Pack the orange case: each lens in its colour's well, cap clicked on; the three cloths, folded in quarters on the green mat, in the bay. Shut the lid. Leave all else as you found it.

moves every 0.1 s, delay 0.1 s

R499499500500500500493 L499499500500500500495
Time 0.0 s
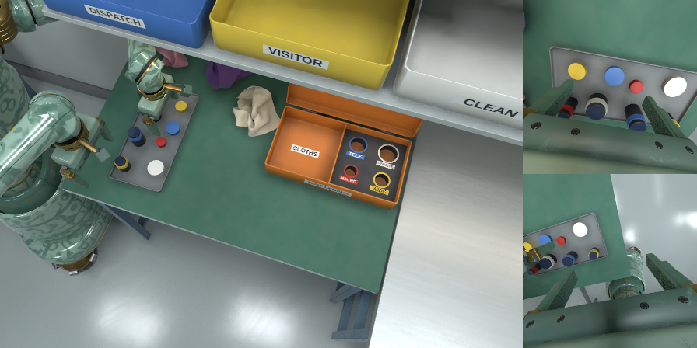C569 R401725345500600500465500406110e357667288 L428763396500600501466501406110e403719463

R499504503500500499500 L498499501500501499500
R498511507499500497482 L496500503499503498490
R497521514498500495500 L493500505498505497500
R496529520497500493484 L490501507497507495490
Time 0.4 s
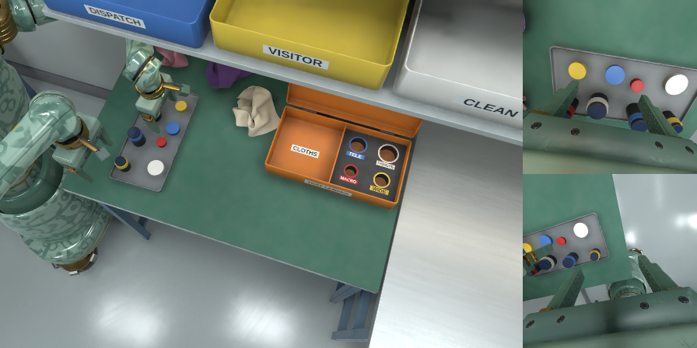C569 R400728347503600499465500406087e357668288 L427763397502600500463501407095e403719464

R495535524497500492500 L488501508496509494500
R495537524497499492488 L488501508496509494490
R496537522498499492500 L488500508496509494500
R496538520498500493496 L488500508497509494492
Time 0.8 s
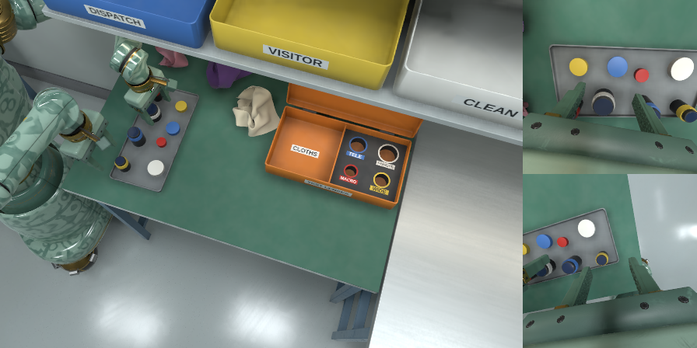C569 R399743357514599494465499406059e362673294 L422763400510599494452499413075e398721471

R496536516499500495500 L487501508497508494500
R497533511 L487503508498506496497
R498526507 L488503507499503498500
R499518503 L490503506
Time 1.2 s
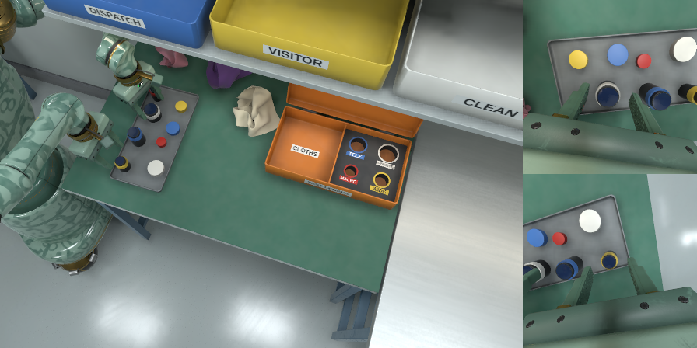C569 R398759363520598493465500406055e366681301 L417764403517598489443500418064e392721479

R499510502 L493502504
hold
hold
hold
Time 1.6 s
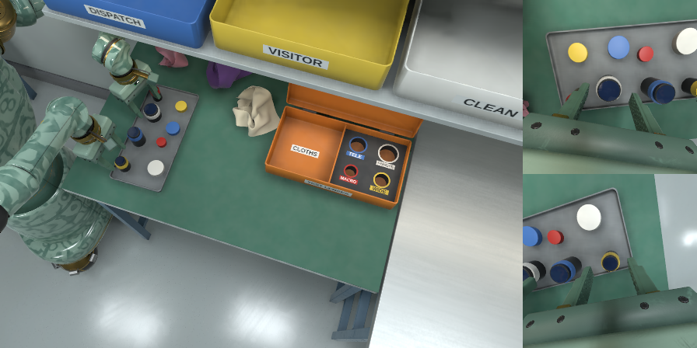C569 R398763364520598493465500406055e368684303 L415765404517598488442500418064e390721481

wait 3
R499499500
hold
hold
R500500500500500500497 L500500500500500500497
R500505500 L500504500
R500510500499500500496 L500509500500501500496
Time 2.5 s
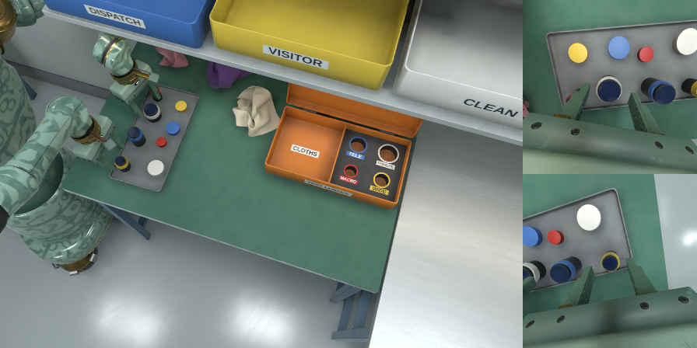C569 R398763364520598493465500406052e368684302 L415765404517598488443500418061e390721481

R501515500 L499512500
R501517501500500500500 L499514500499500500500
R500514500 L500512500
R500509500 L500507500
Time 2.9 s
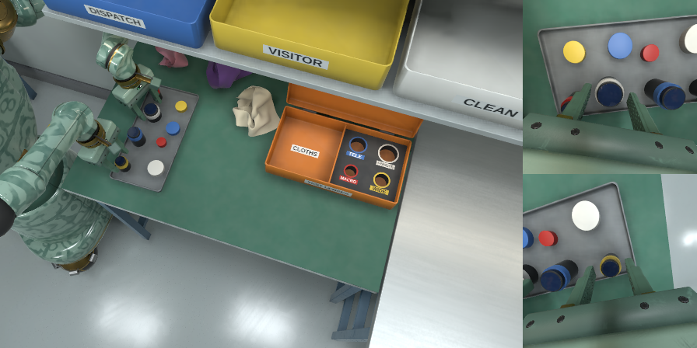C569 R398769364519598492465499406048e369688304 L415771404517598488442500419057e389723481

L499503500
R500501500500500500497
R499500500500500500497
hold
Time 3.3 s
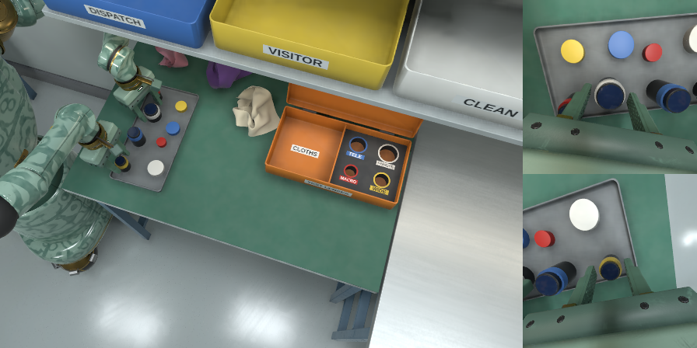C569 R398771364519598492465499406045e369689304 L415772405517598488442500419057e389724481

hold
R500499500
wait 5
L499499500
hold
hold
R499499500500500500493 L500499500500500500493
hold
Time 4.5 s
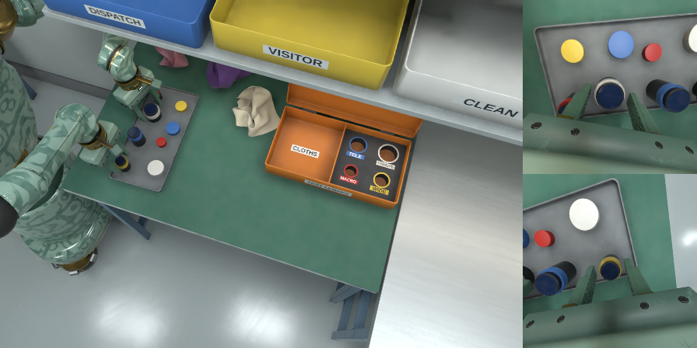C569 R398771364519598492465500406045e369689304 L415772405517598488442500419057e389724481

R500500500500500500493 L499499500500500500493
R500500500
R500500500500500500493 L500500500500500500493
hold
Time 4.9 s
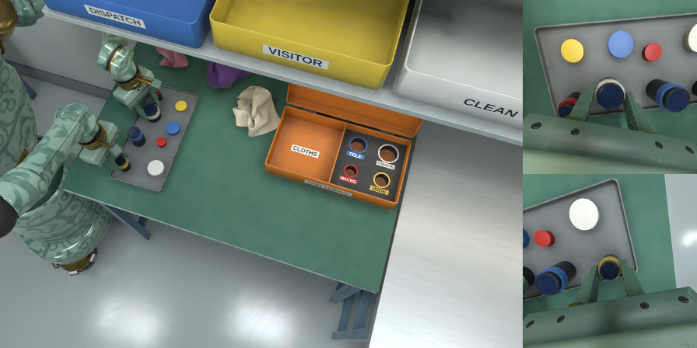C569 R398771364519598492465499406033e369689304 L415772404517598488442500419044e389724481

hold
hold
R499491499 L500493499
R499482497 L500486498
R496475490500498500500 L501477496
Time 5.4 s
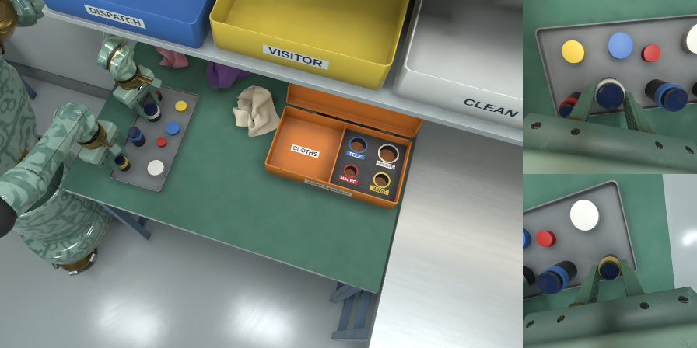C569 R398769363519598492465500406033e369688304 L415770404517598487442499419044e389724481

R492474480500497500500 L501472492501500499500
R488481467500495500500e487487463 L502474483
R485490459500494500500 L503480475500500500500
R484495454500493500500 L503485471
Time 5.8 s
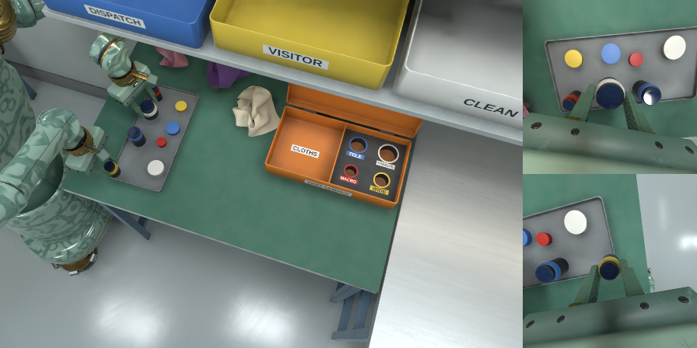C569 R394760353520598494471500404033e365681294 L416760399517598488442500419044e394720477

R484495454500493500500 L500487470
R483495455500493501500 L496490469500501500500
R483495454499493501500 L492493468500503500500e515501468
R484495454499493500500 L489495468500503500500
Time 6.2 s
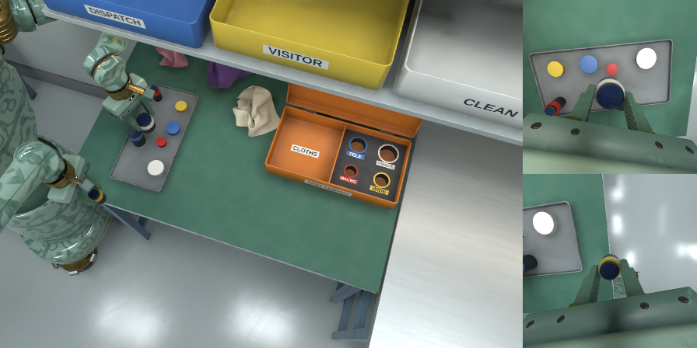C569 R388758334521598497481501402033e354678274 L416755386517598488441500419044e403719464

R484495455500493500500 L488496468500503499500
R484496455500493501500 L488496468499503499500
R484496455499493500500 L488497468499503500500
R485496459499494500500 L489497472500503500500
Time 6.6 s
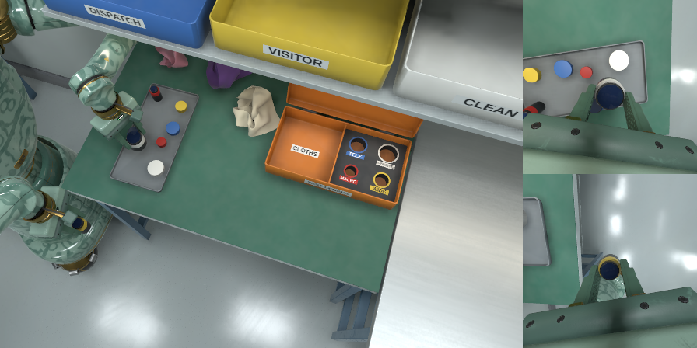C569 R381756314521598499492501400033e338677258 L411754372517598487438500422044e408719450

R488496466499495500500 L490497476e505500474
R491497475499496501500 L493497483499501500500
R494498484 L496498489499501500500
R498498493500499500500
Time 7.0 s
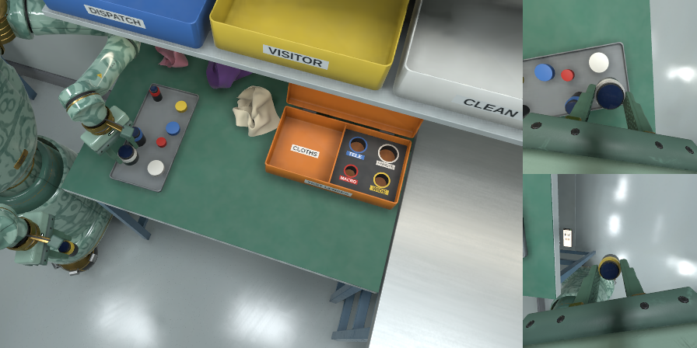C569 R376755301521598500499500400033e323678248 L408753362516598486436500423044e410718439

R499499498 L499499499
hold
hold
hold
B500494500
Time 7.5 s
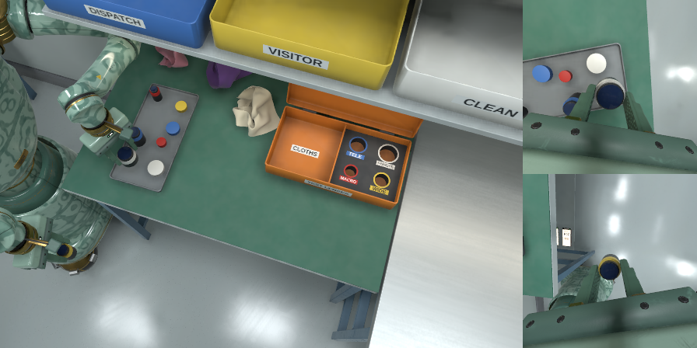C569 R376755300521598500500500400033e320678247 L408753362516598486435500424044e411718438

B499484500
B498473500
L498499498501500500500 B498464500
B498456500
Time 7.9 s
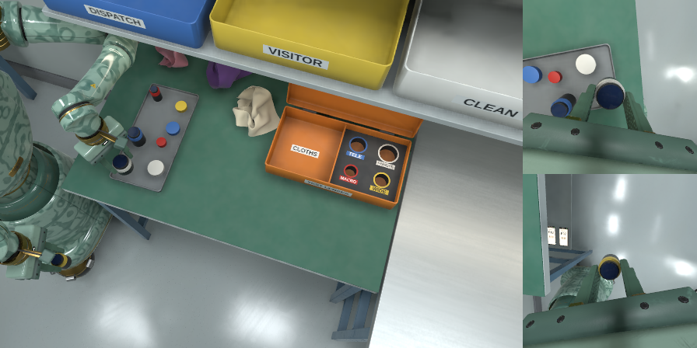C569 R373754292521598500500500400033e318678241 L404753354516598486435500424044e408718432

B497450500
B496445500
B496444500
B497444500
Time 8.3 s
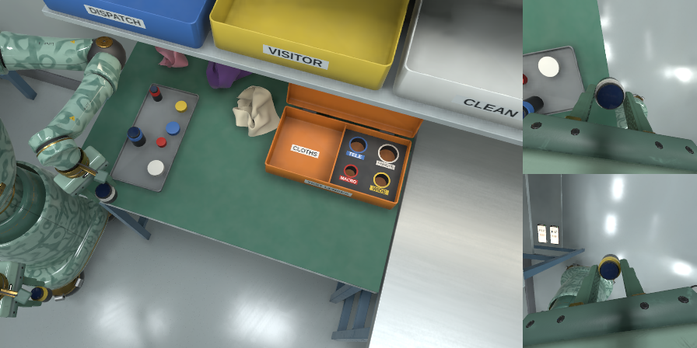C569 R364755272521598500500500400033e309678222 L395753334516598487435500424044e400718413

B497449500
B498454500
B498462500
B498472500
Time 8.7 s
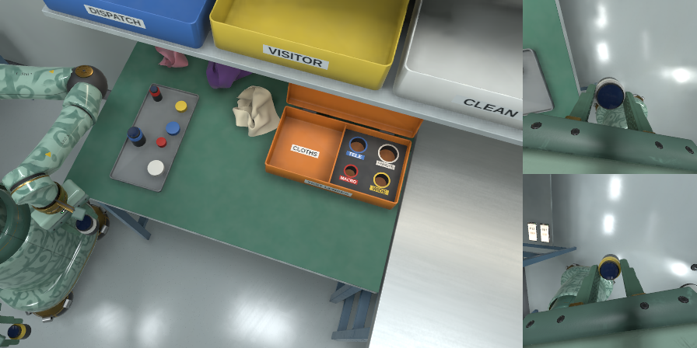C569 R355755252521598501500501400033e301678202 L387753314516598487435501424044e391718393

B499482500
hold
hold
B501499501
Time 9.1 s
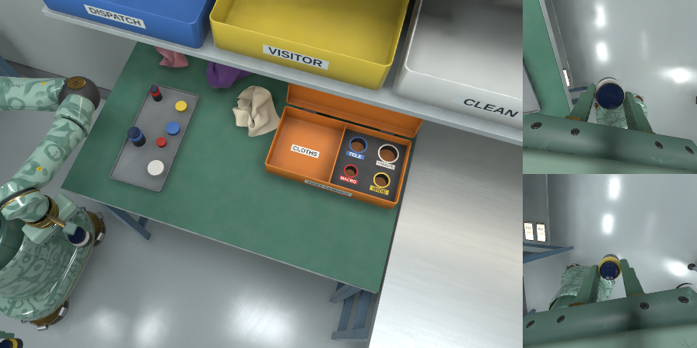C569 R353755247521598501500501400033e297678194 L384753309516598487435501424044e388718385

B502498502
B503498503
B504497503
B504496504
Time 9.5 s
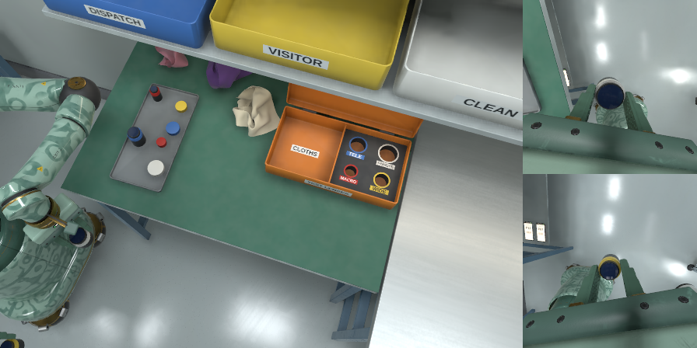C569 R354755246521598501500500400033e298678193 L385753308516598487436500423044e388718385

B505496505
B506495506
B506494506
B507493507
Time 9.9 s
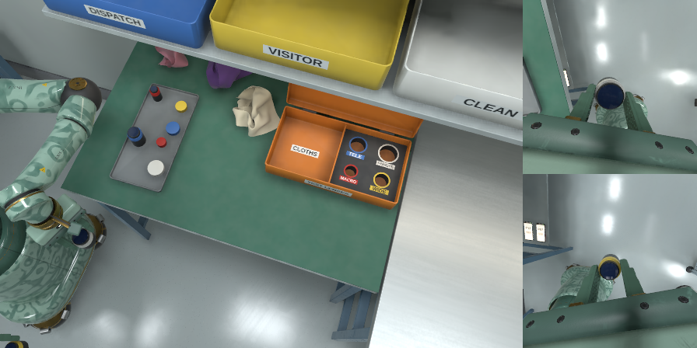C569 R357755245521598501502500400033e302678191 L387753308516598487437500422044e388718384

B508492508
B509491508
B510491509
B510491510
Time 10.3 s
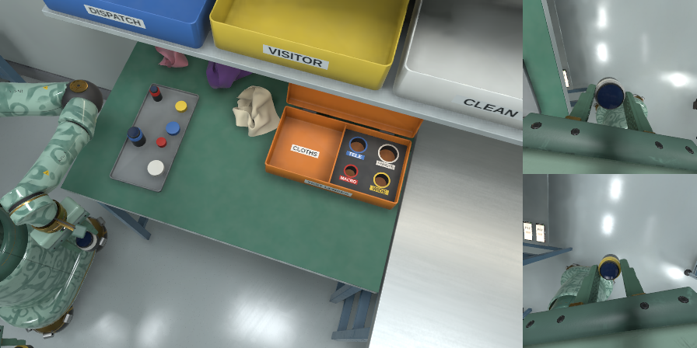C569 R361755243521598501504500400033e307678188 L390753306517598487439500421044e389718382

B511490510
B512489510
B512488512
B513487512
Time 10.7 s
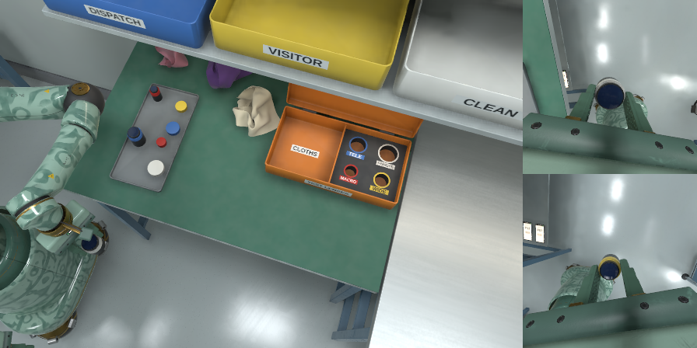C569 R367755240521598502507500400033e314678184 L393753304517598488441500419044e390718381

B514487513
B514487514
B515486514
B516485514
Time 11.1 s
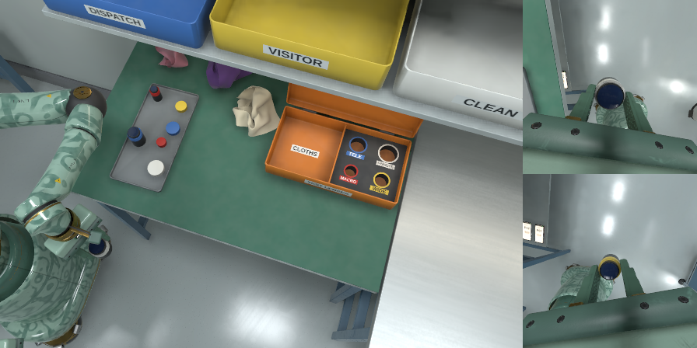C569 R374755237521598503511500401033e323678179 L398753302518598489445500417044e392718378

B516484515
B517484516
B517484516
B518483517
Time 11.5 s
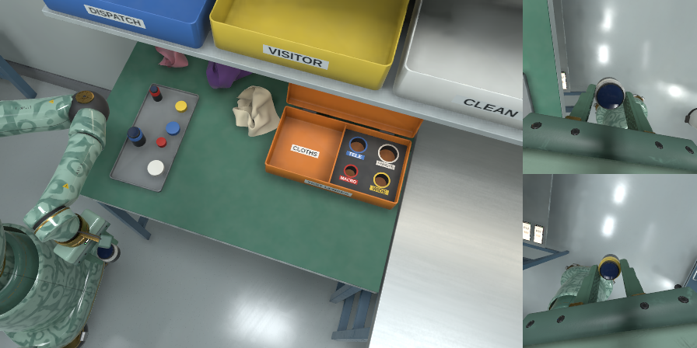C569 R382755233521598504516500401033e334678173 L403753299518598489448500414044e394718375

B519482517
B519482518
B520482519
B520481519
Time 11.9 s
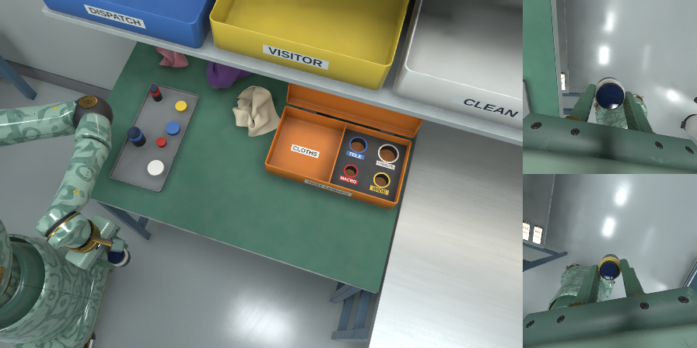C569 R392755229520598505521500402033e347678167 L410753297519598491453500412044e396718372

B521480519
B522480520
B522480520
B522479521
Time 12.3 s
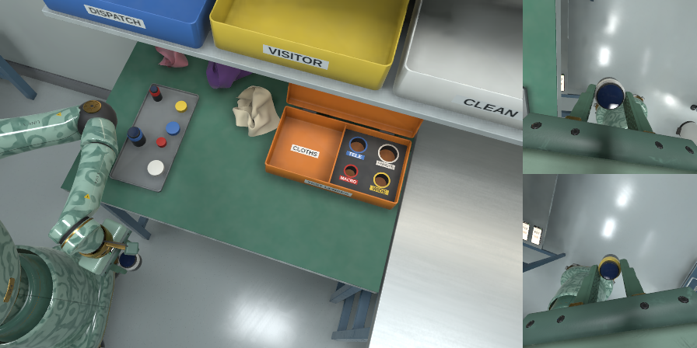C569 R404755226520598506527500404033e362678161 L417753294519598492458500409044e399718369

B522479521
B523478521
B524478522
B524478522
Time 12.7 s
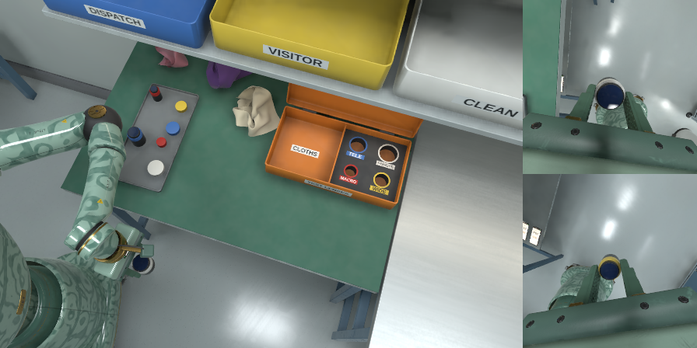C569 R416754223520598507533500405033e379678156 L425753292520598493464500407044e403718365

B524478522
B524477523
B525476524
B525477523
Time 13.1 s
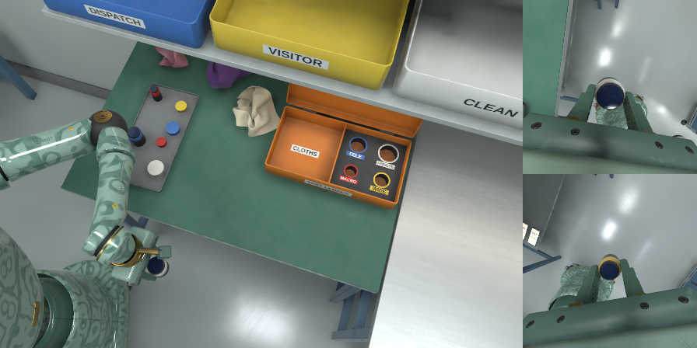C569 R430755221519598508539500408033e397678151 L434753290520598494471500404044e407718362

B526477523
B526476524
B526476524
B526476524
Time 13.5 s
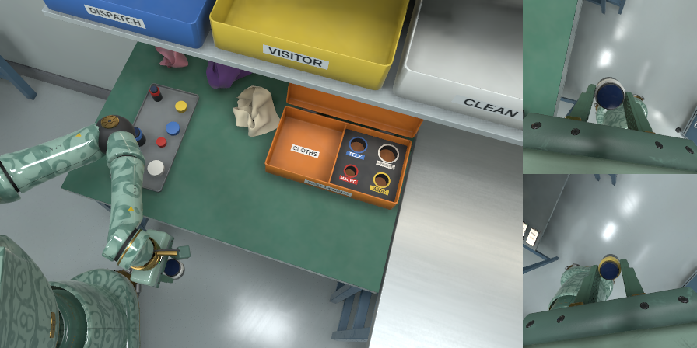C569 R444755220518598510546500411033e416678148 L444753289521598496477500403044e411718359

B526475524
B526475525
B527476525
B527475525
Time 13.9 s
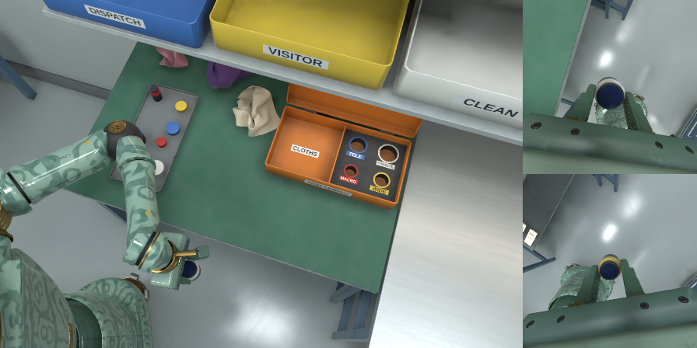C569 R459755219518598511552500415033e436678146 L453753289521598497485500401044e415718356

B527475524
B527475525
B527475525
B527475525
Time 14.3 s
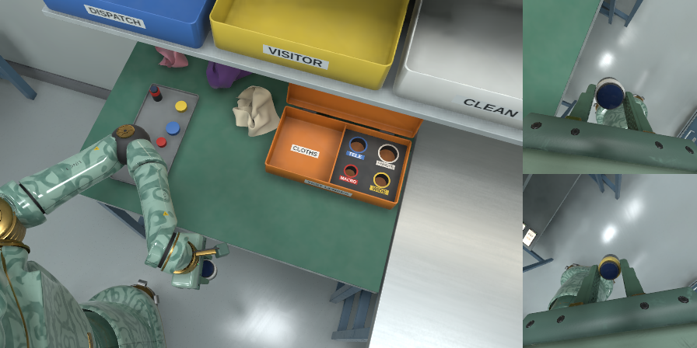C569 R474754220517598513558500419033e457678145 L463753289521598499492500400044e421718353

B527475525
B527475525
B527475525
B526476524
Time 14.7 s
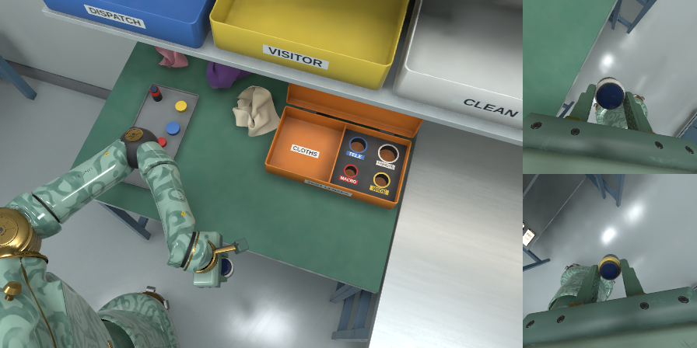C569 R489755222516598514564500423033e478678146 L473753290521598500499500400044e426718350

B527475525
B527475525
B527475524
B526476524
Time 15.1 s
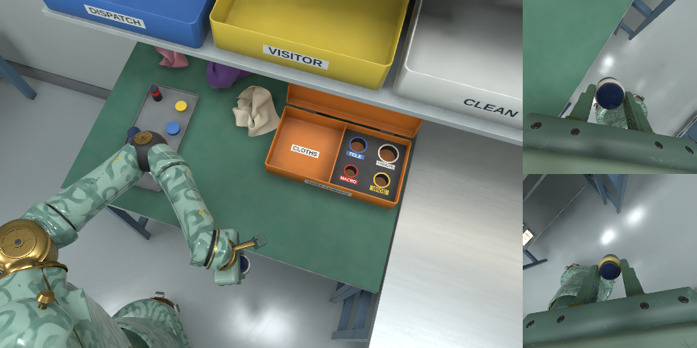C569 R504755225515598515570500428033e498678148 L483753292521598502507500400044e431718348

B526476524
B525476524
B526476524
B526477524
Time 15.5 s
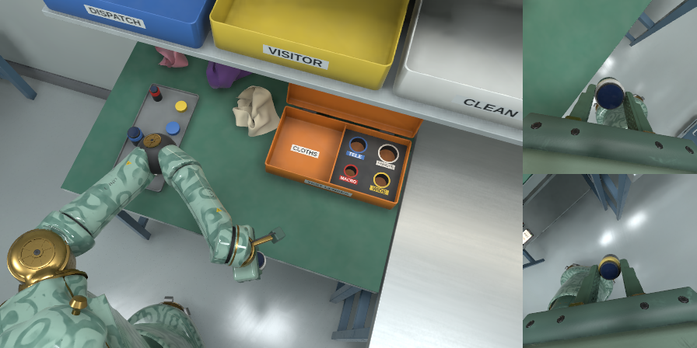C569 R518755229514598516575500433033e518678152 L492753294521598503514500401044e436718347

B525477523
B525477523
B524477523
B524477522
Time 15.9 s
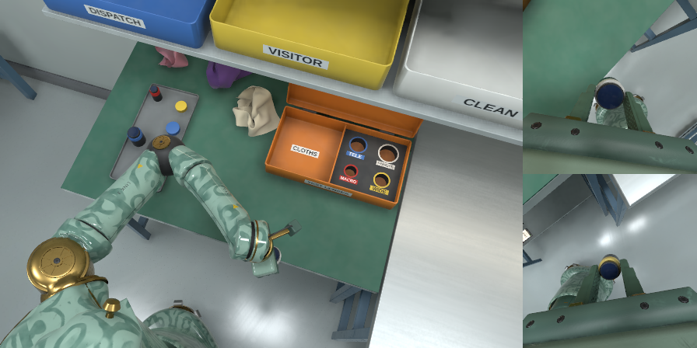C569 R531755234512598517579500439033e536678157 L501753297520598505521500402044e442718346

B524478522
B523479522
B523479521
B523479521
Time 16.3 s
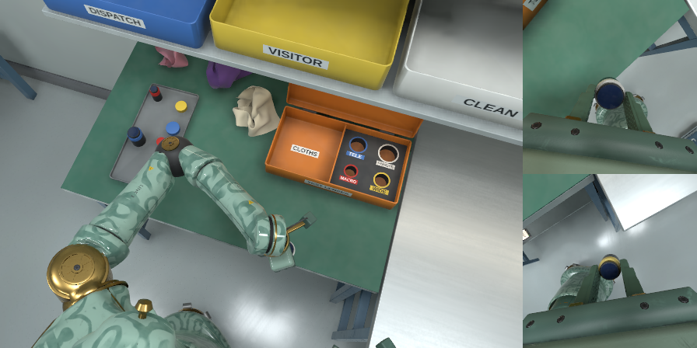C569 R543755240511598517583500444033e554678163 L509753300520598506527500404044e447718345

B522479521
B521480520
B521480520
B521480519
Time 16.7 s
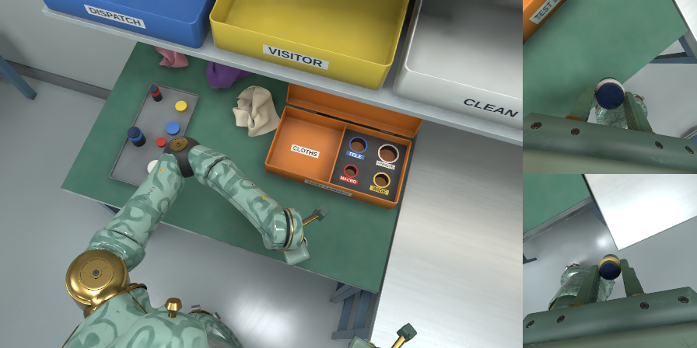C569 R554754245510598518586500449033e569678170 L516753304520598507533500406044e451718345

B520481518
B520482518
B520482518
B519482518
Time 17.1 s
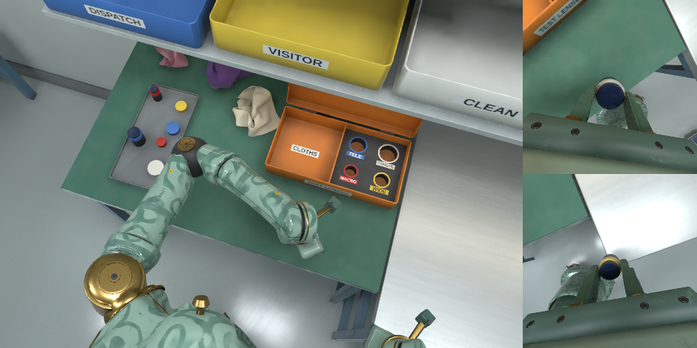C569 R564754251509598519589500454033e584678177 L523753307519598508538500408044e456718345

B518483517
B517484516
B517484515
B516485515
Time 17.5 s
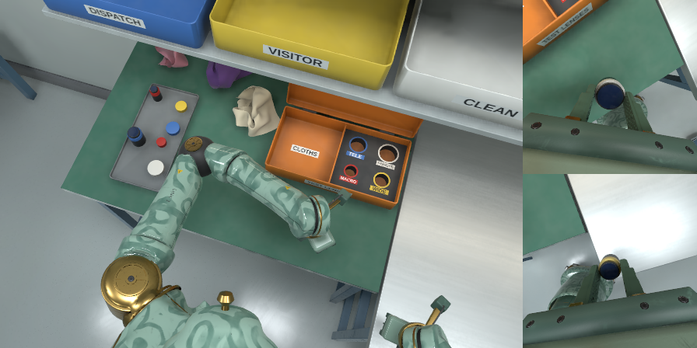C569 R572755257508598519591500459033e596678184 L528753311519598509543500410044e460718345

B515485515
B515486514
B514486513
B514487513
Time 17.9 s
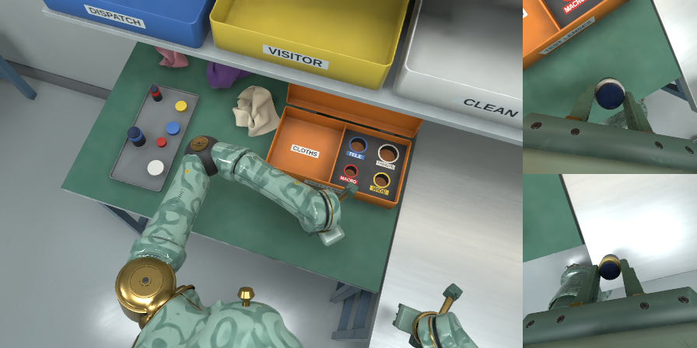C569 R579754262507598520593500463033e606678190 L533753314518598510547500412044e463718345

B513488512
B512488511
B511489511
B511490510
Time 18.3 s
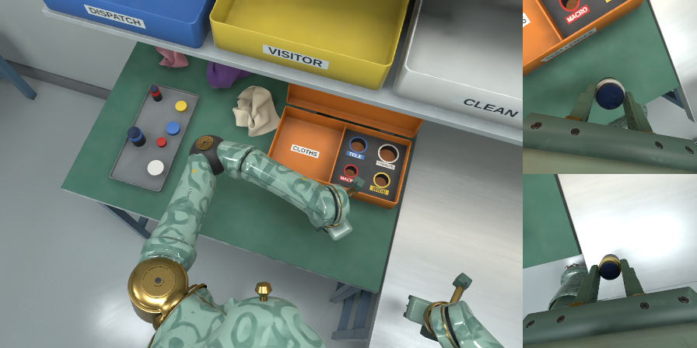C569 R585755266507598520594500466033e615678195 L537753317518598511550500413044e466718345

B510491509
B509491509
B509492508
B508492508
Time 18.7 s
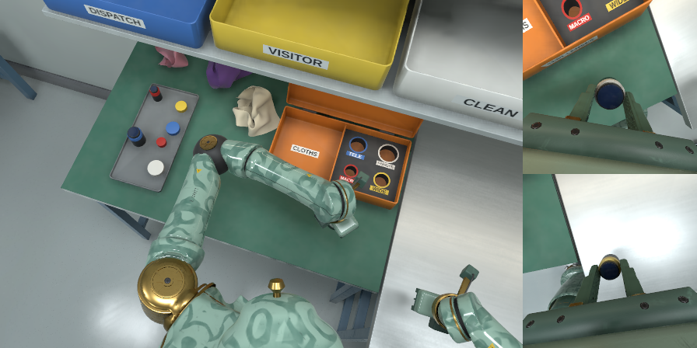C569 R589755270506598520595500469033e621678200 L540753319518598511552500415044e468718346

B507493507
B507494506
B506495505
B505495505
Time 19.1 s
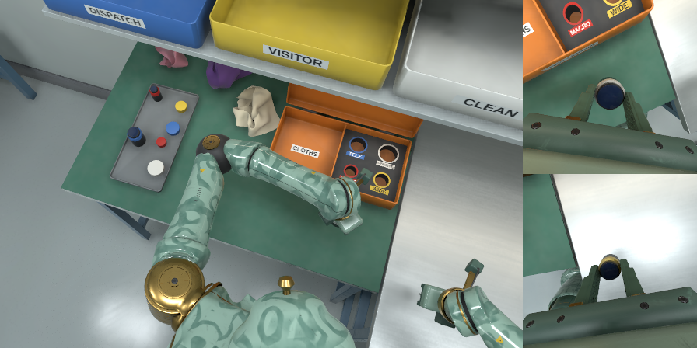C569 R592755273506598520596500470033e626678204 L542753321518598512554500416044e470718346

B504496504
B503497503
B502498502
B502498502
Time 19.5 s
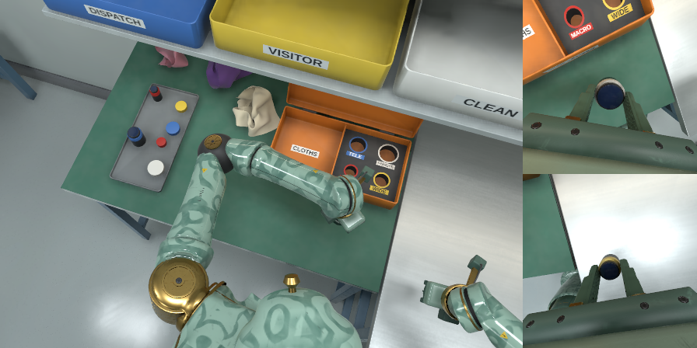C569 R593755274506598520596500472033e628678206 L543753322517598512555500416044e470718346

hold
hold
hold
L504499506
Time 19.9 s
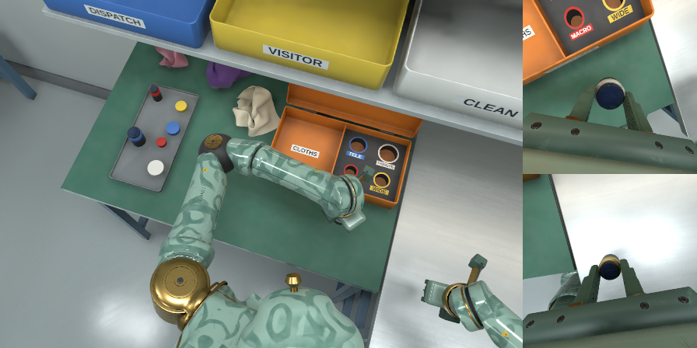C569 R594755275505598520596500472033e629678206 L543753322517598512555500417044e471718346

L511500514
L519501523
L524502531
L527502534500499499500e516509494
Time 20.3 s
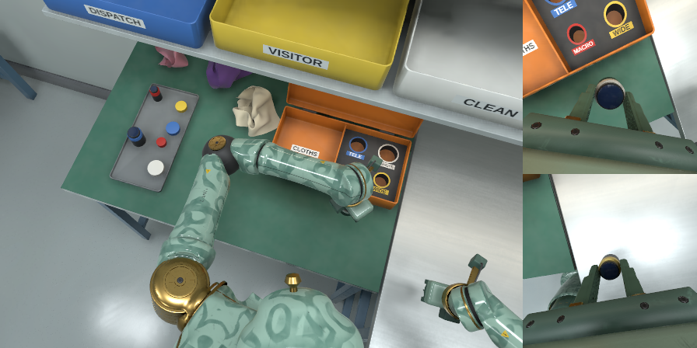C569 R594755275506598520596500472033e629678206 L549754330517598511555500416044e473719346

L528502535e519509493
L528503535e522507492
L528504534501499499500e523505490
L528508533
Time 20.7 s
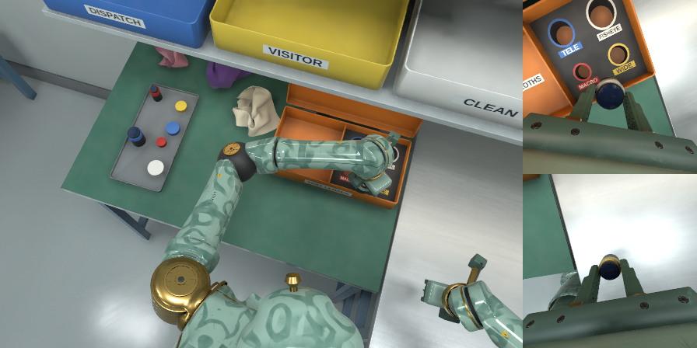C569 R594755275506598520596500472033e629678206 L561756345517598511556500417044e481722343

L527511532
L527513532
L527512533
L524508530
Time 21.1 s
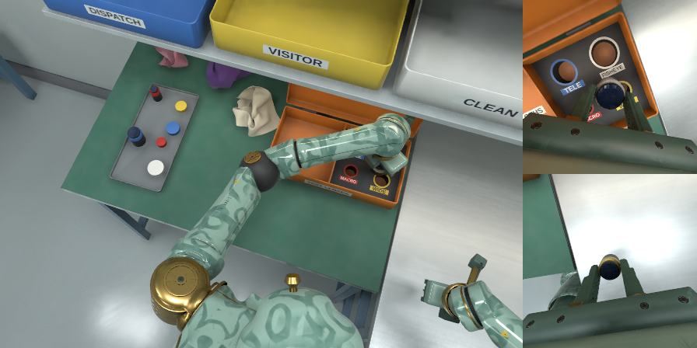C569 R594755275506598520596500472033e629678206 L572761359516598510556499417044e493723337

L520504526
L515501520
L509499513
L504498507
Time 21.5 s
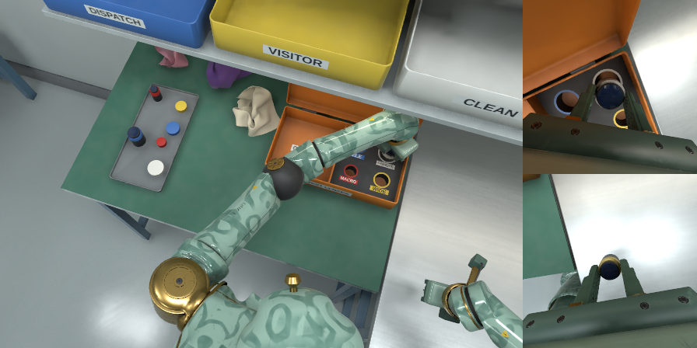C569 R594755275506598520596500472033e629678206 L580763369517598511556500417044e505717331

hold
hold
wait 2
L499501499
L499504498
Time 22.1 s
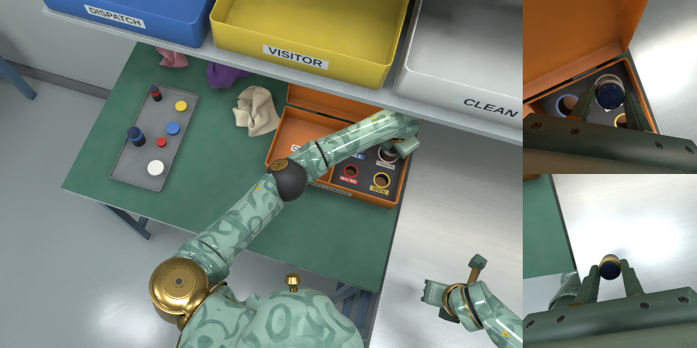C569 R594755275505598520596500472033e629678206 L581763370517598512556500417044e507715329

L499505499
L499504500
L499504499
L500505499
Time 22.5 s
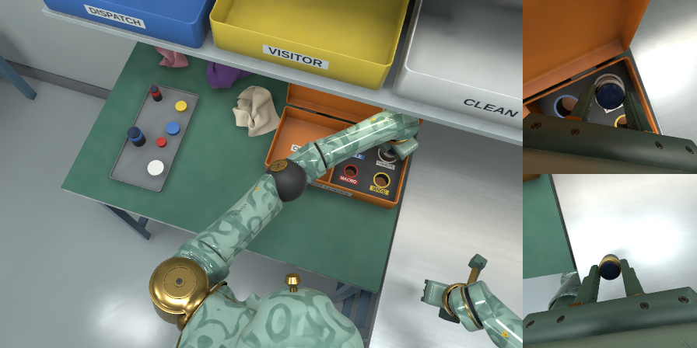C569 R594755275505598520596500472033e629678206 L580765370517598512556500417044e507716329

L500505500
L500505500
L499505499
L499504499
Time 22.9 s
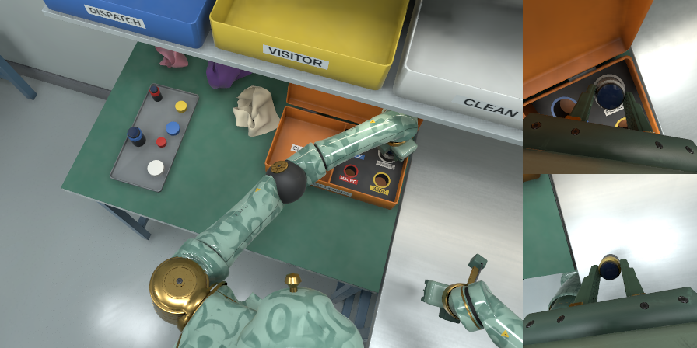C569 R594755275506598520596500472033e629678206 L580768370517598512556500417044e507717329

L500504500
L500505500
L500505499
L499504499
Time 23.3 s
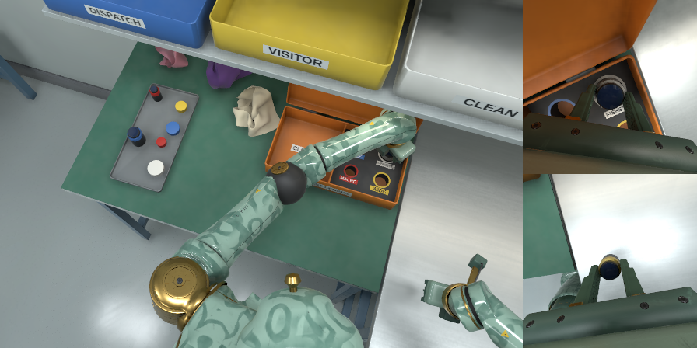C569 R594755275506598520596500472033e629678206 L580770370517598511556500417044e507718329

L499503499
L500501500
L500500500
hold
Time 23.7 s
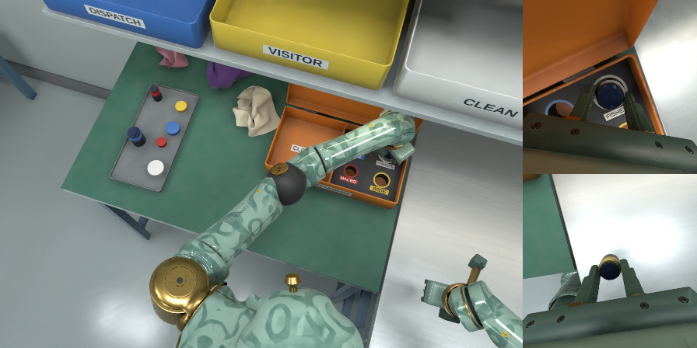C569 R594754275506598520596500472033e629678206 L580772369517598512556500417044e507719328

hold
L500501500500500500510
L500501500500500500507
L499501500
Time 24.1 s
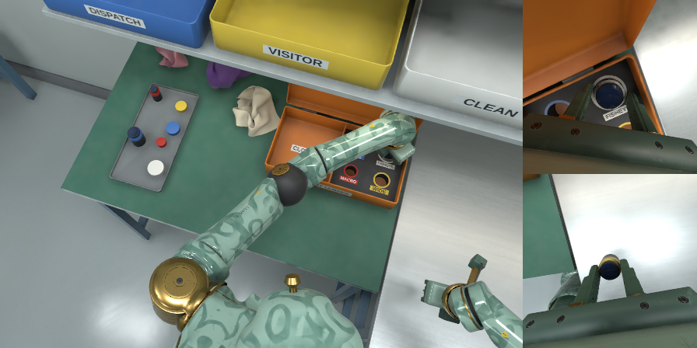C569 R594754274506598520596500472033e629678206 L581772369517598512556500417054e508719328

hold
hold
hold
R498499504 L499491500
R496499509 L497481499
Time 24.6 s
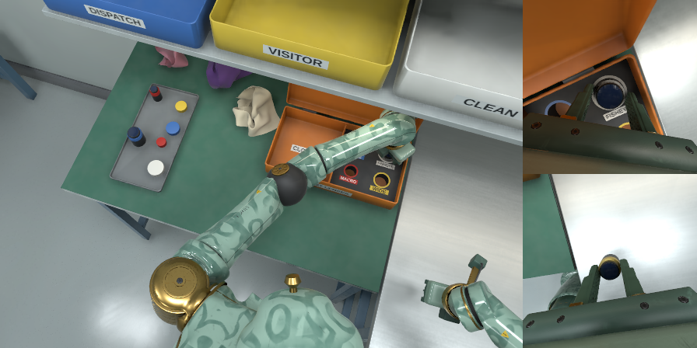C569 R594755274506598520596500472033e629678206 L580772369517598512556500417051e508719328

R494499515 L487475494500498499500
R492499519 L474477488499496499500
R491498521 L461484484499495500500e453516525
R491499521 L453491481499494500503
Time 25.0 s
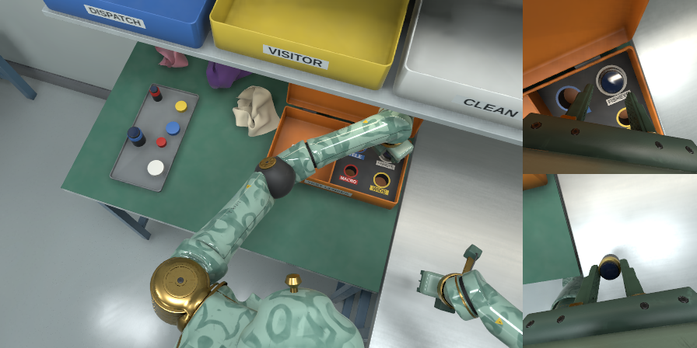C569 R592755280506598520596500472033e628677213 L575763367518598512559500419051e499721334

R491499522 L449496481499493501500
R491498522 L448497485499492501500
R491498521500499500500 L448498492499490501500
R491499521 L447498499499489501500
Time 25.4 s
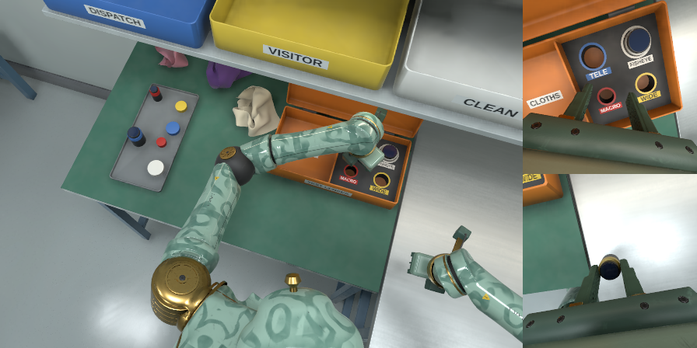C569 R588754290506598520596500472033e625677224 L555760360517597515567500425054e476726343

R492499521 L445499502499488501500
R492499521 L445499504499488501503
R492499521 L446499505498488501500
R492499522 L445500505498487501500
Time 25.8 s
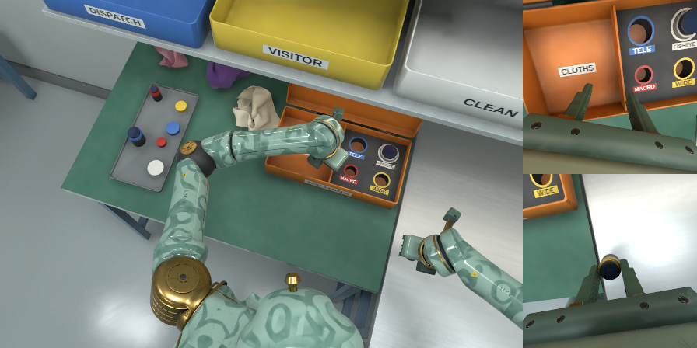C569 R584754299505598519596500472033e621677232 L532760360514597517578500438057e455725346

R492499522 L445500505499487501500
R493499522 L446499505500488501500e452492489
R494499522 L445498505500488501500
R493499522 L445499505499487500500
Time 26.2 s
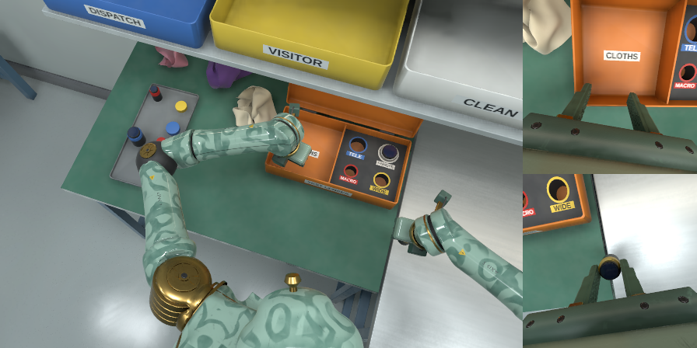C569 R581754309505598519596500472033e616678241 L509760363511598519588500453057e433721343

R493499522 L446500507499488500500
R494499522 L446499509500489501500
R494499522 L447499510500489501500
R494499522 L447500511499490500500
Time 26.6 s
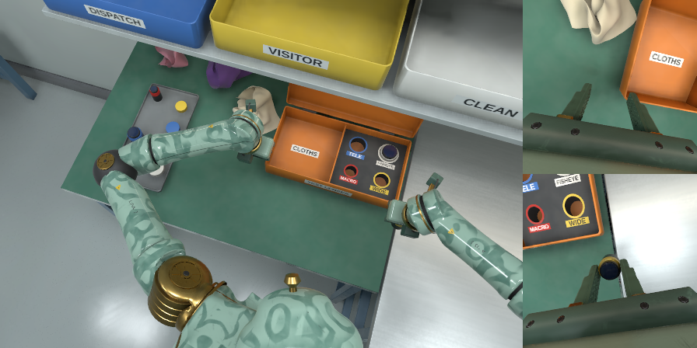C569 R579754319505598519596500472033e611680248 L486759366507598520595499469057e413714334

R494499522 L447500511499491500500
R494499522 L448499512500491500500
R494499522 L448500512500490500500
R493500522 L448500512500490500500
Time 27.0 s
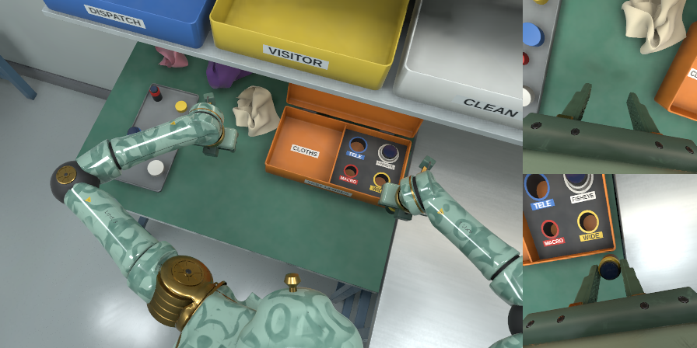C569 R576754329505598519596500473033e605682255 L463759371504598520599499483057e399701323

R493500522 L447500512500490501500
R494499522 L447499512500491501500
R496501522 L448500511500491500500e489485479
R497503521 L448500511501490500500
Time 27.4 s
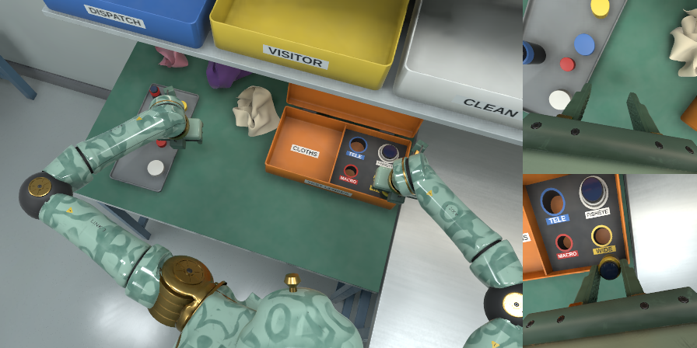C569 R573754338505598519596500473033e597684262 L441760376501598521600500498057e392691313

R499507520501500499500 L448500512501490500500
R502509519 L449500512500491500500
R503511515 L454501510500493501500
R502511510 L461503508500495501500
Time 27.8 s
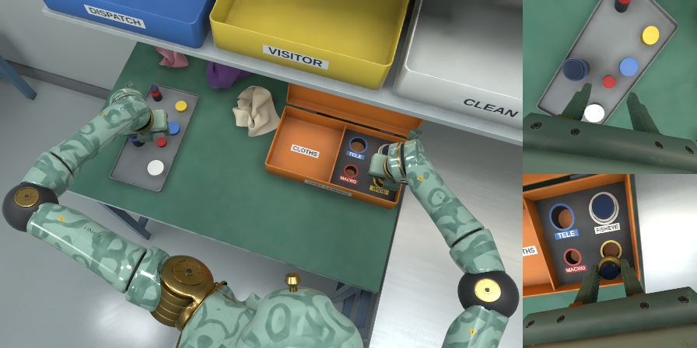C569 R573757347506598520596500473032e590690268 L419760381499598521599499512057e389686307

R501509506 L472504506
R501507502 L483504504
L492502502
hold
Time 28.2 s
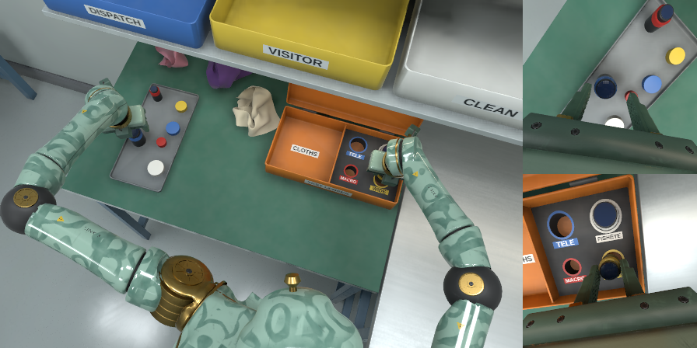C569 R574761350506598520596500472032e587694270 L406762384497598521599499516057e389686306

L500499499
hold
L500500499500500500497
R501501499 L499501500
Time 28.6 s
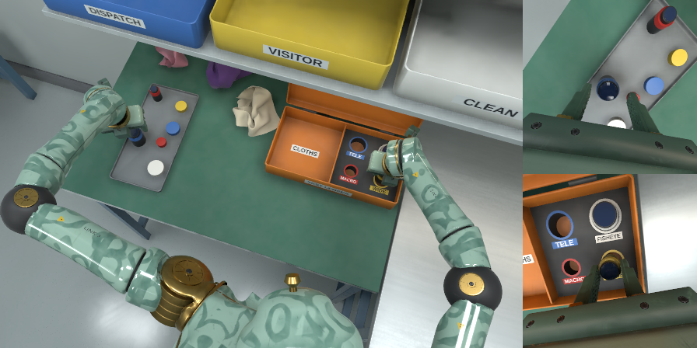C569 R574761350506598520596500472032e587694270 L405762384497598521599500516057e389686306

R502502498 L499503501
R502503498 L499505502
R502503499 L499505501
R501504499 L499505500
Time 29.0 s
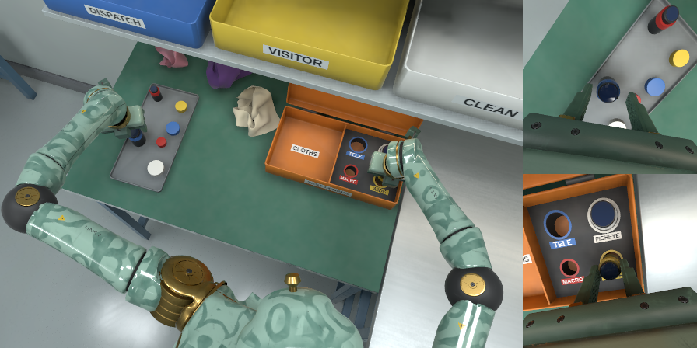C569 R574762350506598520596500473032e587694270 L405763384497598521599500516054e389687307

R500504499 L500505499500500500497
R500504499 L500505499
R500504500 L500505499
R500504500 L500505500
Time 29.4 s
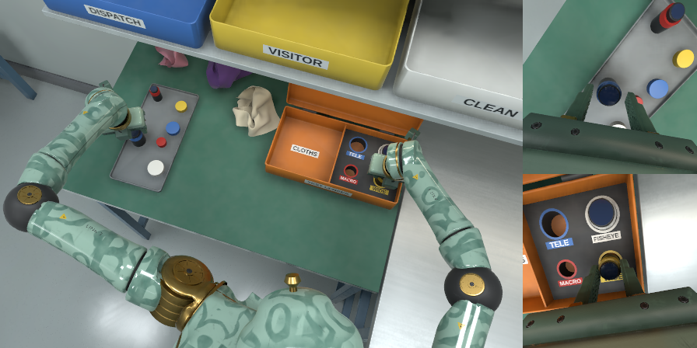C569 R575765350506598520596500472032e588696270 L405766384497598520599500516051e389687307

R500504500 L500505500
R500504499 L500505499
R499504499 L500505499
R500504499 L500505499
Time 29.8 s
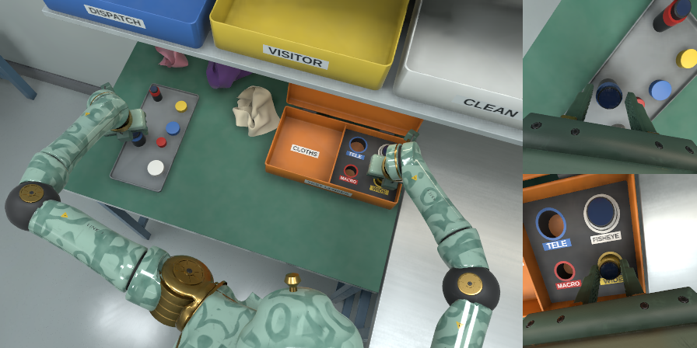C569 R575767350506598520596500473032e587697270 L405768384497598520599500516051e390688308

R500504500 L500505500
R500504500 L500505500
R499504499 L500505500
R500504499
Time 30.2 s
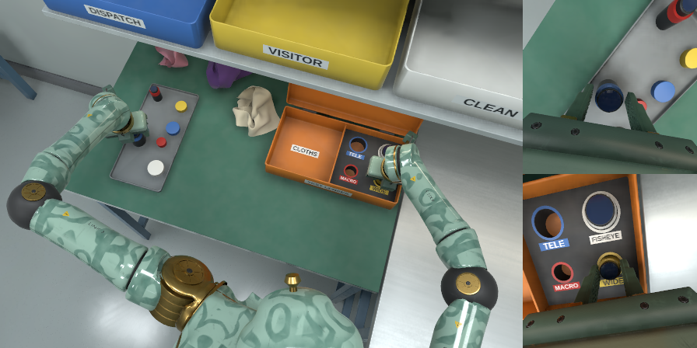C569 R575769350506598520596500472032e587698270 L405771384497598520599500516051e390689309

R500504499
R500502500
hold
hold
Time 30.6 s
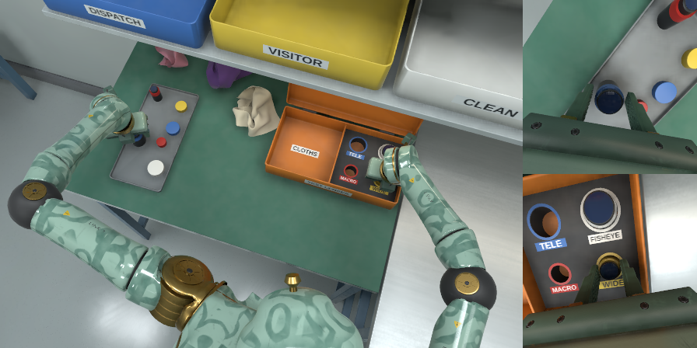C569 R575771350506598520596500472032e587699270 L405772385497598520599500516051e390689309

R500500499500500500510 L500499499500500500493
hold
L500499499501500500493
hold
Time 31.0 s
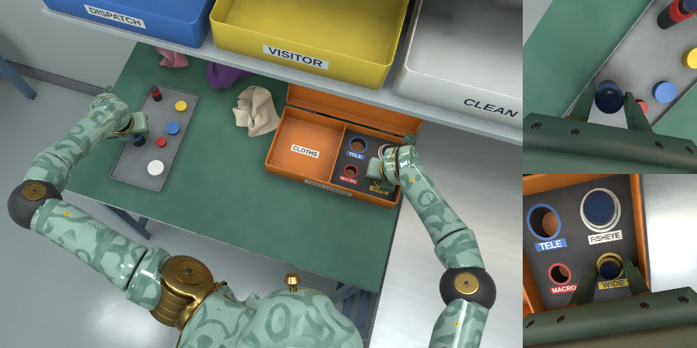C569 R575771350506598520596500473042e587699270 L405772384497598520599500516044e390689309

L500500500500500500493
hold
hold
hold
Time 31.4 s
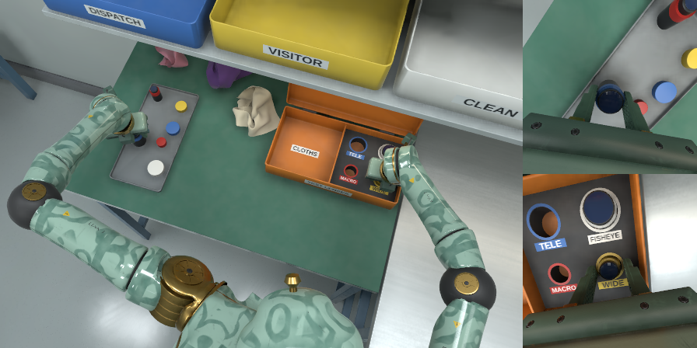C569 R575771350506598520596500473042e587699270 L405772384497598521599500516039e390689309

R500493500 L500490499e498500497
R500486499 L503481498e497498494
R500478497 L515477494500503500500
R500475493 L529479489500506500500
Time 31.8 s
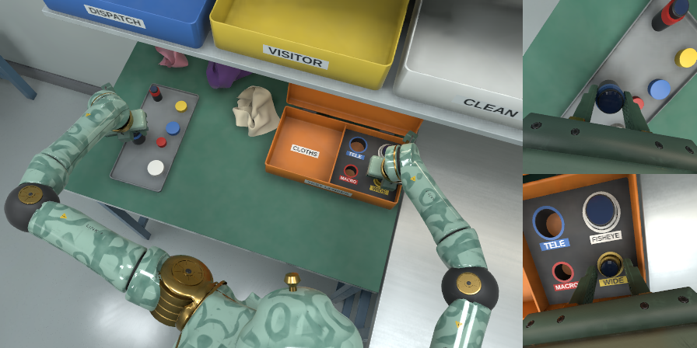C569 R575767350506598520596500473042e587698270 L406767384497598521599500516039e389689307

R501479484 L541485484500508500500
R501487475 L547491482500509500500
R502491469 L550495481499510500500
R502493467 L551496481499510500500
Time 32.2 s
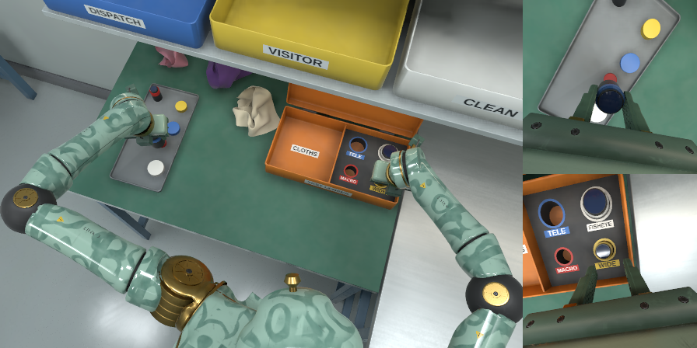C569 R575759342506598521596500473042e594690266 L424761378499598522600500503039e389686306

R502493467 L551495481500510499500e504510511
R502494467 L550495481500510499500
R503494467 L550495481500510500500
R505496468 L551496481499510500500
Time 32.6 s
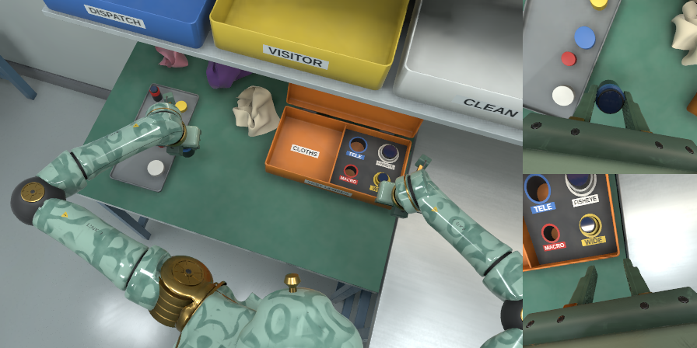C569 R576757328506598521596500473042e604683257 L446760370502598521599500488039e391689311

R507497468 L550495481499510500500
R508497468 L549495481500510499500
R509498467 L550495482500510499500
R510499467 L551496483500510500500
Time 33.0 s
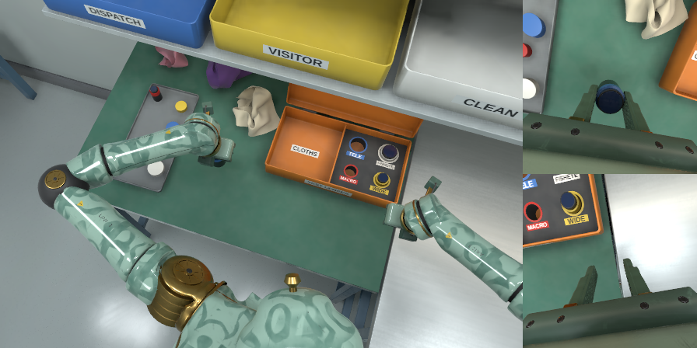C569 R579755315506598521596500473042e612679247 L467758362506598520597500474039e397699321

R510500468 L552497484500511500500
R510499468 L552497485500513500500
R510499468 L551497486500514500500e544524527
R510499468 L552497486500514500500
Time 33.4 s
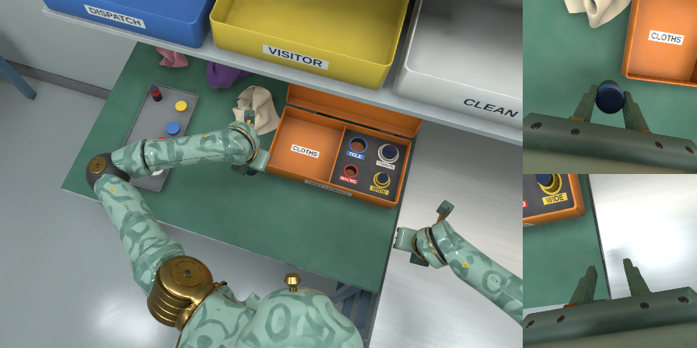C569 R583755301506598521596500473042e619677236 L490757356509598519590500457039e412714333

R511499469 L552497486500514499500
R511499469 L552497486500514499500
R510499468 L551497487500514500500
R509499469 L551497487501514500500
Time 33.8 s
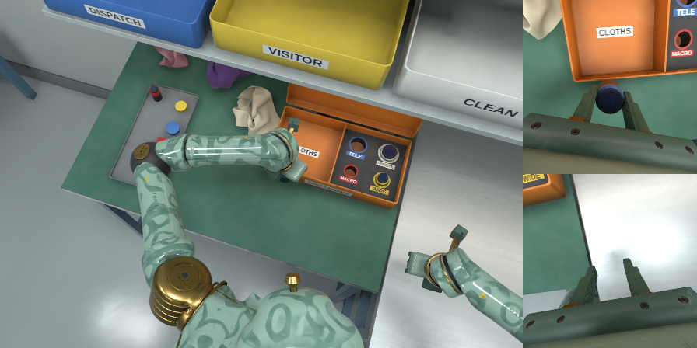C569 R588755288506598520596500473042e625677224 L512756350512598516580500439039e433721343

R509499472 L546497488501512499500
R507499476 L539498489500510499500e538508502
R505499482 L527499492500507499500
R503499489 L517499495500505499500
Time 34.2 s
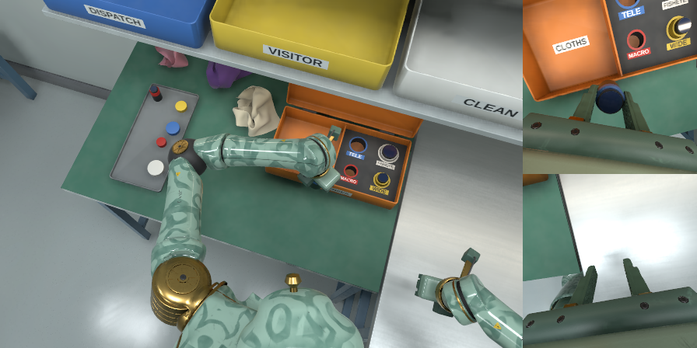C569 R591754277506598520596500473042e628677211 L531755345515598514568500427039e453723346

R501499495 L508499498
hold
hold
L499499500
L500499501
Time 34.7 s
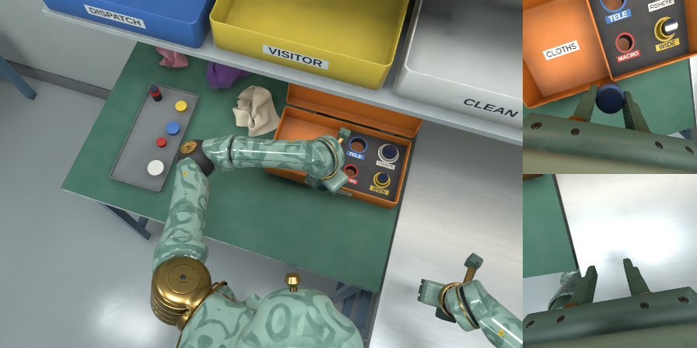C569 R592754275506598520596500473042e628677208 L534755345516598514566500425039e457724346

L506499505500501500500
L514499510500502500500
L524500517500503500500
L532501523500504500500
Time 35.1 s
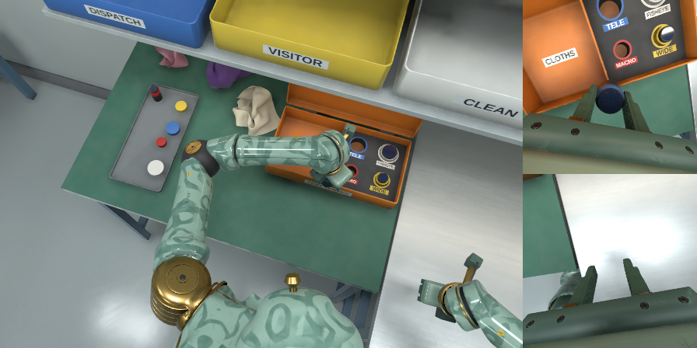C569 R592754275506598520596500472042e628677208 L538755348516598513564500423039e460724346

L533504528501504499500e534509492
L530508531
L526512534501501499500
L523513535
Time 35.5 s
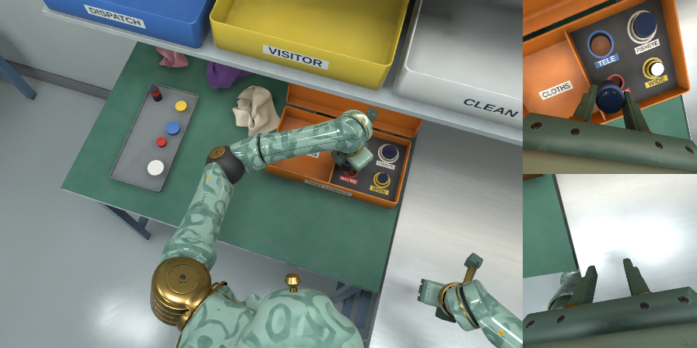C569 R592754275506598520596500473042e628677208 L552758360516598512561500421039e474727343

L519511533
L515507529
L510503522
L506501514
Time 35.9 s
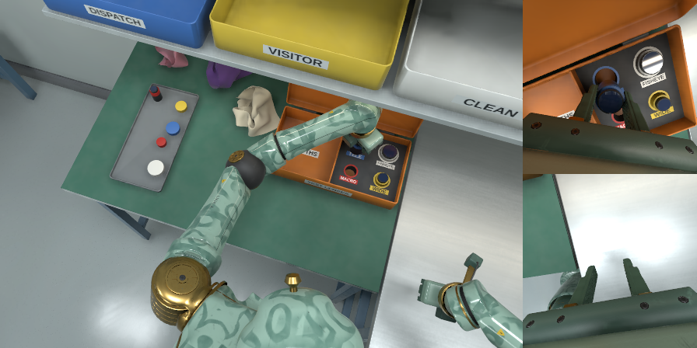C569 R592754275506598520596500472042e628677208 L559763374516598511560499420039e485726340

L503499507
hold
L499499500
hold
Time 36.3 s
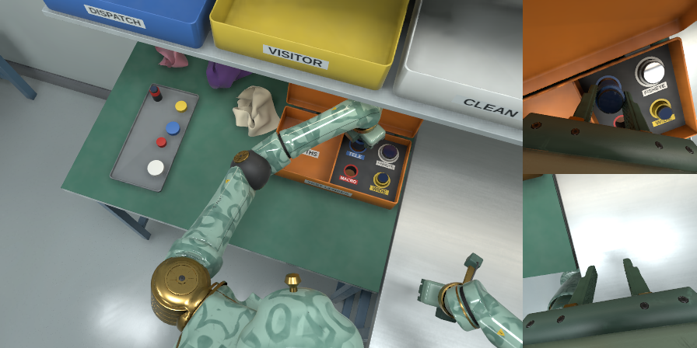C569 R592754275506598520596500473042e628677208 L561763376517598512561500420039e488725339

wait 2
L500500500
L500502500
L500504499
L500505499
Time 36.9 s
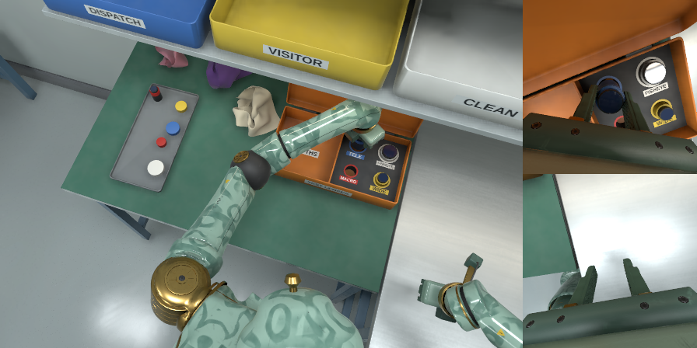C569 R592754275506598520596500472042e628677208 L561764377517598512560500420039e488725339

L500505499
L499505500
L499505500
L499504500
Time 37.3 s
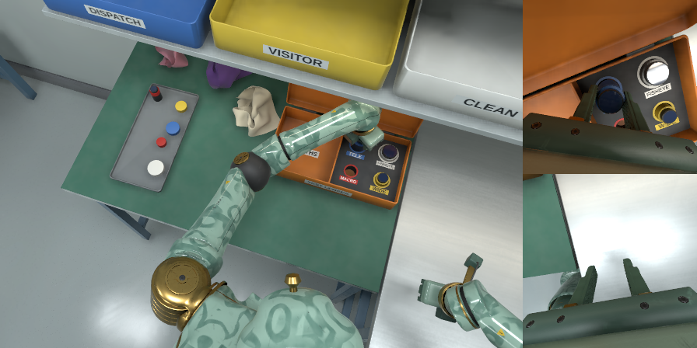C569 R592754275506598520596500473042e628677208 L561766377516598512560500420039e488727338

L500504499
L500505499
L500505499
L500505500
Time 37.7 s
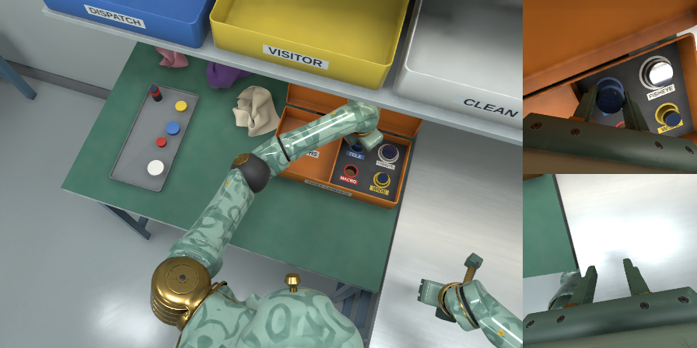C569 R592754275506598520596500473042e628677208 L561769376517598512560500420039e488728338

L500504500
L499504499
L499503499
hold
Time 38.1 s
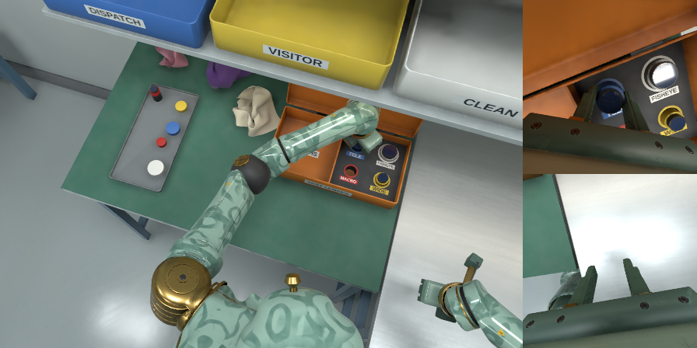C569 R592754275506598520596500473042e628677208 L561771376516598512561500420039e488729338

hold
L500499500500500500510
L500499500500500500507
hold
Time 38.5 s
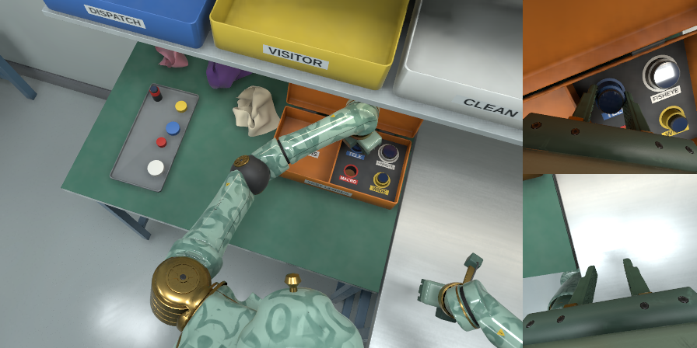C569 R592754275506598520596500473042e628677208 L561772377516598512561500420048e488729338

hold
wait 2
L499489499
L497480499
L486475496501498500500
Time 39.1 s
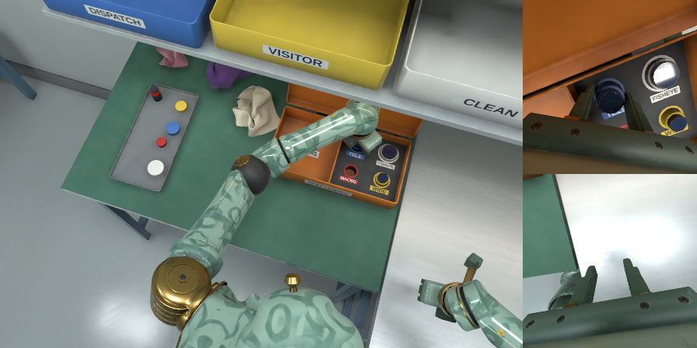C569 R592754275506598520596500473042e628677208 L561770376516598512561500420046e488728338

L472478493500495500500
L459486490500492500500
L450493489499490500500
L446498489499490501500
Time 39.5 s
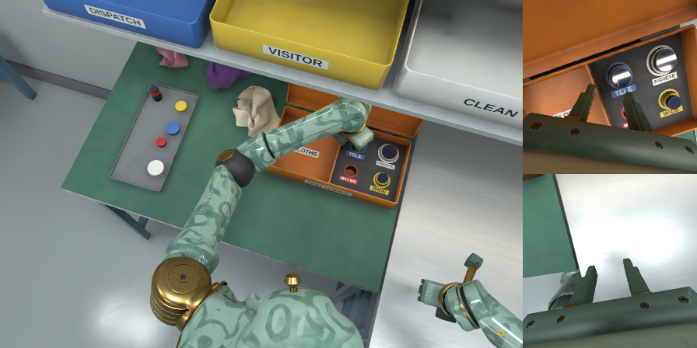C569 R592754275506598520596500473042e628677208 L550761374516598515566500425046e476728342

L446498492499490501500
L446499497499488501500
L445499501499487501500
L445499504499487501500
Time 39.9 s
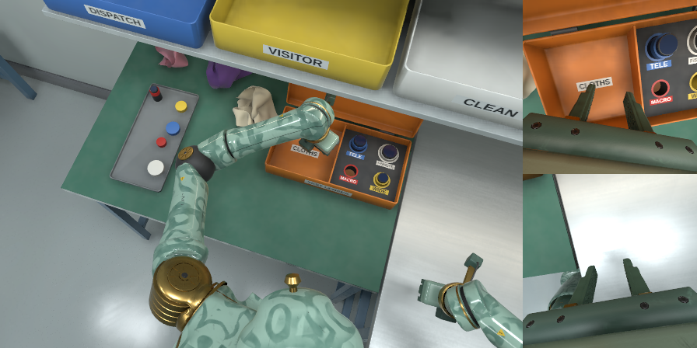C569 R592754275506598520596500473042e628677208 L528760371514598517577501436046e453729344

L446500507499486500500e454493493
L445500510499486500500e455493490
L446500510499486501500
L445499510499486501500
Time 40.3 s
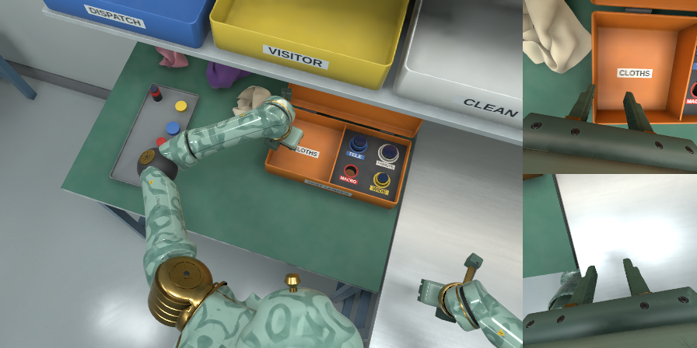C569 R592754275506598520596500473042e628677208 L505760374510598519588500453046e433726341

L445499511499486500500
L447499513500487500500
L449500516500487501500
L450500520500488500500
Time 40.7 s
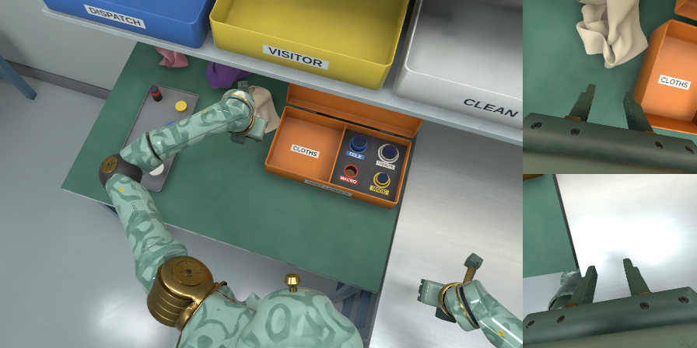C569 R592754275506598520596500473042e628677208 L482760379506598520596500471046e415718335

L452500523500491500500
L453500527500492500500
L454501529500491500500
L454501530500491501500
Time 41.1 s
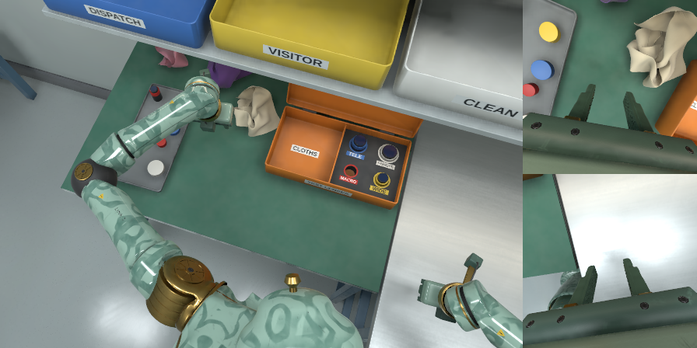C569 R592754275506598520596500473042e628677208 L461760389503598521599500486046e405711329

L455500530500492501500
L456500530501492500500
L455500530501491500500
L454501531501491501500
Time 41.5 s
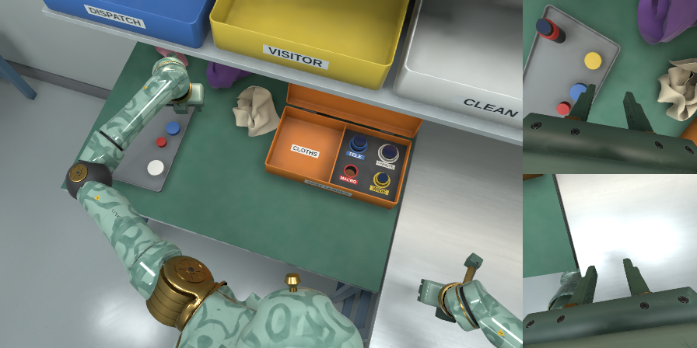C569 R592754275506598520596500473042e628677208 L441761402501598520600500499046e404709328

L456501530501492501500
L461502527501493501500
L467503523501495501500
L477504516
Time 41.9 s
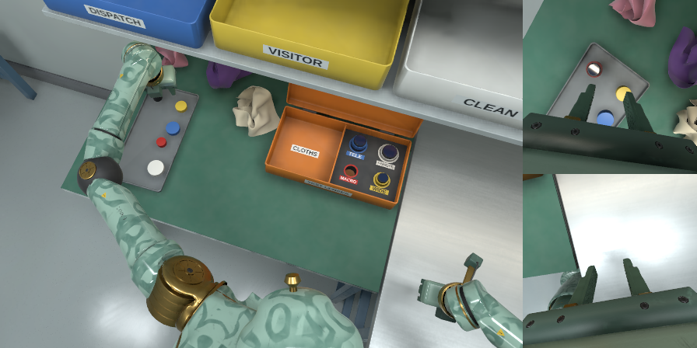C569 R592754275506598520596500473042e628677208 L422761414498598521599500511046e409713332

L486503510
L494501505
hold
L500499500500500500500
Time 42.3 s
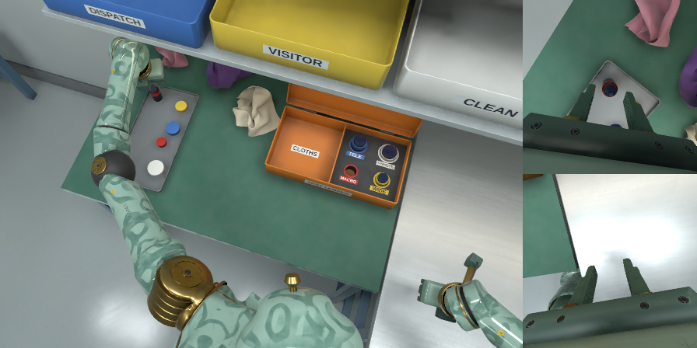C569 R592754275506598520596500473042e628677208 L415763419497598521599500513046e415715335

hold
hold
L501505500
L501510501500500500495
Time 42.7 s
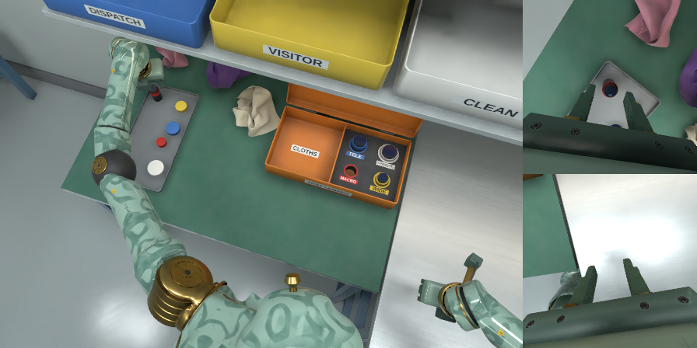C569 R592754275506598520596500473042e628677208 L415763419497598520599500513046e415715335

L501515501
L501517501
L500514501
L500509501501500500500
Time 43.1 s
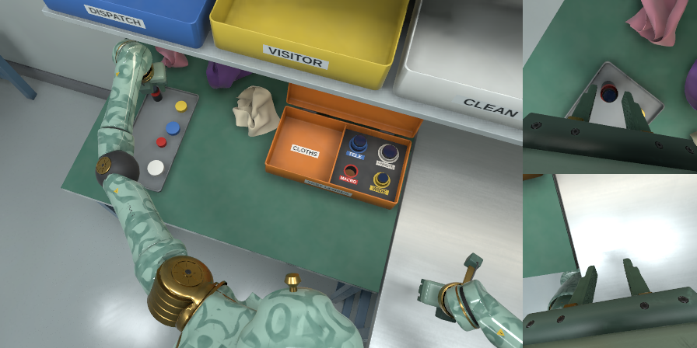C569 R592754275506598520596500473042e628677208 L416769419497598520599500512041e416717336

hold
hold
hold
hold
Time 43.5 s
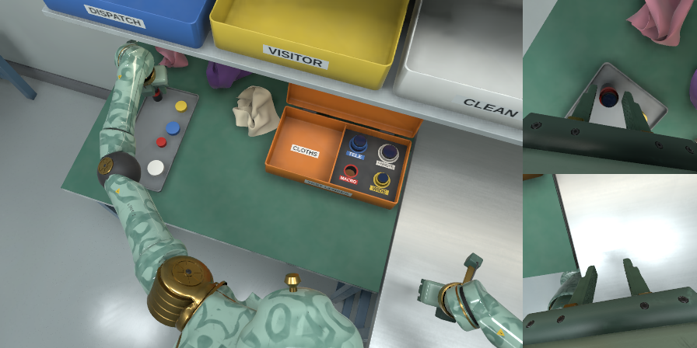C569 R592754275506598520596500473042e628677208 L416771420497598521599500512041e416718336

L500500499500500500493
hold
L500499500500500500493
hold
L500499499500500500493
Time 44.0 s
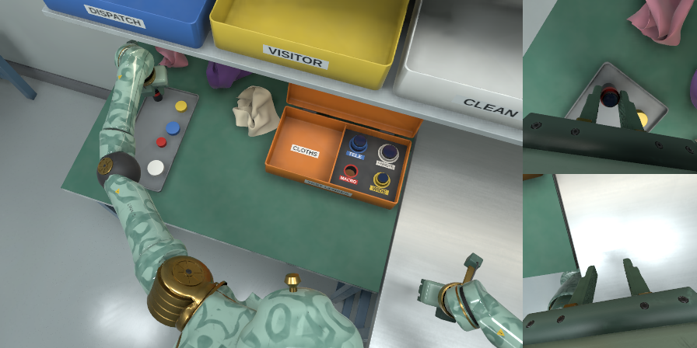C569 R592754275506598520596500473042e628677208 L416771420497598521599500512027e416718336

hold
L499499499500500500493
L500499500500500500504
hold
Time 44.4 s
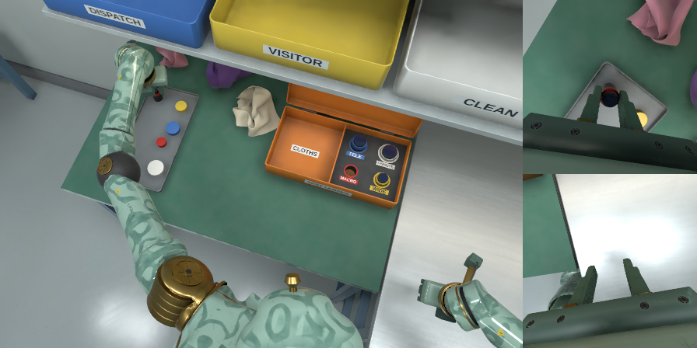C569 R592754275506598520596500473042e628677208 L416771420497598521599500512026e416718336

hold
hold
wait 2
L499490499
L501480496
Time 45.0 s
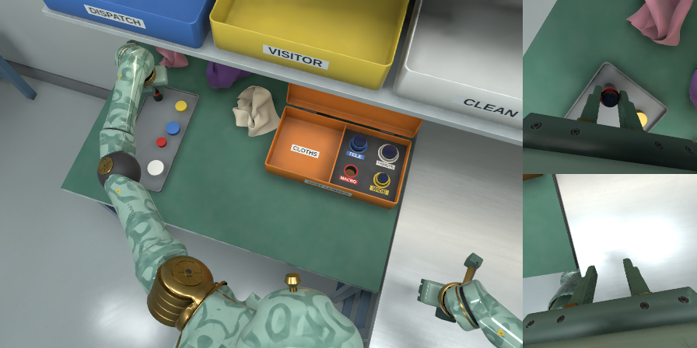C569 R592754275506598520596500473042e628677208 L416771420497598521599500512026e416718336

L511476487500502499500
L522480477500504499500
L531487469499506499500
L537493464499507499500
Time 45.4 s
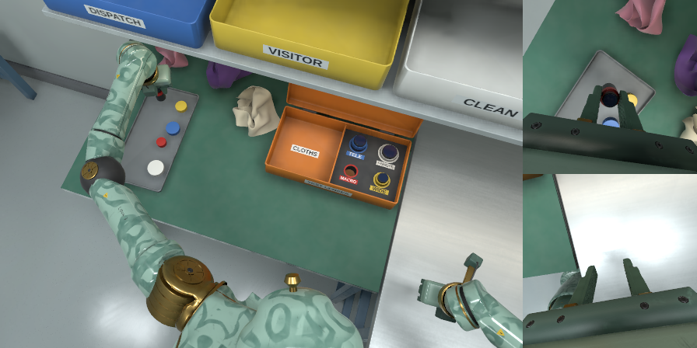C569 R592754275506598520596500473042e628677208 L422762413498597522600500509026e409714332

L540496462499508499500
L540496462498508499500
L539496462498507499500
L540496462499507499500
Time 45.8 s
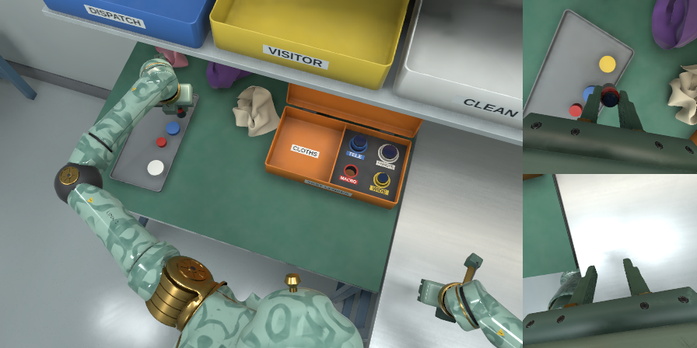C569 R592754275506598520596500472042e628677208 L439760398500598521600500498026e401706325

L540496462499508499500
L540496463499508500500
L539496464499507500500
L540496464499507499500
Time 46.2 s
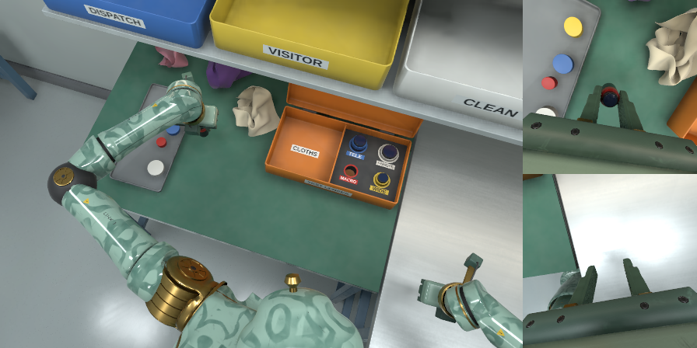C569 R592754275506598520596500472042e628677208 L456759382502598521599500487026e399702323

L542496466499508499500
L544496470500509500500
L546497473500511500500
L548497476500512500500e532527521
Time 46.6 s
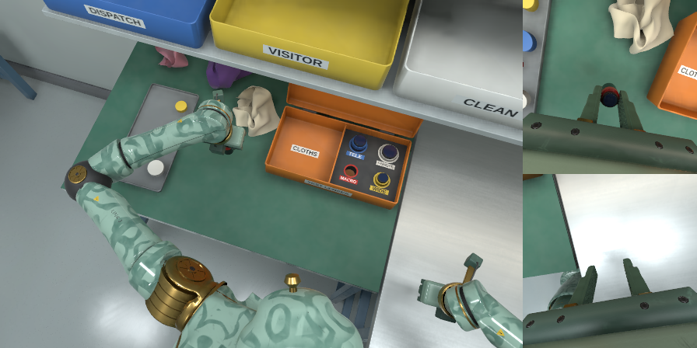C569 R592754275506598520596500472042e628677208 L474757369505598520597500475026e404710327

L549497479500512500500
L550497481500512499500
L550498481500512499500
L550497481500513500500
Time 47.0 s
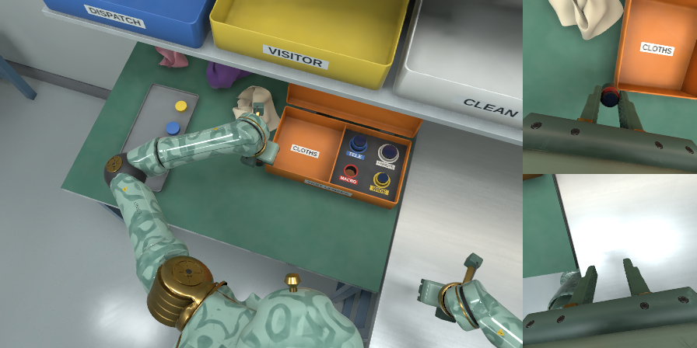C569 R592754275506598520596500472042e628677208 L495756360509598519591500458026e419721336

L549497481500513500500
L550497482500512499500e549511512
L550497485500512499500e549510508
L550498488500512500500e550508505
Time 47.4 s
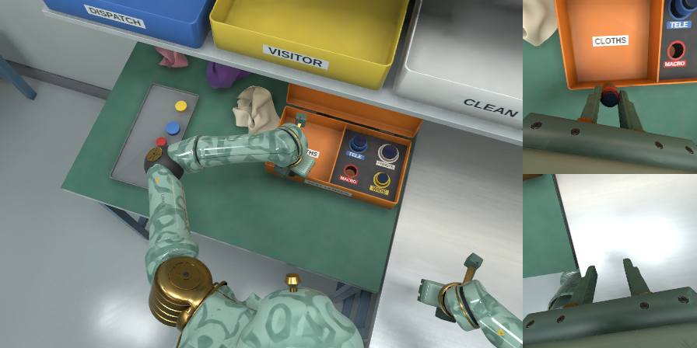C569 R592754275506598520596500472042e628677208 L517756353512598517581500442026e439726343

L550498494500511499500
L551499500500510499500
L551499507500509499500
L549501511501508499500e549508491
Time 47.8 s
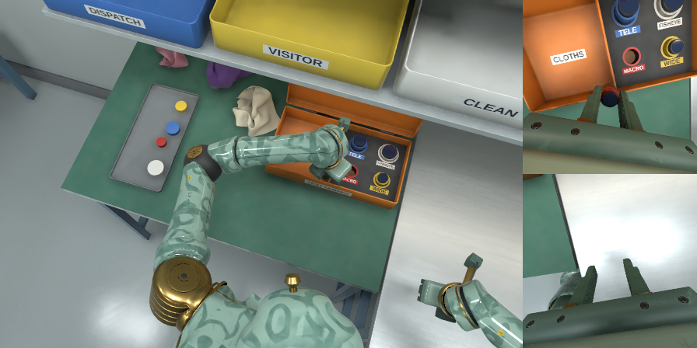C569 R592754275506598520596500472042e628677208 L539755351514598514571500430026e461728344

L539509513501505499500
L527516513501503499500
L513518509
L503515504
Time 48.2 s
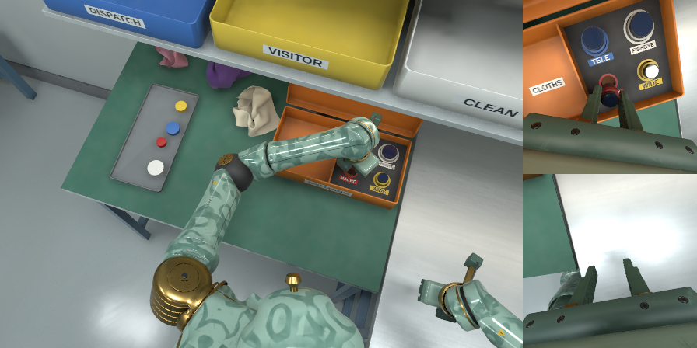C569 R592754275506598520596500472042e628677208 L554760356515598513566500425026e478732340

L499508501
hold
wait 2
L499500500
L500502501
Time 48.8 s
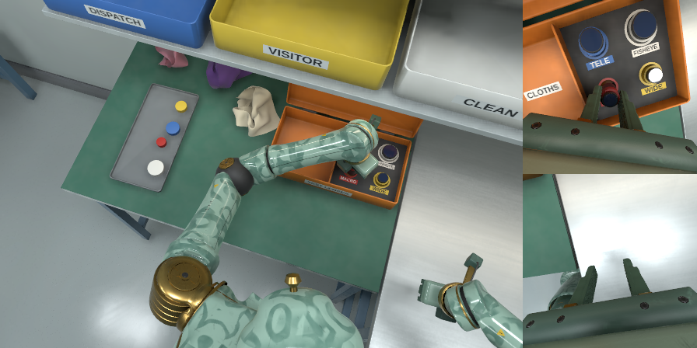C569 R592754275506598520596500472042e628677208 L554763357516598514566500425026e479735339

L500504502
L500505501
L500505500
L500505499
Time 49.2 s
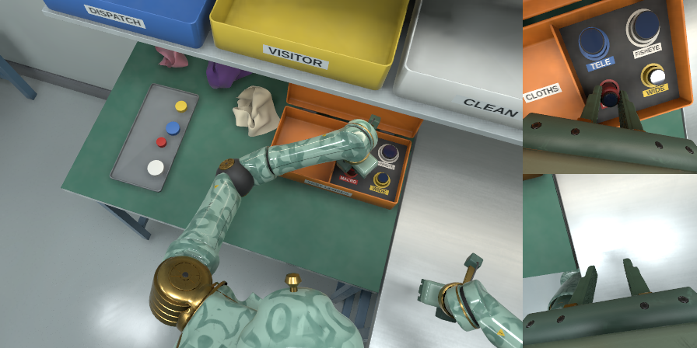C569 R592754275506598520596500472042e628677208 L554765357516598514566500425026e479736338

L499505500
L499505500
L499505500
L500505499
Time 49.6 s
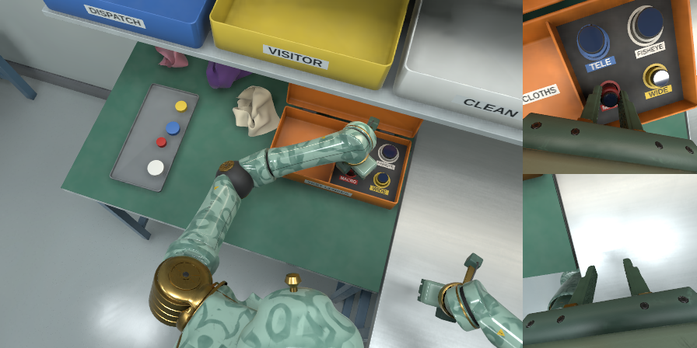C569 R592754275506598520596500473042e628677208 L554767358516598514566500425026e478737338

L500505499
L500505500
L500505500
L500504500
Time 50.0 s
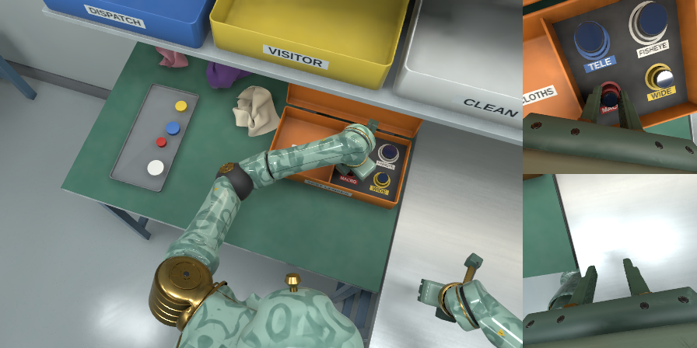C569 R592754275506598520596500473042e628677208 L554770357516598514566500425026e478738337

L499504499
L499503499
hold
L500500500
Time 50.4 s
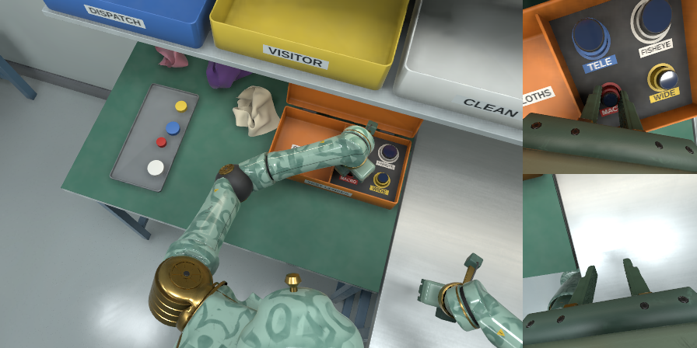C569 R592754275506598520596500473042e628677208 L554772357516598514566500425026e478739336

hold
hold
L500500500500500500510
hold
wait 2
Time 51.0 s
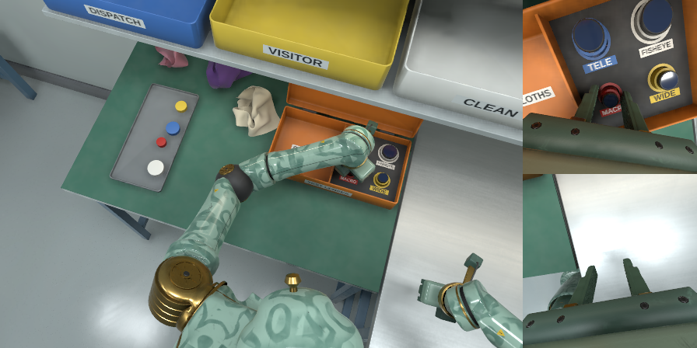C569 R592754275506598520596500473042e628677208 L554772358515598513566500425036e478739336

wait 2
L499490499
L497480499e500493504
L485476499500498500500
L471478498500495500504
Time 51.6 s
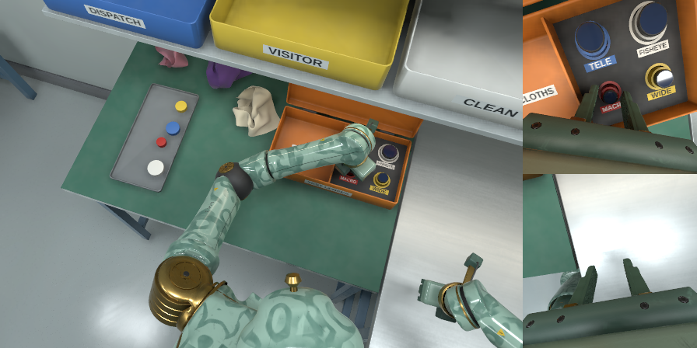C569 R592754275506598520596500473042e628677208 L554768357516598514566500425036e478738337

L457486498500493500500
L449494497500492500503
L445499497499491500500
L444499497499491501503e446495500
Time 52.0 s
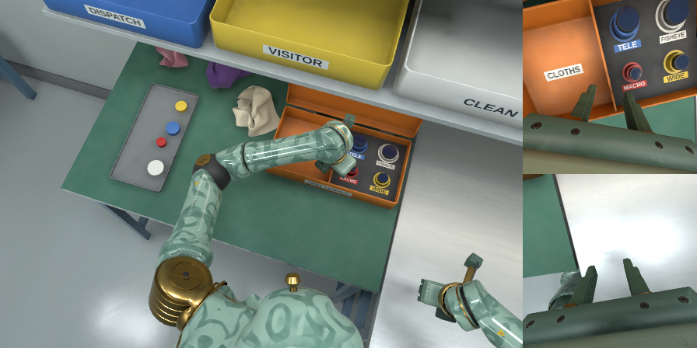C569 R592754275506598520596500473042e628677208 L538761357515598516572500431043e462735342

L444499498499491501500e447494496
L444500499499490501504e446491494
L444501500499488501500e446488491
L444501501499486501503
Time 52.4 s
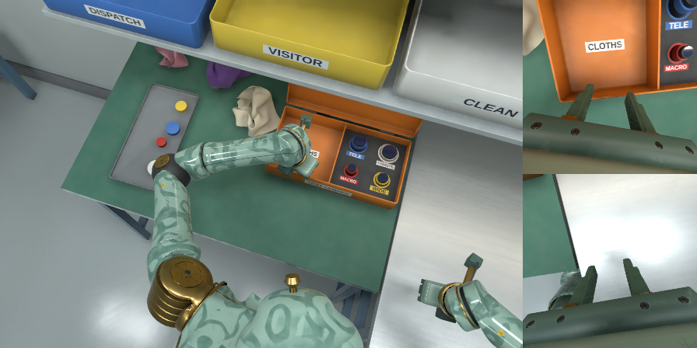C569 R592754275506598520596500473042e628677208 L514761356513598517581499442050e439732341

L443501501500485501500
L443502502500485501504
L444502502499485500500
L444502503499486500503
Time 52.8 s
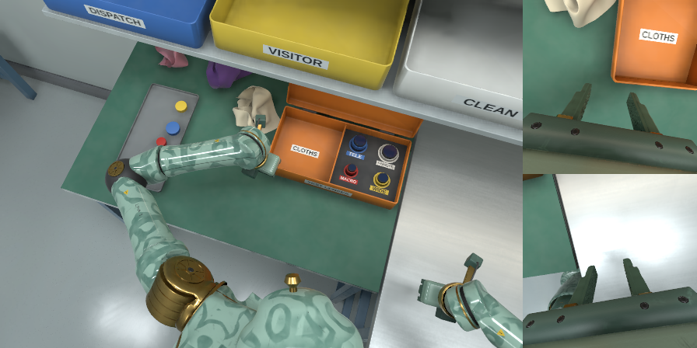C569 R592754275506598520596500473042e628677208 L490762356509598520592500460057e416723334

L445502502500486501500
L446503503500487501500
L446504503500488500500
L445504504500489500500
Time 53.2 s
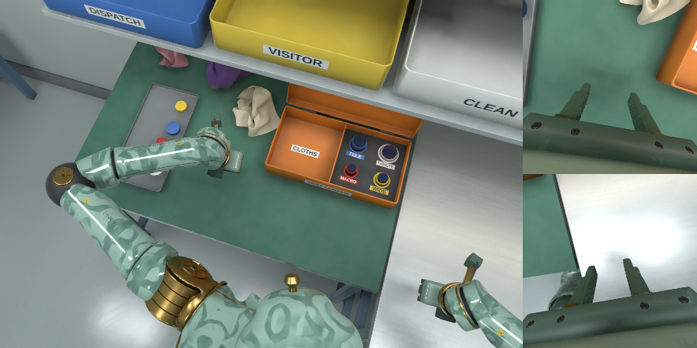C569 R592754275506598520596500473042e628677208 L467763358504598521598500480060e397698321

L445505504500490500500
L445506505500490499500
L445507505500490499500e494479475
L448508504500490500500e494488480
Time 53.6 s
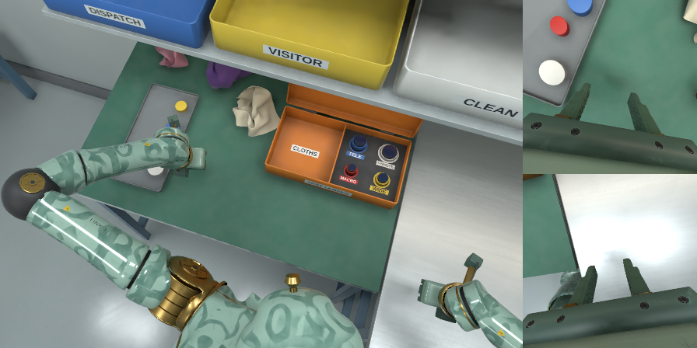C569 R592754275506598520596500473042e628677208 L443766359502598521600499495060e394675308

L454510504500492501500
L463512504500495501500
L475512503
L485510502500499500500
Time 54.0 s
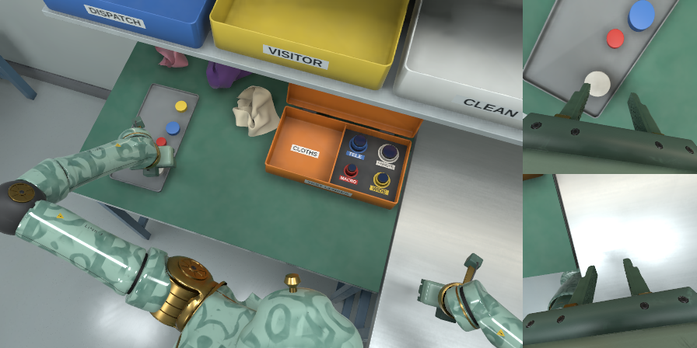C569 R592754275506598520596500473042e628677208 L423770361499598521600499507060e392672302

L493505501
hold
hold
L500500500500497500500
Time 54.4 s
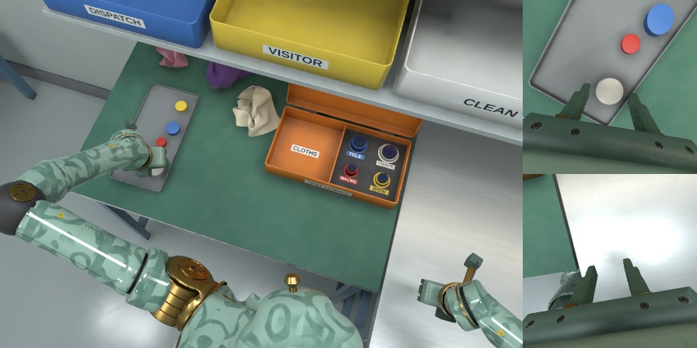C569 R592754275506598520596500473042e628677208 L419773362499598521600499507060e391673302

L500500500500493500500
L500501500500489500500
L500501500500486500500
L500501500499484501500
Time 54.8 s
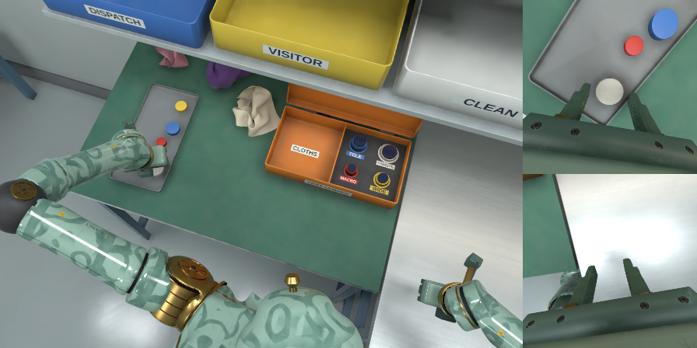C569 R592754275506598520596500473042e628677208 L419773362497598521599499517060e392673303

L500502500499484501497
L500502500500484500500
L500501500500484500500e500504503
L500501500500484500500
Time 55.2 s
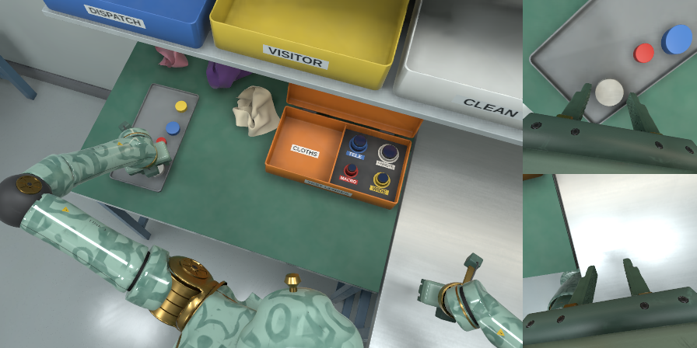C569 R592754275506598520596500473042e628677208 L419774362492598519592500540057e393673306

L500502500500484500500
L500502500500484500500
L500501500500484500497
L500504499500486500497
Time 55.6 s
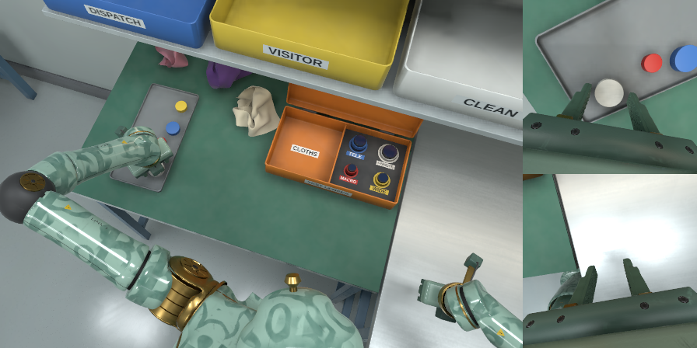C569 R592754275506598520596500472042e628677208 L419775362487598516579500561057e394675308

L500506499500488500500
L500506499500491500500
L500505499500494500500
L500503500
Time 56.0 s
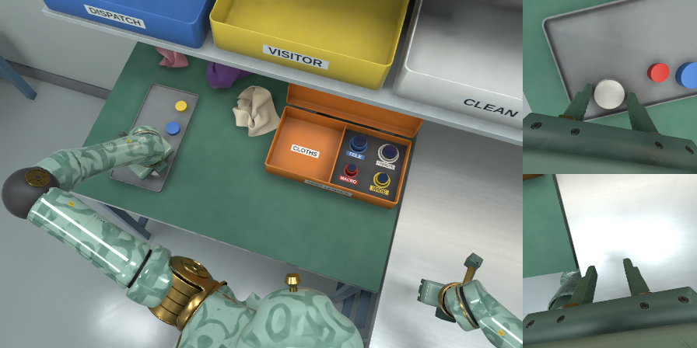C569 R592754275506598520596500473042e628677208 L419777362485598514567500574054e394677310

hold
hold
hold
L499500499500500500460
L499500499500500500460
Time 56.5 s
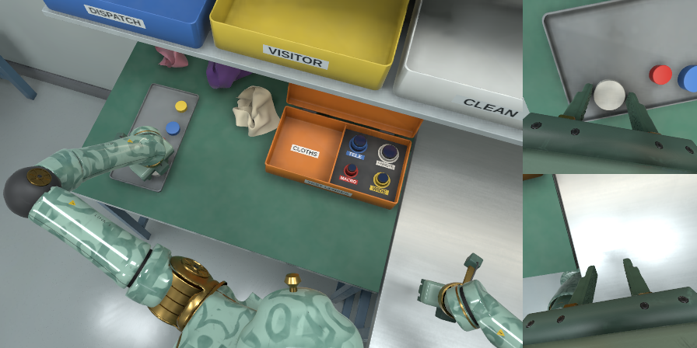C569 R592754275506598520596500473042e628677208 L419778362484598514565500576054e394677311

L500500500500500500460
L500500500500500500490
L500500500500500500490
L500500500500500500490
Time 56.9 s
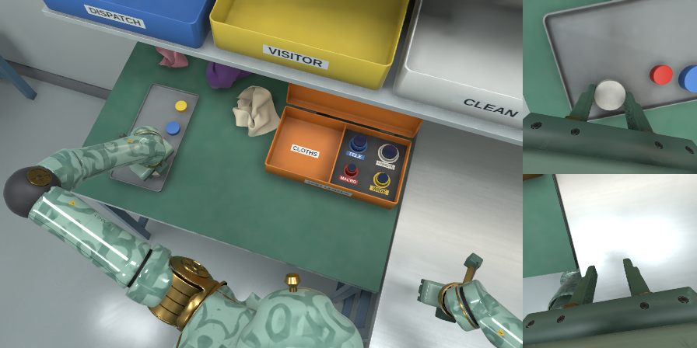C569 R592754275506598520596500473042e628677208 L419778362484598513565500576044e394677311

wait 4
L501490500
L503481499500501500500
L512479497500506500500
L522483496500511500500
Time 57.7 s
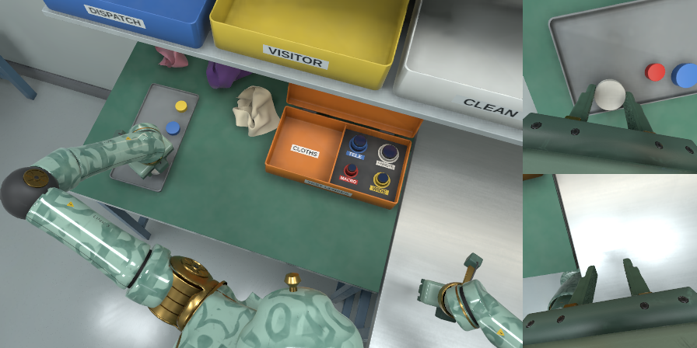C569 R592754275506598520596500472042e628677208 L420773362484598514566500575044e395675310

L530488496500515500500e499503501
L533492495500517500500e499508504
L535494495500518500500e500510507
L535495494500518500500e501512509
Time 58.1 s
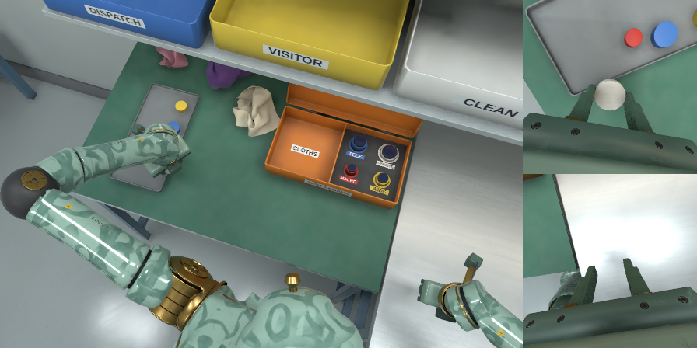C569 R592754275506598520596500472042e628677208 L433768360488598517582500558044e395675310

L536495494500517499500
L536495494500518499500
L535495495500518500500
L535494495500517500500
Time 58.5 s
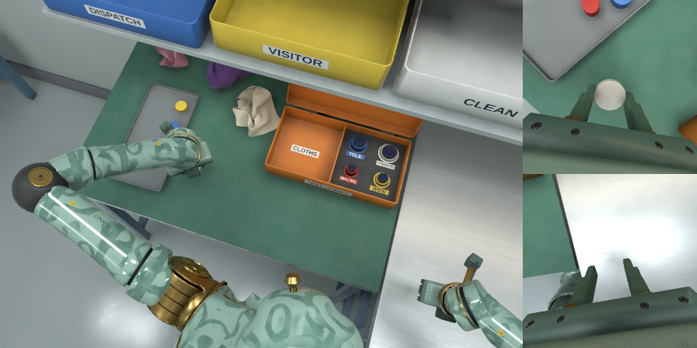C569 R592754275506598520596500472042e628677208 L449766358493598520594500534044e395681314

L535494494500517499500
L535495494500518499500
L536495494500518500500
L537495494500517500500
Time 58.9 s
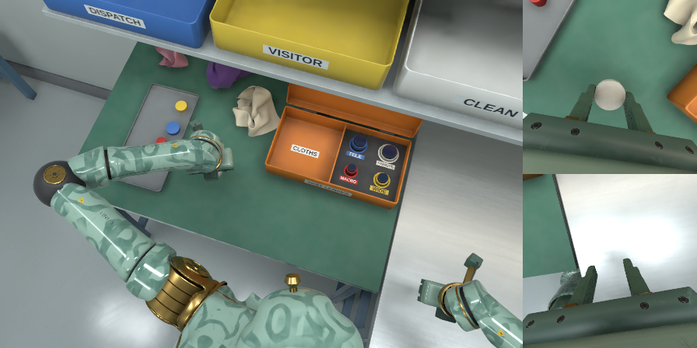C569 R592754275506598520596500472042e628677208 L464764356498598520600500508044e397694321

L539496494500517500500e524564518
L543496494501517500500
R500500499 L547496493501517500500
L550497493501517500500
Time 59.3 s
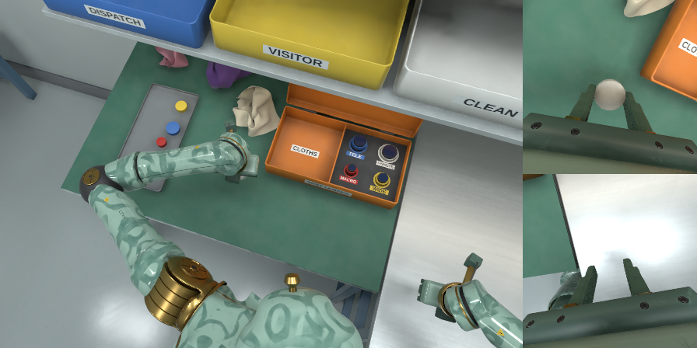C569 R592754275506598520596500473042e628677208 L482762353504598520599500483044e407719328

L551497493500517500500
L552497492500517500500
L552497491500517499500e551517514
L552497491500517499500e551516509
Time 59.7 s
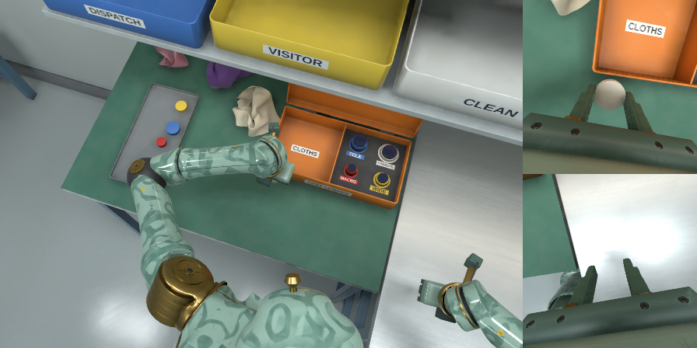C569 R592754275506598520596500472042e628677208 L504761350508598519591501459044e428731338

L552498492500517499500e551513506
L551497492501517499500e548505505
L551497491501516499500e546501504
L548497492500515499500
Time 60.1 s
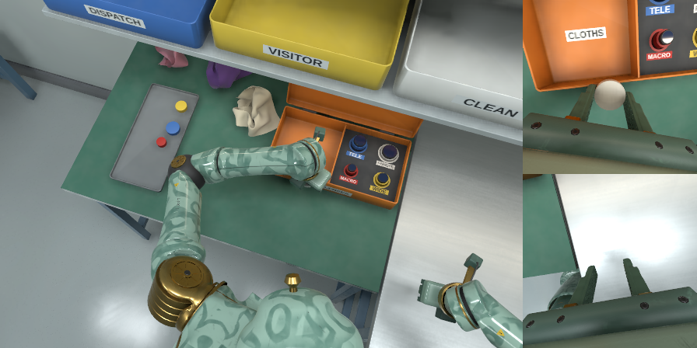C569 R592754275506598520596500472042e628677208 L526760347512598516578501437044e451735341

L530499495500510499500
L510500498
hold
hold
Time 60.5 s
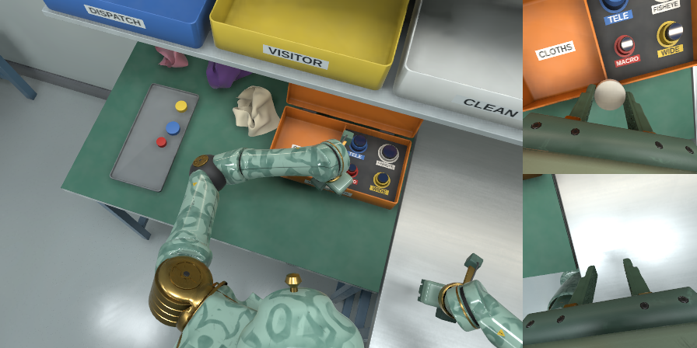C569 R592754275506598520596500473042e628677208 L537760345515598515570500428044e463736341

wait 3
L499500500
hold
hold
L499499500
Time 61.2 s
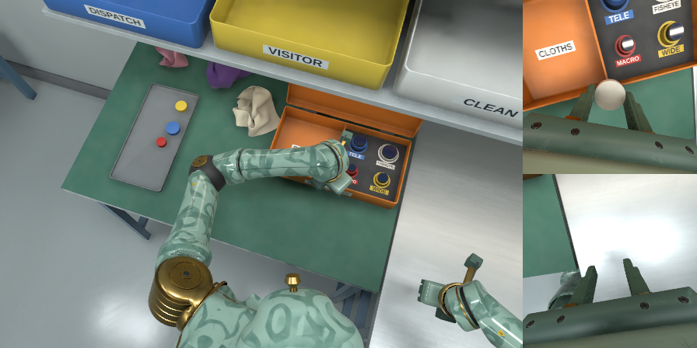C569 R592754275506598520596500472042e628677208 L537760345515598515570500428044e463736341

hold
L510500504500502500500
L528501512500505500500
L541501518500506500500e541506489
L545501519500507499500e546505486
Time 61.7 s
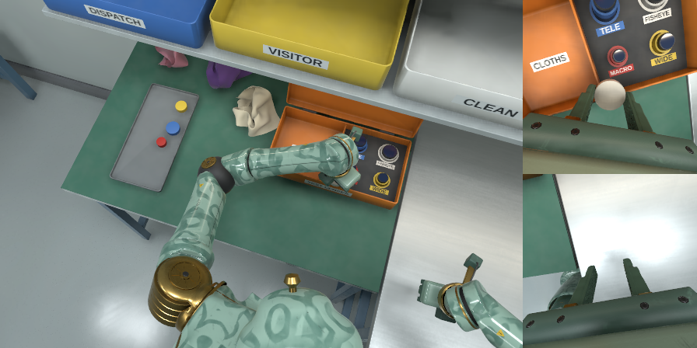C569 R592754275506598520596500472042e628677208 L544761349515598513566500425044e468736340

L545501519501507499500e546502485
L545501520501507499500e545496484
L543502522501506499500
L541503525502504498500
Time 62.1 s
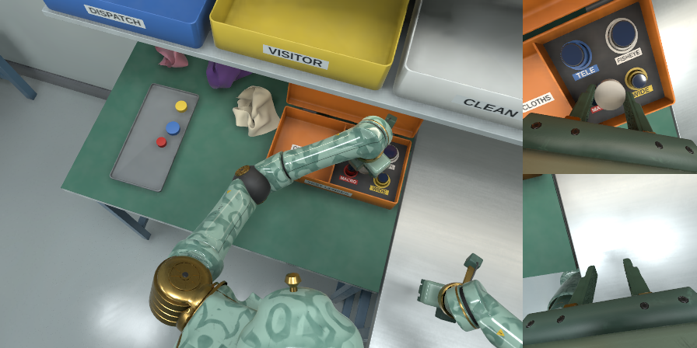C569 R592754275506598520596500472042e628677208 L564762357516598510558499419044e488736334

L537505526
L532506524
L522507518
L512508511
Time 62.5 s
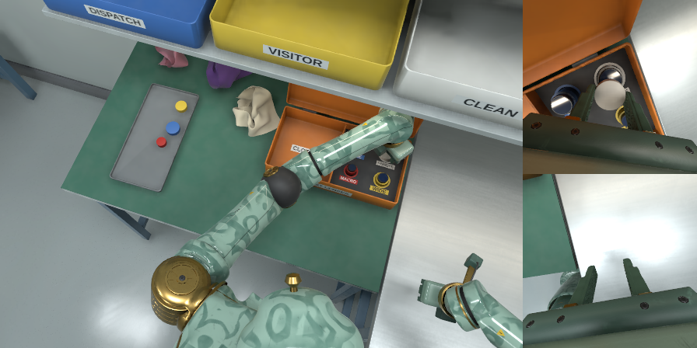C569 R592754275506598520596500472042e628677208 L578765367517598510556499417044e505725329

L506506506
L502503502
hold
hold
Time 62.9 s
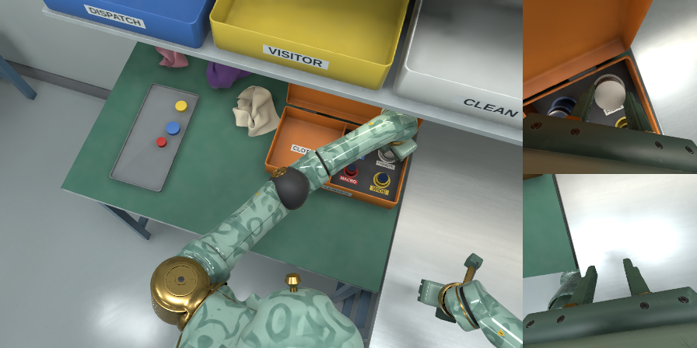C569 R592754275506598520596500473042e628677208 L580767369517598511556500417044e509721327

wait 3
L500498499
hold
hold
L500499500
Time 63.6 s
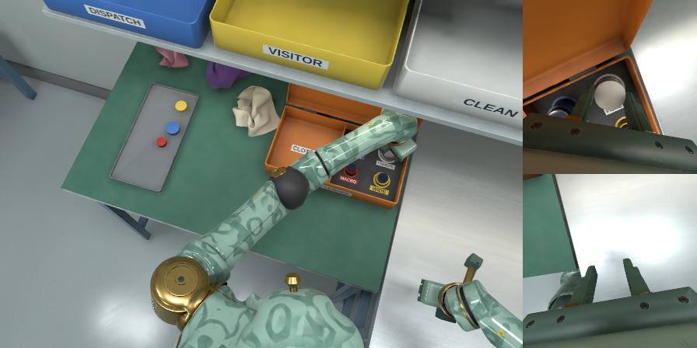C569 R592754275506598520596500472042e628677208 L580767369517598511556500417044e509721327

hold
hold
L500501500
L500503500
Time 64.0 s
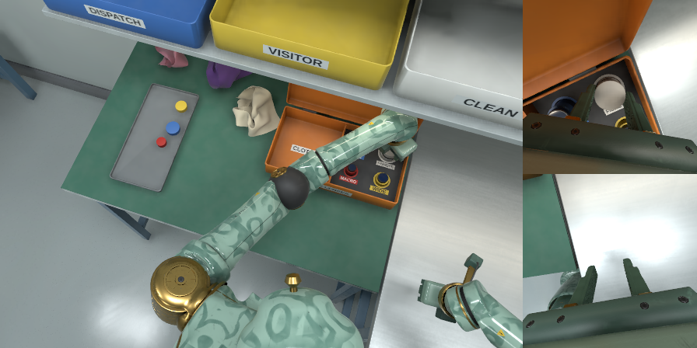C569 R592754275506598520596500472042e628677208 L580767370518598511556500417044e509721327

L500504500
L499503499
L499503499
L500504500
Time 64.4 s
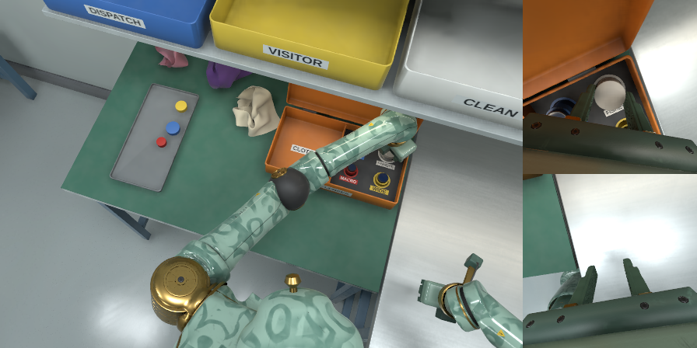C569 R592754275506598520596500473042e628677208 L580768369517598511556500417044e509721326

L500503500
L500502500
L500503500
L500504500
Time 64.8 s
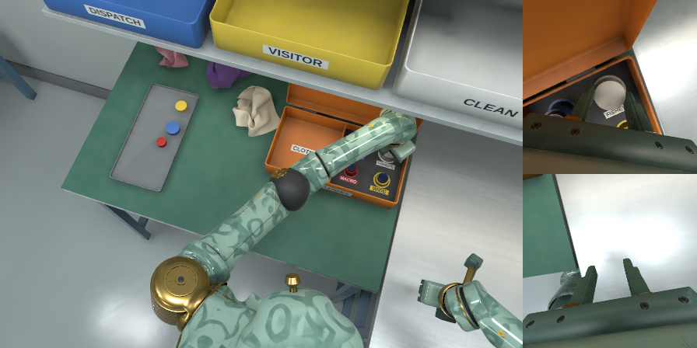C569 R592754275506598520596500473042e628677208 L581770370518598511556500417044e509722326

L500505500
L500500500
hold
hold
hold
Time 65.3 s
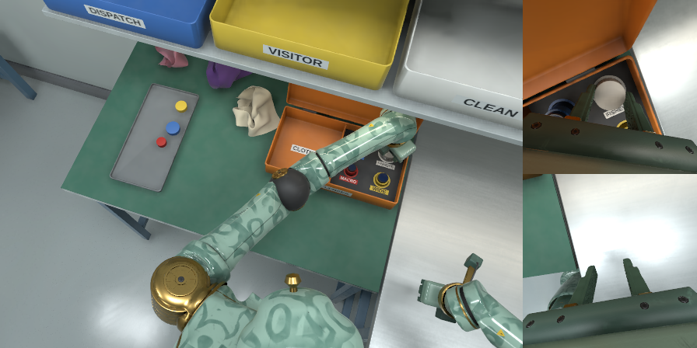C569 R592754275506598520596500473042e628677208 L581770370517598511556500417044e509721326

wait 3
L500502500
L500505500
L500507500
L500508500
L500508500
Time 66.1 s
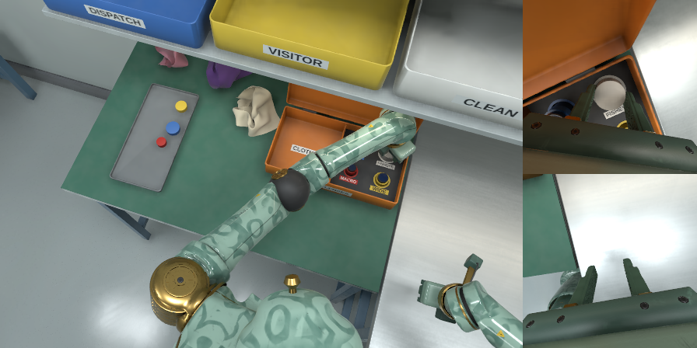C569 R592754274506598520596500473042e628677208 L581770370518598512556500417044e509721326

L500509500
hold
hold
L500510500
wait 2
L500502500
L500503500
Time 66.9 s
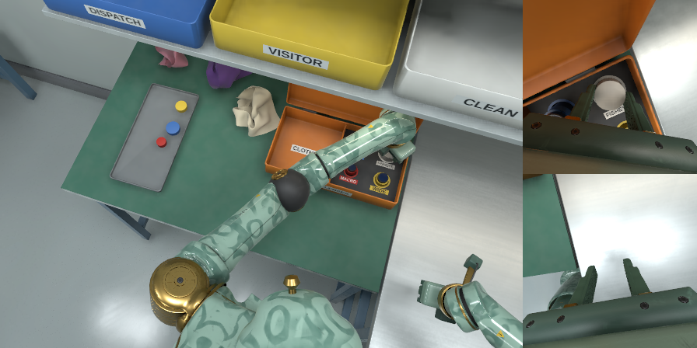C569 R592754274506598520596500473042e628677208 L581770370518598512556500417044e509722326

L500501500
L499500499
L500499499
hold
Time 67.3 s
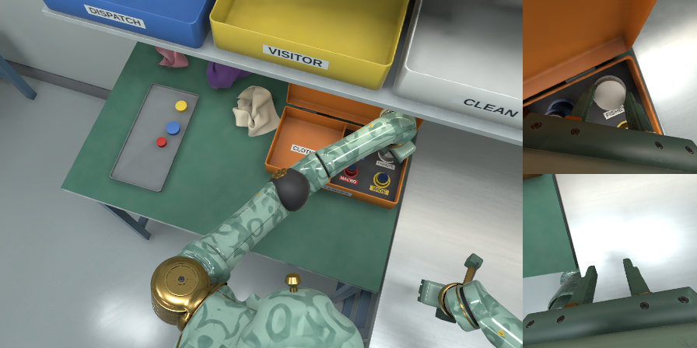C569 R592754275506598520596500472042e628677208 L581770370518598512556500417044e509722326

hold
L499497500
L499495500
L500495500
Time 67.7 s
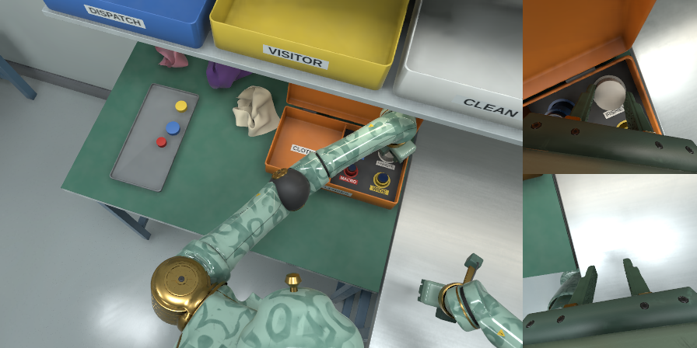C569 R592754275506598520596500472042e628677208 L581769370517598511556500417044e509722326

hold
hold
hold
L499501499
L499504499
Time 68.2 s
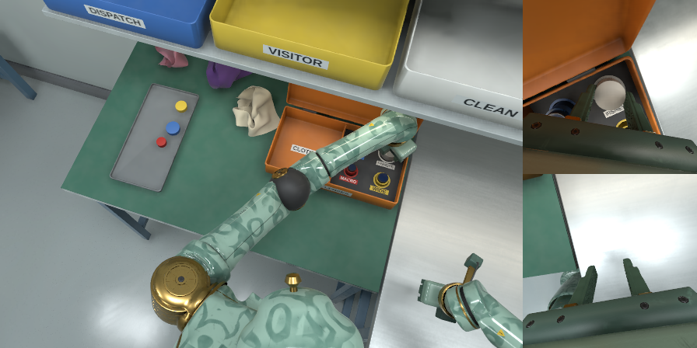C569 R592754275506598520596500473042e628677208 L581769370517598511556500417044e509721326

hold
hold
hold
L500499500500500500510
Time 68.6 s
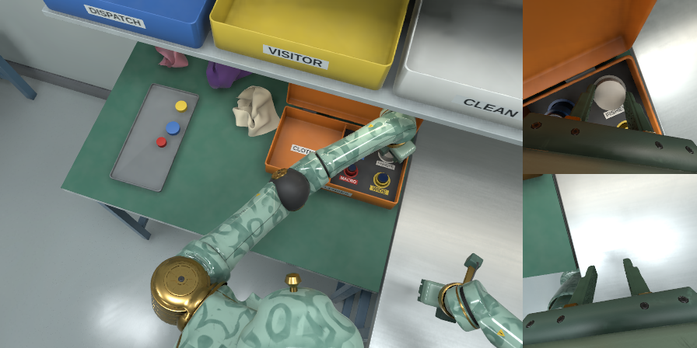C569 R592754275506598520596500473042e628677208 L581770370517598511556500417044e509722326

L500499500500500500506
hold
hold
L499500499
hold
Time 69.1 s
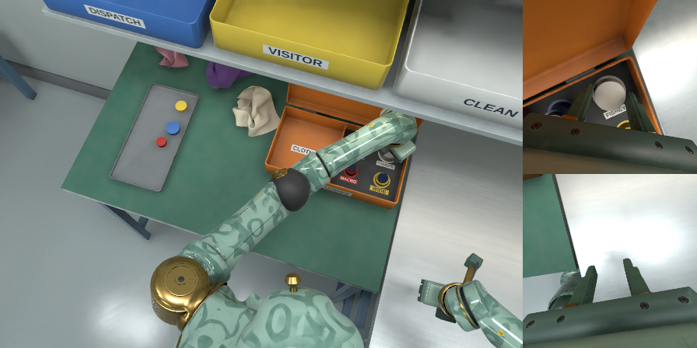C569 R592754275506598520596500473042e628677208 L581770370517598511556500417050e509721326

hold
hold
L499489500
L497479499
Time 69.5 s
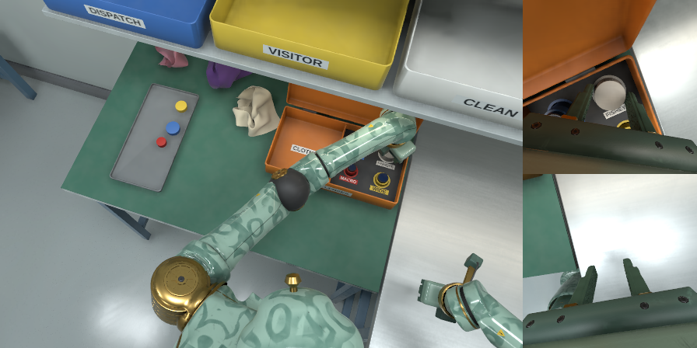C569 R592754275506598520596500473042e628677208 L580770369517598511556500417050e509722326

L485478494500498500500
L470483488500496501497
L458490484500494501500
L451495482499493501500e457532512
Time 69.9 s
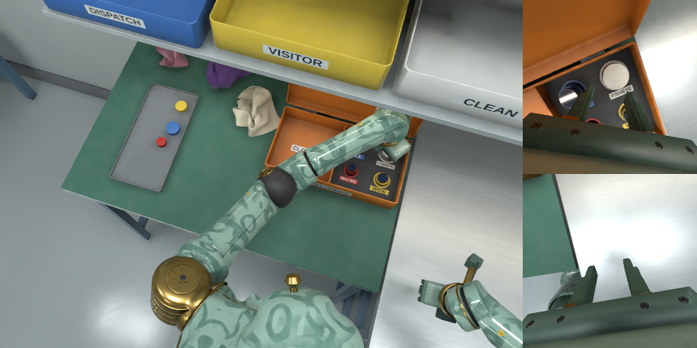C569 R592754275506598520596500473042e628677208 L572761366517598513559500420047e502727330

L447498485499492501500
L446499489499491501500e449512517
L444500494499489501500e443500520
L443501499498488501500e440491520
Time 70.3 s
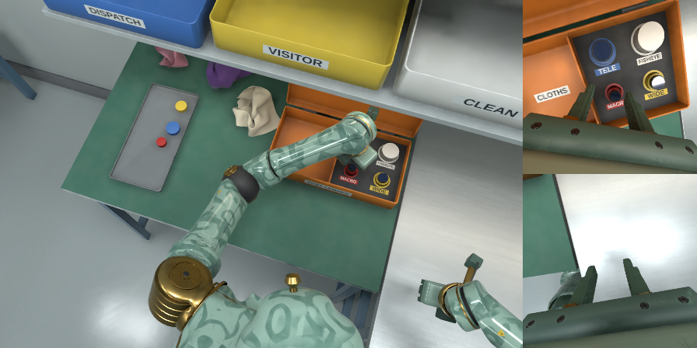C569 R592754275506598520596500473042e628677208 L550760361516597516569501428047e482739335

L442502502498487501500
L443502503498487501497
L443501504498486501500
L443501504499486501500e447493498
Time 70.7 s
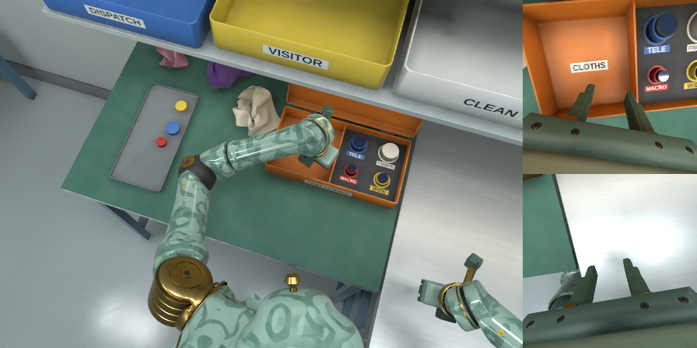C569 R592754275506598520596500473042e628677208 L526760362513598518581500442044e457736341

L442502504499487501500e447493494
L442502504499487501500e447490490
L443502505499486501500e448486487
L443502505499486501500e449483484
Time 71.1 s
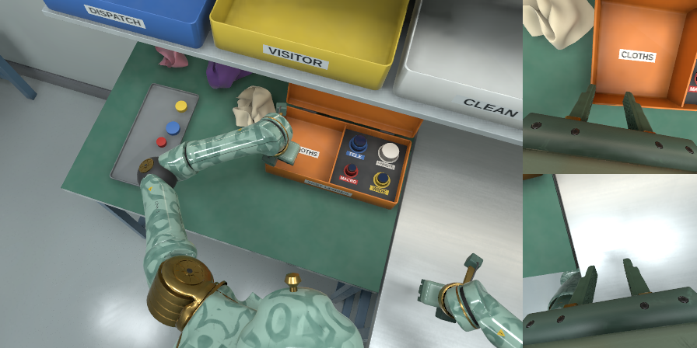C569 R592754275506598520596500473042e628677208 L502761364509598520591500459044e434732339

L443503507499487500500e450479481
L444504509499488500500e451474478
L445504511500490500500e455465477
L445505512500490501500
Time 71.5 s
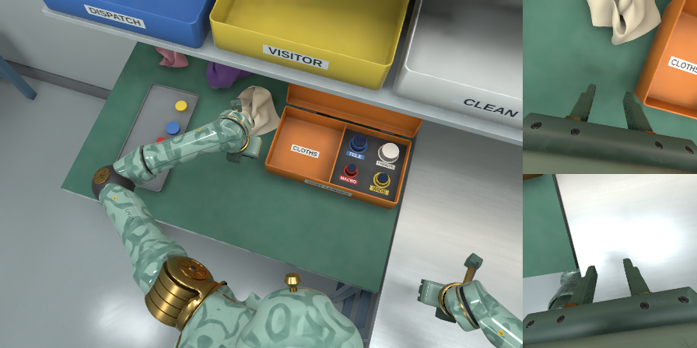C569 R592754275506598520596500473042e628677208 L478763367505598520597500477044e412724331

L446506513500490501500
L447506514500491500497e480411481
L447504514500492500500
L445503515500490500500
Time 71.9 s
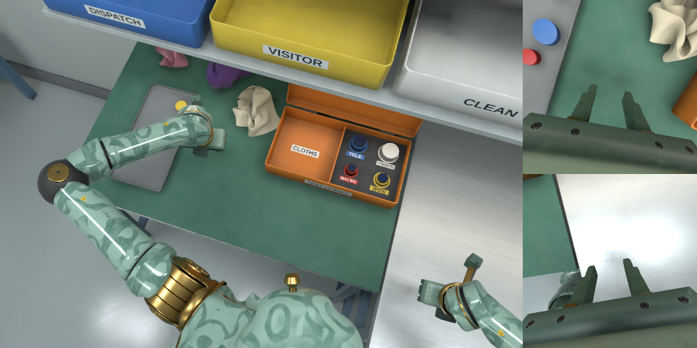C569 R592754275506598520596500473042e628677208 L455765373502598520599501490041e398695322

L445505515500490500500
L447506514500491500500
L452509512501492500500
L461512510501495500500
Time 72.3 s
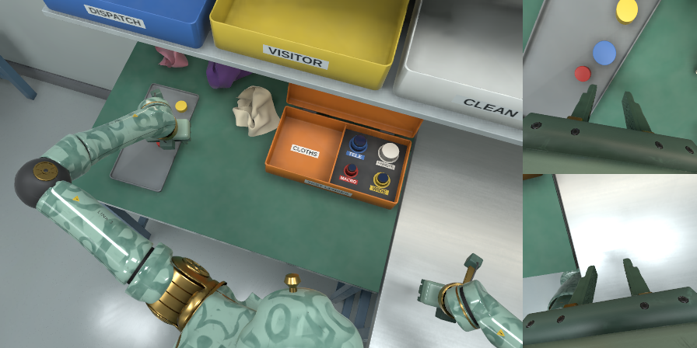C569 R592754275506598520596500473042e628677208 L432768379499598520600500503041e397680316

L473513507500497500500
L484511504
L493506502
L498502500
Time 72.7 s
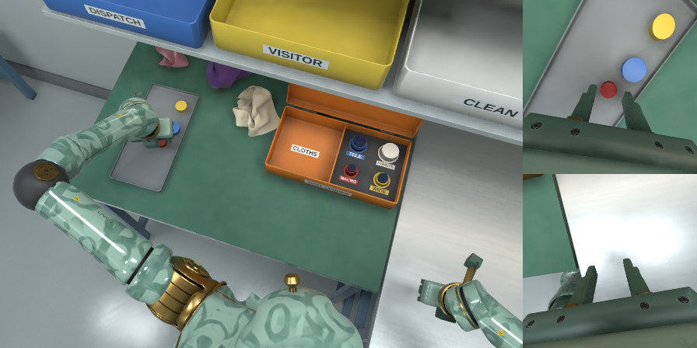C569 R592754275506598520596500473042e628677208 L422773382499598520600500507041e396681315

hold
hold
L500505500500500500497
L500510500500500500495
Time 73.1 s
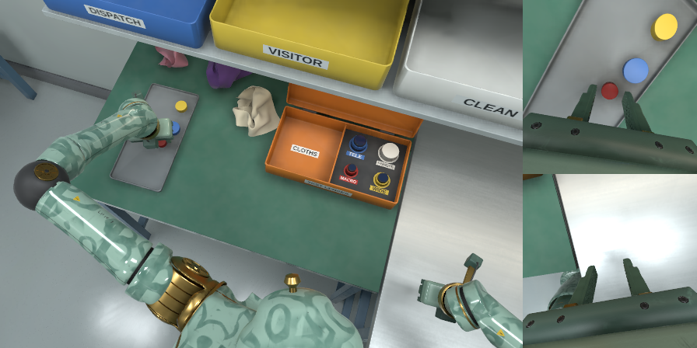C569 R592754275506598520596500473042e628677208 L421774382498598520600500507041e396681315

L500511501
L500508501501500500500
L501504500
hold
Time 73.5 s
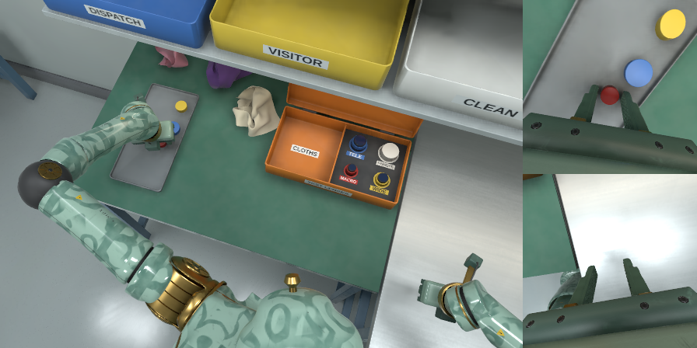C569 R592754275506598520596500473042e628677208 L421778382498598521600500507036e396684316

L500500499
hold
L500499500500500500463
L500499500
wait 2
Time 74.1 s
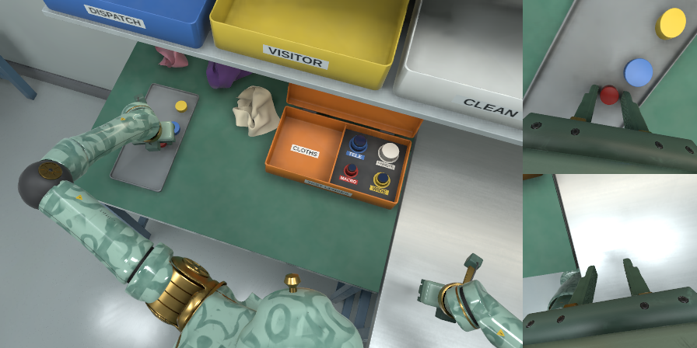C569 R592754275506598520596500473042e628677208 L422778382498598521600500507036e396684317

hold
hold
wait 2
L500490499
L504480498
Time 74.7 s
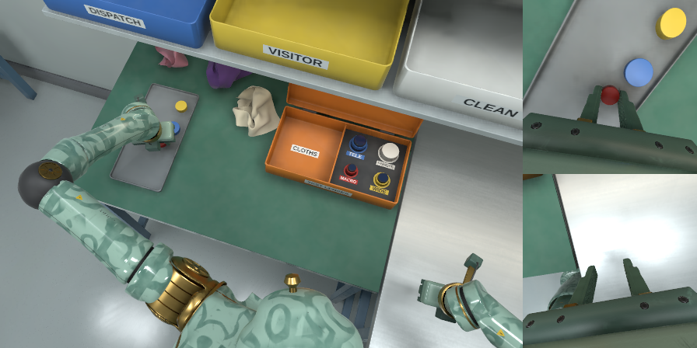C569 R592754275506598520596500473042e628677208 L422778382498598521600500507026e396684317

L518478493500503500500
L534482487499506500500
L543487484499507500500e501500501
L548491482500508499500e502507505
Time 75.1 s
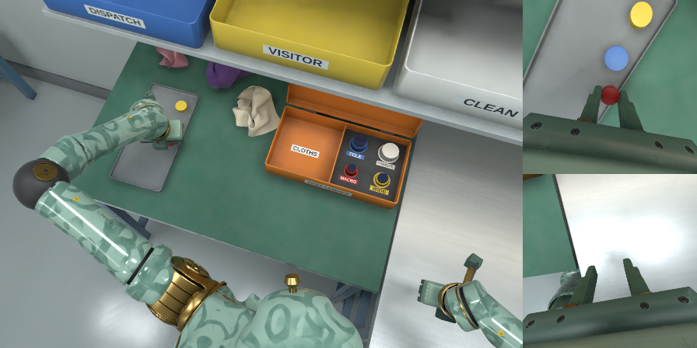C569 R592754275506598520596500472042e628677208 L432769379499598521600501502026e397679315

L551493481500509499500e503513509
L551493481499509500500e502523512
L552494481499509500500
L551494481500508499500
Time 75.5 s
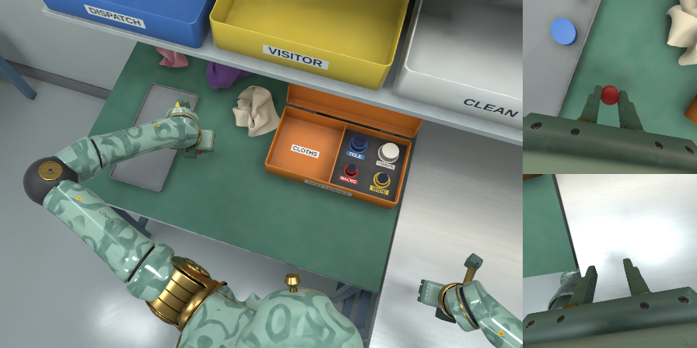C569 R592754275506598520596500472042e628677208 L453766371502598520599500489026e397685319

L550494481500508499500e510580515
L550493482500508500500e523588517
L552493485500509500500e539571522
L554495486500511500500e547549524
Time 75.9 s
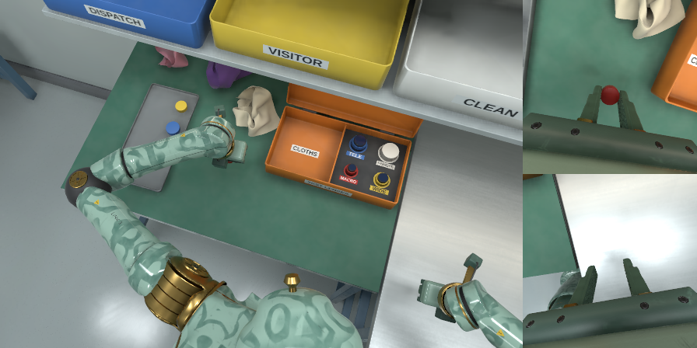C569 R592754275506598520596500473042e628677208 L475764363505598520597499477026e402714325

L555496487501513500500e550534523
L553496489501514500500e550524520
L553496490500514500500e551517518
L554497491500514500500e552513515
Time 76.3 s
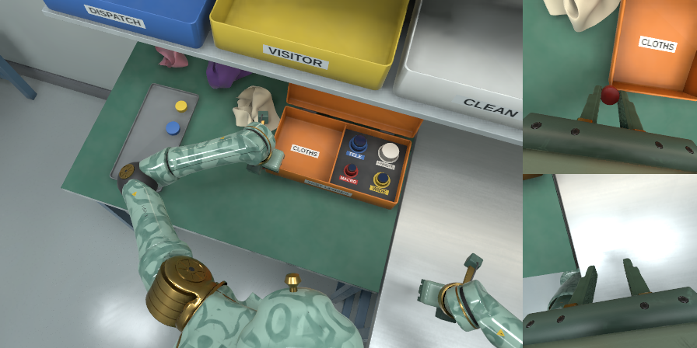C569 R592754275506598520596500472042e628677208 L498762358508598519591500459026e423731335

L554497491500514500500e551511511
L554497491500515499500e551510508
L553498492500515499500e551509504
L553499494500514499500e551508500
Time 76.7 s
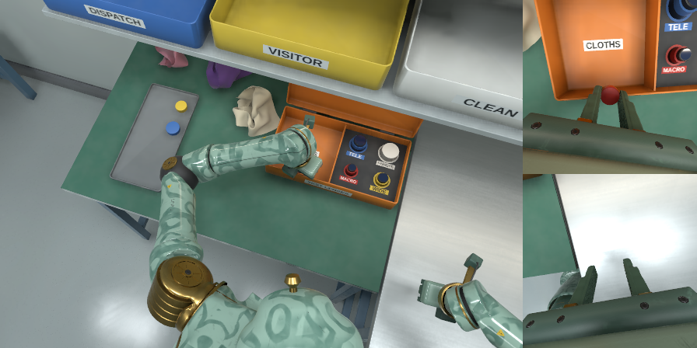C569 R592754275506598520596500472042e628677208 L521761355512598516581500441026e446735341

L553499499501512499500e552507496
L552501503501510499500e552507491
L546503506500508499500e546507488
L538504507500507499500
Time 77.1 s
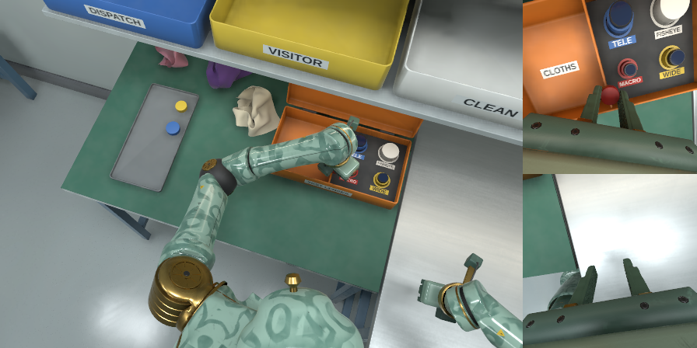C569 R592754275506598520596500472042e628677208 L544761355514598514569500428026e469738339

L525508506
L514509504
L504507502
L500503501
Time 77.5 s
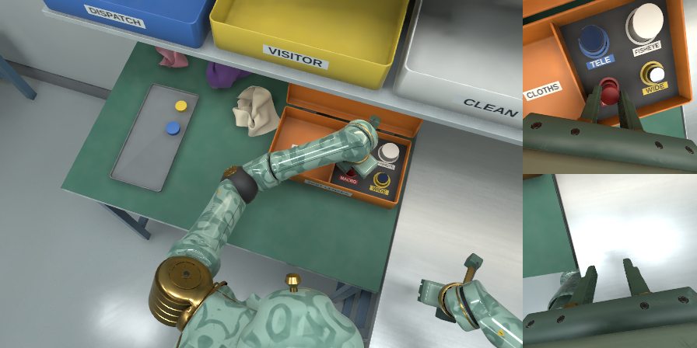C569 R592754275506598520596500473042e628677208 L554764357515598513566500425026e481739335

hold
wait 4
L499500500
hold
hold
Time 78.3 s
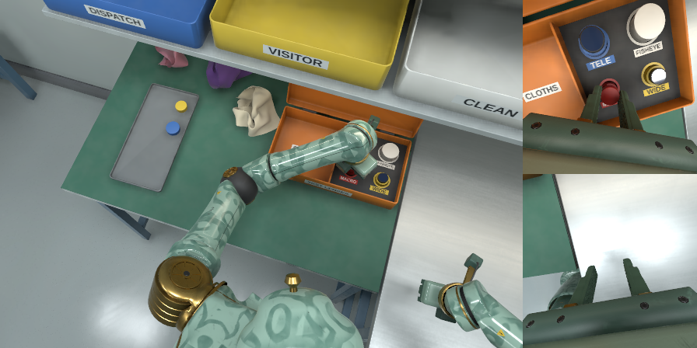C569 R592754275506598520596500472042e628677208 L554765357515598513566500425026e481740335

hold
L500500499
L500501499
L500503499
L500503500
L500503500
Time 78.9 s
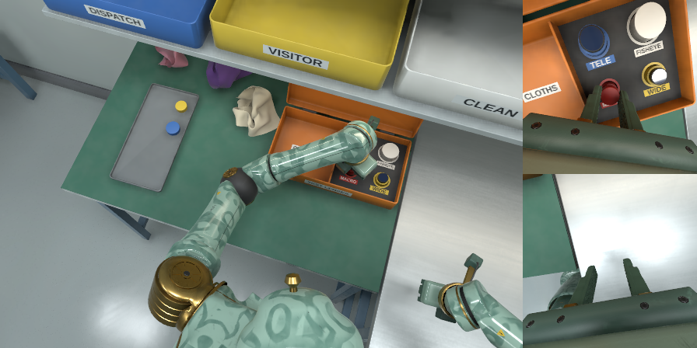C569 R592754275506598520596500473042e628677208 L554765357515598513566500425026e481741335

L500503499
L499503499
L499503500
L500502500
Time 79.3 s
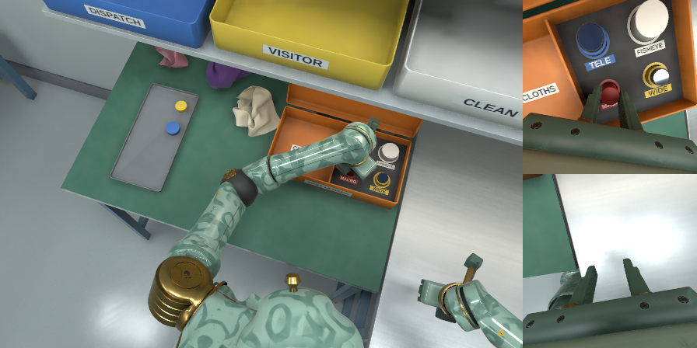C569 R592754275506598520596500473042e628677208 L554767357515598513566500425026e481741334

hold
hold
L499502500
L499504500
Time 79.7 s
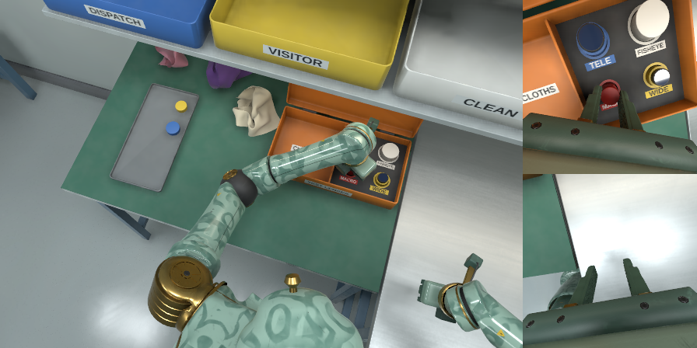C569 R592754275506598520596500473042e628677208 L554767357516598513566500425026e481742334

L500506499
L500507499500500500500
L500508499
hold
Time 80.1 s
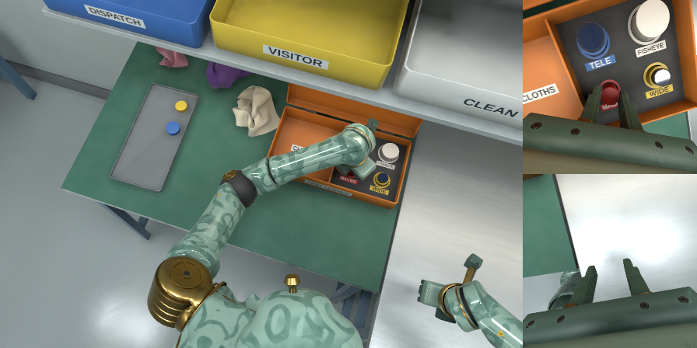C569 R592754275506598520596500473042e628677208 L554767357516598514566500425026e480742334

L500508500
L500509500
hold
hold
hold
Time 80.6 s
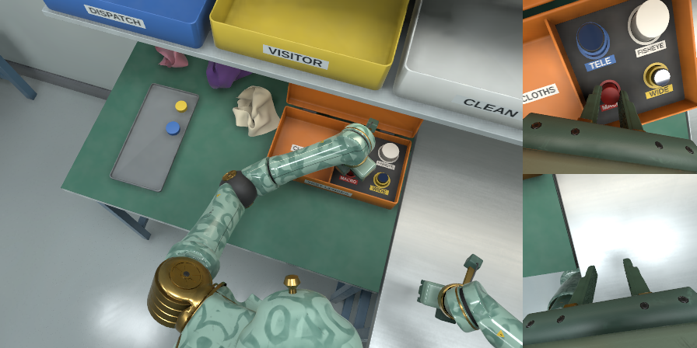C569 R592754274506598520596500473042e628677208 L554767357516598514566500425026e480742334

hold
L500501500
L499500500
L499497499
L499494499
L500494499
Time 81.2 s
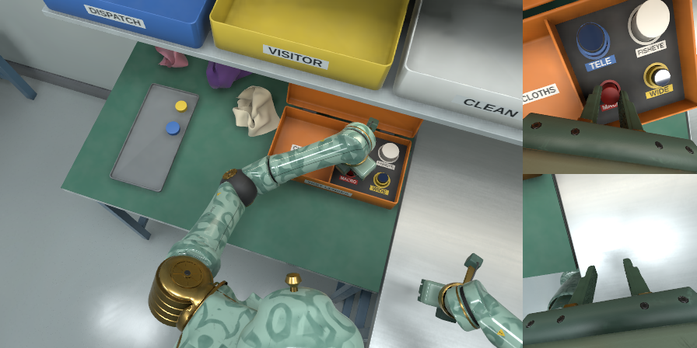C569 R592754275506598520596500472042e628677208 L554767357516598513566500425026e480742334

hold
hold
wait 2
L500502500
L500505500
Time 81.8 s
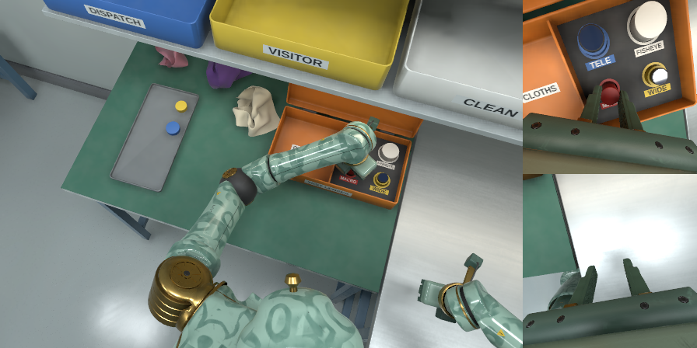C569 R592754275506598520596500472042e628677208 L554766357516598513566500425026e480741335

hold
L499501499
hold
hold
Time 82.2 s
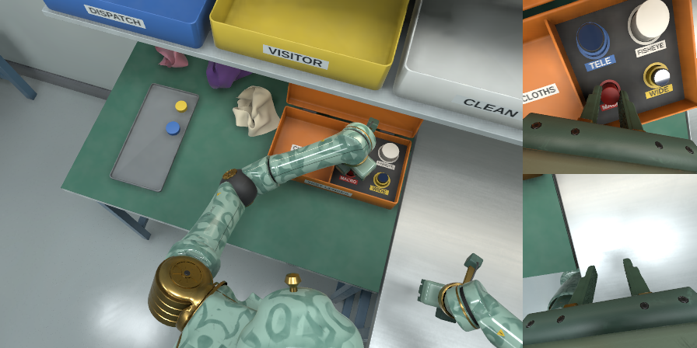C569 R592754275506598520596500473042e628677208 L554767357516598514566500425026e480742334

hold
L500500500500500500510
L500500500500500500508
hold
hold
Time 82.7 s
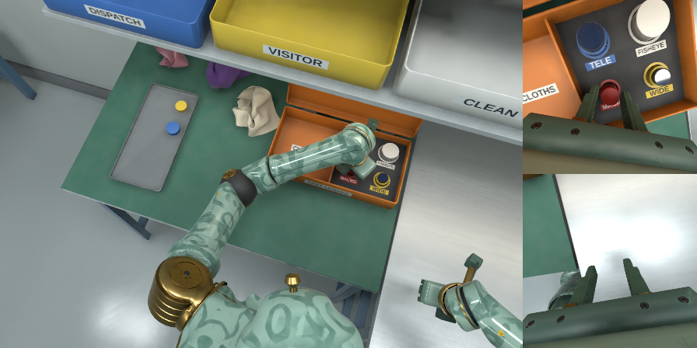C569 R592754275506598520596500473042e628677208 L554767357516598513566500425034e480742334

hold
hold
L499489499
L496480500500499500503
L479482502500494500500
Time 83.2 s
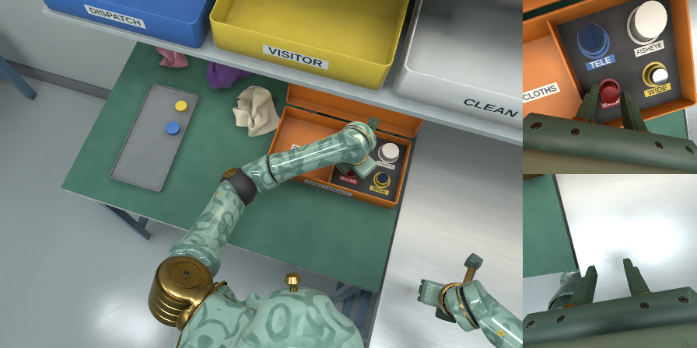C569 R592754275506598520596500473042e628677208 L554765357516598513566500425035e480741335

L461489505500489500503
L448495507500485500500e453497511
L444499507499483501500e450497508
L444501507499483501500
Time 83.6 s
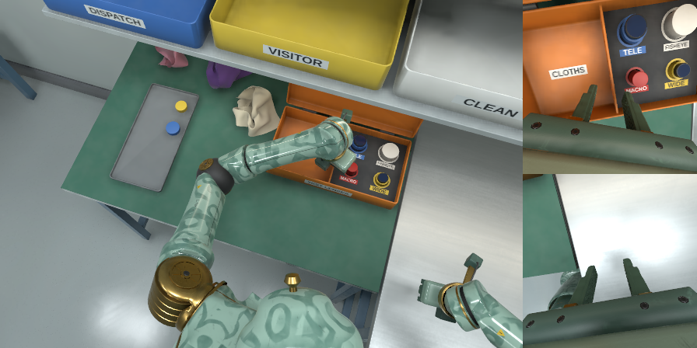C569 R592754275506598520596500473042e628677208 L537760359514598517578500437040e467737340

L443501508499483501505
L442500508500483501500
L442501507500483501503e448491494
L444501508499483500500e450491490
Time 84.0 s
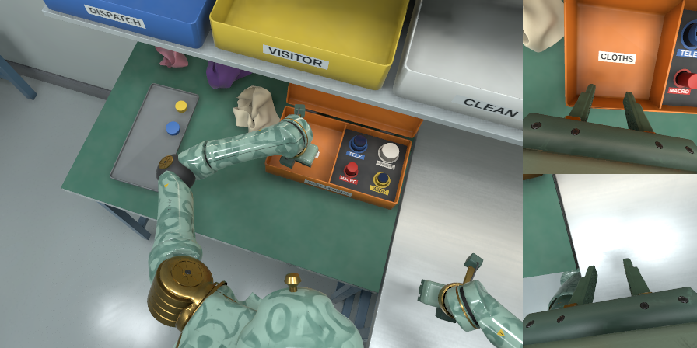C569 R592754275506598520596500473042e628677208 L513761363509598520591500459048e444734341

L445501509499483500500e452488488
L446502512500482501500
L449503514500482501500
L452503516499482500500
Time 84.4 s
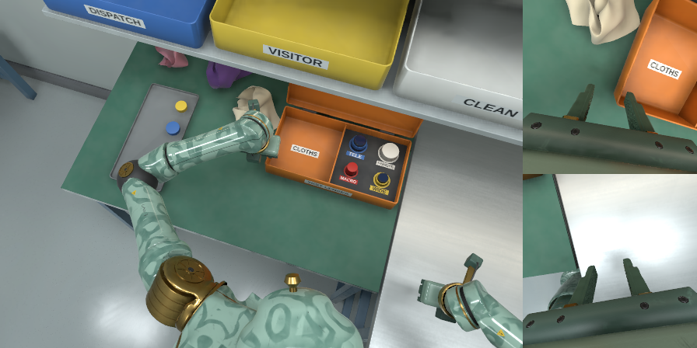C569 R592754275506598520596500473042e628677208 L490762367504598521599500483048e423729336

L454504518499482500503
L455505519500481501500e473483486
L456505519500481501500
L456504519500481500500
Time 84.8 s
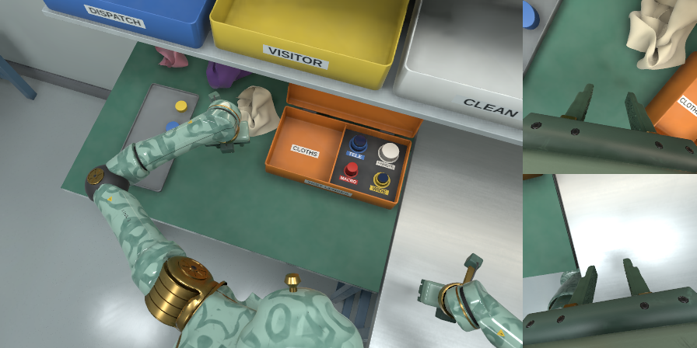C569 R592754275506598520596500473042e628677208 L470764375498598520599500511051e409721330

L456504520500481500500
L456505519500481501500
L456505519500481501500
L456505519501481500500
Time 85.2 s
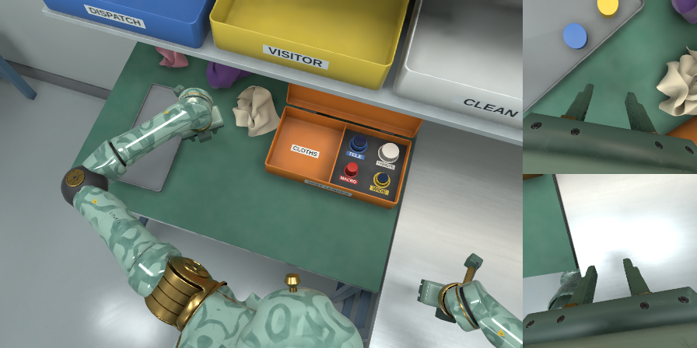C569 R592754275506598520596500473042e628677208 L451766383492598519592500539051e402711325

L457505519501482500500
L462509516500487500500
L469513513500492500500
L479513508501496501500
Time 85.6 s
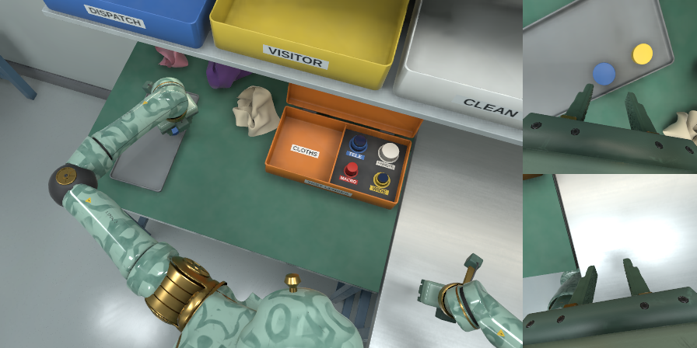C569 R592754275506598520596500473042e628677208 L434769391488598516581500559051e399704323

L487510504
L494506502500500500500
hold
hold
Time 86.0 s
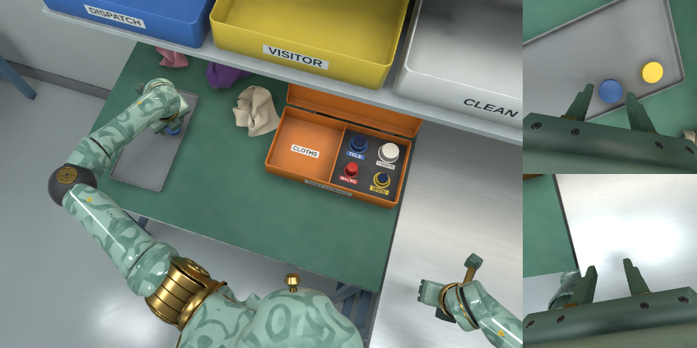C569 R592754275506598520596500472042e628677208 L429773393488598516580500561051e399704323

hold
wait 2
L501499499
hold
hold
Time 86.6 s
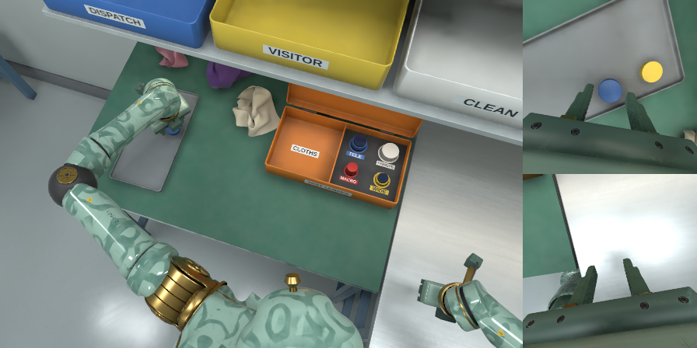C569 R592754275506598520596500473042e628677208 L429773393488598517580500560051e399704323

hold
L500505500500500500497
L500511501
L500512501
L500509501
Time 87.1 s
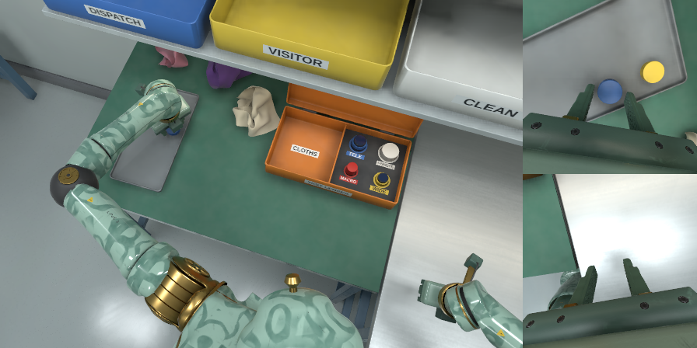C569 R592754275506598520596500473042e628677208 L429775393488598517580500560048e399706323

hold
L500501500
hold
hold
L500499499500500500460
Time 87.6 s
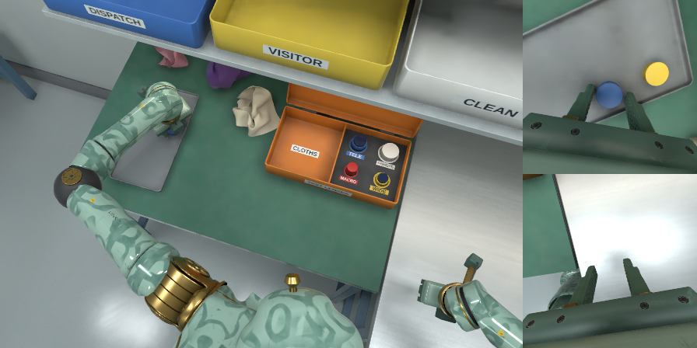C569 R592754275506598520596500473042e628677208 L429778393488598517580500560048e400708324

L500499499500500500460
L500500500500500500461
hold
hold
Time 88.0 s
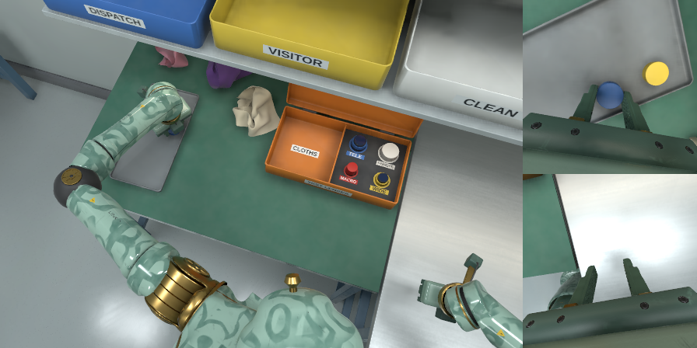C569 R592754275506598520596500472042e628677208 L429778393487598516580500560038e400708324

L500499499
hold
hold
hold
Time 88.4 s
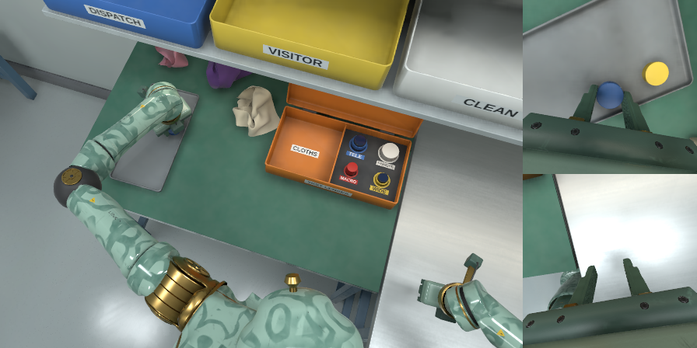C569 R592754275506598520596500473042e628677208 L429778393487598517580500560038e400708324

L500490500
L503480498500501500500
L514477493500506500500
L526481488500511500500
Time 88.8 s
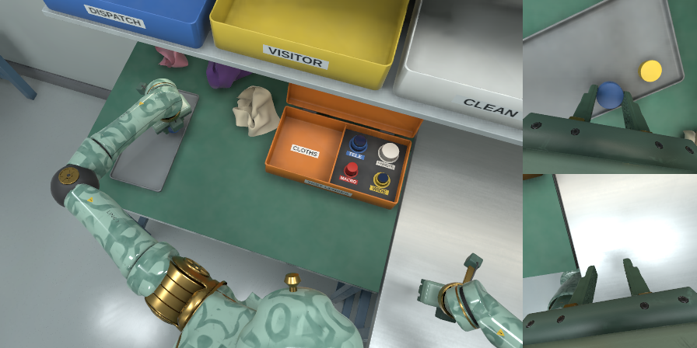C569 R592754275506598520596500473042e628677208 L430773393488598517581500559038e399705323

L536487485500515500500
L541491483500517500500
L543494482500518500500
L543494482500519500500
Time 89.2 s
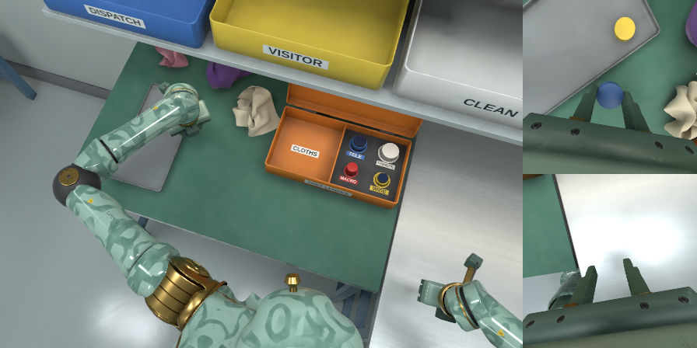C569 R592754275506598520596500472042e628677208 L446768386491598520592500539038e400706324

L543494482500519500500
L543494482499518500500
L543495482499518500500
L543495482500518500500
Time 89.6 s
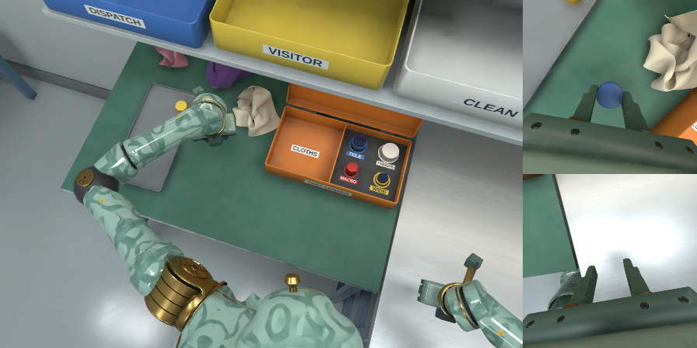C569 R592754275506598520596500472042e628677208 L465765379497598521599501512038e405717327

L543494483500518500500
L544494484500518499500
L546495487500518499500e534521513
L548496490500518500500
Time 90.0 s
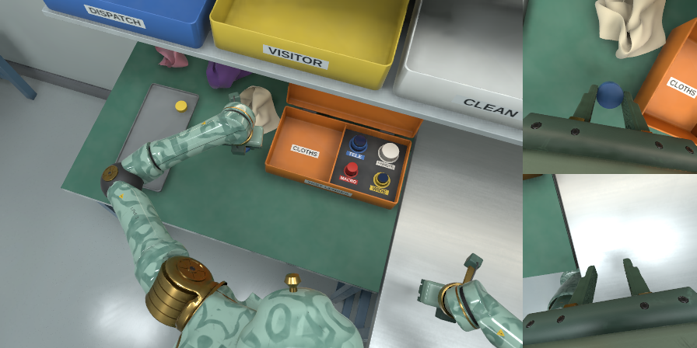C569 R592754275506598520596500472042e628677208 L484763372503598521599500485038e416726333

L550497493500519500500
L550497496500519499500
L551497498500518499500
L552497498501518499500e549512507
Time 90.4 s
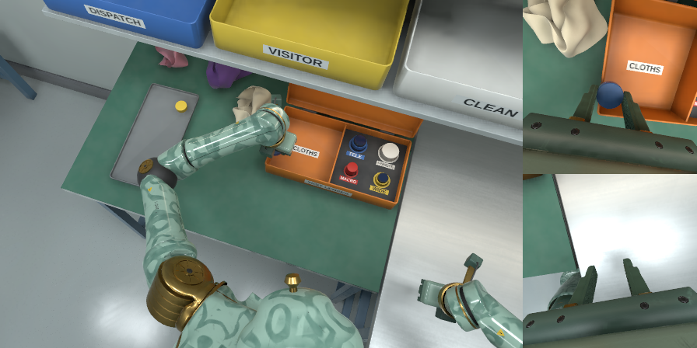C569 R592754275506598520596500472042e628677208 L506762369508598518591500458038e434733339

L552497498501518499500e550511504
L552497499501518499500e550508501
L551497502501517500500e551505498
L552498504500515499500
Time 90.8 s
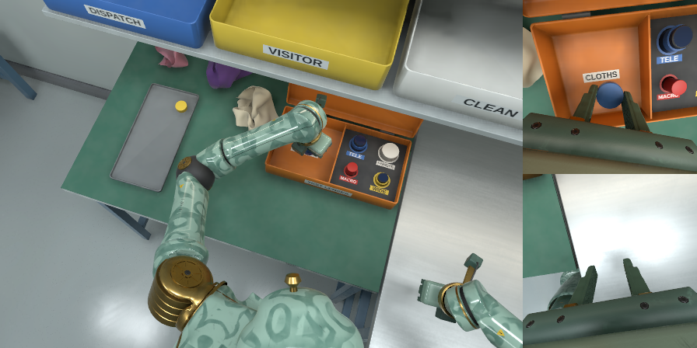C569 R592754275506598520596500472042e628677208 L528761369513598516576500435038e455736341

L552499508500512499500
L550500512501510499500
L544501513501508499500
L537502512501506499500
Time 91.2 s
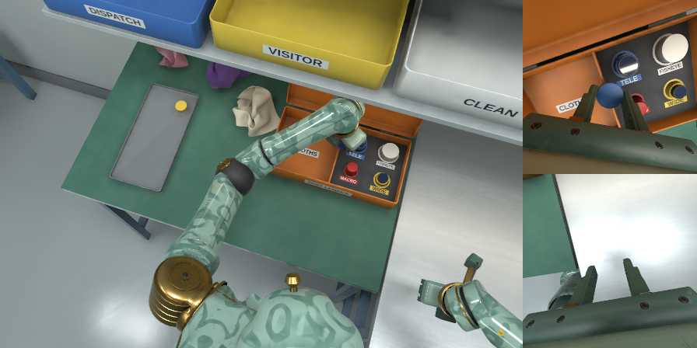C569 R592754275506598520596500472042e628677208 L550761373515598512563500423038e478735339

L526505509
L515507505
L505506503
L500502502501500499500
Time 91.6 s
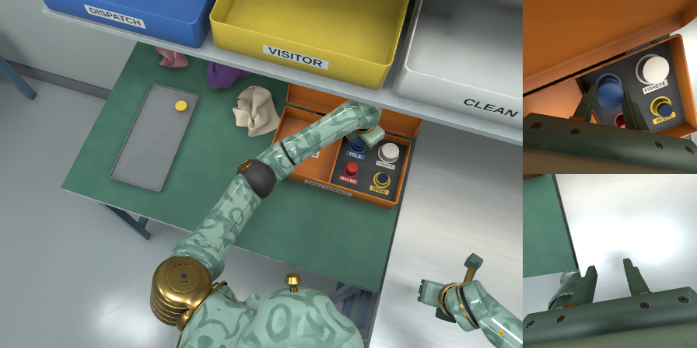C569 R592754275506598520596500473042e628677208 L560763376516598512560500420038e491730336

hold
hold
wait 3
L499500500
hold
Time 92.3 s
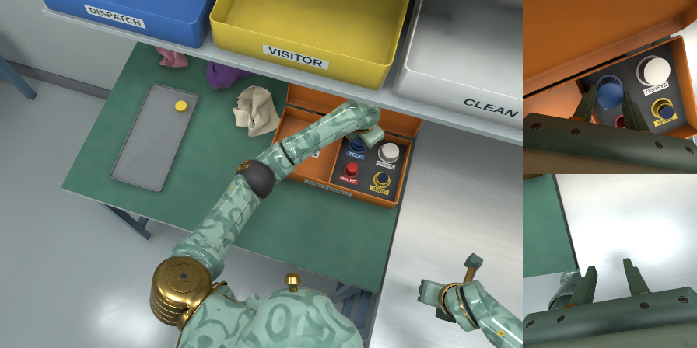C569 R592754275506598520596500472042e628677208 L560763376517598513560501420038e491731336

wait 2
L500500499
L501501499
L501503499
L500503499
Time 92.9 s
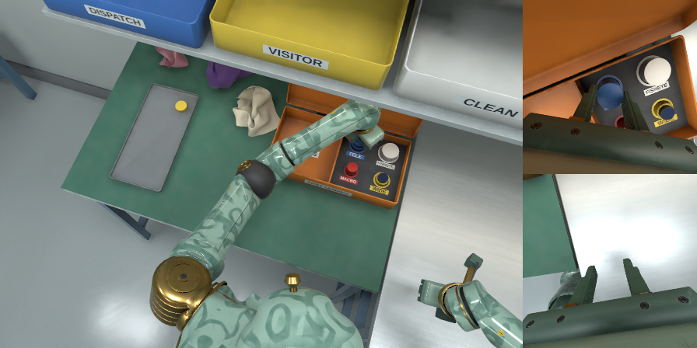C569 R592754275506598520596500472042e628677208 L560764376516598513560501420038e491731335

L500503499
L500504500
L500503500
L499503500
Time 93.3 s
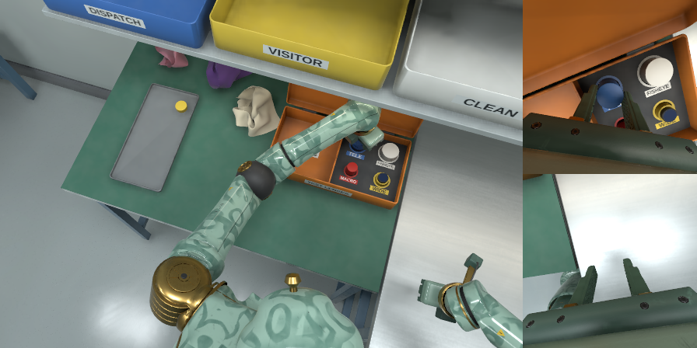C569 R592754275506598520596500473042e628677208 L560766376516598513560500420038e491731335

L499504500
hold
L500500500
hold
hold
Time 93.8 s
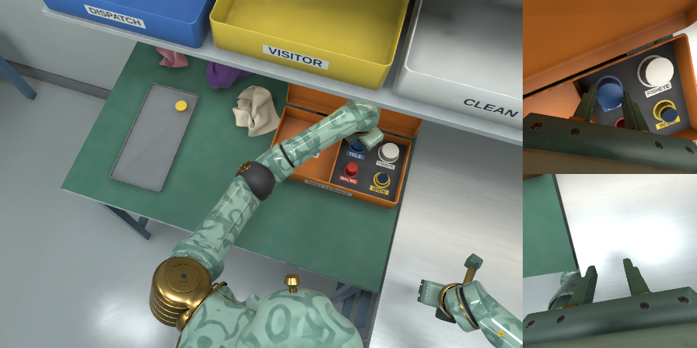C569 R592754275506598520596500473042e628677208 L560766376517598513560500420038e490732335

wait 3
L499501500
L499504500
L499506500
L499507500
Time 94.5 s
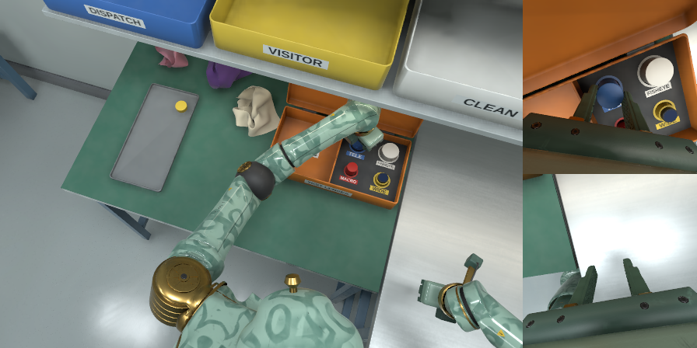C569 R592754275506598520596500473042e628677208 L560766376517598513560500420038e490732335

L500508500
hold
L500509500
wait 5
L500501501
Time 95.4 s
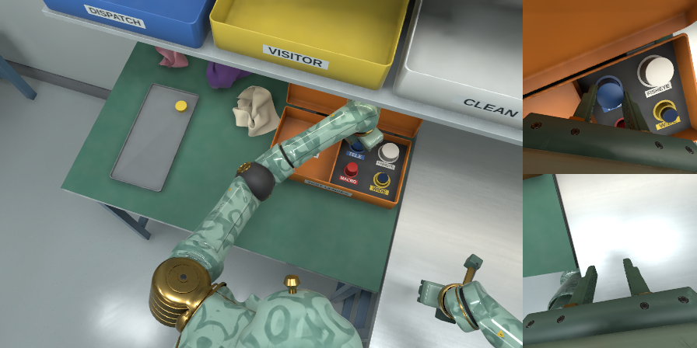C569 R592754274506598520596500473042e628677208 L560766376517598513560500420038e490732335

hold
L499499500
L499496500
L499495500
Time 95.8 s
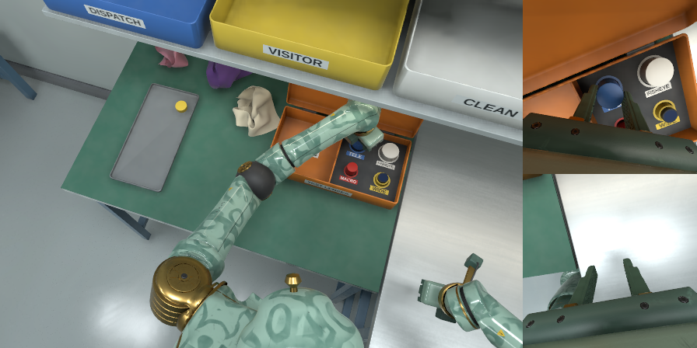C569 R592754275506598520596500472042e628677208 L560766376517598513560500420038e490732335

hold
hold
hold
L500501500
L500503499
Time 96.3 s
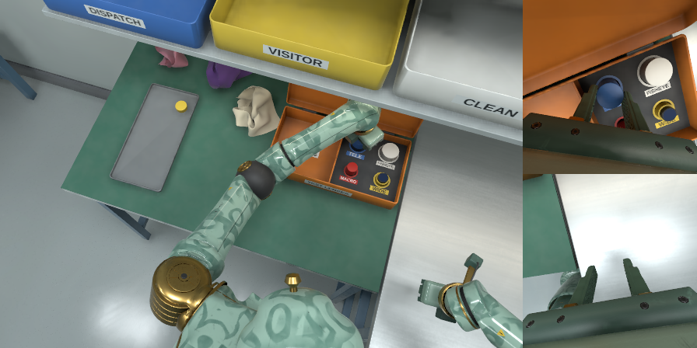C569 R592754275506598520596500472042e628677208 L560765376516598513560501420038e490731335

L500503499
hold
hold
L499500500500500500510
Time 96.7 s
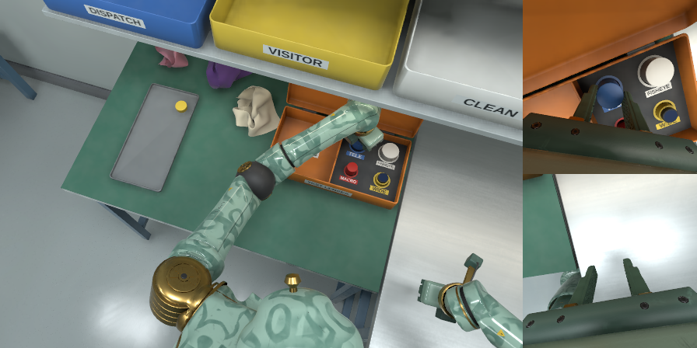C569 R592754275506598520596500473042e628677208 L560766376517598513560500420038e490732335

L499500500500500500508
hold
hold
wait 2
L499490499500499500500
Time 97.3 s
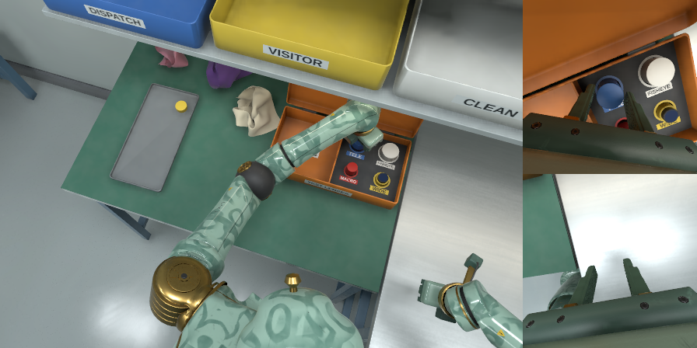C569 R592754275506598520596500473042e628677208 L560766376517598513560500420046e490732335

L495482500500498500500
L476485502500495500500
L456493504499491500500
L446497506499489500500
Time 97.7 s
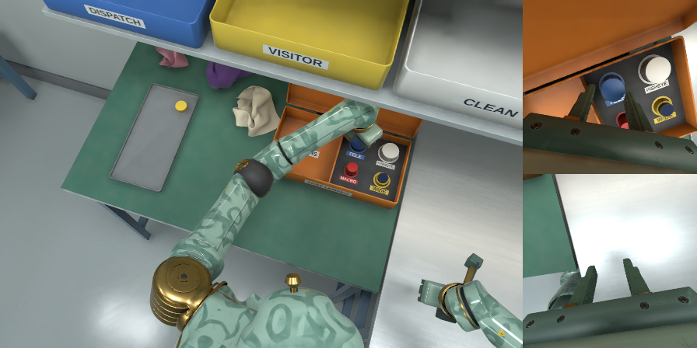C569 R592754275506598520596500473042e628677208 L556761377516598514563501422046e487731337

L444498507499488500500
L444499508499488500500
L444500510499488501500
L445500512499488501500
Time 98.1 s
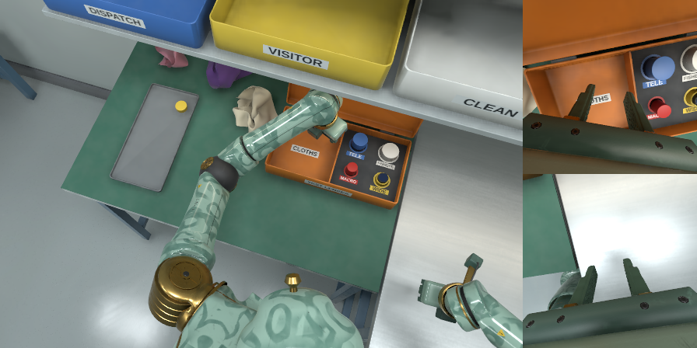C569 R592754275506598520596500473042e628677208 L533760380515598516575500434046e466736341

L445499514499487500500e457499500
L445499514499487500500e459499497
L445500515500487501500e459496496
L445500515500487501500e460494494
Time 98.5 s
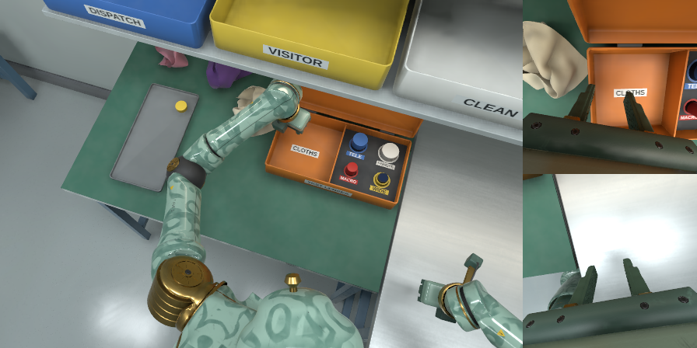C569 R592754275506598520596500473042e628677208 L510760385512598518586499449046e448736341

L447500514499487500500e464493493
L452499513500488500500e469493493
L459499511500490501500e475494494
L470499508500493501500
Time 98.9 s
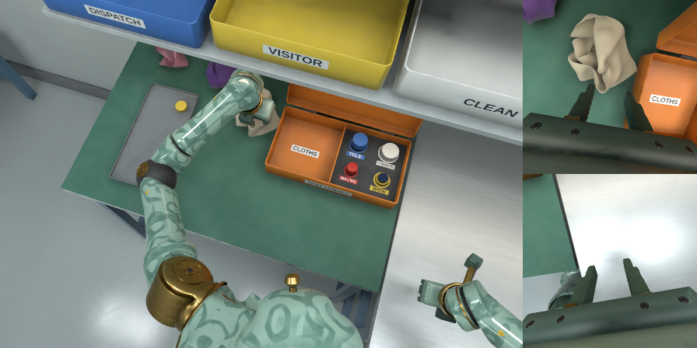C569 R592754275506598520596500473042e628677208 L488760392508598520594499466046e432733338

L481499505500496500500
L491499502
hold
hold
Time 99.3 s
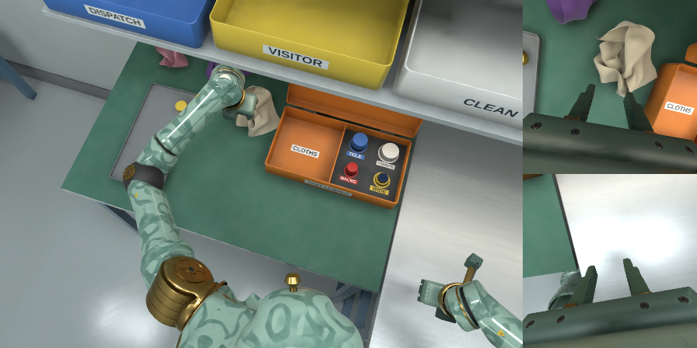C569 R592754275506598520596500472042e628677208 L478759394506598520596499473046e426731336

hold
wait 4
L491501503500498500500
L480502507500496500500
L465504512500493500500
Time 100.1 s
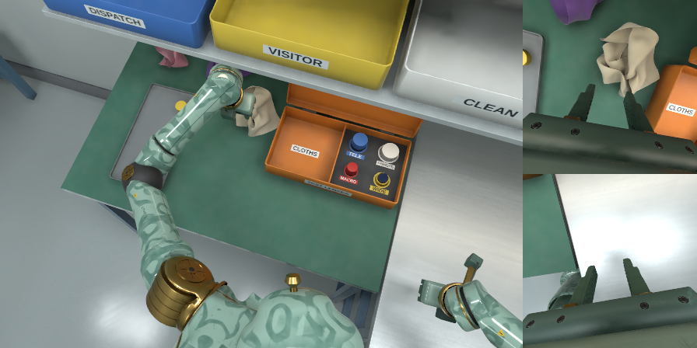C569 R592754275506598520596500473042e628677208 L476760395506598520597500475046e425731336

L455505517500491500500
L451505519500490501500e485496493
L450506519500490501500e488498493
L450510518500490501500e490498494
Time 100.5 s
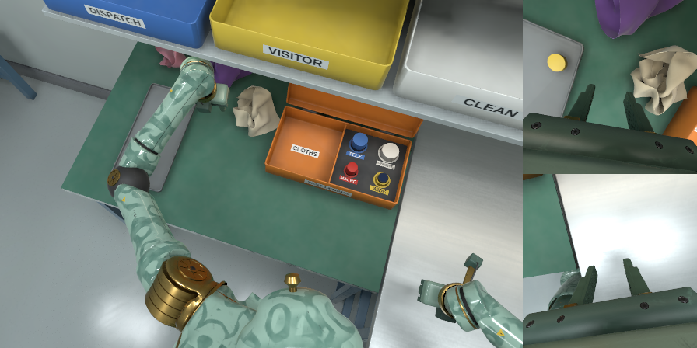C569 R592754275506598520596500473042e628677208 L457762402503598520599500488046e419729333

L453513517500490500500e492499495
L460517515501492500500
L468519512501494501500
L479517507
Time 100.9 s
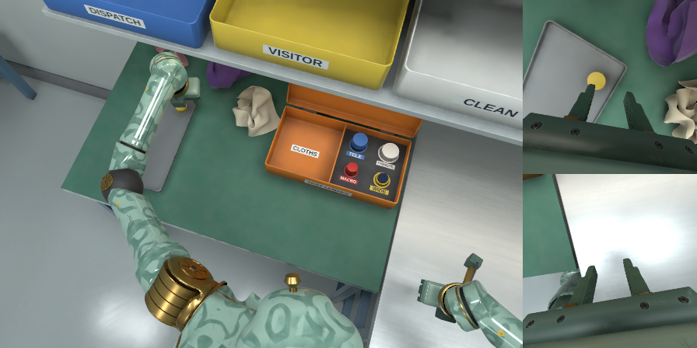C569 R592754275506598520596500473042e628677208 L438769409500598520600500500046e415729331

L489513504
L496507501
hold
hold
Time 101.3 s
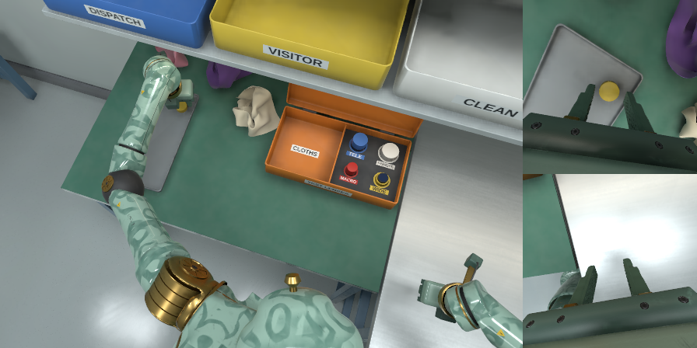C569 R592754275506598520596500473042e628677208 L434773411499598521600500502046e415730330

hold
L500506500500499500497
L500511500500499499495
L500512500
L500508500
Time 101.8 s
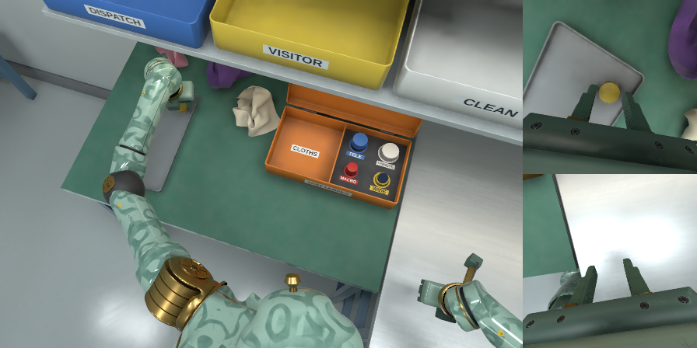C569 R592754275506598520596500473042e628677208 L434776411499598520600500503041e416731330

L500504500
hold
hold
L500499499500500500460
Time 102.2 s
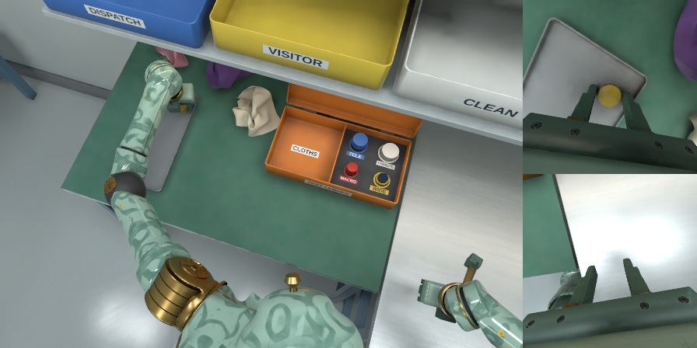C569 R592754275506598520596500473042e628677208 L434778411500598521600500503041e416732330

L500499499500500500460
L500500500500500500461
L500500500
hold
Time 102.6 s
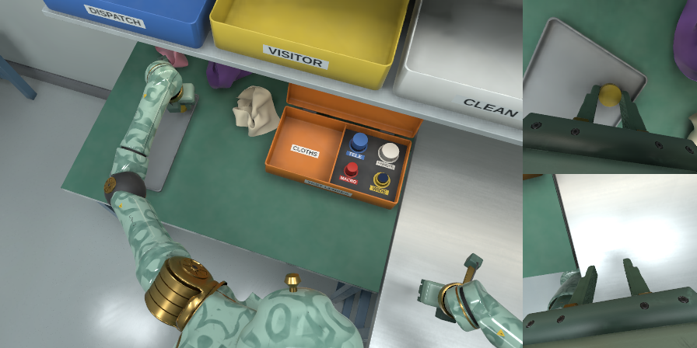C569 R592754275506598520596500473042e628677208 L434778411500598521600500503032e416732330

hold
L500489499
L503480497500501500500
L514477490500504500500
L527480483500507500500
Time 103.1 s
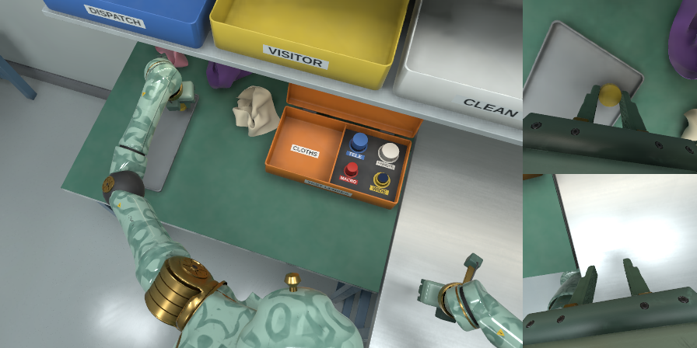C569 R592754275506598520596500473042e628677208 L435774410500598521600500502032e415731330

L538485478500509500500
L544489475499510500500e501503499
L546492473499510499500e505505501
L547493473499510499500
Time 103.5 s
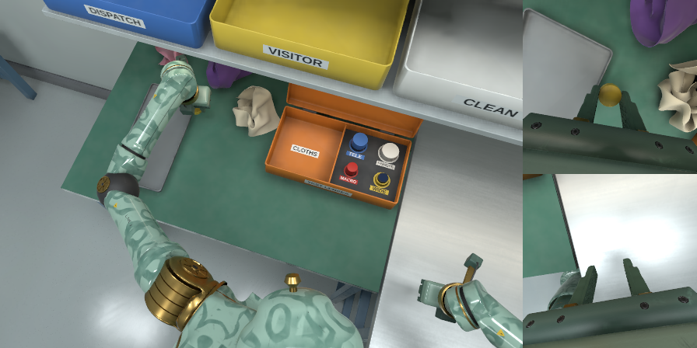C569 R592754275506598520596500472042e628677208 L449767402501598521600501490032e413730329

L547492473500510500500
L547492472500510500500
L547492473499510499500
L547493473499511499500e521507509
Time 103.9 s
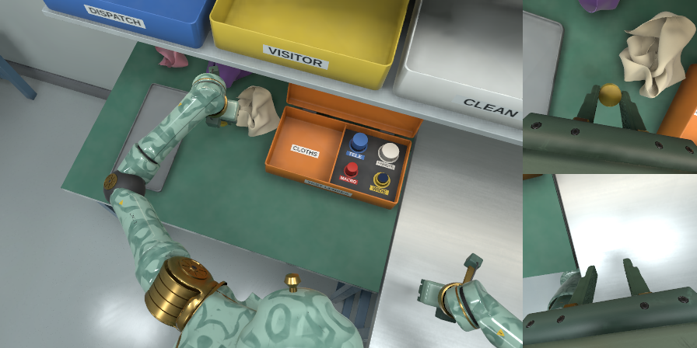C569 R592754275506598520596500473042e628677208 L469764391504598521597501476032e417731331

L547493474499511499500e525508510
L547494476500510500500e527507511
L548495478500510500500e531506512
L549497479500510499500e534506511
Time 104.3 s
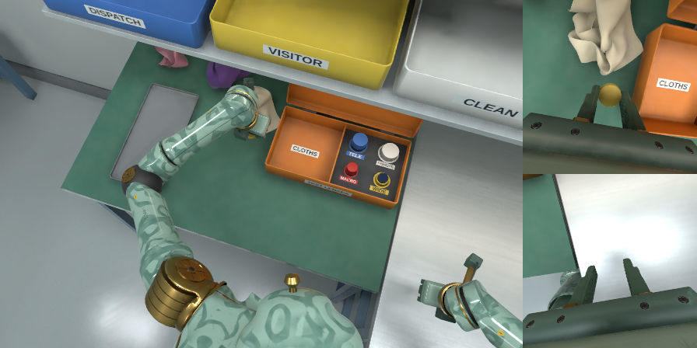C569 R592754275506598520596500472042e628677208 L489762380508598520592500461032e427733335

L550498480500510499500e537506509
L550498481500510500500e540506508
L550498481500510500500e542505506
L550499481500510499500e542504504
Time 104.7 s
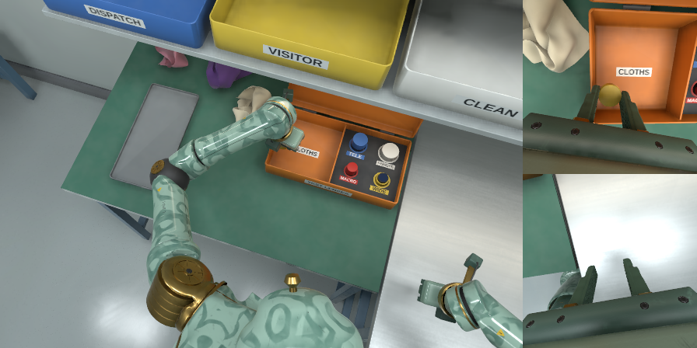C569 R592754275506598520596500472042e628677208 L511761372510598518586500448032e443736340

L549499482500510499500e542503501
L549499481500510499500e544503498
L550498481500509499500e545502496
L550498481500509499500e546501493
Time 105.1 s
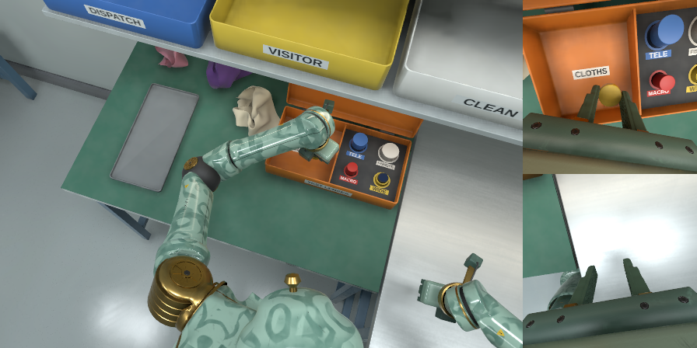C569 R592754275506598520596500473042e628677208 L532761364513598516577500436032e461737340

L550499482501510500500e546501490
L549500482501510500500e546500487
L550500483500509499500e545498484
L549502484500507499500e543496482
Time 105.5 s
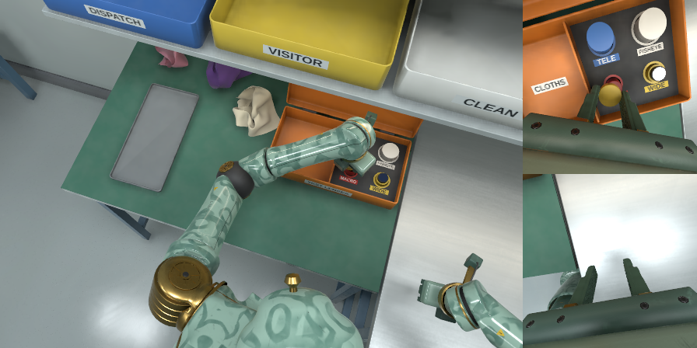C569 R592754275506598520596500472042e628677208 L554760356515598514567501426032e481737337

L542505487501505499500e536497482
L532509490501504499500
L519512495
L508512498
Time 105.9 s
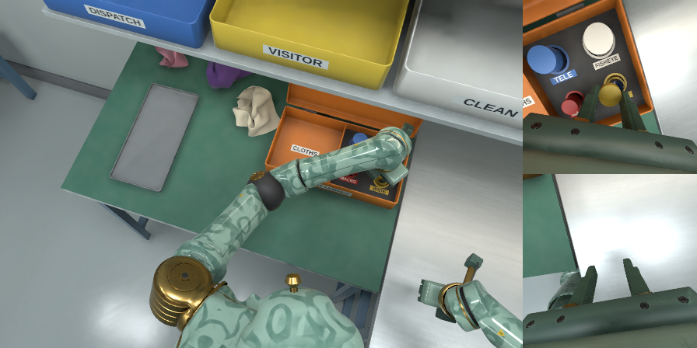C569 R592754275506598520596500472042e628677208 L572763351516598513560501420032e498735329

L502508500
hold
L499500500
hold
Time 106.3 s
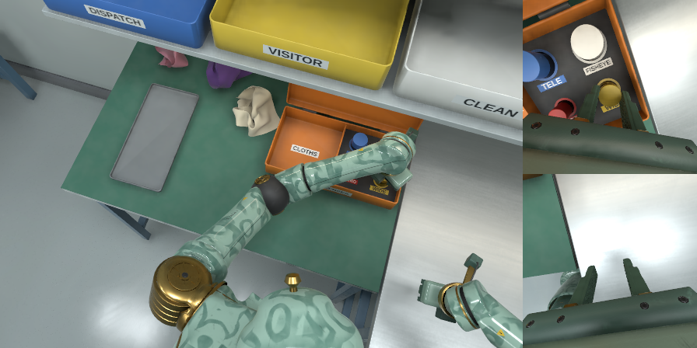C569 R592754275506598520596500473042e628677208 L575766350517598513560500420032e499736328

L499500500
hold
L499500500
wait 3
L499500500
L499502500
L499503499
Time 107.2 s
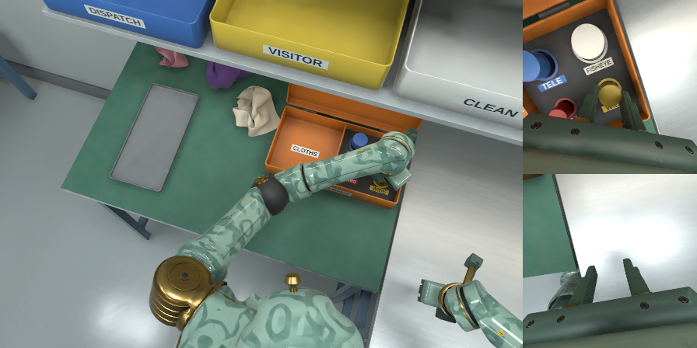C569 R592754275506598520596500472042e628677208 L574766350516598513560500420032e498736328

L499503499
L499503500
L500503500
L500503500
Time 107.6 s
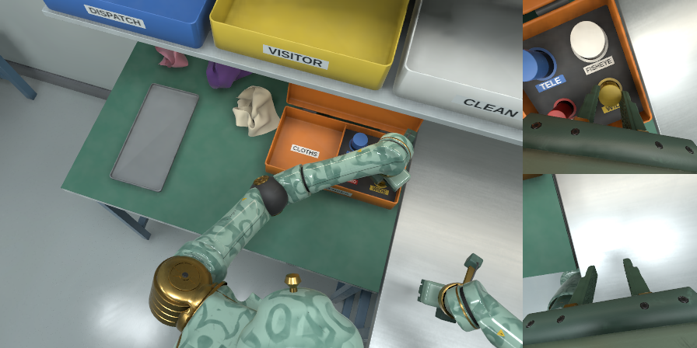C569 R592754275506598520596500473042e628677208 L574768350516598513560500420032e498737328

L500504500
hold
L500500500
hold
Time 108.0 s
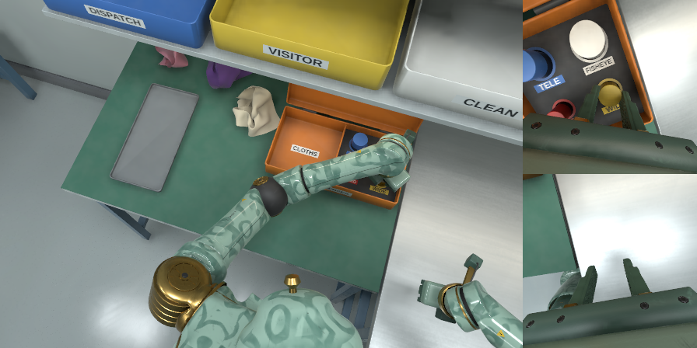C569 R592754275506598520596500473042e628677208 L574769350517598513560500420032e498737327

hold
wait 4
L500502500
L500505500
L500507500
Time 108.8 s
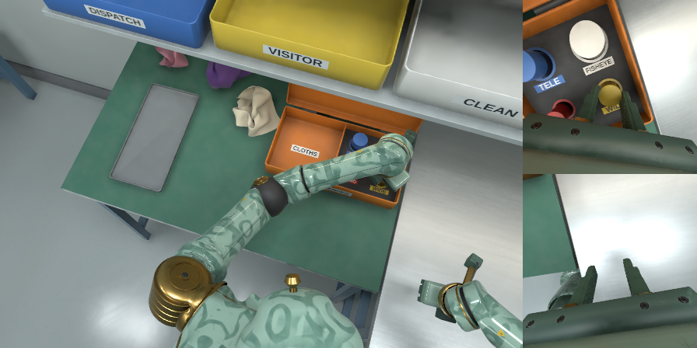C569 R592754275506598520596500473042e628677208 L574769350517598513560500420032e498737327

L500507500
L500507501
L500508501
hold
L500509500
hold
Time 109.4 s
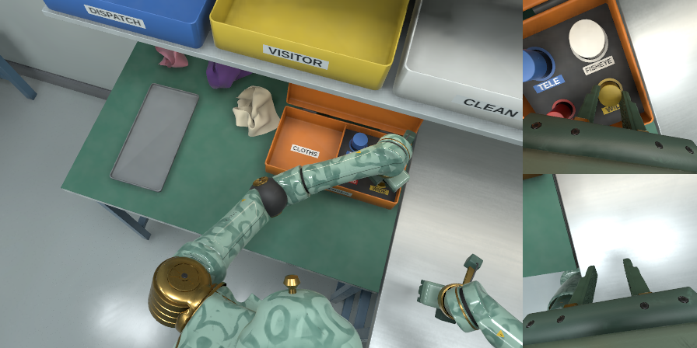C569 R592754274506598520596500473042e628677208 L574769350517598513560500420032e498737327

hold
hold
L500501501
hold
L500498500
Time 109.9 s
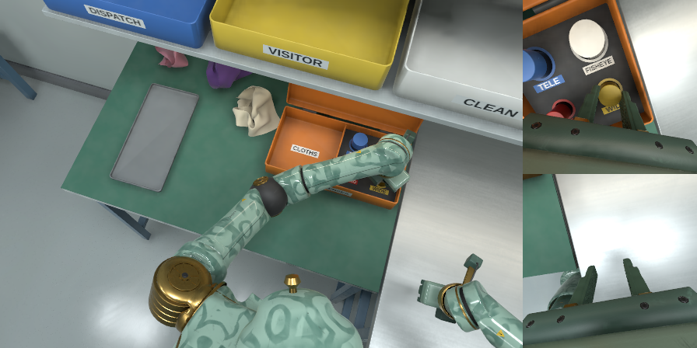C569 R592755275506598520596500472042e628677208 L574769350517598513560500420032e498737327

L499495500
L500494500
hold
hold
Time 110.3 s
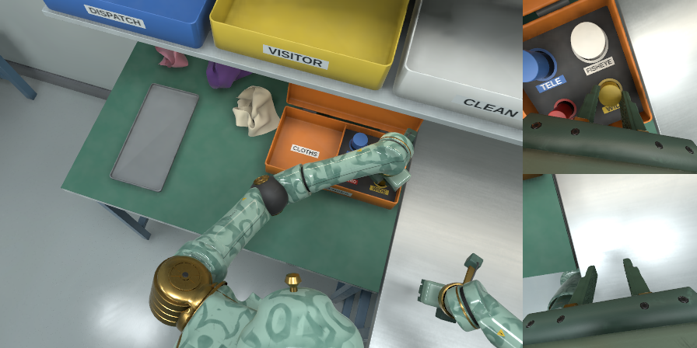C569 R592754275506598520596500472042e628677208 L574767350516598513560500420032e498737328

hold
L499502499
L499505499
hold
hold
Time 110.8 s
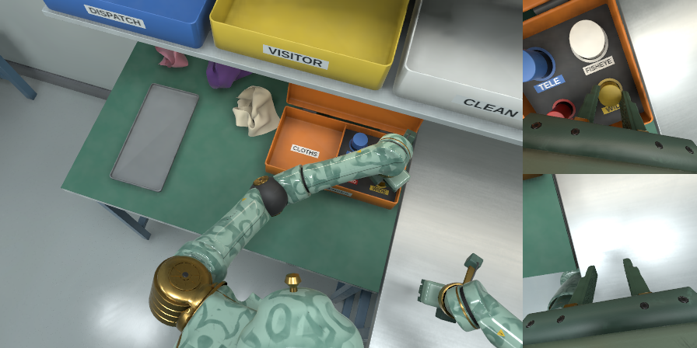C569 R592754275506598520596500472042e628677208 L574769350516598513560500420032e498737328

hold
L500500500500500500510
hold
hold
hold
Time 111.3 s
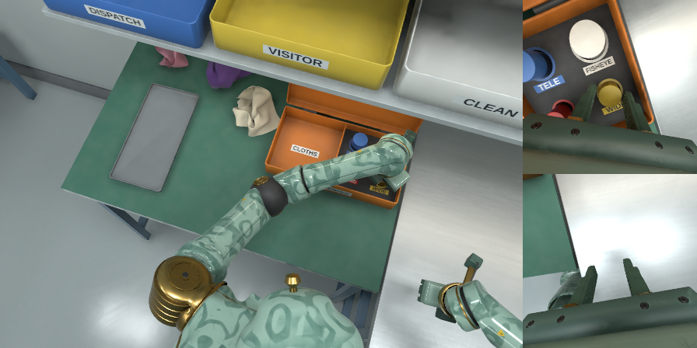C569 R592754275506598520596500473042e628677208 L574769350516598513560500420042e498737327

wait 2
L499490499
L497481498500500499497
L488478492500505499500
L477482486499510500500
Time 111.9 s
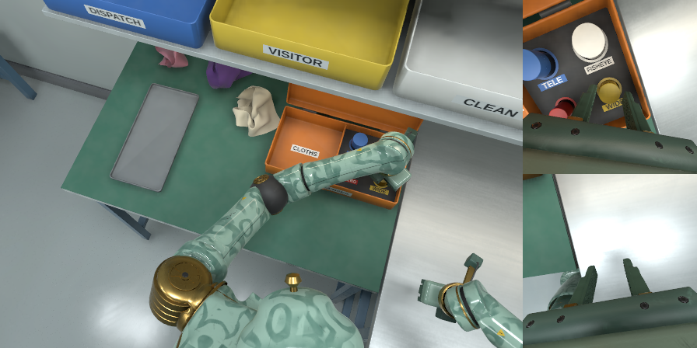C569 R592754275506598520596500473042e628677208 L574765350517598513560500420039e498736328

L472489483499512501500
L473495482500512501497
L479498486500510501500
L486499491499506501500
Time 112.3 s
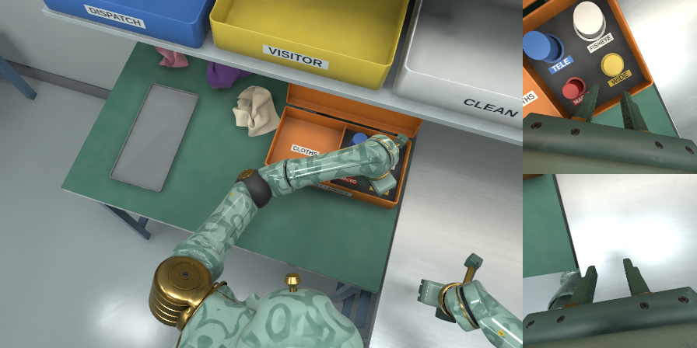C569 R592754275506598520596500473042e628677208 L563760344519598510546500411036e488738333

L492499495499503501500
hold
hold
hold
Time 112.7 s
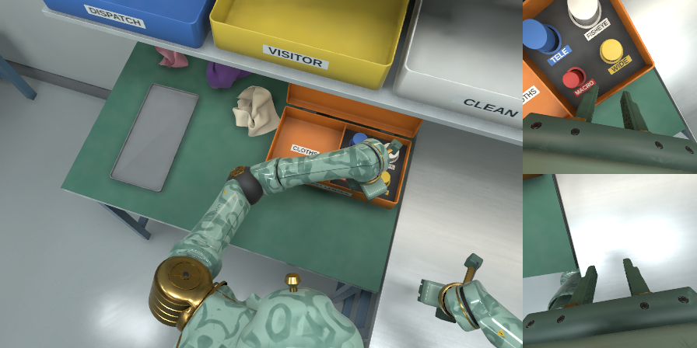C569 R592754275506598520596500472042e628677208 L560759341519598509541500409036e485738334

B500503503
B501513512
B501526524
B501539536
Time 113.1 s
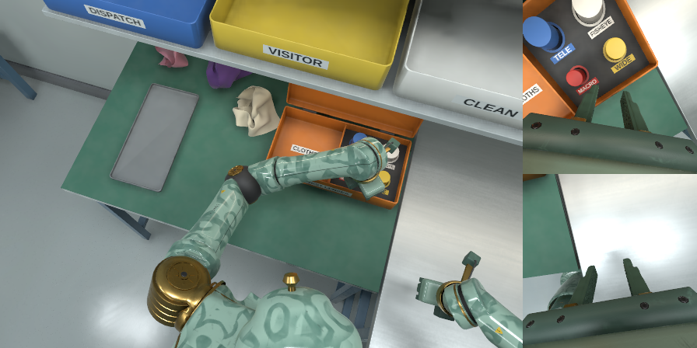C569 R590755277505598520597500474042e627677212 L557759343518598509543500410036e481738336

B501549546
B500557554
L499500500 B500561557
B501562558
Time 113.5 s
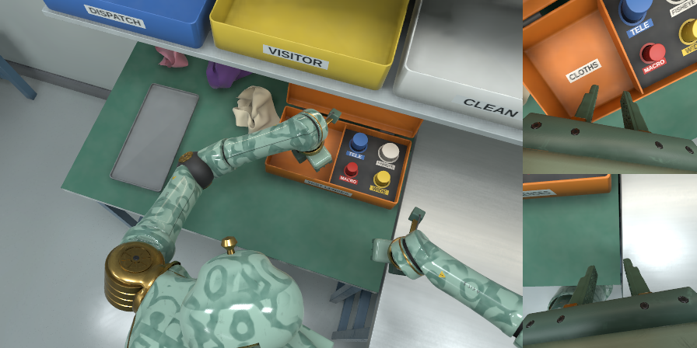C569 R564755302503598521599500487042e610677241 L523759363517598511554500416036e449738345

B501559555
B500553549
B501543540
B501531529
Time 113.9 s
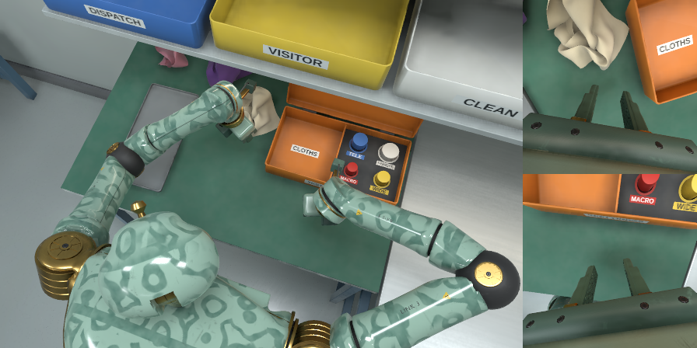C569 R528754327500598521600499503042e583677275 L477760381516598513567499426036e408738351

B501518516
hold
hold
hold
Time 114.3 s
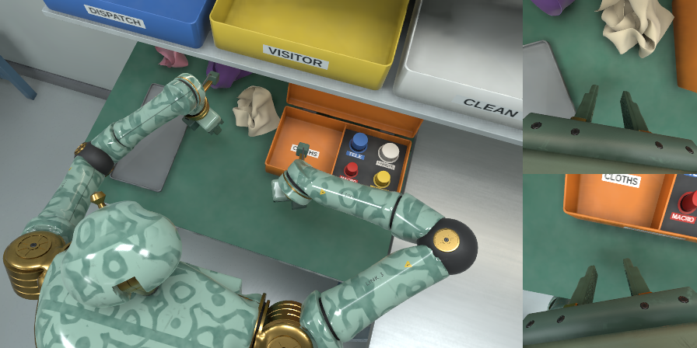C569 R514754335499598521600499508042e572677285 L461759385515598514571499430036e393738352

hold
hold
hold
hold
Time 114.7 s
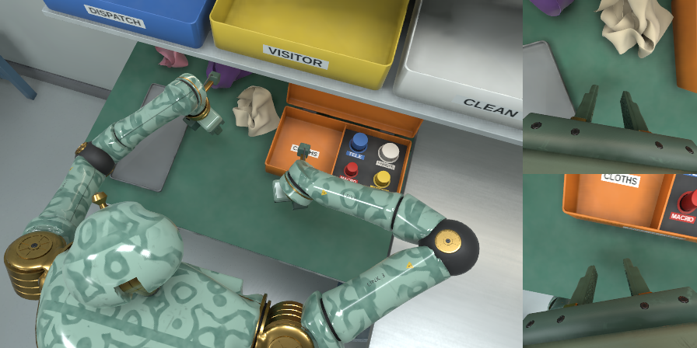C569 R515754334499598521600500508042e573677285 L461759385515598514571500430036e393738352

hold
hold
R499500503500502500500 L501500503501503501500
R497500507500505500500 L501500507503506502497
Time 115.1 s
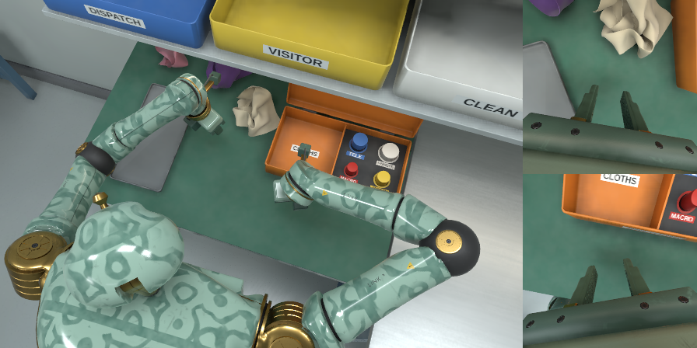C569 R515754334499598521600500508042e573677285 L461759385515598515571500429036e394738352

R495500513501509500500 L502500513504510503500
R494499517501511500497 L503501518506514504500
R494499519501512500500 L504501520507516504500
R494500519501513499500 L504501520507516504500
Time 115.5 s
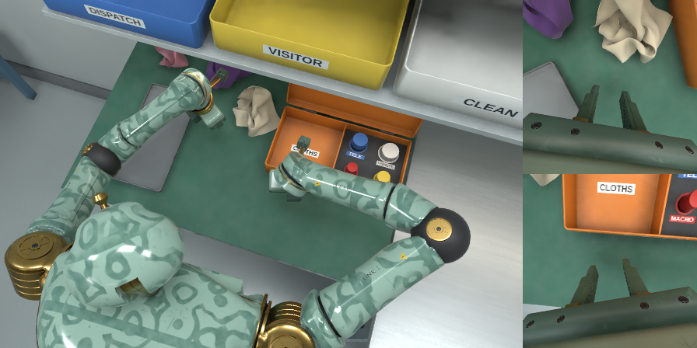C569 R513754341501598521600500495039e570677290 L462760392512597518557508418033e397738352

R494500518501513499500 L504501519507515504500
R494499518501512500500 L504500519508515504496
R494500519502512500500 L504500520508516504500
R494500519502512500497 L504500520507516504500
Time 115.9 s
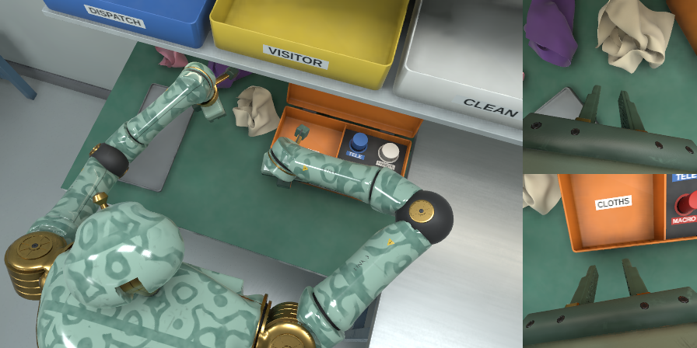C569 R511755349506597522597499476039e564677298 L464761400511596525536519409029e402738351

R494499518501512500500 L504501520507516504500
R494500518501512500500 L505502520508516504500
R494500518501512499500 L506506519508515504500
R494499519501513499497 L507510518507515504500
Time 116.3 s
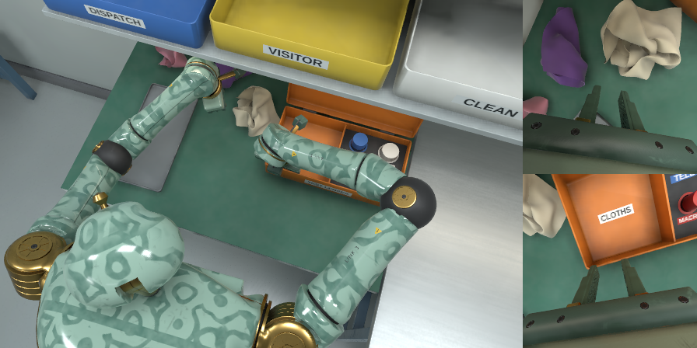C569 R508755357511597521591499458036e558678304 L466762409512594531512530405029e404736352

R494499518501513500500 L509514518507516504500
R494500518502512500500 L510516517507516504500
R495500516502511500500 L509516515507514504500
R495499514501509500500 L507513513506512503500
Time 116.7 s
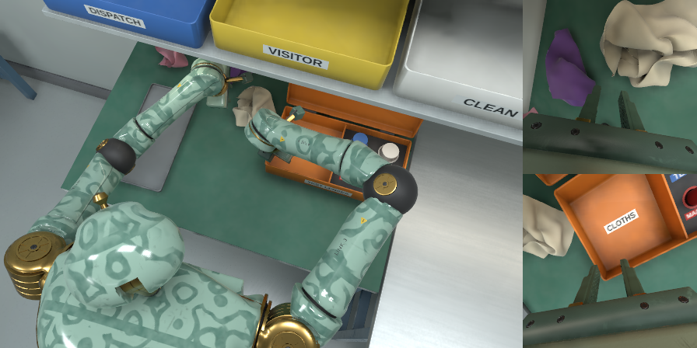C569 R506755365515597520581499442033e551679310 L470768416513592536489538408029e407734352

R496499510501506500500 L505509509504509502500
R498500506501504500500 L504505506503505501500
L502502503
L500500500501501500500
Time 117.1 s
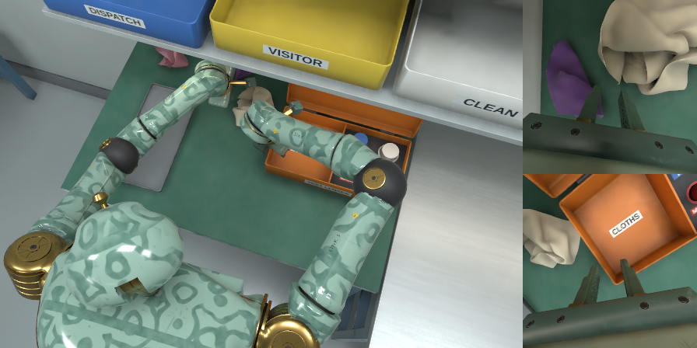C569 R504755369517597520576500435033e547679313 L472772420515591539477542412029e409733352

hold
hold
L502502500500500500496
L505504500500500500491
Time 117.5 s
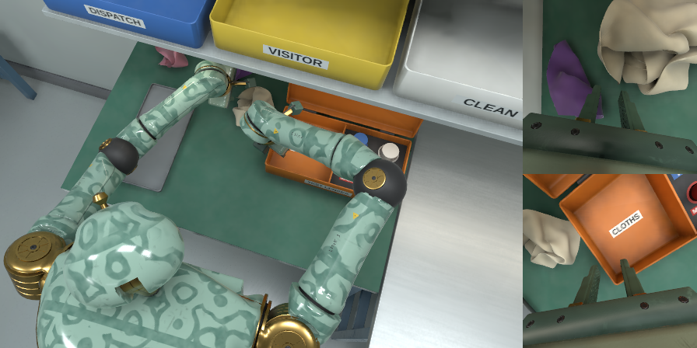C569 R504755369517597520576500435033e547679313 L472772420515591540477542412029e409734352

L509505499
L511506498
L512504497
L511502497
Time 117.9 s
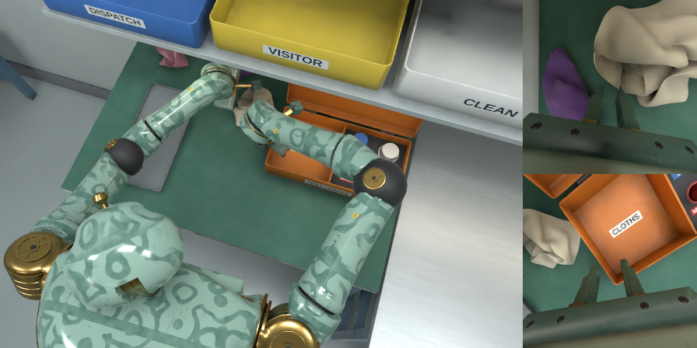C569 R504755369517597520576500435033e547679313 L476775420515591540477542412020e412733351

L508501497
L505501498
R499499500
L501499499
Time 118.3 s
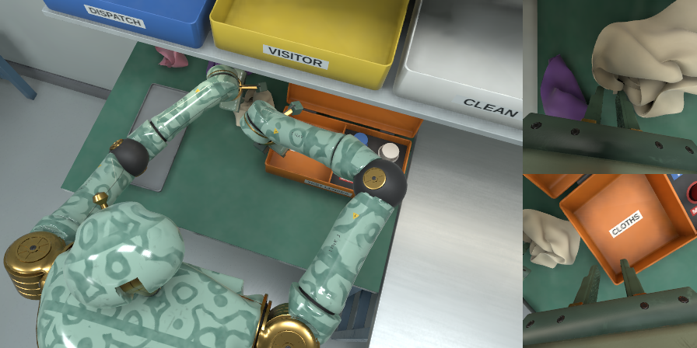C569 R504755369517597520576500435033e547679313 L479776419515591540477542412020e416732350

hold
hold
hold
L500499500500500500480
hold
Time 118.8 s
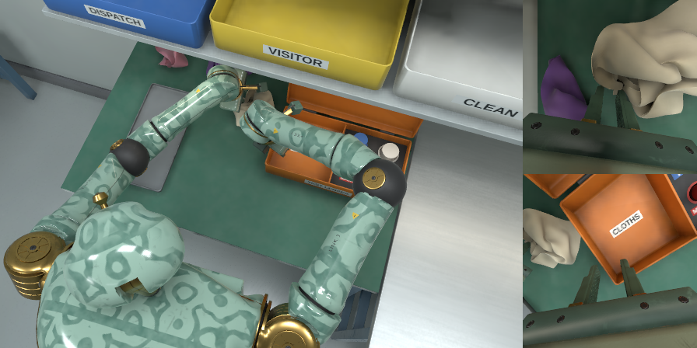C569 R504755369517597520576500435033e547679314 L479776419515591540477542412017e416732350

hold
hold
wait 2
L492495500
L486491501
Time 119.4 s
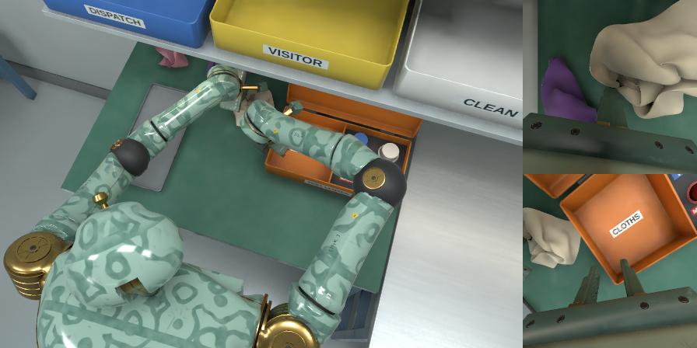C569 R504755369517597520576500435033e547679313 L479776419515591540476542412000e416732350

L485491501
L489493501
L494496500
hold
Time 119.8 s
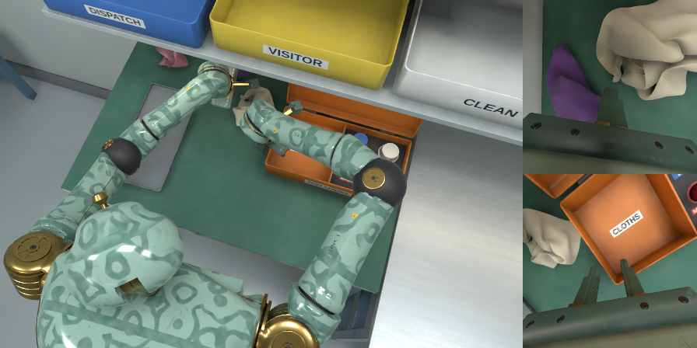C569 R504755369517597520576500435033e547679313 L473772420515591540477542412000e411733352

hold
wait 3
L501499499
hold
hold
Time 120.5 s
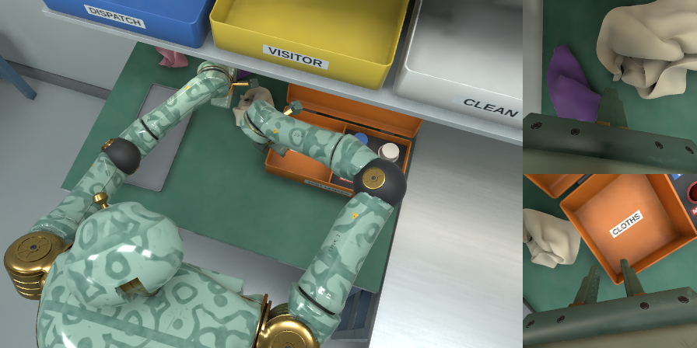C569 R504755369517597520576500435033e547679313 L473772420515591540477542412000e410733352

hold
L500495500500500500535
L500492500500499500540
L501491500500499500540
L501493499
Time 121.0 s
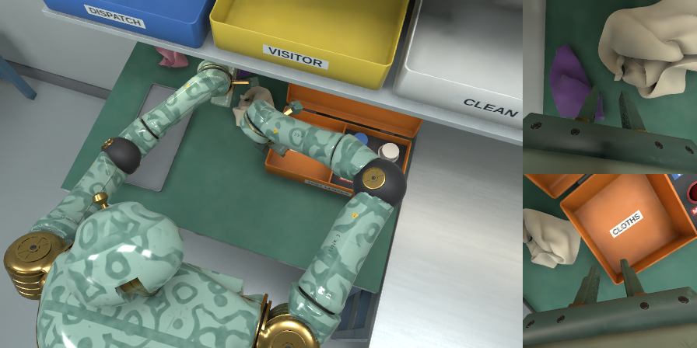C569 R504755369517597520576500435033e547679313 L474771420515591540477542412040e411733352

hold
hold
hold
hold
L500499500499498498500
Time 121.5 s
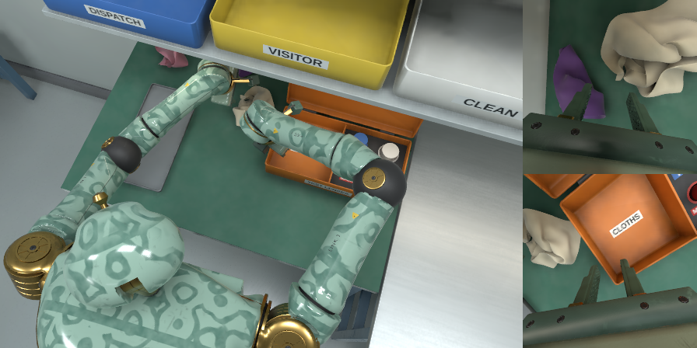C569 R504755369517597520576500435033e547679313 L474769420514591540477542412056e411732352

L501499500498494497500
L501499499497490495500
L502498499497487494497
L502498500496486494500
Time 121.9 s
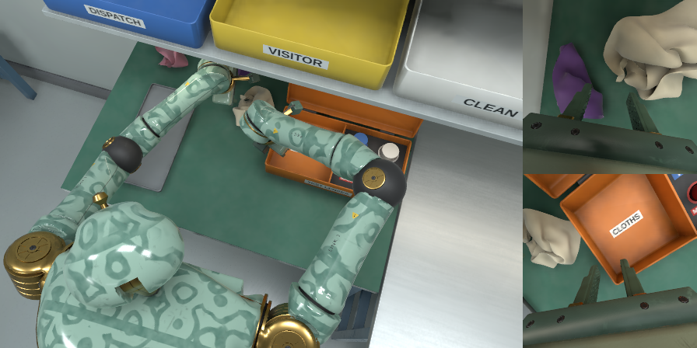C569 R504755369517597520576500435033e547679313 L474769420515591539487541410056e412732352

L502498500496485494500
L503497500496485493500
L502497500496485493500
L502498500496485493500
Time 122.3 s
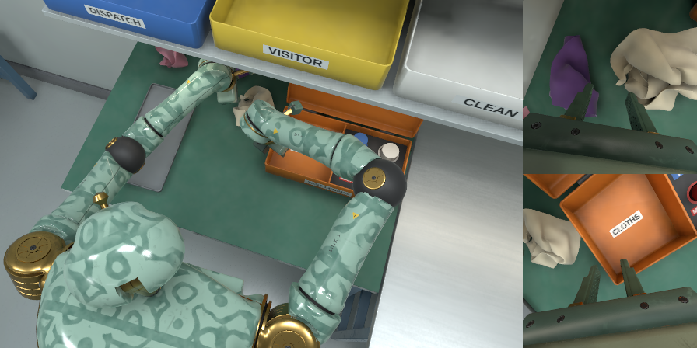C569 R504755369517597520576500435033e547679313 L475768420516592537511535407053e414731352

L502498500496485493497
L503498500496486493500
L503497500496486493500
L502497500496485493500
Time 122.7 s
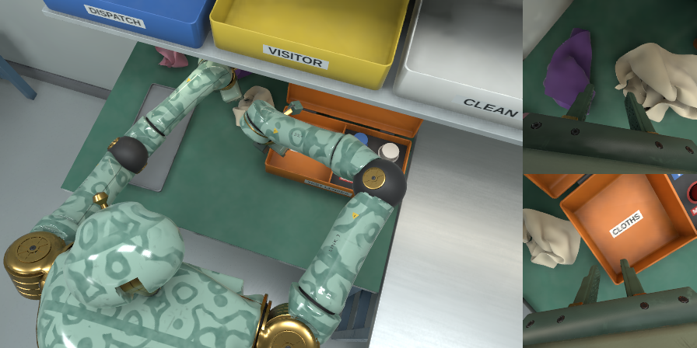C569 R504755369517597520576500435033e547679313 L476768420518592535534527410050e416730351

L502498499496485494500
L502498499496485493500
L502498500497486493497
L502498500496486493500
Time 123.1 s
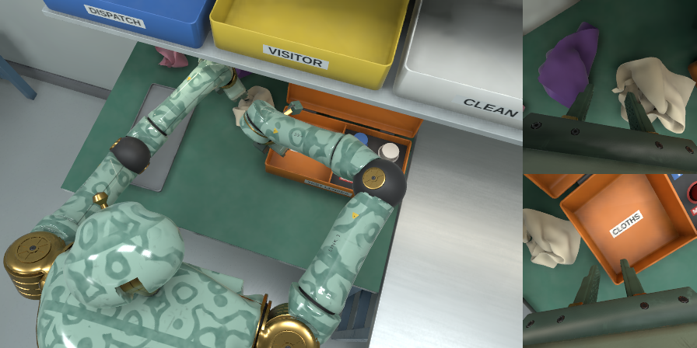C569 R504755369517597520576500435033e547679313 L477767420519592533556517419050e417730351

L503498500496485493500
L503497500496485493500
L502498500496485494500
L502501500497485495500
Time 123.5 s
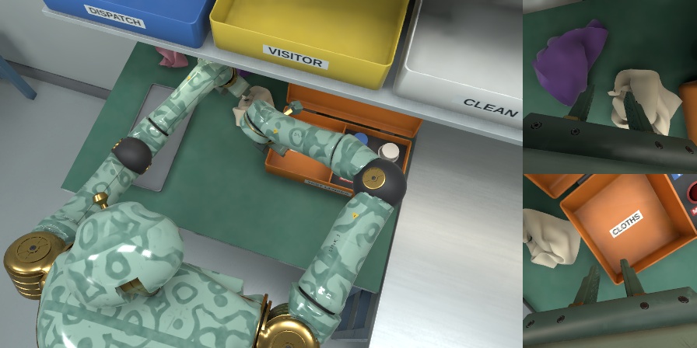C569 R504755369517597520576500435033e547679313 L478767420522592533574506433047e418730350

L502503500498485497497
L503505500499484498500
L502507501500484500500
L502512500500487500500
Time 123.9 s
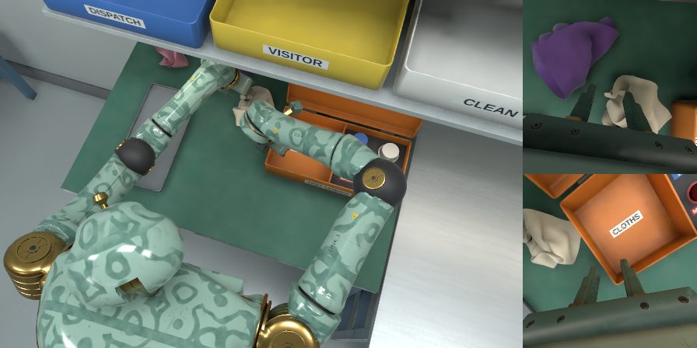C569 R504755369517597520576500435033e547679313 L479768421519592534588500452044e421730349

L502514500501491500500
L500515499501495500500
L500512499
L500507499500500500500
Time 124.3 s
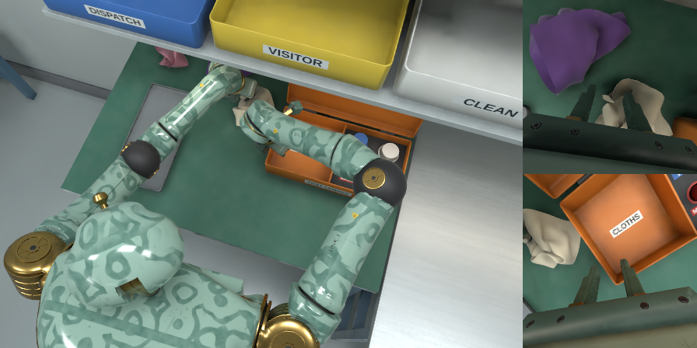C569 R504755369517597520576500435033e547679313 L480774421514592537594500465044e423731348

L500502499
hold
hold
L499500499
L499502498
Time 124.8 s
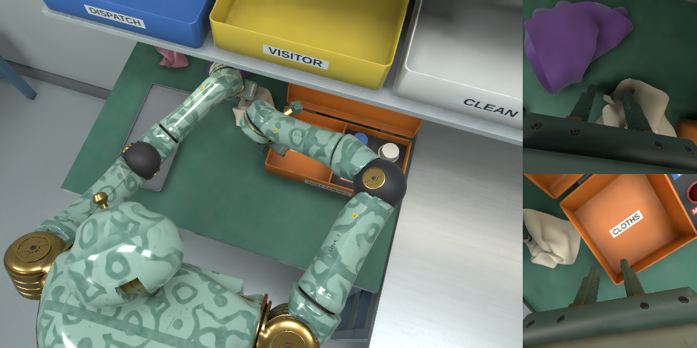C569 R504755369517597520576500435033e547679313 L480776421513592537594500465044e423731348

L499504498
L500504499
L500503500
L500503499
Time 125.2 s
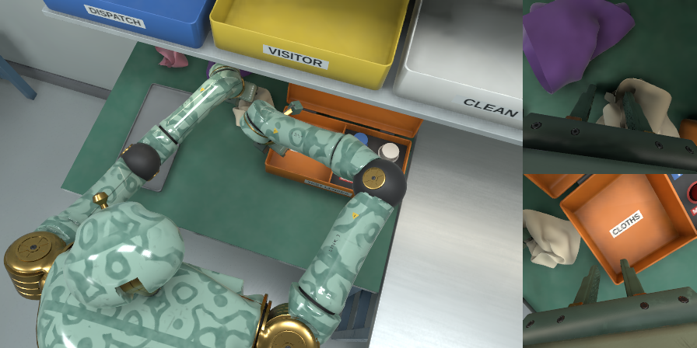C569 R504755369517597520576500435033e547679313 L480777420513592537594500465044e423732347

L500503499
L500503500
hold
L500499500
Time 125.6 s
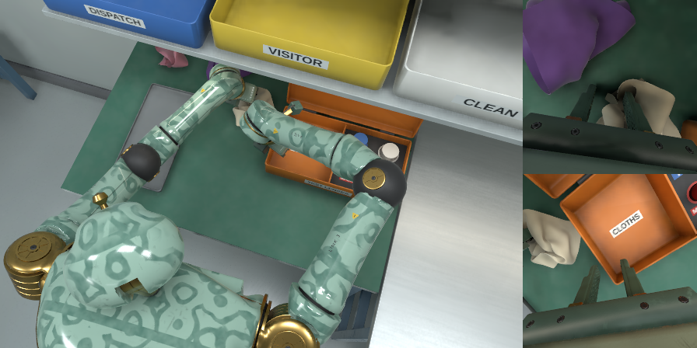C569 R504755369517597520576500435033e547679313 L480778420514592537594500465044e423732347

hold
hold
hold
L499500499
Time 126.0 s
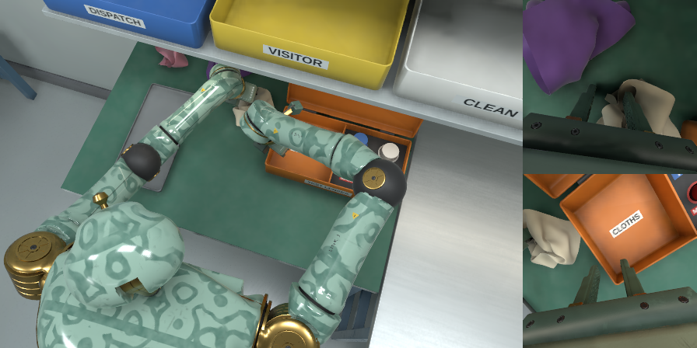C569 R504755369517597520576500435033e547679313 L480778420514592537594500465044e423732347

hold
hold
L499501500
L499501500500500500492
hold
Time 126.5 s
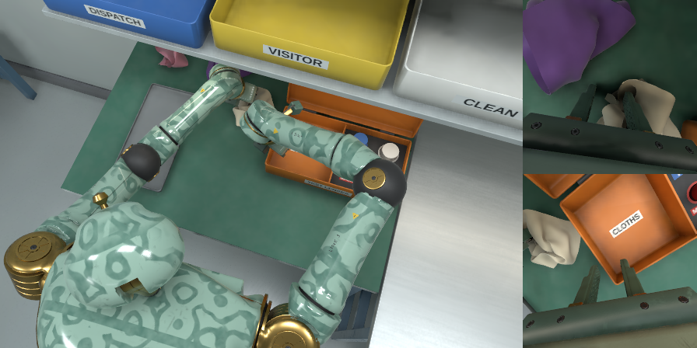C569 R504755369517597520576500435033e547679313 L480778420514592537594500465044e423732347

hold
L500501499
L500502499500500501492
L499502500
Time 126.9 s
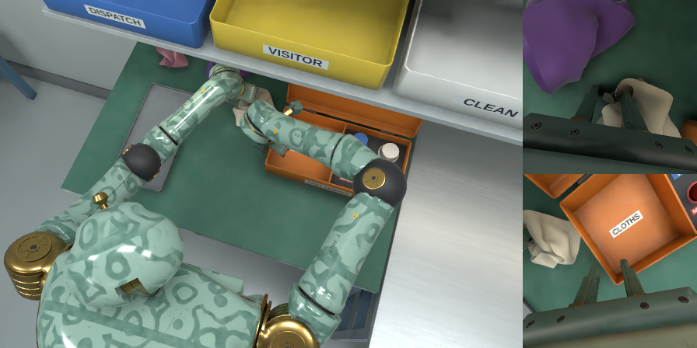C569 R504755369517597520576500435033e547679313 L480779420514592537594500465028e423732347

L499502500500500500490
L499502500500500500490
hold
hold
L499502500500500501491
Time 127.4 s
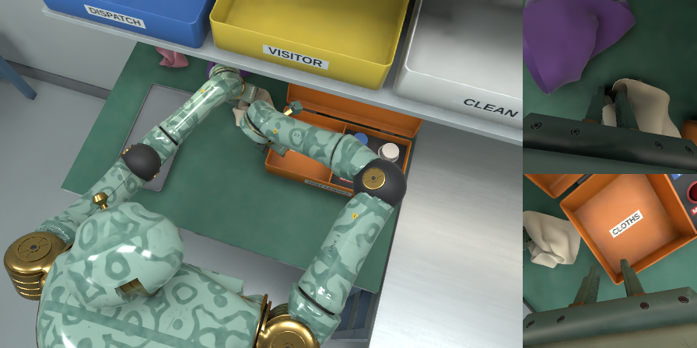C569 R504755369517597520576500435033e547679313 L480779420514592537594500465018e423732347

L499502500500500501491
L499501500500500501503
hold
L499502500500500500495
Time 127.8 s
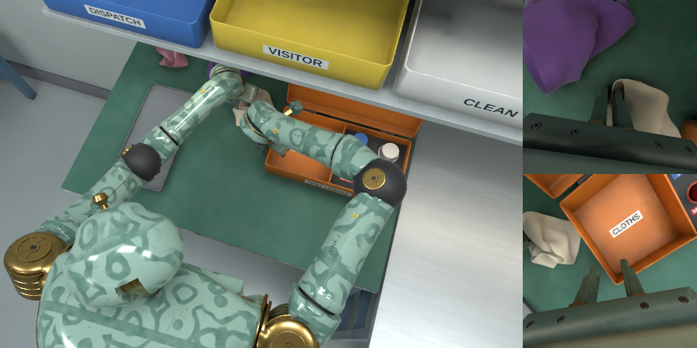C569 R504755369517597520576500435033e547679313 L480779420514592537594500465010e423732347

L499502500500500500494
L499502500500500500494
L499502500500500500495
hold
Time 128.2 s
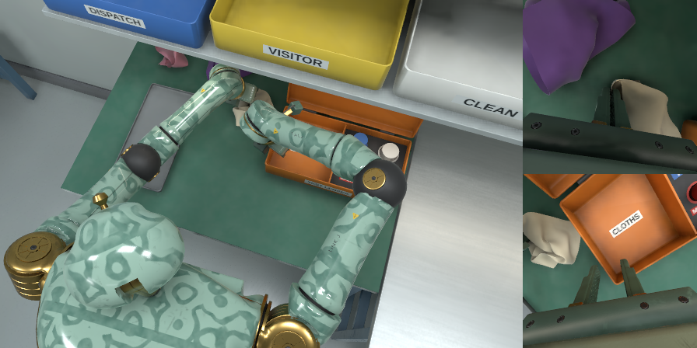C569 R504755369517597520576500435033e547679313 L480779420514592537594500465003e423732347

hold
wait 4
R498500509500503500500 L498497500
R497502521500506500500 L497492500
R494503535500511500500 L494485501499500501500
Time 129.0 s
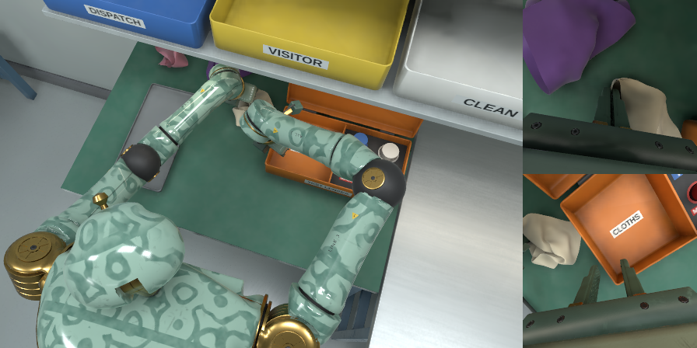C569 R504755370517597520575500434033e546680314 L480778420514592537594500465002e423733347

R493505545500514500500 L491482500
R494510549500515500500 L484485501498501501500
R496517547501514499500 L479491501497501501500
R498522534501510499500 L479494501497501501500
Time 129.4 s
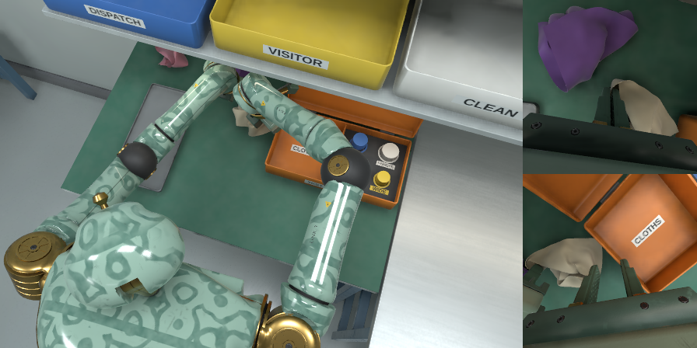C569 R502758388520597515561499421033e531686323 L476772421513593536593500464002e420733349

R500525521501507500500 L482495500498502501500
R500522510 L487495500
R500516503 L491497500499501501500
R500508500
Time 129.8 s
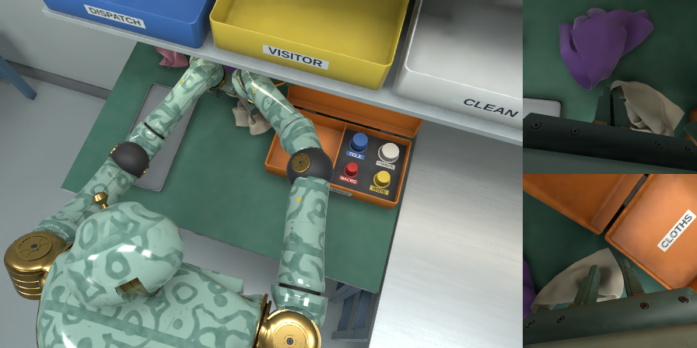C569 R501768399522597512552499415033e518698328 L468770421513594532593500462002e415735350

hold
R500500500
hold
hold
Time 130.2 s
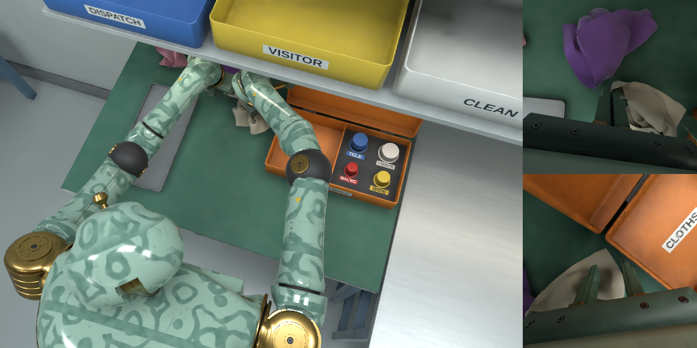C569 R501770399522597513552500415033e518699328 L467770421513594532592500462002e415734350

R500501502500497500500
R501504506500494500500
R500507509500491501500
R500509509500490501500
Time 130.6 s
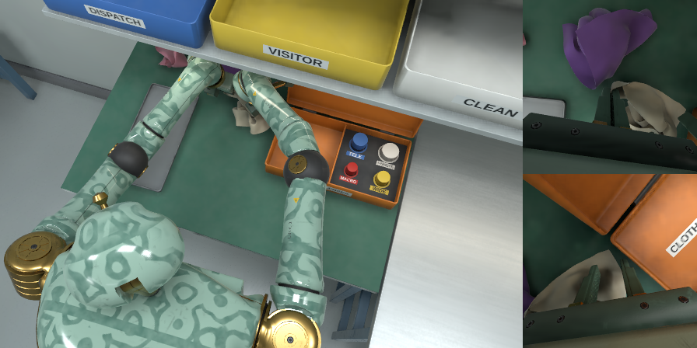C569 R502771401521597514557500418033e517700328 L467770421513594532592500462002e415734350

R499510505
R499511502500498500500
R500506500
hold
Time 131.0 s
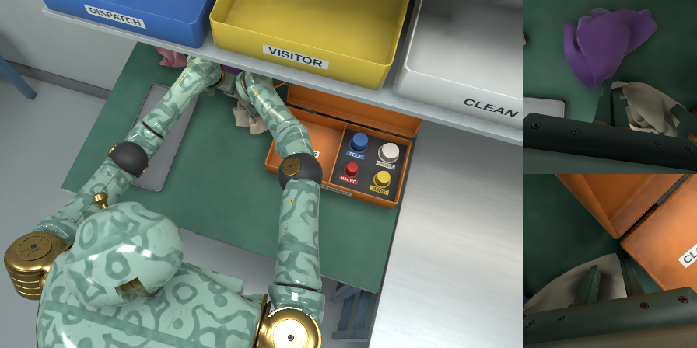C569 R501776403519597515563500422033e514705328 L467770421513594532592500462002e415734350

hold
hold
R500500500
R500501500
R499503499
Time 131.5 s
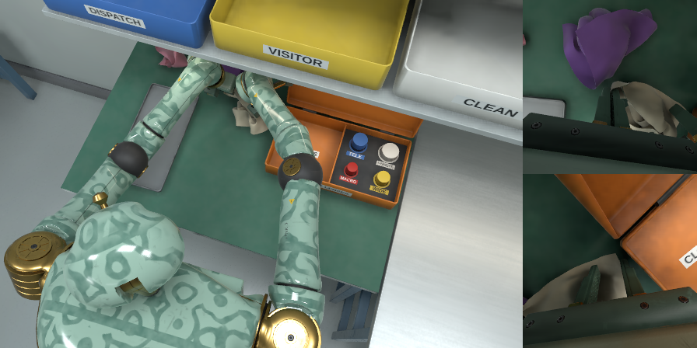C569 R502776403519597515563500422033e514705328 L467770421513594532592500462002e415734350

R499503499
R500503500
R500503500
R500503499
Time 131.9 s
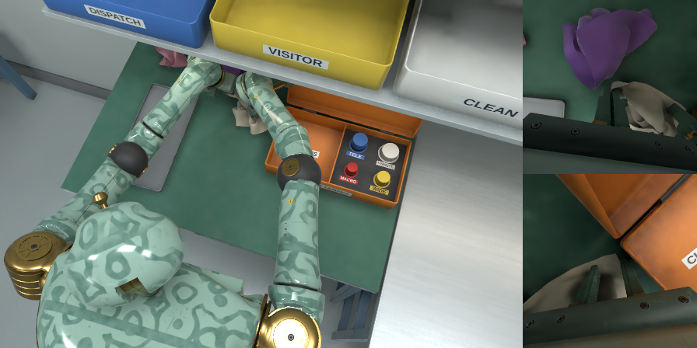C569 R502777403519597515563500422033e514706328 L467770421513594532592500462002e415734350

R500503499
R500503499500500500497
R500499499500500500508
hold
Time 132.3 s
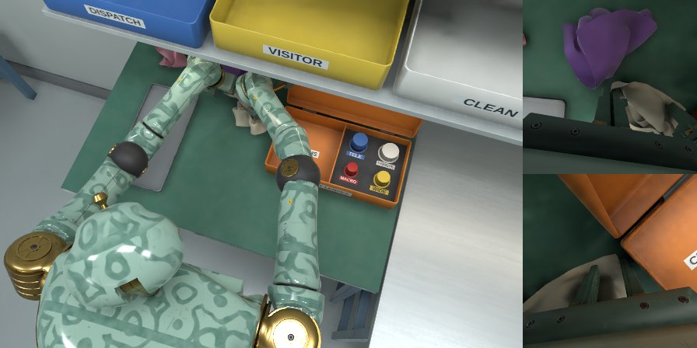C569 R501778403519597516563500422033e514707328 L467770421513594532592500462002e415734350

hold
hold
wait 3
R500500500
R500501500
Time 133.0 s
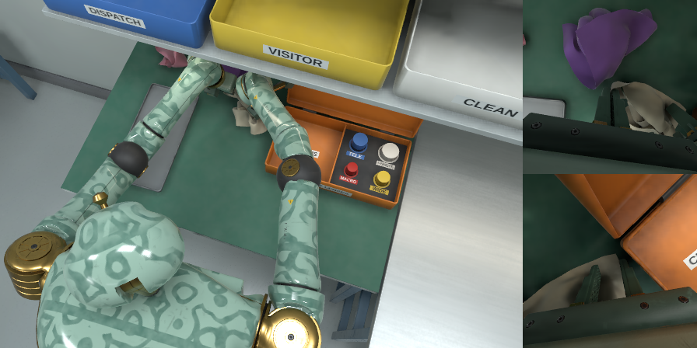C569 R501778403519597515563500422031e514707328 L467770421513594532592500462002e415734350

R500502499500500500493
hold
hold
R500502500
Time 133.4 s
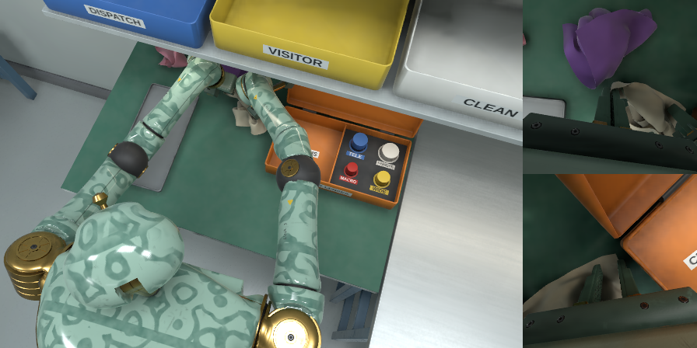C569 R501778403519597516563500422025e514707328 L467770421513594532592500462002e415734350

R500502500500500500493
hold
hold
hold
R500502499500500500493
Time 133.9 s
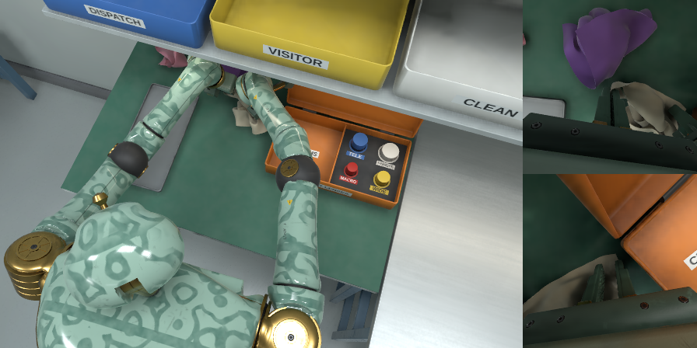C569 R501778403519597516563500422018e513707328 L467770421513594532592500462002e415734350

hold
hold
hold
R500502500500500500496
hold
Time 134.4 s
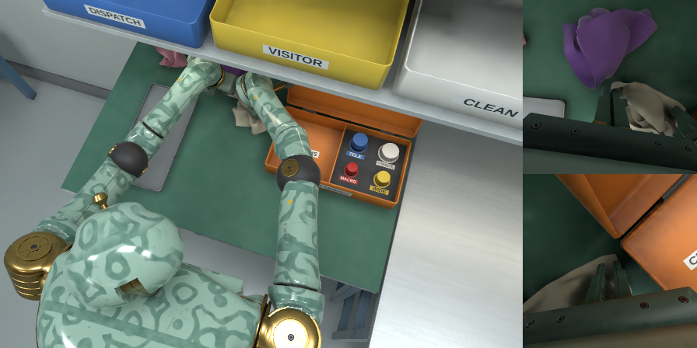C569 R502778403519597516563500422012e514707328 L467770421513594532592500462002e415734350

R500502500500500501497
hold
hold
hold
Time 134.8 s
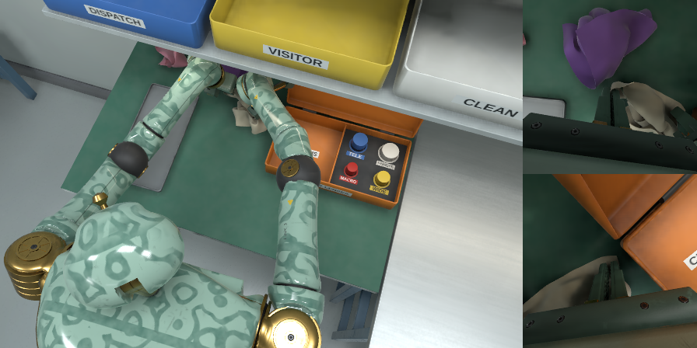C569 R502778403519597515563500422005e514707328 L467770421513594532592500462002e415734350

R500502499500500500497
R500502499500500500504
R500503500500500500504
hold
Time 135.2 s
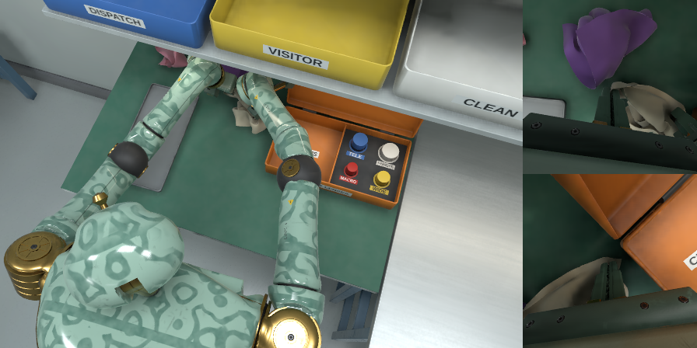C569 R502778403519597516563500422002e514707328 L467770421513594532592500462002e415734350

hold
hold
hold
R499494498500499499490 L499492498
R499484497501498499500 L497485495
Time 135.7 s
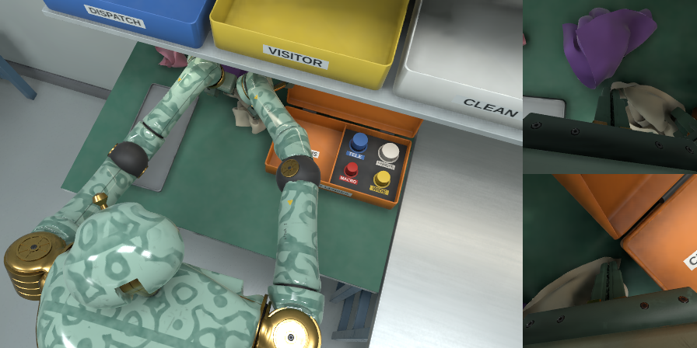C569 R501778403519597515563500423001e514707328 L467770421513594532592500462002e415734350

R499472493502495499500 L492480486501500499500
R498467487502492498500 L488479476502499499500
R496470481502490497500 L484483469503498499500
R495475475503487497500 L483486466503498499500
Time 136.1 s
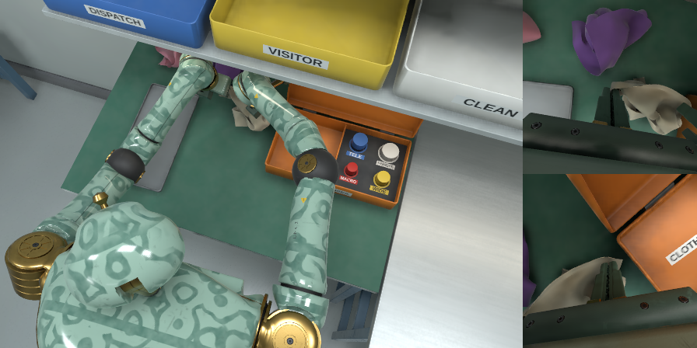C569 R501767399520596520570500429001e522697327 L463761414514593535593500463002e412740348

R494479472504486497500 L483487465503498499500
R494479471504486497500 L484485465503499499500
R493479469504487497500 L485483465503499500500e501519483
R492478467504488497500 L486481466503499500500e484508498
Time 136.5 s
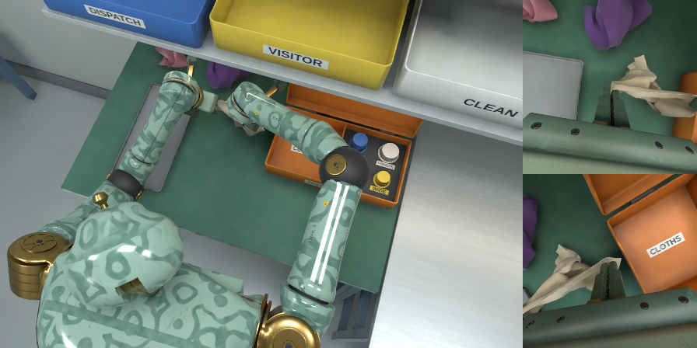C569 R498758388520593531583501444001e533685322 L456755399516590540593499464002e408752340

R492477465504490497500 L488479467503500499500e454487521
R491477464504491497500 L488479467502500499500e438468533
R490476463505492497500 L487479467501500499500e441455533
R491475464505493497500 L488477468501500499500e453450528
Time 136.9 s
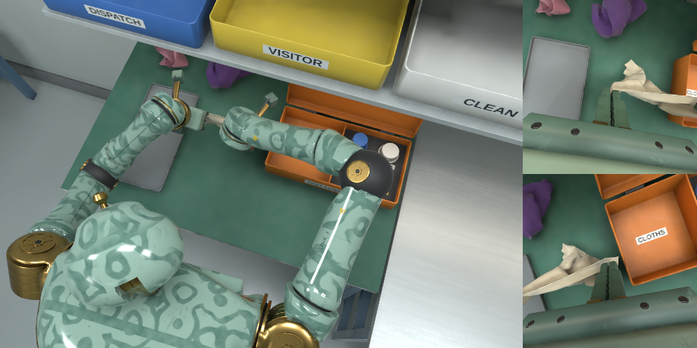C569 R494748373518590540590501457001e540674315 L451746385517587546594500465002e393748346

R493472467504494497500 L489473472501500500500e463445524
R495469472504496497500 L491470478501500500500e473442520
R497464477503498497500 L493465483501500499500e480440516
R498459481503500498500 L495461485502500499500e485439511
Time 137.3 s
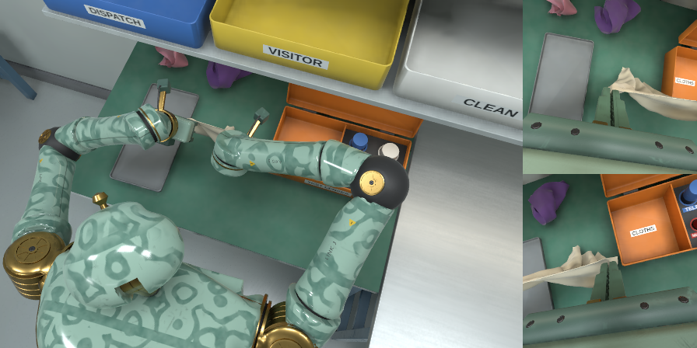C569 R491736360517586549594501465002e543663308 L448734375518585549594500465002e377726356

R500457484502501498500 L496460487502500499500e489442506
R501457485502501498500 L496460488502499499500e493450502
R501461487502500498500 L496464489502499500500e497460500
R500466489502501498500 L496468491502499500500e496464498
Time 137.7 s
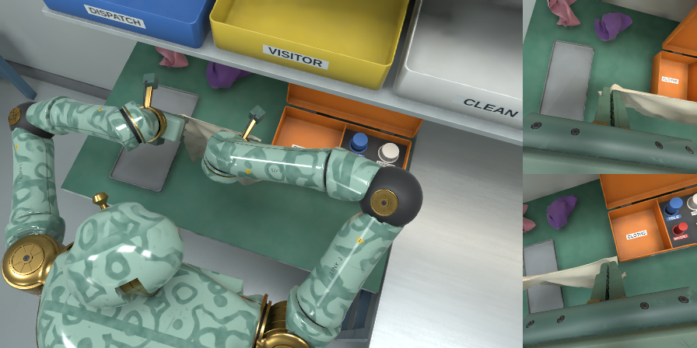C569 R490718353519583552594501466002e544653300 L447717369520583552593499464002e372703359

R501476491501501499500 L497477494502499500500e495471497
R502484494501501499500 L497485497e496479497
R502492497 L498492499e497488498
Le498495499
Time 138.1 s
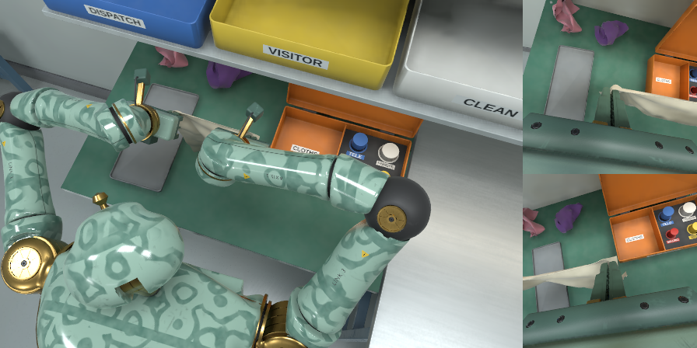C569 R489708350519582555594501466002e544648294 L446709366521582553593500464002e371691358

hold
hold
hold
hold
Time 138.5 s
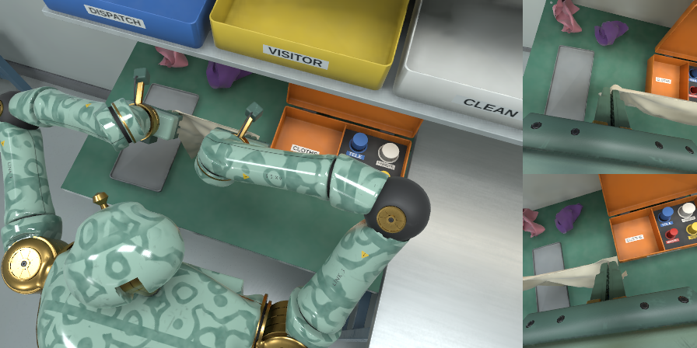C569 R489708350519582555594501466002e544648293 L446709366521582553593500464002e371690358

hold
hold
hold
hold
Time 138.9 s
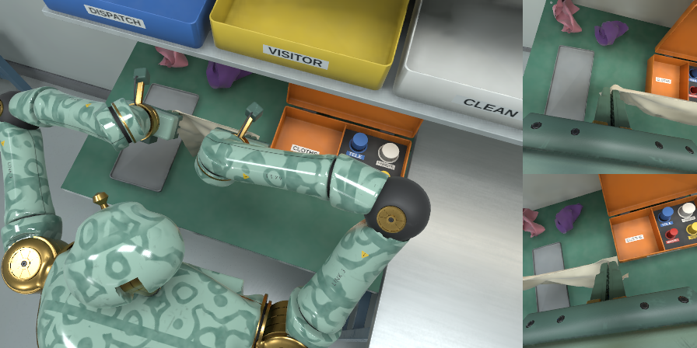C569 R489708350519582555594501466002e544648293 L446709366521582553593500464002e371690358

hold
hold
hold
hold
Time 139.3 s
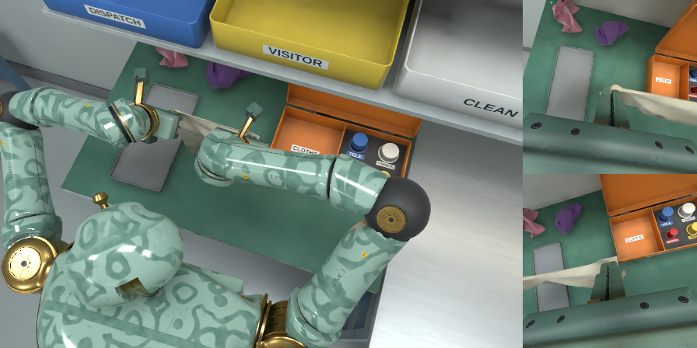C569 R489708350519582555594501466002e544648293 L446709366521582553593500464002e371690358

hold
hold
hold
hold
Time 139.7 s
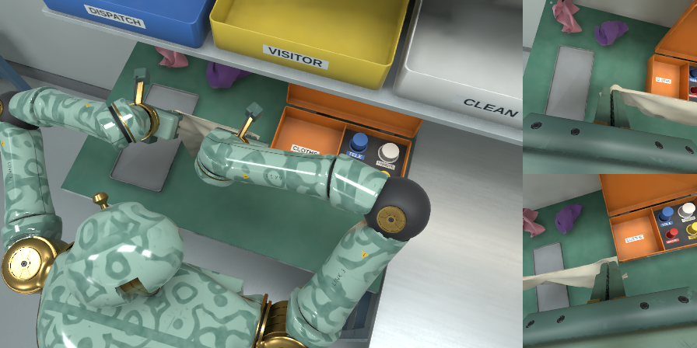C569 R489708350519582555594501466002e544648293 L446709366521582553593500464002e371690358

hold
hold
hold
hold
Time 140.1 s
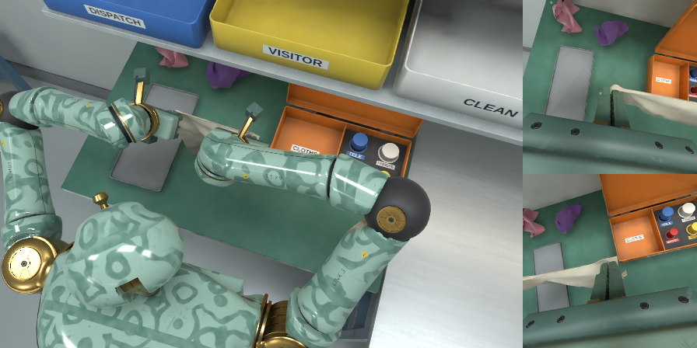C569 R489708350519582555594501466002e544648293 L446709366521582553593500464002e371690358

hold
hold
hold
hold
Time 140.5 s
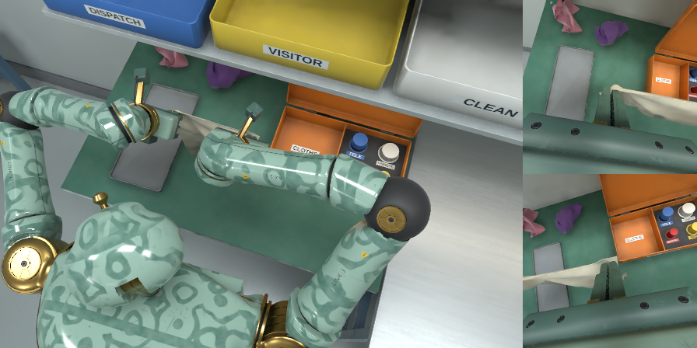C569 R489708350519582555594501466002e544648293 L446709366521582553593500464002e371690358

hold
hold
hold
hold
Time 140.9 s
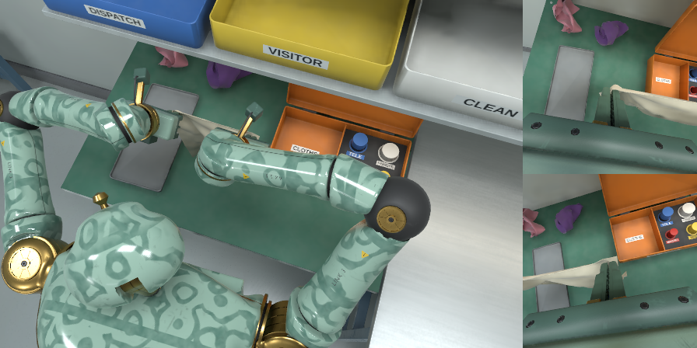C569 R489708350519582555594501466002e544648293 L446709366521582553593500464002e371690358

hold
R503502505 L500501507
R504503512 L501503514
R504506521 L502506523
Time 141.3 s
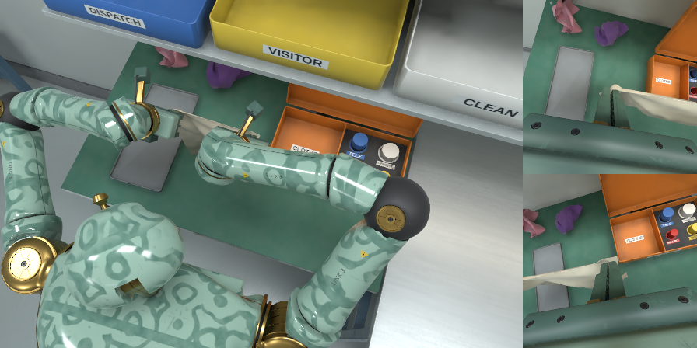C569 R490709352519582555594501466002e544648294 L446709368520582553593500464002e371691358

R504508528499502499500 L503508528
R504509531 L503509531
R504509531 L504509532e508525502
R504508531 L504509532e510527502
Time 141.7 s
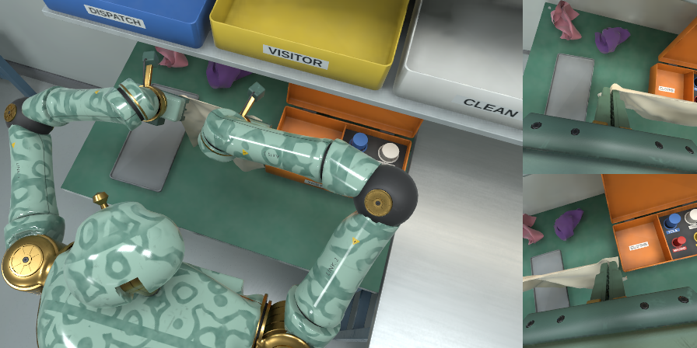C569 R491712364521582553594500465002e541651299 L448713380520582553594500465002e373698359

R504508530 L504509531501499500500
R503511526 L502511526
R501512519500501500500 L501512518
R498515506497501501500 L498516505498499501500
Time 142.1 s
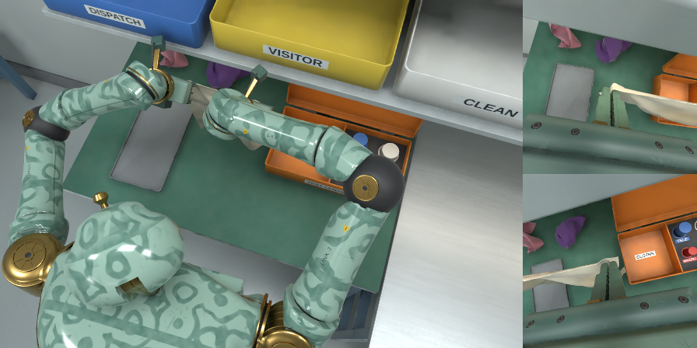C569 R492716376521582553593499464001e539655305 L450717391520582553594500465002e377708360

R496518495495500502500 L495519494495499502500
R494521486494500502500 L493522485494500502500
R492523480493500502500 L492523479493500502500e490507497
R491524476493500502500 L491524476493500503500e490507497
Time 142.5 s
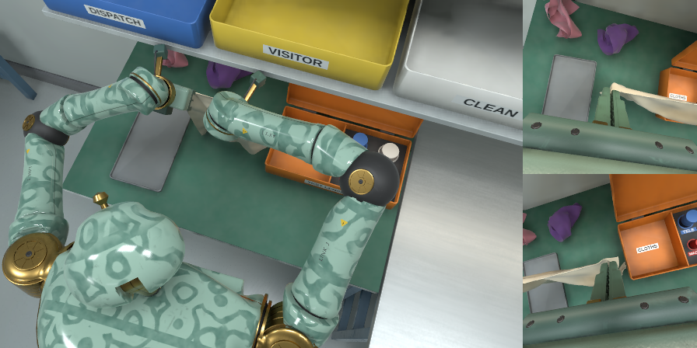C569 R490725373519586547593499464001e538659308 L448726388518586548594500466002e375712359

R491524476493500503500 L491523477493500503500e490505497
R492524476493500503500 L491524477493500503500e490505496
R491523476493500502500 L491523476493500503500e490505496
R491522475493500502500 L490522475493500503500e491505496
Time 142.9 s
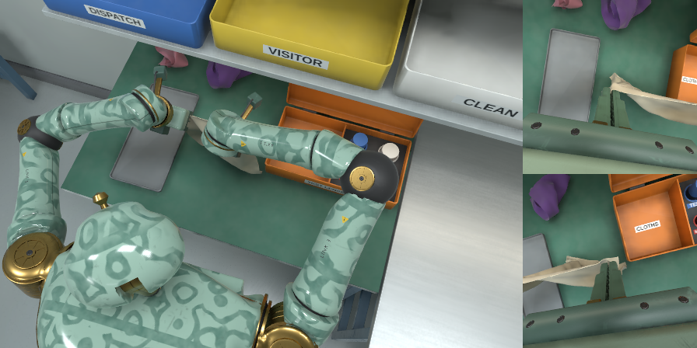C569 R486735363515591538593499464001e539663310 L444736378514591539594500466002e370715357

R491521474493500503500 L490521475493500503500
R491519474494500503500 L490519474493500503500
R490517473494500502500 L490516473494499502500
R489515471494500502500 L489515472495500502500
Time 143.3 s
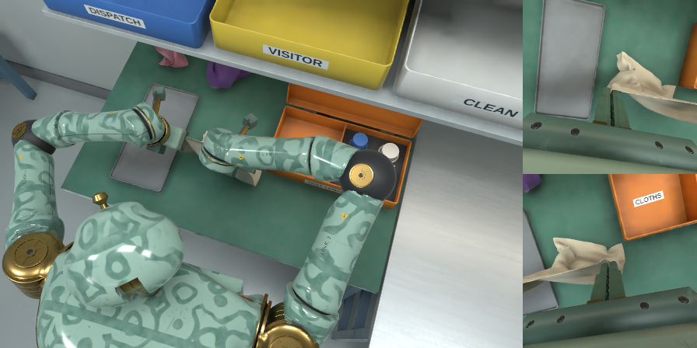C569 R482744352512595529593500464001e539667313 L440745367511595530594500466002e366717356

R489514470494500502500 L488514471494500503500e492502497
R489513470494500502500 L489513470494500503500e493502498
R490512471494500502500 L489512471494500502500e494502497
R490512473495500502500 L490511474495500502500
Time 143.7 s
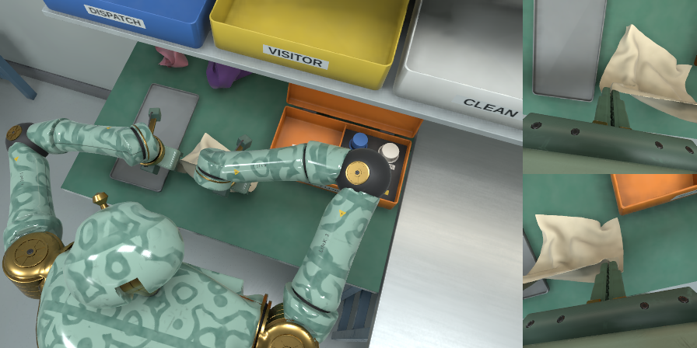C569 R477750340509597521593499464001e538670315 L435751355508597523594500466002e363718354

R491510477496500501500 L491509478496500502500
R494507483497499501500 L494507484497500502500
R497504489 L496504490498500501500
R499502495499500500500 L498502494
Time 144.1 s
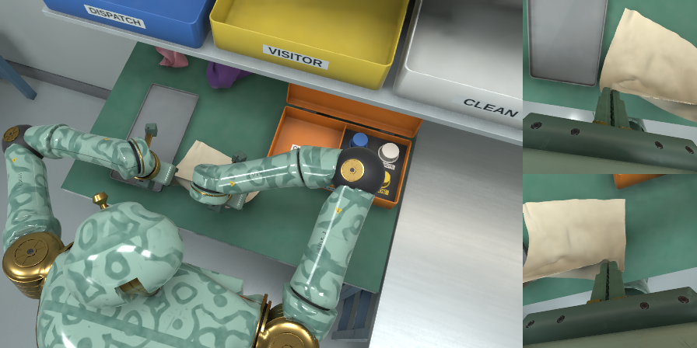C569 R474754331507598516593499464001e537673317 L432755347506598517594501465002e361718353

hold
hold
hold
R500499499
hold
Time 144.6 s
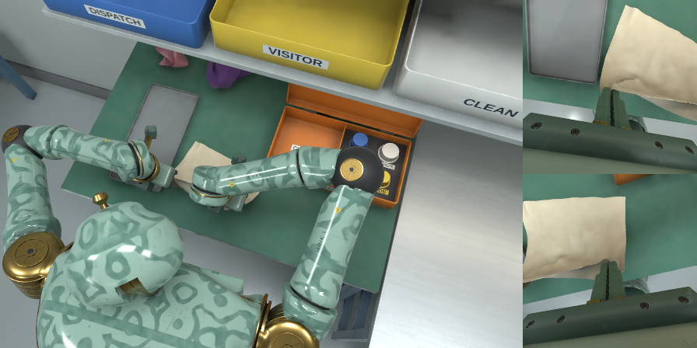C569 R474754331507598516593499464001e537674317 L432755346506598517594500465002e360718353

hold
hold
R501501501499501500500 L501500502499501500500
R501502502498503501500 L501501505498503501500
R500503503498505501500 L502502509497505501500
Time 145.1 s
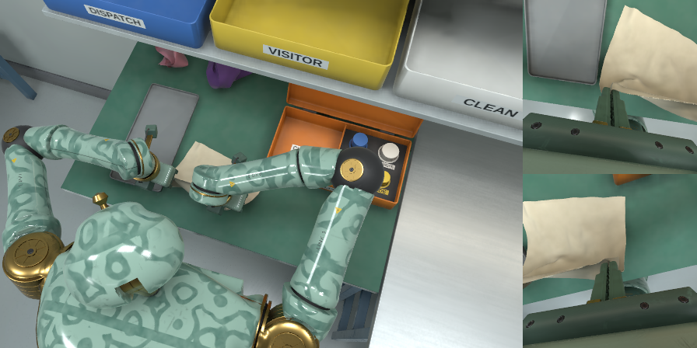C569 R474755331507599515593499463001e537674317 L432755346506599516593500464002e360719353

R500504504498506502500 L504503512497507501500
R500505505497506502500 L504503514497507502500
R501506506497506502500 L505504514497507502500e506509500
R502507506497506501500 L506505514497507501500e506512499
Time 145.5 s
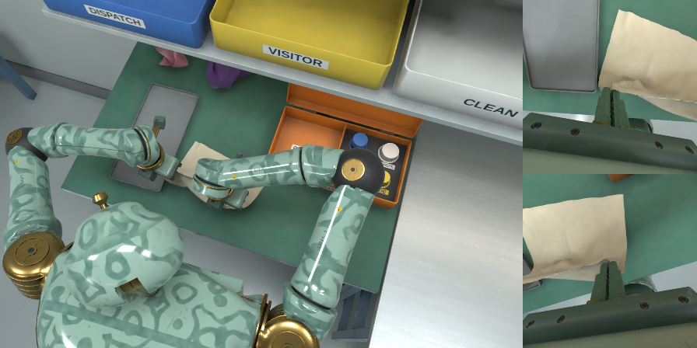C569 R474757333505599510589500455001e538677318 L433757352505599510590500456002e361721353

R503508507498506501500 L506508514497506501500
R503509508498504502500 L506510515498503501500
R504510509498502502500 L508512515499501501500
R506512510498500501500 L509513515499500501500
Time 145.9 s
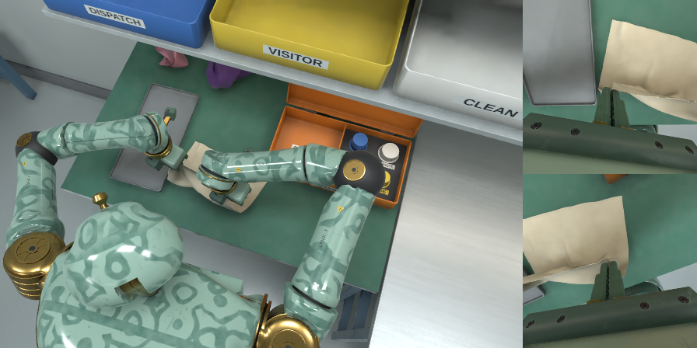C569 R475761336504600506586500449001e539681318 L436761358504600505586500450002e364725353

R507514511497500501500 L509515515498500501500
R507515512497500502500 L509515516498500501500
R507514512498500502500 L509515515498500502500e515514499
R507513510499500501500 L509513513e514513498
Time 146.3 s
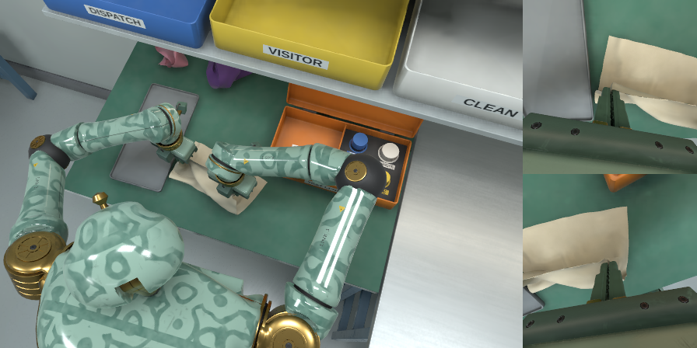C569 R478767342501600502586500449001e541686319 L440768365501600502586500449002e370730353

R506511509499500501500 L507511511499500501500
R504507506499500501500 L505508508
R502504504 L503505505
R501502502 L501502503
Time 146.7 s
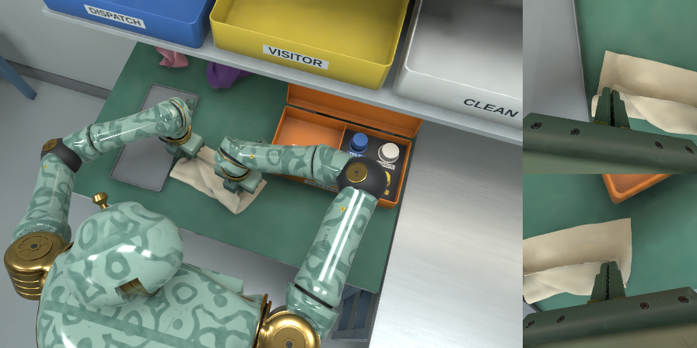C569 R480771345500600500586500449001e542689319 L443772369500600499586500450002e375734352

L500500501500500500500
hold
L500499499
hold
R500500500500500501500 L500500500499500499500
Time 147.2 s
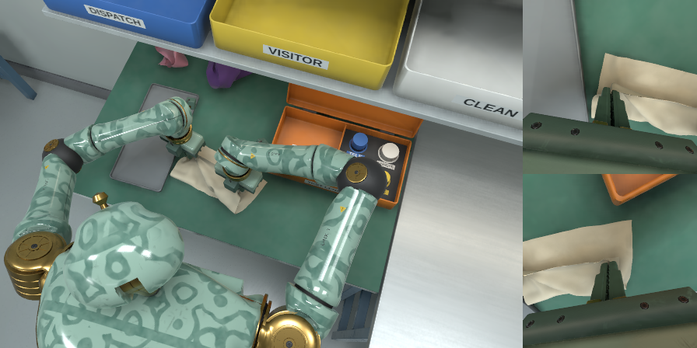C569 R480772346500600500586500449001e542690319 L443773370500600500586500450002e375735352

R501500501501500503500 L501500502498501497500
R503501502503501506500 L502501503497501494500
R504501503505501507500 L503501504496500493500
R504502504505500508500 L503502504496500492500
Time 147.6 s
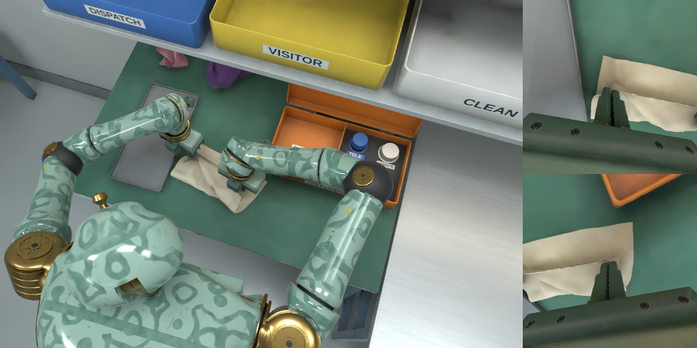C569 R481772346494600503585507448001e545691318 L444773371506600496586493449002e375736351

R503502504505500508500 L503502504496500492500
R504502504505501508500 L502502504496500492500
R504501504505501508500 L503501504496501492500
R504501504505500508500 L503501504495501492500
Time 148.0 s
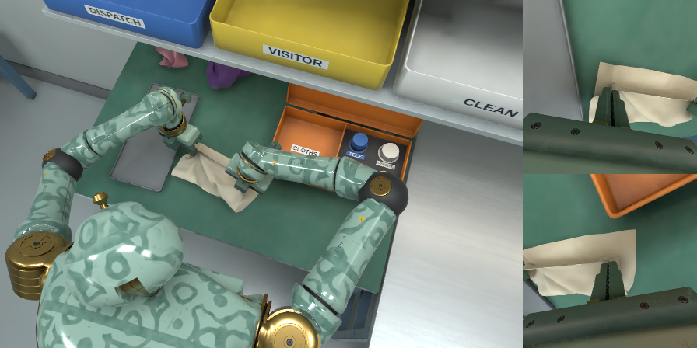C569 R483773348482598511584521449001e553695313 L445774373518598489584479450002e373740349

R504501504505500508500 L503501504495500492500e500511494
R504501504505500508500 L503501505496500491500
R504501504505501508500 L502501505496500492500
R504501504505501508500 L502500504496500492500
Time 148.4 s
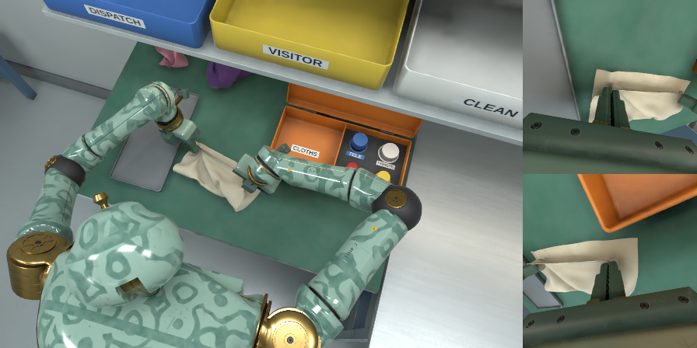C569 R484774351471594518580534451001e560699308 L447775375529594482580466451002e373744346

R505501504504500508500 L502500504496500492500
R505501503504500507500 L502501504496500493500
R504501502504501506500 L502501504496500494500
R503501501503501504500 L501500503498500496500
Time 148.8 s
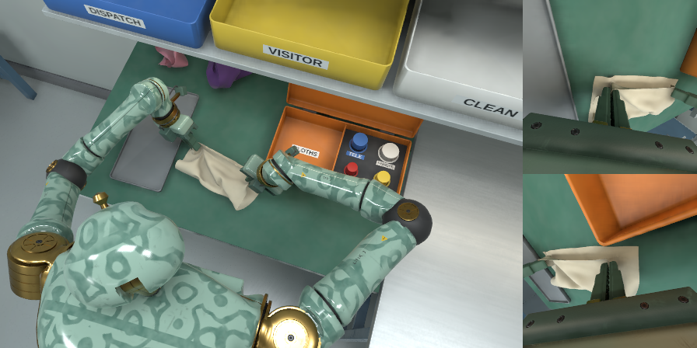C569 R486774352461589524576546453001e565704302 L448775377539589476575454454002e373747345

R502500501501500503500 L500499502499500497500
hold
R501500499500500500500 L499500500
hold
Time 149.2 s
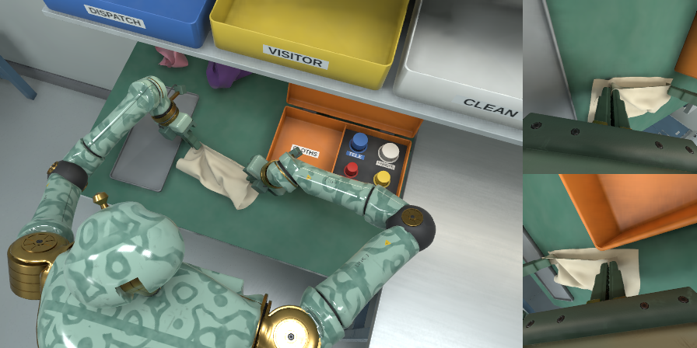C569 R486774353457587526574550454001e567706300 L448775377543586474573450454002e374748344

hold
R503500498 L500499499500500501500
R505501498500501499500 L501500499
L501500499
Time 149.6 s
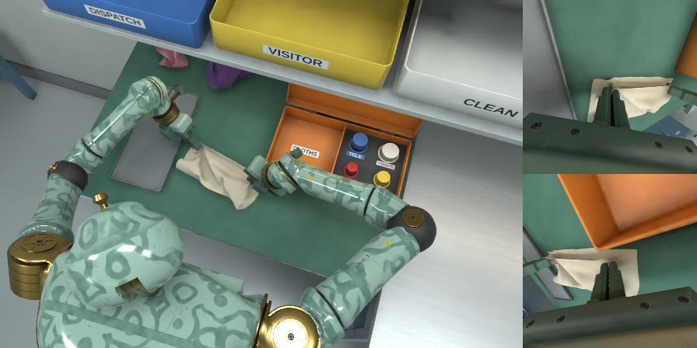C569 R487774353457587526574550454001e568706299 L449776377542587473573450454002e374748344

hold
hold
R501500498500500500514 L499500500500499501514
hold
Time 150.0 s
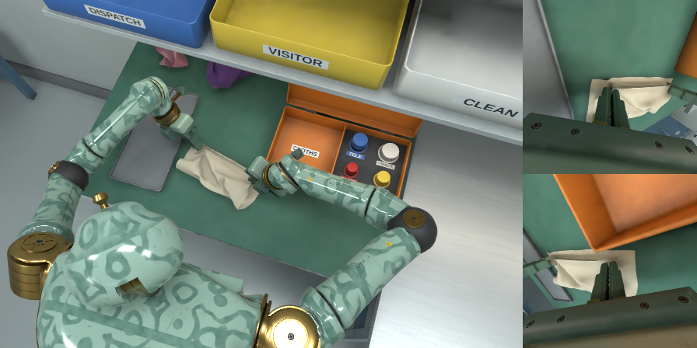C569 R488775353458587527574550454001e568706299 L449776377542587473573450454004e374748344

hold
R499499500
hold
hold
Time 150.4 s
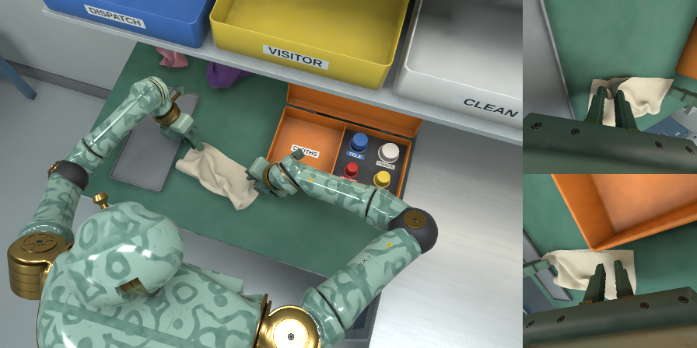C569 R488775352458587527573550454015e568706299 L449776377542587474574450455016e374748344

hold
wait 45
R501496497 L495499503
R503492495500500500503 L490497508
R506486493 L486492510501500501500
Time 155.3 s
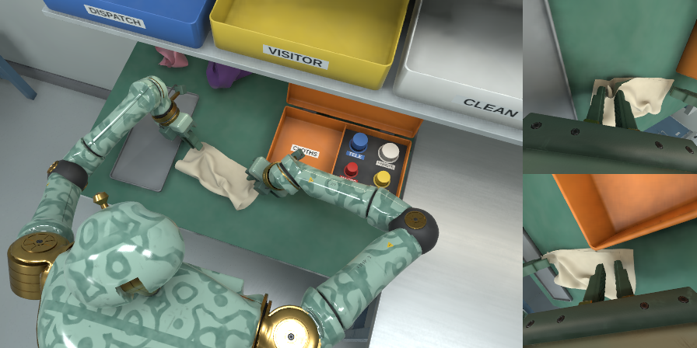C569 R488774352458587527573550454016e568706298 L447776378542587474574451455016e374747344

R508482491 L485486510503500502507
R510482490 L489479505504501505500
R512485489500500498505 L496475499505501508503e499481511
R516488489500500497500 L505478492505500509500e504484510
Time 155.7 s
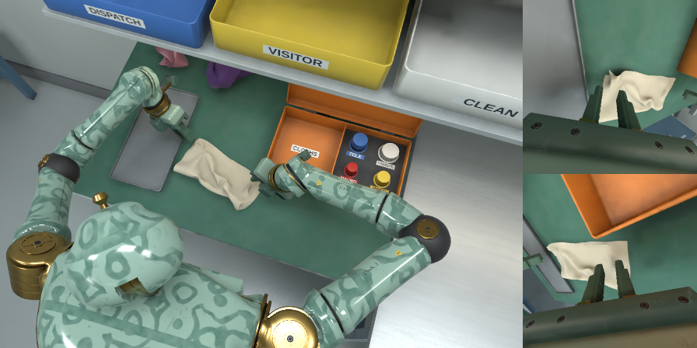C569 R492767348458587527574550454023e572702294 L442769381537590477576457452026e370742347

R518489489500499496500 L511484486504500508504
R519491488500499495500 L517490481504500507500
R519491489500499494504 L521495479504500506503
R519492489500500494500 L523497477503500505500
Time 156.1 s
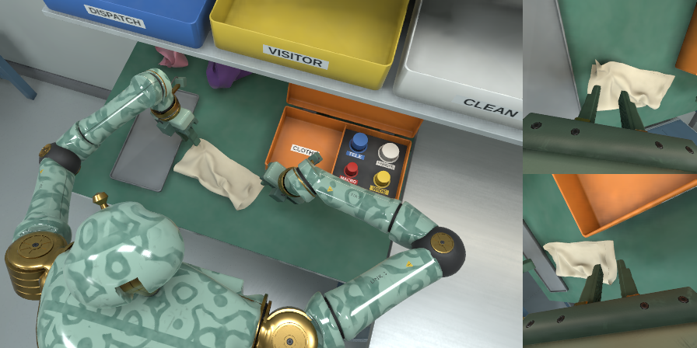C569 R500763343464589527577545455027e576698287 L448763375526595484581469450033e373736351

R520492489501500495503 L523497477503500505503
R520492488501499495500 L523497476503500505500e521495506
R520492488500499494500 L523497477503500506504e523494506
R520492489500500494500 L523497477503500506500e525491506
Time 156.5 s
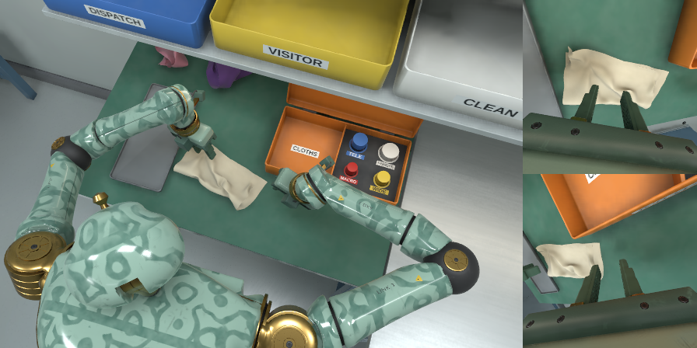C569 R508759338470591528581539456030e579695279 L458762365519598489583478449040e381734354

R520491489501500495505 L522497477503501505503
R520491489501500495500 L523497477503501505500
R520492488500499495500 L523497477504500505504
R520492489500499494500 L522497477504500506500
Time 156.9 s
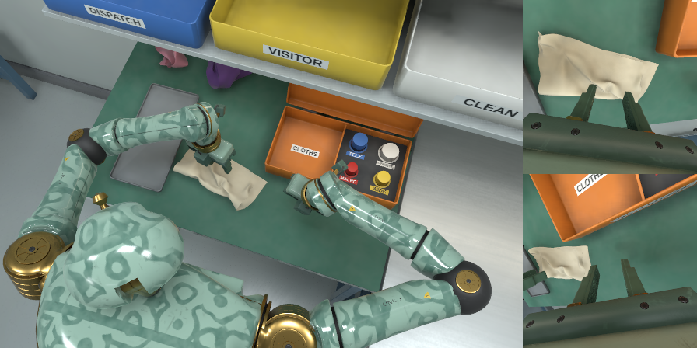C569 R517756334477593529584534457035e582693271 L468761356510599494584488447047e392729356

R519492489500500494504 L522497477503500506500e532488501
R517492490501500495500 L520497480502500505500
R515493492501500496500 L517498483502500504503
R511495494500500497500 L512498487502500502500
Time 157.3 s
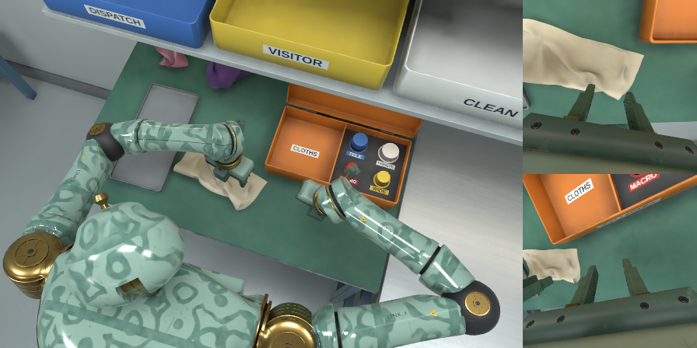C569 R525752329484594530586528458039e584692263 L477760347502600498585498447050e405723357

R507497496 L508498491501500501500
R503498498500500499500
hold
hold
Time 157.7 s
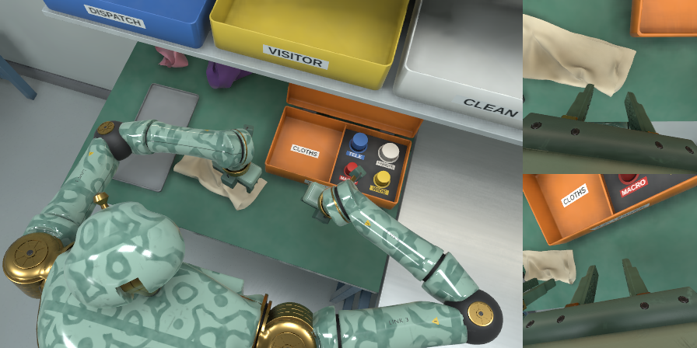C569 R528751328486595530587526458039e584693259 L480760344500600500585500447050e410721356

L502505499500500500497
L504513499500500500492
L506522499e505520492
L507527499501500500500e505525489
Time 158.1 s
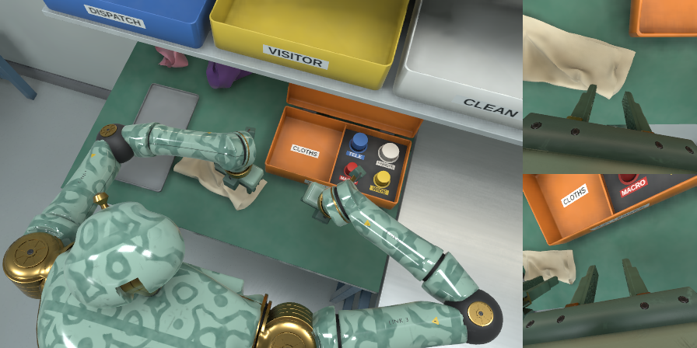C569 R528751328486595530587526458039e584693259 L481764344500600500585500447042e411723356

L506527499e504524489
L504524500
L501518500
L500511500500500500497
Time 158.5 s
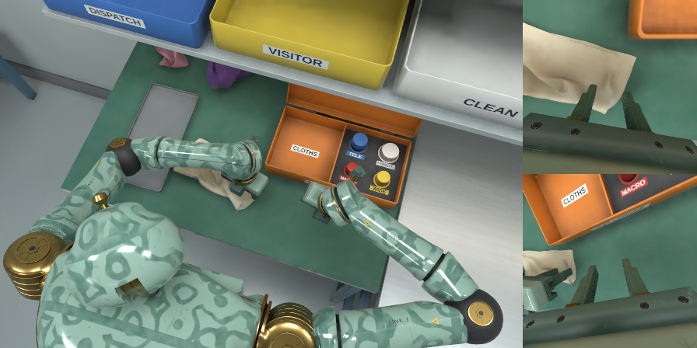C569 R528751328486595530587526458039e584692259 L483775344500600500585500447042e413732351

L500505499500500500497
hold
hold
hold
hold
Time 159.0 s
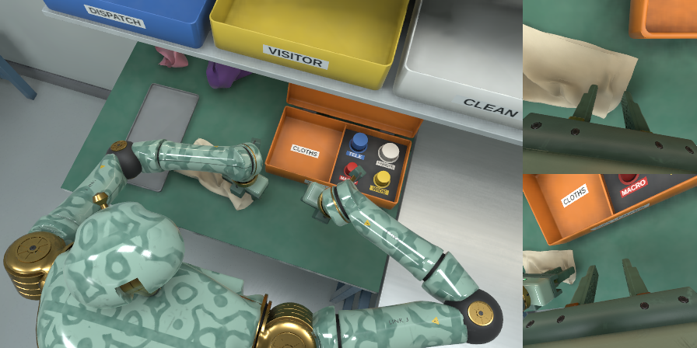C569 R528751328486595530587526458039e584692259 L483777344500600500585500447039e413734350

hold
L499500500
L499502500
L500503500
L500504499
L500504499
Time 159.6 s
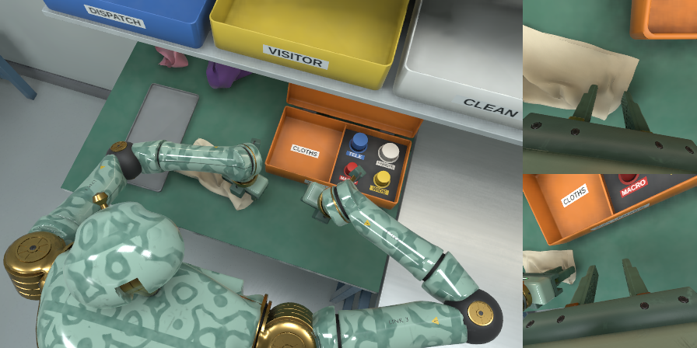C569 R528751328486595530587526458039e584692259 L483778344500600500585500447039e413735350

L500503500
L500503500
L500503500
L500503499
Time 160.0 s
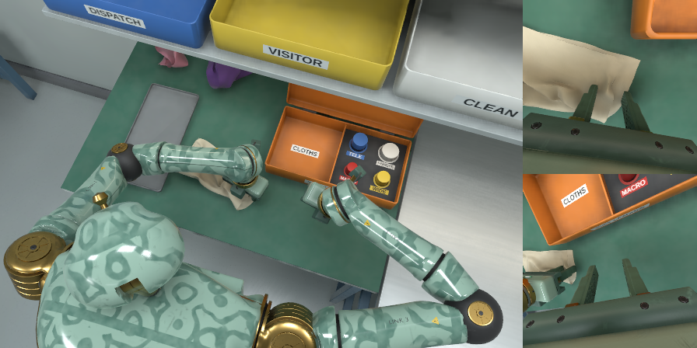C569 R528751328486595530587526458039e584692259 L483780344500600500585501447039e413736349

L500500499
hold
hold
hold
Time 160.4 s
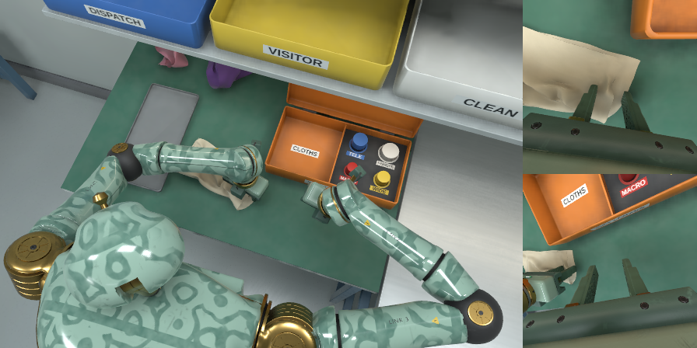C569 R528751328486595530587526458039e584692259 L483780344499600501585501447039e413736349

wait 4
L499501500500500499490
L499501500500500499490
L500502499
L501502499500500500504
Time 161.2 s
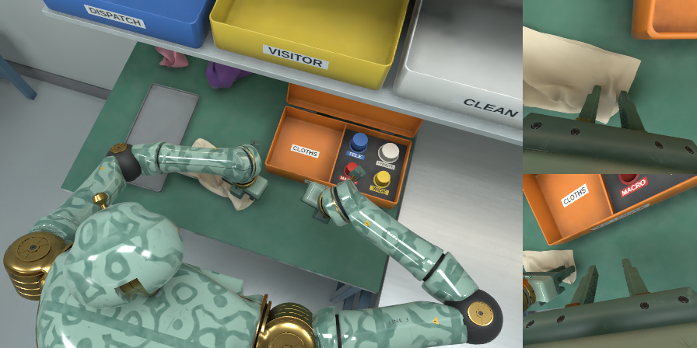C569 R528751328486595530587526458039e584692259 L483780344500600501585500447029e412736349

L500502499499500500495
hold
hold
L500501499500500500500
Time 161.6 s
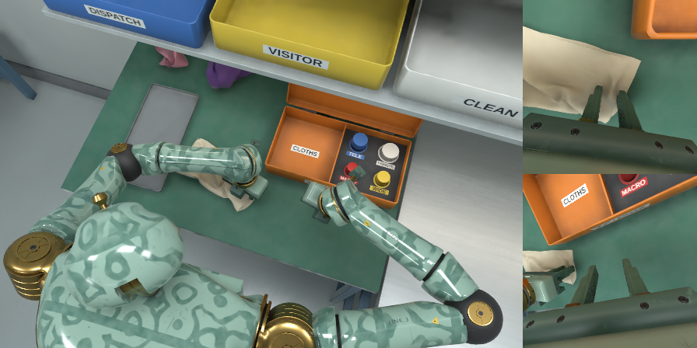C569 R528751328486595530587526458039e584692259 L483780344500600500585500447024e412736349

L500501499500500500490
L500502499500500500490
L500502499500500500504
hold
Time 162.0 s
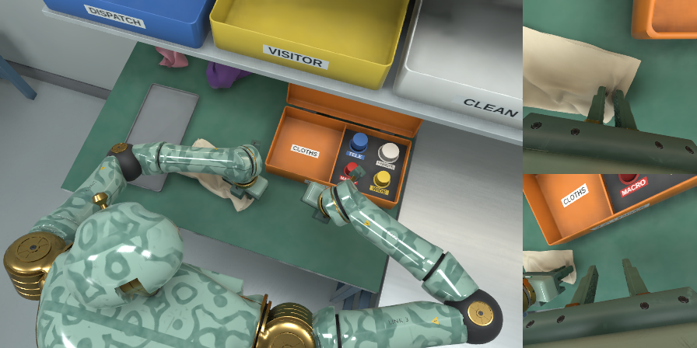C569 R528751328486595530587526458039e584692259 L483780344500600501585501447015e412736350

L500501500
hold
L500502500500500500491
L500502500500500500491
hold
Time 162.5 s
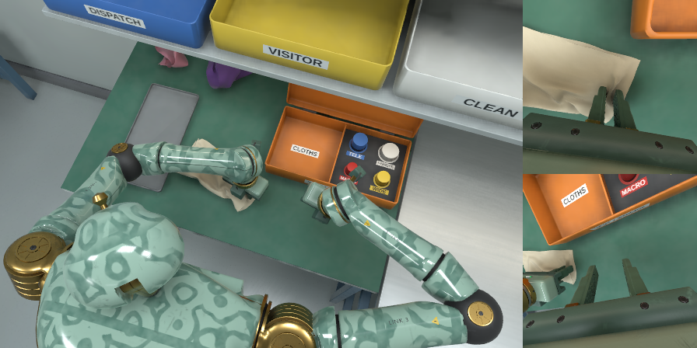C569 R528751328486595530587526458039e584692259 L483780344499600501585501447010e413736349

hold
L500501499500500499495
L500502499500500499495
hold
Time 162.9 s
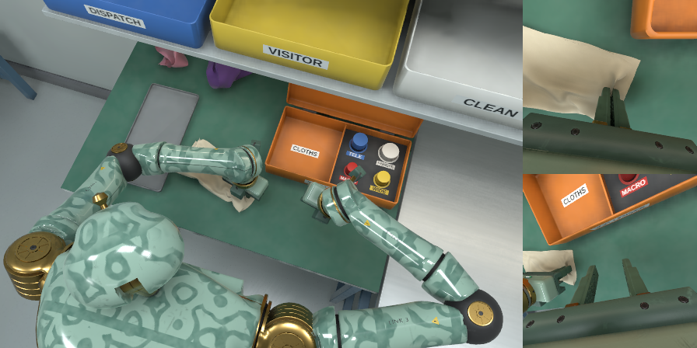C569 R528751328486595530587526458039e584692259 L483780344500600501585500447002e412736350

hold
hold
hold
L500501500
hold
hold
L500502499
hold
hold
hold
hold
hold
hold
L500501500
hold
hold
L500502499
hold
hold
hold
hold
hold
hold
L500501500
hold
hold
L499502499
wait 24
L500498499500500501507
L501497499500499502527
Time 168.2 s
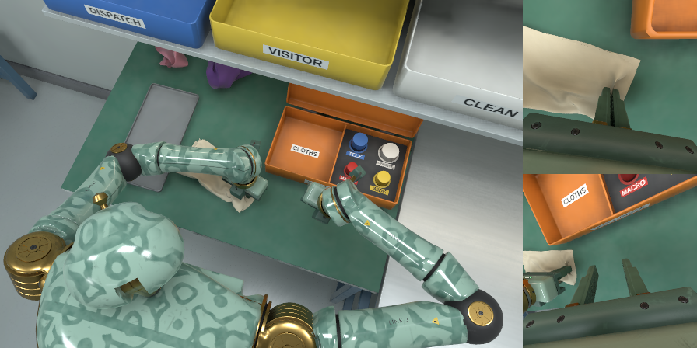C569 R528751328486595530587526458039e584692259 L483780344500600501585500447002e412736350

L503496498500499502500
L503495497500500502511
L503496497
L503497498501500501500
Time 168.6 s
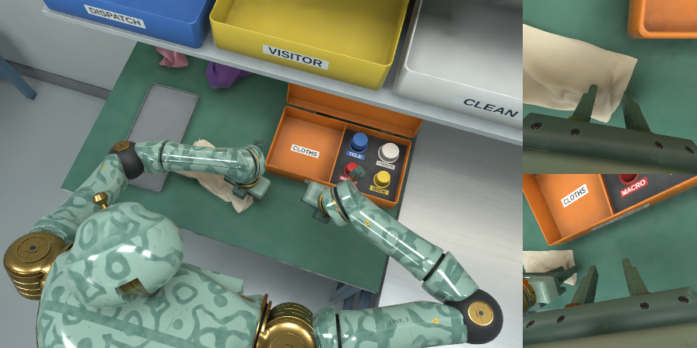C569 R528751328486595530587526458039e584692259 L484778343497600501585503448040e415734350

hold
hold
hold
hold
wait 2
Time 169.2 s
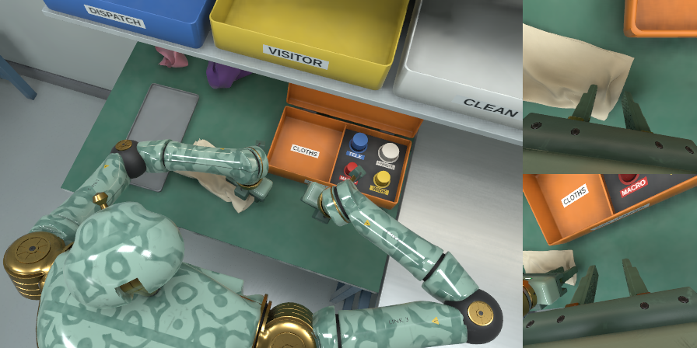C569 R528751328486595530587526458039e584692259 L485777343496600502585504448040e416733350

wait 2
L500500500
L500502500
L500503499
L500503499
L500503500
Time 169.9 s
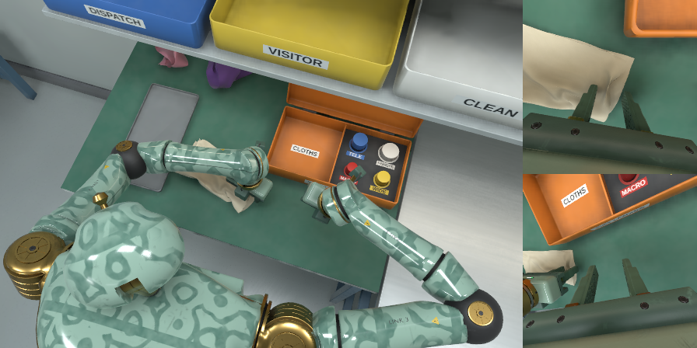C569 R528751328486595530587526458039e584692259 L485778343496600502585504448040e416733350

L499504500
L499503500
L500503500
L500500500
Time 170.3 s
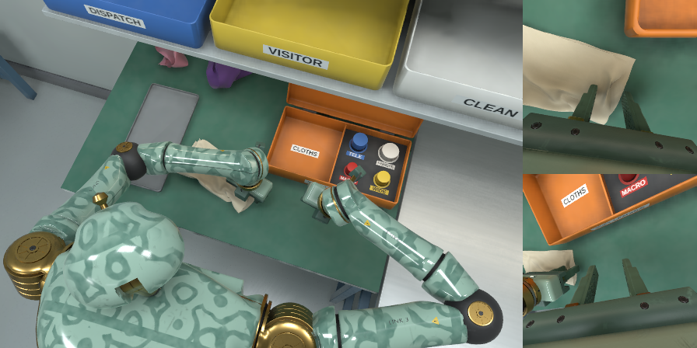C569 R528751328486595530587526458039e584692259 L485780343497600502585504448040e416734349

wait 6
L500501499
hold
L500502499
hold
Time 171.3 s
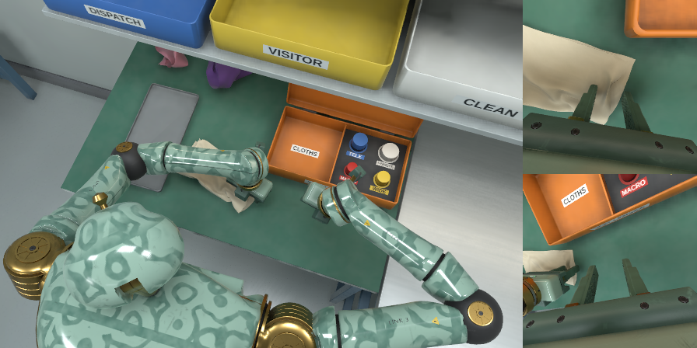C569 R528751328486595530587526458039e584692259 L485780343497600502585504448040e416734349

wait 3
L499502500500500500493
hold
L498502500499500500490
L498502501499500500490
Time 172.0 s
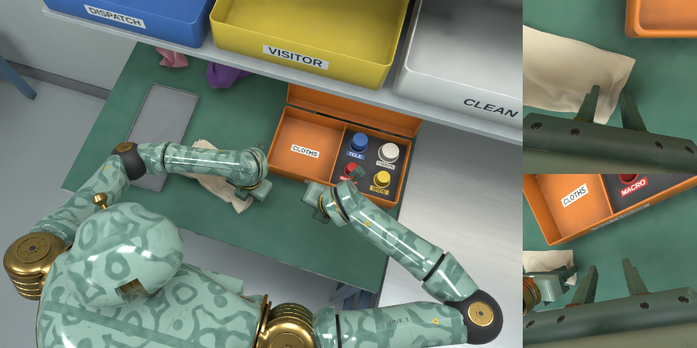C569 R528751328486595530587526458039e584692259 L485780343497600502585504448024e416734349

L498502501500500500493
L497502501
L497503500500500500493
L497502501
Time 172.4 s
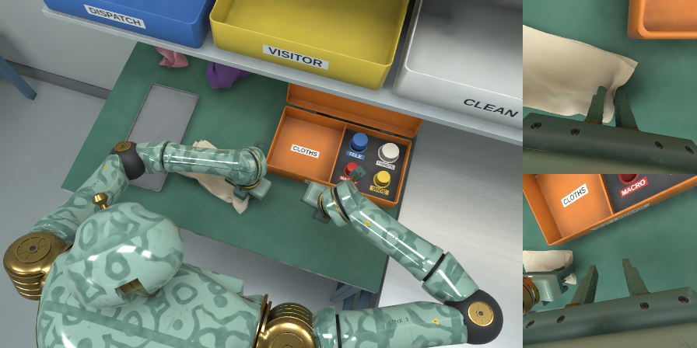C569 R528751328486595530587526458039e584692259 L484780343497600502585504448011e415734350

L497502501499500500495
L496502502499500500495
hold
L497503501
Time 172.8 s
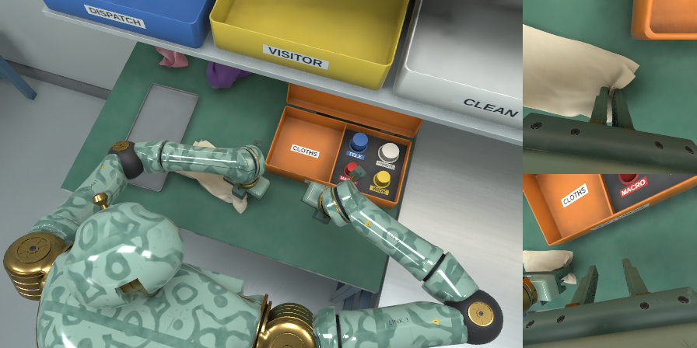C569 R528751328486595530587526458039e584692259 L483780344497600501585503448008e414734350

hold
L498502501
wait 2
L498497501500500500500
L496494502500500499500
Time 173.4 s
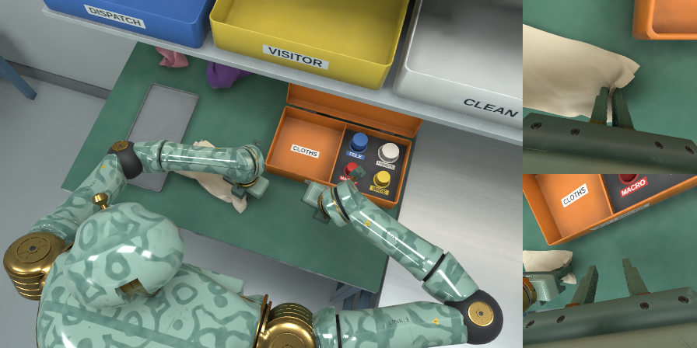C569 R528751328486595530587526458039e584692259 L483780344497600501585503448008e413734350

L493488504499500498500
L490483505499500497500
L488483506498500497500
L487484507498500497500
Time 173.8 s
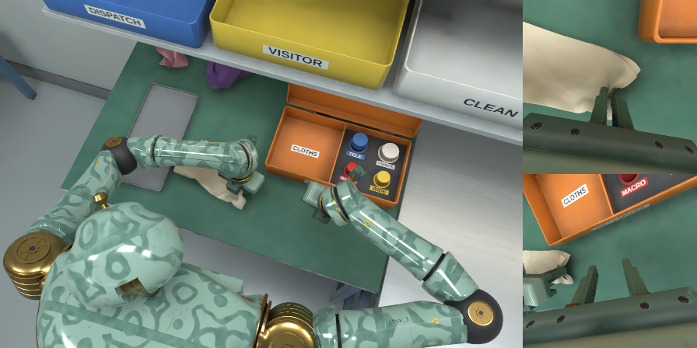C569 R528751328486595530587526458039e584692259 L480775346500600500585500448008e409732353

L486484508498500497500
L486484508498500497500
L487484508498500497500
L487484508498500498500e485495504
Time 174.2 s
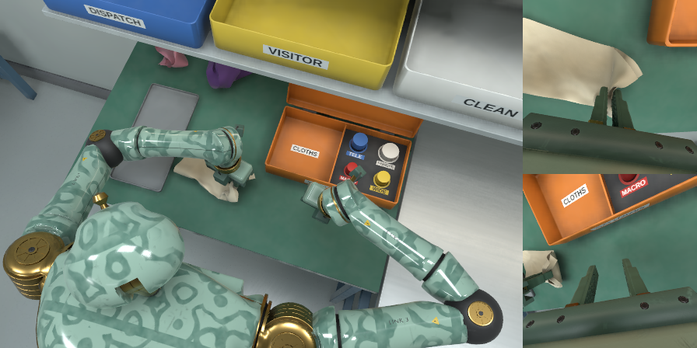C569 R528751328486595530587526458039e584692259 L475768349505600497585494448009e402729355

L487484508498500498500
L486485508498500498500
L488486507499500498500
L490488505499500498500
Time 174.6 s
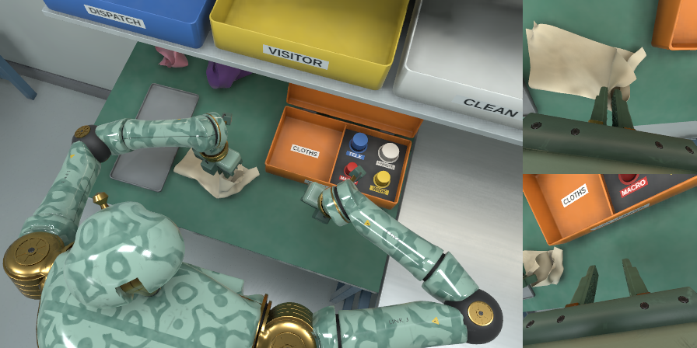C569 R528751328486595530587526458039e584692259 L469761353509599495585490448009e395726357

L493491504499500498500
L495494503
hold
hold
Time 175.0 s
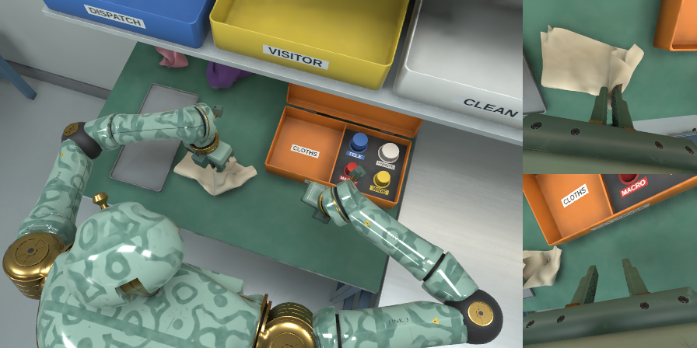C569 R528751328486595530587526458039e584692259 L466758355511599493585487448009e390724358

hold
hold
hold
L502501497
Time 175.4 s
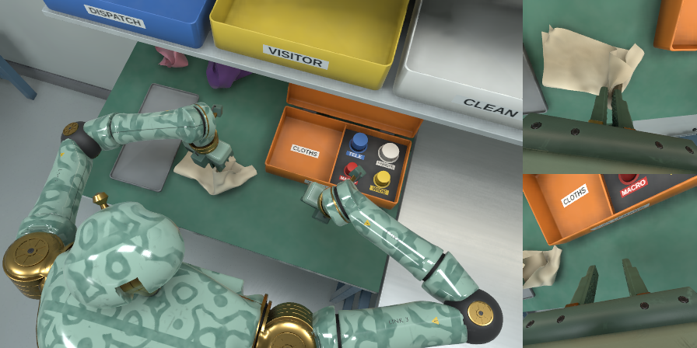C569 R528751328486595530587526458039e584692259 L466757355511599493585487448009e390724358

L505503495500500501500
L510505492501500503500
L513507490502500504500
L514508489503500504500e520503498
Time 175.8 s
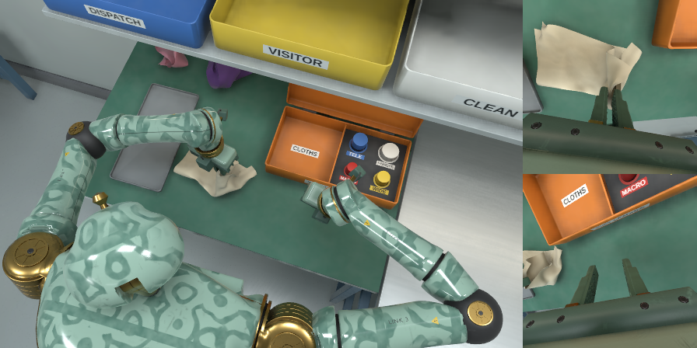C569 R528751328486595530587526458039e584692259 L469759352508599494585490448009e393724358

L513509490503500503500e519504497
L513510490502500503500e518503496
L512511491502500503500
L512513491
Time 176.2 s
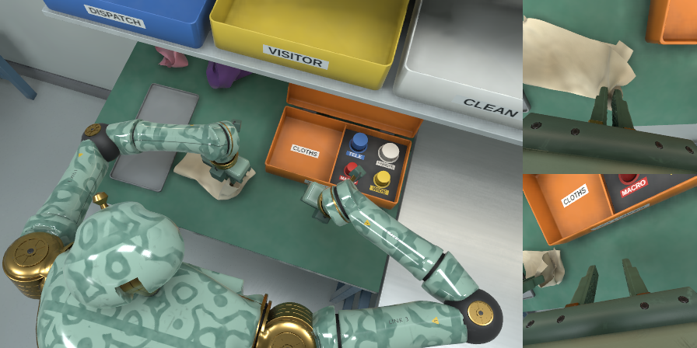C569 R528751328486595530587526458039e584692259 L475763348503600498585496448009e402724357

L511514492501500502500
L510515493501500502500
L510514493502500502500
L509513493502500502500
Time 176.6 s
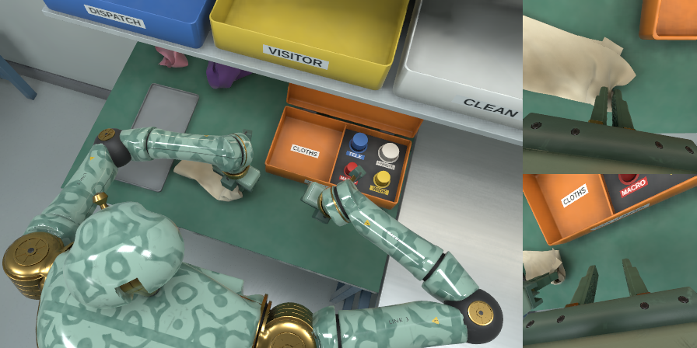C569 R528751328486595529587526458039e584692259 L479770345499600499585500448008e408727355

L508512494
L506509496501500501500
L503505498
L501501499
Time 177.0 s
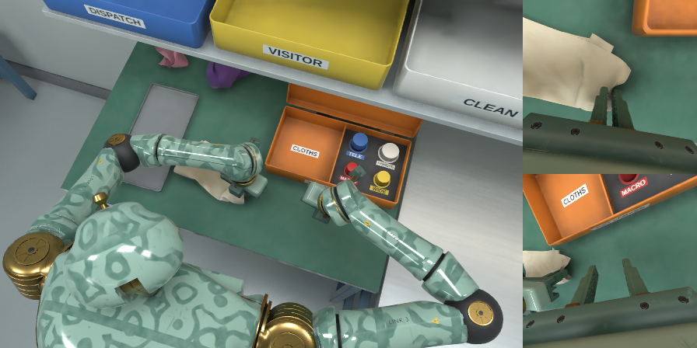C569 R528751328486595530587526458039e584692259 L482775343497600501585503448008e413729353

L500500499
hold
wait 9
L501502500
L501505501
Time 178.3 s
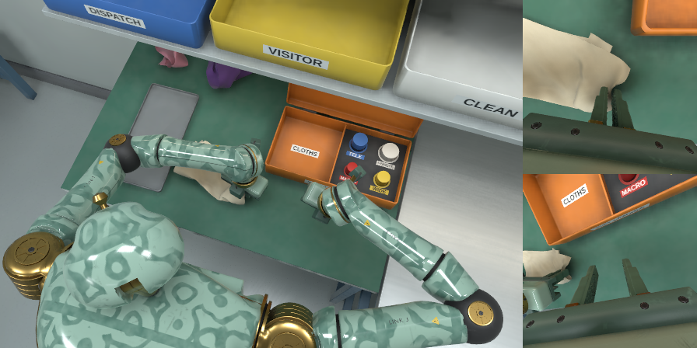C569 R528751328486595530587526458039e584692259 L483775343497600502585503448008e413729352

L501506500e501508496
L501504500
L501502500
hold
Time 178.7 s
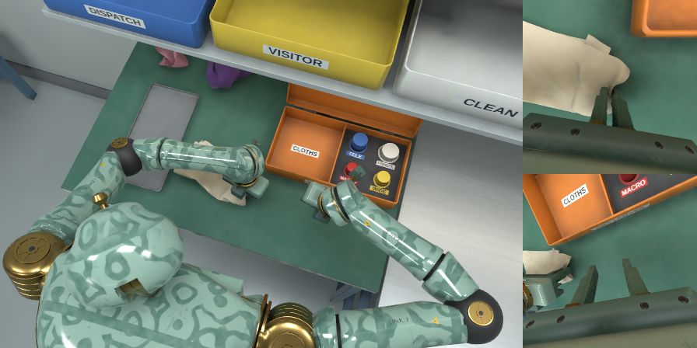C569 R528751328486595530587526458039e584692259 L483777343497600502585503448008e414732351

hold
hold
L500499499500501500515
hold
L499500499500500500500
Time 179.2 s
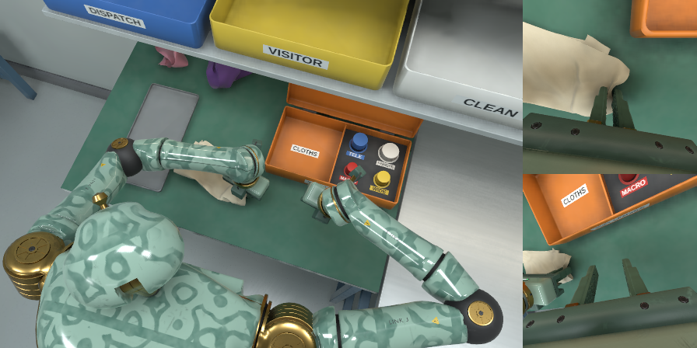C569 R528751328486595530587526458039e584692259 L483777343497600502585503447023e414732351

L499500500
hold
hold
hold
R495500501499498499500 L500491499
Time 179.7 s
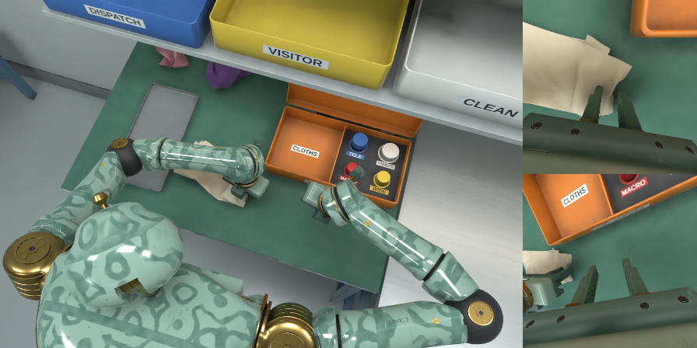C569 R528751328486595530587526458039e584692259 L483777343497600501585503447023e414732351

R489502502498495499496 L499482500500500499500
R483504504496491498500 L496474503499500498500
R478505505495489497494 L492471508498502498500
R474506508494488496500 L486479517499506498500e484492508
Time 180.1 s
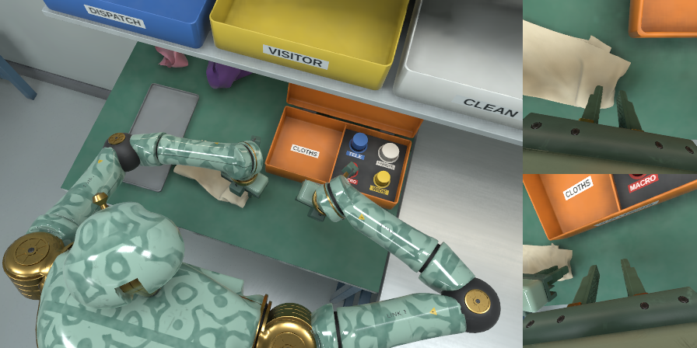C569 R524752329486596525590523463035e583691265 L483771344498600501585502447023e413727353

R474507510494487496500 L480490526500511499500e479502505
R474510512495487496500 L475497532500513500500e476506504
R474511514496487495496 L474500534500513500500e475507502
R474512516496487495500 L474501534500513500500e477508501
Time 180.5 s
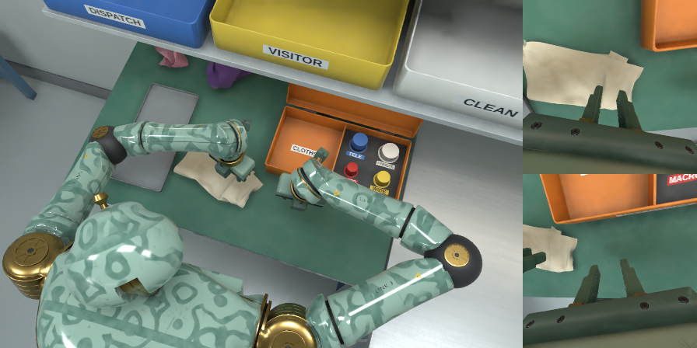C569 R513756333488598515597515479033e576687283 L475765354500600500577500436023e404726356

R475512516496488495500 L473501534500513500503
R475512516496488495500 L473501534501513500500
R475511516496488495497 L474501533501513500500
R477510514496489496500 L477501530501512501500
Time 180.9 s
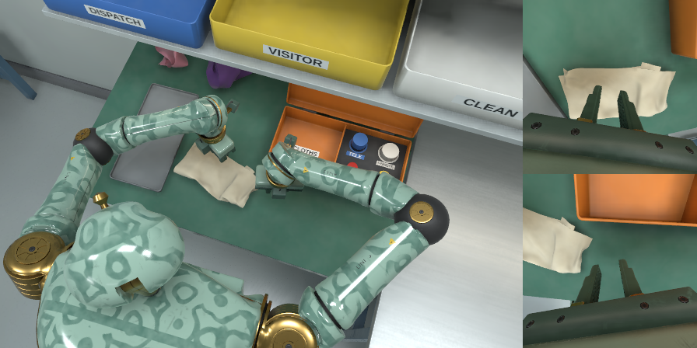C569 R502761341494600506600506497029e564686301 L463765369501600500563499422026e394729356

R481509511497491497500 L481500525501510501500e491506498
R487506508498493498500 L486500517500507500500e494506497
R491504505499495499500 L491500511500504500500
R496501502500498499500 L496499505
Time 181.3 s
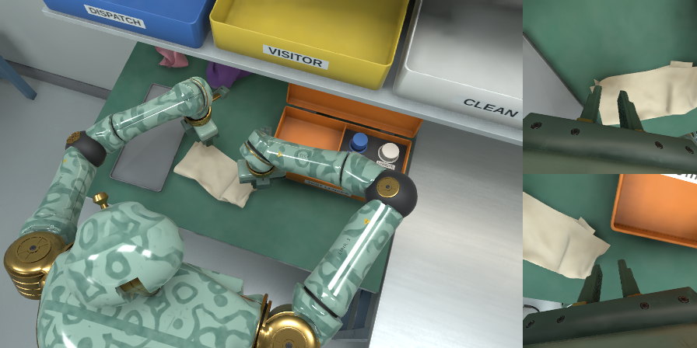C569 R494765346499600500599501511026e553687312 L455766380500600499550499414026e390731355

L499500501
R500499500
hold
hold
R500501500500501501500 L499502500
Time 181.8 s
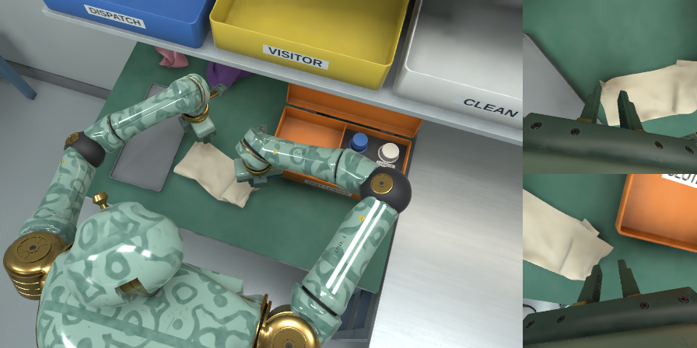C569 R493766347500600500599500513026e552687313 L454766381500600500549500413026e389731355

R500504502500503501500 L498505501500500500497
R500507504500505502500 L497509502
R499509504500506502497 L496512503499500499500
R499510505500507502500 L496514503
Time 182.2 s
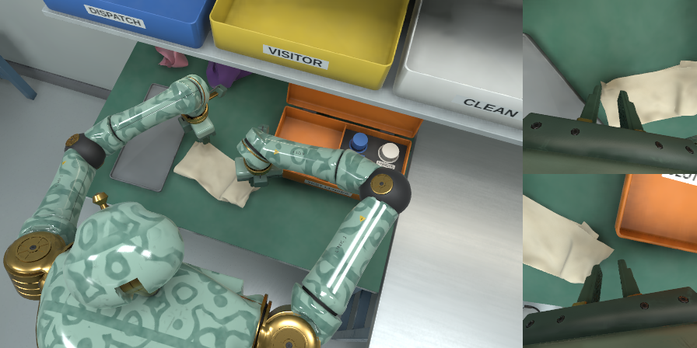C569 R493768348498600500600502509026e552689313 L453768382500600500549500413026e389733355

R499511505500507502500 L496514502
R500512503500505502500 L498512501
R500513501 L499511500
R500510500 L500508499
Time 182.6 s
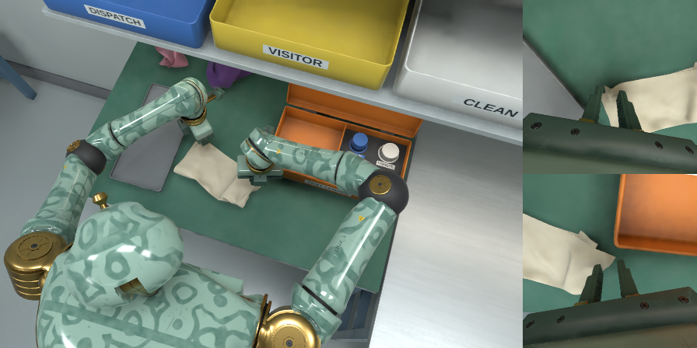C569 R492773350495600500600505499023e552693313 L451774383501600499549498413023e388737352

R499507500 L500505499
hold
R500501499
hold
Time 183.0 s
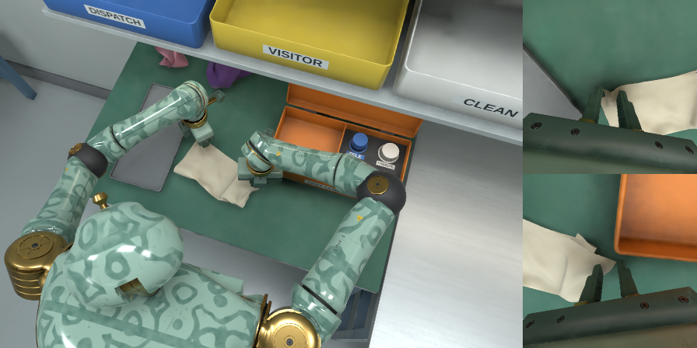C569 R492776350495600500600505499023e552695314 L452777383501600499549499413023e389739352

hold
hold
R500500500 L500501500
R500502500 L500502500
R500503499 L500503499
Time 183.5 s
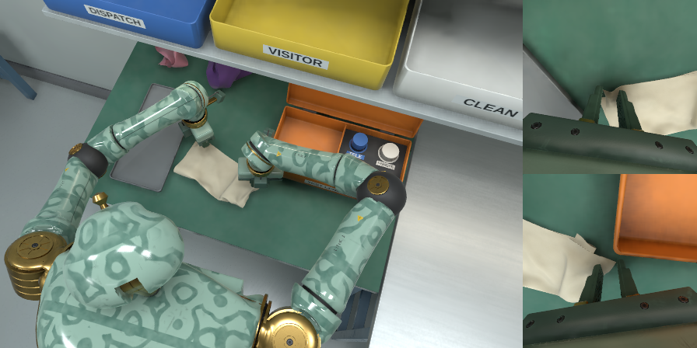C569 R492776350495600500600505499023e552695314 L452777383501600499549499413023e389739352

R500503499 L499503499
R500503499 L500503499
R500503500 L500503500
R500503500 L500503500
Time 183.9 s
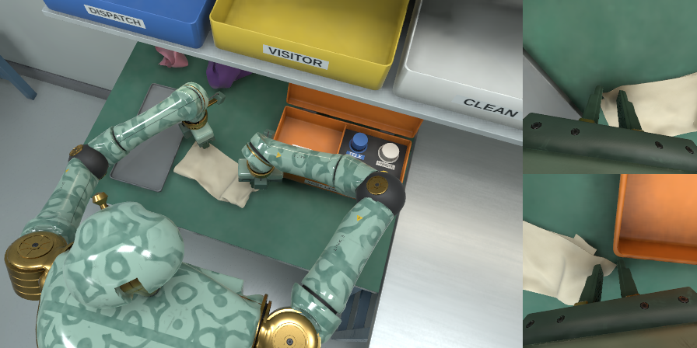C569 R492778350495600500600505499024e552696314 L452779383501600499549499413023e389740351

R500499499 L500499499
L500497499
hold
hold
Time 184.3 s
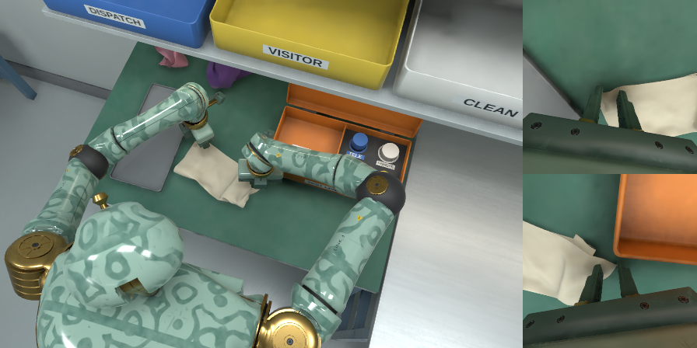C569 R492778350495600500600505499023e552696314 L452779383501600499549499413023e389740351

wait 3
R500501499 L500501500
R500502499 L500502500
R500502500 L500502499
R500502500 L499502499
R500502499
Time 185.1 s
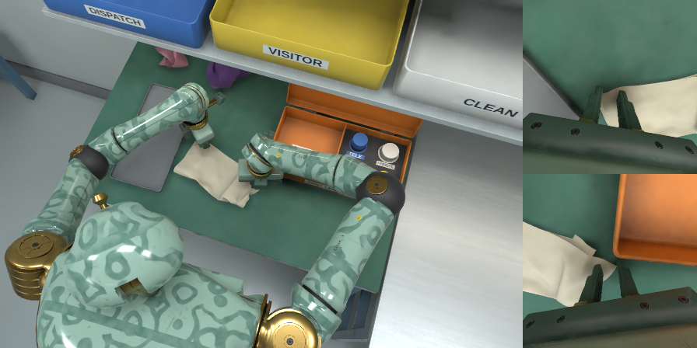C569 R492779350495600500600505499023e552697314 L452779383501600499549499413024e389740351

R500502499 L500503500
hold
hold
hold
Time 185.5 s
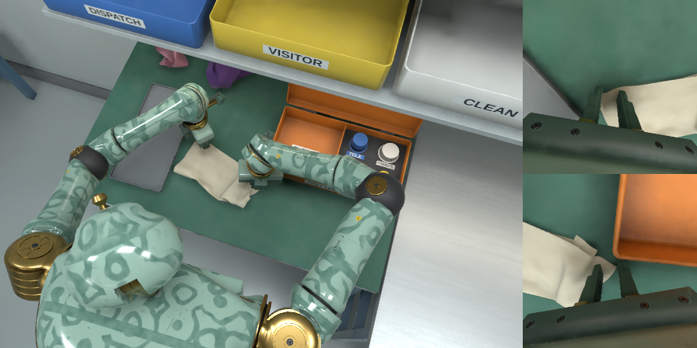C569 R492779350495600500600505499024e552697314 L452780383501600499549499413023e389740351

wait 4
L499502499
R499502500500500500490 L499502499500500500490
L499502500500500500490
hold
R500502499500500500504 L499502501500500500504
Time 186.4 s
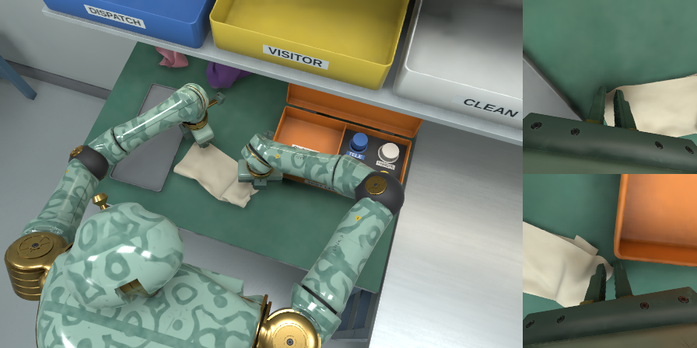C569 R492779350496600500600504499014e551697314 L452780383501600499549499413014e389741351

hold
hold
R500502499499500500495 L499502500500500500491
L499502501500500500491
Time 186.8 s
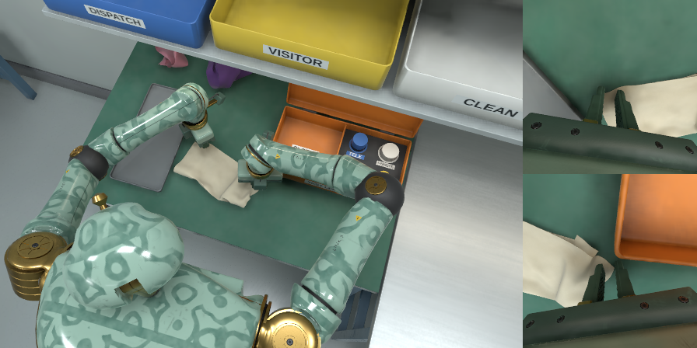C569 R492779350496600501600504499017e551697314 L452780383501600499549498413016e389741351

hold
L499502501500500500504
hold
hold
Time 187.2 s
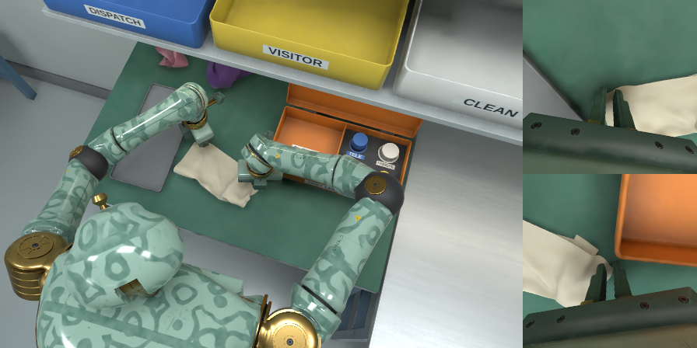C569 R492779350495600500600505499012e551697314 L451780383501600498549498413012e389741351

hold
hold
hold
hold
hold
hold
R500503499
hold
R500502499
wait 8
R500503499
hold
R500502499
L499503500
hold
L499502500
hold
hold
hold
hold
hold
hold
R500503499
hold
R500502499
L499503500
hold
L499502500
hold
hold
hold
hold
hold
hold
L499503500
R500503499
L499502500
R500502499500500500494 L499502501500500501494
R500502499500500500494 L499502501500500501494
R500502500500501500495 L499502501500500500495
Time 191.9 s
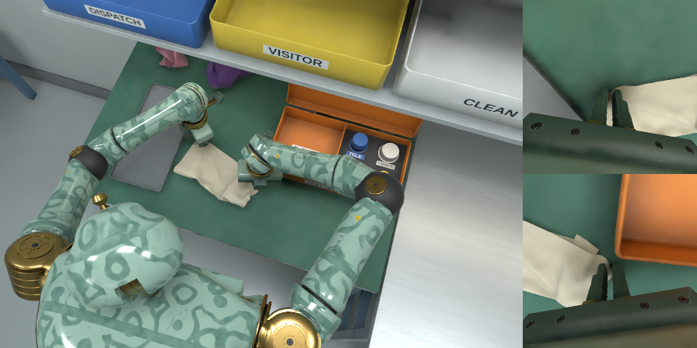C569 R492779350495600500600505499003e551697314 L451780383501600499549498413002e389740351

hold
hold
L499503501
hold
L499502501
R500503500
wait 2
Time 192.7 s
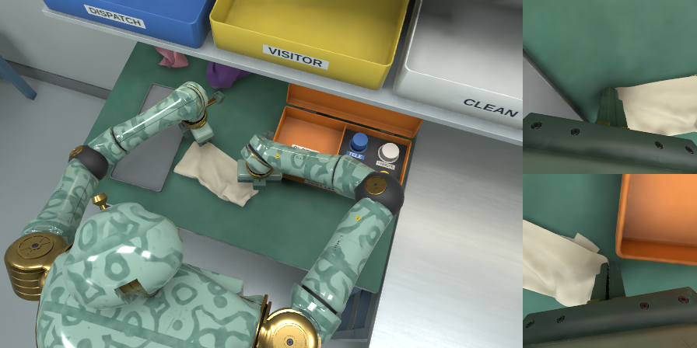C569 R492779350495600501600505499001e551697314 L451780383501600498549498413000e389740351

hold
L499498501500500500510
L499496501500500500519
L499493501499500499500
L499490500498500499509
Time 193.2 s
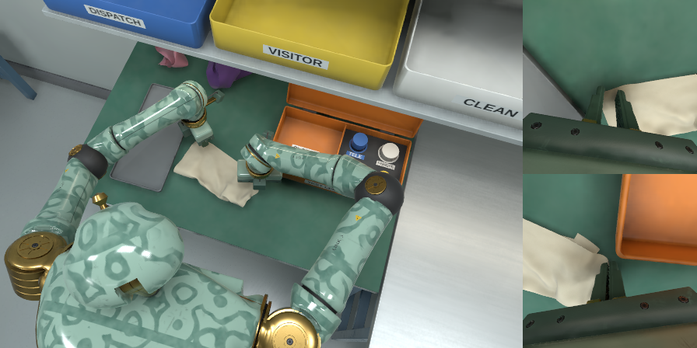C569 R492779350495600500600505499001e551697314 L451779384501600498549498413019e388740351

L499491500
L499494500
hold
hold
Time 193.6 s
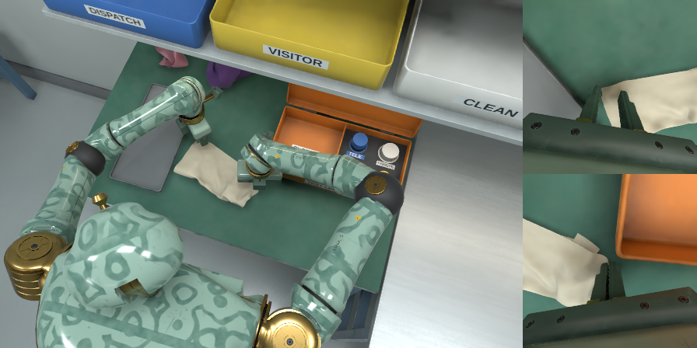C569 R492779350495600500600505499001e551697314 L451775384502600497549496413028e388738352

hold
hold
hold
L500501501
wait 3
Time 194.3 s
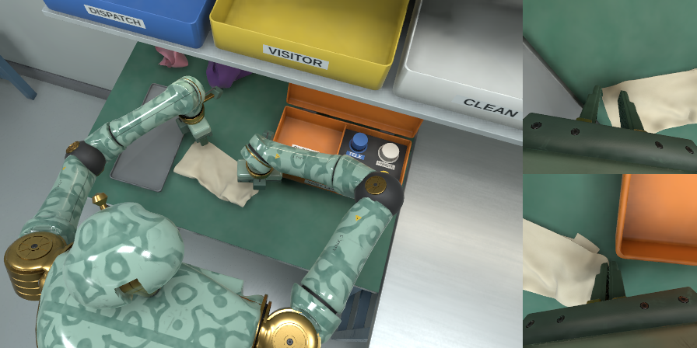C569 R492779350495600500600505499001e551697314 L450776384502600496549496413028e388737352

L500500500500498500500
L500500500499496500500
L500500500499493500500
L499501500500491500500
L499501500501490500500
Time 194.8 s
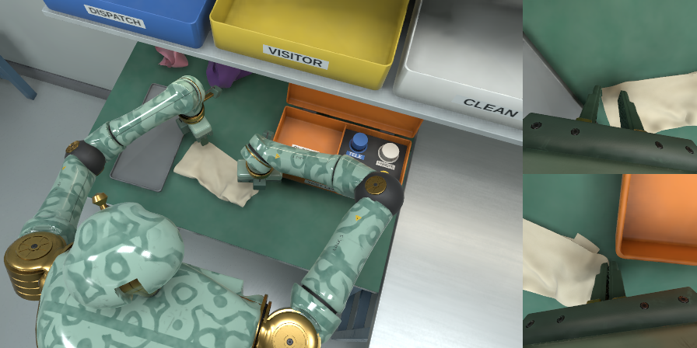C569 R492779350495600500600505499001e551697314 L451776384502600496555495416028e388737353

L499501500500489500500
L499501501500489500500
L499501501500489500500
L500501500500489500500
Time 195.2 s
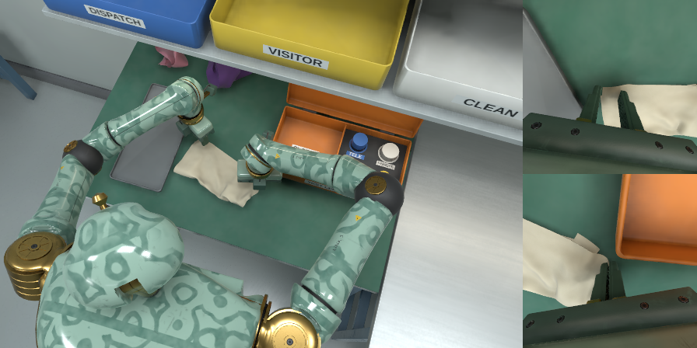C569 R492779350495600500600505499001e551697314 L450776384503600497567496426028e386737353

L500500500500490500500
L499500501500490500500e499502499
L499501501500490500500
L500502500499491500500
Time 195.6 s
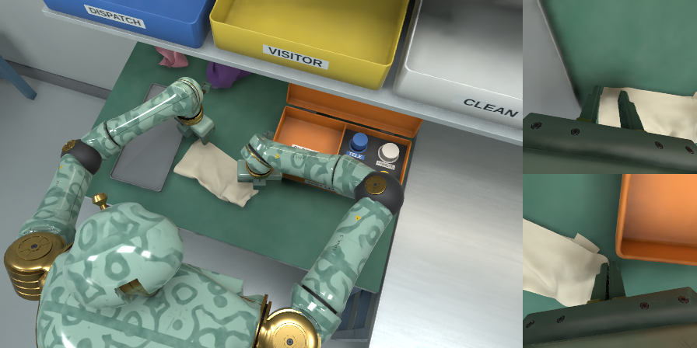C569 R492779350495600500600505499001e551697314 L450776384503600497578496437028e386737353

L500501500500492500500
L499502500500495500500
L499503500500498500500
L500503500
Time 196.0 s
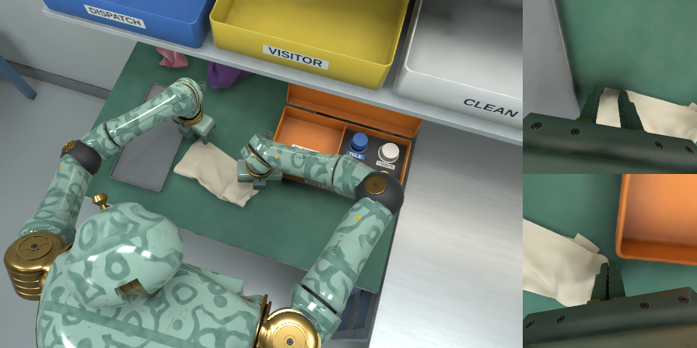C569 R492779350495600500600505499001e551697314 L450777384504600498584496447028e385737352

hold
hold
hold
L500501500
L500502500
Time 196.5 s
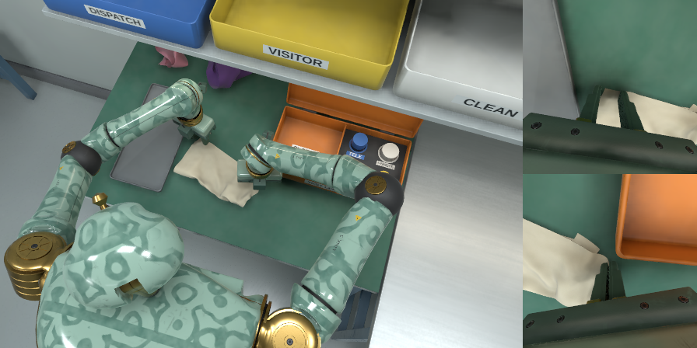C569 R492779350495600500600505499001e551697314 L450778384504600498585496447028e385737352

L500504500
L500504500
L500504500
L500503500
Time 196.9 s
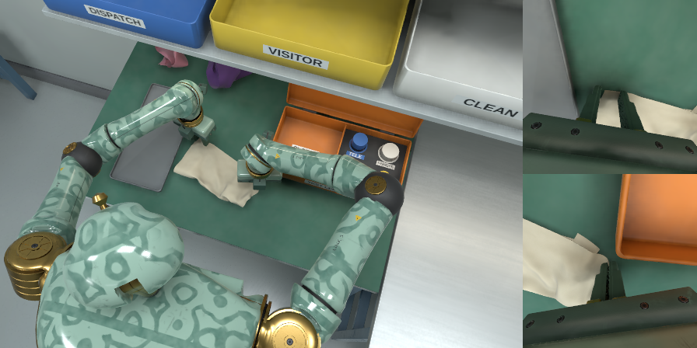C569 R492779350495600500600505499001e551697314 L450780384504600498585496447028e385738352

L500503500
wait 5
L500502500499499499493
hold
L501502499
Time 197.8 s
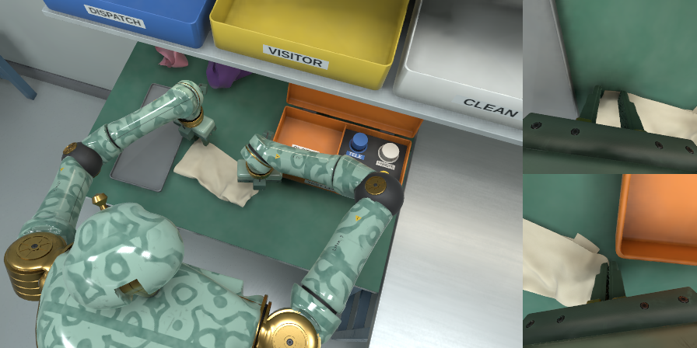C569 R492779350495600501600505499001e551697314 L450780385504600498585496448021e385738352

L501502499500500500500
L501502499500500500493
hold
hold
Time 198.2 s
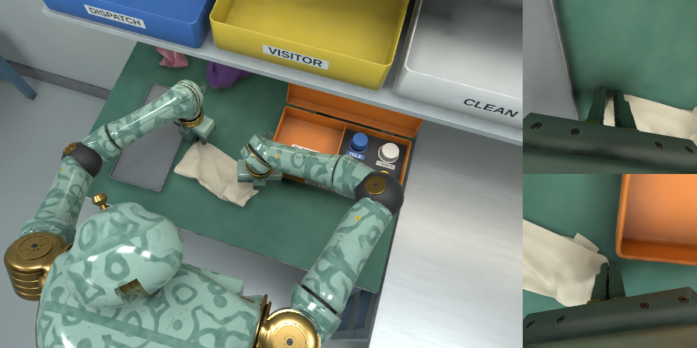C569 R492779350495600501600505499001e551697314 L450780384504600498585496448014e385738352

hold
L500502499500500500497
hold
L500503500
hold
L500502499500500500494
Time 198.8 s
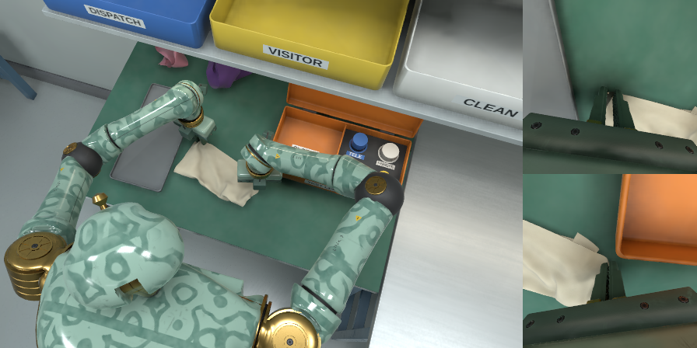C569 R492779350495600501600505499001e551697314 L450780384504600498585495448011e385738352

L501502499500500500494
hold
hold
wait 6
R500496501500501498500 L499496499501503501500
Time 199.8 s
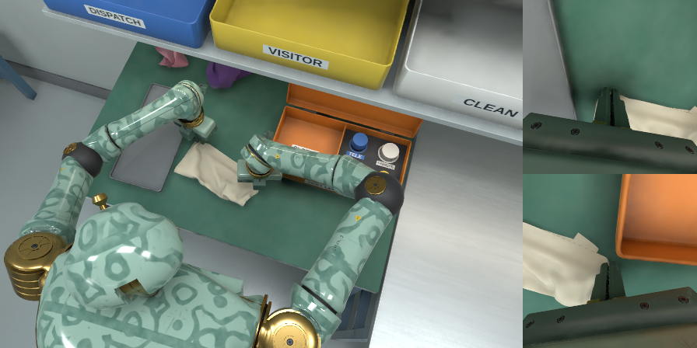C569 R492779350495600501600505499001e551697314 L450780384504600498585495448002e386738352

R500488502500502497500 L499489498502505502500
R499477505501504496500 L497478498503507502500
R499468508502505495500 L496470498504509502500
R500465510504504495500 L495468499506510500500
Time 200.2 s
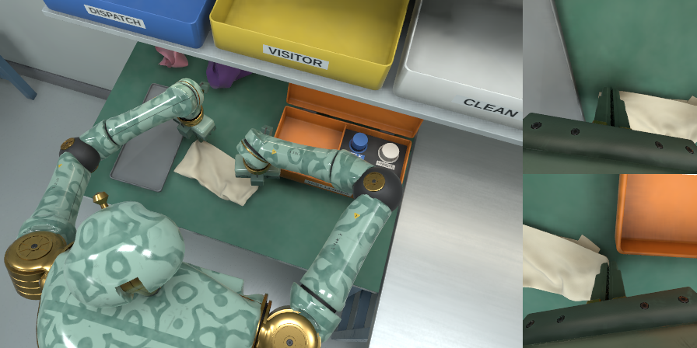C569 R492772352500600502600500494001e550693315 L450773384502600501581499441002e385735353

R501465512507504496500 L495468500507511498500
R502465512508504496500 L494468501507511497500e489489503
R502465512508503495500 L495468500507510497500e490489502
R502465512508501495500 L495468501508507497500e490488503
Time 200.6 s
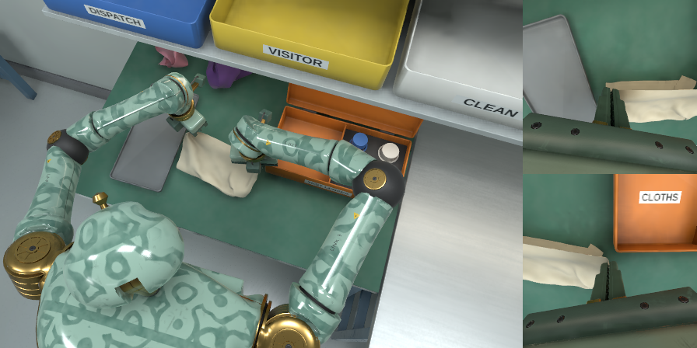C569 R492757357506599511599495488001e548683314 L447759384506599510570504429002e380729356

R502465511509499495500 L496466502509504497500e491486503
R502464511510497495500 L497464503509500496500e492484504
R502464511510496495500 L498463503510497495500e493482504
R502464511510496495500 L498463504511495495500e493481504
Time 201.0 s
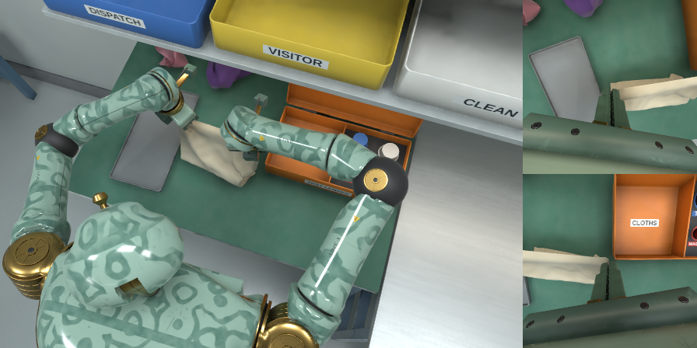C569 R493742362513596525599490490001e546673312 L446744385512596523568509427002e376723357

R502464511510496495500 L498462504511495495500e495480503
R502464511510496495500 L498461504511495495500e496480503
R502464510510496495500 L498462504510495496500e497480503
R502467509510496495500 L498465504509496496500
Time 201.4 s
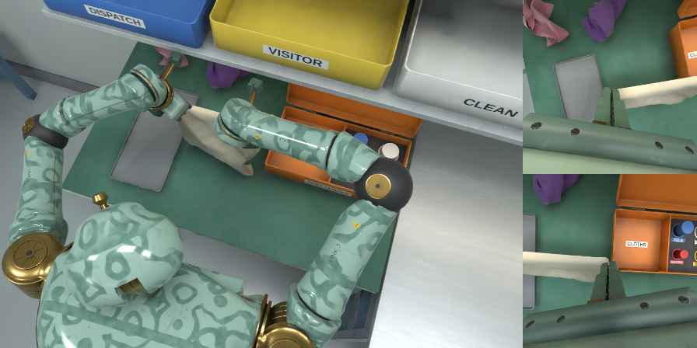C569 R494727367517590540599484494001e544664308 L445728387517590540574515435002e373715358

R502472508508497496500 L499470503508497496500
R501481506506498497500 L499479502506498497500
R501488504504499498500 L499487501504498499500
R501494502 L499494500502499500500
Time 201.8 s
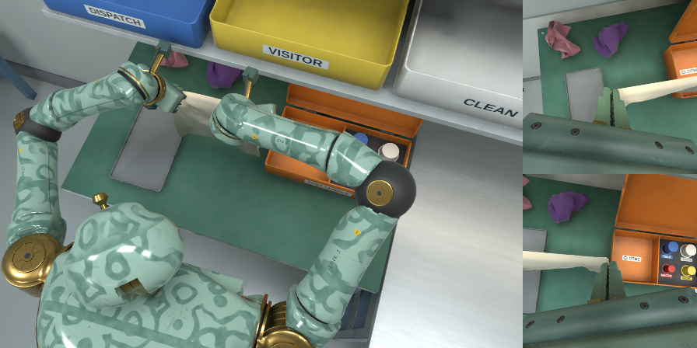C569 R494716370520584550598480496001e543658304 L445717388519585550578518439002e373708359

L500497500
R500499499
hold
hold
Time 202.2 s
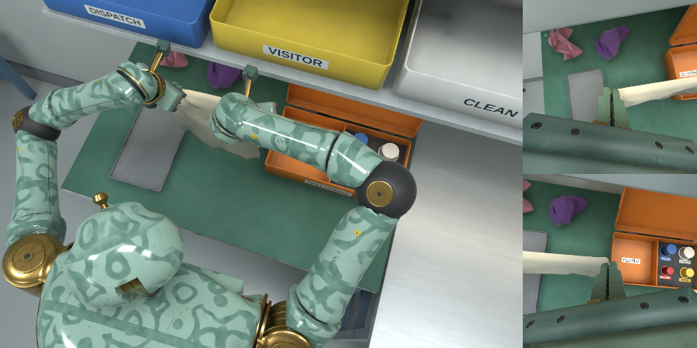C569 R494715370520584551598479496001e543657303 L445716388519584551578519440002e373706359

hold
hold
hold
hold
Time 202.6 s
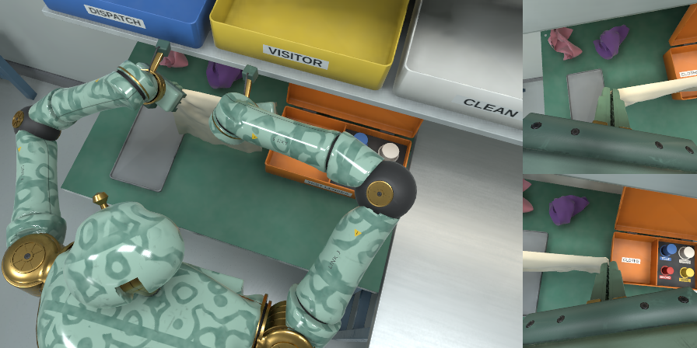C569 R494715370520584551598479496001e543657303 L445716388519584551578519440002e373707359

hold
hold
hold
hold
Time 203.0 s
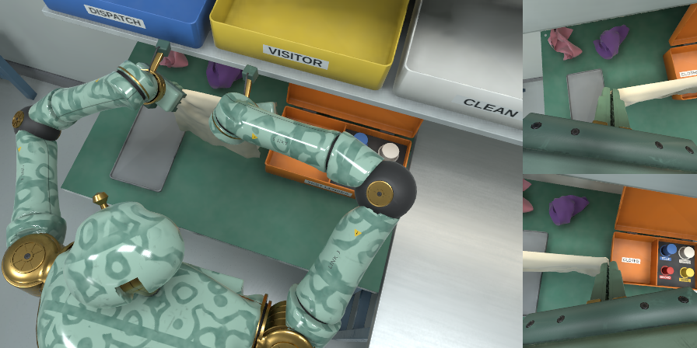C569 R494715370520584551598479496001e543657303 L445716388519584551578519440002e373707359

hold
hold
hold
hold
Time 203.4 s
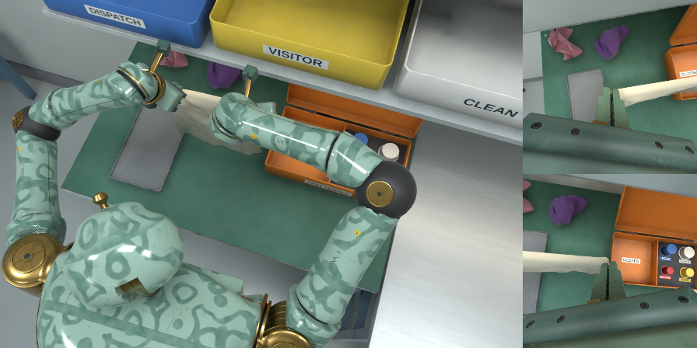C569 R494715370520584551598479496001e543657303 L445716388519584551578519440002e373707359

hold
hold
hold
hold
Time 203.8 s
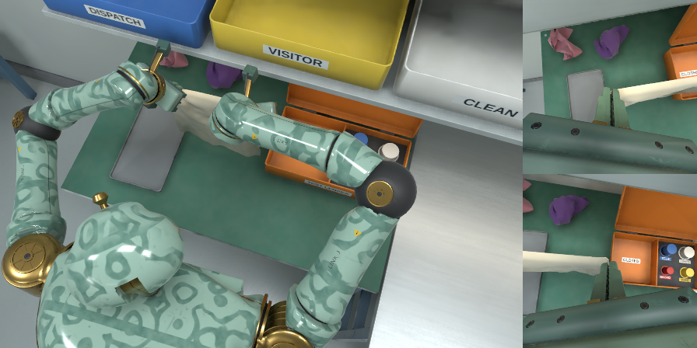C569 R494715370520584551598479496001e543657303 L445716388519584551578519440002e373707359

hold
hold
hold
hold
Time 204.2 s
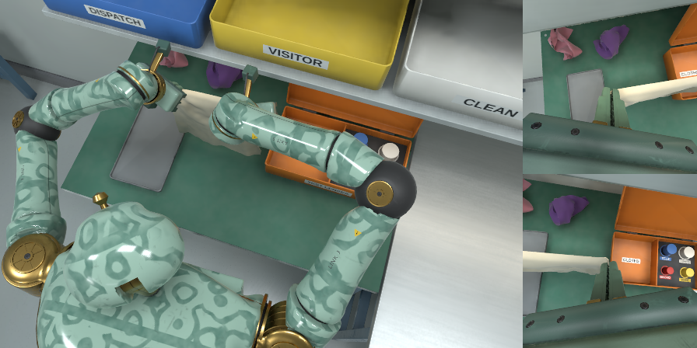C569 R494715370520584551598479496001e543657303 L445716388519584551578519440002e373707359

hold
hold
R499505495499500500500 L499505495499500500500
R498511491497500501500 L498512491497500501500
R497519485495500502500 L496519485495500502500
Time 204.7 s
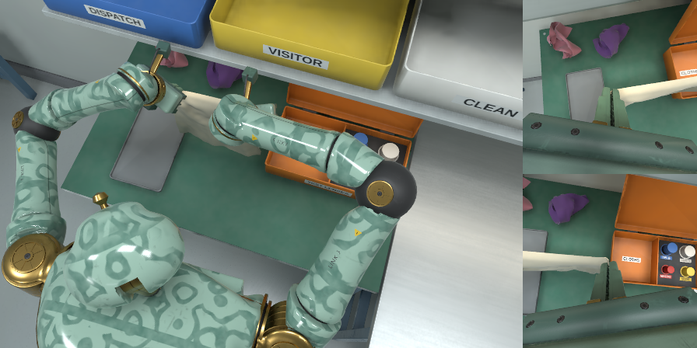C569 R494717369519585550598479497001e543657304 L445718387519585550578518440002e372707359

R495524480493500503500 L495524480493500503500e494507497
R494526476491500503500 L494526476492500503500e494507497
R493524475491500503500 L493525475491500503500e493504497
R493524474491500503500 L492525474491500504500e493503498
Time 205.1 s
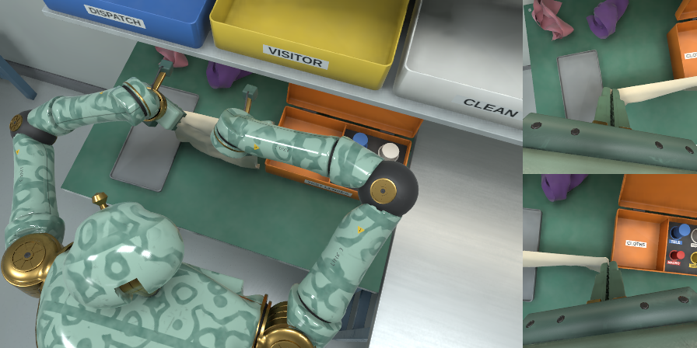C569 R492727361516590540599483499001e545661305 L443728379515590541577515438002e370709358

R493524473491500504500 L492524474491500504500
R493523473491500504500 L492523473491500504500
R492521473491500503500 L492521473491500503500
R491521472491500503500 L491521472491500503500
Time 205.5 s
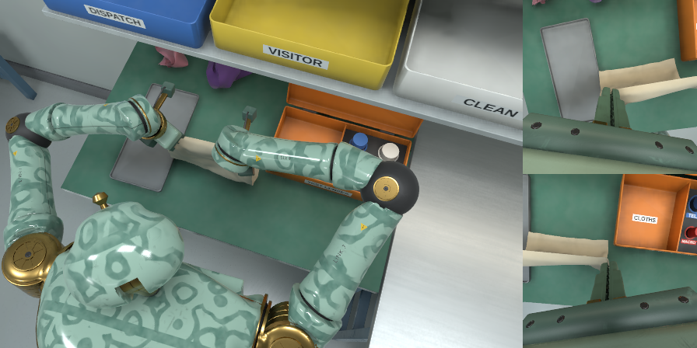C569 R489737349510595528599489501001e548666307 L440738367511595529577511437002e366711357

R491520471491500503500 L490520472491500504500e495506498
R491518470491500503500 L491518470490500504500e496506498
R491517470491500503500 L491517470491500504500
R490516469491500504500 L490516469491500503500
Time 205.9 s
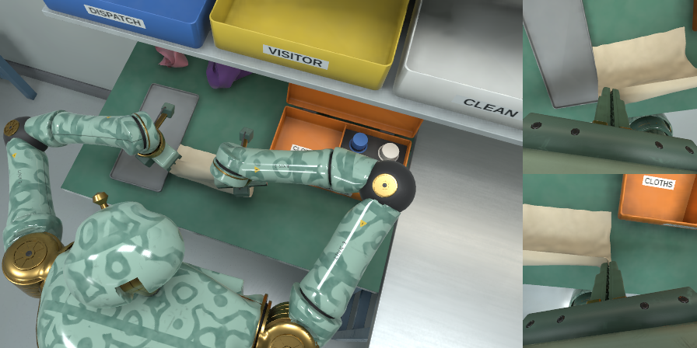C569 R485746337506599516600493502001e548671309 L436747355506599516576506436002e364713356

R490515469491500504500 L489515470491500503500
R491513472492500503500 L490513473492500503500
R492512476493500502500 L492512476493500503500
R494508483495500502500 L495509482495500502500e500507499
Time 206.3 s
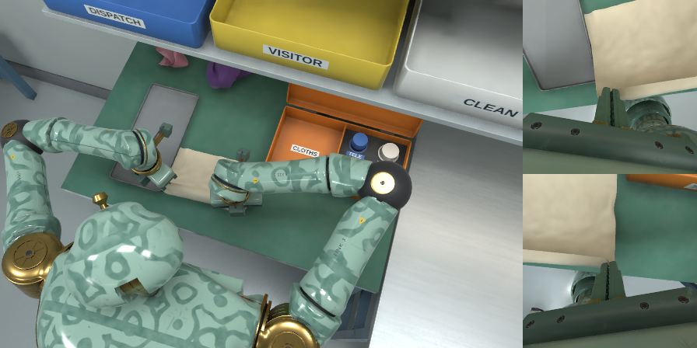C569 R481752325501600504600498502001e549677312 L432753343502600504576501435002e362714355

R497505489497500501500 L496505489497500502500e500506499
R499502495 L498502495
hold
hold
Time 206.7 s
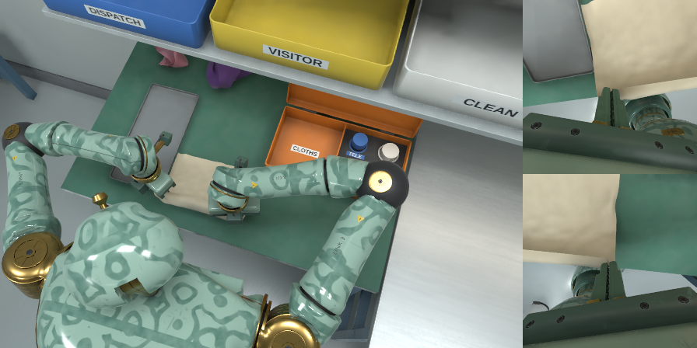C569 R479754321500600500600500502001e548679313 L430755339500600501576500435002e362716354

hold
hold
R501499504500499501500 L500500504499499499500
R502499510500498502500 L501501509499498499500
R503500518500498502500 L502503515498496498500
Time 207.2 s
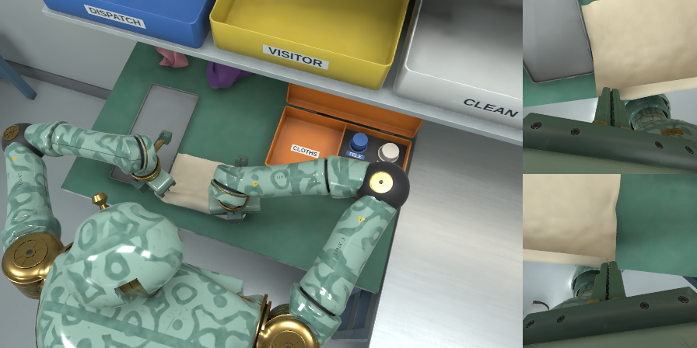C569 R480754322499600500600501503001e549680313 L430756340501600499577499436002e361717354

R503500523500497503500 L503504520498495497500
R503502524500497503500 L502506522497495496500
R504505523500498504500 L503508521497496496500
R505509522500500504500 L504511520497496495500
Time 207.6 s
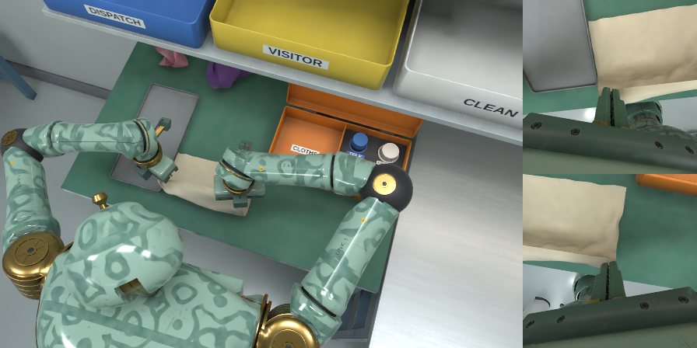C569 R481755332495600499600505507001e550681312 L432758349505600495581493442002e359720352

R505513521500501505500 L505512519497497495500e498520493
R504515520501501505500 L504513518498498495500
R504516519501501505500 L504514518498498495500
R504516519500501505500 L504514518497498494500
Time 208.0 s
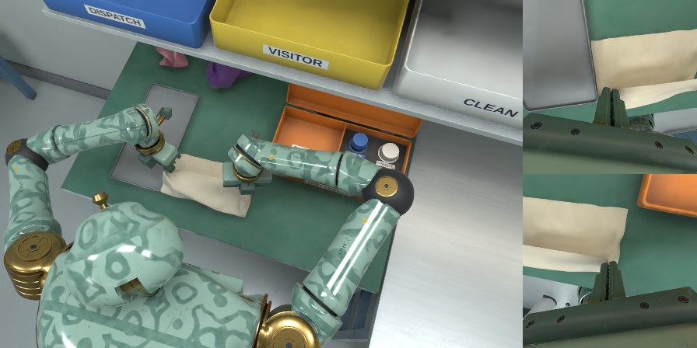C569 R483761341488599499599512506001e553687312 L433764357512599491582485445002e358728349

R505517519500502505500 L504514518497498494500
R505518519500502505500 L504514518497498494500
R504517518501501505500 L505513517497498495500
R503515516501501504500 L504511515498498495500
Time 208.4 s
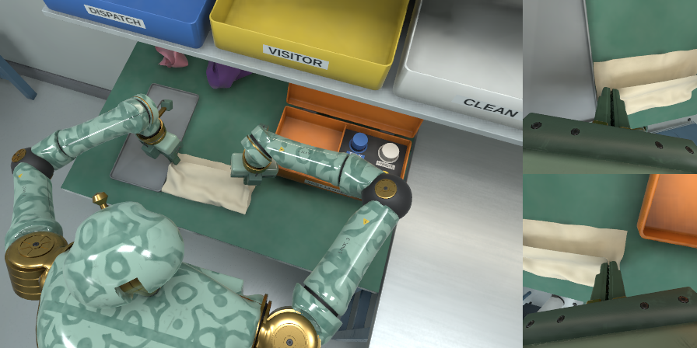C569 R485768349480598499598520504001e554694312 L435770365521597486582475449002e358734347

R503512514500501503500 L503510514499498496500
R502508510500501503500 L502507509499498497500
R501505506 L502504506499499498500
R501502502
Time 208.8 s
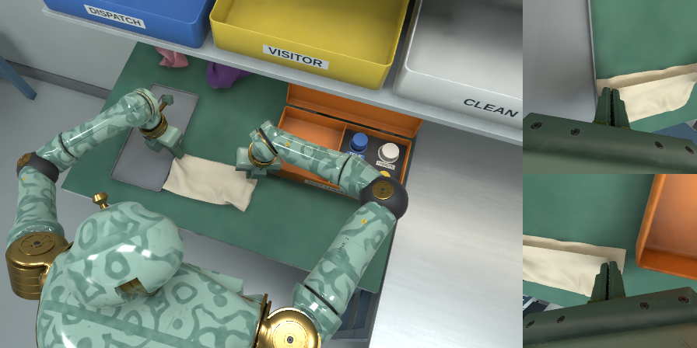C569 R486773355476597499597524502001e554699313 L436774370526595484582469452002e360738345

hold
R500499500 L500499500
hold
hold
hold
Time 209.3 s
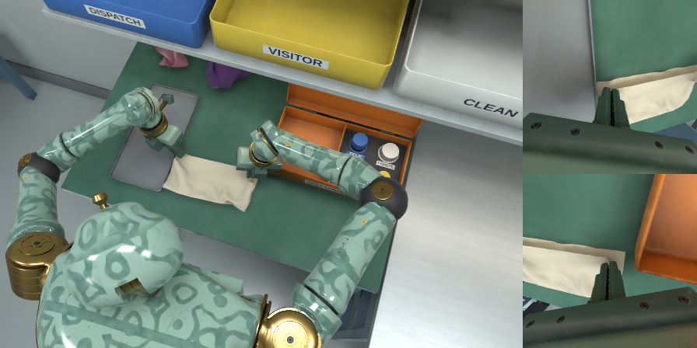C569 R486774356476597499597524503001e554700313 L437774371527595484582469452002e360738345

R500501501500504498500 L500500501
R500502503500507495500 L501501502501499500500
R500502503500507494500 L502501503
R500501502500506495500 L501501502
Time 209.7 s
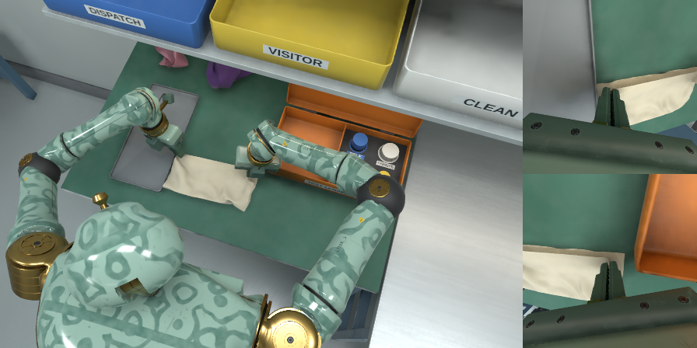C569 R486774357480598501598520496001e553700314 L437775371527595485582469452002e361738345

R500500501500504497500
R500500500 L500500500
hold
hold
R500499499
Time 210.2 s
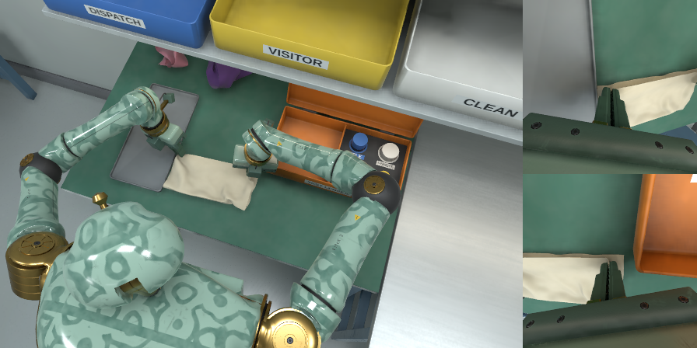C569 R486775357484599501598516492001e550698315 L437775372527595485582469452002e361738345

hold
L500499499
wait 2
R500500500500500500512 L500499499500500500512
hold
R500499499
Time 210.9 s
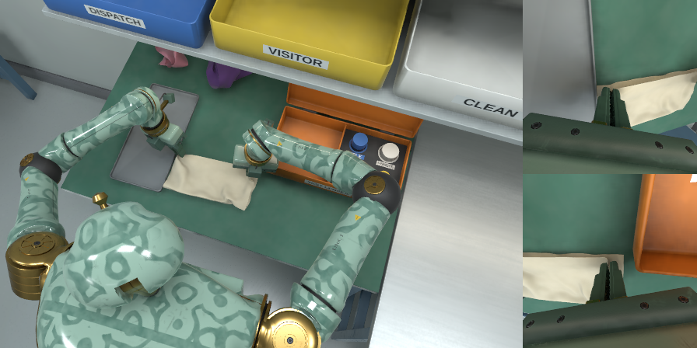C569 R487775357484599501598516492013e550698315 L437775372527595485582469452014e361738345

hold
hold
hold
R500493499 L498492500e499499500
R500486498 L497485500500500500503
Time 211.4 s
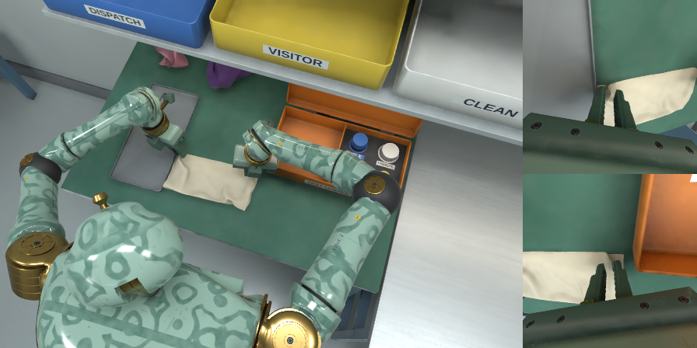C569 R487775357484599501598516492013e551698315 L437775372527595485582469452014e361738345

R501476497 L501479496501498503500
R503470495500500500503 L506476491503497507500
R507472492501501500500 L512476487505496509500
R512478489502502500500 L517480485505495510503
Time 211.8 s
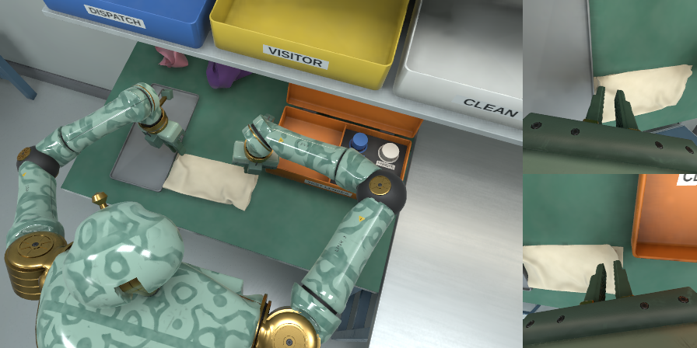C569 R487766356484599501598516492016e552693313 L438767370523597487585474454017e362733349

R518484484503503500500 L522486484504495508500
R523489481504504500506 L527492484503495506500
R526493480504505500500 L530498483502496505500e534493511
R527494479504505500503 L533502483501496505500e538497508
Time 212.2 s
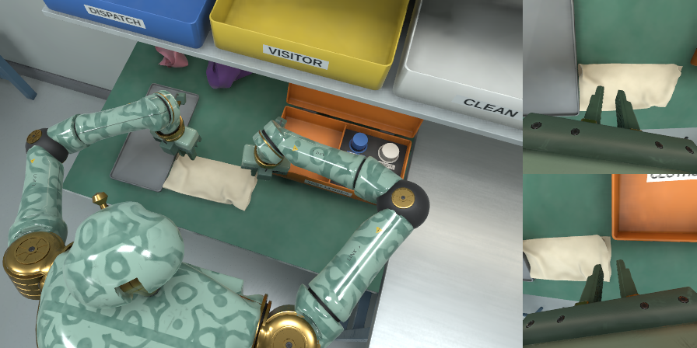C569 R494758350484598507598517488022e561688305 L447761364511599495590488459020e372725355

R527494479503504500500 L534504483501496504500
R526493479504504500504 L534504483502496504500
R526493479504505500500 L534504483502496504500
R527493479504505500503 L534503483502496504500
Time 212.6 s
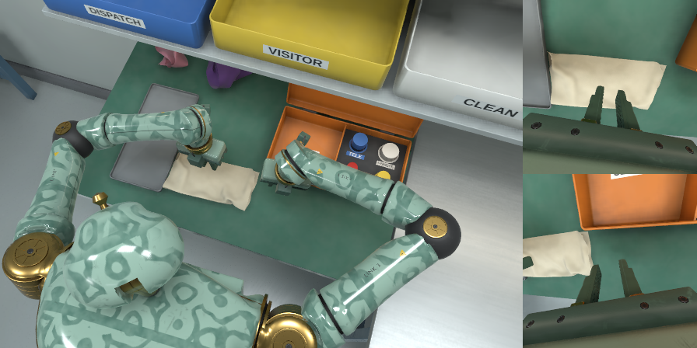C569 R506756341484598514597518483029e572688291 L461762357504600498593495465020e388722358

R527493479504505500500 L534503483501496504500e541496497
R526493479504504500500 L533503483501496504500e541498494
R523494481503504500500 L530503485502497503500
R520495484503504500503 L526503487502497502500
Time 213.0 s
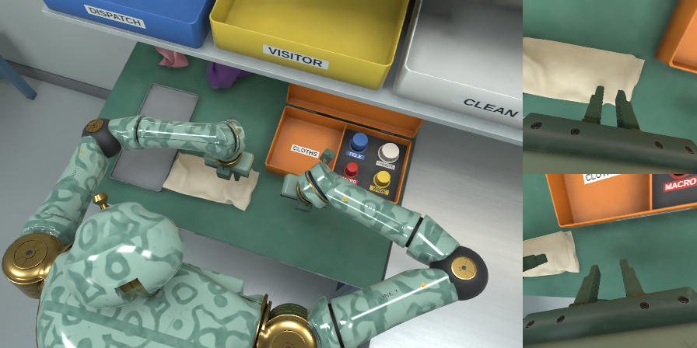C569 R517753332485596522595520477032e580689274 L476764350498600500595502470020e406720357

R514497489 L518502490501498502500
R509498493501501500500 L511501493
R504498497 L505500497
hold
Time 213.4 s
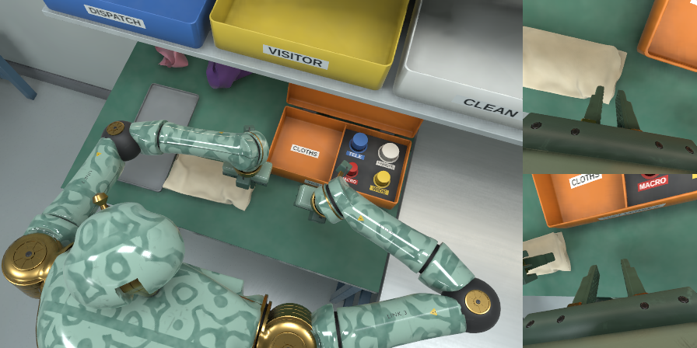C569 R524752327486596525594521474035e583691263 L484765346494600502596506473020e416718355

L500499500
hold
R500500499500501500500 L500500500
L500504500
L500509499
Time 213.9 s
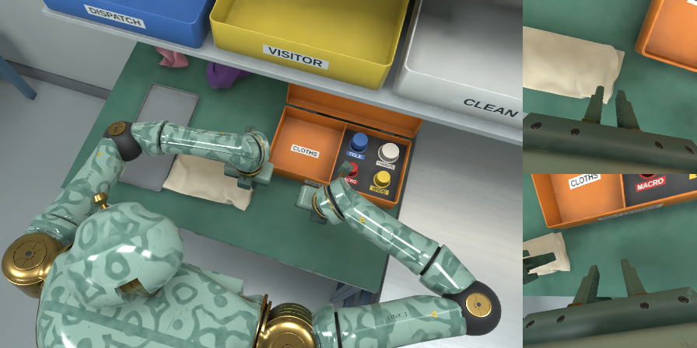C569 R524751327486596526594521474035e584691262 L485765346494600502596506473020e417718355

L501515498500502500500
L502520498
L502520499500502500500
L501517499e500517495
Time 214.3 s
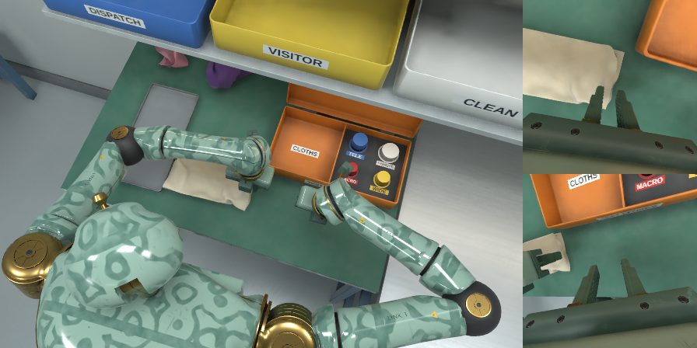C569 R524751327486596526594521473035e584691262 L485771345494600502596506471020e417722353

L500513499
L500508500
L500503500
hold
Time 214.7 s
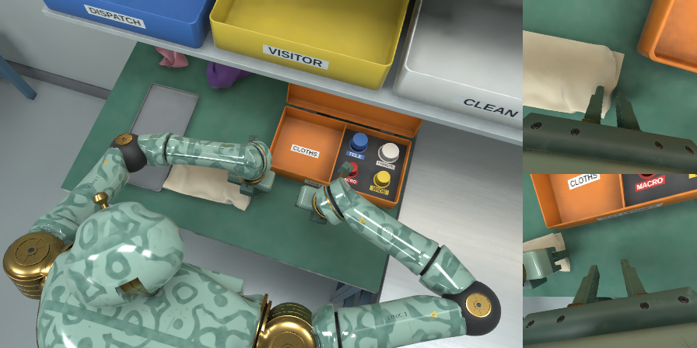C569 R524751327486596526594521473035e584692262 L486777345494600502595506470020e417728352

hold
L499501499
L499503499
L500504500
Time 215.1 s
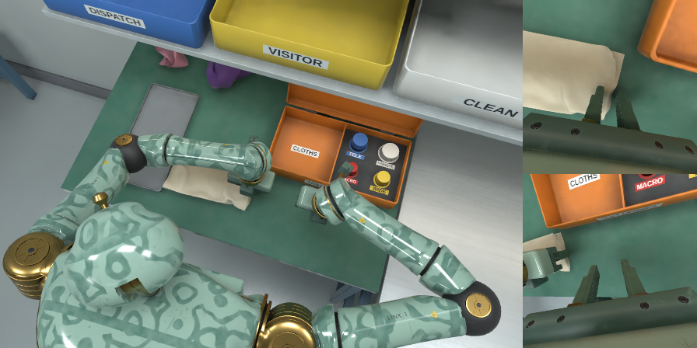C569 R524751327486596526594521473035e584692262 L486778345494600502595506470020e417728352

L500504500
L500504499
L500503499
L499504500
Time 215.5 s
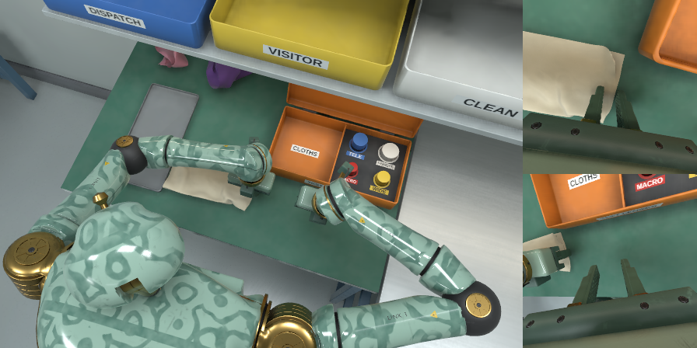C569 R524751327486596526594521473035e584692262 L486780345494600502595506470020e417729351

L499503500
hold
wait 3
L497503500
L495502501
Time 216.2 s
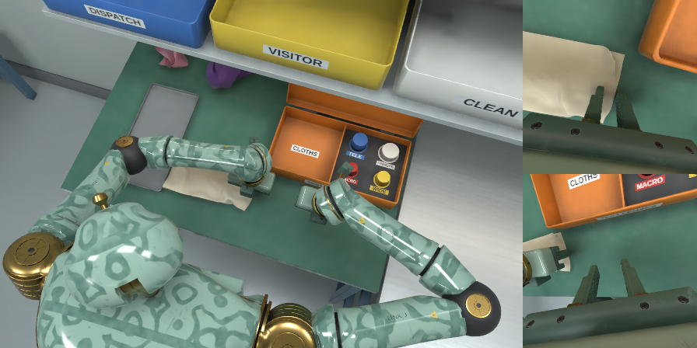C569 R524751327486596526594521473035e584692262 L486780345494600502595506470020e417729351

L493502502
L492502502500500500494
L492503502
L494503502500500500494
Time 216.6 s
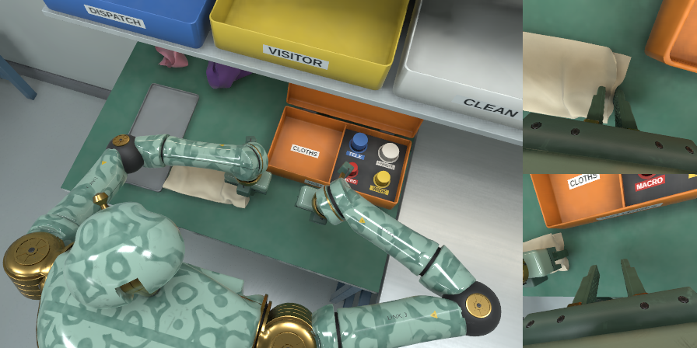C569 R524751327486596526594521474035e584692262 L483780346495600502595506470014e415729352

L495502501
L495503501500499501495
L493503502500499501495
L494503502
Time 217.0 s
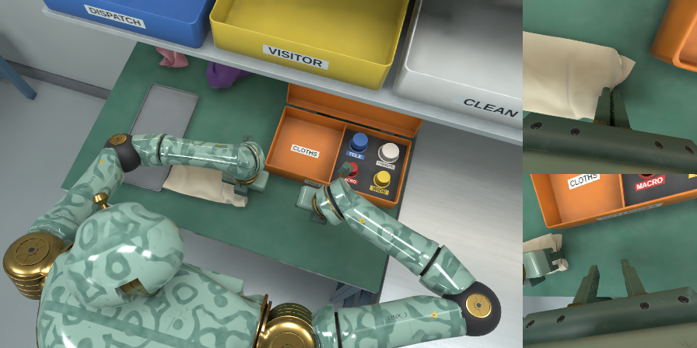C569 R524751327486596526594521473035e584692262 L482780346495600502595506471002e413729353

hold
L497502501
hold
L498503500
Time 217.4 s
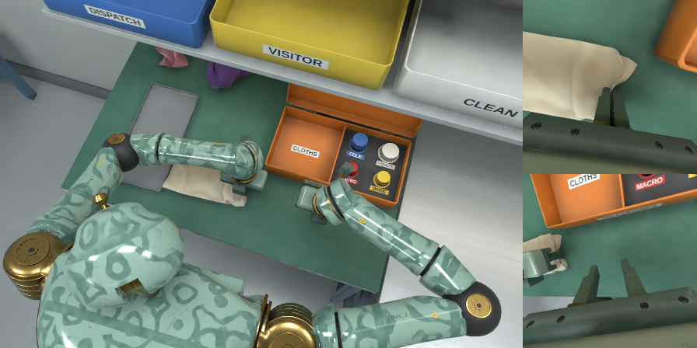C569 R524751327486596526594521473035e584692262 L481780347495600502595506471002e412729353

L498503500
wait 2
L498498500500500500500
L497496501499500499500
L495491501499499498500
L493487501499498498500
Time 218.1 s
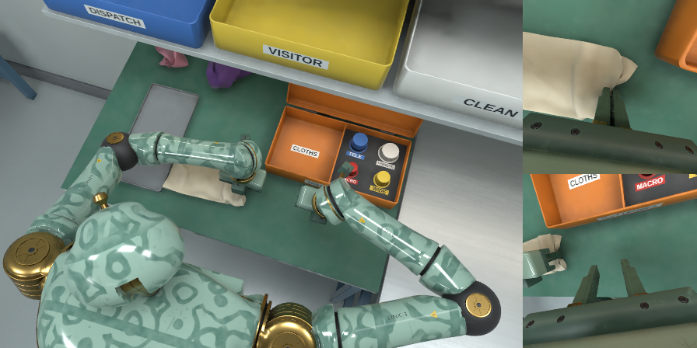C569 R524751327486596526594521474035e584692262 L480779347495600502595505471002e411729353

L492484502
L492485502499499498500
L492487501
L492489502500499499500
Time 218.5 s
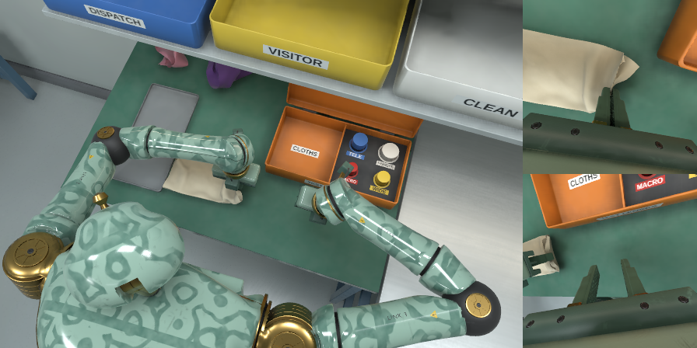C569 R524751327486596526594521474035e584692262 L477773348498600500596502472002e407725356

L494492501
L497495501
hold
L499499500
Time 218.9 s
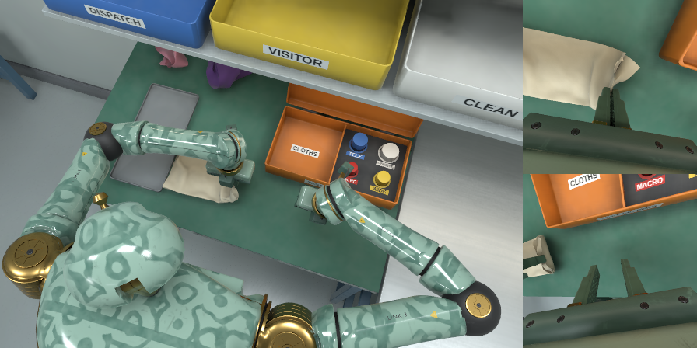C569 R524751327486596526594521473035e584692262 L475770349499600500596501473002e404723357

hold
hold
hold
R495500502500500499500 L497496500499500498500
R490501504501500498500 L492492502499500496500
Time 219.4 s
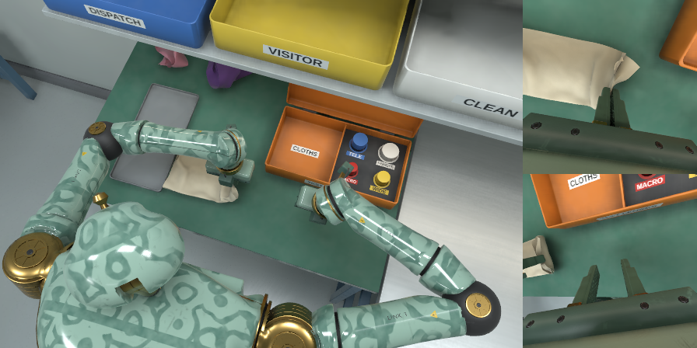C569 R524751327486596526594521473035e584692262 L475769349499600500596501473002e404723357

R484502506501501498500 L486488504498500493500e476505502
R479503507501501497497 L482484505498500492500e470506501
R477503509501501496500 L481483505497500491500e467503500
R477503509501501496500 L481483505497500491500e467502499
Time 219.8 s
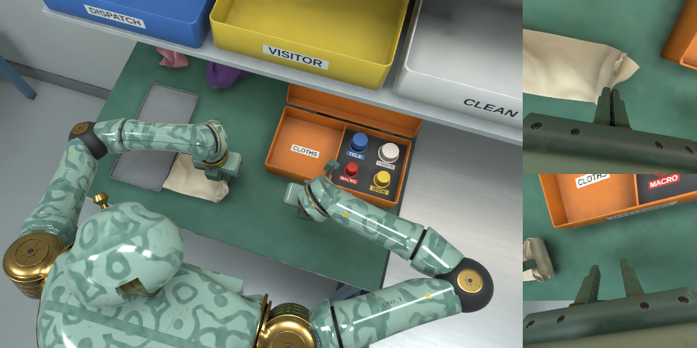C569 R517753330490596527595517473032e581690271 L469764350510599497596490473002e395724358

R478503509501501497500 L481486505497500491500
R477504510501500498500 L482490505498500491500
R477504510501500498500 L483495505498500491500
R478504510 L483499504497500491500
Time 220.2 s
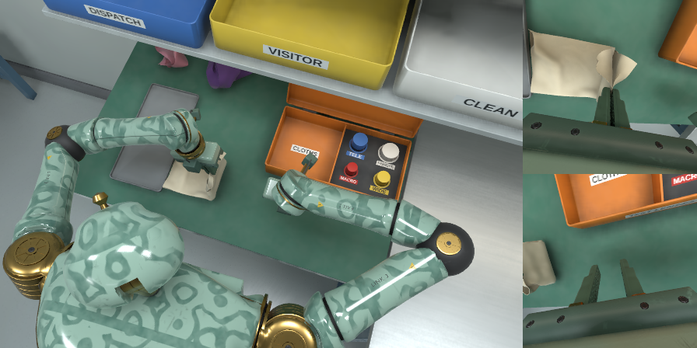C569 R507754334495596528595513472032e575687286 L461758353523597494593476474002e380726357

R478504511501500499500 L484504504497500491500
R478505511500500499497 L484509504497500491500
R478506511500500499500 L484511504497500491500
R478505511500500499500 L485512505498500491500
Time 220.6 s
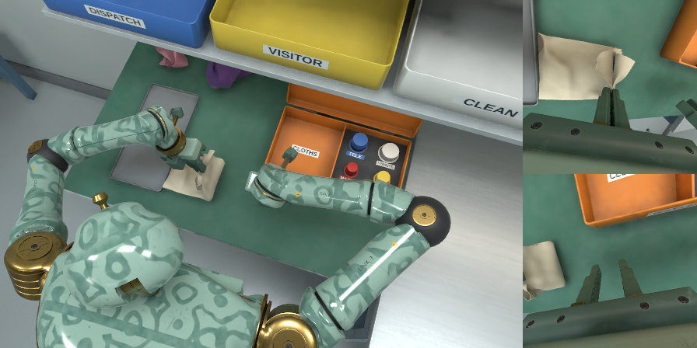C569 R498757339497596528595511472029e567687298 L454761355536593489589462475002e368732351

R478505510500500499500 L486512504498500491500e476520479
R478505510 L485512504498499491500
R478505511501500499500 L485512504497499491500
R478504511 L485511504497500491500
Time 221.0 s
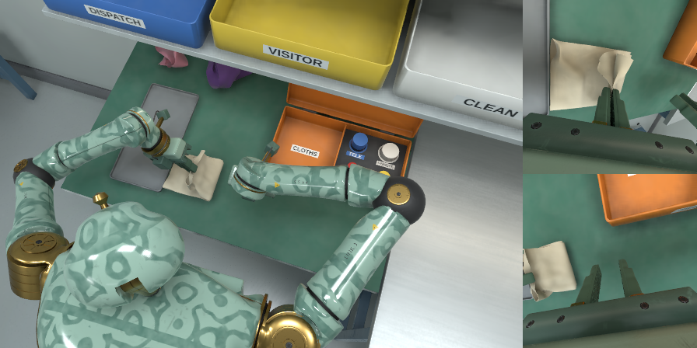C569 R488759344499596528595510471029e558688308 L447766357548587487583450477002e357740342

R478505511500500499500 L485512504498500490500
R479505511500500499500 L485511504498500490500
R481504509 L486510504498500492500
R484503507500500499500 L489508503498500493500
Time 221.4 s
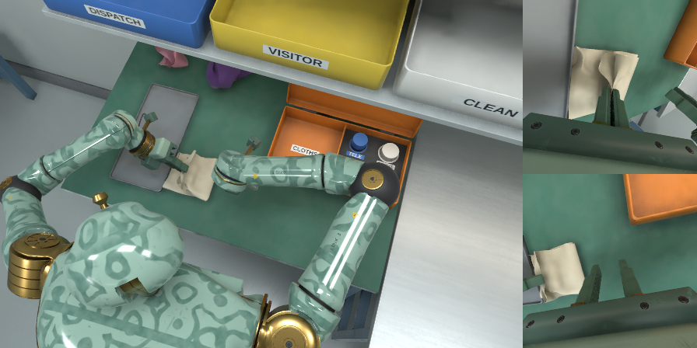C569 R479761349500596528595508471029e548689316 L441771358560578483575438479002e348744333

R488503505 L492506502499500495500
R492502504 L494504501499500497500
R497500502501499500500
hold
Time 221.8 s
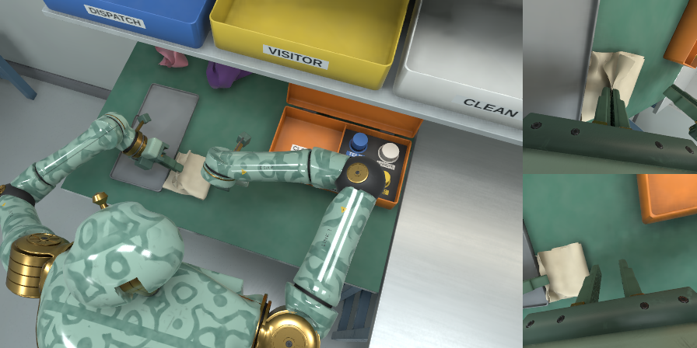C569 R475763351501596528596507471029e542690319 L438774359565574482571433480002e344746328

hold
R500500499 L500500500
L500500500500500499500
L498501500499500496500
L496501501499499494500
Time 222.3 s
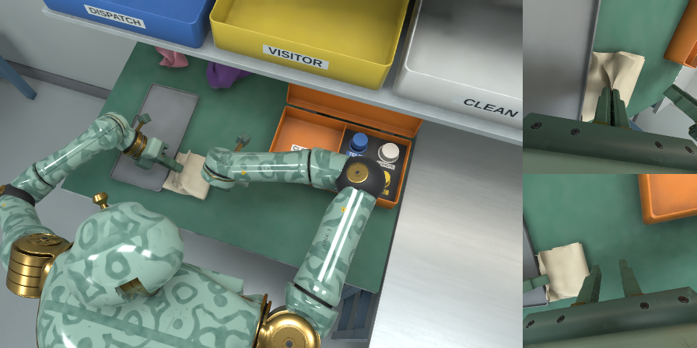C569 R475763351501596528596507472029e541690319 L438774359565574482571432480002e344746328

L496501501499499494500
L497501501499500495500
L498501501499500497500
L500500500
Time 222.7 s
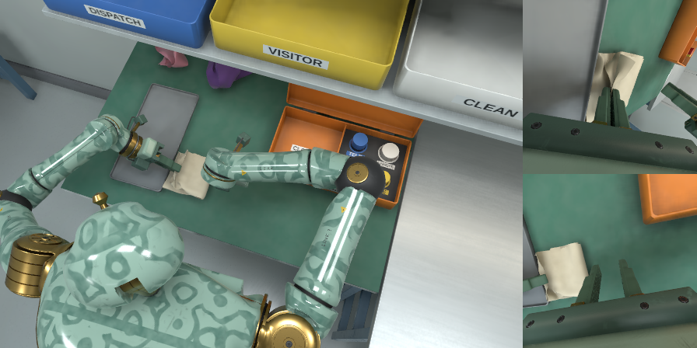C569 R475763351501596528596507472029e541690319 L436775360571568481565427482002e342747325

hold
hold
L500499499500500500511
hold
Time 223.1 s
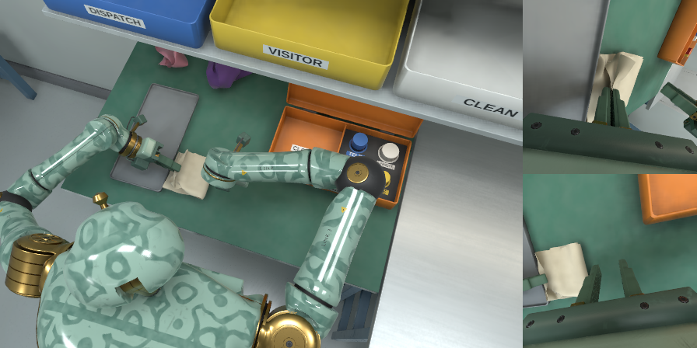C569 R475763351501596528596507472029e541690319 L436775360572567480565426482008e342747324

hold
hold
hold
L495497501
L489493503500500500503
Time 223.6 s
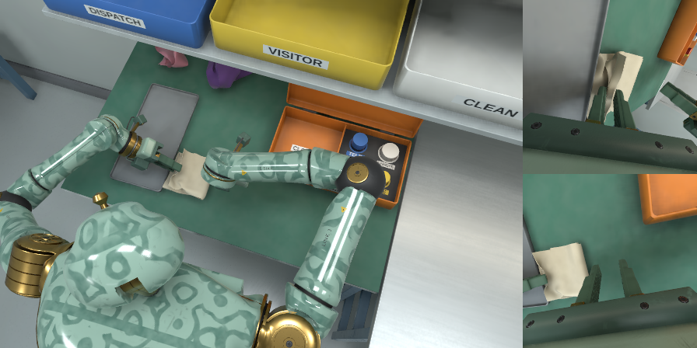C569 R475763351501596528596507472029e541690319 L436774360572567480565426483013e342747324

L484488506501500503500
L482484510502500505500
L484482513502501508500
L487482514503500511505
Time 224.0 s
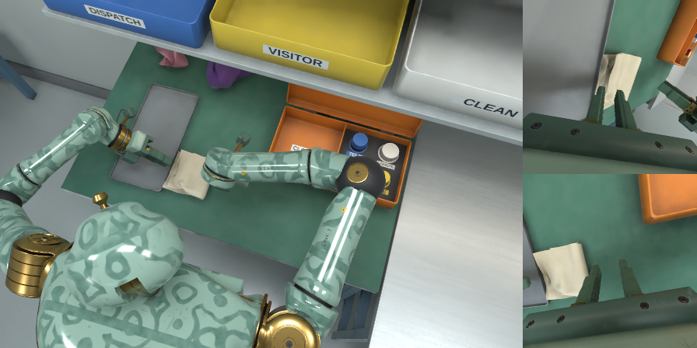C569 R475763351501596529596507472029e541690319 L429769363568571482568429481016e338742325

L489481514503500512500
L489481514503500511500
L490483513503500510500
L491486511502500509500
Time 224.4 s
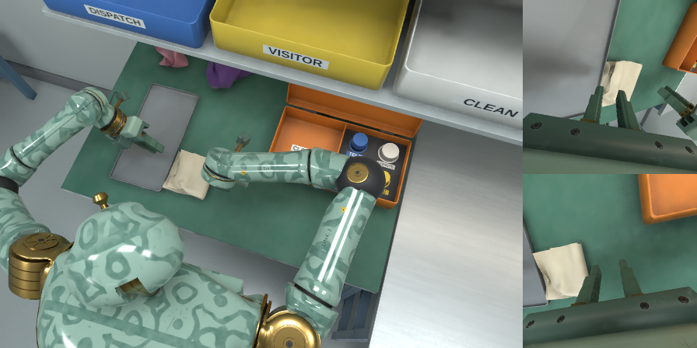C569 R475763351501596528596507472029e541690319 L424761370556582485579442479021e339734332

L494489507502501506500
L496493504501500504503
L498497502
hold
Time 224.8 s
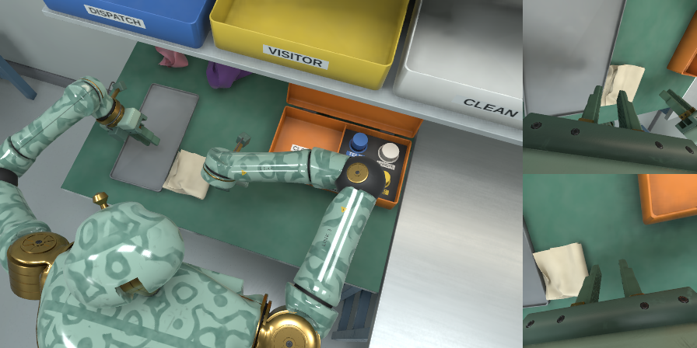C569 R475763351501596528596507472029e541690319 L422757373549586487583450477024e340729336

hold
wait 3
R494501500501501499500
R487504501503501499500
R479508501506501498500
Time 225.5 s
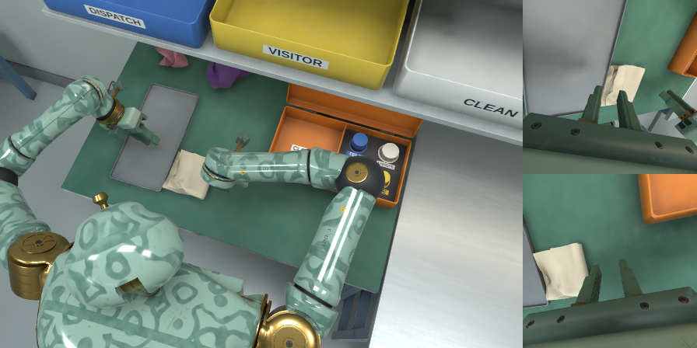C569 R474763351502596529596507472029e540690320 L422757373548586487583450477024e341729337

R473510502508501498500
R470511502509501497500
R472512502508502497500
R480515503506501499500
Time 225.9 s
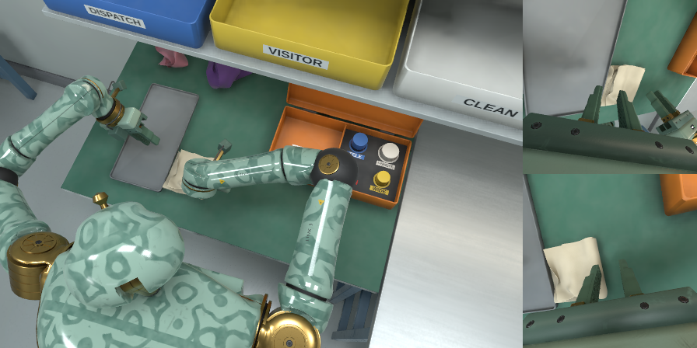C569 R463767352506592538595506471029e527691325 L422758373548586487584450477024e341729337

R490517504503500500500
R496514504
R499510503
R499505501
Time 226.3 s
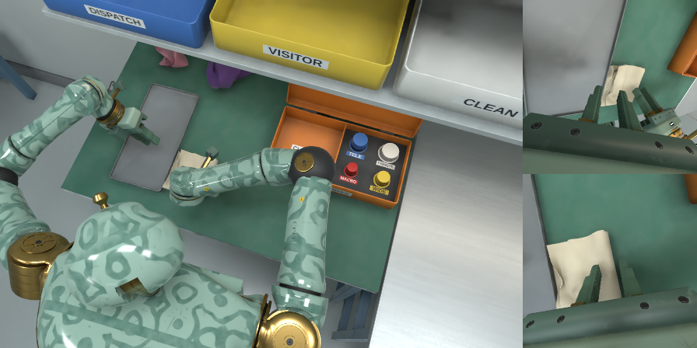C569 R458774354508590543595506470029e519695327 L422758373548586487583450477024e341729337

hold
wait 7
R500501499
R500503499
R500505499
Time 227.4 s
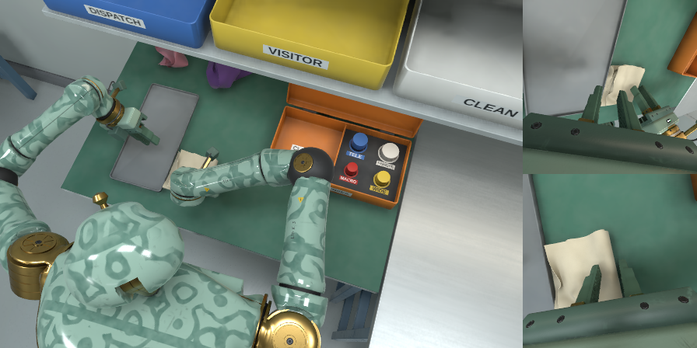C569 R457775354507590543595507470029e519697327 L422758373548586487583450477024e341729337

R500506500
R500505500
R500503499
R500502499
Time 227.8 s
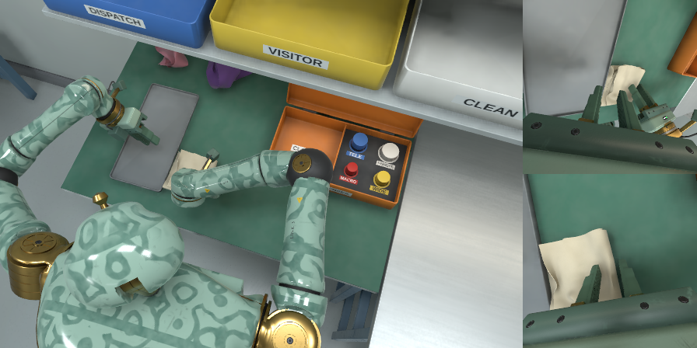C569 R457778354507590543595507470029e519698328 L422758373548586487583450477024e341729337

R500503499
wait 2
L500499500
R499503499500500500494
R498502500
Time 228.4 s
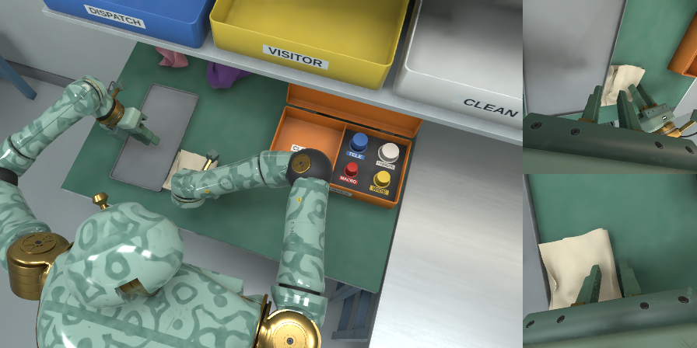C569 R457778354507590544595507470029e519698328 L422757373548586487583450477024e341729337

R497502500499500500493
R497502500
R497502501500500500491
R496502501500500500491
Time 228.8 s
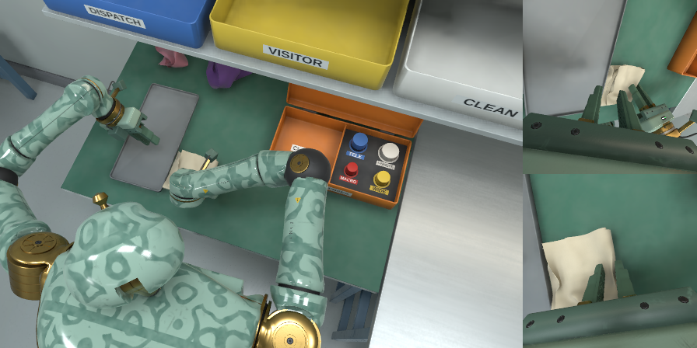C569 R456778354508590544595506470018e518698328 L422757373548586487583450477024e341729337

R495502501500500500495
R494502502500500501495
R495502502
hold
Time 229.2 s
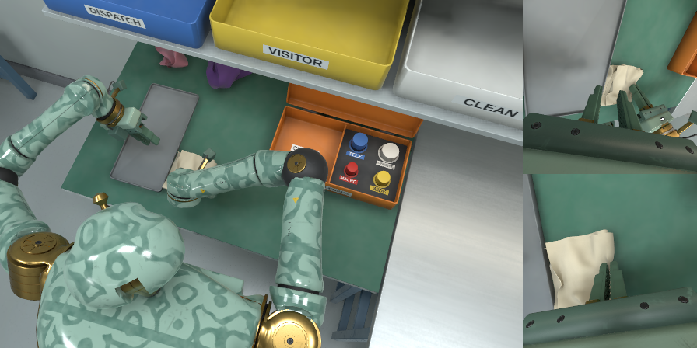C569 R455778355508590544595507470004e516698328 L422757373548586487583450477024e341729337

hold
R499501500500500500490
hold
R499502501
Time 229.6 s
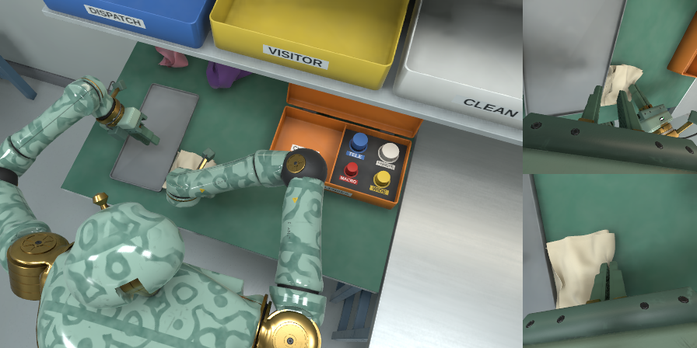C569 R455778355508590544595507470002e516698328 L422757373548586487583450477024e341729337

hold
hold
R500498500
R501495501500499499500
R503490502
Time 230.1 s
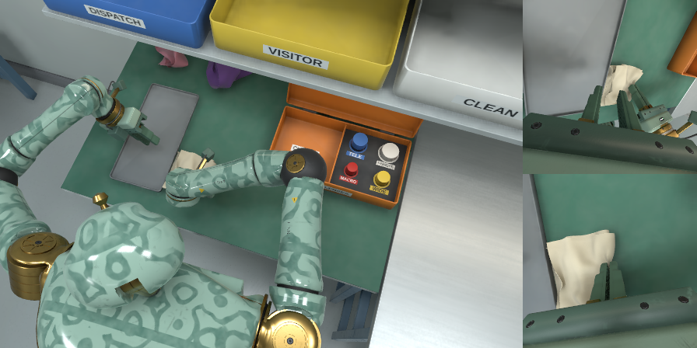C569 R454777355508590544595507470002e516698328 L422757373548586487583450477024e341729337

R505486502499499499500
R506483502499500499500
R506483503
R506485503500501499500
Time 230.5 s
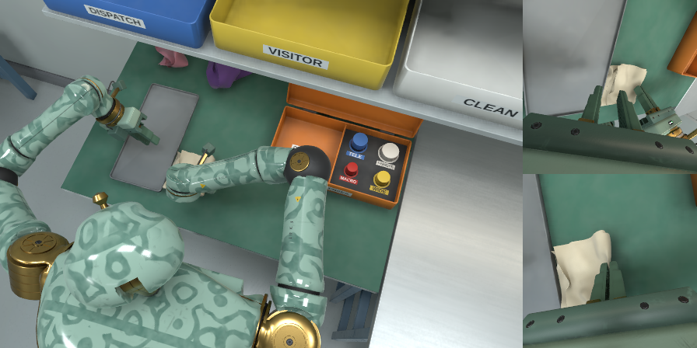C569 R456772356508590543596505471002e518694328 L422757373548586487583450477024e341729337

R506488502
R504492501500500499500
R503494501
hold
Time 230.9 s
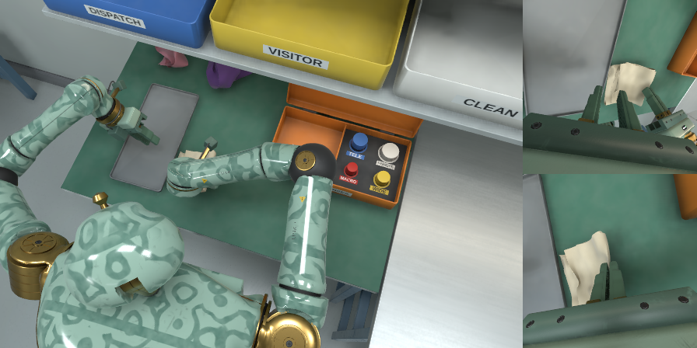C569 R458767357510590543595504470002e520690327 L422757373548586487583450477024e341729337

hold
hold
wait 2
R502495501 L501500502502500501500
R505489503500500499500 L502500505503501502500
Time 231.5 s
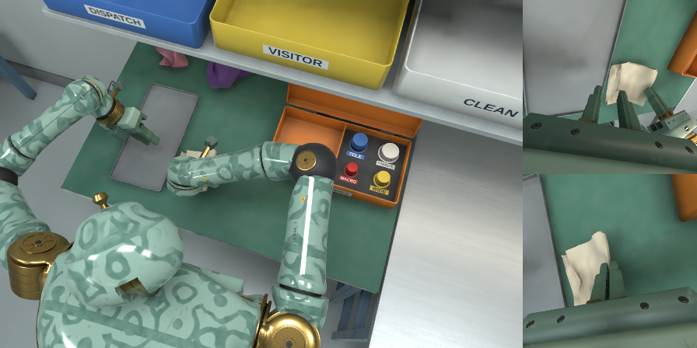C569 R459766357510590543595504470002e520689327 L422757373548587487584450477024e341729337

R509481506500501499500 L502499509505501502500
R513476508499501499500 L503499512506500503500
R514475510499501498500 L503499514507499503500
R515477511500501498500 L504499514507500503500
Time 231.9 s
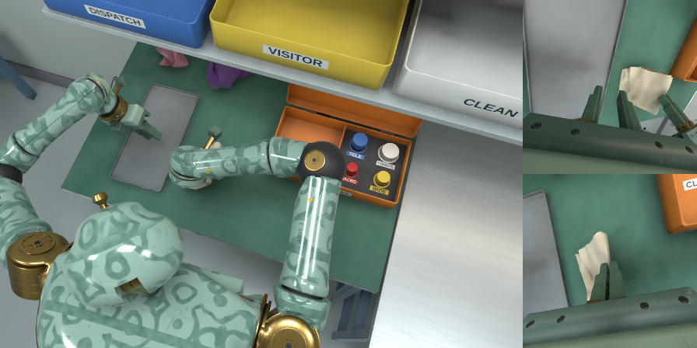C569 R463758360512590542595502469002e523685325 L423757377545589493585455473024e343729339

R517481511500501498500 L503499514507500504500
R519484512500501499500 L503500514507500504500
R521488515 L504499514507500503500
R522492516 L504499514507500503500
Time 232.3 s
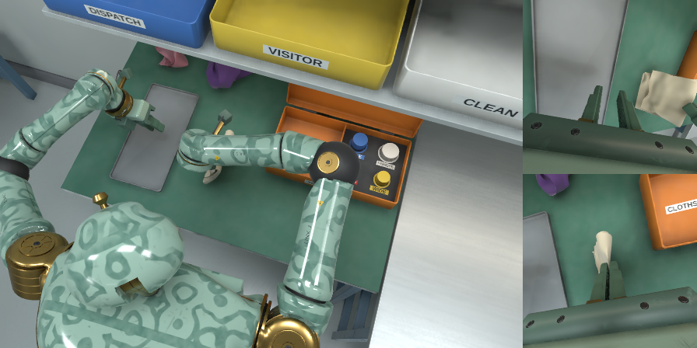C569 R471750365514590542595500468002e528679322 L424757384540592502587462469024e346729341

R525494517e519502494 L503499514507500504500
R525496517e519504494 L503499514507500504503
R525497517 L504499514506500503500
R525496517 L504499514507500503500
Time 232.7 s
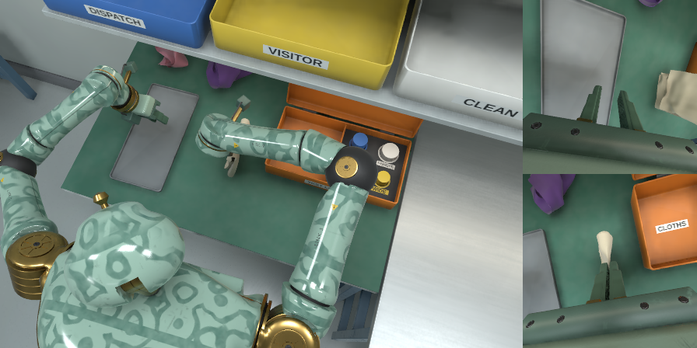C569 R481748373514590542595500468002e535679320 L426757390535593511589470465027e350730344

R525496515 L503500514507500503500
R525497514 L504499515507500504500
R526497511 L505499516507500504500
R527498507 L505499517507499503500
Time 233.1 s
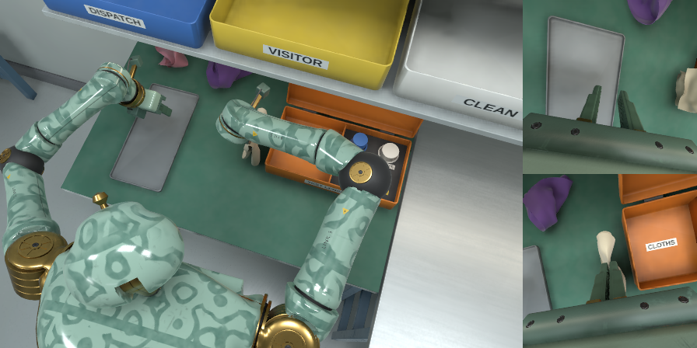C569 R492747380514590542595500468002e541680317 L427757397530593520590479463027e354730346

R528499502 L505499517507500502500
R529500499 L506499518507501501500e513506504
R529501496 L507499518506501501500
R530503495 L507500518506501501500
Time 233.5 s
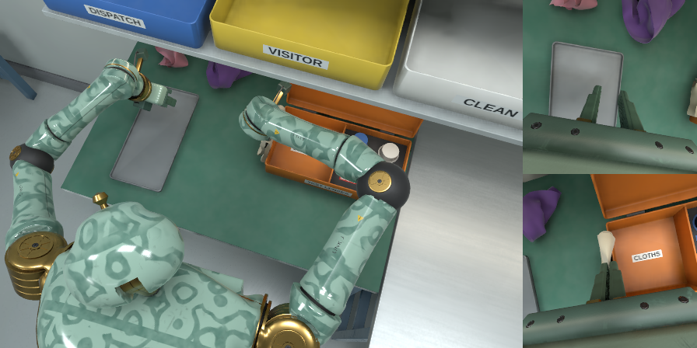C569 R504747380514590542595500468002e549681313 L430757404528592528590485460027e359731348

R528505493 L508500519506501501500
R526508492 L509500520506501500500
R525512492 L508499521506501500500
R525515491 L508499521506501500500
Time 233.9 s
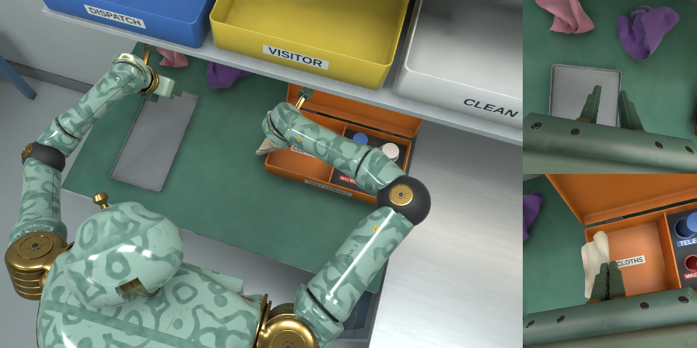C569 R516750378514590542595500468002e558682306 L433757413528590535590489458027e365732350

R524517491 L509500520506502500500
R523518491 L509500520507502501500
R522518491 L509500520507501501500
R521519491 L509500521506501500500
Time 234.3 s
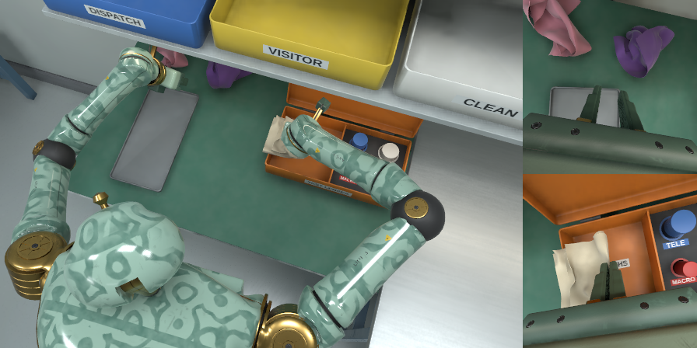C569 R526757374514590542595500468002e565686301 L437758422527587542589494455027e371733352

R519522492 L509499521506501500500
R517523493 L509499520506501500503
R515521494 L507500518506501500500
R512518494 L506499515505501500500
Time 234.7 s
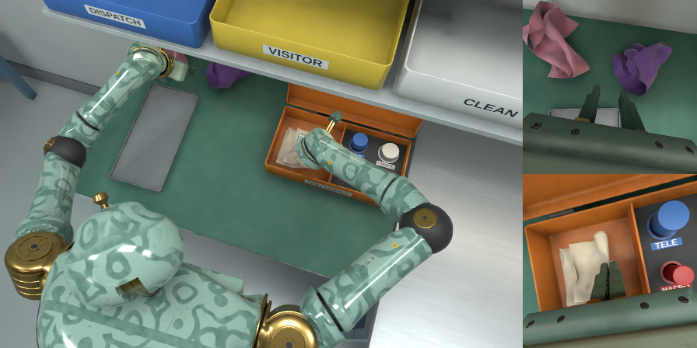C569 R534767371514590542595500468002e569692296 L441758431528583548588498453030e377732354

R508512496 L505499511504500500500
R505508497 L503499507503500500500
hold
hold
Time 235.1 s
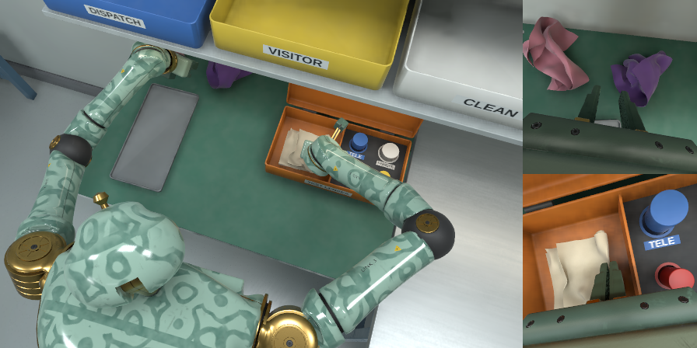C569 R538772370514590542595500468002e571695294 L443758436528581552588500452030e381732355

hold
R500502500
R500504500
R500504499
R500503499 L500499500
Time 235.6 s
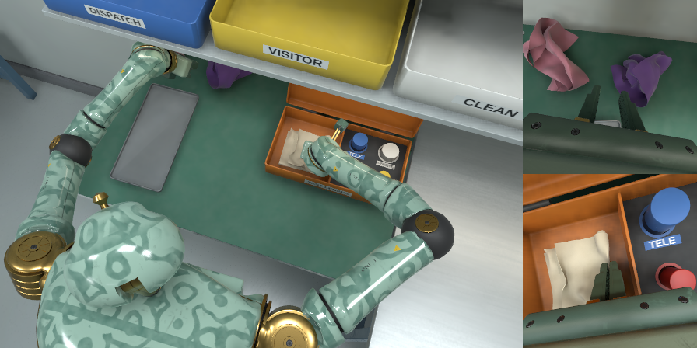C569 R538773370514590542595500468002e571696295 L443758435528581552588500452030e381732355

hold
hold
hold
R500499499500500500512
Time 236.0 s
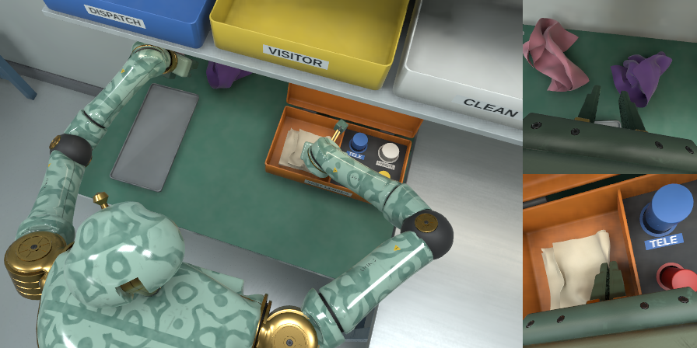C569 R538774370514590542595500468002e571696295 L443758436528581552588500452030e381732355

hold
hold
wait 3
R499495499
R498490498
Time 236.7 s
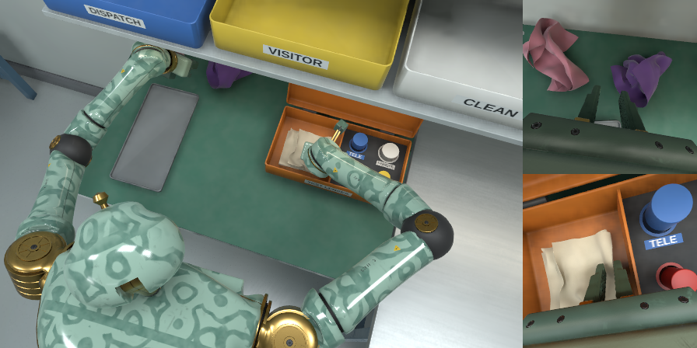C569 R538774370514590542595500468014e571696295 L443758436528581552588500452030e381732355

R495484498499500500500
R492482499
R486486504498500501500
R481492508496500501500
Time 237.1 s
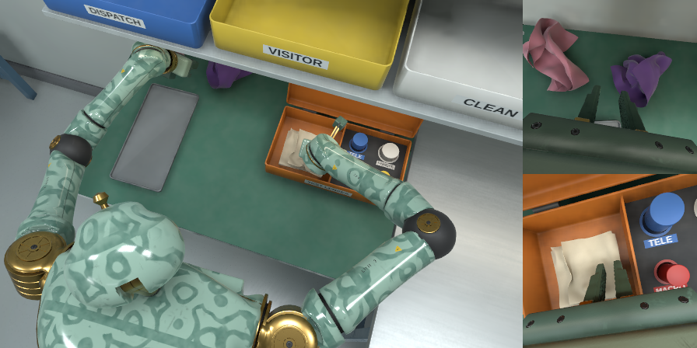C569 R536768369514590541595500468014e571693294 L443758436528581552588500452030e381732355

R480496509496500501500
R483497507497500501500
R487497505498500501500
R492497503
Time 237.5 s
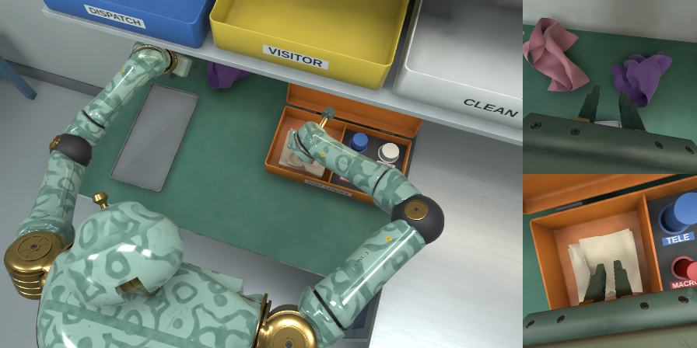C569 R528766373512592536595500468014e566691301 L443758436528581552588500452030e381732355

R496499501
hold
hold
hold
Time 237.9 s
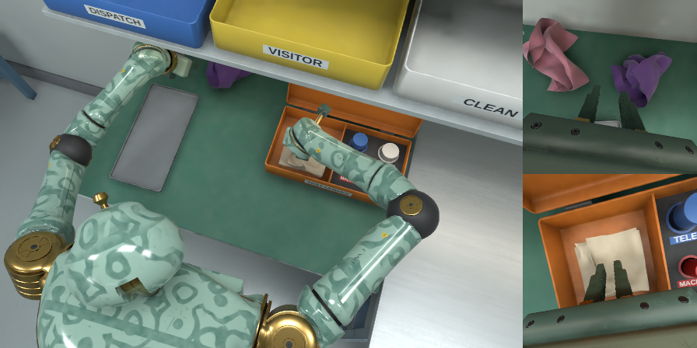C569 R526766374512593535595500468014e564691303 L443758436528581552588500452030e381732355

R499510500499500501500
R498519500498500501500
R497520500497500501500
R497515500
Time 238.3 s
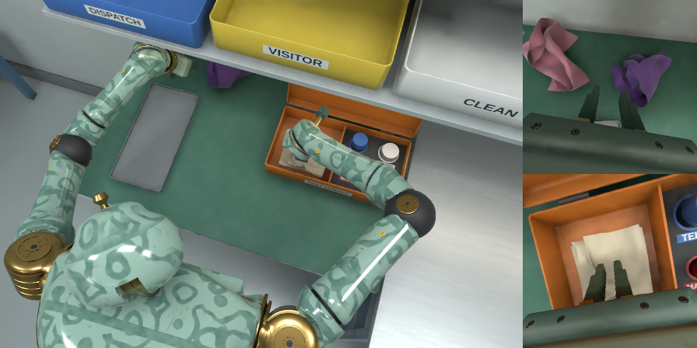C569 R525771374511594533595500468014e563693304 L443758436528581552588500452030e381732355

R499508500
hold
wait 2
R500500499
R500502499
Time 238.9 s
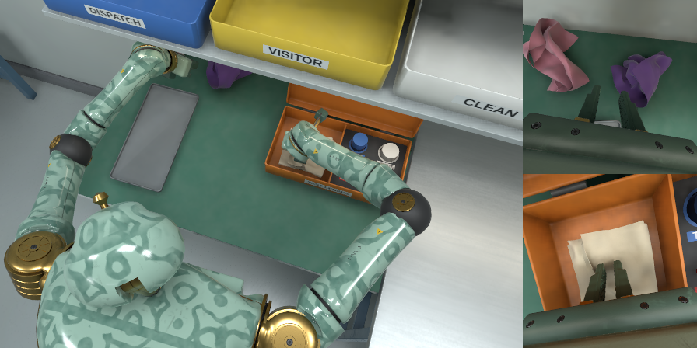C569 R525774374511594532595500468014e562696305 L443758436528581552588500452030e381732355

R500503499
R500503500
R499502500
R499501499
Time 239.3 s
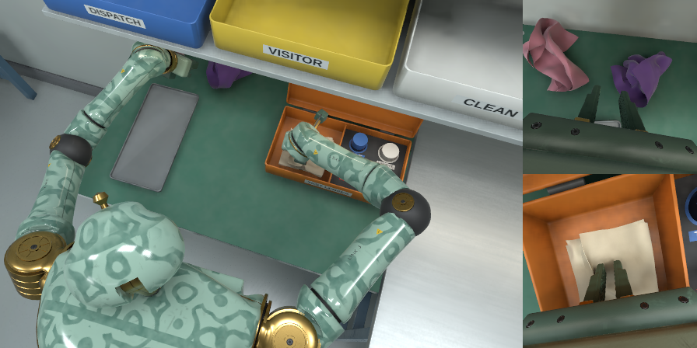C569 R525776374511594532595500468014e562697305 L443758436528581552588500452030e381732355

R500501499
hold
R500501500
hold
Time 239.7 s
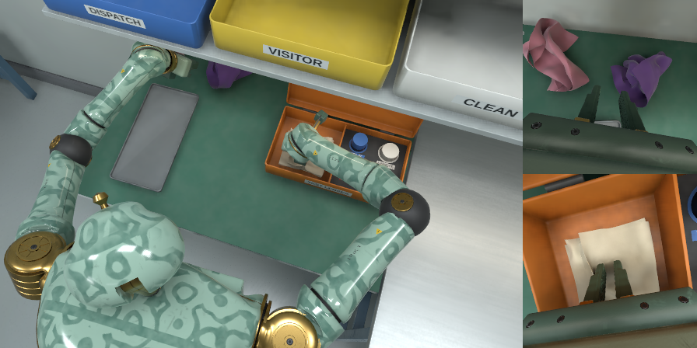C569 R525776374511594532595500468014e562697305 L443758436528581552588500452030e381732355

hold
R500500500
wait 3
R498500500
R496500501
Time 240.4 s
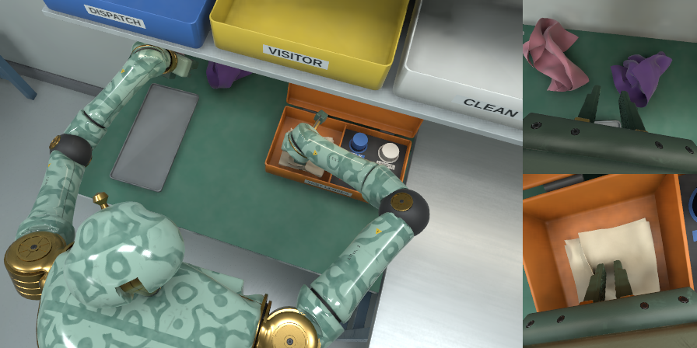C569 R525777374511594532595500468014e562697305 L443758436528581552588500452030e381732355

R494500501
R493501501
R493501502
R494500502
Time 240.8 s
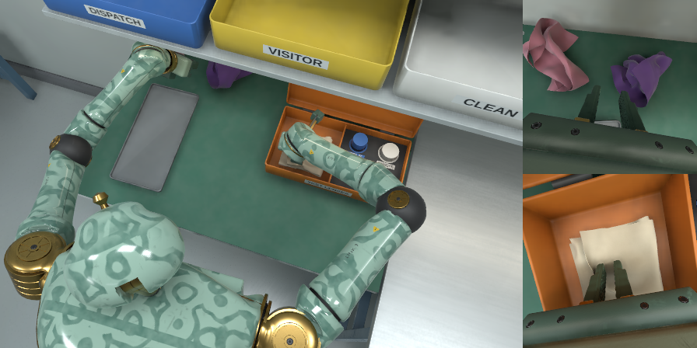C569 R523777375511594532595500468014e561697307 L443758436528581552588500452030e381732355

R494500502
R495501501
R497501500
hold
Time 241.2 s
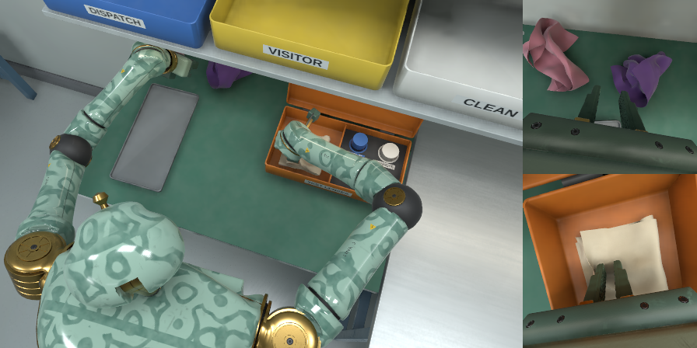C569 R520777376511594532595500468014e559697308 L443758436528581552588500452030e381732355

hold
R500496500
R500491499500500500503
R500483498
R500477496501500499503
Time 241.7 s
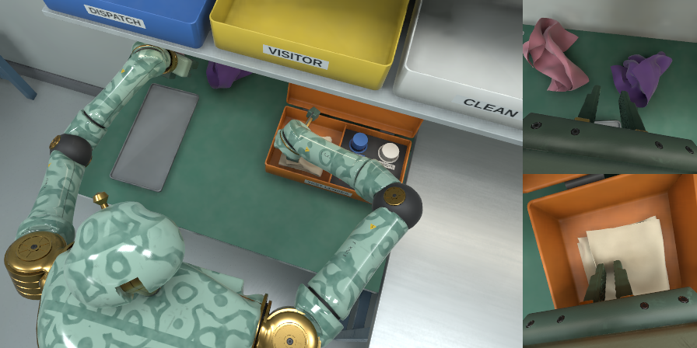C569 R520775376511594532595500468017e559696308 L443758436528581552588500452030e381732355

R500475494
R500476494501500500503
R500478495501500500500
R500482495501500499500
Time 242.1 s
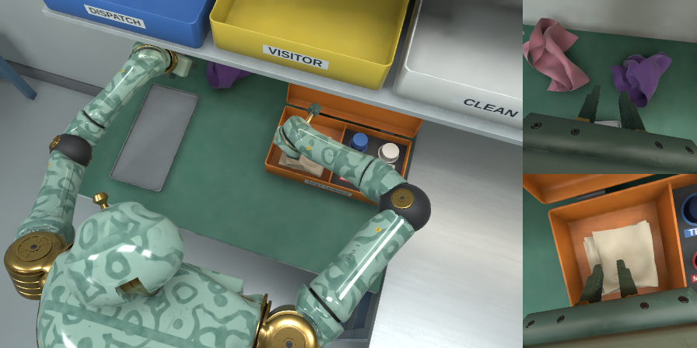C569 R520765374511593534595500468023e561690306 L443758436528581552588500452030e381732355

R499487496
R500491498
R500495499
hold
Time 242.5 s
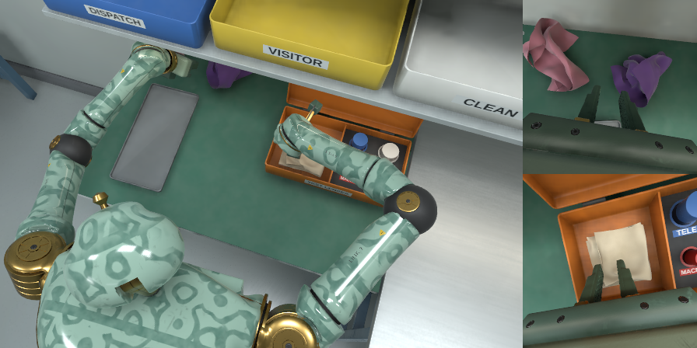C569 R520759372512593535595500468023e562687304 L443758436528581552588500452030e381732355

R499499500501500500500
hold
R500500499
R500499498500500500503
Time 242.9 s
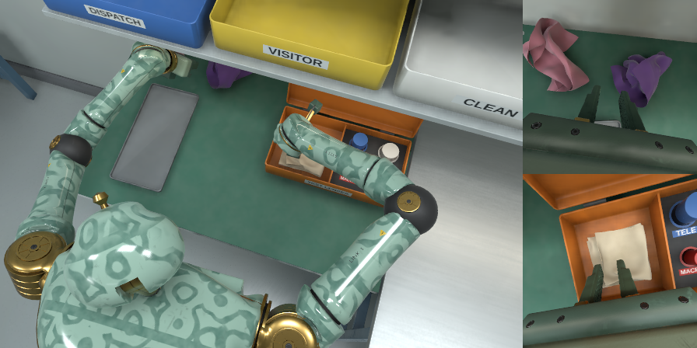C569 R520759372512593535595500468023e562687304 L443758436528581552588500452030e381732355

R499497496501499500500 L501501501500499500500
R497494493503497499505 L503503503
R494490488505495499500 L505505506501497499500
R492487483506494499504 L506506509501496498497
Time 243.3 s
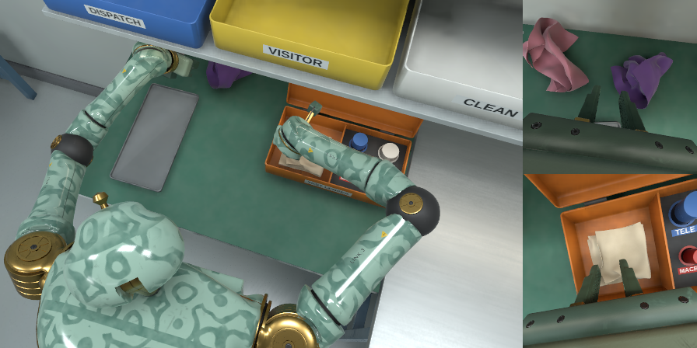C569 R520758371512592537595500470031e563686303 L443759436528581552588500453030e382732355

R491487482507494498500 L507507510501496498500
R491489483507493498503 L507507510501496498500
R490491484506492499500 L507508509502496498500
R488493485505492500500 L507508509502496498500
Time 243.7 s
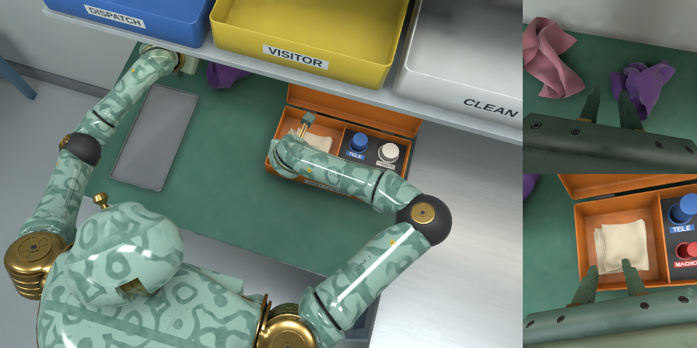C569 R516753364510587547598500479038e566683298 L446762441527580554591498458027e387732355

R487496486504492500500 L507508509501495498500
R487498487504491500505 L507507510501495498500
R487498487505491500500 L507507510501496498500
R487499487505491500500 L506508509502496499500
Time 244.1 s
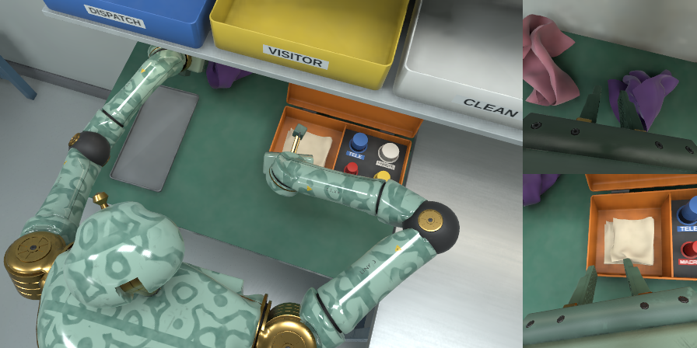C569 R511751358504584554600501492043e569683295 L449766445525578557593496464027e393731355

R487499487505491500500 L506509508501497499500
R487499488505491500505 L506510507501498499500
R487498488505491501500 L504511506
R487498487504492501500 L503512505
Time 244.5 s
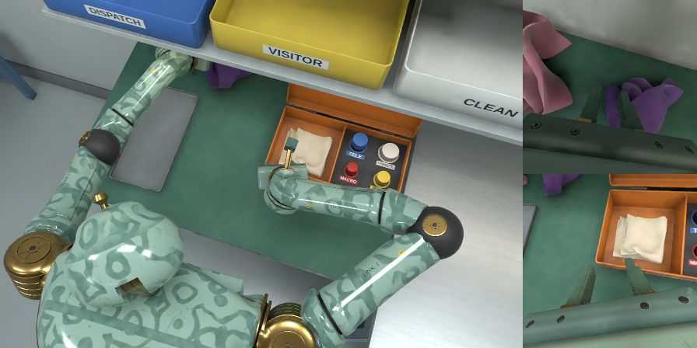C569 R505751353496579561600501505048e570684293 L452770449524577559595495468027e399730356

R488498488504493500500 L503511504
R490499490504493500500 L503509503
R492499493503495500500 L501506503
R495499495502497500503 L501503502
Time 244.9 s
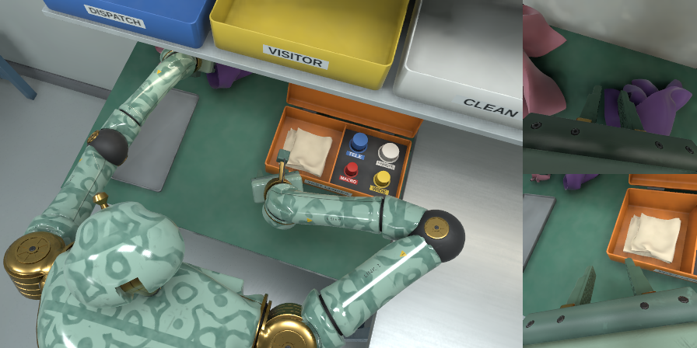C569 R500750348489575565599500517048e571686291 L453775451524577560595495468027e404728355

L500502500
hold
hold
hold
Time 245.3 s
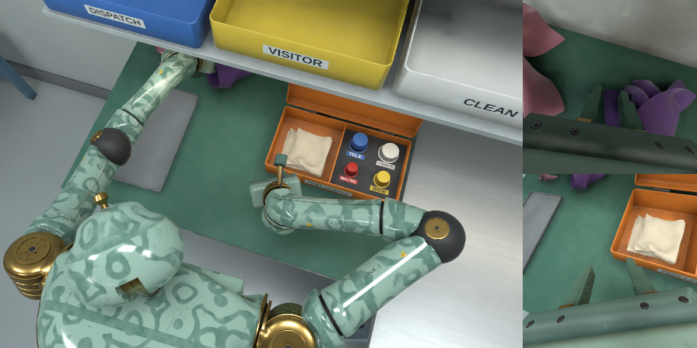C569 R499750347487574566598500519051e572686291 L454776451524576560595495468027e406728355

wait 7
L500500500
L500502500
L500504499
L500505499
L500505500
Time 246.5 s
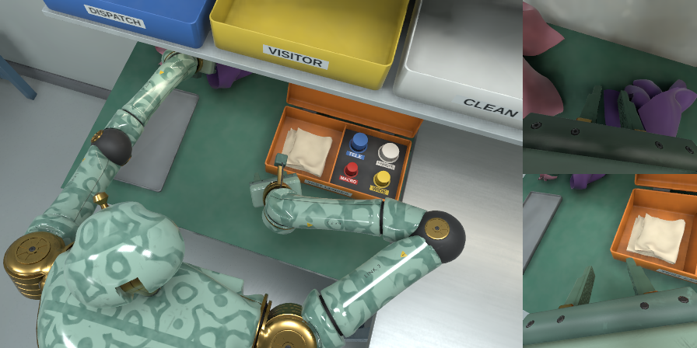C569 R499750347487574566598500519051e572686291 L454777451524576560595495468027e406728355

L500503500
hold
hold
hold
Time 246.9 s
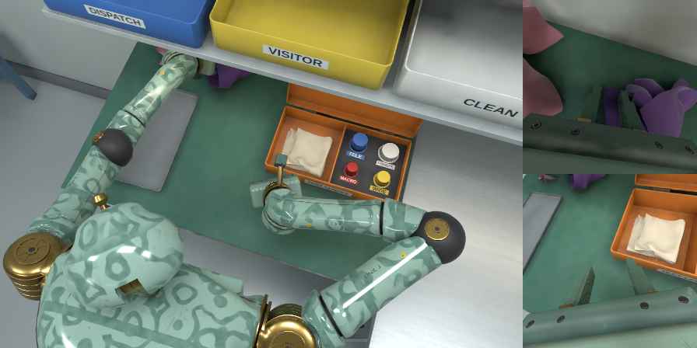C569 R499750347487574566598500519051e572686291 L454778451524576560595495468027e407728355

hold
L500503499499500500494
L501503499
L503503498500500499495
L504502498
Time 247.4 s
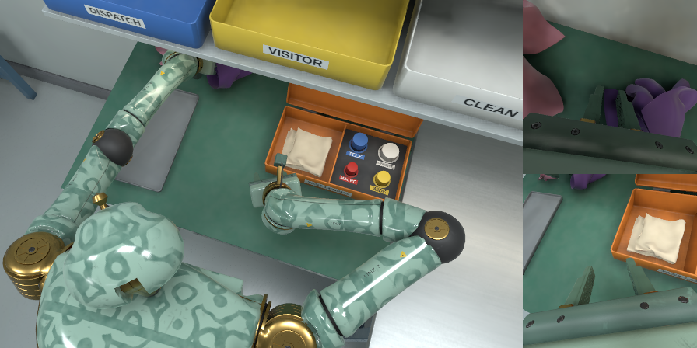C569 R499750347487574566598500519051e572686291 L454778451523576560595496469017e407728355

L505502498499500500492
L506502498
L503502498500500500495
L503502498
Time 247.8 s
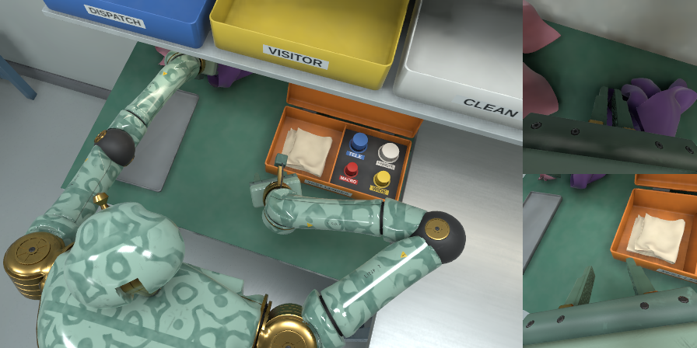C569 R499750347487574566598500519051e572686291 L455778451523576560595495469002e408727355

L502502498
hold
hold
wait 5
L500498498
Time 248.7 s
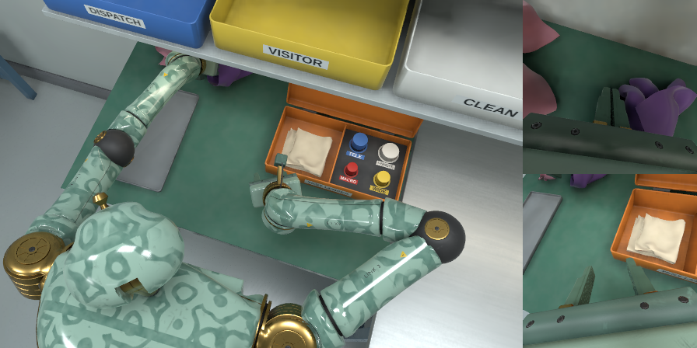C569 R499750347487574566598500519051e572686291 L456778451523576561595496469002e408728355

L501495497499501500500
L499489495
L498484494500501501500
L497482493501502501500
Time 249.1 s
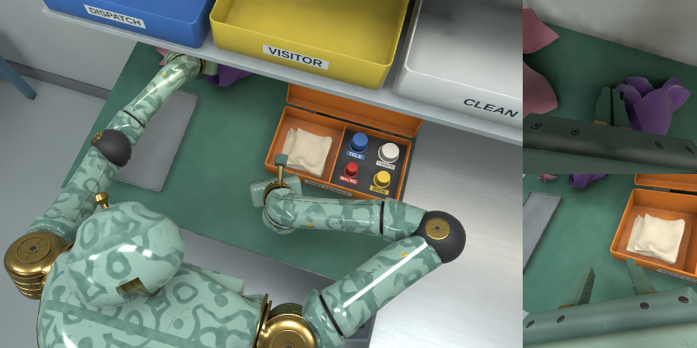C569 R499750347487574566598500519051e572686291 L456775449524577560595496468002e406729355

L498483492502502501500
L498485492502502501500
L499487493502502501500
L499491495
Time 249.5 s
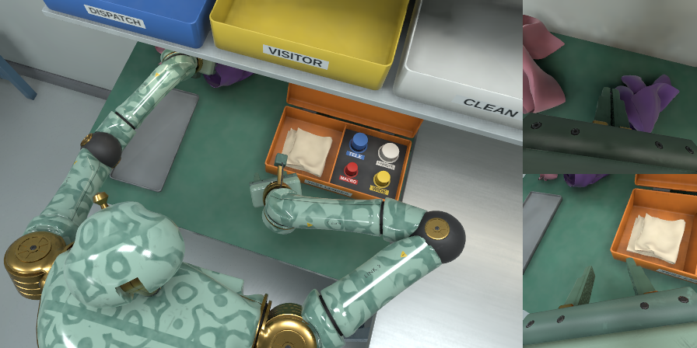C569 R499750347487574566598500519051e572686291 L455768446524575561594498465002e399732355

L499494496
hold
hold
hold
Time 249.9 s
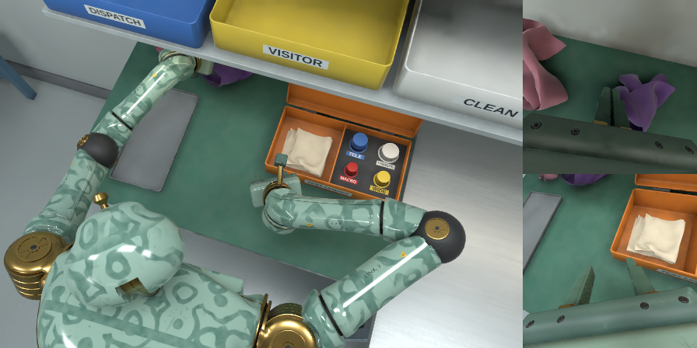C569 R499750347487574566598500519051e572686291 L454766445524575562594499465002e397732355

hold
L502494494501501500500
L503488487
L504481478502501500500
L506476471503501500500
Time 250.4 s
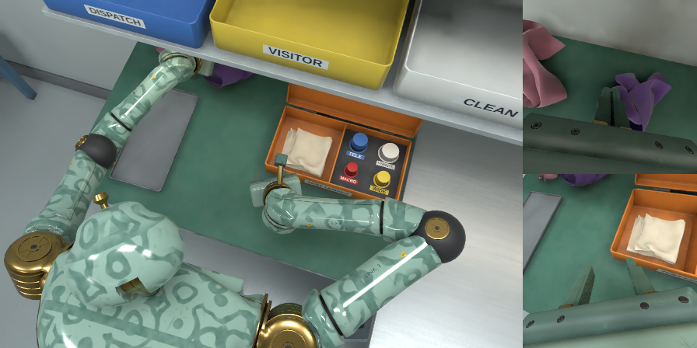C569 R499750347487574566598500519051e572686291 L455764443525574562593499464002e395733354

L507474468503501499500
L507473468502501499500
L507473468502502500500e491501499
L505473468502502500500e492499500
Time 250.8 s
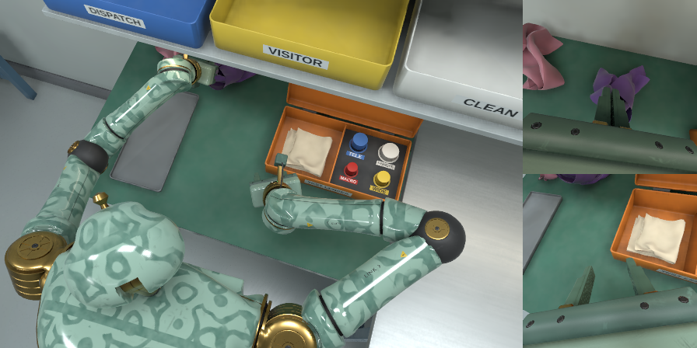C569 R499750347487574566598500519051e572686291 L458753430526571565593500463002e389737353

L504473468501502499500
L503473467501502499500
L502473467501502500500
L502473467501502500500
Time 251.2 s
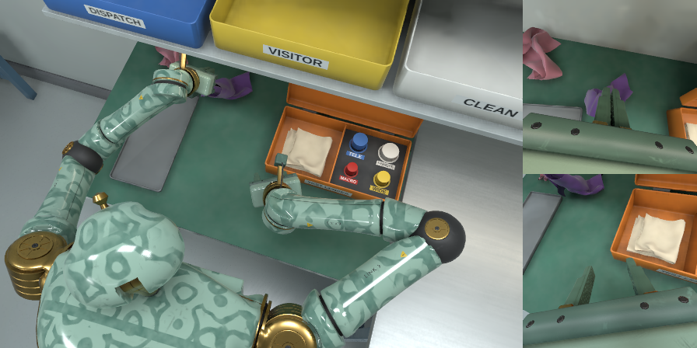C569 R499750347487574566598500519051e572686291 L460742417529569566592500460002e386737353

L502473468501503500500
L501473468501503500500
L500471469501502499500
L499469470501502499500
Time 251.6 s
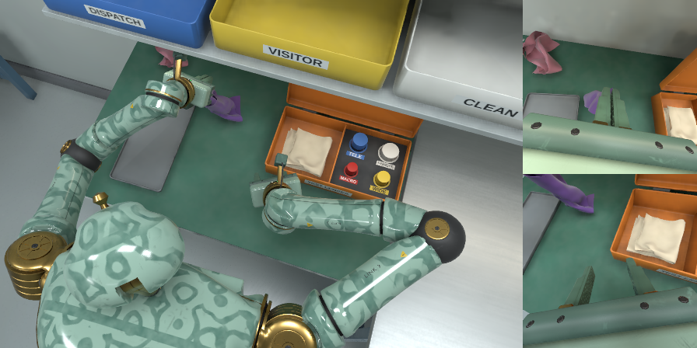C569 R499750347487574566598500519051e572686291 L461731403532568567590501457002e386735353

L497468472500503500500
L496468474500503501500
L495466475499503501500
L494466476499503500500
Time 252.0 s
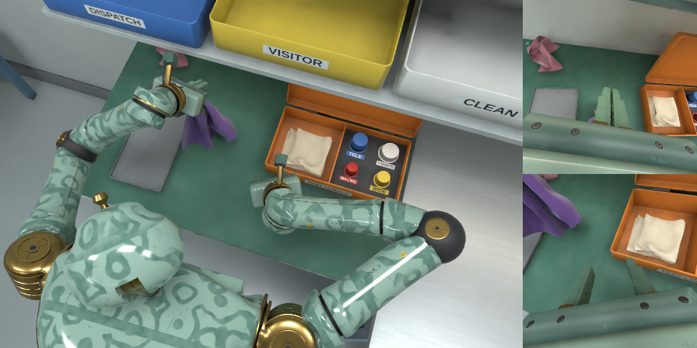C569 R499750347487574566598500519051e572686291 L459717391535566566588500453002e386728357

L494468479500503500500
L495473482
L496480487499502500500
L497487492
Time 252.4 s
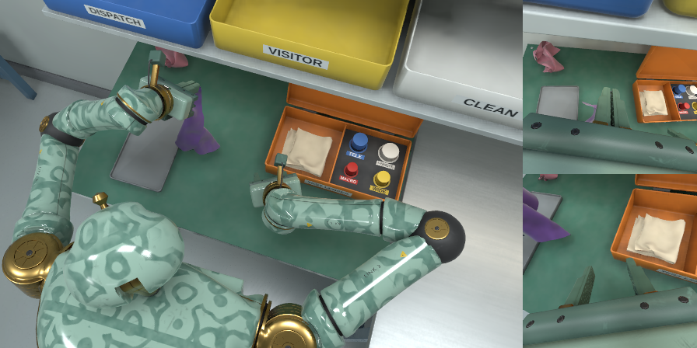C569 R499750347487574566598500519051e572686291 L457704382537566565587500450002e382713360

L499494496
hold
hold
hold
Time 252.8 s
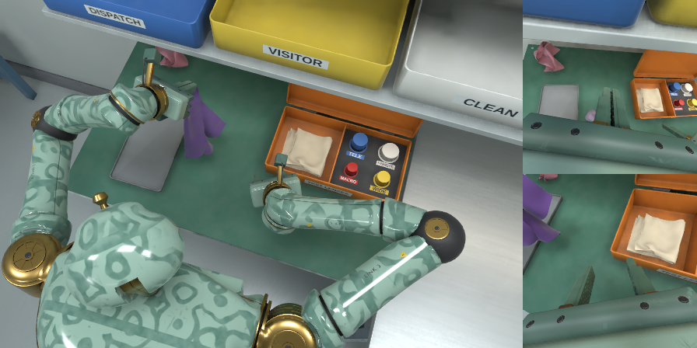C569 R499750347487574566598500519051e572686291 L457701380538567564586500449002e381709360

hold
hold
hold
hold
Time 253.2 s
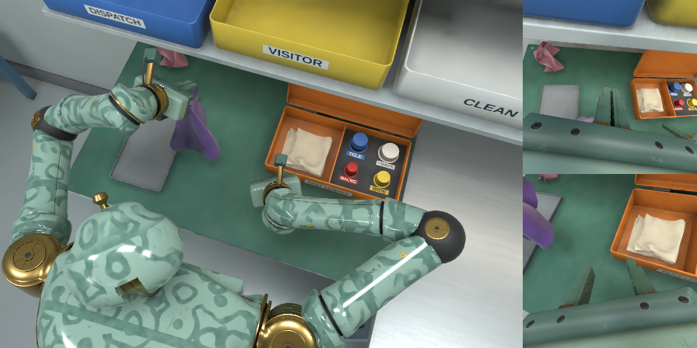C569 R499750347487574566598500519051e572686291 L457701380538567564586500449002e381709360

hold
hold
hold
hold
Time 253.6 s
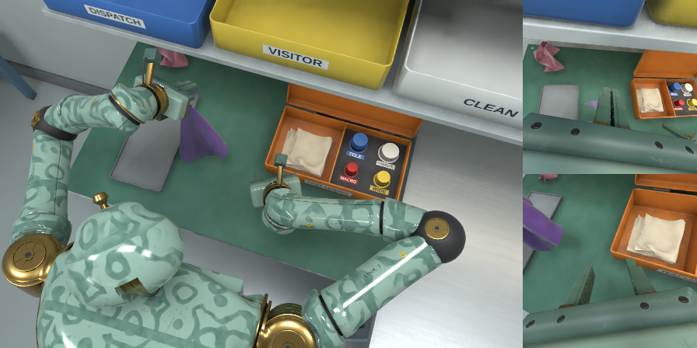C569 R499750347487574566598500519051e572686291 L457701380538567564586500449002e381709360

hold
hold
hold
hold
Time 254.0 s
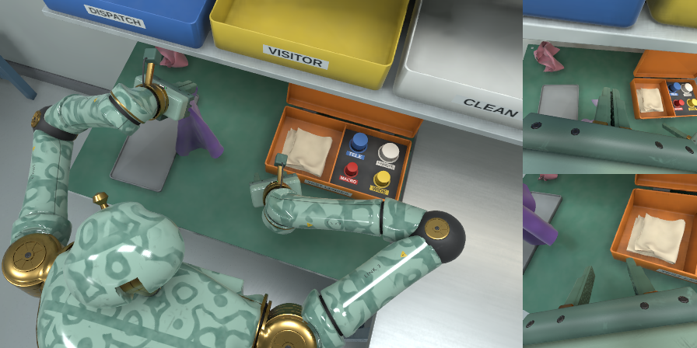C569 R499750347487574566598500519051e572686291 L457701380538567564586500449002e381709360

hold
hold
hold
hold
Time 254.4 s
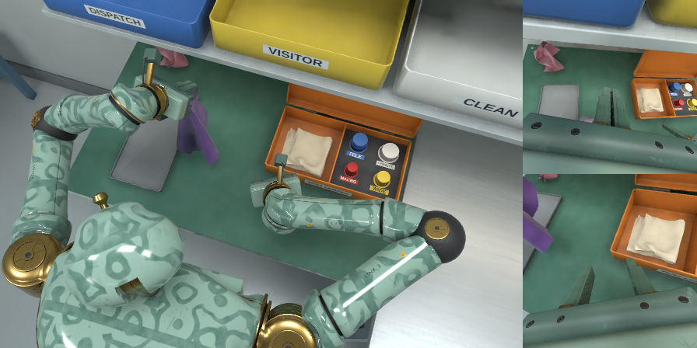C569 R499750347487574566598500519051e572686291 L457701380538567564586500449002e381709360

hold
hold
hold
hold
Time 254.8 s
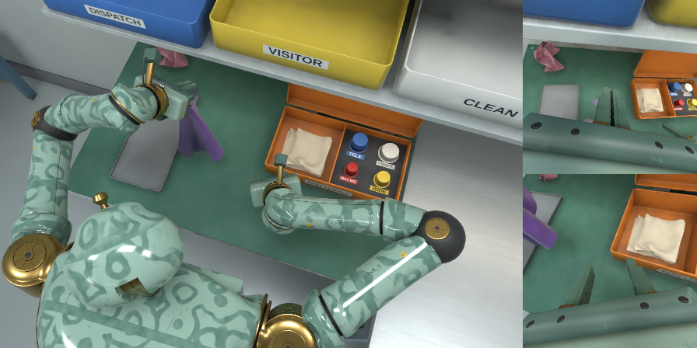C569 R499750347487574566598500519051e572686291 L457701380538567564586500449002e381709360

hold
hold
hold
hold
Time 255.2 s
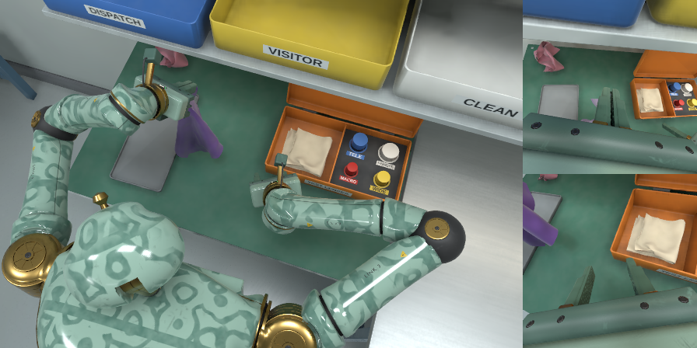C569 R499750347487574566598500519051e572686291 L457701380538567564586500449002e381709360

hold
hold
hold
hold
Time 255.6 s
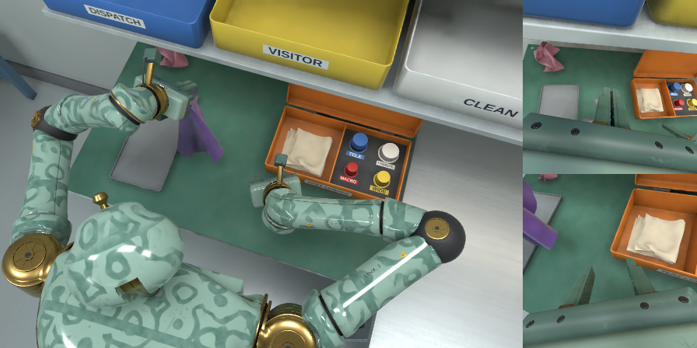C569 R499750347487574566598500519051e572686291 L457701380538567564586500449002e381709360

hold
hold
hold
hold
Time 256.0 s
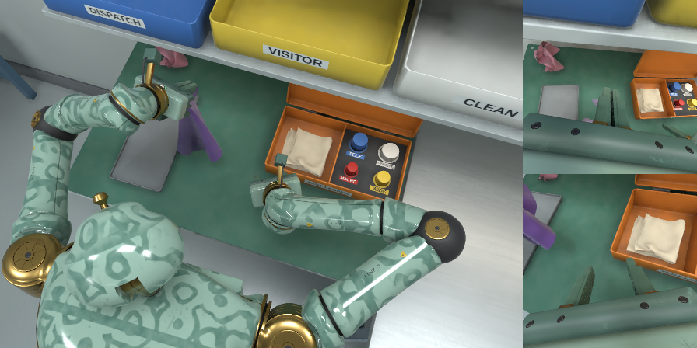C569 R499750347487574566598500519051e572686291 L457701380538567564586500449002e381709360

hold
hold
hold
hold
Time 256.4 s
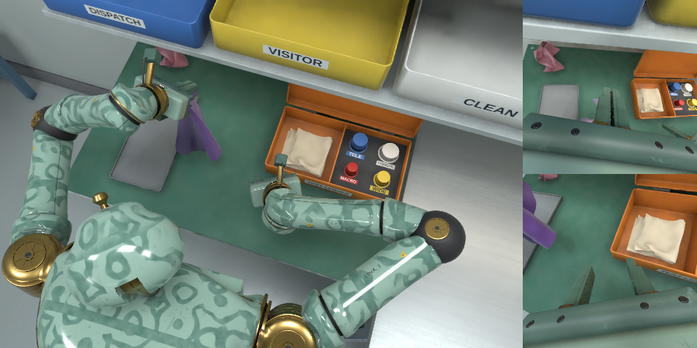C569 R499750347487574566598500519051e572686291 L457701380538567564586500449002e381709360

hold
hold
hold
hold
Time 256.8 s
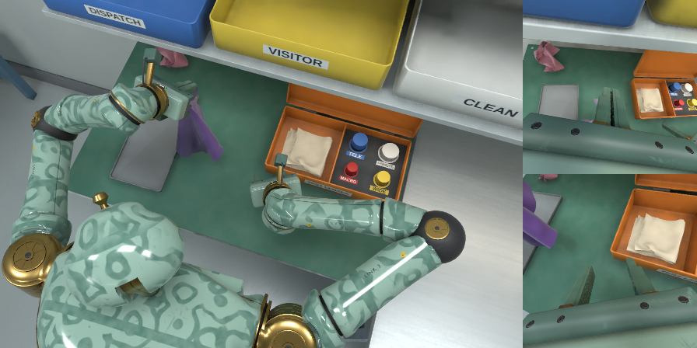C569 R499750347487574566598500519051e572686291 L457701380538567564586500449002e381709360

hold
hold
hold
hold
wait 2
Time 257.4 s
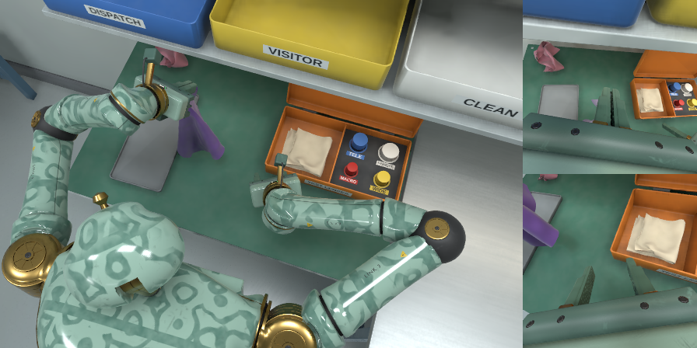C569 R499750347487574566598500519051e572686291 L457701380538567564586500449002e381709360

hold
hold
hold
hold
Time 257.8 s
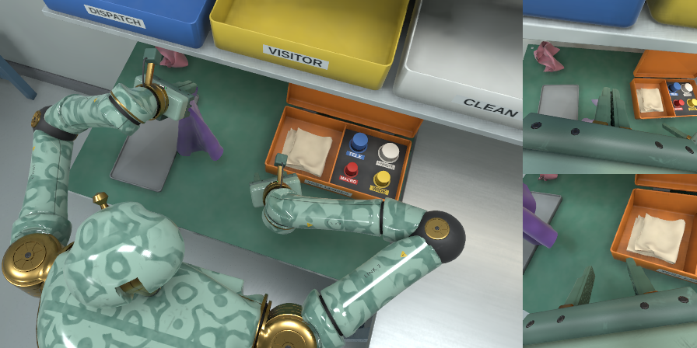C569 R499750347487574566598500519051e572686291 L457701380538567564586500449002e381709360

hold
hold
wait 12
R499500500500499500500 L500499499501502502500
L501499499502505505500
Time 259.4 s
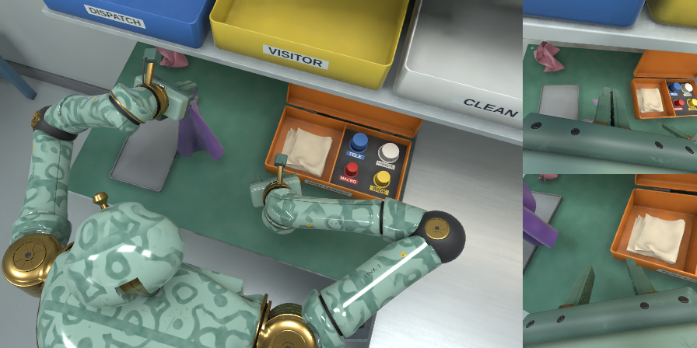C569 R499750347487574566598500519051e572686291 L457701380538567564586500449002e381709360

R498499500501498501500 L502499498502509507500e498495500
R498498500502497501500 L502499497503512509500
R498498500502497501500 L502498497503514510500
R497499500502497501500 L502499498503514510500
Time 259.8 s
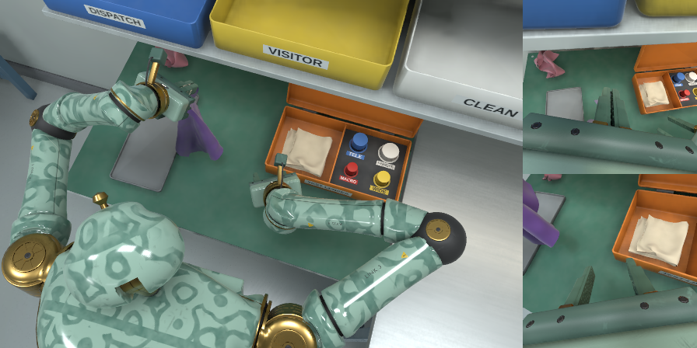C569 R498750347485573566598501522051e572687291 L457701380539568562579510439002e381708360

R497499500502497501500 L502499498504513510500
R497499500502497500500 L502499497504513510500
R498498500502497500500 L503499497503513510500
R498498501502497501500 L503499497503514510500
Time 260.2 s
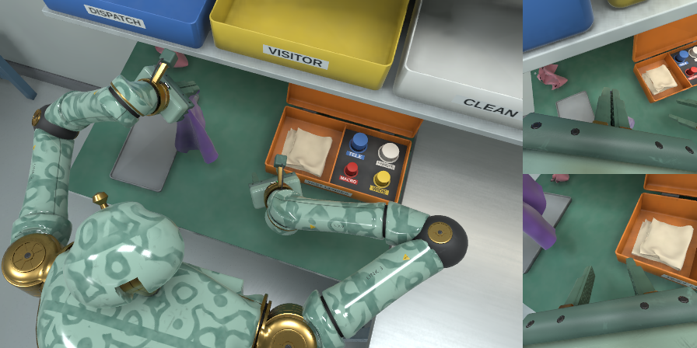C569 R497750348481571567596501526051e573688290 L458701379540572557563524426002e382708361

R498499501 L502499498503514510500e500493501
R497499500502497501500 L502499498504513510500
R497498500502497501500 L501499498504513510500
R498498500502497501500 L502499497503513510500
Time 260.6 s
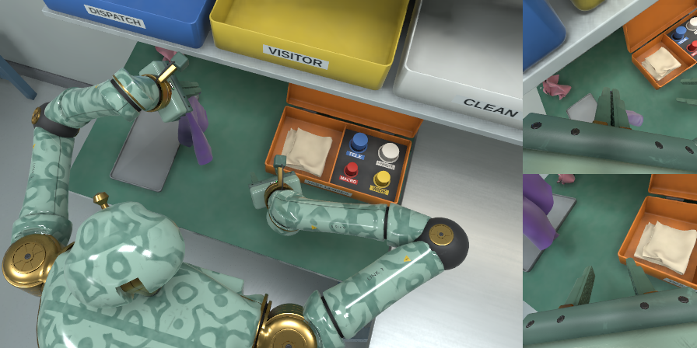C569 R496749348478569568595501530051e574689289 L459701378540575553542536417002e383706361

R497499500502497501500 L502499497503513510500
R497499500502497501500 L502499498504513510500e500490500
R498499500502497501500 L502499498504513510500
R498499500502497500500 L501499498503513510500
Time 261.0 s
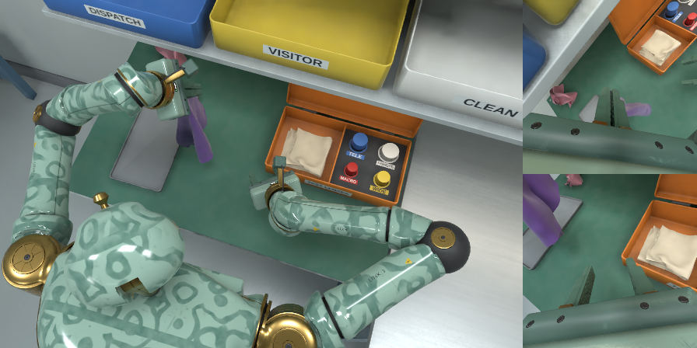C569 R495749348473567569594502535051e575690287 L460701377538579548519545413002e385703361

R497499499501497500500 L501499497503513510500
R497498499501497501500e502506497 L501499498503514510500e501490500
R497498500502497501500e503511496 L502499498503514510500
R498499500502498501500e505513495 L502499498504513510500
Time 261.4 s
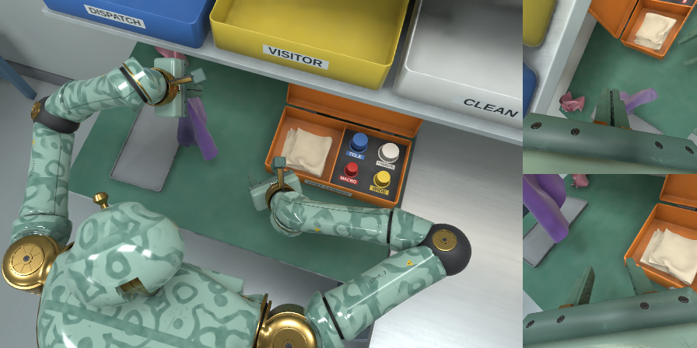C569 R494748348470566569592501539051e576691286 L461700377535582545494550413002e385700361

R498498500502498501500e504513495 L502499497504513510500e503490499
R498498499502497501500e504511494 L501499498503513510500
R497498499502497501500 L500498498503513510500e502488499
R498499500502497501500e503509495 L501499498504513510500
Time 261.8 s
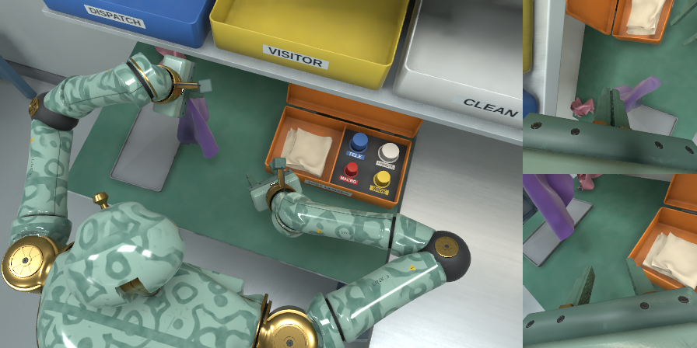C569 R493748348467563570591501542051e577697284 L462700376531585542469551420002e387696361

R497498500502497501500 L501499498504513510500e501488499
R498499500502497500500 L502499498503514510500
R498498500502497500500 L501498498503513510500e503488498
R497499500502497501500e502506496 L501498498504513510500e503487498
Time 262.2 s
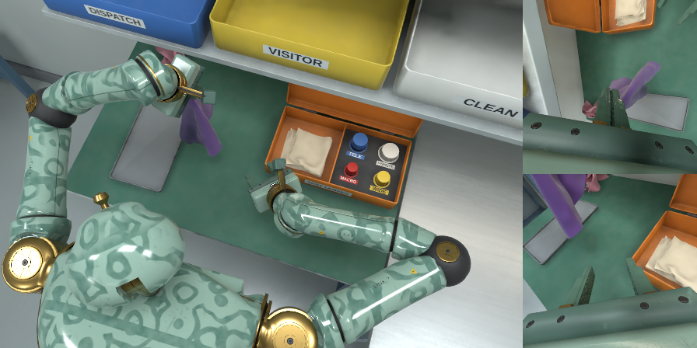C569 R492748348463561570589501546051e578699283 L462700375526588541446548431002e388691361

R497499500502497501500 L501499498504513510500
R498499500502498501500 L501500498503514510500e504489498
R498498500502498501500 L501499499503514510500
R497498499502497501500 L501498498503513510500e503486497
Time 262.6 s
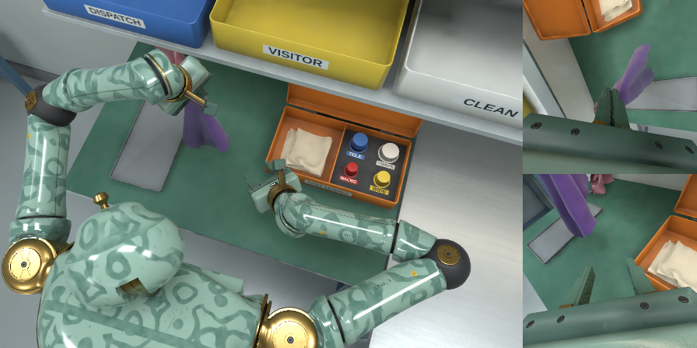C569 R491747349459559570587501550051e578701282 L463700375521589541427542446002e389687360

R497499500502497501500 L501502498503511509500
R498499500501498500500 L501506499502510507500
R499499500501498500500 L501511499501508505500
R499499500 L500511499500505503500
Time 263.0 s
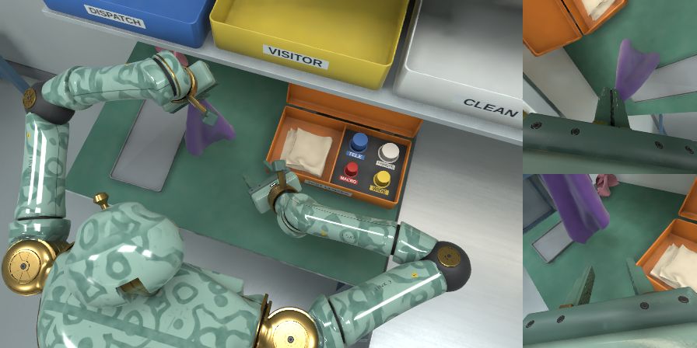C569 R490747349456557570585500553051e579702281 L464701375516590541414533461002e391684359

L500508499
hold
hold
hold
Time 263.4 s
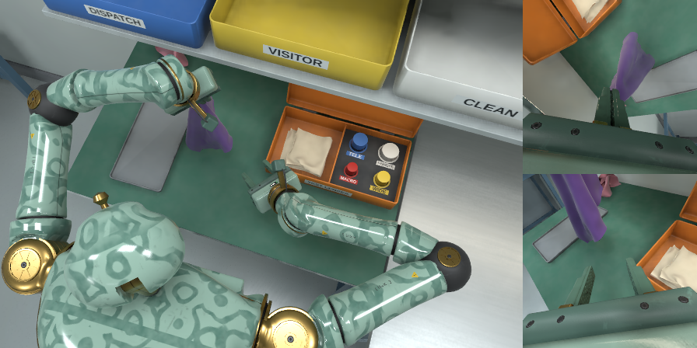C569 R490747349455556570584500554051e579702281 L464704375515590540411530465002e391686360

hold
hold
hold
hold
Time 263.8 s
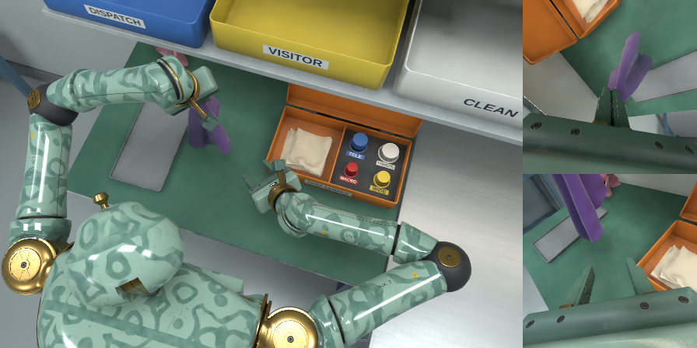C569 R490747349455556570584500554051e579702281 L464704374515590540411530465002e391686360

hold
hold
hold
hold
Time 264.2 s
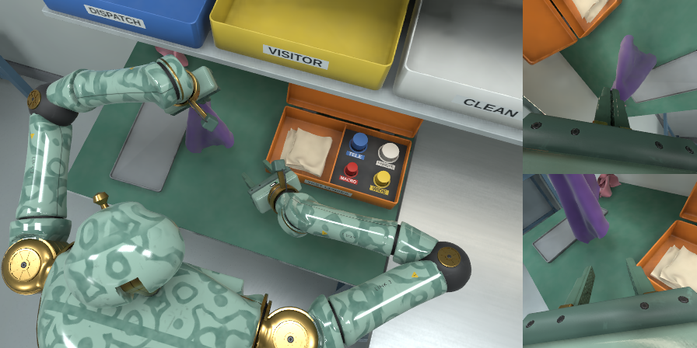C569 R490747349455556570584500554051e579702281 L464704374515590540411530465002e391686360

hold
hold
hold
hold
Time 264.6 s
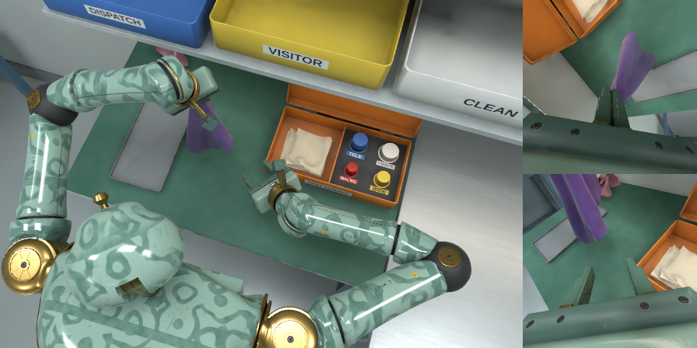C569 R490747349455556570584500554051e579702281 L464704374515590540411530465002e391686360

hold
hold
hold
hold
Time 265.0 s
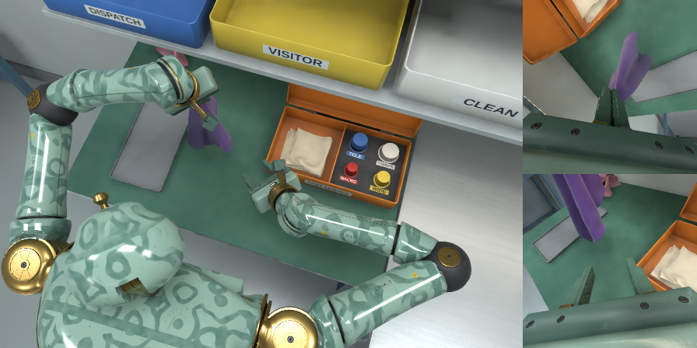C569 R490747349455556570584500554051e579702281 L464704374515590540411530465002e391686360

hold
hold
hold
hold
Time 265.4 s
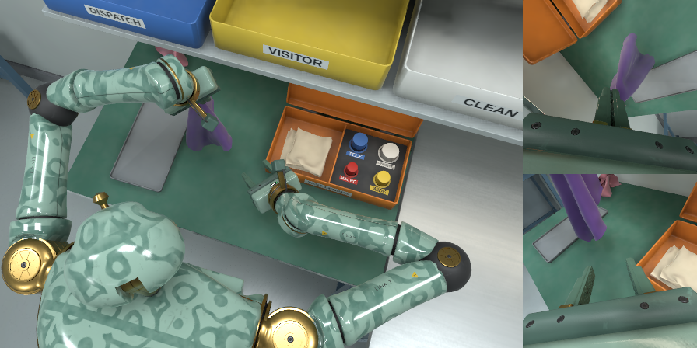C569 R490747349455556570584500554051e579702281 L464704374515590540411530465002e391686360

hold
hold
hold
hold
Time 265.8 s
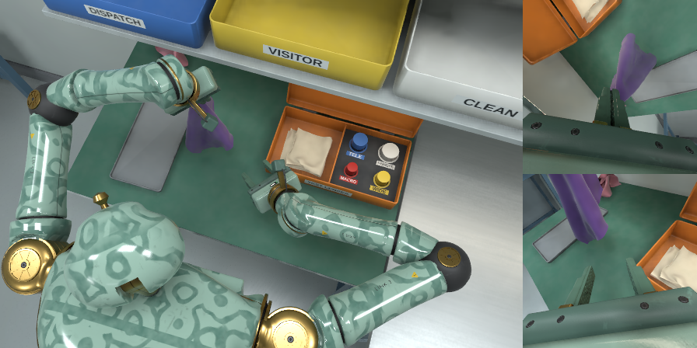C569 R490747349455556570584500554051e579702281 L464704374515590540411530465002e391686360

hold
hold
hold
hold
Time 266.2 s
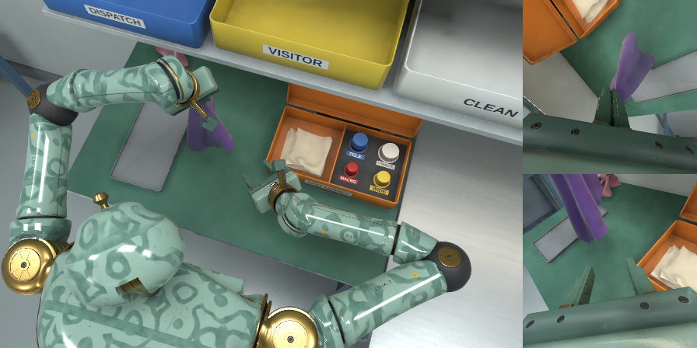C569 R490747349455556570584500554051e579702281 L464704374515590540411530465002e391686360

hold
hold
R500500500497501502500 L500499499499498499500
R500501500494502504500 L499499497499495497500
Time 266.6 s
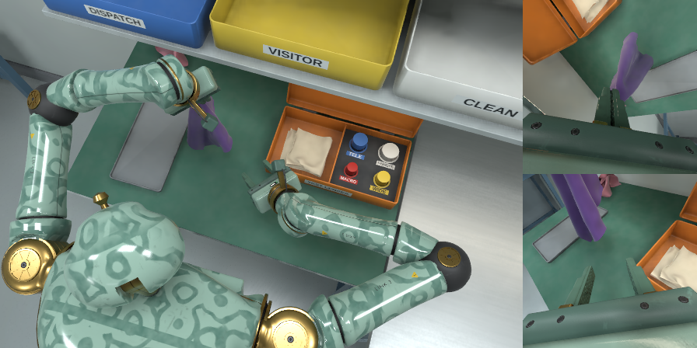C569 R490747349455556570584500554051e579702281 L464704374515590540411530465002e391686360

R499501502490502506500 L498498496499491495500
R499502503486503507500 L498498495498487494500
R499502503484504508500 L498498495498486494500
R499502502484504508500 L497499494498486493500
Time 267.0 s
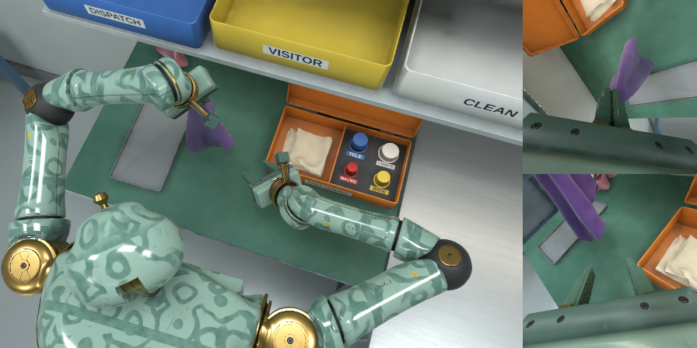C569 R490748350453562563586515550051e578699282 L463704373516590540419535454002e389684359

R499502502484504509500 L497498494498487493500
R499502503485504509500 L497498495497487493500
R499501503485504509500 L498498495497486493500
R499501503484504508500 L498498495498486494500
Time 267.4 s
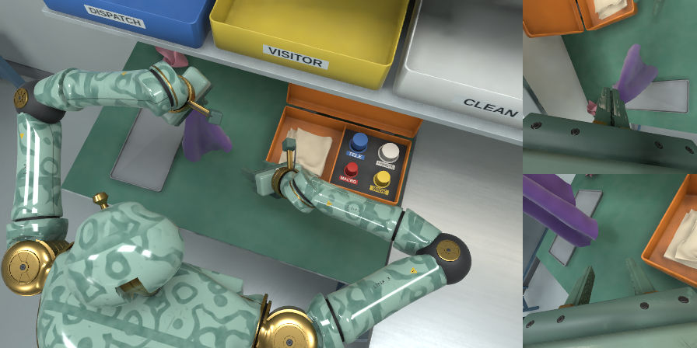C569 R490749351448569551585536539051e577697284 L462704371517590540434541437002e387681359

R499501502484503508500 L498498494498487494500
R499501502485503509500 L498498494497487493500
R499501502485504509500 L498499494497486493500
R499501503484504508500 L497499495498486493500
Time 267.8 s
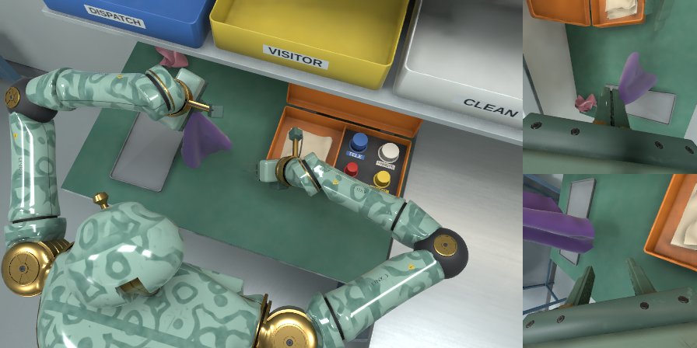C569 R489749352441572537581554524051e576696286 L462703369518589541452544424002e385678357

R499501502484504508500 L497498494498486493500
R498500502484504509500 L497498495498487494500
R498500502485504509500 L498498494498487494500
R498500503485504508500 L498498494497486493500
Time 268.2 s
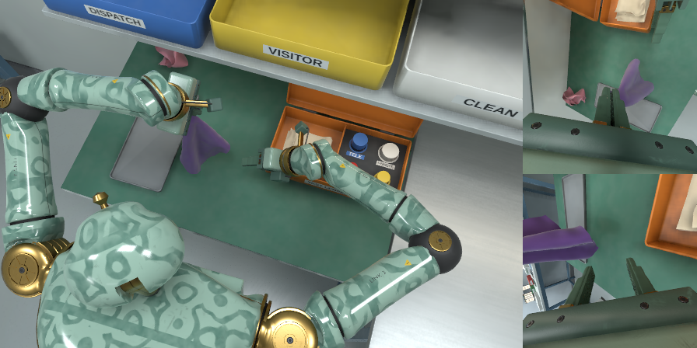C569 R489750354434571524574567504051e575699289 L460703367518589542474546415002e382675356

R498500503484504506500 L498498495497486493500
R496499504484504503497 L497498495498487494500
R495499504484503499500e488492518 L497498495498487494500e497495498
R494499505483503497500 L498498494498486493500
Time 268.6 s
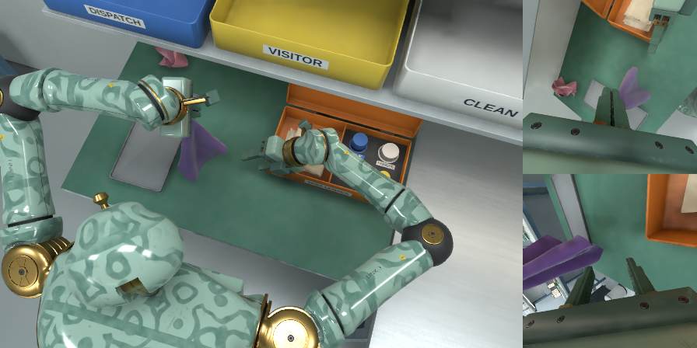C569 R488750355428569511567572483048e572702293 L460702365518588543496544410002e381671354

R494499505482503496500 L498499494498486493500
R494499504483503496500 L498499494498487493500
R494499504483503495500 L497498495497487493500
R494498504483503495500 L497498495497487493500
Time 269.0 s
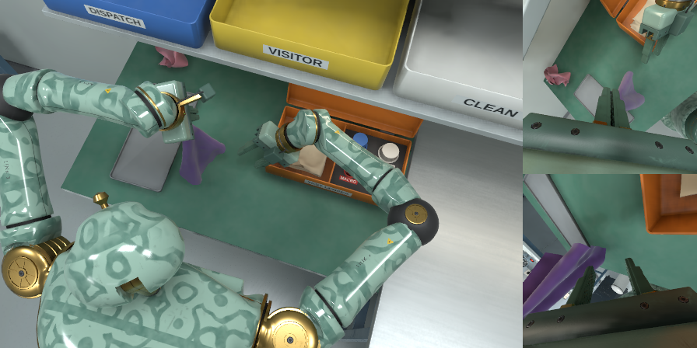C569 R485750357432573496569562463048e565698302 L459702363519588544519541411002e379668353

R494498505483504496500 L497498495498486494500
R494499505483504496497 L498498494498486494500
R494498504483503496500 L498498494498487493500
R494497504483503496500 L497499495498487493500
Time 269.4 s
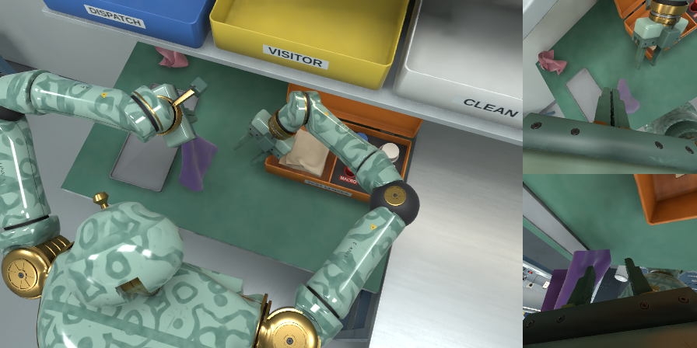C569 R483749360436574480570545445045e557696311 L458701361518587545541535416002e378664351

R493497505483503496500 L497498495497486493500
R493497505483503496500 L498498494497486493500
R493498504483503496500 L498498494498487494500
R494497504483503496500 L498499494498487494500e499494496
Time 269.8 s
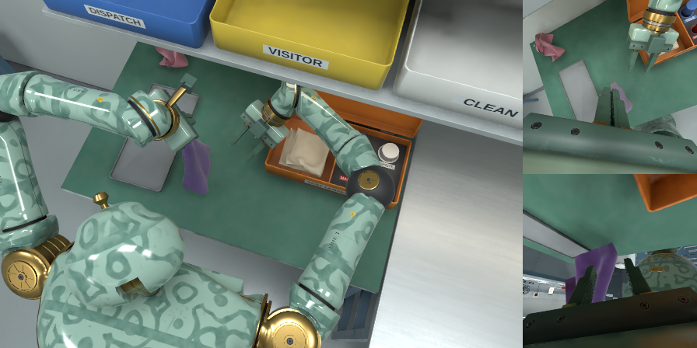C569 R480748362439570464569525432045e546696318 L457701359518587546561527425002e377661349

R494497504485503496500 L498501495498488494500e499497498
R495498503487503496500 L498502497498490495500
R496498502491502498500 L498506498499493496500
R497498501494501499500 L499509498499496498500
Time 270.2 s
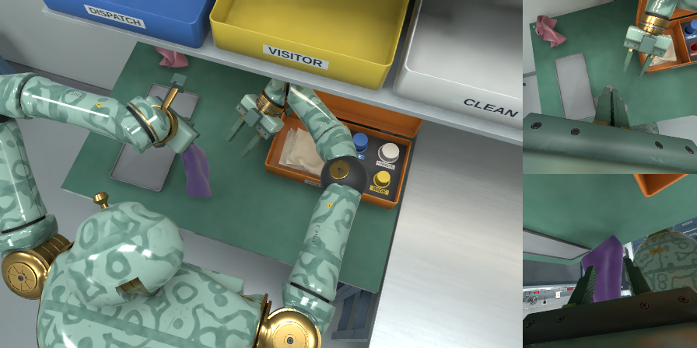C569 R478747364441564451567505426045e534698324 L456701357518587546575519436002e376659347

L500507499500498499500
L500502499
hold
hold
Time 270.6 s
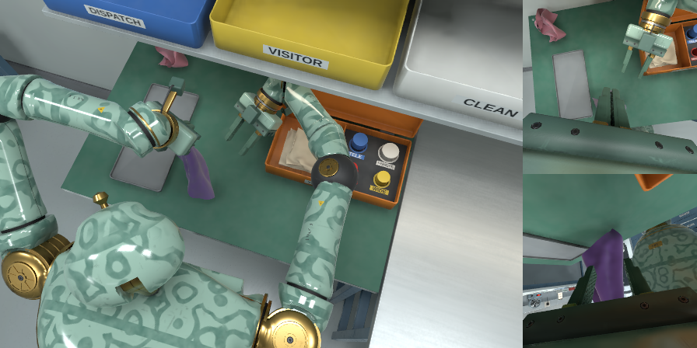C569 R477747364441562448566500425045e531699325 L456704357518586547578517439002e376660348

hold
hold
hold
hold
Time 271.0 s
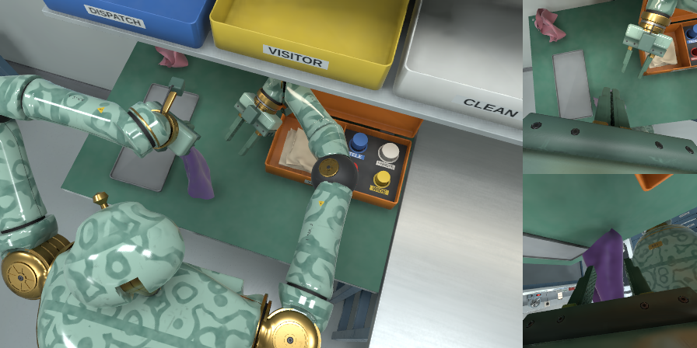C569 R477747364441562448566500425045e531698325 L456704357518586547578517439002e376660348

hold
hold
hold
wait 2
L500497500500503500500
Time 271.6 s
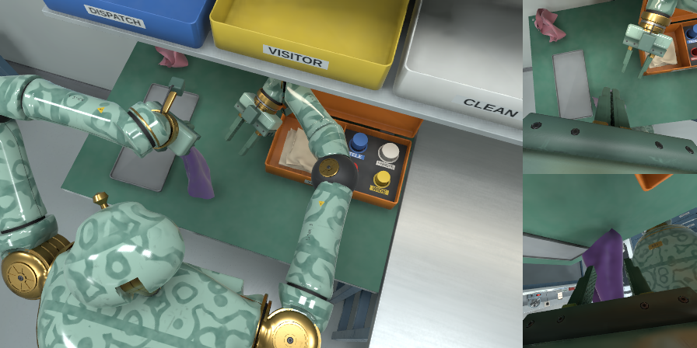C569 R477747364441562448566500425045e531698325 L456704357518586547578517439002e376660348

L500495500500507500500
L500493500500512500500
L500491499500516500500
L500493499500517500500
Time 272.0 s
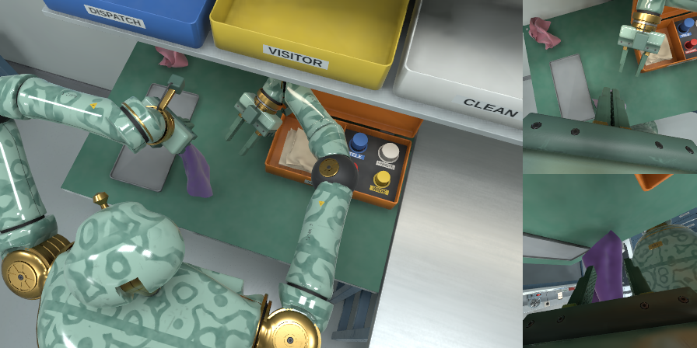C569 R477747364441562448566500425045e531698325 L456702357524587544569517430002e374662348

L500496500500517500500
L501499500500518500500
L501500500500518500500
L500499499500518500500
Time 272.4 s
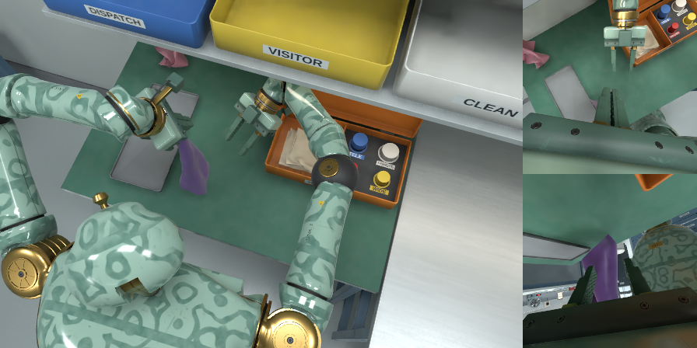C569 R477747364441562448566500425045e531698325 L456700357534587536548517414002e369669351

L500499499500518499500
L500499499500518499500
L500500500500517500500
L501500499500517500500
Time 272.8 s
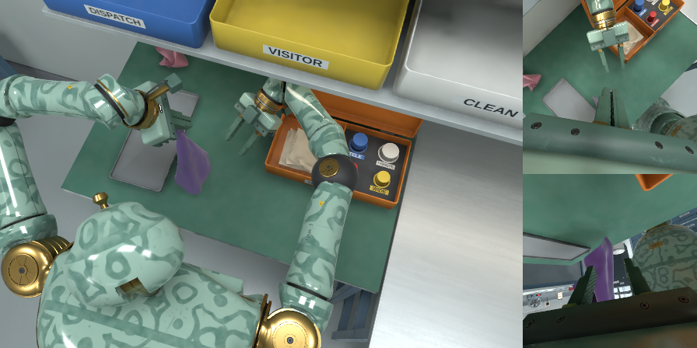C569 R477747364441562448566500425045e531698325 L456700357543587526523517404002e366677353

L501499499500517500500e499517505
L500499499500518500500
L500500499500518500500
L500499499500518500500
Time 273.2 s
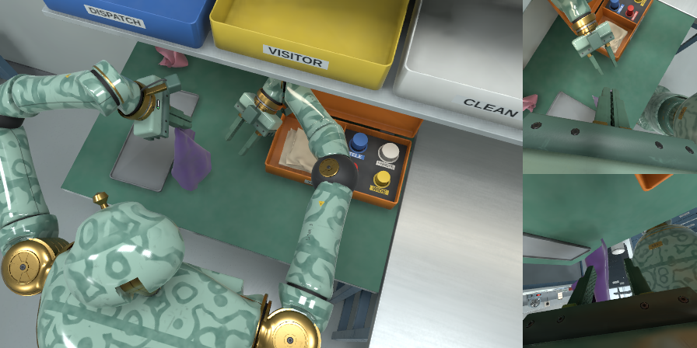C569 R477747364441562448566500425045e531698325 L456700357548587514498517401002e365683355

L501499499500517500500
L501500499500517500500
L501500499500518500500
L500499499500518499500
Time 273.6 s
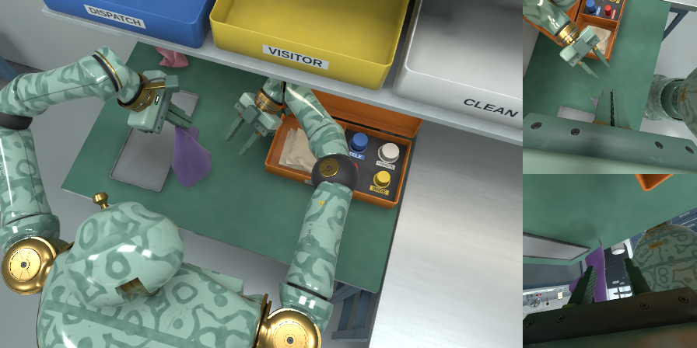C569 R477747364441562448566500425045e531698325 L457700357550587500472516405002e366688356

L500499499500517499500
L500500499500517500500
L501500499501518500500
L501499499501518500500
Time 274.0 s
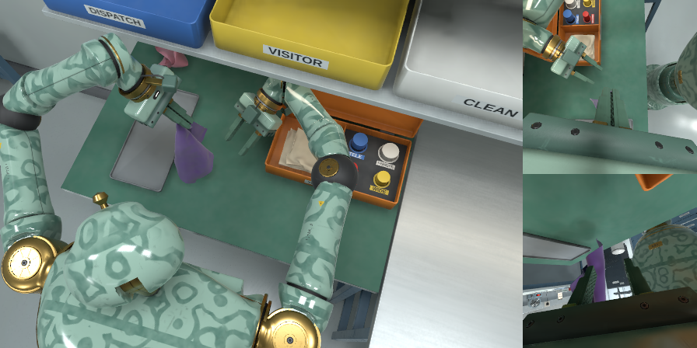C569 R477747364441562448566500425045e531698325 L457700357548587487448517416002e369691358

L500499499500517500500
L499500499500515500500
L499503499500513500500
L500507499500509500500
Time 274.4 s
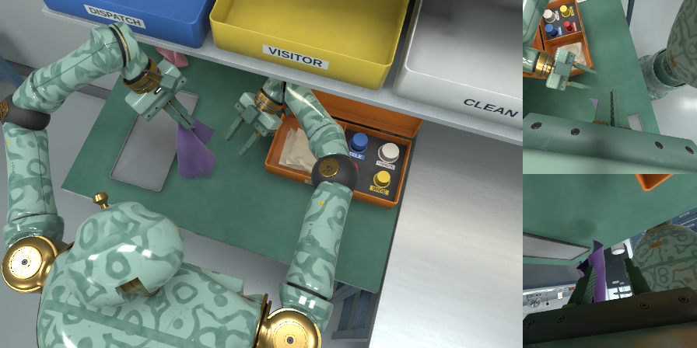C569 R477747364441562448566500425045e531698325 L457700356544586476429517431002e373693359

L500510499500505500500
L500507499
L499502499500501501500
hold
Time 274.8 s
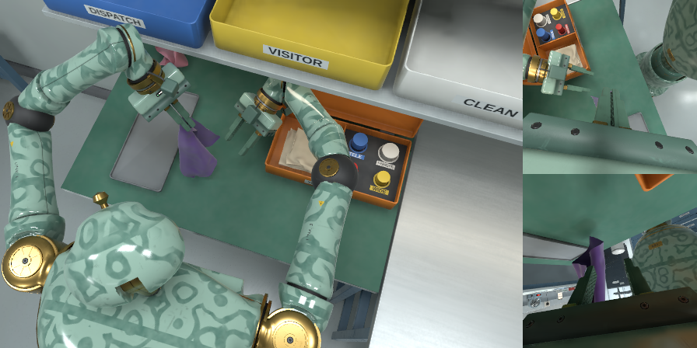C569 R477747364441562448566500425045e531698325 L457704356542586473425517436002e374695359

hold
hold
hold
hold
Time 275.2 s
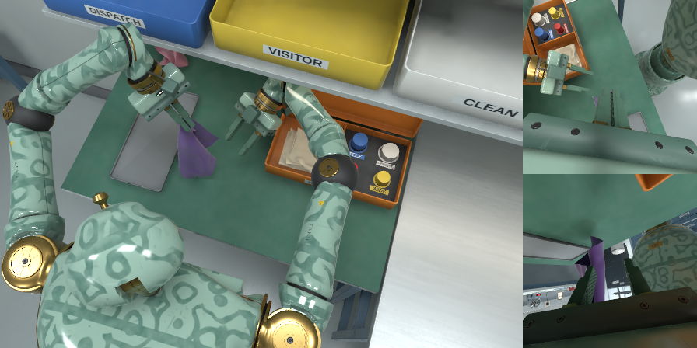C569 R477747364441562448566500425045e531698325 L457704356542587473424516437002e374695359

hold
hold
hold
hold
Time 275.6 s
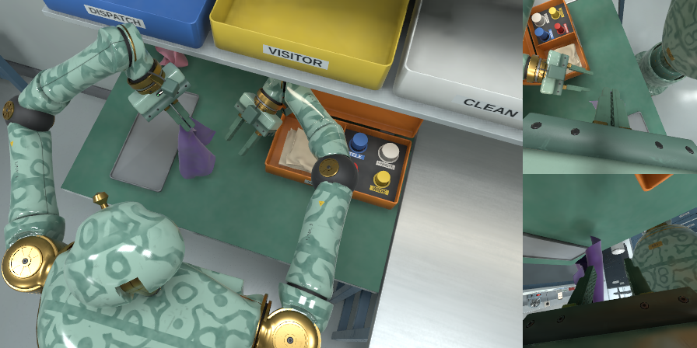C569 R477747364441562448566500425045e531698325 L457704356542587473424516437002e374695359

hold
hold
hold
hold
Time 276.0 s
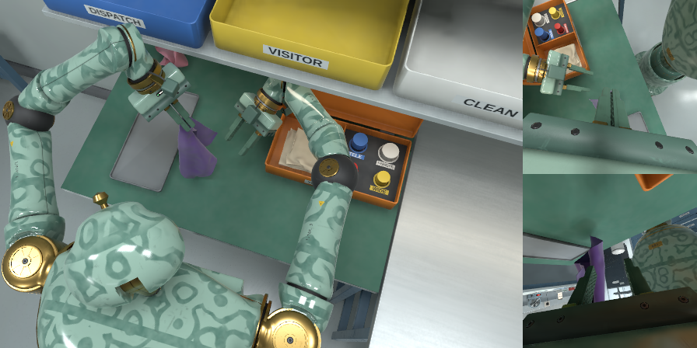C569 R477747364441562448566500425045e531698325 L457704356542587473424516437002e374695359

hold
hold
hold
hold
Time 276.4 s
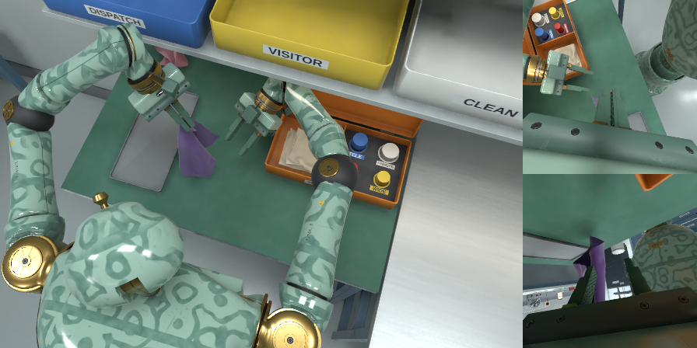C569 R477747364441562448566500425045e531698325 L457704356542587473424516437002e374695359

hold
hold
hold
hold
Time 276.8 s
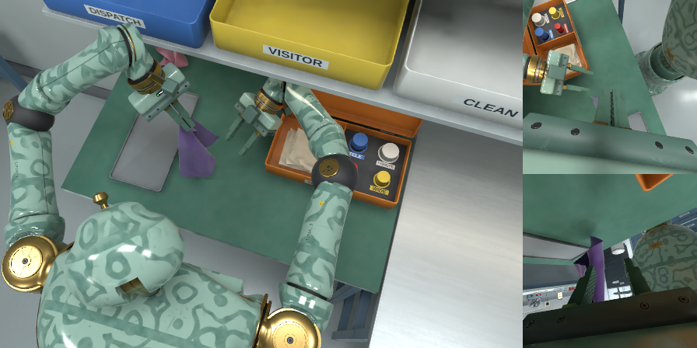C569 R477747364441562448566500425045e531698325 L457704356542587473424516437002e374695359

hold
hold
hold
hold
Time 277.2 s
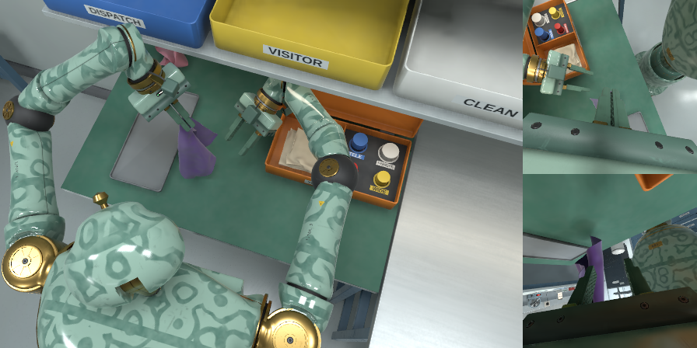C569 R477747364441562448566500425045e531698325 L457704356542587473424516437002e374695359

hold
hold
hold
hold
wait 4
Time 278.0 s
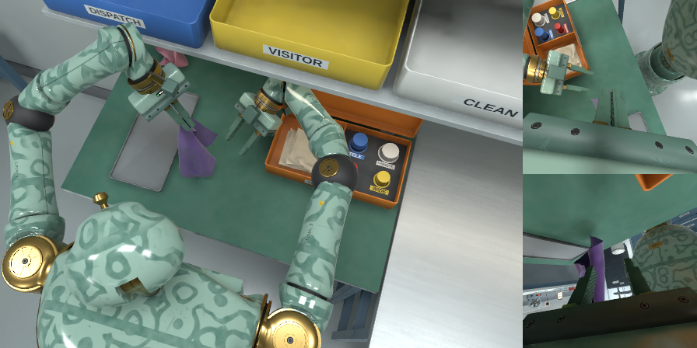C569 R477747364441562448566500425045e531698325 L457704356542587473424516437002e374695359

hold
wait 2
R500499500500501500500 L500500498
R500499501 L499501496
R500498501499503500500 L497502493
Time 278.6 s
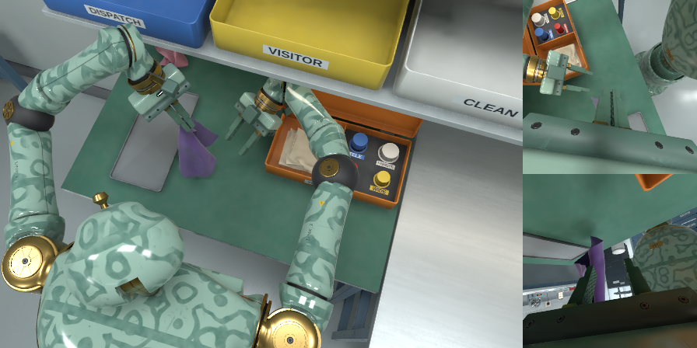C569 R477746364440562449565500424045e531698325 L457704356542587473424516437002e374695359

R499497501499504501500 L496502491
R499496502499504501500 L497502490
R500496503500504501500 L497503490
R499497502500505501500 L496503490
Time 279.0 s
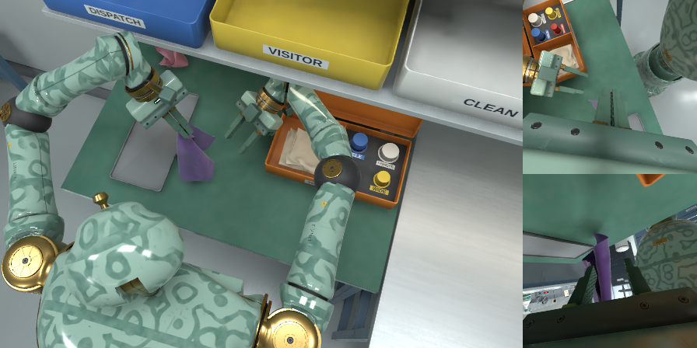C569 R477745365437560451561500421045e532699324 L455705352542587473424516437002e372696359

R499497502499505500500 L496503491
R500497502499504500500 L497502490
R500496502500504501500 L496502491
R500497501500504501500 L497502492
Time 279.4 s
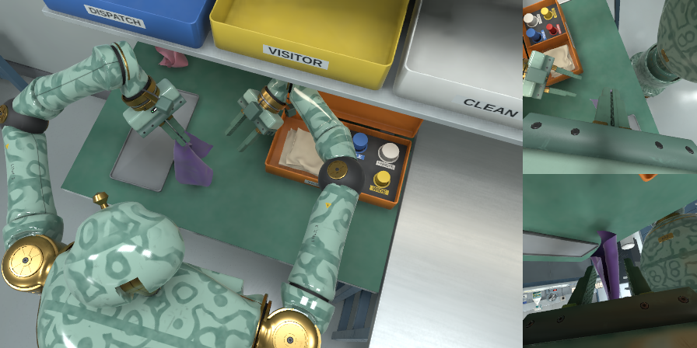C569 R477744366434560455556499417045e534699324 L454707349542587473424517437002e370697359

R499497501500503501500 L498502492e498506500
R499498501500502500500 L498502494
R500499501 L498501496
R500499500500501500500
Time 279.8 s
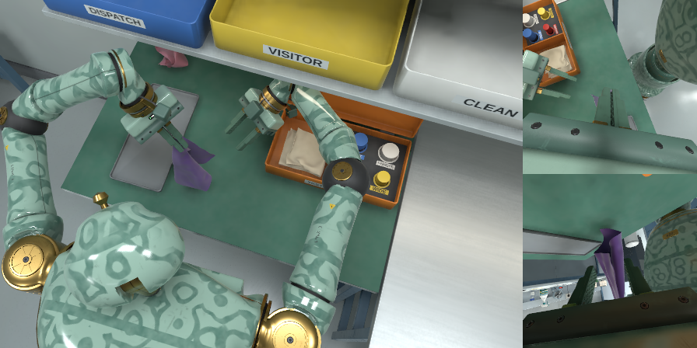C569 R476743367432559457553500415045e536699323 L453708346542587473425517437002e369699358

hold
hold
hold
hold
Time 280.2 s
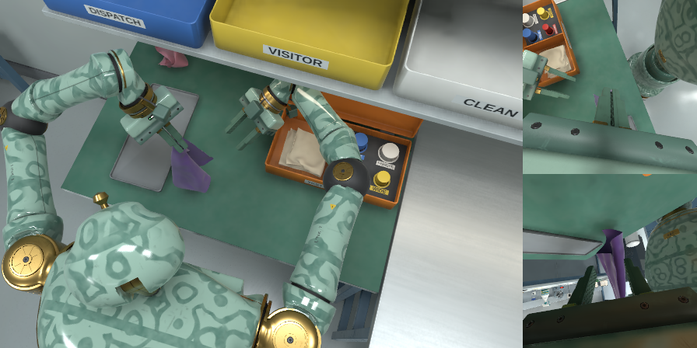C569 R476743367431559458552500415045e537698323 L453708346542587473424516437002e369699358

hold
hold
hold
hold
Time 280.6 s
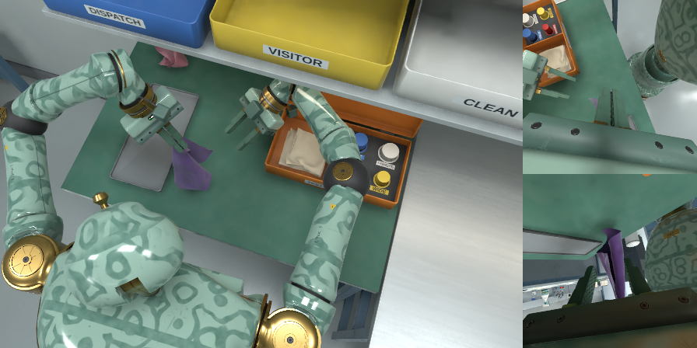C569 R476743367431559458552500415045e537698323 L453708346542587473424516437002e369699358

hold
hold
hold
R495498498500501500500
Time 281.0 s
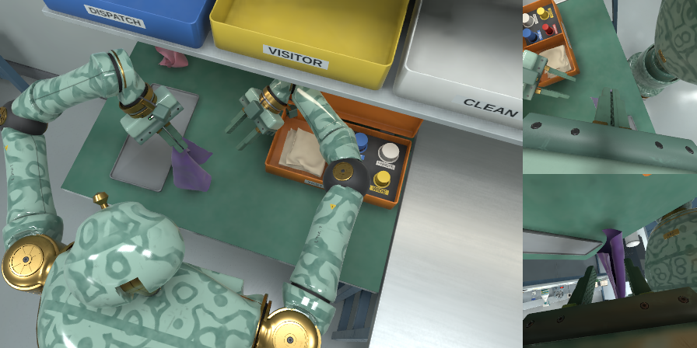C569 R476743367431559458552500415045e537698323 L453708346542587473424516437002e369699358

R490497497500502500500e502496499
R486496496500504500500e504495498
R483496495500505501500e506496497
R486497495500504501500e505498498
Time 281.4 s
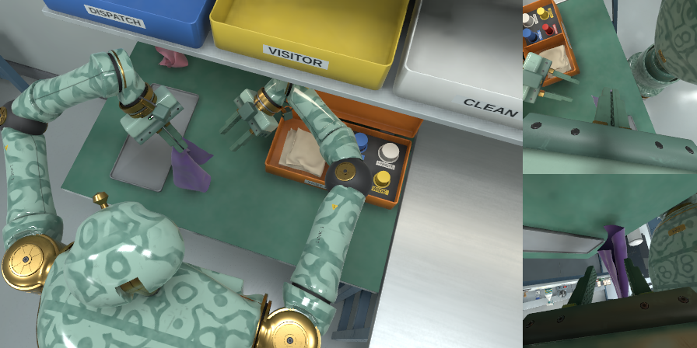C569 R472742366429559461549500413045e538697322 L453708346542587473424516437002e369699358

R491498497
R496498499500501500500
hold
hold
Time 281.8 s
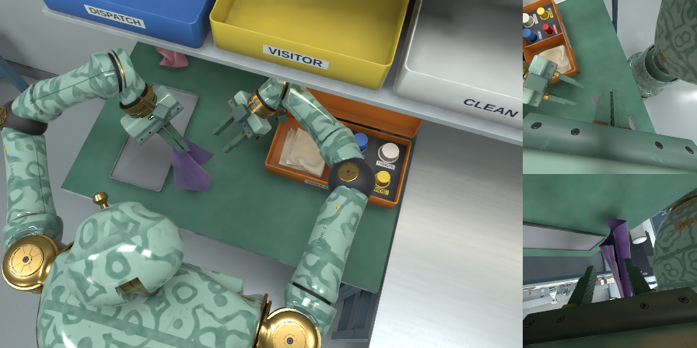C569 R468742365428558462546500411045e539697322 L453708346542587473424516437002e369699358

hold
R500500499
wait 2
R498501498
R495504496500500500495
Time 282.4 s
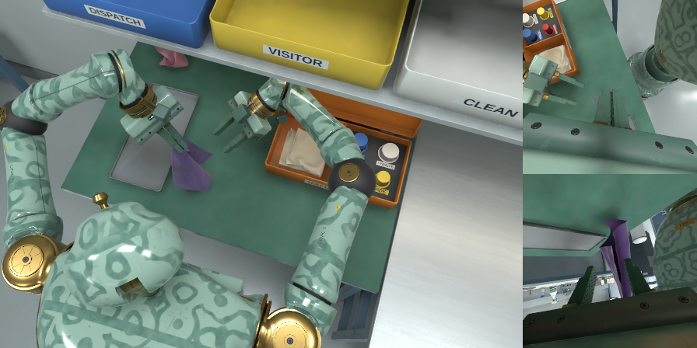C569 R468742365428558463546500411045e539697322 L453708346542587473424516437002e369699358

R491508494
R488510493501500500497
R487511492
R487511492
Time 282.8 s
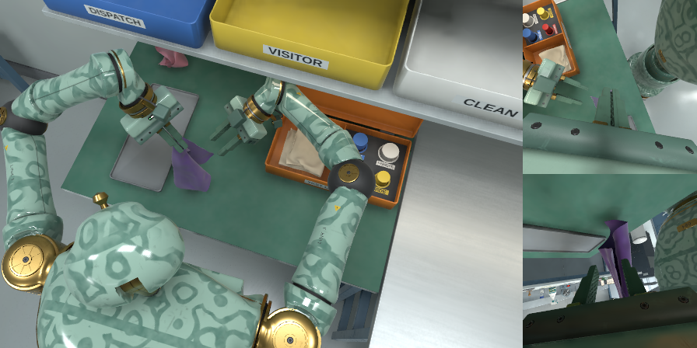C569 R465745363428559463546500411037e539698322 L453708346542587473424516437002e369699358

R488510492
R490508494500500500497
R493506496
R496504497
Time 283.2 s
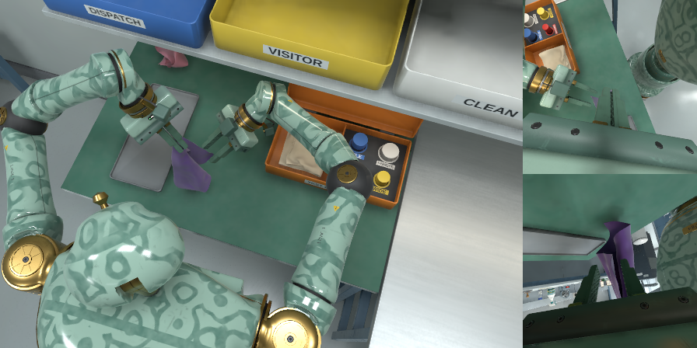C569 R460750360428559463546500411034e538701322 L453708346542587473424516437002e369699358

R498502498
hold
hold
R500499499500500500488
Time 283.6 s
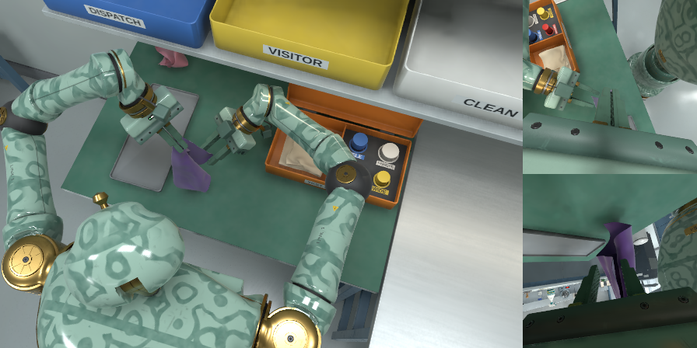C569 R459751360428559463546500411034e538702322 L453708346542587473424516437002e369699358

hold
hold
hold
R500499499500500500490
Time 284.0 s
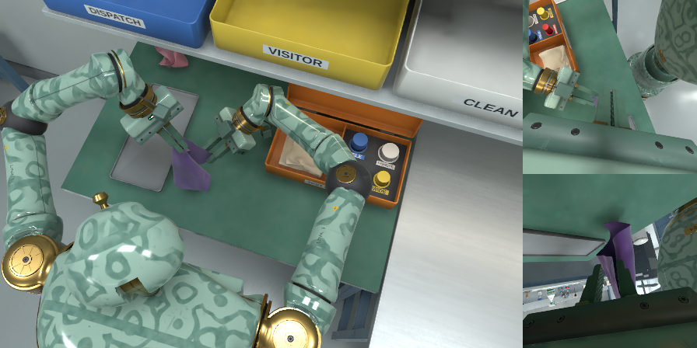C569 R459751359428559463546500411022e538701322 L453708346542587473424516437002e369699358

hold
hold
R500500500500500500488
hold
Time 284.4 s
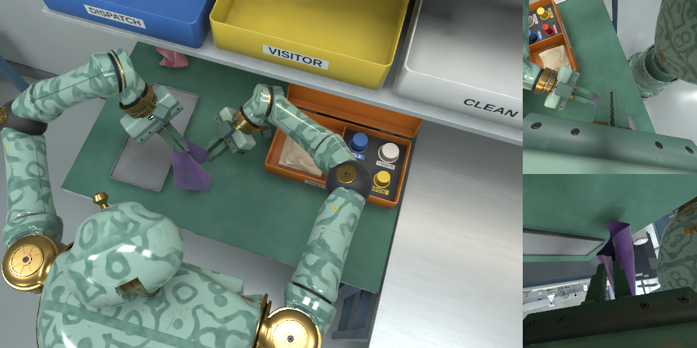C569 R459751359428559463546500411002e538701322 L453708346542587473424516437002e369699358

hold
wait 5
R501498497502501498500 L499500500500497500500
R504497495504502496500 L497502502500493499500
R507496493506503494500 L495503503501489499500
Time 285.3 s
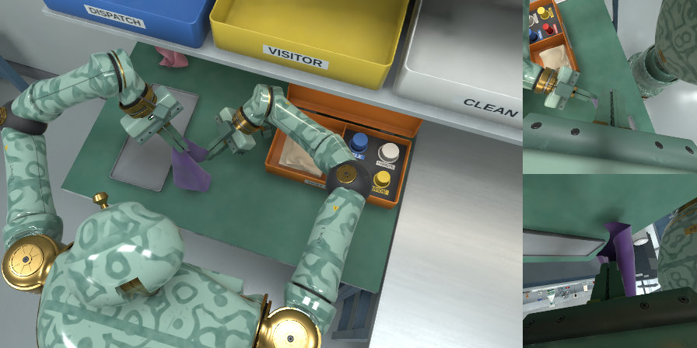C569 R459751359428560463546500411002e539701322 L453708346542587473426516435002e368699358

R509495491507503492500 L493504505501486500500
R510495490508503491500 L492504505500484500500
R511495489508503491500 L492504506500483500500
R510494489508504491500 L492504506500484500500
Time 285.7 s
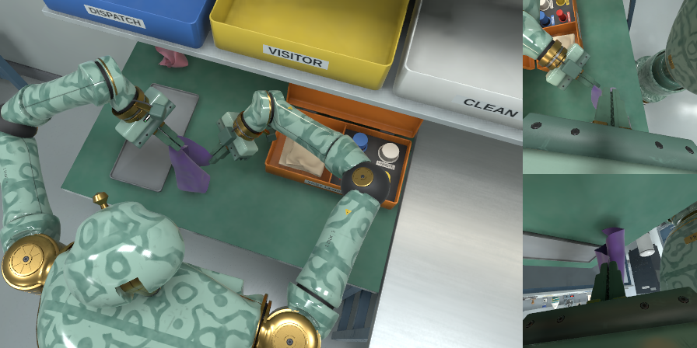C569 R462749356434570473542505409002e545693318 L450710348547587483440517422002e362699356

R510494490508504491500 L492504506500484500500
R511494490508503490500 L492504505500484500500
R511494490508503490500 L492504506500484500500
R511494490508503491500e503472488 L492504507500483501500
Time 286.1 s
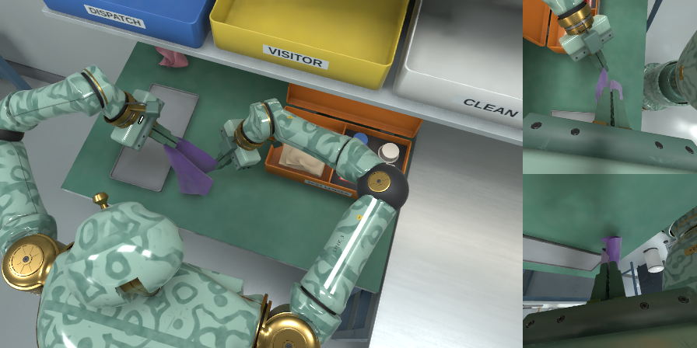C569 R467747352443581486538510408002e550683313 L447712351550586495460517410002e356699353

R511494490508503491500 L493504507500483500500
R511493491508504490500 L495503508500484500500
R510492492508504490500 L497503511500484500500
R511490496508503491500 L499502513499484499500
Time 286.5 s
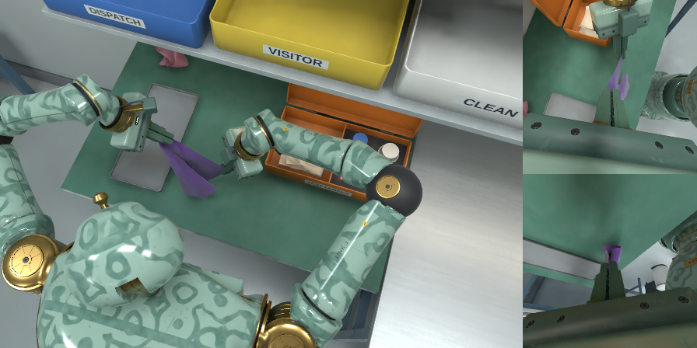C569 R472745348455589499535517408002e551672307 L444714354550586507484517403002e352698351

R510488500509502491500 L500501514499484499500
R510485505510502491500 L500501515499483499500
R510483509510501492500 L501501515499483499500
R510482511510501493500 L501500515499484499500
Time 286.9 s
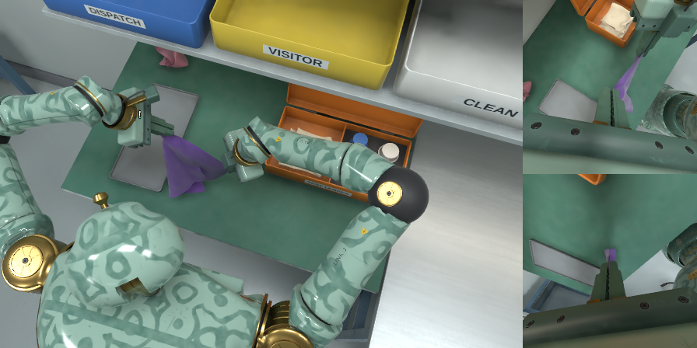C569 R476739348467594513534525409002e549661302 L444715361548586518508516402002e351697351

R510481513510502492500 L501501515499484500500
R509481513510502492500 L500501514499484500500
R508480513511501492500 L500501514500484499500
R509480512511501492500e497490492 L501501514500484499500
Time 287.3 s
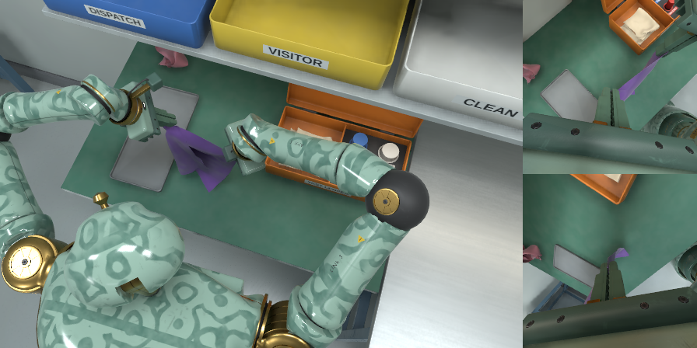C569 R480732353478594527535533413002e546653298 L444715367543586527532513406002e353694352

R510480512511501493500e500495494 L501501514499483499500
R510480513510502493500e501496495 L501502514499483499500
R509480513510502493500e500496496 L500501514499484499500
R507482511510501493500e500498497 L500501512499486499500
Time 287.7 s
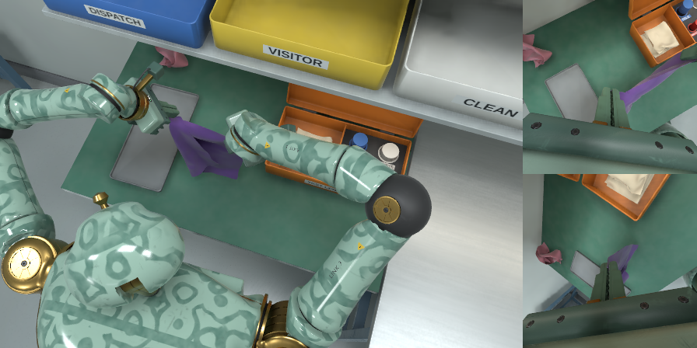C569 R484723359489590542538543418002e545650295 L445716374537586536555512417002e356692353

R507484509509501494500e499496496 L500501511499488500500
R505489506506501496500e499497497 L500500508500491500500
R503492504503501497500e500499499 L499500504500494500500
R502496501502500498500 L499500502
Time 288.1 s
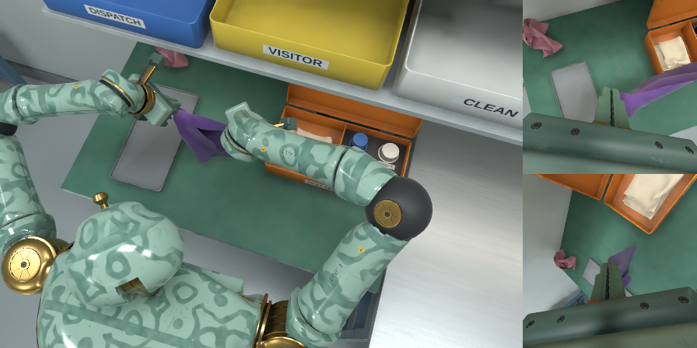C569 R487717363497585552540549423002e545648294 L445717378531586541569510428002e359690354

R501498500
hold
hold
hold
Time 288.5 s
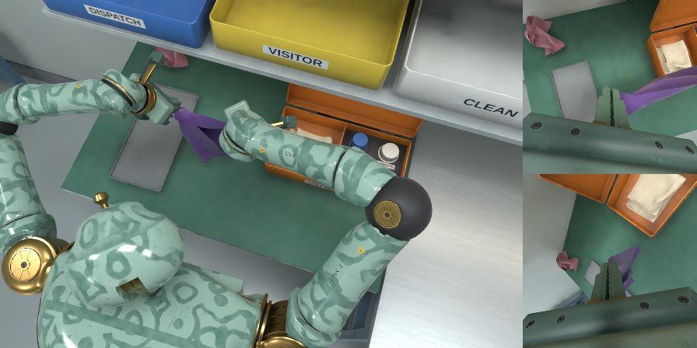C569 R487716363498584554541549423002e545649294 L445717379530586542571509430002e359690354

hold
hold
hold
hold
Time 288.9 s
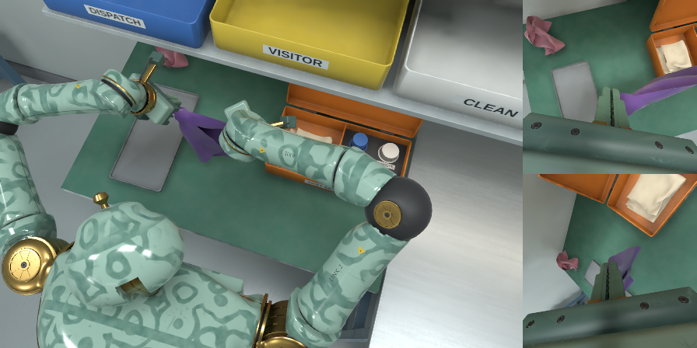C569 R487716363498584554541549423002e545649294 L445717379530586542571509430002e359690354

hold
hold
R499498498498501500500 L498501497499502499500
R498496497495503500500 L498504496497503498500
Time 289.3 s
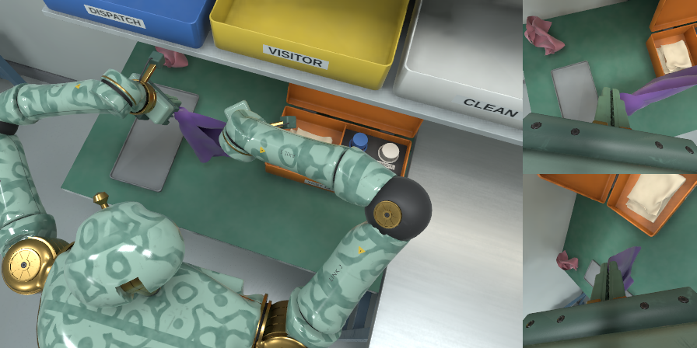C569 R487716363498585553541549423002e545649294 L445717379530586542570509430002e359690354

R495494495492505500500 L497506494495505496500
R493492494491506500500 L497508492493507495500
R492491493490507500500 L497509490492508494500
R493490493489507500500 L497509490492508494500
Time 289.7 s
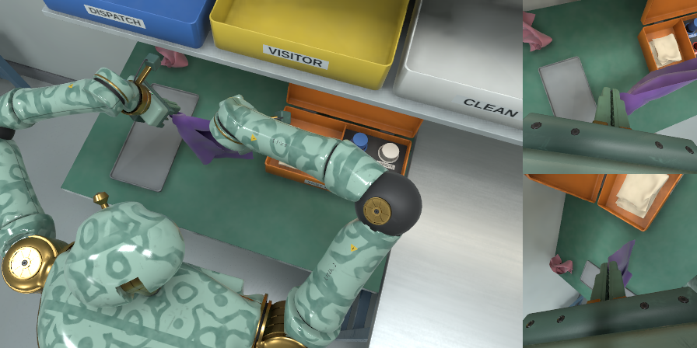C569 R485713361502590543535540415002e541647295 L444720376538587532565499424002e355694353

R493490493489507500500 L497509491492508494500
R492490493489507500500 L498509491493508494500
R493491493490507499500 L498508491493507494500
R494492494492506499500 L497507492494506495500
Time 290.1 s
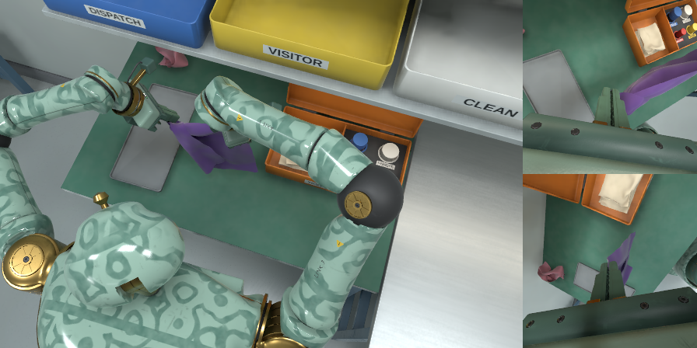C569 R482709359506596527525525407002e534645297 L443724373549586517556485418002e350700350

R496494496494504500500 L498505494496504497500
R498496498496502500500 L499503496497503498500
R500498498 L499501498
hold
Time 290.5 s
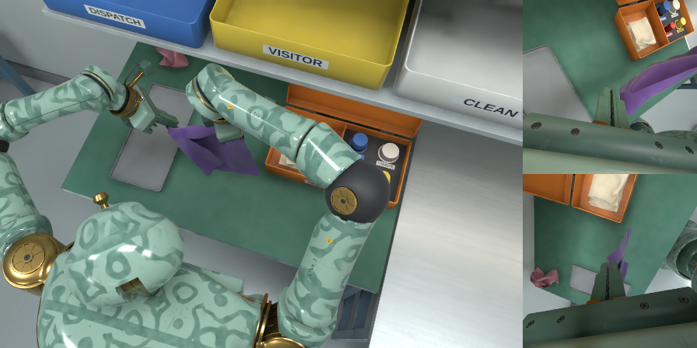C569 R480707357507598519521517404002e530645299 L443726371553584510551477417002e348703349

hold
hold
R501499500
hold
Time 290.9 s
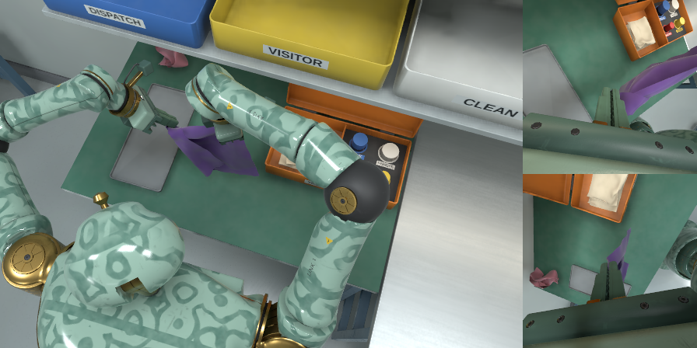C569 R480707357507598519521517404002e530645299 L443726371554584509551477417002e347704348

hold
hold
L499500499500500500528
hold
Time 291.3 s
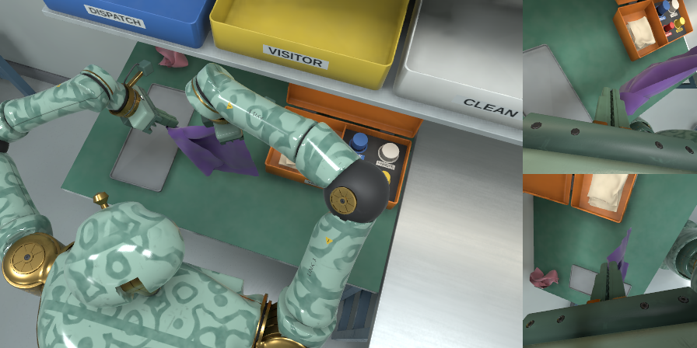C569 R480707357507598519521517404002e529645299 L443726371554584509551477417002e347704348

hold
hold
hold
hold
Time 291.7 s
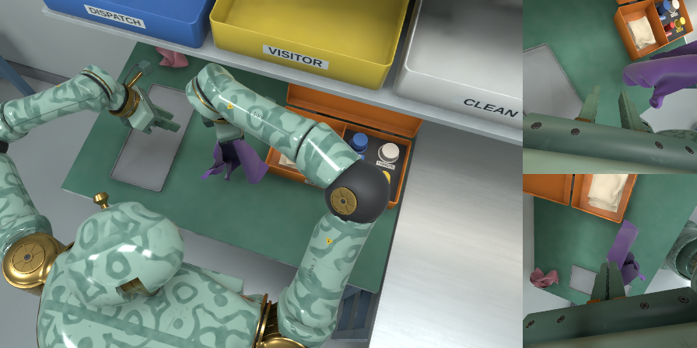C569 R480707357507598519521518404002e530645299 L442726371554584509551477417030e347704348

hold
hold
R500499499500501501500
hold
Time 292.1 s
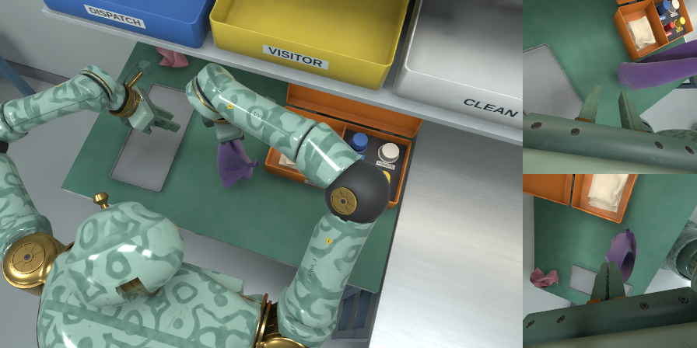C569 R480707357507598520521518404002e530645299 L442726371554584509551477417030e347704348

R500500499500500500500
hold
hold
hold
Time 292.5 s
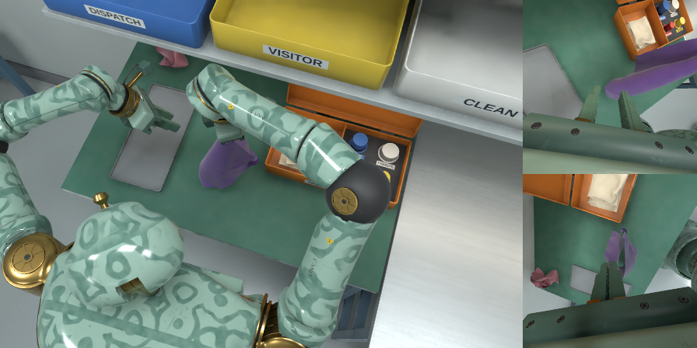C569 R480707357507598520520518404002e530645299 L442726371554584509551477417030e347704348

R499498500499501499500 L494501499501502499503
R499497500498502498500 L487502499501504497508
R497496501497504496500 L479504498500505495500
R496495501496505495500 L474506497501507493503
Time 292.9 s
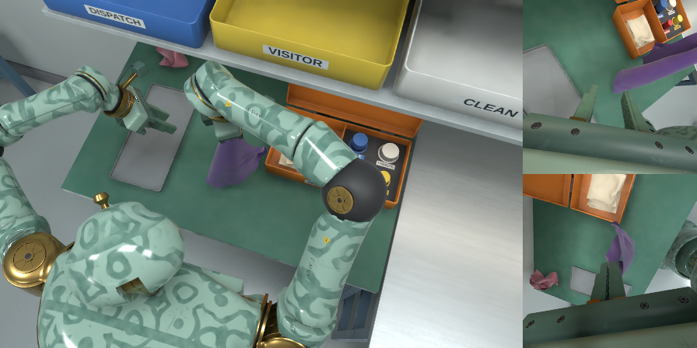C569 R480706357509598517519516403002e528644299 L439727370556582508547476415038e344705346

R496494501496506494500 L475509496503507493500
R496494500496506494500 L480512496506506494500
R497494500496505494500 L486515495508505495500
R497494500496505495500 L490517495509504495500
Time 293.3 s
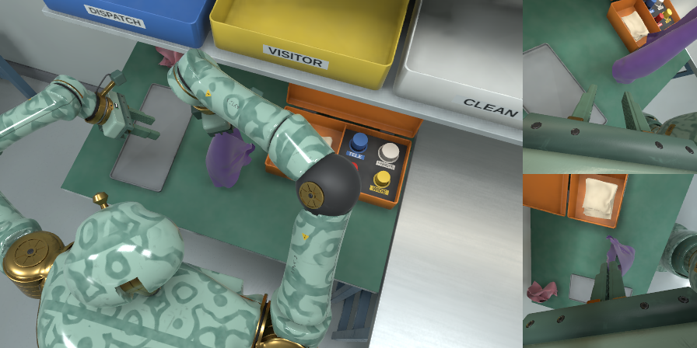C569 R478704358519598510511508401002e520643301 L429731369564576507536478410041e333709336

R497494501496506495500 L492518494510503495500
R496494501496506494500 L492518494510503495504
R496494500496505494500e481504507 L492518494510503495500
R496494500496505495500e483506508 L493518495510503495500
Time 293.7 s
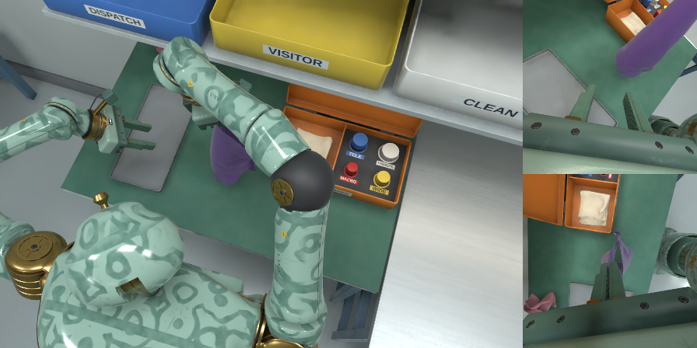C569 R477702358527596502504501400002e510643302 L426739367570570514530489405045e325710326

R497495500496505495500e483506506 L494516495509503495500
R497496500497504496500e485506506 L494514495507503496500
R498496500498503497500e491505505 L495509497505502497500
R499498500498502498500e495505504 L498506498504501498500
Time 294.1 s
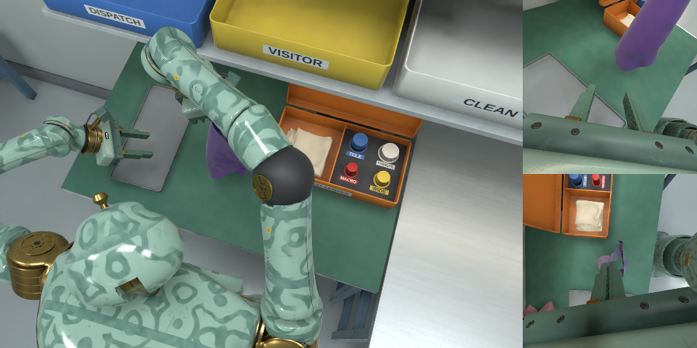C569 R475700359533594496497496400002e504646305 L423746365575563519525499403045e320708317

hold
L500500499
R500499499
hold
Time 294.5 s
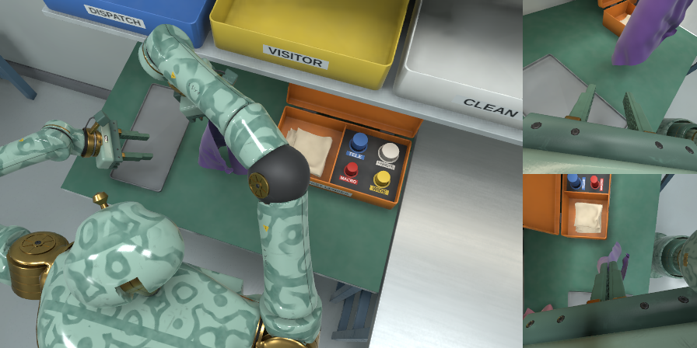C569 R475699359534594494496495400002e502647306 L423747365576561520525501403045e319707316

hold
hold
hold
hold
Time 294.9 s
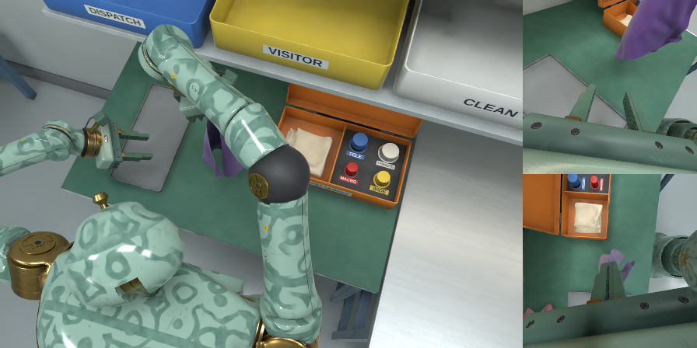C569 R475699359534594494496495400002e502647306 L423747365576561520525501403045e319707316

hold
hold
hold
hold
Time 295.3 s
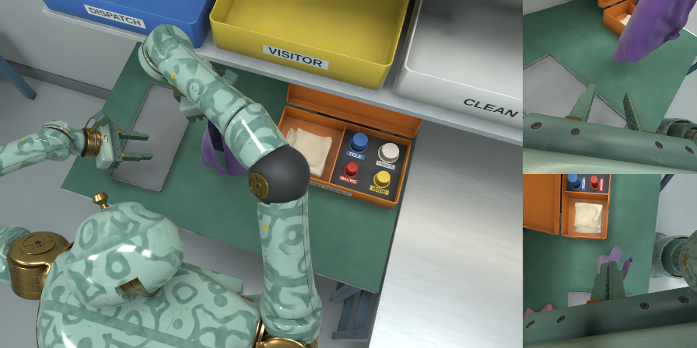C569 R475699359534594494496495400002e502647306 L423747365576561520525501403045e319707316

hold
hold
hold
hold
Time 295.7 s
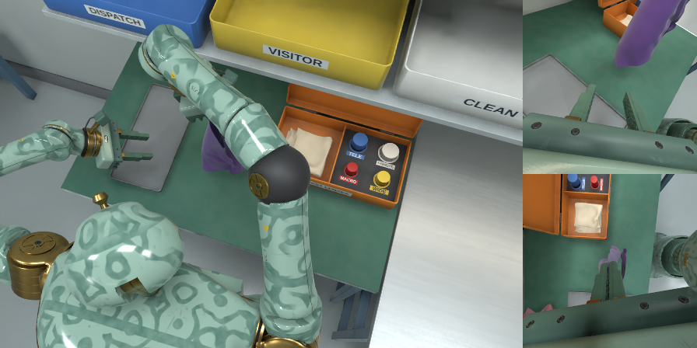C569 R475699359534594494496495400002e502647306 L423747365576561520525501403045e319707316

hold
hold
hold
hold
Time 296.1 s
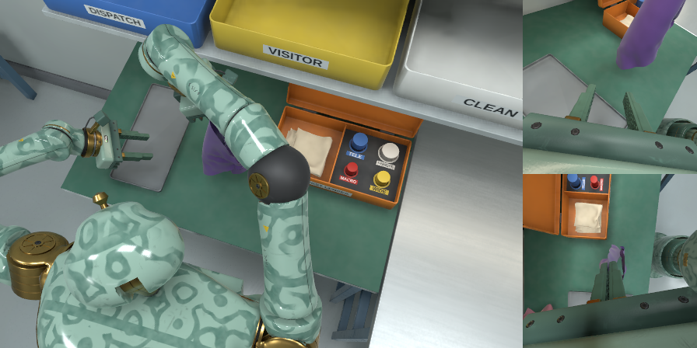C569 R475699359534594494496495400002e502647306 L423747365576561520525501403045e319707316

hold
hold
hold
hold
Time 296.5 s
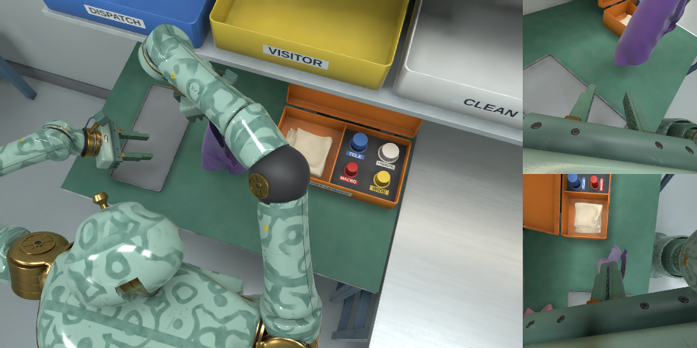C569 R475699359534594494496495400002e502647306 L423747365576561520525501403045e319707316

hold
hold
hold
hold
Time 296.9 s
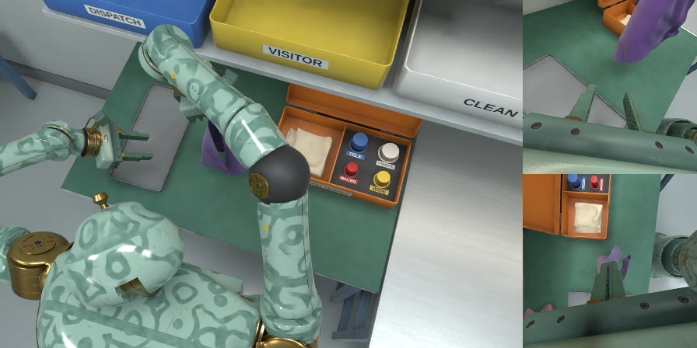C569 R475699359534594494496495400002e502647306 L423747365576561520525501403045e319707316

hold
hold
hold
hold
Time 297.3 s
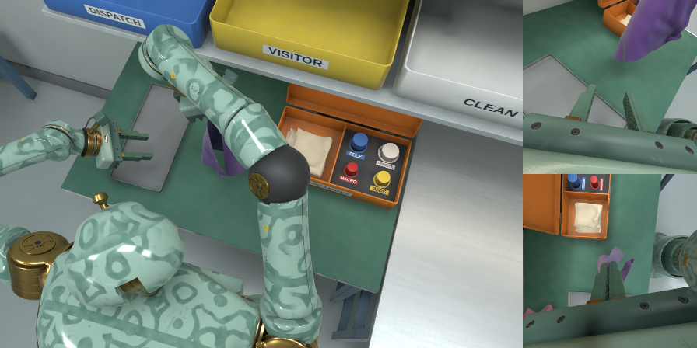C569 R475699359534594494496495400002e502647306 L423747365576561520525501403045e319707316

hold
hold
hold
hold
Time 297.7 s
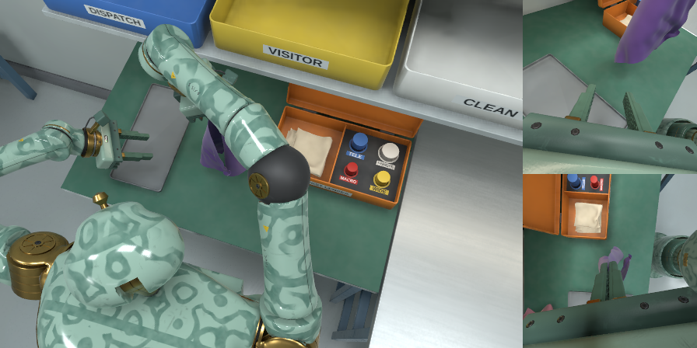C569 R475699359534594494496495400002e502647306 L423747365576561520525501403045e319707316

hold
hold
hold
hold
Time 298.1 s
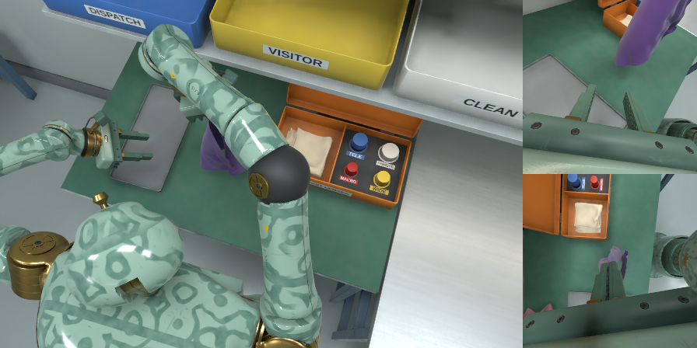C569 R475699359534594494496495400002e502647306 L423747365576561520525501403045e319707316

hold
hold
hold
hold
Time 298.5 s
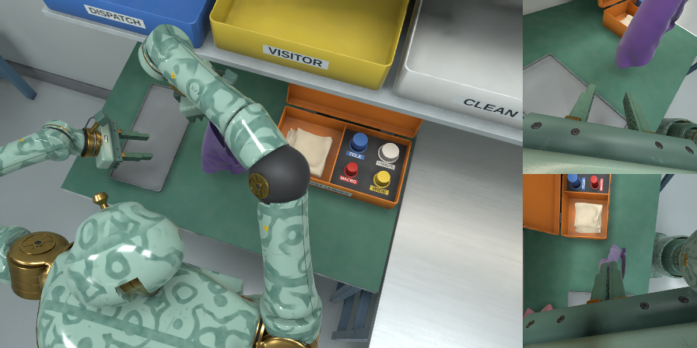C569 R475699359534594494496495400002e502647306 L423747365576561520525501403045e319707316

hold
hold
hold
hold
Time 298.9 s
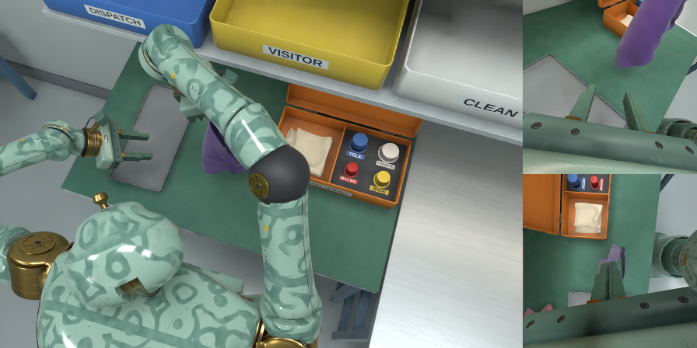C569 R475699359534594494496495400002e502647306 L423747365576561520525501403045e319707316

hold
hold
hold
hold
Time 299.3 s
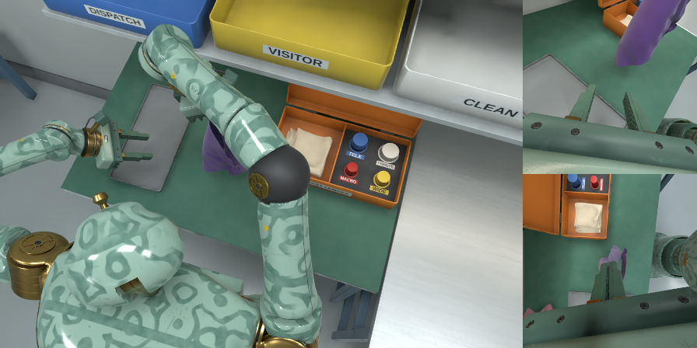C569 R475699359534594494496495400002e502647306 L423747365576561520525501403045e319707316

hold
hold
hold
hold
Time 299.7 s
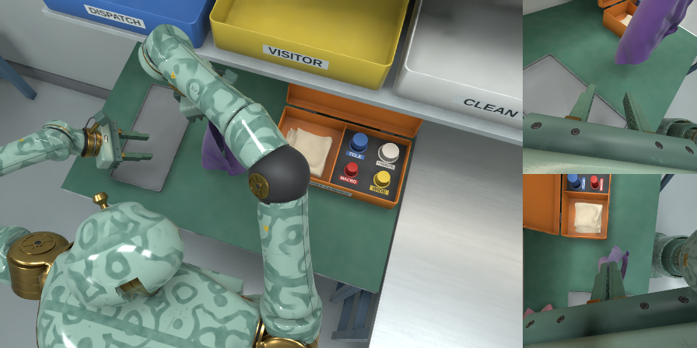C569 R475699359534594494496495400002e502647306 L423747365576561520525501403045e319707316

hold
hold
hold
hold
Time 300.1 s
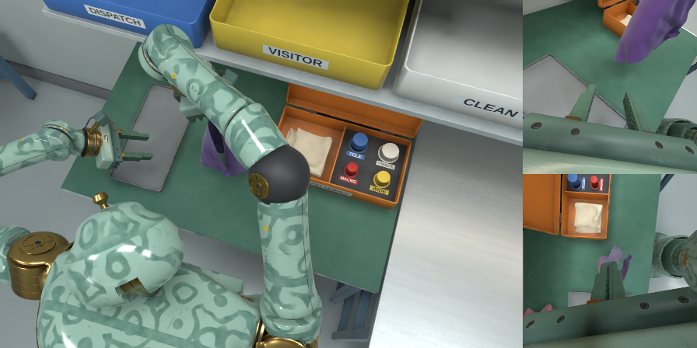C569 R475699359534594494496495400002e502647306 L423747365576561520525501403045e319707316

hold
hold
hold
hold
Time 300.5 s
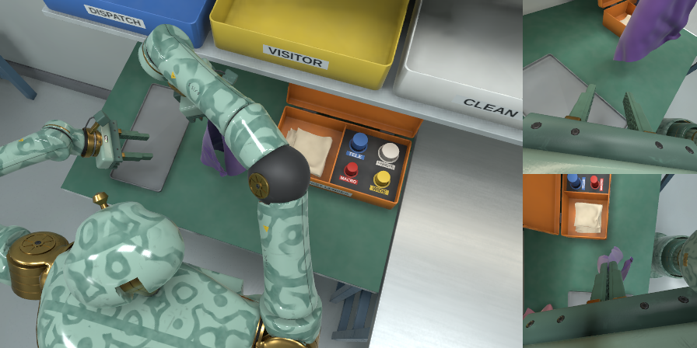C569 R475699359534594494496495400002e502647306 L423747365576561520525501403045e319707316

R500499498500503500500 L500500498
R500499497501507500500e504502502 L501499498500501500500
R500499495501511501500 L502499497500502500500
R500500493501515501500 L503499496500503500500
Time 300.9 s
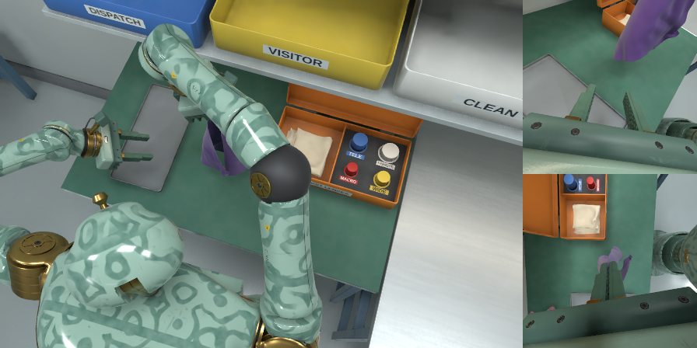C569 R475699358533594492489496401002e503647307 L423747364576561519524501403045e319707316

R499500492501516501500 L503499495500503500500
R499499492501516501500e506502502 L503498496500503499500
R499499493501517501500 L503498495500503499500
R499499493501517501500 L503498495500503500500
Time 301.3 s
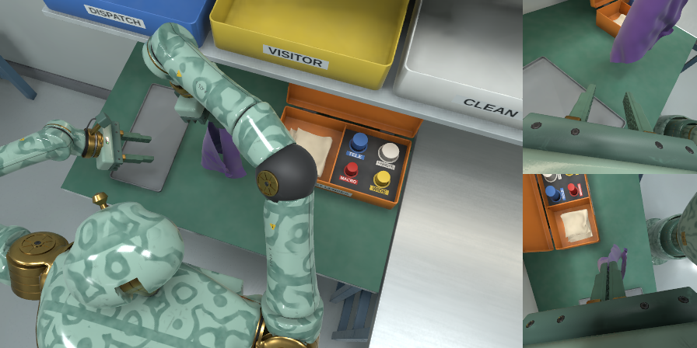C569 R475699355529595487466497406002e505648307 L424747362578561516520500402045e320708316

R498499492501517501500 L502498495500503500500
R498499492501516501500 L502499496500503500500
R499500493501516501500 L503499496500503500500
R499500494501517501500 L503498496500503499500
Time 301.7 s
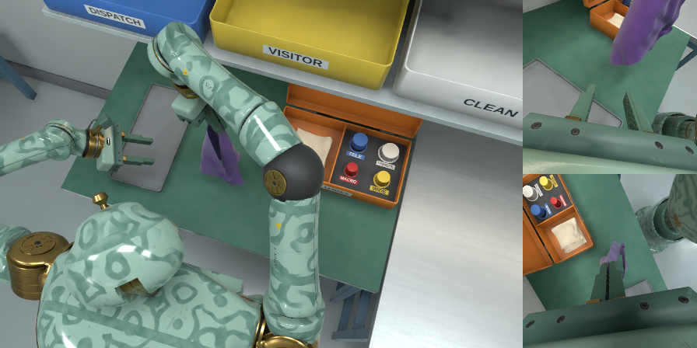C569 R474699352524595481444498417002e507648307 L425746361578561512515500401045e320708317

R499499493501517501500 L503498495500503499500
R498499493501517501500 L503499495500503500500
R499499493501516501500 L503499495500503500500
R499499493501516501500 L503498496500503500500
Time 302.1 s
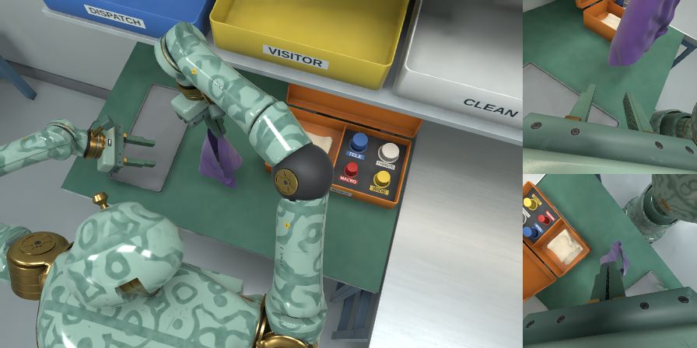C569 R473699350517596478425498434002e511648307 L427746359579561509511500401045e321709318

R498499493501517501500 L502498496500503500500
R499499494501517500500 L502498496500503500500
R499499495501517500500 L503499496500503499500
R500500495501516500500 L503499495500503499500
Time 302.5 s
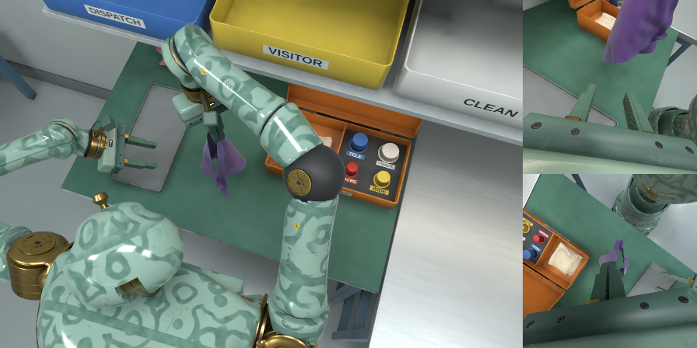C569 R473699347511596476411498454002e515648307 L428745357580560505506500400045e321709319

R500500495501516500500 L503498495500503500500
R500499495502517499500 L503498495500503500500
R500499496502517499500 L503498495500503500500
R499499496502517500500 L502499495500503500500
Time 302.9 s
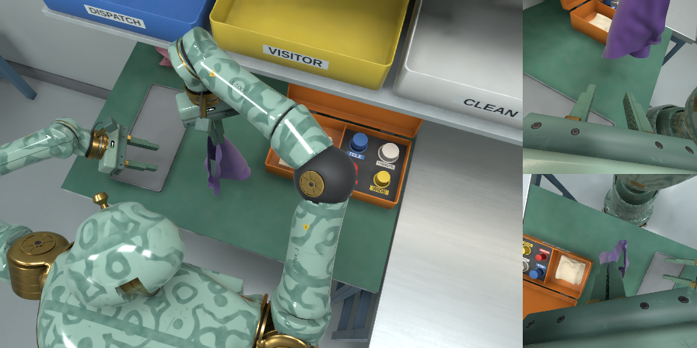C569 R473699345505597476403500477002e519648306 L429745355580560501502500400045e322710319

R499500496501516500500 L502499496500503500500
R500500495501516499500 L503499496500503499500
R500499496502516499500 L503498496500503499500
R500499496502517500500 L502498495500503500500
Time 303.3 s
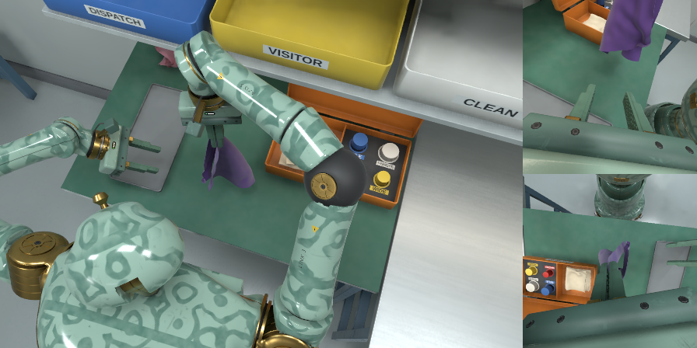C569 R473699344500597477400501502002e523648305 L430745354581559498497500400045e322711320

R500499496501517500500 L502498495500503500500
R500499496501517500500 L503499495500503500500
R500499496502516499500 L503499496500503500500
R500501495502516499500 L503499496500503500500
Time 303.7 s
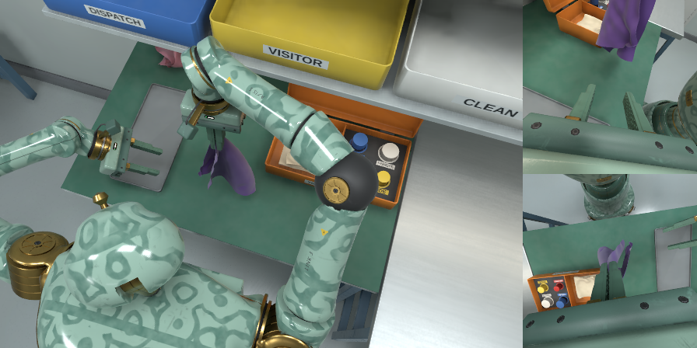C569 R473699342495598480404501527002e527648304 L431744352580559494493500400045e323712321

R500509497501513500500 L502499496500502499500
R500516498500509500500 L502499496500502499500
R500517499500505500500
R500513499501503500500 L501499498500501500500
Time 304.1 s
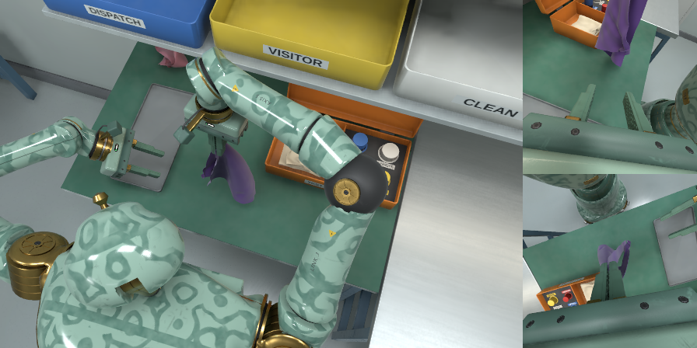C569 R472704341493598482409501542002e530649303 L432744351581559492490500401045e323712322

R500507499
L500499499
hold
hold
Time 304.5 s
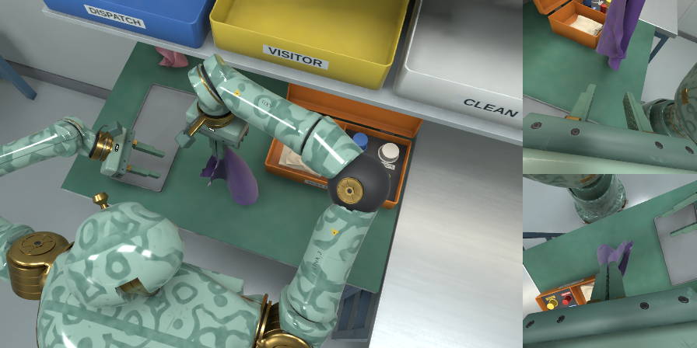C569 R473706341493598483410501544002e532650304 L432744350581559491489500401045e324713322

hold
hold
hold
hold
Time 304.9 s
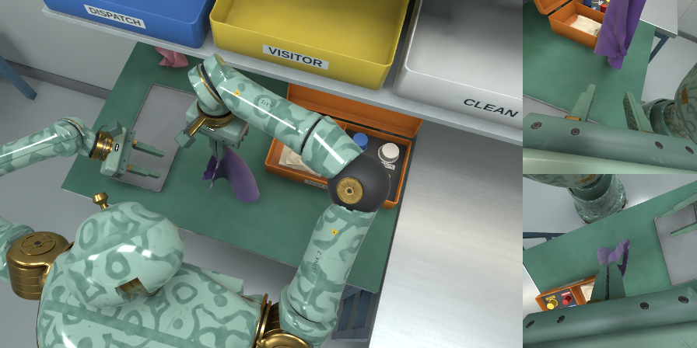C569 R473706341493598483410501544002e532650304 L432744350581559491489500401045e324713322

hold
hold
hold
hold
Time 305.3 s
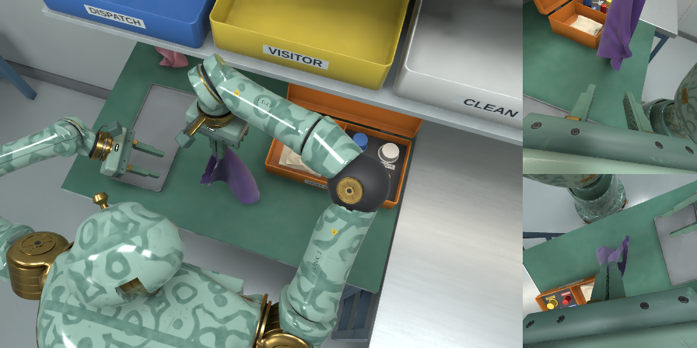C569 R473706341493598483410501544002e532650304 L432744350581559491489500401045e324713322

hold
hold
hold
hold
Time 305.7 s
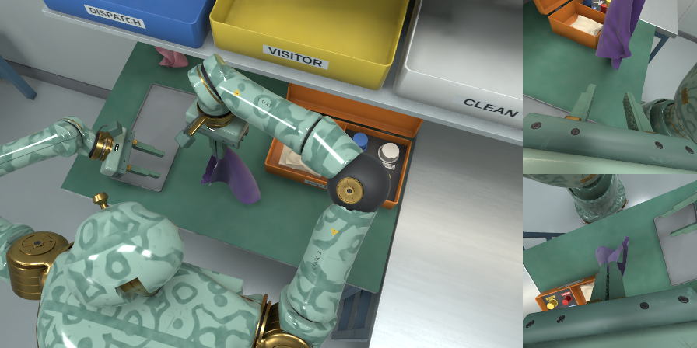C569 R473706341493598483410501544002e532650304 L432744350581559491489500401045e324713322

hold
hold
hold
hold
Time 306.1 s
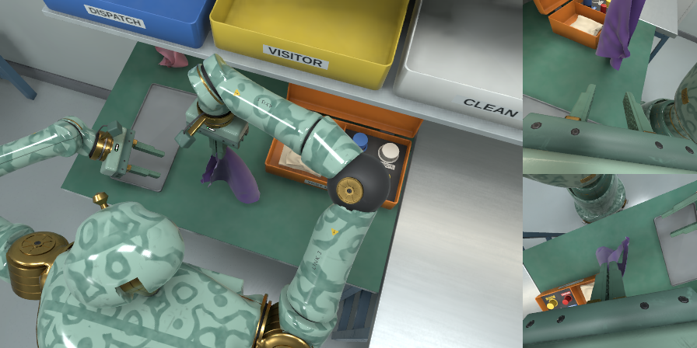C569 R473706341493598483410501544002e532650304 L432744350581559491489500401045e324713322

hold
hold
hold
hold
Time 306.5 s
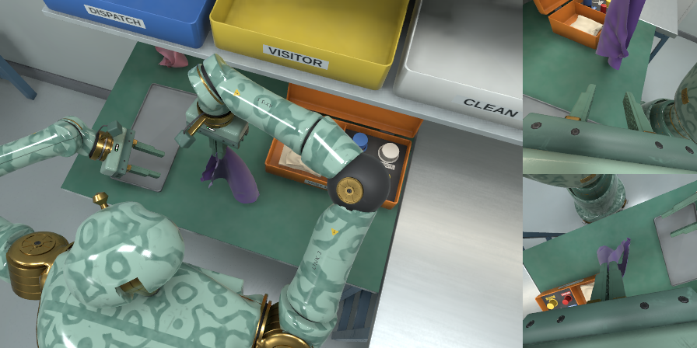C569 R473706341493598483410501544002e532650304 L432744350581559491489500401045e324713322

hold
hold
hold
hold
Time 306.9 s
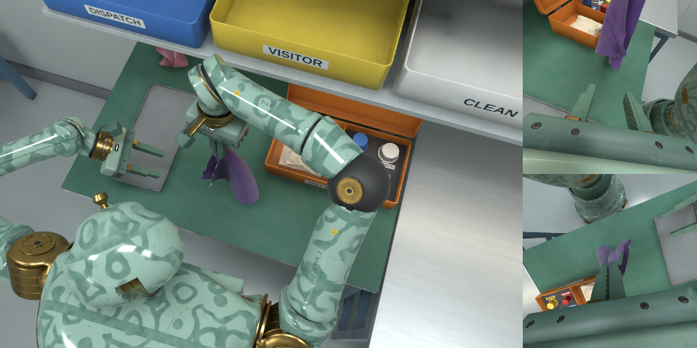C569 R473706341493598483410501544002e532650304 L432744350581559491489500401045e324713322

hold
hold
hold
hold
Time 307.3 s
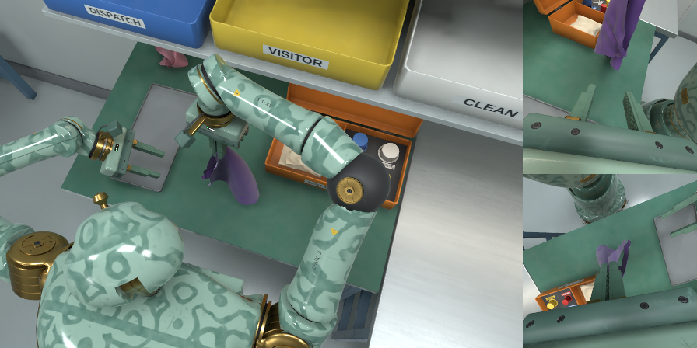C569 R473706341493598483410501544002e532650304 L432744350581559491489500401045e324713322

hold
hold
hold
hold
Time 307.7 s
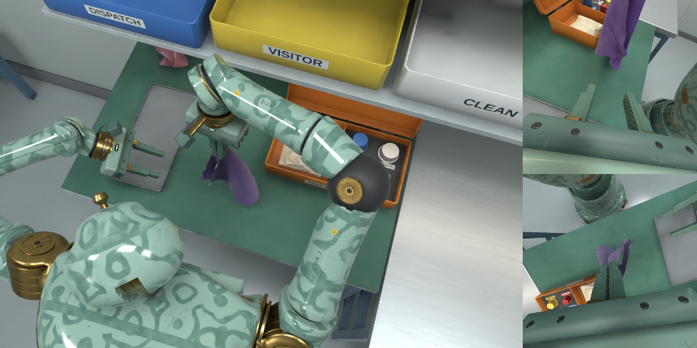C569 R473706341493598483410501544002e532650304 L432744350581559491489500401045e324713322

hold
hold
hold
hold
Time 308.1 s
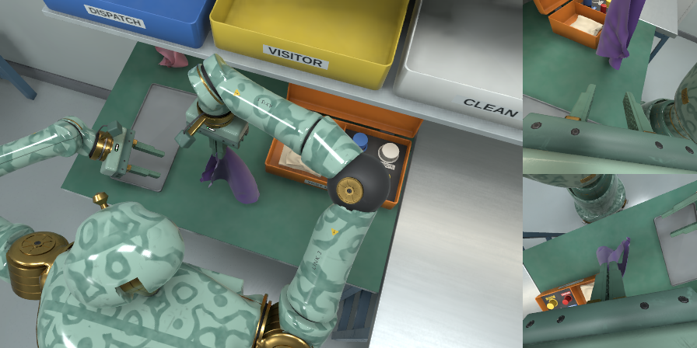C569 R473706341493598483410501544002e532650304 L432744350581559491489500401045e324713322

hold
hold
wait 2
R500499500500503500500e499497498
R500497500500506500500 L502500499500499500500
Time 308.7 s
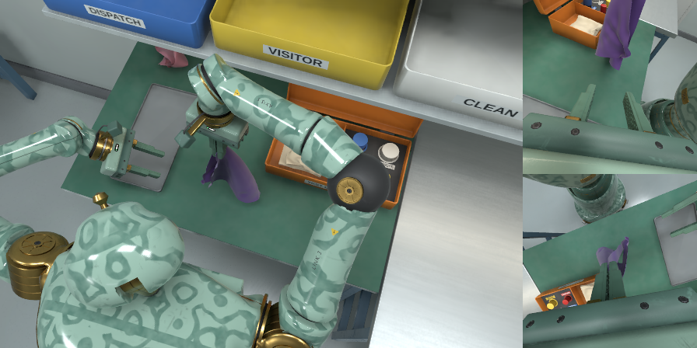C569 R473706341493598483410501544002e532650304 L432744350581559491489500401045e324713322

R500494499500509500500 L504500499
R500493500500511500500 L505499499500498500500
R500493500500513500500 L505499499500498500500
R500493500500513500500 L504499499500498500500
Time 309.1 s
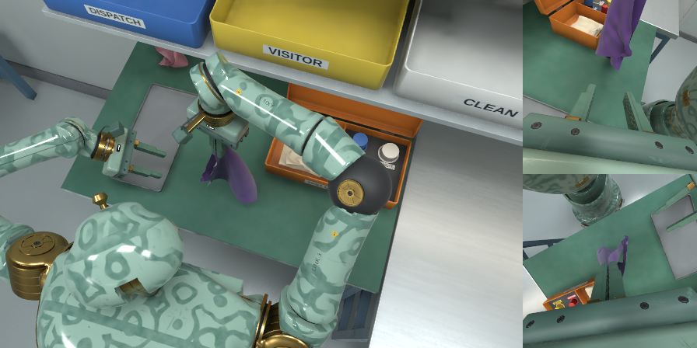C569 R473704342491598484416501554002e532649302 L434744350581559493491500400045e324713323

R500494500500513500500 L504499499500497500500
R500497500500513500500 L504499499
R500499500500513500500 L505499499500498500500
R500499500500513500500 L505499500500498500500
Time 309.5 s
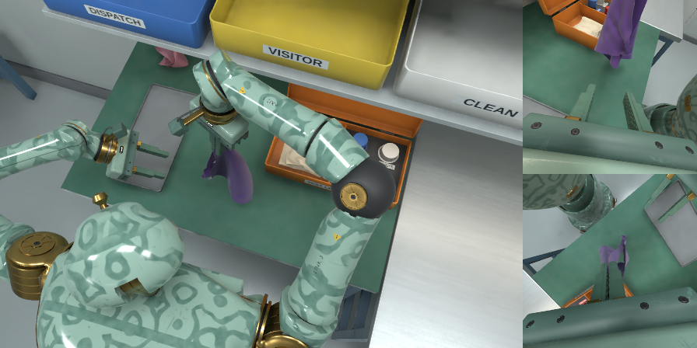C569 R472702342488598486428501570002e533648301 L435744350581559495494500400045e325714324

R500499500500513500500 L504499500500498500500
R500499500500513500500 L504499499500498500500
R500500500500513500500 L504500499500497500500
R501500500500513500500 L505500499
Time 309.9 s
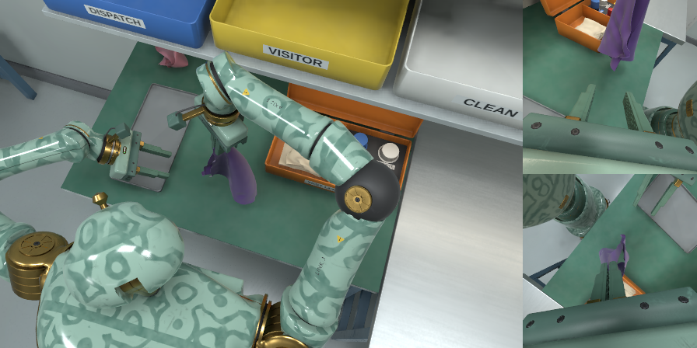C569 R472702342485598489443501582002e534647300 L437744350581559497497500400045e326714325

R501499500500513500500 L505499499500498500500
R500499500500513500500 L505499499501498500500
R500500500500513500500 L504499499501498500500
R500500500500513500500 L504500499500497500500
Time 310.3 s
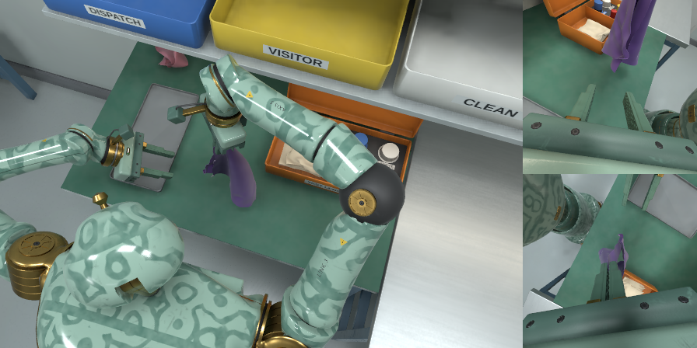C569 R473702342483598492460501592002e535647298 L439744350581559501501500400045e327715326

R501500500500513500500 L504500499
R501501500501512500500e501496494 L504499499500498500500
R500509500500509500500 L504499499500498500500
R499517499500506500500 L504499499500498500500
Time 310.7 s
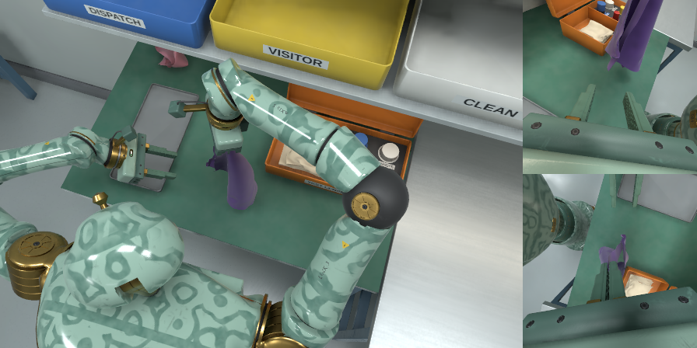C569 R473703343482598495478501598002e536646297 L441744350581559503504500400045e328716327

R500518500
R501512500500502501500
R500505499 L501500499
hold
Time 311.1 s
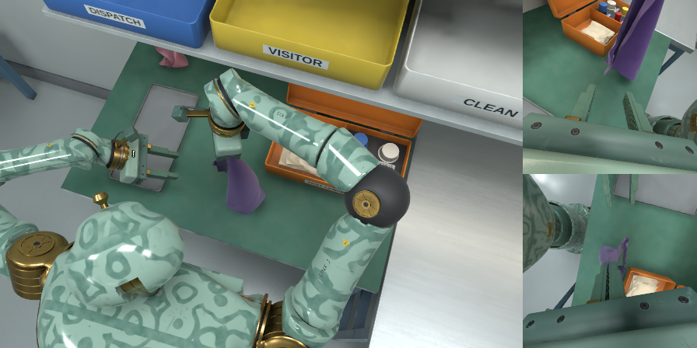C569 R473709343481598496484501599002e537647298 L442743350581559505506500400045e328717328

hold
L499499500
hold
hold
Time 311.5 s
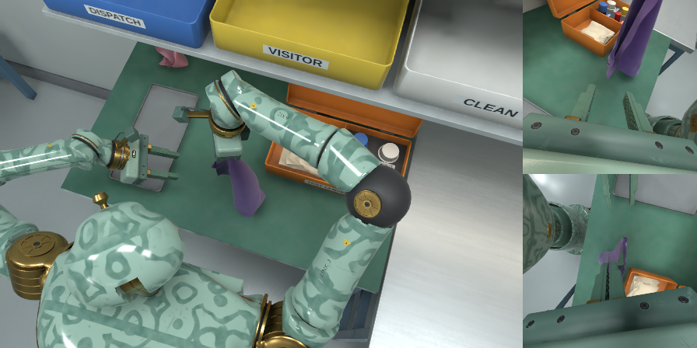C569 R473710343481598496484501599002e538648298 L442744350581559505506500400045e328717328

hold
hold
hold
hold
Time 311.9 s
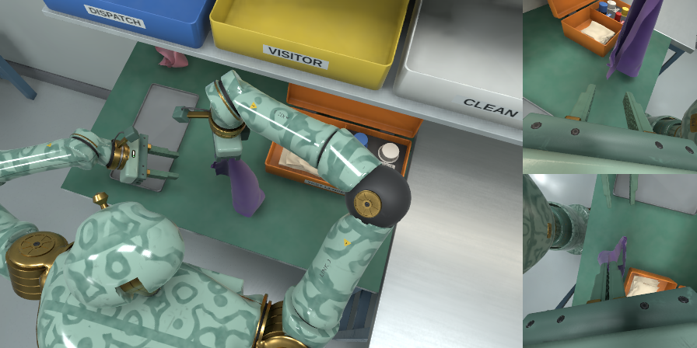C569 R473710343481598496484501599002e538648298 L442743350581559505506500400045e328717328

hold
hold
hold
hold
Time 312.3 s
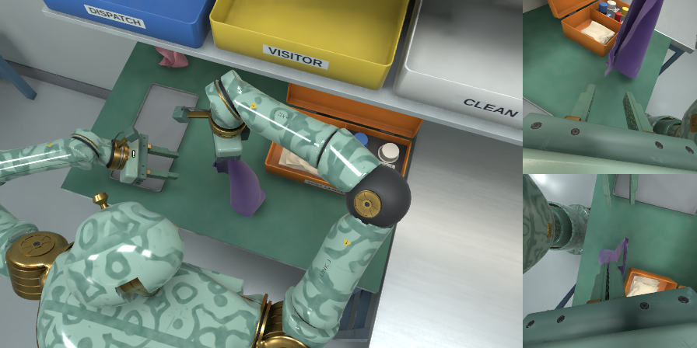C569 R473710343481598496484501599002e538648298 L442743350581559505506500400045e328717328

hold
hold
hold
hold
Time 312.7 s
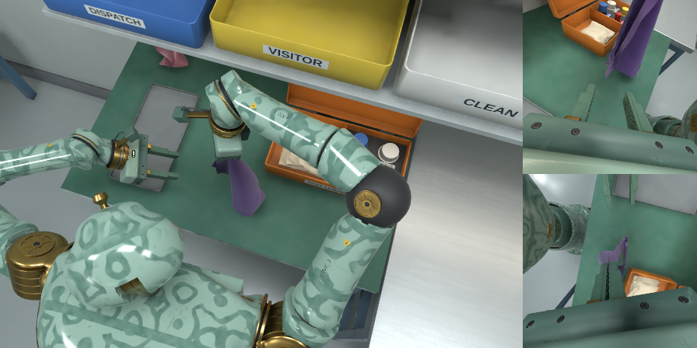C569 R473710343481598496484501599002e538648298 L442743350581559505506500400045e328717328

hold
hold
hold
hold
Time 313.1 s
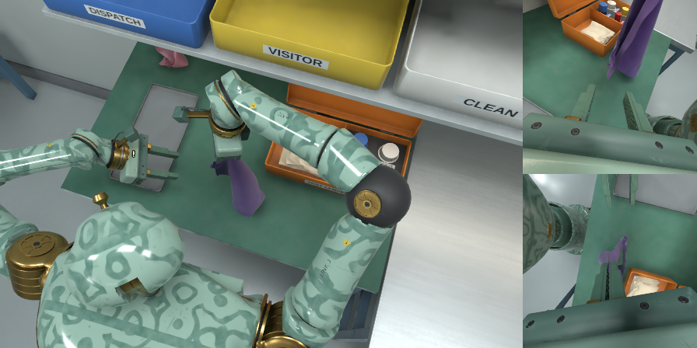C569 R473710343481598496484501599002e538648298 L442743350581559505506500400045e328717328

hold
hold
hold
hold
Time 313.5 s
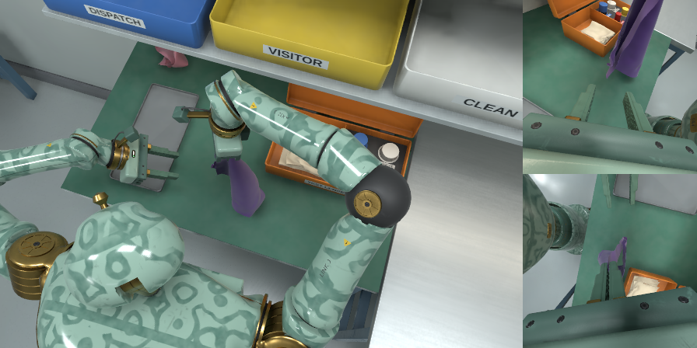C569 R473710343481598496484501599002e538648298 L442743350581559505506500400045e328717328

hold
hold
hold
L501500500
L502503501
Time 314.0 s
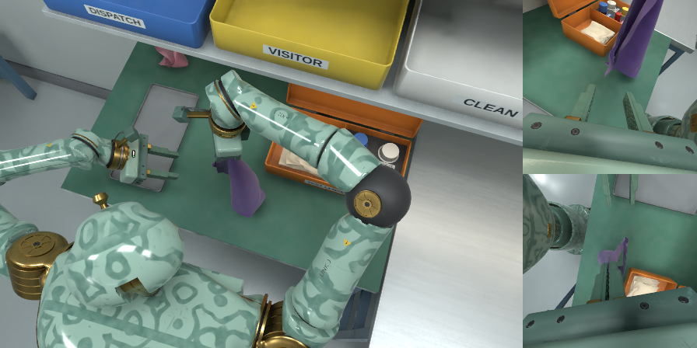C569 R473710343481598496484501599002e538648298 L442743350581559505506500400045e328717328

L504508503500501500500
L507514506500502499500
L509517507500503498500
L508517507500503498500
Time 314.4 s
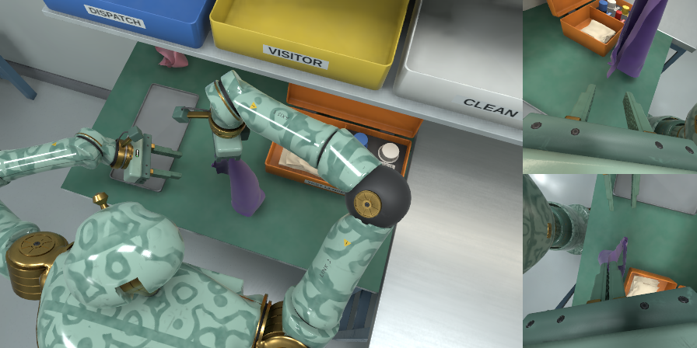C569 R473710343481598496484501599002e538648298 L444747351581558503504500400045e330720330

L507515507501503498500
L505511505
L503507503
L501502501500500500500
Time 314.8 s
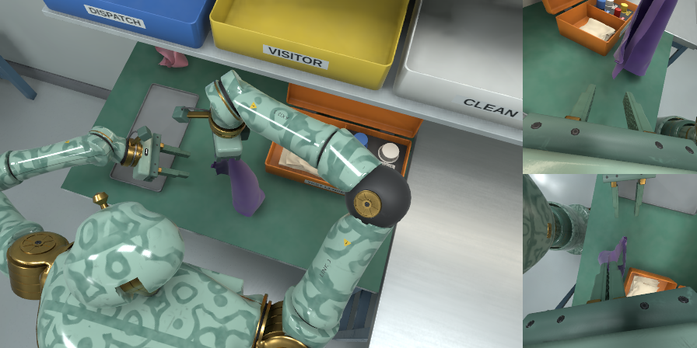C569 R473710343481598496484501599002e538648298 L447754354583556500500500400045e333725331

hold
hold
hold
L502501499500502500500
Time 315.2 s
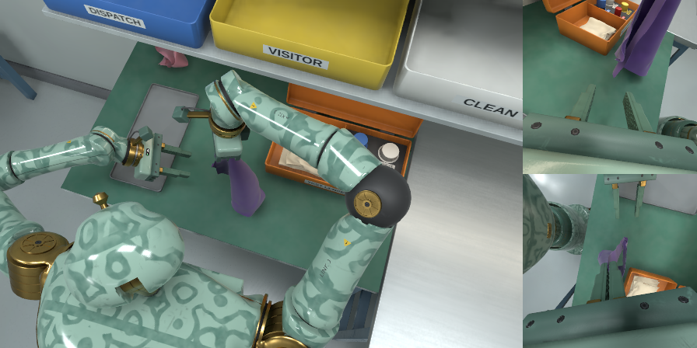C569 R473710343481598496484501599002e538648298 L448754355583556500500500400045e334725332

L504502499500503500500
L507503499500505499500
L509503499500507499497
L510503499500507499500
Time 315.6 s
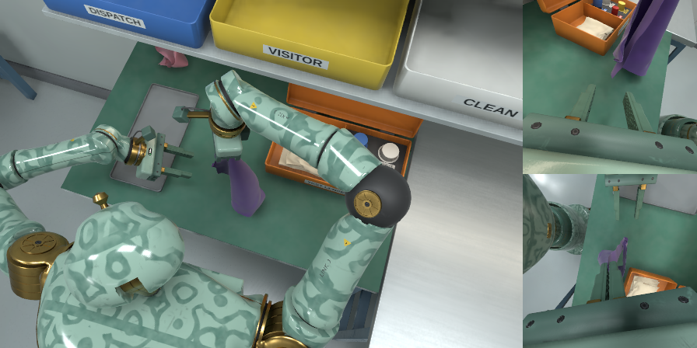C569 R473710343481598496484501599002e538648298 L449755355583556496496500400045e335726333

L509504499500507499500
L509504498500508499500
L509504498500508499500
L508503499500506499500
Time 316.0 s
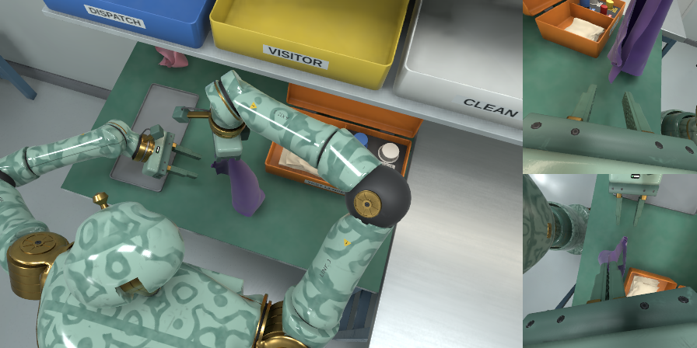C569 R473710343481598496484501599002e538648298 L453757354583554487484500401042e340730336

L507502499500505499500
L505501498500504499500
L503501499500503500500
hold
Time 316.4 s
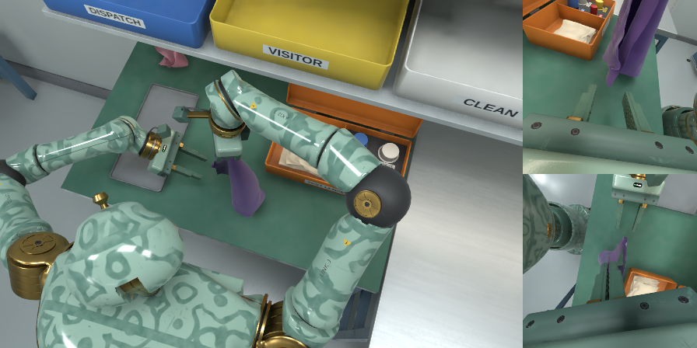C569 R473710343481598496484501599002e538648298 L456758354582553480476500403042e344732338

hold
L500500500
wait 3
L504502499500500500497
L508505498500500500496
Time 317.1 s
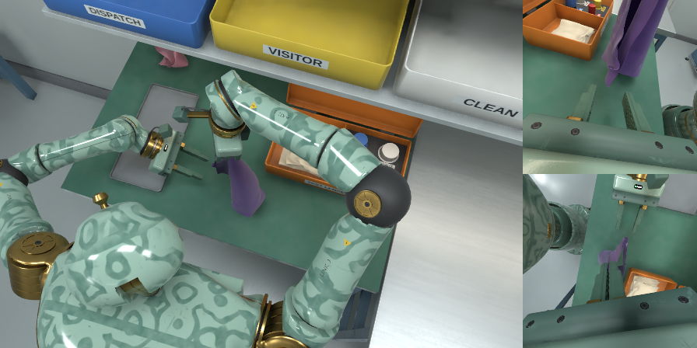C569 R473710343481598496484501599002e538648298 L457759354582553479475500403042e345733339

L514509497
L518511496
L518511496
L515510497500499499500
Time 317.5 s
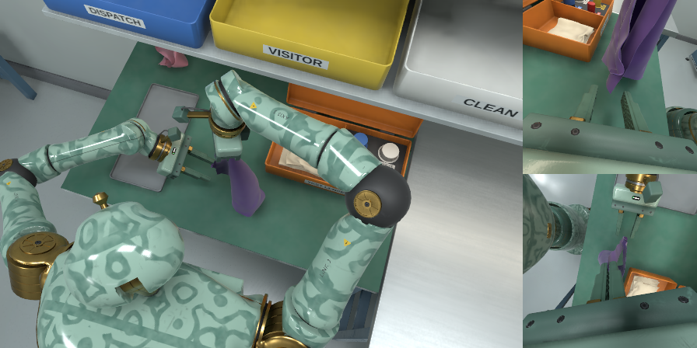C569 R473710343481598496484501599002e538648298 L462762353582553478474500403038e349736340

L511507498
L507504498
hold
hold
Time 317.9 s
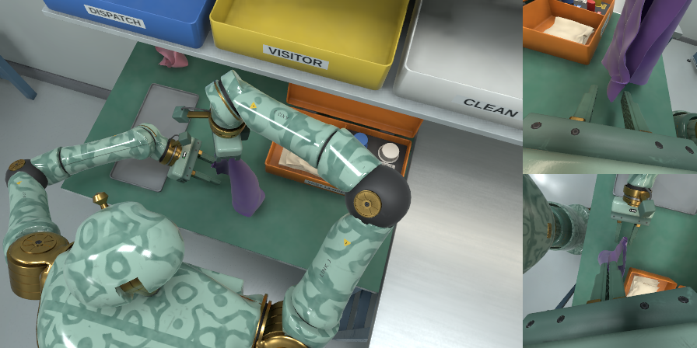C569 R473710343481598496484501599002e538648298 L468766352582553479475500403038e353739341

hold
L500500500500500500486
hold
hold
hold
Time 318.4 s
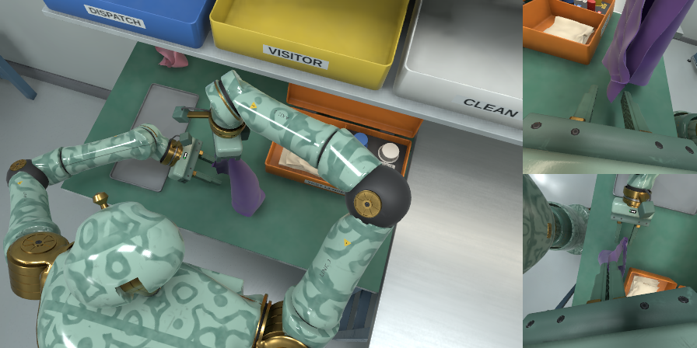C569 R473710343481598496484501599002e538648298 L468766352582553479475500403035e354739341

hold
hold
L500499499500500500488
hold
hold
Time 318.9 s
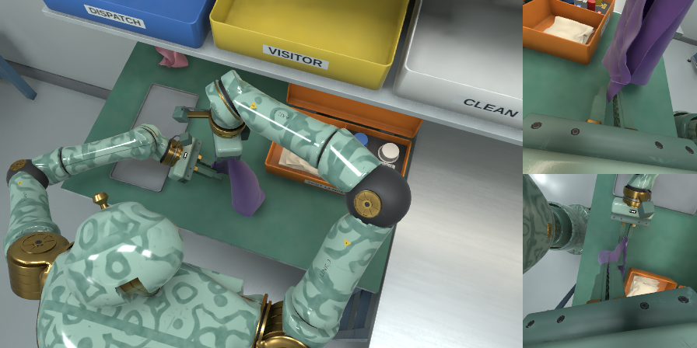C569 R473710343481598496484501599002e538648298 L468766352582553479475500403012e354739341

hold
L500500500500500500494
L500500500500500500494
L500499500500500500495
L500499499
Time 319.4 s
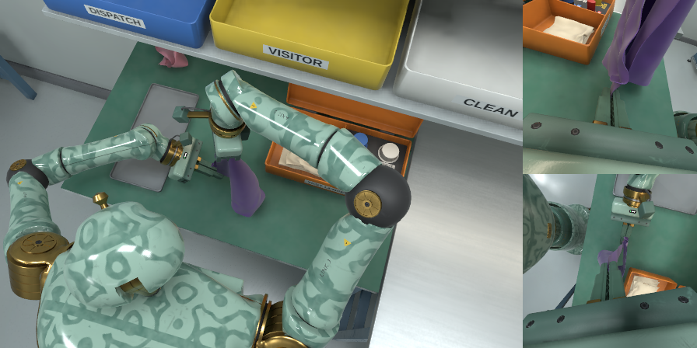C569 R473710343481598496484501599002e538648298 L468766352582553479475500403002e354739341

hold
hold
hold
hold
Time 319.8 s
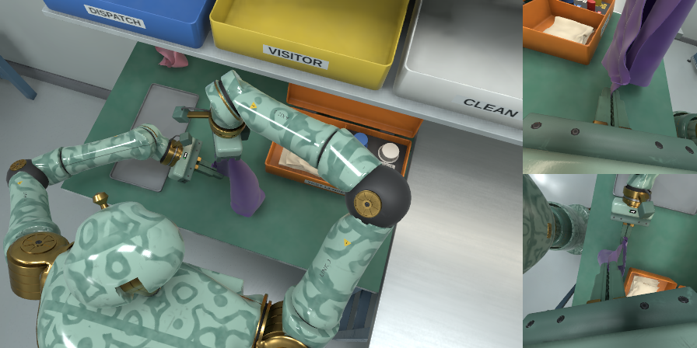C569 R473710343481598496484501599002e538648298 L468766352582553479475500403001e354739341

hold
hold
hold
hold
R503501501501501499500 L494495500501499503500
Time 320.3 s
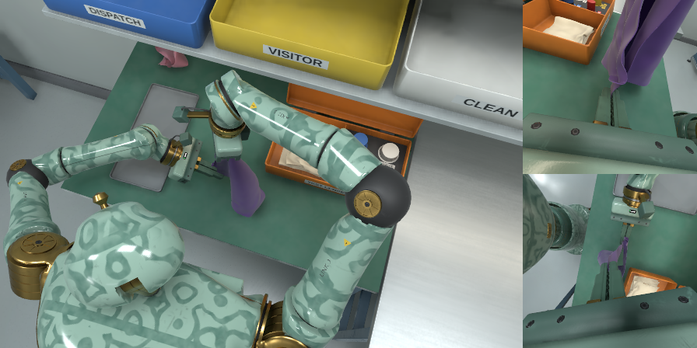C569 R473710343481598496484501599002e538648298 L468766352582553479475500403001e354739341

R506502502502503498500 L487490500501498505500
R510502503504505497500 L478484500501496508500
R512503505505505496500 L471480500502495511500
R512503506506504495500 L468478500502495513500
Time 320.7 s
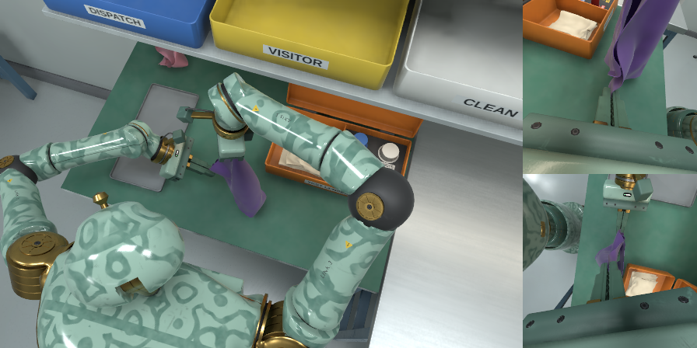C569 R476711344484599501489497599002e538647297 L461761352578560484480499402001e350734341

R510503507506503495500e502499497 L469478502502494513500
R509503508507501495500e503501499 L474477504503494512500
R507503509508500496500e503501499 L479477507504493511500
R506503509508500496500 L486476511504492510500
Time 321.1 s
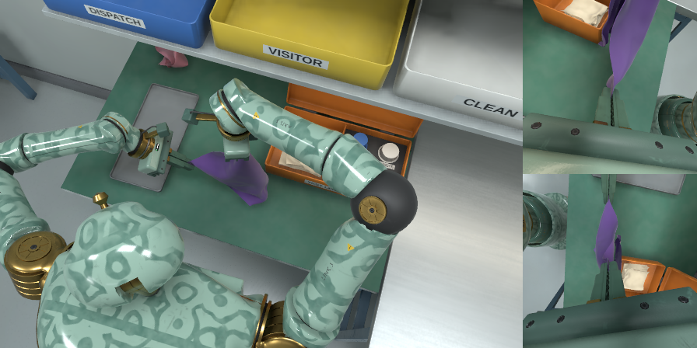C569 R480712348491599511492489599002e539646295 L449751354567574493489501401001e342721341

R506503508508500495500 L491476514505491509500
R506503509508499495500 L495476517506491509500
R506503509508499495500e502501500 L497476518506491509500
R506503508508499496500e504503501 L497476518506491509500
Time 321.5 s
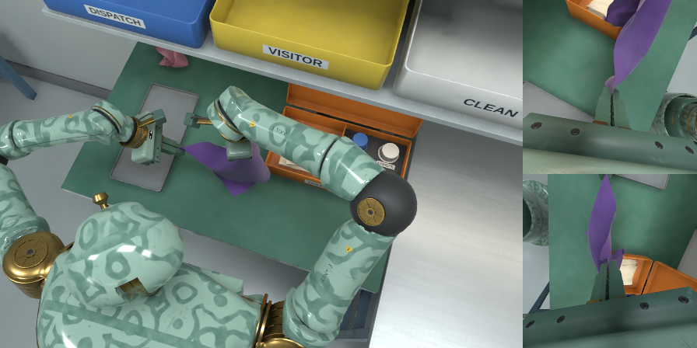C569 R483714352498598522490478597002e539645294 L445741360557582508502508400001e343712345

R506503508508500496500e504502500 L497476517506490509500
R506502508509500495500 L497475517506490508500
R506502509509499495500 L496475517506491508500
R506502508508499496500 L496476518506491509500
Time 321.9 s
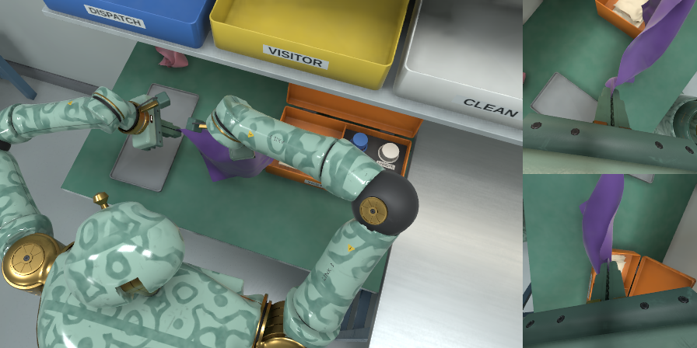C569 R486715355504594534487467594002e539646295 L443731368544587522514517403001e349703349

R506502508507500496500e501501501 L496476517506491509500
R505502507507500496500e502503503 L497478515505491508500
R504502506506499497500e502504503 L497481513504492506500
R503501504505499498500 L498486510504495505500
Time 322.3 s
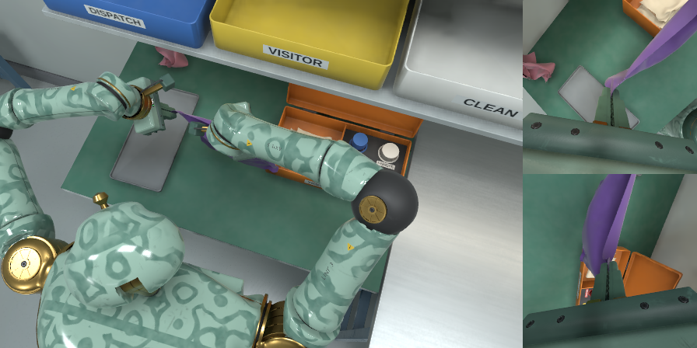C569 R488716359509590543485459590002e539646295 L442721375530589533524527407001e355692352

R502501502503500498500 L498491506503497503500
R501499501502500499500 L499495502
R500499500
hold
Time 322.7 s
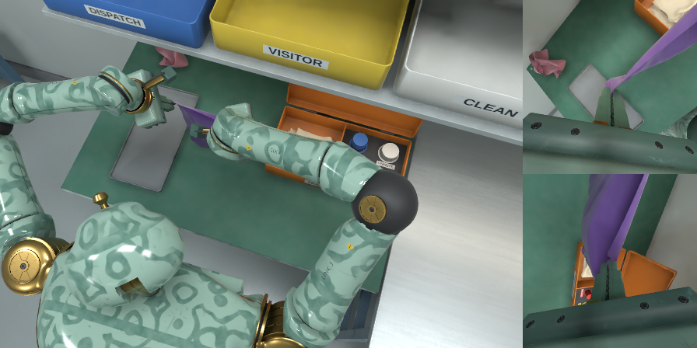C569 R489717360510588547483455588002e540647295 L441718378525589537527531409001e358688353

hold
hold
hold
L500499500
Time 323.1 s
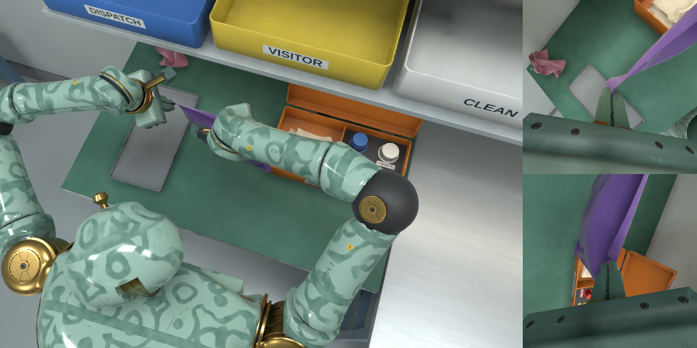C569 R489717360510588547483455588002e540647295 L441718378525589537526531409001e358688353

hold
hold
hold
hold
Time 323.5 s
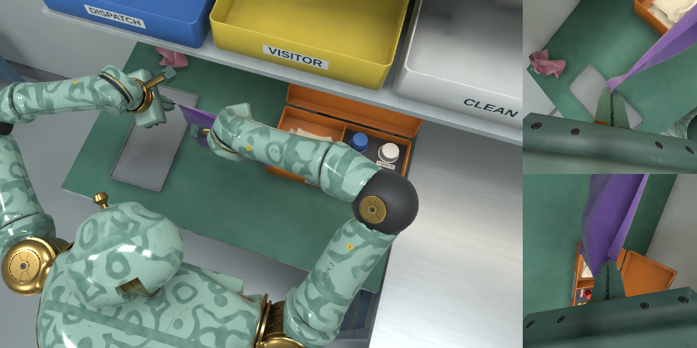C569 R489717360510588547483455588002e540647295 L441718378525589537526531409001e358688353

hold
hold
hold
hold
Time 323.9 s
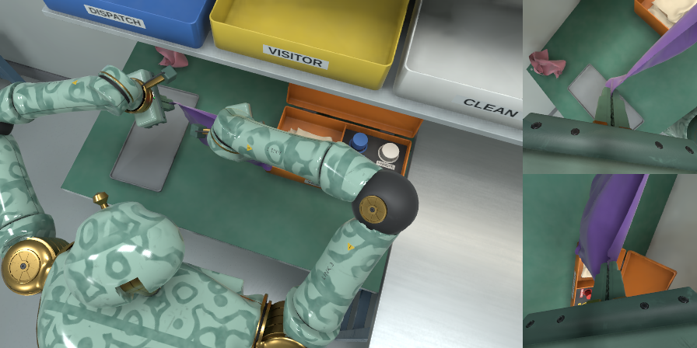C569 R489717360510588547483455588002e540647295 L441718378525589537526531409001e358688353

hold
hold
hold
hold
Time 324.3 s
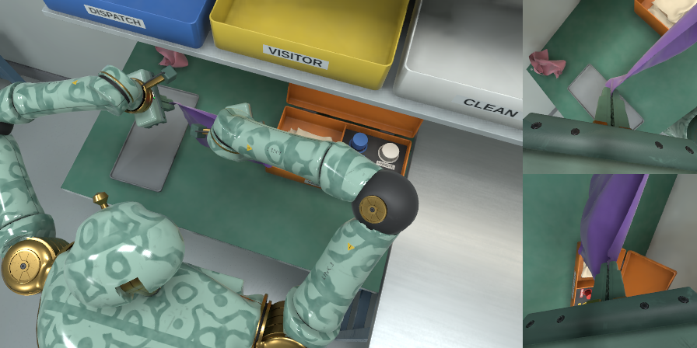C569 R489717360510588547483455588002e540647295 L441718378525589537526531409001e358688353

hold
hold
hold
hold
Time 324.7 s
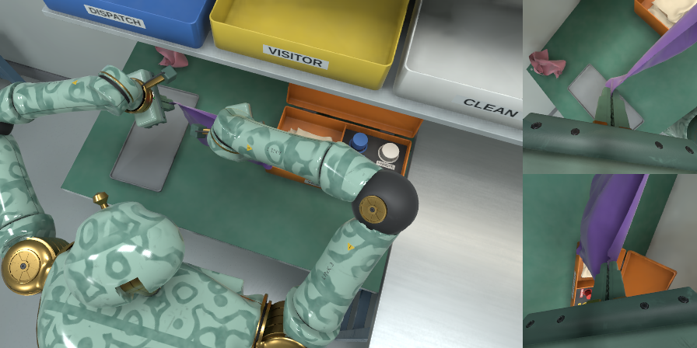C569 R489717360510588547483455588002e540647295 L441718378525589537526531409001e358688353

hold
R500501499500500502500 L499500499500501501500
R500502499500500504500 L499500499500503501500
R500504498501500508500 L500501499501505500500
R500506498501499510500 L500502499501507500500
R500506497501499511500 L499502499501508500500
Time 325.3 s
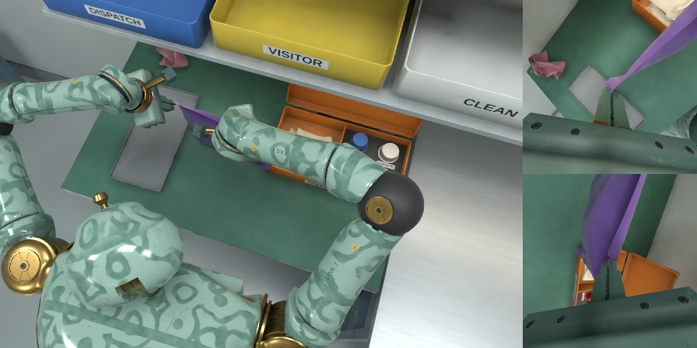C569 R489718360505588547486454588002e543649295 L441718378526589536522531408001e357689353

R500506497501500512500 L499502499502509501500
R499505497502500512500 L499502499502509501500
R500506497502499511500 L499502498501508500500
R500505498501499511500 L499502498501508500500
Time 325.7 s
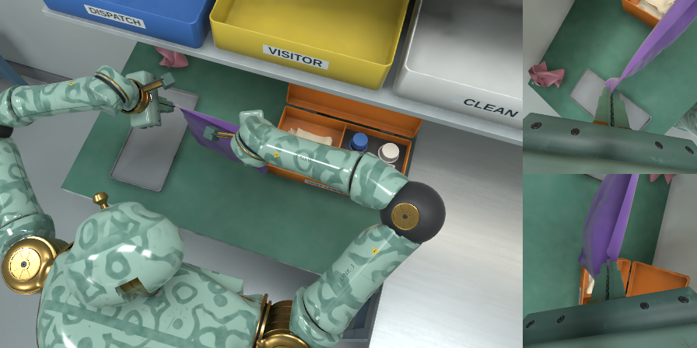C569 R489721359490587549494451587002e553655293 L441719377530589534510533406001e356692353

R500505498501500512500 L499502499501509501500
R500505497501500512500 L499501499501509501500
R500506497501500511500 L499502499501508500500
R500504498501500510500 L499502499501508500500
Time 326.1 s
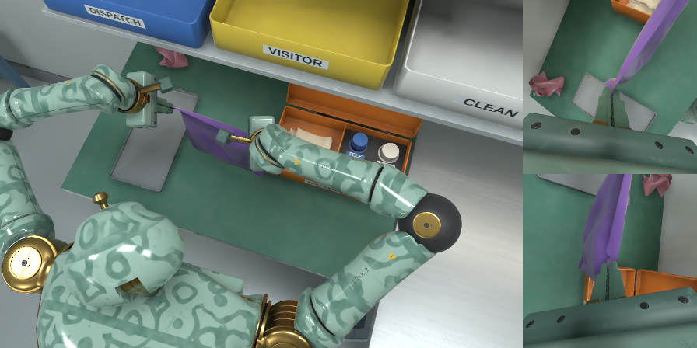C569 R489723358475583550502449586002e561663291 L441720377533589531497534406001e354694352

R500503498501500509500 L499501499501507500500
R501503498501500506500 L499501499501505500500
R501502498500500504500
L499500499500501500500
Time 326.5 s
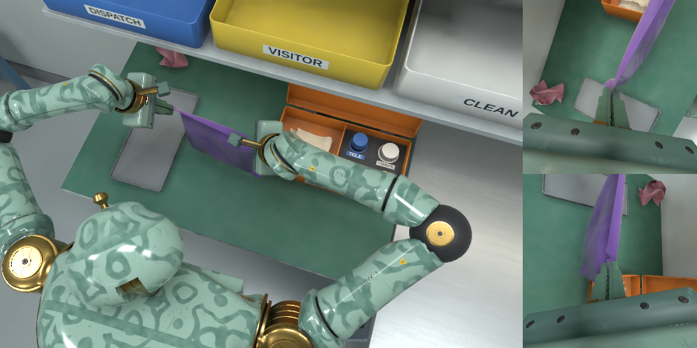C569 R489725358464578551508448585002e567669289 L440721377536589529488535407001e353696352

hold
R500499500500500500500
hold
hold
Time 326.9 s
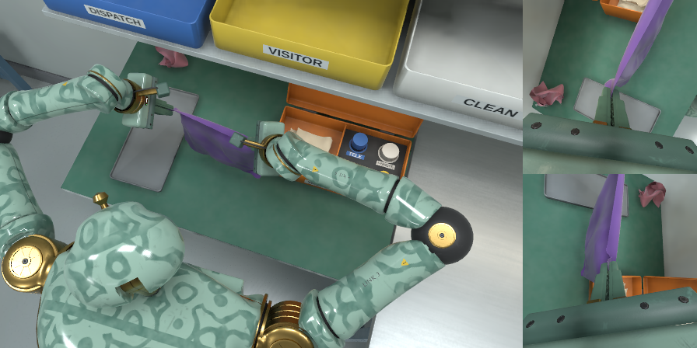C569 R489725358463578551509448585002e567670289 L440722377536589529487535407001e353697351

hold
hold
hold
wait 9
R499505496499500500500 L499504497499500501500
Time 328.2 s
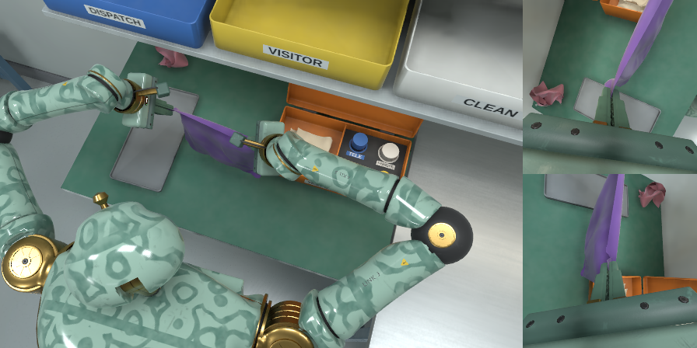C569 R489725358463578551508448585002e567670289 L440722377536589529487535407001e353697351

R498511493497500501500 L497509493498500501500
R497517488495499502500e500504502 L496516488496501502500
R495521484493499502500 L494521484494501502500
R493522480492499502500 L493522481492501502500
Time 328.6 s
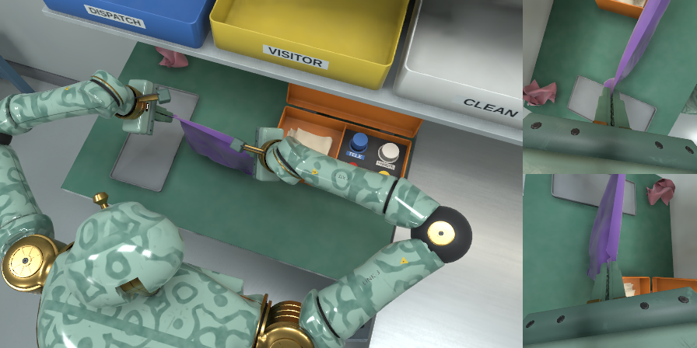C569 R488731354461580546509453588002e568671289 L439727373535591525486531406001e352698351

R493521478492499503500 L492521480492500502500
R493520477491499503500 L492521478491500502500
R493519476491499503500 L492520477491501502500
R492518476491499503500 L492519477491501502500
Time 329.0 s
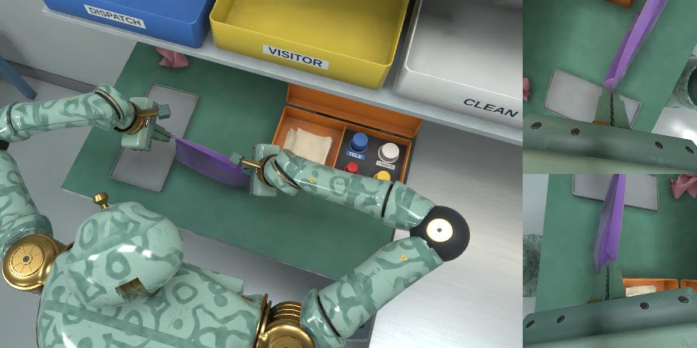C569 R484740345457583535509465593002e569676290 L436736364532594513485519403001e349701349

R492518476491499503500 L492518476491500502500
R492516476491499502500e500506504 L491517475491500502500
R492515476491498502500e499504504 L491516476490501502500
R492514476490498502500 L491515475490501503500
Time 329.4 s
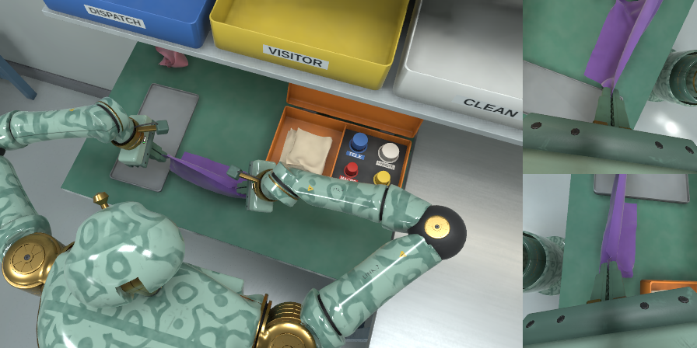C569 R481748335453585524509477597002e569680292 L433744354530595501485506401001e346704347

R492513475490499502500 L491515474490500503500
R492512475490499502500 L490514474490500502500
R492512476490499502500 L490513475490500502500
R492511478491499502500 L491512477491500502500
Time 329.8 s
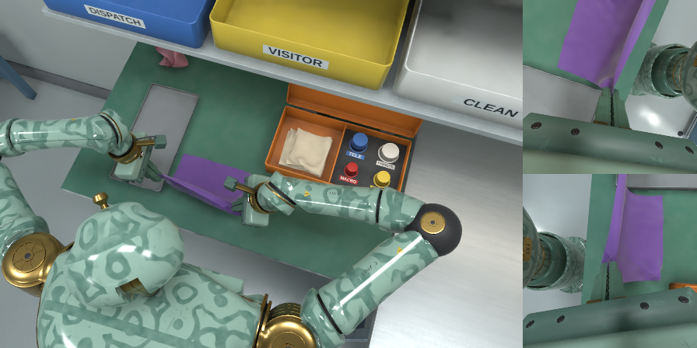C569 R477753325449586511507492599002e569683294 L429751343527595487484491402001e343707345

R494509481493499502500 L493510481492500502500
R496506486494499502500 L495507486495500502500
R498504491496500501500 L497504491497500501500
L498502495
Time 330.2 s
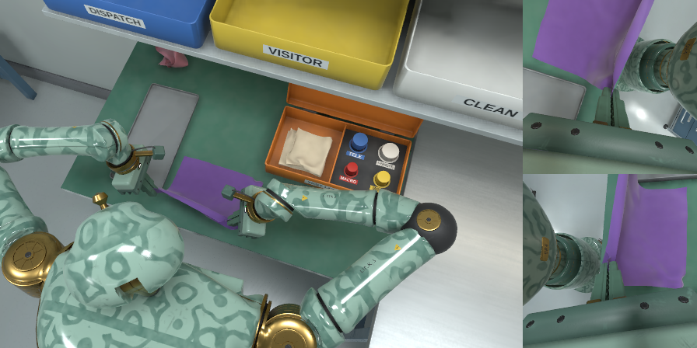C569 R475757318447585502506502600002e569687295 L426755336524595478485481403001e341709343

L499500498499500500500
hold
hold
hold
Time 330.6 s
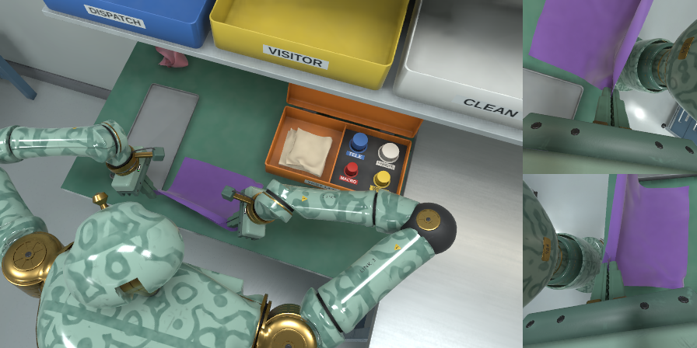C569 R475757318447585501506502600002e569687295 L426755336524594477485480403001e341709343

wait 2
R501501503 L501501504
R503502508499501501500 L503503509499501500500
R506504515499502502500e501503499 L506505516497501499500
R508505520499502502500 L508506520497501499500
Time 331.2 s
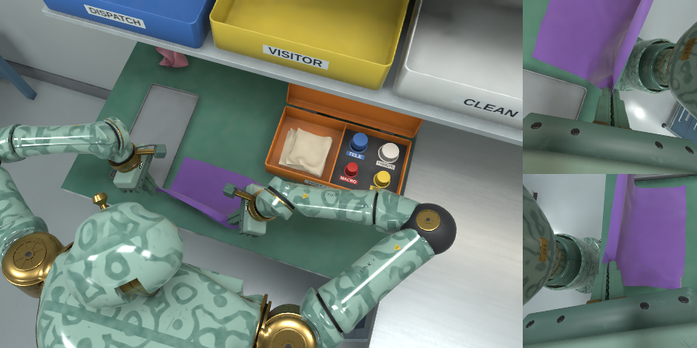C569 R476758320446584501507503600002e569688295 L427756338524594476484479404001e342710344

R509504522499503502500 L508507522497501500500
R509504521499503502500 L508506522497501500500
R509505521500503502500 L509506522496501500500
R509506522500502502500 L509507522496501500500
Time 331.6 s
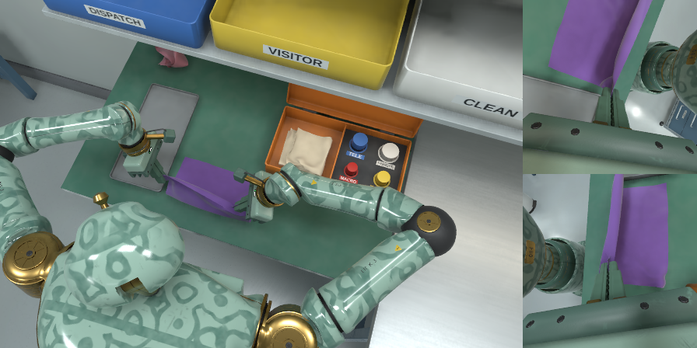C569 R479760329443582502511505599002e570691295 L430759348524592470482474405001e346712347

R509507521499502501500 L508509521497501500500
R509509519499503501500 L507511520497501500500
R508511518499503501500 L507513518496501500500
R508513518499502501500 L507515517496501499500
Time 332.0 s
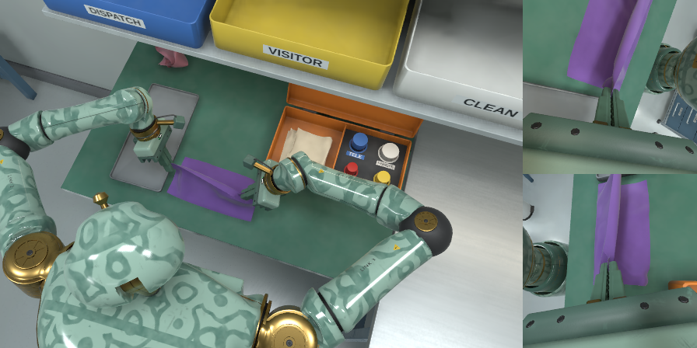C569 R483764338441581503514506599002e570695296 L434764357523590464481468407001e353715351

R507515516500502501500 L506517516496502499500
R506516515500503501500 L506517515496502500500
R506515514499503501500 L505516513496501500500
R505512512499502501500 L504514511497500500500
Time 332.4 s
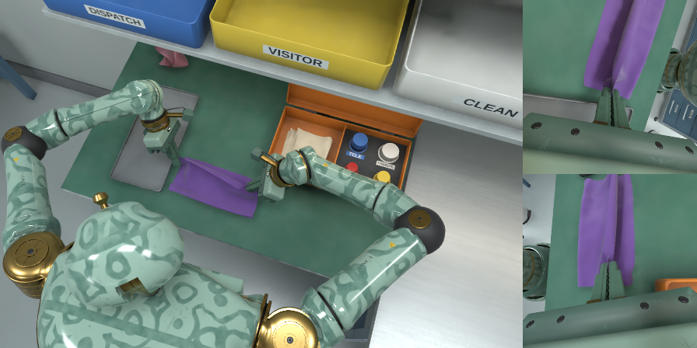C569 R486770346440580504517508598002e569700298 L437771364522587457478461410001e360719353

R504509508 L503510508498500499500
R502505504 L502505505
R501502501 L501502502500500500500
hold
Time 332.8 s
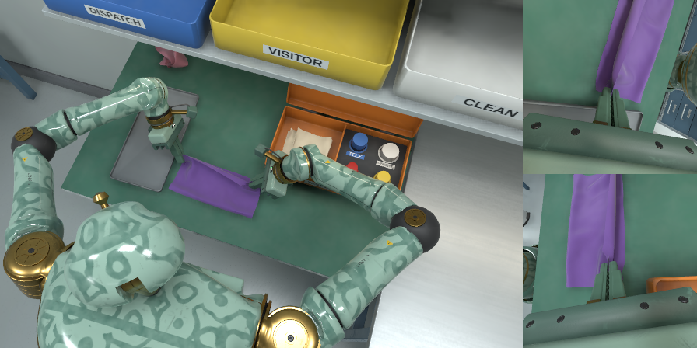C569 R487774349439579504518508598002e568703299 L438775367523586454477459412001e364722354

hold
hold
R500499500500500500512 L499499500500500500512
hold
hold
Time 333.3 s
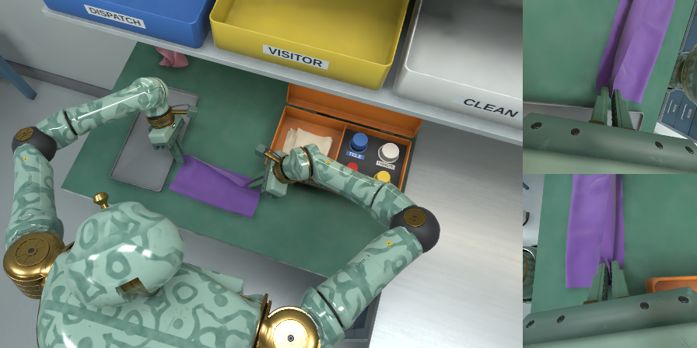C569 R488774349439579505518508598014e568704299 L438775367523586454478459412013e364722354

hold
hold
hold
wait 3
R504492501501501499500 L500493502502500501500
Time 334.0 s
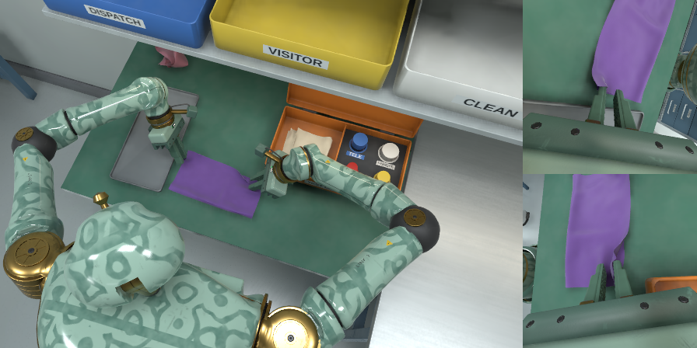C569 R487774349439579504518508598014e568704299 L438775367523586454478459412013e364722354

R507484501502500497500 L501485504505498502500
R510480498505497495500 L503480504507495504500
R512479495507493493503 L504480501508493505503
R513480493509491492500 L505482498508491507500
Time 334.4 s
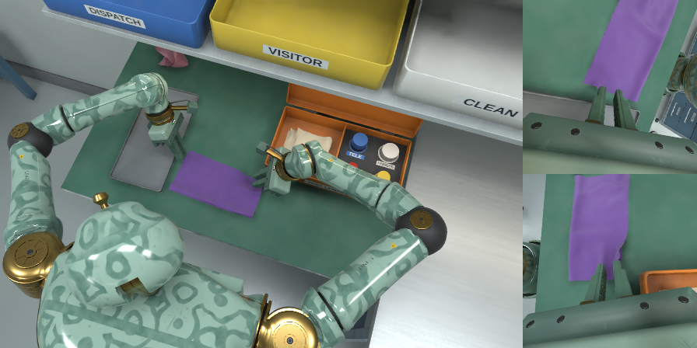C569 R491767349444582507516502599014e570699297 L439769369521590462483465408014e364718355

R512483491509490492500 L506483496507490507500
R512484490509490492500e504480489 L506484496506489507500
R512483491509490492500 L506485496506489508500
R512484491510490492500 L506485495507490508500
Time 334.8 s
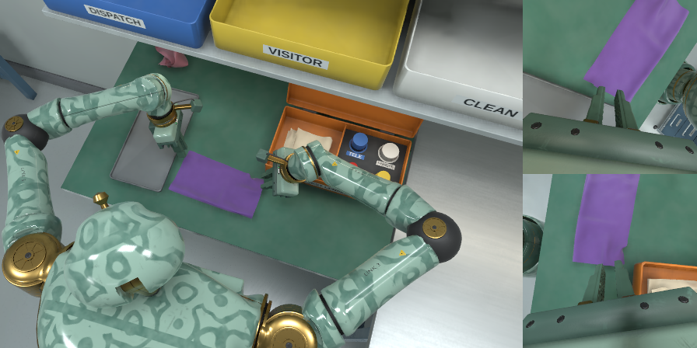C569 R496760345452587511501488599017e572691292 L441762368516595475501474403016e364711356

R512487491509489492503 L508486494507490507500
R513489490508488492500 L511488493505488506500
R513492490507488492500 L513491492504487505500
R513494490506487492500 L516493490503487504500
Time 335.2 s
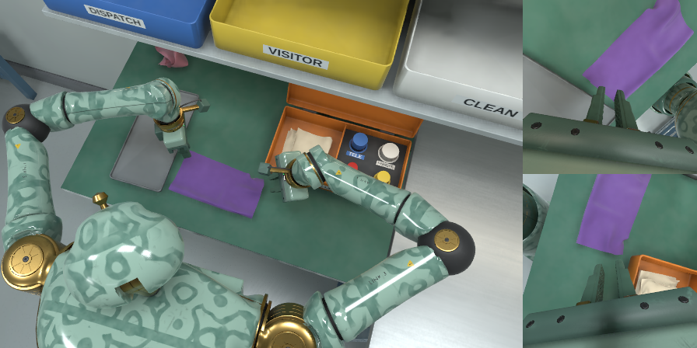C569 R502755341460590516483476595020e574685286 L445757365510599486520484403016e368704358

R513495490505487492500 L518495488502486503503
R513496490505487493500 L519496487502486503500
R513496490506487493503 L519496488503487503500
R513496490506487492500 L519497488503486503500
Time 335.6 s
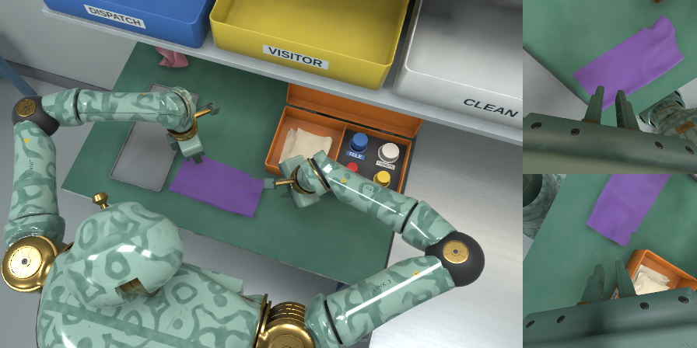C569 R507753337467593517461471587020e576682281 L453755360507599492540490409019e376698360

R513495490506487492500 L519496487502486503500
R513495491506488492500 L519496488502486503500
R513496491506488493500 L519497488502486503500
R513496491505487493500 L519498487503486503500
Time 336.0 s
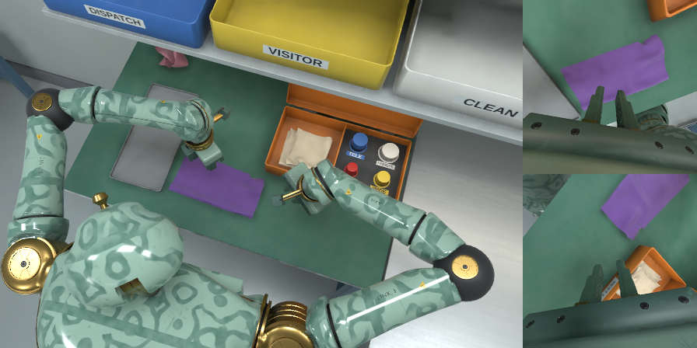C569 R513751333475595520442468575023e578681275 L462753355503600497559495419019e386693361

R512497491505487493503 L519500487503487503500
R511498492504486493500 L521502486502486503500
R511499494504486493500 L521505485501486502500
R511499494504486493500e504504489 L522507485501486501500
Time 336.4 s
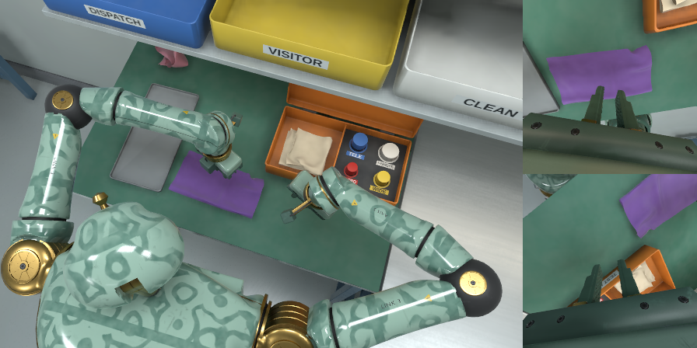C569 R518750330480595522425470560026e580681269 L470754350499600500575501433019e399687360

R509499494504486493500e505509490 L522509484501486501500
R510499494504486493500 L522509484501486501500
R510500495503486494503 L522509484501486501500
R508500495503488495500 L520508486501487501500
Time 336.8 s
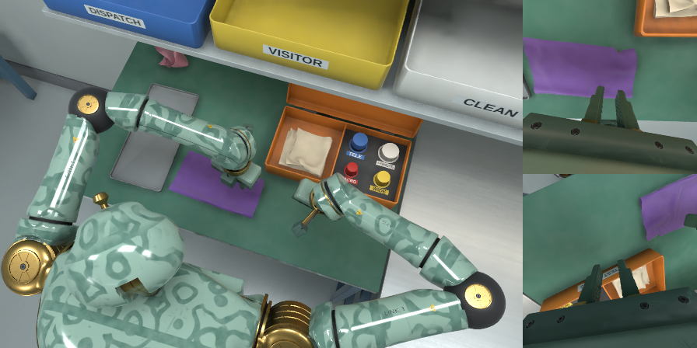C569 R523750328485596524412476541026e582683265 L480758343496600501587504451019e411686357

R507500496503490495500 L517507488501489501500
R505499497502492496500e502506495 L511505491501492501500
R503499498501495498500 L507503494500495500500
R501500498501498499500 L503501497500498500500
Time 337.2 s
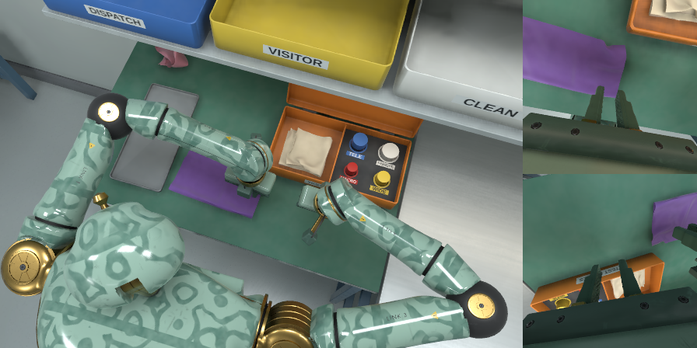C569 R526750326487596526406480527029e583685261 L486761339494600502593506464019e421686353

R500500499
hold
hold
L502505500
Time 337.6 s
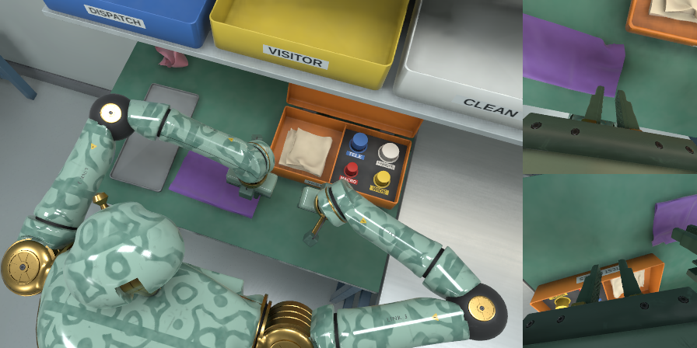C569 R526750326487596526405481526029e583686260 L487761338494600502594506465019e422686353

L503512500
L505521501
L507526502
L506527501
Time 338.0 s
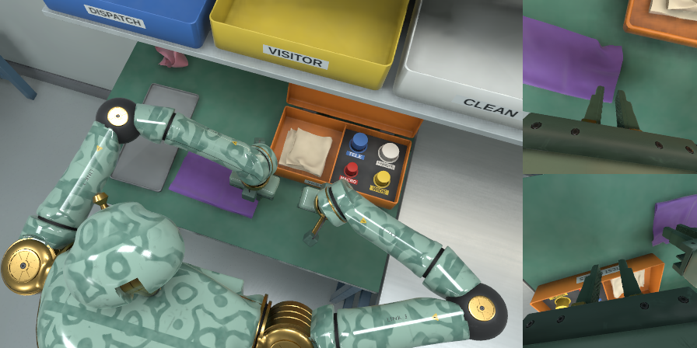C569 R526750326488596526405481526029e583686260 L489768339494600502594506465019e424689353

L504523500
L502516500
L501510500
L500505500
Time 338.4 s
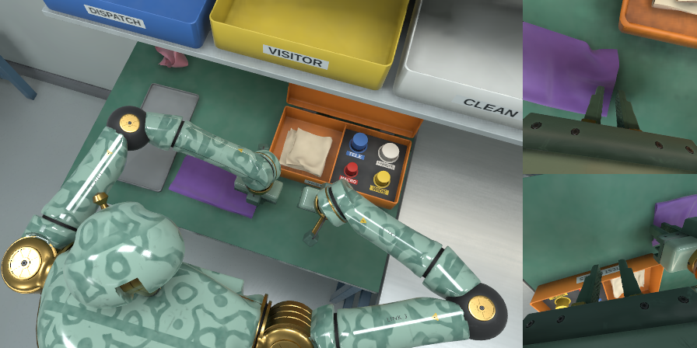C569 R526750326488596526405481526029e583686260 L490777339494600502593506465019e427697352

hold
hold
hold
L500500499
L500502499
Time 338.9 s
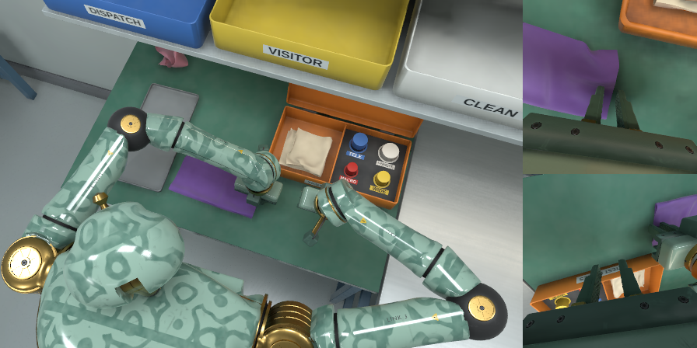C569 R526750326487596526405480526029e583686260 L490778339494600502593506465019e427698352

L500504499
L499505500
L499504500
L500503500
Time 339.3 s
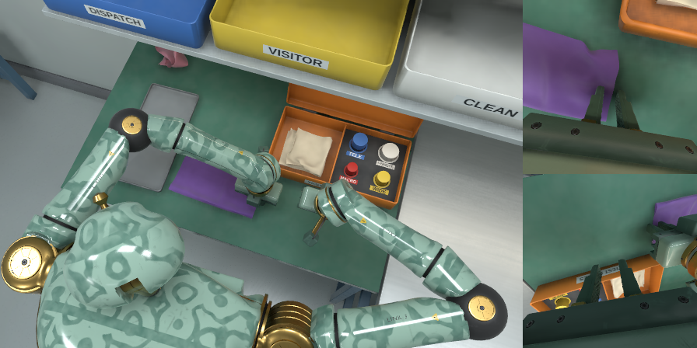C569 R526750326487596526405480526029e583686260 L490779339494600502593506465019e427699352

L500503499
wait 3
L499503500
L497502500
L495502501
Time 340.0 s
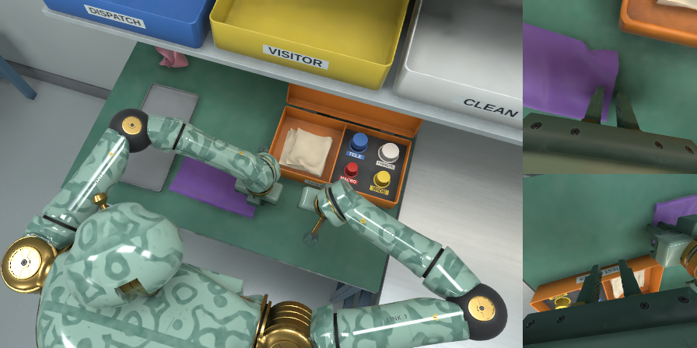C569 R526750326487596526405480526029e583686260 L490779339494600502594506465019e427699352

L493502502
L493502502500500500496
L493502503
L493502502500500500495
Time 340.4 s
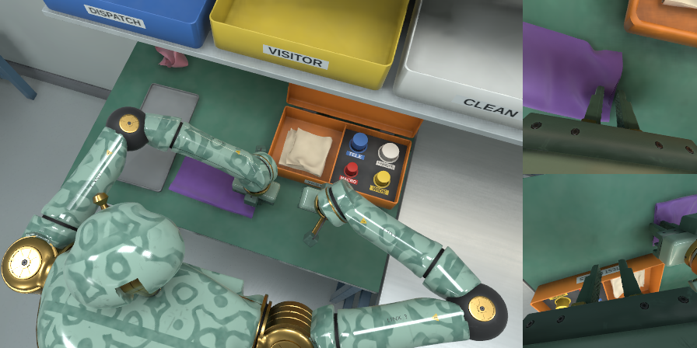C569 R526750326487596526405480526029e583686260 L489779340495600502593506465016e426699353

L494502502
L494503502500500501494
L493503502500500501494
L495502502500499500495
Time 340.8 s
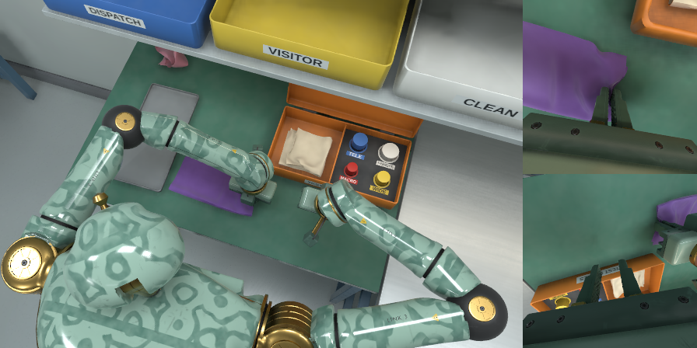C569 R526750326487596526405480526029e583686260 L486779340495600502593506465003e424698354

hold
L497503501
hold
hold
L498502501
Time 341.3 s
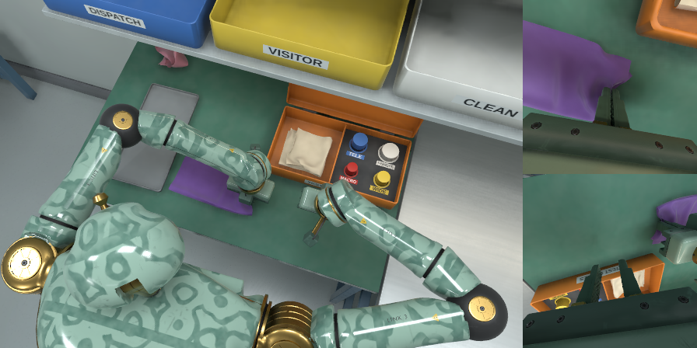C569 R526750326487596526405480526029e583686260 L486779341495600502594505465001e423698354

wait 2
L498498501500500500500
L497495501
L497490501
L496486501499500499500
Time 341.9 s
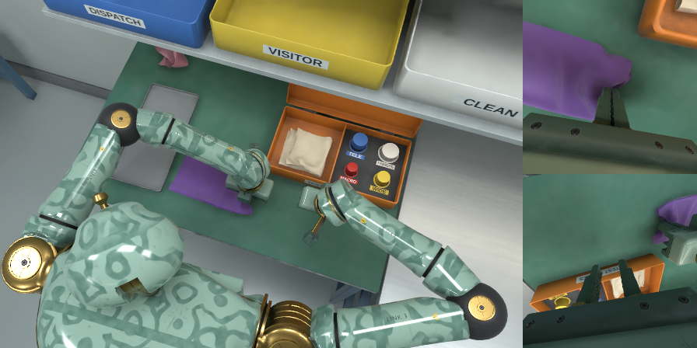C569 R526750326487596526405480526029e583686261 L485778341495600502594505465001e422697355

L496484501499500498500
L495485502499500498500
L495486502499500498500
L495488501
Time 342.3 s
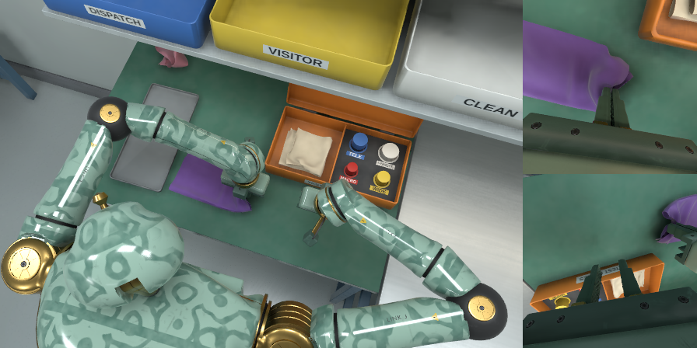C569 R526750326487596526405480526029e583686260 L483772342498600501594502465001e418693356

L496492500
L498495501500500499500
L499497500
hold
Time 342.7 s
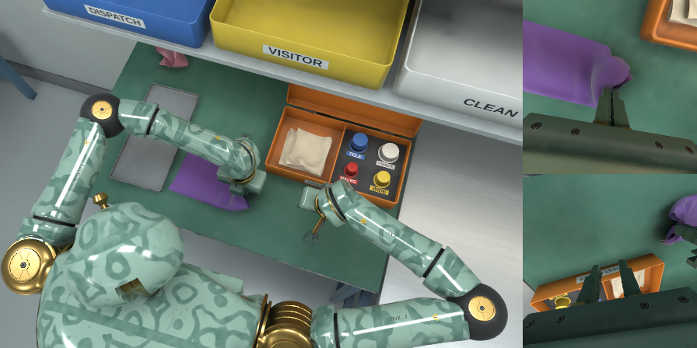C569 R526750326487596526405480526029e583686260 L482769342500600500594500465001e415691357

hold
hold
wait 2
R497499501 L497497501499500499500
R493499503500500499500 L493493502499500498500
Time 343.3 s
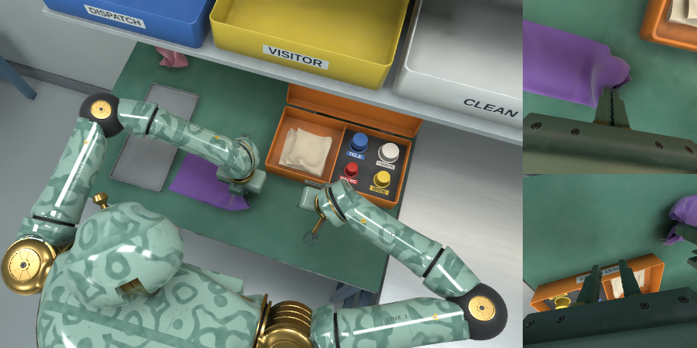C569 R526750326487596526405480526029e583686260 L482768342500600500594500465001e415691357

R487499505 L488488504499500496500
R484499505501500499500 L485484505498500495500
R483500506501500498500 L483484506498500494500
R482500506 L481486507497500494500
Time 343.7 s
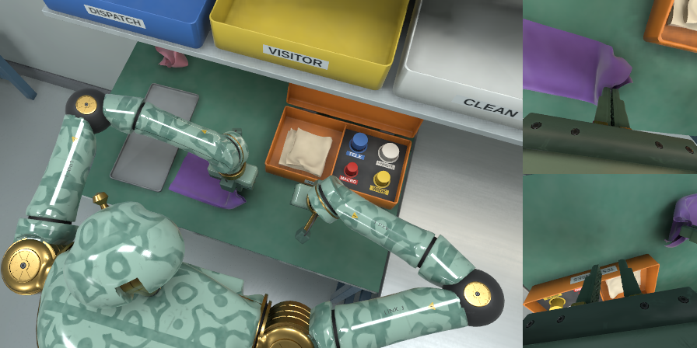C569 R521750328489596527405482526029e581683267 L477764344505600498594495465001e407689359

R482500507501500499500 L480488507497500494500
R483501506501500499500 L480490507497500493500
R483501506501500499500 L480493507497500493500
R482501507 L480496508497500493500
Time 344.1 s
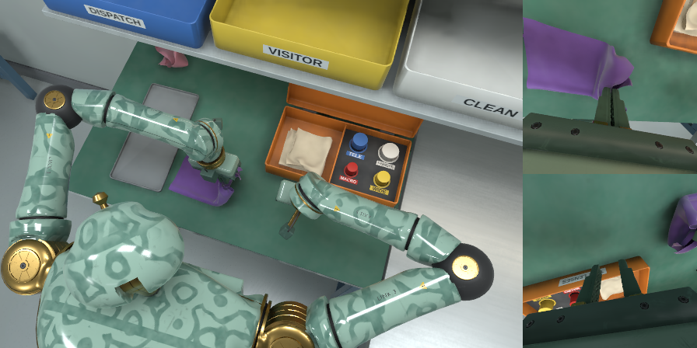C569 R514750331491596528405484526029e577680277 L469759347515599495592484465001e391689360

R482502507500500499500e487492523 L481499508497500493500
R483502506500500498500 L482501506497500492500
R483502506 L483503506497500492500
R483503506501501499500 L484505506497500492500
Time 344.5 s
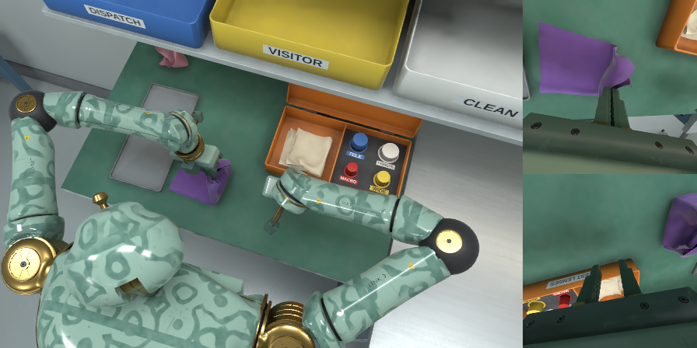C569 R507751334493596528405486526029e572677287 L461758350526596490590473466001e376694359

R484504506501501499500 L486506506497500492500
R483504506500500498500 L486507505497500491500
R483504506500500498500 L486508505497500491500
R483504506 L486508505497499492500
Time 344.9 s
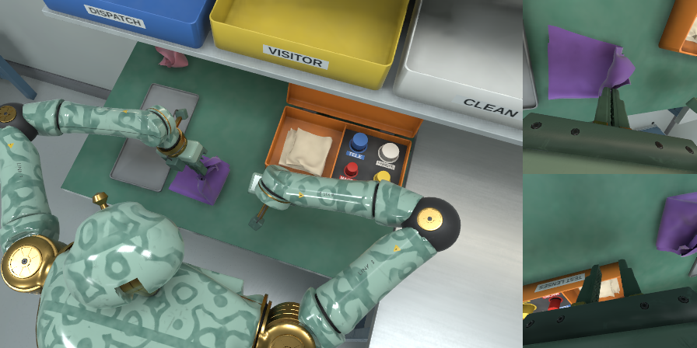C569 R499753337496596528404488527029e565677296 L455761353537592486586460468001e363701356

R484504506501501499500 L487509505497499492500
R484505506 L488510505497500491500
R484505506500501499500e483499516 L488511505497500491500
R484505506500501499500 L488511505497500492500
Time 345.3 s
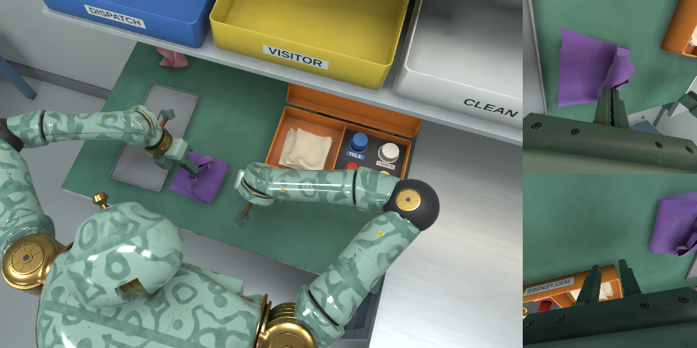C569 R492755339498596529404489528029e558677304 L449765355548586482580448470001e352708351

R483505506 L488511504497500492500
R483506506501501499500 L488512504497500492500
R484506506 L489512505497500491500
R485506505501500499500 L490510504497500491500
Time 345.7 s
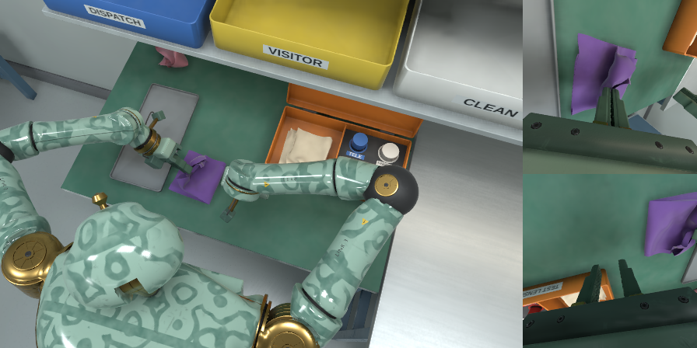C569 R485758342500596529405491529029e550678311 L444770357558578478574438473001e345713345

R487506504501500499500 L491508503497499493500
R488505503 L492506502498500494500
R491503503500500499500 L494504502499500495500
R495502502500500499500 L497502501499500497500
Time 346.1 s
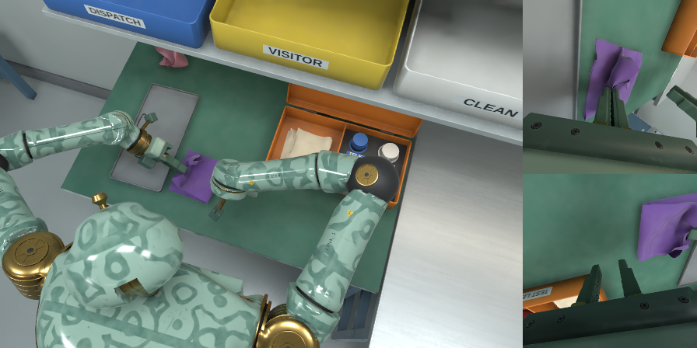C569 R479760345501595530405492529029e544679316 L440774359566571475566429475001e341718341

R498501501
hold
hold
hold
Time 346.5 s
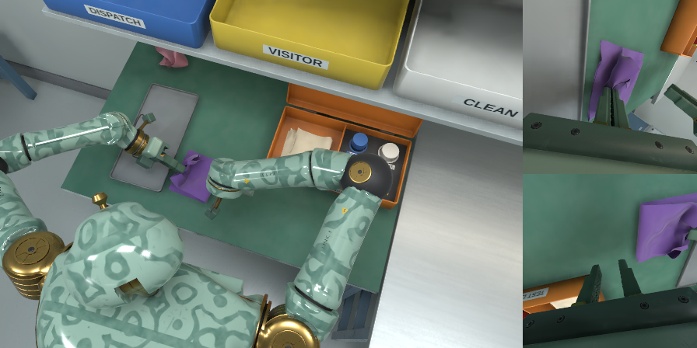C569 R478761345502595530405493529029e542680317 L439775359568569474564427476001e340718340

L498500500500500498500
L496500500499499498500
L497500500499499498500
L499499500500500499500
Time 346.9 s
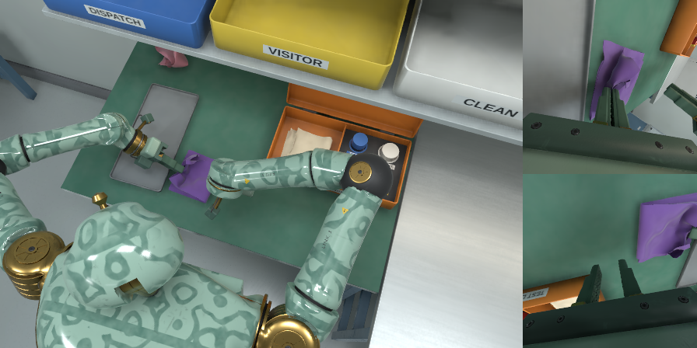C569 R478761345502595530405493529029e542680317 L438775359570567474563426477001e339719339

hold
hold
hold
L500500499500500500512
hold
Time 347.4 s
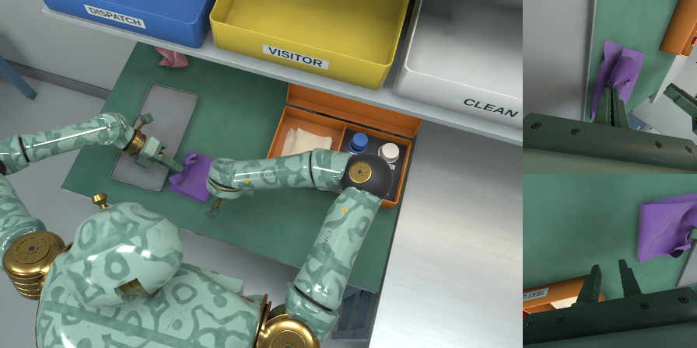C569 R478761345502595530405493529029e542680317 L438775359570567474563426477008e339719339

hold
hold
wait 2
L497496501
L493493503
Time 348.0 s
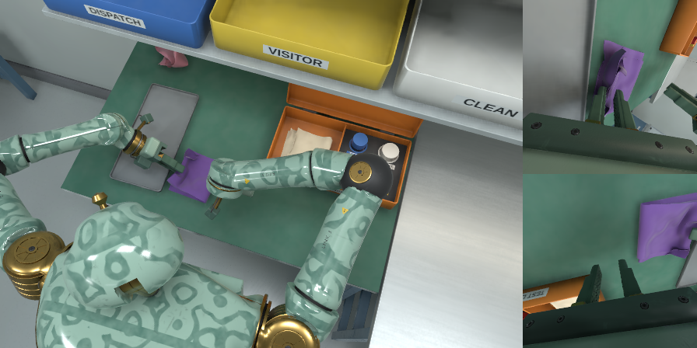C569 R478761345502595530405493529029e542680317 L438775359570567474563426477013e339719339

L489489505501500502500
L487486506501500503500
L488485507502501505500
L489484508502501507500
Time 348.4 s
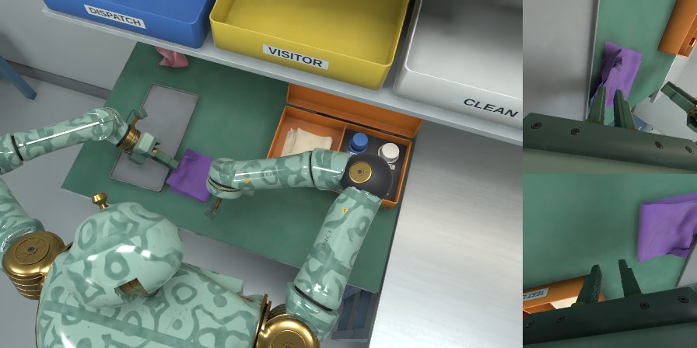C569 R478761345502595530405493529029e542680317 L434771361568569475564427476013e336716338

L490484508503500508500
L490484508503500508500
L491485507502500507500
L493487506502500506500
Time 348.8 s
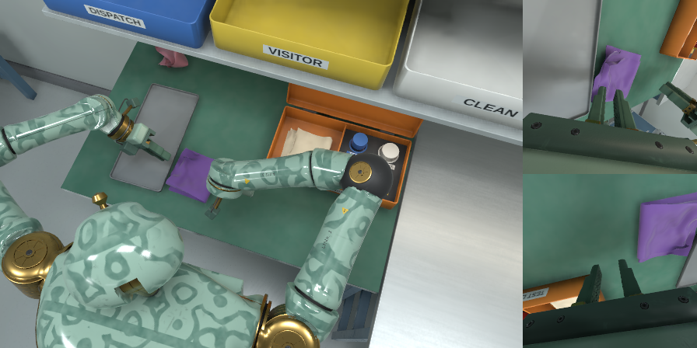C569 R478761345502595530405493529029e542680317 L429764365560577478572436473013e336711338

L495491504502500504500
L497494502501500503500
hold
L500499500
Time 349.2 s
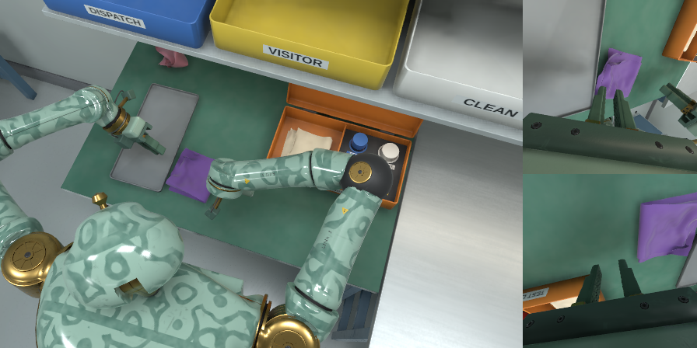C569 R478761345502595530405493529029e542680317 L427760367555581480576441472013e336708339

hold
hold
R495501501501501500500
R489503503503501499500
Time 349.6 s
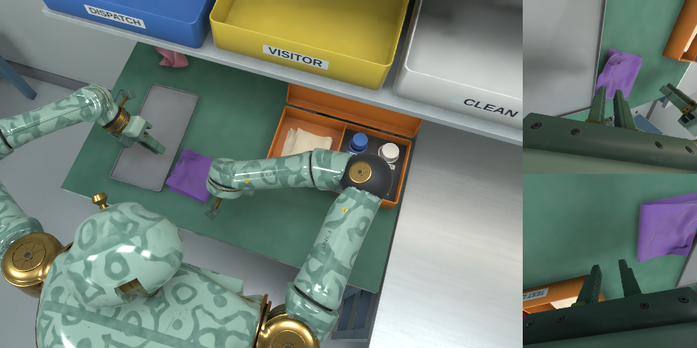C569 R478761345502595530405493530029e542680317 L427760367555581479576442472013e336708339

R482505505504502498500
R478506507505503498500
R475506508506503498500e468503513
R476507508506503499500e467503511
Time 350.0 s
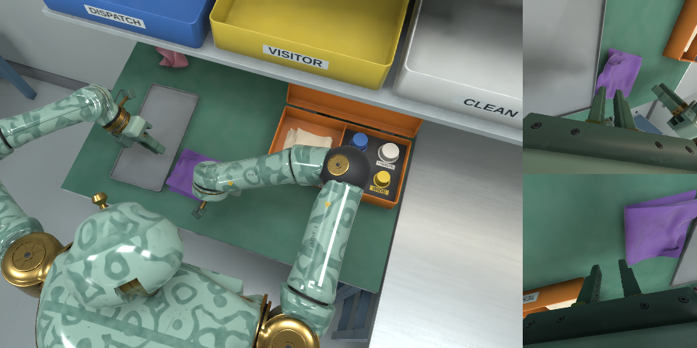C569 R470764348506593536406493533029e533681321 L427760367555581479576442472013e336708339

R479511507505502499500
R484515506505502499500
R490518504504502499500
R494518503
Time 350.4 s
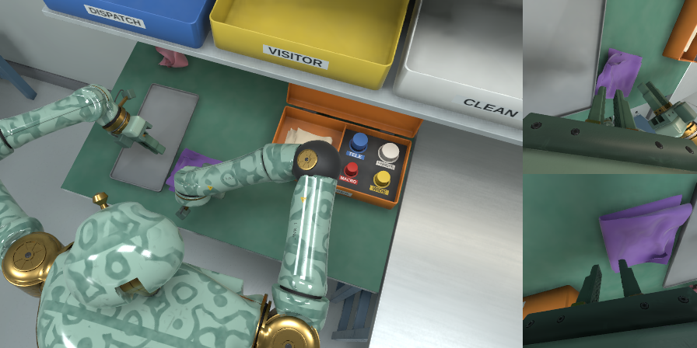C569 R462769351509590542407493535029e521684325 L427760367555581480576442472013e336708339

R497514501501500500500
R500509501 L500499499
R501504500
R500501499
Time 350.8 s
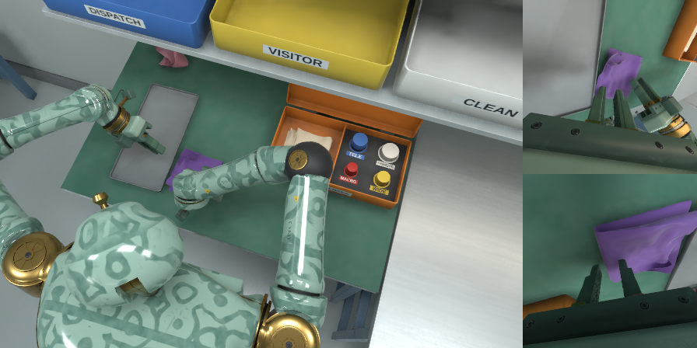C569 R461775352510590543407493536029e517689327 L427760367555581479576441472013e336708339

hold
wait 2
R500502500
R500504500
R500506499
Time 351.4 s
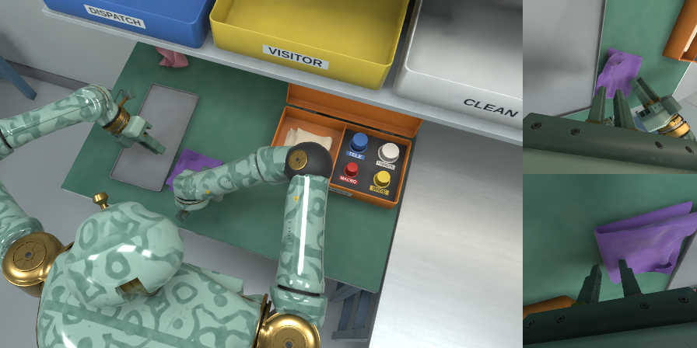C569 R461775352509590543407493536029e517689327 L427760367555581479576441472013e336708339

R500505499
R500504499
R500503500
R500503500
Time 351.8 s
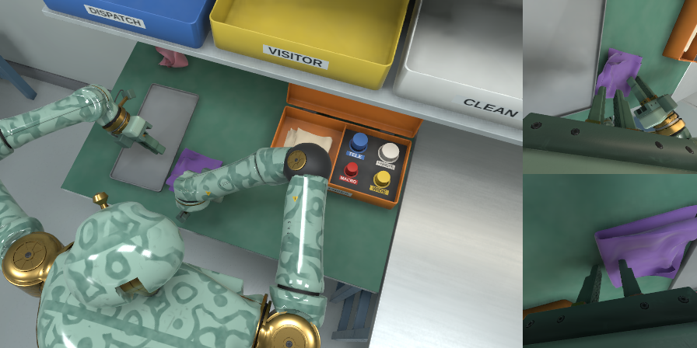C569 R461778352509590543407493536029e517691327 L427760367555581479576441472013e336708339

hold
hold
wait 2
R499503500500500501495
R498502501
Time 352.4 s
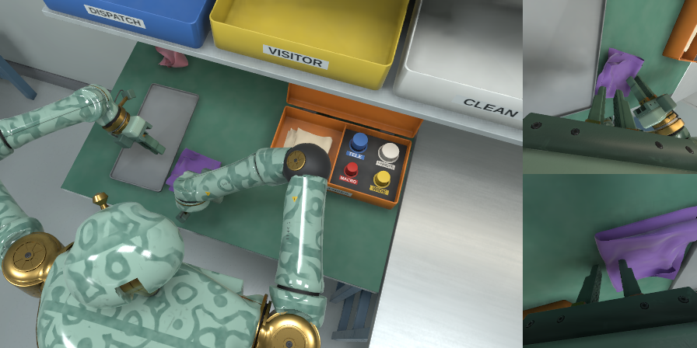C569 R460778352510590543407493536029e517691327 L427760367555581479576441472013e336708339

R496502502500500500493
R494502502
R494502502500500500491
R496502501500500501491
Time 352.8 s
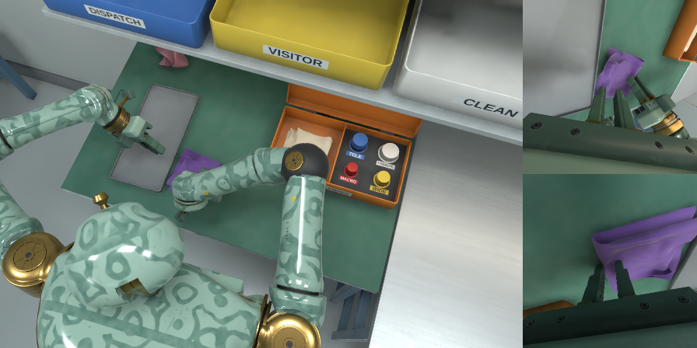C569 R459778352510590543407493536018e516691327 L427760367555581479576441472013e336708339

R496502502500499501495
R495502502500499500495
R495502502500500500500
R496501501
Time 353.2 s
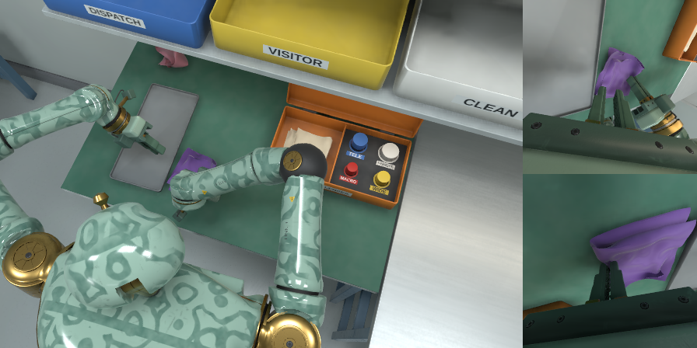C569 R458778353510590544407493536004e515692328 L427760367555581479576442472013e336708339

hold
hold
R499502500
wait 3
R499496500
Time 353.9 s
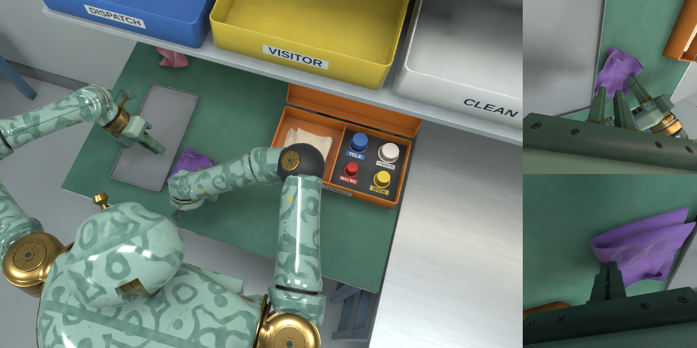C569 R457778353510589544407493536003e514692328 L427760367555581480576441472013e336708339

R498491501
R499484502500499500500
R500478502499499499500
R502475503499499498500
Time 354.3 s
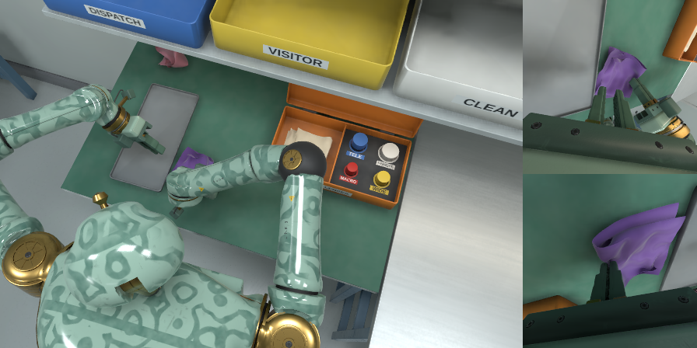C569 R457773354509590543407493535002e515689327 L427760367555581479576441472013e336708339

R504476505
R508477507499500498500
R510478508
R510479509499501498500
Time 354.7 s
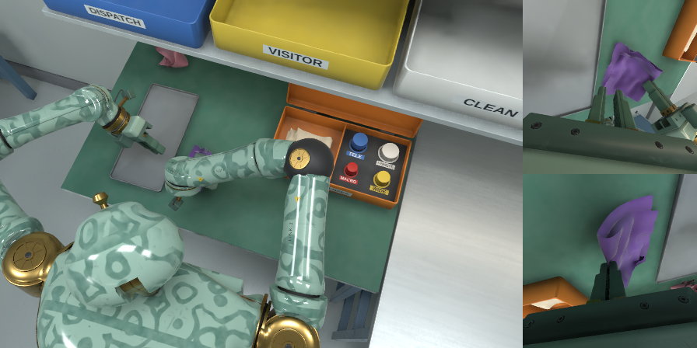C569 R459763356512590542406496534002e517682326 L427760367555581479576441472013e336708339

R510479509
R509481508500500498500
R509483507500500498500
R506488505
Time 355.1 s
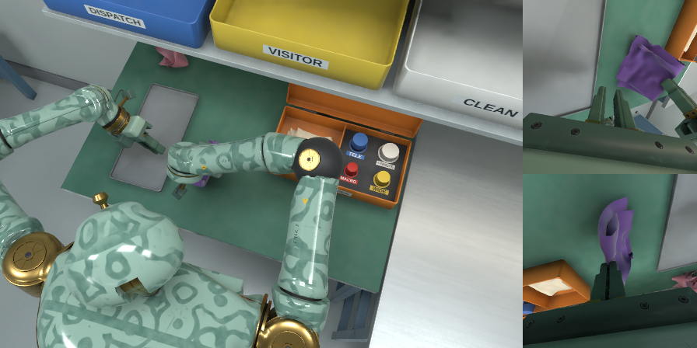C569 R463755360514590541406498535002e520677323 L427760367555581479576441472013e336708339

R503492503
R502496502500500499500
hold
R500500499
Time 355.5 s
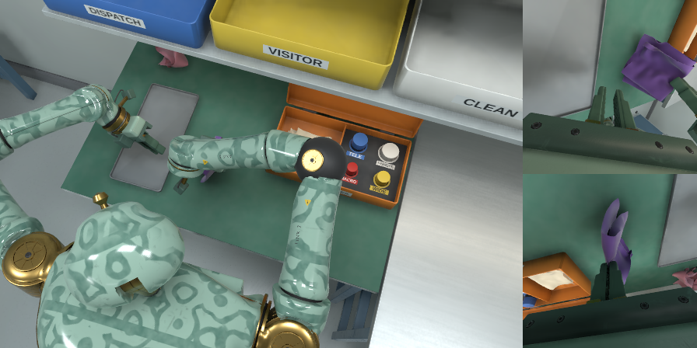C569 R465752361515590541406500535002e522675322 L427760367555581479576441472013e336708339

hold
hold
hold
hold
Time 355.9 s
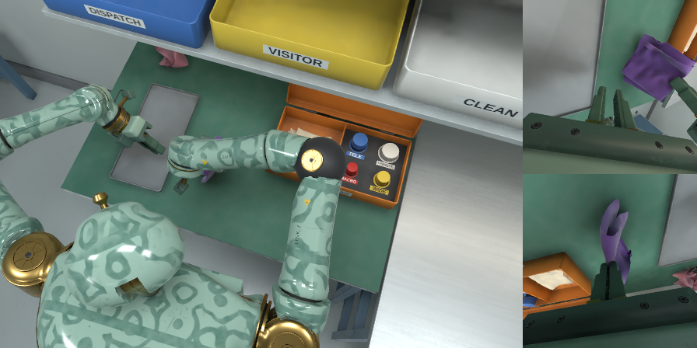C569 R465752361515590541406500535002e521675322 L427760367555581479576441472013e336708339

R501499501 L500499501501502500503
R503499502 L499498502503503500500
R506498503 L499497504505505500500
R507498504 L499496506507506500500
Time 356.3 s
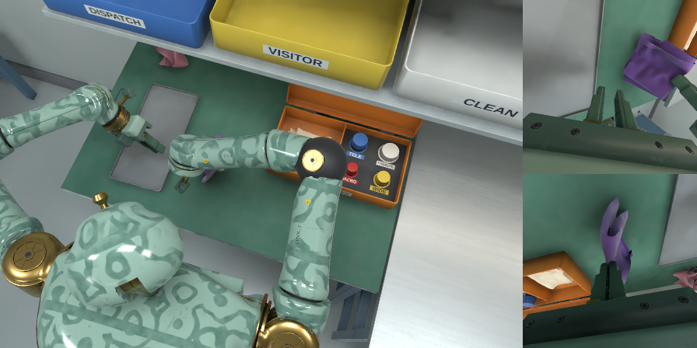C569 R466752362515590541406500535002e522675322 L426759368554582480575442468016e336708339

R508498504 L500495507507507500500
R508498504 L499495507507507501500
R508497505499500500500 L499495507508507501500
R508497505 L499496506508507500500
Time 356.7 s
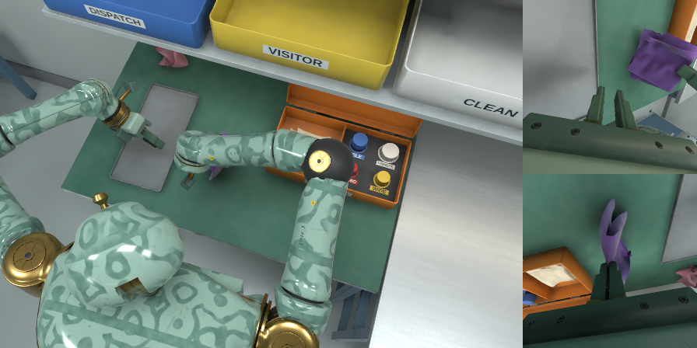C569 R469751364515590541406500535002e525674322 L426758371552584483571447455016e337708340

R508498505 L500496506508507500500
R508498505 L500496507507507501500
R508497505 L500495507507507501500
R508497505 L499495506507507500500
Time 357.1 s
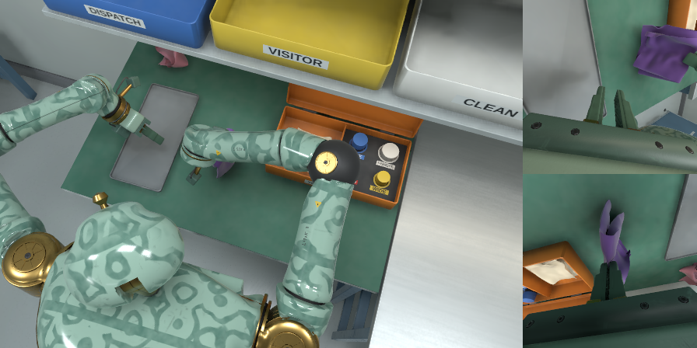C569 R473750366515590540406500535002e527674321 L426756374550586487566453442016e338707341

R508498504 L499495506508507500500
R508498504 L499495507508507500500
R509498505 L500495507508507500500
R508497505 L499496507507506501500
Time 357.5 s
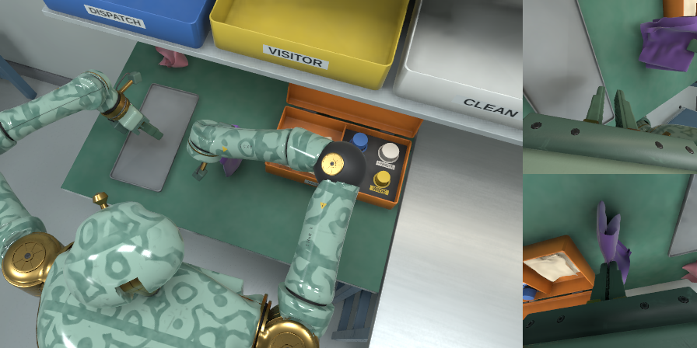C569 R476749369515590540406500535002e530674320 L426754377548587492559460430016e339707342

R508497504 L499496507507507501500
R508497504 L500495507507507500500
R508498505 L500495506508507500500
R508498505 L499496507508507501500
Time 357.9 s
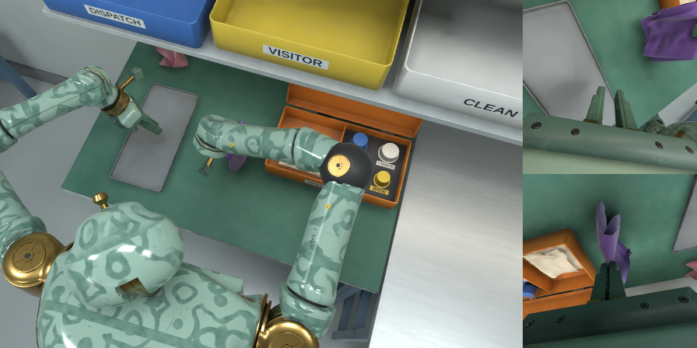C569 R480748371515590540406500535002e532674319 L425752380547588496552468420016e339707342

R508498505 L499497507507507501500
R508497505 L500497507507507501503
R508497504499499500500 L500497507507507502500
R508497504 L499498508507507502500
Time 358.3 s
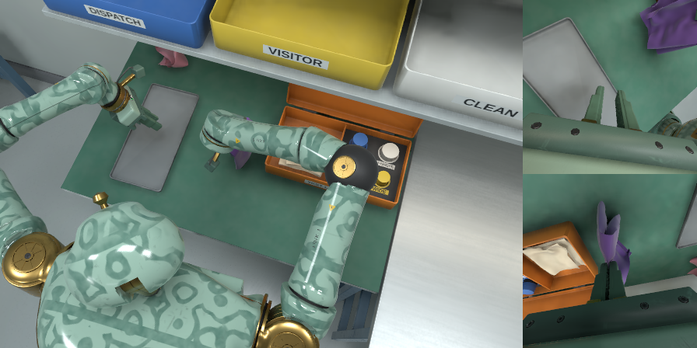C569 R483748373515590540406500535002e534674318 L425751384545589500543478412019e340707343

R508498505500500500500 L499499508506507502500
R508498504 L499499508506507502500
R508498504 L500498508507507502500
R508497504 L500498508507507502500
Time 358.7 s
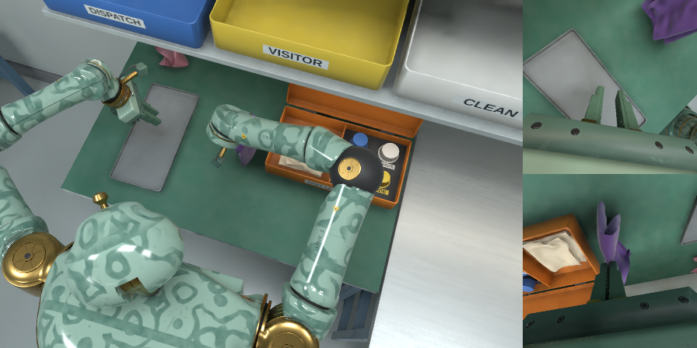C569 R487747375515591540406500534002e537675317 L425751387543590504534488407019e342707344

R508498503 L499499508507508502500
R508498503 L499499508507508502500
R508498503 L499498507507507502500
R509498502 L499498508507507502500
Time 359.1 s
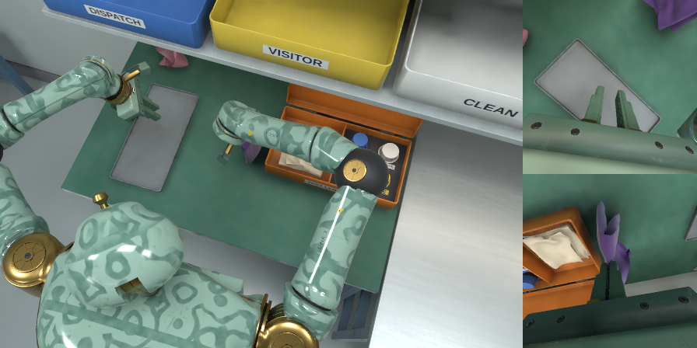C569 R490746377515591540406500534002e539675316 L425750391541591508523499403019e343707345

R509498502 L500499508506507502500
R509498502 L500499508506507503500
R509498502 L500498508507507503500
R509499501 L499498508507508502500
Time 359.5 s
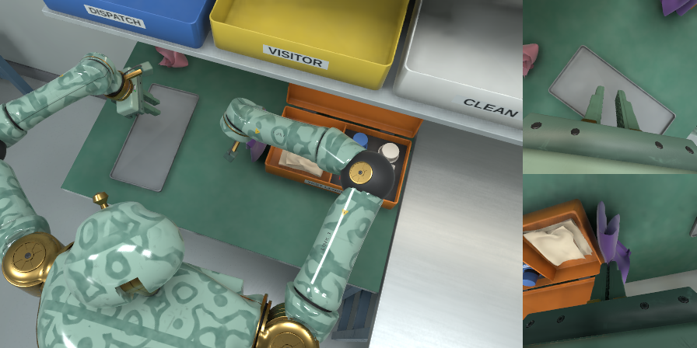C569 R494746378515591540406500534002e541675315 L424750395539591512512508401019e344707346

R509499500 L499498508507508502500
R509499500499499500500 L500498508507507502500
R509498500 L500498508507507502500
R510499500 L500499508507507502500
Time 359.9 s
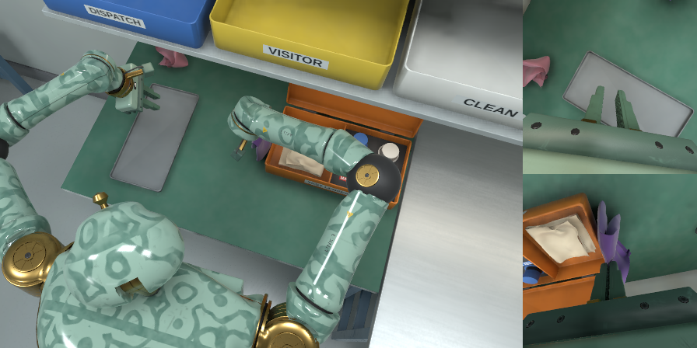C569 R498746378514591539406500534002e544675314 L424749398537591517501518402019e345708347

R510499500 L500498508507507502500
R509499499e504496496 L500498508507507502503
R509499499 L499498508506507502500e501498501
R509499498 L499499508506507502500
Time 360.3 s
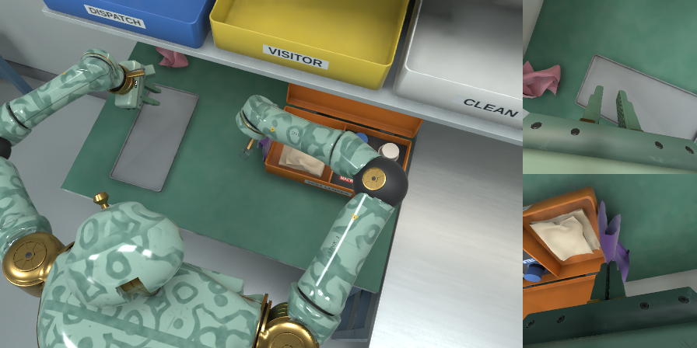C569 R502745378514591539406500533002e546674312 L424749402537590522489528405022e346708347

L500498505504504501500
R502499499
R500499500
hold
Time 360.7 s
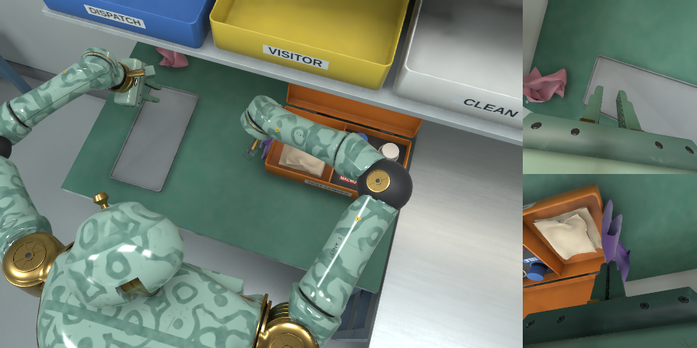C569 R504745378514591539406500534002e548674311 L424749404537590524484532406022e346708348

hold
hold
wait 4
R504499499 L499500503503504502500
R508500498 L499500507505507503500
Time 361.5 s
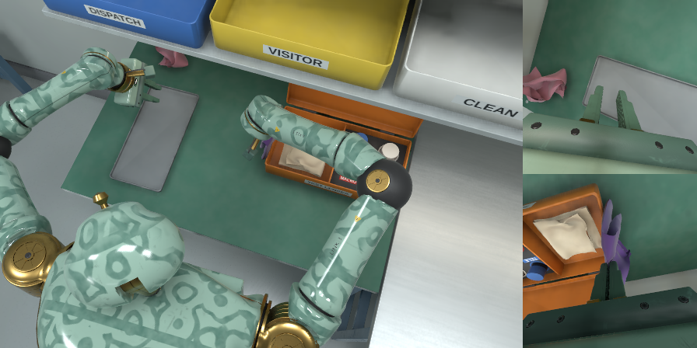C569 R504745378514591539406500534002e548674311 L424749404537590524484532406022e346708348

R510500498 L500499509506507504500
R509500498500499499500 L500499509506507504500
R509500498 L500499509506508504500
R509501498 L500500510506507504500
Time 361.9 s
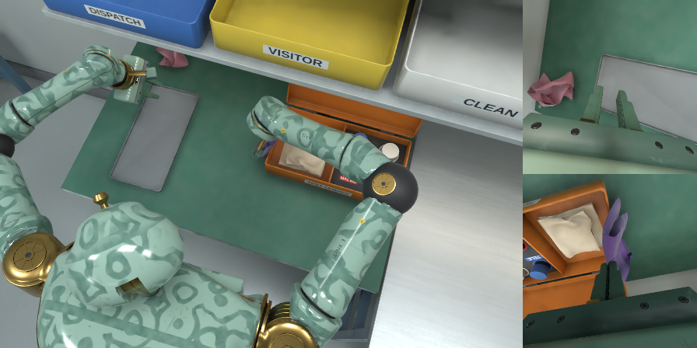C569 R508746378514591539406501533002e550674309 L424749408534590527473538411022e348708349

R509502498 L500500510506507504500
R509502498 L500500509506507504500
R509502498 L499500509505507504500
R509502497 L499500510505507504500
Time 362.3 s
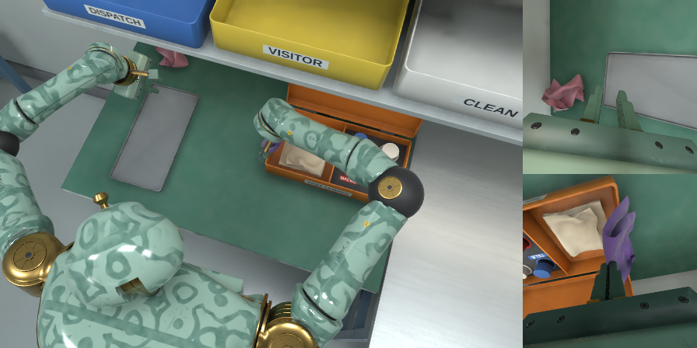C569 R511746377515591539405501533002e553675308 L424749412532589531461543419022e350709350

R508502497 L500500510506507504500
R508503498 L500500509506508504500
R508503498 L500500509506508504500
R508503497 L500500510506507504503
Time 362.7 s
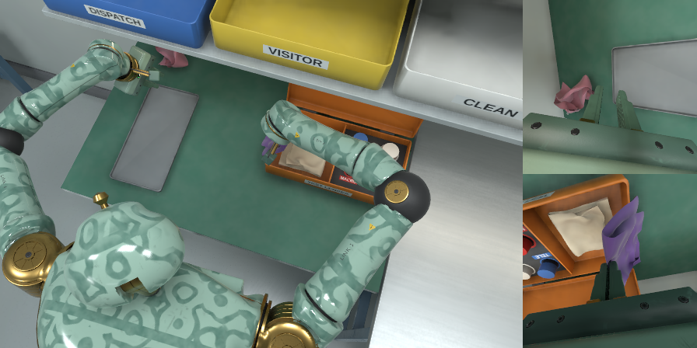C569 R515748376515591539406501533002e555676306 L424749416531589534449546427022e352710351

R508504497 L500500509506507504500
R508504497 L500499509506507504500
R507504497 L500499509506507504500
R507505496 L500499510506507504500
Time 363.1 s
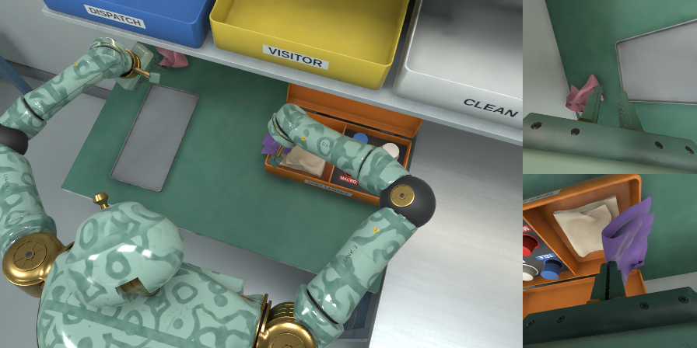C569 R519749376515591539406501533002e558677304 L424750421529588538439548437025e354711352

R508505496 L500500510506507504500
R508505497 L500500510506507504500
R507505497 L500500509506507504500
R507505497 L500500509506507504500
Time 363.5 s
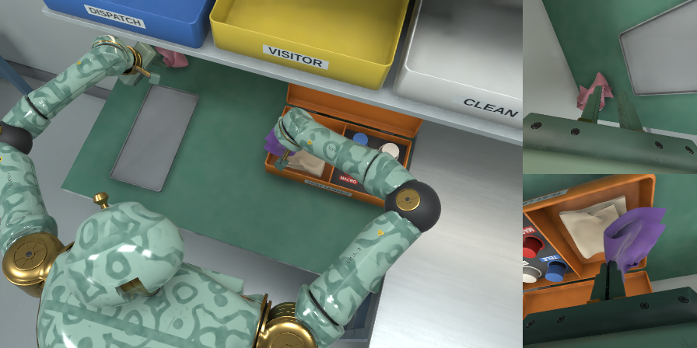C569 R522752374515591539405501533002e560678303 L424750425528586543429549449025e356711353

R507505497 L500500509505508505500
R507505496 L500500509505507505500
R507505496 L500500510505507505500
R507506497 L500501509505507506500
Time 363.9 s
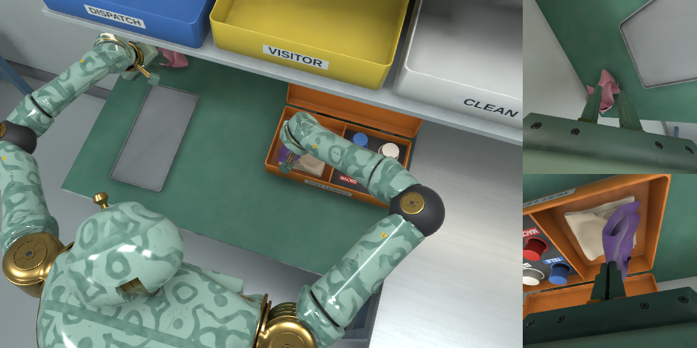C569 R525754373515591539406501533002e562680301 L424750429527585546421547461025e358712353

R506506498 L500501510505507506500
R506506497 L500501510505507505500
R506506497501500501500 L500501509505507505500
R505507497501499502500 L500501509505507506500
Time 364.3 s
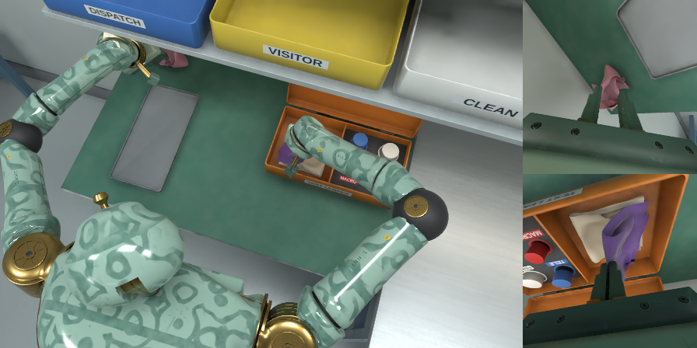C569 R528757372515591539405501533002e564681300 L424751434525583549414542473025e360713355

R505507498 L501501509505507506500
R505507498500499501500 L501501510505506506500
R505507498501499502500 L500501510504507506500
R504507497 L500500510504507505500
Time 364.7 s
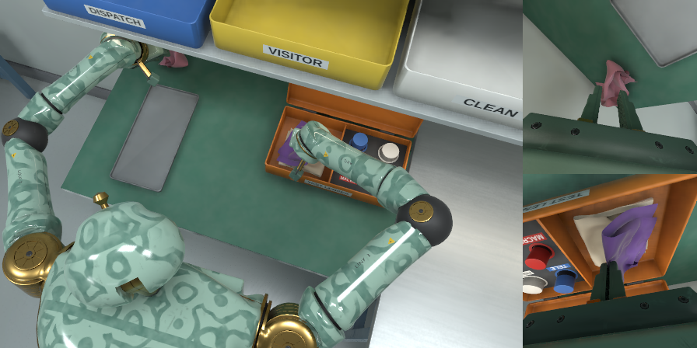C569 R530760371512591540405499531002e567684298 L424752438523582552408536485025e363713356

R504507497501500501500 L501500509505507505500
R504507498500499501500 L501501509505507506500
R504508498500499502500 L500501509505507506500
R504508498501499502500 L500500509505506505500
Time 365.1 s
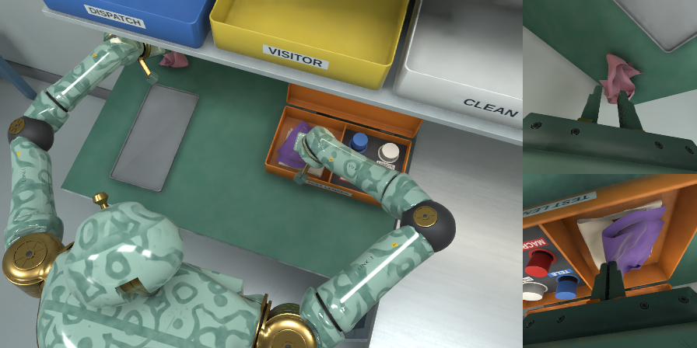C569 R532764371510591541405497530002e569687296 L424752442522581555404528497025e366714357

R504507498 L500501509505506505500
R504508497501500501500 L501501510505507505500
R503508498501499502500 L500502510504508505500
R503508498501499502500 L500502510504508505500
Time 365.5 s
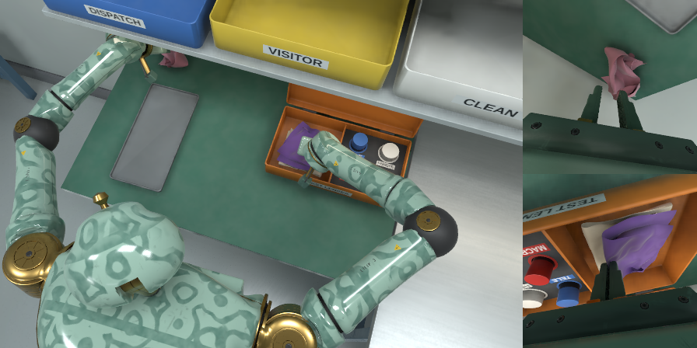C569 R534768370508590542405494530002e571690294 L425753447521579558402520509025e369714357

R502507498501499502500 L500501508504506505500
R502506499500499502500 L500501507504505504500
R501504499 L501500505503504503500
R500503499501500501500e499499501 L501500503502503502500
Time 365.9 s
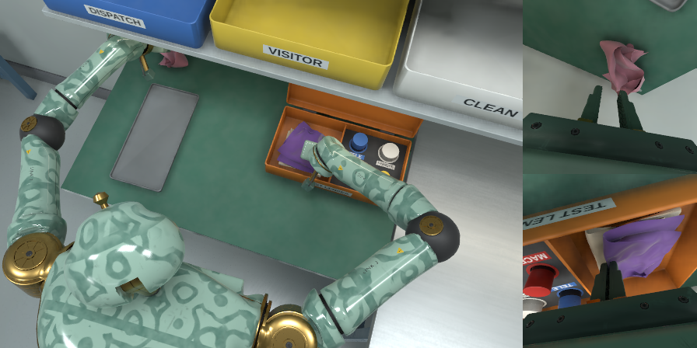C569 R535771369504590543404491528002e572692293 L425754451522577560403512519025e372715358

R500501499e499498501 L500499501
hold
hold
hold
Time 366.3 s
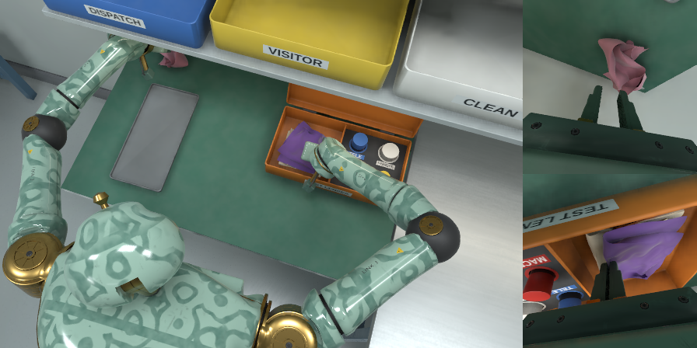C569 R535772369503590543404490528002e572692293 L425754452522577560403510522025e373715358

R500499500500500500512
hold
hold
hold
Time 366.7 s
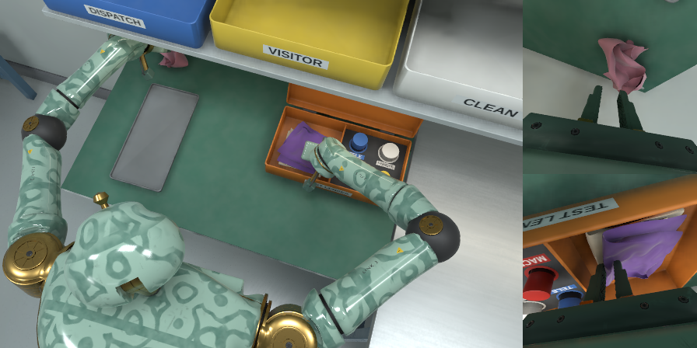C569 R535772369503590543404490528014e572692293 L425754452522577560403510522025e373715358

R500499499
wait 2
R501495498
R502490496
R500482495
R498477494500502500500
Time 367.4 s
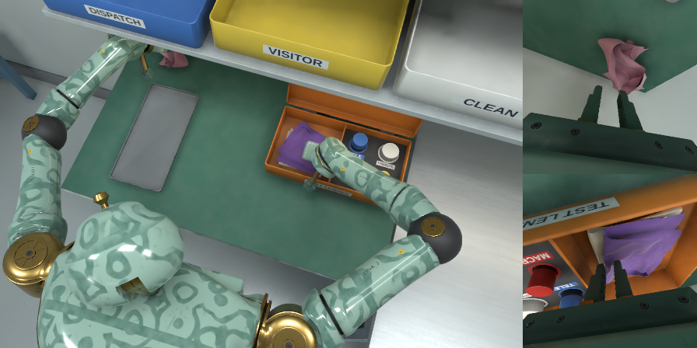C569 R536770369503590543404490528014e573691291 L425754452522577560403510522025e373715358

R497475494499503499500
R497476493499503499500
R497478494500503500500
R497481495500503500503
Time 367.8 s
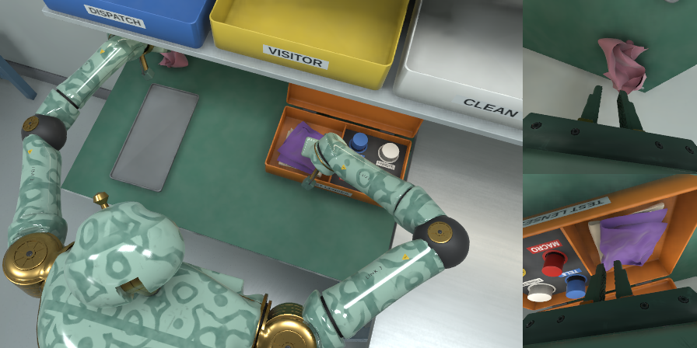C569 R534760366505590543405491531014e573686289 L425754452522577560403510522025e373715358

R497486497499502500500
R498491498499502500500
R499495499500501500500
hold
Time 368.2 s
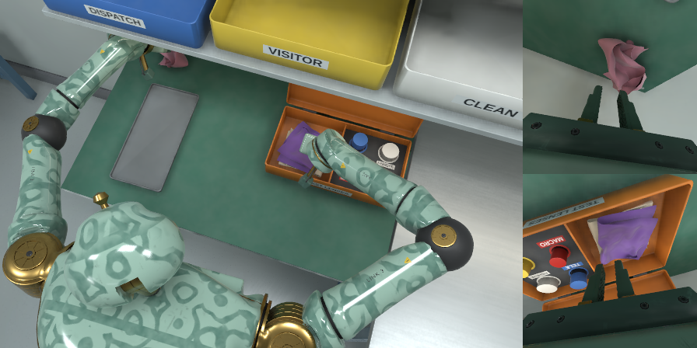C569 R533754365507590542407491535017e573683288 L425754452522577560403510522025e373715358

R500499499
hold
L499500499
L496502496
L492504492499500500500e488499497
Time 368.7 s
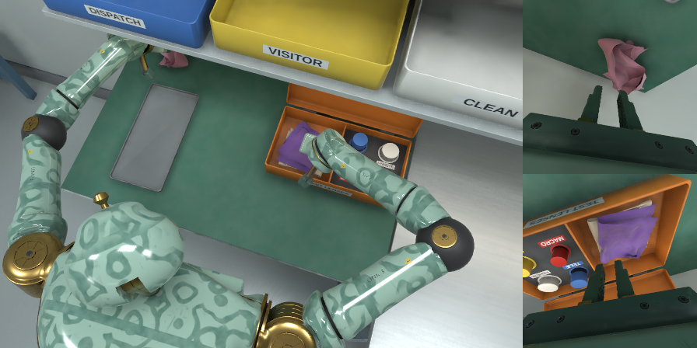C569 R533753365507590542407491534017e573683287 L425754451522577560403510522025e372715358

L486508487498500500500e481500494
L481510484498500500500
L480514482497500500500
L481516484497500500500
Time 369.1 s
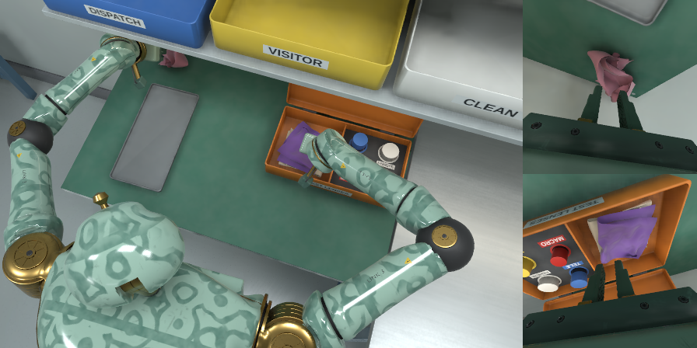C569 R533753365507590542407491534017e573683287 L418758446522578559403511522025e365715356

L485516487497500501500
L488516490497500501500
L492512494
L494508496
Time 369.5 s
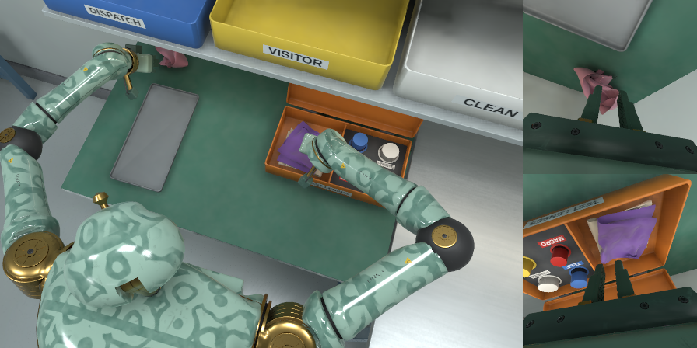C569 R533753365507590542407491534017e573683287 L412765441521581555403511521025e358718352

hold
L499500499
hold
hold
L500501503499501501500
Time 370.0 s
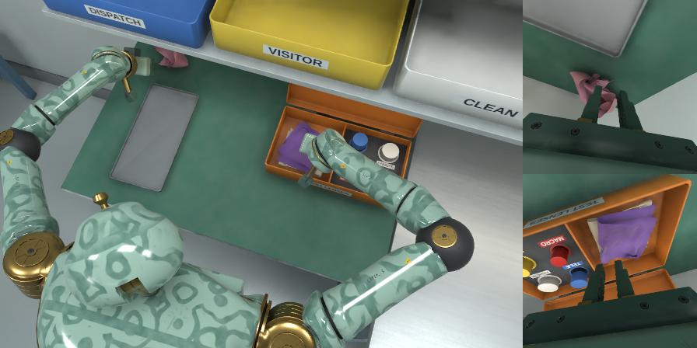C569 R533753365507590542407491534017e573683287 L411767440521581555403511521025e357719352

L501503507499502502497
L502506513499504502500
L502508517498505503500
L502509518498506503500
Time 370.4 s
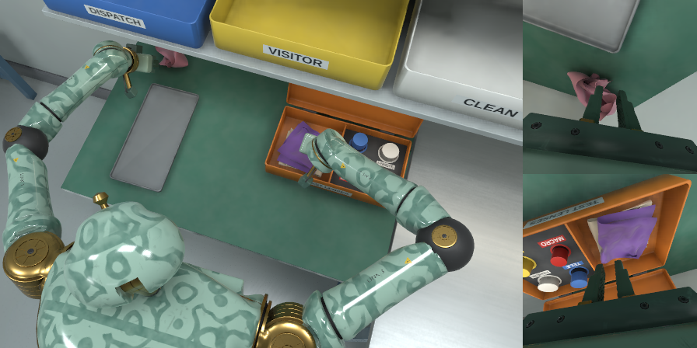C569 R533753365507590542407491534017e573683287 L412769444521582553404509525022e361719353

L502510516498506503500
L501512512499505502500
L501512507500503501500
L500510504500502501500
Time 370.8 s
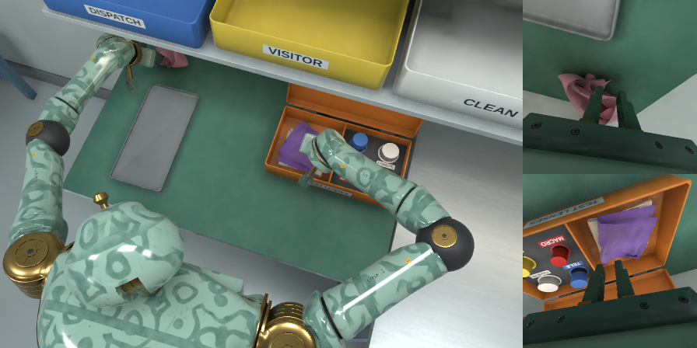C569 R533753365507590542407491534017e573683287 L412774451523585548406506533022e372720357

L500506502
L500503500500501500500
hold
L500499500500500500500
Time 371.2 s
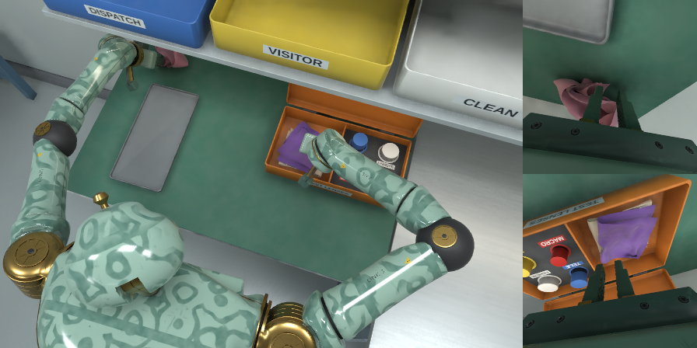C569 R533753365507590542407491534017e573683287 L413777451523585547406506535022e376721357

L500499500
hold
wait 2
L500502499
L500504499
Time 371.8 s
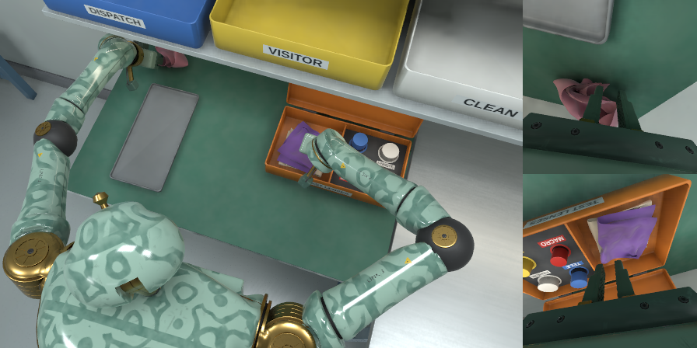C569 R533753365507590542407491534017e573683287 L412777451523585547406506535022e376721357

L500505500
L500505500
L500504499
hold
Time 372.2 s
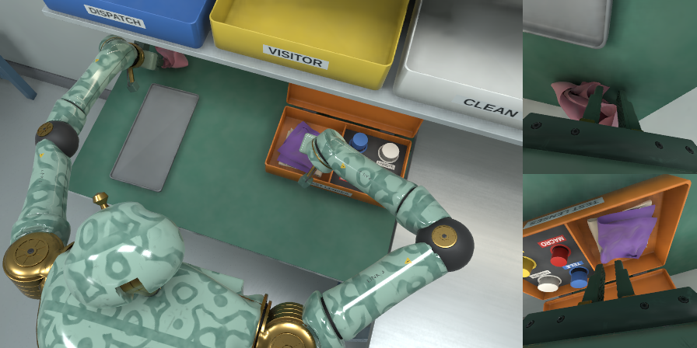C569 R533753365507590542407491534017e573683287 L412778451523585548406506535022e377722357

hold
hold
hold
L500500500
L500499499
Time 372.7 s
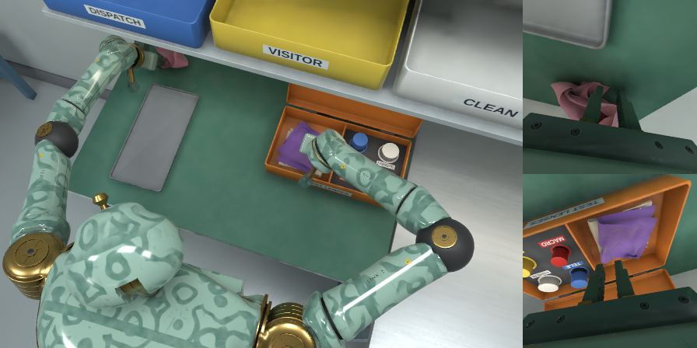C569 R533753365507590542407491534017e573683287 L413778451523585548406506535022e376722357

L500495499
L500491499
L504491498
L506495498
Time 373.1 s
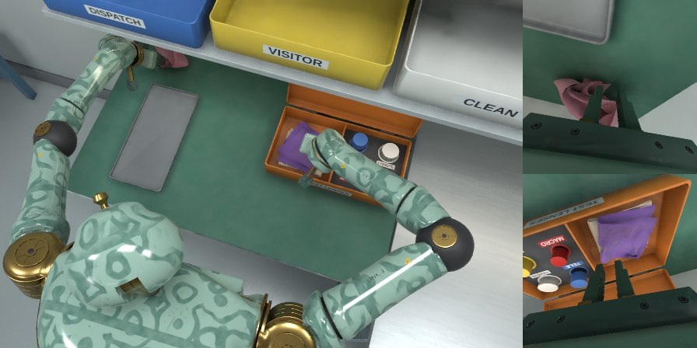C569 R533753365507590542407491534017e573683287 L413776451523585548406506535022e376721357

L505501499
L502504499
L501505499
L500503499
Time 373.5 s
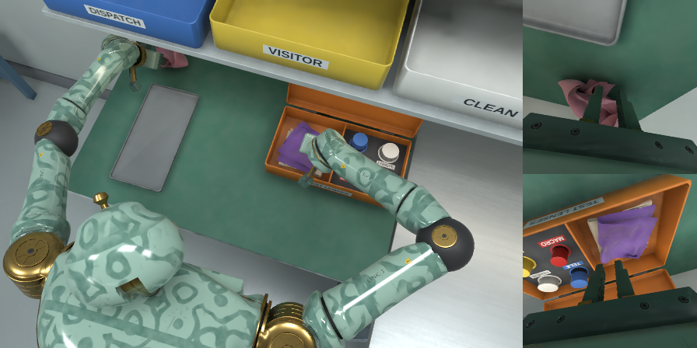C569 R533753365507590542407491534017e573683287 L415777451523585547406506534022e376721358

hold
hold
hold
L500501500
L500503500
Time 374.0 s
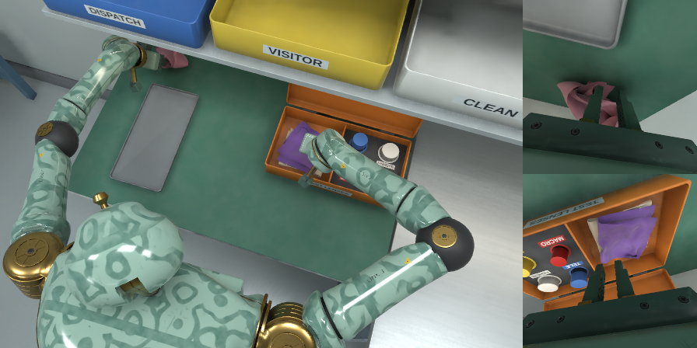C569 R533753365507590542407491534017e573683287 L415778451523585547406506535022e377722357

L500505500
L499506499
hold
L499505499499500500500
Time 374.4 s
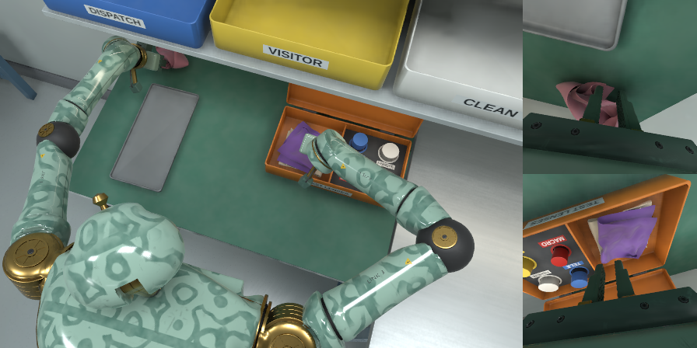C569 R533753364507590542407491534017e573682287 L415778451523584548406506535022e377722357

hold
L500504499
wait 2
L500504499499500500495
L501503499
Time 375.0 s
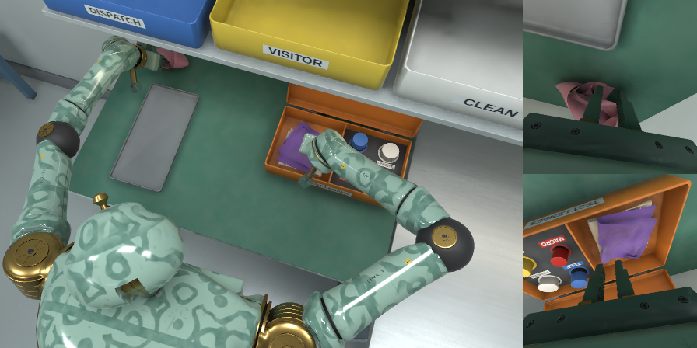C569 R533753365507590542407491534017e573683287 L415778451524585548406506535022e377722357

L503503498499500500494
L504503498
L505502497500500501494
L506502497500500500494
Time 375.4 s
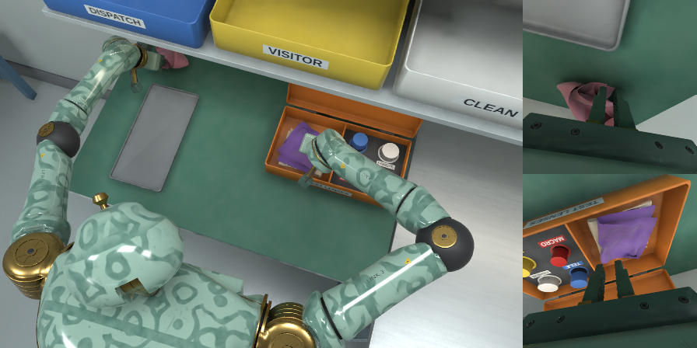C569 R533753365507590542407491534017e573683288 L415778451524585547406507534012e377722357

L505503498500500500495
hold
hold
hold
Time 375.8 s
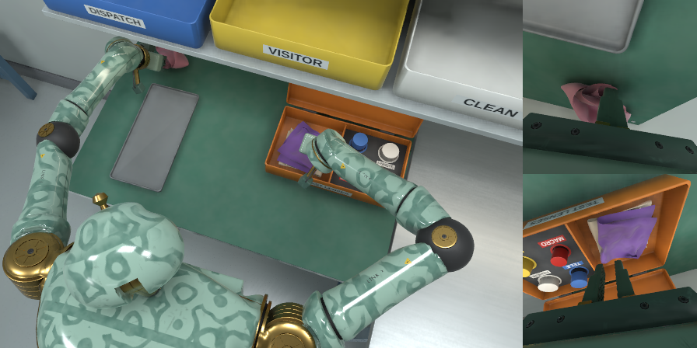C569 R533753365507590542407491534017e573683287 L417778450523585548406506534000e377722357

L501502499
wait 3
L501498499499500500500
L501496498498501500510
L500492499497501501509
L498488498496501501510
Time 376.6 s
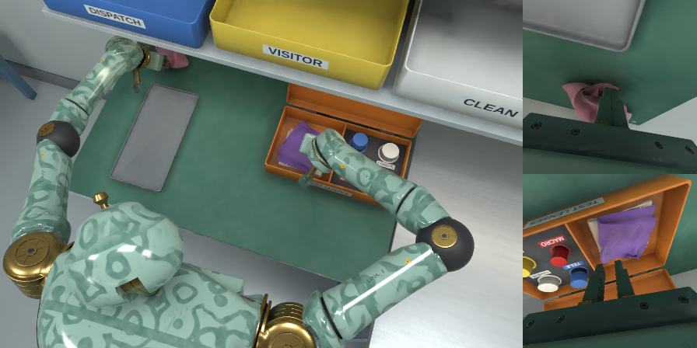C569 R533753365507590542407491534017e573683287 L417778450523585547406507535009e377722358

L496488498495501501500
L496491498496501500515
L497493499497500500500
L497496499
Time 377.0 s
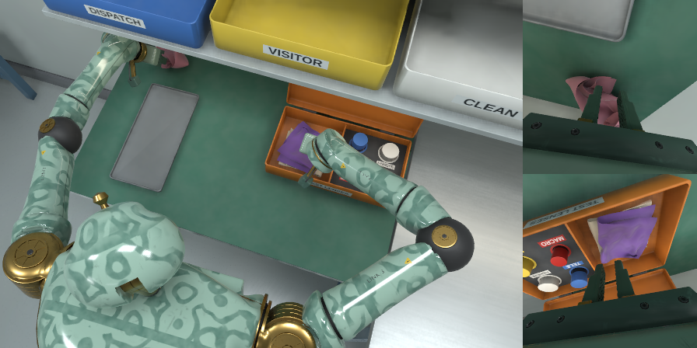C569 R533753365507590542407491534017e573683287 L416773450523588541407508535025e380719359

L499497499499500500500
hold
hold
hold
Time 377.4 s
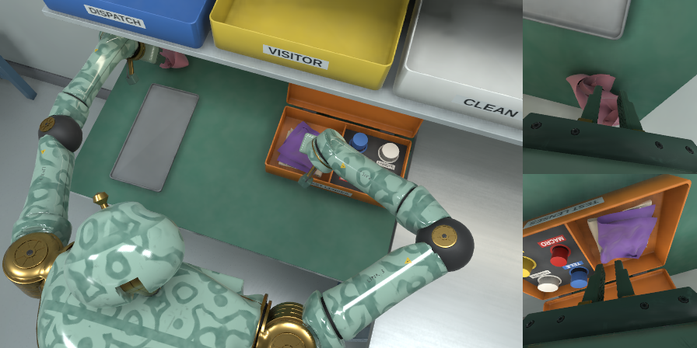C569 R533753365507590542407491534017e573683287 L415772449523589539407508535025e380718359

L503505502500501501497
L506510505
L506511505500501501500
L503508504
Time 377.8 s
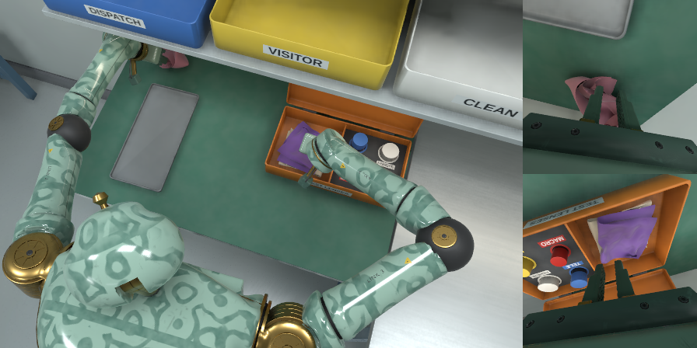C569 R533753365507590542407491534017e573683287 L417775451523589539407508536022e385718359

L501504502
hold
hold
hold
L500502499
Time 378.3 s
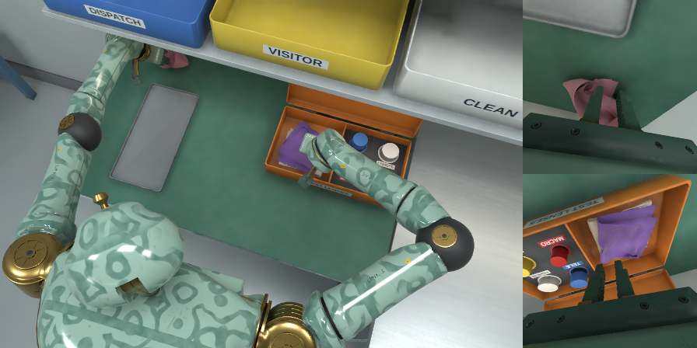C569 R533753365507590542407491534017e573683287 L417777452522589539407507537022e391717360

L500505499
L500506500
L500505500
L499505499
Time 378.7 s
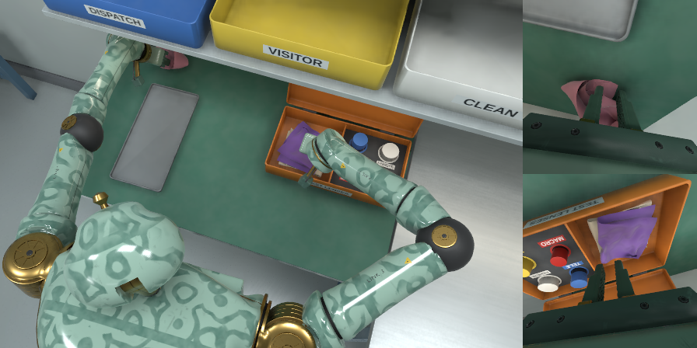C569 R533753365507590542407491534017e573683287 L417778452523589539407508537022e393718360

L499504499
hold
hold
hold
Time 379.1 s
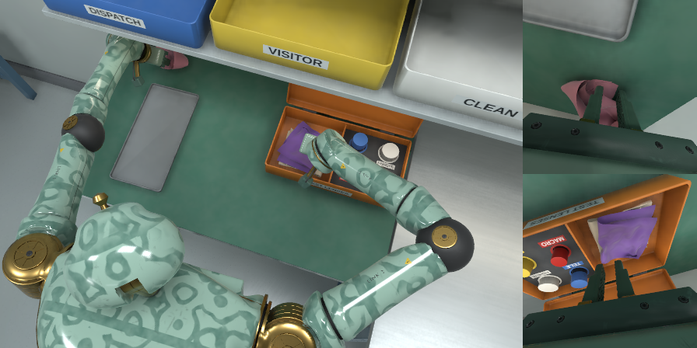C569 R533753365507590542407491534017e573683287 L417778451523589539407508536022e393718360

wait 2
L500503499499500501496
L501503499
L502503499500500501493
L503503498500500500500
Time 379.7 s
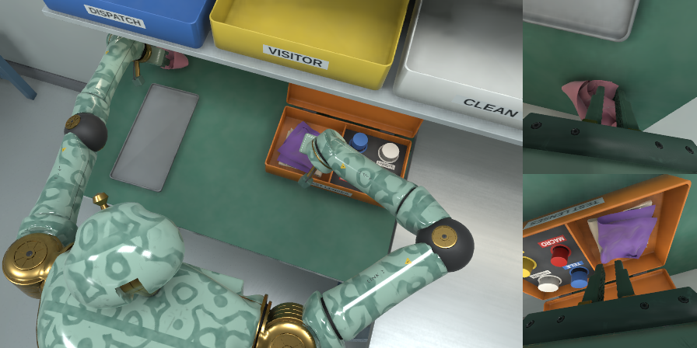C569 R533753365507590542407491534017e573683287 L418778451523590538407508536018e395717360

L503503498500500500494
L505503497500500500494
L506503497
hold
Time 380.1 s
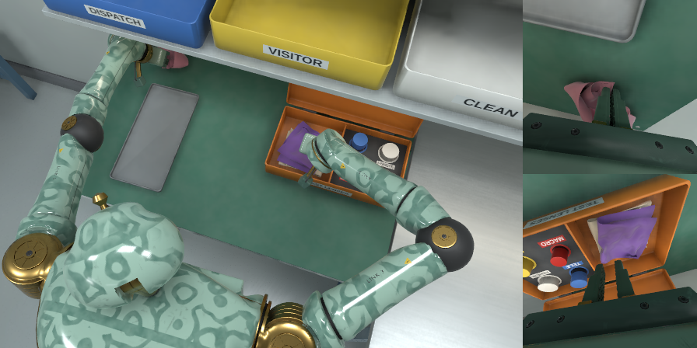C569 R533753365507590542407491534017e573683288 L419778451522589539407507536003e392718360

hold
hold
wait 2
L502502498
hold
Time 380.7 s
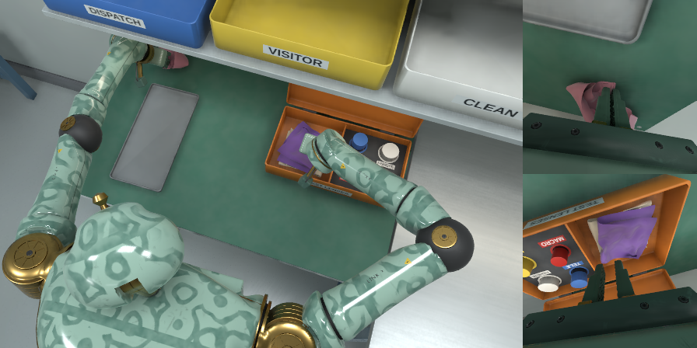C569 R533753365507590542407491534017e573683287 L419778451522589539407507536003e392719359

hold
hold
hold
L500496498500499500500
L499493494500497499500
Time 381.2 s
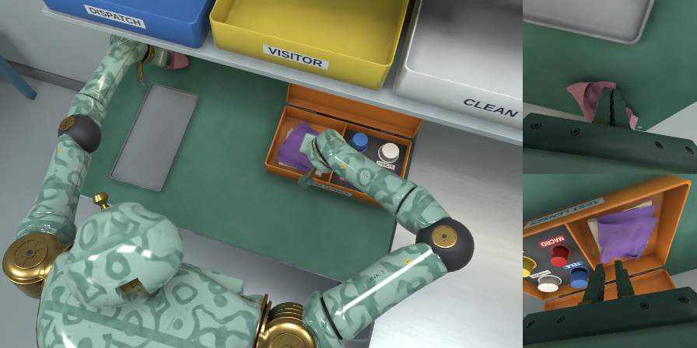C569 R533753365507590542407491534017e573683287 L420778451522589539407507536002e391719359

L498486490501495498495
L498481486502494498500
L498479483503493498500
L499481483503492497500
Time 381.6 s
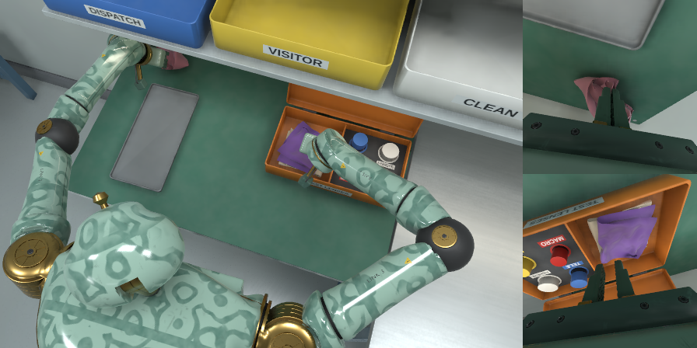C569 R533753365507590542407491534017e573683287 L419772446521588543405508529001e378720358

L499484484502493497500
L499486486501494498500
L500489490501496499500
L500492494501497499500
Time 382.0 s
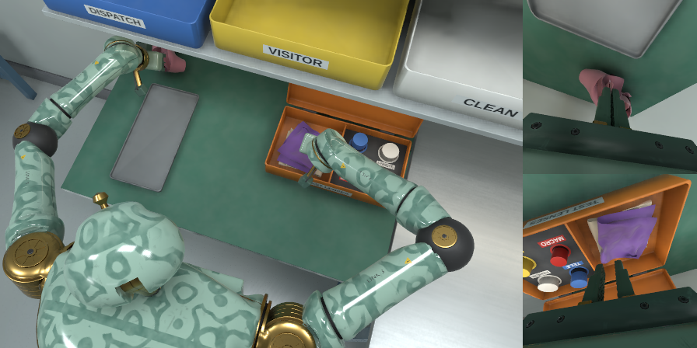C569 R533753365507590542407491534017e573683287 L419766440519585548403511520001e366719355

hold
hold
L500499499
hold
hold
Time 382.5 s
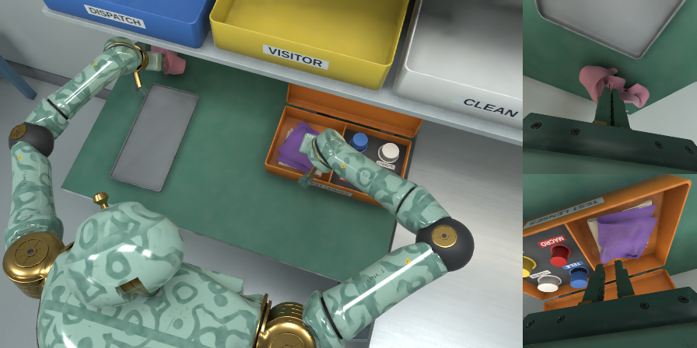C569 R533753365507590542407491534017e573683287 L419764439519585549402511518001e364718355

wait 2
R498498496500502502500 L503496496500499499500
R496497493500504505500 L507491493500497498500
R493495488500507507500 L511485488501495497500
R491494485500509509503 L514481485501494496500
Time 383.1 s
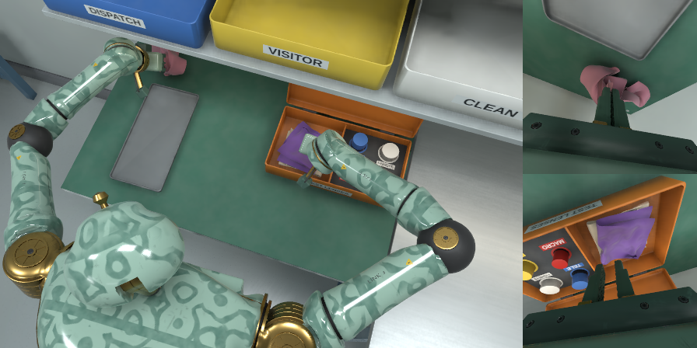C569 R533753363505591542408488537017e574683286 L420763438519585550402513516001e363718355

R490492484500510511500 L516479483501493495500
R490493484499510511500 L517479482500493494500
R490494484499510511500 L517480481500493495500
R490495485499510511500 L516482481500493495500
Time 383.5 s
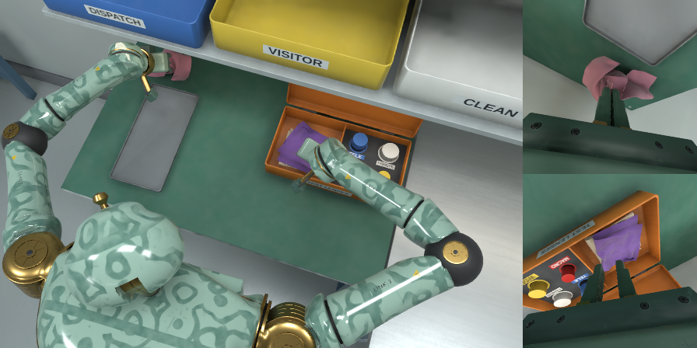C569 R529750357497591542417475550020e577685281 L427754431520582553402520507001e361716354

R490496486498510512500 L517484480499493494500
R490497488497509512503 L517486479498493493500
R490499488497509511500 L517487477497493493500e501492502
R490499488497509511500 L517488476497493493500
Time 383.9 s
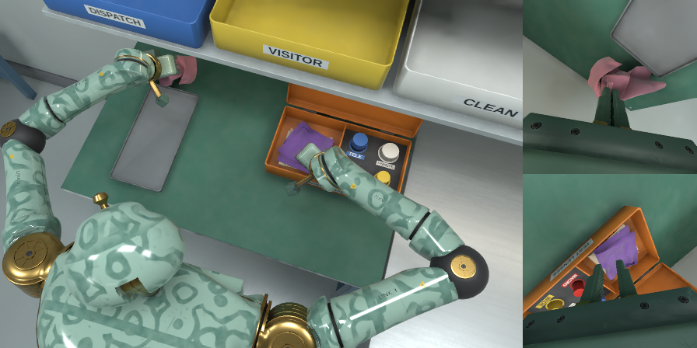C569 R524748351488591540431463562023e579687276 L434747423521581555404528496001e361713355

R491498488497509511500 L517489476496493493500
R491498489497509511500 L518490476496493493500
R490499489497509511500 L517490476497493493500
R490499489496509512500e503503491 L517490475497493493500
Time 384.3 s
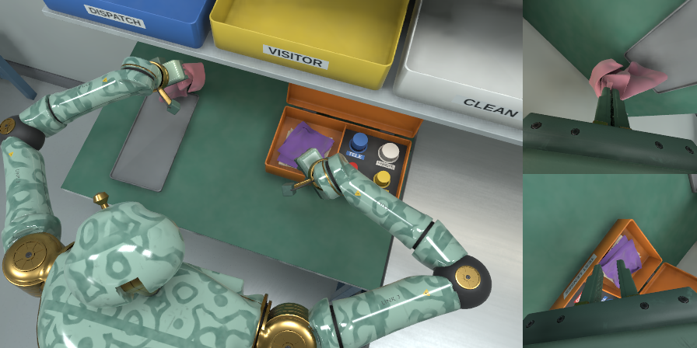C569 R520748346479590539446456572023e581690272 L442743413524581553409538484001e363711356

R491498491496509511500 L515489475496493493500
R491499492496509511503 L513488474496493494500
R491500493495509511500 L511488473495493494500
R491501494495508511500 L510487473495494494500
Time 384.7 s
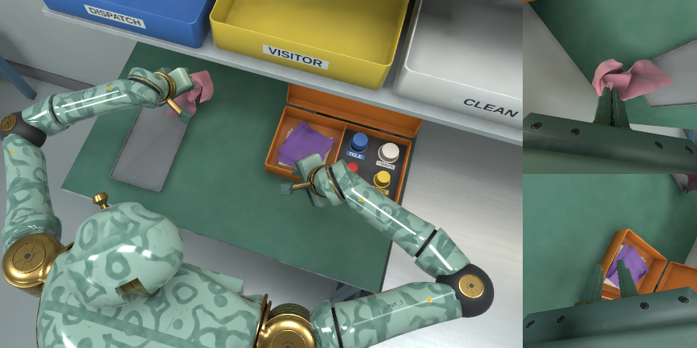C569 R516748343469587537465453581023e582692269 L448738402527581552415546473001e365708357

R491501494495508511500 L509486473495494494500
R491501494494509511500 L508486472495494495500
R491500494494509511500 L507486472494493495500
R491501495495508511500 L506485473494493495500
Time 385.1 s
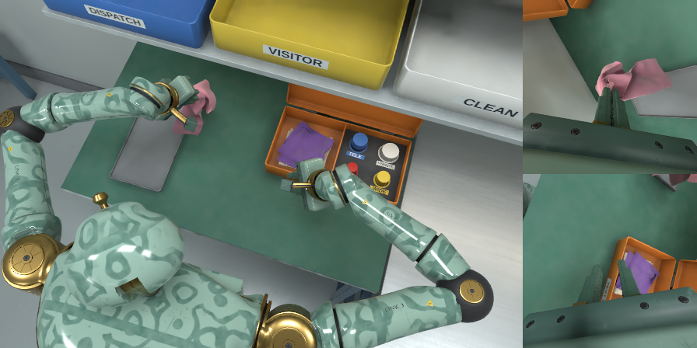C569 R513748340460585535483456588026e583694267 L452732390529582550423551462001e366703357

R491501496495508511503 L505484474495494494500
R491501496495508511500 L504483476495494494500
R490501496494508511500 L503482478494493495500
R490501497494507511500 L502481480494493496500
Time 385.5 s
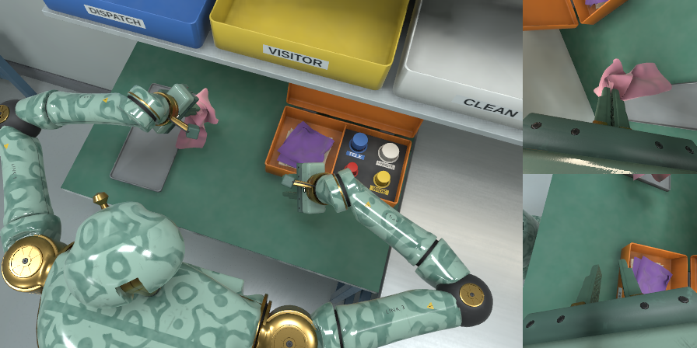C569 R509749338451580534502462592029e583697266 L455726379532583546432554451001e367697358

R490501499494507512500 L500479482494493496500
R490501500494507512500 L499478483494493495500
R491501499495506510500 L498480485494493496500
R492501499496505509500 L498482488495494497500
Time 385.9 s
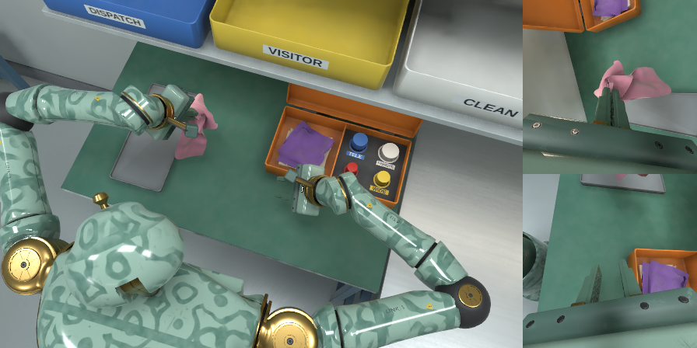C569 R504750338441574533518472594029e584700265 L455717371533584543441554439001e367688357

R495500499497503506500 L499487492496496498500
R497500500498502504500 L499492494498498498500
R498499500499501502500 L500496497499499499500
L500498499
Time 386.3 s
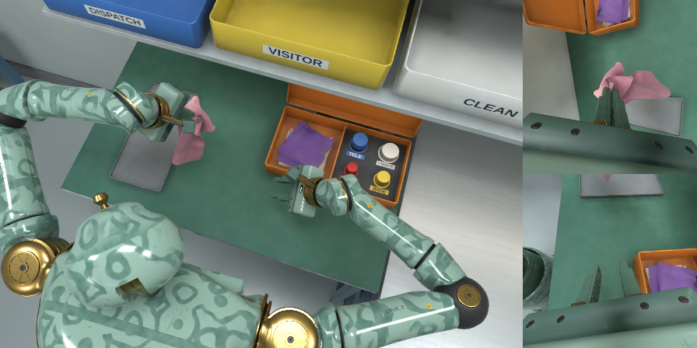C569 R502750338436569533525479594029e584702265 L455711368533585540447552433001e367683355

hold
R500500500500500500500
hold
hold
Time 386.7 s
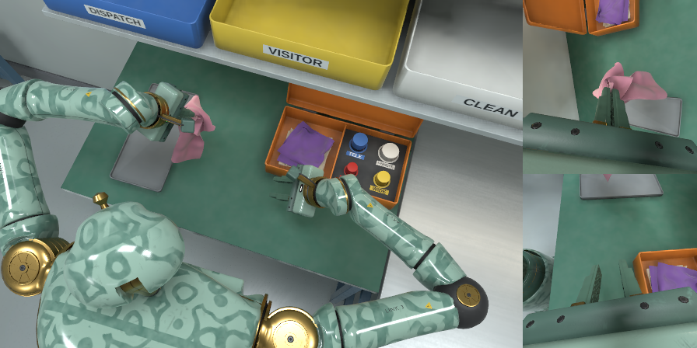C569 R502750338435569533526480594029e584702265 L455711367533586540448552432001e367683355

hold
hold
hold
hold
hold
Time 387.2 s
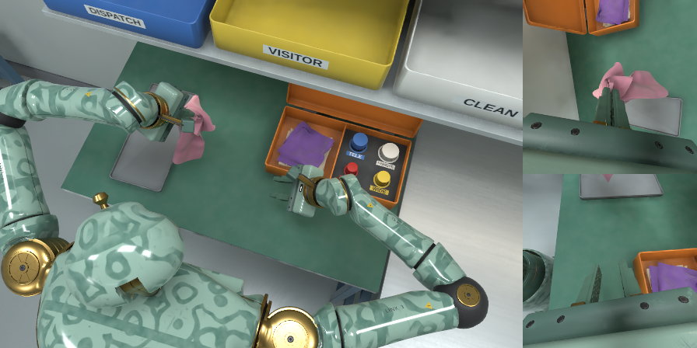C569 R502750338435569532526480594029e584702265 L455711367533586540448552432001e367683355

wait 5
R501499497501499498500 L503503497
R502499495502498496500 L507507494
R504498494503496494500 L511512491
R506498492504494492500 L515515489499500500500
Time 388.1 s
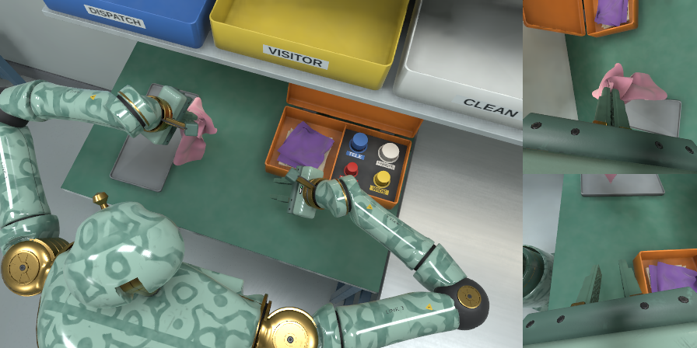C569 R503750337437571532523477595029e584701265 L457713366533586540448552432001e369683356

R506498491505494491500 L517516488
R506498492505494491500 L517517488499500500500
R506499492504494491500 L516518488499500500500
R505499493504494491497 L515519488498500500500
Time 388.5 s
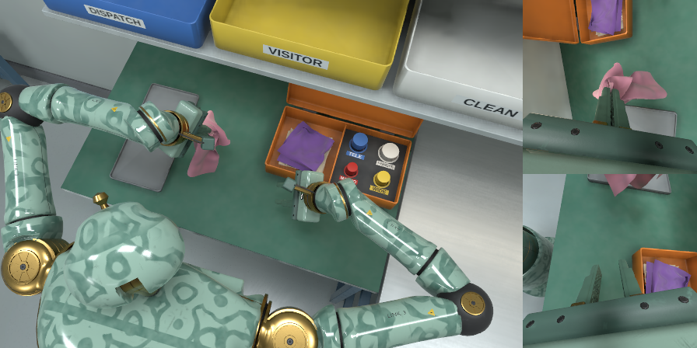C569 R505749333444576532510468594029e584700262 L464721361533586539447551432001e376685358

R503499494504493491497 L514520489498500500500
R502500494503493491500e500492502 L512521490497500500500
R502500495503493491500 L510523491497501500500
R502500496503493490500 L508523492497501500500
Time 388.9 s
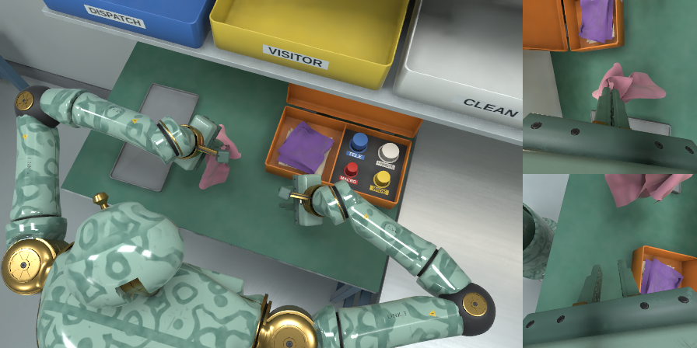C569 R507749331451582531497462593026e584697262 L470730357533588535447548430001e383688360

R501500496503493490500 L506524493497501499500
R500500496503493491500 L504524495496501499500
R498501497503493491500 L498523497495501499500
R497501498503493491500 L492522500495501498500e486526500
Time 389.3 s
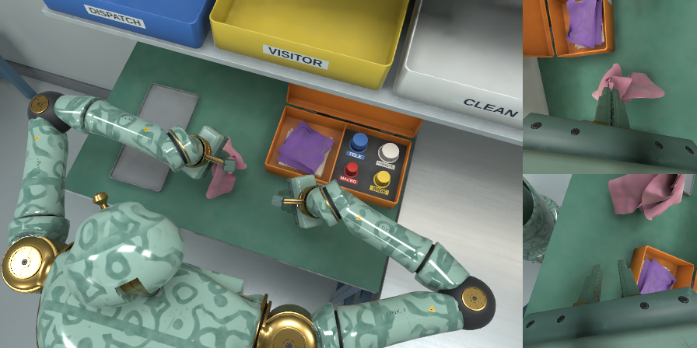C569 R507749329460586531482460590026e583695265 L472740354534589530446544428001e385696361

R495501499503493491500 L487521503495501497500
R493502500502492491500 L485520505494501497500
R493502501502492491500 L484519506494502498500
R493502501502492492500 L483519506494502498500
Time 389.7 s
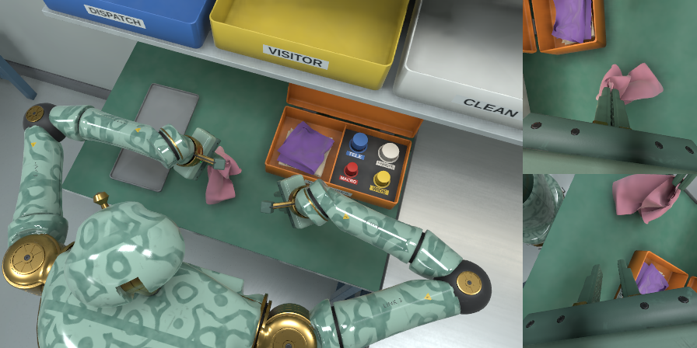C569 R505750329468590530466460585026e582693271 L467750356537590522446540426001e377707360

R492502500502492492500 L483518506494501497500
R491502501502492491500e490488522 L482517506494501497500
R491502501502492491500e487486523 L481516507495501497500
R490502502502492492500 L481515508495501497500
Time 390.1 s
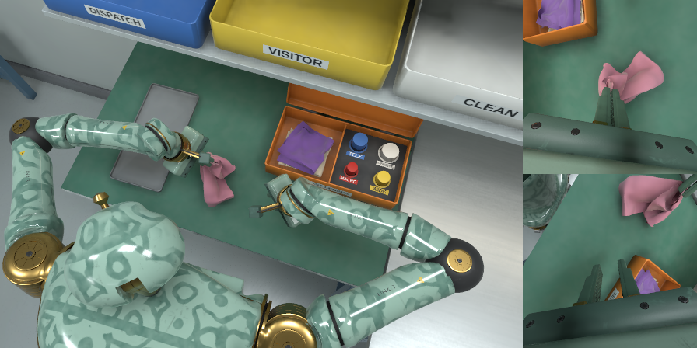C569 R502751330477593529451463579026e578689280 L459758359541590513446536424001e366715356

R489503502501492492500 L480515507495501497500
R489503502501492492500 L480514507495501497500
R488503502501491492500 L479513508495501497500
R487503502501492492500 L479512508495501497500
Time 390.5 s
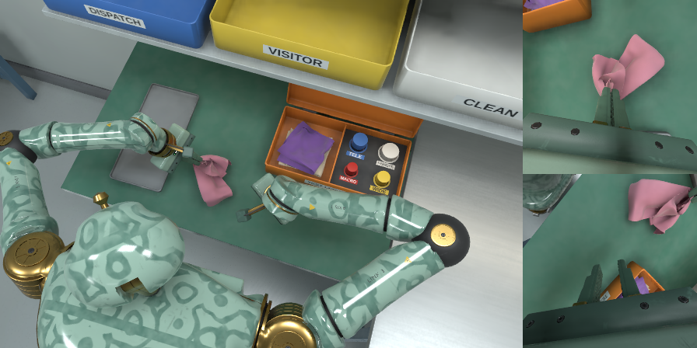C569 R497753331484595529438468572026e572684289 L451764362545589506446532422001e355719351

R488503502501493493500 L481510507496501497500
R491502502501494494500 L484509506496501498500
R494501502501495495500 L489506503497501498500
R496501501500497497500 L493503502
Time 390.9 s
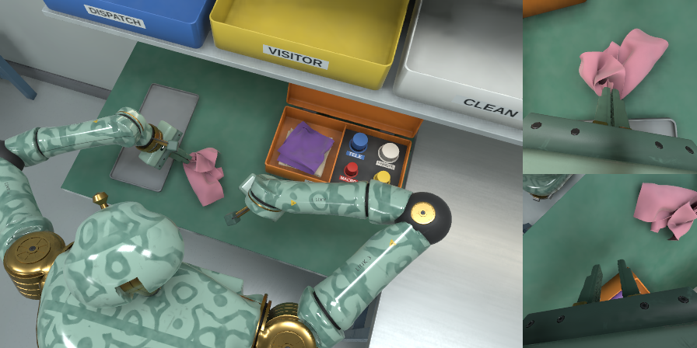C569 R493754332491595528428474564026e565681298 L443769365549587499446529421001e347721345

R498500499500498499500 L497502501
R499500499
L500499499
hold
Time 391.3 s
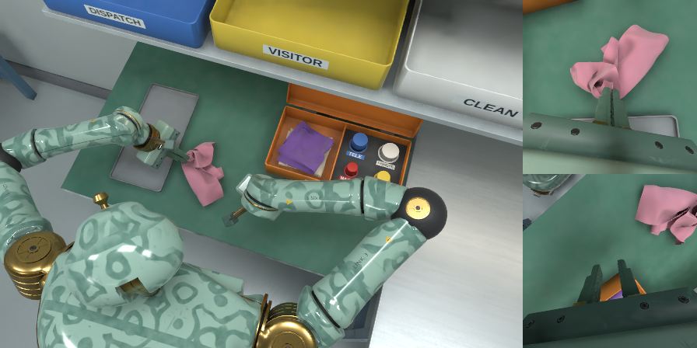C569 R492755332492596528426475562026e563680300 L442769365550587499446529421001e346722344

hold
L500500500500500500514
hold
hold
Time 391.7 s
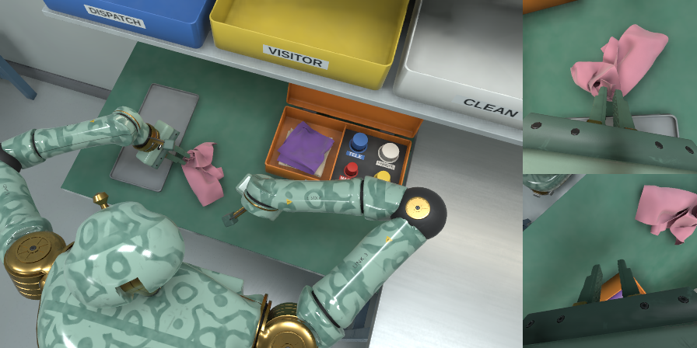C569 R492755332492596528426475562026e563680300 L442769366550587499446529421015e346722344

L500499499
hold
hold
hold
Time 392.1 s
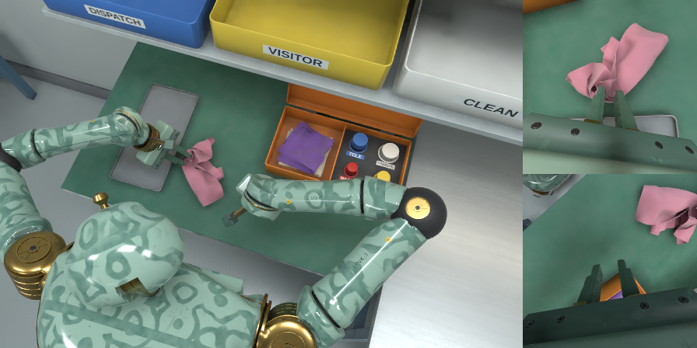C569 R492755332492596528426475562026e563680300 L442769365550587499446529421015e346722344

hold
hold
hold
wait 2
R498500500500498499500 L499497501
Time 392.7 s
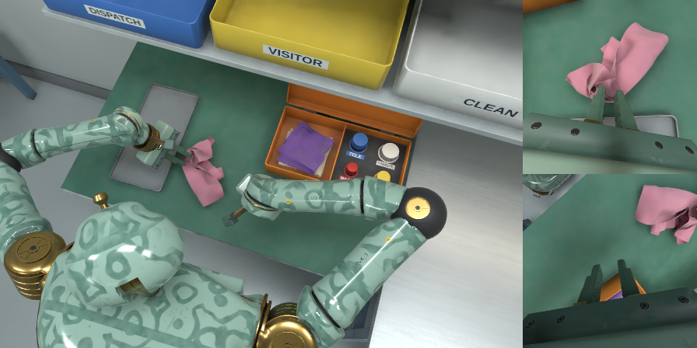C569 R492755332492596528426475562026e563680300 L442769365550587499446529421015e346722344

R496500501499496499500 L499494502501502501500
R494501502499493498500 L498490504502504502500
R493502503499491497500 L497487506503505502500
R491502503499490497500 L498487507504505502500
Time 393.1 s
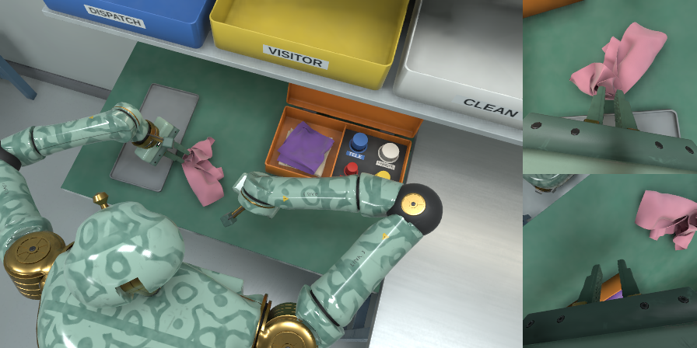C569 R490755333492596527421478557026e561680302 L441766367548588498443530424015e346720345

R491502503498489497500 L498489506504505503500
R491502503498489497500 L499491507503505503500
R491502503499490497500 L500492507503505502503
R491502503499489497500 L501493507503505502500
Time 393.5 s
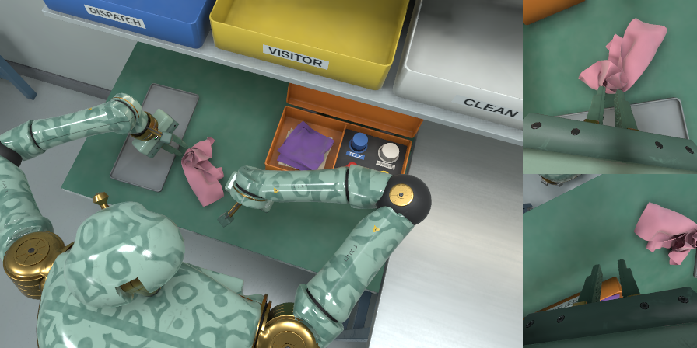C569 R486756335493597523412483544026e557679306 L440762370545589499436531430016e347718346

R491503503498489498500e490496507 L500493507503504502500
R491503503498490498500 L501493507504504502500
R491503503498490498500 L501493507504505502500
R491503502498489498500 L501494507503505502500
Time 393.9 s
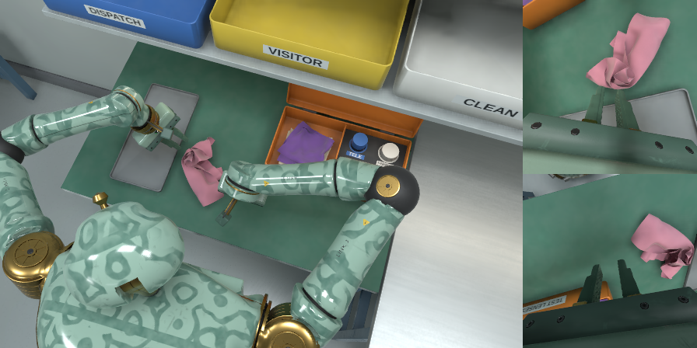C569 R482758336493598519405488530026e552678310 L441759373542591501430533436018e349716348

R491503503498489498500 L501494507503505503500
R491503503498489499500 L501494507504505503500
R491503503498490499497 L501494506504505502500
R491503503498490498497 L501495506503505502500
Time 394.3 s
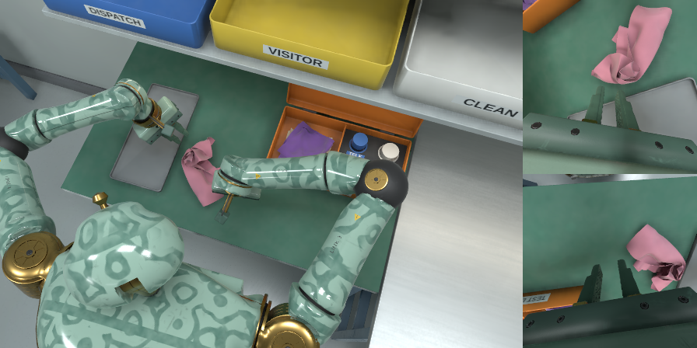C569 R478759338493599515401491515026e548678313 L441757376539592502425533443018e352714350

R491503503498489498497 L501495506503505502503
R492504503498489498497 L502496506503505502500
R493504503499489498500 L503496505503505503500
R492505502499489499500 L503497505503505503500
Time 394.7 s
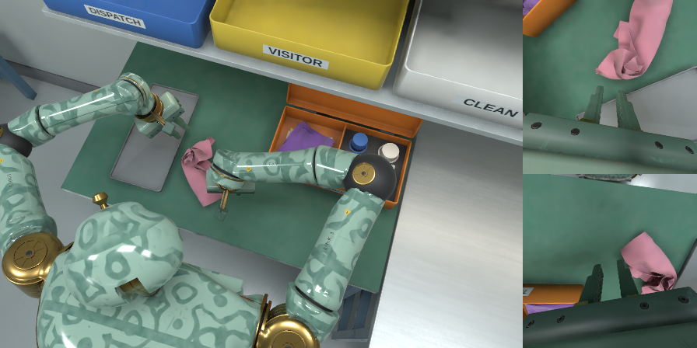C569 R475761339494599510400494499023e543679316 L442755379536593503419533451021e355713352

R492505502498490499500 L502497505504505502500
R493506502498490499500 L502497506503505502500
R493506503498489499500 L502497506503505502500
R494506503498489499500 L503498504503505502500
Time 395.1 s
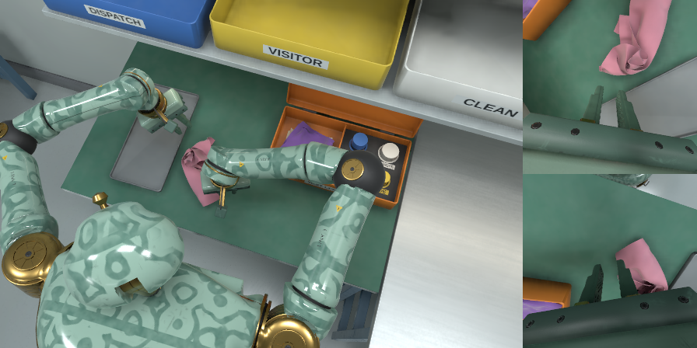C569 R471764340495600507402496483023e539680318 L443754382533594505415532458021e358712353

R494506502498489498500 L503498504503505502500
R493507502499489498500 L503498504503505503500
R493508502499489499500 L503499503503506503500
R494510502498490500500 L503499502503506502500
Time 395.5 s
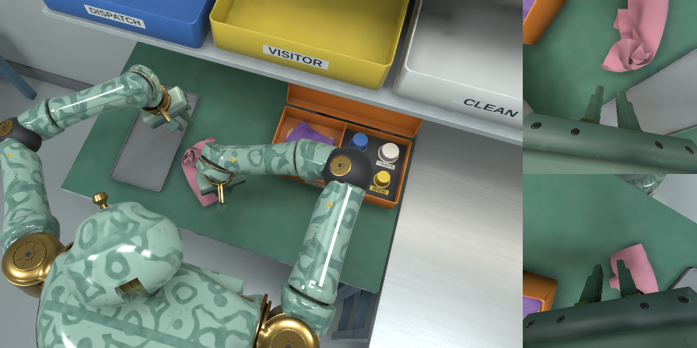C569 R468767342496600503406498467023e534682321 L444753384530595506411530467021e361712355

R495513502498490500500 L502499502503505502503
R496516501498491500500 L502499502502505502500
R497518500498492501500 L502499501502504501500
R498515500498494501500 L502499500502503501500
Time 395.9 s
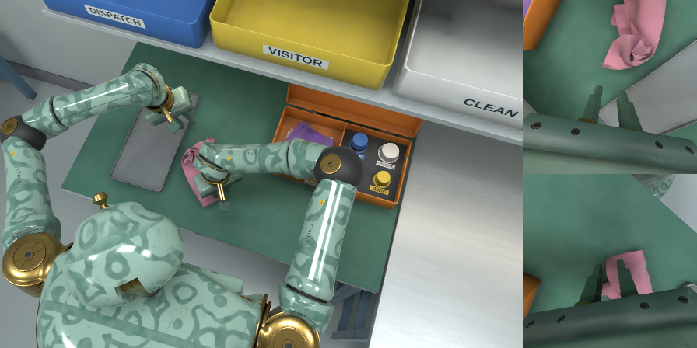C569 R467773342496600499411496454023e531686323 L445753385527596507407528475024e363711356

R499509499499496500500
R499503500
hold
R500500499
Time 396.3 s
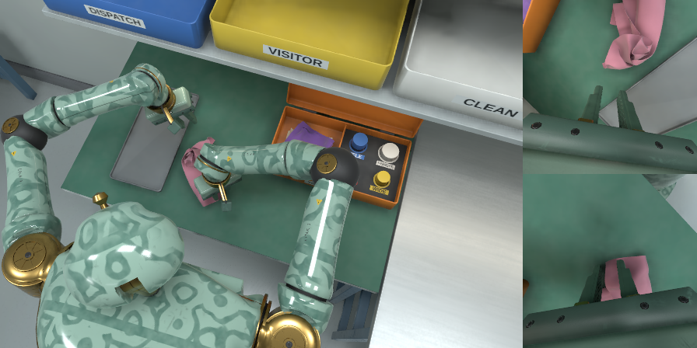C569 R466777343496600498414495450023e530689324 L445753385527596508407528477024e364711356

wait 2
R500501500
R500503500
R500505500
R500505499
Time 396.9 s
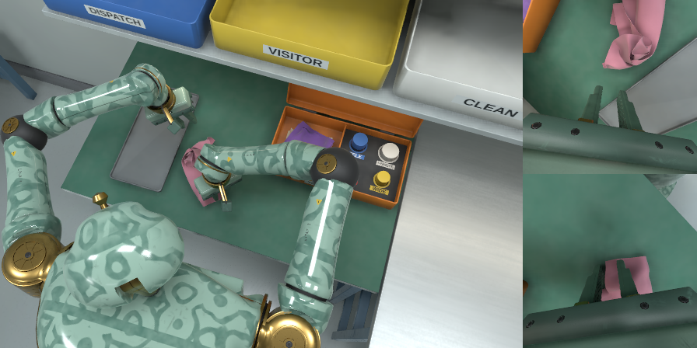C569 R466777343496600498414495450023e530690324 L445753385527596508407528477024e364711356

R500504499
R500502499
R500502500
L500500500
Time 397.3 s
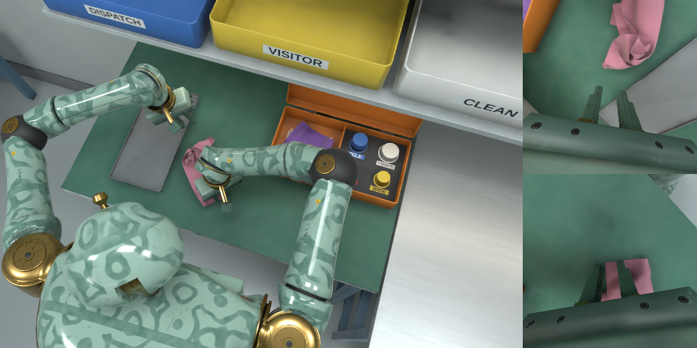C569 R466779342496600498414495450023e530691324 L445753385527596508407528477024e364711356

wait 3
R499502499500500501495
hold
R497501498499500500493
R496501497
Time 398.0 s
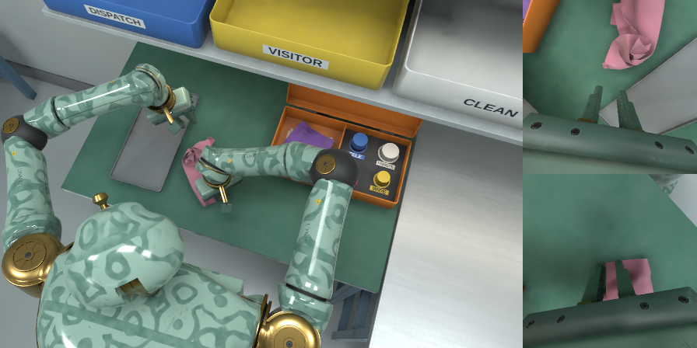C569 R466779343496600498414495450018e530691324 L446753385527596508407528477024e364711356

R495502497500500500494
R495502496500500501494
R495503495
R496502496
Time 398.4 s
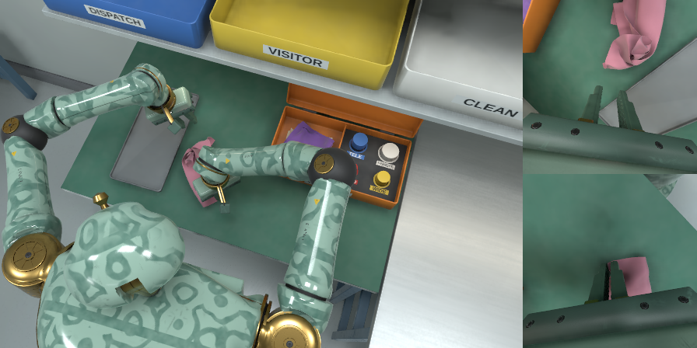C569 R465779342496600498413495450005e529691325 L446753385527596508407528477024e364711356

hold
R498502498500499500490
R498502498
R501504498
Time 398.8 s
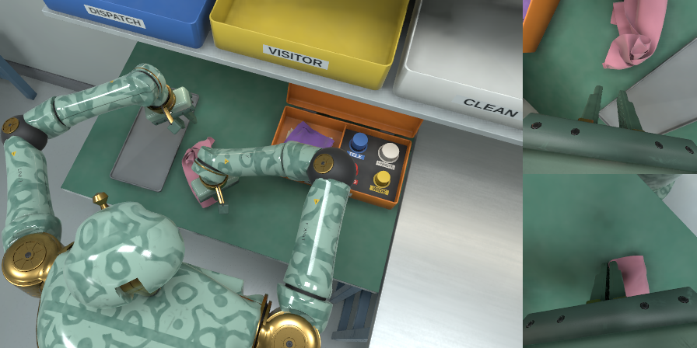C569 R464778342495600498414495450001e528691325 L445753385527596508407528477024e364711356

R502504499
R502504499
hold
hold
R501498498500499499500
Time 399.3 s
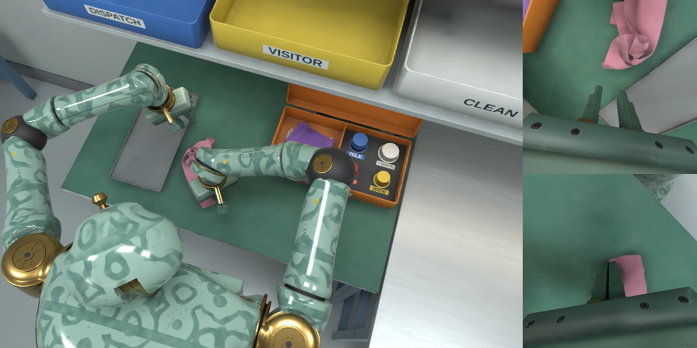C569 R463778341495600498414495450001e528691325 L445753385527596508407528477024e364711356

R502494497500497499500
R501489496500494498500
R500484493500492498500 L500499499
R500485491501491499500
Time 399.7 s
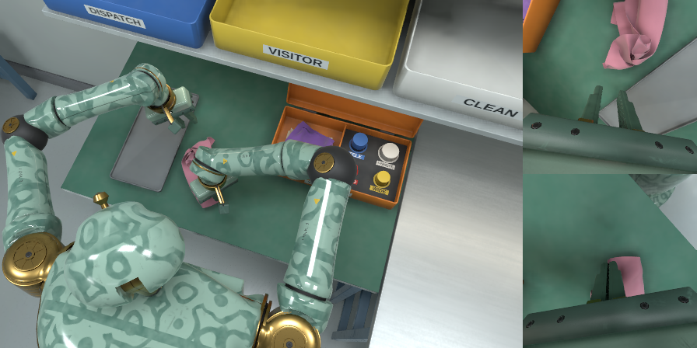C569 R464774340497600498417496445001e528688324 L446753385527596508407528477024e364711356

R502489490501491500500
R503491489502490501500
R503493489502490501500
R504493489501491501500
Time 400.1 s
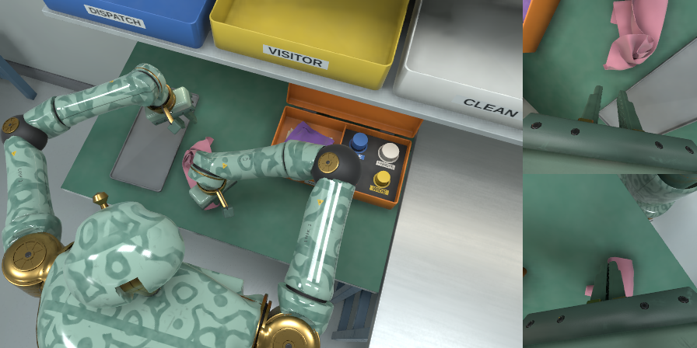C569 R465770336497600500426497433001e530684323 L446753385527596508407528477024e364711356

R504493489501491501500
R504493489501491501500
R503494489502491501500
R504495489502491501500
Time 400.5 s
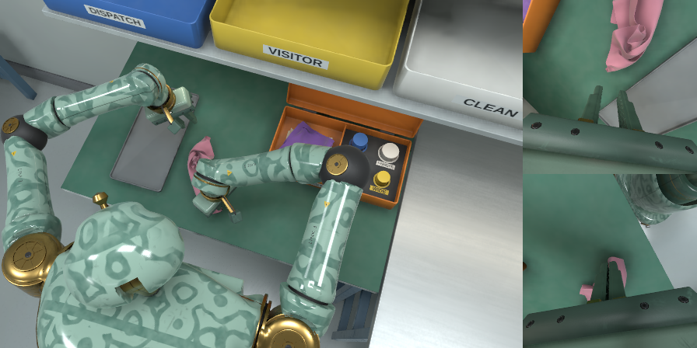C569 R466767331495600501435498424001e533681321 L446753385527596508407528477024e364711356

R504496490501491501500
R505497490501491502500
R505498491501491502500
R506499491502491502500
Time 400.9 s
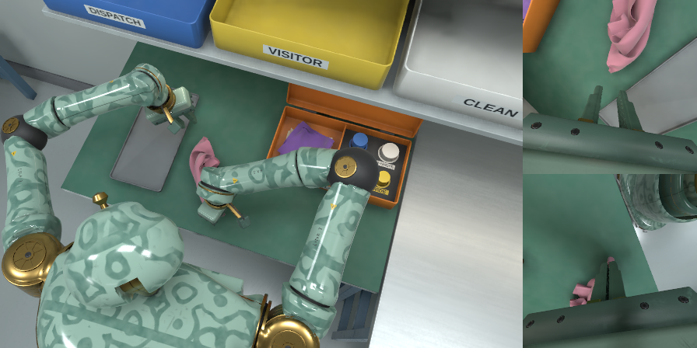C569 R468766327493600503446499416001e536679319 L445753385527596508407528477024e364711356

R506499491502491502500
R507500492502492502500
R507500492502491502500
R507500491501491502500
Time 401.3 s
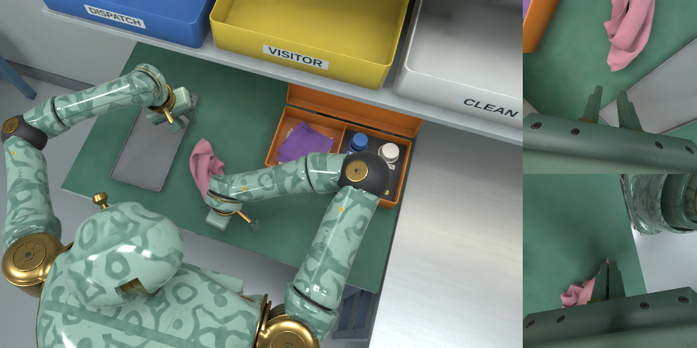C569 R471766324489599505457500410001e541678317 L446753385527596508407528477024e364711356

R506500491501491502500
R505500493502493502500
R505500493502494501500
R504500495501495501500
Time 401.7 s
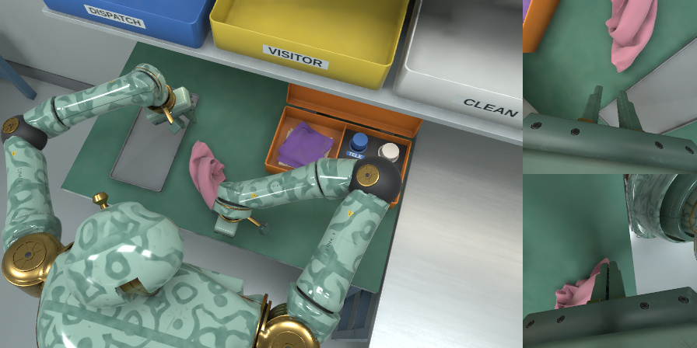C569 R473766321486599506468501405001e545678315 L446753385527596508407528477024e364711356

R502500497500497501500
hold
R500500499500499500500
hold
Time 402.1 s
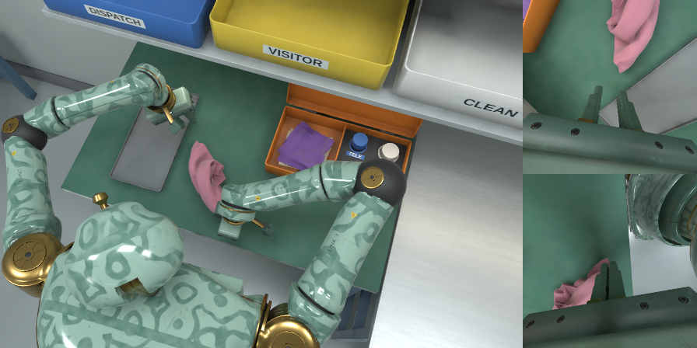C569 R474766320484599506472501404001e547678313 L446753385527596508407528477024e364711356

hold
R500496501 L498499499499499499500
R500492503501500499500 L497498498497498497500
R500487506 L495496497495496495500
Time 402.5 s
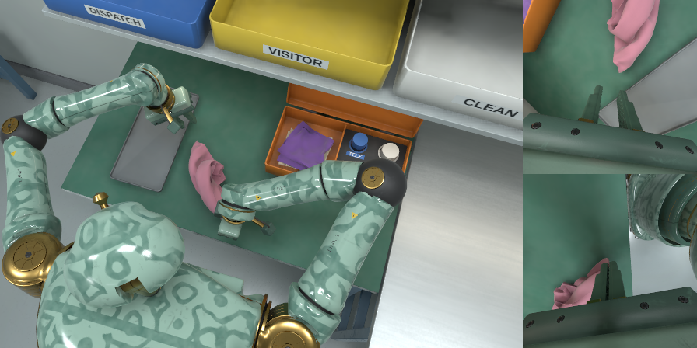C569 R474765320485599506473502404001e547678313 L445753385528596507407529476024e363711356

R500484507502500499500 L493495497493495494500
R500482508502500499500 L492495497492494494500
R500482509501500498500 L492495496492494493500
R500482509501500498500e497485495 L492495497493494493500
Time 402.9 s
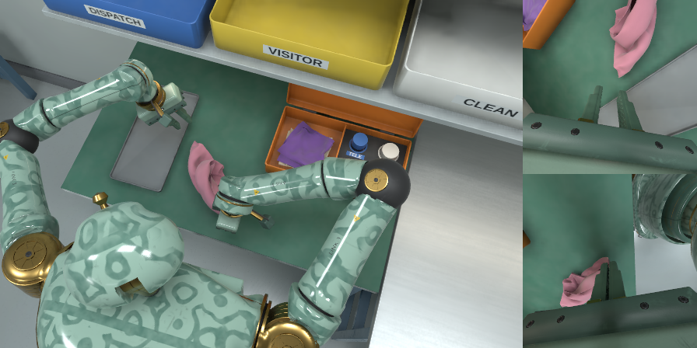C569 R474758323486599508472504404001e547674311 L442751384536593500412534465024e359712354

R500482508502500499500 L492495497493494493500
R500482509502500499500 L492494496493494494500
R500482509501500498500 L493495496492494494500
R500481509502499498500 L493496496492495494500
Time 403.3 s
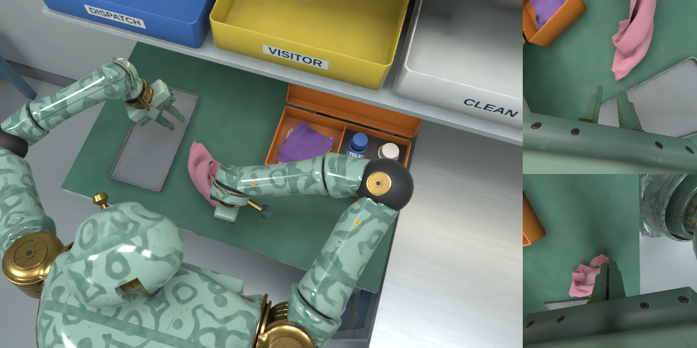C569 R475750327488599511472507404001e546668309 L439749382545589494420538454024e353713351

R500482509503499498500 L493496496492495493500
R500482509503500498500 L494496495492494494500
R500482509503500498500 L494497495491494494503
R500482509504500498500 L494498495491495494500
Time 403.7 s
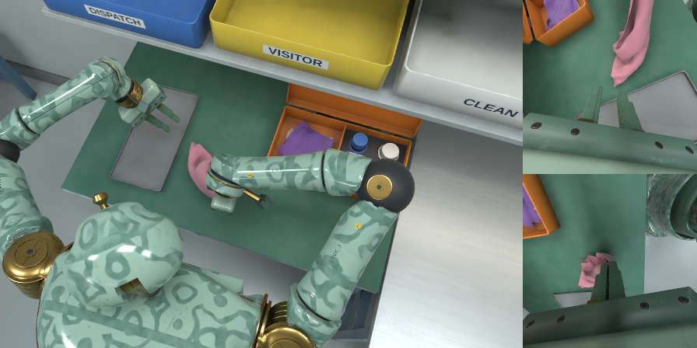C569 R474743331491599514473511404001e545663307 L436748380554583488428539443026e348714348

R500482509504500498500 L495498494491495495500
R500481509504500498500 L495498494492495495500
R500482509504500497500 L495497494492495494500
R500482509504500497500 L495497494491495494500
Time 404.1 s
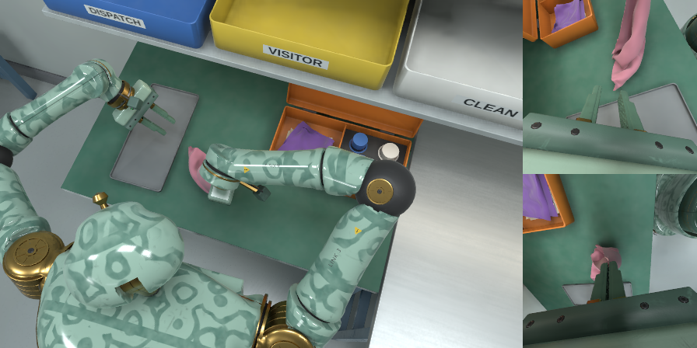C569 R475735335494598520474517405001e544659305 L434747378562577482436536433027e344715344

R499482509504500498500 L495497495491495495500
R500482509504500498500 L495498494491495495500
R500481510504500498500 L495498494491494494500
R500481509504500498500 L495498494491495494500
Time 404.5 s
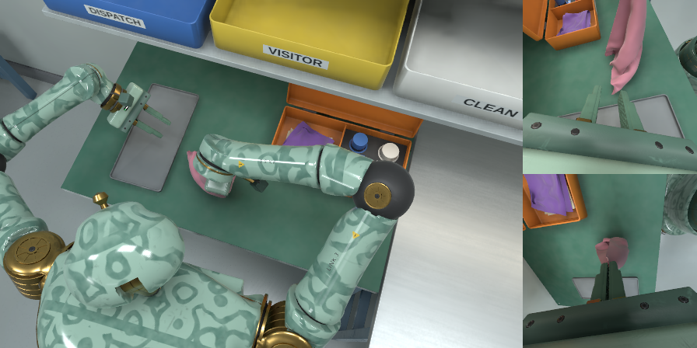C569 R475727340497597525474524406001e542655302 L432746376569569478444531423027e340716341

R500481508505501497500 L496498495491496495500
R500481508505501497500 L498499495490496496500
R500481508504500498500 L497499494490496496500
R500481508504500498500 L497500494490496495500
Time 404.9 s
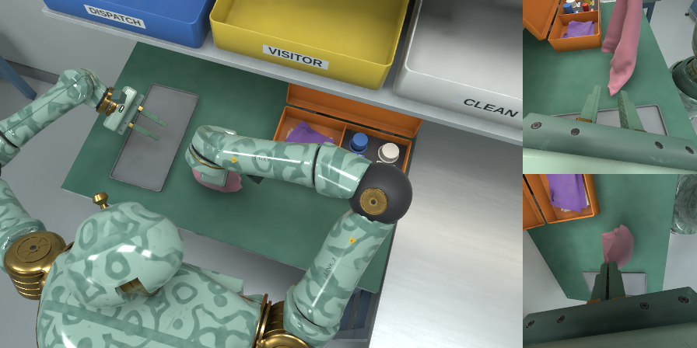C569 R474719343501595531474530408001e539650300 L430746374576560474452524416027e337717338

R500480508505500497500e492488492 L498499494490496495500
R500480507505500497500e491487491 L498499495490496495500
R500480507504501497500 L498499495490497496503
R501481507504501497500 L498500495490497496500
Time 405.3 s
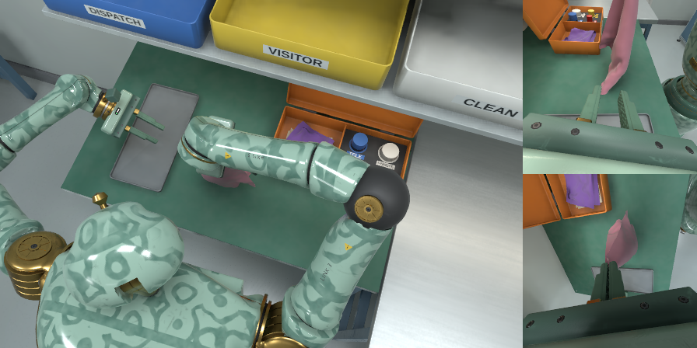C569 R474711347504593537475537410001e537646297 L429746372581550470459514410027e335718336

R500481507504500498500 L499500495490496495500
R500482506504500498500 L499500495491496496500
R500485505504500498500e498498499 L498499496493498497500
R500489504503500498500e500501502 L498499497495498497500
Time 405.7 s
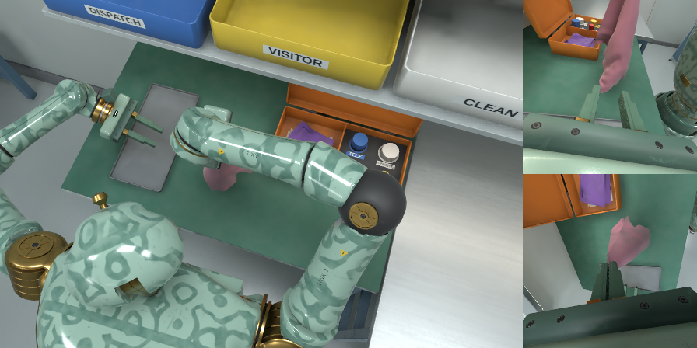C569 R475703350508590542476543413001e534642294 L429746370586541468464503407030e334720334

R501494503e501503502 L499499498497499498500
R500497501e500502501
Re500500500 L501500499499500500500
R500499499
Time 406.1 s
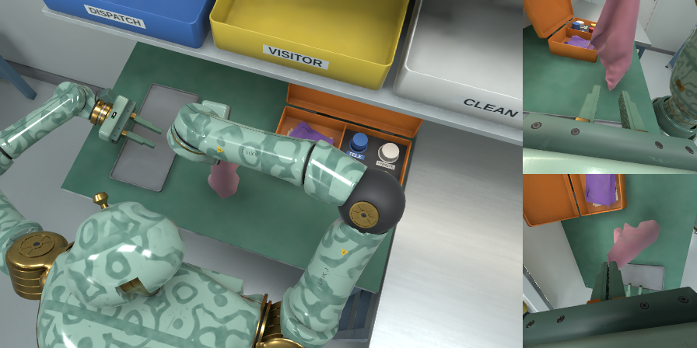C569 R475701351509590543477544413001e534643295 L428746369587538468465501406030e333720333

L500500499
hold
hold
hold
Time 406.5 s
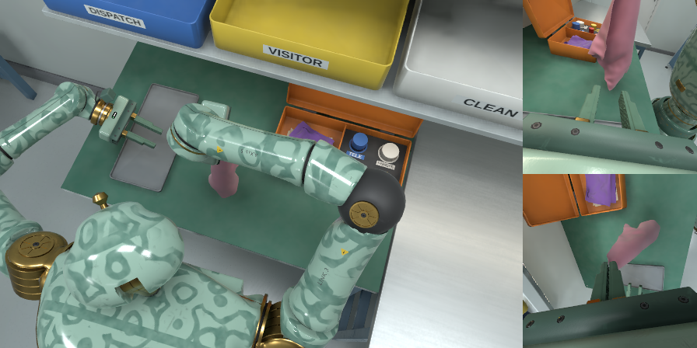C569 R475701351509590543477544413001e534643295 L428746369587537468465500406030e333720333

hold
hold
hold
hold
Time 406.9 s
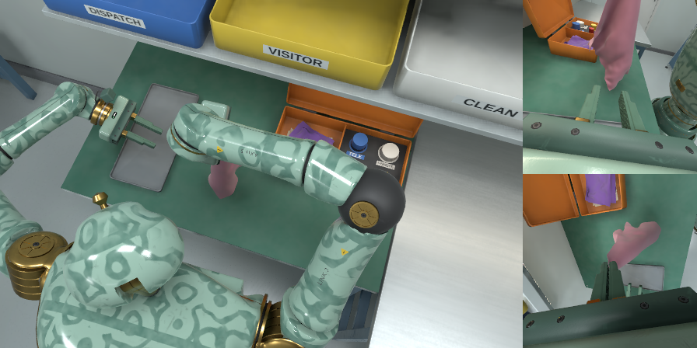C569 R475701351509590543477544413001e534643295 L428746369587537468465500406030e333720333

hold
hold
hold
hold
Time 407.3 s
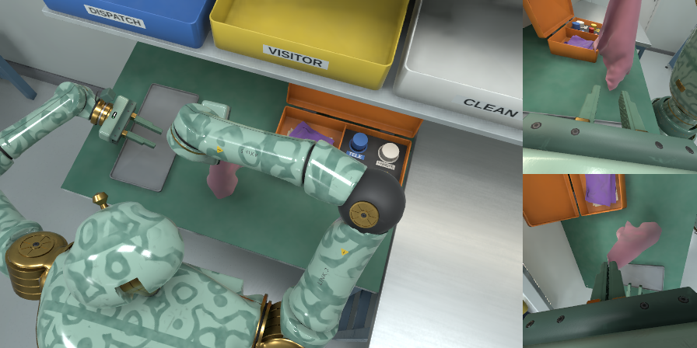C569 R475701351509590543477544413001e534643295 L428746369587537468465500406030e333720333

hold
hold
hold
hold
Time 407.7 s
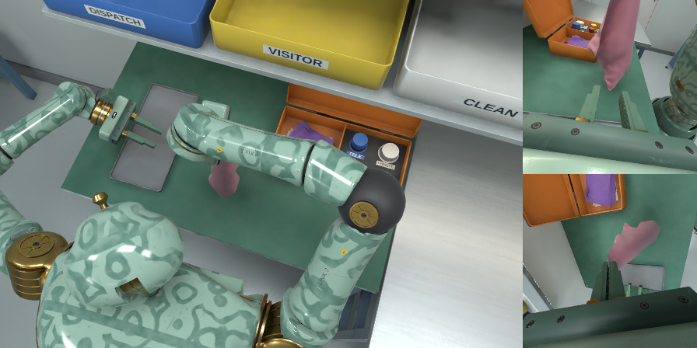C569 R475701351509590543477544413001e534643295 L428746369587537468465500406030e333720333

hold
hold
hold
hold
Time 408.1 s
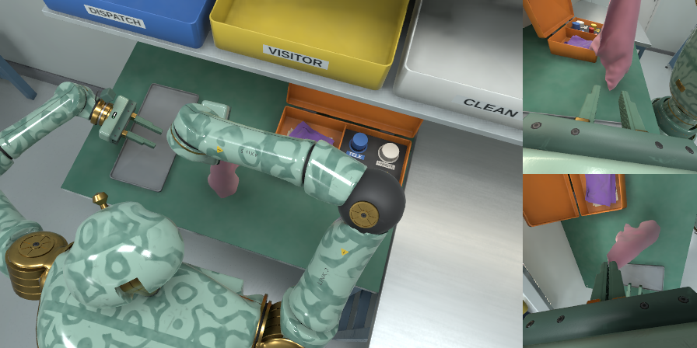C569 R475701351509590543477544413001e534643295 L428746369587537468465500406030e333720333

hold
hold
hold
hold
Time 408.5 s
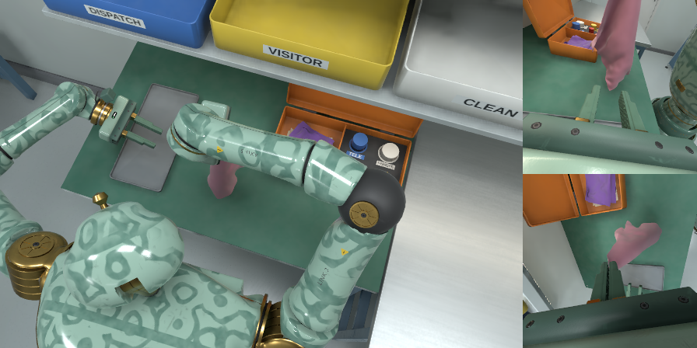C569 R475701351509590543477544413001e534643295 L428746369587537468465500406030e333720333

hold
hold
hold
hold
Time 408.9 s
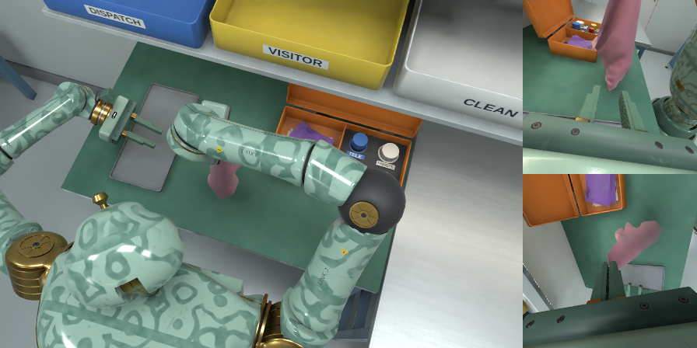C569 R475701351509590543477544413001e534643295 L428746369587537468465500406030e333720333

hold
hold
hold
hold
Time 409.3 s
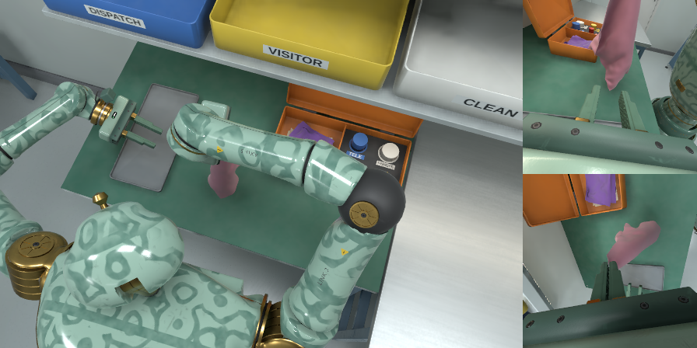C569 R475701351509590543477544413001e534643295 L428746369587537468465500406030e333720333

hold
hold
hold
L502499498500498500500
L505500497500495499500
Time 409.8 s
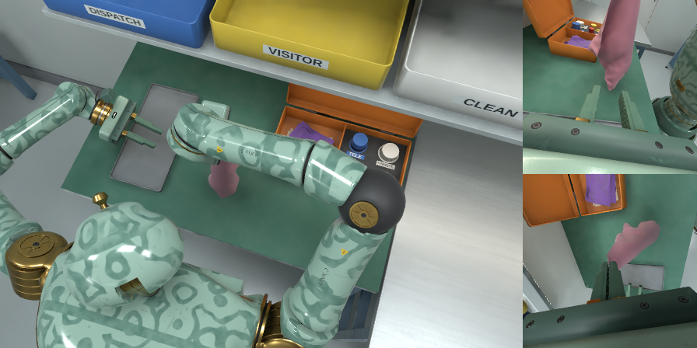C569 R475701351509590543477544413001e534643295 L428746369587537468465500406030e333720333

L508500495500493498500
L510500495500490498500
L510501494499489498500
L511501494499489497500
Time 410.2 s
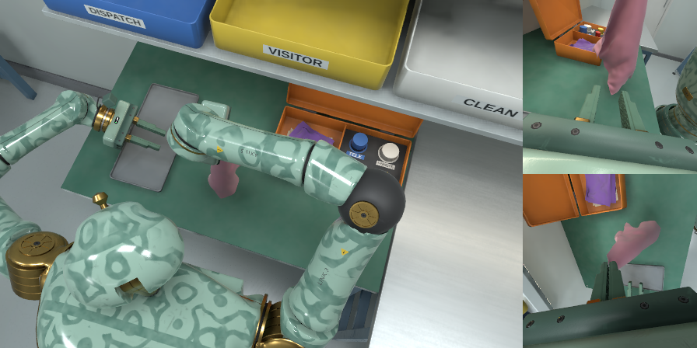C569 R475701351509590543477544413001e534643295 L432746368591536477475500403030e330720330

L511501494500489497500
L511501494500489498500
L511501495500489498500
L512501496500489498500
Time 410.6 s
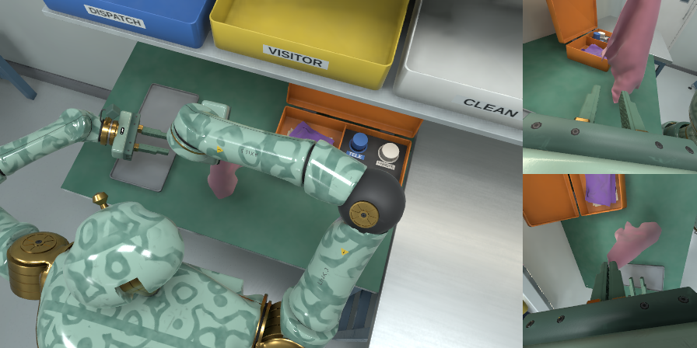C569 R475701351509590543477544413001e534643295 L437747365594532492491500400030e328720326

L514502497500489498500
L515502498500489498500
L517502499500489498500
L518502500500489498500e507490514
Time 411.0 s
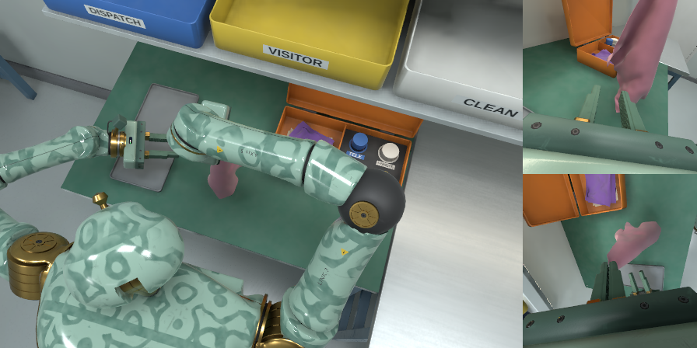C569 R475701351509590543477544413001e534643295 L442748364595529507508500400030e328720326

L518501499500492498500e510479521
L512500500500494498500e511468523
L506499500500496499500e512466520
L504500500500496499500e512473516
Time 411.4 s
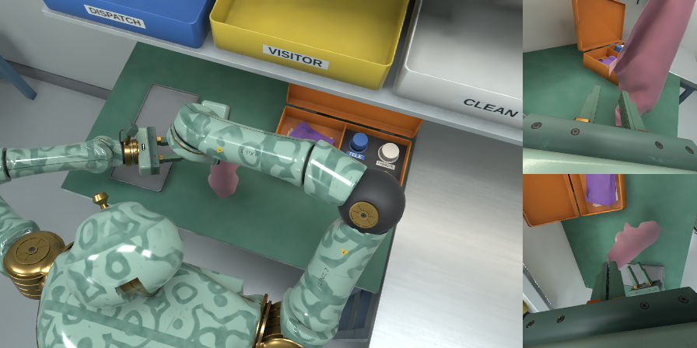C569 R475701351509590543477544413001e534643295 L450749364595526519520500402030e332713334

L505501500500496500500
L508503502500494500500
L511503502500492500500
L510503501501493500500
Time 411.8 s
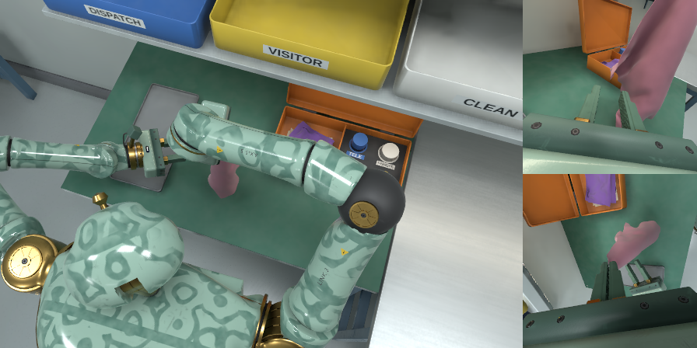C569 R475701351509590543477544413001e534643295 L452749365594524526526500404030e337703340

L506502501501496500500
L503501500500498500500
hold
hold
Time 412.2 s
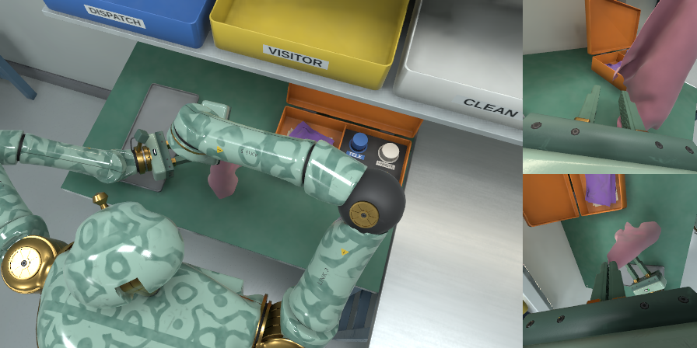C569 R475701351509590543477544413001e534643295 L455750365591524532533500406030e342701344

hold
L500499499
hold
hold
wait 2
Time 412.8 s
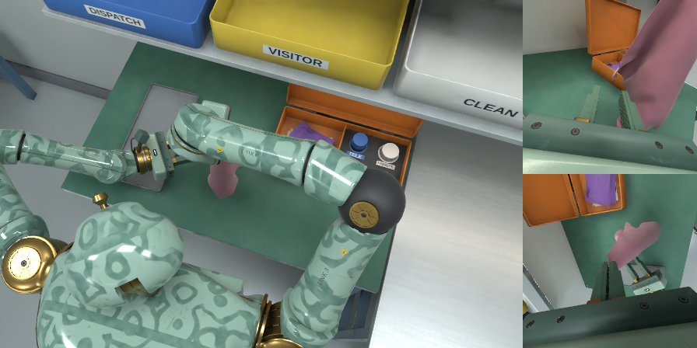C569 R475701351509590543477544413001e534643295 L455750365591524532533500406030e342701345

hold
hold
hold
hold
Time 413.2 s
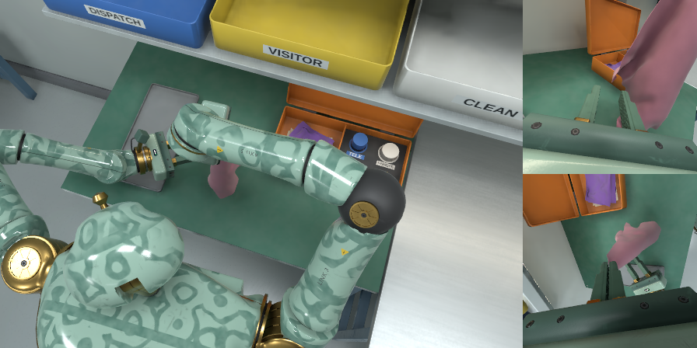C569 R475701351509590543477544413001e534643295 L455750365591524532533500406030e342701345

hold
hold
hold
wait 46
L504500501
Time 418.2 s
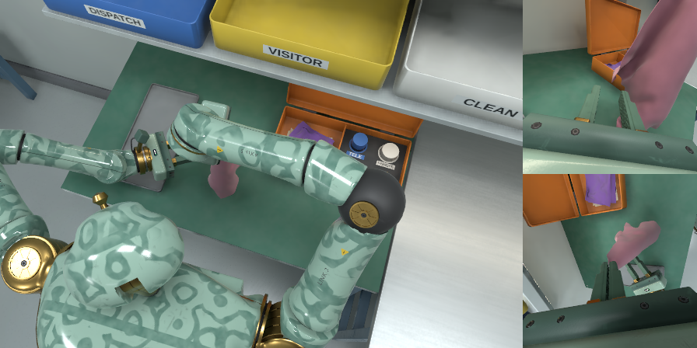C569 R475701351509590543477544413001e534643295 L455750365591524532533500406030e342701345

L508501502
L514502503
L517502505
L519502505
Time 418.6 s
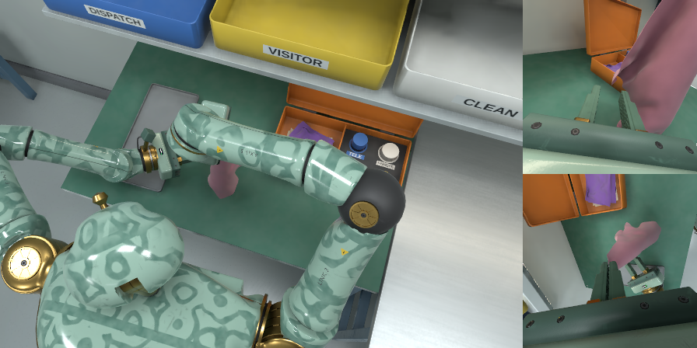C569 R475701351509590543477544413001e534643295 L460750366591524532533500406030e346701347

L520503505
L518503505
L515502504
L510501502
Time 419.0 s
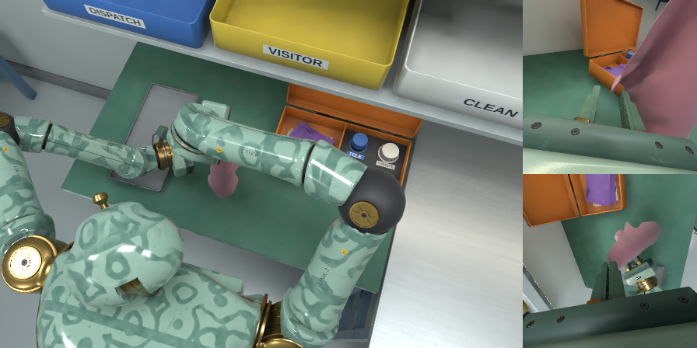C569 R475701351509590543477544413001e534643295 L468752369591524532533500406030e355701353

L506500501
hold
L501499500
hold
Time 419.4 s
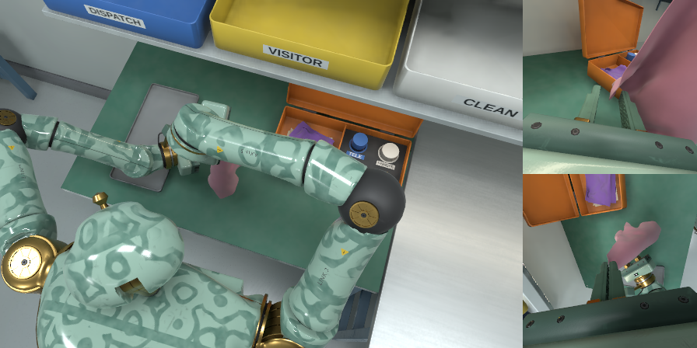C569 R475701351509590543477544413001e534643295 L470752369591524532533500406030e358701354

hold
L500500500500500500469
hold
hold
hold
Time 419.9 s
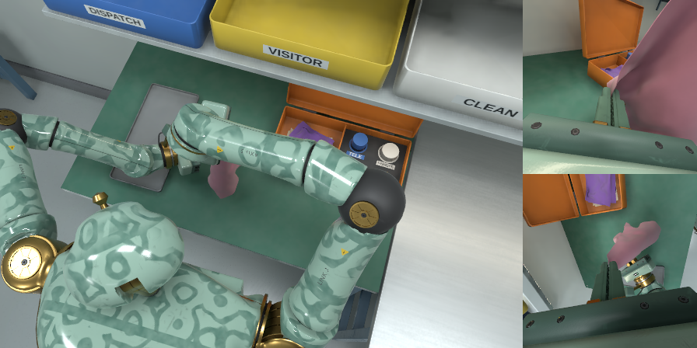C569 R475701351509590543477544413001e534643295 L470752370591524532533500406001e358701354

hold
hold
hold
hold
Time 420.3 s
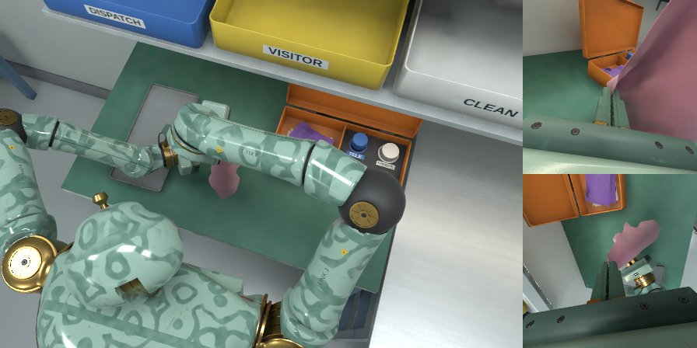C569 R475701351509590543477544413001e534643295 L470752370591524532533500406001e358701354

hold
hold
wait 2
R501499499 L499498500499501501500
R502499499 L497498500497503502500
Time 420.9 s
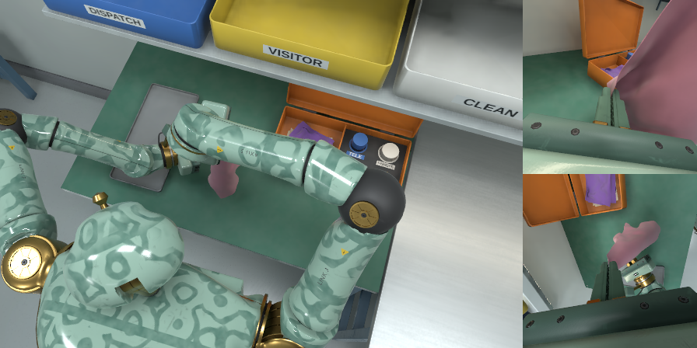C569 R475701351509590543477544413001e534643295 L470752370591524532533500406001e358701354

R504499500 L496497500496505504500
R505499500 L495496500495506505500
R506499500 L495495501494506505500
R506499500501501500500 L495495501494507505500
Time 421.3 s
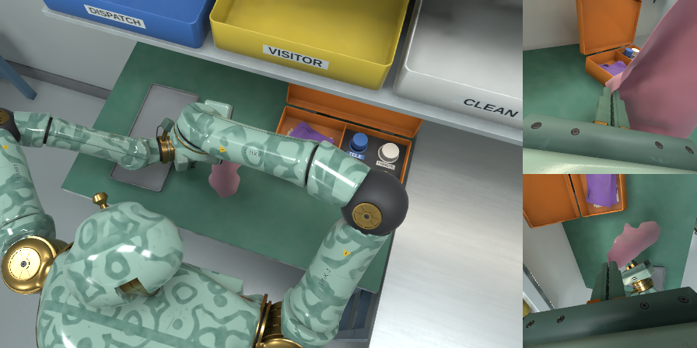C569 R476701351509590543477544413001e535643294 L469751370592530525528496404001e356698353

R506498500 L495495500494507505500
R506498500 L494495500494507505500
R505499500 L495495501494507505500
R505499500 L495495501494507505500
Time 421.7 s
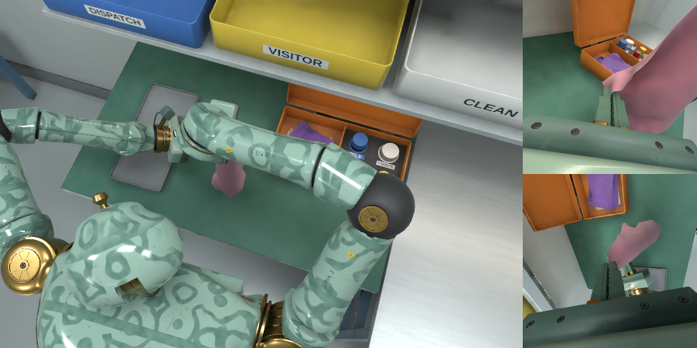C569 R479700351509589544476545414001e537643293 L466749370591539513519489402001e353695351

R506499500500501500500 L494495500494507505500
R506499500 L494495500494507505500
R505500500 L495496500494507506500e497506499
R505501500 L495496501494507506500e499508500
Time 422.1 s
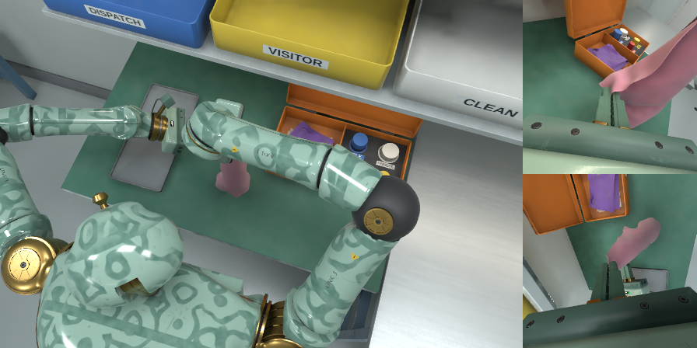C569 R481700351509589544475545414001e539644292 L464747371589546501510482402001e351696350

R505501500500500501500 L494495501494506505500e499508500
R505501500 L494494500494506505500e501507501
R505501500 L494494500494507505500e503506502
R505502500 L494494500494507505500e505505503
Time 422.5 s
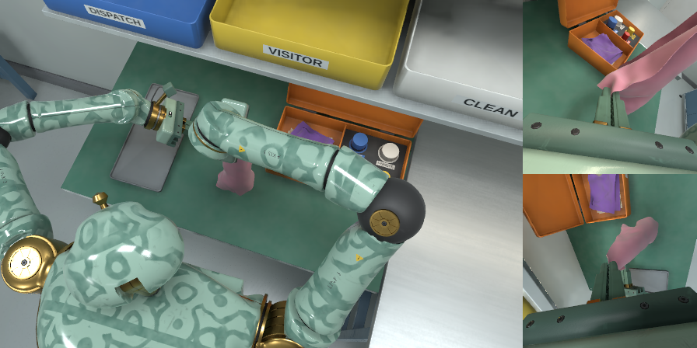C569 R483701352508590544475544414001e541645292 L461746371584553488503473404001e350699350

R504502500500501500500 L493494500495506505500e505502503
R504502501 L493494500498506505500e504498502
R504502501 L494493500502504506500e503492501
R504503500 L494492501506502506500
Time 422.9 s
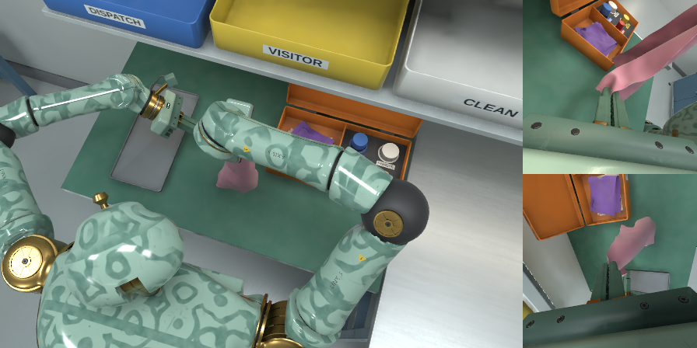C569 R485702352509590544474544414001e542645292 L458743372578558477497467406001e352700351

R505503500 L493491501508501506500
R504503500 L492491501508501507500
R504504500 L492491500508502507500
R504504501 L493491500508502506500
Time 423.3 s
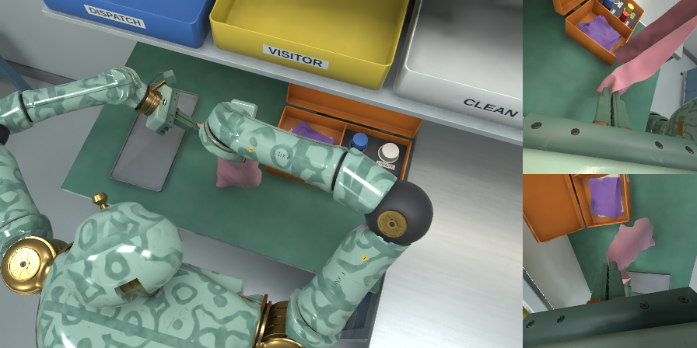C569 R487703353509590544474544414001e544646291 L455740372572567482497477403001e352694351

R503504501500501500500 L493491501508501506500
R502504500 L493491501508501507500
R502504500 L492490501508501507500
R502504500 L492491500508502506500
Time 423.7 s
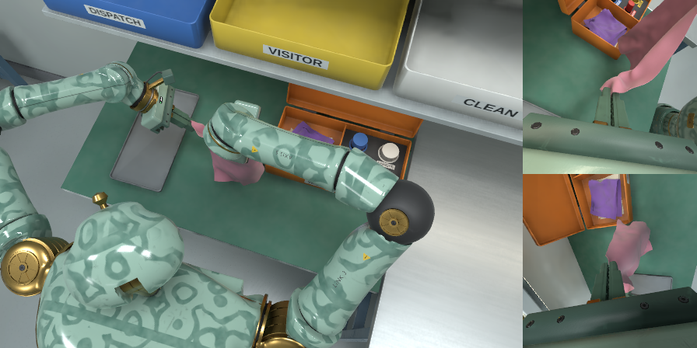C569 R489705353509590543473544414001e545647292 L452736373565575489497488401001e351689349

R502504501 L492491500508502506500
R502504501500500501500 L493490501508501507500
R502504500 L494490501508501507500
R502505500 L494491501508502506500
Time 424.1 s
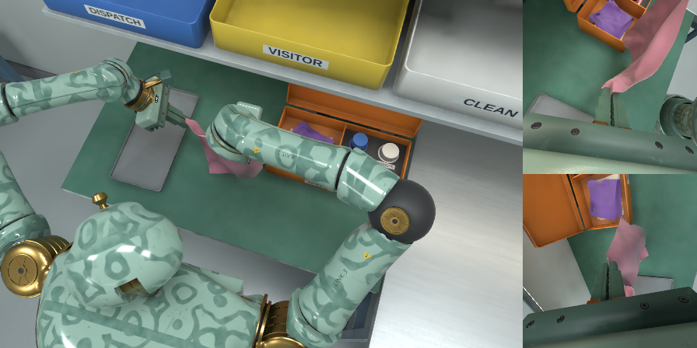C569 R489707354509590543473544414001e546648292 L449732374557582497496499400001e351683348

R501505501 L494491500508502506500
R500505501499501500500 L494490500508501507500e503484496
R500505500 L494490500508501507500e503482495
R500505500 L495490501508502506500e503486496
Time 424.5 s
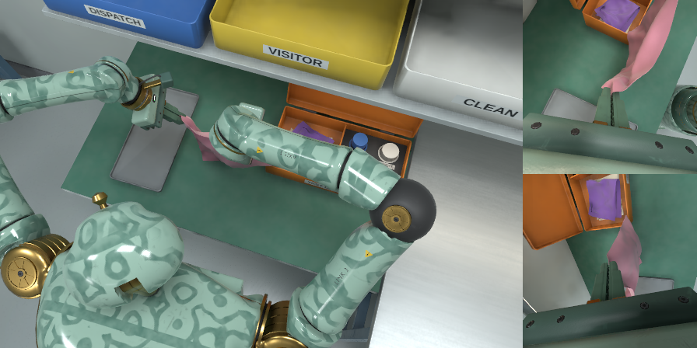C569 R490710354509590543472543414001e546650293 L446728374549587506493510401001e351678347

R500505500 L495490500508502506500
R500506500 L495491500508502507500
R501505501500500501500 L495490501508502507500
R501505501499500501500 L495489501508501506500
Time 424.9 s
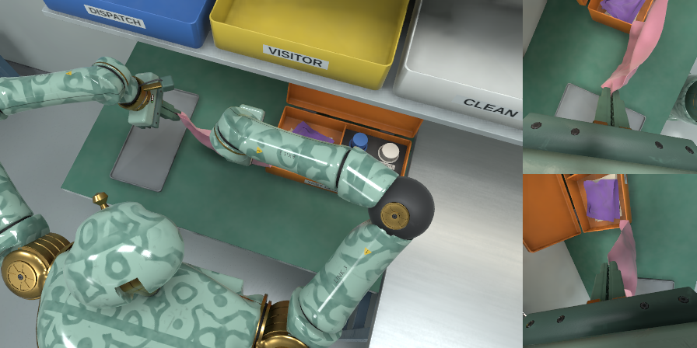C569 R490712354509590542472543414001e546650294 L444724374541590515489521403001e353672345

R501505500 L495490500508501506500
R500505500 L495490500508502506500
R500504500 L495491501507502506500
R500504500 L496492501506501505500
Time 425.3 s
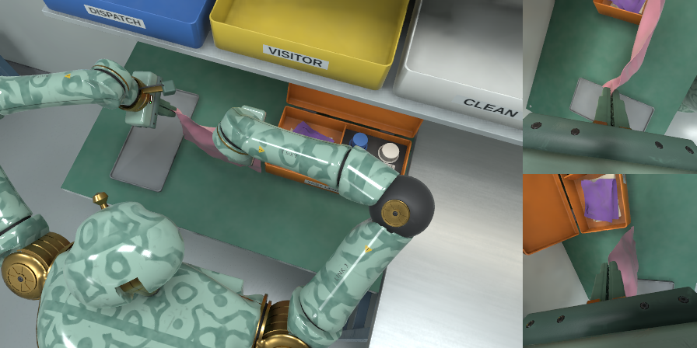C569 R491715355508591541471542414001e547652295 L442720375533591525484531406001e354667343

R500503500 L497494500505501504500
R500501500 L498496499
L499498499501500501500
L500499500
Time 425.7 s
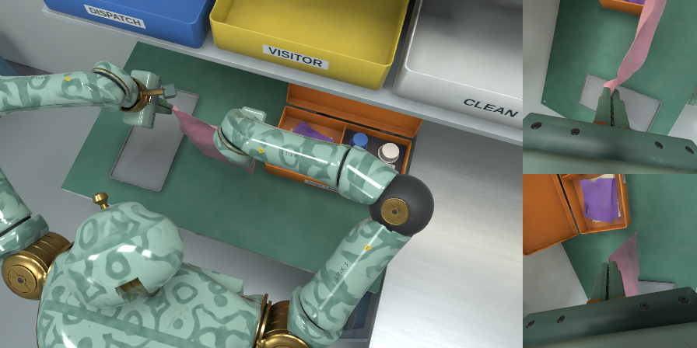C569 R491716355508591541471542414001e547652296 L441717375528591530481536409001e355665342

hold
hold
hold
hold
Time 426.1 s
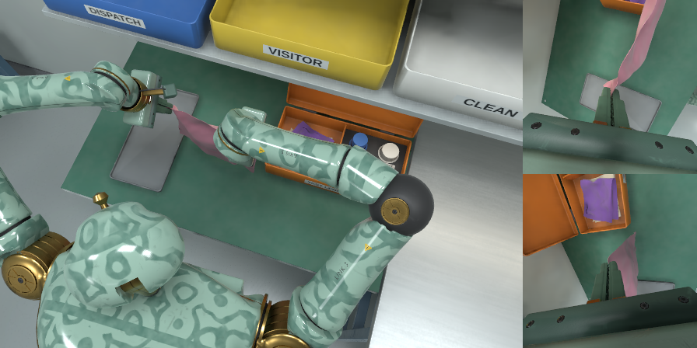C569 R491716355508591541471542414001e547652296 L441717375528591531481536409001e355664342

hold
hold
hold
hold
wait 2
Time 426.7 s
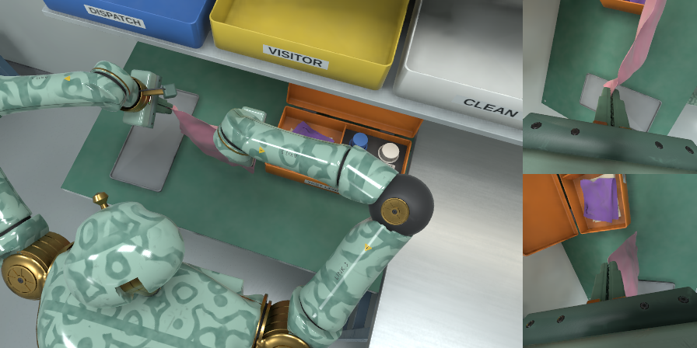C569 R491716355508591541471542414001e547652296 L441717375528591531481536409001e355664342

hold
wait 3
R503503496498501501500 L501503496500501501500
R506507493496501501500 L502508492499502501500
R508512488495500502500 L504514487498502501500
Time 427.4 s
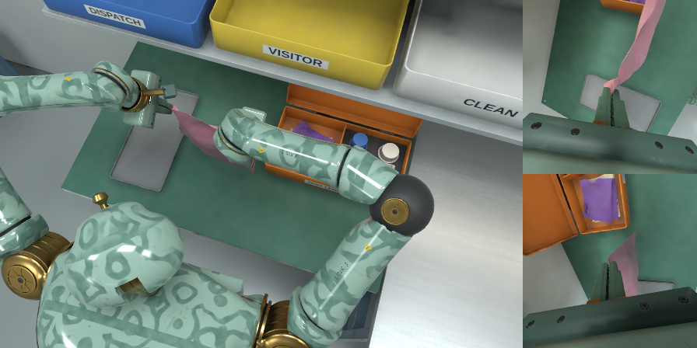C569 R491717355508591540471540413001e548653296 L441718375528591530481536409001e355664342

R508516484494500503500 L504518483496503502500
R504518481493500503500 L501520481495503502500
R499519481492500502500 L498521480494502502500
R494521481492500502500 L494521481493501502500
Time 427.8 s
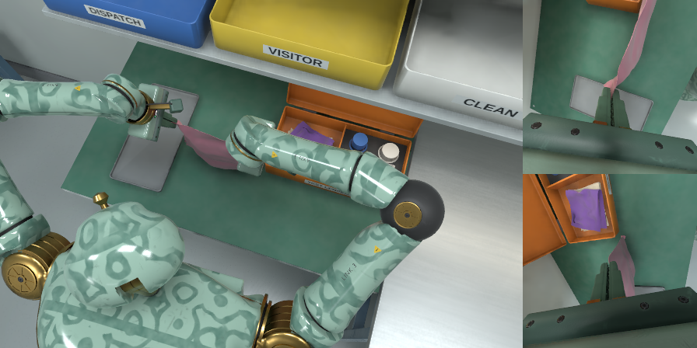C569 R494723349504595532469532410001e552656295 L442725369526593525476531408001e356666344

R494521481492500503500 L493521481493501503500
R494520481492500503500 L494521481493501502500
R494519480492500503500 L494520480493501502500
R493519480492500503500 L492519479492501502500
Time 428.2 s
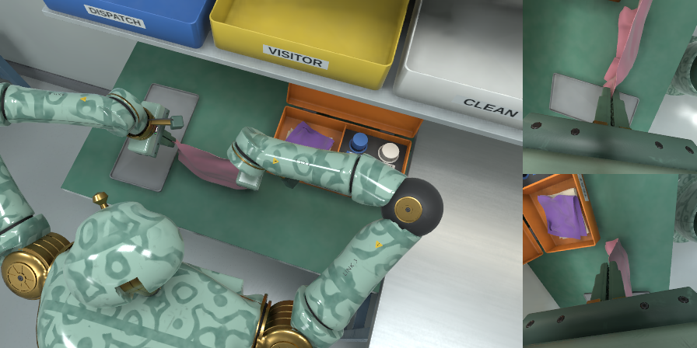C569 R492732341501598521468520407001e554661298 L440734360524596515474521406001e356669345

R493518479492500503500 L492518479492500503500
R492517478492500503500 L492518478492500503500e501504502
R492516478492500503500 L492517477492501503500e501504502
R492516477492500503500 L491516476492501503500e500505502
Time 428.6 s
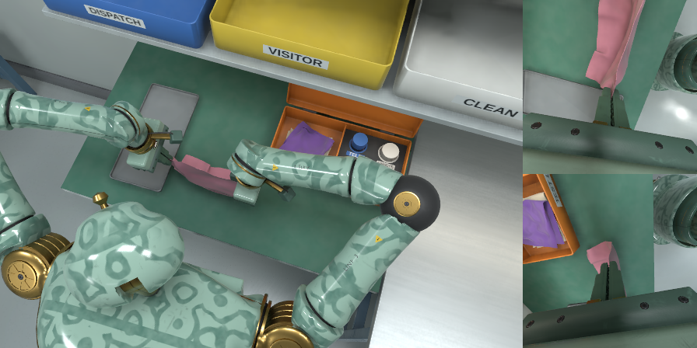C569 R489740332496600509468507406001e555666301 L437743352520598504474509404001e355672346

R491515476491500504500 L491515476492501503500
R491515476491500504500 L491515476491501503500
R492514477491500503500 L492514477491501503500
R492513479492500503500e499510506 L492513479493500503500
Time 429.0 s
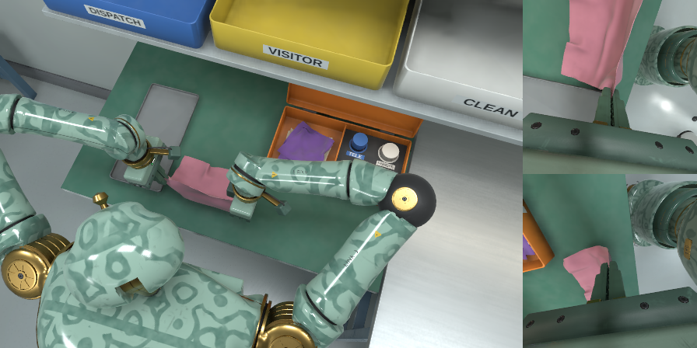C569 R485747322491600497468494406001e556671304 L433750341516598492472496404001e355675347

R493511482494500503500 L493511482494500503500
R495508487495500502500 L495508486495500502500
R497504492 L497504491497501501500
R498502496 L498502496
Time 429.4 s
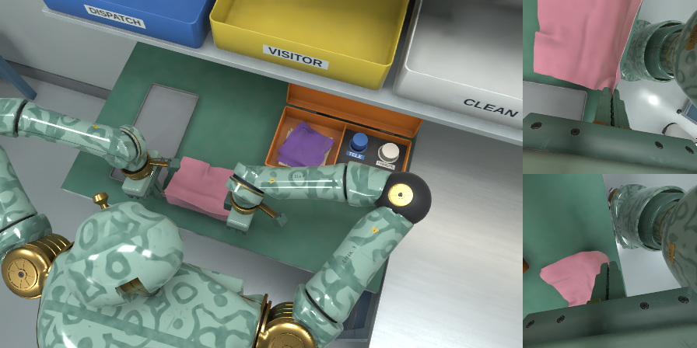C569 R482752315488598487468484407001e555675306 L430755334512598483472486405001e355677349

R499500498499500500500
hold
hold
hold
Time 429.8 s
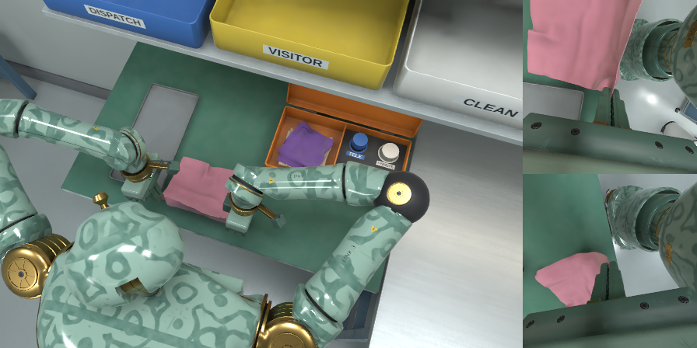C569 R482753314488598486468482407001e555676306 L430755333512598482472485405001e355678349

hold
R502501504500500501500 L501501503499499500500
R503502509 L502502507498499501500
R505503516500499501500 L503504512498499501500
R506504521 L504506516497498501500
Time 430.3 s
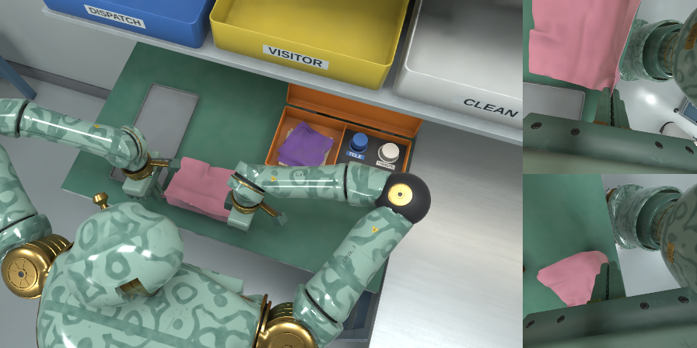C569 R482753316487598486468482407001e556676306 L430756335511597480473484405001e356678349

R506505524499498501500 L504507519497498501500
R506506523498498501500 L504506519496499501500
R506506523498499502500 L505505518496499501500
R506506523498499502500 L505506518497499501500
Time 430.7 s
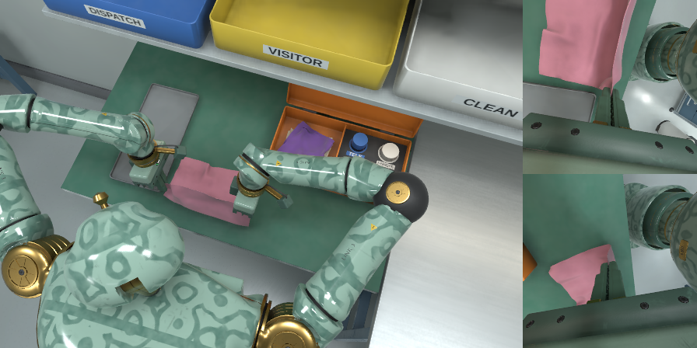C569 R485755326486598483471480407001e556679307 L432759342510596476475479406001e358681351

R506507522498499502500 L504507518497499501500
R505508521498499502500 L503508517496499501500
R504510520498499502500 L504510515496499500500e510505505
R504513519498499502500 L504512514496500501500e511508506
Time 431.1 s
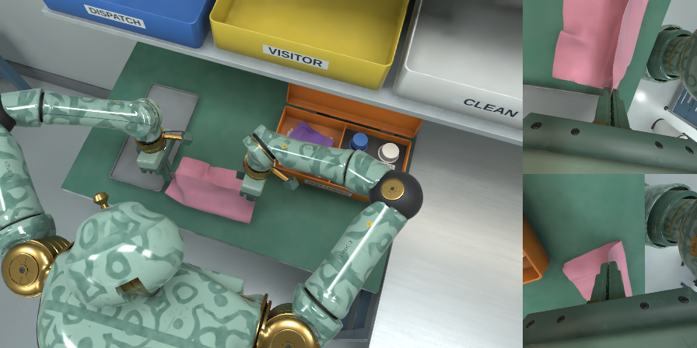C569 R487759335483596480473476407001e555683309 L433762350509595470477473407001e362685354

R504515517498499502500 L503513514497500501500e510512506
R505517516498499502500 L503514513496500501500e511512506
R504518515498500501500 L503514512496499501500
R503518514498500501500 L503515511496499501500
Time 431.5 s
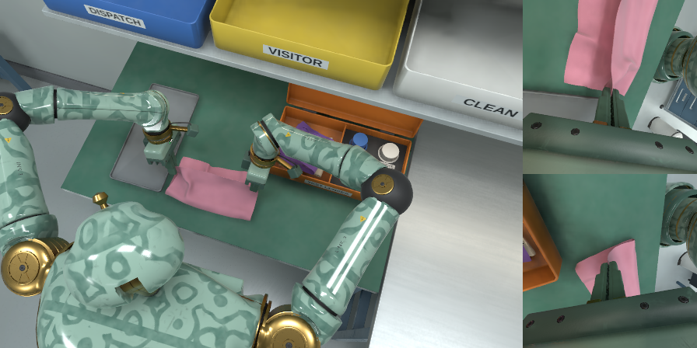C569 R489765343480595476475471407001e552688313 L435768356508593464477467409001e367689356

R503516513498500502500 L502514511497500500500
R503514511 L502511509498500500500
R502510507499500501500 L502508506498500501500
R501506504 L501505503
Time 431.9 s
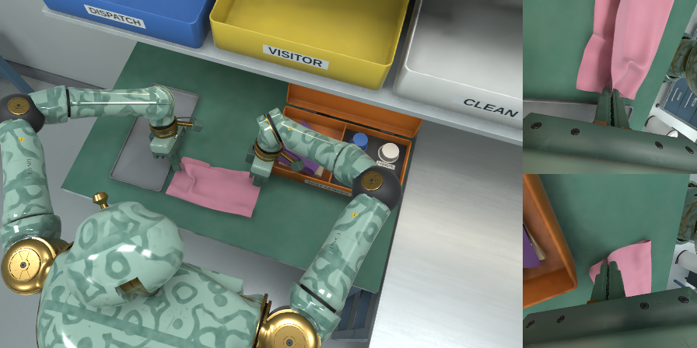C569 R491772349478594473476468408001e549694316 L436774361507591459478462410001e371694358

hold
L500500500
hold
R500500500
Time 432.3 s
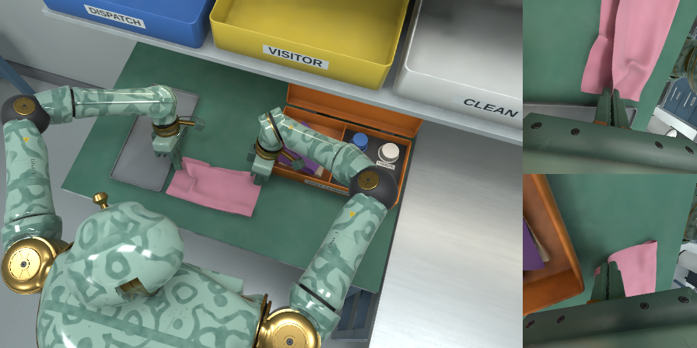C569 R491774350478593472476467409001e548696316 L436775362507591458478461411001e372695359

R500500500
hold
R501499502505499498500 L500499502
R501500505509499497500 L500500504
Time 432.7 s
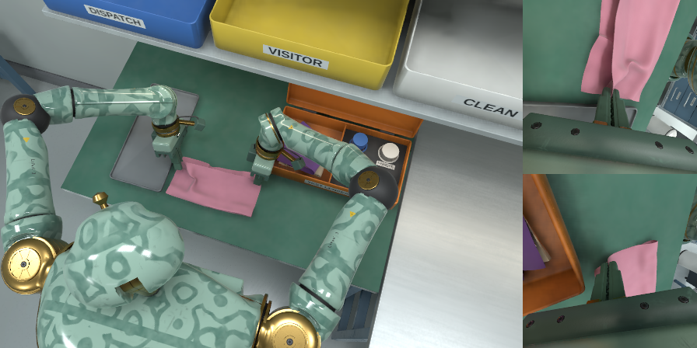C569 R491774350478593472476467409001e548696316 L436775362507591458478461411001e372695359

R501500505510500496500 L500500503
R501500503508500497500 L500500502
R501500501
R501500500502500500500
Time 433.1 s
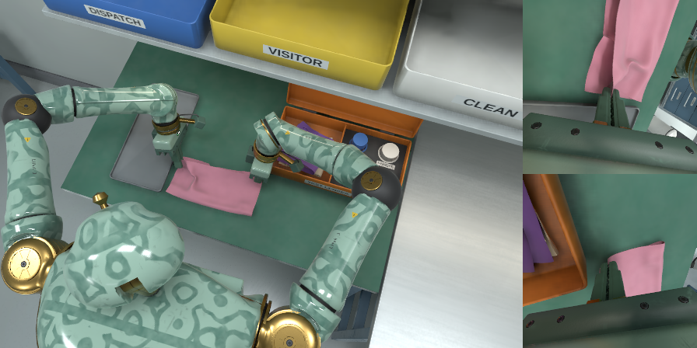C569 R492774352483597484476480405001e550693315 L436775363507591458478461411001e373696359

hold
L500499500
hold
hold
R500499500500500500511 L500500499500500500512
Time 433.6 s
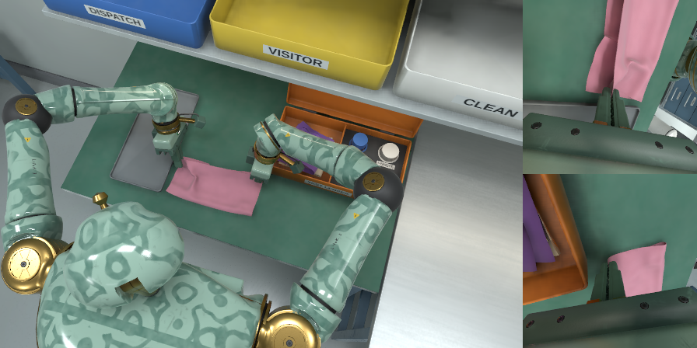C569 R492775353483598486476482405001e550693315 L436775364507591458478461411001e373696359

hold
hold
R499500499
hold
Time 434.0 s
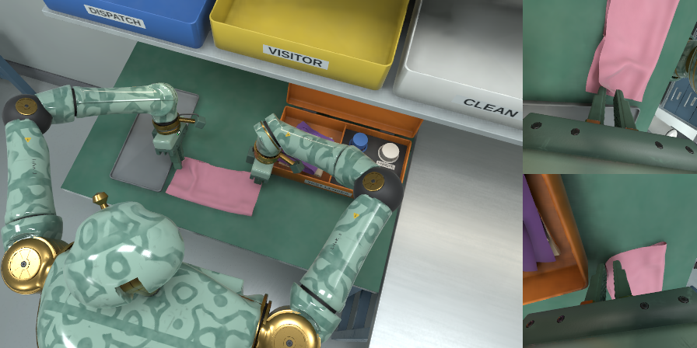C569 R492775353483598486475482405012e550693315 L437775364507591458478461411013e373696359

hold
hold
R501492499502501499500 L500491502502499499500
R502485499505503499500 L501482505505497499500
R504479498506508499500 L503477504508493501500
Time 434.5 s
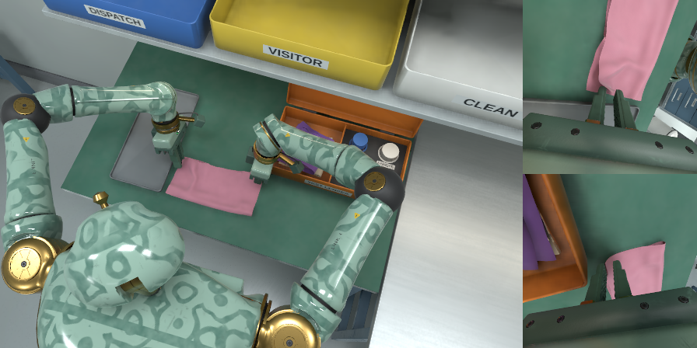C569 R492773353484598488474484405012e550692315 L437773365508591460479463410013e372695359

R507477496506512500503 L506478500508489503503
R509479494504514500500e514483485 L507479498508487504500e500474495
R509483492501516500500 L507481498508487504500e502474495
R510484492500517499500 L508481497508487504500
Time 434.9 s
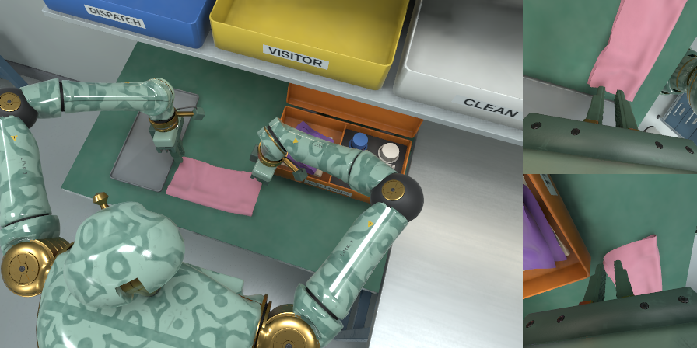C569 R495764351483598498457491410015e556686309 L439764365509596473495474404016e371686357

R510484492501516499500 L508483496507487504500
R510483492501516500500 L510484495507486505500
R510484491500516500503 L513487493506486504500
R512487491500516501500 L517491491504485504500e519485498
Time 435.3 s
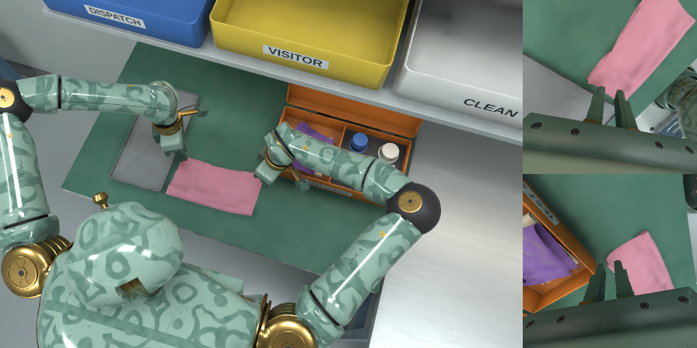C569 R499757347483599504437492423015e561681303 L443757363507599486517485403016e374676355

R513490490501516501500 L520494490503484503503
R513493488501516501500 L522495488503484503500
R514494486501517501503 L522496487503484502500
R515495486501516501500 L522496488503485502500
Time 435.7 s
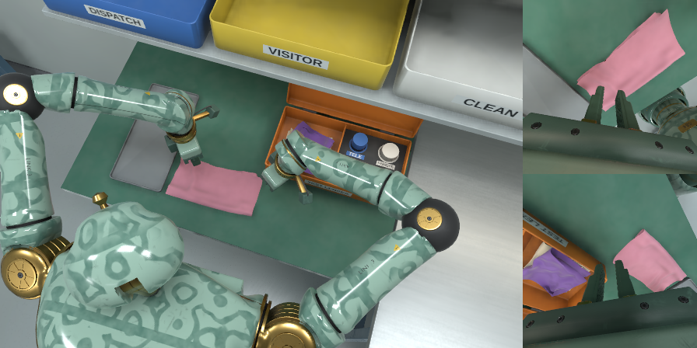C569 R505753343483598509420492441021e567679295 L452755359505600492540491409019e383669354

R515496486501516502500 L522496488503485502500e528490495
R515495486501516502500 L523496488503484503500e527490494
R515495486501516501500 L522497488502484503500
R515496486501517501500 L522498488502484502500e528494493
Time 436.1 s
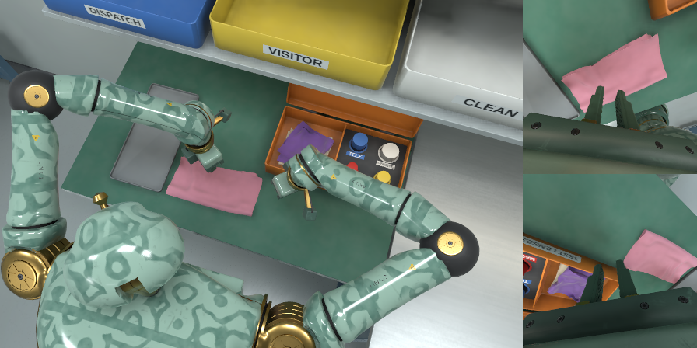C569 R511751337483597515408490462021e574680285 L462753354502600498560497420019e395664352

R515496487501516502503 L521501488502484502500e525499495
R513497488500516502500 L520504488502484502500e525499494
R512498490500516502500 L520506489501485502500e528501493
R512499491500516502500 L519507489501484501500e524504495
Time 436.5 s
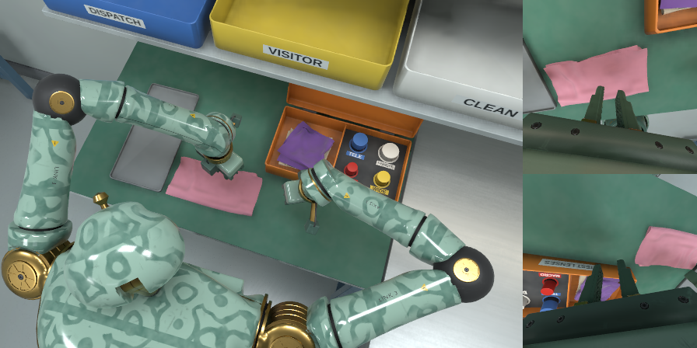C569 R518750332485597520402488485024e579682275 L471754349499600501577502437019e408662349

R511500491500516503503 L519509489501484501500e523507496
R511499492500516503500 L519509489501484501500e524508495
R511499492500516503500 L519509488501485501500e523509495
R510500493500514502500 L517508489501486501500e519511497
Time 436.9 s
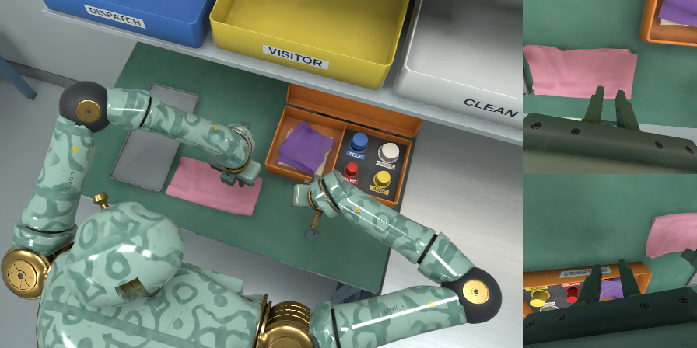C569 R523750328486596524402483509027e582685267 L479758345496600501590504457019e418665346

R508500494500512502500 L514506492501488501500e515512499
R505499496500509501500 L510504494501491501500e510510500
R503499497500506501500 L507503496500495500500e506508501
L503501498500498500500e503505501
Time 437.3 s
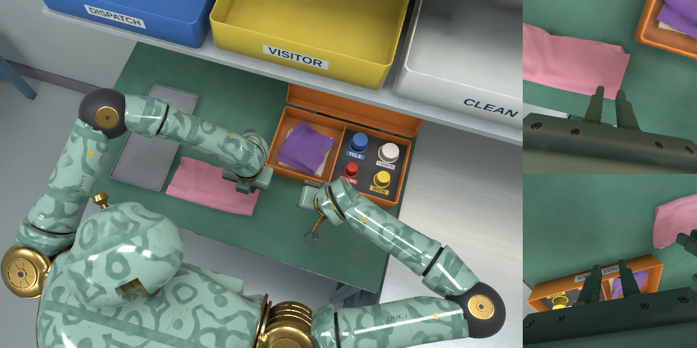C569 R526750326488596526405481525027e583687261 L485761341494600502596506472019e425669345

hold
hold
hold
hold
L501506499
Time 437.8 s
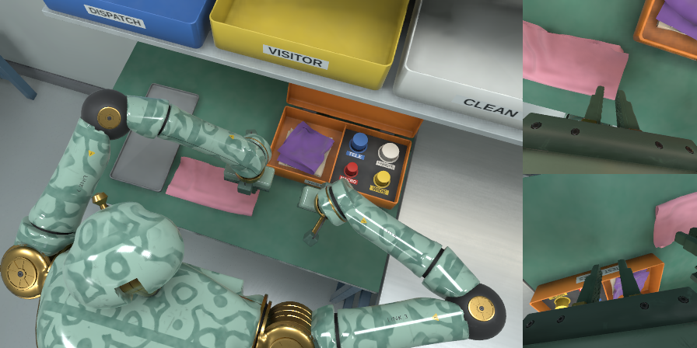C569 R526750326487596526405480526027e583687261 L485761341494600502596506473019e426670346

L503513498500500500504e503513503
L505521498
L506526498500501499500e507525506
L505527498e503528508
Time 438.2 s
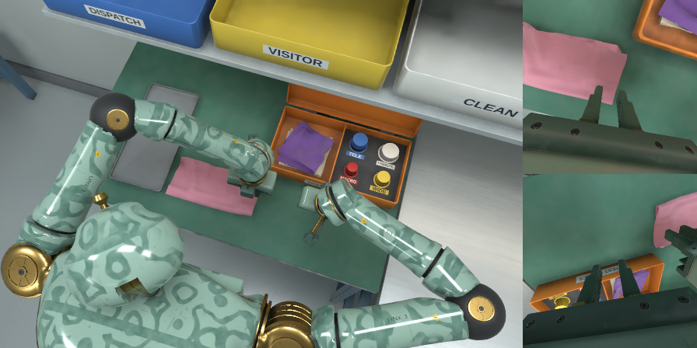C569 R526750326487596526405480526027e583688261 L487768341494600502596506473023e428675347

L503523499
L502517499
L501511499
hold
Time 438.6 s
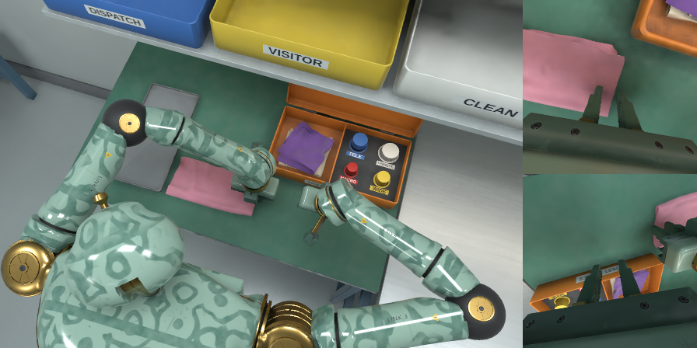C569 R526750326487596526405480526027e583688261 L488777340494600502596506472023e430685349

hold
hold
L500501500
L500503500
L500504499
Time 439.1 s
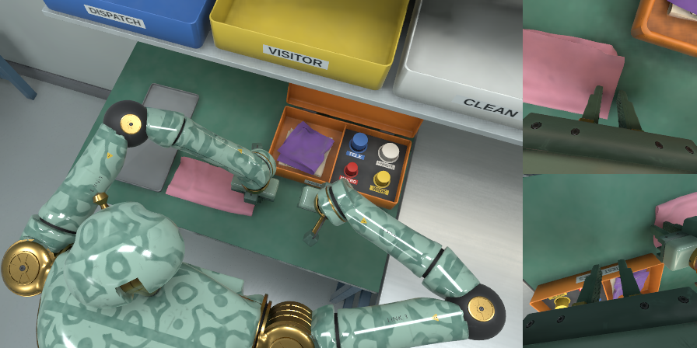C569 R526750326487596526405480526027e583688261 L488778341495600502596506472023e430686349

L500504499
L500504499
L500503500
L500503500
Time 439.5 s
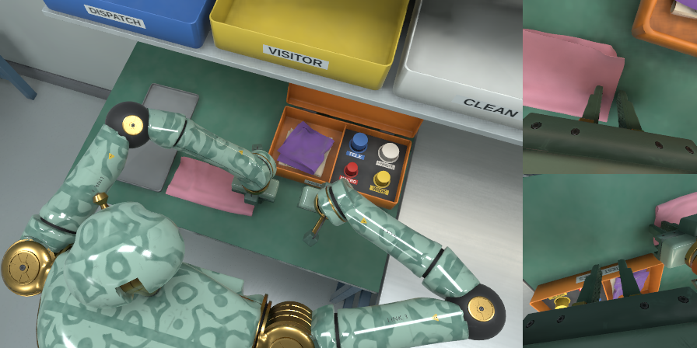C569 R526750326487596526405480526027e583688261 L488779340495600502596506472023e430687349

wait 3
L498503500
L497502501
L495502501
R500499500 L493502502
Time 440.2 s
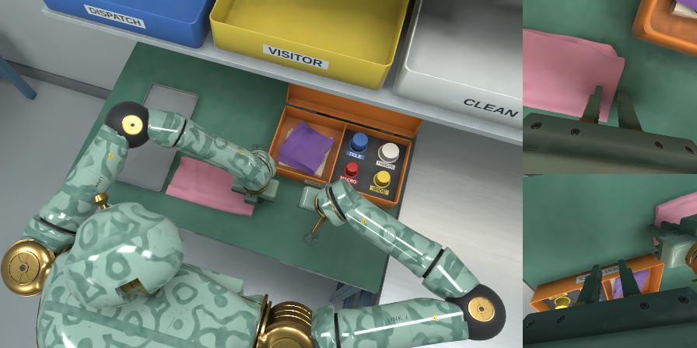C569 R526750326487596526405480526027e583688261 L488779340495600502596505472023e430687349

L492502502500500501495
L492502502
L493502502500500500491
L493502502500500500491
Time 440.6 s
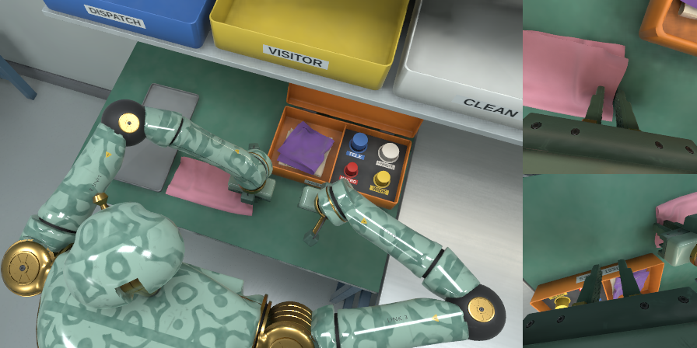C569 R526750326487596526405480526027e583688260 L486779341495600502596506472018e428686350

L492503502500500501495
L492502502500500501495
L493502502
L495503501
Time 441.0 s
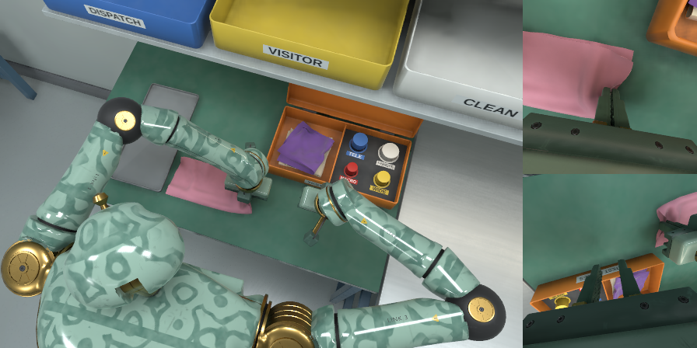C569 R526750326487596526405480526027e583688260 L484779342495600502596506472001e426685351

hold
hold
L497502501
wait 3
L498498500500500500500
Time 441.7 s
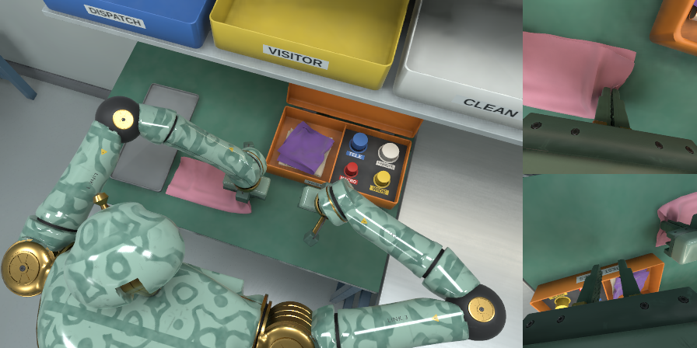C569 R526750326487596526405480526027e583688260 L483779342495600502596505472001e426685351

L497496501
L496491501
L496486501499500499500
L496483501499500498500
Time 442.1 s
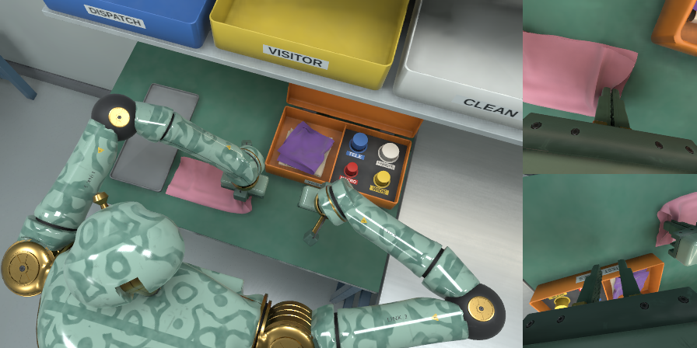C569 R526750326487596526405480526027e583688261 L482777342495600502596505472001e424684351

L495484501499500498500
L495486501500500498500
L495489501
L496492501499500499500
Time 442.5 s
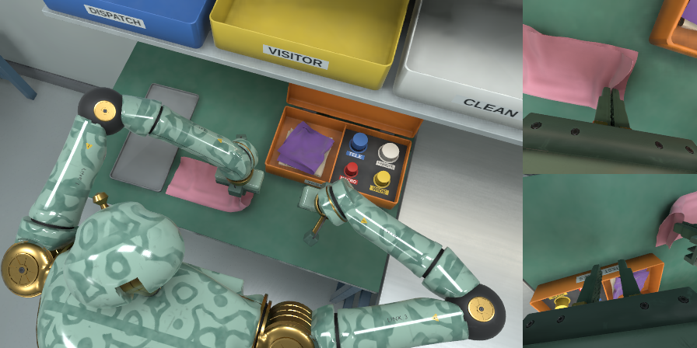C569 R526750326487596526405480526027e583688260 L480770343499600501596502472001e419680352

L498494500
hold
hold
hold
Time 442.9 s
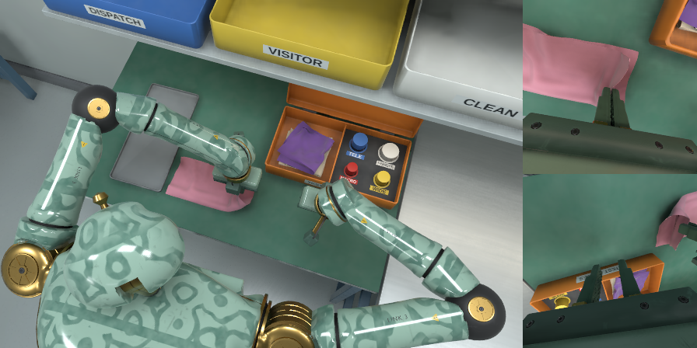C569 R526750326487596526405480526027e583688260 L479768343499600500596501472001e417678353

hold
L502503499
L504506499
L507510498500500499500
L509513498
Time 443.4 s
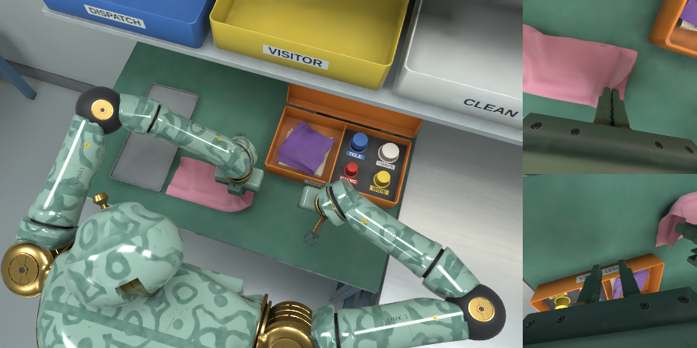C569 R526750326487596526405480526027e583688260 L481770343499600500596501472001e418679353

L507515498500500498500
L504513499500500497500
L502510500
L501506500
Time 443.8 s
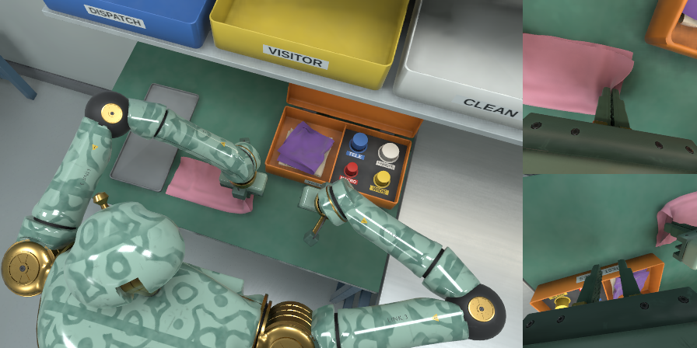C569 R526750326487596526405481526027e583688260 L483776342502600499596498472001e421684353

L500503500500500499500
hold
hold
hold
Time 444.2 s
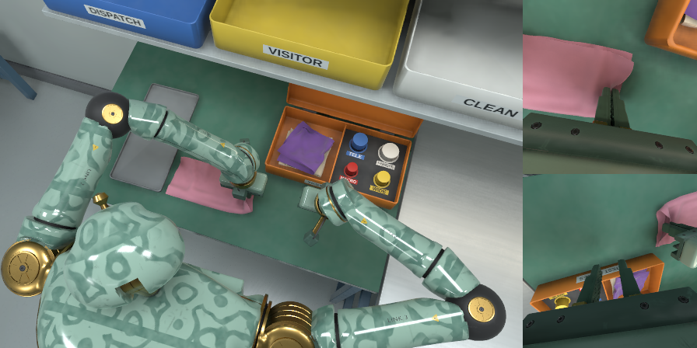C569 R526750326487596526405480526027e583688260 L484777343503600500596497472001e421685353

hold
L499502499
L499503499
hold
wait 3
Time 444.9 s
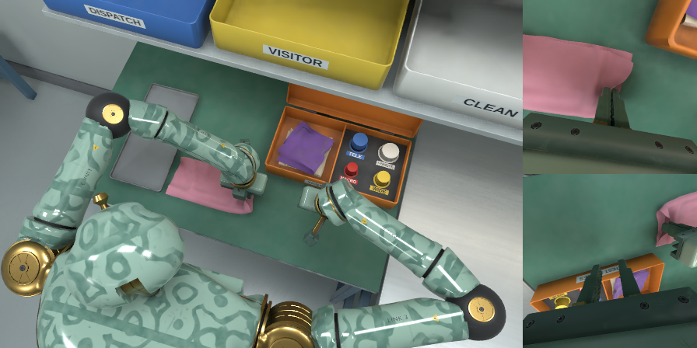C569 R526750326487596526405480526027e583688260 L484778343503600500596497472001e421685353

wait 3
L500500500
L500502500
L499503500
L499503499
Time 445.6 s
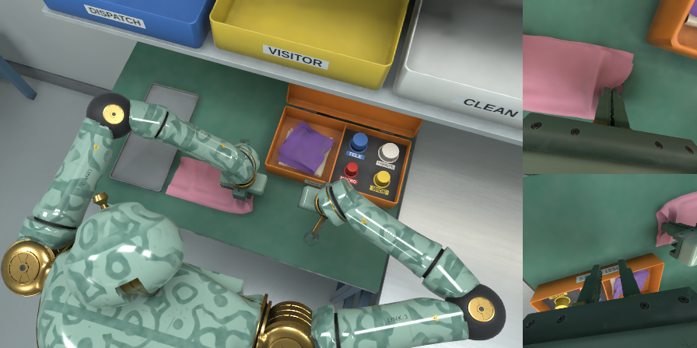C569 R526750326487596526405480526027e583688260 L483779343503600499596497472001e421686353

L500502499
L500502499
hold
L500501500
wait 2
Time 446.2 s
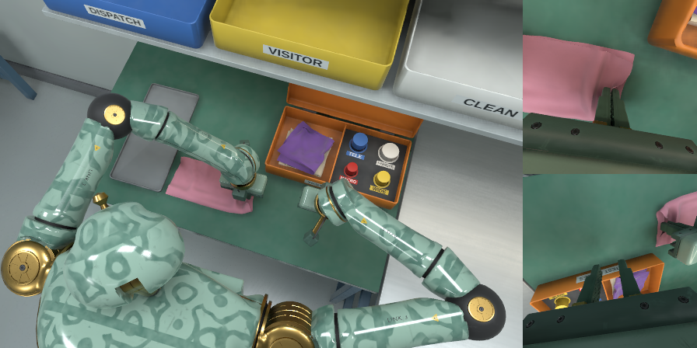C569 R526750326487596526405480526027e583688260 L483779343503600500596497472001e421686353

L500501499500500500510
L502501499
L504501498500500500513
L504501498
L504501498500500500504
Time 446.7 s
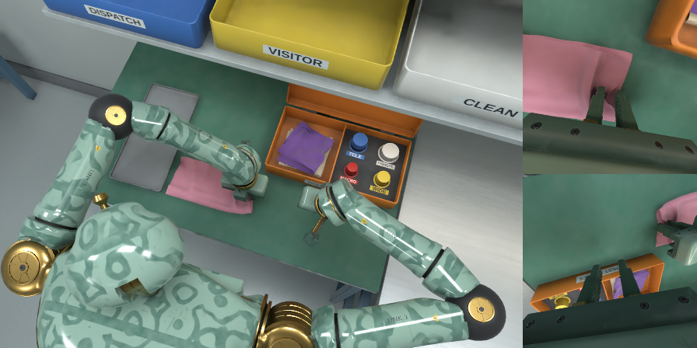C569 R526750326487596526405480526027e583688260 L484779342503600500596497472017e422687353

L504501499
L503501499
hold
hold
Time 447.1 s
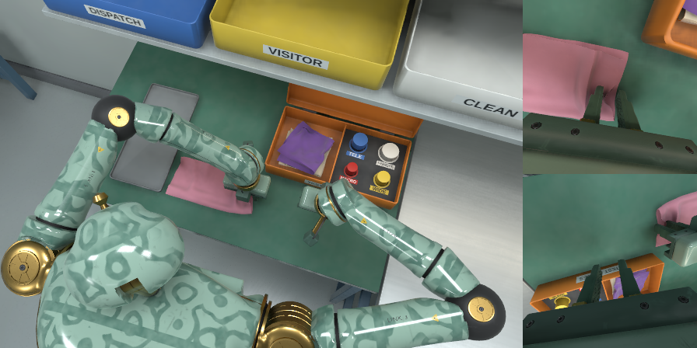C569 R526750326487596526405481526027e583688260 L485779342502600500596498472022e423687353

L501501499500500502500
L501501499501500504500
L501501499502500505500
L500501500502500505500
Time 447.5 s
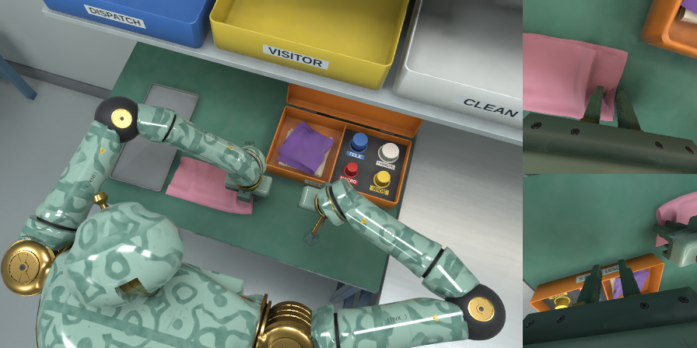C569 R526750326487596526405481526027e583688260 L486779342499600500596501472022e425687352

hold
hold
L500501500
hold
hold
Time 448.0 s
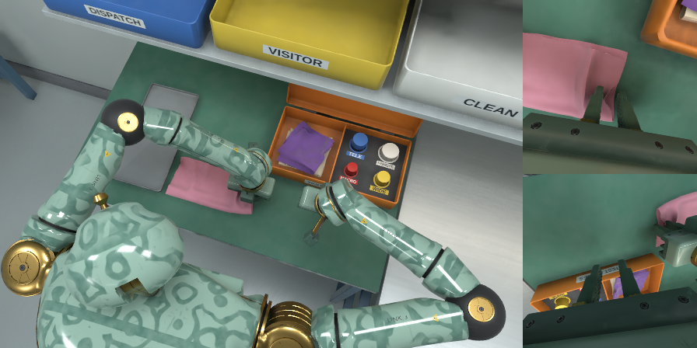C569 R526750326487596526405480526027e583688260 L486779342495600502596506472021e428687350

hold
L500502500
L499502500500500500495
L498502501
L496502501500500500494
L496502501
L495502501500500500494
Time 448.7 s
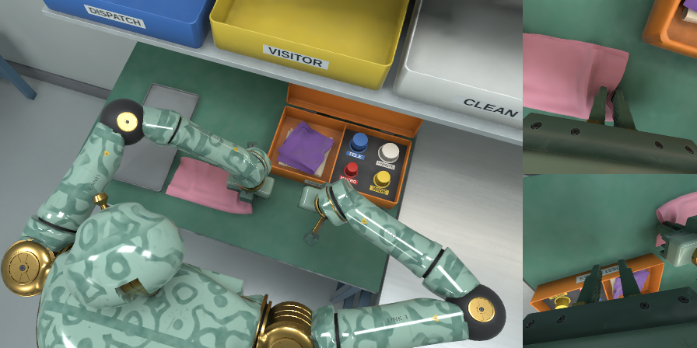C569 R526750326487596526405480526027e583688260 L485779342495600502596506472011e427686350

L493502502500501501494
L494503502
hold
L496502501
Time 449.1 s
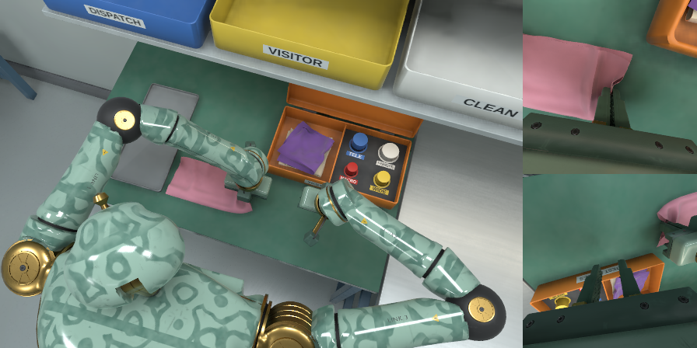C569 R526750326487596526405480526027e583688260 L484779342495600502596506472002e426686351

hold
hold
L498503500
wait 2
L498498500500500500500
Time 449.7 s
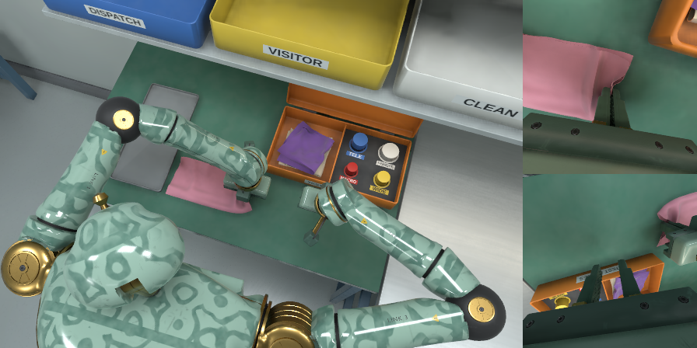C569 R526750326487596526405480526027e583688260 L483779343495600502596506472002e426686351

L497496500
L497491501500500499500
L496486501499500498500
L495484501499500498500
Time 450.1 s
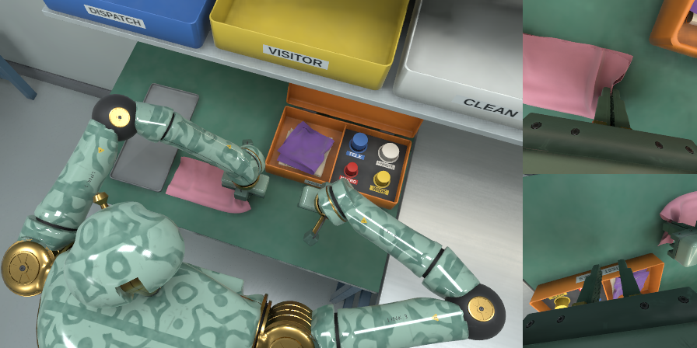C569 R526750326487596526405480526027e583688261 L482777343496600502596505472002e424685352

L495485501499500498500
L495486501
L495488501500499498500
L496491500
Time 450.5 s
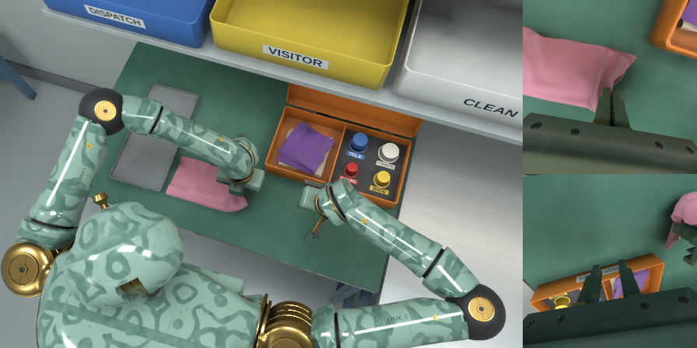C569 R526750326487596526405480526027e583688260 L480771343498600500596502472002e419680353

L498494500
hold
hold
hold
R496500500 L496497500499501499500
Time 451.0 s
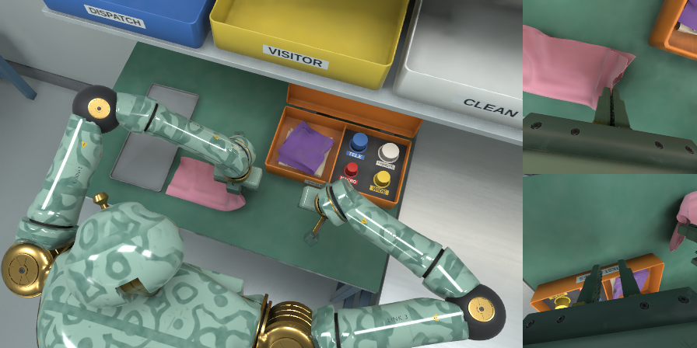C569 R526750326487596526405480526027e583688260 L480769344500600501596500472002e417678353

R492500502500500499500 L492492501499501497500
R486500504501500498500 L486487503498500495500
R482499506 L482484504498500494500
R480500506501500499500 L480485505498500494500
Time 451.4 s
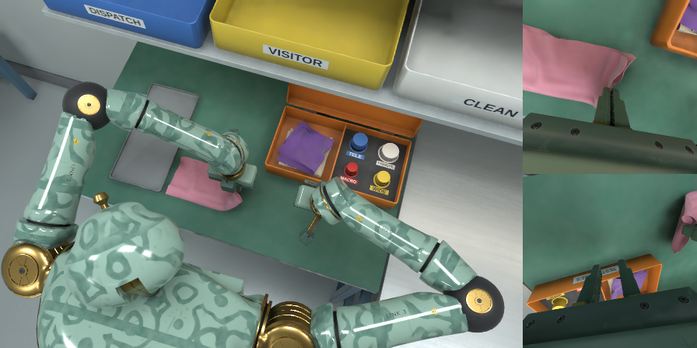C569 R523750327489596527405482526027e582686265 L476766344504600499596496472002e411677354

R481500506501500499500 L480487505497500493500
R481501506501500498500 L478489505497500492500
R480501506 L477491506498500492500
R480501506501500499500 L477495505497500492500
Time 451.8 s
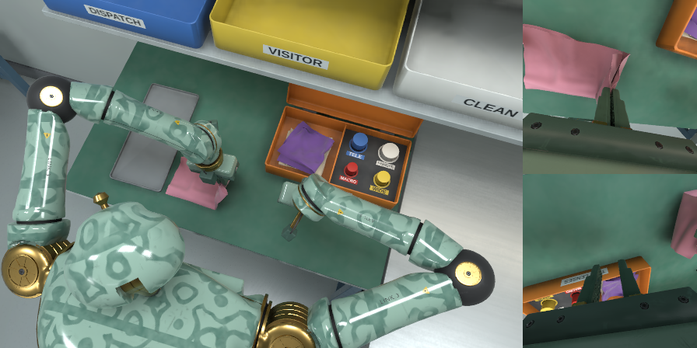C569 R515750330491596528405484526027e579683275 L468760347515599495595485472002e394675357

R481502506501501499500e487492524 L479498505497500492500
R481503507 L481501505497501492500
R481503507500500498500 L482503504497501492500
R482503506500500498500 L484505504498501491500
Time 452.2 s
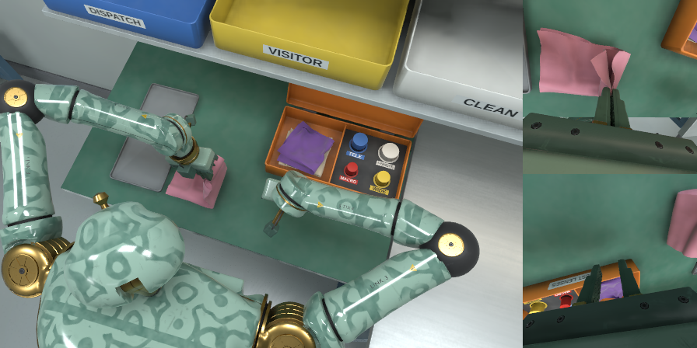C569 R506751333493596529405485526027e573680286 L458759349527596491592472472002e377680357

R482503506 L485506504498500491500
R481504506501500499500 L485507504497500491500
R481505506501500498500 L485508504497501491500
R481505506 L485509504497501491500
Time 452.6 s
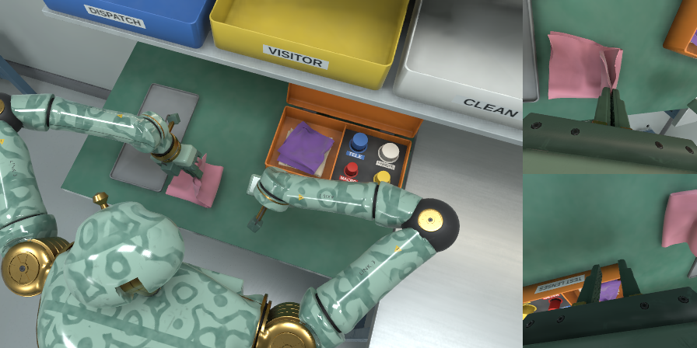C569 R498753336495596529404487527027e566680296 L452762351539591488587459473002e362688355

R482505505500501499500 L486509504497500491500
R483505505500501499500 L487510504497500491500
R482505506500500498500 L488511503498500491500
R481506506 L487512503498499491500
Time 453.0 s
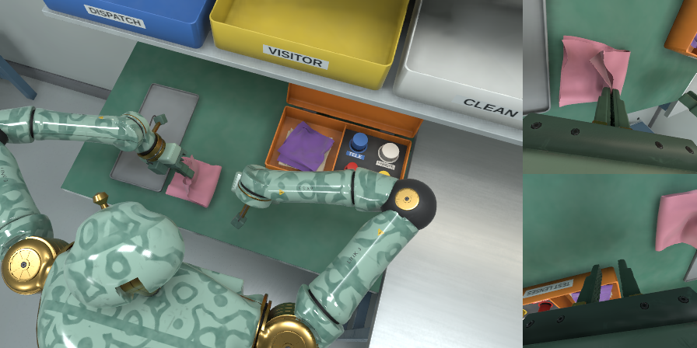C569 R491756338498596529404489528027e558680305 L446766353551584483580447474002e350697350

R482506506501500499500e479501516 L487511504497499491500
R483506506501500499500e478501515 L488511504497500491500
R483507505501500499500e480502514 L488511503497500492500
R484507505501501499500 L489510503498500492500
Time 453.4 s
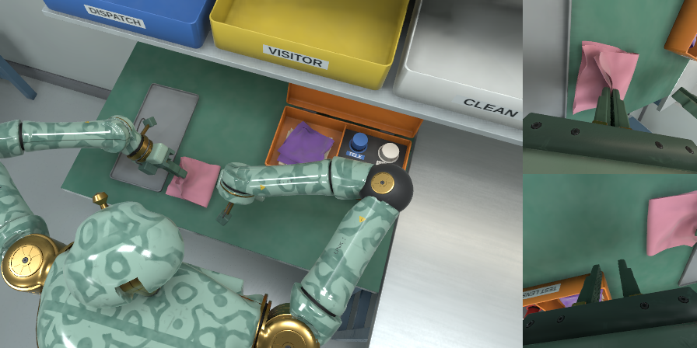C569 R483758341500596529404492527027e549681313 L440771354562576480573435477002e342705344

R487505505 L492507502498500493500
R491503503501500499500 L494504501499500495500
R494502502 L496503500499500497500
hold
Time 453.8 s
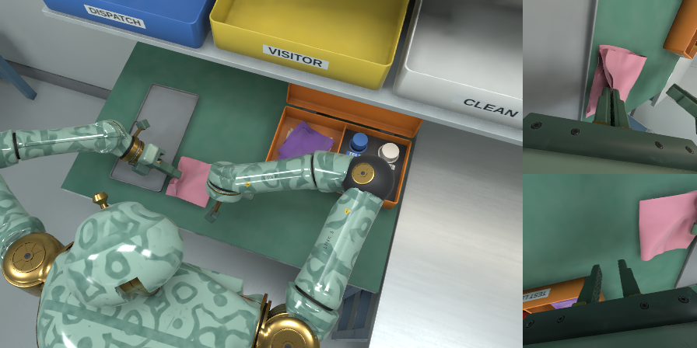C569 R477761343502595530404493528027e543682317 L436775355569569478566428479002e337710340

hold
hold
hold
L500499500500500500512
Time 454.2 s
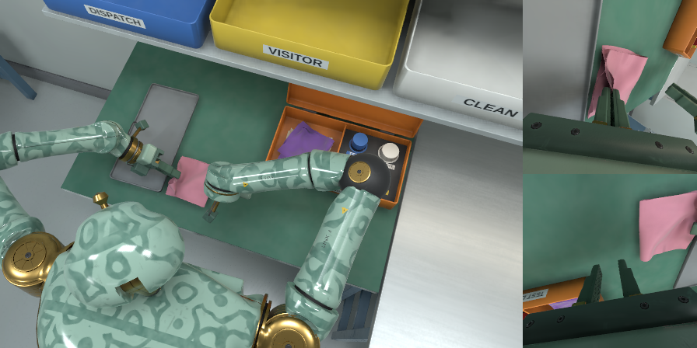C569 R476761344502595531404493528027e542682318 L436775355570568478565427479002e337710339

hold
hold
L500500499
hold
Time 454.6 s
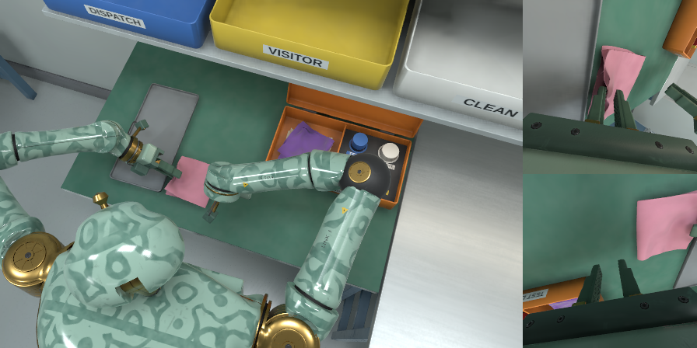C569 R476761344502595531404493528027e542682318 L436775355570568478565427479014e337710339

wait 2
L497497501
L493493502
L489489504501500501500
L487486505501500503500
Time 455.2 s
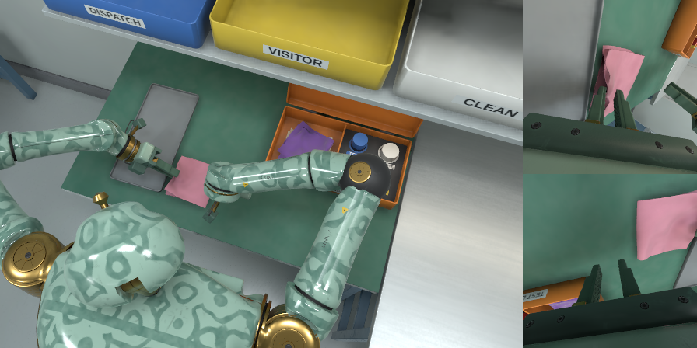C569 R476761344502595531404493528027e542682318 L434773356570568478565427479014e336710338

L486484506502500505500
L487483507502500506503
L488483507502501507500
L489483507502501507500e498484499
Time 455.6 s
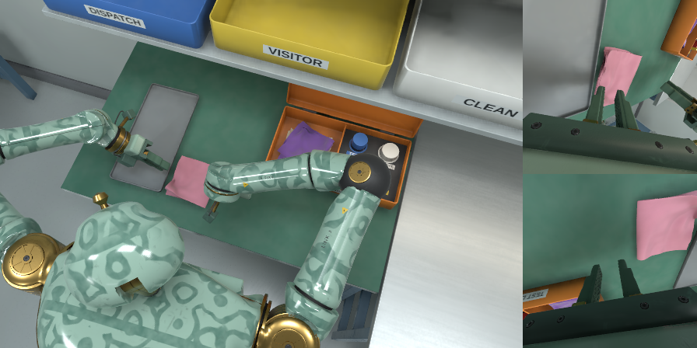C569 R476761344502595531404493528027e542682318 L428766359564574480570433477017e333706336

L490484506502501506500e499487499
L491486505502501506500
L493491504
L496494502501500503500
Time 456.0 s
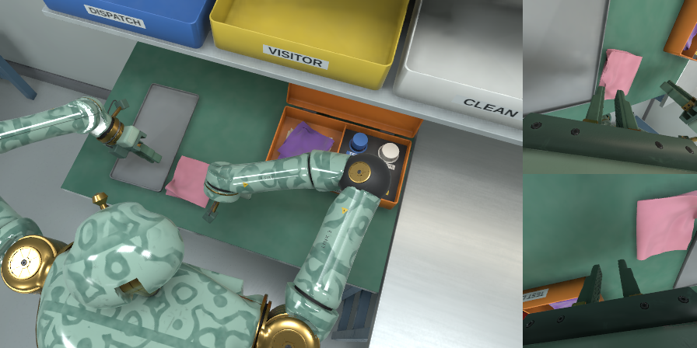C569 R476761344502595531404493528027e542682317 L424760362557580481576440475017e332701335

L498497501
hold
hold
R495501501
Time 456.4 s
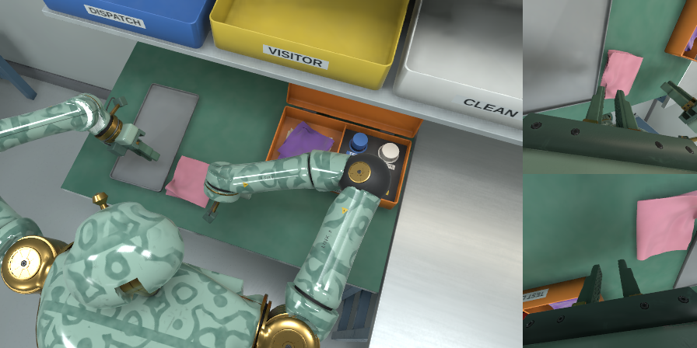C569 R476761344502595531404493528027e542682318 L423759362556581482577441474017e332700335

R489503502502500499500
R483505504504501498500
R478506505505502498500
R475506506505501498500
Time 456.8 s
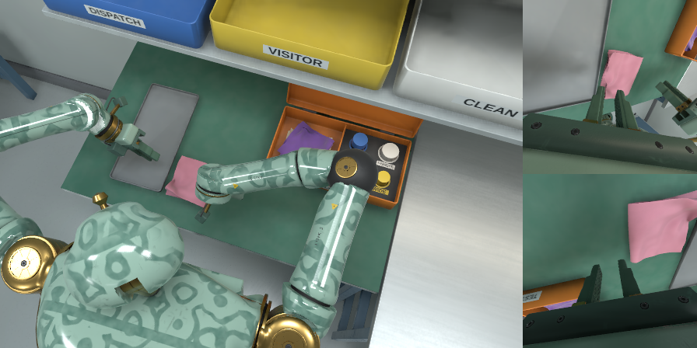C569 R471763345504594534404494529027e536683320 L423759362556581482577441474017e332700335

R475507506505501497500
R479512505505501498500
R483516504504500499500
R490518503502500499500
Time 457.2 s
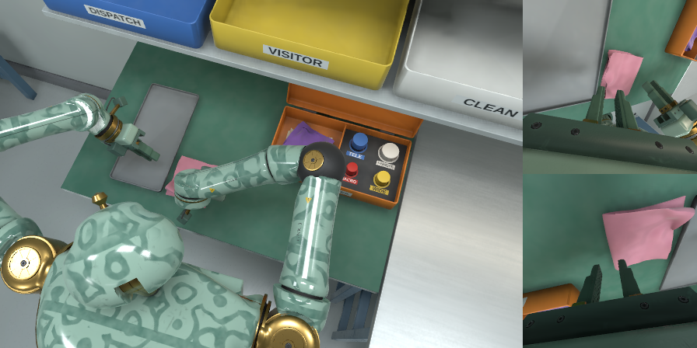C569 R461768348508591540405495530027e523685325 L423759362556581482577441474017e332700335

R495517502
R498514500501500500500
R499509499
hold
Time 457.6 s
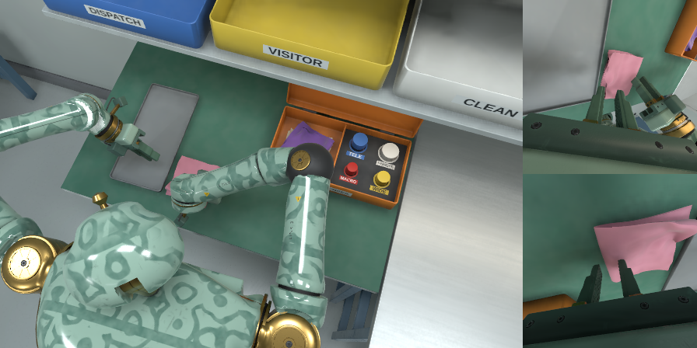C569 R459774349509591541405496530027e518690327 L423759362556581482577441474017e332700335

hold
hold
R500501500
R500504500
R500505499
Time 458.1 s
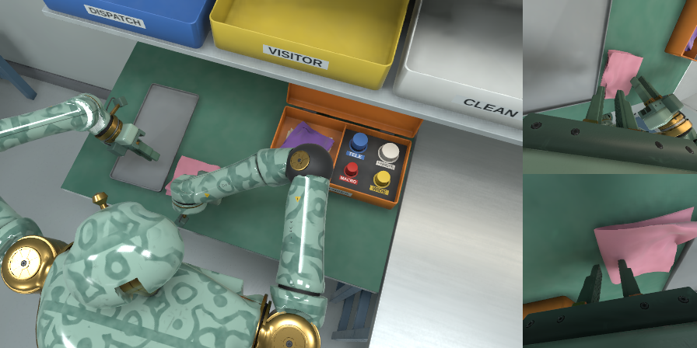C569 R459775349509591542405495530027e518691327 L423759362556581482577441474017e332700335

R500505499
R500505500
R500504500
hold
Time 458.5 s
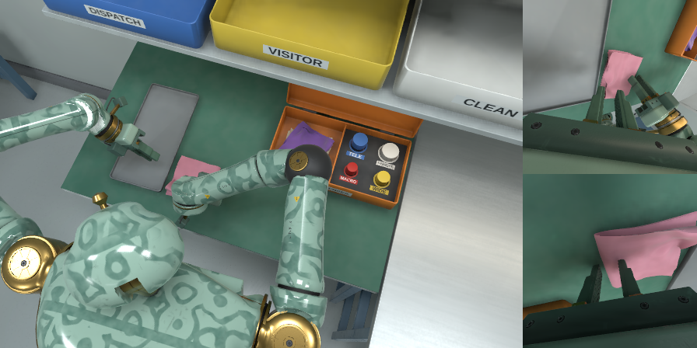C569 R459778349509591542405495530027e518693327 L423759362556581482577441474017e332700335

R500502499
hold
hold
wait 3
R500502500500500500496
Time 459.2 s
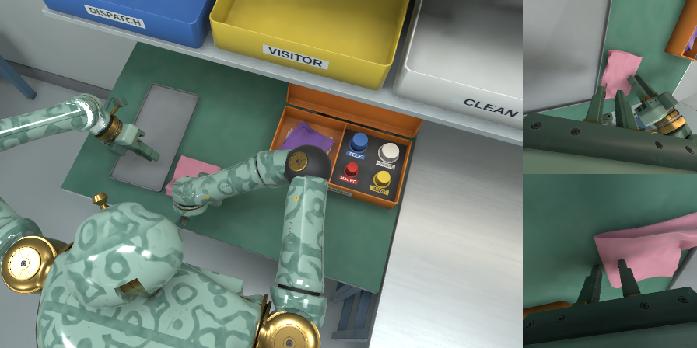C569 R459778349508590542405495530027e518693327 L423759362556581482577441474017e332700335

R498502500
R497502501499500500492
R497502501
R497502501500500499491
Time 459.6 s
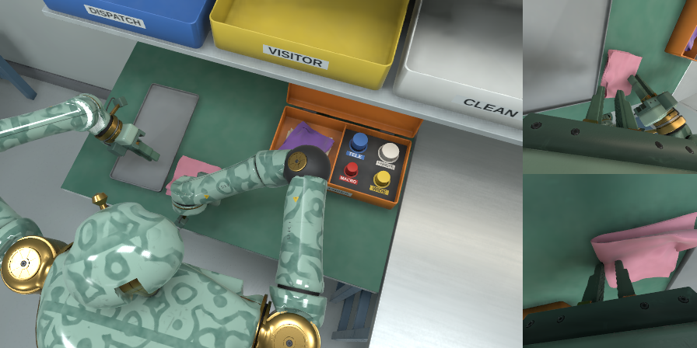C569 R458778349508591542405495530018e517694327 L423759362556581482577441474017e332700335

R496502501500500500491
R494502501500499500495
R494502501500499500495
R495503502
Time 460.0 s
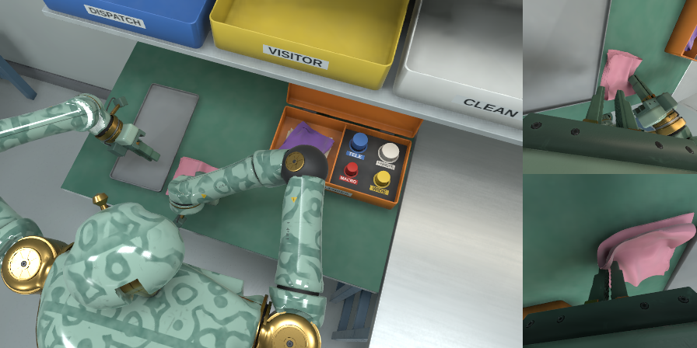C569 R457777349509590542405496530005e516693328 L423759362556581482577441474017e332700335

hold
R498502502
hold
hold
hold
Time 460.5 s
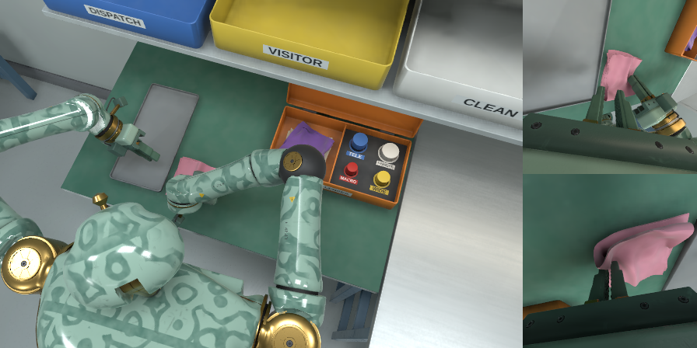C569 R456777349509590542405496530005e515693328 L423759362556581482577441474017e332700335

R499501501
hold
hold
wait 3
R500495500
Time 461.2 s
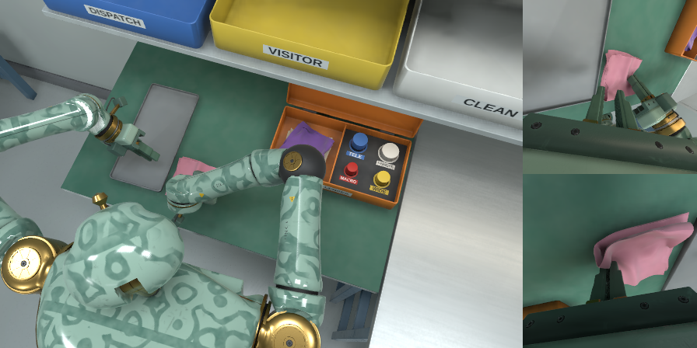C569 R456777350509590542405496529003e515693328 L423759362556581482577441474017e332700335

R500490501500501500500
R500483502
R501477503500501499500
R504474505
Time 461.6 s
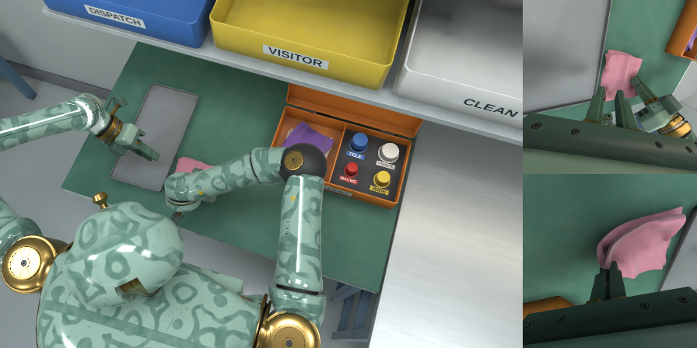C569 R456773350509591541405496530003e515691327 L423759362556581482577441474017e332700335

R506475507499501498500
R509476509
R511477511
R512478510500501498500
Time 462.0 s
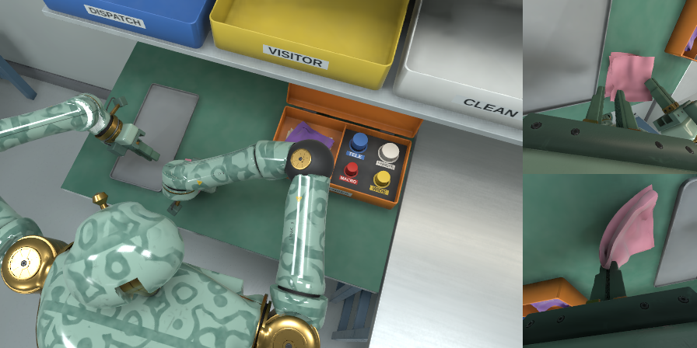C569 R458763353511591541405498531003e518684326 L423759362556581482577441474017e332700335

R511478510
R509480509499501498500
R509483508
R507487506
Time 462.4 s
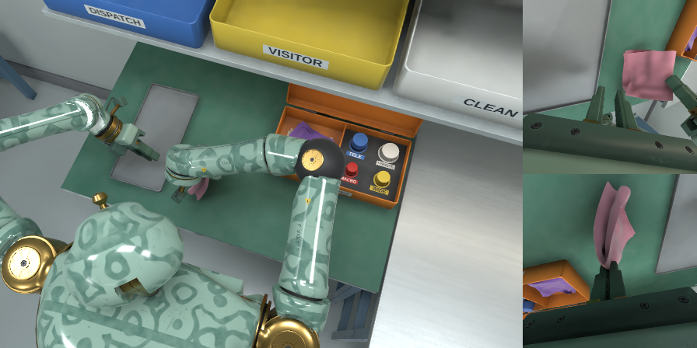C569 R463753357514591540405500532003e522678323 L423759362556581482577441474017e332700335

R504492503500500499500
R502496501
hold
hold
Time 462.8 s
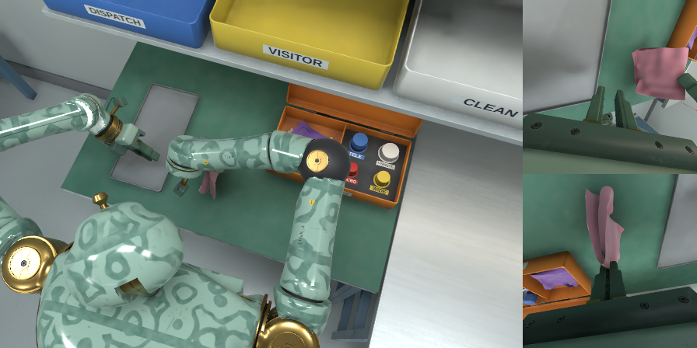C569 R465750359515591539405502533003e523676322 L423759362556581482577441474017e332700335

hold
hold
hold
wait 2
R504498503501500500500
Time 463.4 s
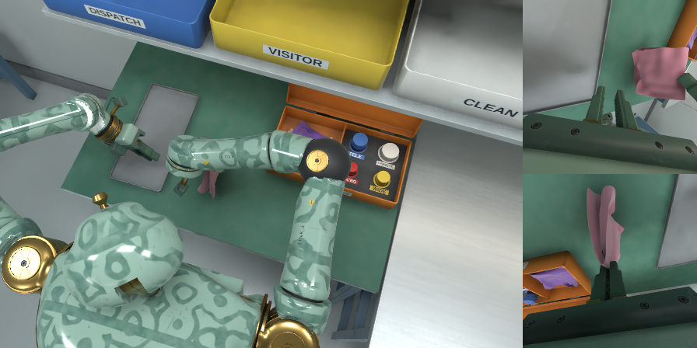C569 R465750359515591539405501533003e523676322 L423759362556581482577441474017e332700335

R510497507502500499500
R517495511504500499500
R521494514505500499500
R523494516505500498500
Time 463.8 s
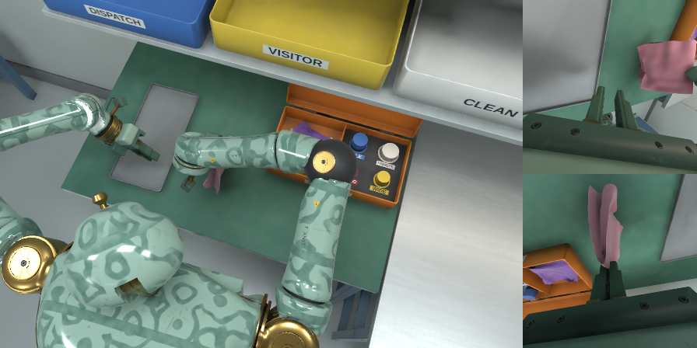C569 R470748363516589543405501533003e526675321 L423759362556581482577441474017e332700335

R524494516505500498500
R524493517505500498500
R524493516505500498500
R524493516506500498500
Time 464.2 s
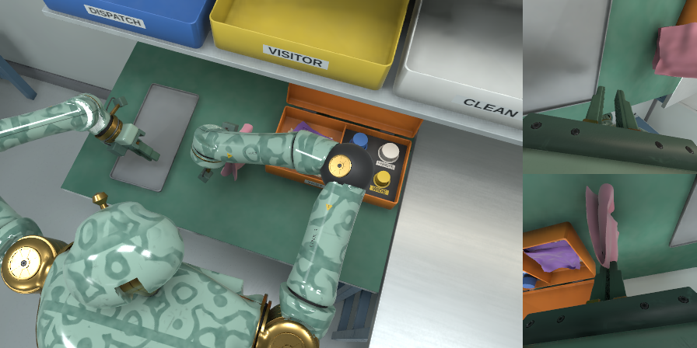C569 R480746370518585549406501533003e533674319 L423759362556581482577441474017e332700335

R524494514505500498500
R525494512505500498500
R526495510505500498500
R526496507
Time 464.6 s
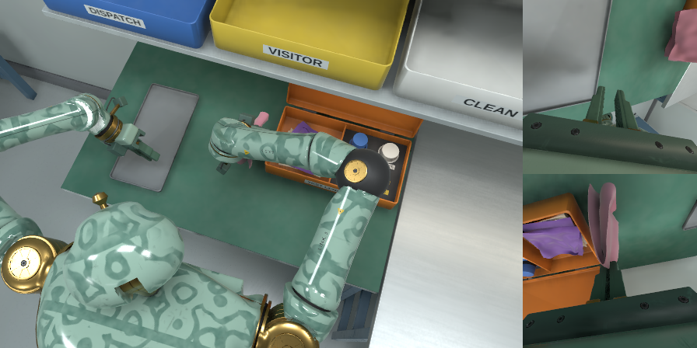C569 R491743376520581555405502533003e539673316 L423759362556581482577441474017e332700335

R527496504502500499500e516497489
R528497500502500499500
R528498498
R528501497501500499500
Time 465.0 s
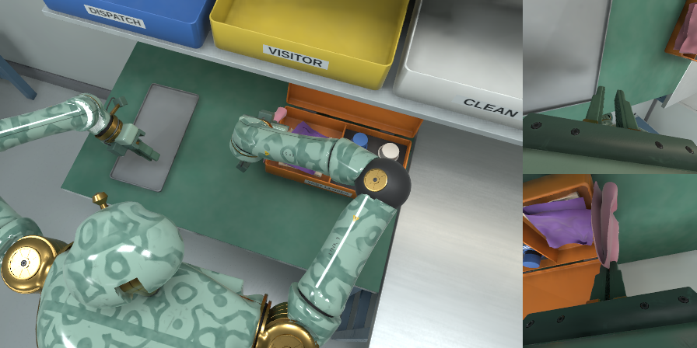C569 R503742378521579558405502533003e547672311 L423759362556581482577441474017e332700335

R527503496
R526506495501500500500
R525509494
R524512493
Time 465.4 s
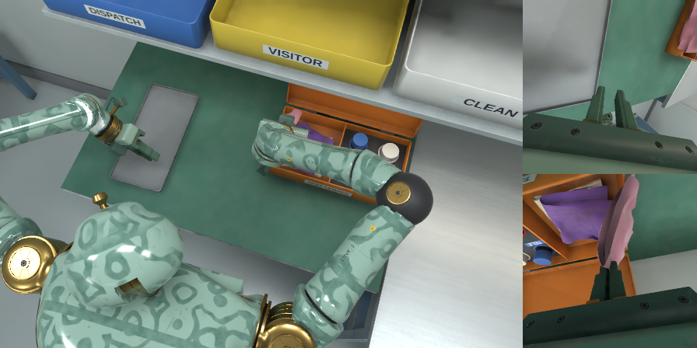C569 R514744376522578559405502532003e556674305 L423759362556581482577441474017e332700335

R523514492
R521515492e513506489
R520516492
R519519492500500501500
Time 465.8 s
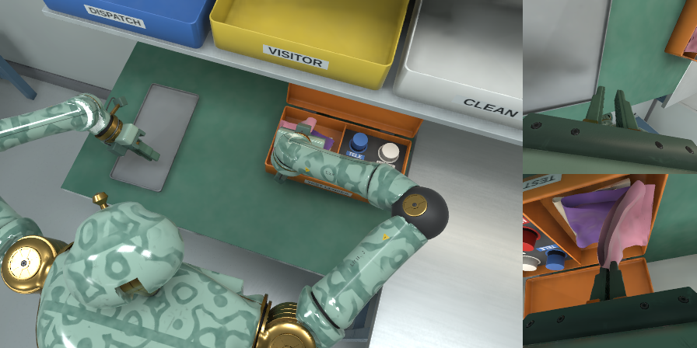C569 R524751373522578559405502532003e563678300 L423759362556581482577441474017e332700335

R517521493500498502500
R515522494501497503500
R513523494501497504500
R510521495500497505500
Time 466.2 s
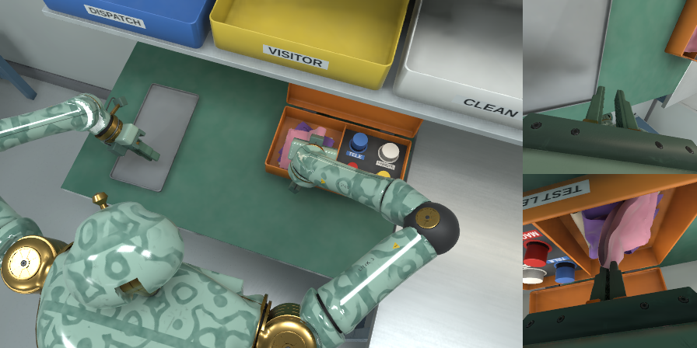C569 R531760371517578560405498530003e569684295 L423759362556581482577441474017e332700335

R508518497500497504500
R505514498500498503500
R503509498500498503500
hold
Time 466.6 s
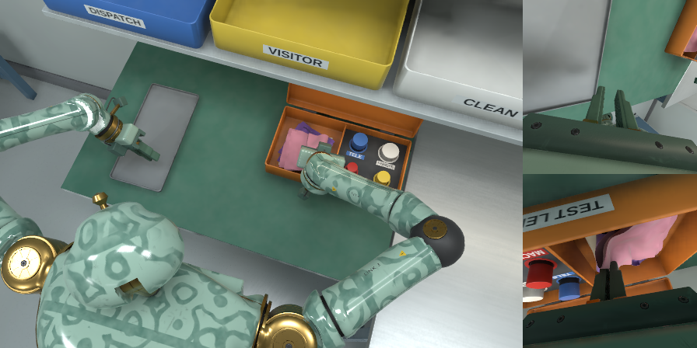C569 R534767370511579560404493526003e573691290 L423759362556581482577441474017e332700335

hold
hold
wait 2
R502500501
R505501503
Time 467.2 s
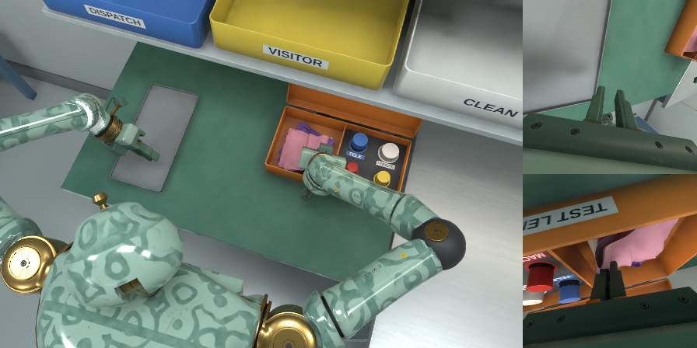C569 R535768369509579561404492525003e574692289 L423759362556581482577441474017e332700335

R506501503499500500500
R504501502
R502500501
hold
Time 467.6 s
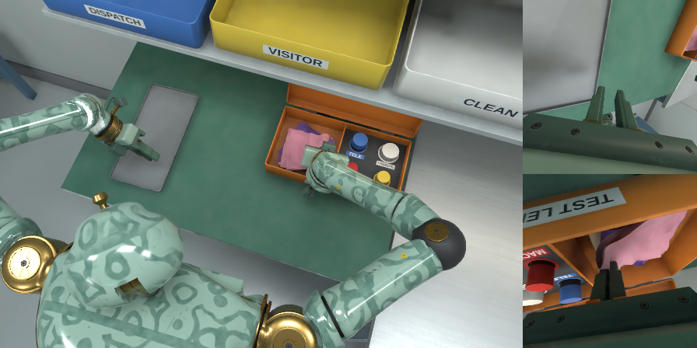C569 R537769371509580560404492525003e574692289 L423759362556581482577441474017e332700335

hold
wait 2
R500499500500500500511
hold
hold
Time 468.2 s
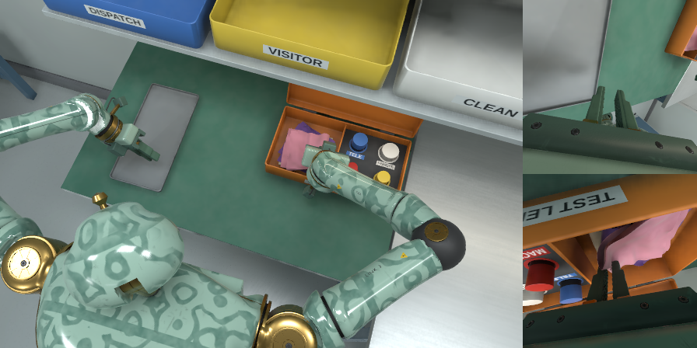C569 R537769371509580560404492526014e574692289 L423759362556581482577441474017e332700335

hold
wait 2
R500495497e499494500
R500489494501500499500
R499482491500499498500
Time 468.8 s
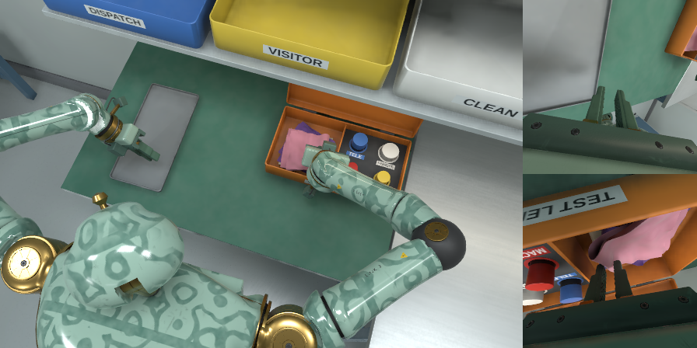C569 R537768370509580560404492526014e574691289 L423759362556581482577441474017e332700335

R497477489498499497503
R496475489497498497500
R496475489496498496500
R496477490496498496500
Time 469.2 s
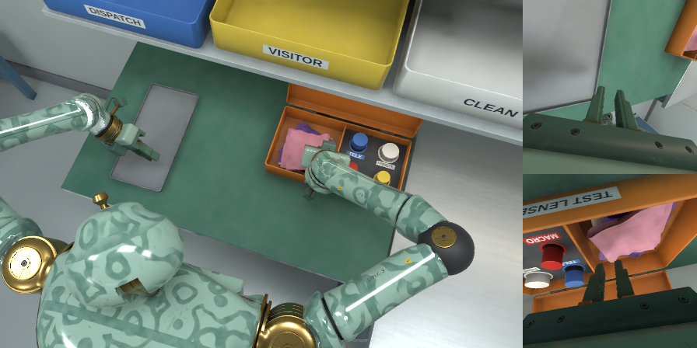C569 R536759366511580559403496524017e575685286 L423759362556581482577441474017e332700335

R496481492497498497500e496483497
R497487494498498498500
R498491496
R499495498499500499500
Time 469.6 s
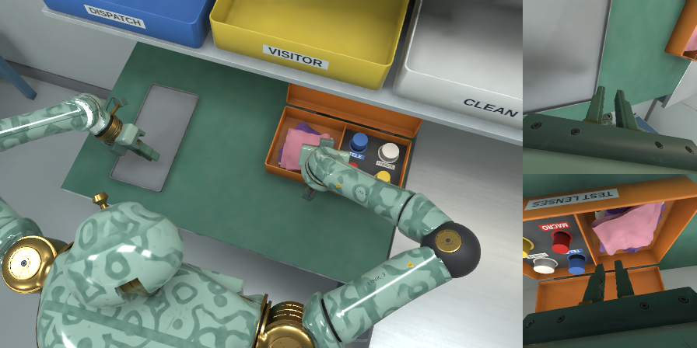C569 R534751363513582556402502521017e573678284 L423759362556581482577441474017e332700335

hold
hold
hold
hold
R497501499500500502500
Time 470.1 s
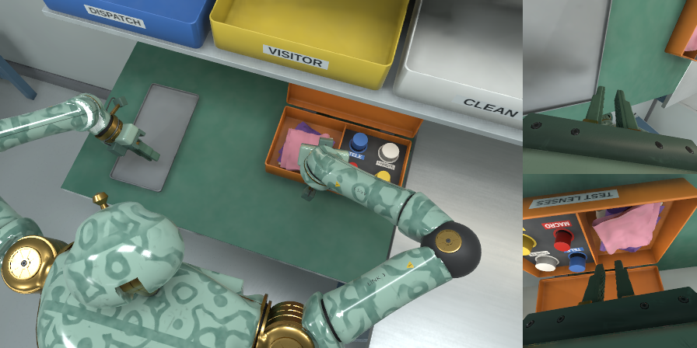C569 R534750362514582555402503521017e573677284 L423759362556581482577441474017e332700335

R491503497499499505500
R485504495498499509500e501502499
R480504494497500512500
R474504492496500516500e500502500
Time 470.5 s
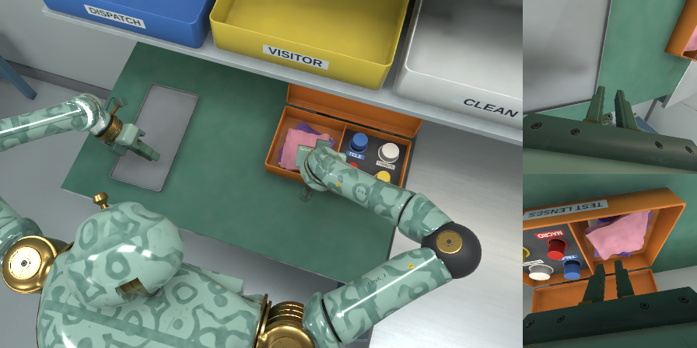C569 R529751361506584553402494520017e574678284 L423759362556581482577441474017e332700335

R468504490495500520500e502503498
R462501489495501524500e502505498
R458497489495502527500e504508498
R454490489494503530500e503506499
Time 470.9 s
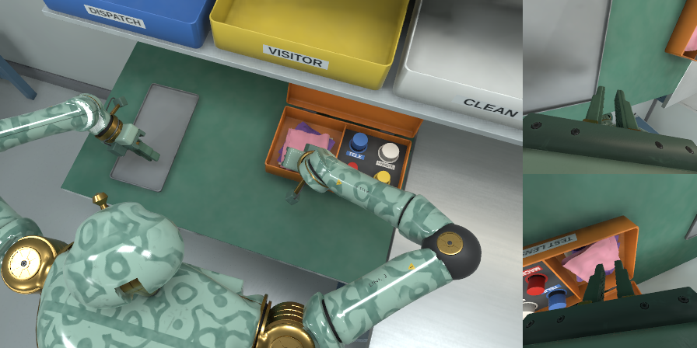C569 R515752357480586547409466523017e574680284 L423759362556581482577441474017e332700335

R452483490494505533500e503507498
R452476493494507536500e504508497
R456468497493509539500e505511496
R462460501493512541500e504510496
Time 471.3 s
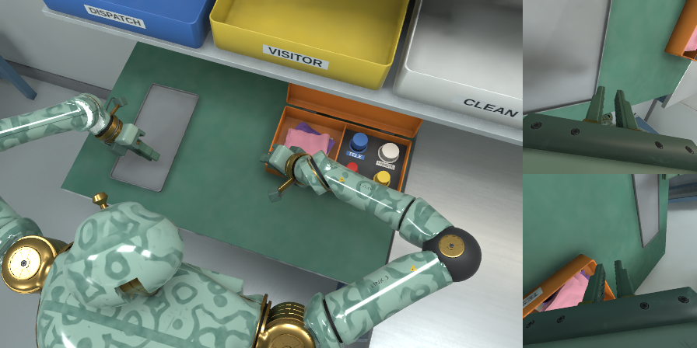C569 R495745354445571544437430534017e575682283 L423759362556581482577441474017e332700335

R469454507493515542500e504510496
R479451513492517542500e504510496
R491450518492520542500
R505452523491523541500
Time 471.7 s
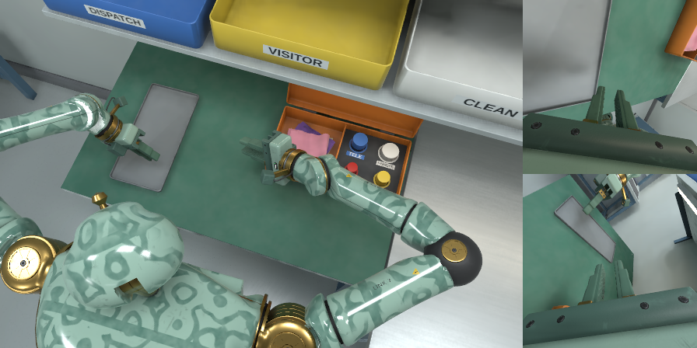C569 R484725358423535553497414552017e577685282 L423759362556581482577441474017e332700335

R517458526490525540500
R529464529490527539500
R539473528489529536500
R547484525488530533500
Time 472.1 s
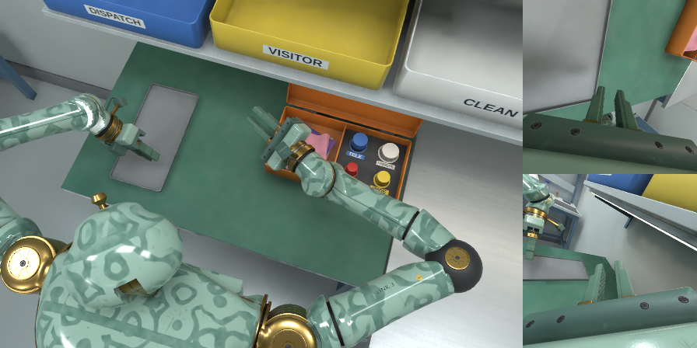C569 R492709370437503578561440551017e578690279 L423759362556581482577441474017e332699335

R551494521488530529500
R553502514488529524500
R553509507488528520500
R551513500487527517500
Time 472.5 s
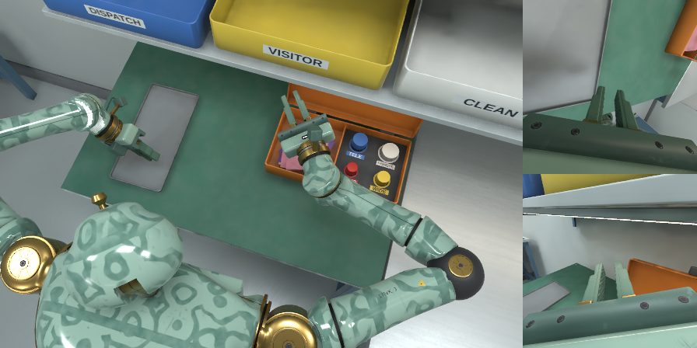C569 R514707378475501597594479525017e580692277 L423759362556581482577441474017e332699335

R545515494487525514500
R540515490488523510500
R535516486488520507500
R530515484488517505500
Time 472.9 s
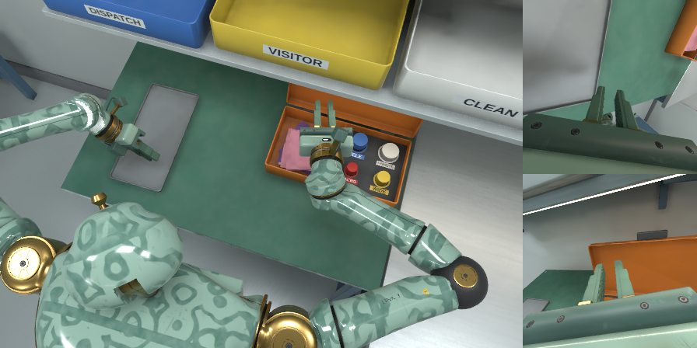C569 R532714375507517598600499493017e581693273 L423759362556581482577441474017e332699335

R525513483489515503500
R520511484491512502500
R516509485492509501500
R512507487494507501500
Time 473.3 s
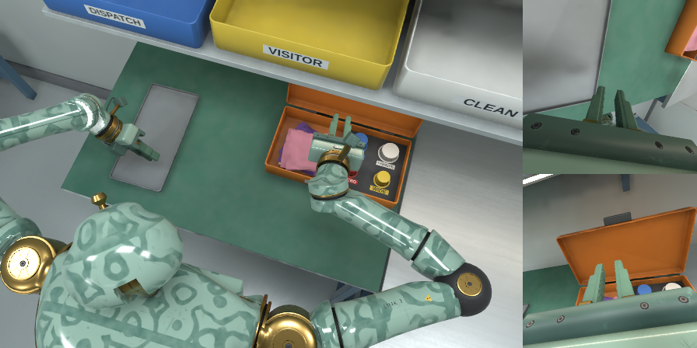C569 R542719368524532592597501474017e582693270 L423759362556581482577441474017e332699335

R508504491495505500500
R505503495497504500500
hold
hold
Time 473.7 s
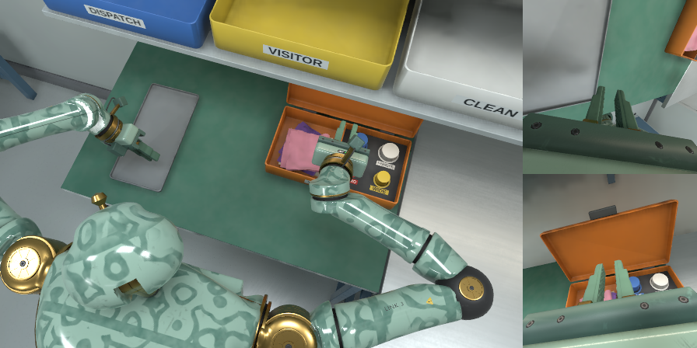C569 R545721365530537588595500467017e582693269 L423759362556581482577441474017e332699335

hold
R502497505501500500511
R504494512503500499532
R507491521505500498500
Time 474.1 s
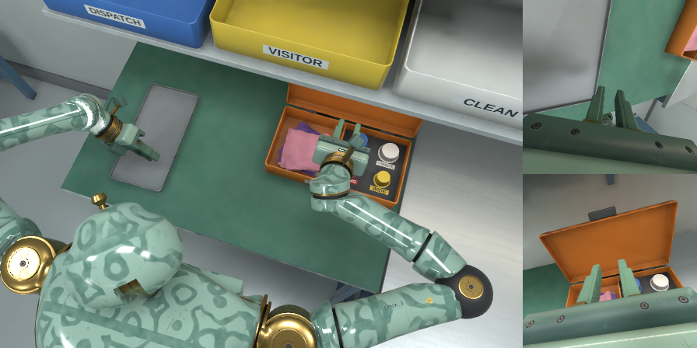C569 R546721366531536588594500467042e582693269 L423759362556581482577441474017e332699335

R510488528506500498522
R511486531507499498500e495497514
R511487531507499498514e495496514
R511489531506500497500
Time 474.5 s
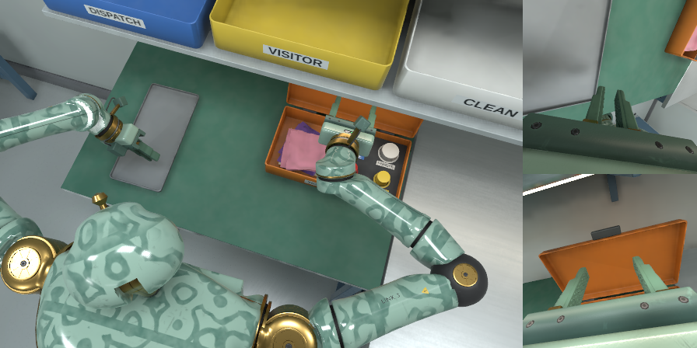C569 R550716378531527591595500467084e581692274 L423759362556581482577441474017e332700335

R510491530506500498507
R509495527505500498500
R508498524504499499500
R506499517503499499500
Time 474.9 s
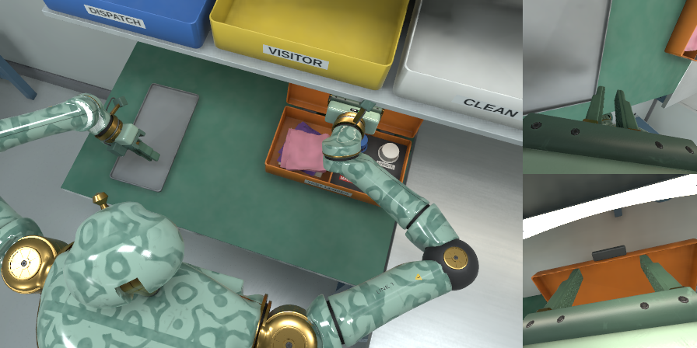C569 R554713391532520593594500467092e578693281 L423759362556581482577441474017e332700335

R504499510
R501499504
R500499501500500500503
hold
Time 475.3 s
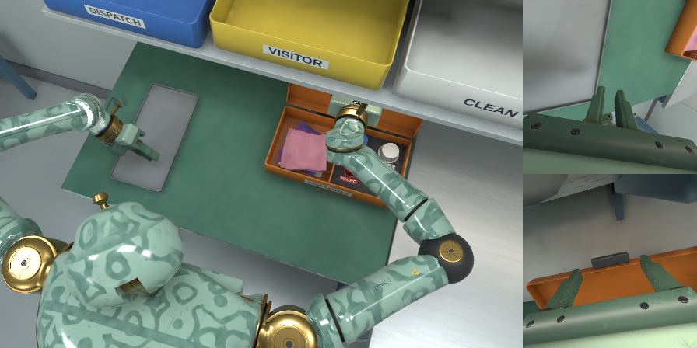C569 R556713395532518593595500468092e577694284 L423759362556581482577441474017e332700335

hold
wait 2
R501500503
R502501507501500500493e497497505
R503503512
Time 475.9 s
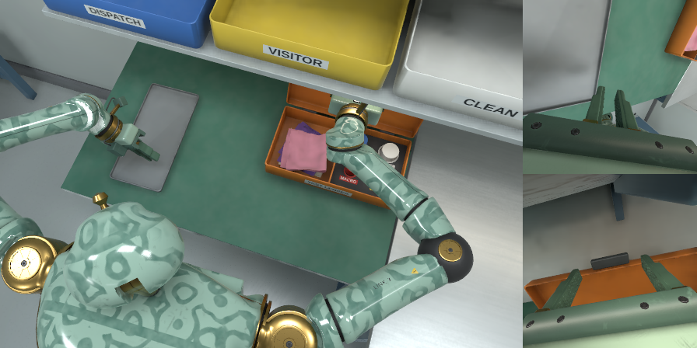C569 R556713397532518593595500468092e577694284 L423759362556581482577441474017e332700335

R505503515500500500497
R505504515
R504502513
R503501509501500500500
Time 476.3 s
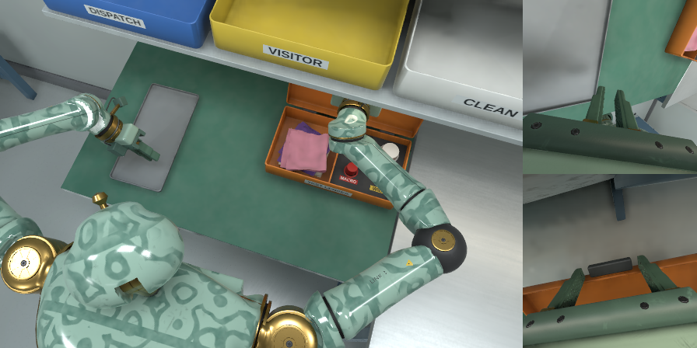C569 R558715403532518593595500468085e575694288 L423759362556581482577441474017e332700335

R502500505
hold
hold
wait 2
R500499500500500500497
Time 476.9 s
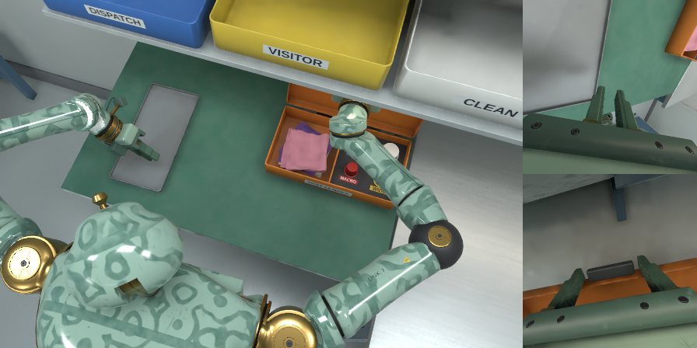C569 R559715405532517593595500468085e574694290 L423759362556581482577441474017e332700335

hold
R500499499500500500497
hold
R500500499500500500497
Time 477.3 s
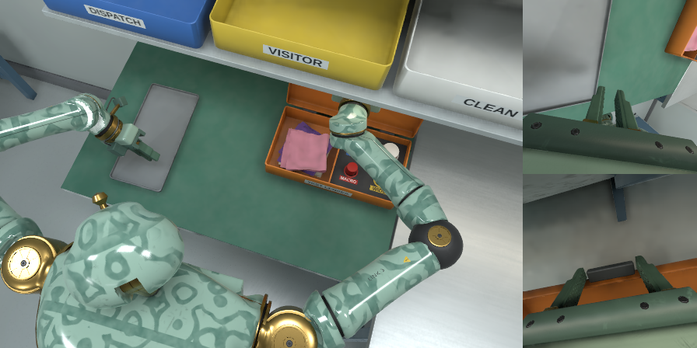C569 R559715405532517593595500468079e574694290 L423759362556581482577441474017e332700335

hold
R500499500500500500497
hold
R500499499500500500497
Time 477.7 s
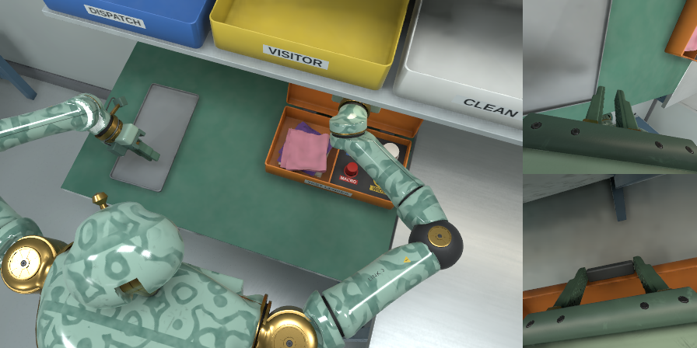C569 R559715405532517593595500468073e574694290 L423759362556581482577441474017e332700335

hold
R500500499500500500497
hold
hold
R500500499500500500496
R500500499500500500508
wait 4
R499499496499500500500
R497498492498500501500
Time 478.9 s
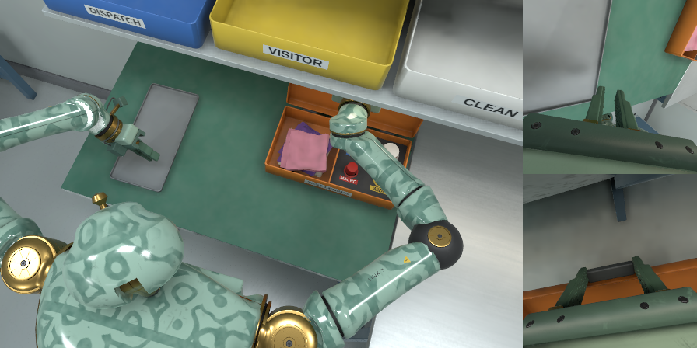C569 R559715405532517593595500468070e574694290 L423759362556581482577441474017e332700335

R496497486496500501500
R494497482496500501500
R494497480496501501500e505491489
R494498480495500501500
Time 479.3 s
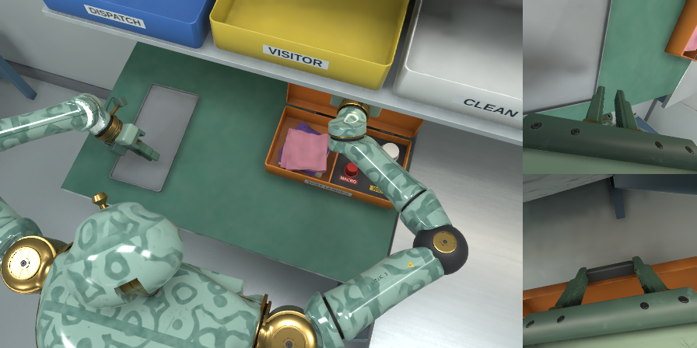C569 R557714400532521592594500467070e575693287 L423759362556581482577441474017e332700335

R494499480495500501500
R494499480495500501500
R494500480495500501500
R494501480495500501500
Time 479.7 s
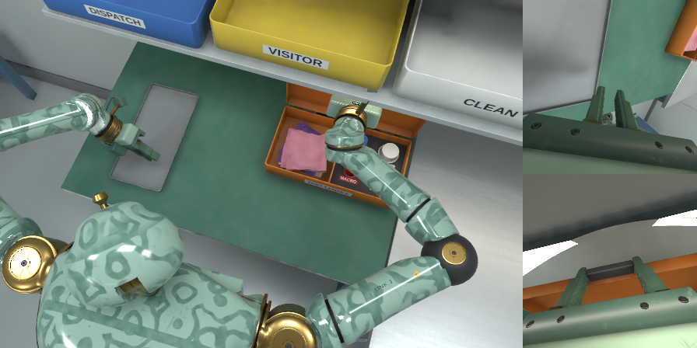C569 R554714392531528591595500467070e577690282 L423759362556581482577441474017e332700335

R493502480495500501500
R493503480495500501500
R494504480495500501500e503495490
R494505480495500501500e502494491
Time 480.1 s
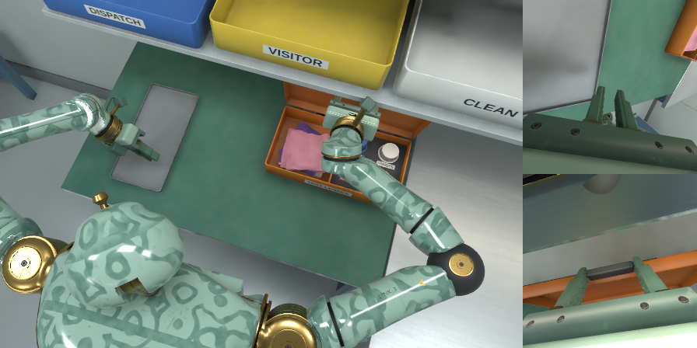C569 R552715383531534589594500467070e579689278 L423759362556581482577441474017e332700335

R494506480495500501500
R494507481495500501500
R494507482495500501500
R494508482495500501500
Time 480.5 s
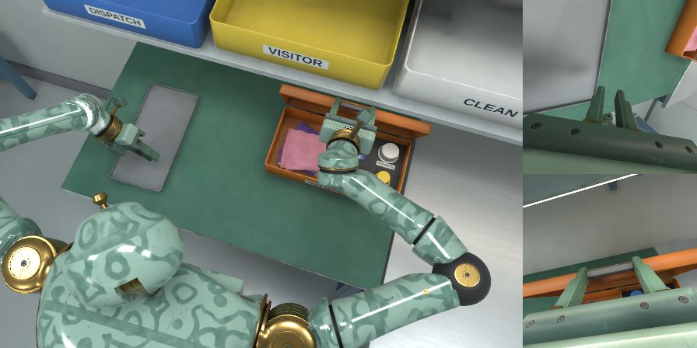C569 R549717375530540587594500467070e580688274 L423759362556581482577441474017e332700335

R494509482495500501500
R494510482495500501500
R495509484495500501500
R496508487496500501500
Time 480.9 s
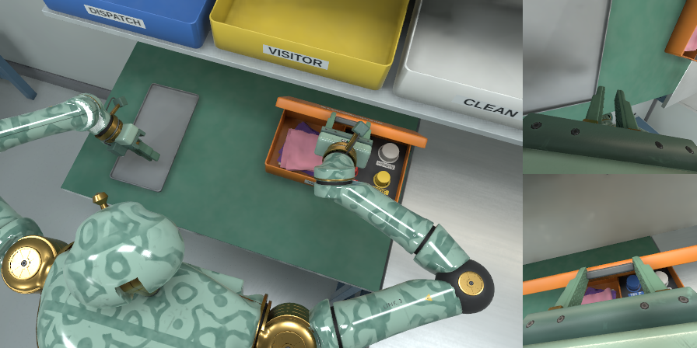C569 R546721367529546584594501467070e581689271 L423759362556581482577441474017e332700335

R497506490497501501500
R498504493
R499501497
hold
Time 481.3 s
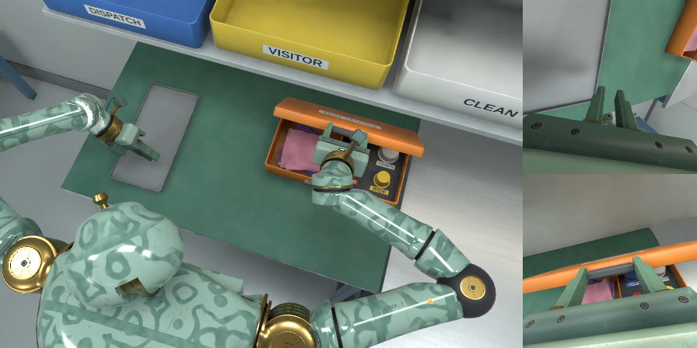C569 R545724363528550582595500467070e582690269 L423759362556581482577441474017e332700335

hold
R499502496498500500500
R498505492497500500500
R496509488496500500500
R495512486495500501500
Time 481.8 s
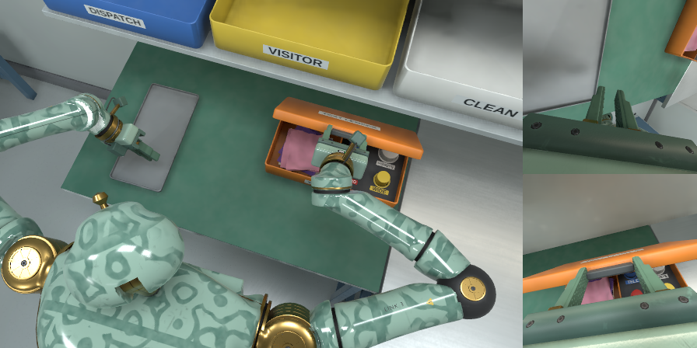C569 R544725362528552581595500467070e582690269 L423759362556581482577441474017e332700335

R495513485495500501500
R495514486496500501500e500499498
R495514486496500501500
R496515487495500501500
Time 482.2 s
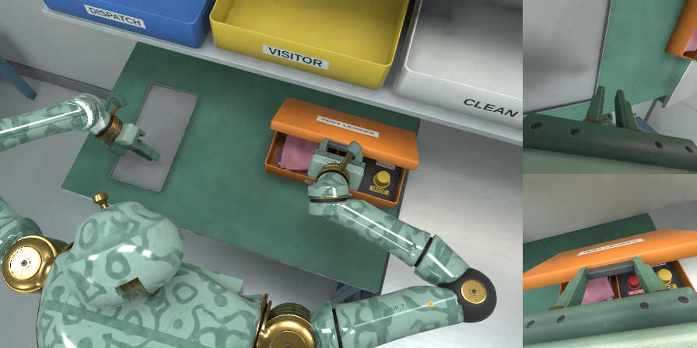C569 R542731356527557578595500467070e582691267 L423759362556581482577441474017e332700335

R496516488495500501500
R496517488495500501500
R496517489495500501500
R496518490495500501500
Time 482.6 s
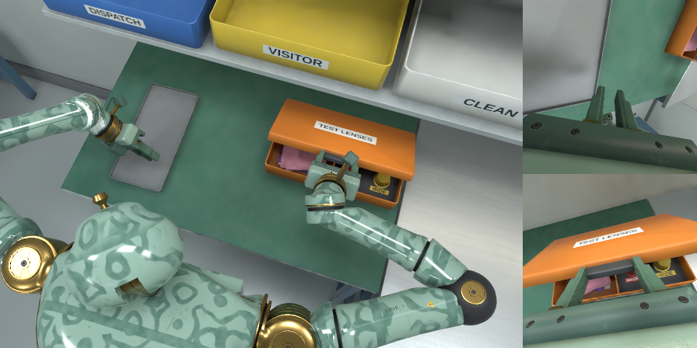C569 R540738351526562574595500467070e583692266 L423759362556581482577441474017e332700335

R497519490495500501500
R497519492495500501500
R497519493495500501500
R498519494496500501500
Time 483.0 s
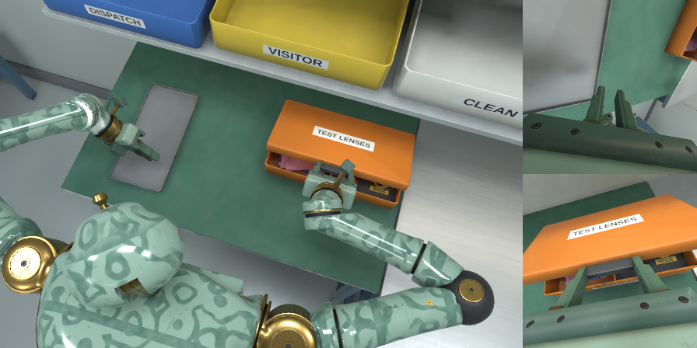C569 R539746347524568569594500467070e583695267 L423759362556581482577441474017e332700335

R498520495496499501500
R498519495495500501500
R499517496495500501500
R499515497496500501500e499499505
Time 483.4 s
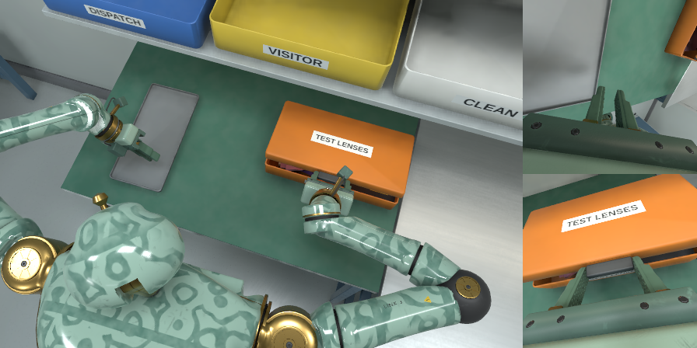C569 R538755344523572565594500467070e583697268 L423759362556581482577441474017e332700335

R499511499e498498507
R499506500498500500500e499500504
R500503500
hold
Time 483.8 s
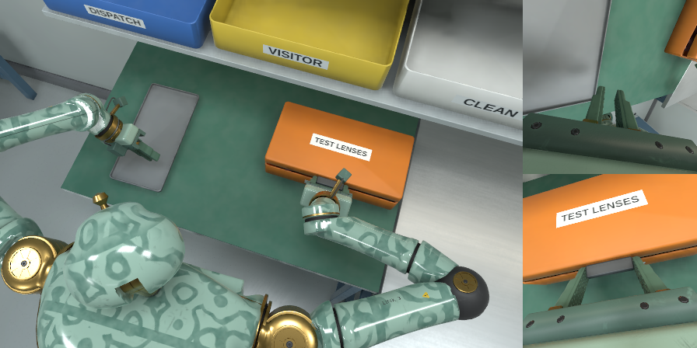C569 R538760343521575562595500468070e583698269 L423759362556581482577441474017e332700335

hold
hold
hold
R500501501
R500502501
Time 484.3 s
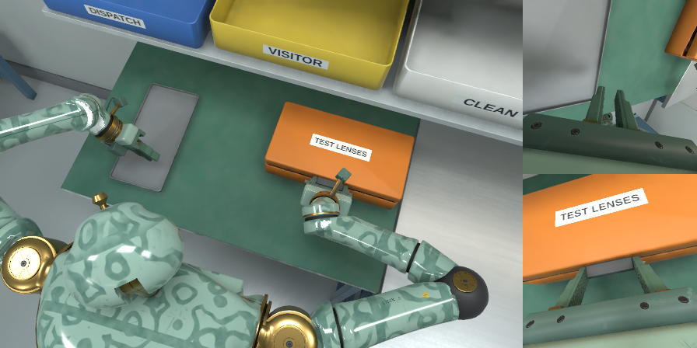C569 R538760343521576562595500468070e583698269 L423759362556581482577441474017e332700335

R500502501
R500502501
R500503501
R500503501
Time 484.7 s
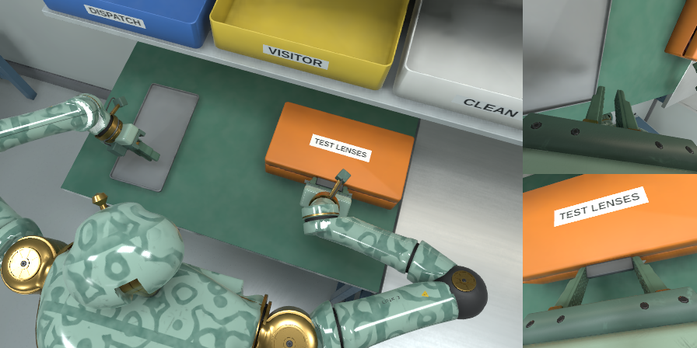C569 R538762343521576562595500467070e583699269 L423759362556581482577441474017e332700335

R500503501
R500502501
R500502501
R500503501
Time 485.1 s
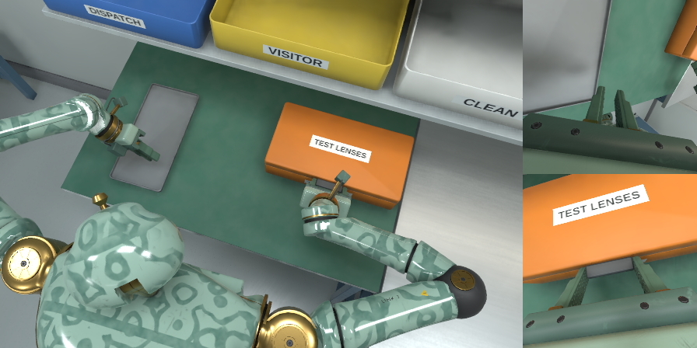C569 R538763343521576562595500468070e583700270 L423759362556581482577441474017e332700335

R500503501
R500500500500500500500
R500500501
hold
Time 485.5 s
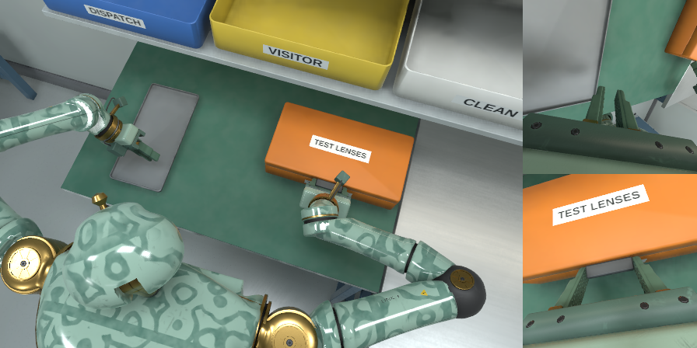C569 R538764343521575562595500468070e583700270 L423759362556581482577441474017e332700335

hold
hold
hold
R500500501500500500520
hold
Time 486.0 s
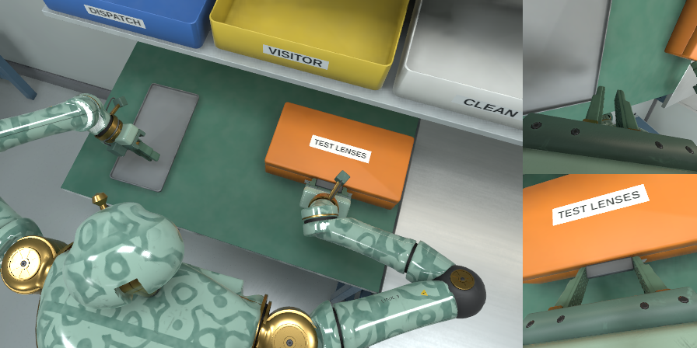C569 R538764343521575562595500468071e583700270 L423759362556581482577441474017e332700335

hold
hold
R500499501
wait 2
R499495496498500500500
R498489491495500501500
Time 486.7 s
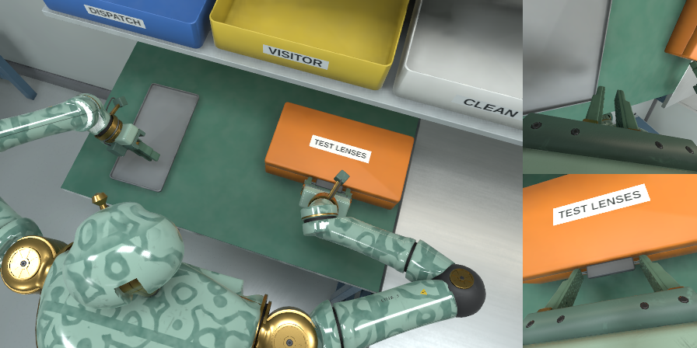C569 R538764343521576562595500468090e582700270 L423759362556581482577441474017e332700335

R496479485492500503500
R496471482491501504500
R497467483490501503500
R498466486490500503500
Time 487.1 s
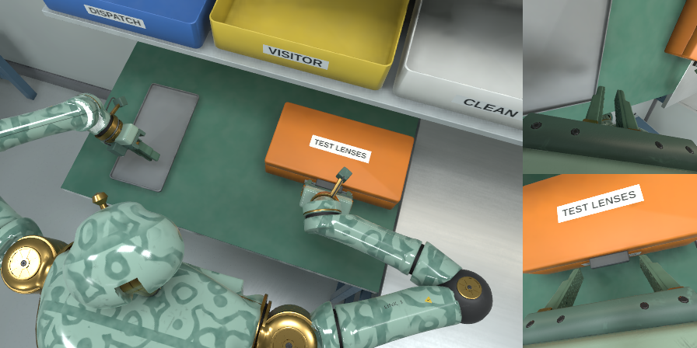C569 R536755338519582554594500467090e583695266 L423759362556581482577441474017e332700335

R499468488491500503500
R499472489492500502500
R499479492494500501500
R499487495496500501500
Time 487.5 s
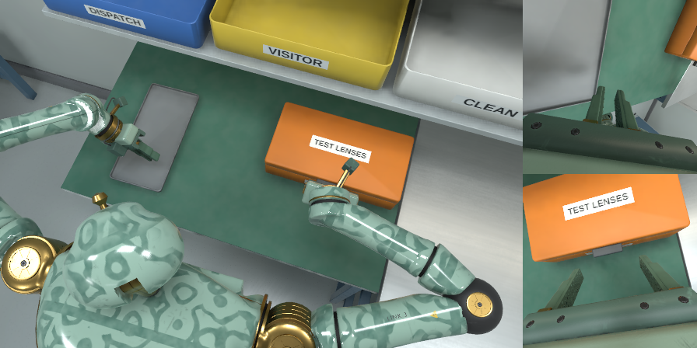C569 R536742332515589543595500467090e583688263 L423759362556581482577441474017e332700335

R500494497
hold
hold
hold
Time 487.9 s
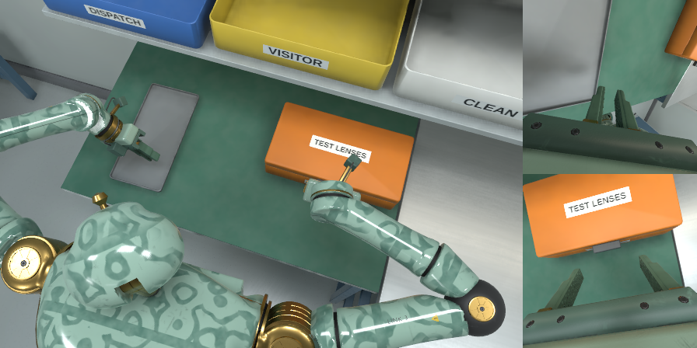C569 R535739331514591540595500467090e583686262 L423759362556581482577441474017e332700335

L500499500500500500540
L500499500500500500540
L500500499500500500540
L500500499500500500523
hold
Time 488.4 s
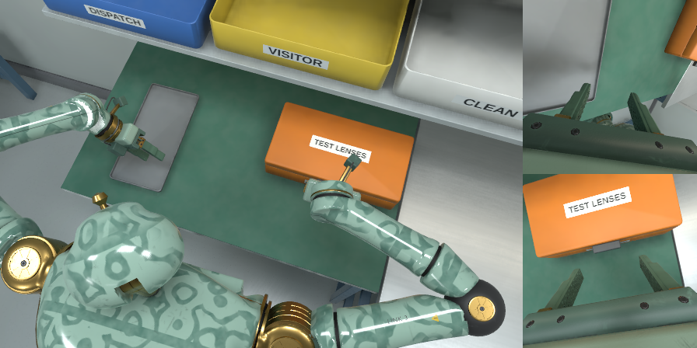C569 R535739331514591540595500467090e583686262 L423759362556581482577441474069e332700335

hold
hold
hold
hold
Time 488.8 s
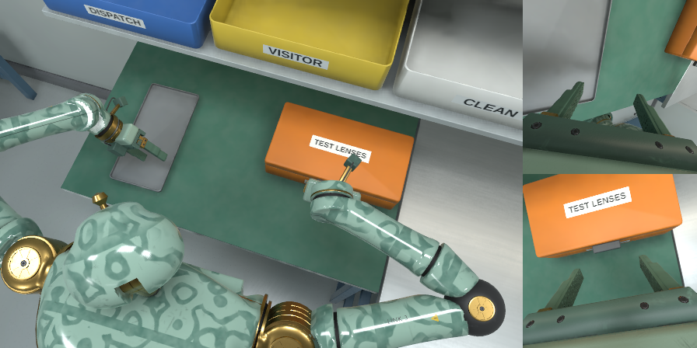C569 R535739331514591540595500467090e583686262 L423759362556581482577441474080e332700335

hold
hold
hold
hold
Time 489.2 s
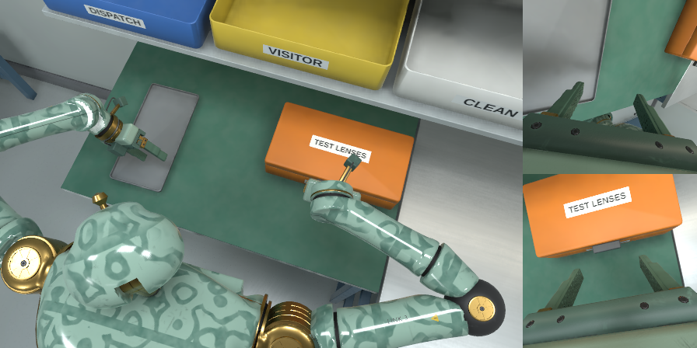C569 R535739331514591540595500467090e583686262 L423759362556581482577441474080e332700335

done
